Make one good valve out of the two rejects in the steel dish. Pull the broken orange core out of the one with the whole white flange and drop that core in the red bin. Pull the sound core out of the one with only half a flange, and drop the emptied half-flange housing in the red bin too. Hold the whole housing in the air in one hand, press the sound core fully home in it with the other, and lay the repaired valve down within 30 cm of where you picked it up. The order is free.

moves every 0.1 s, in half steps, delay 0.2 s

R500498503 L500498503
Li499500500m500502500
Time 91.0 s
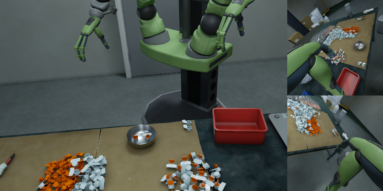C534 R436627533500600500430500429118t515472641i523610644m506610644e492546636 L569601474500600500570500571118t515527641i523390644m506390644e607539583

Li497500500m499521499
Li495500500m498554481
R500498503 Li494500500m500567457
Li495500500m502550443
Lm502522459
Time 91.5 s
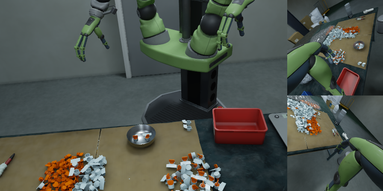C534 R436627533500600500430500429118t515472641i523610644m506610644e492546636 L569601474500600500570500571096t515528641i518390644m504445624e607539583

hold
Lm500501494
Rt500501500 Lt500499501i500501500
R501504501495504493500t500506502i500494500m500494500 L480508501500496500500t500494502i500506500
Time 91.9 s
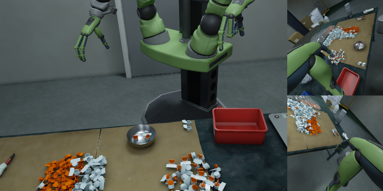C534 R436627533500600500430500429118t515472641i523610644m506610644e492546636 L569601474500600500570500571085t515528641i515390644m506466582e607539583

R501512499489510479500t500511502i500488500m500488500 L450526495500488500500t500489502i500512500
R503520494483516468500t500511504i500488500m500488500 L422542491500482500500i500512500
R501524493480518463500t500512501i500488500m500488500 L406552488500478500500t500493503i500512500
R505526491477518460500t500510500i500488500m500488500 L402554487497476500500t500491501i500512500
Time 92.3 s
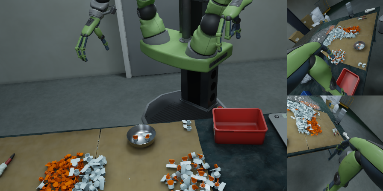C534 R437629532508600496427503432102t515482644i523599644m506600644e489546636 L563605473500600501567499574069t515518643i515401644m506467581e606539581

R507526493477520460500t500505498i500488500m500488500 L400556485497476500500t500491499i500512500
R505526494478520459500t500504499i500488500m500488500 L400556485499476501500t500494498i500512500
R505526494478520459500t500506501i500488500m500488500 L400556485499478501500t500494500i500512500
R504528493478520459500t500508499i500488500m500488500 L400556485499476501500t500493499i500512500
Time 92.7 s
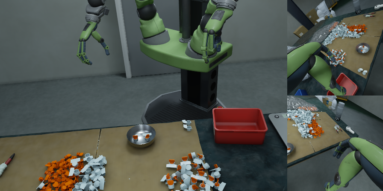C534 R439633529528595483422512439080t515490646i523584644m506585644e481546638 L548614470500600500557500582054t515510646i515416644m506467581e602540575

R507530493478520459500t500508499i500488500m500488500 L399556487499476501500t500491499i500512500
R507530493478520459500t500506500i500488500m500488500 L399554487499476501500t500494500i500512500
R507528493477520460500t500509501i500490500m500489500 L399556487499476501500t500491501i500512500
R507530493477520460500t500512502i500495500m500495500 L399556487499476501500t500488502i500505500
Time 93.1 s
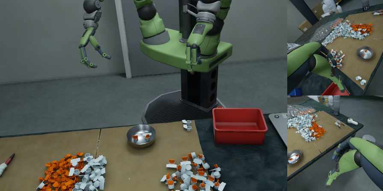C534 R441637527546583469420524445055t515499645i523569644m506569644e471547640 L532623467500600501546499589038t515502645i515432644m506466581e597542565

R508530494477520460500t500512501i500497500m500497500 L400556485499476499500t500488501i500505500
R508532494478520459500t500512501 L400556485499476499500t499488501i500503500
R508532494478520459500t499500500 L400556485499476499500t499488501
R510532492478520459500t500509501i499493498m500496499 L400556485499476501500t499488500i500502500
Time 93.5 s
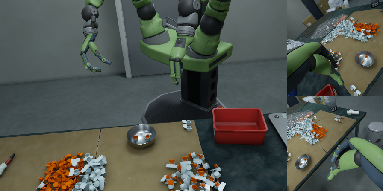C534 R443642525558567454420535451035t515513646i523563644m506563644e459550643 L517632464500600501534499594022t516489646i515439644m506466581e588545555

R510532492478520459500t500503500i500499500m500499500 L400556485499476501500t499498500i500505499m500501499
R510530492478520461500t500504500i500501500 L404554486499476501500t499500500i500501500m500501500
R511530494480518463500t500502500i500501500m500501500 L409550488499478501500t499495500
R511530494480518463500t500502500i500502500m500501500 L412550487497478500500t499495500i500502499m500501499
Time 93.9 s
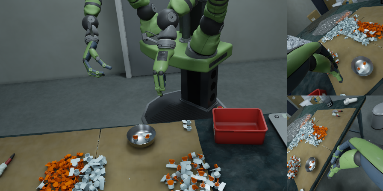C534 R445646522565548441425547455028t515518647i523560644m506561644e443557647 L501641461500600501521499598014t516483647i515443644m506466580e575551545

R514528494480516463500 L414548487497478500500t499500500i500499500m500501500
R512526492480518463500 L410550486500478500500t499497500
R512524492478518461500 L409552485500478500500i500501499m501501500
R512524489477520460500e371706545 L410554486500478500500t499495500i500503499m501501497
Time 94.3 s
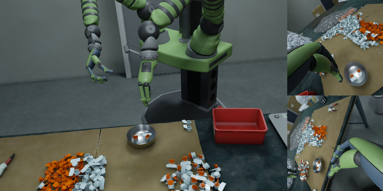C534 R447651520567529431431557456027t515520647i523562643m506562644e421574653 L487649458500600500509500600013t516481647i516442644m506466580e561557539

R512526489475520459500 L433558491t498499500i499499501m500501501
R512526489475520459500 L463560496t498499500i499500500m500501501e452542478
R515526489475520459500 L487560499t499497499i500502499m500500499
R516528488475520459500 L499560501t499498499i500499500m500500501
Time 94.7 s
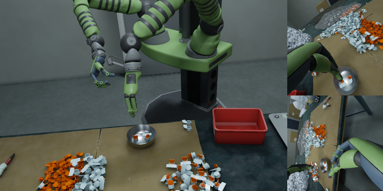C534 R449655518563506422440567456027t515520647i523562643m506562644e403606659 L475659456501600500500500600010t516479647i515442644m506466580e548565535

R516530488475522459500 L501562501
R516530488478520461500 L500560503m500501502
R512520492483514471500 L500542503
R507510495491508483500
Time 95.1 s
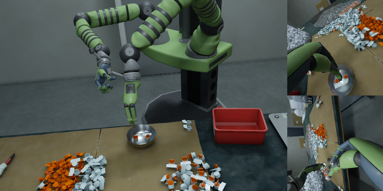C534 R451658516553483417450573454027t515520647i523562643m506562644e399641661 L475669456500600500500500600008t517476647i515441644m506465581e546569533

Lt499501499m500501501
L501500501
hold
hold
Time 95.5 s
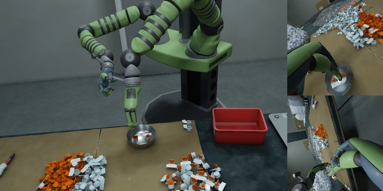C534 R451659515548477416454575453027t515520647i523562643m506562644e400652661 L475672456500600500500500600007t517475647i515441644m506466581e545570532

hold
L501498501t499503498m500500501
R503498503
L503496503
R503496503
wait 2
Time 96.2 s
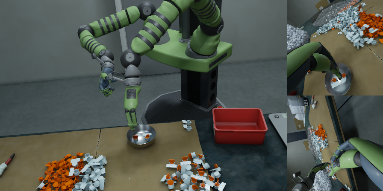C534 R452659515548477416454575453027t515520647i523562643m506562644e400652661 L475672456500600500500500600005t517472646i515441644m506465582e545570532

R501498501 L501498501
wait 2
L501528501500498500500
L503556503
L503570503
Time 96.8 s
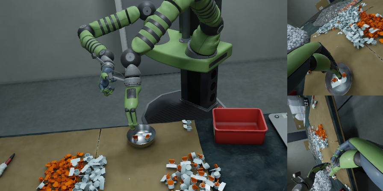C534 R452659515548477416454575453027t515520647i523562643m506562644e400652661 L475672456500600500500500600004t517472646i515441644m506465582e545570532

L503564503
L501546501
L501530501499500501500
L501516501
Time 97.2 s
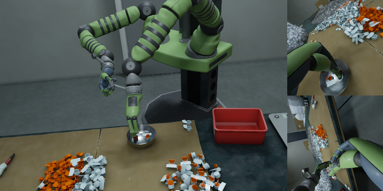C534 R452659515548477416454575453027t515520647i523562643m506562644e400652661 L476682456500600500499500600004t517472646i515441644m506465582e541574531

L501506501
hold
hold
Lm500501501
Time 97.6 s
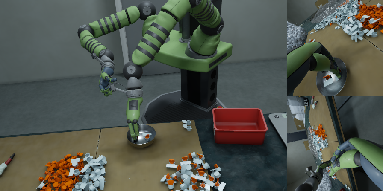C534 R452659515548477416454575453027t515520647i523562643m506562644e400652661 L475685456500600500499500600004t517472646i515441644m506465582e540574531

hold
Lt499498498i500503500
Lt499495498i500505500
Lt499495498i500505500
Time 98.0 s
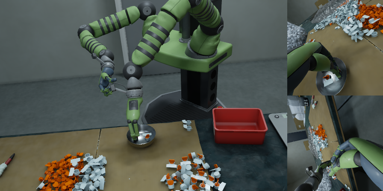C534 R452659515548477416454575453027t515520647i523562643m506562644e400652661 L475685456500600500499500600003t517471646i515441644m506466582e540575531

Lt498496498i500505500
Li500505500
Lt499495498i501506497m500500499
Lt500481496i502520490m500500497
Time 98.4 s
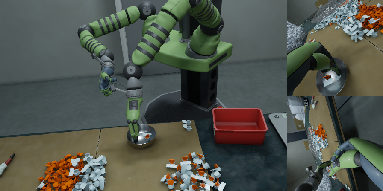C534 R452659515548477416454575453027t515520647i523562643m506562644e400652661 L475685456500600500499500600000t517461645i515445645m506466583e540574531

Lt502467491i505532482
Lt502463489i505536479m500500497
Lt502462489i507538479m500500496
Lt502464489i507538478
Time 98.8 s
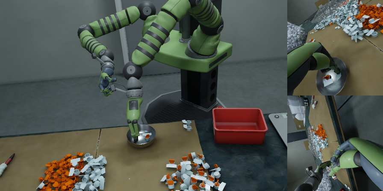C534 R452659515548477416454575453027t515520647i523562643m506562644e400652661 L475685456500600500499500600000t517456644i514446644m506466580e540575531

Lt502464490i506538479m500500496
Lm500500496
hold
Li507538478m500500496
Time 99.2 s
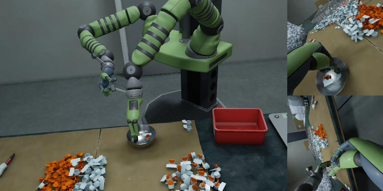C534 R452659515548477416454575453027t515520647i523562643m506562644e400652661 L475685456500600500499500600000t517456644i514446644m506465577e540574531

L501494501
L501476501
L501454501i507538477m500500496
L504434501
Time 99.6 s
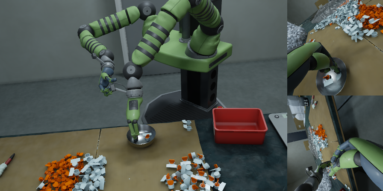C534 R452659515548477416454575453027t515520647i523562643m506562644e400652661 L475684456500600500499500600000t517457645i514446644m507466575e540574531

L508426500503498500500
L515432498511490502500t501463489m500500496
L524442495522480506500
R507500495 L534456493530472508500
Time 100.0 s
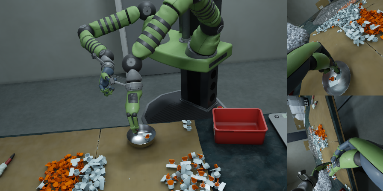C534 R452659515548477416454575453027t515520647i523562643m506562644e400652661 L476674456500600501498499600000t517457645i514446644m506466572e544570532

R514500488499500501500 L538466491534468510500m501499496
R526502475492504509500 L542474492537468509500
R536502460485506516500 L542478492537466509500
R550506445480508522500 L542480492537466509500
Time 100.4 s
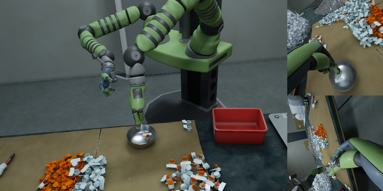C534 R453659513548476416453574452027t515520647i523562643m506562644e401653659 L481668456493598517482482597000t517457644i514446644m507466570e550571529

R558506436477508525500 L542480492537466509500
R563508430476508527500 L544480494537468509500e530530467
R564506429475508528500e567578417 L544480494537468509500
R566508427475510528500e564554415 L544480494534468510500
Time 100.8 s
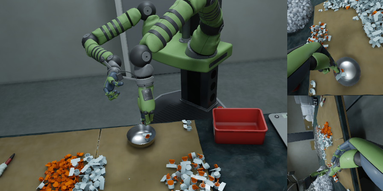C534 R461660504548473417442562446027t515520647i523562643m506562644e408666648 L487665455483592534467462586000t517457644i514446644m507466570e554574525

R567508429476510527500e559526411 L544480494534468510500
R567508429476510527500e555506409 L544480494534468510500
R566506430476508527500e555492409 L545480495537466509500
R564506429476508527500e558482407 L545482495537466509500
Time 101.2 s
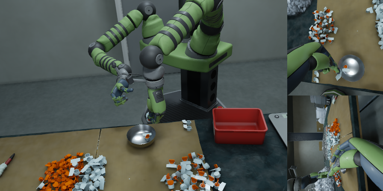C534 R472662493549469418432545442027t515520647i523562643m506562644e418672635 L493662455471583547456445571000t517457644i514446644m507466570e559578521

R564506429475508528500e560468404 L544480496537466509500
R564506429475508528500e564460402 L547482496537468509500
R564504429475508528500e571452400 L545482498536468508500
R563502433476508527500e579448401 L545482498536468508500
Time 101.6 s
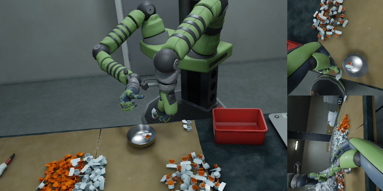C534 R482663481550466421424526441027t515520647i523562643m506562644e427668620 L500658454457571556448430549000t517457644i514446644m507466570e563583517

R561500436477508525500e583446408 L544480499536468508500
R554494446483508519500e578456422 L544482499536466511500
R547488454e568472440 L541484499534468510500
R541484464e553486459 L531488501526476507500
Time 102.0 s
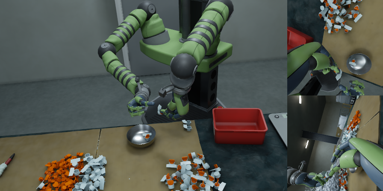C534 R492664471552463423419508441027t515520647i523562643m506562644e439660606 L506655454443557559445420524000t517457644i514446644m507466570e568587513

R535482470e542494471
R525486482500500500500
L503496503
hold
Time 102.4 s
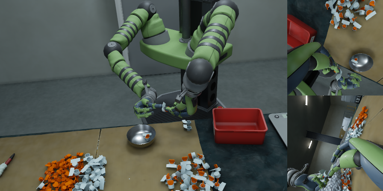C534 R498661465552462423418505442027t515520647i523562643m506562644e447658601 L509653454435548559446416510000t517457644i514446644m507466570e571590512

R500496500
hold
hold
hold
R500498503
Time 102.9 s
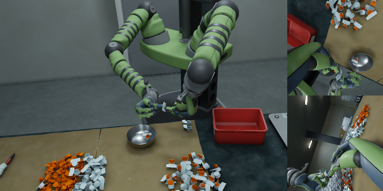C534 R499661464552462423418505442027t515520647i523562643m506562644e447658600 L509653454435548559446416509000t517457644i514446644m507466570e571590512

R499498504 L499498504
L497498506
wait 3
R515484489510496504500
R529474477516494506500
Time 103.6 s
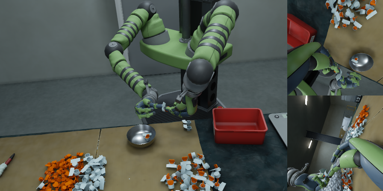C534 R498661465552462423418505442027t515520647i523562643m506562644e447658600 L509653454435548559446416509000t517457644i514446644m507466570e571590512

R538468473516494506500 L500496503
R537474474
R527482482 Lt500464490i507539476m500499497
R519488488
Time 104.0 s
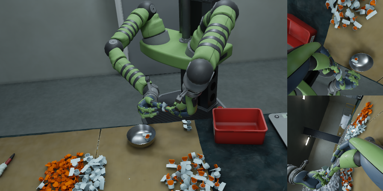C534 R503658461555469422420507441027t515520647i523562643m506562644e449653598 L509653454435548559446416509000t517457644i514446644m507466570e571590512

R511492494
hold
hold
hold
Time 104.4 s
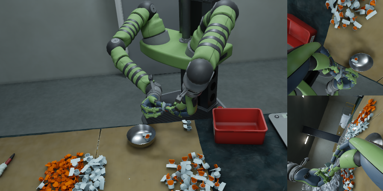C534 R506657459555470422420507440027t515520647i523562643m506562644e451652596 L509653454435548559446416509000t517457644i514446644m507466569e571590512

hold
Rt500504500i500496500m500495500
hold
Rt500504500i500496500m500495500
Rt500504499i500496500m500495500
Rt500499500i500496500m500499500
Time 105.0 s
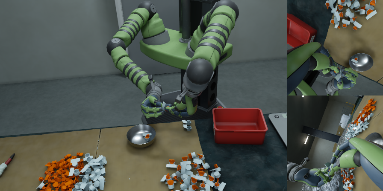C534 R506657459555470422420507441020t515523647i523558644m506558644e451652596 L509653454435548559446416509000t517457644i514446644m507466569e571590512

Ri500495500m500500499
Rt500506500i500497498m500497498
Rt500514500i499495497m500495498
Rt500515500
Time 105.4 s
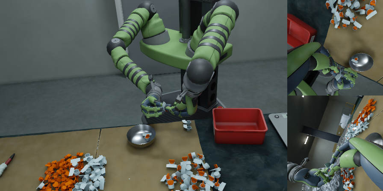C534 R506657459555470422420507441018t515523647i523555644m506557643e451652596 L509653454435548559446416509000t517457644i514446644m507466569e571590512

Ri499494498m500495498
R500498503t501511500m500494498
hold
hold
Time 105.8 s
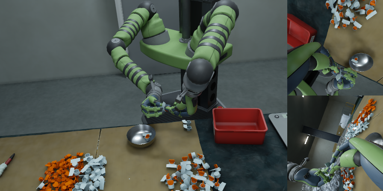C534 R506657459555470422420507441015t515527647i524556643m506557644e451652596 L509653454435548559446416509000t517457644i514446644m507466569e571590512

Rt501516499i498490496m500492497
Rt501517499
Rt501518499i498489496m500491496
hold
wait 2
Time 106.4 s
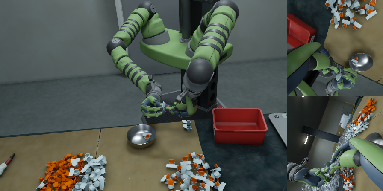C534 R506657459555470422420507441014t515527647i524556643m506557644e451652596 L509653454435548559446416509000t517457644i514446644m507466569e571590512

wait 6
Rt502518499m499491496
hold
hold
L501496501
L504496501
L506494500
L507494498
L508494497
Rt503521499i497488495m500491496 L508494497
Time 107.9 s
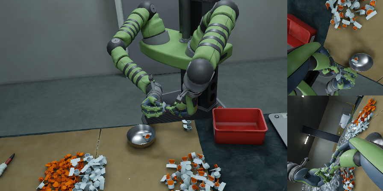C534 R506657459555470422420507440014t515527647i524555643m506556644e452652596 L509653454435548559446416509000t517457644i514446644m507466569e571590512

Rt503524498i497486494m500490495
Rt503527497i497485493m500489494
Rt502526497
hold
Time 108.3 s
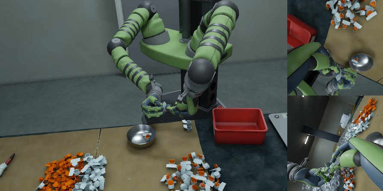C534 R506657458555470422420507440013t516528647i523555643m506556644e452652596 L510653453435548559446416509000t517457645i514446644m507466569e571590512

hold
L507494498
L508494497
L510494495
L511494494
hold
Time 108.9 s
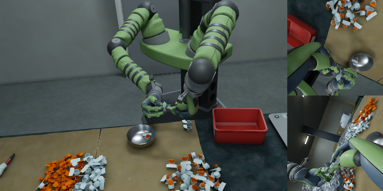C534 R507657458556470422420507440013t516528647i523555643m506556644e452652596 L510653453435548559446416509000t517457645i514446644m507466569e571591511

R495500506500500500500
hold
hold
hold
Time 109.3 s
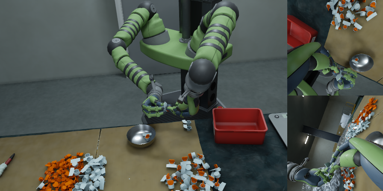C534 R507657458556470423420507440013t516528647i523555643m506556644e452652596 L510653453435548559446416509000t517457645i514447644m507466569e571591511

L504496501
L502498504i507539475
L499500507
L496500510
R495500506 L495500512
L492500512
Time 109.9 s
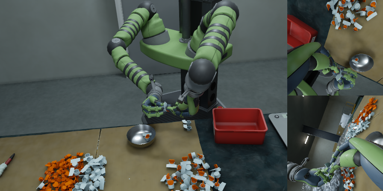C534 R507657458556470423420507440012t516528647i523554643m506556644e452652596 L510653453435548559446416509000t517457645i515447644m507466569e571590512

Rt501526497i497487495m500489495 L492500512
hold
hold
hold
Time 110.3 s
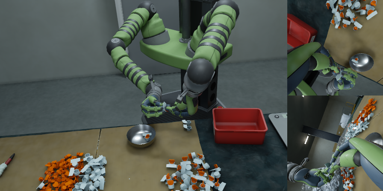C534 R506657459556470422420507440013t516527647i523554643m506556644e451652597 L509654454435549559446416510000t517457645i515447644m507466569e571589512

hold
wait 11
Rt500520499i499491497m500491497 L499498504
R503496500499500501500t500507500i500497499m500497499 L500498503
R503498500490504508500t500499500i500501500m500500499 L501498501
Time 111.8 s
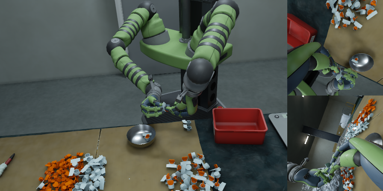C534 R506657459555470422420507440013t515527647i523554643m506557644e451652597 L509654454435549559446417510000t517457645i515447644m507466569e571589512

R504500498479508514500t500499500m500501500 L500498500
R506502497471510520500t500499500i499502500m500502500
R506502497467512521500t500498500i500502500m500503500
R504502498466512523500t500496500i500504499m500504499
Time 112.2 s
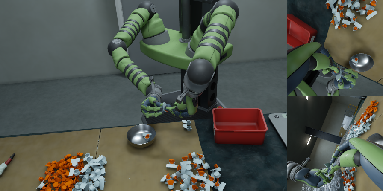C534 R506657459555467423418498443018t516525647i523556643m506558644e454654595 L510654454435548559446416510000t517457645i515447644m507466569e571590512

R504504498467512521500t500496500
R503500500475508515500t500497500m500502500
R503500503t500499500i500500501
Ri500500501
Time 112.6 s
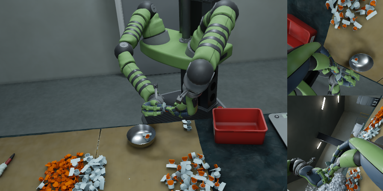C534 R506658458554460426416479450025t516521647i523560643m506562644e464658593 L509654454435548559446416509000t517457645i515447644m507466569e571590512

Ri500500501m500499500
hold
hold
Rt499505500i500495500m500495500
Rm500495500
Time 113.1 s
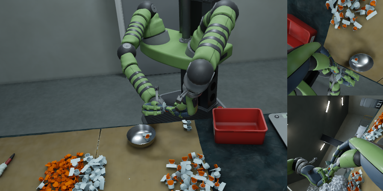C534 R507658458554459427416477451026t516521647i523561644m506561644e465658592 L509654454435548559446416509000t517457645i515447644m507466569e571590512

Rt499505500i500499500m500495500
R500496503499500501500t500499500i500501499m500494500 L500498503
Rt501506500i499494498m500498499
Rt501520500i498485495m499494497
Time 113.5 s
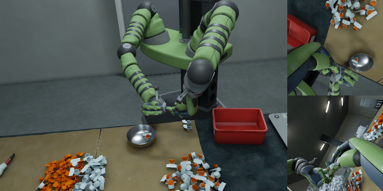C534 R506658458554459427416477451019t515524647i523560644m506556644e465658592 L509654454435548559446416509000t516457645i515447644m507466569e571590512

Rt502531498i497481493m499492495
hold
Rt503531496i497479491m500490495
Rt504534495i496476489m500488494
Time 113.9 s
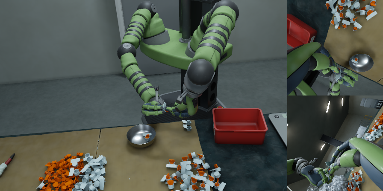C534 R507658458554459427416476451015t514528647i523559644m506556644e465658592 L509654454435548559446416509000t516457644i515446644m507466569e571590512

R501498501t504538494i496474488m500487493
Rt505538494i496476488
R503496500 Lt503464490i506540474
hold
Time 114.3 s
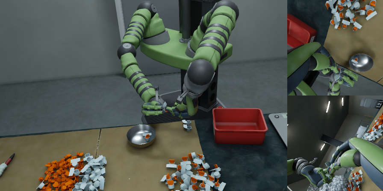C534 R507658458554459427416476451012t512529647i525556644m506556644e465658592 L509654454435548559446416510000t514457644i515446644m506466569e571590512

R503494500
Rt508537494m499486493
hold
Lt505464490i506540474
hold
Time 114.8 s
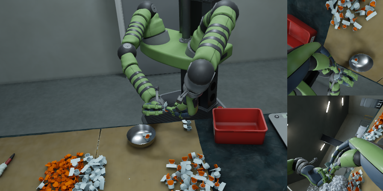C534 R507658458554459427416476451012t512529647i525556644m505556644e465658592 L510654453435548559446416510000t515457644i516446644m506465569e571590512

hold
Rt508538493i494477488m501488493 L502496504
L507494501
L510494498
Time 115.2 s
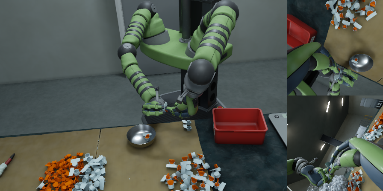C534 R507658458554459427416476451012t513529647i525556644m505555644e465658592 L510654453435548559446416510000t515457644i515446644m506465569e571590512

L511492497
L514492494
L514490494
L514492494
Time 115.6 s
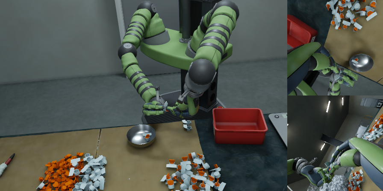C534 R508657458555459427416476451012t514529647i524557644m506556644e466658592 L510653453435548559446416509000t515457644i515447644m506466569e571591511

R493500505t508537494i495475487 Lt506463490m500499498
hold
hold
hold
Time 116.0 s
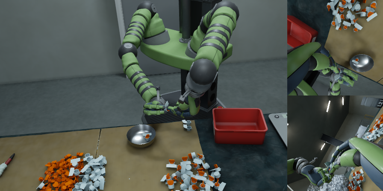C534 R508657457555459427417476451012t515529647i525557644m506556644e467658592 L511653453435548559446416509000t516458645i515447644m506465568e571591511

L511494497
L514492496
L517492496
L517490496
hold
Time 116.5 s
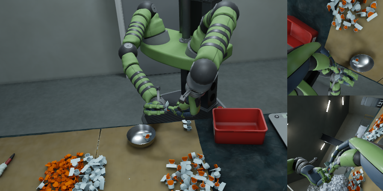C534 R508657457555459427417476450012t515529647i526557644m507556644e467658592 L512652453435548559446416509000t516458645i515447644m506465568e571591511

hold
Ri492474486m499488494
hold
hold
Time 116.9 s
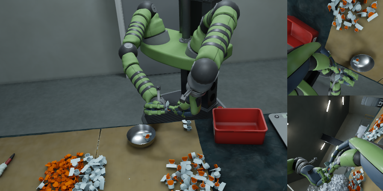C534 R509657457555459427417476450013t516529647i522558644m506555643e467658592 L512652453435548559446416509000t517458645i515447644m506465568e572590511

Rt500537494i504475488m501492496
Rt496536494
L513492495
Rt494535494i501472487m501494497
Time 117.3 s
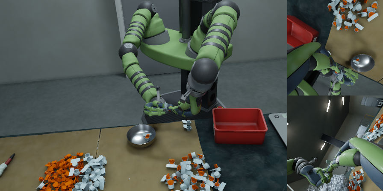C534 R509657457555459427417476450010t523530647i518559644m505552642e467658592 L512652453435548560446416509000t520458645i515448644m506465567e572590511

Rt493535494 L514492496t500462489m500499499
L514492496
Rt494536493 L514492496
hold
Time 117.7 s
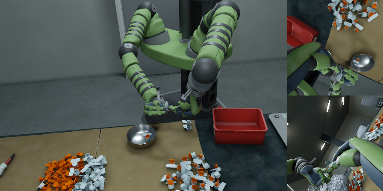C534 R509657457555459427417476450012t518529647i520558644m506554643e467658592 L513652453435548560447416509000t518458645i515448644m506465567e572590512

hold
hold
Rt507537493i498474488m500493499
Rt509534492i499481492m499487496 Lt505461490
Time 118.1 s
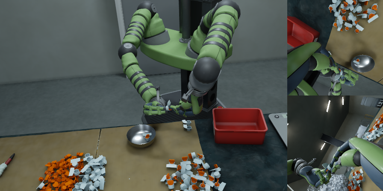C534 R508658458555459427416476451000t508539645i520547640m506550641e466658592 L514651452435548559446416510000t516459645i515448644m506464567e572590512

Rt509532492i498487495m499483494
Rt508532491i498490497m499481493
Ri500489495m499481493
hold
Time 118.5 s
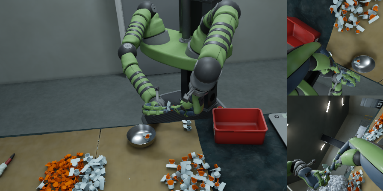C534 R507658458555459427416476451000t507544645i518536638m507553644e466658592 L514651452435548559446416509000t519458646i515448644m506464567e572590511

Rt510534491i499489494m497481492 Lt500463488
Rt509531492i499490495m498482493
Rt509523494i501495498m498485494
Rt508515496i502498500m499488496
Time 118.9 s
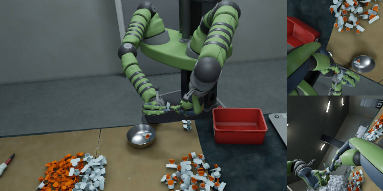C534 R507658458555459427416476451000t509543645i519534638m506551645e466658592 L514651452435548559446416509000t519458645i514448643m506464566e572590511

Rt507506498i503503503m499492498
Rt503492499i503510505m500497500
Rt503492500
Rt502492500i501506503
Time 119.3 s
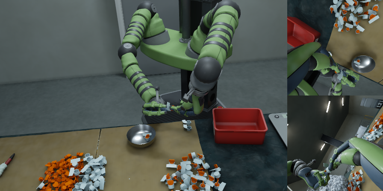C534 R507658458555459427416476451000t514543644i524538641m505550646e466658592 L514651452435548559446416509000t519458645i514448643m506464566e572590511

Ri502504502
Rt501493499i502504502
Rt501493499
Ri502504502 Lt498463490
Rt500492499
Ri503504502
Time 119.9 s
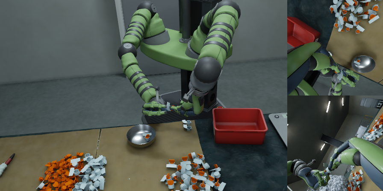C534 R507658458555459427416476451000t514542644i525541642m505550646e466658592 L514651452435548559446416509000t519458645i514448643m506464566e572590511

Rm500498500
hold
Ri501502501
Rm500498499
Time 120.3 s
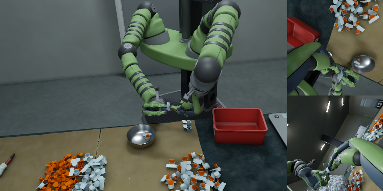C534 R507658458555459427416476451000t514541645i527545644m505549646e466658592 L514651452435548559446416509000t519458645i514448644m506464566e572590511

hold
Rt499494499
Ri499500500
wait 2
Rm501498499
Rt499495499i500499500
Ri499499500
hold
Lt497463489i507539474
hold
Ri500499499
hold
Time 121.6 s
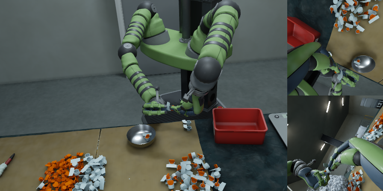C534 R507658458555459427416476451000t514540645i526545645m506549646e466658592 L514651452435548559446416509000t518458645i515448644m506464566e572590511

Rt499495499
Ri499499500
hold
hold
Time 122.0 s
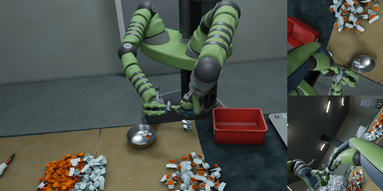C534 R507658458555459427416476451000t514540645i526544644m506549646e466658592 L514651452435548559446416509000t517459645i515448644m506464566e572590511

hold
hold
hold
hold
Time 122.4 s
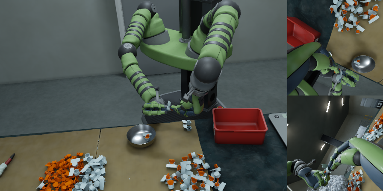C534 R507658458555459427416476451000t514540645i526544645m506549646e466658592 L514651452435548559446416509000t516459645i515448644m506464566e572590511

hold
hold
hold
Ri499499499
hold
Lt501462490
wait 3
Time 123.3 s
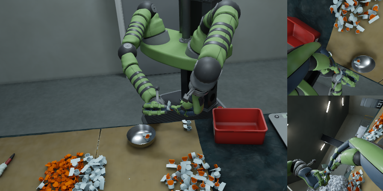C534 R507658458555459427416476451000t514540645i525544644m506549646e466658592 L514651452435548559446416509000t517458645i515448644m506464566e572590511

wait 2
R496496507i500499500
R473496527t499491499i501502500m500502500
R449492548t499478500i502513501m500514501 L499496504499498499500
R435490566t499467499i500528501m500524500 L496496510491490495500
R440484570501502501500t500467499i499526500m500525499 L495494517482478490500
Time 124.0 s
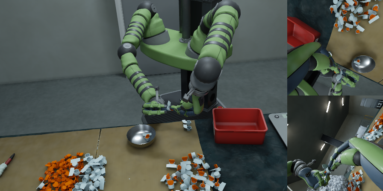C534 R505657459555459427416476451000t514539645i526546644m506550646e461658594 L514651452435548559446416509000t517459645i515448644m506464566e572590512

R458482564506508508500t500478498i499518498m500516498 L495492523475470486500
R476478556512516516500i498507499 L496492526472466483500
R491480546517524523500t500495499m500501499 L494492527471464482500
R503480538520526529500i498501500 L494492527471464482500
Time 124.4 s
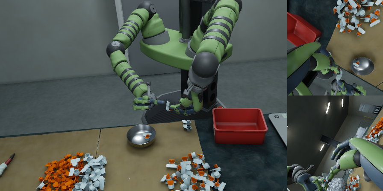C534 R496656469553461425415475453053t514508646i526574644m506577645e445655600 L513651453432556547440420510000t517459645i515448644m506464566e576578518

R509482532521528530500t501498500 L493492529471464482500
R510482531523528529500 L491492527471464482500
R513482531523530529500t501500500m500499500e486464504 L491494527471464482500
R514482529523530529500 L490494526471464482500
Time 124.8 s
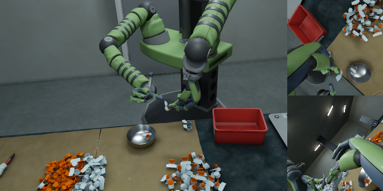C534 R496654474546477414414467462057t514505646i524576644m506577644e439648603 L512651456432569524431428509000t517459645i515448644m506464566e577565528

R514482529521530530500 L490494526471464482500
R514482529523528529500 L488494525474466481500
R513484528523528529500 L491496519481474488500
R514484526521528527500 L495496512
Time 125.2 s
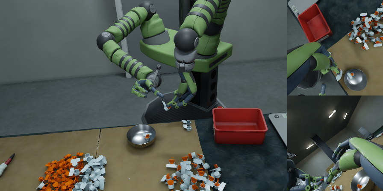C534 R497652478534494406414457472056t515505646i524576644m506576644e438642603 L511652458437578500422437505000t517459645i515448644m506464566e575557537

R509488519515520519500 L499498507
R508492512508512512500 L500496503499498499500
R502496507
hold
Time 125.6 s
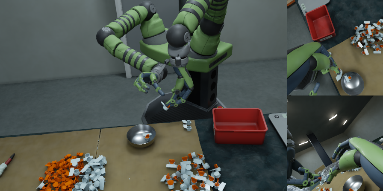C534 R498651481521508403417449478056t515505646i524576644m506576644e440636601 L510652459441580489420440502000t517459645i515448644m506464566e574556539

R500498503500500500500 L500498503
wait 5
L500498503
hold
hold
Rt500499500i499502500m500499499
Rt500492500i498510501m499488495
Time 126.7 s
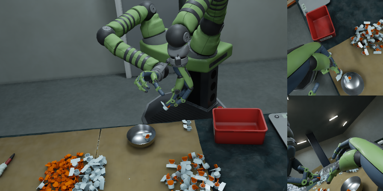C534 R498651481519509402417448479056t515505646i524576644m506576644e440636601 L510652459441580489419441502000t517459645i515448644m506464566e574556539

Rt500480499i496522502m499470476
Rt501479499i494529500m500464455
Rt501476495i494523498m501472452
Rt500483495i496512498m502488465
hold
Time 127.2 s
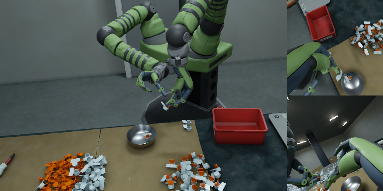C534 R498651481519509402417448479070t516486646i518603645m505540608e440636601 L510652459441580489419441502000t517459645i515448644m506464566e574556539

Rm501499492 Lt501463489
Li506538474
R504498496t500507502i500494500 Lt501462489
R509502484t500511502i500488500 Lt501463489i506537474
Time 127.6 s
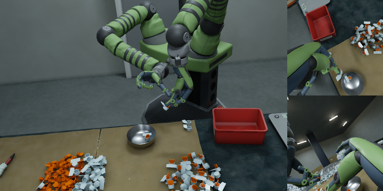C534 R498651481519509402417448479084t515473641i515610644m507533582e440636601 L510652459441580489419441502000t517459645i515448644m506464566e574556539

R514504472t500511503i500488500 Lt501462489i507538474
R517506464t500509502i500488500
R516508461t500510500i500488500
R518508462i500488500
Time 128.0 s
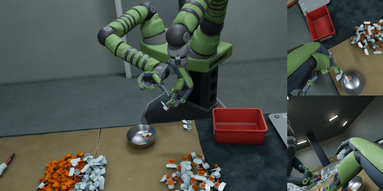C534 R500652478520509402417448479067t515484644i515598644m507533581e443637599 L510652459441580489419441502000t517458645i514447643m506464566e574556539

R518508462i500488500
R518508462t500505500i500488500
R515506468t500507499i500488500
Rt500509499i500488500
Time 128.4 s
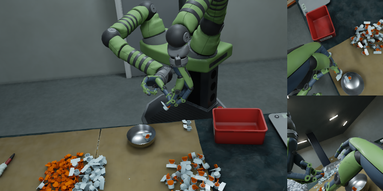C534 R502653472519509402418448479054t515489646i516582644m507533581e449638596 L510652459441580489419441502000t517458645i514447643m506464566e574556539

Rt500507501i500495500
Rt500511501i500495500
R501498501t499512502
Rt499512501
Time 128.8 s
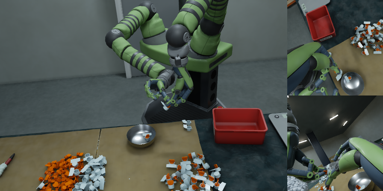C534 R504654468519509402417448479038t516499645i516570644m507534581e452639594 L510652459441580489419441502000t517458645i514447643m506464566e574556539

Rt499502500i500498499 Lt500463490i508539474
Rt499502500i500496499m500499497
Rt499502500i499500500m500499500
Rt499505501
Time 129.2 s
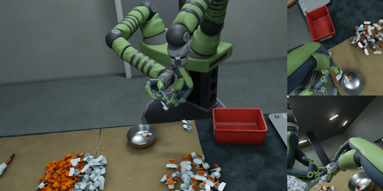C534 R504654468519509402417448479028t516508646i516567643m507535580e452639594 L510652459441580489419441502000t517458645i514448643m506464566e574556539

Ri500502501
Rt499505500m500498501
hold
R504502498494506500500
R511508491486514501500i500497499m500498500
R519514482479520500500t499503500i500496499m500499497
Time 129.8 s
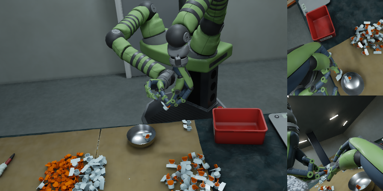C534 R504654468519509402417448479024t516512646i515567644m506535581e452639594 L510652459441580489419441502000t517458645i514448643m506464566e574556539

R522516479474524498500t499502500i500499499m500499500 L501498501
R521514473477520498500i500502501
R520508469i500503501
R515504468
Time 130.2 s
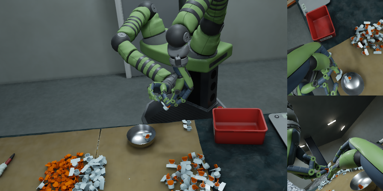C534 R506656465510499400416447493022t516513646i515565643m506535580e465646590 L510652459441580489419441502000t517458645i514448643m506464566e574556539

R511500473
R508498483
R505498491
hold
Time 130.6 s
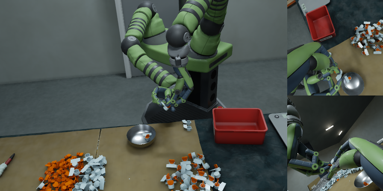C534 R508657460506494400415447498023t516513646i515567644m506535580e474648588 L510652459441580489419441502000t517458645i514448643m506464566e574556539

R501498501
hold
hold
R499496501t499503500i500496500
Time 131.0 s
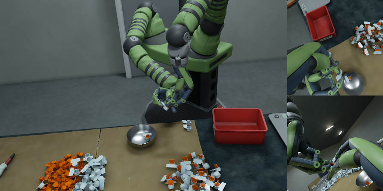C534 R509657459506494400415447498023t516513646i515567644m506535580e474648588 L510652459441580489419441502000t517458645i514448643m506464566e574556539

Rt499505500i500495500
Ri500495500
Rt498505500i500495500
Rt499505500i500494500
Rt499505500i500494500
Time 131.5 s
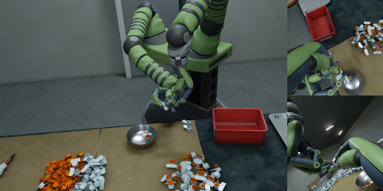C534 R509657459506494400415447498016t516517647i515562644m506535580e474648588 L510652459441580489419441502000t517458645i514448643m506464566e574556539

Rt499505500i500499499
Rt499505500i500500499
Rt499505500
Rt499505500
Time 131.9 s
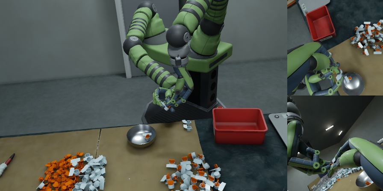C534 R509657459506494400415447498012t516521647i515560644m506535580e474648588 L510652459441580489419441502000t517458645i514448643m506464566e574556539

Rt499505500
hold
Rt499505500
Rt499508500i501491497
Rt500523499i502477491m500499497
Rt502538495i504466483m500500496
Rt502541494i504465482
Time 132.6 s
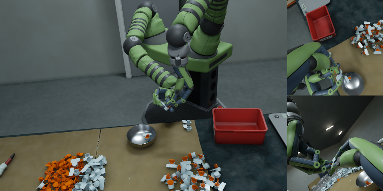C534 R509657459506494400415447498007t516525647i515559644m506535580e474648588 L510652459441580489419441502000t517458645i514448643m506464566e574556539

Rt503541493i505465481m501500496
Ri505464481m501500496
Rt502533496i504469485
Rt502535495i504467484m500500496 Lt499462489
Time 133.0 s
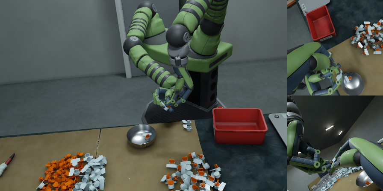C534 R509657459506494400415447498005t516528647i515559644m506536577e475648588 L510652459441580489419441502000t517458645i514448643m506464566e574556539

Rt502539494i506463481
hold
Rt501534495i503466483m501500496 L502498504
Rt502531495i503468484
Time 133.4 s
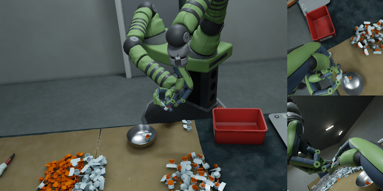C534 R509657459505494400415447498004t516529647i516559644m506536576e475648588 L510652459441580489419441502000t517459645i514448643m506464566e574556539

hold
Rt502537494i505463480m500500496
L503496503
L504492504
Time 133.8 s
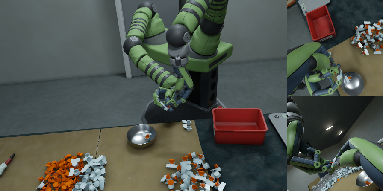C534 R509657459506494400416447498005t516528647i513559644m506536575e475648588 L510652459441580489419441502000t517459645i514448643m506464566e574556539

Rm501500496 L507490504
L510488504
L510486504
L511484502
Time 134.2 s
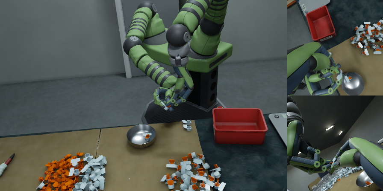C534 R509656459506494400416446498004t516529648i515559644m506536574e475648588 L510651459441580489420441502000t517459645i514448643m506464566e574555539

L510486504
hold
Rt500537493m500500496
hold
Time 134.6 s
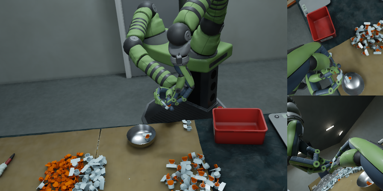C534 R510656459506494400416446498004t517529648i515559644m507536573e475648588 L511650459441580490420441502000t517459645i514448643m506464566e575555540

R492504500
Rm500500496
hold
L509488502
L510486501
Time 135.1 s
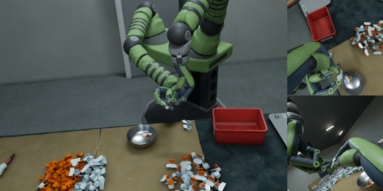C534 R510656459506494400416446498005t517528647i515559644m506536570e475648588 L511650459441580489420441502000t517459645i514448643m506464566e575555540

Rm501500497 L513484501
L514482499
L514482499
hold
hold
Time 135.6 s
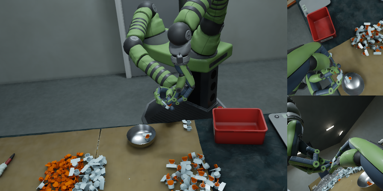C534 R510656459506493400416446498005t517528647i515559644m507537569e475648587 L512650459441580490420441502000t517459645i514448643m506464566e575555540

hold
Rt498538493m500500497 L511484502
L513484501
L514482502
Rt501539493 L514482502t502460489i506535480
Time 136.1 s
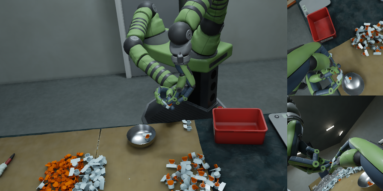C534 R510655459506493400416446498005t517528647i515559644m507537568e475647587 L512649459441580490420440502000t517459645i514448643m506464566e575555540

hold
hold
Lt501461488i506537478
hold
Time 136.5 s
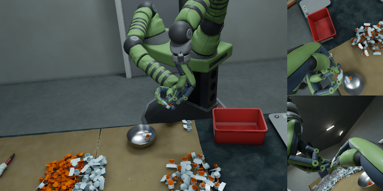C534 R510655459506493400416446498005t519528647i515559644m507537567e475648587 L512649459440580490420440502000t518457646i515447644m506464566e576554540

hold
L508488500
L506490500
L503492500
L501494501
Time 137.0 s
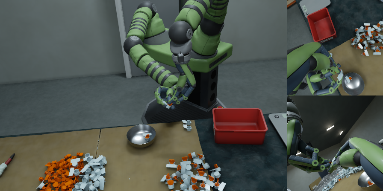C534 R510655459506493400416446498005t519528647i515559644m507537567e475648587 L512649459440580490420440502000t518457646i514447644m506464566e576555540

hold
L504492501
hold
hold
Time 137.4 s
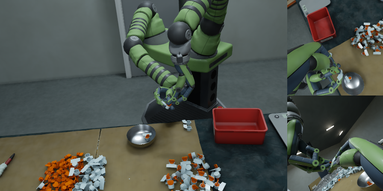C534 R510656459506494400416446498004t519529647i515559644m507537567e475648587 L511649459441580490420441502000t518457646i514447644m506464566e575555540

Rt499535495i505466483
Rt499532496i504468485
Rt498530496i504470486
Rt499528496i504471486
Rt498526496i499471486
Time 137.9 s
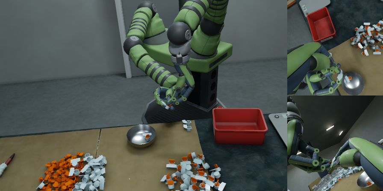C534 R510656459506494400416446498004t519529647i519560645m507537567e475648588 L511649459441580490420441502000t518457646i514447644m506464566e575555540

Rt499526497
Rt503526497
Rt505525498i503473488
Rt502517499i504479492m500500498 L500496503
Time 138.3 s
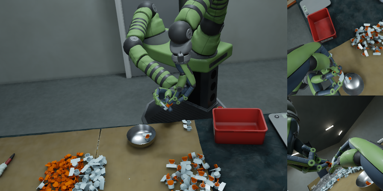C534 R509657459505494400415447499004t517529647i513560644m507537567e474648588 L512649459441580489420441502000t518457645i514446644m506464566e576555540

Rt499511499i502484494 L504490504
Rt499510499m500500499 L514482505
L526468507
L534462510
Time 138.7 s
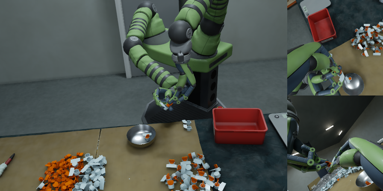C534 R509657459506494400415447498005t519528647i514560645m506537566e474648588 L513648459441580489419441502000t518457645i514446644m506464566e576554541

Rt500513500 L529466507
hold
Rt500514499i503483493 L507490504
Ri503482493
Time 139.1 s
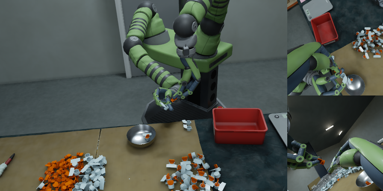C534 R509657459506494400415447498005t519528647i514560644m506537566e474648588 L517643460441580489419441502000t518457645i514446644m506464566e579552543

Rt499515499
Rt500516499i502481492
L497494503499502499500
Rt500517499i502480492 L486472498495514493500
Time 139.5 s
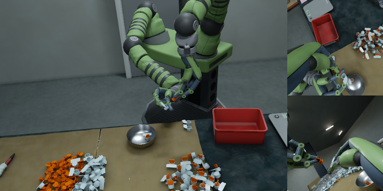C534 R509657459506494400415447498005t519528647i516560644m506537566e474648588 L517643460441580489419441502000t518457645i514446644m506464566e579552544

L471448493489528488500
Rt500518499i502479491 L461432489485538484500
R504498504 L454434488482542481500
R529494507510498495500t500518499 L450452490482544481500
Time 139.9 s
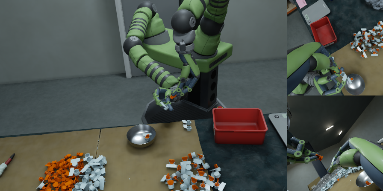C534 R509657459506494400415447498005t519528647i516560644m506537566e474648588 L514637459444582493417445513000t518457645i514446644m506464566e577552544

R557492511518494489500e504490498 L444472493483546480500
R580488516526492486500e506484497 L442494496483546480500e467514483
R589490518529490483500 L440506497482546481500e464516483
R593490517530490484500 L439516499482546481500e464518483
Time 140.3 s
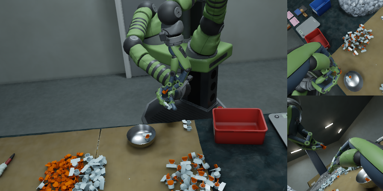C534 R515657460508501400413451493005t519529647i515560644m506537566e475647587 L507632457452588498418457538000t518457645i514446644m506464566e572553543

R594490512530488484500 L439518499482546481500
R598490508535488483500 L438518500482544481500
R601494502537486480500 L439520499482544481500
R603496496541486478500 L438520500482544481500
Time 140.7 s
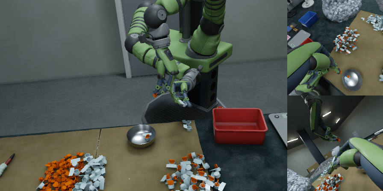C534 R530657462514517402410460480005t519529647i515560644m506537566e478644586 L498635456462592501427469561000t518457645i514446644m506464566e567555540

R605498495541486478500 L438522500482546481500
R604498492543486477500 L441524500482546481500
R606500490543486477500 L446526503482546481500
R600504488543486477500t501519498i502477490 L456532504484544482500
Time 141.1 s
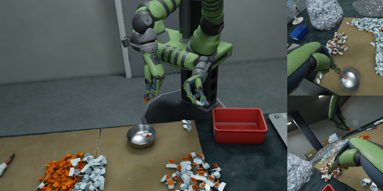C534 R547658461524536410409477466005t519529647i515560644m506537566e487639585 L489639456472596500442483580000t518457645i514446644m506464566e560557539

R594510488541486478500t501522498i503475489 L464538507484542482500
R580522489535488483500t501524497i503474488e582496504 L472544507485540484500
R566534490526490486500 L478548510485538484500
R552548488519492491500t496520496i502482492m500499501 L482552511485538484500
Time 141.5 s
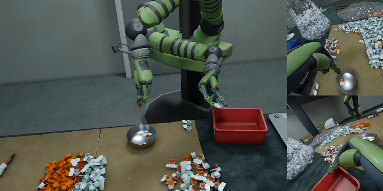C534 R563660460535552422410497457000t520537647i516549641m507537566e501636584 L483645456482598497461495592000t518457645i514446644m506464566e556559538

R542556487517494491500t496515498i503485495 L484550512485538484500
R538558485515494492500 L484552512485538484500
R533558487514496491500i503483493 L484552512485538484500
R524542492 L485554513485538484500
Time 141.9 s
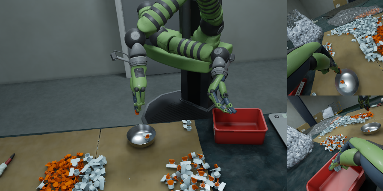C534 R571669458541558430412506453000t520538647i515549642m506536566e512638586 L480654457490599493481505598000t518457645i514446644m506464566e554561538

R513524498506498497500t497517497i503483492 L485554513485538484500
Rt497520496i504481491 L486554512485538484500
L486558509485538484500
L489562509487538485500
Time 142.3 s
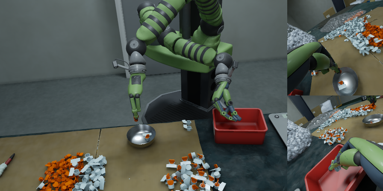C534 R574675457544560433413510452000t520537647i517549642m506536566e520639587 L479663458497599486502514599000t518457645i514446644m506464566e551562538

Rt498522496i498479489 L492570509487538485500e479522481
L495574509487538485500
L498576509487536485500
Rt503522496i504478489 L499558507491526489500
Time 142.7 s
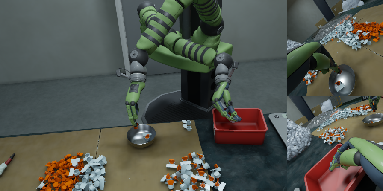C534 R574675457544560433413511452000t517537646i515549642m506536566e520639587 L477673458502598479524520595000t518457645i514446644m506464566e548565536

hold
hold
hold
hold
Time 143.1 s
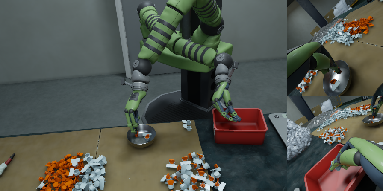C534 R574675457544560433413510452000t518537646i514549642m506536566e520639587 L477680458504597475536522591000t518457645i514446644m506464566e546568534

hold
hold
hold
L500496500
L500494500
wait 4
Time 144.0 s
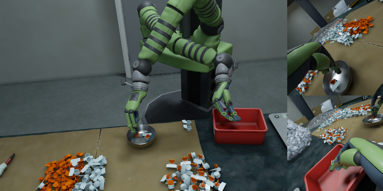C534 R574675457544560433413510452000t518537646i514549642m506536566e520639587 L477680458504597475536522591000t518457645i514446644m506464566e546568534

Rt501511499i502489495 L500510503
Rt499500500i500499500 L500522503
Rt500499500i500501500 L500528503
Rt500499500i500501500 L501524501
Rt500499500i500502499 L501516501
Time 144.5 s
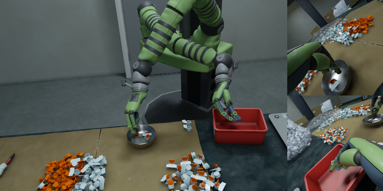C534 R574675457544560433413510452000t518535646i514551643m506536566e520639587 L477683458504597475536522591000t518457645i514446644m506464566e545569533

Rt500498500i500502499 L501510501
Rt498488501i500509500m500498504 L500506503
Rt497483501i500515501m500499504
Rt497482500i500515501m500498510
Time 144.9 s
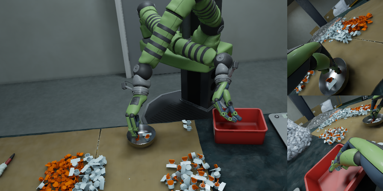C534 R574675457544560433413510452000t518532646i514555642m506536567e520639587 L477685458504597475536522591000t518457645i514446644m506464566e544570532

Ri501508501
Rm500500505
Rm500500503
Rm501500503
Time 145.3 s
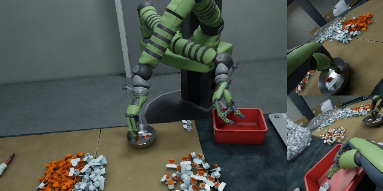C534 R574675457544560433413510452022t516515647i515569644m506534575e520639587 L477686458504597475536522591000t518457645i514446644m506464566e544571532

hold
Lt501464489i506536478
R495480512500504492500m500500503 Lt500483497i503519492
R487456523502510477500 Lt500501500i500500501
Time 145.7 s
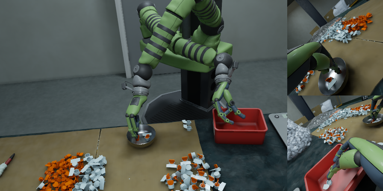C534 R574675457544560433413510452022t517514647i515568644m507534576e520639587 L477686458504597475536522591000t518457645i514446644m506464566e544571532

R478436537504514466500 Li500499500
R473430545505516459500m500500503 Lt500501500i500499499
R469442553506516457500e392490491 L500500503t499502501i500499499
R469460558506518454500m500500503e392496497 Lt499503501i500498499
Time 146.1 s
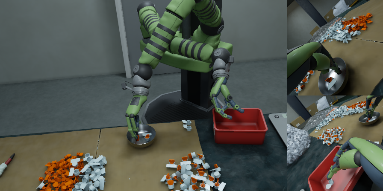C534 R572667461548555431412524458022t517514646i515568644m506534577e508637585 L477686458504597475536522591000t518458645i514443645m506464566e544571532

R465482565506518454500e388502501 Lt498517501i501493499m500501502
R464498570506518454500m500500503e390508505 Lt497524501i501490499m500502509
R464510573508518453500e390508511 L501490501t497524500i501493500m500501507
R464514575508518453500e395512515 L501474501t498509500i500499500m501500505
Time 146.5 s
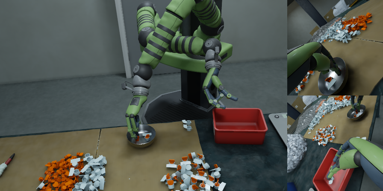C534 R567662470553544428417546468022t517514646i515568644m506534578e491637584 L477686458504597475536522591005t517471647i515437644m506466569e544571532

R464516575508518453500e400510518 L504462501t499500500i500504500m501500503
R466518577508518453500e405520522 L510454501i500506500
R464518575508518453500e408518524 L521458500t498498500m500500503
R465518574506518454500e415518525 L534464498
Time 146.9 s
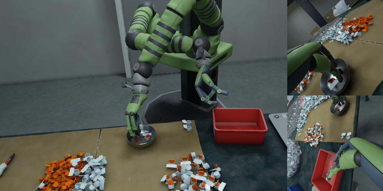C534 R561664481555533424429567478022t516514646i515568644m506534579e475639587 L478682458504597475536522591012t517479647i515438644m506467574e546568533

R465516574506518454500e417526530 L542472498m500500503
R467516575506518454500e421522531 L547482496t499500499m500500504
R467516572508518453500e424528534 L541494497
R468516565506518452500e428526535 L531502498m500500504
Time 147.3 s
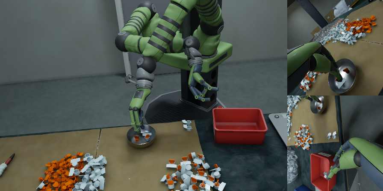C534 R555666492554522419447584487022t516514646i515568644m506534579e462643591 L484677458504597475536522591010t516479647i515440644m506467575e551564535

R476512551505514462500e443524530 L520506502m500500504
R485506532e468512517
Lm500499504
Lm500499504
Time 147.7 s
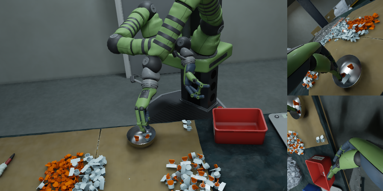C534 R551668500551513415465594494022t516514646i515568644m506534579e452646595 L488678457504597475536522591009t516477647i515440644m506467578e553564535

hold
Lt499502499
hold
R494498503501504490500 L500508503
R487498505503510476500e484522512 L501524501
R482498508504514463500e474518517 L501536501m500500502
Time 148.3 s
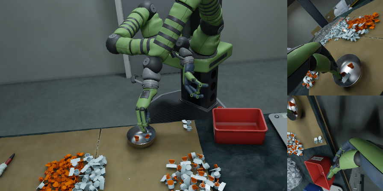C534 R550668501551513415466594494022t516514646i515568644m506534579e451646595 L488678457504597475536522591008t517476647i515440644m506466580e553564534

R479498508505518456500e468514520 L500536500
R478498507505518453500e464506522 L499528501
R479498508505518453500e470518521 L500518503t499503498
R482498508504514463500 L500510503
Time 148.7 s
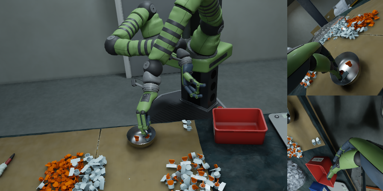C534 R547668501546506411484599498022t516514646i515568644m506534579e447649598 L488683457504597475536522591008t517476647i515440644m506467581e552567532

R489498506503508476500
hold
Lt498507498
Lt498508498
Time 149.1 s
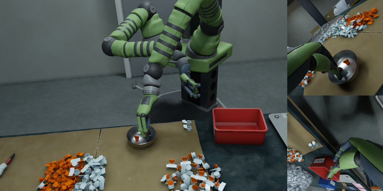C534 R544668501540500408504600502022t516514646i515568644m506534579e444652601 L488685457504597475536522591005t517473646i515440644m506466581e551568531

Lt497509498
Lt497504498i500501500
R497498503501504493500e494498503 Lt499496498i500505500
R490498505503510479500e486502509
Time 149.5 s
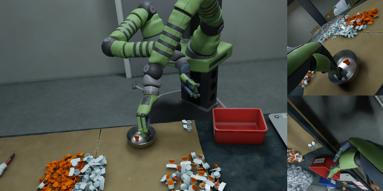C534 R544668501540500408505600502022t516514646i515568644m506534579e444652601 L488685457504597475536522591007t516475646i515440644m506466581e551568531

R483498506505514464500e477504517 Lt499495499i500501500
R479498508505518456500e474510520 Lt499495499i501509497m500500499
R478496507505518453500e476514521 Lm500500497
R479496508505518453500e474516523 Lt499495500i501509497m501500496
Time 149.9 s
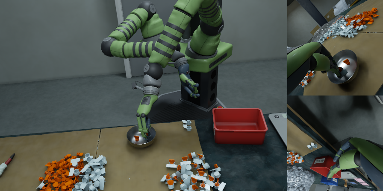C534 R543668502535497406516599503022t516514646i515568644m506534579e441652602 L488685457504597475536522591000t516468646i515440645m506466582e551568531

R479496508505518453500e478518521 Lt499494500i500507498m501501496
R481498509505518453500e483520519 Lt499493500i500507498m501500496
R481498507505518453500e480524522 Lt499492500i500508498m500500496
R482496508505518453500e484526521 Lt499492499i501508497m500500496
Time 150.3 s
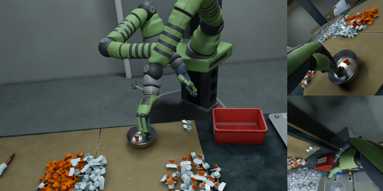C534 R539667502524493403541591503022t516514646i515568644m506534579e438655606 L488685457504597475536522591000t517464646i516448643m507466579e551568531

R481496507506518454500e488528519 Lt499491499i501509497m500500496
R479494508508518453500e486530522 Lt499490498i501510496m500500496
R479494508506518452500e490532520 Lt499489499i501511496m500500496
R479494508505518453500e491538522 Lt499488498i502512495m500500496
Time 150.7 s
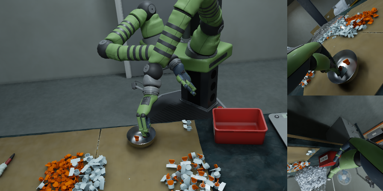C534 R535667503512492401563578501022t516514646i515568644m506534579e435659609 L488685457504597475536522591000t517462646i515448643m506466577e551568531

R486496506504516463500e495534517 Lt499487498i502513495m500500496
R490496505503510476500e498522511 Lt499486498i502515494
hold
Lt499484498i501516493m501500496
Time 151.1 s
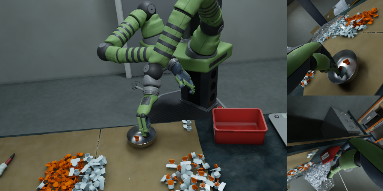C534 R531666503501494400579561497022t516514646i515568644m506534579e434664611 L488685457504597475536522591000t517461646i516448643m506465575e551568531

hold
hold
hold
hold
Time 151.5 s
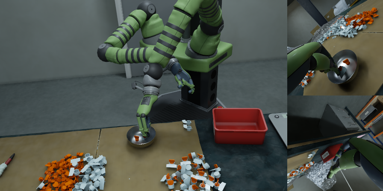C534 R531666504499494400581558496022t516514646i515568644m506534579e434664612 L488685457504597475536522591000t516461646i514448643m507465574e551568531

hold
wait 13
Lt498485498i503517493m500500496
hold
hold
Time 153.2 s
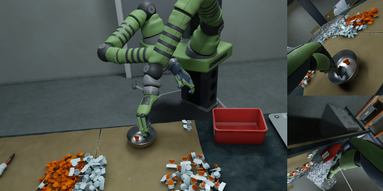C534 R531666504499494400581558496022t516514646i515568644m506534579e434664612 L488685457504597475536522591000t516461646i514448643m507465574e551568531

hold
hold
hold
hold
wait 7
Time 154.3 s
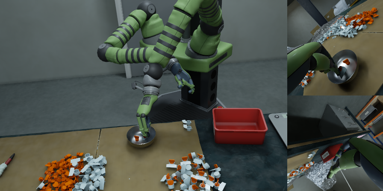C534 R531666504499494400581558496022t516514646i515568644m506534579e434664612 L488685457504597475536522591000t516461646i514449643m507466573e551568531

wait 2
Lt498490498i502511495m500500497
Lt500498500i501503499m500500499
Lt500501500i500499500
Lt500501501i500498500
Lt499502501m500500499
Lt499503501i500498500
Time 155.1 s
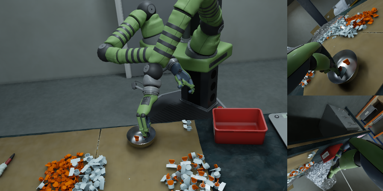C534 R531666504499494400581558496022t516514646i515568644m506534579e434664612 L488685457504597475536522591000t517463646i514447644m507466574e551568531

Lt499512501i500494500m500500501
Lt498516500i500492500m500500503
Lt497516500i500496500
Lt498507499i501500500m500500503
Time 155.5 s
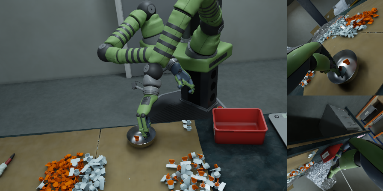C534 R531666504499494400581558496022t516514646i515568644m506534579e434664612 L488685457504597475536522591000t517468647i515442644m506467575e551568531

Lt499502499m500500504
hold
L501496501i500501500m500499503
L501490501m500498503
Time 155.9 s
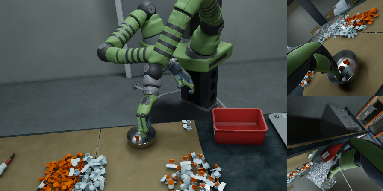C534 R531666504499494400581558496022t516514646i515568644m506534579e434664612 L488685457504597475536522591007t516476647i515440644m506468579e551568531

L500482503501498499500t499502499
L499478501506492500500
L496474502509486502500
L496474499513482504500
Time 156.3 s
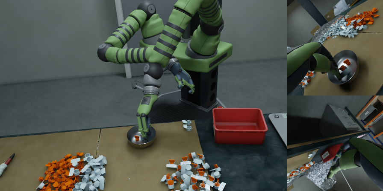C534 R531666503499494400581558496022t516514646i515568644m506534579e434664612 L488684457504597475535521591005t516474646i515441644m506467580e551567532

L493476499514478505500
L493480499516476506500
L491484498517472505500
L490486496519472506500m500499502
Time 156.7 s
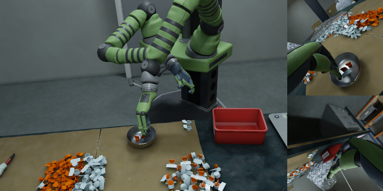C534 R531666504499494400581558496022t516514646i515568644m506534579e434664612 L487681457504598482526516595005t516474646i515441644m506467581e550566533

L490488496519470506500t499504498
L490488496520470507500
L491488498519474506500
L492492500513482504500
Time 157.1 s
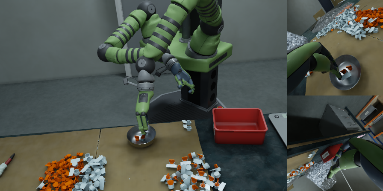C534 R531666504499495400581558496022t516514646i515568644m506534579e434664612 L486679456503600493510507599004t517472646i515441644m506466581e550568532

hold
hold
hold
L501496501m500500501
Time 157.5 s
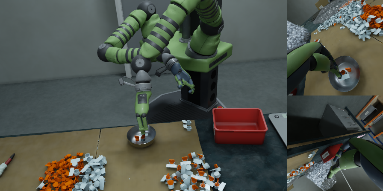C534 R531666504499495400581558496022t516514646i515568644m506534579e434664612 L484678457501600500500500600003t517471646i515441644m506466582e549569531

hold
L500500503499504501500
L496514502500514503500
L496526502500522503500
L496532502500520503500
L497528503
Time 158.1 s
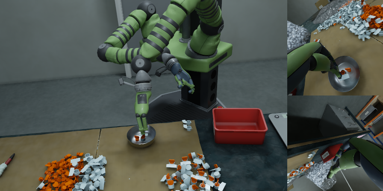C534 R531666504499494400581558496022t516514646i515568644m506534579e434664612 L484679456500600500503500600003t517471646i515441644m506466582e550569530

L499520501
L500512503t499506499
L500506503
hold
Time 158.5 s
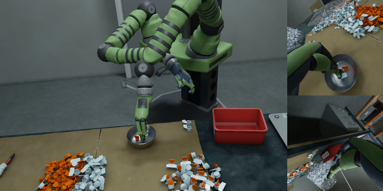C534 R531666504499494400581558496022t516514646i515568644m506534579e434664612 L484684456499600500510500599003t517471646i515441644m506466582e549571529

hold
hold
hold
Lt499497498i500503500
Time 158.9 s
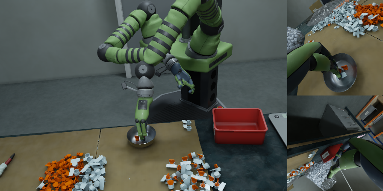C534 R531666504499494400581558496022t516514646i515568644m506534579e434664612 L484685456499600500511500599004t517472646i515441644m506466582e549571529

Lt499495498i500505500
Lt499495498i500505500
Lt498496498i499505500
Li499506500
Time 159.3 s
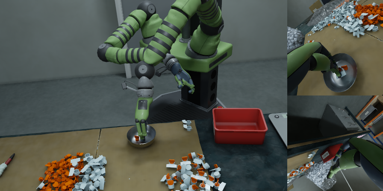C534 R531666504499494400581558496022t516514646i515568644m506534579e434664612 L484685456499600500511500599000t517465646i516444644m506466582e549571529

Lt499494499i501507497m500500499
Lt500480496i503521489m500500497
Lt502465491i505532481
Lt502461489i505534479m500500496
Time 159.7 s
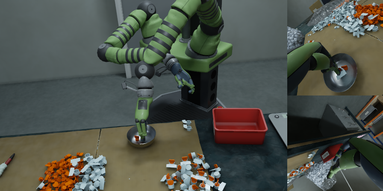C534 R531666504499494400581558496022t516514646i515568644m506534579e434664612 L484685456499600500511500599000t517461645i515447644m506466582e549571529

Lt503460489i506536479m501500496
Li506537479m501500496
Lm500500496
Lt502462489m500500496
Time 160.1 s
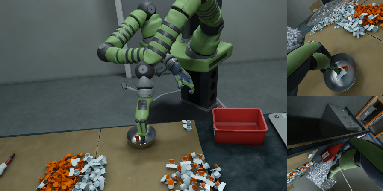C534 R531666504499494400581558496022t516514646i515568644m506534579e434664612 L484685456499600500511500599000t517458645i515447644m507465578e549571529

hold
Lm500500496
L500494503
Rt499504500i500496499m501499500 L501480501
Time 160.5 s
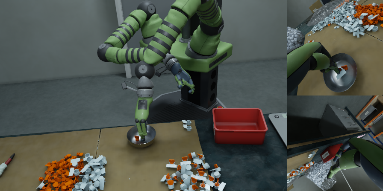C534 R531666504499494400581558496022t516514646i515568644m506534579e434664612 L484685456499600500511500599000t517457645i514447644m507465577e549571529

Rt499501500i500499500m501499502 L503460503i507538478m500500496
Rt498504500i500497499m500500501 L507438501
Rt498499500i500501501m500500502 L511426502500502500500
L518420500503508508500
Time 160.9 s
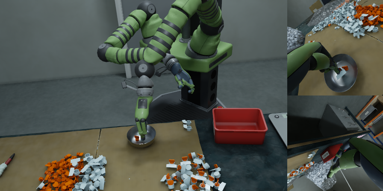C534 R531666503499494400581558496020t517515647i515566643m507534579e434664612 L484682456499600500511500599000t516457645i514447644m507465575e551569530

L525424499506516517500i507537478m500500496
L532428497510522525500
R497496500 L535432497511524526500
R476490494e478462504 L537436495511524529500
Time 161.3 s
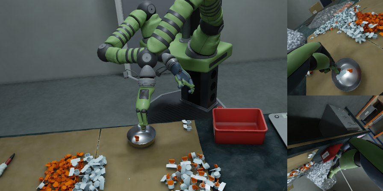C534 R531666504500494400581558496021t516514647i515567644m506534579e434664612 L486670456494600502515499599000t516457645i514447644m507466573e561563532

R451482488e464442510 L537438495511524529500m500500496
R430476482e450426519 L538442497511526529500
R421472480 L538444497511526529500
R418472477 L540452498510524528500m501500496
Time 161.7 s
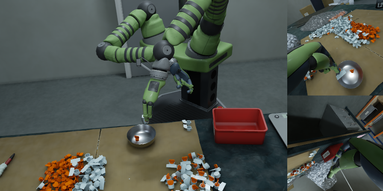C534 R527665502499494400581558496021t516514647i515567644m506534579e430658613 L491661456480598510529496596000t516457645i514447644m506466572e577562532

R418472477499500501500 L541456499510522528500
R424472474 L541464502508522526500
R429472471 L543468504510522525500
R443474462 L544472505510522525500
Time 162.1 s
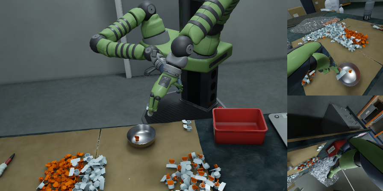C534 R514661498499494400581559496021t516514647i515567644m506534579e423648617 L497653456468593519541496591000t516457645i514447644m507466570e593566529

R457474453 L544474505510522525500
R472476445 L543474506510520525500
R480476439 L541476505508520524500
R485476436 L531480504506514517500
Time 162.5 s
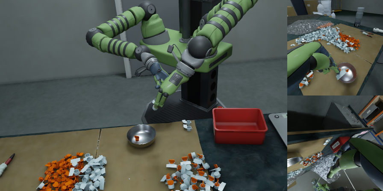C534 R505657491499494400581559496021t516514647i515567644m506534579e422640617 L503649457459587527552498585000t516457645i514447644m507466570e608574526

R484476434
R487478434
R486476438
R492482455
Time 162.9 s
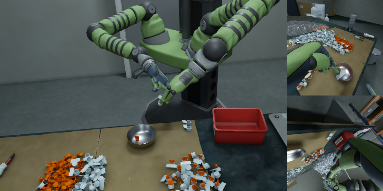C534 R503654481499494400581559496021t516514647i515567644m506534579e427631612 L507646458453582533558500581000t516457645i514447644m507466570e615580525

hold
R498494493
hold
hold
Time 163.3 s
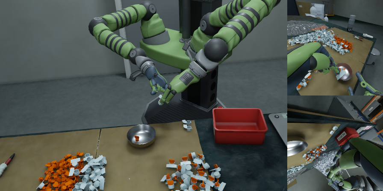C534 R502652474499494400581559496021t516514647i515567644m506534579e431625609 L507646458453582533558500581000t516457645i514447644m507466570e615580525

hold
R503500497503496500500
R504498490507494501500
R509502484511492499500 Lt502462489i507538477m500499497
R502492480511494499500
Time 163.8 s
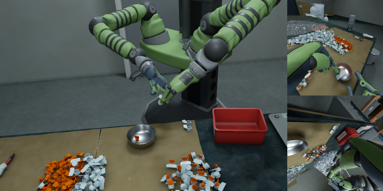C534 R502652473500495400581559497021t516514647i515567644m506534579e432621608 L507646458453582533558500581000t516457645i514447644m507466570e615580525

R495486476511496499500
R484472472511498499500
R484470472513496501500
R489474471516496501500
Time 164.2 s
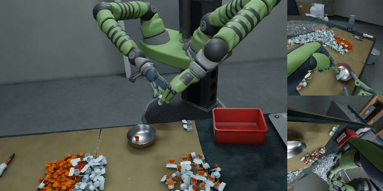C534 R503653469504501400581559504021t516514647i515567644m506534579e449595604 L507646458453582533558500581000t516458645i515447644m507466570e615580525

R495482463516494501500e620464469
R502486459516494501500e604492465
R505490462
R506492470
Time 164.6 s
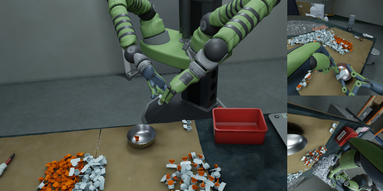C534 R502650464507508401581558511021t516514647i515567644m506534579e468586601 L507646458453582533558500581000t516458645i515447644m507466570e615580525

hold
hold
hold
hold
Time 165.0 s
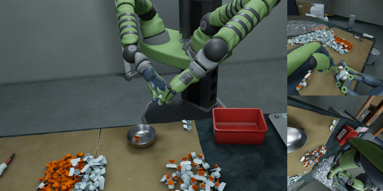C534 R503649459509512401580558514021t516514647i515567644m506534579e474588598 L507646458453582533558500581000t516458645i515447644m507466570e615580525

Rt499501500i500497500
Rt499505500i500494500
Ri500494500
Rt499505500i500494500
Rt498505500i500494500
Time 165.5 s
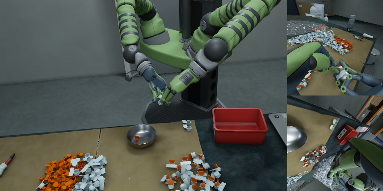C534 R503649459508512401580558514016t517517647i515562644m506534579e474588598 L507646458453582533558500581000t516458645i515447644m507466570e615580525

Rt498505500i500494500
Rt498505500i500499499m500499502
Rt499505500
hold
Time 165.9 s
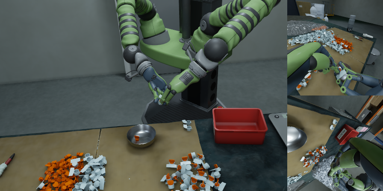C534 R503649459508512401580558514010t516521647i515558645m506534579e474588598 L507646458453582533558500581000t516457645i515447644m507466570e615580525

Rt499504500
Rt499504500
Ri500499500
Rt499510500i501489496m500499500
Rt500525498i503475489m501499496
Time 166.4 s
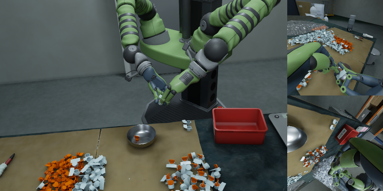C534 R503649459508512401580558514008t516524647i515560644m506534580e474588598 L507646458453582533558500581000t516458645i515447644m507466570e615580525

Rt501540494i504465481m501500496
Ri504465482m500500496
Rt502539494i504464481m500500496
hold
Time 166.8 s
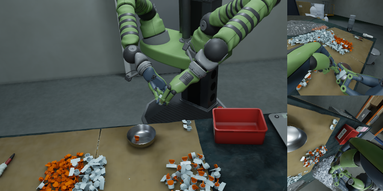C534 R503649459508512401580558514003t516529647i516559644m506535577e474588598 L507646458453582533558500581000t516458645i515447644m507466570e615580525

Rt502537493i505463480m501500496
hold
hold
L500494500
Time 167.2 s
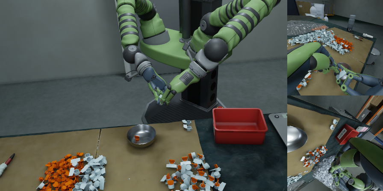C534 R503649459508512401580558514002t517530647i515559644m506535576e474588598 L507646458453582533558500581000t516458645i515447644m507466570e615580525

L501490499
L503488497
L506488497
L506486497
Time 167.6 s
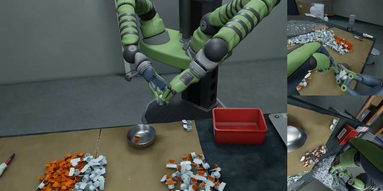C534 R503649459508512401580558514002t517530647i515559644m507535575e474588598 L507646457453582534559500581000t516458645i515447644m507466570e615580525

L507486495
hold
hold
hold
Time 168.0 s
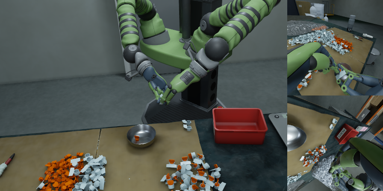C534 R503648458509512401580558514002t516530647i515559644m506535575e474588598 L508645457454582534559500581000t516458645i515447644m507466570e615580525

L504486496
L505484494
L507482493
L508480491
hold
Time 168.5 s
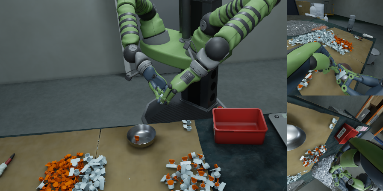C534 R503648458509511401580558514002t516530647i515559644m506535575e474588598 L508645457454582534559500581000t516458645i515447644m507466570e615580525

hold
hold
L508482491
L509480490
hold
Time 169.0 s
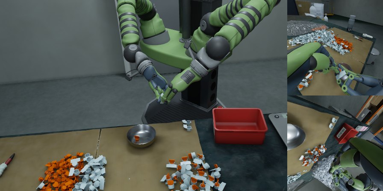C534 R504647458509511401581558514002t516530647i515559644m506535575e474588598 L508644456454582534559499581000t516458645i515447644m507466570e615580525

hold
L507482493
Lt503461489i506536479
hold
hold
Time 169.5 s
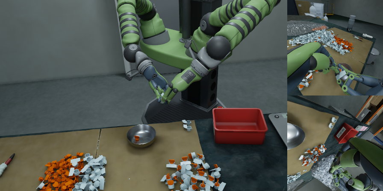C534 R504647458509511401581558514002t515530647i515559644m506535575e474588598 L509643456454582534559499581000t516458645i515447644m507466570e615580525

L508480491
L509478490
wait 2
Rt501534492i504471485m500500496
hold
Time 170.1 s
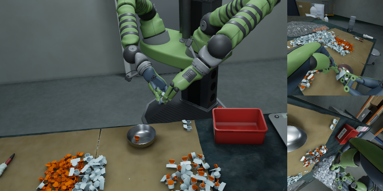C534 R503649459508512401580558514000t517538647i516548640m507536575e474588598 L510641455453582533558500581000t516457645i514447644m507466570e615579525

Rt498499498i499503503m500498507
Rt498498498i500500502
Ri500499502
Ri500497501
Ri500494500
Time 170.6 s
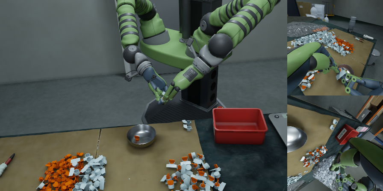C534 R503649459508512401580558514000t517536646i515550644m506534579e474588598 L510641455453582533558500581000t516457645i514447644m507466570e615579525

Rt498504500i500496498m500500501
Rt498505499i500495497m500500497
Rm500500496
Ri501495498m500500496
Rm500500496
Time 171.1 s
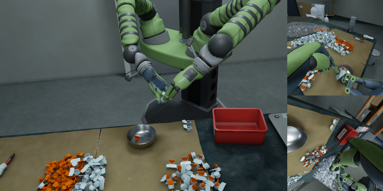C534 R503649459508512401580558514000t517538645i515549644m506534577e474588598 L510641455453582533558500581000t516457645i514447644m507466570e615579525

Ri501496498m500500496
Rt499503499
hold
Ri500496499
hold
Rt499502499
Rt499501499
hold
Ri501496498
Rm499500498
Li507537478
Rt499500499
Ri500497499
hold
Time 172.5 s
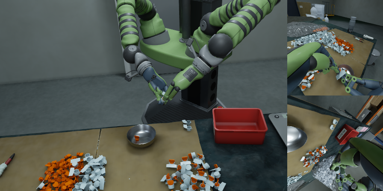C534 R503649459508512401580558514000t517539645i515550644m506535575e474588598 L510641455453582533558500581000t516457645i514447644m507466570e615579525

R499498513
R496498537
R495498565t499499499m499500498
R496496588
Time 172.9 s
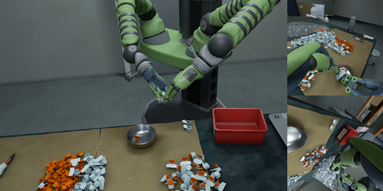C534 R503649460508512401580558514000t517539645i515550644m505535575e473587599 L510641455453582533558500581000t516457645i514447644m507466569e615579525

R501496600i501497499
R505494607
R507492609m499499499
R508490610
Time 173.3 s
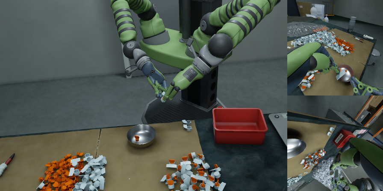C534 R502649474508512401580558513000t517539645i516551645m505535574e462579607 L510641455453582533558500581000t516457645i514447644m507466569e615579525

R508492602
R506494573t499498499
Rm499500500
Ri501497499
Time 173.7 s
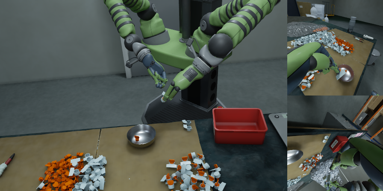C534 R503648490508512401580558513000t517539645i516551645m504534573e450575617 L510641455453582533558500581000t516457645i514447644m507466569e615579525

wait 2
Ri501497499m498500500
Rt499494500i501502501m498500501
Rt499482501i500515503m498500516
Rt498451500i502542504m498517548
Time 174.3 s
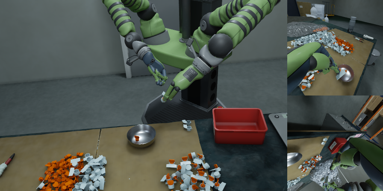C534 R503648491508512401580558514000t517539645i517551645m503534574e449574618 L510641455453582533558500581000t516457645i514447644m507466569e615579525

Rt498435494i506556500m499558565
Rt500450492i506542497m497573549
Rt501476494i504520496m498556520
Rt500492497i501507497m502520502 Lt503462489
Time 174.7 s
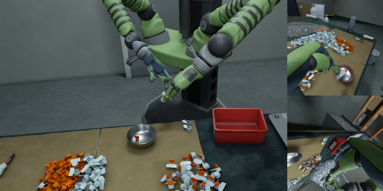C534 R503648491508512401580558514084t515485645i522600648m500568636e449574618 L510641455453582533558500581000t516457645i514447644m507466569e615579525

Rt500498499i500502498m503509499 Lt502463489i507536478
Rt500502501i500500499m504500500 Li507537478m500499497
R500500503498500511500t500508502i500493499m503494500 L502498504504490498500t502462489
R500502506497498527500t500513503i500487500m502488500 L500500506511478494500
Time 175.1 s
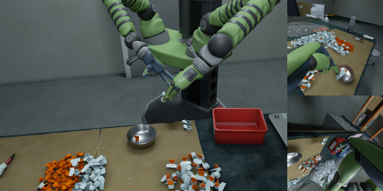C534 R503648491508512401580558514118t516471640i524612644m502607643e449574618 L510641455453582533558500581000t516457645i514447644m507466569e615579525

R502502507498496541500t499512504m501488500 L500502508517466494500
R500502508497496548500t499513501i500490500m501488500 L502504510519458491500
R502502507497496551500i500490500m500488500 L503504508519456491500
R499506507497498551500t500508499i499489500m501488500 L502502510521456489500
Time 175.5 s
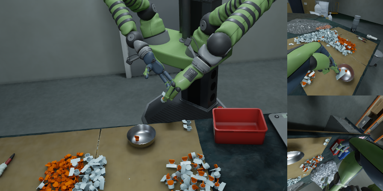C534 R503648492508512401571569514099t515484644i524600644m505595644e454571618 L510641455451581533549494587000t516457645i515447644m506466569e612573529

R499504507497498554500t500505500i499489500m501488500 L502502510521456489500
R499504507497498554500t500505501i500489500m501488500 L502502510521456489500
R502504507498498552500i500488500m500488500 L502502510519454491500
R500504508497498551500t500507499i500488500m500494500 L502502510519454491500
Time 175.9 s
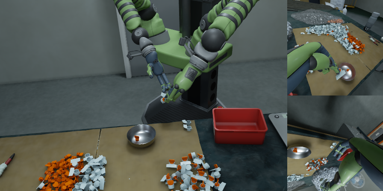C534 R503649492507512401549586513076t515491647i523586644m506579644e463566618 L510643456448580530526481595000t516457645i515447644m506466569e604564534

R500504508497498551500t500505500i500487500m500495500 L502502510519454491500
R500506508496496553500t500509501i500494500m500496500 L502504510521456489500
R502506507497496554500t500511501i500495499m500497500e572486492 L502504510522456490500
R502506507497496554500t500512501 L503502508521456489500
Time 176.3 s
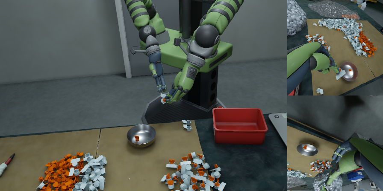C534 R503650493505511401523597512056t515499645i523570644m506569644e474562618 L510643457445579526501469595000t516457645i515447644m506466569e597558538

R502504507497498551500t500501501i500497500m500499500 L502502510521456489500
R500504508497498551500t500509502i499492499m500496499 L501502511521456489500
R499506507497498551500t500504500i500500501m499500500 L499502510521456489500
R500506508496496553500t500508500i500497499m500498499 L499502510521456489500
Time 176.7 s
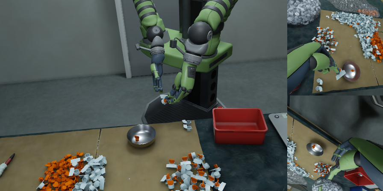C534 R503651493504510401494599510042t515509647i523566644m506567644e484560617 L510644458443579522477459588000t516457645i515447644m506466569e591555540

R500506508496496553500t500500499i500505500m500503500 L499504510521456489500
R500504508496498553500i500503500m500502500 L499504510522456490500e477506490
R500504506496498553500m500502501 L502504510522454490500e478508488
R500504506497498551500 L501502511521454492500
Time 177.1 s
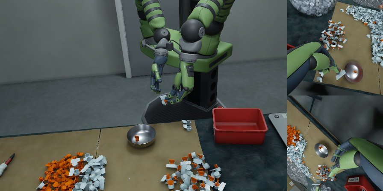C534 R503653494504509401466594507035t515516647i523565643m506566643e492561615 L510645459443580518455451575000t516457645i515447644m506466569e587555540

R502504504497498551500 L501502511521456489500
R500502503497498551500 L499502510521456489500
R501502499496496553500 L499504510521456489500
R498500490496496553500e563528481 L499502510521456489500
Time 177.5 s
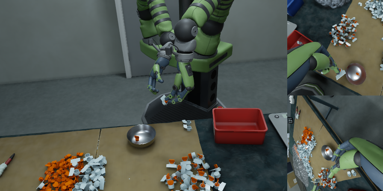C534 R503653495503508400441581505038t515515646i523567644m506567644e501563613 L510646460443581513436446555000t516457645i515447644m506466569e583556538

R499498486497496551500 L498502511522456490500
R499494480497498551500 L499502510522456490500
R499494477497498551500 L499504510522456490500
R499494475497498551500 L499504510521456489500
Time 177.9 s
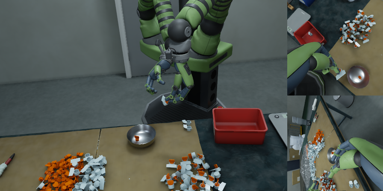C534 R502654493503507400421561502038t515515646i523567644m506567644e510568610 L510647461444582509423444531000t516457645i515447644m506466569e579558536

R499494475495496550500 L496502510521458489500
R499494475495496550500 L499502510521456489500
R499494475495496550500 L499502510522456490500
R499494475495496550500 L499502510521456492500
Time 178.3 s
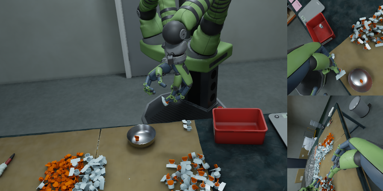C534 R502653489503506400407537499038t515515646i523567644m506567644e518574607 L510648462447584506416447505000t516457645i515447644m506466569e574561533

R499494475497498551500 L499502507517466494500
R502494474497498551500
R504498471497498548500
R507500469497496545500 L500498503501498499500
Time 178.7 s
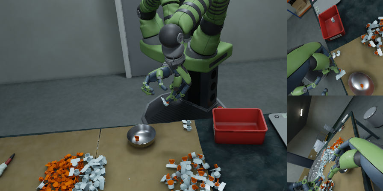C534 R502652484504505400401510497038t515515646i523567644m506567644e524582604 L510649462449586503415451481000t516457645i515447644m506466569e571563531

R510504466496496543500
R512506465496496540500
R510504471496498531500
hold
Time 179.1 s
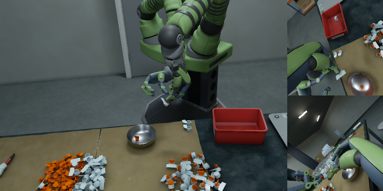C534 R503653479505504400401485495038t515515646i523567644m506567644e529591600 L510649462450587504415452479000t516457645i515447644m506466569e571564530

hold
hold
hold
hold
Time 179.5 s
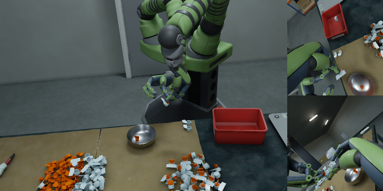C534 R505653476505503400404474494038t515515646i523567644m506567644e530595599 L510649462450587504415452479000t516457645i515447644m506466569e571564530

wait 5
R509502478497502506500
R518506454495502509500e507558480
R524512438
R522512439
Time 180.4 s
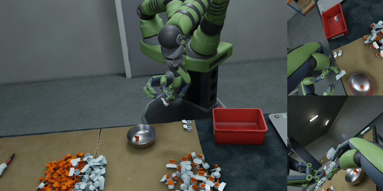C534 R506654473504502400404472495038t515515646i523567644m506567644e530598598 L510649462450587504415452479000t516457645i515447644m506466569e571564530

R519508452
R514504467
R509502481
hold
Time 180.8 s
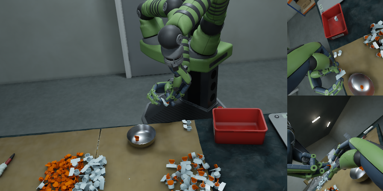C534 R509655464504501400404471496038t515515646i523567644m506567644e530607594 L510649462450587504415452479000t516457645i515447644m506466569e571563530

hold
hold
hold
Rt503519500i502490502
Rt504527500
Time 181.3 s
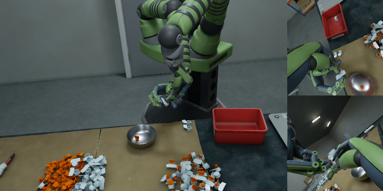C534 R509656463504501400404471496038t515515646i523567644m506567644e529608594 L510649462450587504415452479000t516457645i515447644m506466569e571563530

Rt503525499i501490501
Rt503523498i499487499
Rt504527496i498486497 L502498504
Rt504528496
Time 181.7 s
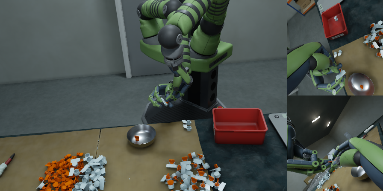C534 R510656463504501400404471496018t518532647i526563648m506567644e530608594 L510649462450586504415451479000t516457645i514447644m506466569e571563530

Rt504529495i497485496
Rt504529495
Rt504529494
hold
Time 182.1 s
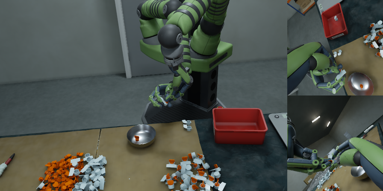C534 R510656463504501400404471496014t518538647i527565649m506567644e530608594 L509649462449586503415451479000t516458645i514447644m506466569e571563530

hold
hold
Rt498487500i496503498
Rt497481500i496488496
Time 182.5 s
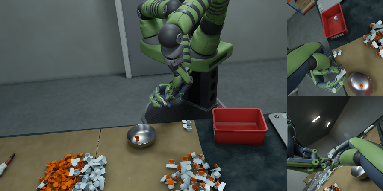C534 R510656463504501400404471496012t518540646i528565649m506567644e530608594 L509648462449586503416451479000t516458645i514447644m506466568e571563531

Rt497477500i496488497
Rt498483500i498491498
Rt500495500i498495498
Rt501507500i498495497
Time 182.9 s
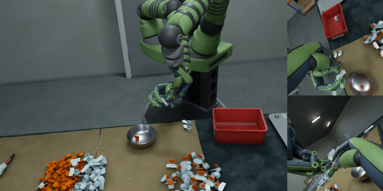C534 R509656463504501400404471496031t514517647i524558647m506567644e529608594 L510649463450587504415452479000t516457645i514447644m506465568e571563530

Rt502511500i498494497
Rt501510500i498493497
Rt501509500
Rt502512499i498492496
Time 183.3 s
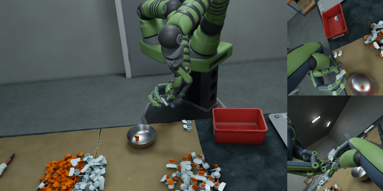C534 R509656463504501400404471496025t515523647i522557645m506567644e529608594 L510649463450587504415452479000t516457645i514446644m506465568e571563530

hold
Rt501509500i498490496
Rt501505500i498488495
hold
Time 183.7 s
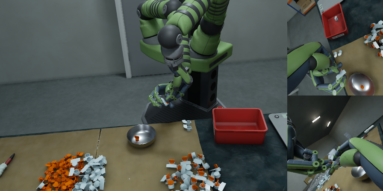C534 R510656463504501400404471496021t516528646i521560645m506567644e530608594 L510649463450587504415452479000t516457645i514447644m506465568e570563530

Rt501504500i499492497
Rt500502500i500498499
Rt500501500i500501500m500501500
Rt500499500i500502500m500502500 Li507538477m501498498
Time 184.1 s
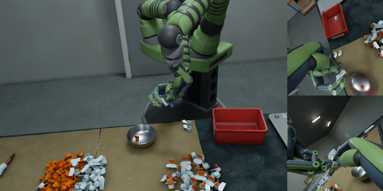C534 R509656463504501400405471496023t515526646i521560645m506567644e529608594 L510649463450587504415452479000t516457645i514447644m506465568e571563530

Ri500502500m500503500
Rt500499500m500501500
Rt500499500m500499500
Rm500497500
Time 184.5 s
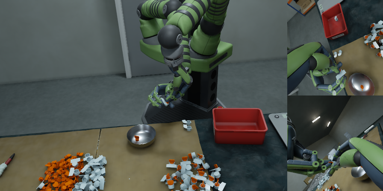C534 R509656463504501400404471496027t515525646i521563645m506570644e529608594 L510649463450587504415452479000t516457645i514447644m507465568e571563530

Rm500496500
Rm500495500
Rm500495500
Rt501500500
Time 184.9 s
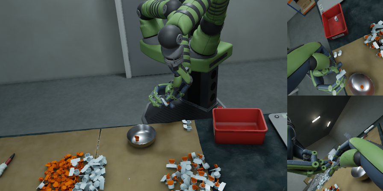C534 R509656463504501400404471496025t515524647i521563645m506565644e529608594 L510649462450587504415452479000t516457645i514447644m507465568e571563530

hold
Rt500503500i502494498m500497500
Rt499505500i502492499m500495500
Rt499500500i502497499m500495500
Ri500499499m500495500
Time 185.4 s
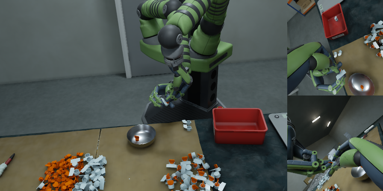C534 R509656463504501400404471496022t516524647i522561645m506561644e529608594 L510649463450587504415452479000t516457645i514447644m507465568e571563530

Rm500495500
Rt500508500i499491497m500498499
Rt501524499i498482494m500495497
Rt502536496i496476490m500493495
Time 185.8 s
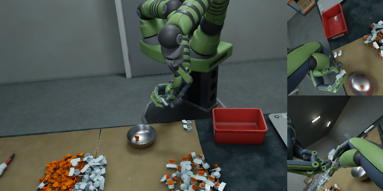C534 R509656463504501400404471496019t515524647i523561645m506554644e529608594 L510649463450587504415452479000t516457645i514447644m507465568e571563530

Ri496476490
Rt504533494i495473487m500495497
hold
Rt505529495i496474488
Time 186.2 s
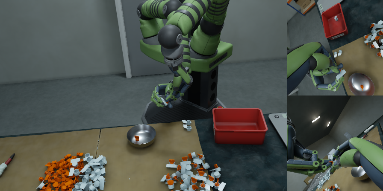C534 R510656463504501400404471496009t513532647i524560645m506551641e530608594 L510649463450586504415452479000t516457645i514447644m507465568e571563530

Rt505527496i498476490m500496498
Rt504524497i498477491m500497499
Rt504521497i496479491
Rt503518498i496481492m500499499
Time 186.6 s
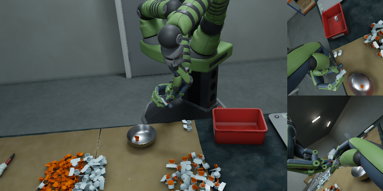C534 R510656463504501400404471496009t514532647i525560645m506551641e530608594 L510649463450586504415452479000t516457645i514447644m507465568e571563530

Rt503516499i496482493m500499500 L504496504
Rt503515499m499500500 L507492504
Ri497483493 L509490505
Rt503517499i496480492 L512488505
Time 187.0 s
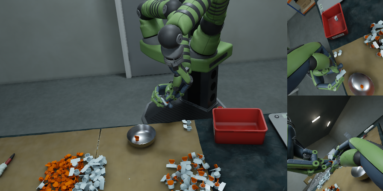C534 R510656463504501400404471496010t515531647i524561645m506551641e530608594 L510649463450586504415451479000t516457645i514447644m507465568e571563531

Rt503519498m500499499 L512486505
Rt503520498i496479491m500498499 L513486506
Rt503524497i496478490
Rt503526497i496477490m500498499
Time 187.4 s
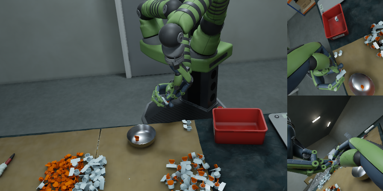C534 R510655463504501400405471496010t515530647i524560645m505551641e530608594 L511648463450586504415451479000t516457645i514447644m507465568e572562531

hold
Rt502525497
hold
hold
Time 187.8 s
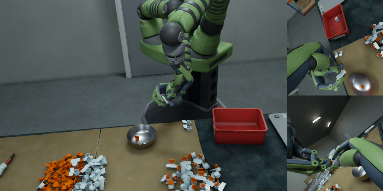C534 R511655463504500400405470496008t516531647i525560645m505549640e530608594 L511647463449586503415451479000t516457645i514447644m507465568e572562532

L509488505
L510486504
L510482504
Rt503523496i495478490 L511482502
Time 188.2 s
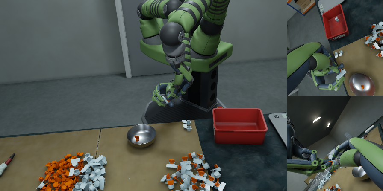C534 R511655463504500400405470496008t515532647i525560645m505549640e530608594 L511647463449586503415451479000t517457645i514447644m507465568e572562532

hold
hold
Rt502522498i495480492m500501501 L510486504t500462489i507538476
Rt502519499i495481493
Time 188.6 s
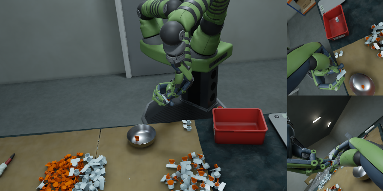C534 R511654463504500400405470496009t516531647i526560645m505548640e530608594 L511646463449586504415451479000t517457645i514447645m507465568e572562532

Rt502517499i495483493m500502501
Rt502516498
Rt501521497i495479491m501500500
Rt501525497i496477490m500498499 L511486502
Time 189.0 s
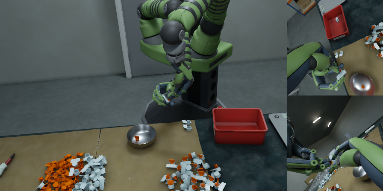C534 R511654463504500400405470496010t517530647i524560645m505550641e530608594 L512646463449586504415451479000t516457645i515447645m507465568e572562532

L511484502e510502498
Rt501524497i496478490
Rt501521497i495480491
hold
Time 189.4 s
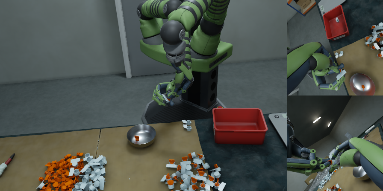C534 R511654463504500400405470496008t517532647i526560645m505548640e530608594 L512646463449586504415451479000t516457645i515447645m507465568e573562532

Rt501519498i494481492m500501501 L510486501
hold
Rt501519498
Ri496479492
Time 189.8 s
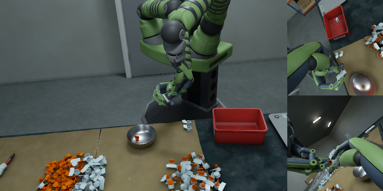C534 R511654463504500400405470496009t517531647i524560645m505549641e530608594 L512646463449586504415451479000t516457645i515447645m507465568e573562532

Rt500521497i497478491m500500499 L507490501
Rt500518497i499488496m500495500 L499500501
Rt499490500i501503502m501503503 L492506503
L490506502
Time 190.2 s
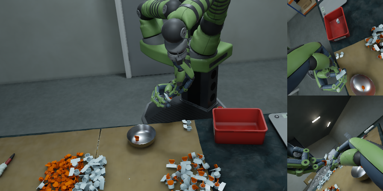C534 R509656463504501400405471496000t516540646i523549642m505549641e529608594 L513645463450586504415452479000t516457645i514446645m507465568e573562532

L493504502
hold
hold
hold
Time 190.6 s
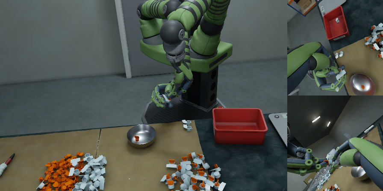C534 R509656463504501400404471496007t515530646i523552643m506552643e529608594 L512646463450587504415452479000t516457645i514446645m507465568e573562531

Ri501501501
Rt499490501i500513503m499494495
Rt499470501i499532504m499481474
Rt500453497i497547501m500483456
Rt501454493i493543497m501492452 L500496503
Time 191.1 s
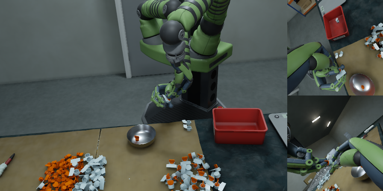C534 R509656463504501400404471496015t515524647i523560646m506548640e529608594 L512646463450587504415452479000t516457645i514446645m507465568e573562531

Rt501472494m501498469
Rt500486496i495511498 Lt501463489
Ri498503499m500500493 Lt501464488i506537476
Lt501464489i507538476m500499498
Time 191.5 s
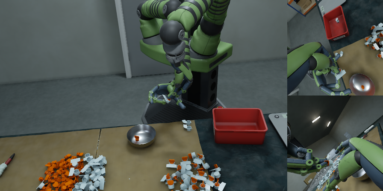C534 R509656463504501400404471496080t515476642i517609644m506533587e529608594 L512646463450587504415452479000t516457645i514446645m507465568e573562531

R500496503500500503500t500506502i500496500
R500494503498498509500t500512502i500490500 Lt500467490
R502492504498494514500t500512504i500488500 Li507540475
R502490504497492519500t500511500i500489500
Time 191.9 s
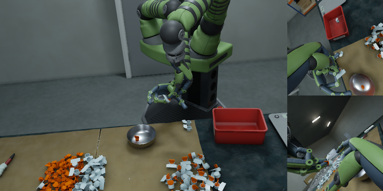C534 R509656463504501400405470496080t515476642i515608644m506534582e530608594 L512646463450587504415452479000t516455644i514445645m507464568e573562531

R502490504495492520500t500509499i500488500
R500490506495492520500t500509499i500488500
R500490506495494520500t500507500i500488500
R500488506497492521500i500488500
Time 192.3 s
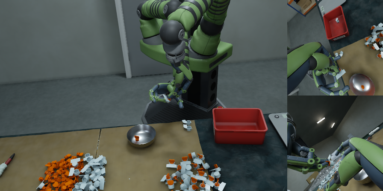C534 R510655463508500400408461493056t515492644i515592644m506534582e531610594 L512646463450587504415452479000t516455644i515445645m507464568e573562531

R502488504497492521500t500505498i500488500
R502488504497492521500t500506499i500488500
R502488504497494519500t500507501i500488500
Rt500511502i500495500
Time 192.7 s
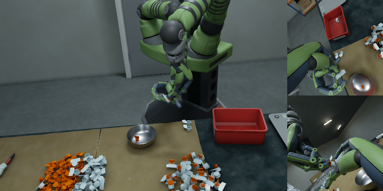C534 R510653463512499401414451490043t515497644i515576644m506534582e531610594 L512646463450587504415452479000t516455644i515445645m507464568e573562531

R502494504t500512502i500495500
R503494503t500512501
Rt500507500i500499500
Rt499502500i500495499m501499498
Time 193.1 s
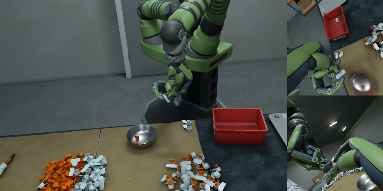C534 R511652463514499401417445489028t516508646i515567644m506535581e532611594 L512646463450587504415452479000t516455644i515445645m507464568e573562531

Rt499501500i500499500m501499500
hold
Rt499505500i500498499m500499498
Rt499501500i500501500m500499500
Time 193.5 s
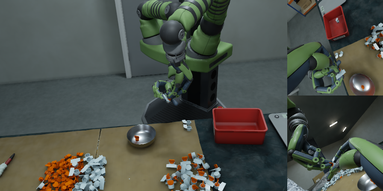C534 R511652463514499401417445489021t516513646i515563643m506535581e532611594 L512646463450587504415452479000t516455644i515445645m507464568e573562531

hold
R500498503499500501500t499503501i500497500m500499499
R502500504496498504500t499505500i500497500m500499500
R502500504495498506500i500496500 Lt501466491i507541474
R502500504i499496500
R502498504496500502500t499505500i500499500
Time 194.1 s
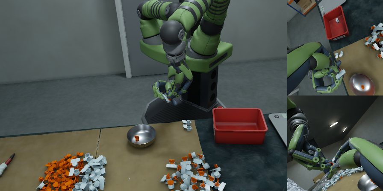C534 R511652464515498401418444489019t516515647i515562644m506535581e532612594 L512646463450587504415452479000t516455644i514445645m506464568e573562531

Rt498505500i500501500
Rt498505500i500501500
Rt498505500
Rt499505500
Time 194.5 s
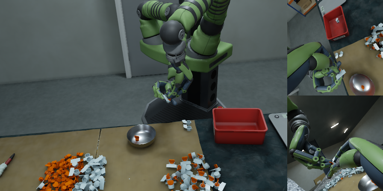C534 R511652464515496401419443490015t516519647i515563644m506535581e532613593 L512646463450587504415452479000t516456645i514446645m506465568e573562531

Rt499505500
Rt499505500
R501496501t499505500
hold
Rt499504500
R500496503t499504500
hold
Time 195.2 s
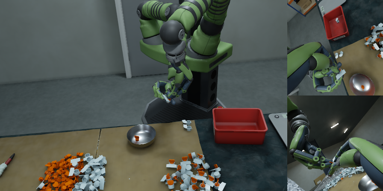C534 R511652464515496401419443490010t516524647i515563644m506535581e532613593 L512646463450587504415452479000t516456645i514446645m506465568e573562531

Ri501495499
Rt500514500i502484495m500499497
Rt500525498i503475490m500500496
Rt501532496i503471486m500500496
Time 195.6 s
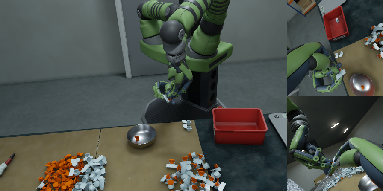C534 R511652464515496401419443490007t516526647i515561644m506535580e532613593 L512646463450587504415452479000t516456645i514445645m506465568e573562531

Rt501535495i503469484m501500496
Ri504468484m501500496
Rt500525497i503474488
Rt499519498i498478491m500500496
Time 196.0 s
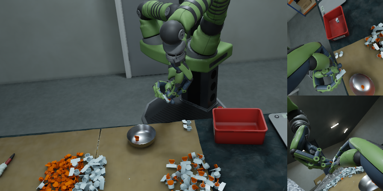C534 R511652464514496401418443490004t517530647i520560644m506536577e532613593 L512645463450586504415452479000t516456645i514445645m506465568e573562531

Rt500524497i500474488m500500496
Ri503474488
Rt500516499i501481492m500500496
Rt500520498i501477490
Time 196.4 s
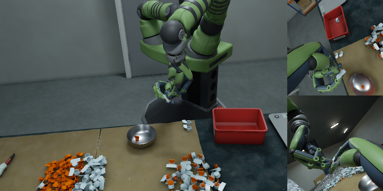C534 R511652464515496401418443490004t517529647i517560644m506536575e532613593 L512646463450586504415452479000t516456645i514446645m506465568e573562531

Rt500523497i502476489m501500496
Rt500515499i502483493m501500496
Rt500514499
Rm500500496
hold
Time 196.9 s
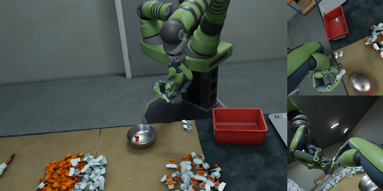C534 R511652464515496401419443490005t517528647i515561644m507536573e532613593 L512646463450587504415452479000t516456645i514446645m506465568e573562531

hold
Rm500500496
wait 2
Rm501500497
hold
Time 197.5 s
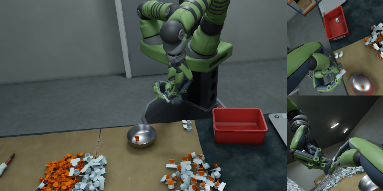C534 R511652464515496401419443490005t517528647i515560644m507536569e532613593 L512646463450587504415452479000t516456645i514446645m506465568e573562531

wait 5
Rt500507500i501492497m500500498
Rt499500500i500499500m500500499
Rt500499500i500501500m500500499
Rt500499500i500501500m500500499
Rt500498500i500502499m500500499
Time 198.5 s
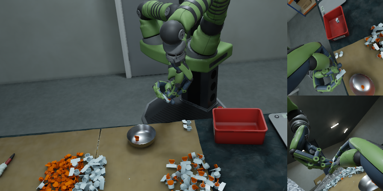C534 R511652464515496401419443490008t517526647i515562644m506536569e532613593 L512646463450587504415452479000t516456645i514446645m506465568e573562531

Rt499497500i500502499
Ri500503500
hold
hold
R500498500
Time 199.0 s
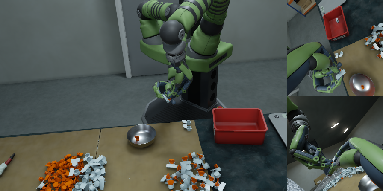C534 R511652464515496401419443490012t517524647i515565644m506536569e532613593 L512646463450587504415452479000t516456645i514446645m506465568e573562531

Ri501501500
hold
hold
R501498501
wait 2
Ri500500501
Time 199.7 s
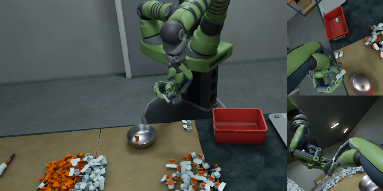C534 R511652463515496401419443490012t517524647i516566644m506536569e532613593 L512646463450587504415452479000t516456645i514446645m506465568e573562531

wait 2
Rt498504499i499494499m500497512
Ri499493499
Ri500493499
Rt498501500i500498499
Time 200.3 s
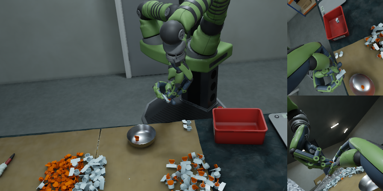C534 R511652463515496401419443490007t517526647i515563644m506533577e532613593 L512646463450587504415452479000t516456645i514446645m506465568e573562531

Rt499515500i502485495m501500500
Rt500530497i503472488m501500496
Rt502542493i505464482
Rm500500496
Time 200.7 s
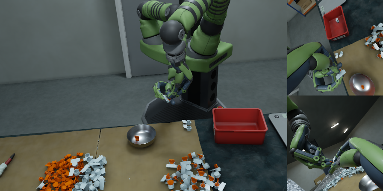C534 R511652463515496401419443490003t517529647i515561644m507533578e532613593 L512646463450586504415452479000t516456645i514446645m506465568e573562531

Ri506464481m500500496
Ri507463481m500500496 Lt500464490
Rt500537492i506464482m500500496
hold
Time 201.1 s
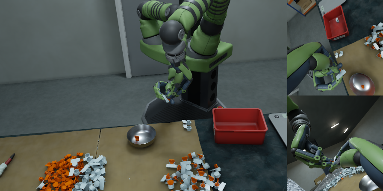C534 R512652463515496401419443490000t518532647i514561644m507534575e532613593 L511646463450586504415452479000t516456645i514446644m506465568e572562531

Rm500500496
hold
Rm501500496
L504496501
Rm500500496 L507492504
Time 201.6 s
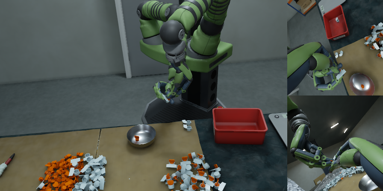C534 R512652463514496401418443490000t518533647i515561644m507534571e532613593 L511646463449586504415451478000t516456645i514446645m506465568e573562531

L510486504
L512484505
Rt498535493m501501497 L510484504
L510486504
hold
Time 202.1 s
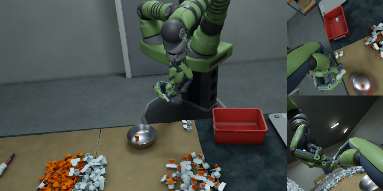C534 R512652463515496401418443490000t518533647i516562644m506534569e532613593 L512645463449586503416451479000t516457645i514446645m506465568e573562532

hold
hold
L510488501
L513484501
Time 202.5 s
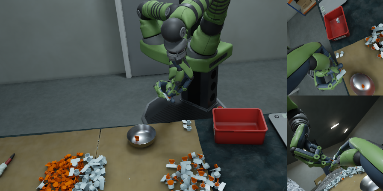C534 R512651463515496401419443490000t518534647i516562644m507534569e532613594 L512644463449586504415451479000t516457645i514446645m506465568e573561532

L516482501
L517480502
hold
L514484502
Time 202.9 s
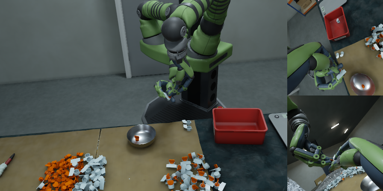C534 R513651463515495401419443490000t518535647i516562644m507534569e532613594 L513643463449586504416451479000t516457645i514446645m506465568e574561532

R486510504
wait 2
L514484499
L515482498
Rt500535492m500501498 Lt503461488i507537478
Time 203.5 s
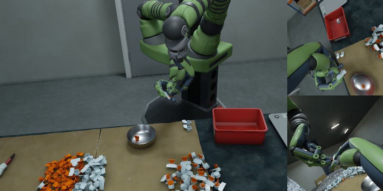C534 R513650463515495401419442490000t519535647i517562645m507534568e532613594 L513643463449586504416451479000t516457646i514446644m506465568e574561533

L515484498
hold
hold
hold
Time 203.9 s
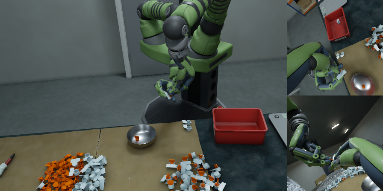C534 R513650463515495401419442490000t520535647i517562645m507535568e532613594 L514642463449586504416451479000t517457645i514447645m506465568e574561533

Rt498532493i502464482m500501498
Rt498530494i502466483 L513486501
Rt498529494i502467484m500501499
Rt497528495i501468485
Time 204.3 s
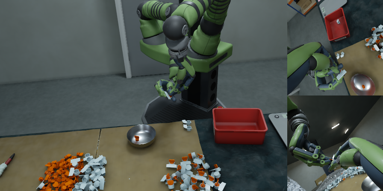C534 R513650463515495401419442490000t521535647i518562645m507536567e532613594 L514642463449586504415451479000t517457645i514447645m506465568e574561533

Rt497527495i503469485
Rt497526495i506470486
hold
hold
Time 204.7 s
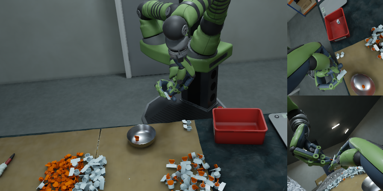C534 R513650463516495401419442490000t521535647i517562645m507536567e532613594 L514642463449586504415451479000t517457645i514447644m507465567e574561533

Rt497526496i500470486 L504494501
L496502502
L490506502
L492508503
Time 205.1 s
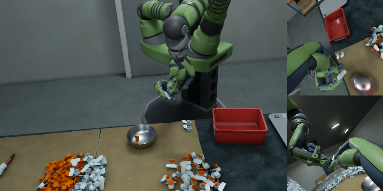C534 R513651463515495401419442490000t521534647i513561644m507536567e532613594 L513643463449586504415451479000t517457645i514447644m507465567e574561533

hold
L500500503
hold
hold
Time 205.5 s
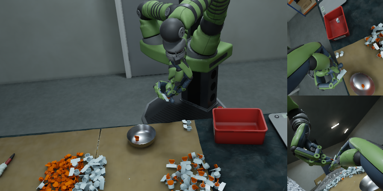C534 R512652463515496401419442490000t519535647i513561644m507536567e532613593 L511644463450586504415451479000t517457645i514447644m507465567e573562532

R499496501t499520497i505476490
R501494501t499516497i505479491
R503492503t499514498i504481493
Rt499512498i503482493
Rt499511499i502484494
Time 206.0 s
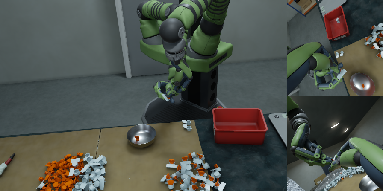C534 R512652463515496401419443490000t519534647i515561644m507536567e532613593 L512644463450586504415452479000t517457645i514447644m507465567e573562532

Ri502485494
Rt499510499
Ri501486495
hold
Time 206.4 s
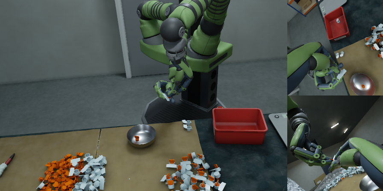C534 R512651463515496401419443490000t518533647i515561644m507536567e532613594 L512644463450586504415452479000t517457645i514447644m507465567e573562532

Rt500510499i501487495
Rt500507500i501490497
Rt500502500i501497499
Rt500499500i501501500
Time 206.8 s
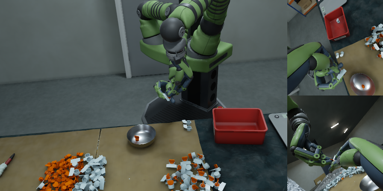C534 R512651463515496401419443490001t518533647i514561644m507536567e532613594 L512644463450587504415452479000t517457645i514447644m507465567e573562532

Rt500499500
Rt499498500i500501500
Rt499498500i500502499
Rt499492500i500505499m500499502
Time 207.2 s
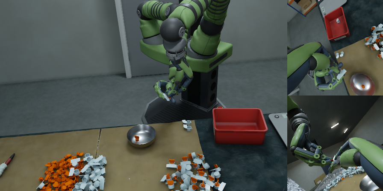C534 R512651463515496401419443490004t519531647i515563644m507536567e532613594 L512644463450587504415452479000t517457645i514447644m507465567e573562532

Rt497488500
Rt497487500i501504500m500498508
R500498503t497493499m500499506
Rt498498499m500500505
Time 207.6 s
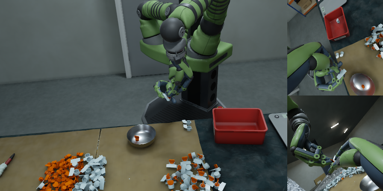C534 R512651463515496401419443490013t518522647i515567643m506534568e532613594 L512644463450587504415452479000t517456645i514447644m507465567e573562532

hold
Rm501500503
R496494504500498500500i500500501
R493494507503494500500
R489490509504492498500t498499500m500500503
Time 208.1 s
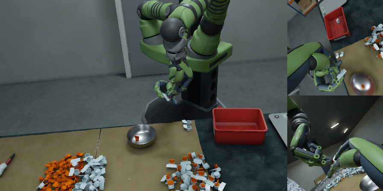C534 R512651463515496401419443490017t517519647i515568644m507534573e532613594 L512644463450587504415452479000t517456645i514447644m507465567e573562532

R489490509504492498500
Ri500500499
R495496506m500500503
hold
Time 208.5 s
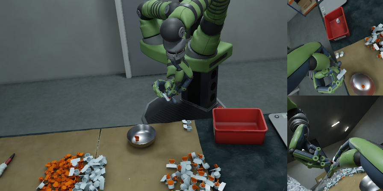C534 R511651464518498402419444486018t517518647i515568644m506534574e531609594 L512644463450587504415452479000t517456645i514447644m507465567e573562532

Ri500499500
Rm500500503
hold
R500496503501498499500
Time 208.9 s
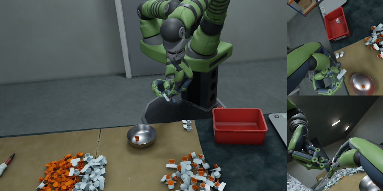C534 R511651464519498402419444485017t516518647i515567644m506534576e531609594 L512644463450587504415452479000t517456645i514447645m507465567e573562532

R500494503508496497500m501500503
R500494503518492495500
R499494504527490494500e499448516
R499494504529490494500m500500503
hold
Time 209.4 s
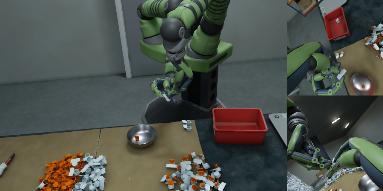C534 R511650464522505403418447478017t517518647i515567644m507534576e531604595 L512644463450587504415452479000t518456645i514447645m507465567e573562532

R499496504513496498500
Ri500498500m500500503
Ri500497500
hold
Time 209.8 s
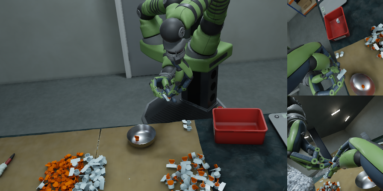C534 R511651465525514404418450471017t517518647i515566644m506534577e531599597 L512644463450587504415452479000t518456645i514447645m507465567e573562532

Rt499500499m500500503
Rt499502499i500498500m500499504 Lt500463488
Rt499505499i500495500
Rt498505499
Rt498505499i500501500
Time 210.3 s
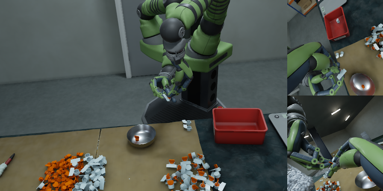C534 R511651465526514404418450471013t517521647i515563644m506534579e531599597 L512644463450587504415452479000t517456645i514447644m507465567e573561532

Rt499505500i501494498m501500500
Rt500516500i502482494m501500497
Rt501527498i503472488m500500496
Rt501531497i503471487m500500496
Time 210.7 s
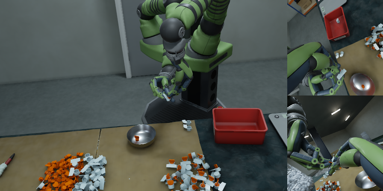C534 R511651465526514404418450471008t516526647i515562644m506534580e531599597 L512644463450587504415452479000t517456644i514446645m507465567e573562532

Rt501531496i503470486m500500496
Rm501500496
Rt501529496
Ri498470486m500500496
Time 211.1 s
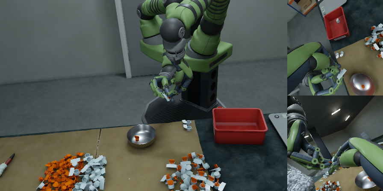C534 R511651465525514404418450471004t517529647i519560644m506535576e531599597 L512644463450587504415452479000t518456644i514446645m507464567e573561532

Lt500464490i508538477
hold
Rt502529496m500500496
hold
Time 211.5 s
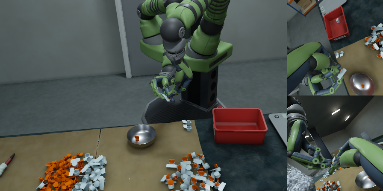C534 R511651465526514404418450471004t516529647i513560644m506535575e531599597 L512644463450586504415452479000t518456645i514447645m507464567e573562532

R497498503 L499498501506494500500
Rm501500496 L497500500513488498500
L496500499517482499500
L494500500518482498500
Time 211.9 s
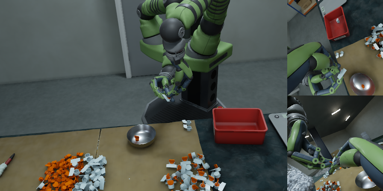C534 R511651465526514404418450471004t517529647i513560644m506535573e531599597 L511644463450586504415452477000t518456645i514447645m507465567e572563531

L496500502513486498500
Rt500528496m500500496
L497500503503496500500
hold
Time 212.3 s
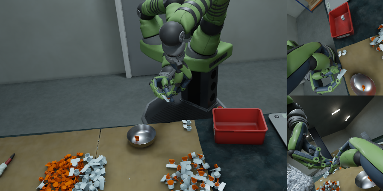C534 R511651465526514404418450471003t517530647i513561644m507535572e531599597 L511644463450587507417456466000t518456645i514447644m507465567e570566528

hold
Rt501527497m501500496
Lt499466491i507536479
Lt498474494i506530484m500499498
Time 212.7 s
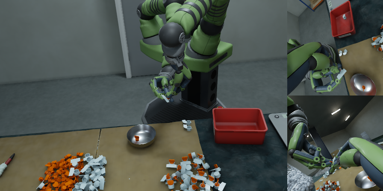C534 R511651465526514404418450471003t516530647i513561644m506535571e531599597 L511644463450587507418456464000t518456645i514447644m507465567e569566528

Lt497481496i505524488
L496500504t496488497i503518492
L493502505t495491498i500515493
L492502506t499493499i496512495
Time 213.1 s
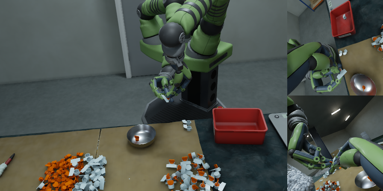C534 R510650465525514404418450471001t517531647i513560643m507535570e530599597 L511645463451587507418456464000t515458645i520446645m506464566e569566528

Rt499526496m500501496 L490500508t502494500i500511496
Lt503495500i501509497m501500500
Lt503495500i501508497m501500502
Lt502496500m501500503
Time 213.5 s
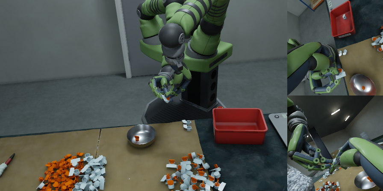C534 R510651465525514404418451471002t516531646i513559643m506536569e530599597 L511645463451587507418456464000t514459645i515446645m506464566e569566528

Li500507497m501500503
Lt501497499m500501504
Lt501497500
Rt500524498i505474489 Li500507498m500500504
R503496503t500519499i505478491 Li500506498
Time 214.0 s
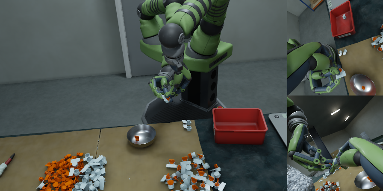C534 R510651465525514404418451471002t515531646i513559643m506536569e530599597 L511645463451587507418456464000t515460645i515446644m506466569e569566528

R502494504t499515499i504481492 Lm501500504
R502492507t499513499i503482493
Rt499511499i502484494
R504494504t499510500i502485495 Lm500500503
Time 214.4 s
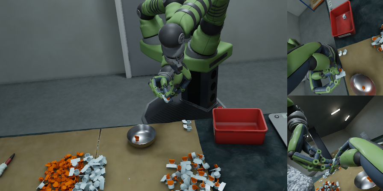C534 R510650465525514404418451471003t515530647i515560644m506536569e530598597 L510645463451587507418456464000t516460645i515445645m507466571e569566528

Rt499509500i502486495
hold
Rt499508499i501487495
hold
hold
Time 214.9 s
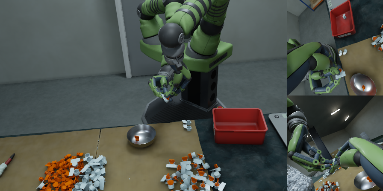C534 R509650465525514404418451471003t515530647i515560644m506536569e530598597 L510645463450587507418456464000t516460645i515445645m506466571e569566528

Rt500508500 Lt502494499i501509497m500500503
Lt503482497i503520492
Lt504468492i504531484m500499501
Lt505460489i505538478m501499498
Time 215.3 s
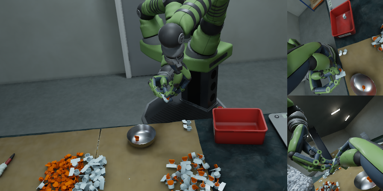C534 R510650465525514404418451471004t515529646i514560644m506536569e530598597 L510645463451587507418456464000t516459645i515445645m506467572e569566528

Lm501499497
Lm500499496
Li505538478
Lt506462489m500499497
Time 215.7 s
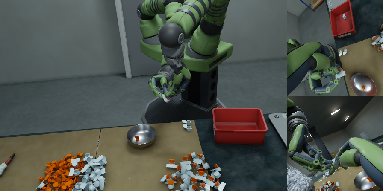C534 R510650465525514404418451471004t515529646i514560644m506536569e530598597 L510645463451587507418456464000t516456645i516446645m507466570e569566528

Rt500506500i502491497
R501498501t500502500i501497499m500500499
R499498501t500499500i500501500m500500499
R497500500t499498500i500501500m500500499
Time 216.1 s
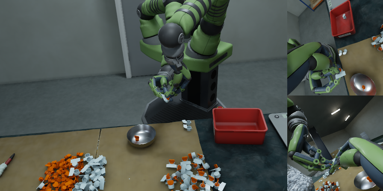C534 R510650466525514404418451471004t516529646i514560644m506536569e530598597 L510645463450587507418456464000t516456646i515446645m506465569e569566528

R496502502t499498500i500501500m500500499 Lt507462487m501499497
Rt499497500i500502499
Rt499492500i500505499m500500501
Rt498488500i501506500m501500502
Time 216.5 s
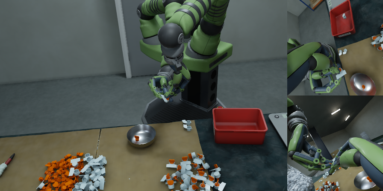C534 R509651465526514404418451471007t516527646i514563644m506535569e530598597 L510645463450586507418456464000t518457645i515446644m507465568e569566528

Ri501503501m501496505
Rt499495500i501499501m501496506 Lt503464489m500499499
Ri501497500
Rm500502506 Lt494472491
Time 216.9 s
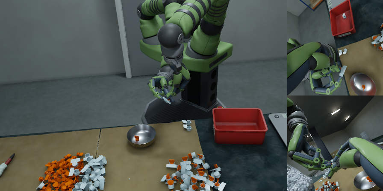C534 R509651465526514404418450471018t516516647i515567644m506532573e530599597 L510645463450586507418456464000t525449643i515452643m507465566e569566528

Rm500503506 Lt493483494i503518490
Rm500502506 Li503518491
Rt499500499
Rm500500504 Li504520489
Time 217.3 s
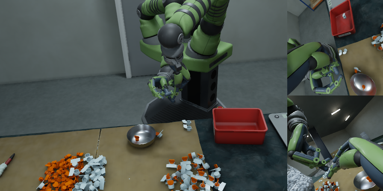C534 R509651465526514404418450471018t517517647i515565644m506533577e530599597 L510645463450586507418456464000t526436641i517462637m507464566e569566528

Lt493490496i503517490
Lt493493497i503516492m500500501
Rt498498499 Lt492497498i502512495m500499498
Lt492503499i501507498m500499497
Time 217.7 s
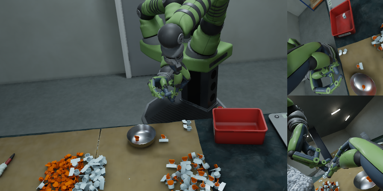C534 R509651465526514404418450471015t517519647i515565644m506534580e530599597 L510645463450586507418456464000t526437641i516462638m507464566e569566528

Rm500500502 Lt491513501i500499503m500499497
Lt491518501i499494505m500499497
Lt491520501i498490506m500500502
Lt490520500i497489507m500502508
Lm499503512
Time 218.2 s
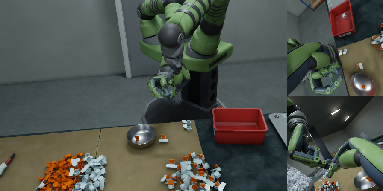C534 R509651465526514404418450471015t517519647i515565644m506534580e530599597 L510645463450586507418456464000t526447642i516459642m507463563e569566528

Li499496503m499502512
Lt492517499i499498502m499501508
Lt492517499m500500505
Lt492517499m500500503
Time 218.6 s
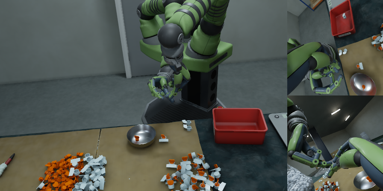C534 R509651465526514404418450471015t517519647i515565644m506534580e530599597 L510645463450586507418456464000t525448642i514454647m507466576e569566528

Rm500500502 Li499499501m500500502
Li499499501
Lt492517499i499499501m500500501
hold
Lt493517499i499500501
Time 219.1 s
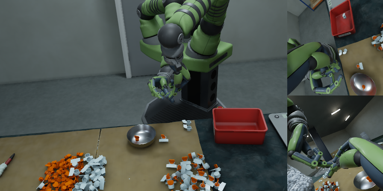C534 R509651465526514404418450471015t516519647i515565644m506534581e530599597 L510645463450586507418456464000t525449643i513450649m507467581e569566528

Rt499497498
hold
hold
hold
hold
hold
hold
hold
hold
hold
hold
Rt499495498
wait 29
Rm500500502
hold
hold
Rm500500501
hold
hold
hold
hold
hold
hold
hold
hold
hold
hold
hold
hold
hold
hold
hold
hold
hold
Rm500499500
Rm500499500
Rm501500500
Rm500501500
hold
Rm500500501
hold
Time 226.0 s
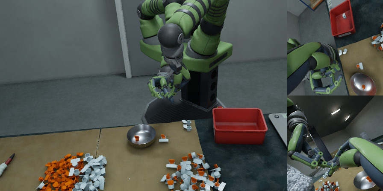C534 R509651465526514404418450471012t517523647i515565644m506534582e530599597 L510645463450586507418456464000t524452643i513447651m507466581e569566528

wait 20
Rm499500501
hold
hold
hold
hold
hold
Rm500500499
Rt499494499
hold
hold
Rt499496499
hold
hold
hold
Rt498497500m501499499
hold
hold
hold
hold
Rm500501500
hold
Rt500499499
hold
Rm500500501
Rt499498499
hold
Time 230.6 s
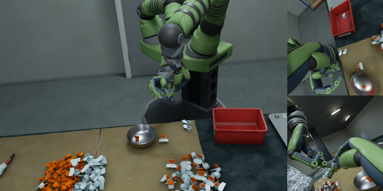C534 R509651465526514404418450471014t516520647i515565644m506534582e530599597 L510645463450586507418456464000t524452643i513447651m507466581e569566528

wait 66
R489490544 L500492503t496515498
R482490586501502499500 L500488503t496517499i500501500
R489512617502510491500e532444539 L500482503t495523499i500495500
R505542626503520481500e544464537 L499484504500498500500t494528499i499491499
R519570625504528474500e551484533 L494500497500490492500t494527498
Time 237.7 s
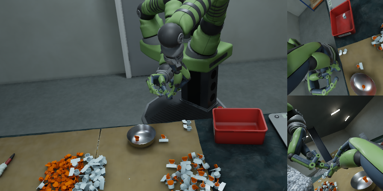C534 R507650475525514404417451472014t516520647i515565644m506534582e531592600 L510644463450586507418456464000t524455644i512445651m507466581e569566528

R526580623504532471500e550492529 L487518494501480484500t495522497i500493498
R529584623506534470500e547498526 L482534490500470476500t496517497
R527582616506532473500 L480542487500466473500
R520560588505524480500 L480544487501464472500
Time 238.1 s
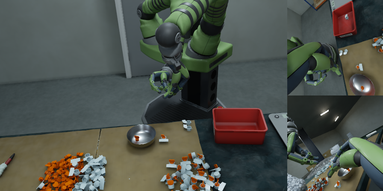C534 R509662494512514402408465484014t516520647i515565644m506534582e539590606 L509646462455589504418461457000t520465646i513438650m507466581e565569526

L478544486501466472500i500498501
L480546487501466472500
R500504508 L480546487499466472500i500500499
L480546487499464472500t497515497i500501499e423568481
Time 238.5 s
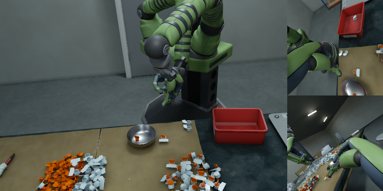C534 R511670504503516401404473493014t516520647i515565644m506534582e543590608 L506653459470595498423474442000t519466646i513436650m507467581e555577522

L478544486499464472500e414578484
L479546484501464472500e403592491
L480546487502468474500t497514498e401598496
L484550491500478482500e422582502
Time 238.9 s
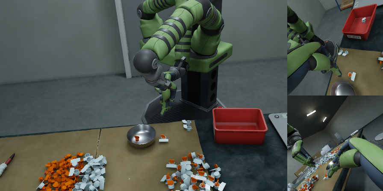C534 R511670504503516401404473493014t516520647i515565644m506534582e543590608 L504661456486599494433486427000t519467646i513437649m507467581e543588520

L489554498
L494560500
L499562501
L500546503
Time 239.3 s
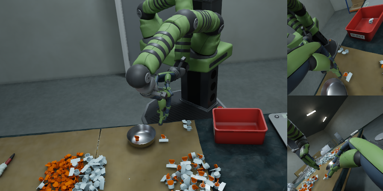C534 R511670504503516401404473493014t516520647i515565644m506534582e543590608 L502670454494600494439491421003t518470646i513437649m507467581e533599520

hold
hold
hold
L500498503
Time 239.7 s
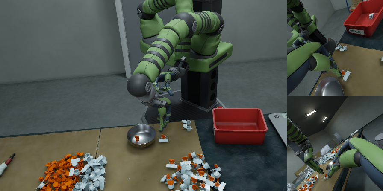C534 R511670504503516401404473493014t516520647i515565644m506534582e543590608 L502676454494600494439491421003t518470646i513437649m507467581e532601519

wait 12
Lt498510498
hold
hold
hold
hold
Rt499497498
hold
hold
hold
hold
hold
hold
hold
hold
hold
hold
Rt499494499
hold
hold
hold
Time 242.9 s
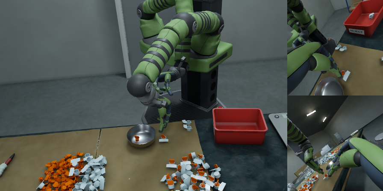C534 R511670504503516401404473493013t517522647i515565644m506534582e543590608 L502676454494600494439491421004t518470646i513437649m507467581e532601519

hold
hold
hold
hold
Lt498510499
hold
hold
hold
hold
Lt498506498
Lm500499500
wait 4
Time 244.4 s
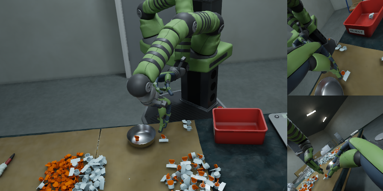C534 R511670504503516401404473493014t517520647i515565644m506534582e543590608 L502676454494600494439491421004t518471646i513437649m507467582e532601519

hold
hold
hold
Lt499508498
hold
hold
hold
Lm500499500
hold
hold
Lt498508497
hold
hold
hold
hold
hold
hold
hold
Lt498511498
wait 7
Lm500500501
hold
hold
Lt499502497i500506500
Lt499507497i500501500
Rt499497499 Lt498515497i499494500
Lt498524498i500486501
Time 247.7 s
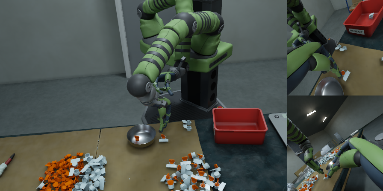C534 R511670504503516401404473493014t517520647i515565644m506534582e543590608 L502676454494600494439491421000t518467646i513440650m507467582e532601519

Lt498524498i500487501
Li500492500
hold
hold
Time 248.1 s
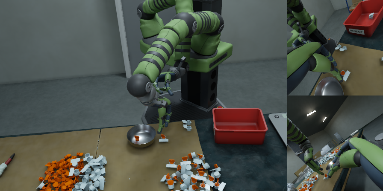C534 R511670504503516401404473493014t517520647i515565644m506534582e543590608 L502676454494600494439491421023t518484647i513425650m507467583e532601519

Li500501498
hold
Li501502497
hold
Li501501498
hold
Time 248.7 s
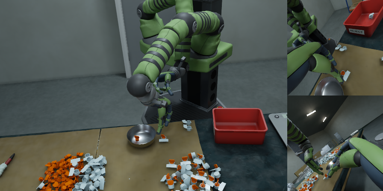C534 R511670504503516401404473493014t517520647i515565644m506534582e543590608 L502676454494600494439491421023t518485647i514427646m506467583e532601519

Li500501499
Li500501499m500499499
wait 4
Li501500499
hold
hold
Lt498507498
Li500501500
hold
hold
L500502503t499498498i500505500
Li500510500
Lt498498498i500510500m500500499
Lt498499498i500505500
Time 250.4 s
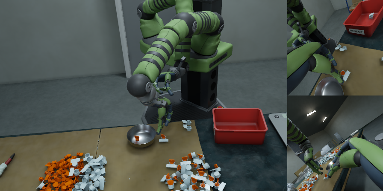C534 R511670504503516401404473493014t517520647i515565644m506534582e543590608 L502676454494600494439491421019t518483647i515432644m506466582e532601519

Lt498500498i500502499
Lt499499498i500504499m500500496
Lt499505498i500502500m500501500
Lm500501501
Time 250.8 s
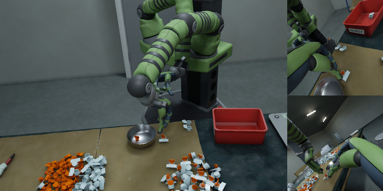C534 R511670504503516401404473493014t517520647i515565644m506534582e543590608 L502677454494600494439491421007t517475647i515440643m506466582e532601519

R497498503
R478504510
R456512519 L500500503
R436518526 L497514500499498499500
R432520527 L494530500
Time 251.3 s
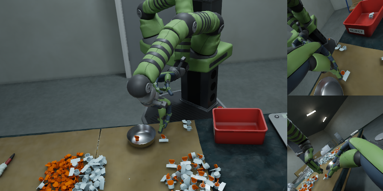C534 R509670505503516401404473493014t517520647i515565644m506534582e542590607 L502677454494600494439491421006t517475647i515441644m506466582e532601519

R449514521 L497538500
R469508513 L499538501
L500530503
L500522503
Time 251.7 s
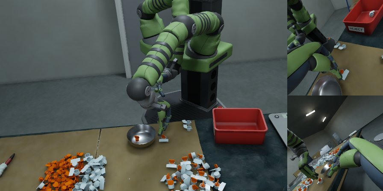C534 R500673508503516401404473493014t517520647i515565644m506534582e538591604 L502681454495600493440491421006t517475647i515441644m506466582e531604519

L500514503
L500506503
hold
hold
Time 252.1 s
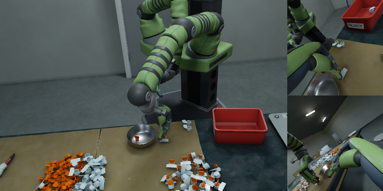C534 R499674508503516401404473493014t517520647i515565644m506534582e538591604 L502685454495600493440491421006t517475647i515441644m506466582e531605518

hold
L499498504
L497498503e492508503
hold
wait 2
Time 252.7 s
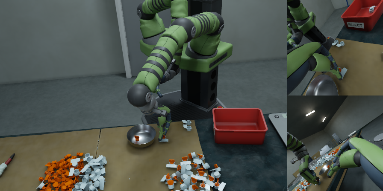C534 R499674508503516401404473493014t517520647i515565644m506534582e538591604 L502686454495600493440491421006t517475647i515441644m506466582e530606519

hold
hold
Lt499498497i500505500
hold
Lt499498497i500505500
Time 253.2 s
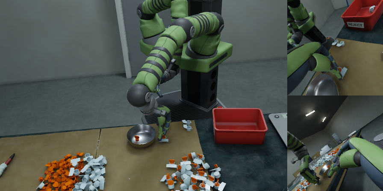C534 R499674508503516401404473493014t517520647i515565644m506534582e538591604 L501686454495600493440491421003t518473646i515442644m506466582e530606519

Lt498499497i500505500
Lt498497498i500506498
Lt499483496i502520491m500500497
Lt501469492i505532482m500500496
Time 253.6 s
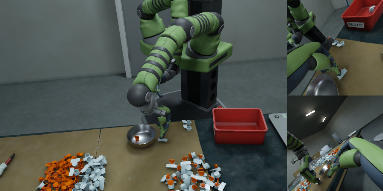C534 R499674508503516401404473493014t517520647i515565644m506534582e538591604 L501686454495600493440491421000t518461645i515444645m506467582e530606519

Lt502465490i506537478
Lt502463488i507539477m500500496
Lt502464489i508539478m500500496
Li507539478m500500496
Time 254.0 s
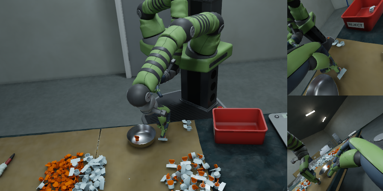C534 R499674508503516401404473493014t517520647i515565644m506534582e538591604 L501686454495600493440491421000t518455644i514445644m506466578e530606519

Lm500500496
hold
Lt501464490m500500496
hold
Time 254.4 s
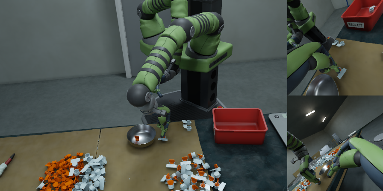C534 R499674508503516401404473493014t517520647i515565644m506534582e538591604 L501686454495600493440491421000t518455644i514445644m507466574e530606519

Lm500500496
hold
hold
Lm500499496
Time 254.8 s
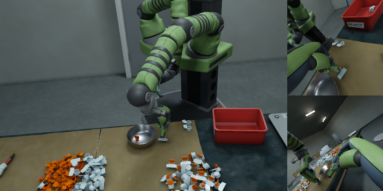C534 R499674508503516401404473493014t517520647i515565644m506534582e538591604 L501686454495600493440491421000t518456645i514446644m507467572e530606519

L500496503
L500490503
L500482503
L500476503
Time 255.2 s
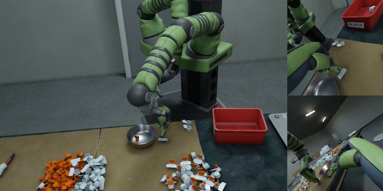C534 R499674508503516401404473493014t517520647i515565644m506534582e538591604 L501685454495600493440491421000t518456645i514446644m506466569e530606519

L500474503
L500480503
hold
hold
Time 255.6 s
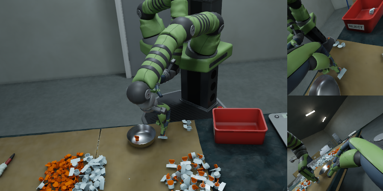C534 R499674508503516401404473493014t517520647i515565644m506534582e538591604 L501682454495600493440491421000t518456645i514446645m506466569e530604519

hold
hold
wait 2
L506490503500510503500
R501496496 L513484501500522506500
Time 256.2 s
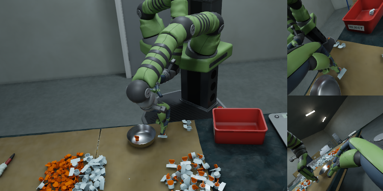C534 R499674508503516401404473493014t517520647i515565644m506534582e538591604 L501682454495600493440491421000t518456645i514446645m506466569e530604519

R505494467501498499500 L518476500500530508500
R511492431500496497500e488516486 L520474499502534510500
R514490404501494496500e481524480 L520474499503536508500
R516490390501492496500e477530474 L520476499503538508500
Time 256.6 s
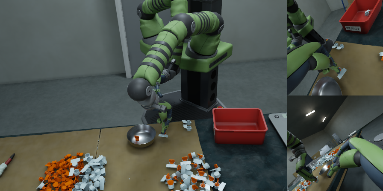C534 R500673506503516401404473493014t517520647i515565644m506534582e537592604 L503680454491599494432490427000t518456645i514446645m506466569e532598520

R516488387501492496500e472532472 L520478499503540511500
R517488389500492494500m501500500e470536470 L520480499503544511500
R516490393500492494500e470542470 L521484498505548513500
R518494400500492494500 L520486499505550513500t500463489m501499498
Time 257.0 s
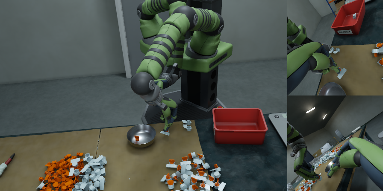C534 R503672489507517402404476489014t517520647i515565644m506534582e534597599 L506676453485599499419487443000t518456645i514446645m506466569e535592522

R516500414 L518488498504550514500
R516506428501496499500 L518488498504550514500
R517512443 L518488498504550514500
R517516451 L518488498505550513500
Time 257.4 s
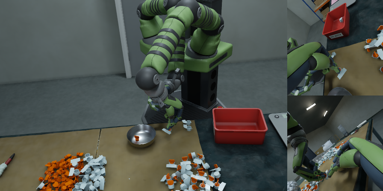C534 R506672473511516402403478485014t517520647i515565644m506534582e530604595 L508675453478597506408481466000t517456645i514446645m507466569e539586523

R516518458 L518490498505550513500
R515520462 L517490496503548511500
R513514474m499500500 L511492499502534510500
L507494501500520506500
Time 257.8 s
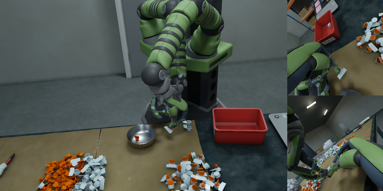C534 R508675465512517402404478485014t517520647i515565644m506534582e528611593 L511673453474595515404475491000t517456645i514446645m507466569e543581524

hold
hold
hold
hold
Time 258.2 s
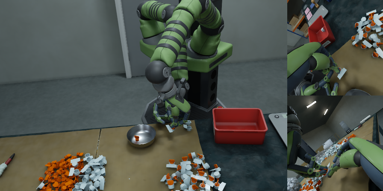C534 R510676462512517402404478485014t517520647i515565644m505534582e528614592 L512673453473594519404472503000t517456645i514446645m507466569e545580524

R508502485497500500500
R515508468
R519512458
R516512461499500499500
R511506473
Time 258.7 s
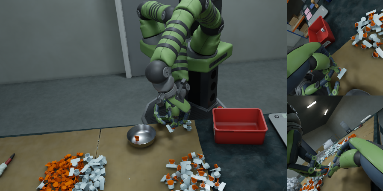C534 R511677459512516402404478485014t517520647i515565644m505534582e527618591 L512673453473594519404472503000t517456645i514446645m507466569e545580524

R508504483 L500496503
hold
hold
hold
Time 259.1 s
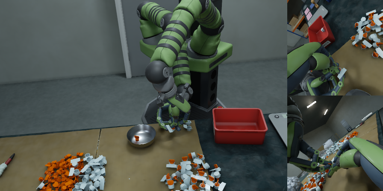C534 R513679454512516402403479485014t517520647i515565644m505534582e525624589 L512673453473594519404472503000t517456645i514446645m507466569e545580524

hold
Rt499503499i500497500m501500500
Rt499505499i500495500
Rt499505499i500495500
Rt498500500i499499500m500500499
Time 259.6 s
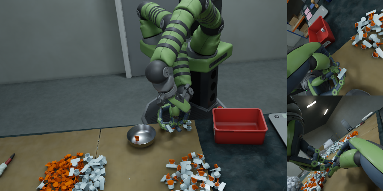C534 R513679454512516402403479485011t517523647i515564644m506534582e525624589 L512673453473594519404472503000t517456645i514446645m507466569e545580524

Rt499511500i501488496m500500497
Rt500525498i502477490m500500496
Rt501536496i503470486m501500496
Rm501500496
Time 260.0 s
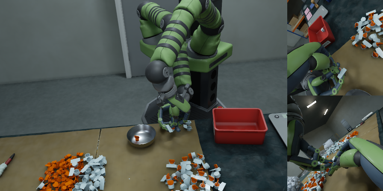C534 R513679454512516402403479485007t516526647i515561644m506534580e525624589 L512673453473594519404472503000t517456645i514446645m507466569e545580524

Rt501535495i506469486m500500496
hold
Rt501533495i506468485m500500496
hold
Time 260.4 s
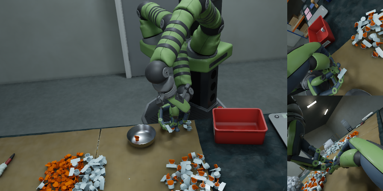C534 R514679454512516402404479485003t516529647i513561644m507534578e525624589 L512673453473594519404472503000t517456645i514446644m507466569e545580524

Lt500462488
hold
Rt500531495i502468485m500500496 L504492501
L504486501
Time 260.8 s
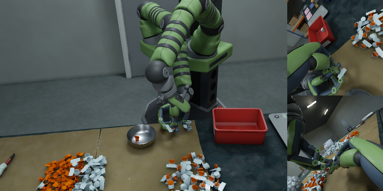C534 R514679454512516402403479485002t516531647i517561644m506534577e525624589 L512673453473594519404472503000t517456645i514446645m507466569e545580524

L506482500
Rt501531495m501500496 L506478500
hold
hold
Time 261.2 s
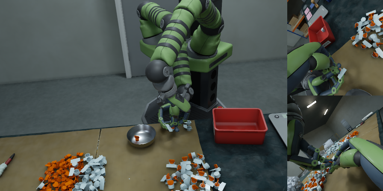C534 R514678454512515402403479485002t516531647i519562645m506534576e525624589 L512672453472594519404471502000t517456645i514446645m507466569e545579524

hold
hold
Rm500500496 L507480498
L511472497
L514466494
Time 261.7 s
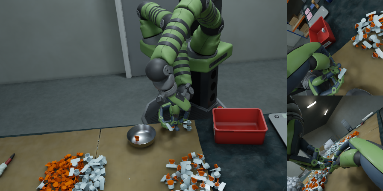C534 R514678454512515402403479485002t518531648i519562645m507534575e525624589 L512671453472594519404471502000t517456645i514446645m507466569e545579525

Rt500531494m501500496 L517462494
L514466494
Lt502462488
Rt498533494m500500496
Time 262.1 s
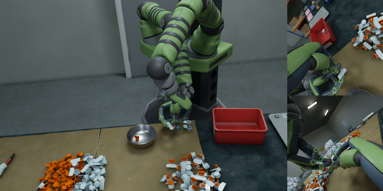C534 R514676453512514402404478485003t520530647i519562645m507534571e526623590 L513668452472594519404471503000t517457645i514446645m507466569e546578525

hold
hold
Rm500501497
L511478497
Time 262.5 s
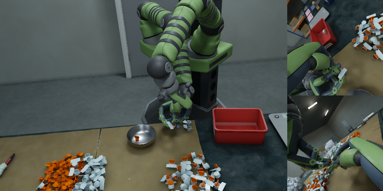C534 R514676453512514402404478485003t520530647i520562645m507534568e526623590 L513668452472594519404471503000t518457645i514447645m507466569e546578525

L513474495
L514470494
L514468494
hold
hold
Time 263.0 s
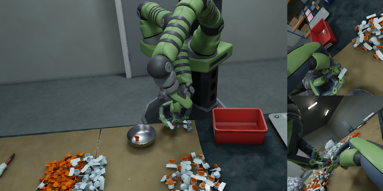C534 R515675453512514402404478485004t520530646i520562645m507535567e526623590 L514667452472594520404471503000t518457645i514447645m507466569e546578525

hold
L508484497
L504490498
L500498500
L499502501
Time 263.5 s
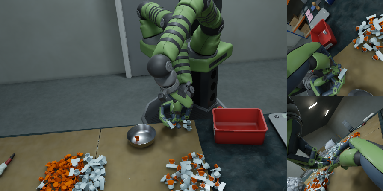C534 R515675453512514402404478485004t521530646i520562645m507535567e526623590 L514667452472594520404471503000t518456644i514447645m507466569e546578525

L497504503
L497506503
L499502501
Lt501463489m500498498
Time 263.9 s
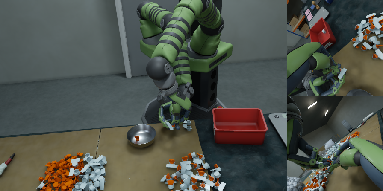C534 R514677453512515402404478485003t520531646i519563645m507535566e525624589 L513669452472594519404471503000t518456644i514446645m507466569e545579525

hold
hold
hold
L499496501
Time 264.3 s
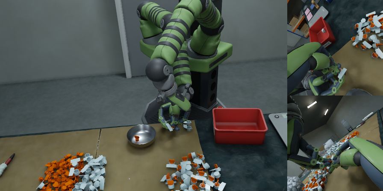C534 R514678453512515402404478485003t518532646i519563645m507535566e525624589 L512670452473594519404472503000t518456644i514446645m507465568e545579524

Rt500531495i500466483m500501500 L496502502
L492508503
L490512502
L489514503
Rt502530496 L489514503
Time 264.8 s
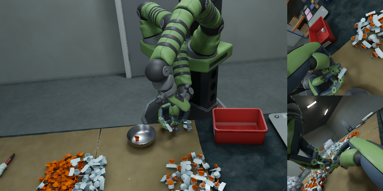C534 R513679454512516402403479485003t518532646i517563645m506536567e525624589 L511672452473594519404472503000t518455644i514446645m507465568e544580524

L490510505
hold
hold
hold
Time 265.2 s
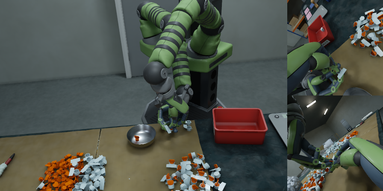C534 R513680454512516402403479485000t517534647i517563645m506536567e525625589 L510673453473594519404472502000t518455644i514446645m507465568e543581524

L493508505
L490512508
L486516509
L485516511
Rt505526495 L486514509
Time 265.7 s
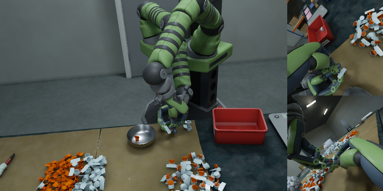C534 R513680454512516402403479485000t516535647i517564645m506536567e525625589 L510674453473595519404472503000t518455644i514446645m507465568e543581524

hold
hold
hold
L497502506
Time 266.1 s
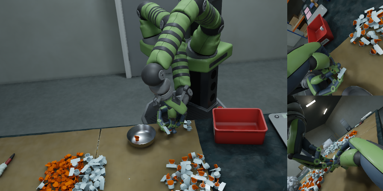C534 R512681454512517402403479485000t516535647i516564645m506536567e525625589 L509675453474595519404473502000t518454644i514446645m507465568e542582524

L502494504
L509486502t500465490i508540476m500499498
L511484502
L509486502
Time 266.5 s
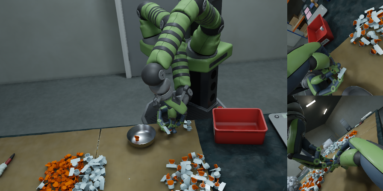C534 R512681454512516402403479485000t517535647i516563645m506536567e525625589 L510674453474595519404473503000t519455644i514446645m507465568e543581524

L506492503
hold
Rt502520497i501472488m500500499
hold
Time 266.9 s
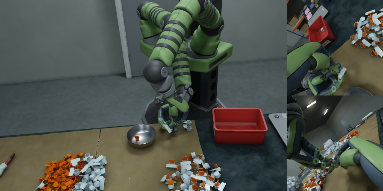C534 R513679454512516402403479485000t519534647i517563645m506536567e525624589 L511672453473594519404472503000t518455644i514446645m507465567e544580525

Rt502525496i502469486
Rt502520497i503475489
Rt501507499i501491497
Rt500499500i500501500
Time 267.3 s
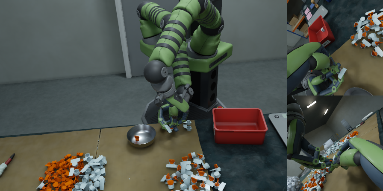C534 R513679454512516402404479485001t518534647i515563645m506536566e525624589 L511672453473594519404472503000t519455644i514446645m507465567e544580525

Rt500499500i499501500
Rt500499501i500502500
Rt500499501i500502500 Lt499464489
Rt499493501i500504499m500499502
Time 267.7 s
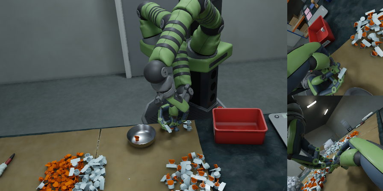C534 R513679454512516402403479485005t518531647i515565645m506536566e525624589 L511672453473594519404472503000t519455644i513446645m507465567e544580525

Rt498487500m500500505
Rt497485499i500501499m500499505
Rt497492499m500499509
Rt498498499i500499499m500500506
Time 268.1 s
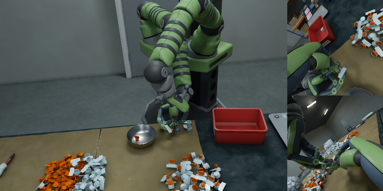C534 R513679454512516402403479485014t518523648i515569644m506535569e525624589 L511672453473594519404472503000t519455644i513446645m507465567e544580525

Rm501500506
Ri500499500m501500503
hold
Ri499498500m500500503
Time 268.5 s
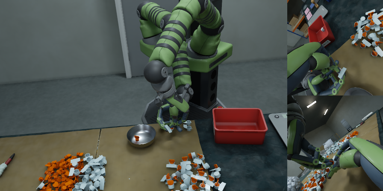C534 R513679454512516402403479485018t517518647i515567644m507535575e525624589 L511672453473594519404472503000t519455644i513446645m507465567e544580525

Ri500497500
Ri500496500 Lt498465489
Rt498500500m500500503
R497496503506492503500i500497500
R493494505513484504500i500497500
R489492506520478505500
R488492508521478503500i500497499e489448503
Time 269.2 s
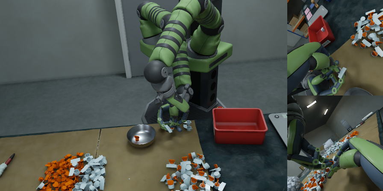C534 R513679454513517402404478483017t516518647i515564644m506535576e525622589 L511673453473594519404472503000t518455644i513446645m507464567e544580525

R489494506517482502500e493462505
Re497480503
R497498503504496501500
R500496503
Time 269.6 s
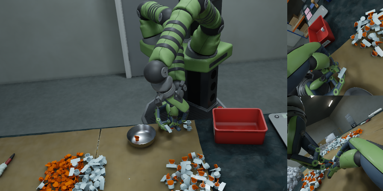C534 R512679454524527407407479470016t516518647i515562644m506535577e524615590 L511672453473594519404472503000t518455644i513446645m507464567e544580525

Ri500500499
hold
hold
Ri500499500
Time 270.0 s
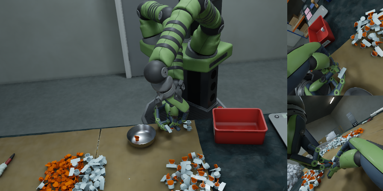C534 R512679454524528407407479469016t516518647i515563643m506535577e524615590 L511672453473594519404472503000t518455644i513446645m507464567e544580525

R499496504i500500501
hold
Lt497465490
hold
hold
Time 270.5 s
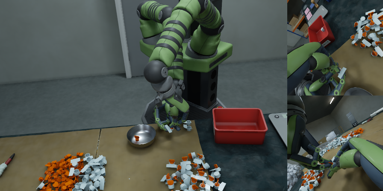C534 R512679455524528407407479469016t516518647i515563644m506535577e524614590 L511672453473594519404472503000t518455644i513446645m507464567e544580525

Rt499503500i500497500m500498504
Rt499505500i500494500
hold
Rt498505500i500500499
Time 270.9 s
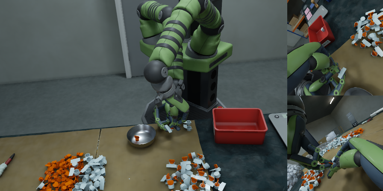C534 R512679455524528407407479469015t516519647i515562644m506534578e524614590 L511672453473594519404472503000t518455644i513446645m507464567e544580525

Rt498504500i500501499
Rt498504500
Rt499511500i501486496m501500500
Rt500520499i502476491m501500496
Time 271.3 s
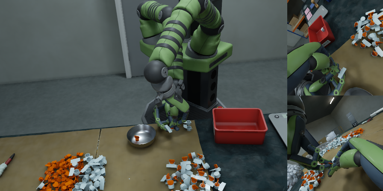C534 R512679455524528407407479469010t516523647i515562644m506534579e524614590 L511672453473594519404472503000t518455645i513446645m507464567e544580525

Rt500516499i502481493
Rt500517499i503481493m500500496
Rt500518500i503481493m500500496
Ri502480492m500500496
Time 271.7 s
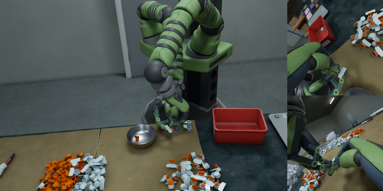C534 R512679455524528407407479469007t516525647i515559643m506534577e524614590 L511673453473594519404472503000t518455645i513446645m507464567e544580525

Rt500519499i502479491m501500496
Ri502478491m501500496
Rt500520499i502477491
Rt500521498i502476490m500500496
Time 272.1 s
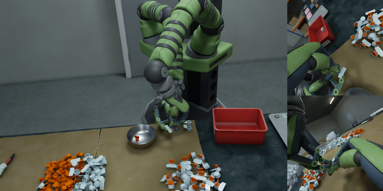C534 R512679455524528407407479469006t517526647i516559644m506535574e524614590 L511672453473594519404472503000t518455645i513446645m507464567e544580525

Rt500522498
Rt500523498i503475489
Rt500524498m501500496
Rt500525498i503474488
Ri503473488
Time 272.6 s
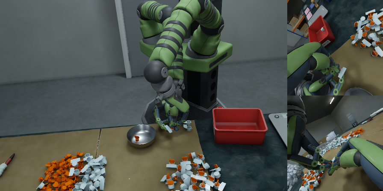C534 R512679455524528407407479469006t516526647i515559644m506535572e524614590 L511673453473594519404472502000t518455645i513446645m507465567e544580525

Rt500526498m500500496
Rt500529497i505471486
Rt501533496i506468484 Lt496465489i508541475
Rt501538494i506464481m500501496
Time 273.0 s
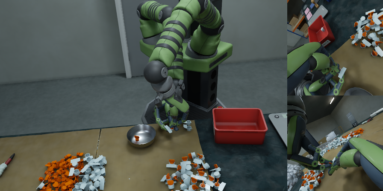C534 R512679455524528407407479469006t516526647i513559644m507535571e524614590 L511673453473594519404472503000t518455645i513446645m507465567e544580524

hold
hold
Ri503463480
hold
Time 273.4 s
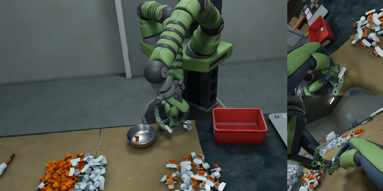C534 R512679455524528407407479469005t516528647i517559644m506536569e524614590 L511673453473594519404472502000t518455644i513446645m507465567e544580525

hold
L501492501504490498500
L501490499511480497500
L503486497515472495500
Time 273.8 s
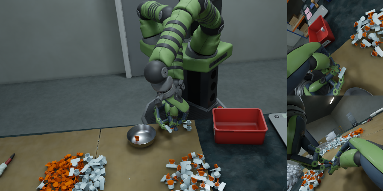C534 R512679455524528407407479469005t516528647i516559644m506536569e524614590 L511673453473594519404472502000t518455644i513446645m507465567e544580524

Rt502537494i503464481m501500497 L504486496515470495500
L504486498511478497500
hold
hold
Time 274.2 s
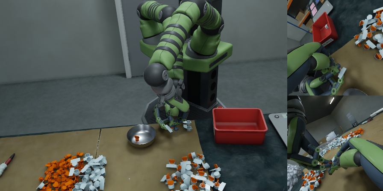C534 R512678454524528407407479469005t516528647i516559644m506536569e524614590 L511672452472593522404474487000t517455644i514446645m507465567e542587521

hold
hold
L506484497
L510476492
L512468489
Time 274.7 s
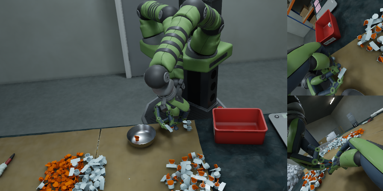C534 R512678455524528407407479469004t517528647i517559644m507536568e524614590 L511671452471593523405475483000t517455644i514446645m507465567e542588520

L515464489
L512466492
Lt502464489i507540476
hold
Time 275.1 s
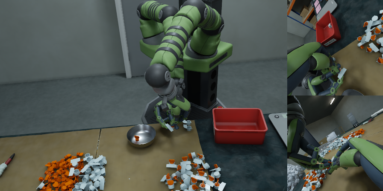C534 R513676454525527407407478469005t519528648i517560644m507536568e524613591 L512669451471593523405475483000t517455644i514445645m507465567e543588520

hold
hold
L506484497
L506488497
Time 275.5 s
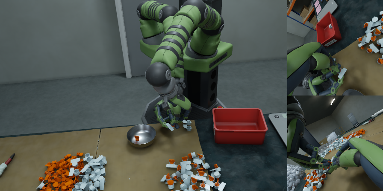C534 R513676454525527407407478469005t520528648i517560645m507536567e524613591 L512668451471593523405475483000t519455645i514446645m507464567e543588520

L504492498
L503492500
L503492500
hold
hold
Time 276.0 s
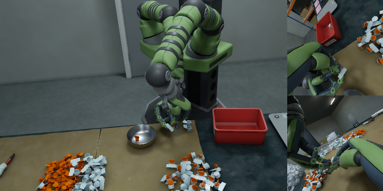C534 R513676454525527407407478469004t520528648i517560645m507536567e524614590 L512669451471593523405475483000t519455645i514446645m507464567e543588520

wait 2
Rt498532495i502466483
Rt498530496i502468484
Rt498528496i502469485
Rt498527497i502470486
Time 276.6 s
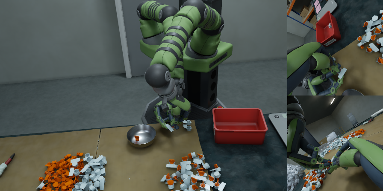C534 R512677454525527407407478469005t520528648i517560645m507536567e524614590 L512669451471593523405475483000t519455645i514446645m507464567e543588520

Rt497526496i503471486
Rt497525497i504471487
hold
Rt499522496i503483493
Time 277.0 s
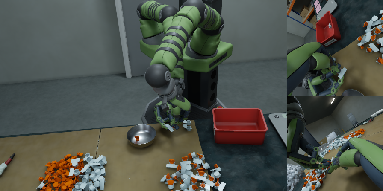C534 R512679455524528407407479469000t518537647i515545639m507537566e524614590 L512668451471593523405475483000t519455644i515446645m507464567e543588520

hold
Rt496496499i496508504m500497515
Rt496499499i496503503
Ri497501502
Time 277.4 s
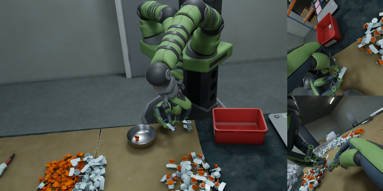C534 R512679455524528407407479469000t519536647i518547642m507536569e524614590 L512668451472593523405475483000t520454644i514446645m507464566e543588520

Rt498503499i499497500
Ri500495500m500500503
Ri500496499m500500502 Lt495480495i505530484
Rt498503500i500495498m500500498 Lt493489497i504519490m500500502
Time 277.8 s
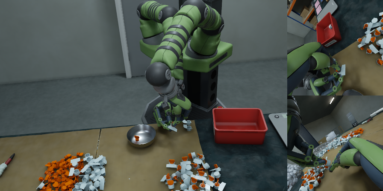C534 R512679455524528407407479469000t517536646i515549644m507533579e524614590 L512668451472593523405475483000t525443642i516458640m507464566e543588520

Rt498504500i500495498m500500497 Lt494480493i504523487m500500501
Rm500500496 Lt494483494i504521488
Lt493491497i503516492m500500501
Rm500500497 Lm500500502
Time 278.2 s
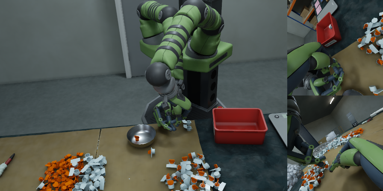C534 R512679455524528407407479469000t517535646i515547644m507533577e524614590 L512668451472593523405475483000t525441642i516460639m507464566e543588520

Ri501496498m500501497 Lt493492497
Ri501497498 Lt493499500i502510495m500499499
Lt493504502i501506497m500499497
Rt499503499m500500497 Lt492508503i500502498m500499497
Ri500497499 Lt492512503i499498499m500499497
Lt492517504i498494500
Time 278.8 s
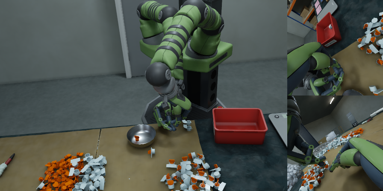C534 R512679455524528407407479469000t517536646i515548644m506534576e524614590 L512668451472593523405475483000t525443644i516459640m507464565e543588520

Lt493516504i498495501m500501502
Li497496501m500502505
Lt494515503m500502506
Rm499500498 Li496497501m500501505
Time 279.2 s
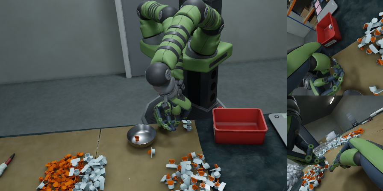C534 R512679455524528407407479469000t517537646i515549644m506534575e524614590 L512668451472593523405475483000t524444645i516458639m507465566e543588520

Lt495515502m500500504
Rt499501499 Lt496524504i494491503m499501508
Rt499496500i501501500m499500499 Lt496529504i494485503
Rt498484501i500513501m499500502 Lt496534504i493479503
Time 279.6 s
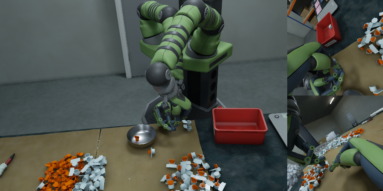C534 R512679455524528407407479469000t517537645i515549644m506534575e524614590 L512668451472593523405475483000t525447645i516458639m507466572e543588520

Rt498474500i500522500m499498505 Lt497531501i493477501m500500503
Rt499476500i500521500 Lt498519499i494485499m500500503
Rm499500503 Lm500500503
Rm500501502 Lt498505499i499497500m500500503
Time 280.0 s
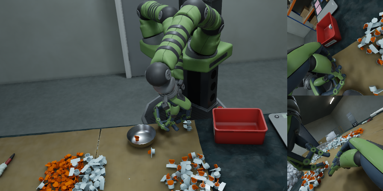C534 R512679455524528407407479469020t516516647i515568644m504532579e524614590 L512668451472593523405475483020t522485649i512432642m506467578e543588520

Rm500501501 Lt498502500i500499501m500499502
Ri500499500 Lt497501500
Li501500501
Lt497500499
Rm501500500 Li502501501
Rt499500500
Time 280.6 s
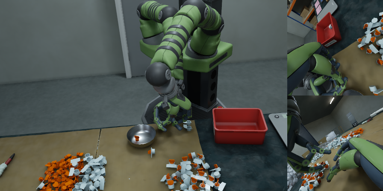C534 R512679455524528407407479469028t515510646i516571644m504533581e524614590 L512668451472593523405475483027t518490647i513429643m506466581e543588520

hold
R499498504 L500496503
R495496523 L491490498m500501500
R490494550 L481484491i501500500
R485492576 L468482487491504495500
R483490593 L460488488480508490500
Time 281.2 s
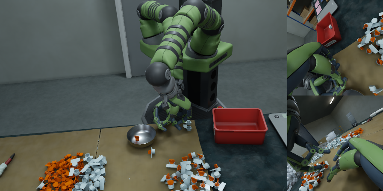C534 R511678457524528407407479469028t515510646i516571644m505533581e524612591 L511667450472593523405475483027t517490647i514429644m506466581e542589520

R482488603 L453494490471512484500
R484484610e517426532 L449502491465514482500
R482484613e516430533 L447506490462514482500
R482482616e516434533 L447510490462514482500
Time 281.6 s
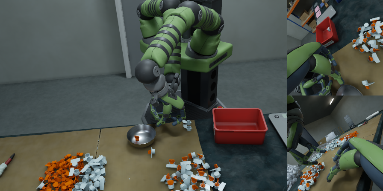C534 R508677472524528407407479469028t515510646i516571644m505533581e526600595 L505666447479597512402480491027t517490647i515429644m506466581e536590522

R482482616 L447510490462514482500
R482482616 L447510490464514481500
R482484616 L450514490464514481500
R482484613 L453520487464514481500
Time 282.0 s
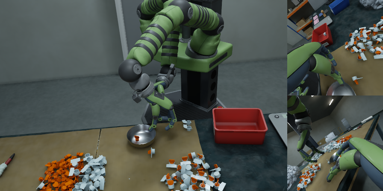C534 R505675490524528407407479469028t515510646i516571644m505533581e529589601 L498669444490599494401490501027t517490647i515429644m506466581e527589528

R489488587e505464524 L464530481472512486500
R493492553 L472540475483508492500
L485534475
hold
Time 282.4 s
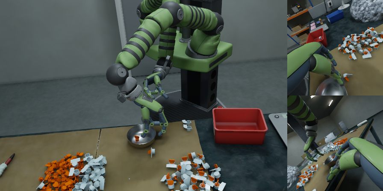C534 R502673504524528407407479469028t515510646i516571644m505533581e529583605 L492673440498598479400499509027t517490647i515429644m506466581e520594531

hold
R500496503
hold
hold
L500516500t499501500i500502500
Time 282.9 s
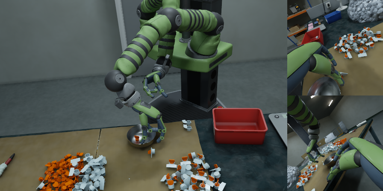C534 R502673505524528407407479469028t515510646i516571644m505533581e529582605 L491676438498597478400500509027t517490647i515429644m506466581e519598530

L498532496499498499500t499495500i500508500
L500540494t499491500i500512500
L500536494t499491500i500511500
L500522497t499490500i500506500
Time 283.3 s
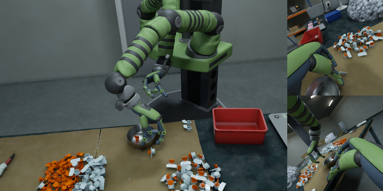C534 R502673505524528407407479469028t515510646i516571644m505533581e529582605 L490680437498597478400500509021t517487647i515437644m506466581e518601529

L499514499t499501500i500502499
Lt499498501i500505499m500501498
Lt499497500i500501500m500501500
Lt499496500
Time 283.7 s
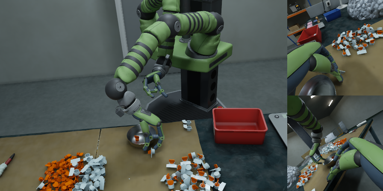C534 R502673505524528407407479469028t515510646i516571644m505533581e529582605 L490683436498597477400500509013t517483647i515443643m506466580e518604528

L500498503t499502500
R500498503 Lt499500500i500503499m500500499
Lm500500496
hold
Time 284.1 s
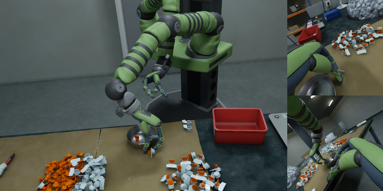C534 R502673505524528407407479469028t515510646i516571644m505533581e529582605 L490683436498597477400500509012t517482648i515443644m506466580e518604528

Li500503501m500501502
Lt499498500i500503501
Li500504501
Li500506500
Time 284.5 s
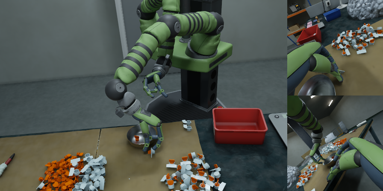C534 R502673505524528407407479469028t515510646i516571644m505533581e529582605 L490683436498597477400500509009t517481648i515447644m506466580e518604528

Li500506500
Li500506499
Lt499502500
Lt499499500i500504498m500500499
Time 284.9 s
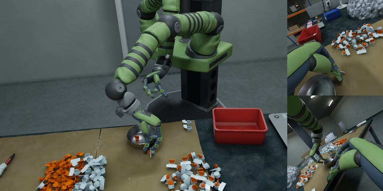C534 R502673505524528407407479469028t515510646i516571644m505533581e529582605 L490683436498597477400500509005t517480648i515454644m506466580e518604528

Lt499501500i500501500m500500501
Lt499498500
hold
hold
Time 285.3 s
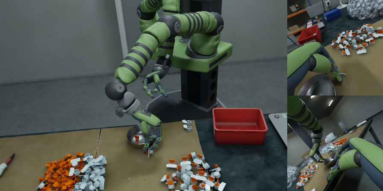C534 R502673505524528407407479469028t515510646i516571644m505533581e529582605 L490683436498597477400500509005t517481648i516456644m506466580e518604528

hold
Lt499498500
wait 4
Lt499500500i500503499m501501500
Lm501500497
Lt499498499i499499500m500501501
hold
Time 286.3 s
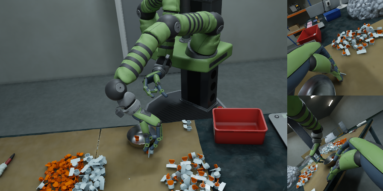C534 R502673505524528407407479469028t515510646i516571644m505533581e529582605 L490683436498597477400500509003t517479648i516457643m506466580e518604528

Li500498501
Lt498496500
Lt498495500
hold
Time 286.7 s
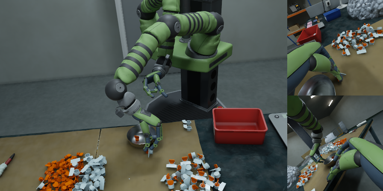C534 R502673505524528407407479469028t515510646i516571644m505533581e529582605 L490683436498597477400500509002t517478647i515456644m506466581e518604528

Lt499496500
Lt499496500
hold
hold
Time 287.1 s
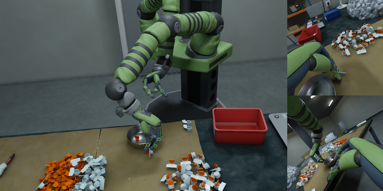C534 R502673505524528407407479469028t515510646i516571644m505533581e529582605 L490683436498597477400500509000t516475647i515456644m506466581e518604528

Lt499495500i501507497m500500499
Lt500479498i504520489m501500496
Lt501464495i506531480
Lt502460493i507531479m500500496
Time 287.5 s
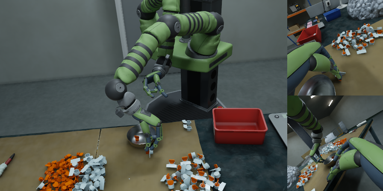C534 R502673505524528407407479469028t515510646i516571644m505533581e529582605 L490683436498597477400500509000t516473647i516458643m506466580e518604528

Lt501460493i507533479m500500496
Li507533478m500500496
Lt501462493m500500496
Li508535476
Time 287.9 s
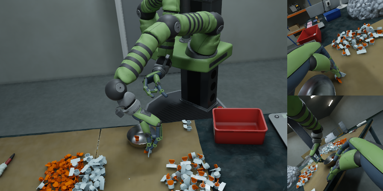C534 R502673505524528407407479469028t515510646i516571644m505533581e529582605 L490683436498597477400500509000t517469647i515458644m506465577e518604528

hold
Lm501500496
hold
L503490500
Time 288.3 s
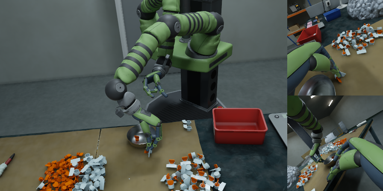C534 R502673505524528407407479469028t515510646i516571644m505533581e529582605 L490683436498597477400500509000t517469647i515458644m506464576e518604528

L508478497
L512466492503508503500
L519460491509520511500
L522464490515532516500
L528470493519538520500
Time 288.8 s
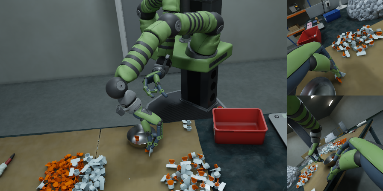C534 R502673505524528407407479469028t515510646i516571644m505533581e529582605 L492680435496598479401499512000t517469647i515458644m507464576e520601528

L532478497521542522500
L535484500521544522500
L537488504520544523500
L537494507520542523500
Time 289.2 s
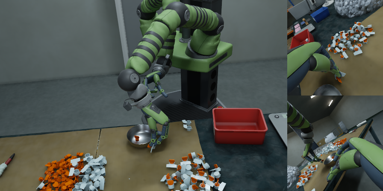C534 R502673505524528407407479469028t515510646i516571644m505533581e529582605 L496676434482598492406485532000t517469647i515458644m507464576e530589527

L536498511520542523500
L537502512521542522500
L535506515521544522500
L533510517521544522500
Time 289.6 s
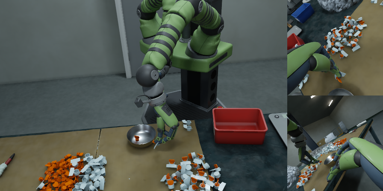C534 R502673505524528407407479469028t515510646i516571644m505533581e529582605 L500676436470595508419470550000t517469647i515458644m507464576e542581524

L532512518521542522500
L531514520522542523500
L525516520522542523500
L521520522521542524500
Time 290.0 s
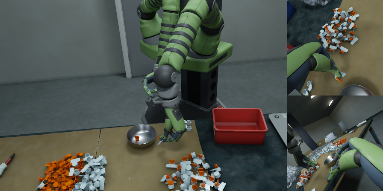C534 R502673505524528407407479469028t515510646i516571644m505533581e529582605 L505678440463589527436455563000t517469647i515458644m507464576e553580521

L515520519520542523500
L512520519520544523500
L505520518520544523500
L499520516522544523500
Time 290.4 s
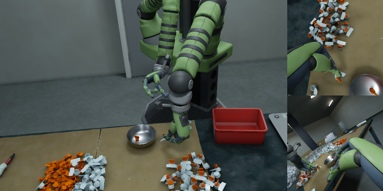C534 R502673505524528407407479469028t515510646i516571644m505533581e529582605 L508681444461580545458441569000t517469647i515458644m507464576e562584516

L496518513518536519500
hold
L497504506505510507500
hold
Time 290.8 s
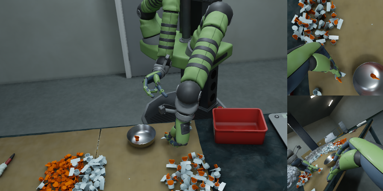C534 R502673505524528407407479469028t515510646i516571644m505533581e529582605 L508684446464571561480431569000t517469647i515458644m507464576e566593511

L499498504
hold
hold
L501504501504500504500
L503512500509500505500
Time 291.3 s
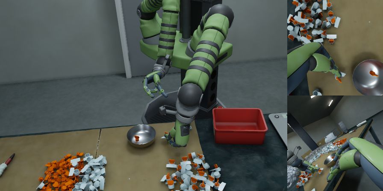C534 R502673505524528407407479469028t515510646i516571644m505533581e529582605 L508684447464570562482430569000t517469647i515458644m507464576e566593511

L503516500509500505500
L501512499
hold
Lt500462493i508534477m500500496
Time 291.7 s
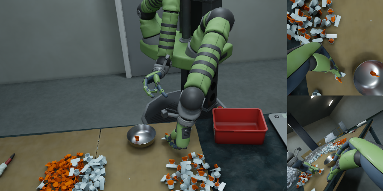C534 R502673505524528407407479469028t515510646i516571644m505533581e529582605 L508686446462566564483427566000t517469647i515458644m507464576e567597509

hold
hold
Lt500481497i504519490m500500498
Lt500500499i500501500m500500501
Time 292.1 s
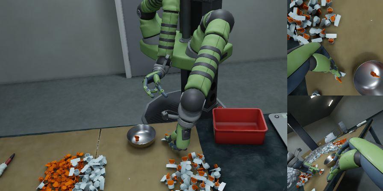C534 R502673505524528407407479469028t515510646i516571644m505533581e529582605 L508687446462566565484426566000t516469648i515458644m506464575e566598509

Lt500501500i500499500
Lt500500501i500498500
Lt500501500i500498499m500500499
Lt499502500i500498499
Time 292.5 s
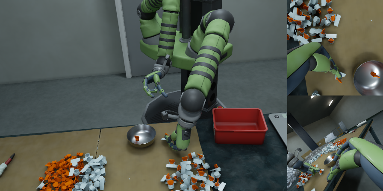C534 R502673505524528407407479469028t515510646i516571644m505533581e529582605 L508687446462566565483426566000t517472648i515456644m506464577e566598509

Lt499504500i500496499
Li500496500
Lt499502500i500495501m500501500
Li500493501m500501502
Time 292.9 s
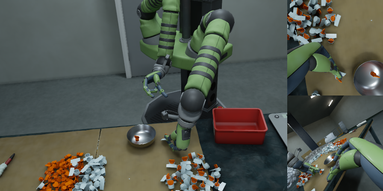C534 R502673505524528407407479469028t515510646i516571644m505533581e529582605 L508687446462566565483426566001t517474648i515453643m506464576e566598509

Lt499500499
Lt498498499m500500502
Lt498497499m501501502
hold
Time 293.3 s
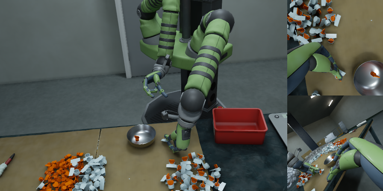C534 R502673505524528407407479469028t515510646i516571644m505533581e529582605 L508687446462566565483426566004t517475647i516447644m506465578e566597509

hold
Lm500501502
Lt499499499m499501502
L501498501500502500500
L504496496m500501502
L509494490m500501502
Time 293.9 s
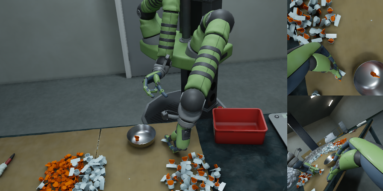C534 R502673505524528407407479469028t515510646i516571644m505533581e529582605 L508687446462566565484426566000t517471646i515446644m506466580e566598509

L513492482
L514484478
L516474474
L514470478
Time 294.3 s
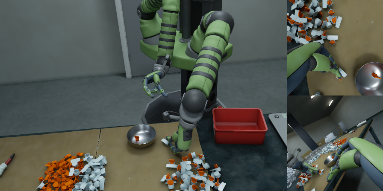C534 R502673505524528407407479469028t515510646i516571644m505533581e529582605 L509686444463566565484426566000t517470646i515446644m506466581e566600508

L509476487
hold
hold
hold
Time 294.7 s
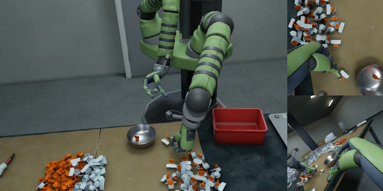C534 R502673505524528407407479469028t515510646i516571644m505533581e529582605 L511682441462566565484426566000t517470646i515446644m506466581e566601508

hold
L502486504498486493500t499505499i500497500
L502476507496472486500e502460515
L502468510493460481500
L501470514493456478500
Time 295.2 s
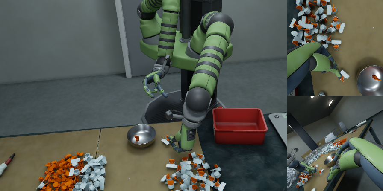C534 R502673505524528407407479469028t515510646i516571644m505533581e529582605 L511681441461567563479427565001t517471646i516444644m506466581e566599508

L499476516493456478500
L498480517495456476500
L497482519495456476500
L497484521493456475500
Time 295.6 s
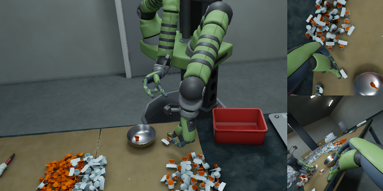C534 R502673505524528407407479469028t515510646i516571644m505533581e529582605 L511678442456574550455433559001t517471646i516444644m506466581e564589513

L497488521493456475500
L495490523493456475500
L493492523495454476500
L493492523493454478500
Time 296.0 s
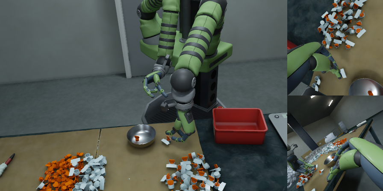C534 R502673505524528407407479469028t515510646i516571644m505533581e529582605 L510677444456582537434442548001t517471646i516444644m506466581e559582518

L491494525493454478500
L493496526495456476500t498504500
L491498525495456476500
L491500525495456476500
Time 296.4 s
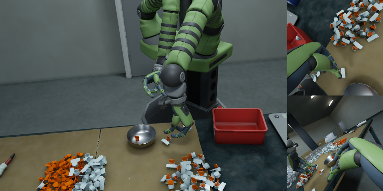C534 R502673505524528407407479469028t515510646i516571644m505533581e529582605 L509676447458588524417453530002t517472646i516444644m506466581e553579522

L491502522493456475500
L491502522493456475500t499501499
L493504520493456475500
L493504520495456476500
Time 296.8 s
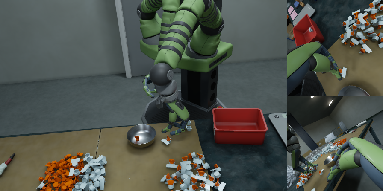C534 R502673505524528407407479469028t515510646i516571644m505533581e529582605 L508677449466593512407465510004t516474646i516444644m506466581e546579525

L492504517495454476500
L492506515495454476500
L492506512493454478500
L493508510495458479500e463544493
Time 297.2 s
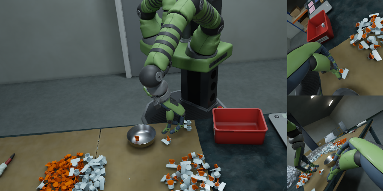C534 R502673505524528407407479469028t515510646i516571644m505533581e529582605 L508679451477597502403477487002t516472646i516444644m506466581e538582526

L495504509496470483500e474536493
hold
hold
L500498503
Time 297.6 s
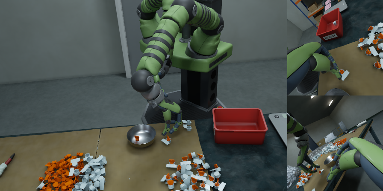C534 R502673505524528407407479469028t515510646i516571644m505533581e529582605 L507680452487599496406486470002t516472646i516444644m506466581e533587525

hold
hold
hold
L500512503499500501500
L499524504
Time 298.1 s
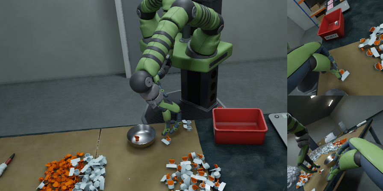C534 R502673505524528407407479469028t515510646i516571644m505533581e529582605 L507680452487599496406487469002t516472646i516444644m506466581e533588525

L499530504
L500526503
L500516503
L500508503
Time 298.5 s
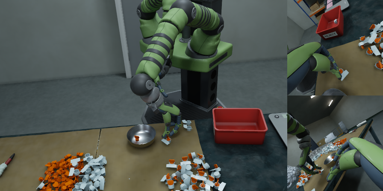C534 R502673505524528407407479469028t515510646i516571644m505533581e529582605 L507684452487599496406486469002t516472646i516444644m506466581e533589524

L500502503
L500500503
hold
hold
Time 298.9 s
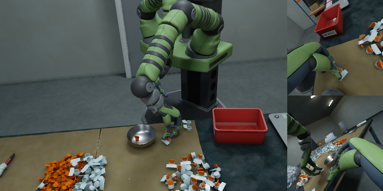C534 R502673505524528407407479469028t515510646i516571644m505533581e529582605 L507686452487599496406486469002t516472646i516444644m506466581e532590524

Lt499497499i499503500
Lt499495499i499505500
Lt499495499i500505500
Lt499495498i500506499
Lt499494499i501507497m500500499
Lm500500497
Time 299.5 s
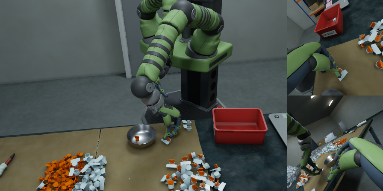C534 R502673505524528407407479469028t515510646i516571644m505533581e529582605 L507686452487599496406486469000t517467646i515446645m506466581e532590524

Lt499494499i501509497
Lt499493500i501510497m501500496
Lt499492500m501500496
Lt499491500i501511496m501500496
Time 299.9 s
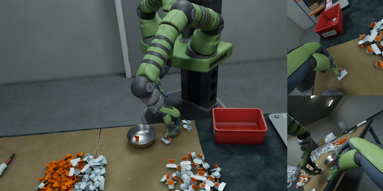C534 R502673505524528407407479469028t515510646i516571644m505533581e529582605 L507686452487599496406486469000t516464646i515447644m506466580e532590524

Lt500490499i502512495m500500496
Lt500489499i502513495m500500496
Lt500488498i502514494m500500496
Lt500487499m500500496
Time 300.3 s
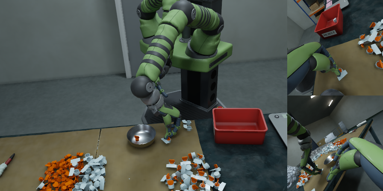C534 R502673505524528407407479469028t515510646i516571644m505533581e529582605 L507686452487599496406486469000t516464646i515448644m507466578e532590524

Lt500486498i501515493
Lt500485498i502516493m500500496
Lt500484498i502517492
Lt501483498i503518492m500500496
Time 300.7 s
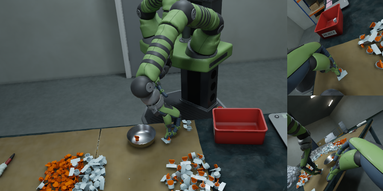C534 R502673505524528407407479469028t515510646i516571644m505533581e529582605 L507686452487599496406486469000t516464646i514448644m506466577e532590524

Lt501482498
Lt501481498i503519491m500500496
Li503520490
Lt501480497i504521490m501500496
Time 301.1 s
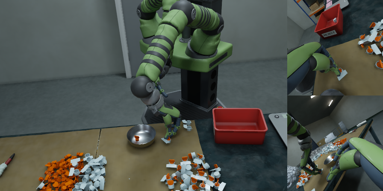C534 R502673505524528407407479469028t515510646i516571644m505533581e529582605 L507685452487599496406486469000t516463646i515448644m506466576e532590524

Ri500498499m501500500 Lt501479496i504522489
Rt500504501i500494500 L500492503
L503478503t501478497i504524488m500500496
Ri499495500 L506466503503498506500t501475495i505526487
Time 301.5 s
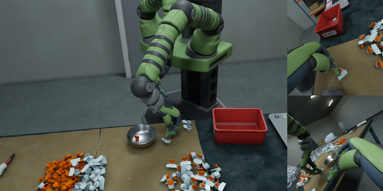C534 R502673505524528407407479469027t515510646i516570644m505533581e529582605 L507685452487599496406486469000t516462645i514449644m507466574e532590524

Rt499502500i499497500 L511458502509498511500t501479496i505524489m500500496
R500496482 L516458501515498516500t500484498i504519492m500500496
R502494450496498499500 L521462500518498519500m500500496
R502494421493496499500t499502500 L525464499521496522500
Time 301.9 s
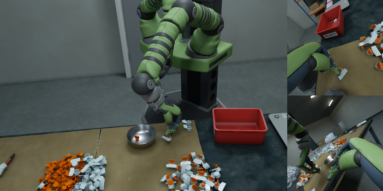C534 R502673505524528407407479469021t516514647i515564644m506533580e529582605 L508681452484599498407484468000t517461645i514449644m507466573e535587524

R501492404491494498500 L525468499525496526500m500500496
R501492398493494499500t499502500e479548467 L525472499528496528500
R500490395491494498500t499502500e481552467 L525474499530496532500
R502492399493494499500 L521480500524498527500m501499496
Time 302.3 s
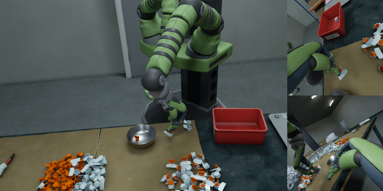C534 R503672493527525407408479468019t516515647i515564644m506534580e526588601 L511676452472596509410477464000t517462646i516449645m506466571e543587520

R505496402491494498500t499502500
R510504409t499500500i501496499m500500499 L506492503
R514510416t499501500m500500496 L502494504503500503500
R519518425t499498500i500499500m500499500
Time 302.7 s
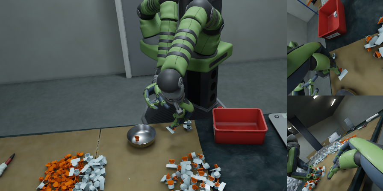C534 R504671476530521407409478466018t516516647i515564644m506534580e523597595 L513673452459589519414469460000t517462646i516449645m507466570e549589517

R524526432t499501500i500498499m500499499
R520524448m500500497 L500498503
R514516470m500500496
Rm500500495
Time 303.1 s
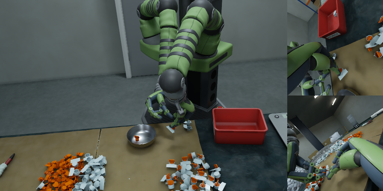C534 R507674464530520407409478465017t516515647i515561643m506533579e522607591 L513673453458589520414469459000t517462646i516449645m507466570e549589517

hold
Rm500500497
Rm500500498
hold
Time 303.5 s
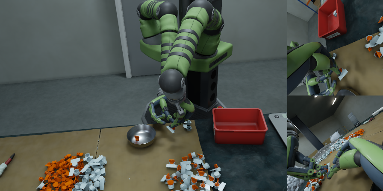C534 R508676461530520407409478466015t516517647i516560643m505534574e521609591 L513673453458589520414469459000t517462646i516449645m507466570e549589517

hold
Rm501500498 L500498503
L500500503
hold
Rm500500499
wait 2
R502502480497488503500
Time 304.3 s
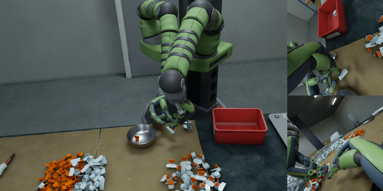C534 R508676461530520407409478466015t516517647i516560643m506534573e521609591 L513673453458589520414469459000t517462646i516449645m507466570e549589517

R505508462496478507500 Lt500483497m500499497
R509514454496476507500e472560480
R517514464
R519510476t499497500i500503501m500499507
R516504485t499501500i499500500m500499505 L502496504
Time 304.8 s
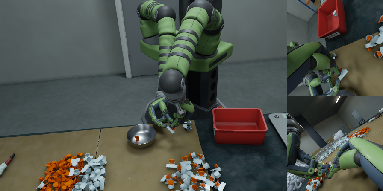C534 R510677456538519410413475458015t516517647i516560643m506534573e518616588 L513673452459589520414469459000t517462645i516449645m507465569e549589517

R510502492i500499500m500500501
Rm500500498
Rm500500497
hold
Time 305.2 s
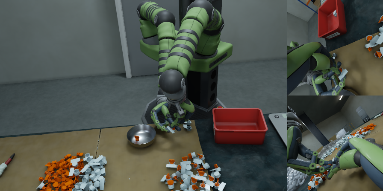C534 R512679453540519411414475456016t516517647i515560643m506534576e518619588 L513673453458589520414469459000t517462645i516449645m507465568e549589517

Rm500500498
hold
Lt501483498m500499498
Ri499504501m500500502
hold
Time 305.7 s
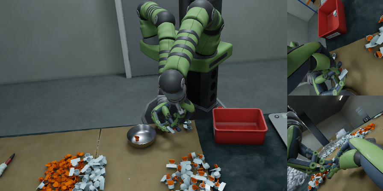C534 R512679453540519411414475456015t516517647i516559643m505534574e518619588 L513673453459589520414469459000t518462645i516449645m507465568e549589517

R503498503i500503501m500500502
Rm500500502
Rm500500502
R500496503m500500502
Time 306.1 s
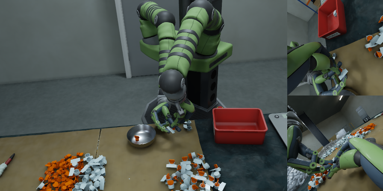C534 R512679453540519411414475456017t516517647i515563644m505534576e518619588 L513673453458589520414469459000t518462646i516449645m506465568e549589517

Rm500500502
Rm500500502
Rt499500500i500496500m501499504
Rt499502500i500494500
Ri500494500
Ri500494500
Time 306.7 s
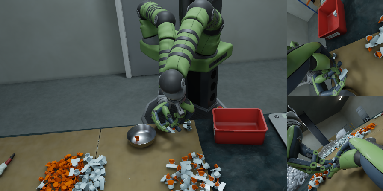C534 R513679453540519411414475456015t516517647i515560644m506534578e518619588 L513673453458589520414469459000t518462646i516449645m506465568e549589517

Ri500499499
hold
hold
hold
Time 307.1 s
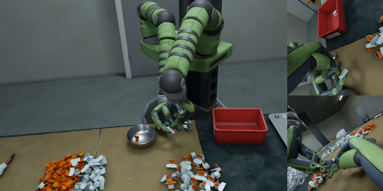C534 R512679453540519410414475456013t516518647i515558644m506534578e518619588 L513673453459589520414469459000t518462646i516449645m506465568e549589517

R500498503t499502499
hold
Rt499499500i500497499
Rt499500500i500496499m500499499
Rt500508501i501490497m500500497
Rt500517500i502483493m500500496
Rt500519500i502482492m500500496 Lt501482497i502521490
Rt500520500i502480492m501500496
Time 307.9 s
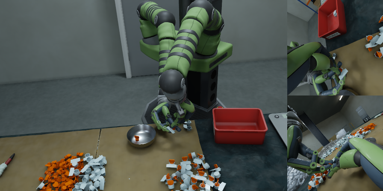C534 R512679453540519410414475456010t516520647i516557643m506534577e518619588 L513673453459589520414469459000t518462646i516449645m506465568e549589517

Rm501500496 Li501521490
Rt500518499m501500496 Lt500479496i500524488
Ri502479491 Lt500477496i501525488
Rm500500496
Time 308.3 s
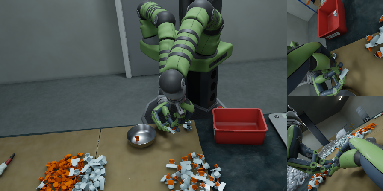C534 R513679453540519410414474456007t517524648i516557644m506535574e518619588 L513673453458589520414469459000t519462645i516449645m506465567e549589517

Lt500473495i500527485
Lt501471494i502528484
Ri501479491m501500496 Li503529484
L500496503t501470494
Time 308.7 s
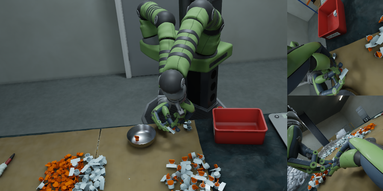C534 R512679453540519410414475456007t516524647i517557644m506535572e518619588 L513673453458589520414469459000t519462645i517450645m506464567e549589517

L503490503t502469494i505529484
L507482504i506530483
Rm500500496 L511476502
L514472502
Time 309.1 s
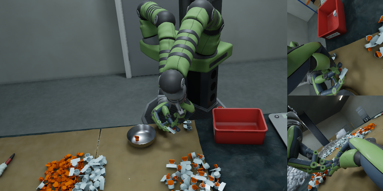C534 R513679453540519411414475456008t517523647i515556644m507535571e518618588 L513673453458589520414469459000t518461646i514450644m507465567e549589517

hold
Rm500501497 L510480501
Lt501469493
hold
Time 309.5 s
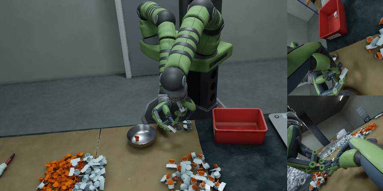C534 R513677453541519410414474456008t518522647i515556644m507535568e518618588 L514671453458589520414469459000t519461646i514450644m507465567e550588517

Rt496519499
hold
hold
L507482498t500469493
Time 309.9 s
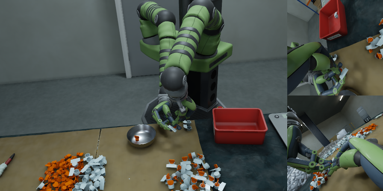C534 R513677453541518410414474456009t518522647i516556644m506536567e519618588 L514671453458589520414469459000t519461646i514450644m507465567e550588517

L508478494
L508478494
L507480495
hold
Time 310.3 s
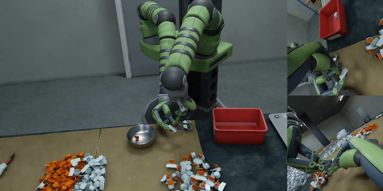C534 R513677453541518410414474456009t518522647i516556644m506536567e518618588 L515670452458589521414469459000t518461646i514450645m506465567e550588517

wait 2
L508480497
L508476497t499470493
Rt495518500
Rt498519500i502480491 L510478498
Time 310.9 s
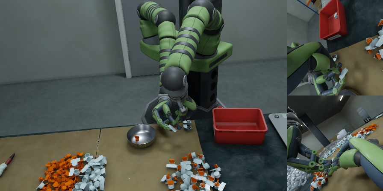C534 R513676452541518410414474456009t518523647i516556644m506536567e518618588 L515670452458588521414469459000t518461646i514450645m506465567e550589517

R492518506504502501500
hold
hold
Lt500471493i506529484
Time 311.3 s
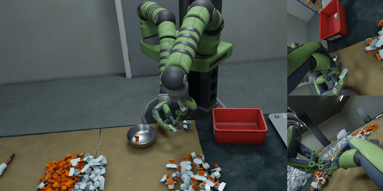C534 R513678453540520411414474456008t518523648i515557644m506536567e518619588 L515668451458589521414469459000t518458646i514452644m506465567e550588517

Lt500472493
Lt498482496i504521489m500500502
Rt500511500i502485494 Lt496502500i502504496m500501505
Rt500505499i501490496 Lt496515501i500493499m500500509
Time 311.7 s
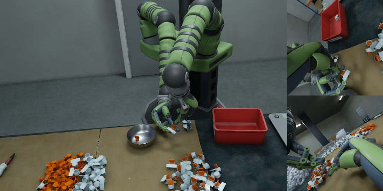C534 R512679453540520410414474456008t517524648i515557644m506536567e518619588 L516667451458589520414469459000t520458646i514451644m507465567e550588517

R500498503 Lt496515501i499492500m500501507
Ri501491496 Li499493501m500500504
Rt500508501 Lm500500503
hold
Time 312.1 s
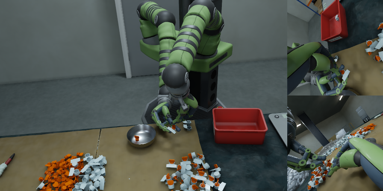C534 R512679453540520410414474456011t518521647i515557644m506536567e518619588 L516667451458589520414469459001t517471646i516444643m506466574e550588517

Lm500500503
hold
Lm500500504
Lt499502499
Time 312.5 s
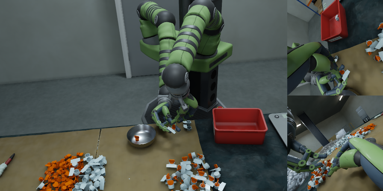C534 R512679453540520410414474456010t518522648i515557644m506536567e518619588 L516667451458589520414469459005t517474647i515442644m506467577e550588517

hold
Lm500500504
hold
L500498503500498500500m500499504
L500502506497488500500
L500508508496476502500m500499503
L502512513496466502500
L502514513497462503500
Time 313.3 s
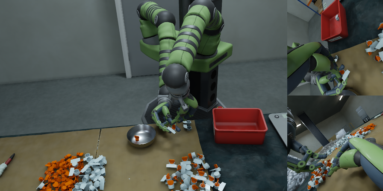C534 R512679453540520410414474456010t518522648i515557644m506536567e518619588 L516668451458589519415469457003t517473646i515442644m506467580e551587518

L499518510497470503500
L495518506
L492516506
L493510505
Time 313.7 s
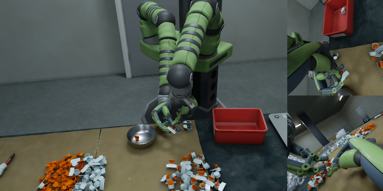C534 R512679453540520410414474456010t518522648i515557644m506536567e518619588 L516670452454588509425467443003t517473646i515442644m506467580e553584519

L496506504
hold
hold
hold
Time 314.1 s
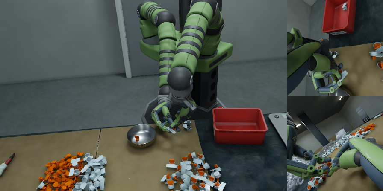C534 R512679453540520410414474456010t518522648i515557644m506536567e518619588 L515672452454588508426467442003t517473646i515442644m506467580e552584518

R500496503t501507500 Lt499497498i500503500
Lt499495498i500505500
Lt499495498
Lt498500499i499505500
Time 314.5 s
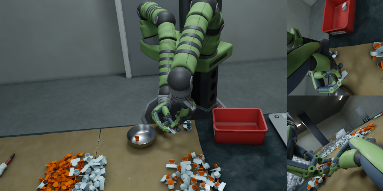C534 R512679453540520410414474456010t518521647i515557644m506536567e518619588 L515673452454588508426467442000t517467646i515445644m506466581e552584518

Li499505500
Rt501509500 Li500503500
Rt501510500i501490497 Lt499485497i502512494m500500498
Lt501469494i504524487m500500496
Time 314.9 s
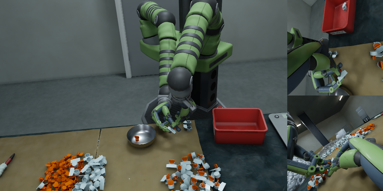C534 R512679453540520410414474456010t519521647i515557644m506536567e518619588 L515673452454588508426467442000t517465646i515449644m506466582e552584518

Rt500510500 Lt502458489i505533479
Rt500512500i501488495 Lt502461490m501500496
Rt501515500i501486494 Lt502460489i506536478m501500496
Rt502517500i502484493 Lm500500496
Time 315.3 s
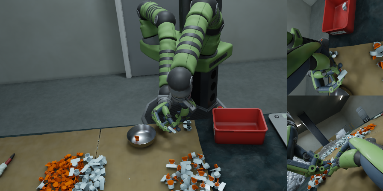C534 R513679453540520410414474456010t518521647i515557644m506536567e518619588 L514673452454588508426467442000t517460645i516449644m506466578e552584518

Rt502519500i502482493 Lm500500496
Rt502521500i502481492
Rt502520499 L500496503
Rt502514500i502485494 Lm500500496
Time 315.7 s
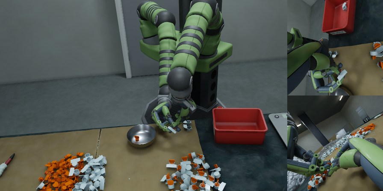C534 R513679453540520410414474456009t518523648i515556644m506536567e518619588 L514673452454588508426467442000t517460645i515449644m507466576e552584518

Rt500504500i501495498
Rt500499500i501500500
Rt500499500i500501500 Li506536479m500500496
Rt500498500i500502500
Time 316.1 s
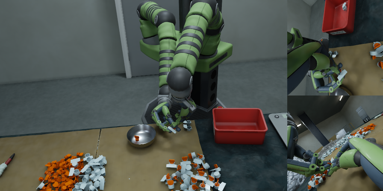C534 R512679453540520410414474456011t518521648i515557644m506536567e518619588 L514673452454588508426467442000t517460645i515449644m507466575e552584518

Rt500498500i500502500
Rt500497500i500503499 Lt502462490i506537477m500500496
Ri500502500
Ri500501500
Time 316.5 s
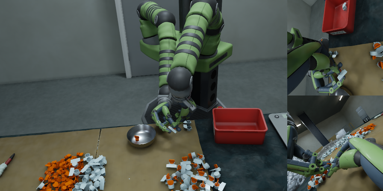C534 R512679453540520410414474456015t519519648i515560644m506536566e518619588 L515672452454588508426467442000t517459645i515448644m507466573e552584518

Ri500501500m500500502 Lm500500496
Rt498500500i500503500m500498506
Rt497501499m500499505
Rm500498508
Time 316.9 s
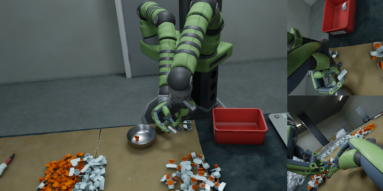C534 R512679453540520410414474456017t518517648i515562644m506535568e518619588 L514672452454588508426467442000t517459645i515448644m506466570e552584518

Rm500500506 Lm501499497
Rt498501500m500501505
Rm500500503 L500498503499502499500
R502496504m500500503 L499496501498508496500
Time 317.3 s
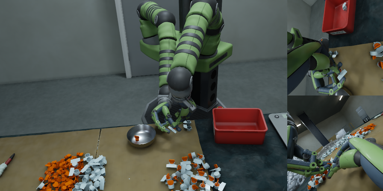C534 R512679453540520410414474456017t517517647i515564644m506535575e518619588 L514672452454588508426467442000t517459645i515448644m507466569e552584518

R504496504 L497496503495516493500
L496496502492524490500
R506494503 L494496503491526489500
R504494504m501500503 L494494503491528489500
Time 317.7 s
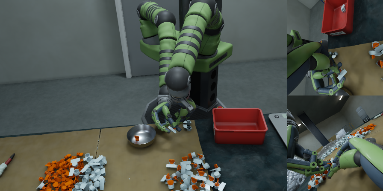C534 R513679453540520410414474456017t516518647i515564644m506535576e519618588 L514673452457590510421468447000t517459645i515448644m507466569e551584519

R506494505 L494494503492526488500
R504496504 L497496503494520492500
L497496503
hold
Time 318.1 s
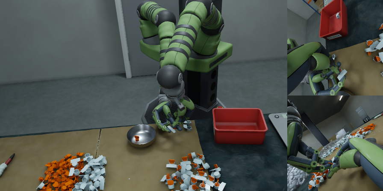C534 R514678453540520410414474456017t516518647i515564644m507535577e519618588 L514672452464592512413471460000t517459645i515448644m507466569e547584520

hold
hold
Rt498504500i500494500m500498504
hold
Ri500494500
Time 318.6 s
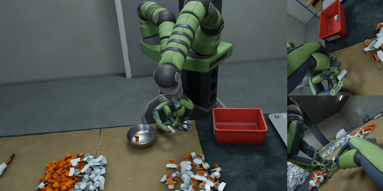C534 R514678453540520410414474456016t517518647i515563644m507535577e519618588 L514672452465593512412471462000t517459645i515448644m507466569e547584521

Rt498504499i500500499
Ri500500499
Rt499504499
Rt499501500
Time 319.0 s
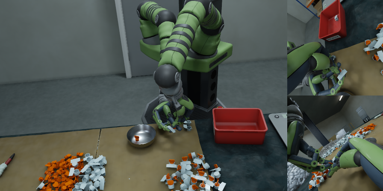C534 R514678453540520410414474456011t516522647i515561644m506534579e519618588 L514672452465593512412471462000t517459645i515448644m507466569e547584521

Rt499508500i501490497m500499500 L500498503
Rt499517500i502482494m500500497
Rt500525499i503477491m500500496
Ri502477490m501500496
Rt500524498i502476490m501500496
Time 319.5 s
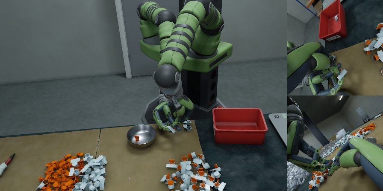C534 R514678453540520410414474456006t516526647i516559644m506535577e519618588 L514672452465593512412471462000t517459645i515448644m507466569e547584521

Ri502475489m501500496
hold
hold
L506488500
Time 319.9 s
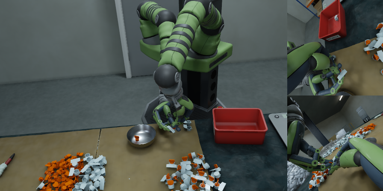C534 R514678453540520410414474456005t517528647i516560644m506535575e519618588 L514672452465593512412471462000t517459645i515448644m507466569e547584521

L510478498
L514470496
Rt500525497i503474488m500500496 L515466495
Li507538476m500499498
Rm500500496
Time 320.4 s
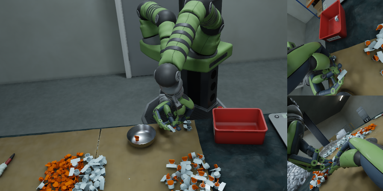C534 R514677453540519410414474456005t518528648i516560644m507535575e519618588 L515670452464593512412471462000t517459645i515448644m507466569e548583521

Ri499474488m500500496 L507482498
hold
Rm500501496
hold
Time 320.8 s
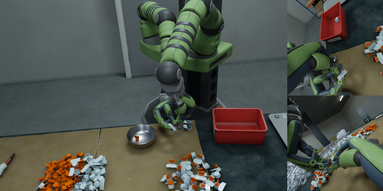C534 R515676453540519410414474456005t519528647i517560644m506535571e519617589 L515669451464593512412471462000t517459645i514448644m507466569e548583521

L508484500
L510478498
L511472497
L513472495
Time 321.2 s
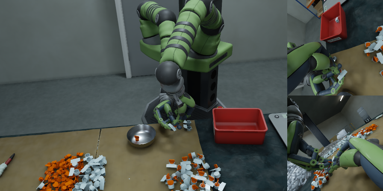C534 R515676453540519410414473456005t519528647i516560644m506536568e519617589 L515669451464593512412471462000t517459645i514448644m507466569e548583521

L511474497t502461489i507536478
hold
hold
hold
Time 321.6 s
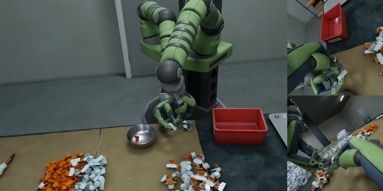C534 R515675453540518410414473456005t520528647i516560644m506536568e520617589 L516668451464593512412471462000t517459645i514448644m507466569e548583521

L508482497504490498500
L507484495511480497500
L508486494517472496500
L508486494518468495500
L507484495520466496500
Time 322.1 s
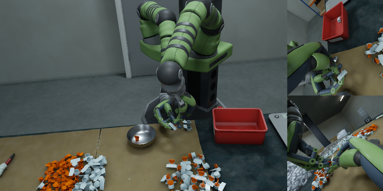C534 R515676453540519410414473456005t520528647i516560644m506536568e520617589 L516668451464592514415474455000t517459645i514448644m507466569e547587519

L508484497518468498500
L508484497513476498500
hold
hold
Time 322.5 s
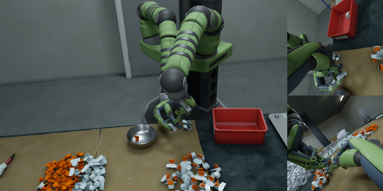C534 R515676453540519410414473456005t520529647i516561644m506536568e519617589 L516668450463591517424480439000t516459645i514448644m507466569e547596514

hold
hold
L503490503494508500500
L497496506487518502500
L493502507482528502500
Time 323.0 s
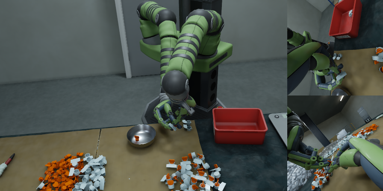C534 R515676453540519410414473456005t520529647i516561644m506536568e519617589 L516668450463591517425481437000t516459645i514448644m507466569e547597514

L490504508479532502500
L490506508477532501500
L490504508479530502500e503454524
L495500506483522501500
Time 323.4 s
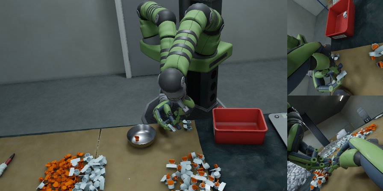C534 R514677453540519410414474456004t519529647i515561644m506536568e519618588 L514670451464592514417475450000t516459645i514448644m507465569e546589518

L496496504492514500500
hold
hold
L500496503
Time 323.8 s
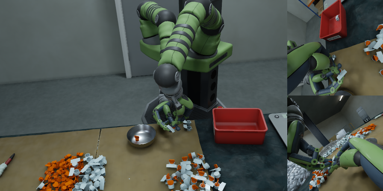C534 R514678453540520410414474456004t518529647i515561644m506536568e519618588 L513671451465593511412471462000t516458645i514448644m507465569e547584520

Rt500524497m501500498
R500496503500500500500
hold
hold
R500498503
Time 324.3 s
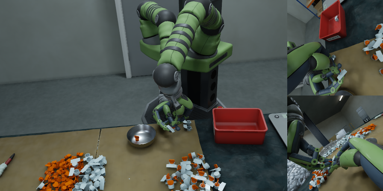C534 R514678453540520410414474456004t518530647i515561644m507536567e519618588 L513671451465593511412471462000t516458645i514448644m507465569e547584520

hold
Rt500515499i502482493
Rt500504500i500496499m500500499
Rt500499500i500501500m500500499
Rt499499500i500501500m500500499
Rt499498500i500501499m501500500
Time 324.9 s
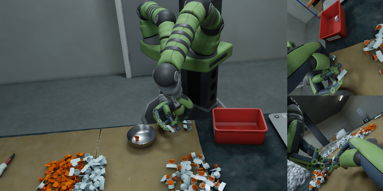C534 R514678453540520410414474456006t519529647i515563645m507536567e519618588 L513671451465593511412471462000t516459645i514448644m507465569e547584520

Rt499498500i500501499m501500500
Rt498490500i500505499m500499502
Rt497481499i501511499m499501505
Rt497482499i501511500m500500506
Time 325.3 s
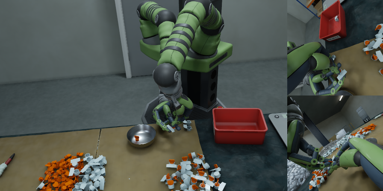C534 R514678453540520410414474456009t519526647i515565644m507536567e519618588 L513671451465593511412471462000t516459645i514448644m507465569e547584520

Rt497489499i500505500m500499505
Rm500496507
Ri500498500m500497506
Rm500499506
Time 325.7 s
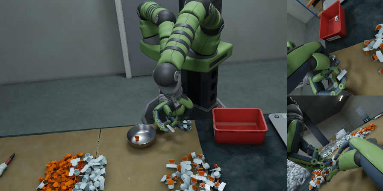C534 R514678453540520410414474456032t516508647i515575644m507535573e519618588 L513671451465593511412471462000t516459645i514448644m507465569e547584520

Rm500500503
Rm500500503
Rm500500503
hold
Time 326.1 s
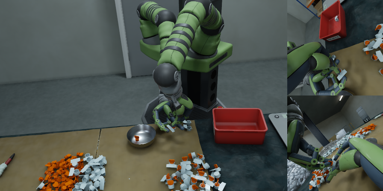C534 R514678453540520410414474456032t516507646i515574644m506534579e519618588 L513671451465593511412471462000t516459645i514448644m507465569e547584520

hold
R496496499495498506500
R494494495489498515500
R493494493484498523500
R496492496481498526500
R497492497480496528500
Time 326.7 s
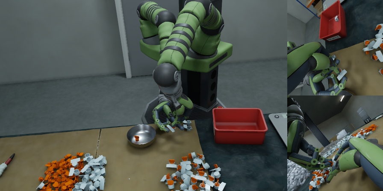C534 R513677452540519410415469456032t516507646i515574644m506534579e519621588 L513671451465593511412471462000t516459645i514448644m507465569e547584520

R499490499481496526500
R500494500487498520500
R501494501
hold
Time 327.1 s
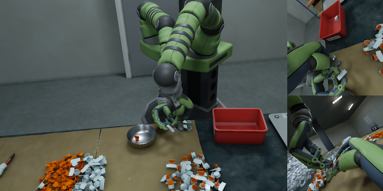C534 R513676451539515409422453459032t516507646i515574644m506534579e519626587 L513671451465593511412471462000t516459645i514448644m507465569e547584520

hold
Lt504462489m500499498
hold
hold
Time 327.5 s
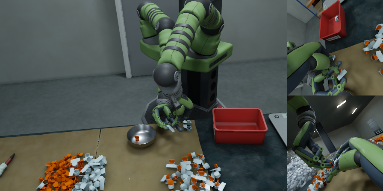C534 R513676451538515409424450460032t516507646i515574644m506534579e519627587 L513671451465593511412471462000t516459645i514448644m507465569e547584520

R499496501
R499494499
hold
hold
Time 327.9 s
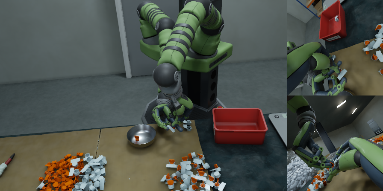C534 R513676451538515409423450460032t516507646i515574644m506534579e519627587 L513671451465593511412471462000t517458645i514448644m507465568e547584520

hold
hold
Rt499504500i500494500
Rt499510500i500489500
Rt499511500i500489500
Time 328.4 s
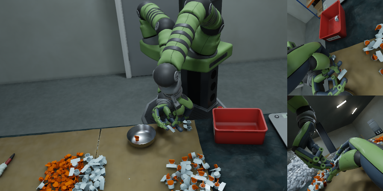C534 R513676451538515409423450460031t516508646i515572644m506534579e518627587 L513671451465593511412471462000t517458645i514448644m507465568e547584520

Rt499510500i500495500
Rt499504501i501494498
Rt499516501i502481492m500499498
Rt500530500i503470487m500500496
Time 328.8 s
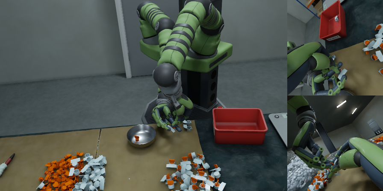C534 R513676451538515409423450460021t517514647i515566645m506535580e518627587 L513671451465593511412471462000t518458645i514448644m507465568e547584520

Rt500534499i503468486
Rt501534498i502473488m501500496 Lt501462490m500499498
Rt501529497i501478490m501500496
Rt500524497i501480492
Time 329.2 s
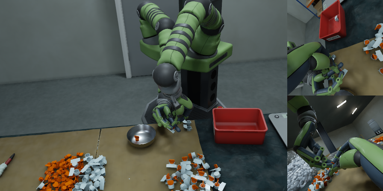C534 R513676451538515409424450460006t516524648i517555641m506536577e519627587 L513671451465593511412471462000t518458645i514448644m507465568e547584520

Rt500514498i502487496m500500496
R494492503t499505499i502493498m500500496
Rt498497499i501499500m500500496
Rt498494499i500502501m500500496
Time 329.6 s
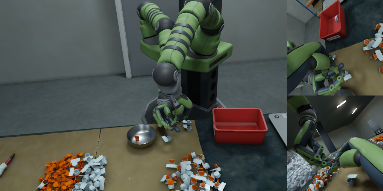C534 R513676451538515409424450460003t517527648i516553642m506537574e519628587 L513670451464593511412471462000t517459645i514448644m506465567e547584520

R500498503i499503501
Rm501498498
Rt499503500i499499500m501497500
Ri500498500
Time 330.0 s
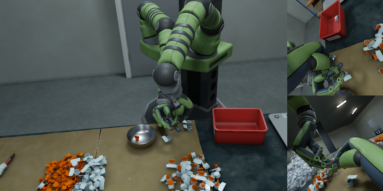C534 R513676451538515409424450460012t516520647i515556643m506537572e519628587 L513671451465593511412471462000t517458645i514448644m506465567e547584520

Rm500498501
hold
Rt499501500i500502500m500498503
Rt499498500i500507501m500498505
Rt499497500i500509501m500500505
Ri500507500m500500503
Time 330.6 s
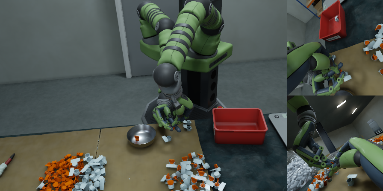C534 R513676451538515409423450460012t516519647i515558644m506535574e519628587 L513671451465593511412471462000t517458645i514448644m506465567e547584520

Rt499499500m500500503
Rm500500503
Ri500501500
hold
hold
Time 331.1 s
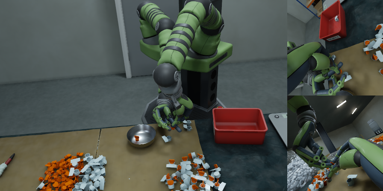C534 R513676451538515409423450460019t516517647i515565644m506535577e519628587 L513671451465593511412471462000t517458645i514448644m506465567e547584520

L514482502
R497496506501500499500 L531468501499502499500
R483486528502504491500 L550460502494512495500
R470476554506510484500 L562460503490524491500
R467476578509514478500 L573468506488534486500
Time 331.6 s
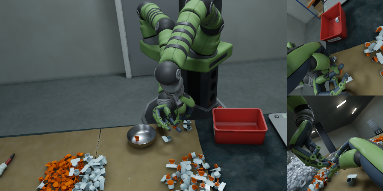C534 R512676451538515409423451460019t516516647i515565644m506535577e519626587 L517668451466593511411472464000t517458645i514448644m506465567e549581521

R476484592512514475500 L580472507487540485500
R487496598512514475500e527408527 L587478508487542485500
R497504602510514477500e528420528 L593484511485542484500
R501510603510514477500e527428530 L601492513485542484500
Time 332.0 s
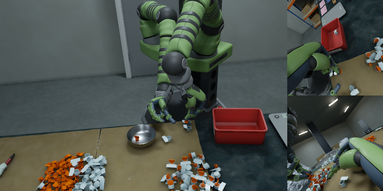C534 R507673464533516407415463464019t516516647i515565644m506535577e522611591 L529664452475596511404477484000t517458645i514448644m506465567e553572527

R503510598510512477500e521436527 L610498516486542482500
R502508572e512456519 L618506518486542482500
R502504542505504491500 L623512519486542482500
L621522521485542484500
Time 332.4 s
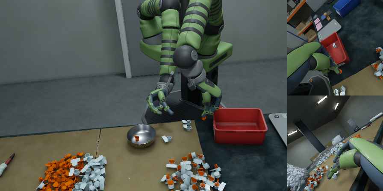C534 R507675478529517406409475468019t516516647i515565644m506535577e525600595 L547663454486599508401485507000t517458645i514448644m506465567e561562533

L616532518485540484500
L600548518487536485500
L581562514489532488500
L557570511
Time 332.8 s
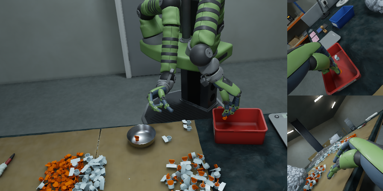C534 R507676480528518406408477468019t516516647i515565644m506535577e526599596 L566668456496600503405495530000t517458645i514448644m506465567e568556539

L537568507496512496500
L520548505
L510526504
hold
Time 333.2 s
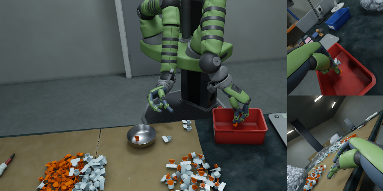C534 R507676480528518406408477468019t516516647i515565644m506535577e526599596 L573679457499600500408499539000t517458645i514448644m506465567e568558537

Lt501462489i507537477
hold
hold
hold
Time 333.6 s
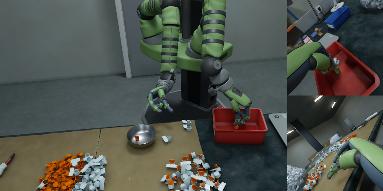C534 R507676480528518406408477468019t516516647i515565644m506535577e526599596 L574680457499600500408499539000t517458645i514448644m506465567e567558537

hold
L497496500
hold
hold
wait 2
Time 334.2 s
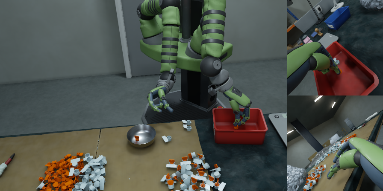C534 R507676480528518406408477468019t516516647i515565644m506535577e526599596 L574680457499600500408499539000t517458645i515448644m506465567e567558537

Lt500481497i503520491m500500499
Lt500499500i500501500m500500499
Lt500501500i500499500m500500499
Lt500502500i501499499m500499500
Lt500502500i501499499
Lt499503500i500499499
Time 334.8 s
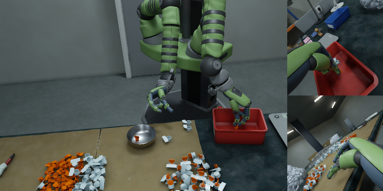C534 R507676480528518406408477468019t516516647i515565644m506535577e526599596 L574680457499600500408499539000t517460645i514445645m506465567e567558537

Lt498515501i500494499m500502503
Lt497523501i500487499m500501506
Lt498521501m501501505
Lt498512500i500494500m501500504
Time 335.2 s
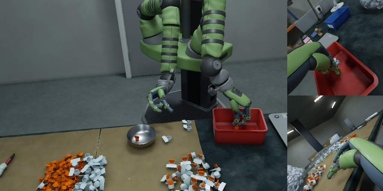C534 R507676480528518406408477468019t516516647i515565644m506535577e526599596 L574680457499600500408499539000t517468646i515441644m506467570e567558537

Li501501500m501500503
Li500503500m500500503
hold
Lm500500503
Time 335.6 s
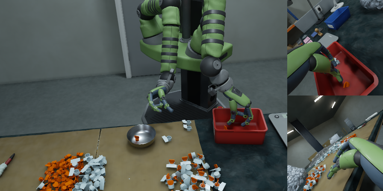C534 R507676480528518406408477468019t516516647i515565644m506535577e526599596 L574680457499600500408499539017t516482647i515433644m506468574e567558537

Lm501500503
Lt499501499m500500504
L499484504
L497462503m500499504
L487440502500504500500
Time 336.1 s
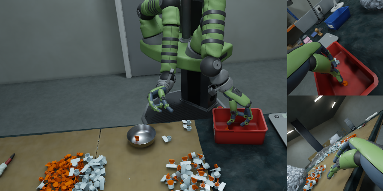C534 R507676480528518406408477468019t516516647i515565644m506535577e526599596 L574680457499600500408499539015t516482647i515434643m506469577e567558537

L475426501500514500500m500499504
L456430501500524500500
L435444500501534501500m500499503
L416464500501540501500m500499503
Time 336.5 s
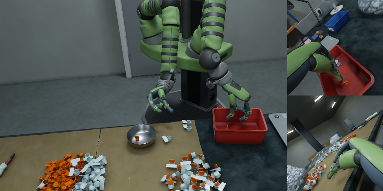C534 R507676480528518406408477468019t516516647i515565644m506535577e526599596 L570670457499600500410499544015t516481647i515434643m506468579e570554541

L399482498501544501500
L390494500501544501500
L387500500501544501500m500499502e477508493
L384504500501544501500t499503498
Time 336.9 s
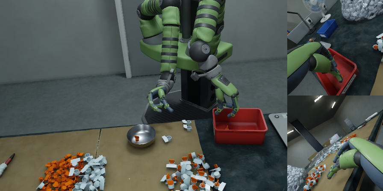C534 R507676480528518406408477468019t516516647i515565644m506535577e526599595 L556666456499600501422498563015t516481647i515434643m506467581e569552543

L387506500503544503500
L388512499503542503500
L391516498501538501500
L394522498501534501500
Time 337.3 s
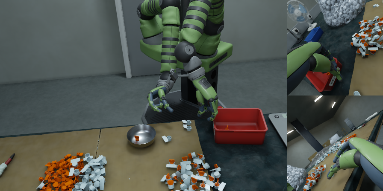C534 R507676480528518406408477468019t516516647i515565644m506535577e526599595 L538668455499600503439497579013t517478647i515434643m506466582e565554542

L398526499500532503500
L402530498500530503500
L408534498500530503500
L418536498500524503500
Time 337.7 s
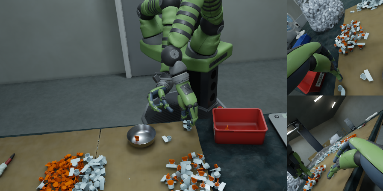C534 R507676480528518406408477468019t516516647i515565644m506535577e526599595 L522672455499600504455496589013t517478647i515434643m506466582e558558539

L431542499501516501500
L449536500
L469524502
hold
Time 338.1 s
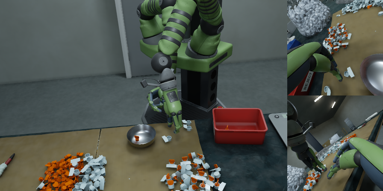C534 R507676480528518406408477468019t516516647i515565644m506535577e526599596 L510678454498600505464495593013t517478647i515434643m506466582e551563536

hold
hold
hold
L500520503
L500540503497500500500
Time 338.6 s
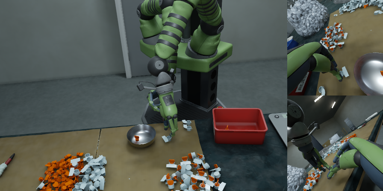C534 R507676480528518406408477468019t516516647i515565644m506535577e526599596 L508680454498600505465494593013t517478647i515434643m506466582e549564535

L500548503
L500540503
L500526503
L500514503
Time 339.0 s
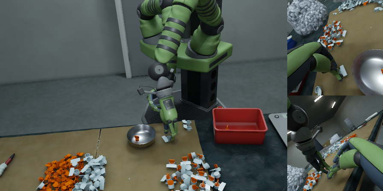C534 R507676480528518406408477468019t516516647i515565644m506535577e526599595 L508686454498600504465495593013t517478647i515434643m506466582e546567534

L500506503
hold
hold
hold
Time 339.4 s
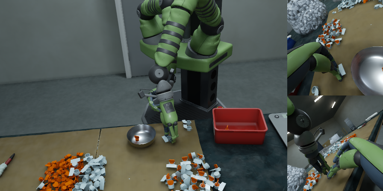C534 R507676480528518406408477468019t516516647i515565644m506535577e526599596 L508689454498600504465495593013t517478647i515434643m506466582e545568534

Lt499497498i501502500
Lt499495498i501504500
Lt499495498i500504500
Lt499495498i500504500
Li500505499m500500499
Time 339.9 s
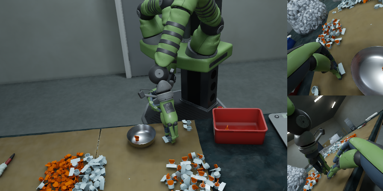C534 R507676480528518406408477468019t516516647i515565644m506535577e526599596 L508689454498600504465495593004t517470646i516436644m506466582e545568534

Lt499493499i501511496m500500497
Lt499490499i502517494
Lm500500496
Lt499487499i501517495
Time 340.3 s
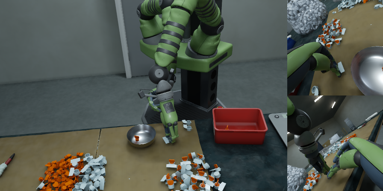C534 R507676480528518406408477468019t516516647i515565644m506535577e526599595 L508688454498600504465496593001t517467646i515436644m506465581e545568534

Lt499486499m501500496
Lm501500496
hold
hold
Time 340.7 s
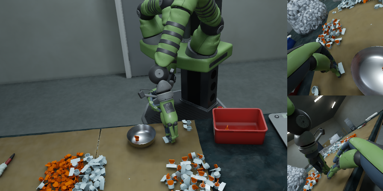C534 R507676480528518406408477468019t516516647i515565644m506535577e526599595 L508689454498600504465496593001t516468646i515438644m506465579e545568534

L501484501t500485499m500500496
L504468501501498501500
L510454501505492513500
R501496499 L516450501508482524500
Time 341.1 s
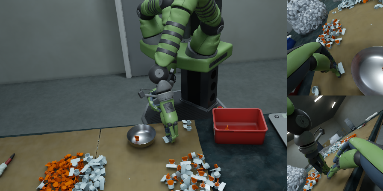C534 R507676480528518406408477468019t516516647i515565644m506535577e526599595 L509687454498600504464495593001t516468646i515438644m506465577e546567534

R500490479500502500500 L518450500512476535500m500500496
R499482456 L521454500513472539500
R497478441 L521458500515472540500
R498480436 L521462500515470540500m501500496
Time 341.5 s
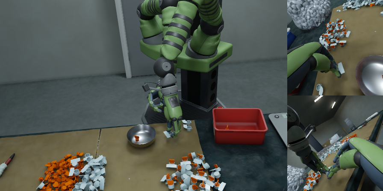C534 R507675478528518406408477469019t516516647i515565644m506535577e525599595 L510680454482598508456485589001t516468646i515438644m506465576e555563534

R500486441 L520466502515470540500
R503492446 L517470502513472539500
R503496452 L513478501510480528500
R504500457 L507486501506488517500
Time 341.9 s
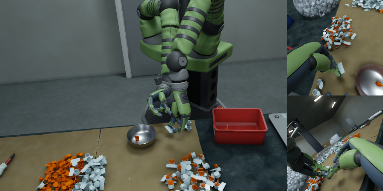C534 R507672468527518406408477469019t516516647i515565644m506535577e523603593 L512674454460591511448468579001t516468646i515438644m507465574e566560534

R504500471
R502498486
hold
hold
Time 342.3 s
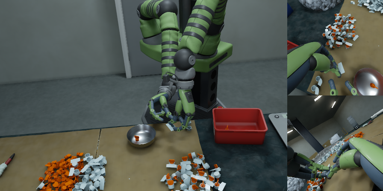C534 R508673462527518406408477469019t516516647i515565644m506535577e521607591 L512673454453587511446462575001t516468646i515438644m507465574e570560534

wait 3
L502498504
hold
hold
L500498503
hold
hold
R512504484504502498500
R522510463507502498500
R529512456507502498500
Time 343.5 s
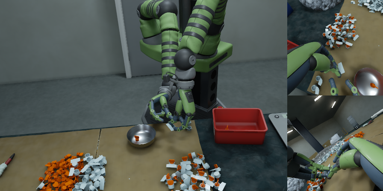C534 R508673462527518406408477469019t516516647i515565644m506535577e521608591 L513673454453588511446462575001t516468646i515438644m507465574e570560534

R526512462e502544491 L500498503
R520508475e505536494
R513504485e506526497
hold
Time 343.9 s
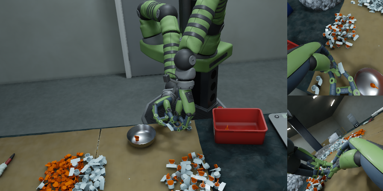C534 R512675455527521406407479469019t516516647i515565644m506535577e522614590 L513673454453588511446462575001t516468646i515438644m507465574e570560534

hold
hold
R501498501
hold
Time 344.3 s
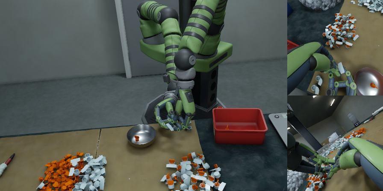C534 R513676454527521406407479469019t516516647i515565644m506535577e522615590 L513673454453588511446462575001t516468646i515438644m507465574e570560534

hold
Rt499502500i500498500m501498504
Rt499504500i500495500
hold
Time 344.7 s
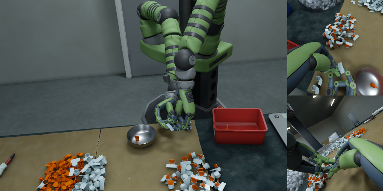C534 R513676453527521406407479469019t516517647i515565644m506535577e522616590 L513673454453588511446462575001t516468646i515438644m507465574e570560534

Rt498504500i500495500m500499503
Rt498504500i500495500
Ri500500499
Rt498504500i500501500
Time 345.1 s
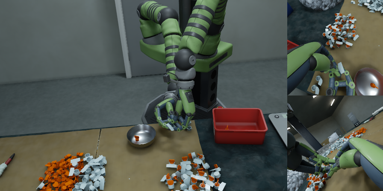C534 R513676453527521406407479469013t517519647i515560644m506535578e522616590 L513673454453588511446462575001t516468646i515438644m507465574e570560534

hold
Rt498503499
Rt498503500
Rt499504500
Rt499505499m500499503
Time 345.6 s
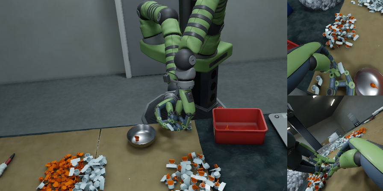C534 R513676454527521406407479469011t516523647i515562644m506535579e522616590 L513673454453588511446462575001t516468646i515438644m507465574e570560534

Rt499504499m500499502
Rt498499500i500498499
Rt499507500i501488496m500499499
Rt500519500i502479492m500500496 Lt499485499i502516494m500500496
Rt501528498i503474489
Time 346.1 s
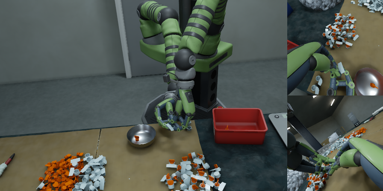C534 R513676454527521406407479469009t516524647i515562644m506534580e522616590 L513673454453588511446462575001t517468646i515438644m507465574e570560534

Rm501500496
Rt500526497m501500496
Ri502474489 Lm501500496
Rm500500496
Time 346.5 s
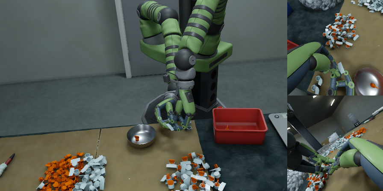C534 R513676454527521406407479469005t517528647i516559644m506535577e522616590 L513673454453587511446462575001t517468646i515438644m506466573e570560534

hold
hold
Rm501500496 Lt499492500i501508498m500500498
Lt499500500i500500501m500500499
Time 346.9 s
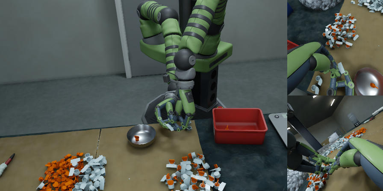C534 R513676454527521406407478469004t516528647i514560644m506535575e522615590 L513673454453587511446462575001t517468646i515438644m507466572e570560534

Lt500501500i500499500m500500499
Lt500502500i500499499m500500499
Lt499502500i500498499
Lt499503500i500497499
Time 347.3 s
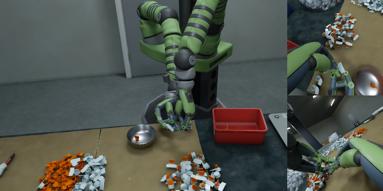C534 R513676454527521406407478469004t516529647i514560644m507535575e522616590 L513673454453587511446462575003t517470646i515436644m506466573e570560534

Lt499503500i500497500
hold
Lm500500499
Li500498500
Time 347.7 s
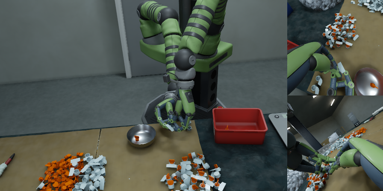C534 R513676454527521406407479469004t516529647i514560644m507535575e522616590 L513673454453587511446462575007t517472646i515433643m506466573e570560534

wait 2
Li499499501
hold
Li500500501
L501492501i500501500
L506482500
L514462496
L525442496i500501499
L527438494m501500500
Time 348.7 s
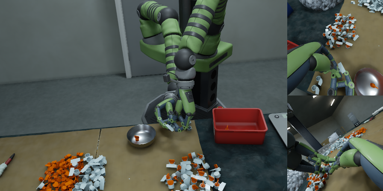C534 R513676454527521406407479469004t516529647i514560644m507535575e522615590 L513672454453588511446462575008t517472646i514432644m506467573e571559535

Rt499523497m500500496 L521454498t499507500i501502500m500500503
Li501503501m500501504
Lt498507499i500504500m500501505
Li500504500m500500504
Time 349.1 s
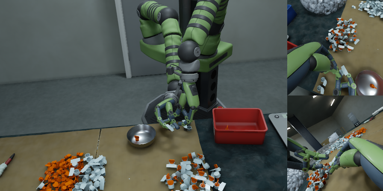C534 R513676454527521406407479469004t516529647i514560644m506535574e522616590 L517664453453588511446462575009t517475647i515434644m506467575e574556537

Lm500499504
Rm501500496
L496510502m500499503
L486534501m500499503e486520479
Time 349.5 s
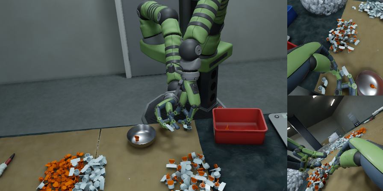C534 R513676454527521406407479469004t516529647i514560644m506536573e522616590 L517663453453588511446462575009t517476647i515438644m506467579e575556538

L480550501
L479552502
L482538502
L486524504
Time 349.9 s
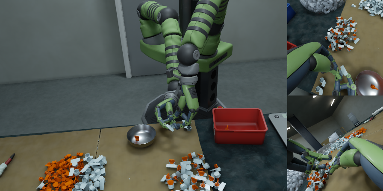C534 R513676453527521406407479469004t516529647i514560644m507536573e522616590 L515670452453588511446462575009t517476647i515438644m506467580e572559535

L492514503m500499502
hold
hold
hold
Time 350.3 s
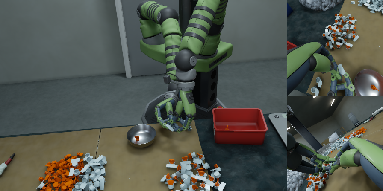C534 R513676454527521406407479469004t516529647i514560644m507536573e522616590 L513673452453587511446462575009t517476647i515438644m506466581e570561533

hold
Lt499495498i500505500
hold
Lt499501499i500506500
Lt498498499i500504499
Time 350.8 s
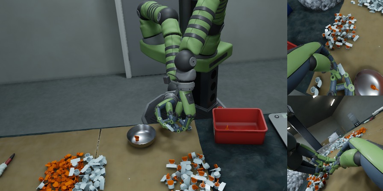C534 R514676453527521406407479469004t516529647i514560644m507536573e522616590 L513673453453587511446462575004t517472646i515440644m506466581e570561533

Lt499491499i501511496m500500498
Lt500483498i502515493m500500497
Lt500481498i502517493m500500496
Lm500500496
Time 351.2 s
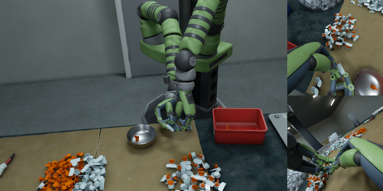C534 R514676453527521406407479469004t516529647i514560644m507536573e522616590 L513673452453587511446462575003t517472646i515442644m506466580e570561533

Lt499483499m501500496
Lm501500496
Lm501500496
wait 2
Rt499512499i502486495m500500498
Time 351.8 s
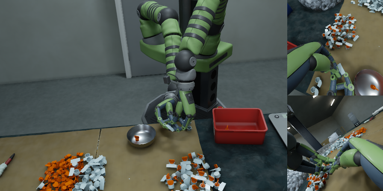C534 R514676453527521406407479469004t516529647i514560644m507536573e522616590 L513673452453587511446462575002t517472646i516443644m507466576e570561533

Rt500501500i500500501m500500499 Li501515494m500500496
Rt500499500i500501500
Rt500499500i500501499
Rt500499500i500502499m500500499
Rt499498500i500502499 Lt500482499m500500496
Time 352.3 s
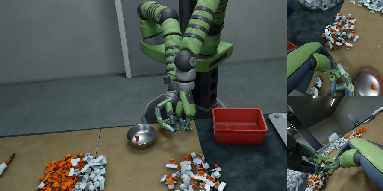C534 R513676454527521406407479469008t516526646i514562645m506535573e522616590 L513673452453587511446462575002t517471646i515442644m506466574e570561533

Rt499490500i501506500m500499502
Rt498489500i501506500m500500503
Ri501505500 Lm501500496
Rt499497500m501500503
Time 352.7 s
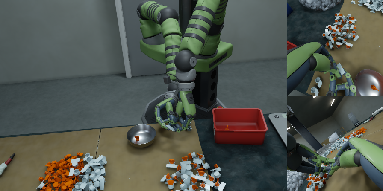C534 R513676454527521406407479469017t516519647i515568644m506534575e522616590 L513674452453588511446462575002t516471646i515442644m506466573e570561533

Rt499500500i501501500m501500503
Rt499501500i501500500
Rm500500503
Ri500499500
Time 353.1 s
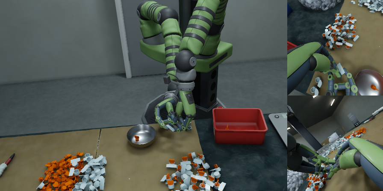C534 R513676453527521406407479469021t516516647i516570644m507534577e522616590 L513674452453588511446462575002t517471646i515442644m507466572e570561533

Ri500498500
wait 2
R497498503i500498500 L499494499510508495500
L497492494522518490500
Ri499498500 L495488490532526486500
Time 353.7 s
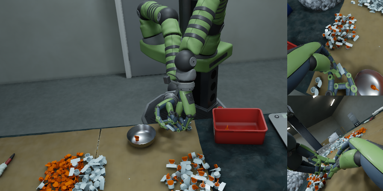C534 R513676454527521406407479469020t516516647i516568644m506534578e522616590 L513673452453588512447461575002t517471646i515442644m507466572e570561533

R497496503i499499499 L494488489538530485500
R499494504 L492488490538530485500
R499492504 L491488492538530485500
R500490506i501499501 L491490492538530485500
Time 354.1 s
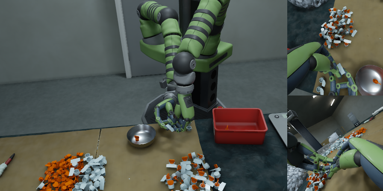C534 R513676454527521406407479469019t516516647i515566643m506534578e522615590 L513672451463587534454451574002t517471646i515442644m507466572e570569526

R502490504 L491490492536530487500
R500490503 L496494496526522492500
Ri500499500 L497494500
hold
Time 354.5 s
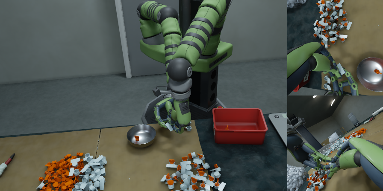C534 R513675454527521406407479469019t516516647i516565644m506534578e522614590 L512671451476580555462440570002t517471646i515442644m507466572e565580518

hold
R500498503
hold
R500498503i499500500
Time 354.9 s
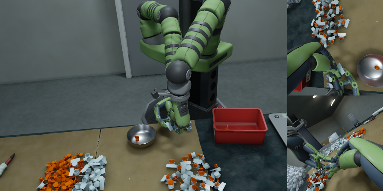C534 R513675454527521406407479469018t516516647i515565644m506534578e522614590 L512670451478579557463439570002t517471646i515442644m507466572e564582517

hold
Rt499505500i500494500m500499503
hold
Ri501494500
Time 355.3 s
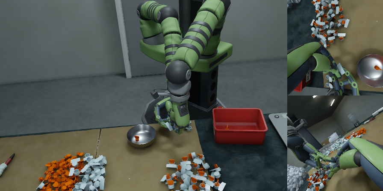C534 R513675454527521406407479469017t516517647i515564644m506534578e522614590 L512670451478579557463439570002t517471646i515442644m507466572e564582517

Rt499504499i500499499
Rt499504499m500500503
Rt499505499
Rt498505499
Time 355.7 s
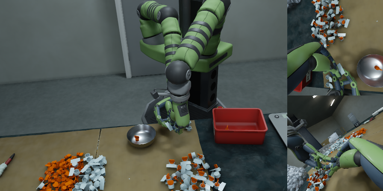C534 R513675454527521406407479469009t517523647i515561644m506534580e522614590 L512670451478579557463439570002t517471646i515442644m507466572e564582517

Rt499504500i501494498m500499499
Rt499507500i501489497m501500496
hold
Rt500508500i501490497m500500496
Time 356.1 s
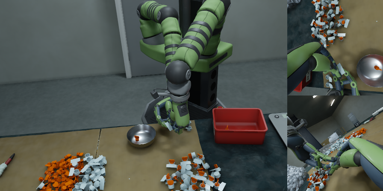C534 R513675454527521406407479469006t516526646i515560643m506534579e522614590 L512670451478579557463439570002t517471646i515442644m507466572e564582517

Rt499509500m500500496
Rm500500496
Rm501500496
hold
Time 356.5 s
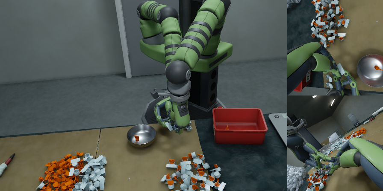C534 R513675454527521406407479469005t516527647i515559643m506535576e522614590 L512670451478579557463439570002t517471646i515442644m507466572e564582517

hold
Rt500504500i500495499m500500498
Rt499500500i500499500m499500500
Rt500499500i500501500m499500500
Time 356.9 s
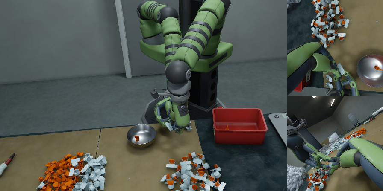C534 R513675454527521406407479469005t516527647i515559644m506535576e522614590 L512670451478579557463439570002t517471646i515442644m507466572e564582517

Rt500498500i500502499m501500500
Rt500498500i500502499m501500499
Rt500497500i500503500
Rt499493500i500505500m500499501
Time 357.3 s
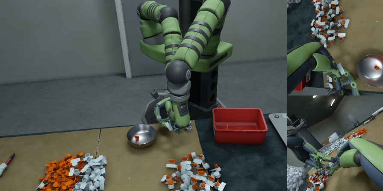C534 R513675454527521406407479469009t517525647i515562643m506535577e522614590 L512670451478579557463439570002t517471646i515442644m507466572e564582517

Rt498492500i500505501m500499502
Rt498495500i500504501m500500502
Ri500503501m500500503
hold
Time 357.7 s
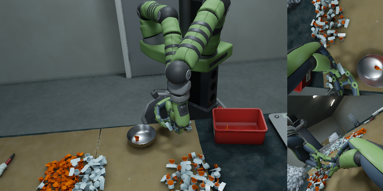C534 R513675454527521406407479469017t516518647i515566644m506533578e522614590 L512670451478579557463439570002t517471646i515442644m507466572e564582517

hold
R500496503504502496500
R502494504508504491500t499500499i500500499m500500502
Lt498483499m500500496
Ri500499499
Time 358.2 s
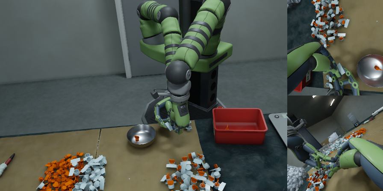C534 R513675454526522406407481470018t516518647i515568644m506533580e522613590 L512670451478579557463439570002t517471646i515442644m507466572e564582517

Rt499498499
Ri500499500
Ri500499501
hold
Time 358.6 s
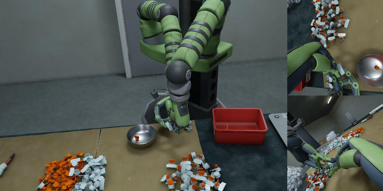C534 R513675454526524406406483470015t516520647i515567643m506533581e522612590 L512670451478579557463439570002t515471646i515442644m506466571e564582517

hold
R500494503 Lt501483499m501499496
hold
R501494501
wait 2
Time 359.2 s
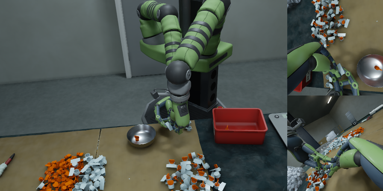C534 R513674454526524406406483470015t516520647i515566644m506533581e522612590 L512670451478579557463439570002t516471646i515442644m506466570e564582517

R500496503
hold
L500498503
Rt499503499i500496500
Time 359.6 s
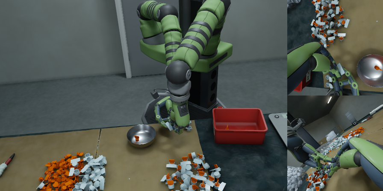C534 R513674454526524406406483470015t516520647i515566644m506533581e522612590 L512670451478579557463439570002t516471646i515442644m507466570e564582517

Rt499505499i500494500
Rt499505498i500494499
Rt499499499i500493500
Rt499503499i501493498
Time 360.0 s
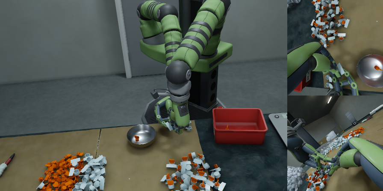C534 R513674454526524406406483470008t517525646i515563644m506533581e522611590 L512670451478579557463439570002t516471646i515442644m507466570e564582517

Rt499511499i502486495m500500497
Rt500520498i503480491m501500496
Rt500521499i502479491m501500496
Rt499517500i501481493m501500496
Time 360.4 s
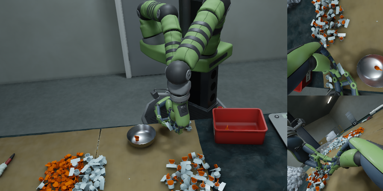C534 R513674454526524406406483470006t516527646i516562644m506534579e522611590 L512670451478579557463439570002t517471646i515443644m507466569e564582517

Rt499509500i500488496m500500496
Rt499507500i501490497m500500496
hold
Rm501500496
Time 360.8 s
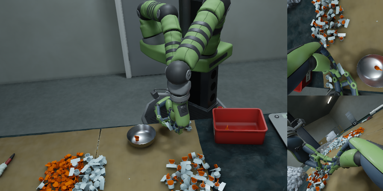C534 R513674454526524406406483470006t516527647i515562644m506534576e522611590 L512670451478579557463439570002t516471646i515443643m507466569e564582517

hold
hold
Rt499511500i501487496m500500496
Rt499512499i501487495
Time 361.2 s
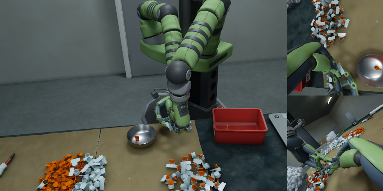C534 R513674454526524406406483470006t517527647i515562644m506534575e522611590 L512670451478579557463439570002t516471646i515443643m507466569e564582517

hold
Ri502486495m501500496
hold
hold
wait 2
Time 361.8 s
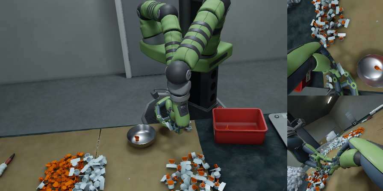C534 R513674454526524406406483470006t516527646i515562644m507534574e522611590 L512670451478579557463439570002t516471646i515443643m507466569e564582517

hold
Lt499483499i502514495m500499497
hold
hold
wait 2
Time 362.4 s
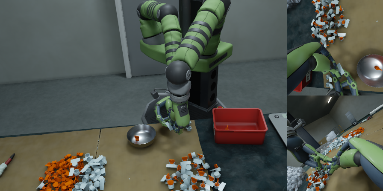C534 R513674454526524406406483470006t516527646i515562644m507534574e522611590 L512670451478579557463439570002t516471646i515442644m506465569e564582517

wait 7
Rt500506500i501493498m500500498
Rt501500500i500499500m500500499
Rt500499500i500501500m500500499
Rt499498500i500501500m500500499
Rt499498500i500502499m500500499
Rt499497500i500503500
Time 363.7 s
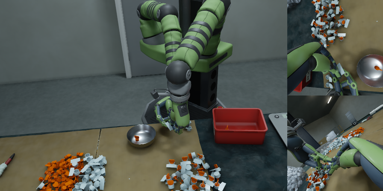C534 R513674454526524406406483470008t517525647i515563644m506534574e522611590 L512670451478579557463439570002t516471646i515442644m506465568e564582517

Rt499496500i500504500
Rt499496500i500504500
Rt499498500
hold
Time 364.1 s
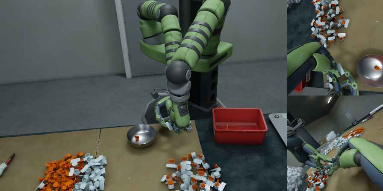C534 R513674454526524406406483470013t517522647i515567644m506534574e522611590 L512670451478579557463439570002t516471646i515442644m506465568e564582517

hold
R500500503 Lt501483499m501499498
hold
hold
hold
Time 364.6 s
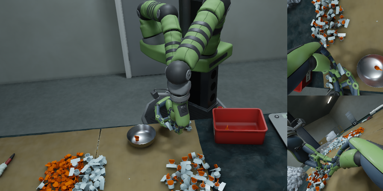C534 R513674454526524406406483470015t517521647i515568644m506534574e522612590 L512670451478579557463439570002t516471646i515442644m507465568e564582517

Ri501500500
Ri501499500
hold
hold
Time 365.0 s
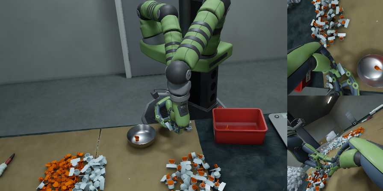C534 R513674454526524406406483470015t517521647i516568644m506534574e522612590 L512670451478579557463439570002t516471646i515442644m507465568e564582517

Rt498505500i499495500m500500507
Rt498505499
Ri500495500m500500506
Rt499499500i500495500
Rt499505500i501493498m501500501
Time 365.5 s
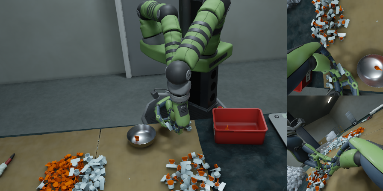C534 R513674454526524406406483470009t516525647i515564644m506534579e522612590 L512670451478579557463439570002t517471646i515442644m507465568e564582517

Rt500518500i502483494m501500498
Rt501531497i503475489m501500496
Rt501533496i503473488m500500496
Ri503472487m500500496
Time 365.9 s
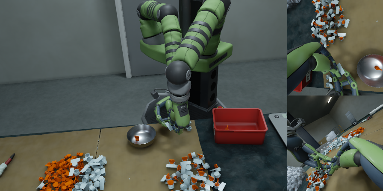C534 R513674454526524406406483470006t516527647i516562644m507533578e522612590 L512670451478579557463439570002t517471646i515442644m507465568e564582517

Rt500522497i501478491m500500496
Rt500514499i499484494
Rt501511499i499487495m501500496
Ri501487496
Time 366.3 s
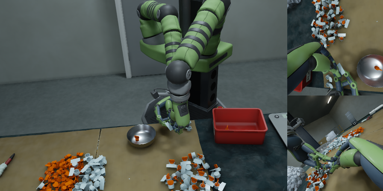C534 R513675454526524406406483470003t515530647i516561643m506534576e522612590 L512670451478579557463439570002t517471646i515442644m507465568e564582517

Rm501500496
hold
R499496501 Lt500492500i501507498m500500499
Lt499500500i500501500m500500499
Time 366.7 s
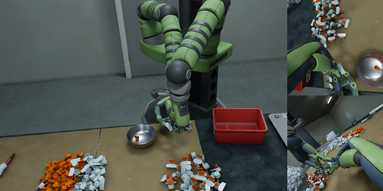C534 R513674454526524406406483470004t516529647i515561643m507534575e522612590 L512670451478579557463439570002t517471646i515442644m507465568e564582517

Lt500501500i500499500m500500499
Lt500501500i500499500m500500499
Lt499502500i500498499
Lt499503500i500497499
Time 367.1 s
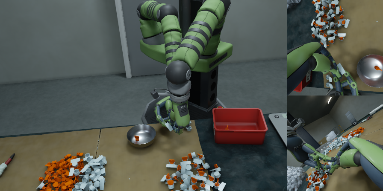C534 R513674454526524406406483470004t516529647i515561644m507534574e522612590 L512670451478579557463439570005t518472646i515441644m507465568e564582517

Lt498508500i500495500m500500502
Lt497509500m500500505
Lt496508500i500499501m500501505
Lt497503500i500502500
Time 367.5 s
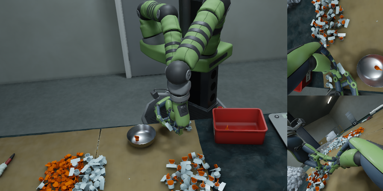C534 R513674454526524406406483470003t517529647i515561644m507534574e522612590 L512670451478579557463439570011t518477647i515436643m506466570e564582517

Lt498500500m501503506
hold
Lt499499500
Lm500500503
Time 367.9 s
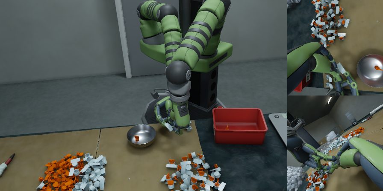C534 R513674454526524406406483470003t517530647i515561644m507534574e522612590 L512670451478579557463439570014t516482647i515437644m506468575e564582517

Lm500500503
R500498503t498512499m500500496 Lt498499499m500500504
Lt499499499m500500504
Rt499514499i502486495 L501492501m500499504
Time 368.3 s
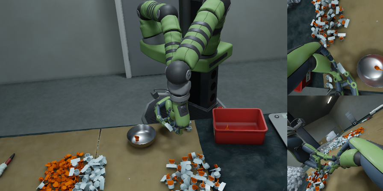C534 R513674454526524406406483470002t517530646i515560644m507534574e522612590 L512670451478579557463439570013t516481647i515438644m506469576e564582517

Rt500514498i501490497m500500496 L504482496t499501499
Rt498499499i499505503m500499509 L508466488m500499503
Rt498499499i499502503 L508466488m500499503
Ri499500502 L507474493m500499504
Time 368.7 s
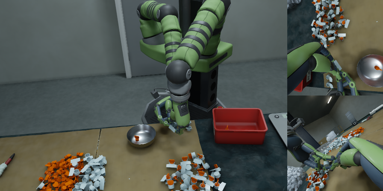C534 R513674454526524406406483470000t517539646i516552642m506534573e522612590 L513669450478579557463439570010t517478647i515438644m506467579e564582517

Ri500497501
Ri500495500
Ri500494500
Rt499495500i500496499
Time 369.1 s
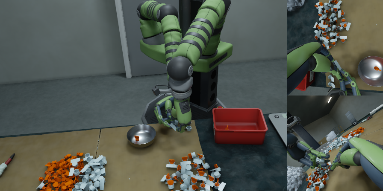C534 R513674454526524406406483470000t516538645i515552644m506533579e522612590 L513666449478579557463439570010t517477647i515437644m506467581e564582517

R498494511t498490501i500503499 L500500503t499503498
R494490524t498485501i500509499 L500502503
R491484540t498483501i500513500 L497508503
R487480553 L497512503
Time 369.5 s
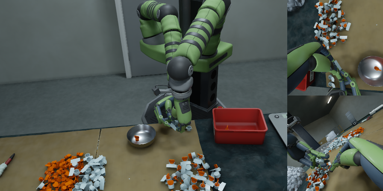C534 R513674455526524406406483470000t516532646i515554644m506532580e522610591 L513666449478579557463439570009t517475647i515437644m506467581e564582517

R485478562 L497520503t498507498
R485478564t499496500 L494526503t497508498i500501500
R486478560 L494532503t497509498
R487480553t500498499 L493536502t498507498
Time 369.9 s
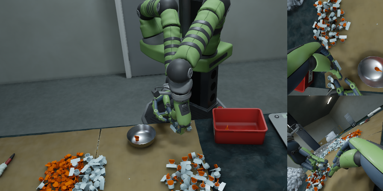C534 R511671463526524406406483470012t516521647i515563644m506532581e522601593 L513669449478579557463439570009t517476647i515437644m506467581e564583516

R491486540m500501501 L494540503t499505498
L494540503
Rt499496499 L494540503t499504498
L494536503t499505498m499499502
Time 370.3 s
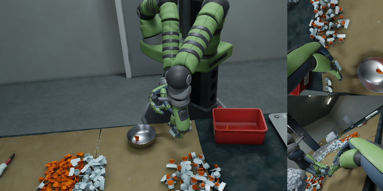C534 R509669470526524406406483470011t516522647i515564644m506533582e522595596 L512675449478579557463439570009t517476647i515438644m506467582e562586515

L494532503t499506498
L496526502t498507498
L496520502t499507498m500500501
L497514503t499506498
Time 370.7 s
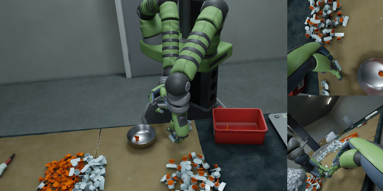C534 R509669470526524406406483470011t516522647i515564644m506533582e522595596 L511681449478579557463439570008t517475647i515437644m505466582e561588514

Rm500501501
Rt499496498
hold
Rt499495498 L499498501
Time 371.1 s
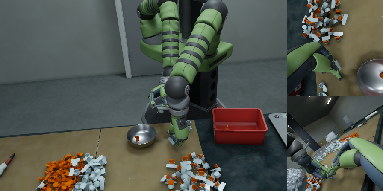C534 R509669470526524406406483470010t517523647i515564644m506533582e522595596 L511683449478579557463439570008t517475647i515437644m505466582e561589514

Lt499506499
Lm501500501
hold
hold
hold
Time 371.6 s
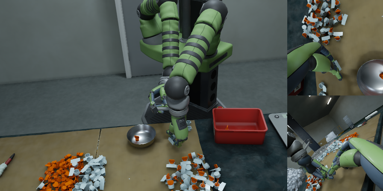C534 R509669470526524406406483470009t517525647i515564644m506533582e522595596 L510683449478579557463439570010t517477647i515437644m506466583e561589513

hold
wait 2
Lt499500499i500501500
Rm499501501 Lt499495499i500505500
Lm500500499
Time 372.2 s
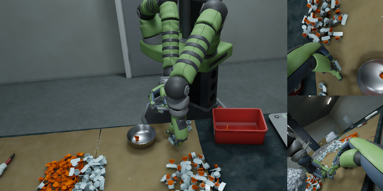C534 R509669470526524406406483470009t517525647i515564644m506533582e522595596 L510683449478579557463439570010t517477647i515438644m506466583e561589513

Lt498500499i500502499
Lt498495499i500506498m500500498
Lt499491499i501509497m500500496
Lt499495499i500503501m500501500
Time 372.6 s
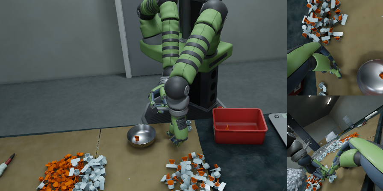C534 R509669470526524406406483470009t517525647i515564644m505533583e522595596 L510683449478579557463439570002t517471646i515441643m506466582e561589513

Lt499495499i500501501m500501500
Li499501502
Rm500501500 Li500504500
Rt499494499 Lt498499500i500505500
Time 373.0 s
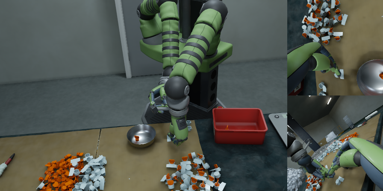C534 R509669470526524406406483470009t517525647i515564644m505533583e522595596 L510683449478579557463439570000t517463646i515446644m506466581e561589513

Li500506500
Li500506500
Rt499495499m500500499 Lt499499500i500502499
Lt499495499i500505497m500500498
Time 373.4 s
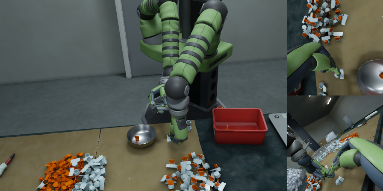C534 R509669470526524406406483470011t517523647i515564644m505534582e522595596 L510683449478579557463439570000t516464646i515450645m506466581e561589513

Lt499494499m500500496
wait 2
R491488525506494505500 L502492504t499498500i501502499
R479474559512486514500t499496500m501500499e493438529 L502484504t499508501i500494500m500501499
R468462587519480520500 L503478506t499517501i500487500m500501502
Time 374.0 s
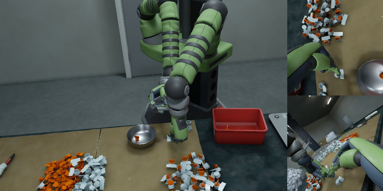C534 R509669470526524406406483470011t516523647i515564644m505533582e522594596 L510683449478579557463439570000t516463645i514451644m506466579e561589513

R464458600525476526500 L502476507t499519500i500485500
R462464593527474527500t499498500 L502478510494508500500
R464470578528472528500m500501500 L502480513483518501500
R468478562528472528500t499499499m500501501 L502480515475528501500i500499500
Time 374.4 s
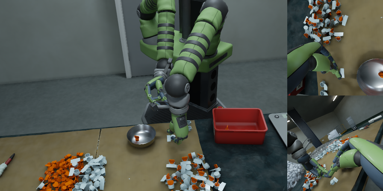C534 R504665483532536412412477459014t516520647i515564644m506533581e519579604 L511680449478579557463439570009t516476647i515438644m506468581e562587514

R470484548530470527500 L502480518469534502500m499499500
R471488541528472528500 L501484520467536500500
R471490535528472528500e452456529 L504486520466538499500
R473490535528472528500e455460529 L502488521466538499500m500499500
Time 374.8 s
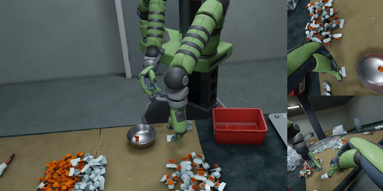C534 R500662493537554425424472442012t516522647i515564644m506533582e511569610 L512678451485586549474448582013t516479647i515435644m506468582e564578520

R473490535528472528500e449462529 L502490521465538500500
R475490534528470528500e445464531 L502494521466536502500
R475490534528470528500 L501498520469536502500i500501500
R475490534528472528500 L502502518470534500500
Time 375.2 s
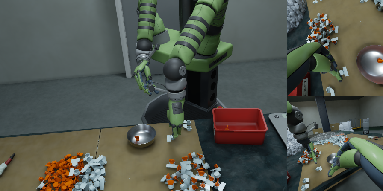C534 R495662499538570440438471427012t516522647i515564644m506533582e504562614 L512677453495594535492465593013t516479647i515435644m505467582e567569526

R476490532528472528500 L501506517470534500500
R475492534528472528500 L501510517470532500500
R476492532528472528500 L499510516470532500500
R476492532528472528500 L499514516477526501500
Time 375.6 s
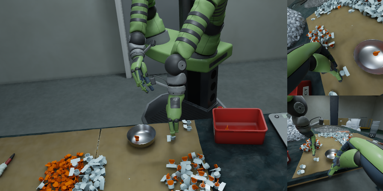C534 R491662504534584457455475414012t516522647i515564644m506533582e494558619 L513678454500598519510481598013t516479647i515435644m505467582e567564531

R478492534528472528500 L501514511486518501500
R476492532528472528500m500500501 L500516508e492500500
R476492532528472528500 L502516504
R476490532527472527500t499496498 L500512503
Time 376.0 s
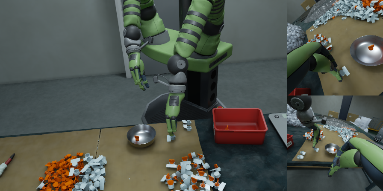C534 R487662510525594476472483405012t516522647i515564644m506533582e479556623 L513681455501600507523493597013t516479647i515435644m505467582e564561534

R478490534527472527500
R478490534527470527500 L500502503
R480494534528470528500
R484496529524476521500e452526500
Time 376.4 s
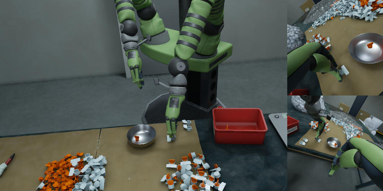C534 R483662516512599493489494401010t517524647i515564644m506533582e463559626 L513683455501600507524493597013t516479647i515435644m505467582e564562533

Rt499494498
hold
hold
R500498503501498501500
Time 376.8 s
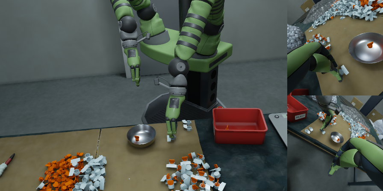C534 R480661520501600505501505400010t517524647i515564644m506533582e457561627 L513683456501600507524493597013t516479647i515435644m505467582e564562533

hold
hold
hold
hold
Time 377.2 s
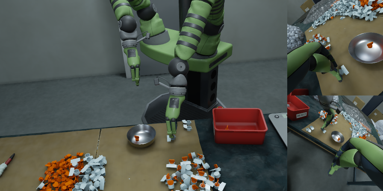C534 R479661521500600506502506400009t517524647i515564644m506533582e457562626 L513683456501600507524493597013t516479647i515435644m505467582e564562533

hold
hold
R501500501
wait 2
R500500503
hold
Lt499504500
hold
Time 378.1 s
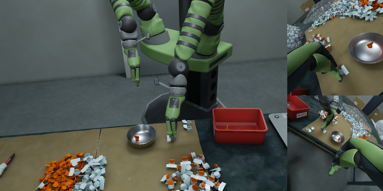C534 R480661520500600506502506400009t517524647i515564644m506533582e457562626 L513683456501600507524493597013t516479647i515435644m505467582e564562533

L499500501t499503500
L499514501
L497526500
L499530501
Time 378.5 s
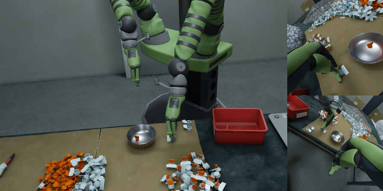C534 R480661520500600506502506400009t517524647i515564644m506533582e457562626 L513684455501600507524493597016t515482647i515435644m505467582e563562533

L499524501
L501514501497500500500
L500506503
hold
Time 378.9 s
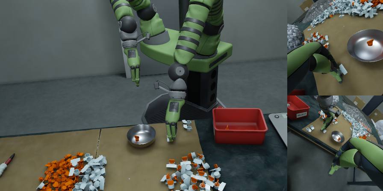C534 R480662520500600506502506400009t517524647i515564644m506533582e457562626 L513688455501600507524493597016t515482647i515435644m505467582e560564532

hold
L501498501500500500500
hold
hold
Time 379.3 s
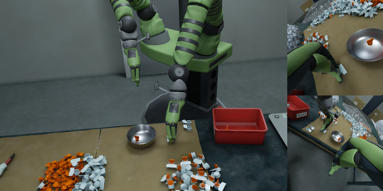C534 R480661520500600506502506400009t517524647i515564644m506533582e457562626 L513689455501600506524494597016t515482647i515435644m505467582e559564532

L500496503
Lt500497500i500503500
Lt500496500i500505500
Lt499496500i500505500
Lt499496500i500506500m501499500
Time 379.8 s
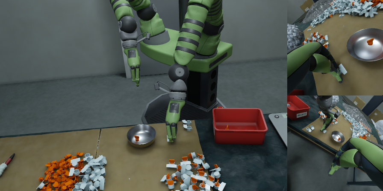C534 R480662520500600506502506400009t517524647i515564644m506533582e457562626 L513689455501600506524494597013t516480647i515437644m505467581e559564532

Lt499496500i500506500
Lt500496500i500506500
Lt499500500i500502499
Lt500494500i501507497m500500498
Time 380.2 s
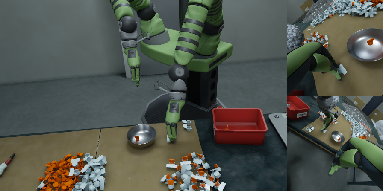C534 R480662520500600506502506400009t517524647i515564644m506533582e457562626 L513688455501600506524494597007t516476647i515443645m506467581e559564532

Lt500486500i501513494m501500496
Lt500481499i501516493
Lm500500496
Li502516494m500500496
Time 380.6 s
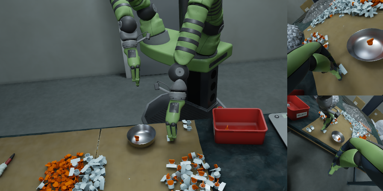C534 R480661520500600506502506400009t517524647i515564644m506533582e457562626 L513688455501600506524494597004t516475647i515445643m507466579e560564532

Lm500500496
Lm500500496
hold
hold
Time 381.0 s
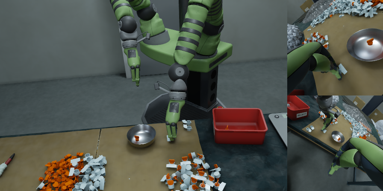C534 R480662520500600506502506400009t517524647i515564644m506533582e457562626 L513688455501600506524494597004t516474646i515444644m506466577e560564532

L499492504500496500500m501500496
L499486510500488500500
L497486521500476500500
L495488533500466500500
L493496540500458500500t499491500i501509497m500500496
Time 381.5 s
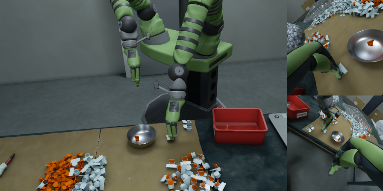C534 R480661520500600506502506400009t517524647i515564644m506533582e457562626 L513687456501600506519494598000t516470646i515448642m507466576e559563533

L492498541500456500500i500504500m500500496
L493496540499454499500i500504500
L494498543499454499500t498499499i499498503m500501506
L494502543499454499500i499500502e468498517
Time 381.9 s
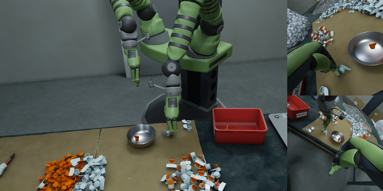C534 R480662520500600506502506400009t517524647i515564644m506533582e457562626 L511686462499600507496493600000t517465647i516453642m507465575e553561538

L493502540500456500500i500502501e471500514
L496504531500466500500t498500500i500502500e478502507
Lt499493500i501507497m500500501
Lt499485499i502513494m500500497
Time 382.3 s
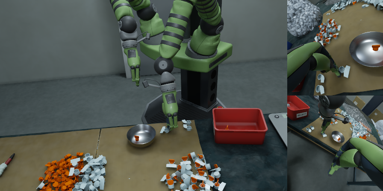C534 R480661520500600506502506400009t517524647i515564644m506533582e457562626 L510687468498600506473494596000t516466646i515452644m506466579e548560541

Lt500481498i503516492m500500496
Lm500500496
Li502516492m500500496
R495500506494506495500 L502482504m501500496
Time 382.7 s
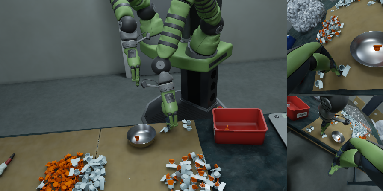C534 R480662520500600506502506400009t517524647i515564644m506533582e457562626 L510687469498600506469494595000t517464646i517453644m506466576e547560541

R488502511485512487500 L503462506m501500496
R486504512482514484500 L503456506t499489498i502511495m500500496
Lt499498499i501504498
L500484503t499500499i501502499
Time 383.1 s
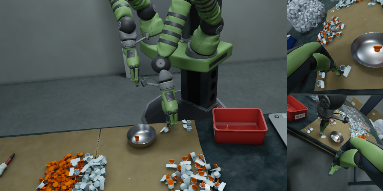C534 R479662521505600501497501400009t517524647i515564644m506533582e457560628 L510684469498600506469494595000t517464646i515454644m507465575e549558542

Lm500500496
Li500502499m500500497
Li500502499m500500499
hold
R495500506494506495500 L497494503497510494500t499502500i500500499m500501501
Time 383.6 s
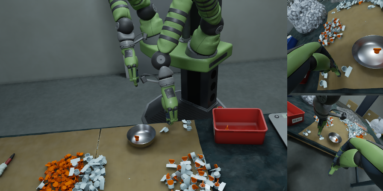C534 R478662521508600498495498400009t517524647i515564644m506533582e457559629 L510682469498600506469494595000t517465646i515452644m506465573e550557543

R488504511485514487500 L490490505494522489500t499509500i500492500m500500503
R484508515478520477500 L486488506492534482500t499516500i500486500m500500503
R481510518473524473500 L483486506492542479500t499516500i500485501m499500504
R480510519472524472500 L483486506490544478500m499500504
R480508519472526472500 L483486506490544478500m500500504
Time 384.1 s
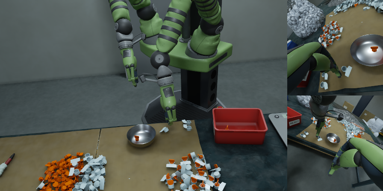C534 R477663522515598490488491401009t517524647i515564644m506533582e462555631 L509681469504600503480498598004t517473646i515442644m506466576e549557544

R477506520470526473500 L485486508489544476500m500500503
R475508518470526473500 L485486508489544476500
R477508517470526473500e532504480 L483488509489546476500m500500502
R478510518470526473500e517510478 L483490509490546478500
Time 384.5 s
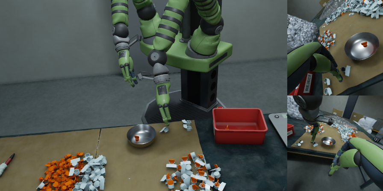C534 R475665523528592473473480406009t517524647i515564644m506533582e474552630 L508679469517598496504503600014t517480647i515435644m506467580e547556547

R480512517470526473500e506516476 L486496506491542481500
R481514518470526473500e496520475 L487500505492538482500
R481514518470526473500e487524472 L487506502492534482500
R481514518470526473500e483528471 L487508502494532483500
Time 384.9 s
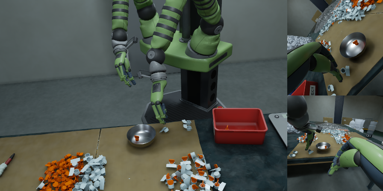C534 R472666525536581454456471415009t517524647i515564644m506533582e476554626 L506678470526595486529507595014t517480647i515435644m506467581e546555548

R484510515476520479500e485524475 L490512502492532485500
L492514500492532485500
L496518499494524489500
L500520497497516492500
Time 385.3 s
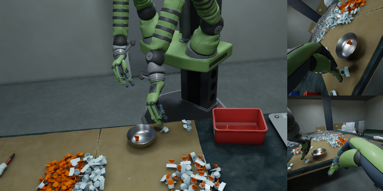C534 R469668526539568439442467426009t517524647i515564644m506533582e474557623 L504679469532592477546507589014t517480647i515435644m506467581e544556548

L503516497
hold
hold
hold
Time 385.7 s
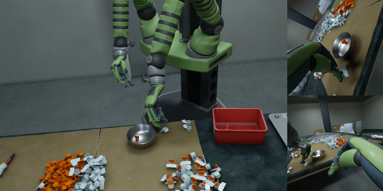C534 R469668526540567437440467427009t517524647i515564644m506533582e474558622 L504682468534590472554506584014t517480647i515435644m506467581e543558547

L500498503
hold
L501502501
L504514496499498501500
L508526491
Rt499494499 L509530490
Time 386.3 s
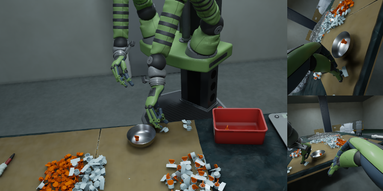C534 R469668526540567437440467427009t517524647i515564644m506533582e474558622 L504683468533590472554506584014t517480647i515435644m506467581e542558546

L510526492
L507516495
L503508500
hold
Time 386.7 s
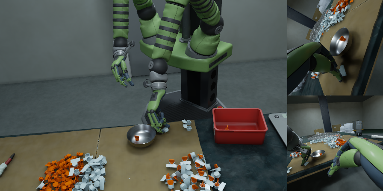C534 R469668526540567437440467427011t517522647i515564644m506533582e474558622 L506688466533590472554506584014t517480647i515435644m506467581e541561543

hold
hold
hold
L501498501t499498500i500503500
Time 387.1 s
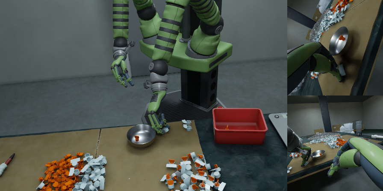C534 R469668526540567437440467427011t517522647i515564644m506533582e474558622 L506688466533590472554506584014t517480647i515435644m506467581e541561543

Lt499497500i500504500
Li500504500
Lt499497500i500505500
Li500505500
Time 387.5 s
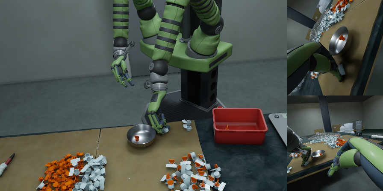C534 R469668526540567437440467427011t517522647i515564644m506533582e474558622 L506688466533590472554506584010t516478647i515438645m506467581e541561543

Lt499497499i500505499
Lt499501500i500501499
Lt499496500i500506497m501500499
Lt499490500i501512495m501500496
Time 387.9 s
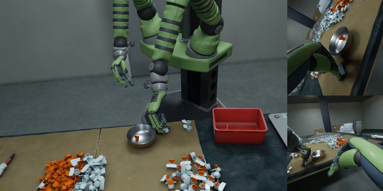C534 R469668526540567437440467427011t517522647i515564644m506533582e474558622 L506688466533590472554506584007t516476647i515441645m506467581e541561543

Lt500485500i501515495
Lt500485500m500500496
Lm500500496
Lt499489500i501512496
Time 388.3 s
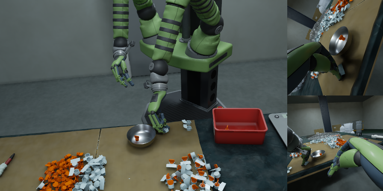C534 R469668526540567437440467427011t517522647i515564644m506533582e474558622 L506688466533590472554506584005t516475647i515443644m506467578e541561543

Rt499496498 Lt499494500i501507498m501500496
Lt499495500m501500496
hold
Lm500500496
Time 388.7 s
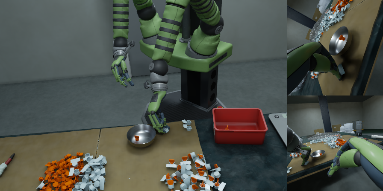C534 R469668526540567437440467427010t517524647i515564644m506533582e474558622 L506688466533590472554506584005t516475647i515442644m506467576e541561543

L500496503
L501486501
L504476501
L507462498m501500496
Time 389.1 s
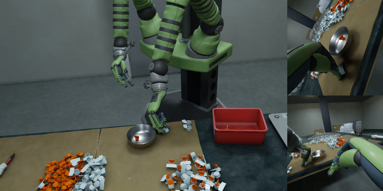C534 R469668526540567437440467427009t517524647i515564644m506533582e474558622 L506688466533590472554506584006t516475647i515442644m506467575e542561543

L510458498
L507466498
hold
hold
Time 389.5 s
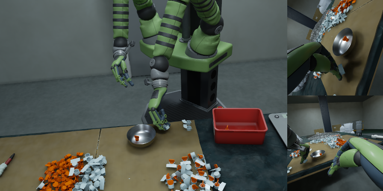C534 R469668526540567437440467427009t517524647i515564644m506533582e474558622 L507683466533590472554506584006t516475647i515442644m506467574e545558545

hold
L501498501
hold
Rt499493499 L503496500500496503500
Ri500501500 L504490496502488510500
L508484488505478518500
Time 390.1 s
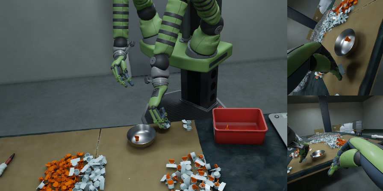C534 R469668526540567437440467427010t517524647i515564644m506533582e474558622 L507682465533590472553506584006t516475647i515442644m507467574e545558546

L509480484507470522500
R504498496497502497500 L510480482508468526500
R514496475491508492500 L510478482508466526500
R526496453485514487500 L510478482508466526500
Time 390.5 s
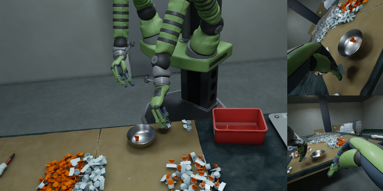C534 R469668526540567437440467427013t517521647i515565644m506533582e474558622 L508680464527594479541509591006t516475647i515442644m507467574e547557545

R536494436481516483500 L513478482508466526500
R539496430478518480500 L512480484508466526500
R540494429478520477500 L512478484508466526500
R540494429478520477500e536544449 L511480485508466526500t498495500i501507498m500500496
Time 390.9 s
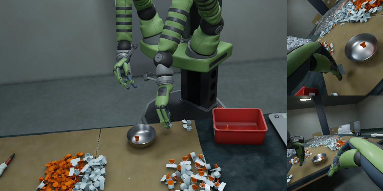C534 R473667517540558429432466435013t517521647i515565644m506533583e477562616 L509677461516598487522509597006t516475647i515442644m507467574e551556544

R542494427478520480500 L511482488509466529500
R543494428478520480500 L508484491509466529500
R543494428478520480500 L510486492509464529500
R543496428476520479500 L508486494509464529500
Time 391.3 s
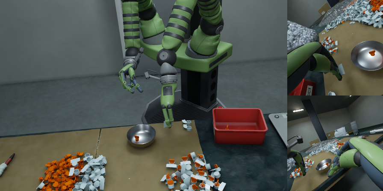C534 R480665505538544419422468447013t517521647i515565644m506533583e482569609 L510675459502600494502506600006t516475647i515442644m506467573e555555544

R543498426476520479500 L508488494510464528500
R546500425478518480500 L508488494510464528500m501500496
R551502422482514484500e542560457 L508488494510464528500
R554504422487512488500 L507488495509464529500
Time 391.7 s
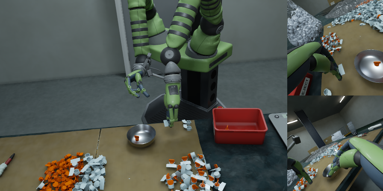C534 R487664492533529410413472459013t517521647i515565644m506533583e487577602 L511673458487599497482500598006t516475647i515442644m506467573e558555543

R560508419490508491500 L507488495509464529500
R558510421491508492500 L507488495509464529500
R557512422493508493500 L506488497510464528500
R553512429493506493500 L508488497510462528500
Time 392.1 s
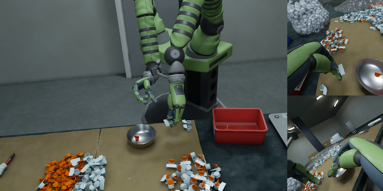C534 R495665479530522407410475465013t517521647i515565644m506533583e494587596 L511672457472596498464491593006t516475647i515442644m506467572e561554542

R547512440 L508488497510462528500
R537512450 L507490498508466526500
R529510459499502499500 L504492498505478518500
R521508468
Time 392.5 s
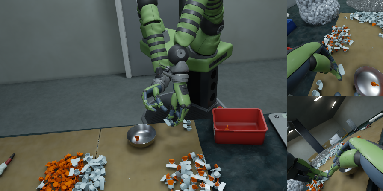C534 R503667469528518406408477468013t517521647i515565644m506533583e499596591 L511670456458591496448480583006t516475647i515442644m506467572e564554542

R515506481
L500498503
R503500500
hold
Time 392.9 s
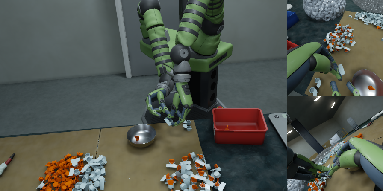C534 R506669464527518405408477469013t517521647i515565644m506533583e501601590 L511669455455589495445477580006t516475647i515442644m506467572e565554542

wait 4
R499496504
hold
hold
hold
R515504484503506497500
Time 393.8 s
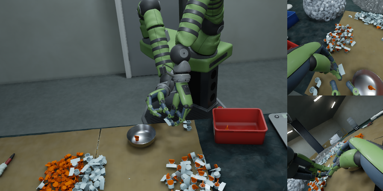C534 R506669464527518405408477469013t517521647i515565644m506533583e501600590 L511670455455589495445477580006t516475647i515442644m506467572e564554542

R528510466505510494500
R535514456505510494500e535548488
R531514460
R520508472
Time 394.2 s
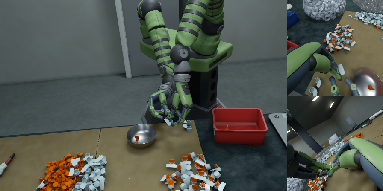C534 R509670460524519405406480472013t517521647i515565644m506533583e503604589 L511670455455589495445477580006t516475647i515442644m506467572e564554542

R513504482
hold
R504500498
hold
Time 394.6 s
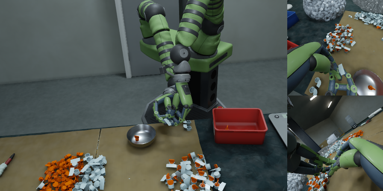C534 R512672456523520405406480473013t517521647i515565644m506533583e506609588 L511670455455589495445477580006t516475647i515442644m506467572e564554542

hold
hold
R500496503
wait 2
Rt499505498i500494500
R500496503
Rt499505498i500494500
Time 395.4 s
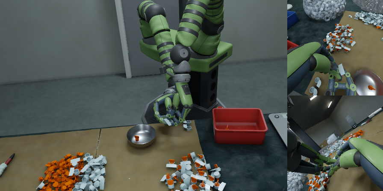C534 R512672456523520405406480473010t517523647i515564644m506533583e506609588 L511670455455589495445477580006t516475647i515442644m506467572e564554542

Rt499503499i501493497m500500499
Rt499514499i502481493m500500497
Rt500525497i503472487
Rt500529496i503471486m500500496
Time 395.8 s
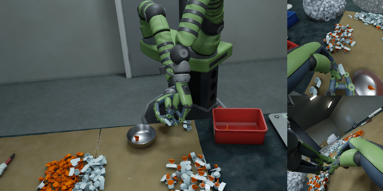C534 R512672456523520405406480473004t517529646i515562644m506534581e506609588 L511669455455589495445477580006t516476647i515443644m506467572e564554542

Rt501531496i503470486
Ri503470486m501500496 Lt499493500
Rt500525497i503474490m501500496 Lt498492500i501507498
Rt500519497i504479492m500500496 Lt498490500i501509497
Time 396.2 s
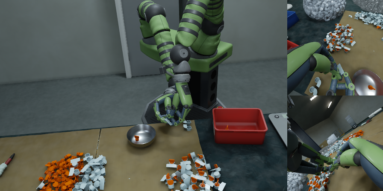C534 R512671456523519405406480473000t517535646i513558643m506534578e506609588 L511670455455589495445477580006t517476647i515443644m507467572e564554542

Rt500522496i505476490m500500496 Lt498500500i500503499m500499509
Rt500524496i504473488m500500496 Lt497495500i500507497m500499508
Rt499512499i501486495m500500498 Lt497489500i502512495m500499503
Rt500499500i499500500m500500501 Lt497484499i503516493m500500496
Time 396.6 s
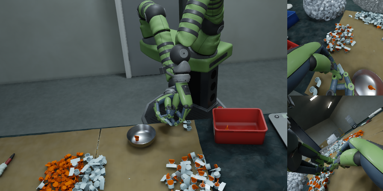C534 R512671456523519405406480473000t518537646i515558644m506535576e507609588 L511670455455589495445477580006t518476647i515443644m507467577e564554542

Rt500497500i500501500 Li502516494m500500496
Rt499498500i500501499 Lm500500496
Rt499498500i500500499 Lm500500496
Rt499498500i500501499
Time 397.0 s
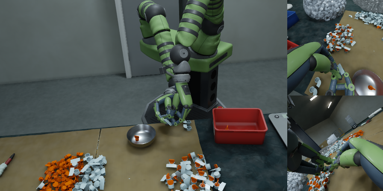C534 R512672456523520405406480473000t518534647i514562644m506534577e506609588 L511670455455589495445477580004t517474647i515444644m506466574e564554542

Lm501500496
hold
Rt499500501
Rt498500501 Lm500500496
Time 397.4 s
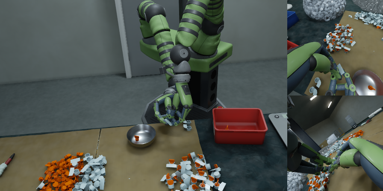C534 R512672456523520405406480473002t518532647i514563644m506534577e506609588 L511670455455589495445477580004t517474647i514444644m507466572e564554542

hold
Rt496492499i501498500m500499503
Rt497494499
Rt498503499i501492498m501500500
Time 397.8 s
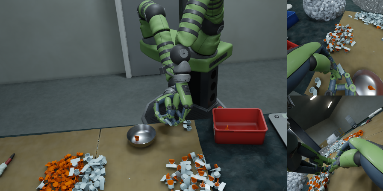C534 R512671456523520405406480473003t517530648i515563644m506534578e506609588 L511670455455589495445477580004t516474647i514444644m506466570e564554542

Rt499511499i501488496m501500496
Rt499508500i501491497m500500497
Rt499499500i501497499m500500499
Rt498490500i500503500m500500503
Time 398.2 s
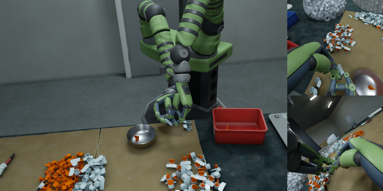C534 R512671456523520405406480473001t517530647i515559643m507533578e506609588 L511670455455589495445477580004t516474646i514444644m506466570e564554542

Rt498488500i499505501
Rt498488500i499505501
Rt499494500i500504501
Ri500501500
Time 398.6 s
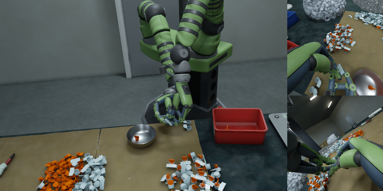C534 R512672456523520405406480473013t516520647i515564644m506532580e506609588 L511669455455589495445477580004t516474646i514444644m506466570e564554542

hold
R497498503499496504500
R497500503496488510500t498498499m500502501
R494502503494482516500
R494504503493478520500t499499499
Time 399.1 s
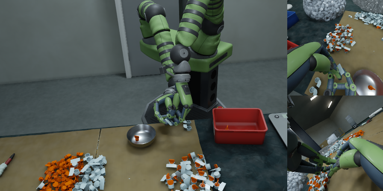C534 R512672456525520405407479471015t516518647i515565644m506532580e506609588 L511670455455589495445477580004t516474646i514444644m506466570e564554542

R494504503491476522500m500501501
R494504503490474523500t499498499
R496504502491478519500m500501501
hold
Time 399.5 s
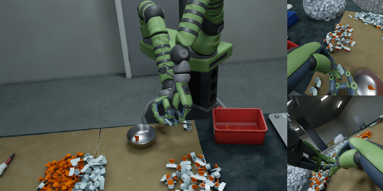C534 R512672456534519408414467462014t516520647i515565644m506533581e504611587 L511670455455589495445477580004t516474646i514444644m506466570e564554542

Rm500501501
hold
Rt499496498m500501501
hold
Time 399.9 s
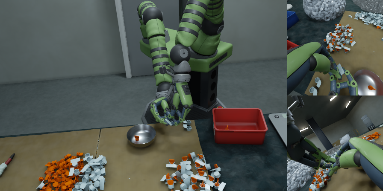C534 R512673456539518410418462457013t517521647i515565644m506533581e503612587 L511670455455589495445477580004t516474646i514444644m506466570e564554542

hold
Rt499499498i500498500m500500501
Rt499503498i501496499m500501500
Rm500500498
Rt498495498i500496500m500500502 Lt498486500m501499497
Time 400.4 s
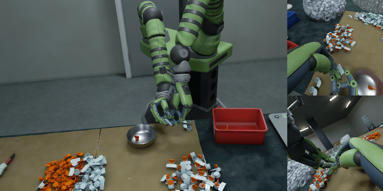C534 R512673456539518410418462457008t517526646i515564644m506534581e503612587 L511669455455589495445477580004t516474646i514444644m506466570e564554542

Rt498492498
Rt497491498i499495500
Rt497492498
Rt497492498i500496499
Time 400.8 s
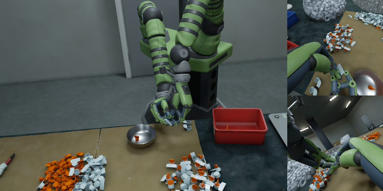C534 R512673456539518410418462457008t517525647i515562644m506533582e503612587 L511670455455589495445477580004t516474647i514444644m507466570e564554542

hold
Rt497493498i501496499
R500496503499498501500t497493498
R502496504497498503500
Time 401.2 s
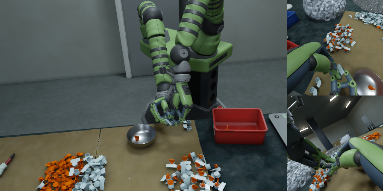C534 R511673456539518410418462457010t516522647i515561644m506533582e503612587 L511670455455589495445477580004t516474647i514444644m507466569e564554542

Rt497493498
Ri500497499
hold
R500496503t498494497
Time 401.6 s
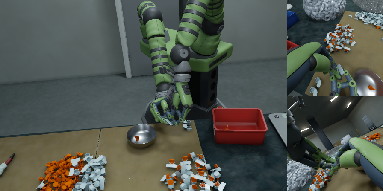C534 R511673456539518410419460457010t515521646i515560644m506533582e503612587 L512670455455589495445477580004t516474647i514444644m507466569e564554542

Rt501498497m499501502
Rt501498497
hold
Rt499494497i500496498
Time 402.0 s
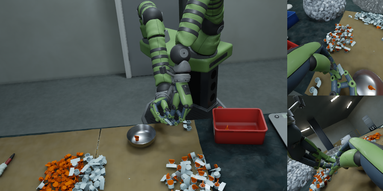C534 R512673456539518410419460457007t516525646i515561644m505534583e503612587 L511669455455589495445477580004t516474647i514444644m507466569e565554542

Rt499492497
Rt498491498i500495498
Rt500509498i501489496m500500498
Rt501523497i502480493m501500498
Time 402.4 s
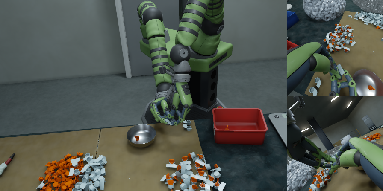C534 R512673456539518410419460457008t516525646i515561644m505534584e503612587 L511669455455589495445477580004t516474647i514444644m507466569e565554542

Rt502534495i503473488m501500497
Rt501530495i503471487m501500497
Rt501527496m500500497
Rm500500497
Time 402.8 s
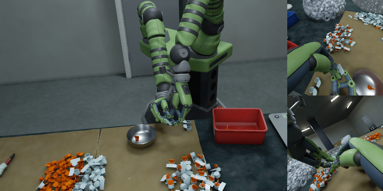C534 R512673456539518410419460457002t516531646i516562644m506535581e503612587 L511669455454589495445477580004t517474647i514445644m507466569e564554542

Rm500500496
Rm500500497
Rt502526497m501500496
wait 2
Rt502527497i502471487m500500496 Lt498493500i501507498m500499499
Lt501500500i500501500m500500499
Lt500501500i500499500m500500499
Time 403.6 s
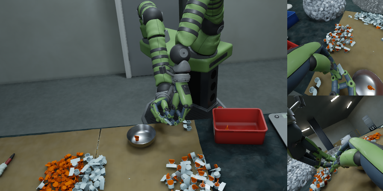C534 R512673456539518410419460457003t516531646i516562644m507535578e503612587 L511669455454589495445477580004t517474647i514444644m507466569e564554542

Lt499501500i500498500m500500499
Rm501500496 Lt498502500
Lt498502500i500497500
Lt498502500
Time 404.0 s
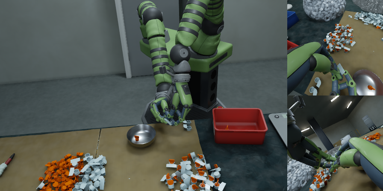C534 R512673456539518410419460457002t516531647i517562644m506535576e503612587 L511669455455589495445477580008t518477647i514442644m506466569e565554542

hold
Lt498501500
hold
Lt497501500
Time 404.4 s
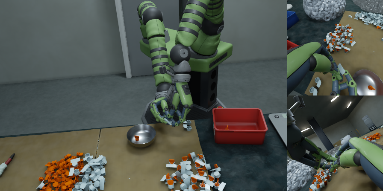C534 R512673456539518410419460457002t516532647i517562644m507535576e503612587 L511669455455589495445477580011t518479647i514440644m506466569e565554542

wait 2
L500496503503494500500t497502500i500499499
Rt503526496m500500496 L500494503504490501500
L504488504506490503500i500499500
L509484505
R500498503m500500496 L517474505
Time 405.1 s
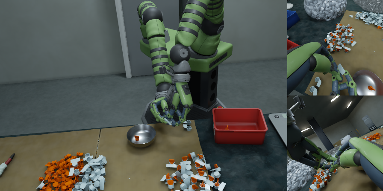C534 R512673456539518410419460457002t517532647i517562644m506535575e503612587 L511669455455589494443475578012t517480647i514439643m506466569e565554542

L524466506
L527458506
Rm501500496 L526458507t499501500
L519468506t499500500i500499500m500499504
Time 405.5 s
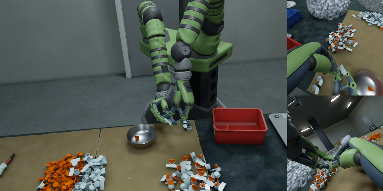C534 R512673456539518410419460457002t518532647i517562644m506535572e503612587 L514666456454589495441474577012t516480647i514439644m506466569e569552544

L512480505t499499500m500500506
Rt502525497m500500496 Li501500500m501500505
hold
Lt499500500m501500503
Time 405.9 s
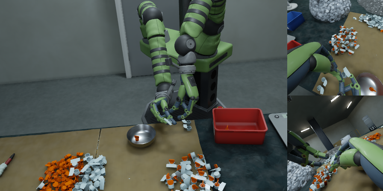C534 R511673456539518410419460457001t518532647i517562645m507534571e503612587 L517661456454589495442474577012t516479647i514438644m506467573e572550546

Lm500500503
Rm500501498 L499496501499502499500t498499499i500503500m500500508
L491488495498512496500t498500499i500503499
L482478487497524492500t498497499i500505498m500499503
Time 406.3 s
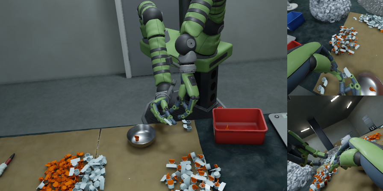C534 R512673456539518410419460457000t519533647i517562645m506534569e503612587 L517661456454589495441474577011t517479647i515439644m506467574e572550546

L476470481497534489500t499500499i500501500m500499504
L473466479496540486500t499497499i500503499m500500502
L473464479496542486500t499501499i500499501m500500504
L471464479496542486500
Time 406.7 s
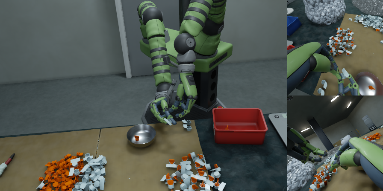C534 R512673456539518410419460457000t519533647i517562644m506535568e503612587 L515658454457590499450477584007t517476647i515442643m506466579e573551544

L466466480495542487500
L461472486495540487500
L453480492495542485500
L442490499495544485500
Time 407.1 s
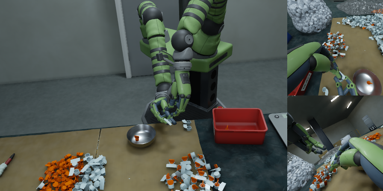C534 R512673456539518410419460457000t519533647i517562644m506535568e503612587 L511653451465594507469482593005t517474646i515441644m506466580e573553541

L432498506495546485500
L425504511495546485500
L420506514495548485500t499503498
L419508515495548485500m499500502
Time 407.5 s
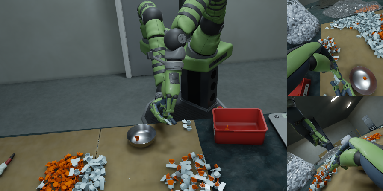C534 R512673456539518410419460457000t519533647i517562644m506535568e503612587 L502652450476596512491486599005t517474646i515441644m506466580e570557538

L419508515495546485500
L420512517495546485500
L423518517495546485500
Rt499523495i501478490m501501498 L431530516496546486500m500500501
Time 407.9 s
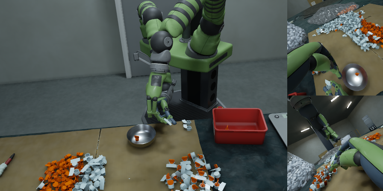C534 R512673456539518410419460457000t519538647i517554642m506535568e503612587 L490654452488598514515488598002t517471646i515441644m505466582e564561533

L444554514495544487500
Rt500523495 L458576513495540487500t498506499
Rt500524495i504476490m500500499 L471600514497536489500
L481610512497534489500e475556462
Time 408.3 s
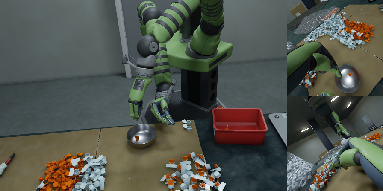C534 R512673456539518410419460457000t518540646i514552642m507536567e503612587 L480660454499599514538488592002t517471646i515441644m505466582e558568529

L489586509498524493500
Ri495475487 L493550507498514496500
Rt504524495i494477487 L497516506
Lt499504500
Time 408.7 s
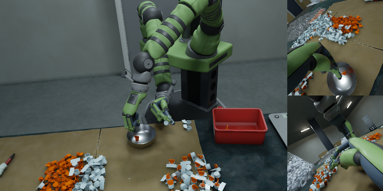C534 R512673456539518410419460457000t515542646i525549643m506536567e503612587 L477676455507599512552486584004t517472646i515441644m505466582e555575524

Rt508524494i498477487
Rt510525494i503477488
L500500503499500499500t499502500
L497516503495500487500
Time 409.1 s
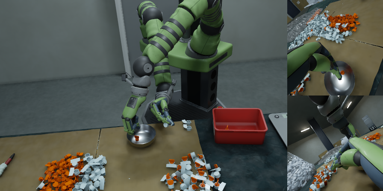C534 R512673456539518410419460457000t514539646i516551643m506536566e503612587 L477677456507599512553486584006t516475647i515441644m505466582e555575524

Rt503518497i504483492 L493534505490500475500
Rt498507499i503490495m500500499 L490542505488500468500
Rt495504500i502491496 L490540505488500468500
L496528504490500478500
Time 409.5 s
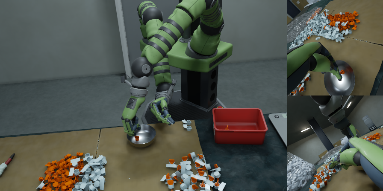C534 R512673456539518410419460457000t522542645i515551643m507536566e503612587 L477680456515598509552484584007t516476647i515441644m505467582e548577525

L497516503
L500508503497500494500
hold
Lm501500501
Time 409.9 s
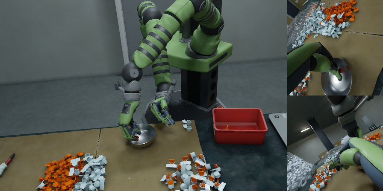C534 R512673456539518410419460457000t520540646i514552643m507536565e503612587 L477685455526596505550482585007t516476647i515441644m505467582e542579526

hold
Rt496506499m500500501
Lm500499500
Lt499497500i500503500
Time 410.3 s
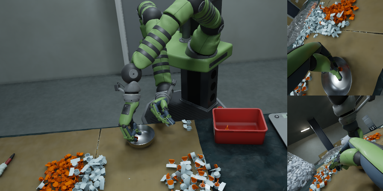C534 R512673456539518410419460457000t520540646i514552643m507536565e503612587 L477685455527596505550482585007t516476647i515441644m506467583e542579526

L497498503499500504500i500503499
L496496502499500507500t499496500i500504499m500500498
Rt495507499 L494496500499500510500t499497500i500504499m500500498
L496496499498500511500t499500499i499500500m500500501
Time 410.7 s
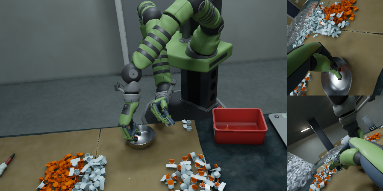C534 R511673456539518410419460457000t519540646i514552643m507536566e503612587 L477685455526597505550483585003t516473647i515444643m506466582e542579526

Lt499497499i500502499m500499500
Lt499501499i500500501m500500502
L499496501500500503500m500500502
hold
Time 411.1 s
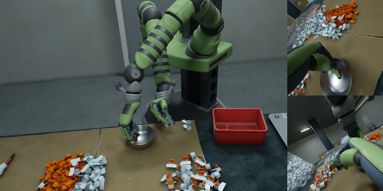C534 R512673456539518410419460457000t518540646i514552643m507536566e503612587 L476685455521598504551486585000t516470646i515445643m506466582e543578526

hold
Rt495506499i503489495
Lt499497499i500504500
Lt499495499i500506500
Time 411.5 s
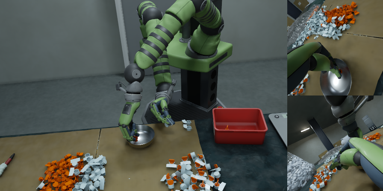C534 R512673456539518410419460457000t518540646i515552643m507537566e503612587 L476685455520598504551486585000t516470646i515445644m506466583e543578526

Lt499495499i500506500
Lt499500499
Lt499492499i501509496m500500498
Lt500482498i502517491m500500497
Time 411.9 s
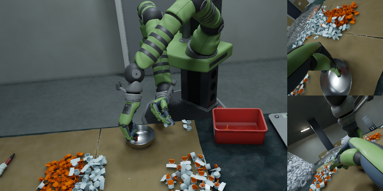C534 R512673456539518410419460457000t517539646i516552643m506537566e503612587 L476685455520598504551486585000t516466646i515449645m506466583e543578526

Lt500474496i503523487m500500497
Lt501475496m500500497
Lt501474495i503523488m500500496
Lt501475496
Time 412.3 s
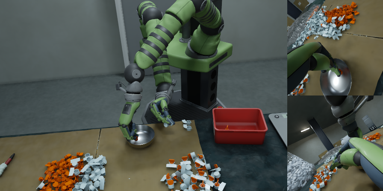C534 R512673456539518410419460457000t517539646i516552643m506537566e503612587 L476685455520598504551486585000t516464646i518451644m506465581e543578526

Lm501500496
hold
hold
L503472503m500500496
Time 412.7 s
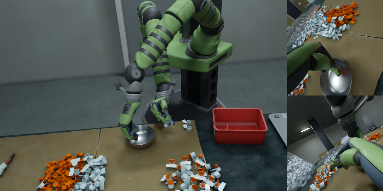C534 R512673456539518410419460457000t517539646i516552643m506537566e503612587 L476685455520598504551486585000t516463645i514451644m507464580e543578526

L504446504
L504416504496504502500
R500496503500502497500 L506400505494508503500
R496494502502504486500 L510392501490512505500
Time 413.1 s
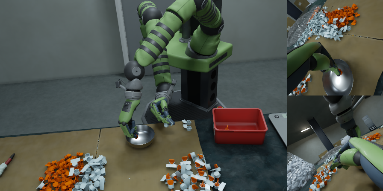C534 R512673456539518410419460457000t517539646i516552643m506537566e503612587 L476679455520598504551486585000t516463645i514451644m506464579e545575527

R494492500504510471500 L515392498489516506500
R492490500507512460500 L524404495485522508500
R493490499508514456500 L532418491482526511500
R492490500506514454500 L543434488478530512500
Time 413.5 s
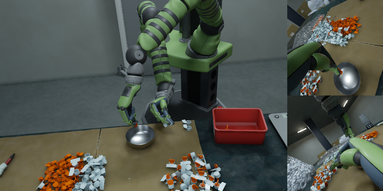C534 R511672456537515409413471460000t517539646i516552643m506537566e502611587 L478663454517599497558493581000t516463645i514451644m506464579e553567531

R491488498506514454500 L547444486478532512500
R490488499506516454500 L553450486477534514500
R490488499508516453500 L554452485477534514500
R493488499509516454500 L556454483477534514500
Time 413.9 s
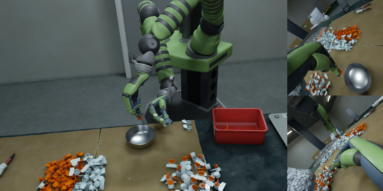C534 R509670455533510406406495466000t517539646i516552643m506537566e499609587 L484654451509598483571506570000t516463645i514451644m506464579e564560535

R493486499508514453500 L554454485477534514500
R493486499506514454500e487486505 L552458488477534514500
R492488500506514454500 L551464492478532512500
R493488499508514456500 L548474498479530511500
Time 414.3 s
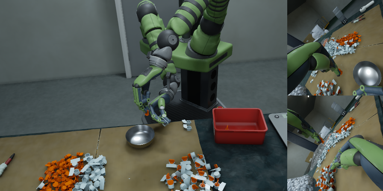C534 R507669455527507404406520474000t517539646i516552643m506537566e496607588 L492647448497595470582520554000t516463645i514451644m506464579e578557537

R491486498508514456500 L544484505481526509500
R491486498506514454500 L540496512483524509500
R490486499508514453500 L535504518483522509500
R492488500508516453500 L535508521483522509500
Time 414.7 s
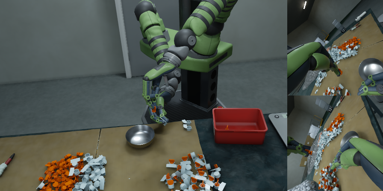C534 R506667454521505402412544483000t517539646i516552643m506537566e493605588 L499644447487591461588529538000t516463645i514451644m506464579e593559536

R493486499508514453500 L534510522483522509500
R493486499506516454500 L534510525486522509500
R491486498506514454500 L532510524486522509500
R493486499508514456500 L531510523486520509500
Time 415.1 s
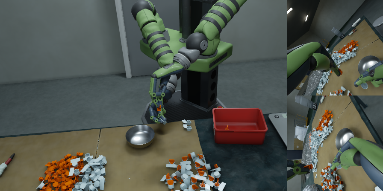C534 R504665453514504401425566492000t517539646i516552643m506537566e490603589 L504645450478586455590536525000t516463645i514451644m506464579e606564534

R491484498508514453500 L529510521486520509500
R490484499508514453500 L524510521489516506500
R491484498508514453500 L518510522
R490486499508514453500 L510510522496504502500
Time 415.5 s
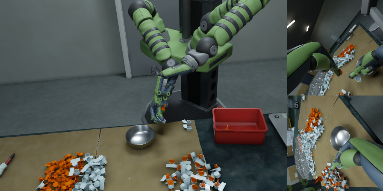C534 R503664452507506400443582501000t517539646i516552643m506537566e486603589 L508647453469582452590541512000t516463645i514451644m506464579e621575531

R493486499508514456500 L502510521
R494488500505510467500 L502508515
R497492500503506481500
L500500506
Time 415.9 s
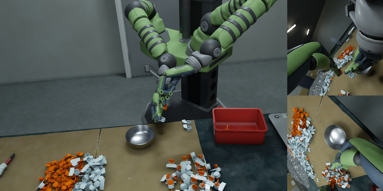C534 R501662452502510400465593508000t517539646i516552643m506537566e481604590 L509649456468581451590542510000t516463645i514451644m506464579e622574533

L499498504
hold
hold
L496510502501500501500
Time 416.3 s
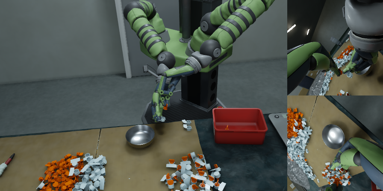C534 R501662452501510401468594509000t517539646i516552643m506537566e481604590 L509649456468581451590542510000t516463645i514451644m506464579e621574533

Rt498508499 L493522502
L490532502502500504500
L490534502
L492530500
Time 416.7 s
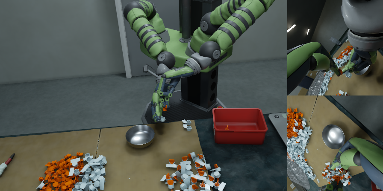C534 R501662452501510401468594509000t517539646i516552643m506537566e481604590 L508652456467581452590543510000t516463645i514451644m506464579e620574532

L494522500
L494516500
L494512500
L496508502
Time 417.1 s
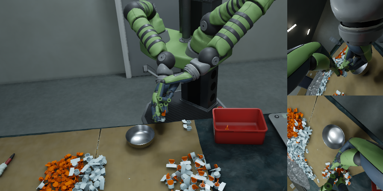C534 R501662452501510401468594509000t517539646i516552643m506537566e481604590 L507657456466581452589544510000t516463645i514451644m506464579e617575530

hold
hold
hold
L499500501
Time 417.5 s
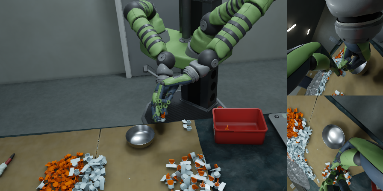C534 R501662452501510401468594509000t517539646i516552643m506537566e481604590 L506658455466581452589544510000t516463645i514451644m506464579e616575529

L499502501
L497504500
L497506500
hold
L499504501
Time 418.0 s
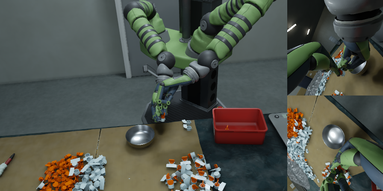C534 R501662452501510401468594509000t517539646i516552643m506537566e481604590 L506659455466581452589544510000t516463645i514451644m506464579e616575528

hold
hold
L500500503
hold
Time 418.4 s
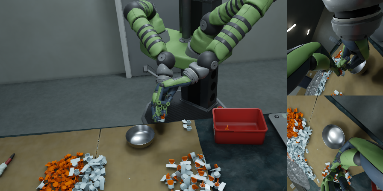C534 R501662452501510401468594509000t517539646i516552643m506537566e481604590 L506660455466581452589544510000t516463645i514451644m506464579e616576528

hold
L500500503
L499502501
hold
L499502501
hold
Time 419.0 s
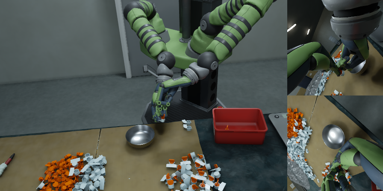C534 R501662452501510401468594509000t517539646i516552643m506537566e481604590 L506660455466581452589544510000t516463645i514451644m506464579e615576528

Rt498509499i501487495
R502496504t498512498i501484493
Rt499515498i502482492
Rt499518497i503479490
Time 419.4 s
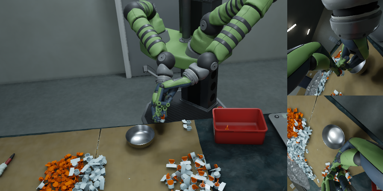C534 R501662451501510401468594509000t517540645i516553644m506537566e481605590 L506660455466581452589544510000t516463645i514451644m506464579e615576528

Rt500521496i504477488
hold
Rt499517497i499480490
Ri492489496
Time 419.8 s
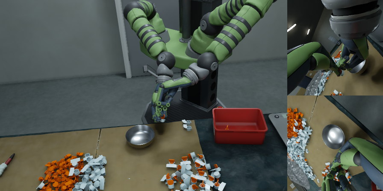C534 R501662452501510401468594509000t517542645i524551643m506537566e481604590 L506661455466581452589544510000t516463645i514451644m506464579e615576528

Rt501501500i495501503m501499500
Rt505503500i498496500m501499500
Rt507505499i499493498
Rt507504499i499494498
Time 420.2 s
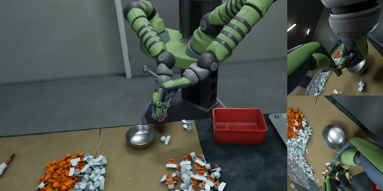C534 R500662452501510401468594509000t509552644i518539639m506537565e481604590 L506661455466581452589544510000t516463645i514451644m506464579e615576528

Rt507501500i499497499m501499501
R500498503t507499501i499499501m502498502 L500498503
Rt507499501i499500500m501498503
Rt507498502m500499504
Rt506496502i499502500
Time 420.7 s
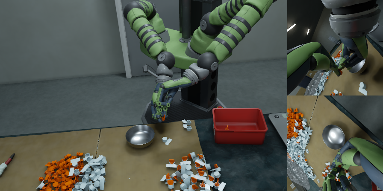C534 R500662452501510401468594509000t508551644i518538639m505537566e481604590 L506661455466581452589543510000t516463645i514451644m506464579e615576528

Rt506500501i501497498m499500504
Rt505496501i501499500m499502500
Rt504490502i500504503m499503498
Rt502490502m499502501 L503492503
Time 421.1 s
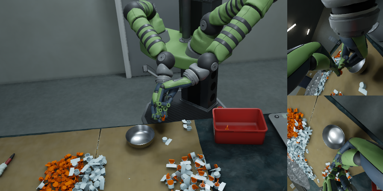C534 R500662452501510401468594509000t510551644i519539639m503537566e481604590 L506661455466581452589544510000t516463645i514451644m506464579e615576528

R500496503i500504502m499500504 L513476504
Rt501492501i501503502m499500506 L521462503503500500500
Rm499501505 L528456499509500505500
Rt501492501i501503502m499501505 L532456491516500509500
R499498504502494507500t501491501i501503502m499501505 L536456478522498514500e620672474
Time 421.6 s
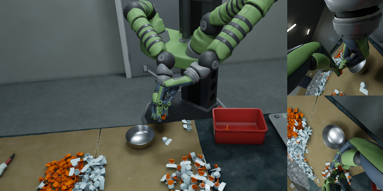C534 R501662452501510401468594509000t510550644i520540641m502536568e481604590 L508658455466581452589544510000t516463645i514451644m506464579e621578529

R497500506504482517500t502491501i502503502m499501506 L540454471525496517500e601680475
R493500507506474527500 L538456470529496518500e568658481
R492500509507468531500t502491501m500502506 L534464474531498520500e544638484
R492500509506466532500i501503502 L526472477532500521500
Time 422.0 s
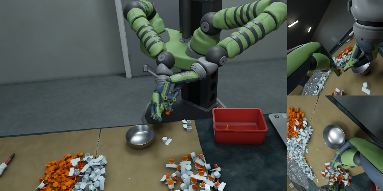C534 R501662452505511401463592509000t511548644i521540642m499536570e479603590 L512651452461583462586548517000t516463645i514451644m506464579e637603526

R492500509507466534500i501503502m501501505 L522480479534500522500
R492500509507466534500i502503502 L515490484535500521500
R493500507507466534500t500491501i501504502m501501504 L511496485537498522500
R496500507507466534500m501501505 L508500485537498522500
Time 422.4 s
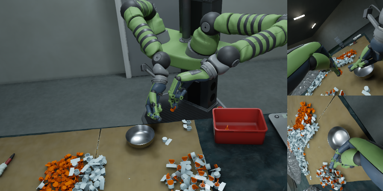C534 R500662453520517404446584504000t512547644i522540642m499537573e476602591 L516647449451584476580554526000t516463645i514451644m506464579e640620524

R496498507506466532500 L506500484537498522500
R493498507506466532500t501491501 L506502484537498522500
R493498507506466532500t501491500m501502504 L508502485537498522500
R495498506507466534500 L506502487537498522500
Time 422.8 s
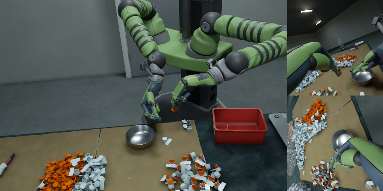C534 R500663454534526409432573495000t512547644i522541643m499536575e473601592 L517647447441581492573557538000t516463645i514451644m506464579e639630522

R497498506507466534500t500491500 L506502487537498522500
R496498504507466534500 L506504487537498522500
R495498506509466532500t499492500i501504502 L506504487537498522500
R495498506507466534500 L506504487537498522500
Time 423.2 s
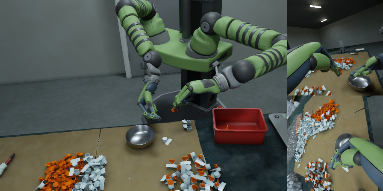C534 R500664455544536418422560484000t512545644i522541643m500537576e471601593 L518648445432573507565557550000t516463645i514451644m506464579e637637520

R497498506507466534500m501502504 L506504487537498522500
R500502503507464534500t500491500 L506504487537498522500e481550494
R500506500507464534500i501503502 L506506487537498522500e481554497
R500512497507464534500t500490500 L506506487537498522500e481550497
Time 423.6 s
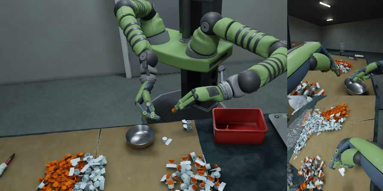C534 R500665456551548428416546471000t512545644i523541643m500537576e469602593 L518648444423561520558553562000t516463645i514451644m506464579e635644520

R503514497507464534500i500503502m501501504 L506506487538498524500
R504516496507464534500t500489500i500504502m501501505 L505506488537498522500
R504516496507464534500t500488499 L505506488537498522500
R506516497506464535500 L504504493529498518500
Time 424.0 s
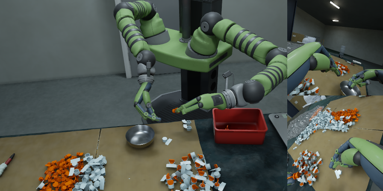C534 R500668456554560441416532456000t512545644i523542644m500537577e469607592 L519649442416546530551546573000t516463645i514451644m506464579e633652519

R506516497506464535500t501487499i500503502m501502505
R506516497506464535500
R506516497509464535500
R506516497509464535500
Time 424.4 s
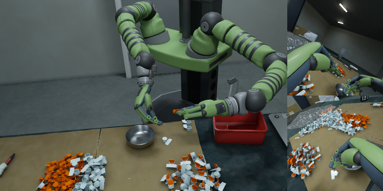C534 R501671455552572454421518441000t513546644i523543645m500537578e471612590 L519649441412533535546540579000t516463645i514451644m506464579e632655519

R507516495509464535500
R507518495506464535500t500486498
R508518497506464535500
R507514498504472528500t499486498
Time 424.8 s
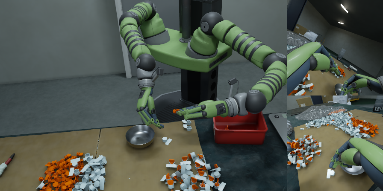C534 R501675455545583467432507427000t513546644i522543645m500537578e476618587 L520649440412532535546539580000t516463645i514451644m506464579e632655519

Ri500501501
Rt500484498
Ri500501501
Rm501502504
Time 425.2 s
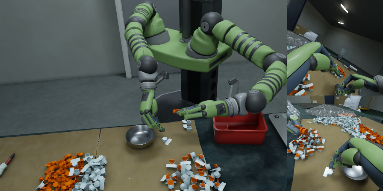C534 R502678455536590475443500418000t513547643i523544646m500537578e481622586 L520649440412532535546539580000t516463645i514451644m506464579e632655519

hold
Rt501484498
Ri499501501
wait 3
Rm501502504
Rt500485498i501500501m500502504
Rt500482498i501502501m500503503
Rt500474499i500510502m500502503
Rt500467498i498518501m500502503
Rt500466498i498521502
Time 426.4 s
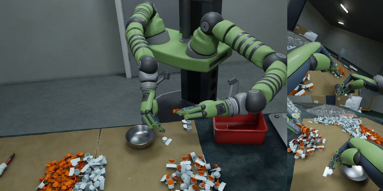C534 R502678454536590475443500418000t514546644i524546647m500539579e481622586 L519649441412532535546539580000t516463645i514451644m506464579e632655519

Ri499511500m500502502
Rt498482497i500504499m499501502
Rt499486498m499500500
Rt499488498m499499500
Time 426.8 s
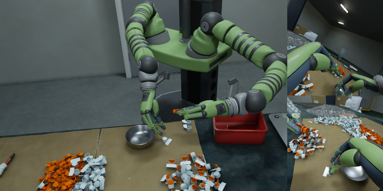C534 R502678454536590475443500418011t515527646i523564649m501541583e481622586 L519649441412532535546539580000t516463645i514451644m506464579e632655519

Rt499491498m498499500
Rt499494499m498500500
Ri500501499m498500500
Rt500496499
Rm498500500
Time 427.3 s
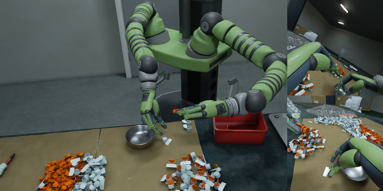C534 R502678454536590475443500418018t515519647i523564647m501540583e481622586 L519649441412532535546539580000t516463645i514451644m506464579e632655519

Lt500475496m500500496
Rm498500500
hold
Rt499498500m498500500
hold
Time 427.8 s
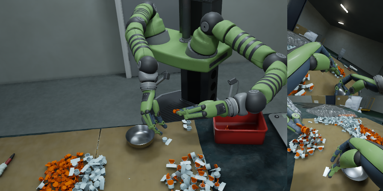C534 R502678454536590475443500418019t515518647i524565647m500539582e481622586 L519649441412532535546539580000t515463645i514451644m506464578e632655519

Rt500498500m498500500
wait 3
R502506504
R506516503500498500500
R509526502
R507526501
R506526503
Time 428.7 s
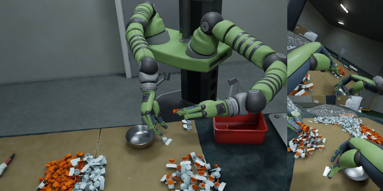C534 R502680454536590475443500418019t515518647i524565647m500539582e482624586 L519649441412532535546539580000t515463645i514451644m506464578e632655519

R504524501
R504526501
R506534500
R507532501
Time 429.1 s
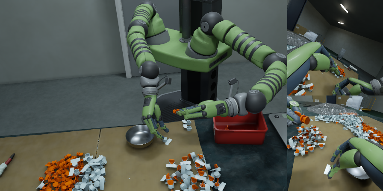C534 R503684454536590475444500417019t515518647i524565647m500539582e484627585 L519649441412532535546539580000t515463645i514451644m506464578e632655519

R504522501i500500499
R503510503
hold
hold
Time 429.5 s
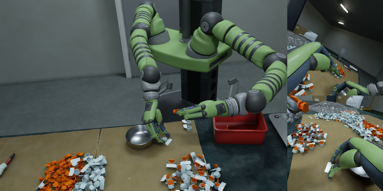C534 R504689453536590475444500417019t515518647i524565646m500539582e486631585 L520649440412532535546539580000t515463645i514451644m506464578e632655519

hold
hold
hold
R502498507
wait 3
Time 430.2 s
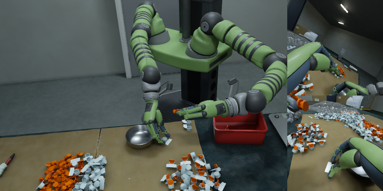C534 R504689453536590475444500417019t515518647i524565646m500539582e486631585 L520649441412532535546539580000t515463645i514451644m506464578e632655519

hold
R494496503503502506500
R492496506506502511500
Re569534495
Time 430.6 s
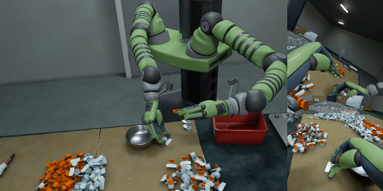C534 R504689453536590475443500418019t515518647i524565646m500539582e487631585 L519649441412532535546539580000t515463645i514451644m506464578e632655519

Re548524498
Re531518498
Re523514499
Ri499500500e520512499
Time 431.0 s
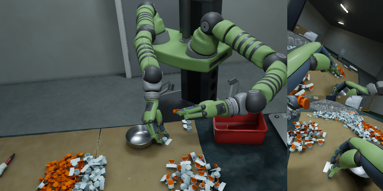C534 R503689454532592477443500418019t515518647i524565646m500539582e493633584 L520649440412532535546539580000t515463645i514451644m506464578e632655519

Re520512499
Re518512500
Re518512500
Rt500503500i500496500m499498500
Rt500505500i500494500
Rt500505500i500494500
Rt500505500i499494500
Rt500505500i499494500 Lt501476496i504523489m500500496
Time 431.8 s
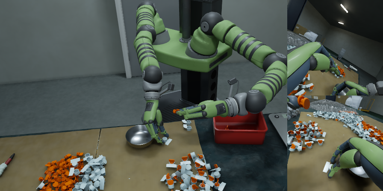C534 R503689454532592478443500418013t515521647i524561646m500536582e493634584 L520649441412532535546539580000t515463645i514451644m506464578e632655519

Rt500505500i499493500
Rt499500500i498497499m501500501
Rt500503500i497494497m502500499
Rt501507500i497491495m503500497
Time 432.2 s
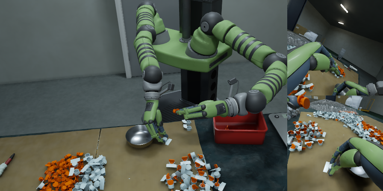C534 R503689454532592477443500418006t515525647i523557647m500536581e493633584 L520649441412532535546539580000t515463645i517450645m506464578e632655519

Rt501510500i497491496m503501496
Rm503501496 Lt502476496i501524487m501500496
Ri498492497m502501496
Ri498492496m501501496
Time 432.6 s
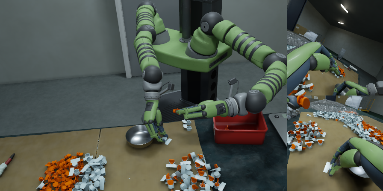C534 R503689454532592477443500418006t514525646i520555645m503537578e493633584 L520649441412532535546539580000t515463645i517450645m506464577e632655519

Rm501501496
Rt500509500m501501496
Ri499491497
Rm501501496 Lt503476496i499524487m500500496
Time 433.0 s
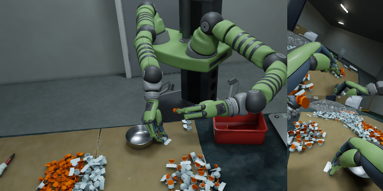C534 R503689454532592478443500418007t514525646i518556644m505538574e493633584 L520649441412532535546539580000t516462645i520451645m507464577e632655519

Ri500491497
Rt499509500i500491496m501500497
R500498506
R505494510t498508500
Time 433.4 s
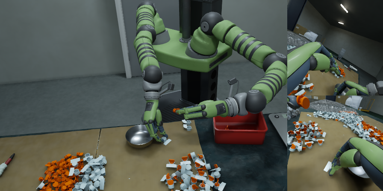C534 R503689454532592477443500418007t514525646i516556644m506539571e493633584 L520649441412532535546539580000t516462645i517450644m506464576e632655519

R509492519500502500500
R516490536500512500500t497508500m501499497
R519490550500524500500
R524496560501536499500
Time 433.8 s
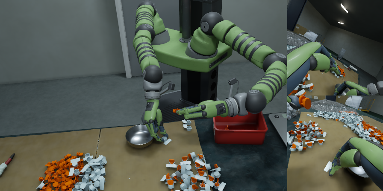C534 R504688455532592477443500418007t514525646i516555644m506539571e486628585 L520649440412532535546539580000t516462645i516450644m506464575e632655519

R524502563501544499500
R523508556500544500500t498504500i500498500m500498498
R521508543500538500500t501503500m500497499 Lt504476496i502523488m500500496
R511504526500526500500t501504500i500498500
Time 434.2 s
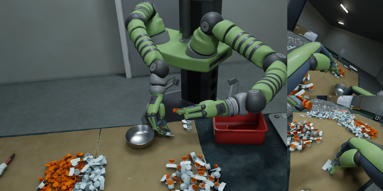C534 R507687463527592472428500430000t514529647i516549641m506539571e482614587 L520649441412532535546539580000t516462645i516450644m506464575e632655519

R506502514t500500499i499503502m500495510
Rt499502499i499500502 Lm500500496
Rt499503499i499499502
Rt499505499i500496500
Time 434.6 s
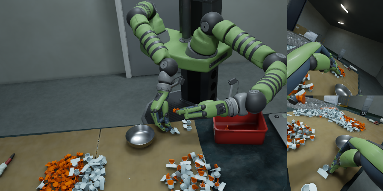C534 R508689466523592468419500441000t516529647i516550643m506535575e484611587 L519649441412532535546539580000t517462645i517450644m506465573e632655519

R500496503t499505500i500495500 Lt504476496m501500496
R496488504t499505500
R492476509t499501500i500499499
R489464509497492497500t498504500i500496498m501500499 Li502524487m500499496
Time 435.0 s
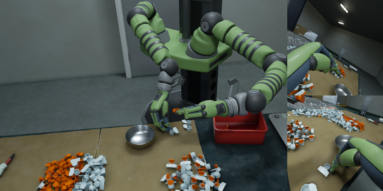C534 R508689466523592469419500441000t517533646i515547644m506533579e484611587 L519649441412532535546539580000t517462645i517450644m507465571e632655519

R489460509493478496500m501501497
R493466507488466492500m500500496
R495474506487458491500t499504499m500500496 Li504523488
R500484506485454489500m500500496
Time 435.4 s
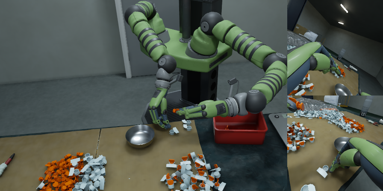C534 R507684467526591468423500437000t516534646i515546644m507534578e478606590 L520649441412532535546539580000t518462645i514451644m507464568e632655519

R503490503484452488500
R506496503484452488500
R506498500484452488500t499504500m500500497
R507500501484452488500t499504499 Lt500476496
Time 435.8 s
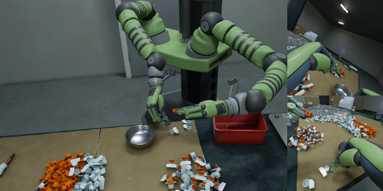C534 R508682467539587470441498420000t516534646i515546644m506534576e467606592 L520649441412532535546539580000t519462646i516451644m507464567e632655519

R508500500484452488500
R507498498484454488500t499503499
R507498498484454488500t499503499
R504496498484454488500
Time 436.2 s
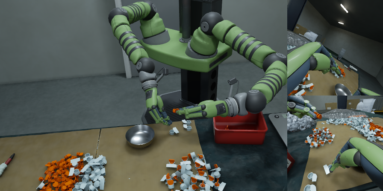C534 R510682467551582475463494407000t517535646i515547644m506535576e457616593 L520649440412532535546539580000t518462646i516450644m507464567e632655519

R504498498482452490500t499502499m499500498
R500498500485462492500
R499500501490476493500i501496498
hold
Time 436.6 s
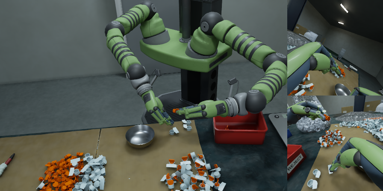C534 R512681467561577482486488402000t517536646i515547644m506535576e453635594 L519649440412532535546539580000t518462646i516450644m507464567e632655519

Rt499501499
Rm499499498
Ri500497499
hold
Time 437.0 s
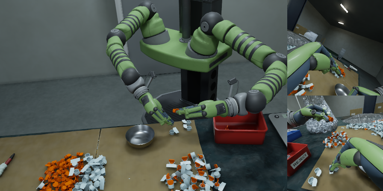C534 R512681467564575485493486401000t517536646i515547644m505535575e454639594 L519649441412532535546539580000t518462646i516450644m507464567e632655519

Rt499500499i501497499
Rm499500499
R501498501
Rm499500499
Rm499500499
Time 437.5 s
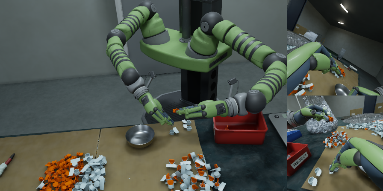C534 R512681467564575485493486401000t517536646i516548644m504535575e454639594 L519649441412532535546539580000t518462646i516450644m507464567e632655519

Ri501497498
Rm499500499
Rt499499498
Ri501496499m499499499
Rt500505498i502504500m500499499
Rt500504499
Rt500504499i502503500m501500500
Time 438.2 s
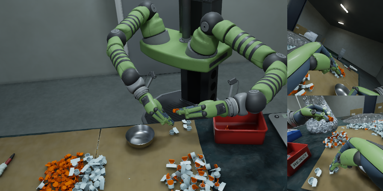C534 R512681467564575485493486401000t517537645i518549645m503535574e454639593 L520649440412532535546539580000t518462646i516450644m507464567e632655519

Ri502503500m502500500
Rt499502500i502503500
Ri501503500
Ri500503500m501500500
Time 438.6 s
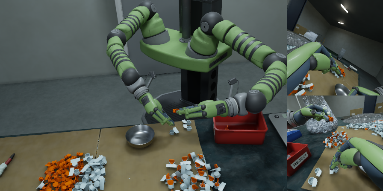C534 R512681467564575485493486401000t518542645i520556645m505534573e454639593 L520649441412532535546539580000t518462646i516450644m507464567e632655519

Rt499502500
Rt499503500i500502500
Rt499503500i500502500m501500500
Rt500503500
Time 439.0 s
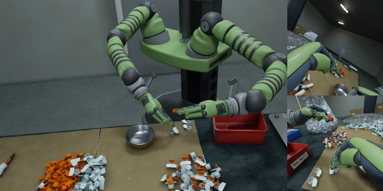C534 R512681467564575485493486401000t517545645i521560645m506534573e454639593 L520649441412532535546539580000t518462646i516450644m507464567e632655519

Rt500503500i500502500
Ri500502500
hold
Rt499501500i500502500
hold
Ri500502500
Ri500502500
hold
Ri500502499
Lt499476496i502524487
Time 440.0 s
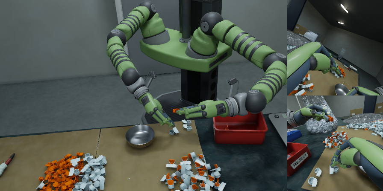C534 R512681467564575485493486401000t518549645i521565645m506534573e454639593 L520649441412532535546539580000t518462646i516450644m507464567e632655519

Ri500502499
Ri501503500
hold
Ri501502500
Ri500504501
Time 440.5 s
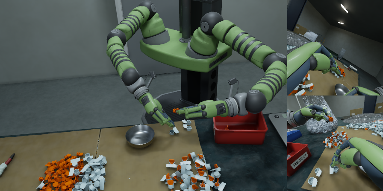C534 R512681467564575485493486401000t518549645i521568644m506534573e454639593 L520649441412532535546539580000t517462645i518450644m506464567e632655519

Ri500504501
Ri500504501
Ri500503500 Lt501476496
Ri500503500
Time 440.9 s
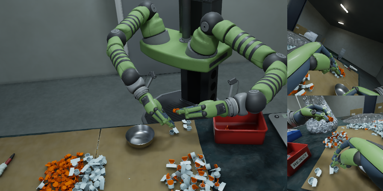C534 R512681467564575485493486401000t518549645i522573645m506534573e454639593 L520649441412532535546539580000t517462645i518450644m506464567e632655519

Ri500503500
Ri500503500
Ri500503500
Ri500503500
Ri500503500 Lt502476496
Ri500503500
Ri500503500
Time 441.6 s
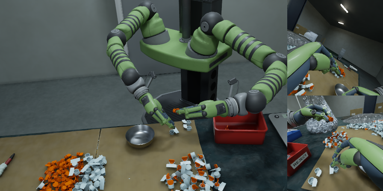C534 R512681467564575485493486401000t518549645i522579645m506534573e454639593 L520649440412532535546539580000t517462645i518450644m506464567e632655519

Ri500503500
Ri500503500
hold
R499502504504498501500i501503499
R497506506513498501500
R496512507518496500500i500503500
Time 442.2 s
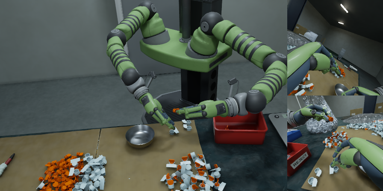C534 R512681467564575485493486401000t518549645i522584645m506534573e454639593 L520649441412532535546539580000t517462645i518450644m506464567e632655519

R496514510521496500500i500504500
R495516512523496499500i500504500
R495516512521496500500
R496512510518498500500i500503499
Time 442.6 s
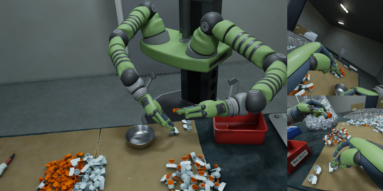C534 R511684468564576493495495400000t518549645i523588644m506534573e459639591 L520649440412532535546539580000t517462645i518450644m506464567e632655519

Lt503476496
hold
hold
hold
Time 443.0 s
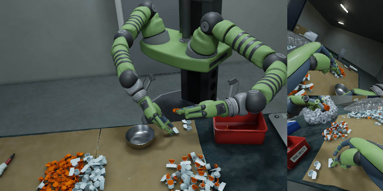C534 R511686469564577501497504400000t518549645i523592643m506534573e464639589 L520649440412532535546539580000t518462645i518450644m506464567e632655519

hold
R494500503506504503500
R493504502513506506500
R493508502
R497510503
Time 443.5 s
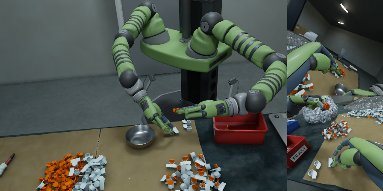C534 R510686469564577502496506400000t518549645i523592643m506534573e466638589 L519649441412532535546539580000t518462645i518450644m506464567e632655519

R497512503503502503500
R499510504
R502506504
R506502505
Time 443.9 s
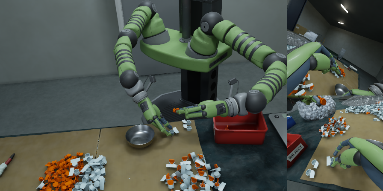C534 R509688469562578504494510401000t518549645i523592643m506534573e469638588 L519649440412532535546539580000t518462645i518450644m506464567e632655519

R506500505
R506500505
hold
R503498506
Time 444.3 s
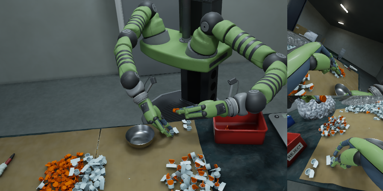C534 R510689470562579504493511401000t518549645i523592643m506534573e468638588 L520649441412532535546539580000t518462645i518450644m506464567e632655519

Ri501499501
Ri501498501
hold
Ri500499500
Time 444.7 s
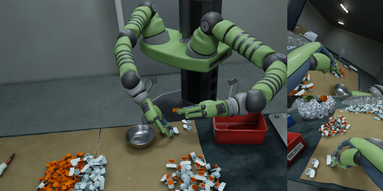C534 R510689470562579504493510401000t518549645i523592644m506534573e468638588 L519649441412532535546539580000t518462645i518450644m506464567e632655519

Ri500501500
Ri499502499
R502496504i498503499
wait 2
Ri500500501
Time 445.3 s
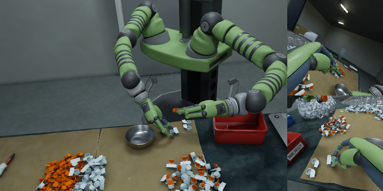C534 R511689470562579504493510401000t518549645i522593643m506534573e468638588 L520649441412532535546539580000t518462645i518450644m506464567e632655519

Ri501498501
Ri502498501
Ri502498500
Rt500506499i501495500
Ri500496500
Ri499496500
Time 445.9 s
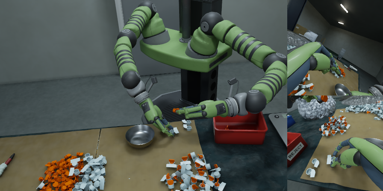C534 R511689470562579504493510401000t518550645i524590644m506534573e468638588 L519649440412532535546539580000t518462645i518450644m506464567e632655519

Rt500503500i499496500
hold
Rt499503499i499496499
Ri499496500 Lt503476496i501525486
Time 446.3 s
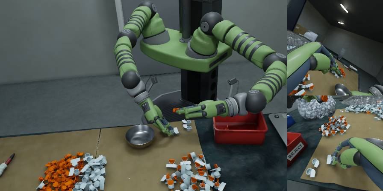C534 R511689470562579504493511401000t519555644i523586644m506534573e468638588 L519649441412532535546539580000t518462645i518450644m506464567e632655519

hold
Rt500503499i500496500
hold
Rt500503499i501497499
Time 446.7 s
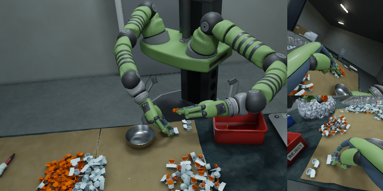C534 R511689470562579504493510401000t518554644i523585644m506534573e468638588 L519649441412532535546539580000t519463645i517451644m506464567e632655519

hold
hold
R502490504495500509500
R504486504490500520500
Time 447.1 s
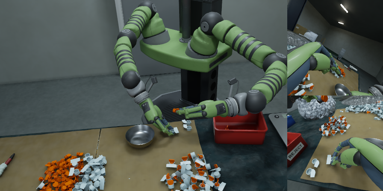C534 R511689470562579504493511401000t519554644i524584643m506534573e468638588 L519649441412532535546539580000t519463645i517451644m506464567e632655519

R506482505487500532500
R507484507491498540500
R510486507492496544500
R512486505494494546500
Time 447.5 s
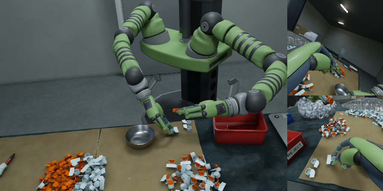C534 R511688470550586500492504400000t519554644i524584643m506534573e464633589 L519649441412532535546539580000t519463645i517451644m506464567e632655519

R509488502494492546500
R507490504492490547500
R506492503491488546500
R507492504491486546500
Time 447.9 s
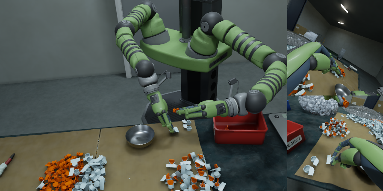C534 R511687470528596498496499400000t519554644i524584643m506534573e468625588 L520649441412532535546539580000t519463645i517451644m506464567e632655519

R504492504491486546500
R504492504491486546500
R502490504488486546500
R502492504488486546500
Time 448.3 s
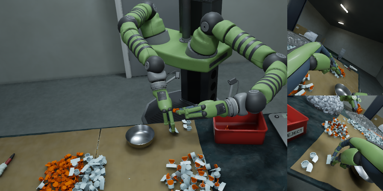C534 R510686470504600494504494400000t519554644i524584643m506534573e472619588 L519649441412532535546539580000t519463645i517451644m506464567e632655519

R500490506487486545500
R500492506487486545500
R499492504485486546500
R497494506484486545500
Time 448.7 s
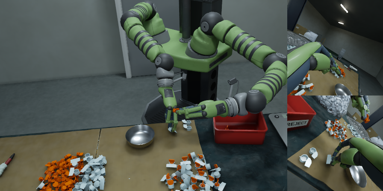C534 R509685470480597486514489402000t519554644i524584643m506534573e476613588 L520649441412532535546539580000t519463645i517451644m506464567e632655519

R497496506484486545500
R495496506482486543500
R497498506482486543500
R495498506482486543500
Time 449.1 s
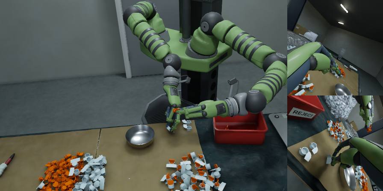C534 R507684469459588475525485404000t519554644i524584643m506534573e480608589 L519649441412532535546539580000t519463645i517451644m506464567e632655519

R495500506481486542500
R495502506481486542500
R495504506478486542500
R495504506478486542500
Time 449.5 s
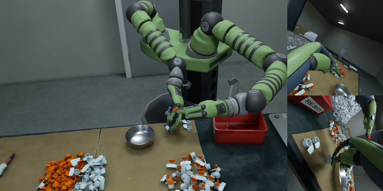C534 R505684469443573463536482408000t519554644i524584643m506534573e484605589 L519649441412532535546539580000t519463645i517451644m506464567e632655519

R495506506477486541500
R495508506477486541500
R497510506475486539500
R496512504475486539500
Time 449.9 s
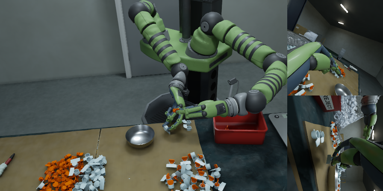C534 R504684469432554450547480414000t519554644i524584643m506534573e487606588 L519649441412532535546539580000t519463645i517451644m506464567e632655519

R497514506475486539500
R497516506475486537500
R500514506480488528500
R500508503
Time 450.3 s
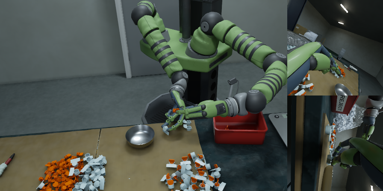C534 R503685469427531439557480421000t519554644i524584643m506534573e491610587 L520649441412532535546539580000t519463645i517451644m506464567e632655519

R500504503
R500500503499500501500 Lt501476496
hold
hold
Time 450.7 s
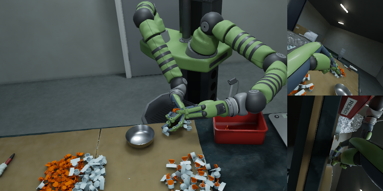C534 R503686469427523435561479424000t519554644i524584643m506534573e492612587 L520649441412532535546539580000t518463645i517451644m506464567e632655519

hold
R500500503497500503500
R503502503493500507500
R503504503493500510500
R503502503492500512500
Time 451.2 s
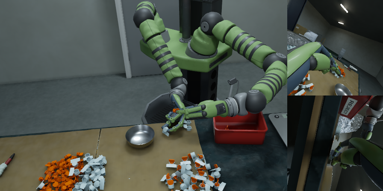C534 R503686469427522436561479424000t519554644i524584643m506534573e492613586 L519649441412532535546539580000t518463645i517451644m506464567e632655519

R502502504
hold
hold
hold
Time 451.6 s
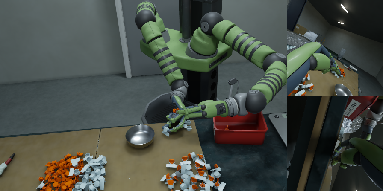C534 R504687469426516435562480424000t519554644i524584643m506534573e494615586 L520649440412532535546539580000t518463645i517451644m506464567e632655519

Rt498492501i500504500
hold
Rt498492501i499505500
Rt498492501i499505500
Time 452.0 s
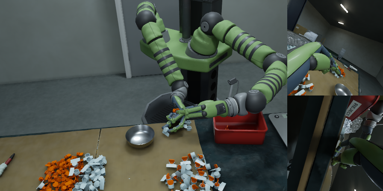C534 R504687469426516435562480424000t518551644i524586643m506534573e494615586 L519649441412532535546539580000t518463645i517451644m506464567e632655519

hold
hold
hold
hold
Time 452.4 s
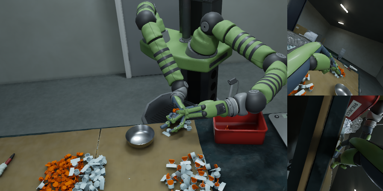C534 R504687469426516435562480424004t517543645i523592643m506533574e494615586 L519649441412532535546539580000t518463645i517451644m506464567e632655519

hold
Rt498493500m499500502
hold
Rt498493500m499500502
Rm499500502
Rt498496500m499500502
Rt499496500m500500502
Rm500500502
Rt499496500m500500502
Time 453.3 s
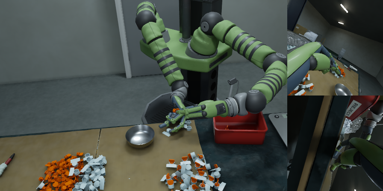C534 R504687469426516435562480424011t516536646i523592643m504532577e494615586 L519649441412532535546539580000t518463645i517451644m506464567e632655519

Rm500500503
Rt499496500
Rt499496500
Rt499496500m500500503
Rt499496500
Rt499496500
R500496503t499496500m500500503
R501484501501502496500t499496500
R503472503505504488500t499496500
R504466504508508483500t498496500m500501503
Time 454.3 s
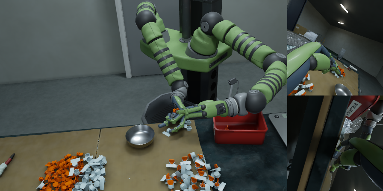C534 R504686469426516435562480424013t515533646i523592643m504531581e494615586 L519649440412532535546539580000t518463645i517451644m506464567e632655519

R504466504510508477500t498496500
R504472504513510474500t498496500
R504476504514510472500t499496500m500501503
R506482503515512468500t499496500
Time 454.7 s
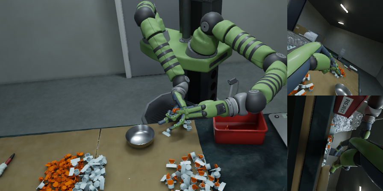C534 R504682469425527439557477421016t515530646i523592643m504531583e493609587 L520649441412532535546539580000t518463645i517451644m506464567e632655519

R506484503517512467500t499496500e482484505
R506486503517512464500t499496500m500501503
R506488503518512462500t499496500
R503490503519514461500t498496500
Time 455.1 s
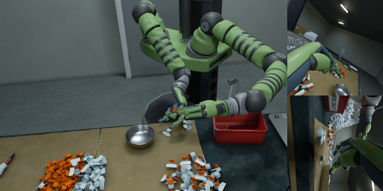C534 R505681470428545447547476415019t514527646i523592643m504532585e490606588 L520649440412532535546539580000t518463645i517451644m506464567e632655519

R506492503519514461500t498496500m501501503
R506492503519514461500t499496500
R506492503518514459500m500501503
R501492501518514459500m500501503
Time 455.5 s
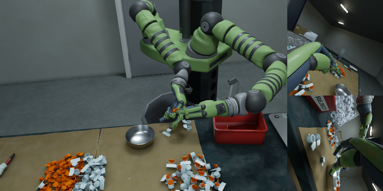C534 R506681471436564458536477410024t513523646i523592643m505532589e487604589 L519649441412532535546539580000t518463645i517451644m506464567e632655519

R501492501520514456500
R501494501520514456500m500501503
R500494500522516455500
R500496500522516455500m500501503
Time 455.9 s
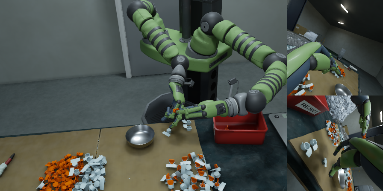C534 R507681471450581471524481405026t513522646i523592643m505533591e484604589 L519649441412532535546539580000t518463645i517451644m506464567e632655519

R500496500520516454500m500501503
R499498501520516454500
R499498501520516454500m500501503
R497498500522516455500m500501503
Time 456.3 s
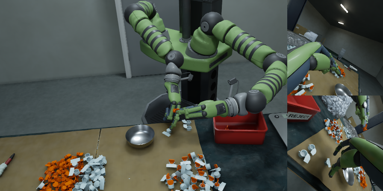C534 R509682472469594485511488401026t513522646i523592643m505534594e480608589 L519649440412532535546539580000t518463645i517451644m506464567e632655519

R499500501520514456500
R497500503515510468500m500501503
R497500503509506481500m500501503
hold
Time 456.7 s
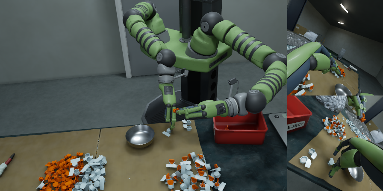C534 R509683472491600498501498400026t513522646i523592643m504535596e478614588 L520649440412532535546539580000t518463645i517451644m506464567e632655519

Rm500501503
Rm500501503
hold
Rm500502503
L499496504505498494500
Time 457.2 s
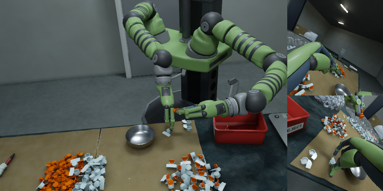C534 R510683472494600500500500400027t513522646i523592643m504536600e478615587 L519649441412532535546539580000t518463645i517451644m506464567e632655519

Rm500502503 L499494504511494488500
Rm500502503 L500490506513492482500
L500490506515492481500
Rm500502503 L500490506516492479500
L499492504516492479500
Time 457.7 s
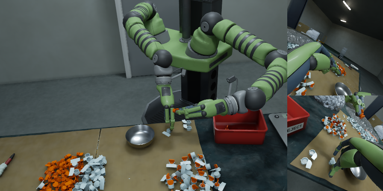C534 R510683472494600500500500400028t513522646i523592643m504538603e478615587 L519649441413536534546532583000t518463645i517451644m506464567e634648519

Rm500502503 L499492504516490479500
L499490504516490479500
Rm500502503 L499490507516492479500
L497490506516492479500
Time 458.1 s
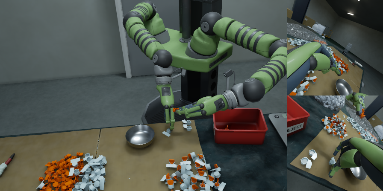C534 R510683472494600500500500400029t513522646i523592643m504540605e478615587 L519648441416542534545520587000t518463645i517451644m506464567e636635519

Rm501502503 L497490506516492479500
L497490506516492479500
Rm501502503 L499490504516490479500
Rm500502503 L499490504516490479500
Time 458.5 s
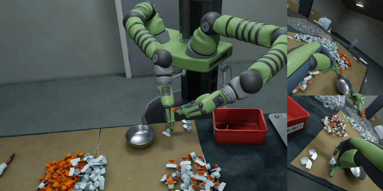C534 R510683472494600500500500400030t513522646i523592643m505542608e478615587 L519647442419547534542507590000t518463645i517451644m506464567e635622520

L499490504516490479500
Rm500502503 L499490504516492479500
Rm500502502 L497490506516492479500
Rm500502502 L499490504516492479500
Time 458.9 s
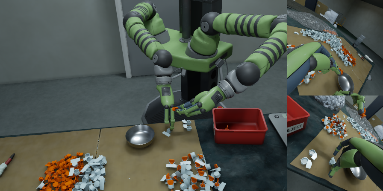C534 R510683472494600500500500400031t513522646i523592643m505544611e478615587 L519647442423553535538494592000t518463645i517451644m506464567e632609520

Rm500502502 L499490504516492479500
Rm500502502 L499490504516492479500e467452500
Rm500502502 L499492504517492481500e467458500
Rm500502502 L497492506517490481500
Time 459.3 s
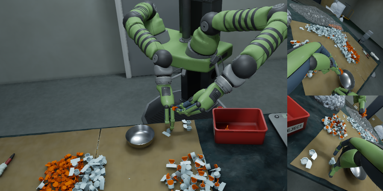C534 R510683472494600500500500400032t513522646i523592643m505546614e478615587 L519646442427558537532481593000t518463645i517451644m506464567e627599521

Rm500503502 L497492506516490479500
Rm500503502 L497490506516492479500
Rm500503502 L499490504516492479500
Rm500503502 L499490504516492479500
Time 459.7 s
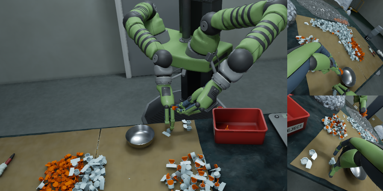C534 R510683472494600500500500400034t513522646i523592643m505549616e478615587 L519645443431561539525469592000t518463645i517451644m506464567e622592521

Rm500503502 L499492504516492479500
Rm500503502 L497490503515492481500
Rm500503502
Rm500503502 L497494503507496493500
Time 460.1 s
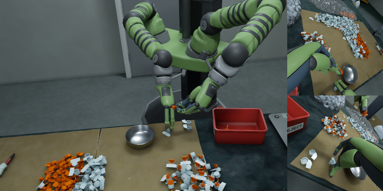C534 R510683472494600500500500400036t513522646i523592643m505553619e478615587 L519645443436565542517459589000t518463645i517451644m506464567e615587520

Rm500503502
Rm500503502
Rm500503502
Rm500503502
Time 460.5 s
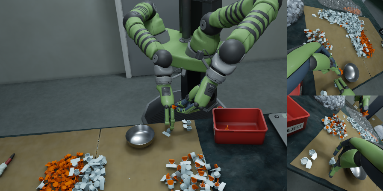C534 R510683472494600500500500400038t513522646i523592643m505557622e478615587 L519644443438566544514454588000t518463645i517451644m506464567e613585520

Rt500505500i500498500m501498501
Rt501508500m500500501
Rt501508500m500503502
Rt501508500m500503502
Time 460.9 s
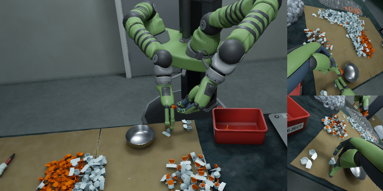C534 R510683472494600500500500400036t513524646i523591643m506558624e478615587 L519644443438566544514454588000t518463645i517451644m506464567e613585520

Rt501508500m500503502
Rt501508500m500503502
Rt501507500m500503502
Rt501506499m500503502 Li502526485
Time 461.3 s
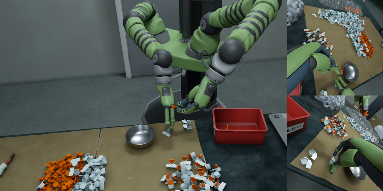C534 R510683472494600500500500400027t515534647i523590643m506561626e478615587 L519644443438566544514454588000t518463645i517451644m506464567e613585520

Rt501505499m500503502
Rt501505499m500503502
Rt501506499m500503502
Rt501505499m500503502
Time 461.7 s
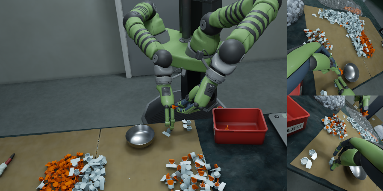C534 R510683472494600500500500400021t516542646i523590643m506565629e478615587 L519644443438566544514454588000t518463645i517451644m506464567e613585520

Rm500504502
hold
Rt500501500m500504501
Rm500504501
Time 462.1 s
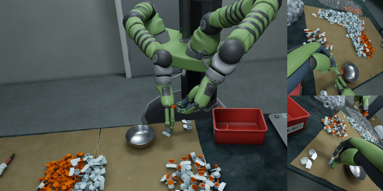C534 R510683472494600500500500400018t517547645i523590643m506570631e478615587 L519644443438566544514454588000t518463645i517451644m506464567e613586520

Rm500504501
Rm500504501
Rm500504501
hold
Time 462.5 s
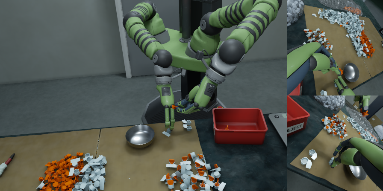C534 R510683472494600500500500400019t517548645i523590643m506574633e478615587 L519644443438566544514454588000t518463645i517451644m506464567e613585520

Rm500502501
hold
Rm500501501
Rm500501501
Rm500501501
Rm500501501
Rm500501501
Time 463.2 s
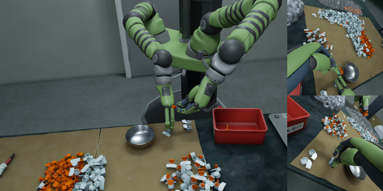C534 R510683472494600500500500400022t517548645i523590643m506580636e478615587 L519644443438566544514454588000t518463645i517451644m506464567e613585520

Rm500501501
Rm500501501
Rm500501501
Rm500501501
Rm500501501
Rm500501501
Rm500501501
Rm500501501
Rm500501501
Rm500501501
Rm500501501
Rm500501501
Rm500502501
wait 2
Rm500501501
hold
Rm500501501
Rm500501501
Rm500501501
Rm500501501
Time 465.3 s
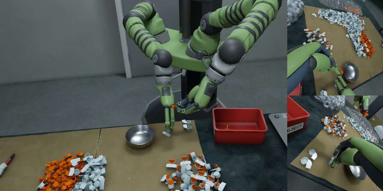C534 R510683472494600500500500400026t517548645i523590643m506588643e478615587 L519644443438566544514454588000t518463645i517451644m506464567e613585520

Rm500501501
Rm500501501
Rm500502501
hold
Rm500502501
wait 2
R502512504499500499500
R502524504
R502530504500500497500
R500526503
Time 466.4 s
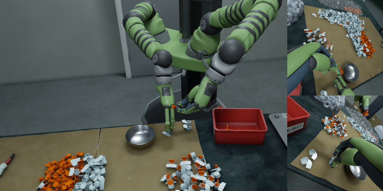C534 R510684472495600500500500400027t517548645i523590643m506590644e478616587 L519644443438566544514454588000t518463645i517451644m506464567e613585520

R500516503
R500510503
hold
R500504503
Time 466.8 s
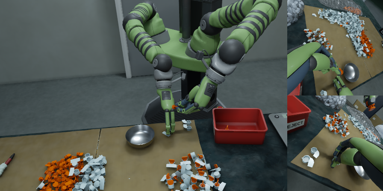C534 R510688472496600500500500400027t517548645i523590643m506590644e478618587 L519644443438566544514454588000t518463645i517451644m506464567e613585520

hold
hold
hold
hold
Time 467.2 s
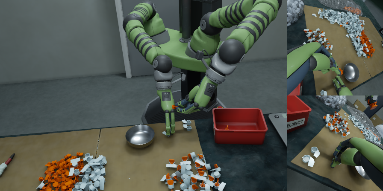C534 R510689472496600500500500400027t517548645i523590643m506590644e478618587 L519644443438566544514454588000t518463645i517451644m506464567e613585520

R499498504
R499500504
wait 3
Rm501500500
Rt500501500
R500498503
hold
hold
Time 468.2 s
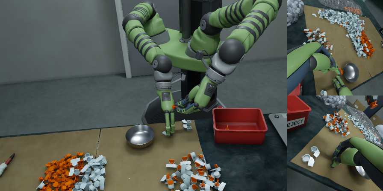C534 R510689472496600500500500400026t517549645i523590643m507590644e478618587 L519644443438566544514454588000t518463645i517451644m506464567e613586520

Rt501504499i500494500m499494500
hold
Ri500494500
R499496501t500502500i500495500m500497500
Rm500497500
Rm500497499
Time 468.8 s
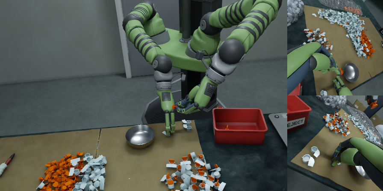C534 R510689472496600500500500400016t518553644i523583643m506584644e478618587 L519644443438566544514454588000t518463645i517451644m506464567e613586520

R500498503m500497499
Ri500498501m500496499
hold
Ri500499500
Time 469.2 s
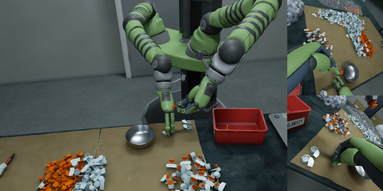C534 R510689472496600500500500400014t517552644i523581644m506582643e478618587 L519644443438566544514454588000t518463645i517451644m506464567e613585520

Ri500500499
Rt501503499i500501499
Rt501504499i500502499
hold
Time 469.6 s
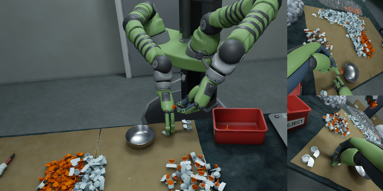C534 R510689472496600500500500400014t518552644i523581644m506581643e478618587 L519644443438566544514454588000t518463645i517451644m506464567e613585520

Rt500504499i500495500m500496501
Rt500505499i500496501m501497502
Rt501507499i500496501
Rt501508499i500496501m502495501
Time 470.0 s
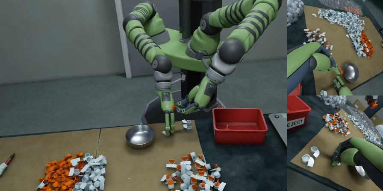C534 R510689472496600500500500400013t518553644i523580644m506581644e478618587 L519644443438566544514454588000t518463645i517451644m506464567e613585520

Rt501510498i500495500m501495500
Rt501511497i499493499m501496500
hold
R500500503500500500500
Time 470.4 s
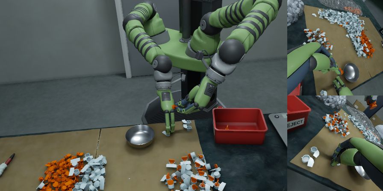C534 R510689472496600500500500400012t519553645i524579644m507581645e478618587 L519644443438566544514454588000t518463645i517451644m506464567e613586520

hold
Rt500505498i499496499
Ri499495499
Ri498494499m500498500
Rt500505499i498493499
Rt500506498
Rt501508498
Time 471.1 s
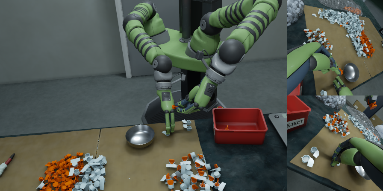C534 R510689472496600500500500400012t518551644i523577644m507580645e478618587 L519644443438566544514454588000t518463645i517451644m506464567e613586520

Rt499497500i500506500m500504500
Rt499495501i499507501m500506500
Rt499493502i499507501
Rt499497501i499507500m500505501
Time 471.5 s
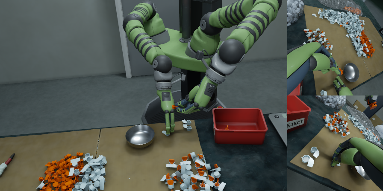C534 R510689472496600500500500400016t518550644i522579644m507581645e478618587 L519644443438566544514454588000t518463645i517451644m506464567e613586520

Rt500501500i500504499m500503501
Rt501503499i501502499m500501501
Rm500497501
Ri501499500m500496501
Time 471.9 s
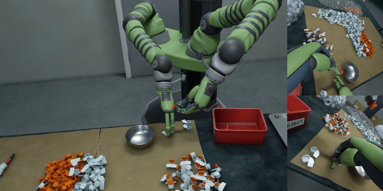C534 R510689472496600500500500400025t517546645i521587644m507586645e478618587 L519644443438566544514454588000t518463645i517451644m506464567e613586520

Rt500501500m500495501
Rm500496500
hold
Rm500500499
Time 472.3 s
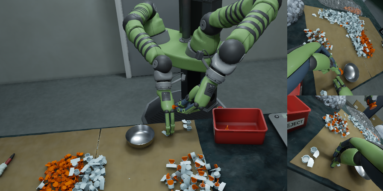C534 R510689472496600499500499400021t518548645i523586644m507581645e478618587 L519644443438566544514454588000t518463645i517451644m506464567e613586520

Rm500502499
Rm500504499
Rm500506500
Rm501506501
Rm500502501
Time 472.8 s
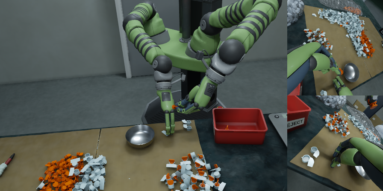C534 R510689472496600500500500400021t518548645i523586644m507583644e478618587 L519644443438566544514454588000t518463645i517451644m506464567e613586520

Rm500498502
Rm500497502
Rm500496501
R500500506m500495500
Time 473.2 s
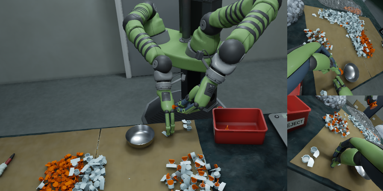C534 R510689472496600500500500400022t518548645i523586644m507585645e478618587 L519644443438566544514454588000t518463645i517451644m506464567e613585520

R500498506m499495499
R499498504m499497499
R496496502m499500499
R494496500m500503499
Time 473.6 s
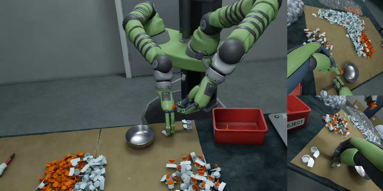C534 R510689472496600500500500400020t518548645i523586644m506580645e478618587 L519644443438566544514454588000t518463645i517451644m506464567e613586520

R494498500m501505500
hold
Ri500501500m500502500
hold
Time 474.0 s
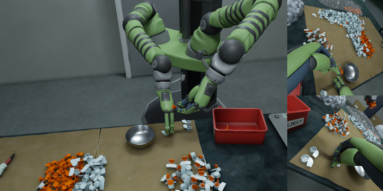C534 R509689472496600500500500400021t518548645i523586644m507583644e478619587 L519644443438566544514454588000t518463645i517451644m506464567e613586520

hold
Rt501505499i501494500m500494500
hold
Ri500495500m500494500
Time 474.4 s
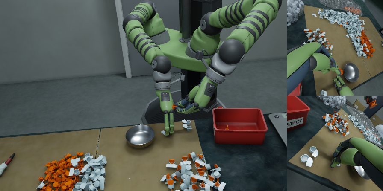C534 R509689472496600500500500400022t518549645i523587644m506584644e478619587 L519644443438566544514454588000t518463645i517451644m506464567e613585520

Rt500503500m500494499
Rt500504500m500493498
Rt500505499m499493498
Rt501508498m499493498
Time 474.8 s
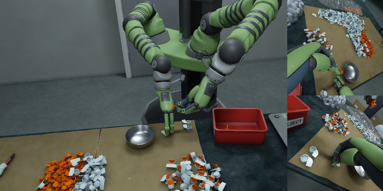C534 R509689472496600500500500400014t518551645i523581644m506579644e478619587 L519644443438566544514454588000t518463645i517451644m506464567e613585520

Rt500506499
Rt500505499m501494499
hold
hold
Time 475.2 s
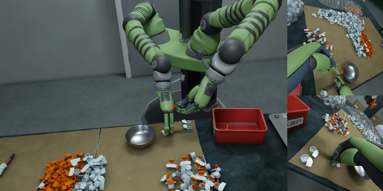C534 R509689472496600500500500400013t519552645i523581644m505578644e478619587 L519644443438566544514454588000t518463645i517451644m506464567e613585520

Ri500495500m501497500
Rm501495500
hold
Rm501493499
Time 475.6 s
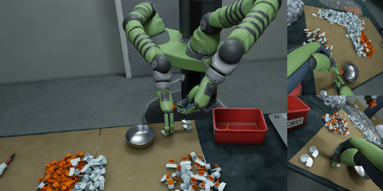C534 R509689472496600500500500400013t519551645i523578644m506579644e478619587 L519644443438566544514454588000t518463645i517451644m506464567e613585520

Ri500497500m500493498
Rt500505499i500496499
hold
hold
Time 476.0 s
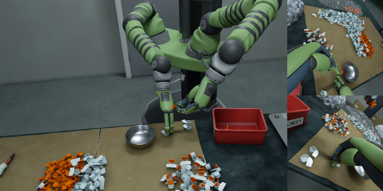C534 R509689472496600500500500400012t519550645i523576644m507578644e478619587 L519644443438566544514454588000t518463645i517451644m506464567e613585520

hold
Rt499491501i500506500m499502500
Rt498488501m499503500
Rt498487501i500506500m499504499
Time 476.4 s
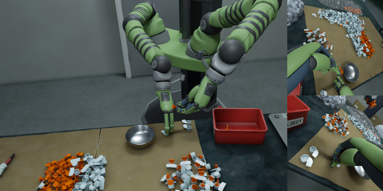C534 R509689472496600500500500400012t518549645i523575643m506577644e478619587 L519644443438566544514454588000t518463645i517451644m506464567e613585520

Rt499496500i500501500m500501500
Rt501505500i500498500m501499500
Rt502512499
Rm500498500
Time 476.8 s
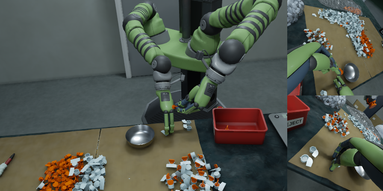C534 R509689472496600500500500400028t517538646i523581643m505580643e478619587 L519644443438566544514454588000t518463645i517451644m506464567e613585520

Rt501507499m500499500
Rt500499500
Rt499495500m500499500
Rt499494500m500498500
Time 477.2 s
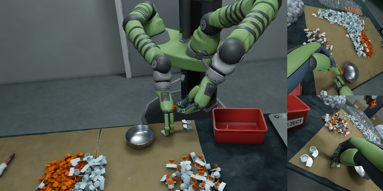C534 R509689472496600500500500400016t518548646i523579643m506579644e478619587 L519644443438566544514454588000t518463645i517451644m506464567e613586520

Rm500499500
Rt500499500
Rt500501500m500501500
hold
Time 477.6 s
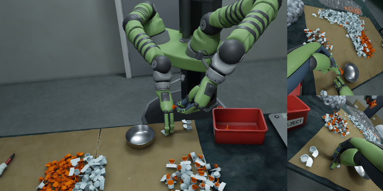C534 R509689472496600500500500400020t518543646i523579643m506578644e478619587 L519644443438566544514454588000t518463645i517451644m506464567e613585520

R500496503
R500494503500502500500
R500494506500512500500
R500494508500522500500
R503496508500528500500 Li503527485
R506496505500530500500
R506498503500530500500
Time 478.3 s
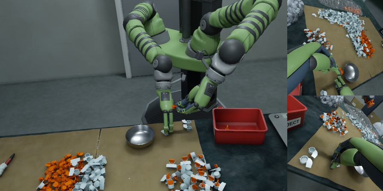C534 R509688472496600501491500400020t518543646i523579643m506578644e479617587 L519644443438566544514454588000t518463645i516451644m506464567e613585520

R504498501501528501500
R503498503501520501500
R503500503
hold
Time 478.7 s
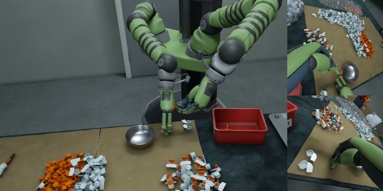C534 R510688472496600502477501403020t518543646i523579643m506578644e484617586 L519644443438566544514454588000t518463645i514451644m507464567e613585520

R500498503499502501500
hold
hold
hold
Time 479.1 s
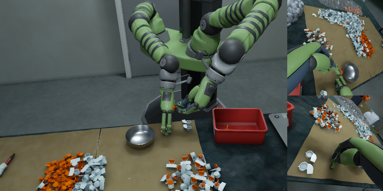C534 R510689472495600502475501403020t518543646i523579643m506578644e485617586 L519644443438566544514454588000t518463645i514451644m507464567e613585520

Lt501477497
R500498503
hold
hold
hold
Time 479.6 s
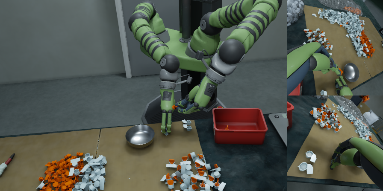C534 R510689472495600502474500403020t518543646i523579643m506578644e485617586 L519644443438566544514454588000t517463646i514451644m507464567e613585520

Rt502509498
Lt500476496
Rt501508499
Rt500505500
Rt500505500i499500501m500499500
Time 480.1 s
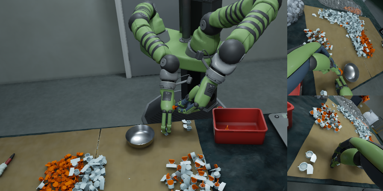C534 R510689472495600502474500403014t519550644i523579643m506578644e485617586 L519644443438566544514454588000t517463646i514451644m507464567e613585520

Rt501507499m500498500
Rt501509498i499498501m500497500
Ri499497500m500496500
Rt500505498i499495499m500495499
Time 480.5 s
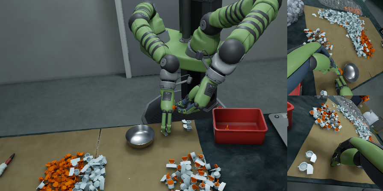C534 R510689472495600502474500403013t519552645i523581644m506579644e485617586 L519644443438566544514454588000t517463646i514451644m507464567e613585520

hold
hold
hold
hold
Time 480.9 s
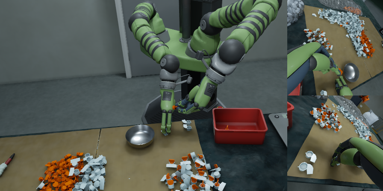C534 R510689472495600502474500403012t519551644i522580644m506578644e485617586 L519644443438566544514454588000t517463646i514451644m507464567e613586520

hold
Re508498500
Re514492499 Lt499477496
R500498503e521484500
Re523484502
R500494503
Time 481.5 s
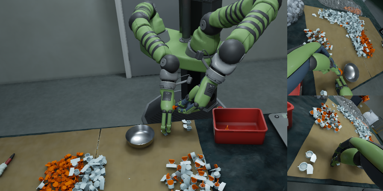C534 R510689472495600502475500403012t519551644i522580644m506578644e486616586 L519644443438566544514454588000t516463646i514451644m507464567e613585520

R500486503e516486503
R497476503498500496500 L500496503
R496468504492502485500
R492464506489504474500
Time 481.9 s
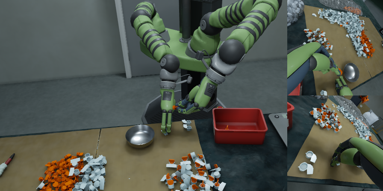C534 R510688472495600502474500403012t519551644i522579644m506578644e488613587 L519644443438566544514454588000t516463646i514451644m507464567e613586520

R489462506483506465500
R486464506483506463500
R489464506482506460500
R489464503482506460500
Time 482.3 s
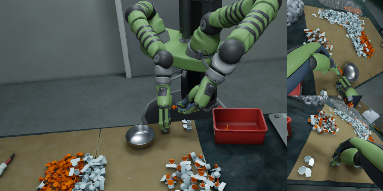C534 R509682472511599494472497404012t519551644i522580644m506578644e479606589 L519644443438566544514454588000t516463646i514451644m507464567e613585520

R487464502481506458500
R487466502480506460500
R487468502480506460500
R489470501482506460500
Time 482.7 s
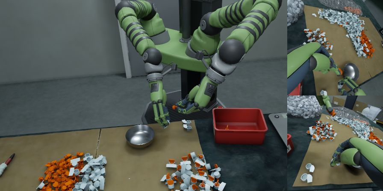C534 R509677471532594484468495405012t519551644i522579644m506578644e468602593 L519644443438566544514454588000t516463646i514451644m507464567e613586520

R487470499482506460500
R489472498482506460500 L499498504
R489474498481506461500e461504516 L499500504
R489474498480506460500e468502514 L497502506
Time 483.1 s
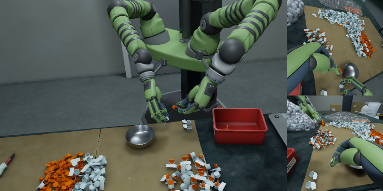C534 R508672470550583474464493407012t519551644i522579644m506578644e459602597 L519644443438566544514454588000t516463646i514451644m507464567e613586520

R490476496480506460500e476502511 L497502506
R490478496481506458500e495494506 L496504507
R493482496482506460500e514484499 L496504507501500499500t498476496
R493482496482506460500e524484495 L496506507
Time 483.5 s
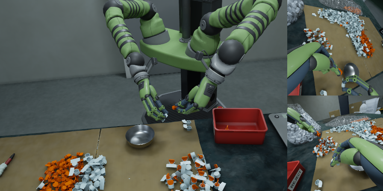C534 R507667469565567465459492409012t519551644i522579644m506578644e455602599 L518645444438566544514454588000t516463646i514451644m507464567e613586520

R491482495481506461500e518496492 L495506509
R491482495481506461500 L493508510
R493486493481506461500 L493506510501498499500
R494486492481506461500 L493506510
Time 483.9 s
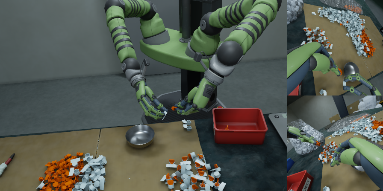C534 R507664467577548457455493411012t519551644i522579644m506578644e458600598 L518646445439566544513453588000t515463646i514451644m506464567e613586520

R495488493481506461500 L493506510
R497488492480506460500 L493508510
R498492493480506460500 L493508510501500499500
R500494492481508458500 L495508509
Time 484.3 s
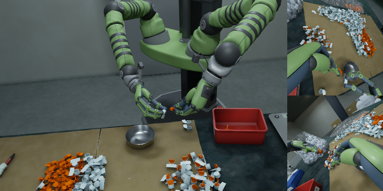C534 R506661465583526451451495413012t519551644i522579644m506578644e455606597 L516648446439566544512453587000t515463646i514451644m506464567e612585520

R501494493482508460500 L495506509
R502496491482506460500e489580488 L495506509
R502498491481506461500 L496506507501500499500
R504500493480506460500 L496506507
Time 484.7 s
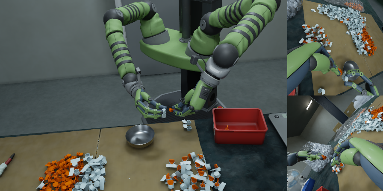C534 R506659463584503446446498416012t519551644i522579644m506578644e454615595 L516650447439566545512452587000t515463646i514451644m506464567e612585520

R505500491480506460500 L496504507
R508502494480506460500 L497502506
R510502492481506461500 L497500506500498500500
R510504495484506464500
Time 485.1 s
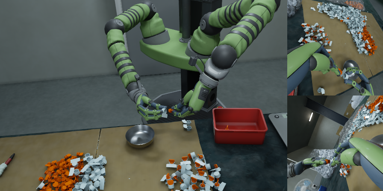C534 R507658461581479445444501417012t519551644i522580644m506578644e454628593 L515651448440566545512451587000t515463646i514451644m506464567e612585520

R506502497489506474500
hold
R501498501
R503498503499500499500
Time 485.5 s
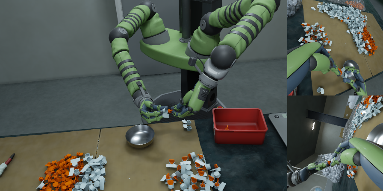C534 R508658460575463444442505419012t519551644i522580644m506578644e458636592 L515651448439566545511451587000t515463646i514451644m506464567e612585520

L500498503
hold
hold
L495502509496506504500
L488506513495510509500
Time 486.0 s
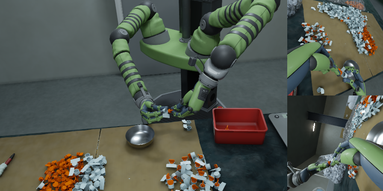C534 R508658460574462445442505419012t519551644i522580644m506578644e458637592 L515651448439566545511451587000t515463646i514451644m506464567e612585520

L487508515495510509500
L489504512
L492502509497502503500
L493500507
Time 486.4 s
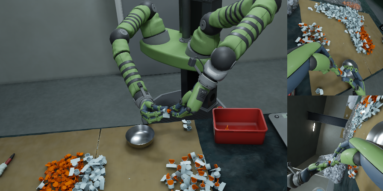C534 R508658460574462445442505419012t519551644i522580644m506578644e458637592 L513652449439565546516454587000t515463646i514451644m506464567e613587519

hold
hold
hold
hold
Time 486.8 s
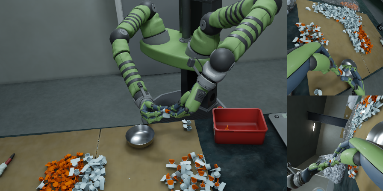C534 R508658460574462445442505419012t519551644i522580644m506578644e458637592 L512653450438564545517455587000t515463646i514451644m506464567e613587519

L499496504503498497500
L499496504505496494500
L497498506
L496500507
L496502507
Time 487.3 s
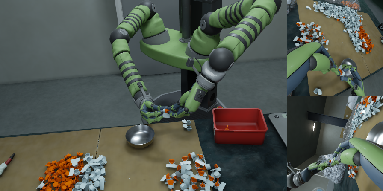C534 R508658460574462445442505419012t519551644i522579644m506578644e458637592 L512653450439565546515453587000t515463646i514451644m506464567e612586519

L495502506501500499500
R500496503 L495500506
L493500507
L496500507e501508496
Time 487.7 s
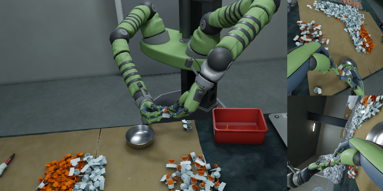C534 R508658460574462445442505419012t519551644i522579644m506578644e458637592 L511653450439565546514452586000t515463646i514451644m506464567e611586519

hold
L497500506
hold
Li505526486
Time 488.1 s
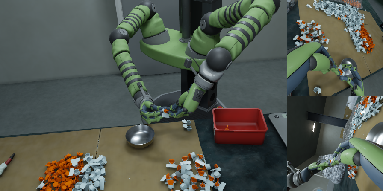C534 R508658460574462444442505419012t519551644i522579644m506578644e458637592 L511653451440565546514452586000t515463646i514451644m506464567e611586519

hold
hold
L500498503
hold
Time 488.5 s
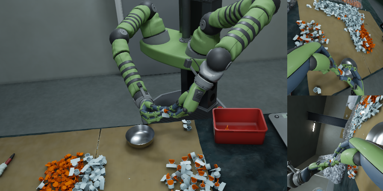C534 R508658460574462445442505419012t519551644i522579644m506578644e458637592 L511653451440565546514451586000t515463646i515451644m506464567e611586519

hold
hold
hold
hold
L501496501
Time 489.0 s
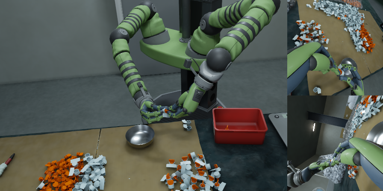C534 R508658460574462445442505419012t519551644i522579644m506578644e458637592 L511653451440565546514451586000t515463646i515451644m506464567e611586519

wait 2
L500494503496500499500
L499492504488500495500
L497492506485500492500
L496494507t500476496i504526486
L496496507
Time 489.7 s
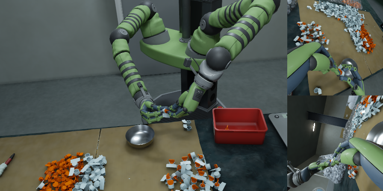C534 R508658460574462445442505419012t519551644i522579644m506578644e458637592 L511653451441568544513455588000t515463646i515451644m506464567e611584520

L497500506
L496500504
L496500504
hold
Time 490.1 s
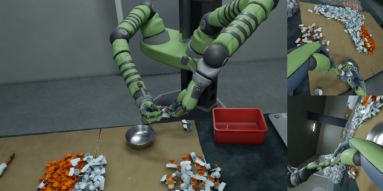C534 R508658460574462445442505419012t519551644i522579644m506578644e458637592 L511653451442570542512457589000t515463646i515451644m506464567e610583521

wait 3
L499498504
L497500506
L496500507
L495500506t501476496i504525486
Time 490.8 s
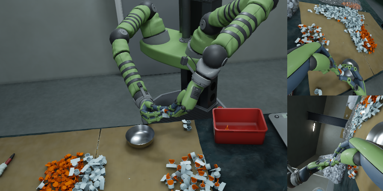C534 R508658460574462445442505419012t519551644i522579644m506578644e458637592 L510653451442570542512457589000t515463646i515451644m506464567e610582521

L493500507
L493502507
hold
hold
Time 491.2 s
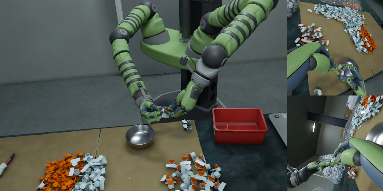C534 R507658460574462444442505419012t519551644i522579644m506578644e458637592 L510654451442570542512457589000t515462646i515450644m506464567e610582521

hold
L496500507
L495500509
hold
L492502509
hold
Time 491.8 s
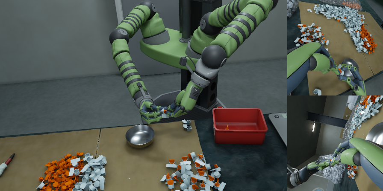C534 R507658460574462444442505419012t519551644i522579644m506578644e458637592 L510654452442570542512457589000t515462646i515450644m506464567e610582521

hold
Rt499502500i501500500m501500500
Ri502500499
L496500507
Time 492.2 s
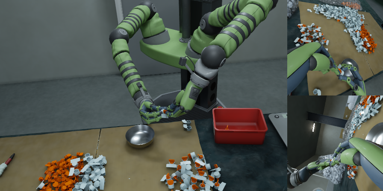C534 R507658460574462444441505419013t519551644i522580644m506578643e458637592 L509654452442570542512457589000t515462646i515450644m506464567e609582521

Rt500504500i502498500
Rt500505499i500497500
Rt501507499i499497501
Rt501509498i497497501
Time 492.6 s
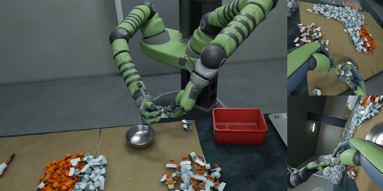C534 R507658460574462444441505419013t519551645i525580644m506579643e458637592 L509654452442570542512457589000t515462646i515450644m506464567e609582521

Rt502512497i496497501
Rt502513496i496496500
Rt502513495i497494498m500498500
Rt501513495i498493497
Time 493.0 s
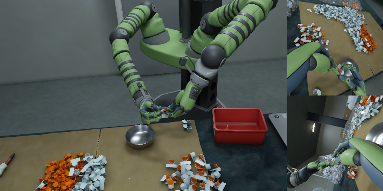C534 R507658460574462444441505419012t520553645i522581645m506580643e458637592 L509654452442570542512457589000t515462646i515450644m506464567e609582521

Rt502515494i500493497
hold
hold
hold
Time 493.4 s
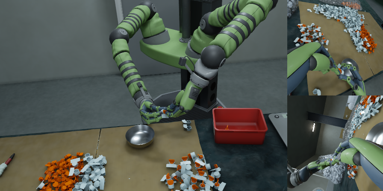C534 R507658460574462444442505419011t520555642i522582643m505581643e458637592 L509654452442570542512457589000t516462646i515450644m506464567e609582521

Rt499504501i501488501m501490501
hold
hold
Rt501509499i500493500m501494500
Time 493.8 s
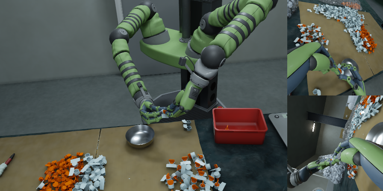C534 R507658460574463444441505419011t520552644i524578645m505578644e458637592 L509654452442570542512457589000t516462646i515450644m506464567e609582521

Ri500493500m501496500
Rt501509498i500493500 Lt502477496i504525487
hold
hold
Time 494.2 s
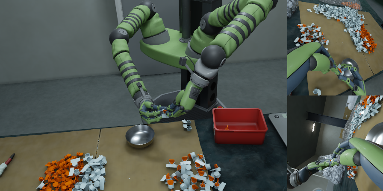C534 R507658460574462444441505419011t520551646i525576646m505577645e458637592 L509654452442570542512457589000t516462646i515450644m506464567e610582521

hold
Rt500508498i499493499
Rt500507499i499492500
Rt500506499i499491500
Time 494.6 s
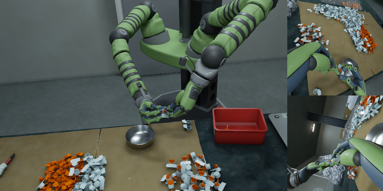C534 R507658460574462444441505419011t520551646i526576646m506577645e458637592 L510654452442570542512457589000t516463646i516450644m506464567e610582521

hold
Ri499491500
hold
hold
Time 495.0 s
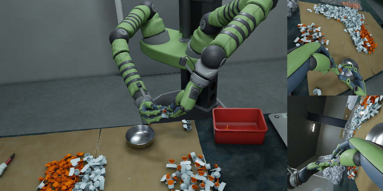C534 R507658460574462444441505419010t520550646i526574647m506577645e458637592 L510654452442570542512457589000t516463646i516450644m506464567e610582521

hold
L497498506
L500496506
L504496504
L504494504
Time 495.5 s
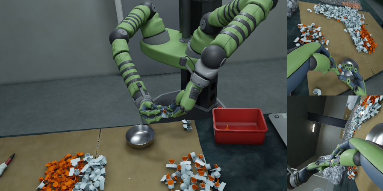C534 R507658460574462444441505419010t520550646i527573648m506576645e458637592 L510654452442570542512457589000t516463646i516450644m506464567e610582521

hold
hold
hold
L500496503
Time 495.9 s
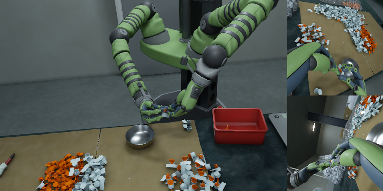C534 R508658460574462444442505419010t520549646i527573648m506576645e458637592 L511654452442570542512457589000t516463646i516450644m506464567e610582521

L503496503
hold
Ri499492499m501495500 L503496503
Ri499491499m501494500 L503496503
Ri499490499m501493500
hold
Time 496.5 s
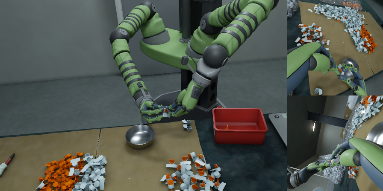C534 R508658460574462445442505419010t520549646i527572648m506575645e458637592 L511654452442570542513457589000t516463646i516450644m506464567e611582521

Ri499491500m501493500 Lt502476496
Rt501510498m501493500
hold
hold
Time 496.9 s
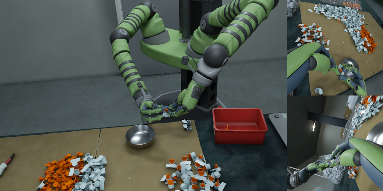C534 R508658460574462444442505419009t520548647i528570649m507574647e458637592 L511654452442570542513457589000t516463646i516451644m506464567e611582521

hold
L500496500
hold
L501496501
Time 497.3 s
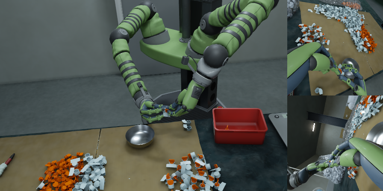C534 R508658460574462444442505419009t521548647i529570649m507574647e458637592 L511653452442570542513457589000t516463646i516451644m506464567e611582521

L501496501
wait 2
L501496501
L504496501
L504494501
L506494503
L504494501
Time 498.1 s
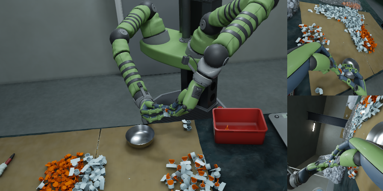C534 R508658460574462445442505419009t521548647i529570649m507574647e458637592 L512653452442570542513457589000t517463646i516451644m506464567e611582522

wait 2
L501496501
L500498503
L499498504
L499498504
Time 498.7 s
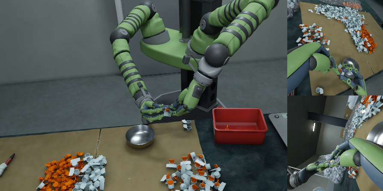C534 R508658460574462445442505419009t521547647i529569649m507573647e458637591 L512653452442570542513457589000t517463646i516450644m506464567e611582522

L499498504
hold
hold
Rt496482501i500512499m500506499
Rt495475501i499512499m500509499
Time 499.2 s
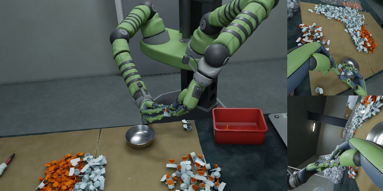C534 R508658460574462445442505419009t521547647i529569649m507573647e458637592 L512653452442570542513457589000t517463646i516450644m506464567e611581522

Rt495474500i498513499m500512499
Rt500499499i498505498m500504499
Rt502518498i497500497m499498499 Lt503476495i503524487
Rt503524498m499496498
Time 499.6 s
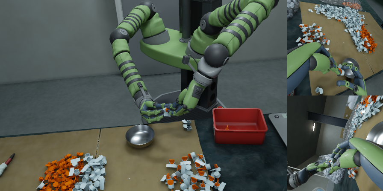C534 R508658460574462445442505419045t516523648i527582648m507583646e458637592 L512653452442570542512457589000t517463646i516450644m506464567e611581522

Rt503518498i498499498
Rt502510499
Rt501506499i499500499
Rt501508498 Lt501477496
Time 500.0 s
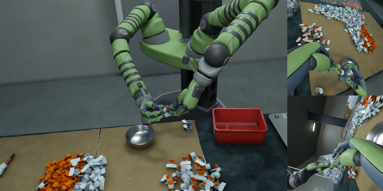C534 R508658460574462445442505419019t519546646i524581645m506580644e458637592 L512653452442570542513457589000t518462645i514450644m507464567e611581522

Rt501510497
Rt502513495
Rt502514495 Lt499477496
Rt502514496m500499500
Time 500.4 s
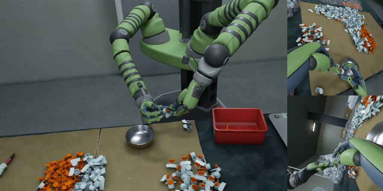C534 R508658460574462445442505419013t520552645i523581644m506580644e458637592 L512653452442570542512457589000t519462645i514450644m507464567e611581522

Rt501507499m500498500
Rt499499501i499497500m500496499
R499496504t498492503i499495500m501495499
R502496504t498489503i499495499m501495499 Lt498478496i505525487
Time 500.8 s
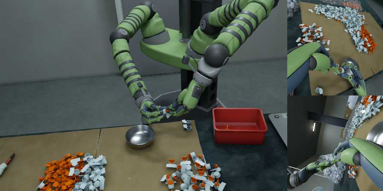C534 R508658460574462445442505419011t521555643i524582644m506581644e458637592 L512653452442570542512457589000t519461645i514450644m507464567e611581522

R503496506t498489503i500496499
hold
Rt501506499i501505501m499506501
Rt501509498i501509501m498509502
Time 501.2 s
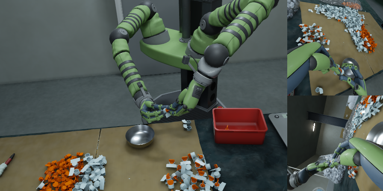C534 R508658460574462445442505419019t519543647i523577643m507576643e458637592 L512653452442570542512457589000t518462645i514451644m507464567e611581522

Ri501509501m498511502 Lt498477496
Ri500501500m500502500
Rt500502499i499497500m501496499
Rt499493501i499496500m501494499
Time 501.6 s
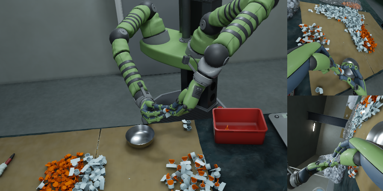C534 R508658460574462445442505419021t520550646i524586645m505586645e458637592 L512653452442570542513457589000t518462645i514450644m507464567e611581522

Rt499488501i500497500
Rm500498500
Rt500499500 Lt497477496
Rt501505499
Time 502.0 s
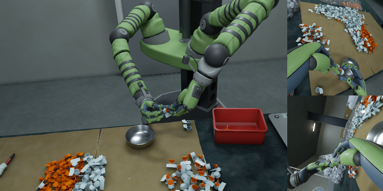C534 R508658460574462445442505419024t519541646i523581644m506580644e458637592 L512653452442570542513457589000t518462645i514450644m507464567e611581522

Rt501506499i500500499
hold
Rt500502500
hold
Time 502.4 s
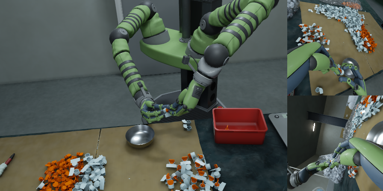C534 R508658460574462445442505419021t520545645i523581644m506580644e458637592 L512653452442570542513457589000t516462645i514450644m507464567e611581522

hold
L506492500
L511488497
L521482492
L524480489
L525472487
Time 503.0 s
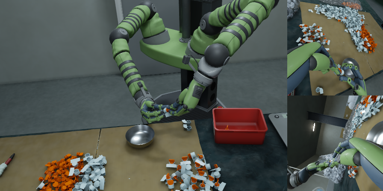C534 R508658460574462445442505419019t520546646i523581643m506580644e458637592 L513652452442570542512457589000t516462645i514450644m507464567e612581522

L524464489
L522460490
L519464493
L514474496
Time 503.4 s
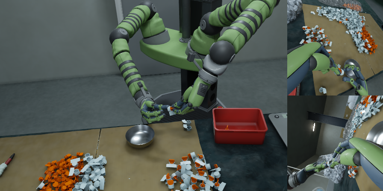C534 R508658460574462445442505419019t520546646i523581643m506580644e458637592 L517648449442570542512457589000t516462645i514450644m507464567e613580523

hold
L501492501t497477496
hold
hold
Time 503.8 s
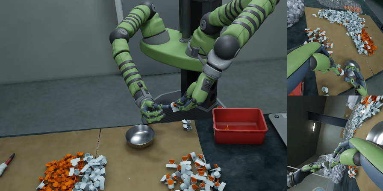C534 R508658460574462445442505419019t520546646i523581643m506580644e458637592 L519645448442570542512457589000t516462645i514450644m507464567e613580524

hold
hold
Rt499493502i499503501m500491496
Rt497466504i497513502m499467477
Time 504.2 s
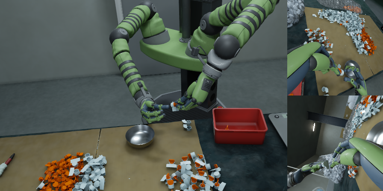C534 R508658460574462445442505419019t520546646i523581643m506580644e458637592 L519645448442570542513457589000t515462645i514450644m507464567e613580524

Rt496439499i494523501m500456448
Rt497442495i494525499m501468445
Rt499464493i495516498
Rt499482495m501499488
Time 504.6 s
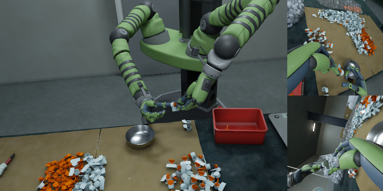C534 R508658460574462445442505419051t516503649i519599645m505538605e458637592 L519645448442570542513457589000t515462645i514450644m507464567e613580524

Rt500490496m500500497
hold
Rm500500499
R500496503t500509502i500496500
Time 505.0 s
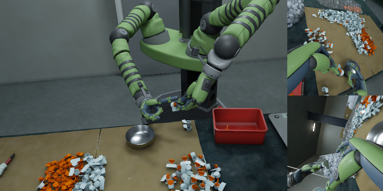C534 R508658460574462445442505419083t515474641i515610644m506534582e458637592 L519645448442570542513457589000t515462645i514450644m507464567e613580524

R500496500501500496500t500522503i500490500
R501494499504498493500t500524503i500487500
R503492497507498490500t500517502i500487500
R503492497507498490500t500510501i500487500
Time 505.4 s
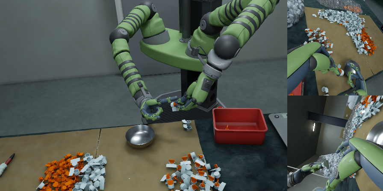C534 R508658460574462445442506419067t515486643i515603644m506534581e458637592 L519645448442570542513457589000t515462645i514450644m507464567e613580524

R501492496505498488500t500502497i500487500
R501494496505498488500t499497497i499488500
R501494496505498488500t499496499i499488500
R501492496507498490500t500500497i500488500
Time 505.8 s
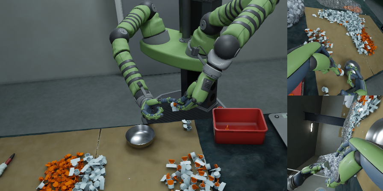C534 R509657459572459444444512418045t516500645i515586644m506534581e458637591 L519645448442570542513457589000t515462645i514450644m507464567e613580524

R501490496507498490500t500504498i500488500
R501490496507498490500t500506500i500488500
R501492496505498488500t500510501i500490500
R501492496505500488500t500512502i500495500
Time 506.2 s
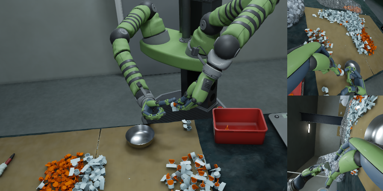C534 R509656458571457443445518418039t515498644i515570644m506534581e459636591 L519645448442570542513457589000t515462645i514450644m507464567e613580524

R501494496505500488500t499512501i500497500
R503492497505498488500t499512501
R503492497507498490500t499507500i500499500
R501492496507498490500t499502500i500495499m500498498
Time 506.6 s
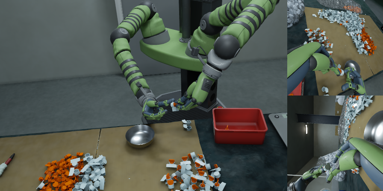C534 R509655457568455442447524419024t516510646i515563644m506535581e459636591 L519645448442570542513457589000t515462645i514450644m507464567e613580524

R501492496508498488500t499502500i500499500m500498500
R501492496506498487500t499505500
R501492496505498488500t499505500
R501492496505498488500t499505500
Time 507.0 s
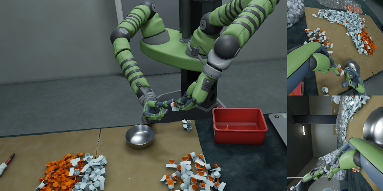C534 R509654456566453441450530419020t516513646i515561644m506535580e459636591 L519645448442570542513457589000t515462645i514450644m507464567e613580524

R503492497507498490500t499502500i500498499
R503492497507498490500t499503500i501497499m501499497
R503492497507498490500t499501500i500499500m500499500
R503492497505498488500t499504501i500498500m500499498
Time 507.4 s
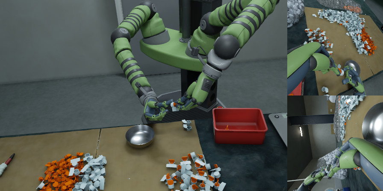C534 R509653455564451441453536420016t516517647i515561643m506534580e460636591 L519645448442570542513457589000t515462645i514450644m507464567e613580524

Rm500499497
R500496500t499502500i500502501m500499501
hold
Ri500503500
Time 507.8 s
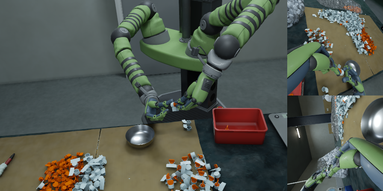C534 R509652454562449440456541420012t516520648i515559643m506534579e460636591 L519645448442570542513457589000t515462645i514450644m507464567e613580524

hold
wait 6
R501494501495496506500
R501494499486490512500
R504492496481486518500
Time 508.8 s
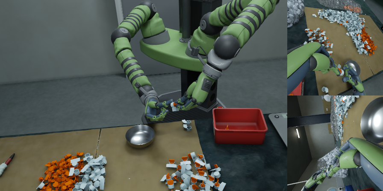C534 R509652454562449440456541420015t516518647i515562643m506535580e460636591 L519645448442570542513457589000t515462645i514450644m507464567e613580524

R504492496480486519500
R508492497485488513500 Lt497477496i505526486
R507490498
R507492498
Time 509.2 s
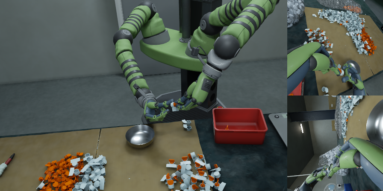C534 R510652453570450449458530414015t516518647i515562643m506535580e465639589 L519645448442570542512457589000t515462645i514450644m507464567e613580524

R510492498
R510492498
R510492498
hold
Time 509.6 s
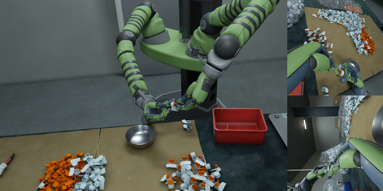C534 R512651452572450452460527412015t516518647i515562643m506535580e467640589 L519645448442570542513457589000t514462645i515450644m506464567e613580524

hold
hold
R500496503t499501499m500499501
hold
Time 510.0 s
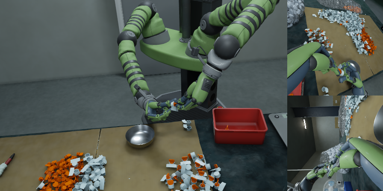C534 R513650452572450452460527412014t516519647i515562643m506534581e468640588 L519645448442570542513457589000t514462645i515450644m506464567e613580524

Lt499477496
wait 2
R500496506496506504500
R500494506492512509500
R502494507489516512500
R502494507489518515500
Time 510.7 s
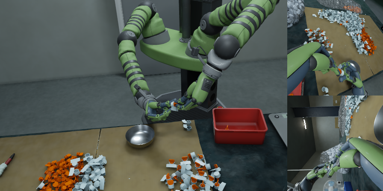C534 R513650452572450451458526413013t516520647i515562643m506534581e467640589 L519645448442570542512457589000t515462645i515450644m506464567e613580524

R502494507489518515500
R502494507489518515500m500499501
R502494504491514510500 Lt500477496
R502496504t499499499
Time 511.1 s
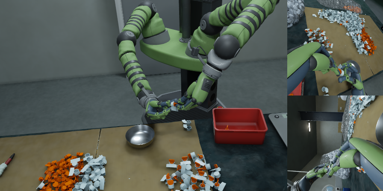C534 R513650452570452447449517416013t516520647i515562643m506534581e467640589 L519645448442570542513457589000t515462645i515450644m506464567e613580524

hold
hold
Rm500500501
hold
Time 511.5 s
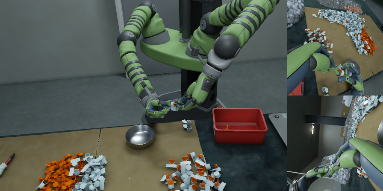C534 R513649452569453445444513418012t517522647i515562643m506534582e467641589 L519645448442570542513457589000t515462645i515450644m506464567e613580524

hold
Rt499505498i500496500
hold
Rt499499499i500496500
Rt499504499i500495498m500499500
Rt499518498i501483493m500500497
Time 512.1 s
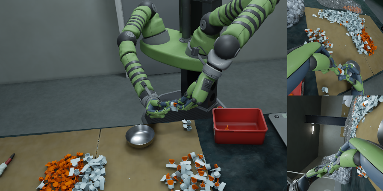C534 R513649452569453445444513418006t517527646i515561644m506534582e467641589 L519645448442570542512457589000t515462645i515450644m506464567e613580524

Rt501533496i503473488
Rt501536495i504470486m501500496 Lt501477497
Rt501536494i504469485m501500496
Rt501536494m501500496
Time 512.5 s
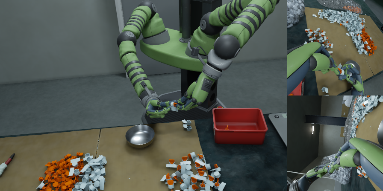C534 R513650452569453445444513418002t517529646i514558643m506535579e467641589 L519645448442570542512457589000t515462645i515450644m506464567e613580524

Rm500500496
Rm500500496
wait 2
Rt500533495m500500496 L499500507500496506500
L499500507499492510500
L500502508499488516500
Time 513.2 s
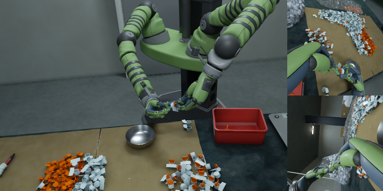C534 R512650452569453445444513418000t517533646i513557643m507536576e467641589 L519645448442570542512457589000t516462646i515450644m506464567e613580524

L500502508500488518500
L500502508500488518500
Rt499532494i506470485m500500496 L499502507500488518500
L499502507500488518500
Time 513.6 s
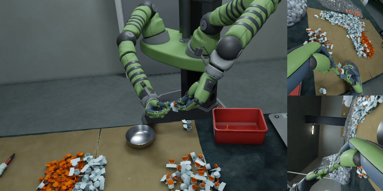C534 R512650452569453445444513418000t517533647i513557643m507535576e467641589 L519645448434566537510458590000t516462646i515450644m506464567e617579526

L498502509498488517500
L498502509499490513500
L496500507
hold
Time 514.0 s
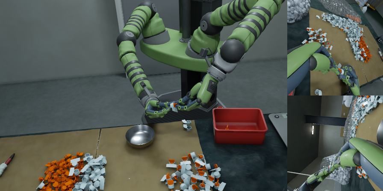C534 R512650452569453445444513418000t516533647i513558643m506535575e467641589 L519645448426560532507460591000t516462646i515450644m506464567e621580528

hold
hold
L493498505
L492500506
L489502506
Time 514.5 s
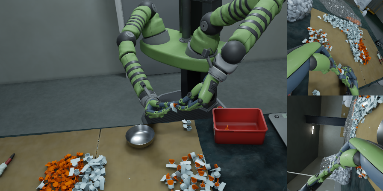C534 R512650452569453445444513418000t516534647i513558643m506535575e467641589 L519645448424558530506460592000t516462646i515450644m506464567e622580528

L488502508
L485502508
L485502508
hold
Rt499531494m500500496
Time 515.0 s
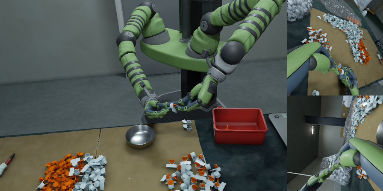C534 R511650452569453445443513419000t516534647i513558643m506535575e466641589 L518646448424558530506460592000t516462646i515450644m506464567e621580528

hold
hold
hold
L489502509
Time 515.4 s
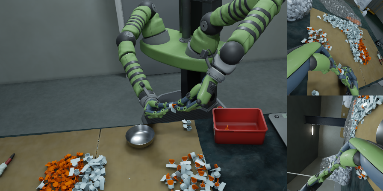C534 R511650452569453444443513419000t515534646i513558643m506535574e466641589 L518646448424558530506460592000t515462646i515450644m506464567e621580528

L486502509
Rm501500496 L483504509
L482504511
L482504511t502477496i504525487
L481504512
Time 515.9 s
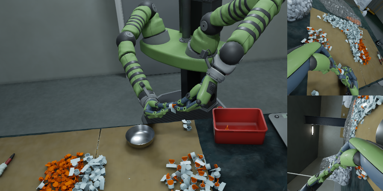C534 R511650452569453444443513419000t515534646i513558643m506535573e466641589 L517646448424558530506460592000t515462646i515450644m506464567e621580528

hold
hold
Rt502532495 Lt501476496i504524488
hold
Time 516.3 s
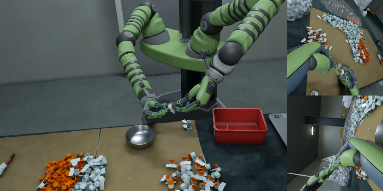C534 R510651452568453444443514419000t515535646i513559643m506535573e466641589 L517647448424558530506461592000t515462646i514450644m506464567e620580527

hold
L484502512
hold
hold
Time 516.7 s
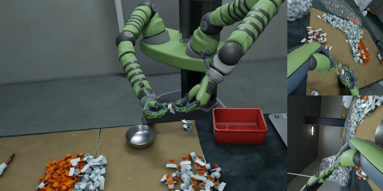C534 R510650452568453444443513419000t516535647i513559643m506535573e466641589 L517647448424558530506460592000t516462646i517450644m506464567e620580527

L481504512
L479504514
L478504512
L477506514
L475506515
L475506515
hold
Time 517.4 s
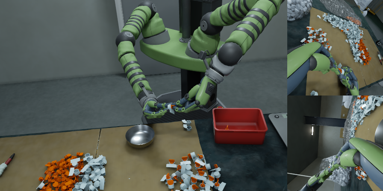C534 R510651452568453444443513419000t516536647i513560643m506535573e465641589 L516647448424558530505461592000t516462646i517450644m506464567e620580527

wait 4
L478506515
L475506515
L474508517
L473508518
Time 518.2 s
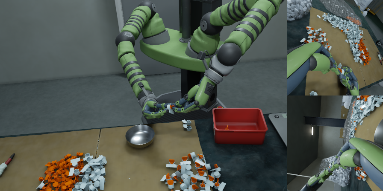C534 R509651452568453444442514419000t516536647i513560643m506535573e465641589 L516647448424558529505461592000t516462646i517450644m506464567e619579527

L473508518
L473508518
L473508518
hold
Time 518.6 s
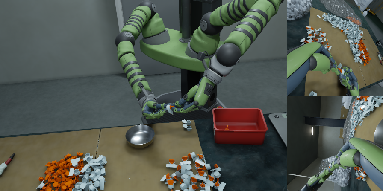C534 R509651453568453443442514420000t516536647i513560643m506535573e465641589 L515648448424558529505461592000t516462646i517450644m506464567e619579527

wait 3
L473506518
L470508519e494514486
L468508520e491514486
L467510521
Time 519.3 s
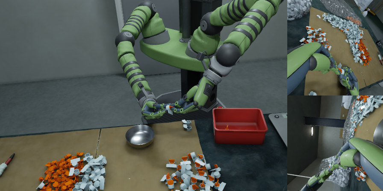C534 R508651453568453443442514420000t516536647i513560644m506535573e465641589 L515648448424558529505461592000t516462646i517450644m506464567e619579527

L467510521
L464510522
hold
hold
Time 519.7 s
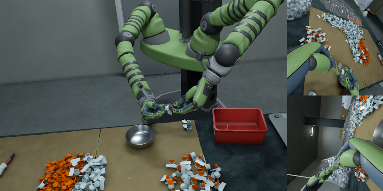C534 R508652453568453443442514420000t516537647i513561643m506535573e464641590 L514648448424558529505461592000t516462646i517450644m506464567e619580526

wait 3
L467508521
L464510522
L462510525
L462512525
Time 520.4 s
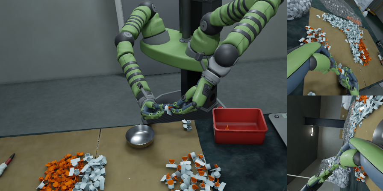C534 R507652453567454443442514420000t516537647i513561643m506535573e464641590 L514648448424559529505461592000t516462646i517450644m506464567e618580526

L460512526
L459512525
hold
hold
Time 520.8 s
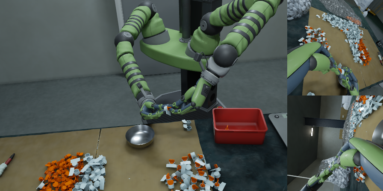C534 R507652453567454442441514420000t516537647i513561643m506535573e464641590 L513649448424559528504461592000t516462646i517450644m506464567e618580526

hold
L463510526
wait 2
L469508523
L474506523
L478504521
L483504519
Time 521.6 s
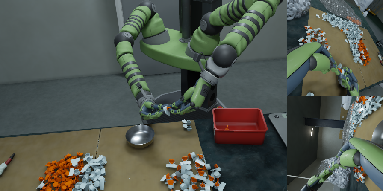C534 R506652453567454442441514420000t516537647i513562643m506535573e464641590 L513649448424559528504461592000t516462646i517450644m506464567e618580526

L480504519
hold
hold
hold
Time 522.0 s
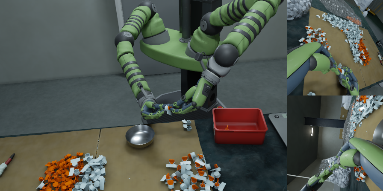C534 R508651453568454443442514420000t516537647i513561643m506535573e464641590 L514648448424558529505461592000t516462646i517450644m506464567e619580526

hold
L474508523500500503500
L474508523499496507500
L474508525498492509500
L474510525499490510500
L474510525499488510500
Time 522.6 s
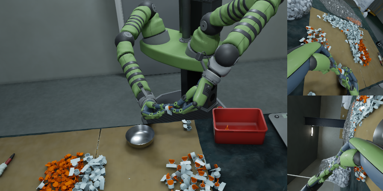C534 R508651453568453443442514420000t516537647i513561643m506535573e464641590 L514648448423558527503462592000t516462646i517450644m506464567e619579528

L476510527498488509500
L474508525496488510500
L474508525498490509500
L474508523499492507500
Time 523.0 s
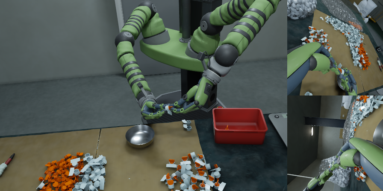C534 R508651453568453443442514420000t516537647i513562644m506535573e465641590 L514648449418554519497463593000t516462646i517450644m506464567e619575530

L473508521
hold
hold
hold
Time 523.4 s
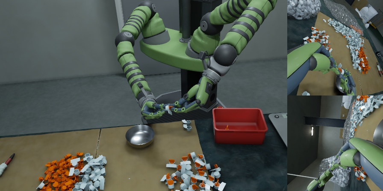C534 R508651453568453443442514419000t516538647i513562644m506535573e465641590 L514648449416552513493465593000t516461646i517449644m506464567e619573532

L474506517501508501500
L477504514504512501500
L481504512504514501500
L482502511504514501500
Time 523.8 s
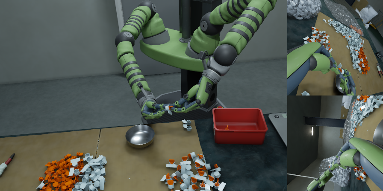C534 R508651453568453443442514419000t516538647i513562644m506535573e465641589 L515648449416552515494464593000t516461646i517449644m506464567e620575531

L482502511504514501500
L483502509504514501500
L486502509504514501500
L486502509504514501500
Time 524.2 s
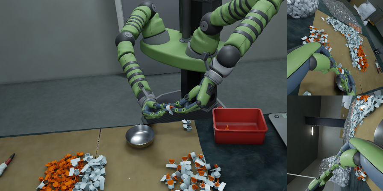C534 R509651453568453443442514419000t516538647i513562644m506535573e465641589 L515648448417551520499462593000t516461646i517449644m506464567e623579529

L486502509504512501500
L484502512
hold
hold
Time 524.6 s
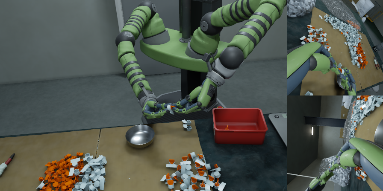C534 R509651452568453444442513419000t516538647i513562644m506535573e465641589 L516648448418551525504460592000t516462646i517450644m506464567e624583528

hold
L484500512
L489498512
L493498510
L495496509
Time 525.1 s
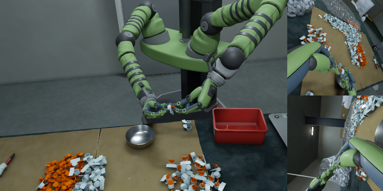C534 R510651452568453444443513419000t516538647i513562644m506535573e466641589 L517648448418551526504460592000t516462646i517450644m506464567e625583528

L496496507
L499496507
hold
hold
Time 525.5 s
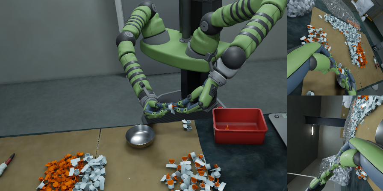C534 R511650452569453444443513419000t516538647i513562644m506535573e466641589 L518647448418551526505460592000t516462646i517450644m506464567e625584528

hold
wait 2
L495498506
L497498506
L499496504
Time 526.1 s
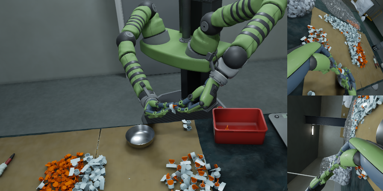C534 R511650452569453445443513419000t516538647i513561644m506535573e466641589 L518647448418551527505460592000t516462646i517450644m506464567e626584528

L500496506
L499496504
hold
hold
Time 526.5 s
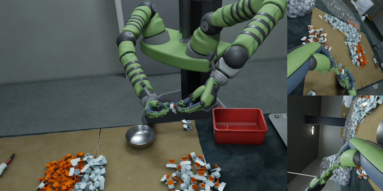C534 R512650452569453445444513418000t516537647i513561644m506535573e467641589 L519647448418550527505460592000t516462646i517449644m506464567e626584528

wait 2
L499496504
L502496504
L504496501
L506494503
L504496501
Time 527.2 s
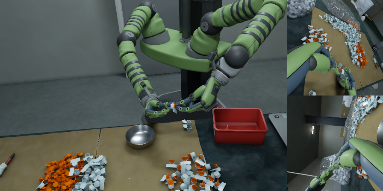C534 R512650452569453445444513418000t516537647i513561644m506535573e467641589 L520646448418550527505460591000t516462646i517449644m506464567e627584528

hold
hold
hold
hold
L501496501
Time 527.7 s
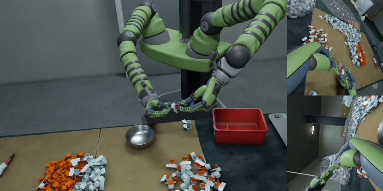C534 R513649452569453445444513418000t516537647i513561644m506535573e467641589 L520646448418550527506460591000t516462646i517450644m506464567e627584529

L503496503
L504496501
L504496501
L504496501
Rt502530493m501500496
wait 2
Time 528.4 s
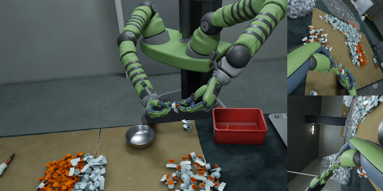C534 R513649452569453445444513418000t516537647i513560644m506534572e467641589 L521646448418550527506460591000t516462646i517450644m506464567e627584529

hold
Lt501476495
hold
hold
L503496500
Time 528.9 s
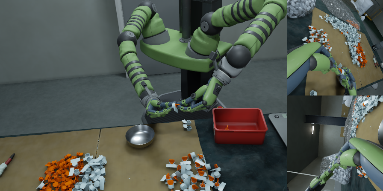C534 R513649452569453445444513418000t516536646i513559644m507534572e468641589 L521646448418550527506460591000t517462646i517450644m506464567e627584529

L504496501e506510497
L506494500
L507494501
hold
hold
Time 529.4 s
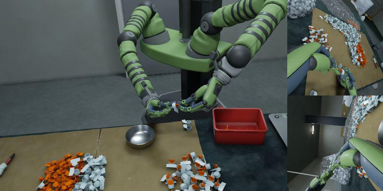C534 R513649452570453445444513418000t516536646i513559644m507534572e468641589 L521646448418550527506460591000t517462646i517450644m506464567e628585529

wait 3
L506496500
L506494500
L507494498
L507494498
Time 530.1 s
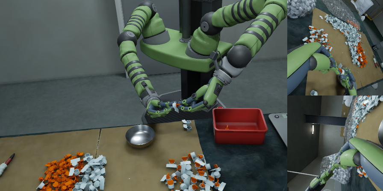C534 R514649452570453446444513418000t516536646i513559644m507534572e468641588 L521646448418550527506460591000t517462646i517450644m506464567e628585529

L507494498
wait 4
L501496501
L496498502
L492498503
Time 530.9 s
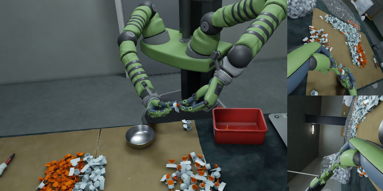C534 R514649452570453446444513418000t516536646i513559644m507534572e468641588 L522646447418550527506460591000t517462646i517450644m506464567e628585529

L487498505
L486500506
L485500508
hold
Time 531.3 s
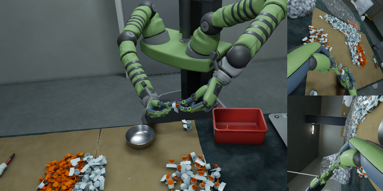C534 R513649452569453445444513418000t516536646i513559644m507534572e467641589 L520646448418550527506460591000t517462646i517450644m506464567e627585528

hold
hold
hold
hold
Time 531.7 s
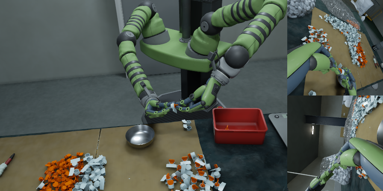C534 R512650452569453445444513418000t516536646i513559644m507534572e467641589 L519647448418550527505460592000t517462646i517450644m506464567e627584528

L496498504
L499496504
L503496503
hold
L503496503
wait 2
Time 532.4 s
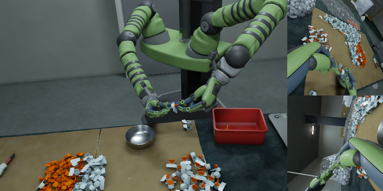C534 R512650452569453445444513418000t516536646i513559644m507534572e467641589 L520646448418550527506460592000t517462646i517450644m506464567e627584528

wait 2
Lt500483497i501519490
Lt500488499i500515493
Lt500491499i500512494
Lt500493500i501509496
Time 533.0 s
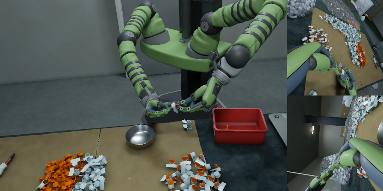C534 R513650452569453445444513418000t517536646i513559644m507534572e467641589 L520646448418550527506460591000t516463646i515450644m506464567e627585528

Lt500495500i501508497
Lt500496500i501507498m500500501
Lt500497500i501506498m500501503
Lt499498500i501505498m500501504
Lm501501505
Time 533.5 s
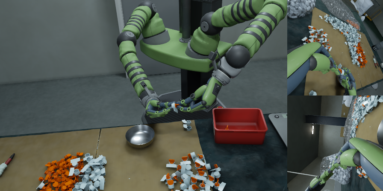C534 R513650452569453445444513418000t517536646i513559644m507534572e467641589 L520646448418550527506460591000t516464646i515450644m506465568e627585528

Lm501501505
Li500504498m500500505
Lt498498499m500500505
Lm500500505
hold
Lt499499500m500500504
Rt500530494m500500496 L500496503
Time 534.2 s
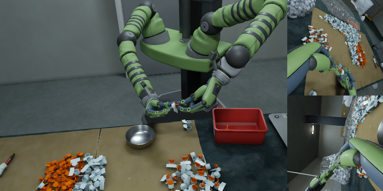C534 R513650452569453445444513418000t517536646i513559644m507534571e467641589 L520646448418550527506460591000t516464646i515449644m506466573e627585528

L503496503
L506496503i501504499
L507496501m500500503
L509498502502498507500
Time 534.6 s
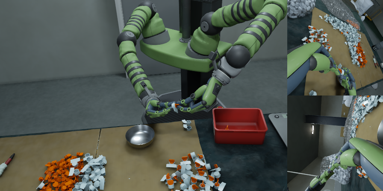C534 R513649452569453445444513418000t517536646i513559644m506534570e467641589 L520646448418550527506460591000t516465646i515449644m506467573e628585529

L509498502502496513500
L509500502502494518500
L509500502502494521500
L509502502504494522500
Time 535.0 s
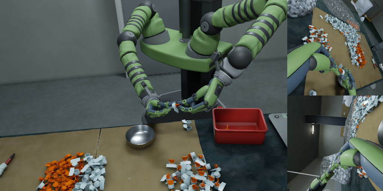C534 R513649452570453446444513418000t516536646i513559644m506534570e467641589 L521646448415546526506459591000t516465646i515449644m506467574e630587529

L507500504504494522500
L507500504504494522500
L506500503502496521500
L506500503502496515500
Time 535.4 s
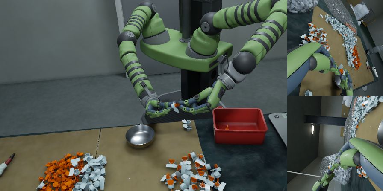C534 R513649452569453445444513418000t516536646i513559644m506534570e467641589 L522646447409535524508459591000t516464646i516450644m506467574e636594529

Rm501501497
hold
hold
hold
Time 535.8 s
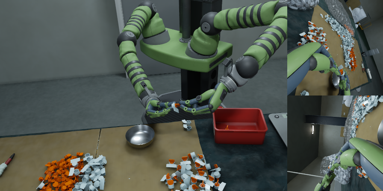C534 R513649452569453445444513418000t516537646i513559644m507535569e467641589 L523646447407529523509458590000t516464646i516451644m506467574e639599529

L499494499501506499500t499494500i500507498
L500490494503512497500
L498490493504516496500
L498492493504514496500i501506497
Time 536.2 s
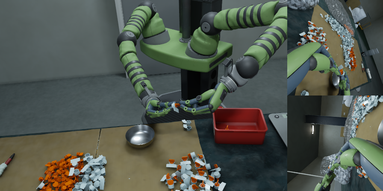C534 R513649452569453445444513418000t516537646i513560644m507535569e467641589 L523646447408529525511458590000t516464646i515451644m506467574e639600528

L498494496503512494500t499494499i501507497
L497494497503510494500t499493499
L499494499t499492499i501508497m500499501
L497494500501504499500t499491499i501509496
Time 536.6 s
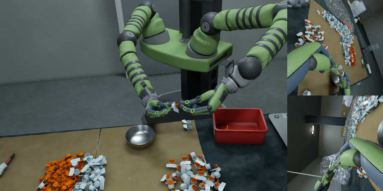C534 R513649452569453445444513418000t516537646i513560644m507535569e467641589 L523645446411531532516456588000t516463646i515452644m506467574e636601526

L499496501t500490499i502511496m500499500
Lt500489499i502512495
Lt499497499i500505498m501500496
Lt499498500i500503499m501499497
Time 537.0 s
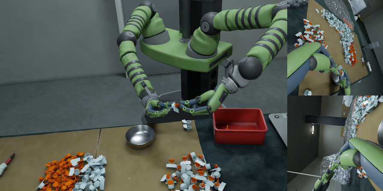C534 R513649452569453445444513418000t516537646i513560644m507535569e467641589 L523645446411531534518455587000t516463646i516452644m506466573e635602525

Lm500499499
Lt499497500m500499501
Lt499497499
Lm500500501
hold
Lm500500501
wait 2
L499498504i500503498
L496500504
L493500505t499499499
L493500505
Ri506467483 L493500505i500503499m500500501
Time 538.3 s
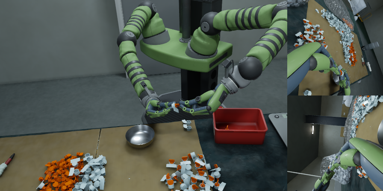C534 R513649452569453445444513418000t516537646i513560644m507535569e467641589 L522645446411531534518455587000t516463645i515451644m506466573e635602525

L493500505
L493500505
Lt500496499i501506498
Li501507498m500500502
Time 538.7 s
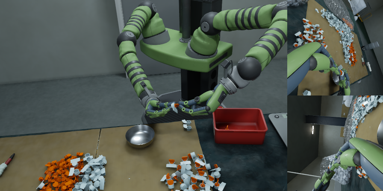C534 R512650452569453445444513418000t516537646i517560644m507535569e467641589 L522645446411531534518455587000t516463645i515450644m506466573e635602525

Lm500500503
Lt499495499i501507497
Rt502529495
Li501507497
hold
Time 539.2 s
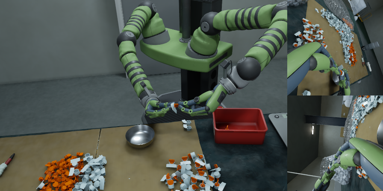C534 R512650452569453445444513418000t516537646i517560644m507535569e467641589 L521645446411531534518455587000t516462645i515451644m506466575e635602525

Li501508497
Rt503530494
hold
L499498504
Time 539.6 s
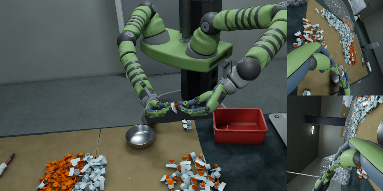C534 R512650452569453445444513418000t516537647i517560644m507535569e467641589 L521645446411531534518455587000t516462645i516451644m506466575e635602525

hold
L502498504
hold
Rt504530494 L500498503
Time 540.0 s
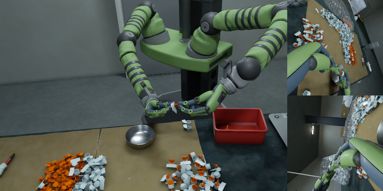C534 R512650452569453445444513418000t517536647i517560644m507535569e467641589 L522645446411531534518455587000t516462645i516451644m506466575e635602525

L500498503
hold
hold
Lt499499500i500504498m500500503
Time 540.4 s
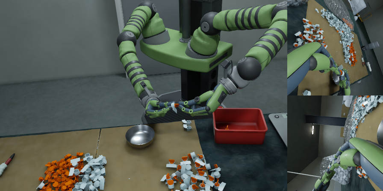C534 R512650452569453445444513418000t518536647i517560644m507535569e467641589 L522645446411531534518455587000t516462645i516451644m506466575e635602525

Lt499502500i499500500
Lt499507501i500495500m500501504
Lt499509501i500493500m500500503
Lt498509501i500495500m500500503
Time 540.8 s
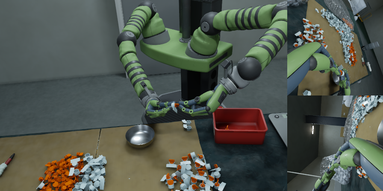C534 R513650452569453445444513418000t518536647i517560644m507535569e467641589 L522645446411531534518455587000t516465646i515450644m506467576e635602525

Li500498500m500499503
Lt499503500
Rt504530494m500501497
hold
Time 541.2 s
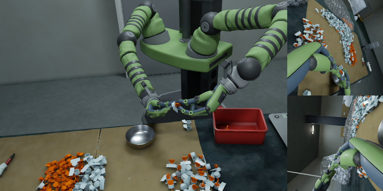C534 R513649452569453445444513418000t518536647i517559644m507535569e467641589 L522645446411531534518455587000t516471647i515445644m506468578e635602525

Lt498501500
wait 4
L497496506t499501499m500499503
L496496507501498501500
L493496510502496504500
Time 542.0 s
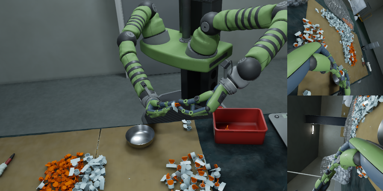C534 R513649452569453445444513418000t519536646i517559644m507535567e467641589 L522645446411531534518455587000t516471646i515445644m506468579e635602525

L493498510502494504500
L493498507502496504500m500499502
hold
hold
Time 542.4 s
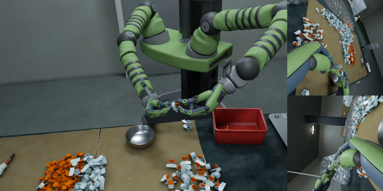C534 R513649452569453445444513418000t519536646i517559644m507535567e467641589 L521645447410529532517454587000t517469646i515445644m506467580e636601525

Rt504531494m500501499
hold
hold
Lt498495500i500505500
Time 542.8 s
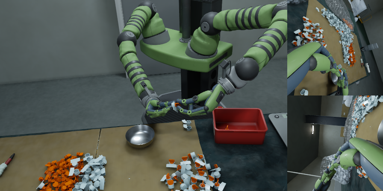C534 R513649452569453445444513418000t520536646i517559644m507536567e467641589 L520645447410528532517454587000t517469646i515445644m506467580e636602525

hold
Li499506500
Lt499501500i500506500
Lt499496499i501506497m500499501
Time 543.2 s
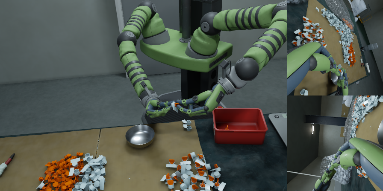C534 R513649452569453445444513418000t520536646i517559644m507536567e467641589 L520645447410528532517454587000t516466646i515449644m506467580e636602525

Lt500480498i503518491m501499498
Lt501465493i504528483m501500496
Lt502462492i505531481
Lt502462491i505532480m500500496
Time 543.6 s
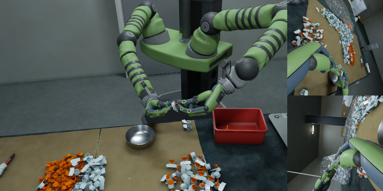C534 R513649452569453445444513418000t520536646i517559644m507536567e467641589 L520645447410528532517454587000t517464646i516451644m507466578e636602525

Li505533480m500500496
Lm500500496
Lm500500496
hold
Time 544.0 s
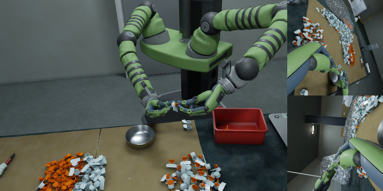C534 R513649452569453445444513418000t521536646i517559644m507536566e467641589 L520645447410529532517454587000t516463646i515451644m507466576e636602525

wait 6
Rt502524496i501473487
Rt501516498i500480491m500500499
Rt500509499i501486494
Rt498506500i503491497 L500496503m500500496
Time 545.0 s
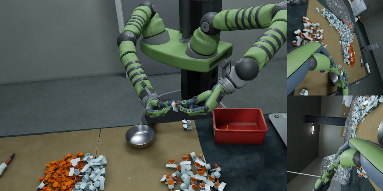C534 R513649452569453445444513418000t521535646i513558644m507536566e467641589 L520645447410529532516454587000t517462646i515451644m506466575e636601525

Rt497504500i502494498
Rt496503500i501495499
Rt497502500i501496499m500500501
Rt498501500i501497499m500499502 Lt501465492m501500496
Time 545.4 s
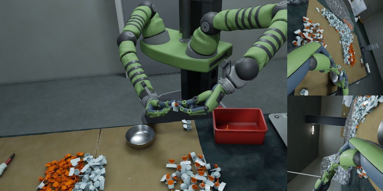C534 R513649452569453445444513418000t520533647i515557643m506536566e467641589 L520645447410529532517454587000t517462646i515451644m506466574e636601525

Rt498501500i501498499m500499503
Rm500499504
Rt498501500m500499504
Rm501500504
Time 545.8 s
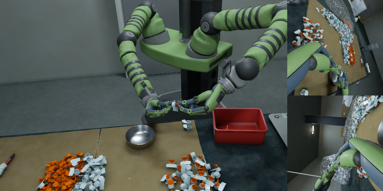C534 R513649452569453445444513418000t518531647i515557643m506535568e467641589 L520645447410529532517454587000t517462646i515451644m507466573e636602525

Ri500499500m501500504
hold
Rm500500504
hold
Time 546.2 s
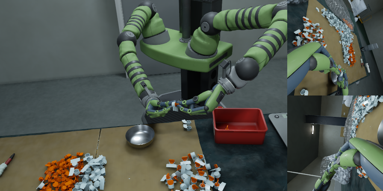C534 R513649452569453445444513418000t518531647i515557643m507534572e467641589 L520645447410528532517454587000t517462646i515451644m507466573e636602525

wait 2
R502496504503502503500m500500503 L499496504511496494500e489486498
R502494504504502504500 L499496504522492488500
R500492506506504505500 L499496504530490484500
R502492504507504507500 L500496503535488483500
R502492504507506507500 L500496503537488483500
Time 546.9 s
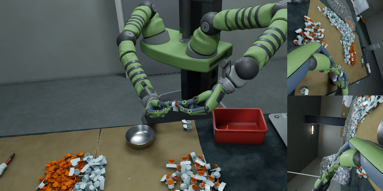C534 R513649452569455444443513419000t518531647i515557643m506534574e466639589 L520645447410529532513448584000t517462646i515451644m507466573e633597525

R502490504507506507500 L499494501536488481500
R502490504507506507500 L497494503536488481500
R502492504507506507500t497501500 L499494501536488481500
R502492504507506507500 L500496503536488481500
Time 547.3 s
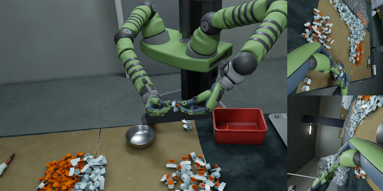C534 R513649452569460440440514421000t518531647i515558644m506534574e463636590 L520645447411531532503431573000t517462646i515451644m507466573e626589525

R502492504506506505500 L499496501536488481500
R502492504506506505500 L499496501536488481500
R502492504506506505500 L499496501535490483500
L499496504525492487500
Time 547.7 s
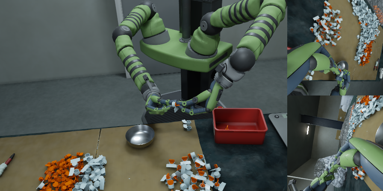C534 R513648452568464436437516424000t517531647i515558644m506534574e462632590 L520645447411533533491419557000t517462646i515451644m507466573e619585523

R502494504503502503500 L499496504515496492500
hold
hold
R500498503
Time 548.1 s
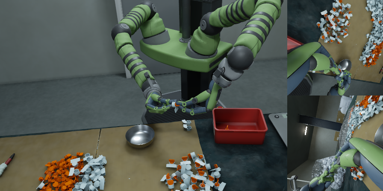C534 R513648452568467434435516426000t517531647i515558644m506534574e461630590 L520645447412534534483412545000t517462646i515451644m507466573e615584522

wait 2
L496498504
hold
L495498506
L496498504
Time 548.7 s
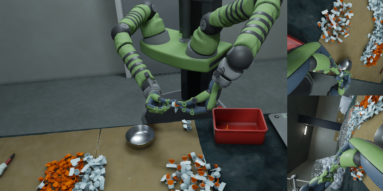C534 R513648453568468434435516426000t517531647i515558644m506534574e461630590 L520645447412534534483412545000t517462646i515451644m507466573e614584522

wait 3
Rt499509499i501490497 Lt500465492m500500496
Rt500522497i502479491m501500500
Rt501535493i504469484m501500498
Rt501536493i504467483m500500496
Rt501537493i505465482
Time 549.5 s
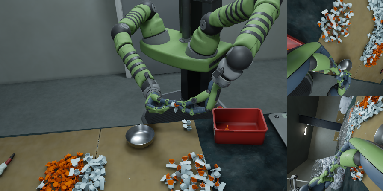C534 R513648453568468434435516426000t517533646i514557644m507534573e461630590 L520645447412534534483412545000t516462646i515451644m507466572e614584522

Rm500501496
Ri504464480m501501496
Ri504463480
hold
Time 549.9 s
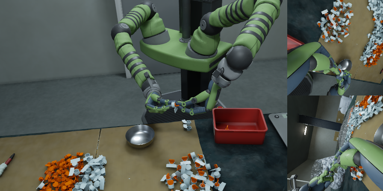C534 R513648453568468434435516426000t516536646i516559645m506535570e461630590 L520645447412534534483412545000t516462646i515450644m507466572e614584522

hold
hold
hold
hold
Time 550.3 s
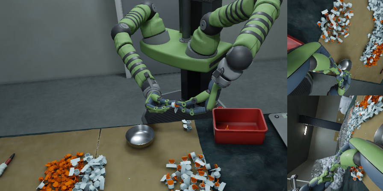C534 R513648453568468434435516426000t516535647i515558645m507535570e461630590 L520645447412534534483412545000t516462646i515450644m507466572e614584522

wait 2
L495498506
L492500509
L489500509
L488500511
L485500511
L485500511
L486500512
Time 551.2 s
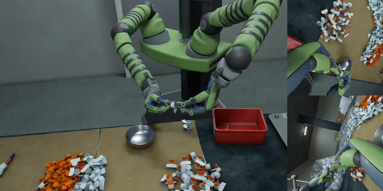C534 R512648453567468434435516426000t516535647i515558645m507535570e461630591 L519645447412534533483412545000t516462646i515450644m507466572e614583522

hold
hold
hold
hold
L488500511
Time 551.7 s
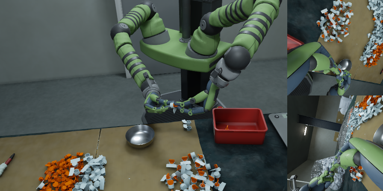C534 R511649453567468433435516426000t516535647i515558645m507535570e460630591 L519645447412534533483412545000t516462646i515450644m507466572e614583522

L486500512
L482502514
L481502515
L481502515
L481502515
L481502515
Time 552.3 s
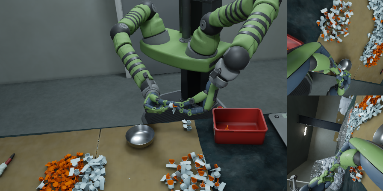C534 R511649453567468433435516426000t516535646i515559644m507535569e460630591 L518646448412534533482412545000t516461646i515450644m507466572e613583522

hold
Rt502536492i505464481m500501497 Lt502465492m500500496
hold
hold
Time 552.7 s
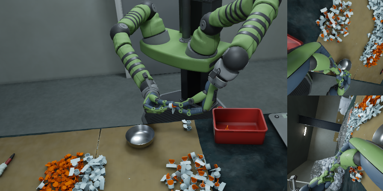C534 R510649453567468433434516426000t516536646i515559645m506536569e460630591 L517646448412534533482412545000t516461646i515450644m506466572e613583522

L482500514
L479502514
L475502515
L475502515
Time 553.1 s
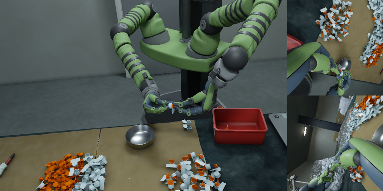C534 R510649453567468433434517426000t516536646i515559645m506536568e460630591 L517646448412534533482412545000t516461646i515450644m506466571e613583522

L474502517
R524488497 L474504517e495512490
L474504517
hold
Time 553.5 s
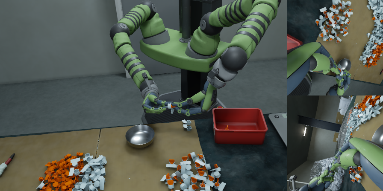C534 R510649453567468433434517427000t516537646i515559645m506536568e460630591 L516646448412535533482413545000t516461646i515450644m506466571e613583522

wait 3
L475502518
L473504518
L471504520
L468504520
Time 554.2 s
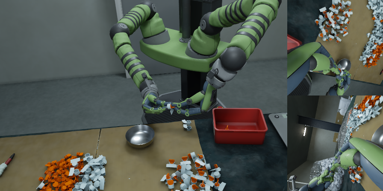C534 R509649453566468432434517427000t516537646i515559645m506536568e459630591 L516646448412535532482413545000t516461646i515450644m506466571e613584521

L467504521
L467504521
L469504523
hold
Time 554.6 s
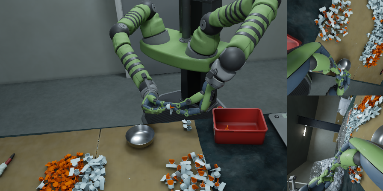C534 R509650453566468432434517427000t516538646i515560645m506536568e459630591 L515647448412535532482413545000t516461646i515450644m506466571e613584521

L470504521
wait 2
L469504523
L466506523
L464506524
L463506526
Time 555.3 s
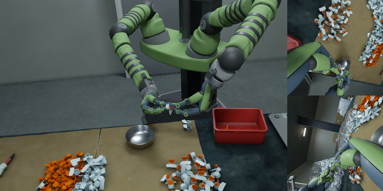C534 R508650453566468432433517427000t516538646i515561645m506536568e459630591 L515647448412535532482413545000t516461646i515450644m506466571e612583521

hold
hold
hold
hold
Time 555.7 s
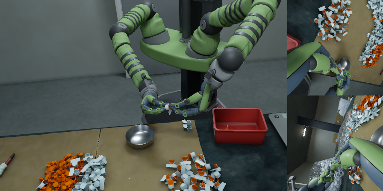C534 R508650453566468432433517428000t516539646i515561645m506536568e459630591 L514647448412535532481413545000t516461646i515450644m506466571e612583521

hold
L464506524
L462506527
L460506529
L460506529
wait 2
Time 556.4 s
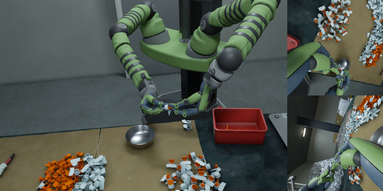C534 R507650453566468431433517428000t516539646i515562645m506537568e458630591 L513647448412535531481413545000t516461646i515450644m506466571e612583521

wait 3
L472504525
L478500521
L487498518
L491496513
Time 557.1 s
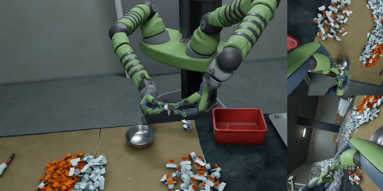C534 R508650453566468432433517428000t516539646i515562645m506537568e458630591 L514647448412535531481413545000t516461646i515450644m506466571e612583521

L495496512
L496496510
L500494508
L505494507
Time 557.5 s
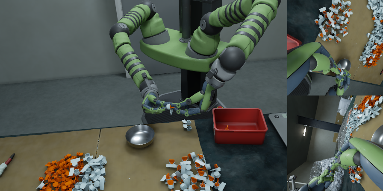C534 R510649453566468432434517427000t516539646i515561645m506537568e460630591 L516646448412535532482413545000t516461646i515450644m506466571e613583521

L507492504
L510492501
L506494503
hold
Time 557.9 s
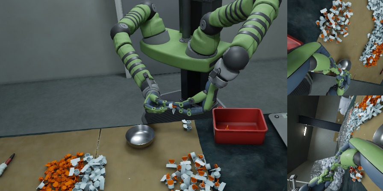C534 R512648453567468433435516426000t516539646i515561645m506537568e461630591 L518645447412535533482412545000t516461646i515450644m506466571e613583522

hold
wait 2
L502496504
L506494503
L510494501
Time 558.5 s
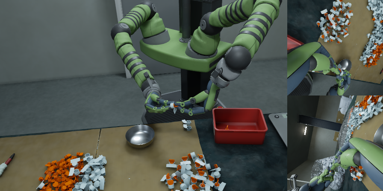C534 R512648453567468434435516426000t516539646i515561645m506537568e461630590 L519645447412534534483412545000t516461646i515450644m506466571e614584522

L511492499
L513492498
L514492496
L517492496
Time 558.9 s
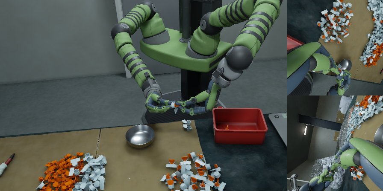C534 R513648452568468434435516426000t516538646i515560645m506537568e462630590 L520645447412534534483412545000t516461646i515450644m506466571e614584522

Rt502529493i503473486 L514492499
Rt501523495i502477489m501499499 L511494499
Rt499496500i499499502m500497513
hold
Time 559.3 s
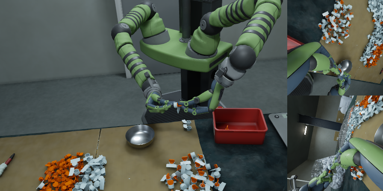C534 R513648452568468434435516426000t516541646i516551642m506537568e462630590 L522644446412534534483412545000t516461647i515450644m506467570e615584522

Ri496498500
Rt499494500i499499499m500500503
R489502515t499489500i500504499m500501503
R473510530t499485501i500511500
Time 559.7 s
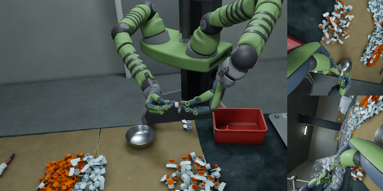C534 R513648452568468434435516426000t516537646i515551644m506533578e462630590 L523644445412534534483412545000t516461647i515450644m506467570e615584522

R461516540501500499500t499483500i500515500 L496496502496510496500
R461516543504500498500t498486500 L493496499488522492500
R464514540506498497500 L489496498482534487500
R469512537507498498500 L487498496479540484500
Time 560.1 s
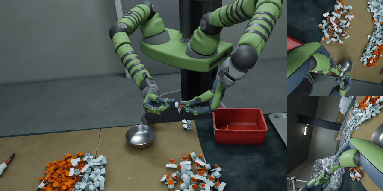C534 R509650456568468434435517426011t516522647i515563644m506533580e455629593 L523644445413535536483413546000t516461647i515450644m506467570e614584521

R472510528508498497500 L487496496478542483500
R484508518511498497500t499498500 L484496497478542483500
R489506509513498495500 L486496498478544483500
R496504504513498495500t499498499 L482496500478544483500
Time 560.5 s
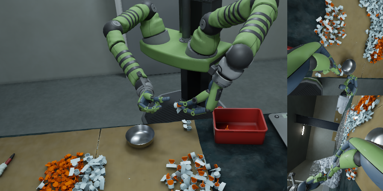C534 R504652461568470433436521426017t516518647i515566644m506533581e449626596 L522644445426546548487419558000t516461647i515450644m506467570e607587517

R496504502513498495500 L483496501478544483500
R496502502513498495500m500501501 L482498502478542483500
R494502500514498496500t499497499 L482496502478542483500
R496502502515498495500 L480496504478542483500e454514485
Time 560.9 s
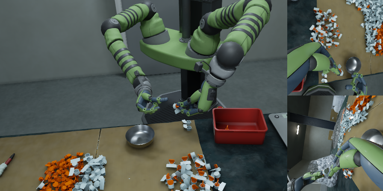C534 R503654461568472432437528427016t516519647i515566644m506533581e448624597 L520645445443559558495428569000t516461647i515450644m506467570e599588514

R496504502515498495500 L479496505478544483500e454514485
R496504502514498494500 L481498507479544484500e456510489
R496502502513498495500 L481498507479544484500e454504494
R494502503513498495500 L481498509478544483500e457500496
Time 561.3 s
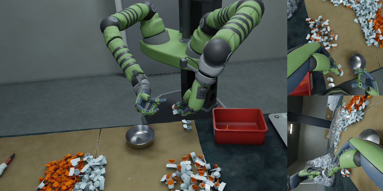C534 R502655461568476430439535429016t516519647i515566644m506533581e448621597 L518646445464570561506436577000t516461647i515450644m506467570e592590512

R494502503514498496500 L481500509478544483500
R496504502515498495500 L481500509478542483500
R496504502514498496500 L479500511478542483500
R494504500513498495500 L481500512478542483500
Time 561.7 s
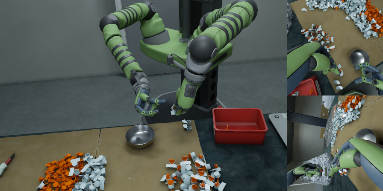C534 R501656461568480429441542431016t516519647i515566644m506533581e447618598 L516646446485580559519444581000t516461647i515450644m506467570e586589512

R494504500513498495500 L481500515477544484500
R494504500514498494500 L481502515477544484500
R496504502515498495500 L482502516479544484500
R496502502515498495500e514474496 L482502516479544484500
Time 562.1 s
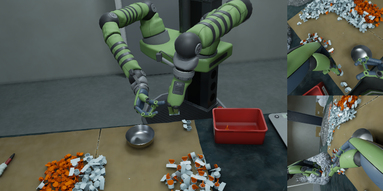C534 R501657460568483429443548434016t516519647i515566644m506533581e448616598 L514647447506586550533451581000t516461647i515450644m506467570e582587513

R500500500 L482502516479544484500
R507496495 L484504518478542483500
R514496494503500500500m500500501e526488489 L485504519478542483500
R517494491t500496498e531488487 L484506521478542483500
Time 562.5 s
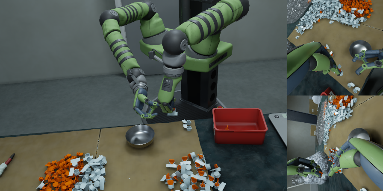C534 R500658460568487428445554437016t516519647i515566644m506533581e449613598 L513648448524590536548456576000t516461647i515450644m506467570e580584514

R514494494e526490489 L488504516482534487500
Rm500501501e517494494 L492502512
hold
hold
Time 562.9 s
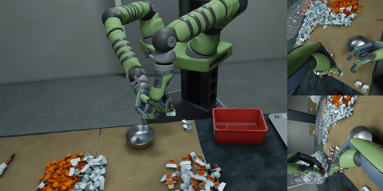C534 R503658459568487428445555437014t517521647i515566644m506533582e453611596 L511649450538590520560460569000t516461647i515450644m506467570e579581516

hold
L500496503
R504496501
R524494489e532498486
R544490478e560492476
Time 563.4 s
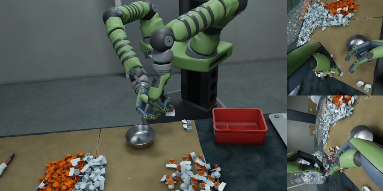C534 R503658458568487428444555438014t517521647i515566644m506534582e454611596 L511650450539590518561460568000t516461647i515450644m506467570e580581516

R555486472501498499500e576486472
R551484473t498494499e575486474
R537486480
R526488486m501500500
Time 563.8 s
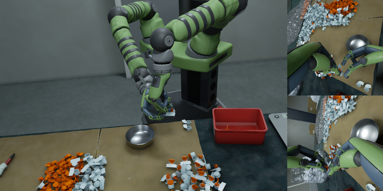C534 R510656454569487429445555437014t517521647i515566644m506534582e463609593 L511650450539590518561460568000t516461647i515450644m506467570e580581516

R515492492t499496499
hold
hold
hold
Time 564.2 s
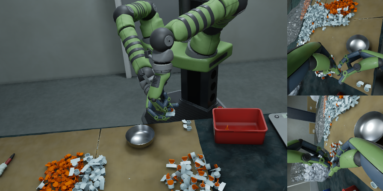C534 R513655452569487429445556437016t517519647i515566644m506533582e468608591 L511650450539590518561460568000t516461647i515450644m506467570e579581516

hold
Rt499505498i500496500
hold
Rt499505498i500496500m499500500
Rt498500499i499500500
Rt499511499i501488496m500500498
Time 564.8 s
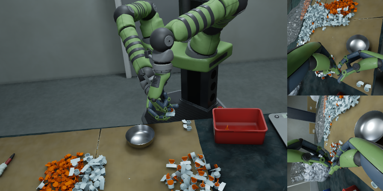C534 R514655452569487429445556437008t517526646i515563644m507534582e468608591 L511650450539590518561460568000t516461647i515450644m506467570e579581516

Rt500524498i502477491m501500497
Rt501534495i503469486m501500496
Rt501534496m501500496
Rt501535495i505469486m500500496
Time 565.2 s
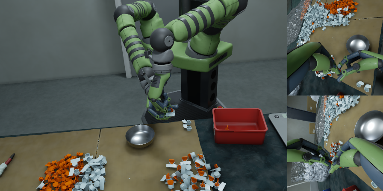C534 R513655452569487429445556437005t517528646i515562643m506534580e468608591 L511650450539590518561460568000t516461647i515450644m506467570e580581516

Rm500500496
Rm500500496
hold
hold
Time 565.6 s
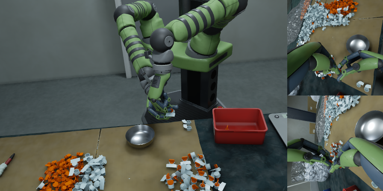C534 R514655452569487429445555437003t516530647i513562643m507535578e468608591 L511650450539590518561460568000t516461647i515450644m506467570e579581516

L503498508
L506502514e511504499
L509506517
L511506518
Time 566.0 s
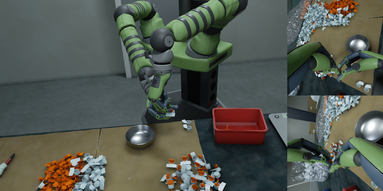C534 R514655452569487429445555437003t515530647i513562643m506535578e468608591 L511650450539590518561460568000t516460647i515449644m506467570e580581516

hold
L506502514
hold
hold
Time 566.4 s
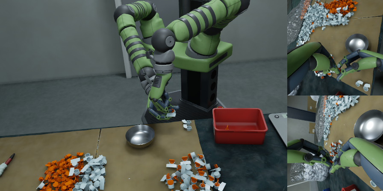C534 R514656453569488429445556437004t514530647i513562643m506535577e468608591 L512651451539591517561461569000t516459646i515448645m506466570e582580516

hold
L505506510
L506510511
L508514512
Rt504533495m501500496 L509516514
L512516514
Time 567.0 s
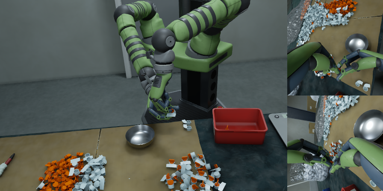C534 R514656453569488429445556437003t514530647i513562643m506535577e468608591 L512651451539591517561461569000t516459646i515448645m506466570e582580516

R490488496497502500500 L512518514t503468491m501499497
hold
hold
R490482493
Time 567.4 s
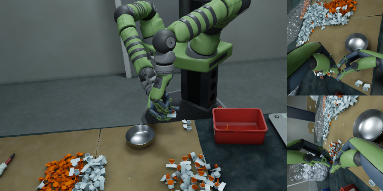C534 R515657453569488429445556437003t513530647i513562643m506534577e469608591 L512653452538591517561461569000t516458646i515447645m506466570e583580517

hold
hold
R488482495 L505504507
L499498501
L496492496
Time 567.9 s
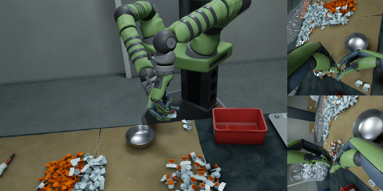C534 R515657453569488429445556437003t513530647i513561643m506534577e469608591 L513653452538591517561461569000t516458645i515447645m507466570e583580517

L494488492
Rt502534495 L492484490
L492482490
L494484495
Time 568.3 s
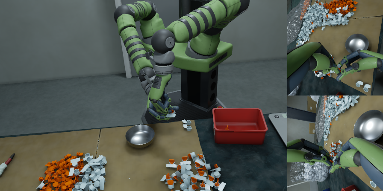C534 R514656453569487429445555437002t515531647i513562644m507534577e469608591 L511651450539590518561460568000t516459646i515448645m507466570e581581516

hold
Rt500530494m500500496 L499492499
hold
hold
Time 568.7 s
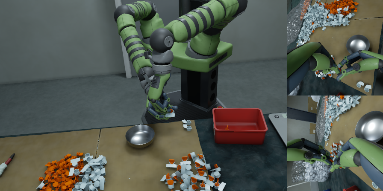C534 R513654452569487428445555437001t516533647i513563644m506534577e469608591 L511650449539590518561460568000t517459646i515449645m507466570e579582516

hold
L496488502
L492480500
L489476501t500466491m500499497
Rt499530495m500500496 L487472499
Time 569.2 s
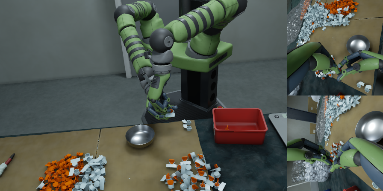C534 R513654452569487428445555437001t516533647i513563644m506535576e469608591 L510650449539590518561460568000t517460646i515449645m507466569e579582515

L489476501
hold
Rt497530495m501500496
hold
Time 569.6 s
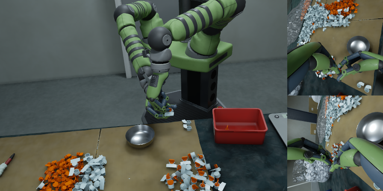C534 R513653452568486428445554437001t517533647i513563644m506535574e468607592 L509648449539590519561459568000t517460645i515449645m506465569e577582515

hold
L493480499
L493480499
L494488500
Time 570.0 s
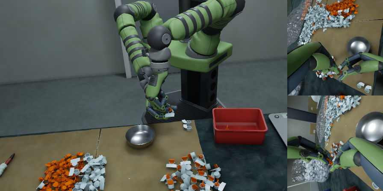C534 R513655452569487428445555437000t515534647i513563644m506534574e469608591 L508646448539590518561460569000t516460645i515449644m506465569e577582516

Rt498527494i506465483m501500496 L494488500
Rt496515496i505474489 L494490500
Rt496507498i503481493
Rt496504499i500485494m501500496
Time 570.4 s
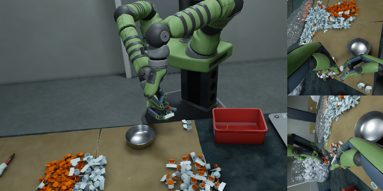C534 R513655452569487428445555437000t514537647i517562644m506535573e468608591 L508644448539590518561460568000t516460645i515449644m506465569e575582516

Rt498506499
Ri502484494
hold
hold
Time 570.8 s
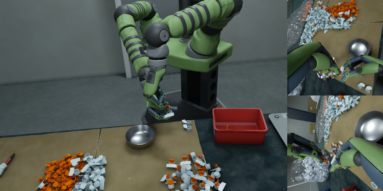C534 R513655452569487428445555437000t514533646i515561644m506535573e468608591 L507644448539590518561460568000t516460645i515449644m506465569e575582516

L500500508490494502500
L502504513480486501500
L504504517472478501500
L502506518469476502500e523460526
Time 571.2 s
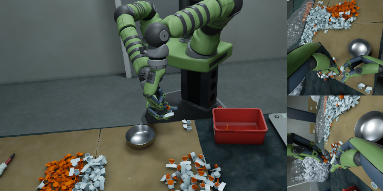C534 R513655452569487428445555437000t514533646i517561644m506535573e468608591 L507645448538591516559463571000t516460645i515449644m506465569e576580517

Rt499510499i500484494 L502506518468474503500
L502508518469474504500
L501508520468474503500
L500508518470476503500
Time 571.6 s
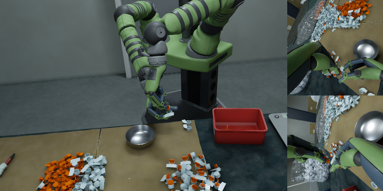C534 R513655452569487428445555437000t514533646i516561644m506535573e468608591 L508646450536593505549476584000t516460645i515449644m506465569e579573521

L501504514477482501500
hold
hold
hold
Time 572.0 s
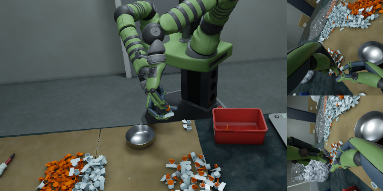C534 R513655452569487428445555437000t515533646i515561644m506534573e468608591 L508647451535593497539488591000t516460645i515449644m506465569e579569525

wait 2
L500500503
L502504504499500499500
L502508504
L502510504
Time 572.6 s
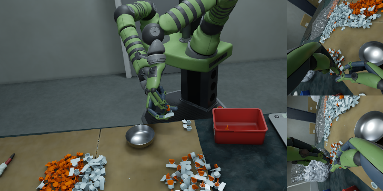C534 R513655452569487428445555437000t515533646i515561644m506534573e468608591 L508648451536593496539489592000t516460645i515449644m506465569e579569525

hold
Rt500510499
hold
hold
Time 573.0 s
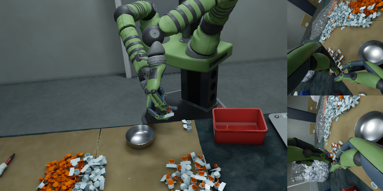C534 R513655452569487428445555437000t515533646i515561644m506534573e468608591 L508649452536593496539489592000t516460645i515449644m506465569e579569525

hold
L502500504
L502502504
L504504504
L504506504
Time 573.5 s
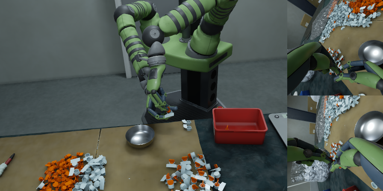C534 R513655452569487428445555437000t515533646i515561644m506534573e468608591 L508650452536593496539489592000t516460645i515449644m506465569e579569525

hold
Rt499512499i502482493 Lt501467492m500499497
Rt499515499i502479492
Rt500518498i503476490
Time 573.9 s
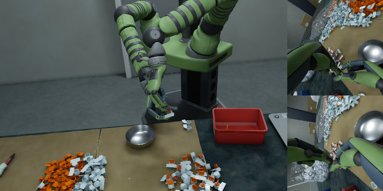C534 R513656452569487428445555437000t515533646i515561644m506535573e469608591 L508650452536593496539489592000t516460645i515449644m506465569e579569525

Rt500521497i503473488
Rt500524496i503470486
Rt501527495i503468484
Rm501500496
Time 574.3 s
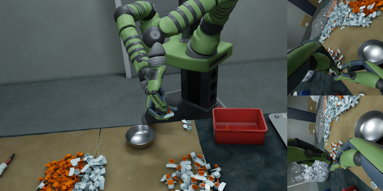C534 R513655452569487428445555437000t515535647i515561644m506535573e469608591 L508650452536593496539489592000t516460645i515449644m506465567e579569525

Ri506469485
hold
Rt501521496i502471486
Rt500515498i504476490
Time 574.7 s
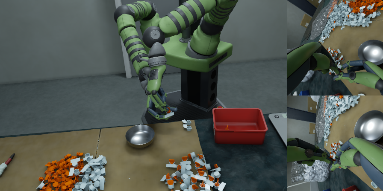C534 R514655452569487428445555437000t515537647i515561644m506535572e469608591 L508650452536593496539489592000t516460645i515449644m506464567e579569525

Rt500511498i504480492
Rt499508499i503482493
Rt499507499i502484494
Rt499506499i502485494
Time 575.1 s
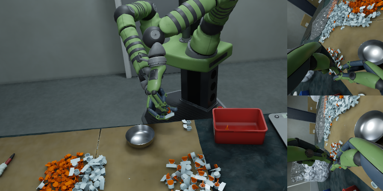C534 R514655452569487428445555437000t515536647i515561644m506534572e469608591 L508650452536593496539489592000t516460645i515449644m506464567e579569525

Rt499506499i502486495
Rt499506499
Ri501487495
Rt500506500
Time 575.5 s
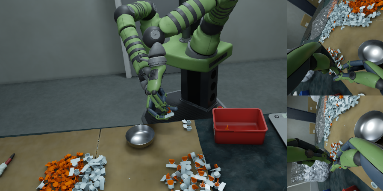C534 R513655452569487428445555437000t515533646i515561644m506534572e469608591 L508650452536593496539489592000t516460645i515449644m506464567e579569525

Ri501488496 L499498501
L497496500
L496496499
hold
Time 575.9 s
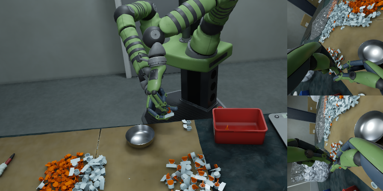C534 R513655452569487428445555437000t515533647i515561644m506534572e468608591 L508650452536593496539489592000t516460645i515449644m506464567e579569525

hold
Rt498503499i501490496
Rt498499499i501493497
Rt498499500i500495498
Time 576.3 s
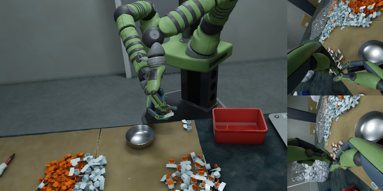C534 R513655452569487428445555437000t516533647i515561644m506534572e468608591 L508650451536593496538489592000t516460645i515449644m506464567e579569524

hold
Rm500501497
Ri501494498m500501498
hold
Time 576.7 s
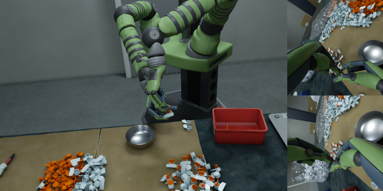C534 R513655452569487428445555437002t516531647i515562644m506534572e468608591 L508650451536593496538489592000t516460645i515449644m506464567e579569524

hold
L502498504497500500500
L503500506496502502500
L503502506494502503500
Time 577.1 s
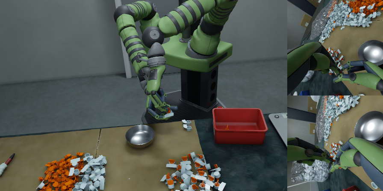C534 R513655452569487428445555437002t516531647i515562644m506534572e468608591 L508650451536593496538489592000t516460645i515449644m506464567e579569524

L505502507494502503500
L503502506
Ri501493498
Rt499503500i501492498m501501497
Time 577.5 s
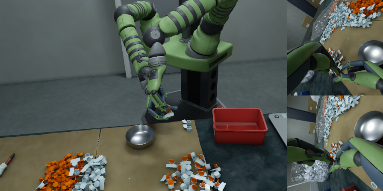C534 R513655452569487429445555437002t515531647i515562644m506534572e468608591 L508651452535593493539492592000t516460645i515449644m506464567e580568525

Rt499504499i501491497
Rt499505500i501490497m501500496
Rt499506499
Rt499507500i501488496
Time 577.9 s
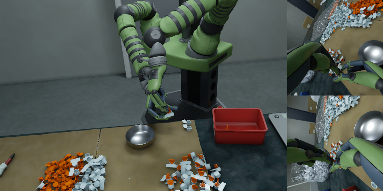C534 R513655452569487428445555437002t515531647i515562644m506534572e468608591 L508651452535594493540493592000t516460645i515449644m506464567e580568526

hold
hold
L500496503494492500500
L499492504489484503500
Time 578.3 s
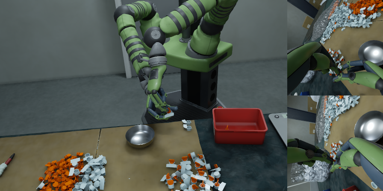C534 R513655452569487428445555437000t515533647i515561644m506534571e469608591 L508651452535594493540493592000t516460645i515449644m506464567e580568526

L496492504483474501500
L496494504481466497500
Rt499502499i501492497 L496498504481460494500
Rt499499499i501495498 L494498503481456494500e448522486
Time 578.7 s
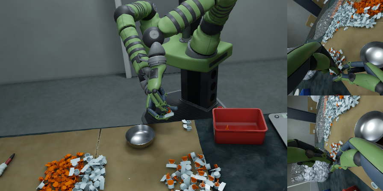C534 R513655452569487428445555437000t515533647i515561644m506534571e468608591 L508650452535593491531498595000t516460645i515449644m506464567e577567526

Rm501501497 L494498503481456494500
Rm501501498 L496498502480456493500
Ri500494498 L496500502480456493500
L494500503480456493500
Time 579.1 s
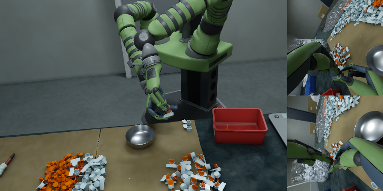C534 R513655452569487428445555437003t516530646i516562644m506534571e468608591 L507650452540591490509507599000t516460645i515449644m506464567e569570524

L494500503480456493500
L494498503480456493500
L497498503481456491500
L496500502483456492500
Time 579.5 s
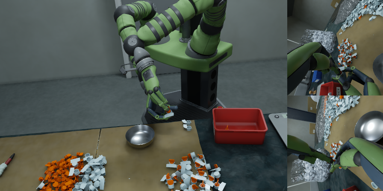C534 R513655452569487428445555437003t516530646i515562644m507534571e469608591 L507650452546588491485517597000t516460645i515449644m506464567e560574523

L496500502483456492500
L496500502481458494500
Rt498502500m500500499 L497498503486470495500
hold
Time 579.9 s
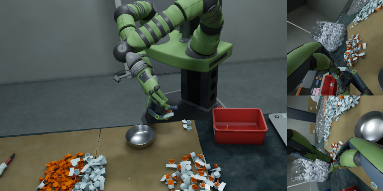C534 R513655452569487428445555437003t516530646i515562644m507534571e469608591 L507651452551586495463527589000t516460645i515449644m506464567e550580522

L500496503497492497500
L500498503
hold
hold
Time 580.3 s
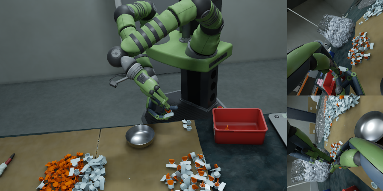C534 R513655452569487428445555437003t516530646i515562644m506534572e469608591 L507650452553585496455532583000t516460645i515449644m506464567e546583521

hold
L502498504
L503500503499500501500
L504502504
L504504504e510508492
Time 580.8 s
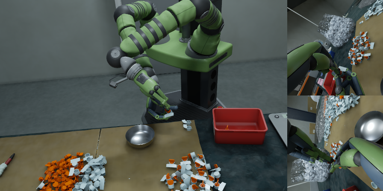C534 R513655452569487428445555437003t516530646i515562644m506534572e469608591 L507651452553585497455532583000t516460645i515449644m506464567e546583521

L504504504500500503500e507506493
hold
hold
Rt499504500i501493498m501501498
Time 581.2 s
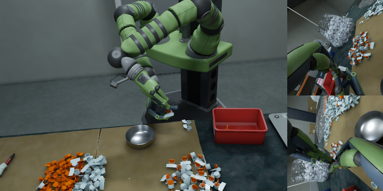C534 R513655452569487428445555437003t515530646i515562643m506534572e469608591 L507651452552585496454532583000t516460645i515449644m506464567e548583521

Rt499505500i501492498m501501497
Rt499506500i501491497
Rt499507500i501490497m501501496
Rt499508500i501489496
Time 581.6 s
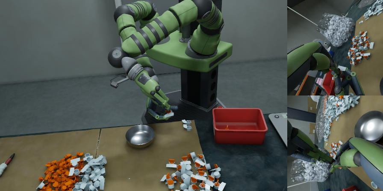C534 R513655452569487428445555437002t515531646i515561644m506534571e469608591 L507652452552585497454531583000t516460645i515449644m506464567e548583521

hold
hold
Rt499503499i501491497
Rt499501500i500492498
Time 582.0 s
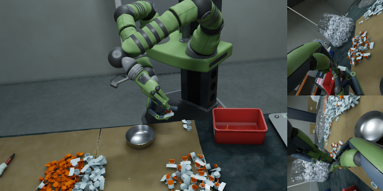C534 R513655452569487428445555437000t515533647i515561644m506534571e469608591 L507652452552585497454531583000t516460645i515449644m506464567e548583521

Rt499501500i500494498
Rt499501500
Ri501495498m501501498
Rt499501500m500501499
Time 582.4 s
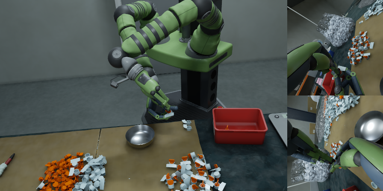C534 R513655452569487428445555437002t515531647i515561644m506534571e469608591 L507652452552585497454531583000t516460645i515449644m506464567e548583521

Rt499501500i500496499m501500500
Ri500496499m501500501
Rt499500500
Rm500500501
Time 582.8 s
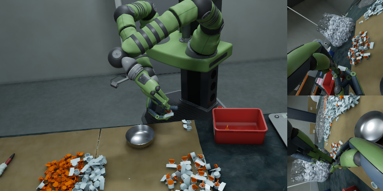C534 R513655452569487428445555437003t515530647i515562644m506534572e469608591 L507652452552585497454531583000t516460645i515449644m506464567e548583521

L500498503499500499500
Rm500500501 L501498501497496497500
L503496500496490499500e480508504
L503496500493486499500
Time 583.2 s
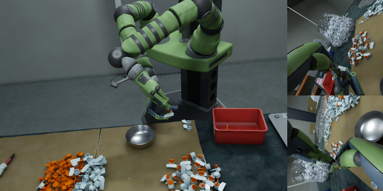C534 R513655452569487428445555437003t515530647i515562644m506534573e469608591 L507651452552585496454532583000t516460645i515449644m506464567e547583521

Rm501501501 L503496500493484499500e469510507
L504496498491482498500
L504496498493482496500e466514507
Rt500501500i501497499
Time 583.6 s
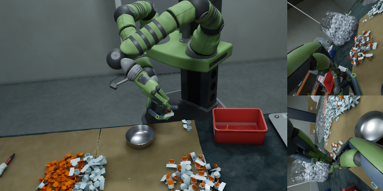C534 R513655452569487428445555437003t515529647i515562644m506534573e469608591 L508651452553585498449534579000t516460645i515449644m506464567e544584522

hold
hold
hold
hold
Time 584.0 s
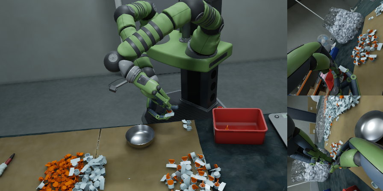C534 R514655452569487429445555437003t516529647i515562644m506534573e469608591 L508651452554584499444537574000t516460645i515449644m506464567e541585522

L504498501496492499500
L506498500493486499500e476516503
Ri500497499 L506498500491480498500
L506496500490478496500e461524508
L506496500490476496500
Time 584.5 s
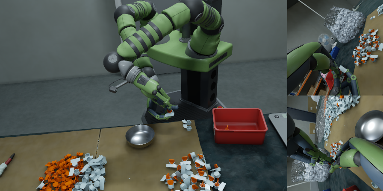C534 R514655452569487429445555437004t516529647i516562644m506534573e469608591 L508651451555584500441538571000t516460645i515449644m506464567e539586523

L504496501490478496500
L504498501493484496500
Rt500501500 Le480514504
L504498501499496499500
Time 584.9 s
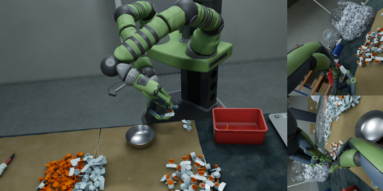C534 R514655452569487429445555437004t516529647i515562644m506534573e469608591 L508651451556583503433543561000t516461645i515449644m506465567e534590523

hold
hold
hold
hold
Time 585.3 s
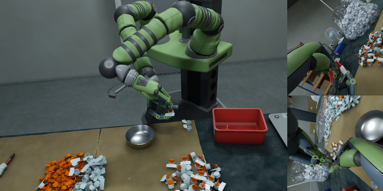C534 R514655452569487429445555437004t517529647i515562644m507534573e469608591 L509651451556583504432544559000t516460645i515449644m506465567e533590524

Rt499505500i500493498
Rt500509499i501490496m500501498
Rt500510499i501489496m500501496
Rt500510499
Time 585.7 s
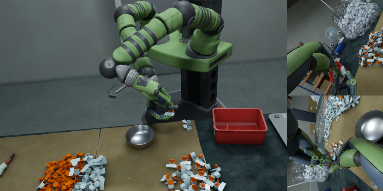C534 R514655452569487429445555437003t517530647i515561644m507534573e469608591 L509651451556583504432544559000t516461645i515449644m506465567e533590524

Rm501500496
Rm501501496
hold
hold
L500496503
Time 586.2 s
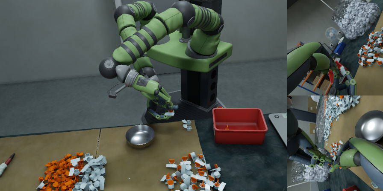C534 R514655452569487428445555437002t517530647i515561643m507535570e469608591 L509651451556583504432544559000t516461645i515449644m506465567e532590524

Le490502505
L497496503
hold
L497496503e488500508
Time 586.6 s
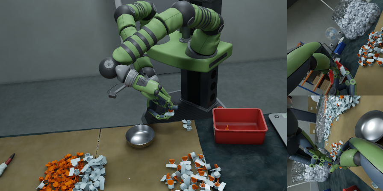C534 R514655452569487428445555437002t517531646i515561643m507535570e469608591 L508651451556583504432544559000t516460645i515449644m506465567e532590524

hold
hold
hold
hold
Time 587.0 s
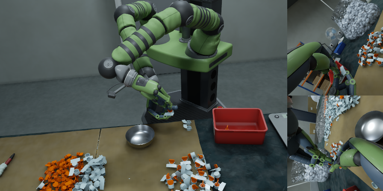C534 R513655452569487428445555437002t517531646i515561643m507535570e469608591 L508651451556583504432544559000t516460645i515449644m506465567e530590525

L499498504
L496498504
hold
hold
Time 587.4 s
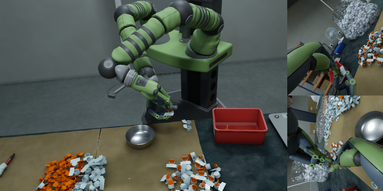C534 R513655452569487428445555437002t517531646i515561643m507535570e469608591 L508651451556583504432544559000t516460645i515449644m506464567e530590525

hold
hold
hold
L499498501e486504506
L499500499e483504509
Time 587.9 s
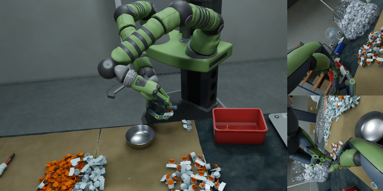C534 R513655452569487428445555437001t517532646i515561643m507535570e469608591 L508651451556583504432544559000t516460645i515449644m506464567e530590525

L499500499e481506509
L498500496e483508506
Rt499506500m500501497
Rt499504500i501491497
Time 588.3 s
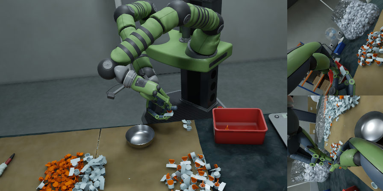C534 R513655452569487428445555437001t518533646i515561644m507535570e469608591 L507652451556583504432544559000t515460645i515449644m506464567e528590527

Rt499504500i501489497m500501497
Rt499505500i501488496 L501498501
hold
hold
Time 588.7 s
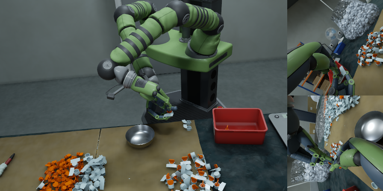C534 R513655452569487428445555437000t518534647i515562644m507536568e469608591 L507652451556583504432544559000t515460645i515449644m506464567e527590527

hold
Rt498489500i500500501m500500499
Ri500500501m500500499
Rt498490500i500499500m500500499
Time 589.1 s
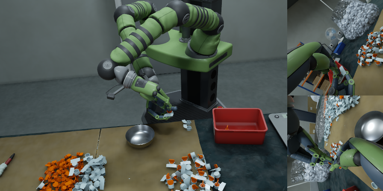C534 R513655452569487428445555437002t518532647i515562644m506536568e469608591 L507652451556583504432544559000t515460645i515449644m506464567e527590527

Rt499491500i500498499m500501500
Rt499495500
Rt499498500i500499499
hold
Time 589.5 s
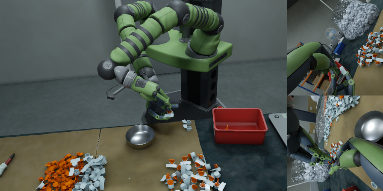C534 R513655452569487428445555437013t517522647i515564645m506535568e469608591 L507652451556583504432544559000t515460645i515449644m506464567e527590527

Ri500499500
Rt499500500
Ri500499500
hold
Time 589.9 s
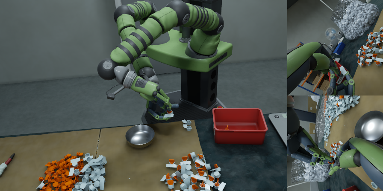C534 R513655452569487429445555437013t517522647i514565645m506536568e469608591 L507652450556583504432544559000t515460645i515449644m506464567e527590527

Ri500499500
hold
Ri500499500
Ri500499500
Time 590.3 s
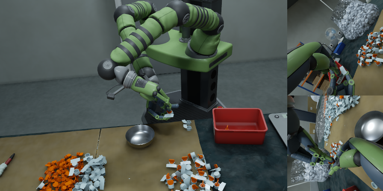C534 R513655452569487428445555437013t517523647i514565645m506536568e469608591 L507652450556583504432544559000t515460645i515449644m506464567e527590527

R502500504494502500500
R502500504490506502500 L500498500
R504502504486508504500i500499500 Le489506503
R504502504482510505500 Lt503466493
R504502504480508504500i500499500e511524491
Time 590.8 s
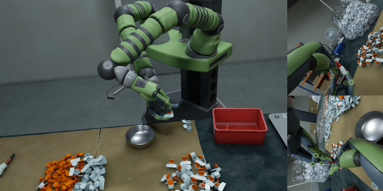C534 R513656452568486428444553437013t517523647i514565646m506536568e470608591 L507652450556583504432544559000t515460645i515449644m506464567e527590527

R503504506480508504500i500499500e494536495
R503504506480508504500i500499500e480550495
R502504504482510505500e474558496
R502500504i500499500
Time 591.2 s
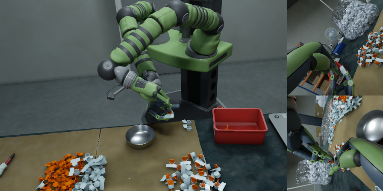C534 R514656452565480427440546434014t517523647i514567646m506536568e470612590 L507652450556583504432544559000t515460646i515449644m506465567e526590528

Ri500499500
hold
Ri500499500
hold
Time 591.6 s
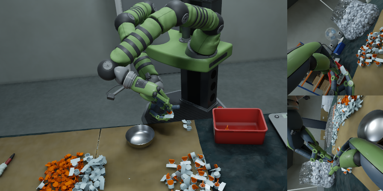C534 R514656452563476426437540434014t517523647i514567647m506536568e468617589 L507652450556583504432544559000t516460646i515449644m506465567e526590528

Ri500499500
hold
Ri500499500
hold
Ri500499500
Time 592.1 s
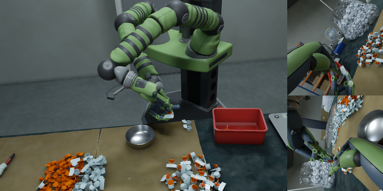C534 R514656453563476426437540434014t517523647i514568647m506536568e468617589 L507652450556583504432544559000t516460646i515449644m506465567e527590528

Ri500499500
R500498503494502500500i500500499
R502500504490506502500i500500499 L499498501
R502502504486508504500i500499500
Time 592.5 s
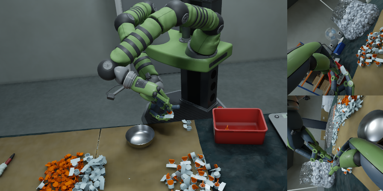C534 R514656453562476426437540434014t517523647i513568647m506536568e468617589 L507652450556583504432544559000t516460646i515449644m506465567e526590528

R503502506483508504500i500500501 L500498500t503466491i506534480m501499499
R502502504483508504500i500499500
R504504504483506504500
R503502503485508502500i500499500e510540492
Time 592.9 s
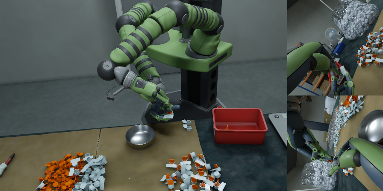C534 R514657453560472425434534434015t517523647i513569647m506536568e470621588 L507652450556583504432544559000t516460646i515449644m506465567e526591528

R503502503486506504500
R502502504490506502500
Ri500499500
hold
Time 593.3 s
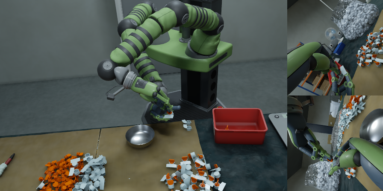C534 R514657453558467426431528434015t517523647i513570647m506536568e471625588 L507652450556583504432544559000t516460646i515449644m507465567e526591528

hold
Ri500499500
Ri500499500 L500498503
Ri500499500
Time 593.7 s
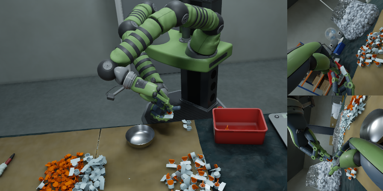C534 R514658453557466425430526434015t517523647i513570647m506536568e472626587 L507652450556583504432544559000t516460646i515449644m507465567e526591528

Ri500499500
Ri500499500
Ri500499500
Rt498501499i502486496m500498513
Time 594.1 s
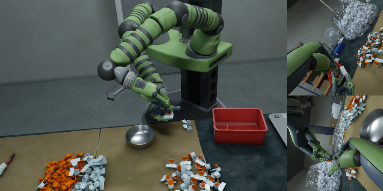C534 R514658453557466425430526434015t517523647i513570648m506536568e472626587 L507652450556583504432544559000t516460646i515449644m507465567e526591528

Rt498503499
Rt498504500
Rt499505500i502493498
Rt498505499i501494498
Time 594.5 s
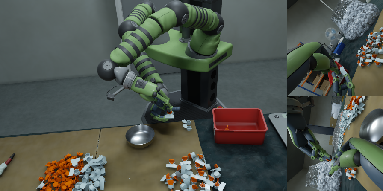C534 R514658453557466425430527434008t516525647i514563646m506534578e472626587 L507652450556583504432544559000t516461646i514449644m507465567e526591528

Rt499504499
Rt499504499
Rt499505500i501496499
Rt499505499
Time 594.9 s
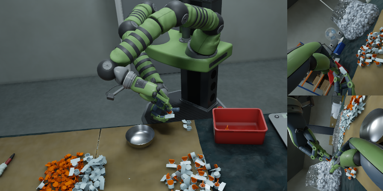C534 R515658453557466425430527434003t516530646i514562645m506534579e472626587 L507652450556583504432544559000t516461646i514449644m507465567e526591528

Rt499505499
hold
Rt499501500i501494498
Rt499503500i501490497m501499499
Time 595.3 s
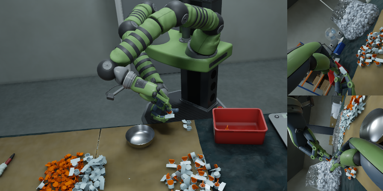C534 R515658453557466426430527434000t517535646i515563645m506534580e472626587 L507652450556583504432544559000t516461646i514449644m507465567e526591528

Rt499507500i501486496m501500496
Ri501488496
Rt499507499m500500496
Rm500500496
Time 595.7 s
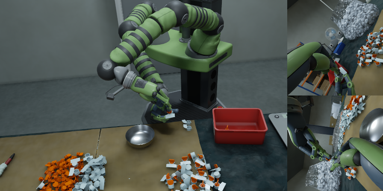C534 R515658453557466425430527434000t516538646i515558644m507534579e472626587 L507652450556583504432544559000t516461646i514449644m507465567e526591528

Rm500500496
Rm500500496
Ri501494498m500500496
Rt500506499i501492498m500500496
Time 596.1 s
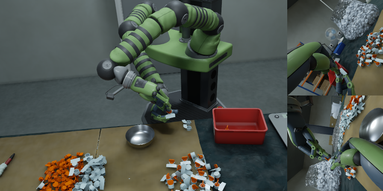C534 R515658453557466425430527434000t516540645i515556643m507535577e472626587 L507651450556583504432544559000t516461646i514449644m507465567e526591528

Ri501491498m500500496
Ri501491497m500500496 Li506533481
Rt499506499i501490497m500500496
hold
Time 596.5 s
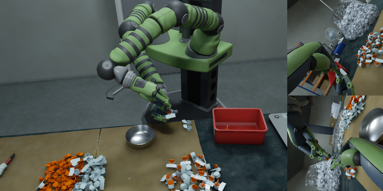C534 R515658453557466425430527434000t516541645i515554643m506535574e472626587 L507651450556583504432544559000t516460646i514449644m507465567e526591528

Rt500507499m501500496
hold
hold
Rt500503501i501503500m499500500
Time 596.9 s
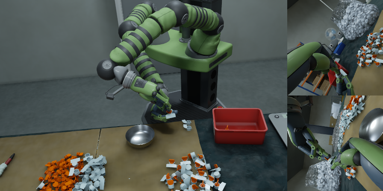C534 R515658453557466425430527434000t516542645i515552643m507535573e472626587 L507651450556583504432544559000t516460646i515449644m507465567e526591528

hold
hold
R496490502i501503500m501500499
hold
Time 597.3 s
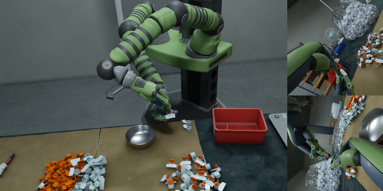C534 R515658453557466426430527434000t516544646i515556644m506534573e472626587 L507651450556583503432544559000t516460646i515449644m507465567e526591528

Rt500502500
hold
hold
hold
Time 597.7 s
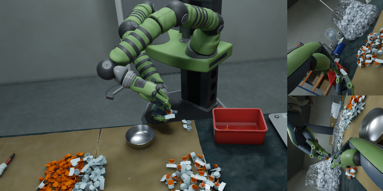C534 R515658453557466426430527434000t517545646i515559644m506534574e472626587 L507651450556583503432544559000t516460646i515449644m507465567e526591528

Rt498490501i500503500
Ri499503500
Rt497490501
Rt498494500
Rt498498500i501501500
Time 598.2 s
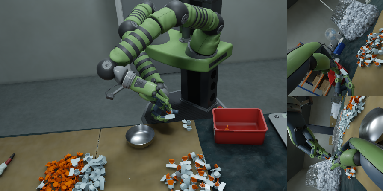C534 R515658453557466426430527434000t516539647i514560643m506533574e472626587 L507651450556583503432544559000t516460646i515449644m507465567e526591528

hold
Ri501500500
hold
Rt498499500i501499501
hold
Ri501499501 Lt501466491
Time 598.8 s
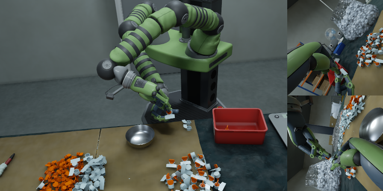C534 R515658453557466426430527434000t516539646i514560643m506533574e472626587 L507651450556583503432544559000t516460646i515449644m507465567e526591528

Rt499498500i502499500
Ri501500500
Ri501503500
Rt497490500
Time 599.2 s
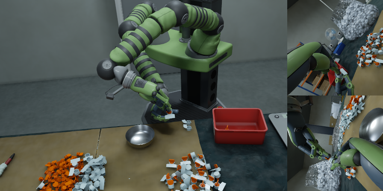C534 R515658453557466425430527434000t516539646i515560644m506533574e472626587 L507651450556583503432544559000t516460645i515449644m507464567e526591528

hold
Rt497491500i501501500
Rt498493500
Rt498494500
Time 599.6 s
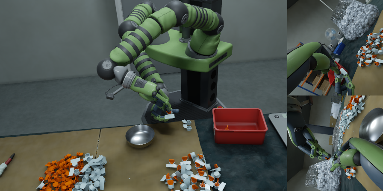C534 R515658453557466426430527434000t516533646i515562644m506533573e472626587 L507651450556583503432544559000t516460645i515449644m507464567e526591528

Rt498494500
hold
Rt497494500
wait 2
R494490500504498498500t498495500
R493488502511494497500
R492486500517492496500
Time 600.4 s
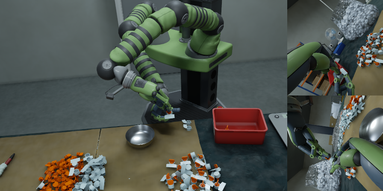C534 R515658453558466425430527434003t515529646i515562644m506533574e472626587 L507651450556583503432544559000t516460645i515449644m507464567e526591528

R493486502520490496500
R493486502520490496500e472472513
R494486503521490495500e475470513
R497488503521488495500i500499500e497458506
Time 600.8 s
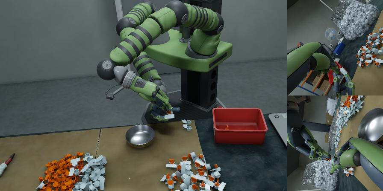C534 R515657453561472425434536433004t515529646i515563644m506533574e468621589 L507651450556583503432544559000t516460645i515449644m507464567e526591528

R497488503522488496500e520438505
R494486500522488496500e524440503
R494486500522490496500
hold
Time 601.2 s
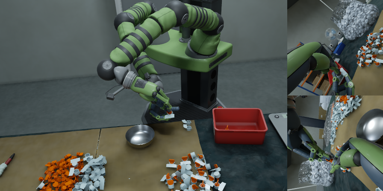C534 R514657453565479427440545434005t515529646i515564645m506533574e469613590 L507652450556583503432544559000t516460645i515449644m507464567e526591528

hold
hold
hold
hold
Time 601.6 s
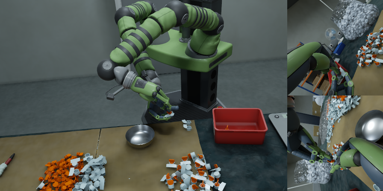C534 R514656452566483427442551436005t515529646i515564645m506533574e469610591 L507652450556583504432544559000t516460645i515449644m507464567e526591528

R499498504500500500500
hold
hold
R500496503
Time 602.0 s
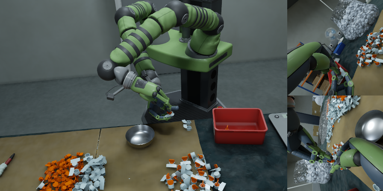C534 R514656453567484427442551436005t515529646i515564645m506533574e469610591 L507652450556583504432544559000t516460645i515449644m507464567e526591528

hold
hold
L500498503
hold
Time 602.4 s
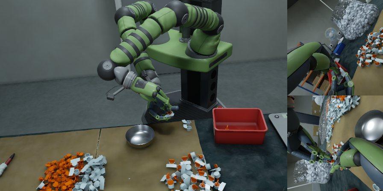C534 R514656453567484427442551436005t515529646i515564645m506533574e469610591 L507652450556583504432544559000t516460645i515449644m507464567e526591528

hold
hold
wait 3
Ri500499500
hold
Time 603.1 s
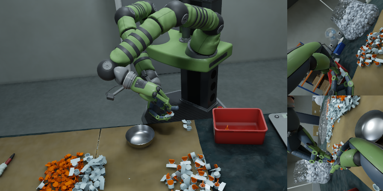C534 R514656453567484427442551436005t515529646i515564645m506533574e469610591 L507652450556583504432544559000t516460645i515449644m507464567e526591528

hold
hold
hold
hold
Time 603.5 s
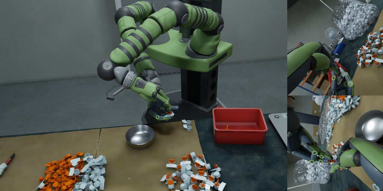C534 R514656453567484427442551436005t515529646i515564645m506533574e469610591 L507652450556583504432544559000t516460645i515449644m507464567e526591528

hold
hold
hold
hold
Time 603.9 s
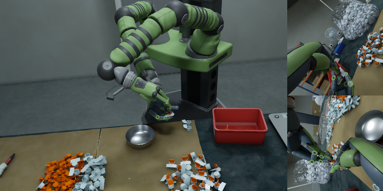C534 R514656453567484427442551436005t515529646i515564645m506533574e469610591 L507652450556583504432544559000t516460645i515449644m507464567e526591528

hold
Ri500499500
hold
hold
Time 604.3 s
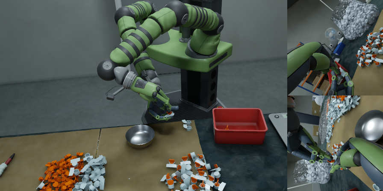C534 R514656453567484427442551436005t515529646i514564645m506533574e469610591 L507652450556583504432544559000t516460645i515449644m507464567e526591528

hold
hold
hold
hold
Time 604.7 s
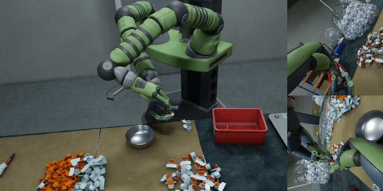C534 R514656453567484427442551436005t515529646i514565645m506533574e469610591 L507652450556583504432544559000t516460645i515449644m507464567e526591528

hold
hold
hold
hold
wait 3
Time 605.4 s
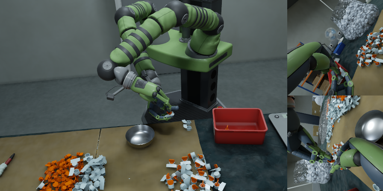C534 R514656453567484427442551436005t515529646i514565645m506533574e469610591 L507652450556583504432544559000t516460645i515449644m507464567e526591528

Lt500467492
hold
hold
hold
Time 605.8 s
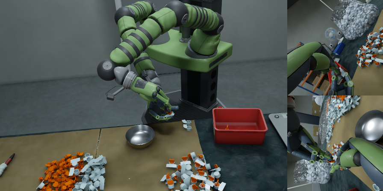C534 R514656453567484427442551436005t515529646i514564645m506533574e469610591 L507652450556583504432544559000t516460645i515449645m507464567e526591528

hold
hold
hold
hold
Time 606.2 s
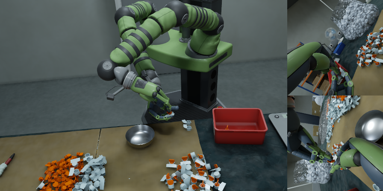C534 R514656453567484427442551436005t515529646i514564645m506533574e469610591 L507652450556583504432544559000t516460645i515449645m507464567e526591528

hold
hold
hold
hold
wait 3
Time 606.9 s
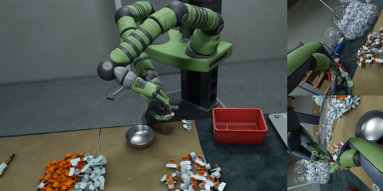C534 R514656453567484427442551436005t515529646i514564645m506533574e469610591 L507652450556583504432544559000t515460645i515449645m507464567e526591528

hold
hold
hold
hold
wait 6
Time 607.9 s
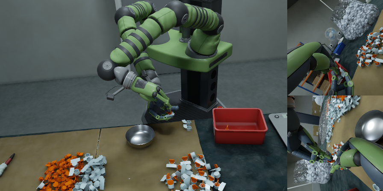C534 R514656453567484427442551436005t515529646i514564645m506533574e469610591 L507652450556583504432544559000t515460645i515449645m507464567e526591528

hold
hold
hold
hold
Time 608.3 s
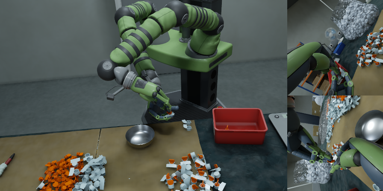C534 R514656453567484427442551436005t515529646i514564645m506533574e469610591 L507652450556583504432544559000t515460645i515449645m507464567e526591528

hold
hold
hold
hold
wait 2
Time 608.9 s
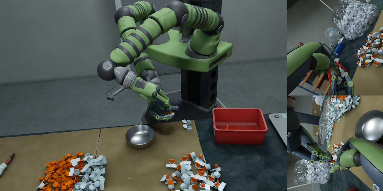C534 R514656453567484427442551436005t515529646i514564645m506533574e469610591 L507652450556583504432544559000t515460645i515449645m507464567e526591528

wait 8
Lt502467493i506534480
hold
hold
hold
hold
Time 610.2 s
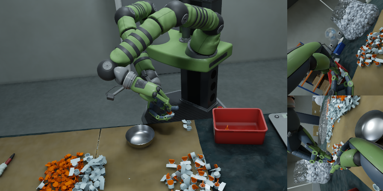C534 R514656453567484427442551436005t515529646i514565645m506533574e469610591 L507652450556583504432544559000t515460646i515449645m507464567e526591528

L501498501
L500498500
hold
L501500499
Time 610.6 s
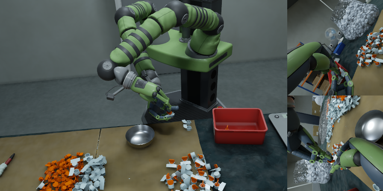C534 R514656453567484427442551436005t515529646i514565645m506533574e469610591 L507652450556583504432544559000t515460646i515449645m507465567e526591528

hold
hold
L500500500
hold
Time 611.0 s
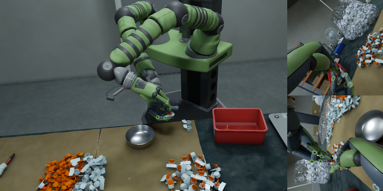C534 R514656453567484427442551436005t515529646i514565645m506533574e469610591 L507652449556583504432544559000t515460646i515449645m507465567e526591528

Ri500499500
hold
hold
hold
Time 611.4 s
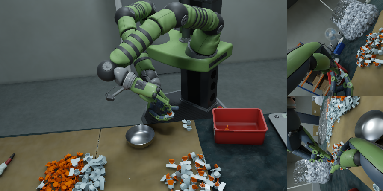C534 R514656453567484427442551436006t515529646i514565646m506533574e469610591 L507652449556583504432544559000t516460646i515449645m507465567e526592527

hold
hold
hold
hold
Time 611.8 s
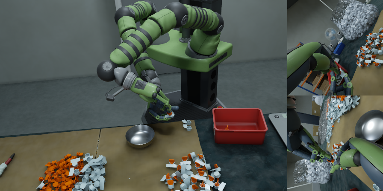C534 R514656453567484427442551436006t515529646i514565646m506533574e469610591 L507652449556583504432544559000t516460646i515449645m507465567e526592527

hold
Ri500499500
hold
hold
hold
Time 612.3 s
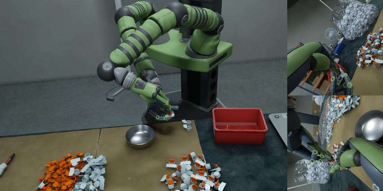C534 R514656453567484427442551436006t515529646i513566646m506533574e469610591 L507652449556583504432544559000t516460646i515449645m507465567e526592527

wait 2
L501498501
L500500500
hold
L500500500
L500500500
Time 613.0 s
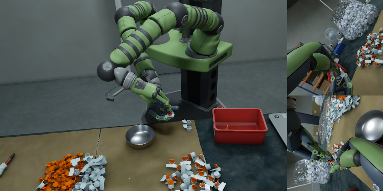C534 R514656453567484427442551436006t515529646i513566646m506533574e469610591 L507652449556583504432544559000t516460646i515449645m507465567e526592527

Ri500499500
L500500500
L500500500
hold
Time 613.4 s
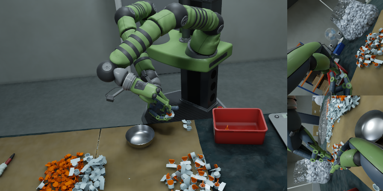C534 R514656453567484427442551436006t515528646i513566646m506533574e469610591 L507652448556583504432544559000t516460646i515449645m507465567e525593527

L501500501
hold
hold
hold
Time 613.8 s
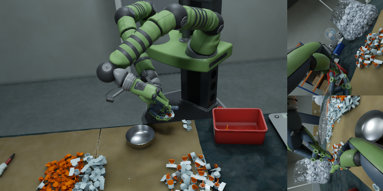C534 R514656453567484427442551436006t515528646i513566646m506533574e469610591 L507653448556583504432544559000t516460646i515449645m507465567e525593527

hold
hold
hold
hold
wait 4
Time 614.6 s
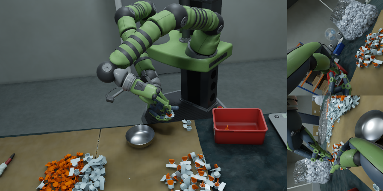C534 R514656453566484427442551436006t515528646i513566646m506533574e469610591 L507653448556583504432544559000t516460646i515449645m507465567e525593527

hold
hold
Rt497495500
hold
hold
Rt497494500
hold
hold
Rt497494500
hold
hold
Rt497494500
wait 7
Lt502466491i506533481
hold
L501498501
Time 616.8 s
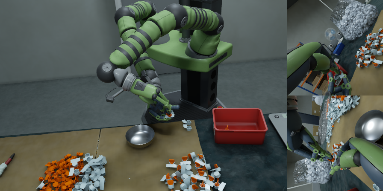C534 R514656453566484427442551436010t514524647i513566646m506532574e469610591 L507653448556583504432544559000t516460646i515449645m507465567e525593527

Ri500499500
L503500500
hold
L503500500
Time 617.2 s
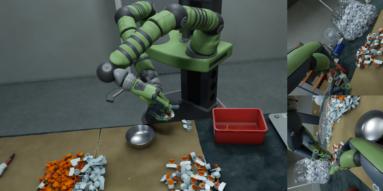C534 R514656453566484427442551436010t514524647i513566646m506532574e469610591 L507653447556583504432544559000t516460645i514449645m507465567e525594527

hold
L503500500
hold
hold
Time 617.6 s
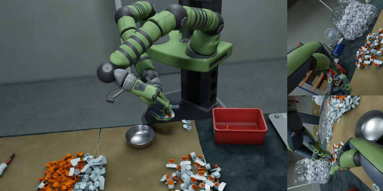C534 R514656453567484427442551436010t514524647i512566646m506532574e469610591 L507653447556583504432544559000t516460645i514449645m507465567e525594527

hold
L501498501
hold
hold
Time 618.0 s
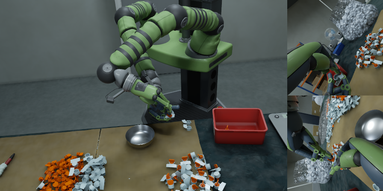C534 R514656453567484427443551436010t514524647i512566646m506532574e469610591 L507653447556583504432544559000t516460645i514449644m507465567e525594527

hold
Ri500499500
hold
hold
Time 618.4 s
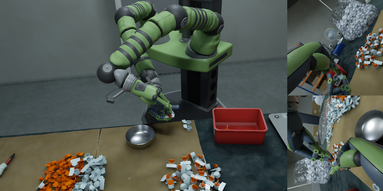C534 R514656453566484427442551436010t514524647i512566646m506532574e469610591 L507653447556583504432544559000t516460645i514449645m507465567e525594527

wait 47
L503500503
Lt501466492
L503502503
hold
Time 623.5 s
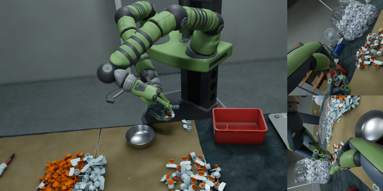C534 R514656453566484427442551436010t514524647i512566646m506532574e469610591 L507653447556583504432544559000t516460645i514449645m507464567e525594527

hold
L503500503
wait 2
Rt497494500
hold
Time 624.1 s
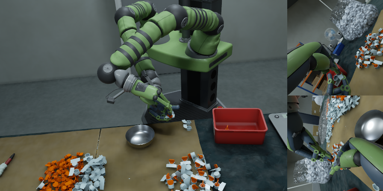C534 R514656453567484427443551436011t515523647i512566646m506532574e469610591 L507653447556583504432544559000t516459646i514449645m507465567e525594527

hold
Rt497493500
hold
Rt497493499i500499500
Rt497493499
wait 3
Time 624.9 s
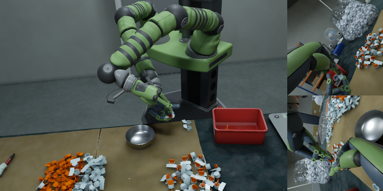C534 R514656453566484427443551436015t514520647i512567647m506532574e469610591 L507653447556583504432544559000t516459646i514449645m507465567e525594527

R499498501494500500500t497495500
R499498504490498502500
R497500503487498502500
R499500504486498501500t496494499
R500500503486498501500
R500500503485498502500i500499500
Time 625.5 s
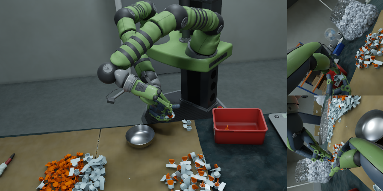C534 R514656453567481428443548434015t515519647i512567647m506532574e468613590 L507653447556583504432544559000t516459646i514449645m507465567e525594527

R500500503485498502500
R497502503485498502500
R497500503483498501500
R497500503486498501500
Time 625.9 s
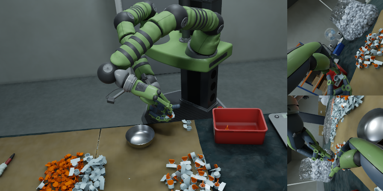C534 R514657453568476431443543430016t514518647i512567647m506532574e467617590 L507653447556583504432544559000t516459646i514448645m507465567e525594527

R500500503489498501500i500499500
hold
hold
hold
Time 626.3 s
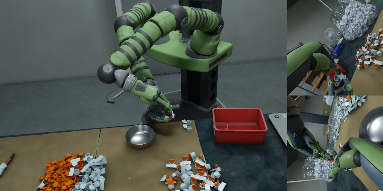C534 R514657453569472433444538426016t514518647i512567647m506532574e467621589 L507653447556583503432544559000t516459646i514448645m507465567e525594527

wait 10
R500494503 L500498503
R500484503e497496500 L500490503e497498497
R500472503e497484500 L500476503e497486497
R499462504e497474500 L502466504e497474497
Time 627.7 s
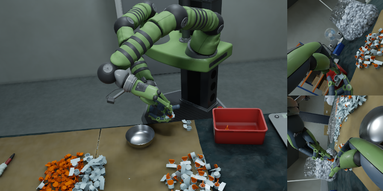C534 R514657453569471434444537426016t514518647i512567647m506532574e467621589 L507653447556583504432544559000t516459646i514449645m507465567e525594527

R499466504e500476500 L502470504e497476497
hold
R499490501
hold
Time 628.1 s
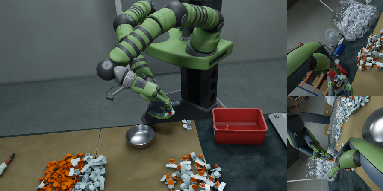C534 R514653453569471434444537426016t514518647i512567647m506532574e466617589 L507649447556583504432544559000t516459646i514449645m507465567e525589527

hold
hold
hold
R500496503494498500500
R499498504492498500500
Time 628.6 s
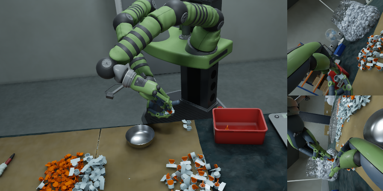C534 R514652453569471434444537426016t514518647i512567647m506532574e466617589 L507648447556583504432544559000t516459646i514449645m507465567e525589527

R499500504489498501500
R499500504487498502500 Lt500467491
R500500503486498501500
R499500501486498501500
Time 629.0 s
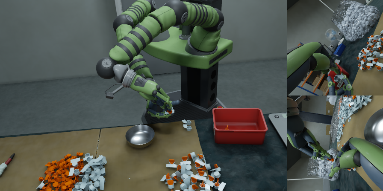C534 R514653453570468436445534424016t514518647i512567647m506532574e466619589 L507648447556583504432544559000t516460646i514449645m507465567e525589527

R500500503486498501500
R500500503486498501500
R500500503486498501500
R499500501486496501500
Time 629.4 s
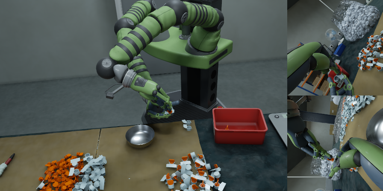C534 R513653454571464439446528421016t514518647i512567647m506532574e467624588 L507648447556583504432544559000t515460645i514449645m507464567e525589527

R499500501486496501500
R499500501486498501500
R499500501486498501500
R500500503486498501500
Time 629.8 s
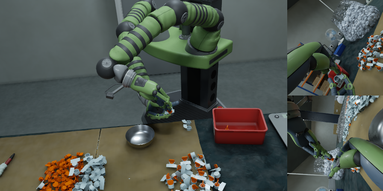C534 R513654454572460443447522418016t514518647i512567647m506532574e469629588 L507648447556583504432544559000t515460645i514449645m507464567e525589527

R500500503490498502500
hold
hold
hold
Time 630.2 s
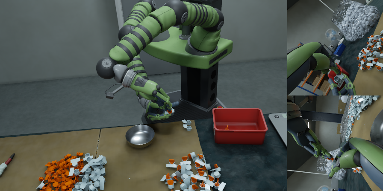C534 R513654454572457446448517416016t514518647i512567647m506532574e471633587 L507648447556583504432544559000t515460645i514449645m507464567e525589527

hold
hold
hold
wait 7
Rt498506500
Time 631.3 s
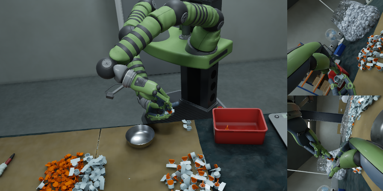C534 R513654454572457446448517416016t514518647i512566647m506532574e471633587 L507648447556583504432544559000t515460645i514449645m507464567e525589527

hold
Rt498506500
Rt498503500
hold
hold
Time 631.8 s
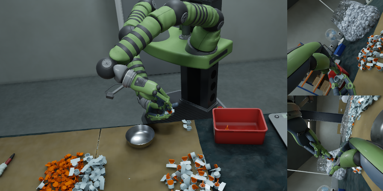C534 R513654454572457446448517416010t515525647i512566647m506533573e471633587 L507648447556583504432544559000t515460645i514449645m507464567e525589527

hold
hold
hold
hold
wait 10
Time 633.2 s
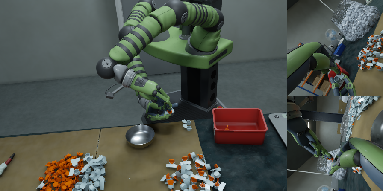C534 R513654454572457446448517416009t515526647i512567647m506533573e471633587 L507648447556583504432544559000t515460645i514449645m507464567e525589527

hold
hold
hold
hold
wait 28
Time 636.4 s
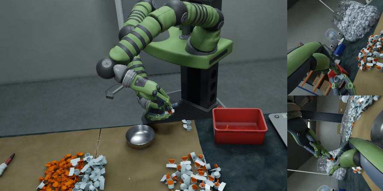C534 R513654454572457446448517416009t515526647i512567647m506533573e471633587 L507648447556583504432544559000t515460645i514449645m507464567e525589527

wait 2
Lt502467492i506534480
hold
Rt498505500i501503500
hold
Rt498504499
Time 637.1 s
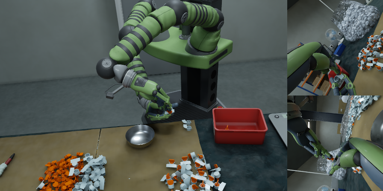C534 R513654454572457446448517416009t515527647i512567647m506534573e471633587 L507648447556583504432544559000t515460645i515449645m507464567e525589527

Rt499503499
Rt499504499i501500500
Rt499506499
Rt499506499
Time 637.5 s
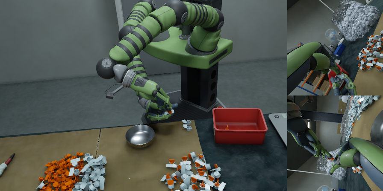C534 R513654454572457446448517416007t516530646i512569647m506535573e471633587 L507648447556583504432544559000t515460645i515449645m507464567e525589527

Rt499506499i501500500
Ri501501500
Rt499501500
Rt498499500
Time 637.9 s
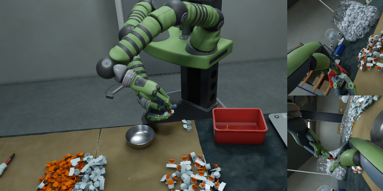C534 R513654454572457446448517416002t516536646i512570647m507535573e471633587 L507648447556583504432544559000t515460645i515449645m507464567e525589527

Rt498497500
Rt498496500
Rt498495500
hold
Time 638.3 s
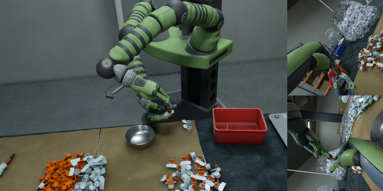C534 R513654454572457446448517416004t516534646i513570647m507535573e471633587 L507648447556583504432544559000t515460645i515449645m507464567e525589527

Rt498500500
hold
Rt499502500
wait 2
Ri503493499
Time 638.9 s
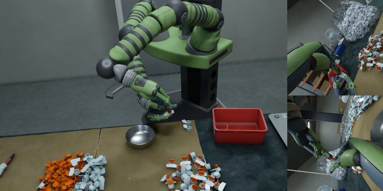C534 R513654454572457446448517416004t516533646i512571647m507534573e471633587 L507648447556583503432544559000t515460645i515449645m507464567e525589527

Ri503490498
hold
Ri502495499
Rt499503499
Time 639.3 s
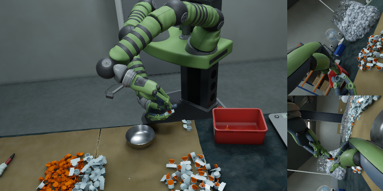C534 R513654454572457446448517416001t516533646i514564645m507534573e471633587 L507648447556583504432544559000t515460645i515449645m507464567e525589527

Rt499504499 Lt503467492
Rt499505499
hold
hold
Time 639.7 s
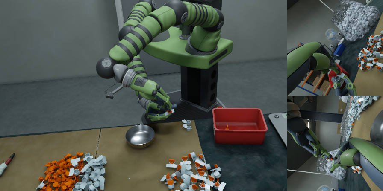C534 R513654454572457446448518416000t516535646i515565646m507535573e471633587 L507648447556583504432544559000t516460645i515449645m507464567e525589527

hold
L503500503
L502498504
hold
L500498503
L500498503
hold
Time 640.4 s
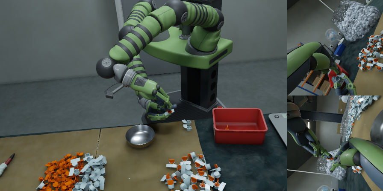C534 R513654454572457446448517416000t516535646i515565646m507535573e471633587 L507648447556583504432544559000t516460645i515449645m507464567e525589527

hold
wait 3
L502498504
hold
L502496504
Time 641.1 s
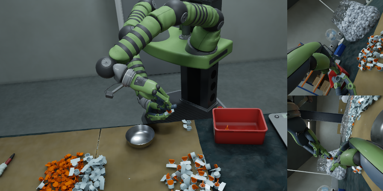C534 R513654454572457446448517416000t516536646i515565646m507535573e471633587 L507647446556583504432544559000t516460645i515449645m507464567e525589527

L500496503
L500496503
L500496503
L500496503
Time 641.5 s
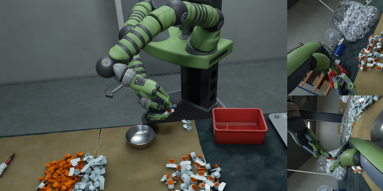C534 R513654454572457446448517416000t516536646i515565646m507535573e471633587 L507647446556583504432544559000t516460645i515449645m507464567e525589527

hold
hold
hold
hold
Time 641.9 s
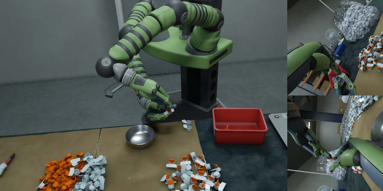C534 R513654454572457446448517416000t516536646i516565646m507535573e471633587 L507647446556583504432544559000t516460645i515449645m507464567e525589527

L500494503
Rt498497500 L499490504500502500500
Rt497495500 L499488504503510503500
Rt497494501 L499490507506520505500
Rt497495501i501495499 L499492510510530507500
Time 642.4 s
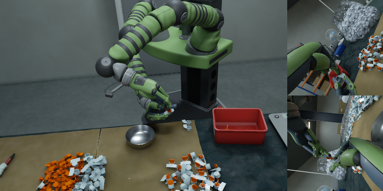C534 R513654454572457446448517416001t516534646i516564646m507535573e471633587 L507646446556583503433543560000t516460645i515449645m507464567e525588527

Rt498497500i502494498 L501494514512534508500
Rt498501499i501494498 L499494516513536509500
L501492514512536511500
L501492514512534511500
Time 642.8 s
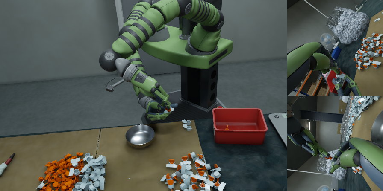C534 R513654454573457446448517416002t515530646i517560645m506534573e471633587 L507646447553585499442537573000t516460645i515449645m507464567e532578529

Rt498504500 L501492511512534508500
Rt499506500 L501494511512534508500
Rt499507499 L502496513513536506500
Rt499508499 L502498513513536506500
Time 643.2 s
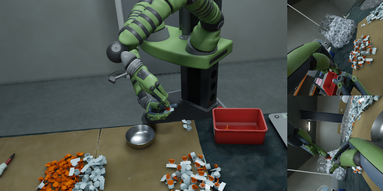C534 R513654454573457446448517416000t516532646i517561645m506534573e471633587 L506645449548587495456529585000t516460645i515449645m507464567e539569531

Rt499509498 L502498513513536506500
L502498513513536506500
Rt498501500 L502496513512536508500
Rt498495501 L502496513512536508500
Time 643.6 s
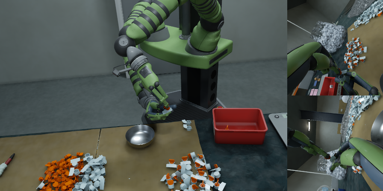C534 R513654454573457446448517416000t516540645i517557644m507535572e471633587 L506645450544589492472522594000t516460645i515449645m507464567e547563533

Rt498494501 L502496510509530505500
L502496507506520503500
Rt498497500
hold
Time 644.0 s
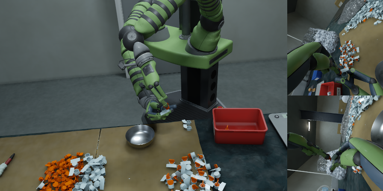C534 R513654454573457446448517416000t516536646i517557643m507534573e471633587 L506645451540591490488516598000t516460645i515449645m507464567e553558535

hold
hold
L499494501
L496490502
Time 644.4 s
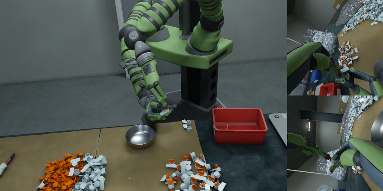C534 R513654454572457446448517416000t516536646i517557643m507534573e471633587 L506645451539591490490515598000t516460645i515449645m507464567e554558535

L490492499505500494500
L484496499511500491500
L482500500516502485500
L482502500516502485500
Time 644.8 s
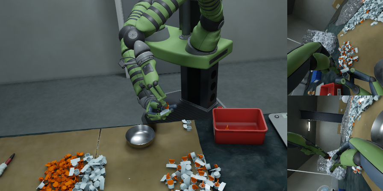C534 R513654454573457446448517416000t516536646i517557643m507534573e471633587 L505645451541591492490513599000t516460645i515449645m507464567e552559534

L483502504515502487500
L486504506512500489500
L488504508511500491500
L489504506508500494500
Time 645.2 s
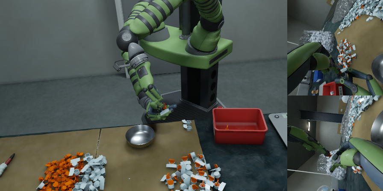C534 R513654454572457446448517416000t516536646i517557643m507534573e471633587 L503645451548588499491506599000t516460645i515449645m507464567e548563532

L492504506
L497504506503500497500
hold
hold
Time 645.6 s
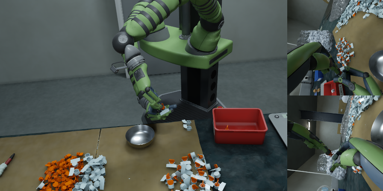C534 R513654454572457446448517416000t516536646i517557643m507534573e471633587 L502646452550586503492502600000t516460645i515449645m507464567e546565531

hold
L500498503500500503500t504467493
L500498503502502504500
L503498503502502507500
L503498503503502506500t503466492
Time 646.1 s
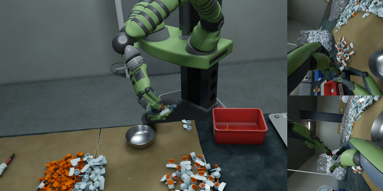C534 R513654454572457446448517416000t516536646i517557643m507534573e471633587 L502647452550586503491502600000t517460645i515449645m507464567e546565531

hold
hold
L500498503500500503500
hold
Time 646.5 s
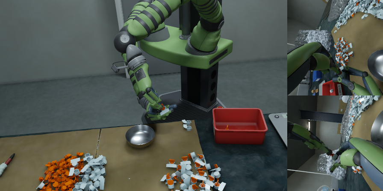C534 R513654454573457446448517416000t516536646i517557643m507534573e471633587 L502647452548588504492500600000t517459646i515449645m507465567e547565531

hold
L500498503500500500500
hold
hold
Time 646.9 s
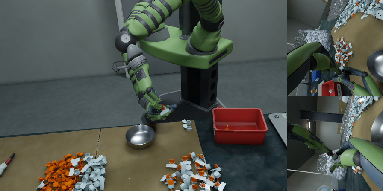C534 R513654454573457446448517416000t516536646i517557643m507534573e471633587 L502647452547588504492500600000t517459646i515449645m507465567e548564531

hold
L500496506
hold
Lt502467491
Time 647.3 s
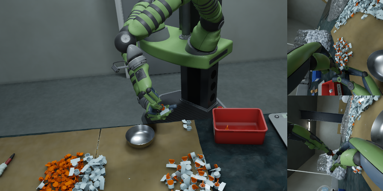C534 R513654454573457446448517416000t516536646i517557643m507534573e471633587 L502647452547588504492500600000t517459646i515449645m507465567e548564531

L500496506
hold
hold
hold
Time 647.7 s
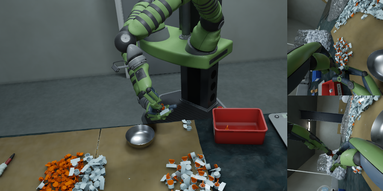C534 R513654454572457446448517416000t516536646i517557643m507534573e471633587 L502647452547588504492500600000t517460645i515449645m507464567e548564531

hold
hold
Lt502464491i506536478
hold
hold
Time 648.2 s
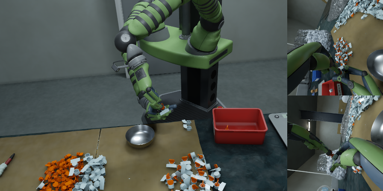C534 R513654454572457446448517416000t516536646i517557643m507534573e471633587 L502647453547588504492500600000t517460645i515449645m507464567e548564531

hold
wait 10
Lt501464491
hold
hold
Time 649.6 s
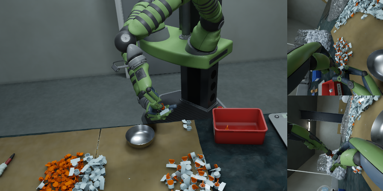C534 R513654454572457446448517416000t516536646i517557643m507534573e471633587 L502647453547588504492500600000t517460645i514449645m507464567e548564531

hold
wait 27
Lt500464491i507537477
hold
hold
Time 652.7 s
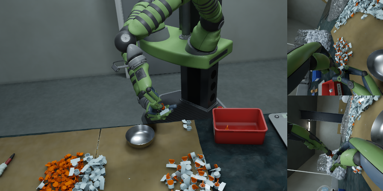C534 R513654454573457446448517416000t516536646i517557643m507534573e471633587 L502647453547588504492500600000t516460645i514449645m507464567e548564531

hold
L499498501
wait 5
L500498503
L500500503
hold
hold
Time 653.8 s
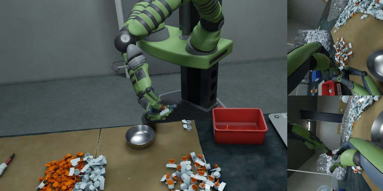C534 R513654454573457446448517416000t516536646i517557643m507534573e471633587 L502647452547588504492500600000t516460645i514449645m507464567e547564531

L503500503
hold
L502500504
L502500504
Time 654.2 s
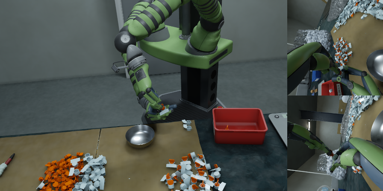C534 R513654454572457446448517416000t516536646i517556643m507534573e471633587 L502647452547588504492500600000t516460645i514449645m507464567e548564531

hold
hold
hold
hold
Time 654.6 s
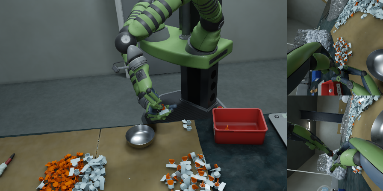C534 R513654454572457446448517416000t516536646i517556643m507534573e471633587 L502648453547588504492500600000t516460645i514449645m507464567e548564531

hold
hold
L501498501500498503500
L503498503500498506500
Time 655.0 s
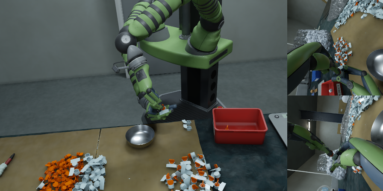C534 R513654454573457446448517416000t516536646i517556643m507534573e471633587 L502648453547588504492500600000t516460645i514449645m507464567e548564531

L503498503502498507500
L503498503502498507500
hold
L501498501502498504500
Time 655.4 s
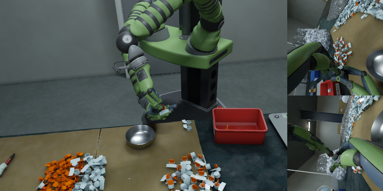C534 R513654454573457446448517416000t516536646i517556643m507534573e471633587 L502648453544590505491499600000t516460645i514449645m507464567e549564531

hold
hold
hold
hold
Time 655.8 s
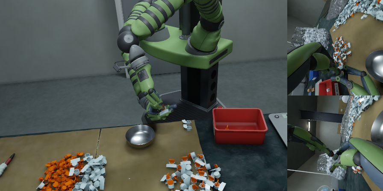C534 R513654454572457446448517416000t516536646i517556643m507534573e471633587 L502648452543590506491498600000t516460645i514449645m507464567e549564531

hold
L502498504
hold
L502500504
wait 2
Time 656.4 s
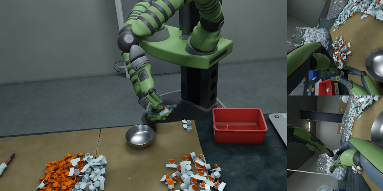C534 R513654454573457446448517416000t516535646i517556643m507534573e471633587 L503648453543590506491498600000t516460645i514449645m507464567e550564531

hold
hold
Ri500498499
Ri501496499
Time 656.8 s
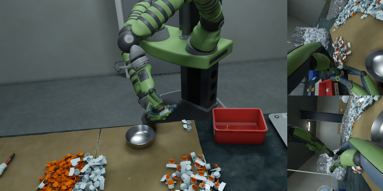C534 R513654454572457446448517416000t516535646i517556643m507534573e471633587 L503648453543590506491498600000t516460645i514449645m507464567e550564531

Ri501495498
hold
hold
hold
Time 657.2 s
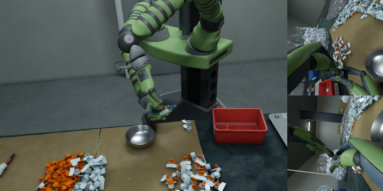C534 R513654454572457446448517416000t516535646i518553642m507534573e471633587 L503648453543590506490498600000t516460645i514449645m507464567e550564531

L502500504
hold
L503502503
hold
hold
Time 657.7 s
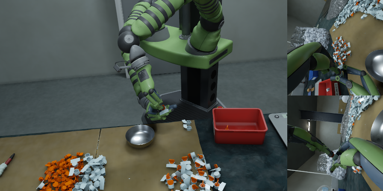C534 R513654454572457446448517416000t515535646i518553642m507534573e471633587 L503649453543590506491498600000t516460645i514449645m507464567e550564531

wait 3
L500498503
L500496503
L500494503
L497494503
L497494503
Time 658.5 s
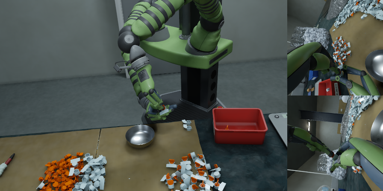C534 R513654454572457446448517416000t515535646i518553642m507534573e471633587 L503649453543590506490498600000t516460645i514449645m507464567e550564531

L497494503
L499492501
L499492501
hold
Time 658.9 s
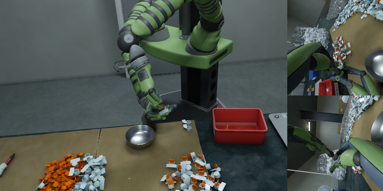C534 R513654454572457446448517416000t515535646i518552642m507534573e471633587 L502648453543590506490498600000t516460645i514449645m507464567e549564531

hold
hold
hold
hold
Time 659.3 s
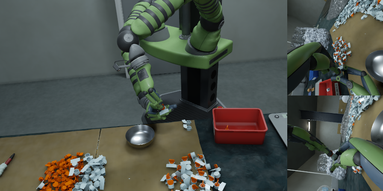C534 R513654454573457446448517416000t515535646i518552641m507534573e471633587 L502648453543590506490498600000t516460645i514449645m507464567e549564531

hold
hold
hold
hold
Ri498504499
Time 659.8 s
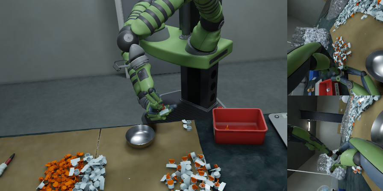C534 R513654454573457446448517416000t515535646i518552641m507534573e471633587 L502648453543590506490498600000t516460645i514449645m507464567e549564531

hold
Ri498504499
Ri502507502
Ri502505502
Ri502502502
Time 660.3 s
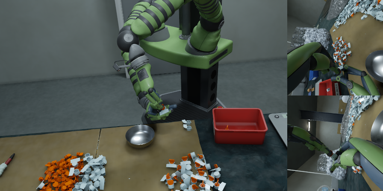C534 R513654454573457446448517416000t515535646i516556640m507534573e471633587 L502648453543590506490498600000t516460645i514449645m507464567e549564531

Ri502500501
Ri502499501
Ri502500501
Ri502500501
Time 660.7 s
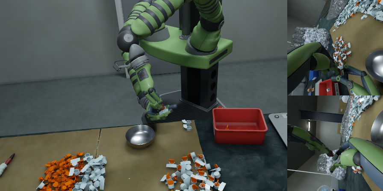C534 R513654454572457446448517416000t515535646i519560643m507534573e471633587 L502648453543590506491498600000t516460645i514449645m507464567e549564531

Ri502500500
Ri502499500
hold
Ri502499500
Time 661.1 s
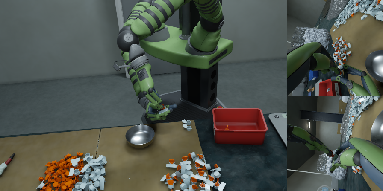C534 R513654454573457446448517416000t515535646i522560644m507534573e471633587 L502648453543590506491498600000t516460645i514449645m507464567e549564531

Ri502499500
hold
hold
Ri499498499
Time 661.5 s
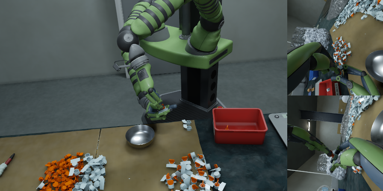C534 R513654454573457446448517416000t515535646i524559644m507534573e471633587 L502648453543590506491498600000t516460645i514449645m507464567e549563531

Ri499494499
Ri500496501
Ri501497501
hold
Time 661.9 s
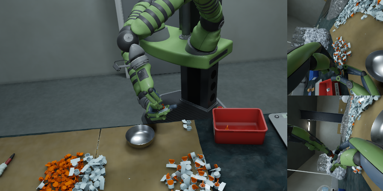C534 R513654454573457446448517416000t515535646i524557644m507534573e471633587 L502647453543590506490498600000t515460645i514449645m507464567e549563531

hold
hold
hold
hold
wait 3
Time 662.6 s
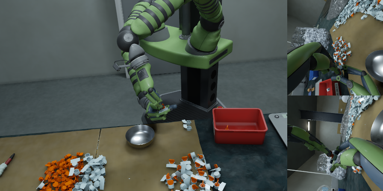C534 R513654454573457446448517416000t515535646i525558645m507534573e471633587 L502647453543590506490498600000t515460645i514449644m507464567e549563531

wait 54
L502498504493502502500
L502498507487506502500
L500498508482508502500
L501498511482508502500
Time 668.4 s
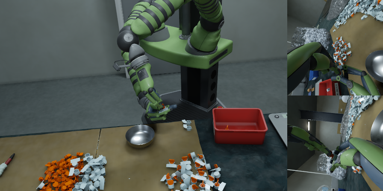C534 R513654454573457446448517416000t515535646i525558645m507534573e471633587 L502647453542591504491500600000t515460645i514449644m507464567e550562532

L502500510480508504500
L502500510480508504500
L502500510479508502500
L502500510482508502500
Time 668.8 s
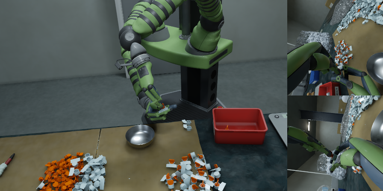C534 R513654454573457446448517416000t515535646i525558645m507534573e471633587 L502647453541591493496510599000t515460645i514449644m507464567e552559534

L500500508486506501500
hold
hold
hold
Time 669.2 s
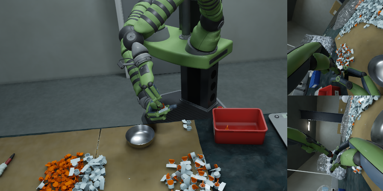C534 R513654454573457446448517416000t515535646i525558645m507534573e471633587 L502648454540590484499518598000t515460645i514449644m507464567e552557536

hold
L500498503496502502500
L502500504492504503500
L502500507489506503500
L502500507487506502500
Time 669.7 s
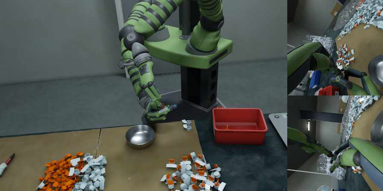C534 R513654454573457446448517416000t515535646i525558645m507534573e471633587 L502648454540590482500520598000t515460645i514449644m507464567e553556537

L502500507486506501500
L502500507486506501500
L502500507485506502500
L502500507487506502500
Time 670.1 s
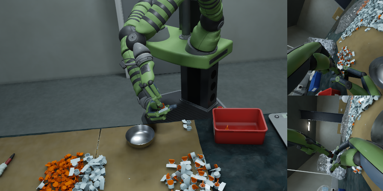C534 R513654454573457446448517416000t515535646i525558645m507534573e471633587 L503648454538589475503526596000t515460645i514449644m507464567e553555538

L502500504490506502500
hold
hold
hold
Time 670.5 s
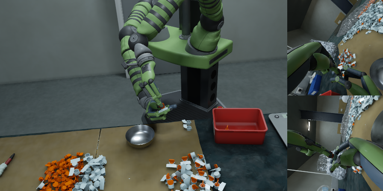C534 R513654454573457446448517416000t515535646i525558645m507534573e471633587 L503648455537588469505532595000t515460645i514449644m507464567e554554539

hold
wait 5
Lt502464491i507536478
hold
hold
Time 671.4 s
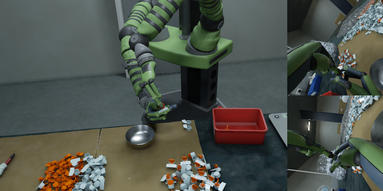C534 R513654454573457446448517416000t515535646i525558645m507534573e471633587 L503648455536588468505532595000t515460645i514449644m507464567e554554539

hold
hold
hold
hold
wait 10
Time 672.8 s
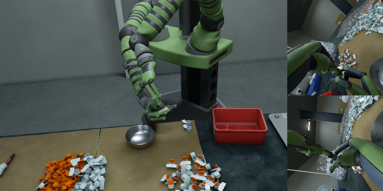C534 R513654454573457446448517416000t515535646i525558645m507534573e471633587 L503648455536588468505532595000t515460645i514449644m507464567e554554539

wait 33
Rt497493500
hold
hold
Rt498495500
hold
hold
hold
hold
hold
hold
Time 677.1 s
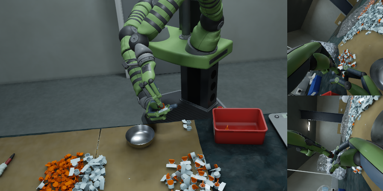C534 R513654454573457446448517416000t515532646i525558645m506534573e471633587 L503648455536588468505532595000t515460645i514449644m507464567e554554539

L501496501
hold
hold
L503498503
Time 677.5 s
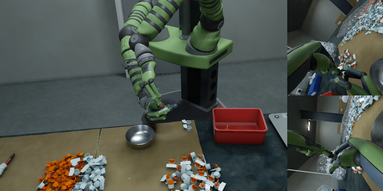C534 R513654454573457446448517416000t515532646i525558645m506534573e471633587 L503648455536588468505532595000t515460645i514449644m507464567e554554539

hold
L503496503
hold
L501496501
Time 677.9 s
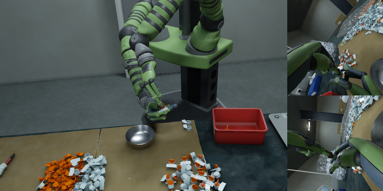C534 R513654454573457446448517416000t515532646i525558645m506534573e471633587 L503648455536588468506532595000t515460645i514449644m507464567e554554539

hold
hold
hold
hold
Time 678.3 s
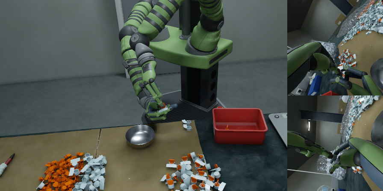C534 R513654454573457446448517416000t515532646i525558645m506534573e471633587 L503648455536588468506532595000t515460645i514449644m507464567e554553539

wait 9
L501498501
hold
hold
L503496500
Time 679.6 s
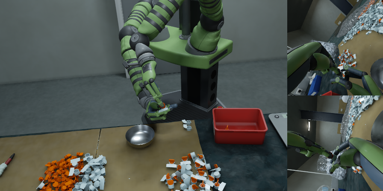C534 R513654454573457446448517416000t515532646i525558645m506534573e471633587 L503648455536588468506532595000t515460645i514449644m507464567e555553539

hold
L504496501
hold
hold
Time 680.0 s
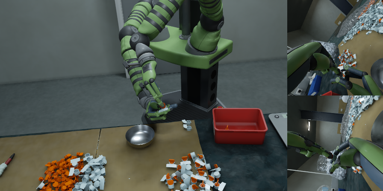C534 R513654454573457446448517416000t515532646i525558645m506534573e471633587 L504648454536588468506532595000t515460645i514449644m507464567e555553539

hold
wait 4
L501496501500504500500
L504496501501510499500
L506496503503516497500
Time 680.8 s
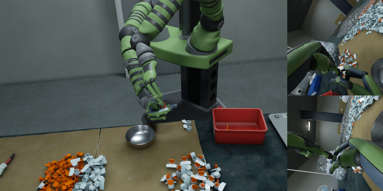C534 R513654454573457446448517416000t515532646i525558645m506534573e471633587 L504648455536588468506532595000t515460645i514449644m507464567e555553540

L506496503503520497500
L504496501504522498500
L504496501504520498500
L504496501504520498500
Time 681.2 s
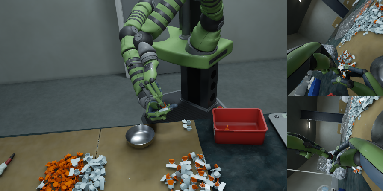C534 R513654454573457446448517416000t515532646i525558645m506534573e471633587 L504647455534588467515530594000t515460645i514449644m507464567e558551540

L503496503503520497500
L503496503
L503498503501510499500
L501498501
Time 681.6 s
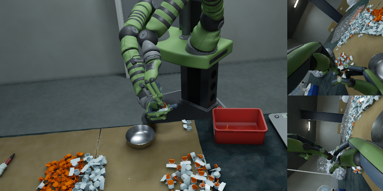C534 R513654454573457446448517416000t515532646i525558645m506534573e471633587 L505647455532588465525528593000t516460645i514449644m507464567e562550541

hold
hold
hold
L501496501
hold
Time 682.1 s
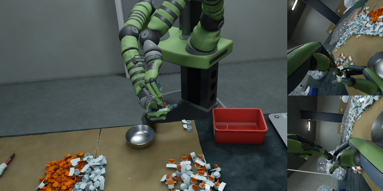C534 R513654454573457446448517416000t515532646i525558645m506534573e471633587 L505647455531588465527527592000t516460645i514449644m507464567e562550541

hold
L500496503
L500494503
hold
hold
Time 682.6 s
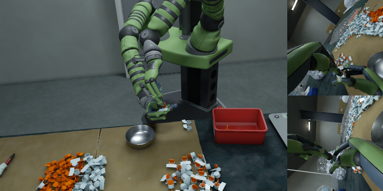C534 R513654454573457446448517416000t515532646i525558645m506534573e471633587 L505647455531588465527527592000t516460645i514449645m507464567e562550541

hold
hold
hold
hold
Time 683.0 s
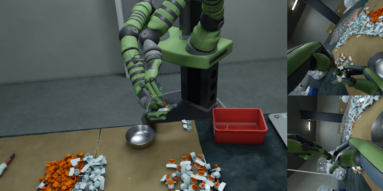C534 R513654454573457446448517416000t515532646i525558645m506534573e471633587 L505647455531588465527527592000t516460645i514449645m507464567e562550542

Rt499502500
hold
hold
hold
hold
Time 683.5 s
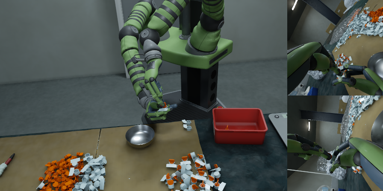C534 R513654454573457446448517416000t516534646i525558645m506534573e471633587 L505647455531588465527527592000t516460645i514449645m507464567e562550542

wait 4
Rt499505500
hold
hold
hold
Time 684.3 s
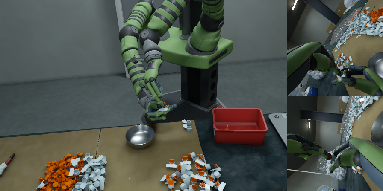C534 R513654454573457446448517416000t516537646i525558645m506534573e471633587 L505647455531588465527527592000t516460645i514449645m507464567e562550542

hold
hold
hold
hold
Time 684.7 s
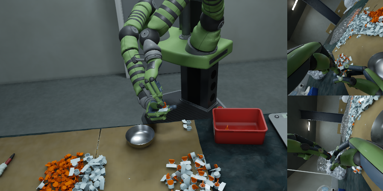C534 R513654454573457446448517416000t516539646i525558645m507534573e471633587 L505647455531588465527527592000t516460645i514449645m507464567e563549542

hold
hold
hold
L500500503
hold
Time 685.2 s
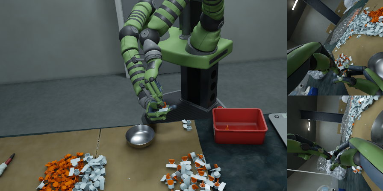C534 R513654454573457446448517416000t516539646i525557645m507534573e471633587 L505647455531588465527527592000t516460645i514449645m507464567e562549542

hold
hold
hold
hold
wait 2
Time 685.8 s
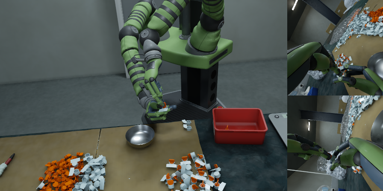C534 R513654454573457446448517416000t516539646i525557645m507534573e471633587 L505647455531588465527527592000t515460645i514449645m507464567e562550542

hold
hold
hold
hold
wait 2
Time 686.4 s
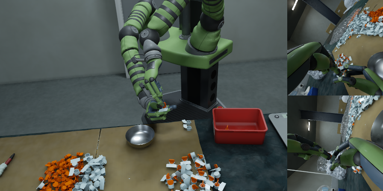C534 R513654454573457446448517416000t516539646i525557645m507534573e471633587 L505647455531588465527527592000t515460645i514449645m507464567e562550542

hold
hold
hold
hold
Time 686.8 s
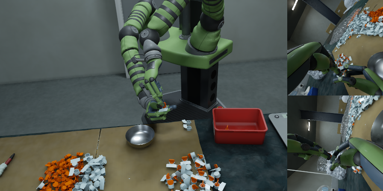C534 R513654454573457446448517416000t516539646i525557645m507534573e471633587 L505647455531588465527527592000t515460645i514449645m507464567e562550542

L501500501
hold
L501502501
hold
L501502501
L501502501
hold
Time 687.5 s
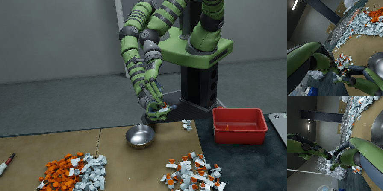C534 R513654454573457446448517416000t516539646i525557645m507534573e471633587 L505647455531588465527527592000t515460645i514449645m507464567e562550541

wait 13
Rt500505499
hold
hold
Rt500506499
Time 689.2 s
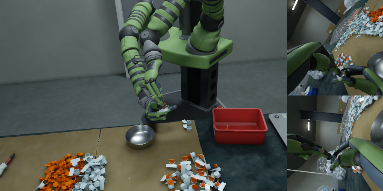C534 R514654454573457446448517416000t516541646i525558645m507534573e471633587 L505648455531588465527527592000t516460645i514449645m507464567e562550541

Rt500507499
hold
Rt500505500
Rt500501500
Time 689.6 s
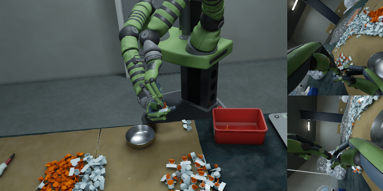C534 R514654454573457446448517416000t516546645i525558645m507535572e471633587 L505647455531588465527527592000t516460645i514449645m507464567e562550541

Rt499498500
hold
hold
hold
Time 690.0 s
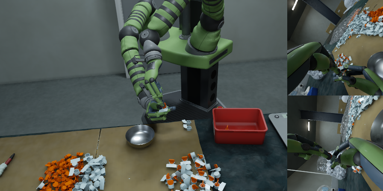C534 R514654454573457446448517416000t516544645i525557645m507535573e471633587 L505647455531588465527527592000t515460645i514449644m507464567e562550541

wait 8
L503502503
L503504503
L504504504
L504506504
hold
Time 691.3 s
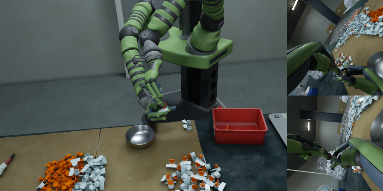C534 R514654454573457446448517416000t516544645i525557645m507535572e471633587 L505648455531588465527527592000t515460645i514449645m507464566e562550541

L504506504t501464491i507536478
L504506504
L504508504
hold
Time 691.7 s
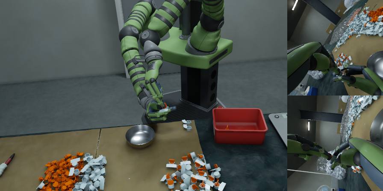C534 R514655454573457446448517416000t515544645i525557645m507535572e471633587 L505648455531588465527527592000t515460645i514449645m507464567e562550541

hold
hold
hold
hold
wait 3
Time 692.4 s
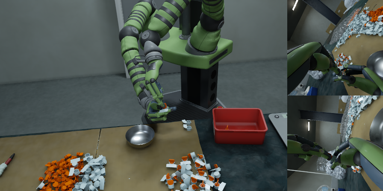C534 R514655454572457446448518416000t515543645i525557645m507535572e471633587 L505648455531588465527528592000t515459645i514449645m507464566e562550541

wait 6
L503504500503498500500
L503504500504496498500
L501504499507496498500
L501504499508496497500
L501504499508496497500
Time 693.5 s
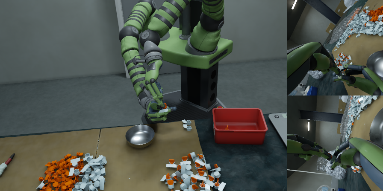C534 R514655454572457446448518416000t515544645i525557645m507535572e471633587 L505648455532589466526526593000t515459645i514449645m507464566e562550541

L501504499508496497500
L501506499508496497500
L503506500508496497500
L503506500
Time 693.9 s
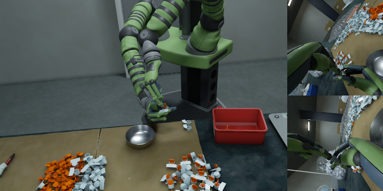C534 R514655454573457446448518416000t515544645i525557645m507535572e471633587 L505648455533590471525522595000t515460645i514449645m507464566e561551540

hold
hold
hold
hold
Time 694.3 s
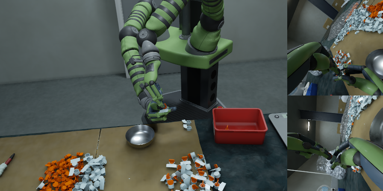C534 R514655454573457446448518416000t515544645i525557645m507535573e471633587 L505648455535590473524519595000t515460645i514449645m507464566e561551540

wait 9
L504506501
L506508503
hold
L506510503
L507510501
L509510502
Rt501501501 L509510502
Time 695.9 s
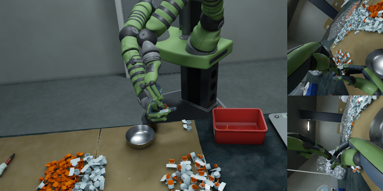C534 R514655454573457446448518416000t515544645i525556645m507535573e471634587 L505649455535590473524519595000t515460645i514449645m507464566e561551540

L509512502
L509512502
Rt500499500 L509514502
Rt500497500
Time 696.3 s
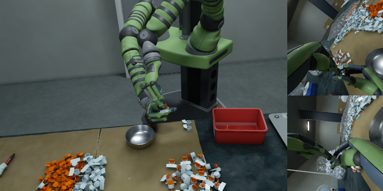C534 R514655454573457446449518416000t515545646i524556645m506534573e472634587 L505649455534590473524519595000t515460645i514449645m507464566e561551540

L509514502
hold
hold
hold
hold
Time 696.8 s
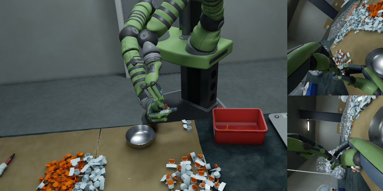C534 R514656454573457446449518416000t515543646i524556645m506534573e472634587 L506650455534590473524519595000t515460645i514449645m507464566e561551540

hold
Rt501501499i498502499
Rt501502499i498504499
Rt502503499i499505499
Ri500503500
Rt502503500i501500500
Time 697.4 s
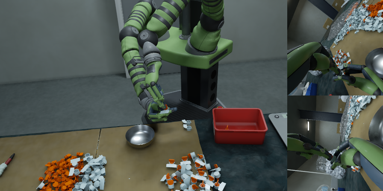C534 R514656454573457446449518416000t514543645i522558644m506535572e472634587 L506650455534590473524519595000t515459645i514449645m507464566e561551540

Ri502497501
hold
hold
Ri499496499
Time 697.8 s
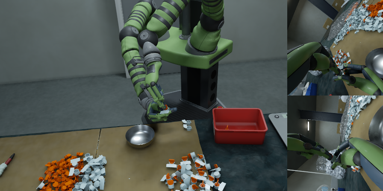C534 R514656454572457446449518416000t514544645i523558644m506535572e472634587 L506650455534590473524519595000t515459645i514449645m507464566e561551540

Ri499495498
Ri499494498
Ri499495498
hold
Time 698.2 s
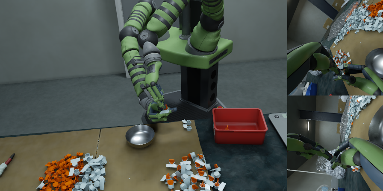C534 R514656454572457446449518416000t514544645i523556644m506535572e472634587 L506650455534590473524519595000t515459645i514449645m507464566e561551540

Ri500497498
Ri501501501
Ri502502501
Ri502502501
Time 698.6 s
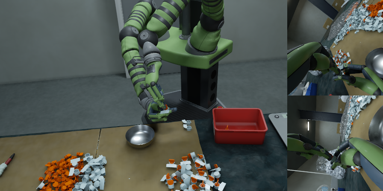C534 R514656454572457446449518416000t514544645i523555643m506535572e472634587 L506650455534590473524519595000t515459645i514449645m507464566e561551540

hold
Ri501500500
Ri500499499
hold
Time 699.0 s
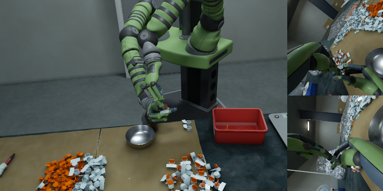C534 R514656454572457446449518416000t514545645i524557644m506535572e472634587 L506650455534590473524519595000t515459645i514449645m507464566e561551540

hold
L509512502
hold
L509514502
L511516502
L511516502504498498500
L511516502
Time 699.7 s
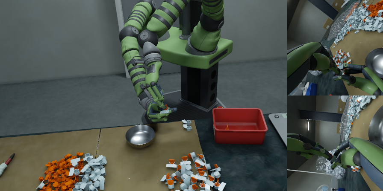C534 R514656454572457446449518416000t514545645i524557644m506535572e472634587 L506650455534590473524520595000t515459645i514449645m507464566e561551540

L511516502
L511518502
L511518502
L513518504t503465491i507537477
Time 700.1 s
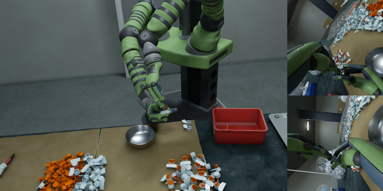C534 R515656454573457446449518416000t514545645i523557643m506535572e472634587 L506650455534590474523518595000t515459645i514448645m507464566e561551540

L513520504504498498500
L514520502
hold
Ri500500501 L514520502
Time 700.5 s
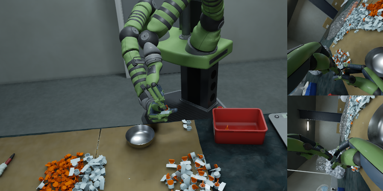C534 R515656454573457446449519416000t514544645i523556643m506535572e472634587 L506651455534590474523518596000t516459645i514449645m507464566e561551540

hold
hold
Ri500499501
Ri500499500
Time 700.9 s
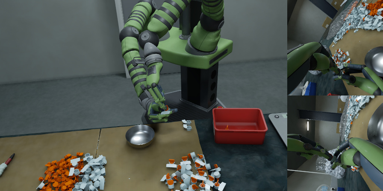C534 R515657454572457446449519416000t513544645i523556644m506535572e472634587 L507651455534591475523518596000t516459645i514449645m507464566e561551540

Ri501499499
hold
L511518502
hold
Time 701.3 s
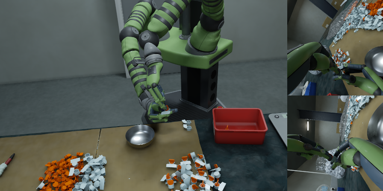C534 R515657454572457446449519416000t513544645i523556644m506535572e472634587 L507651455534591475523518596000t516459645i514449645m507464566e561551540

hold
L511520502504498498500
L513520501
L513520501504498501500
L514520502506498503500
L514520502
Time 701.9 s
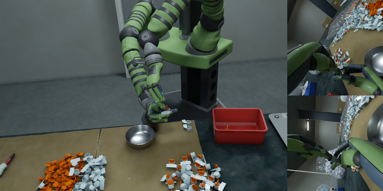C534 R515657454572457446449519416000t513544645i523556644m506535572e472634587 L507651455534591476523517596000t516459645i514449645m507464566e561551539

L514522502506496503500
hold
L514522502506496503500
L514522502
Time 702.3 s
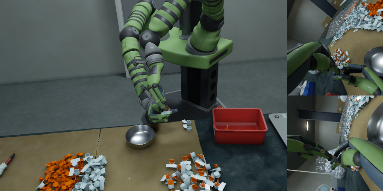C534 R515657454573457446449519416000t513544645i523556644m506535572e472634587 L507651455532592477522516596000t516459645i514449645m507464566e562551539

L516522501506498503500
Ri500501500
Ri501501500
hold
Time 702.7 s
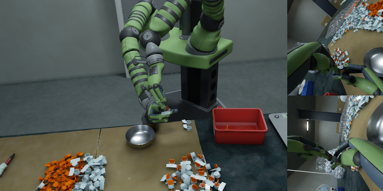C534 R515657454573457446449519416000t513544645i523556644m506535572e472634587 L507651455530593479521515597000t516459645i514449644m507464566e563551539

Ri503502500
hold
hold
L513524504
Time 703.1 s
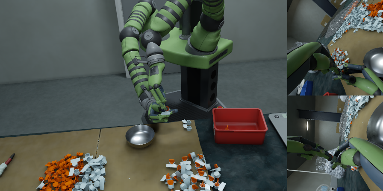C534 R515657454573457446449519416000t514545645i523556644m506535572e472634587 L507651455530593479521515597000t516459645i514449644m507464566e563551539

L513526504
L516526503
L516528503
L516528503504498498500
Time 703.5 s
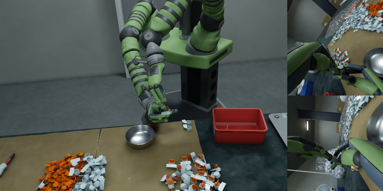C534 R515657454573457446449519416000t514545645i524556643m506535572e472634587 L507652455530593479521515597000t516459645i514449644m507464566e563551539

L516528503
L516530503
L517530505
L517530505
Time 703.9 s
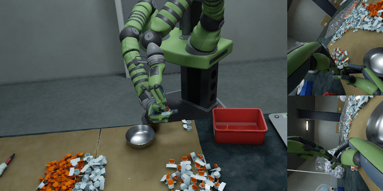C534 R515658454573457446449520416000t514545645i524556643m506535572e472635587 L507652455530593479521515597000t516459645i514449644m507464566e563551539

L519532503506496497500
hold
L519532503
L519532503
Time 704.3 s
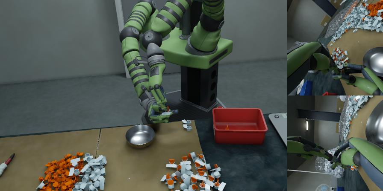C534 R515658454573457446449520416000t513545645i523556643m506535572e472635587 L507652455530593479521515597000t516459645i514448644m507464566e563551539

L519534503504498498500
hold
hold
Ri499500501
hold
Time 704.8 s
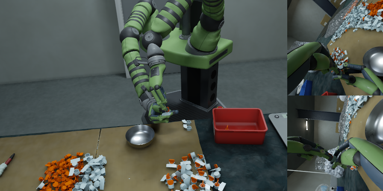C534 R516658454573457446449520416000t513545645i523556643m506535572e472635587 L507653455529593479521515597000t516459645i514448644m507464566e563551539

hold
Ri501500501 L517530505
Ri503500500
Ri504499500
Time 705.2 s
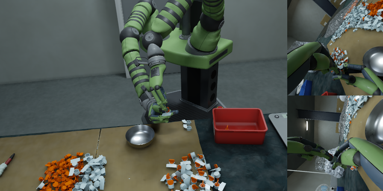C534 R515658454572457446449520416000t512545645i522556644m506535572e472635587 L508653455529593480521514597000t516459645i514448644m507464566e563551539

hold
hold
R483460498i499501499
R481458497i498502498
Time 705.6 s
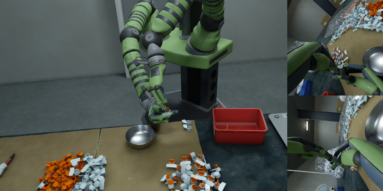C534 R515658454572457446449520416000t512544645i524556644m506535572e472635587 L508653455529593480521515597000t516459645i514448644m507464566e563551539

R481456497i498502498
hold
R480456495i501503501
R479456497i504503503
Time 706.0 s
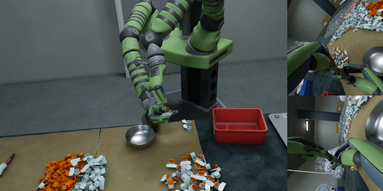C534 R515658454572457446449520416000t511545645i521556642m506534572e472635587 L508653455529593480521515597000t516458645i514448645m507464566e563551539

R479454497
R479454497
R480452495i501499500
R480452495
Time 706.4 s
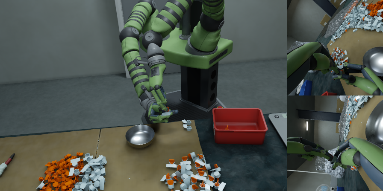C534 R515658454572457446449520416000t512545645i523557644m506535572e471634587 L507653455529593480521515597000t516458645i514448644m507464566e563551539

R478450494i501498499
Ri502499499
R477450495
R479450497i503501499
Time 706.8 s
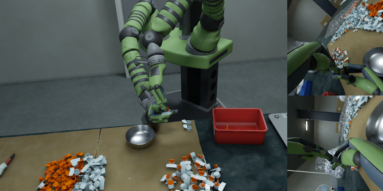C534 R515657454572457446449520416000t512544645i522555644m506534572e471634587 L507652455529593479521515597000t516458645i514448644m507464566e564551539

R479450497
R479450497
hold
hold
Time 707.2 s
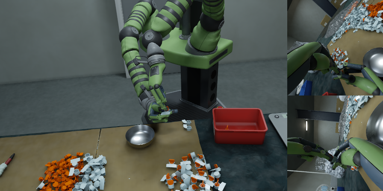C534 R515657454572457446450521416000t512545645i523555642m506534572e471634587 L507652455529593479521515597000t516458645i514448644m507464566e564551539

hold
R477450495
R477448495
hold
R477446495
R477446495
R476444497
hold
R474444496
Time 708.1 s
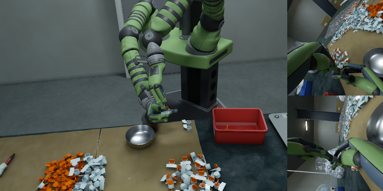C534 R515657454572457446450521416000t511545645i523555642m506534572e471633587 L507652455529593479521515597000t516458645i514448644m507464566e564551540

R476444494
R476444494
hold
R474442496
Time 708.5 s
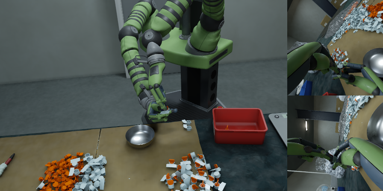C534 R514656454572457446450521416000t511545645i524555642m506534572e471633588 L507651455529593479521515597000t516458645i514447644m507464566e564551540

R474442496
R474440496
hold
hold
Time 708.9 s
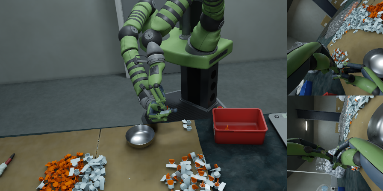C534 R514656454572457446450521416000t511545645i524555642m506534572e471633588 L507651455529593479521516596000t516458645i514447644m507464566e564551540

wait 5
L521542503
L520538502
L518532500
L517530502
L516526501
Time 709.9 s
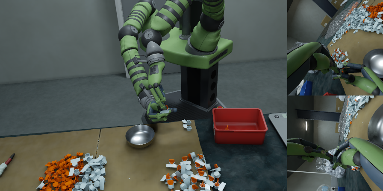C534 R514655454572457446450521416000t511545645i524555642m506534572e470632588 L506651455529593479521516597000t516458645i514447644m507464566e564551540

L514524502
L513522501
L513520501
L511518499
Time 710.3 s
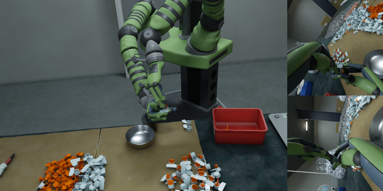C534 R514654454572457446450521416000t512545645i524555642m506534572e470632588 L506649455529593479521515597000t516458645i514447644m507464566e564551540

L510516501506498497500
L508514500
L508512500
L506510500
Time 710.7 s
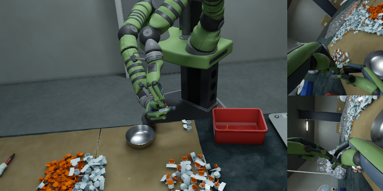C534 R513653453572457446449520416000t513545645i524556642m506534572e470631588 L505648454529594480521514597000t516458645i514447644m507464566e563551540

L506508500
Ri498500503 L504506498
Ri496498502 L504504498
Ri496497502 L503502500
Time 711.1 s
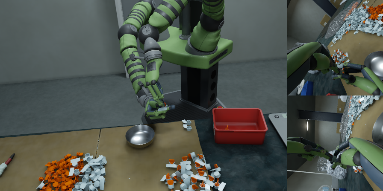C534 R512652453572457446449519416000t514545645i524556643m506534572e470631588 L505646454529594481521513597000t516458645i514448644m507464566e563551540

Ri498496500 L501500501
Ri501496498 L500496500
Ri503498497 L500496500
L500498500
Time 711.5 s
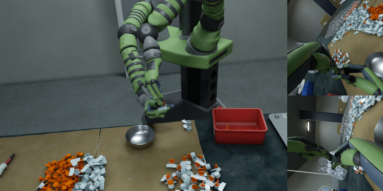C534 R512650453572457446449518416000t513544645i520556646m506534573e470630588 L504645454530594482520513597000t516458645i514448644m507464566e563551540

hold
Ri500501500
hold
Rt501502500
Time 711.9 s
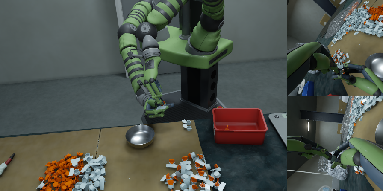C534 R512650453572457446448518416000t515545645i523556644m507534573e470630588 L504644453530594482520512597000t516459645i514448644m507464566e563551540

Ri500498500
Ri500497500
Ri500496500
hold
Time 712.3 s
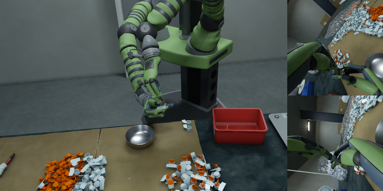C534 R512650453573457446448518416000t515546645i523557644m507534573e470630588 L504644453530594482520512597000t516459645i514448644m507464566e563551540

hold
L499490501
L492474500e501504496
L482454500
R496494507i499500498 L477440498
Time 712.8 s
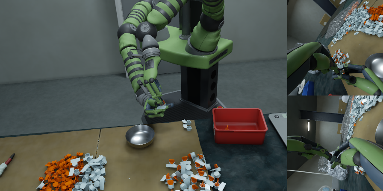C534 R511649453572457446448517416000t516546645i523556645m507534573e470630588 L503643453530594482520512597000t516459645i514448644m507464566e563551540

R488498525 L474440498
R475498545 L482454500
R477498544i500499500
R483498531 L496486502
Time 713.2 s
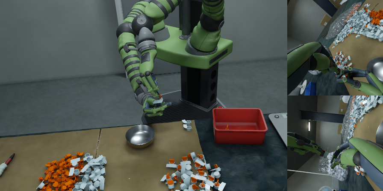C534 R510649455572457446448517416000t516546645i523558644m507534573e466627589 L500635453530594482520512597000t516459645i514448644m507464566e563551540

hold
hold
hold
R484496529t498487501i498498500m500499508 L504496504498500509500
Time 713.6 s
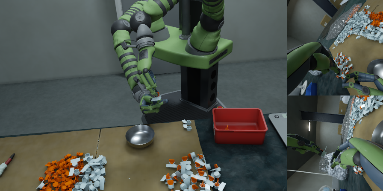C534 R508649459572457446448517416000t516547645i523558644m507534573e462625590 L500634452530594482520512597000t516459645i514448644m507464566e563550541

R470494557t498477502i493500500 L510494504498500517500
R453490584t498474501i493506500 L513492504497500524500
R447486600t499476500i496512500 L516496503497500527500
R442484609t498478499i498516500 L522518506497500527500
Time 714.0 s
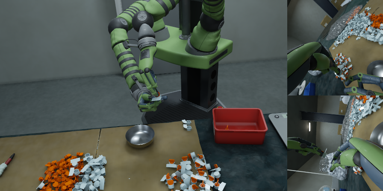C534 R504648465572457446448517417001t517529647i517559644m506532579e455620593 L500633452524595481519514597000t516459645i514448644m507464566e566549542

R441482613t499483498i499513499m500502502 L530542508497500527500
R439482615 L536560511496500526500
R439482615i500503500 L539572511496500526500
R438482614 L541594508496500529500
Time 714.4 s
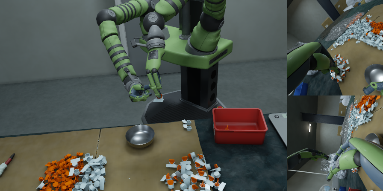C534 R494646481572457446447517417030t517509646i515575643m506533581e441610602 L503638453510597479517519597000t516459645i514448644m507464566e571547544

R440482611 L537614507497500530500
R445482599t499497500 L534632507498500523500
R453486584 L527638506
R469490558 L520632505
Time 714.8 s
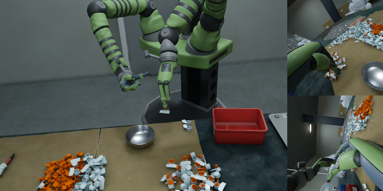C534 R484644498572457446447517417032t516508646i515576644m506533581e431602613 L509655453496597477514524596000t516459645i514448644m507464566e574549541

L516620503
L507598504
L504574504
Rm500500499 L500544503
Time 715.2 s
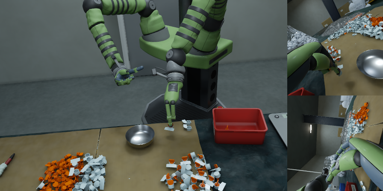C534 R480643505572457446448517416034t516506646i515576644m506534582e427599617 L511675454494597477513524596000t516459645i514448644m507464566e571557532

hold
hold
hold
hold
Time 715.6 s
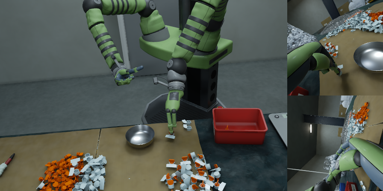C534 R480643505572457446448517416034t516506646i515576644m506533581e427599617 L511681454494597477513524596000t516459645i514448644m507464566e570560528

L500498503
L500502503
L500508503
L500512503
L501512501
L501512501
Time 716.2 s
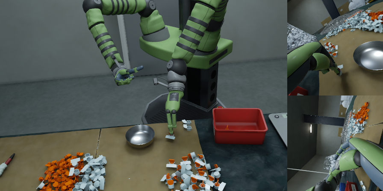C534 R480643505573457446448517416034t516506646i515576644m506533581e427599617 L511682454494597477513524596000t516459645i514448644m507464566e570561528

L501512501
L499512501
L499510501
L500508503
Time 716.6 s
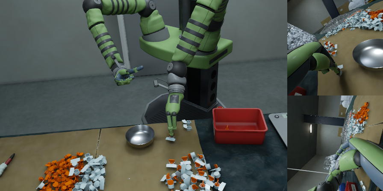C534 R480643505573457446448517416034t516506646i515576644m506533581e427599617 L511684454494597477513524596000t516459645i514448644m507464566e570562527

L500506503
hold
L500502503
hold
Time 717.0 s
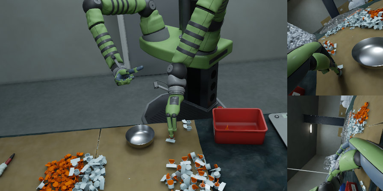C534 R480643505573457446448517416034t516506646i515576644m506533581e427599617 L511686454494597477513524596000t516459645i514448644m507464566e569563526

L500500503
L500500503
L500502503
hold
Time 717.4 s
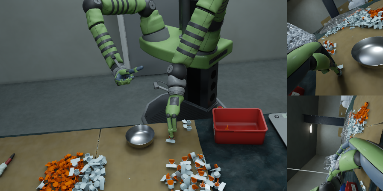C534 R480643505573457446448517416034t516506646i515576644m506533581e427599617 L511686454494597477513524596000t516459645i514448644m507464566e569564525

L501502501
hold
L499504501
L500498503
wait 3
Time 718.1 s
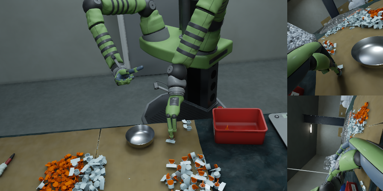C534 R480643505573457446448517416034t516506646i515576644m506533581e427599617 L511686454494597477513524596000t516459645i514448644m507464566e569564525

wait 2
Lt501479496i504524488
Lt500496500i501504499
L499496501t500501500i499499500
Lt499501500i499499499
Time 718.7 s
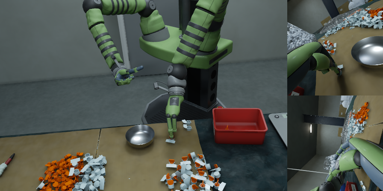C534 R480643505573457446448517416034t516506646i515576644m506533581e427599617 L511686454494597477513524596000t516459645i516448645m507464566e569564525

L500498500t499502500i499499499
Lt499503500i500499499
Lt499512501i500494499m500501502
Lt498522501i501489499m500500505
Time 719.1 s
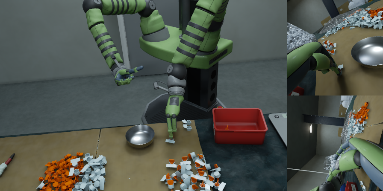C534 R480643505573457446448517416034t516506646i515576644m506533581e427599617 L511686454494597477513524596000t517461645i514445644m507464566e569564525

Lt498530501i501486500m500501505
Lt497533498i500487500m500501509
Lt498530497i500494500m500500507
Lt498514498i500499500
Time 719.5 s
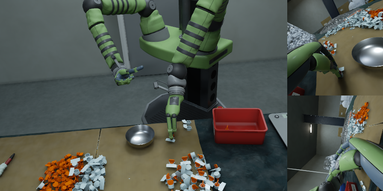C534 R480643505573457446448517416034t516506646i515576644m506533581e427599617 L511685453494597476513524596015t517479647i515432644m506466571e569563526

L500496503t499496500i500502500m500500503
L500494503t500489501m500500503
L500494503t500490501
L500492503
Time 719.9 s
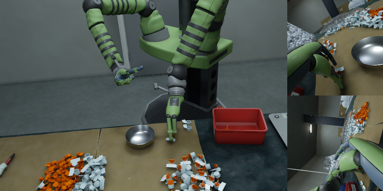C534 R480643505573457446448517416034t516506646i515576644m506533581e427599617 L511686454494597477513524596034t515496645i515429644m506466577e569564525

L500492503
L500492503
L500490503
L500488503
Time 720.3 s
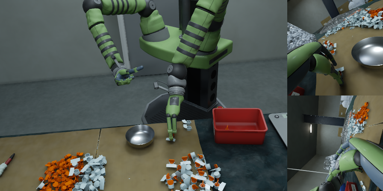C534 R480643505573457446448517416034t516506646i515576644m506533581e427599617 L511686454494597477513524596028t516490646i515430644m506465579e569563526

L500482503
L500472503
L500456503
L503434506
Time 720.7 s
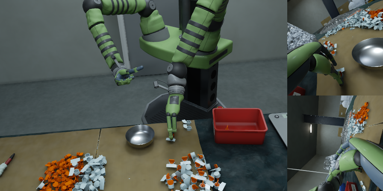C534 R480643505573457446448517416034t516506646i515576644m506533581e427599617 L511684454494597477513524596028t516490646i515430644m506465579e570562527

L505410513
L511388524
L514374535
L519372539
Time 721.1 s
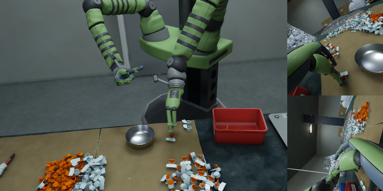C534 R480643505573457446448517416034t516506646i515576644m506533581e427599617 L512674455494597477513524596027t516490646i515430644m506465579e573555533

L517388537
L514426526
hold
hold
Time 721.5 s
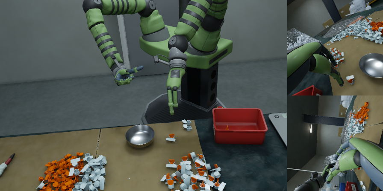C534 R480643505573457446448517416034t516506646i515576644m506533581e427599617 L514655460494597476513524596027t516490646i515430644m506465579e580545545

L500496503
hold
hold
hold
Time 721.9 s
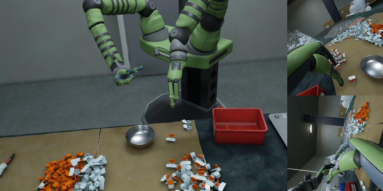C534 R480643505572457446448517416034t516506646i515576644m506533581e427599617 L515653461494597477513524596027t516490646i515430644m506465579e581545546

hold
hold
hold
hold
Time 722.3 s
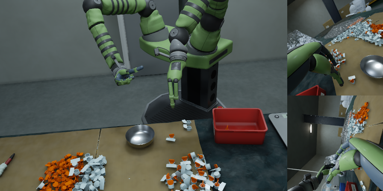C534 R480643505573457446448517416034t516506646i515576644m506533581e427599617 L515653461494597477513524596027t516490646i515430644m506465579e581545546

hold
hold
hold
hold
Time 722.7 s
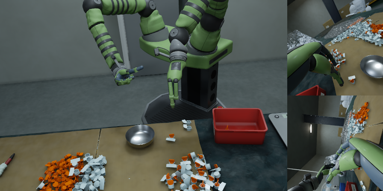C534 R480643505573457446448517416034t516506646i515576644m506533581e427599617 L515653461494597477513524596027t516490646i515430644m506465579e581545546

done
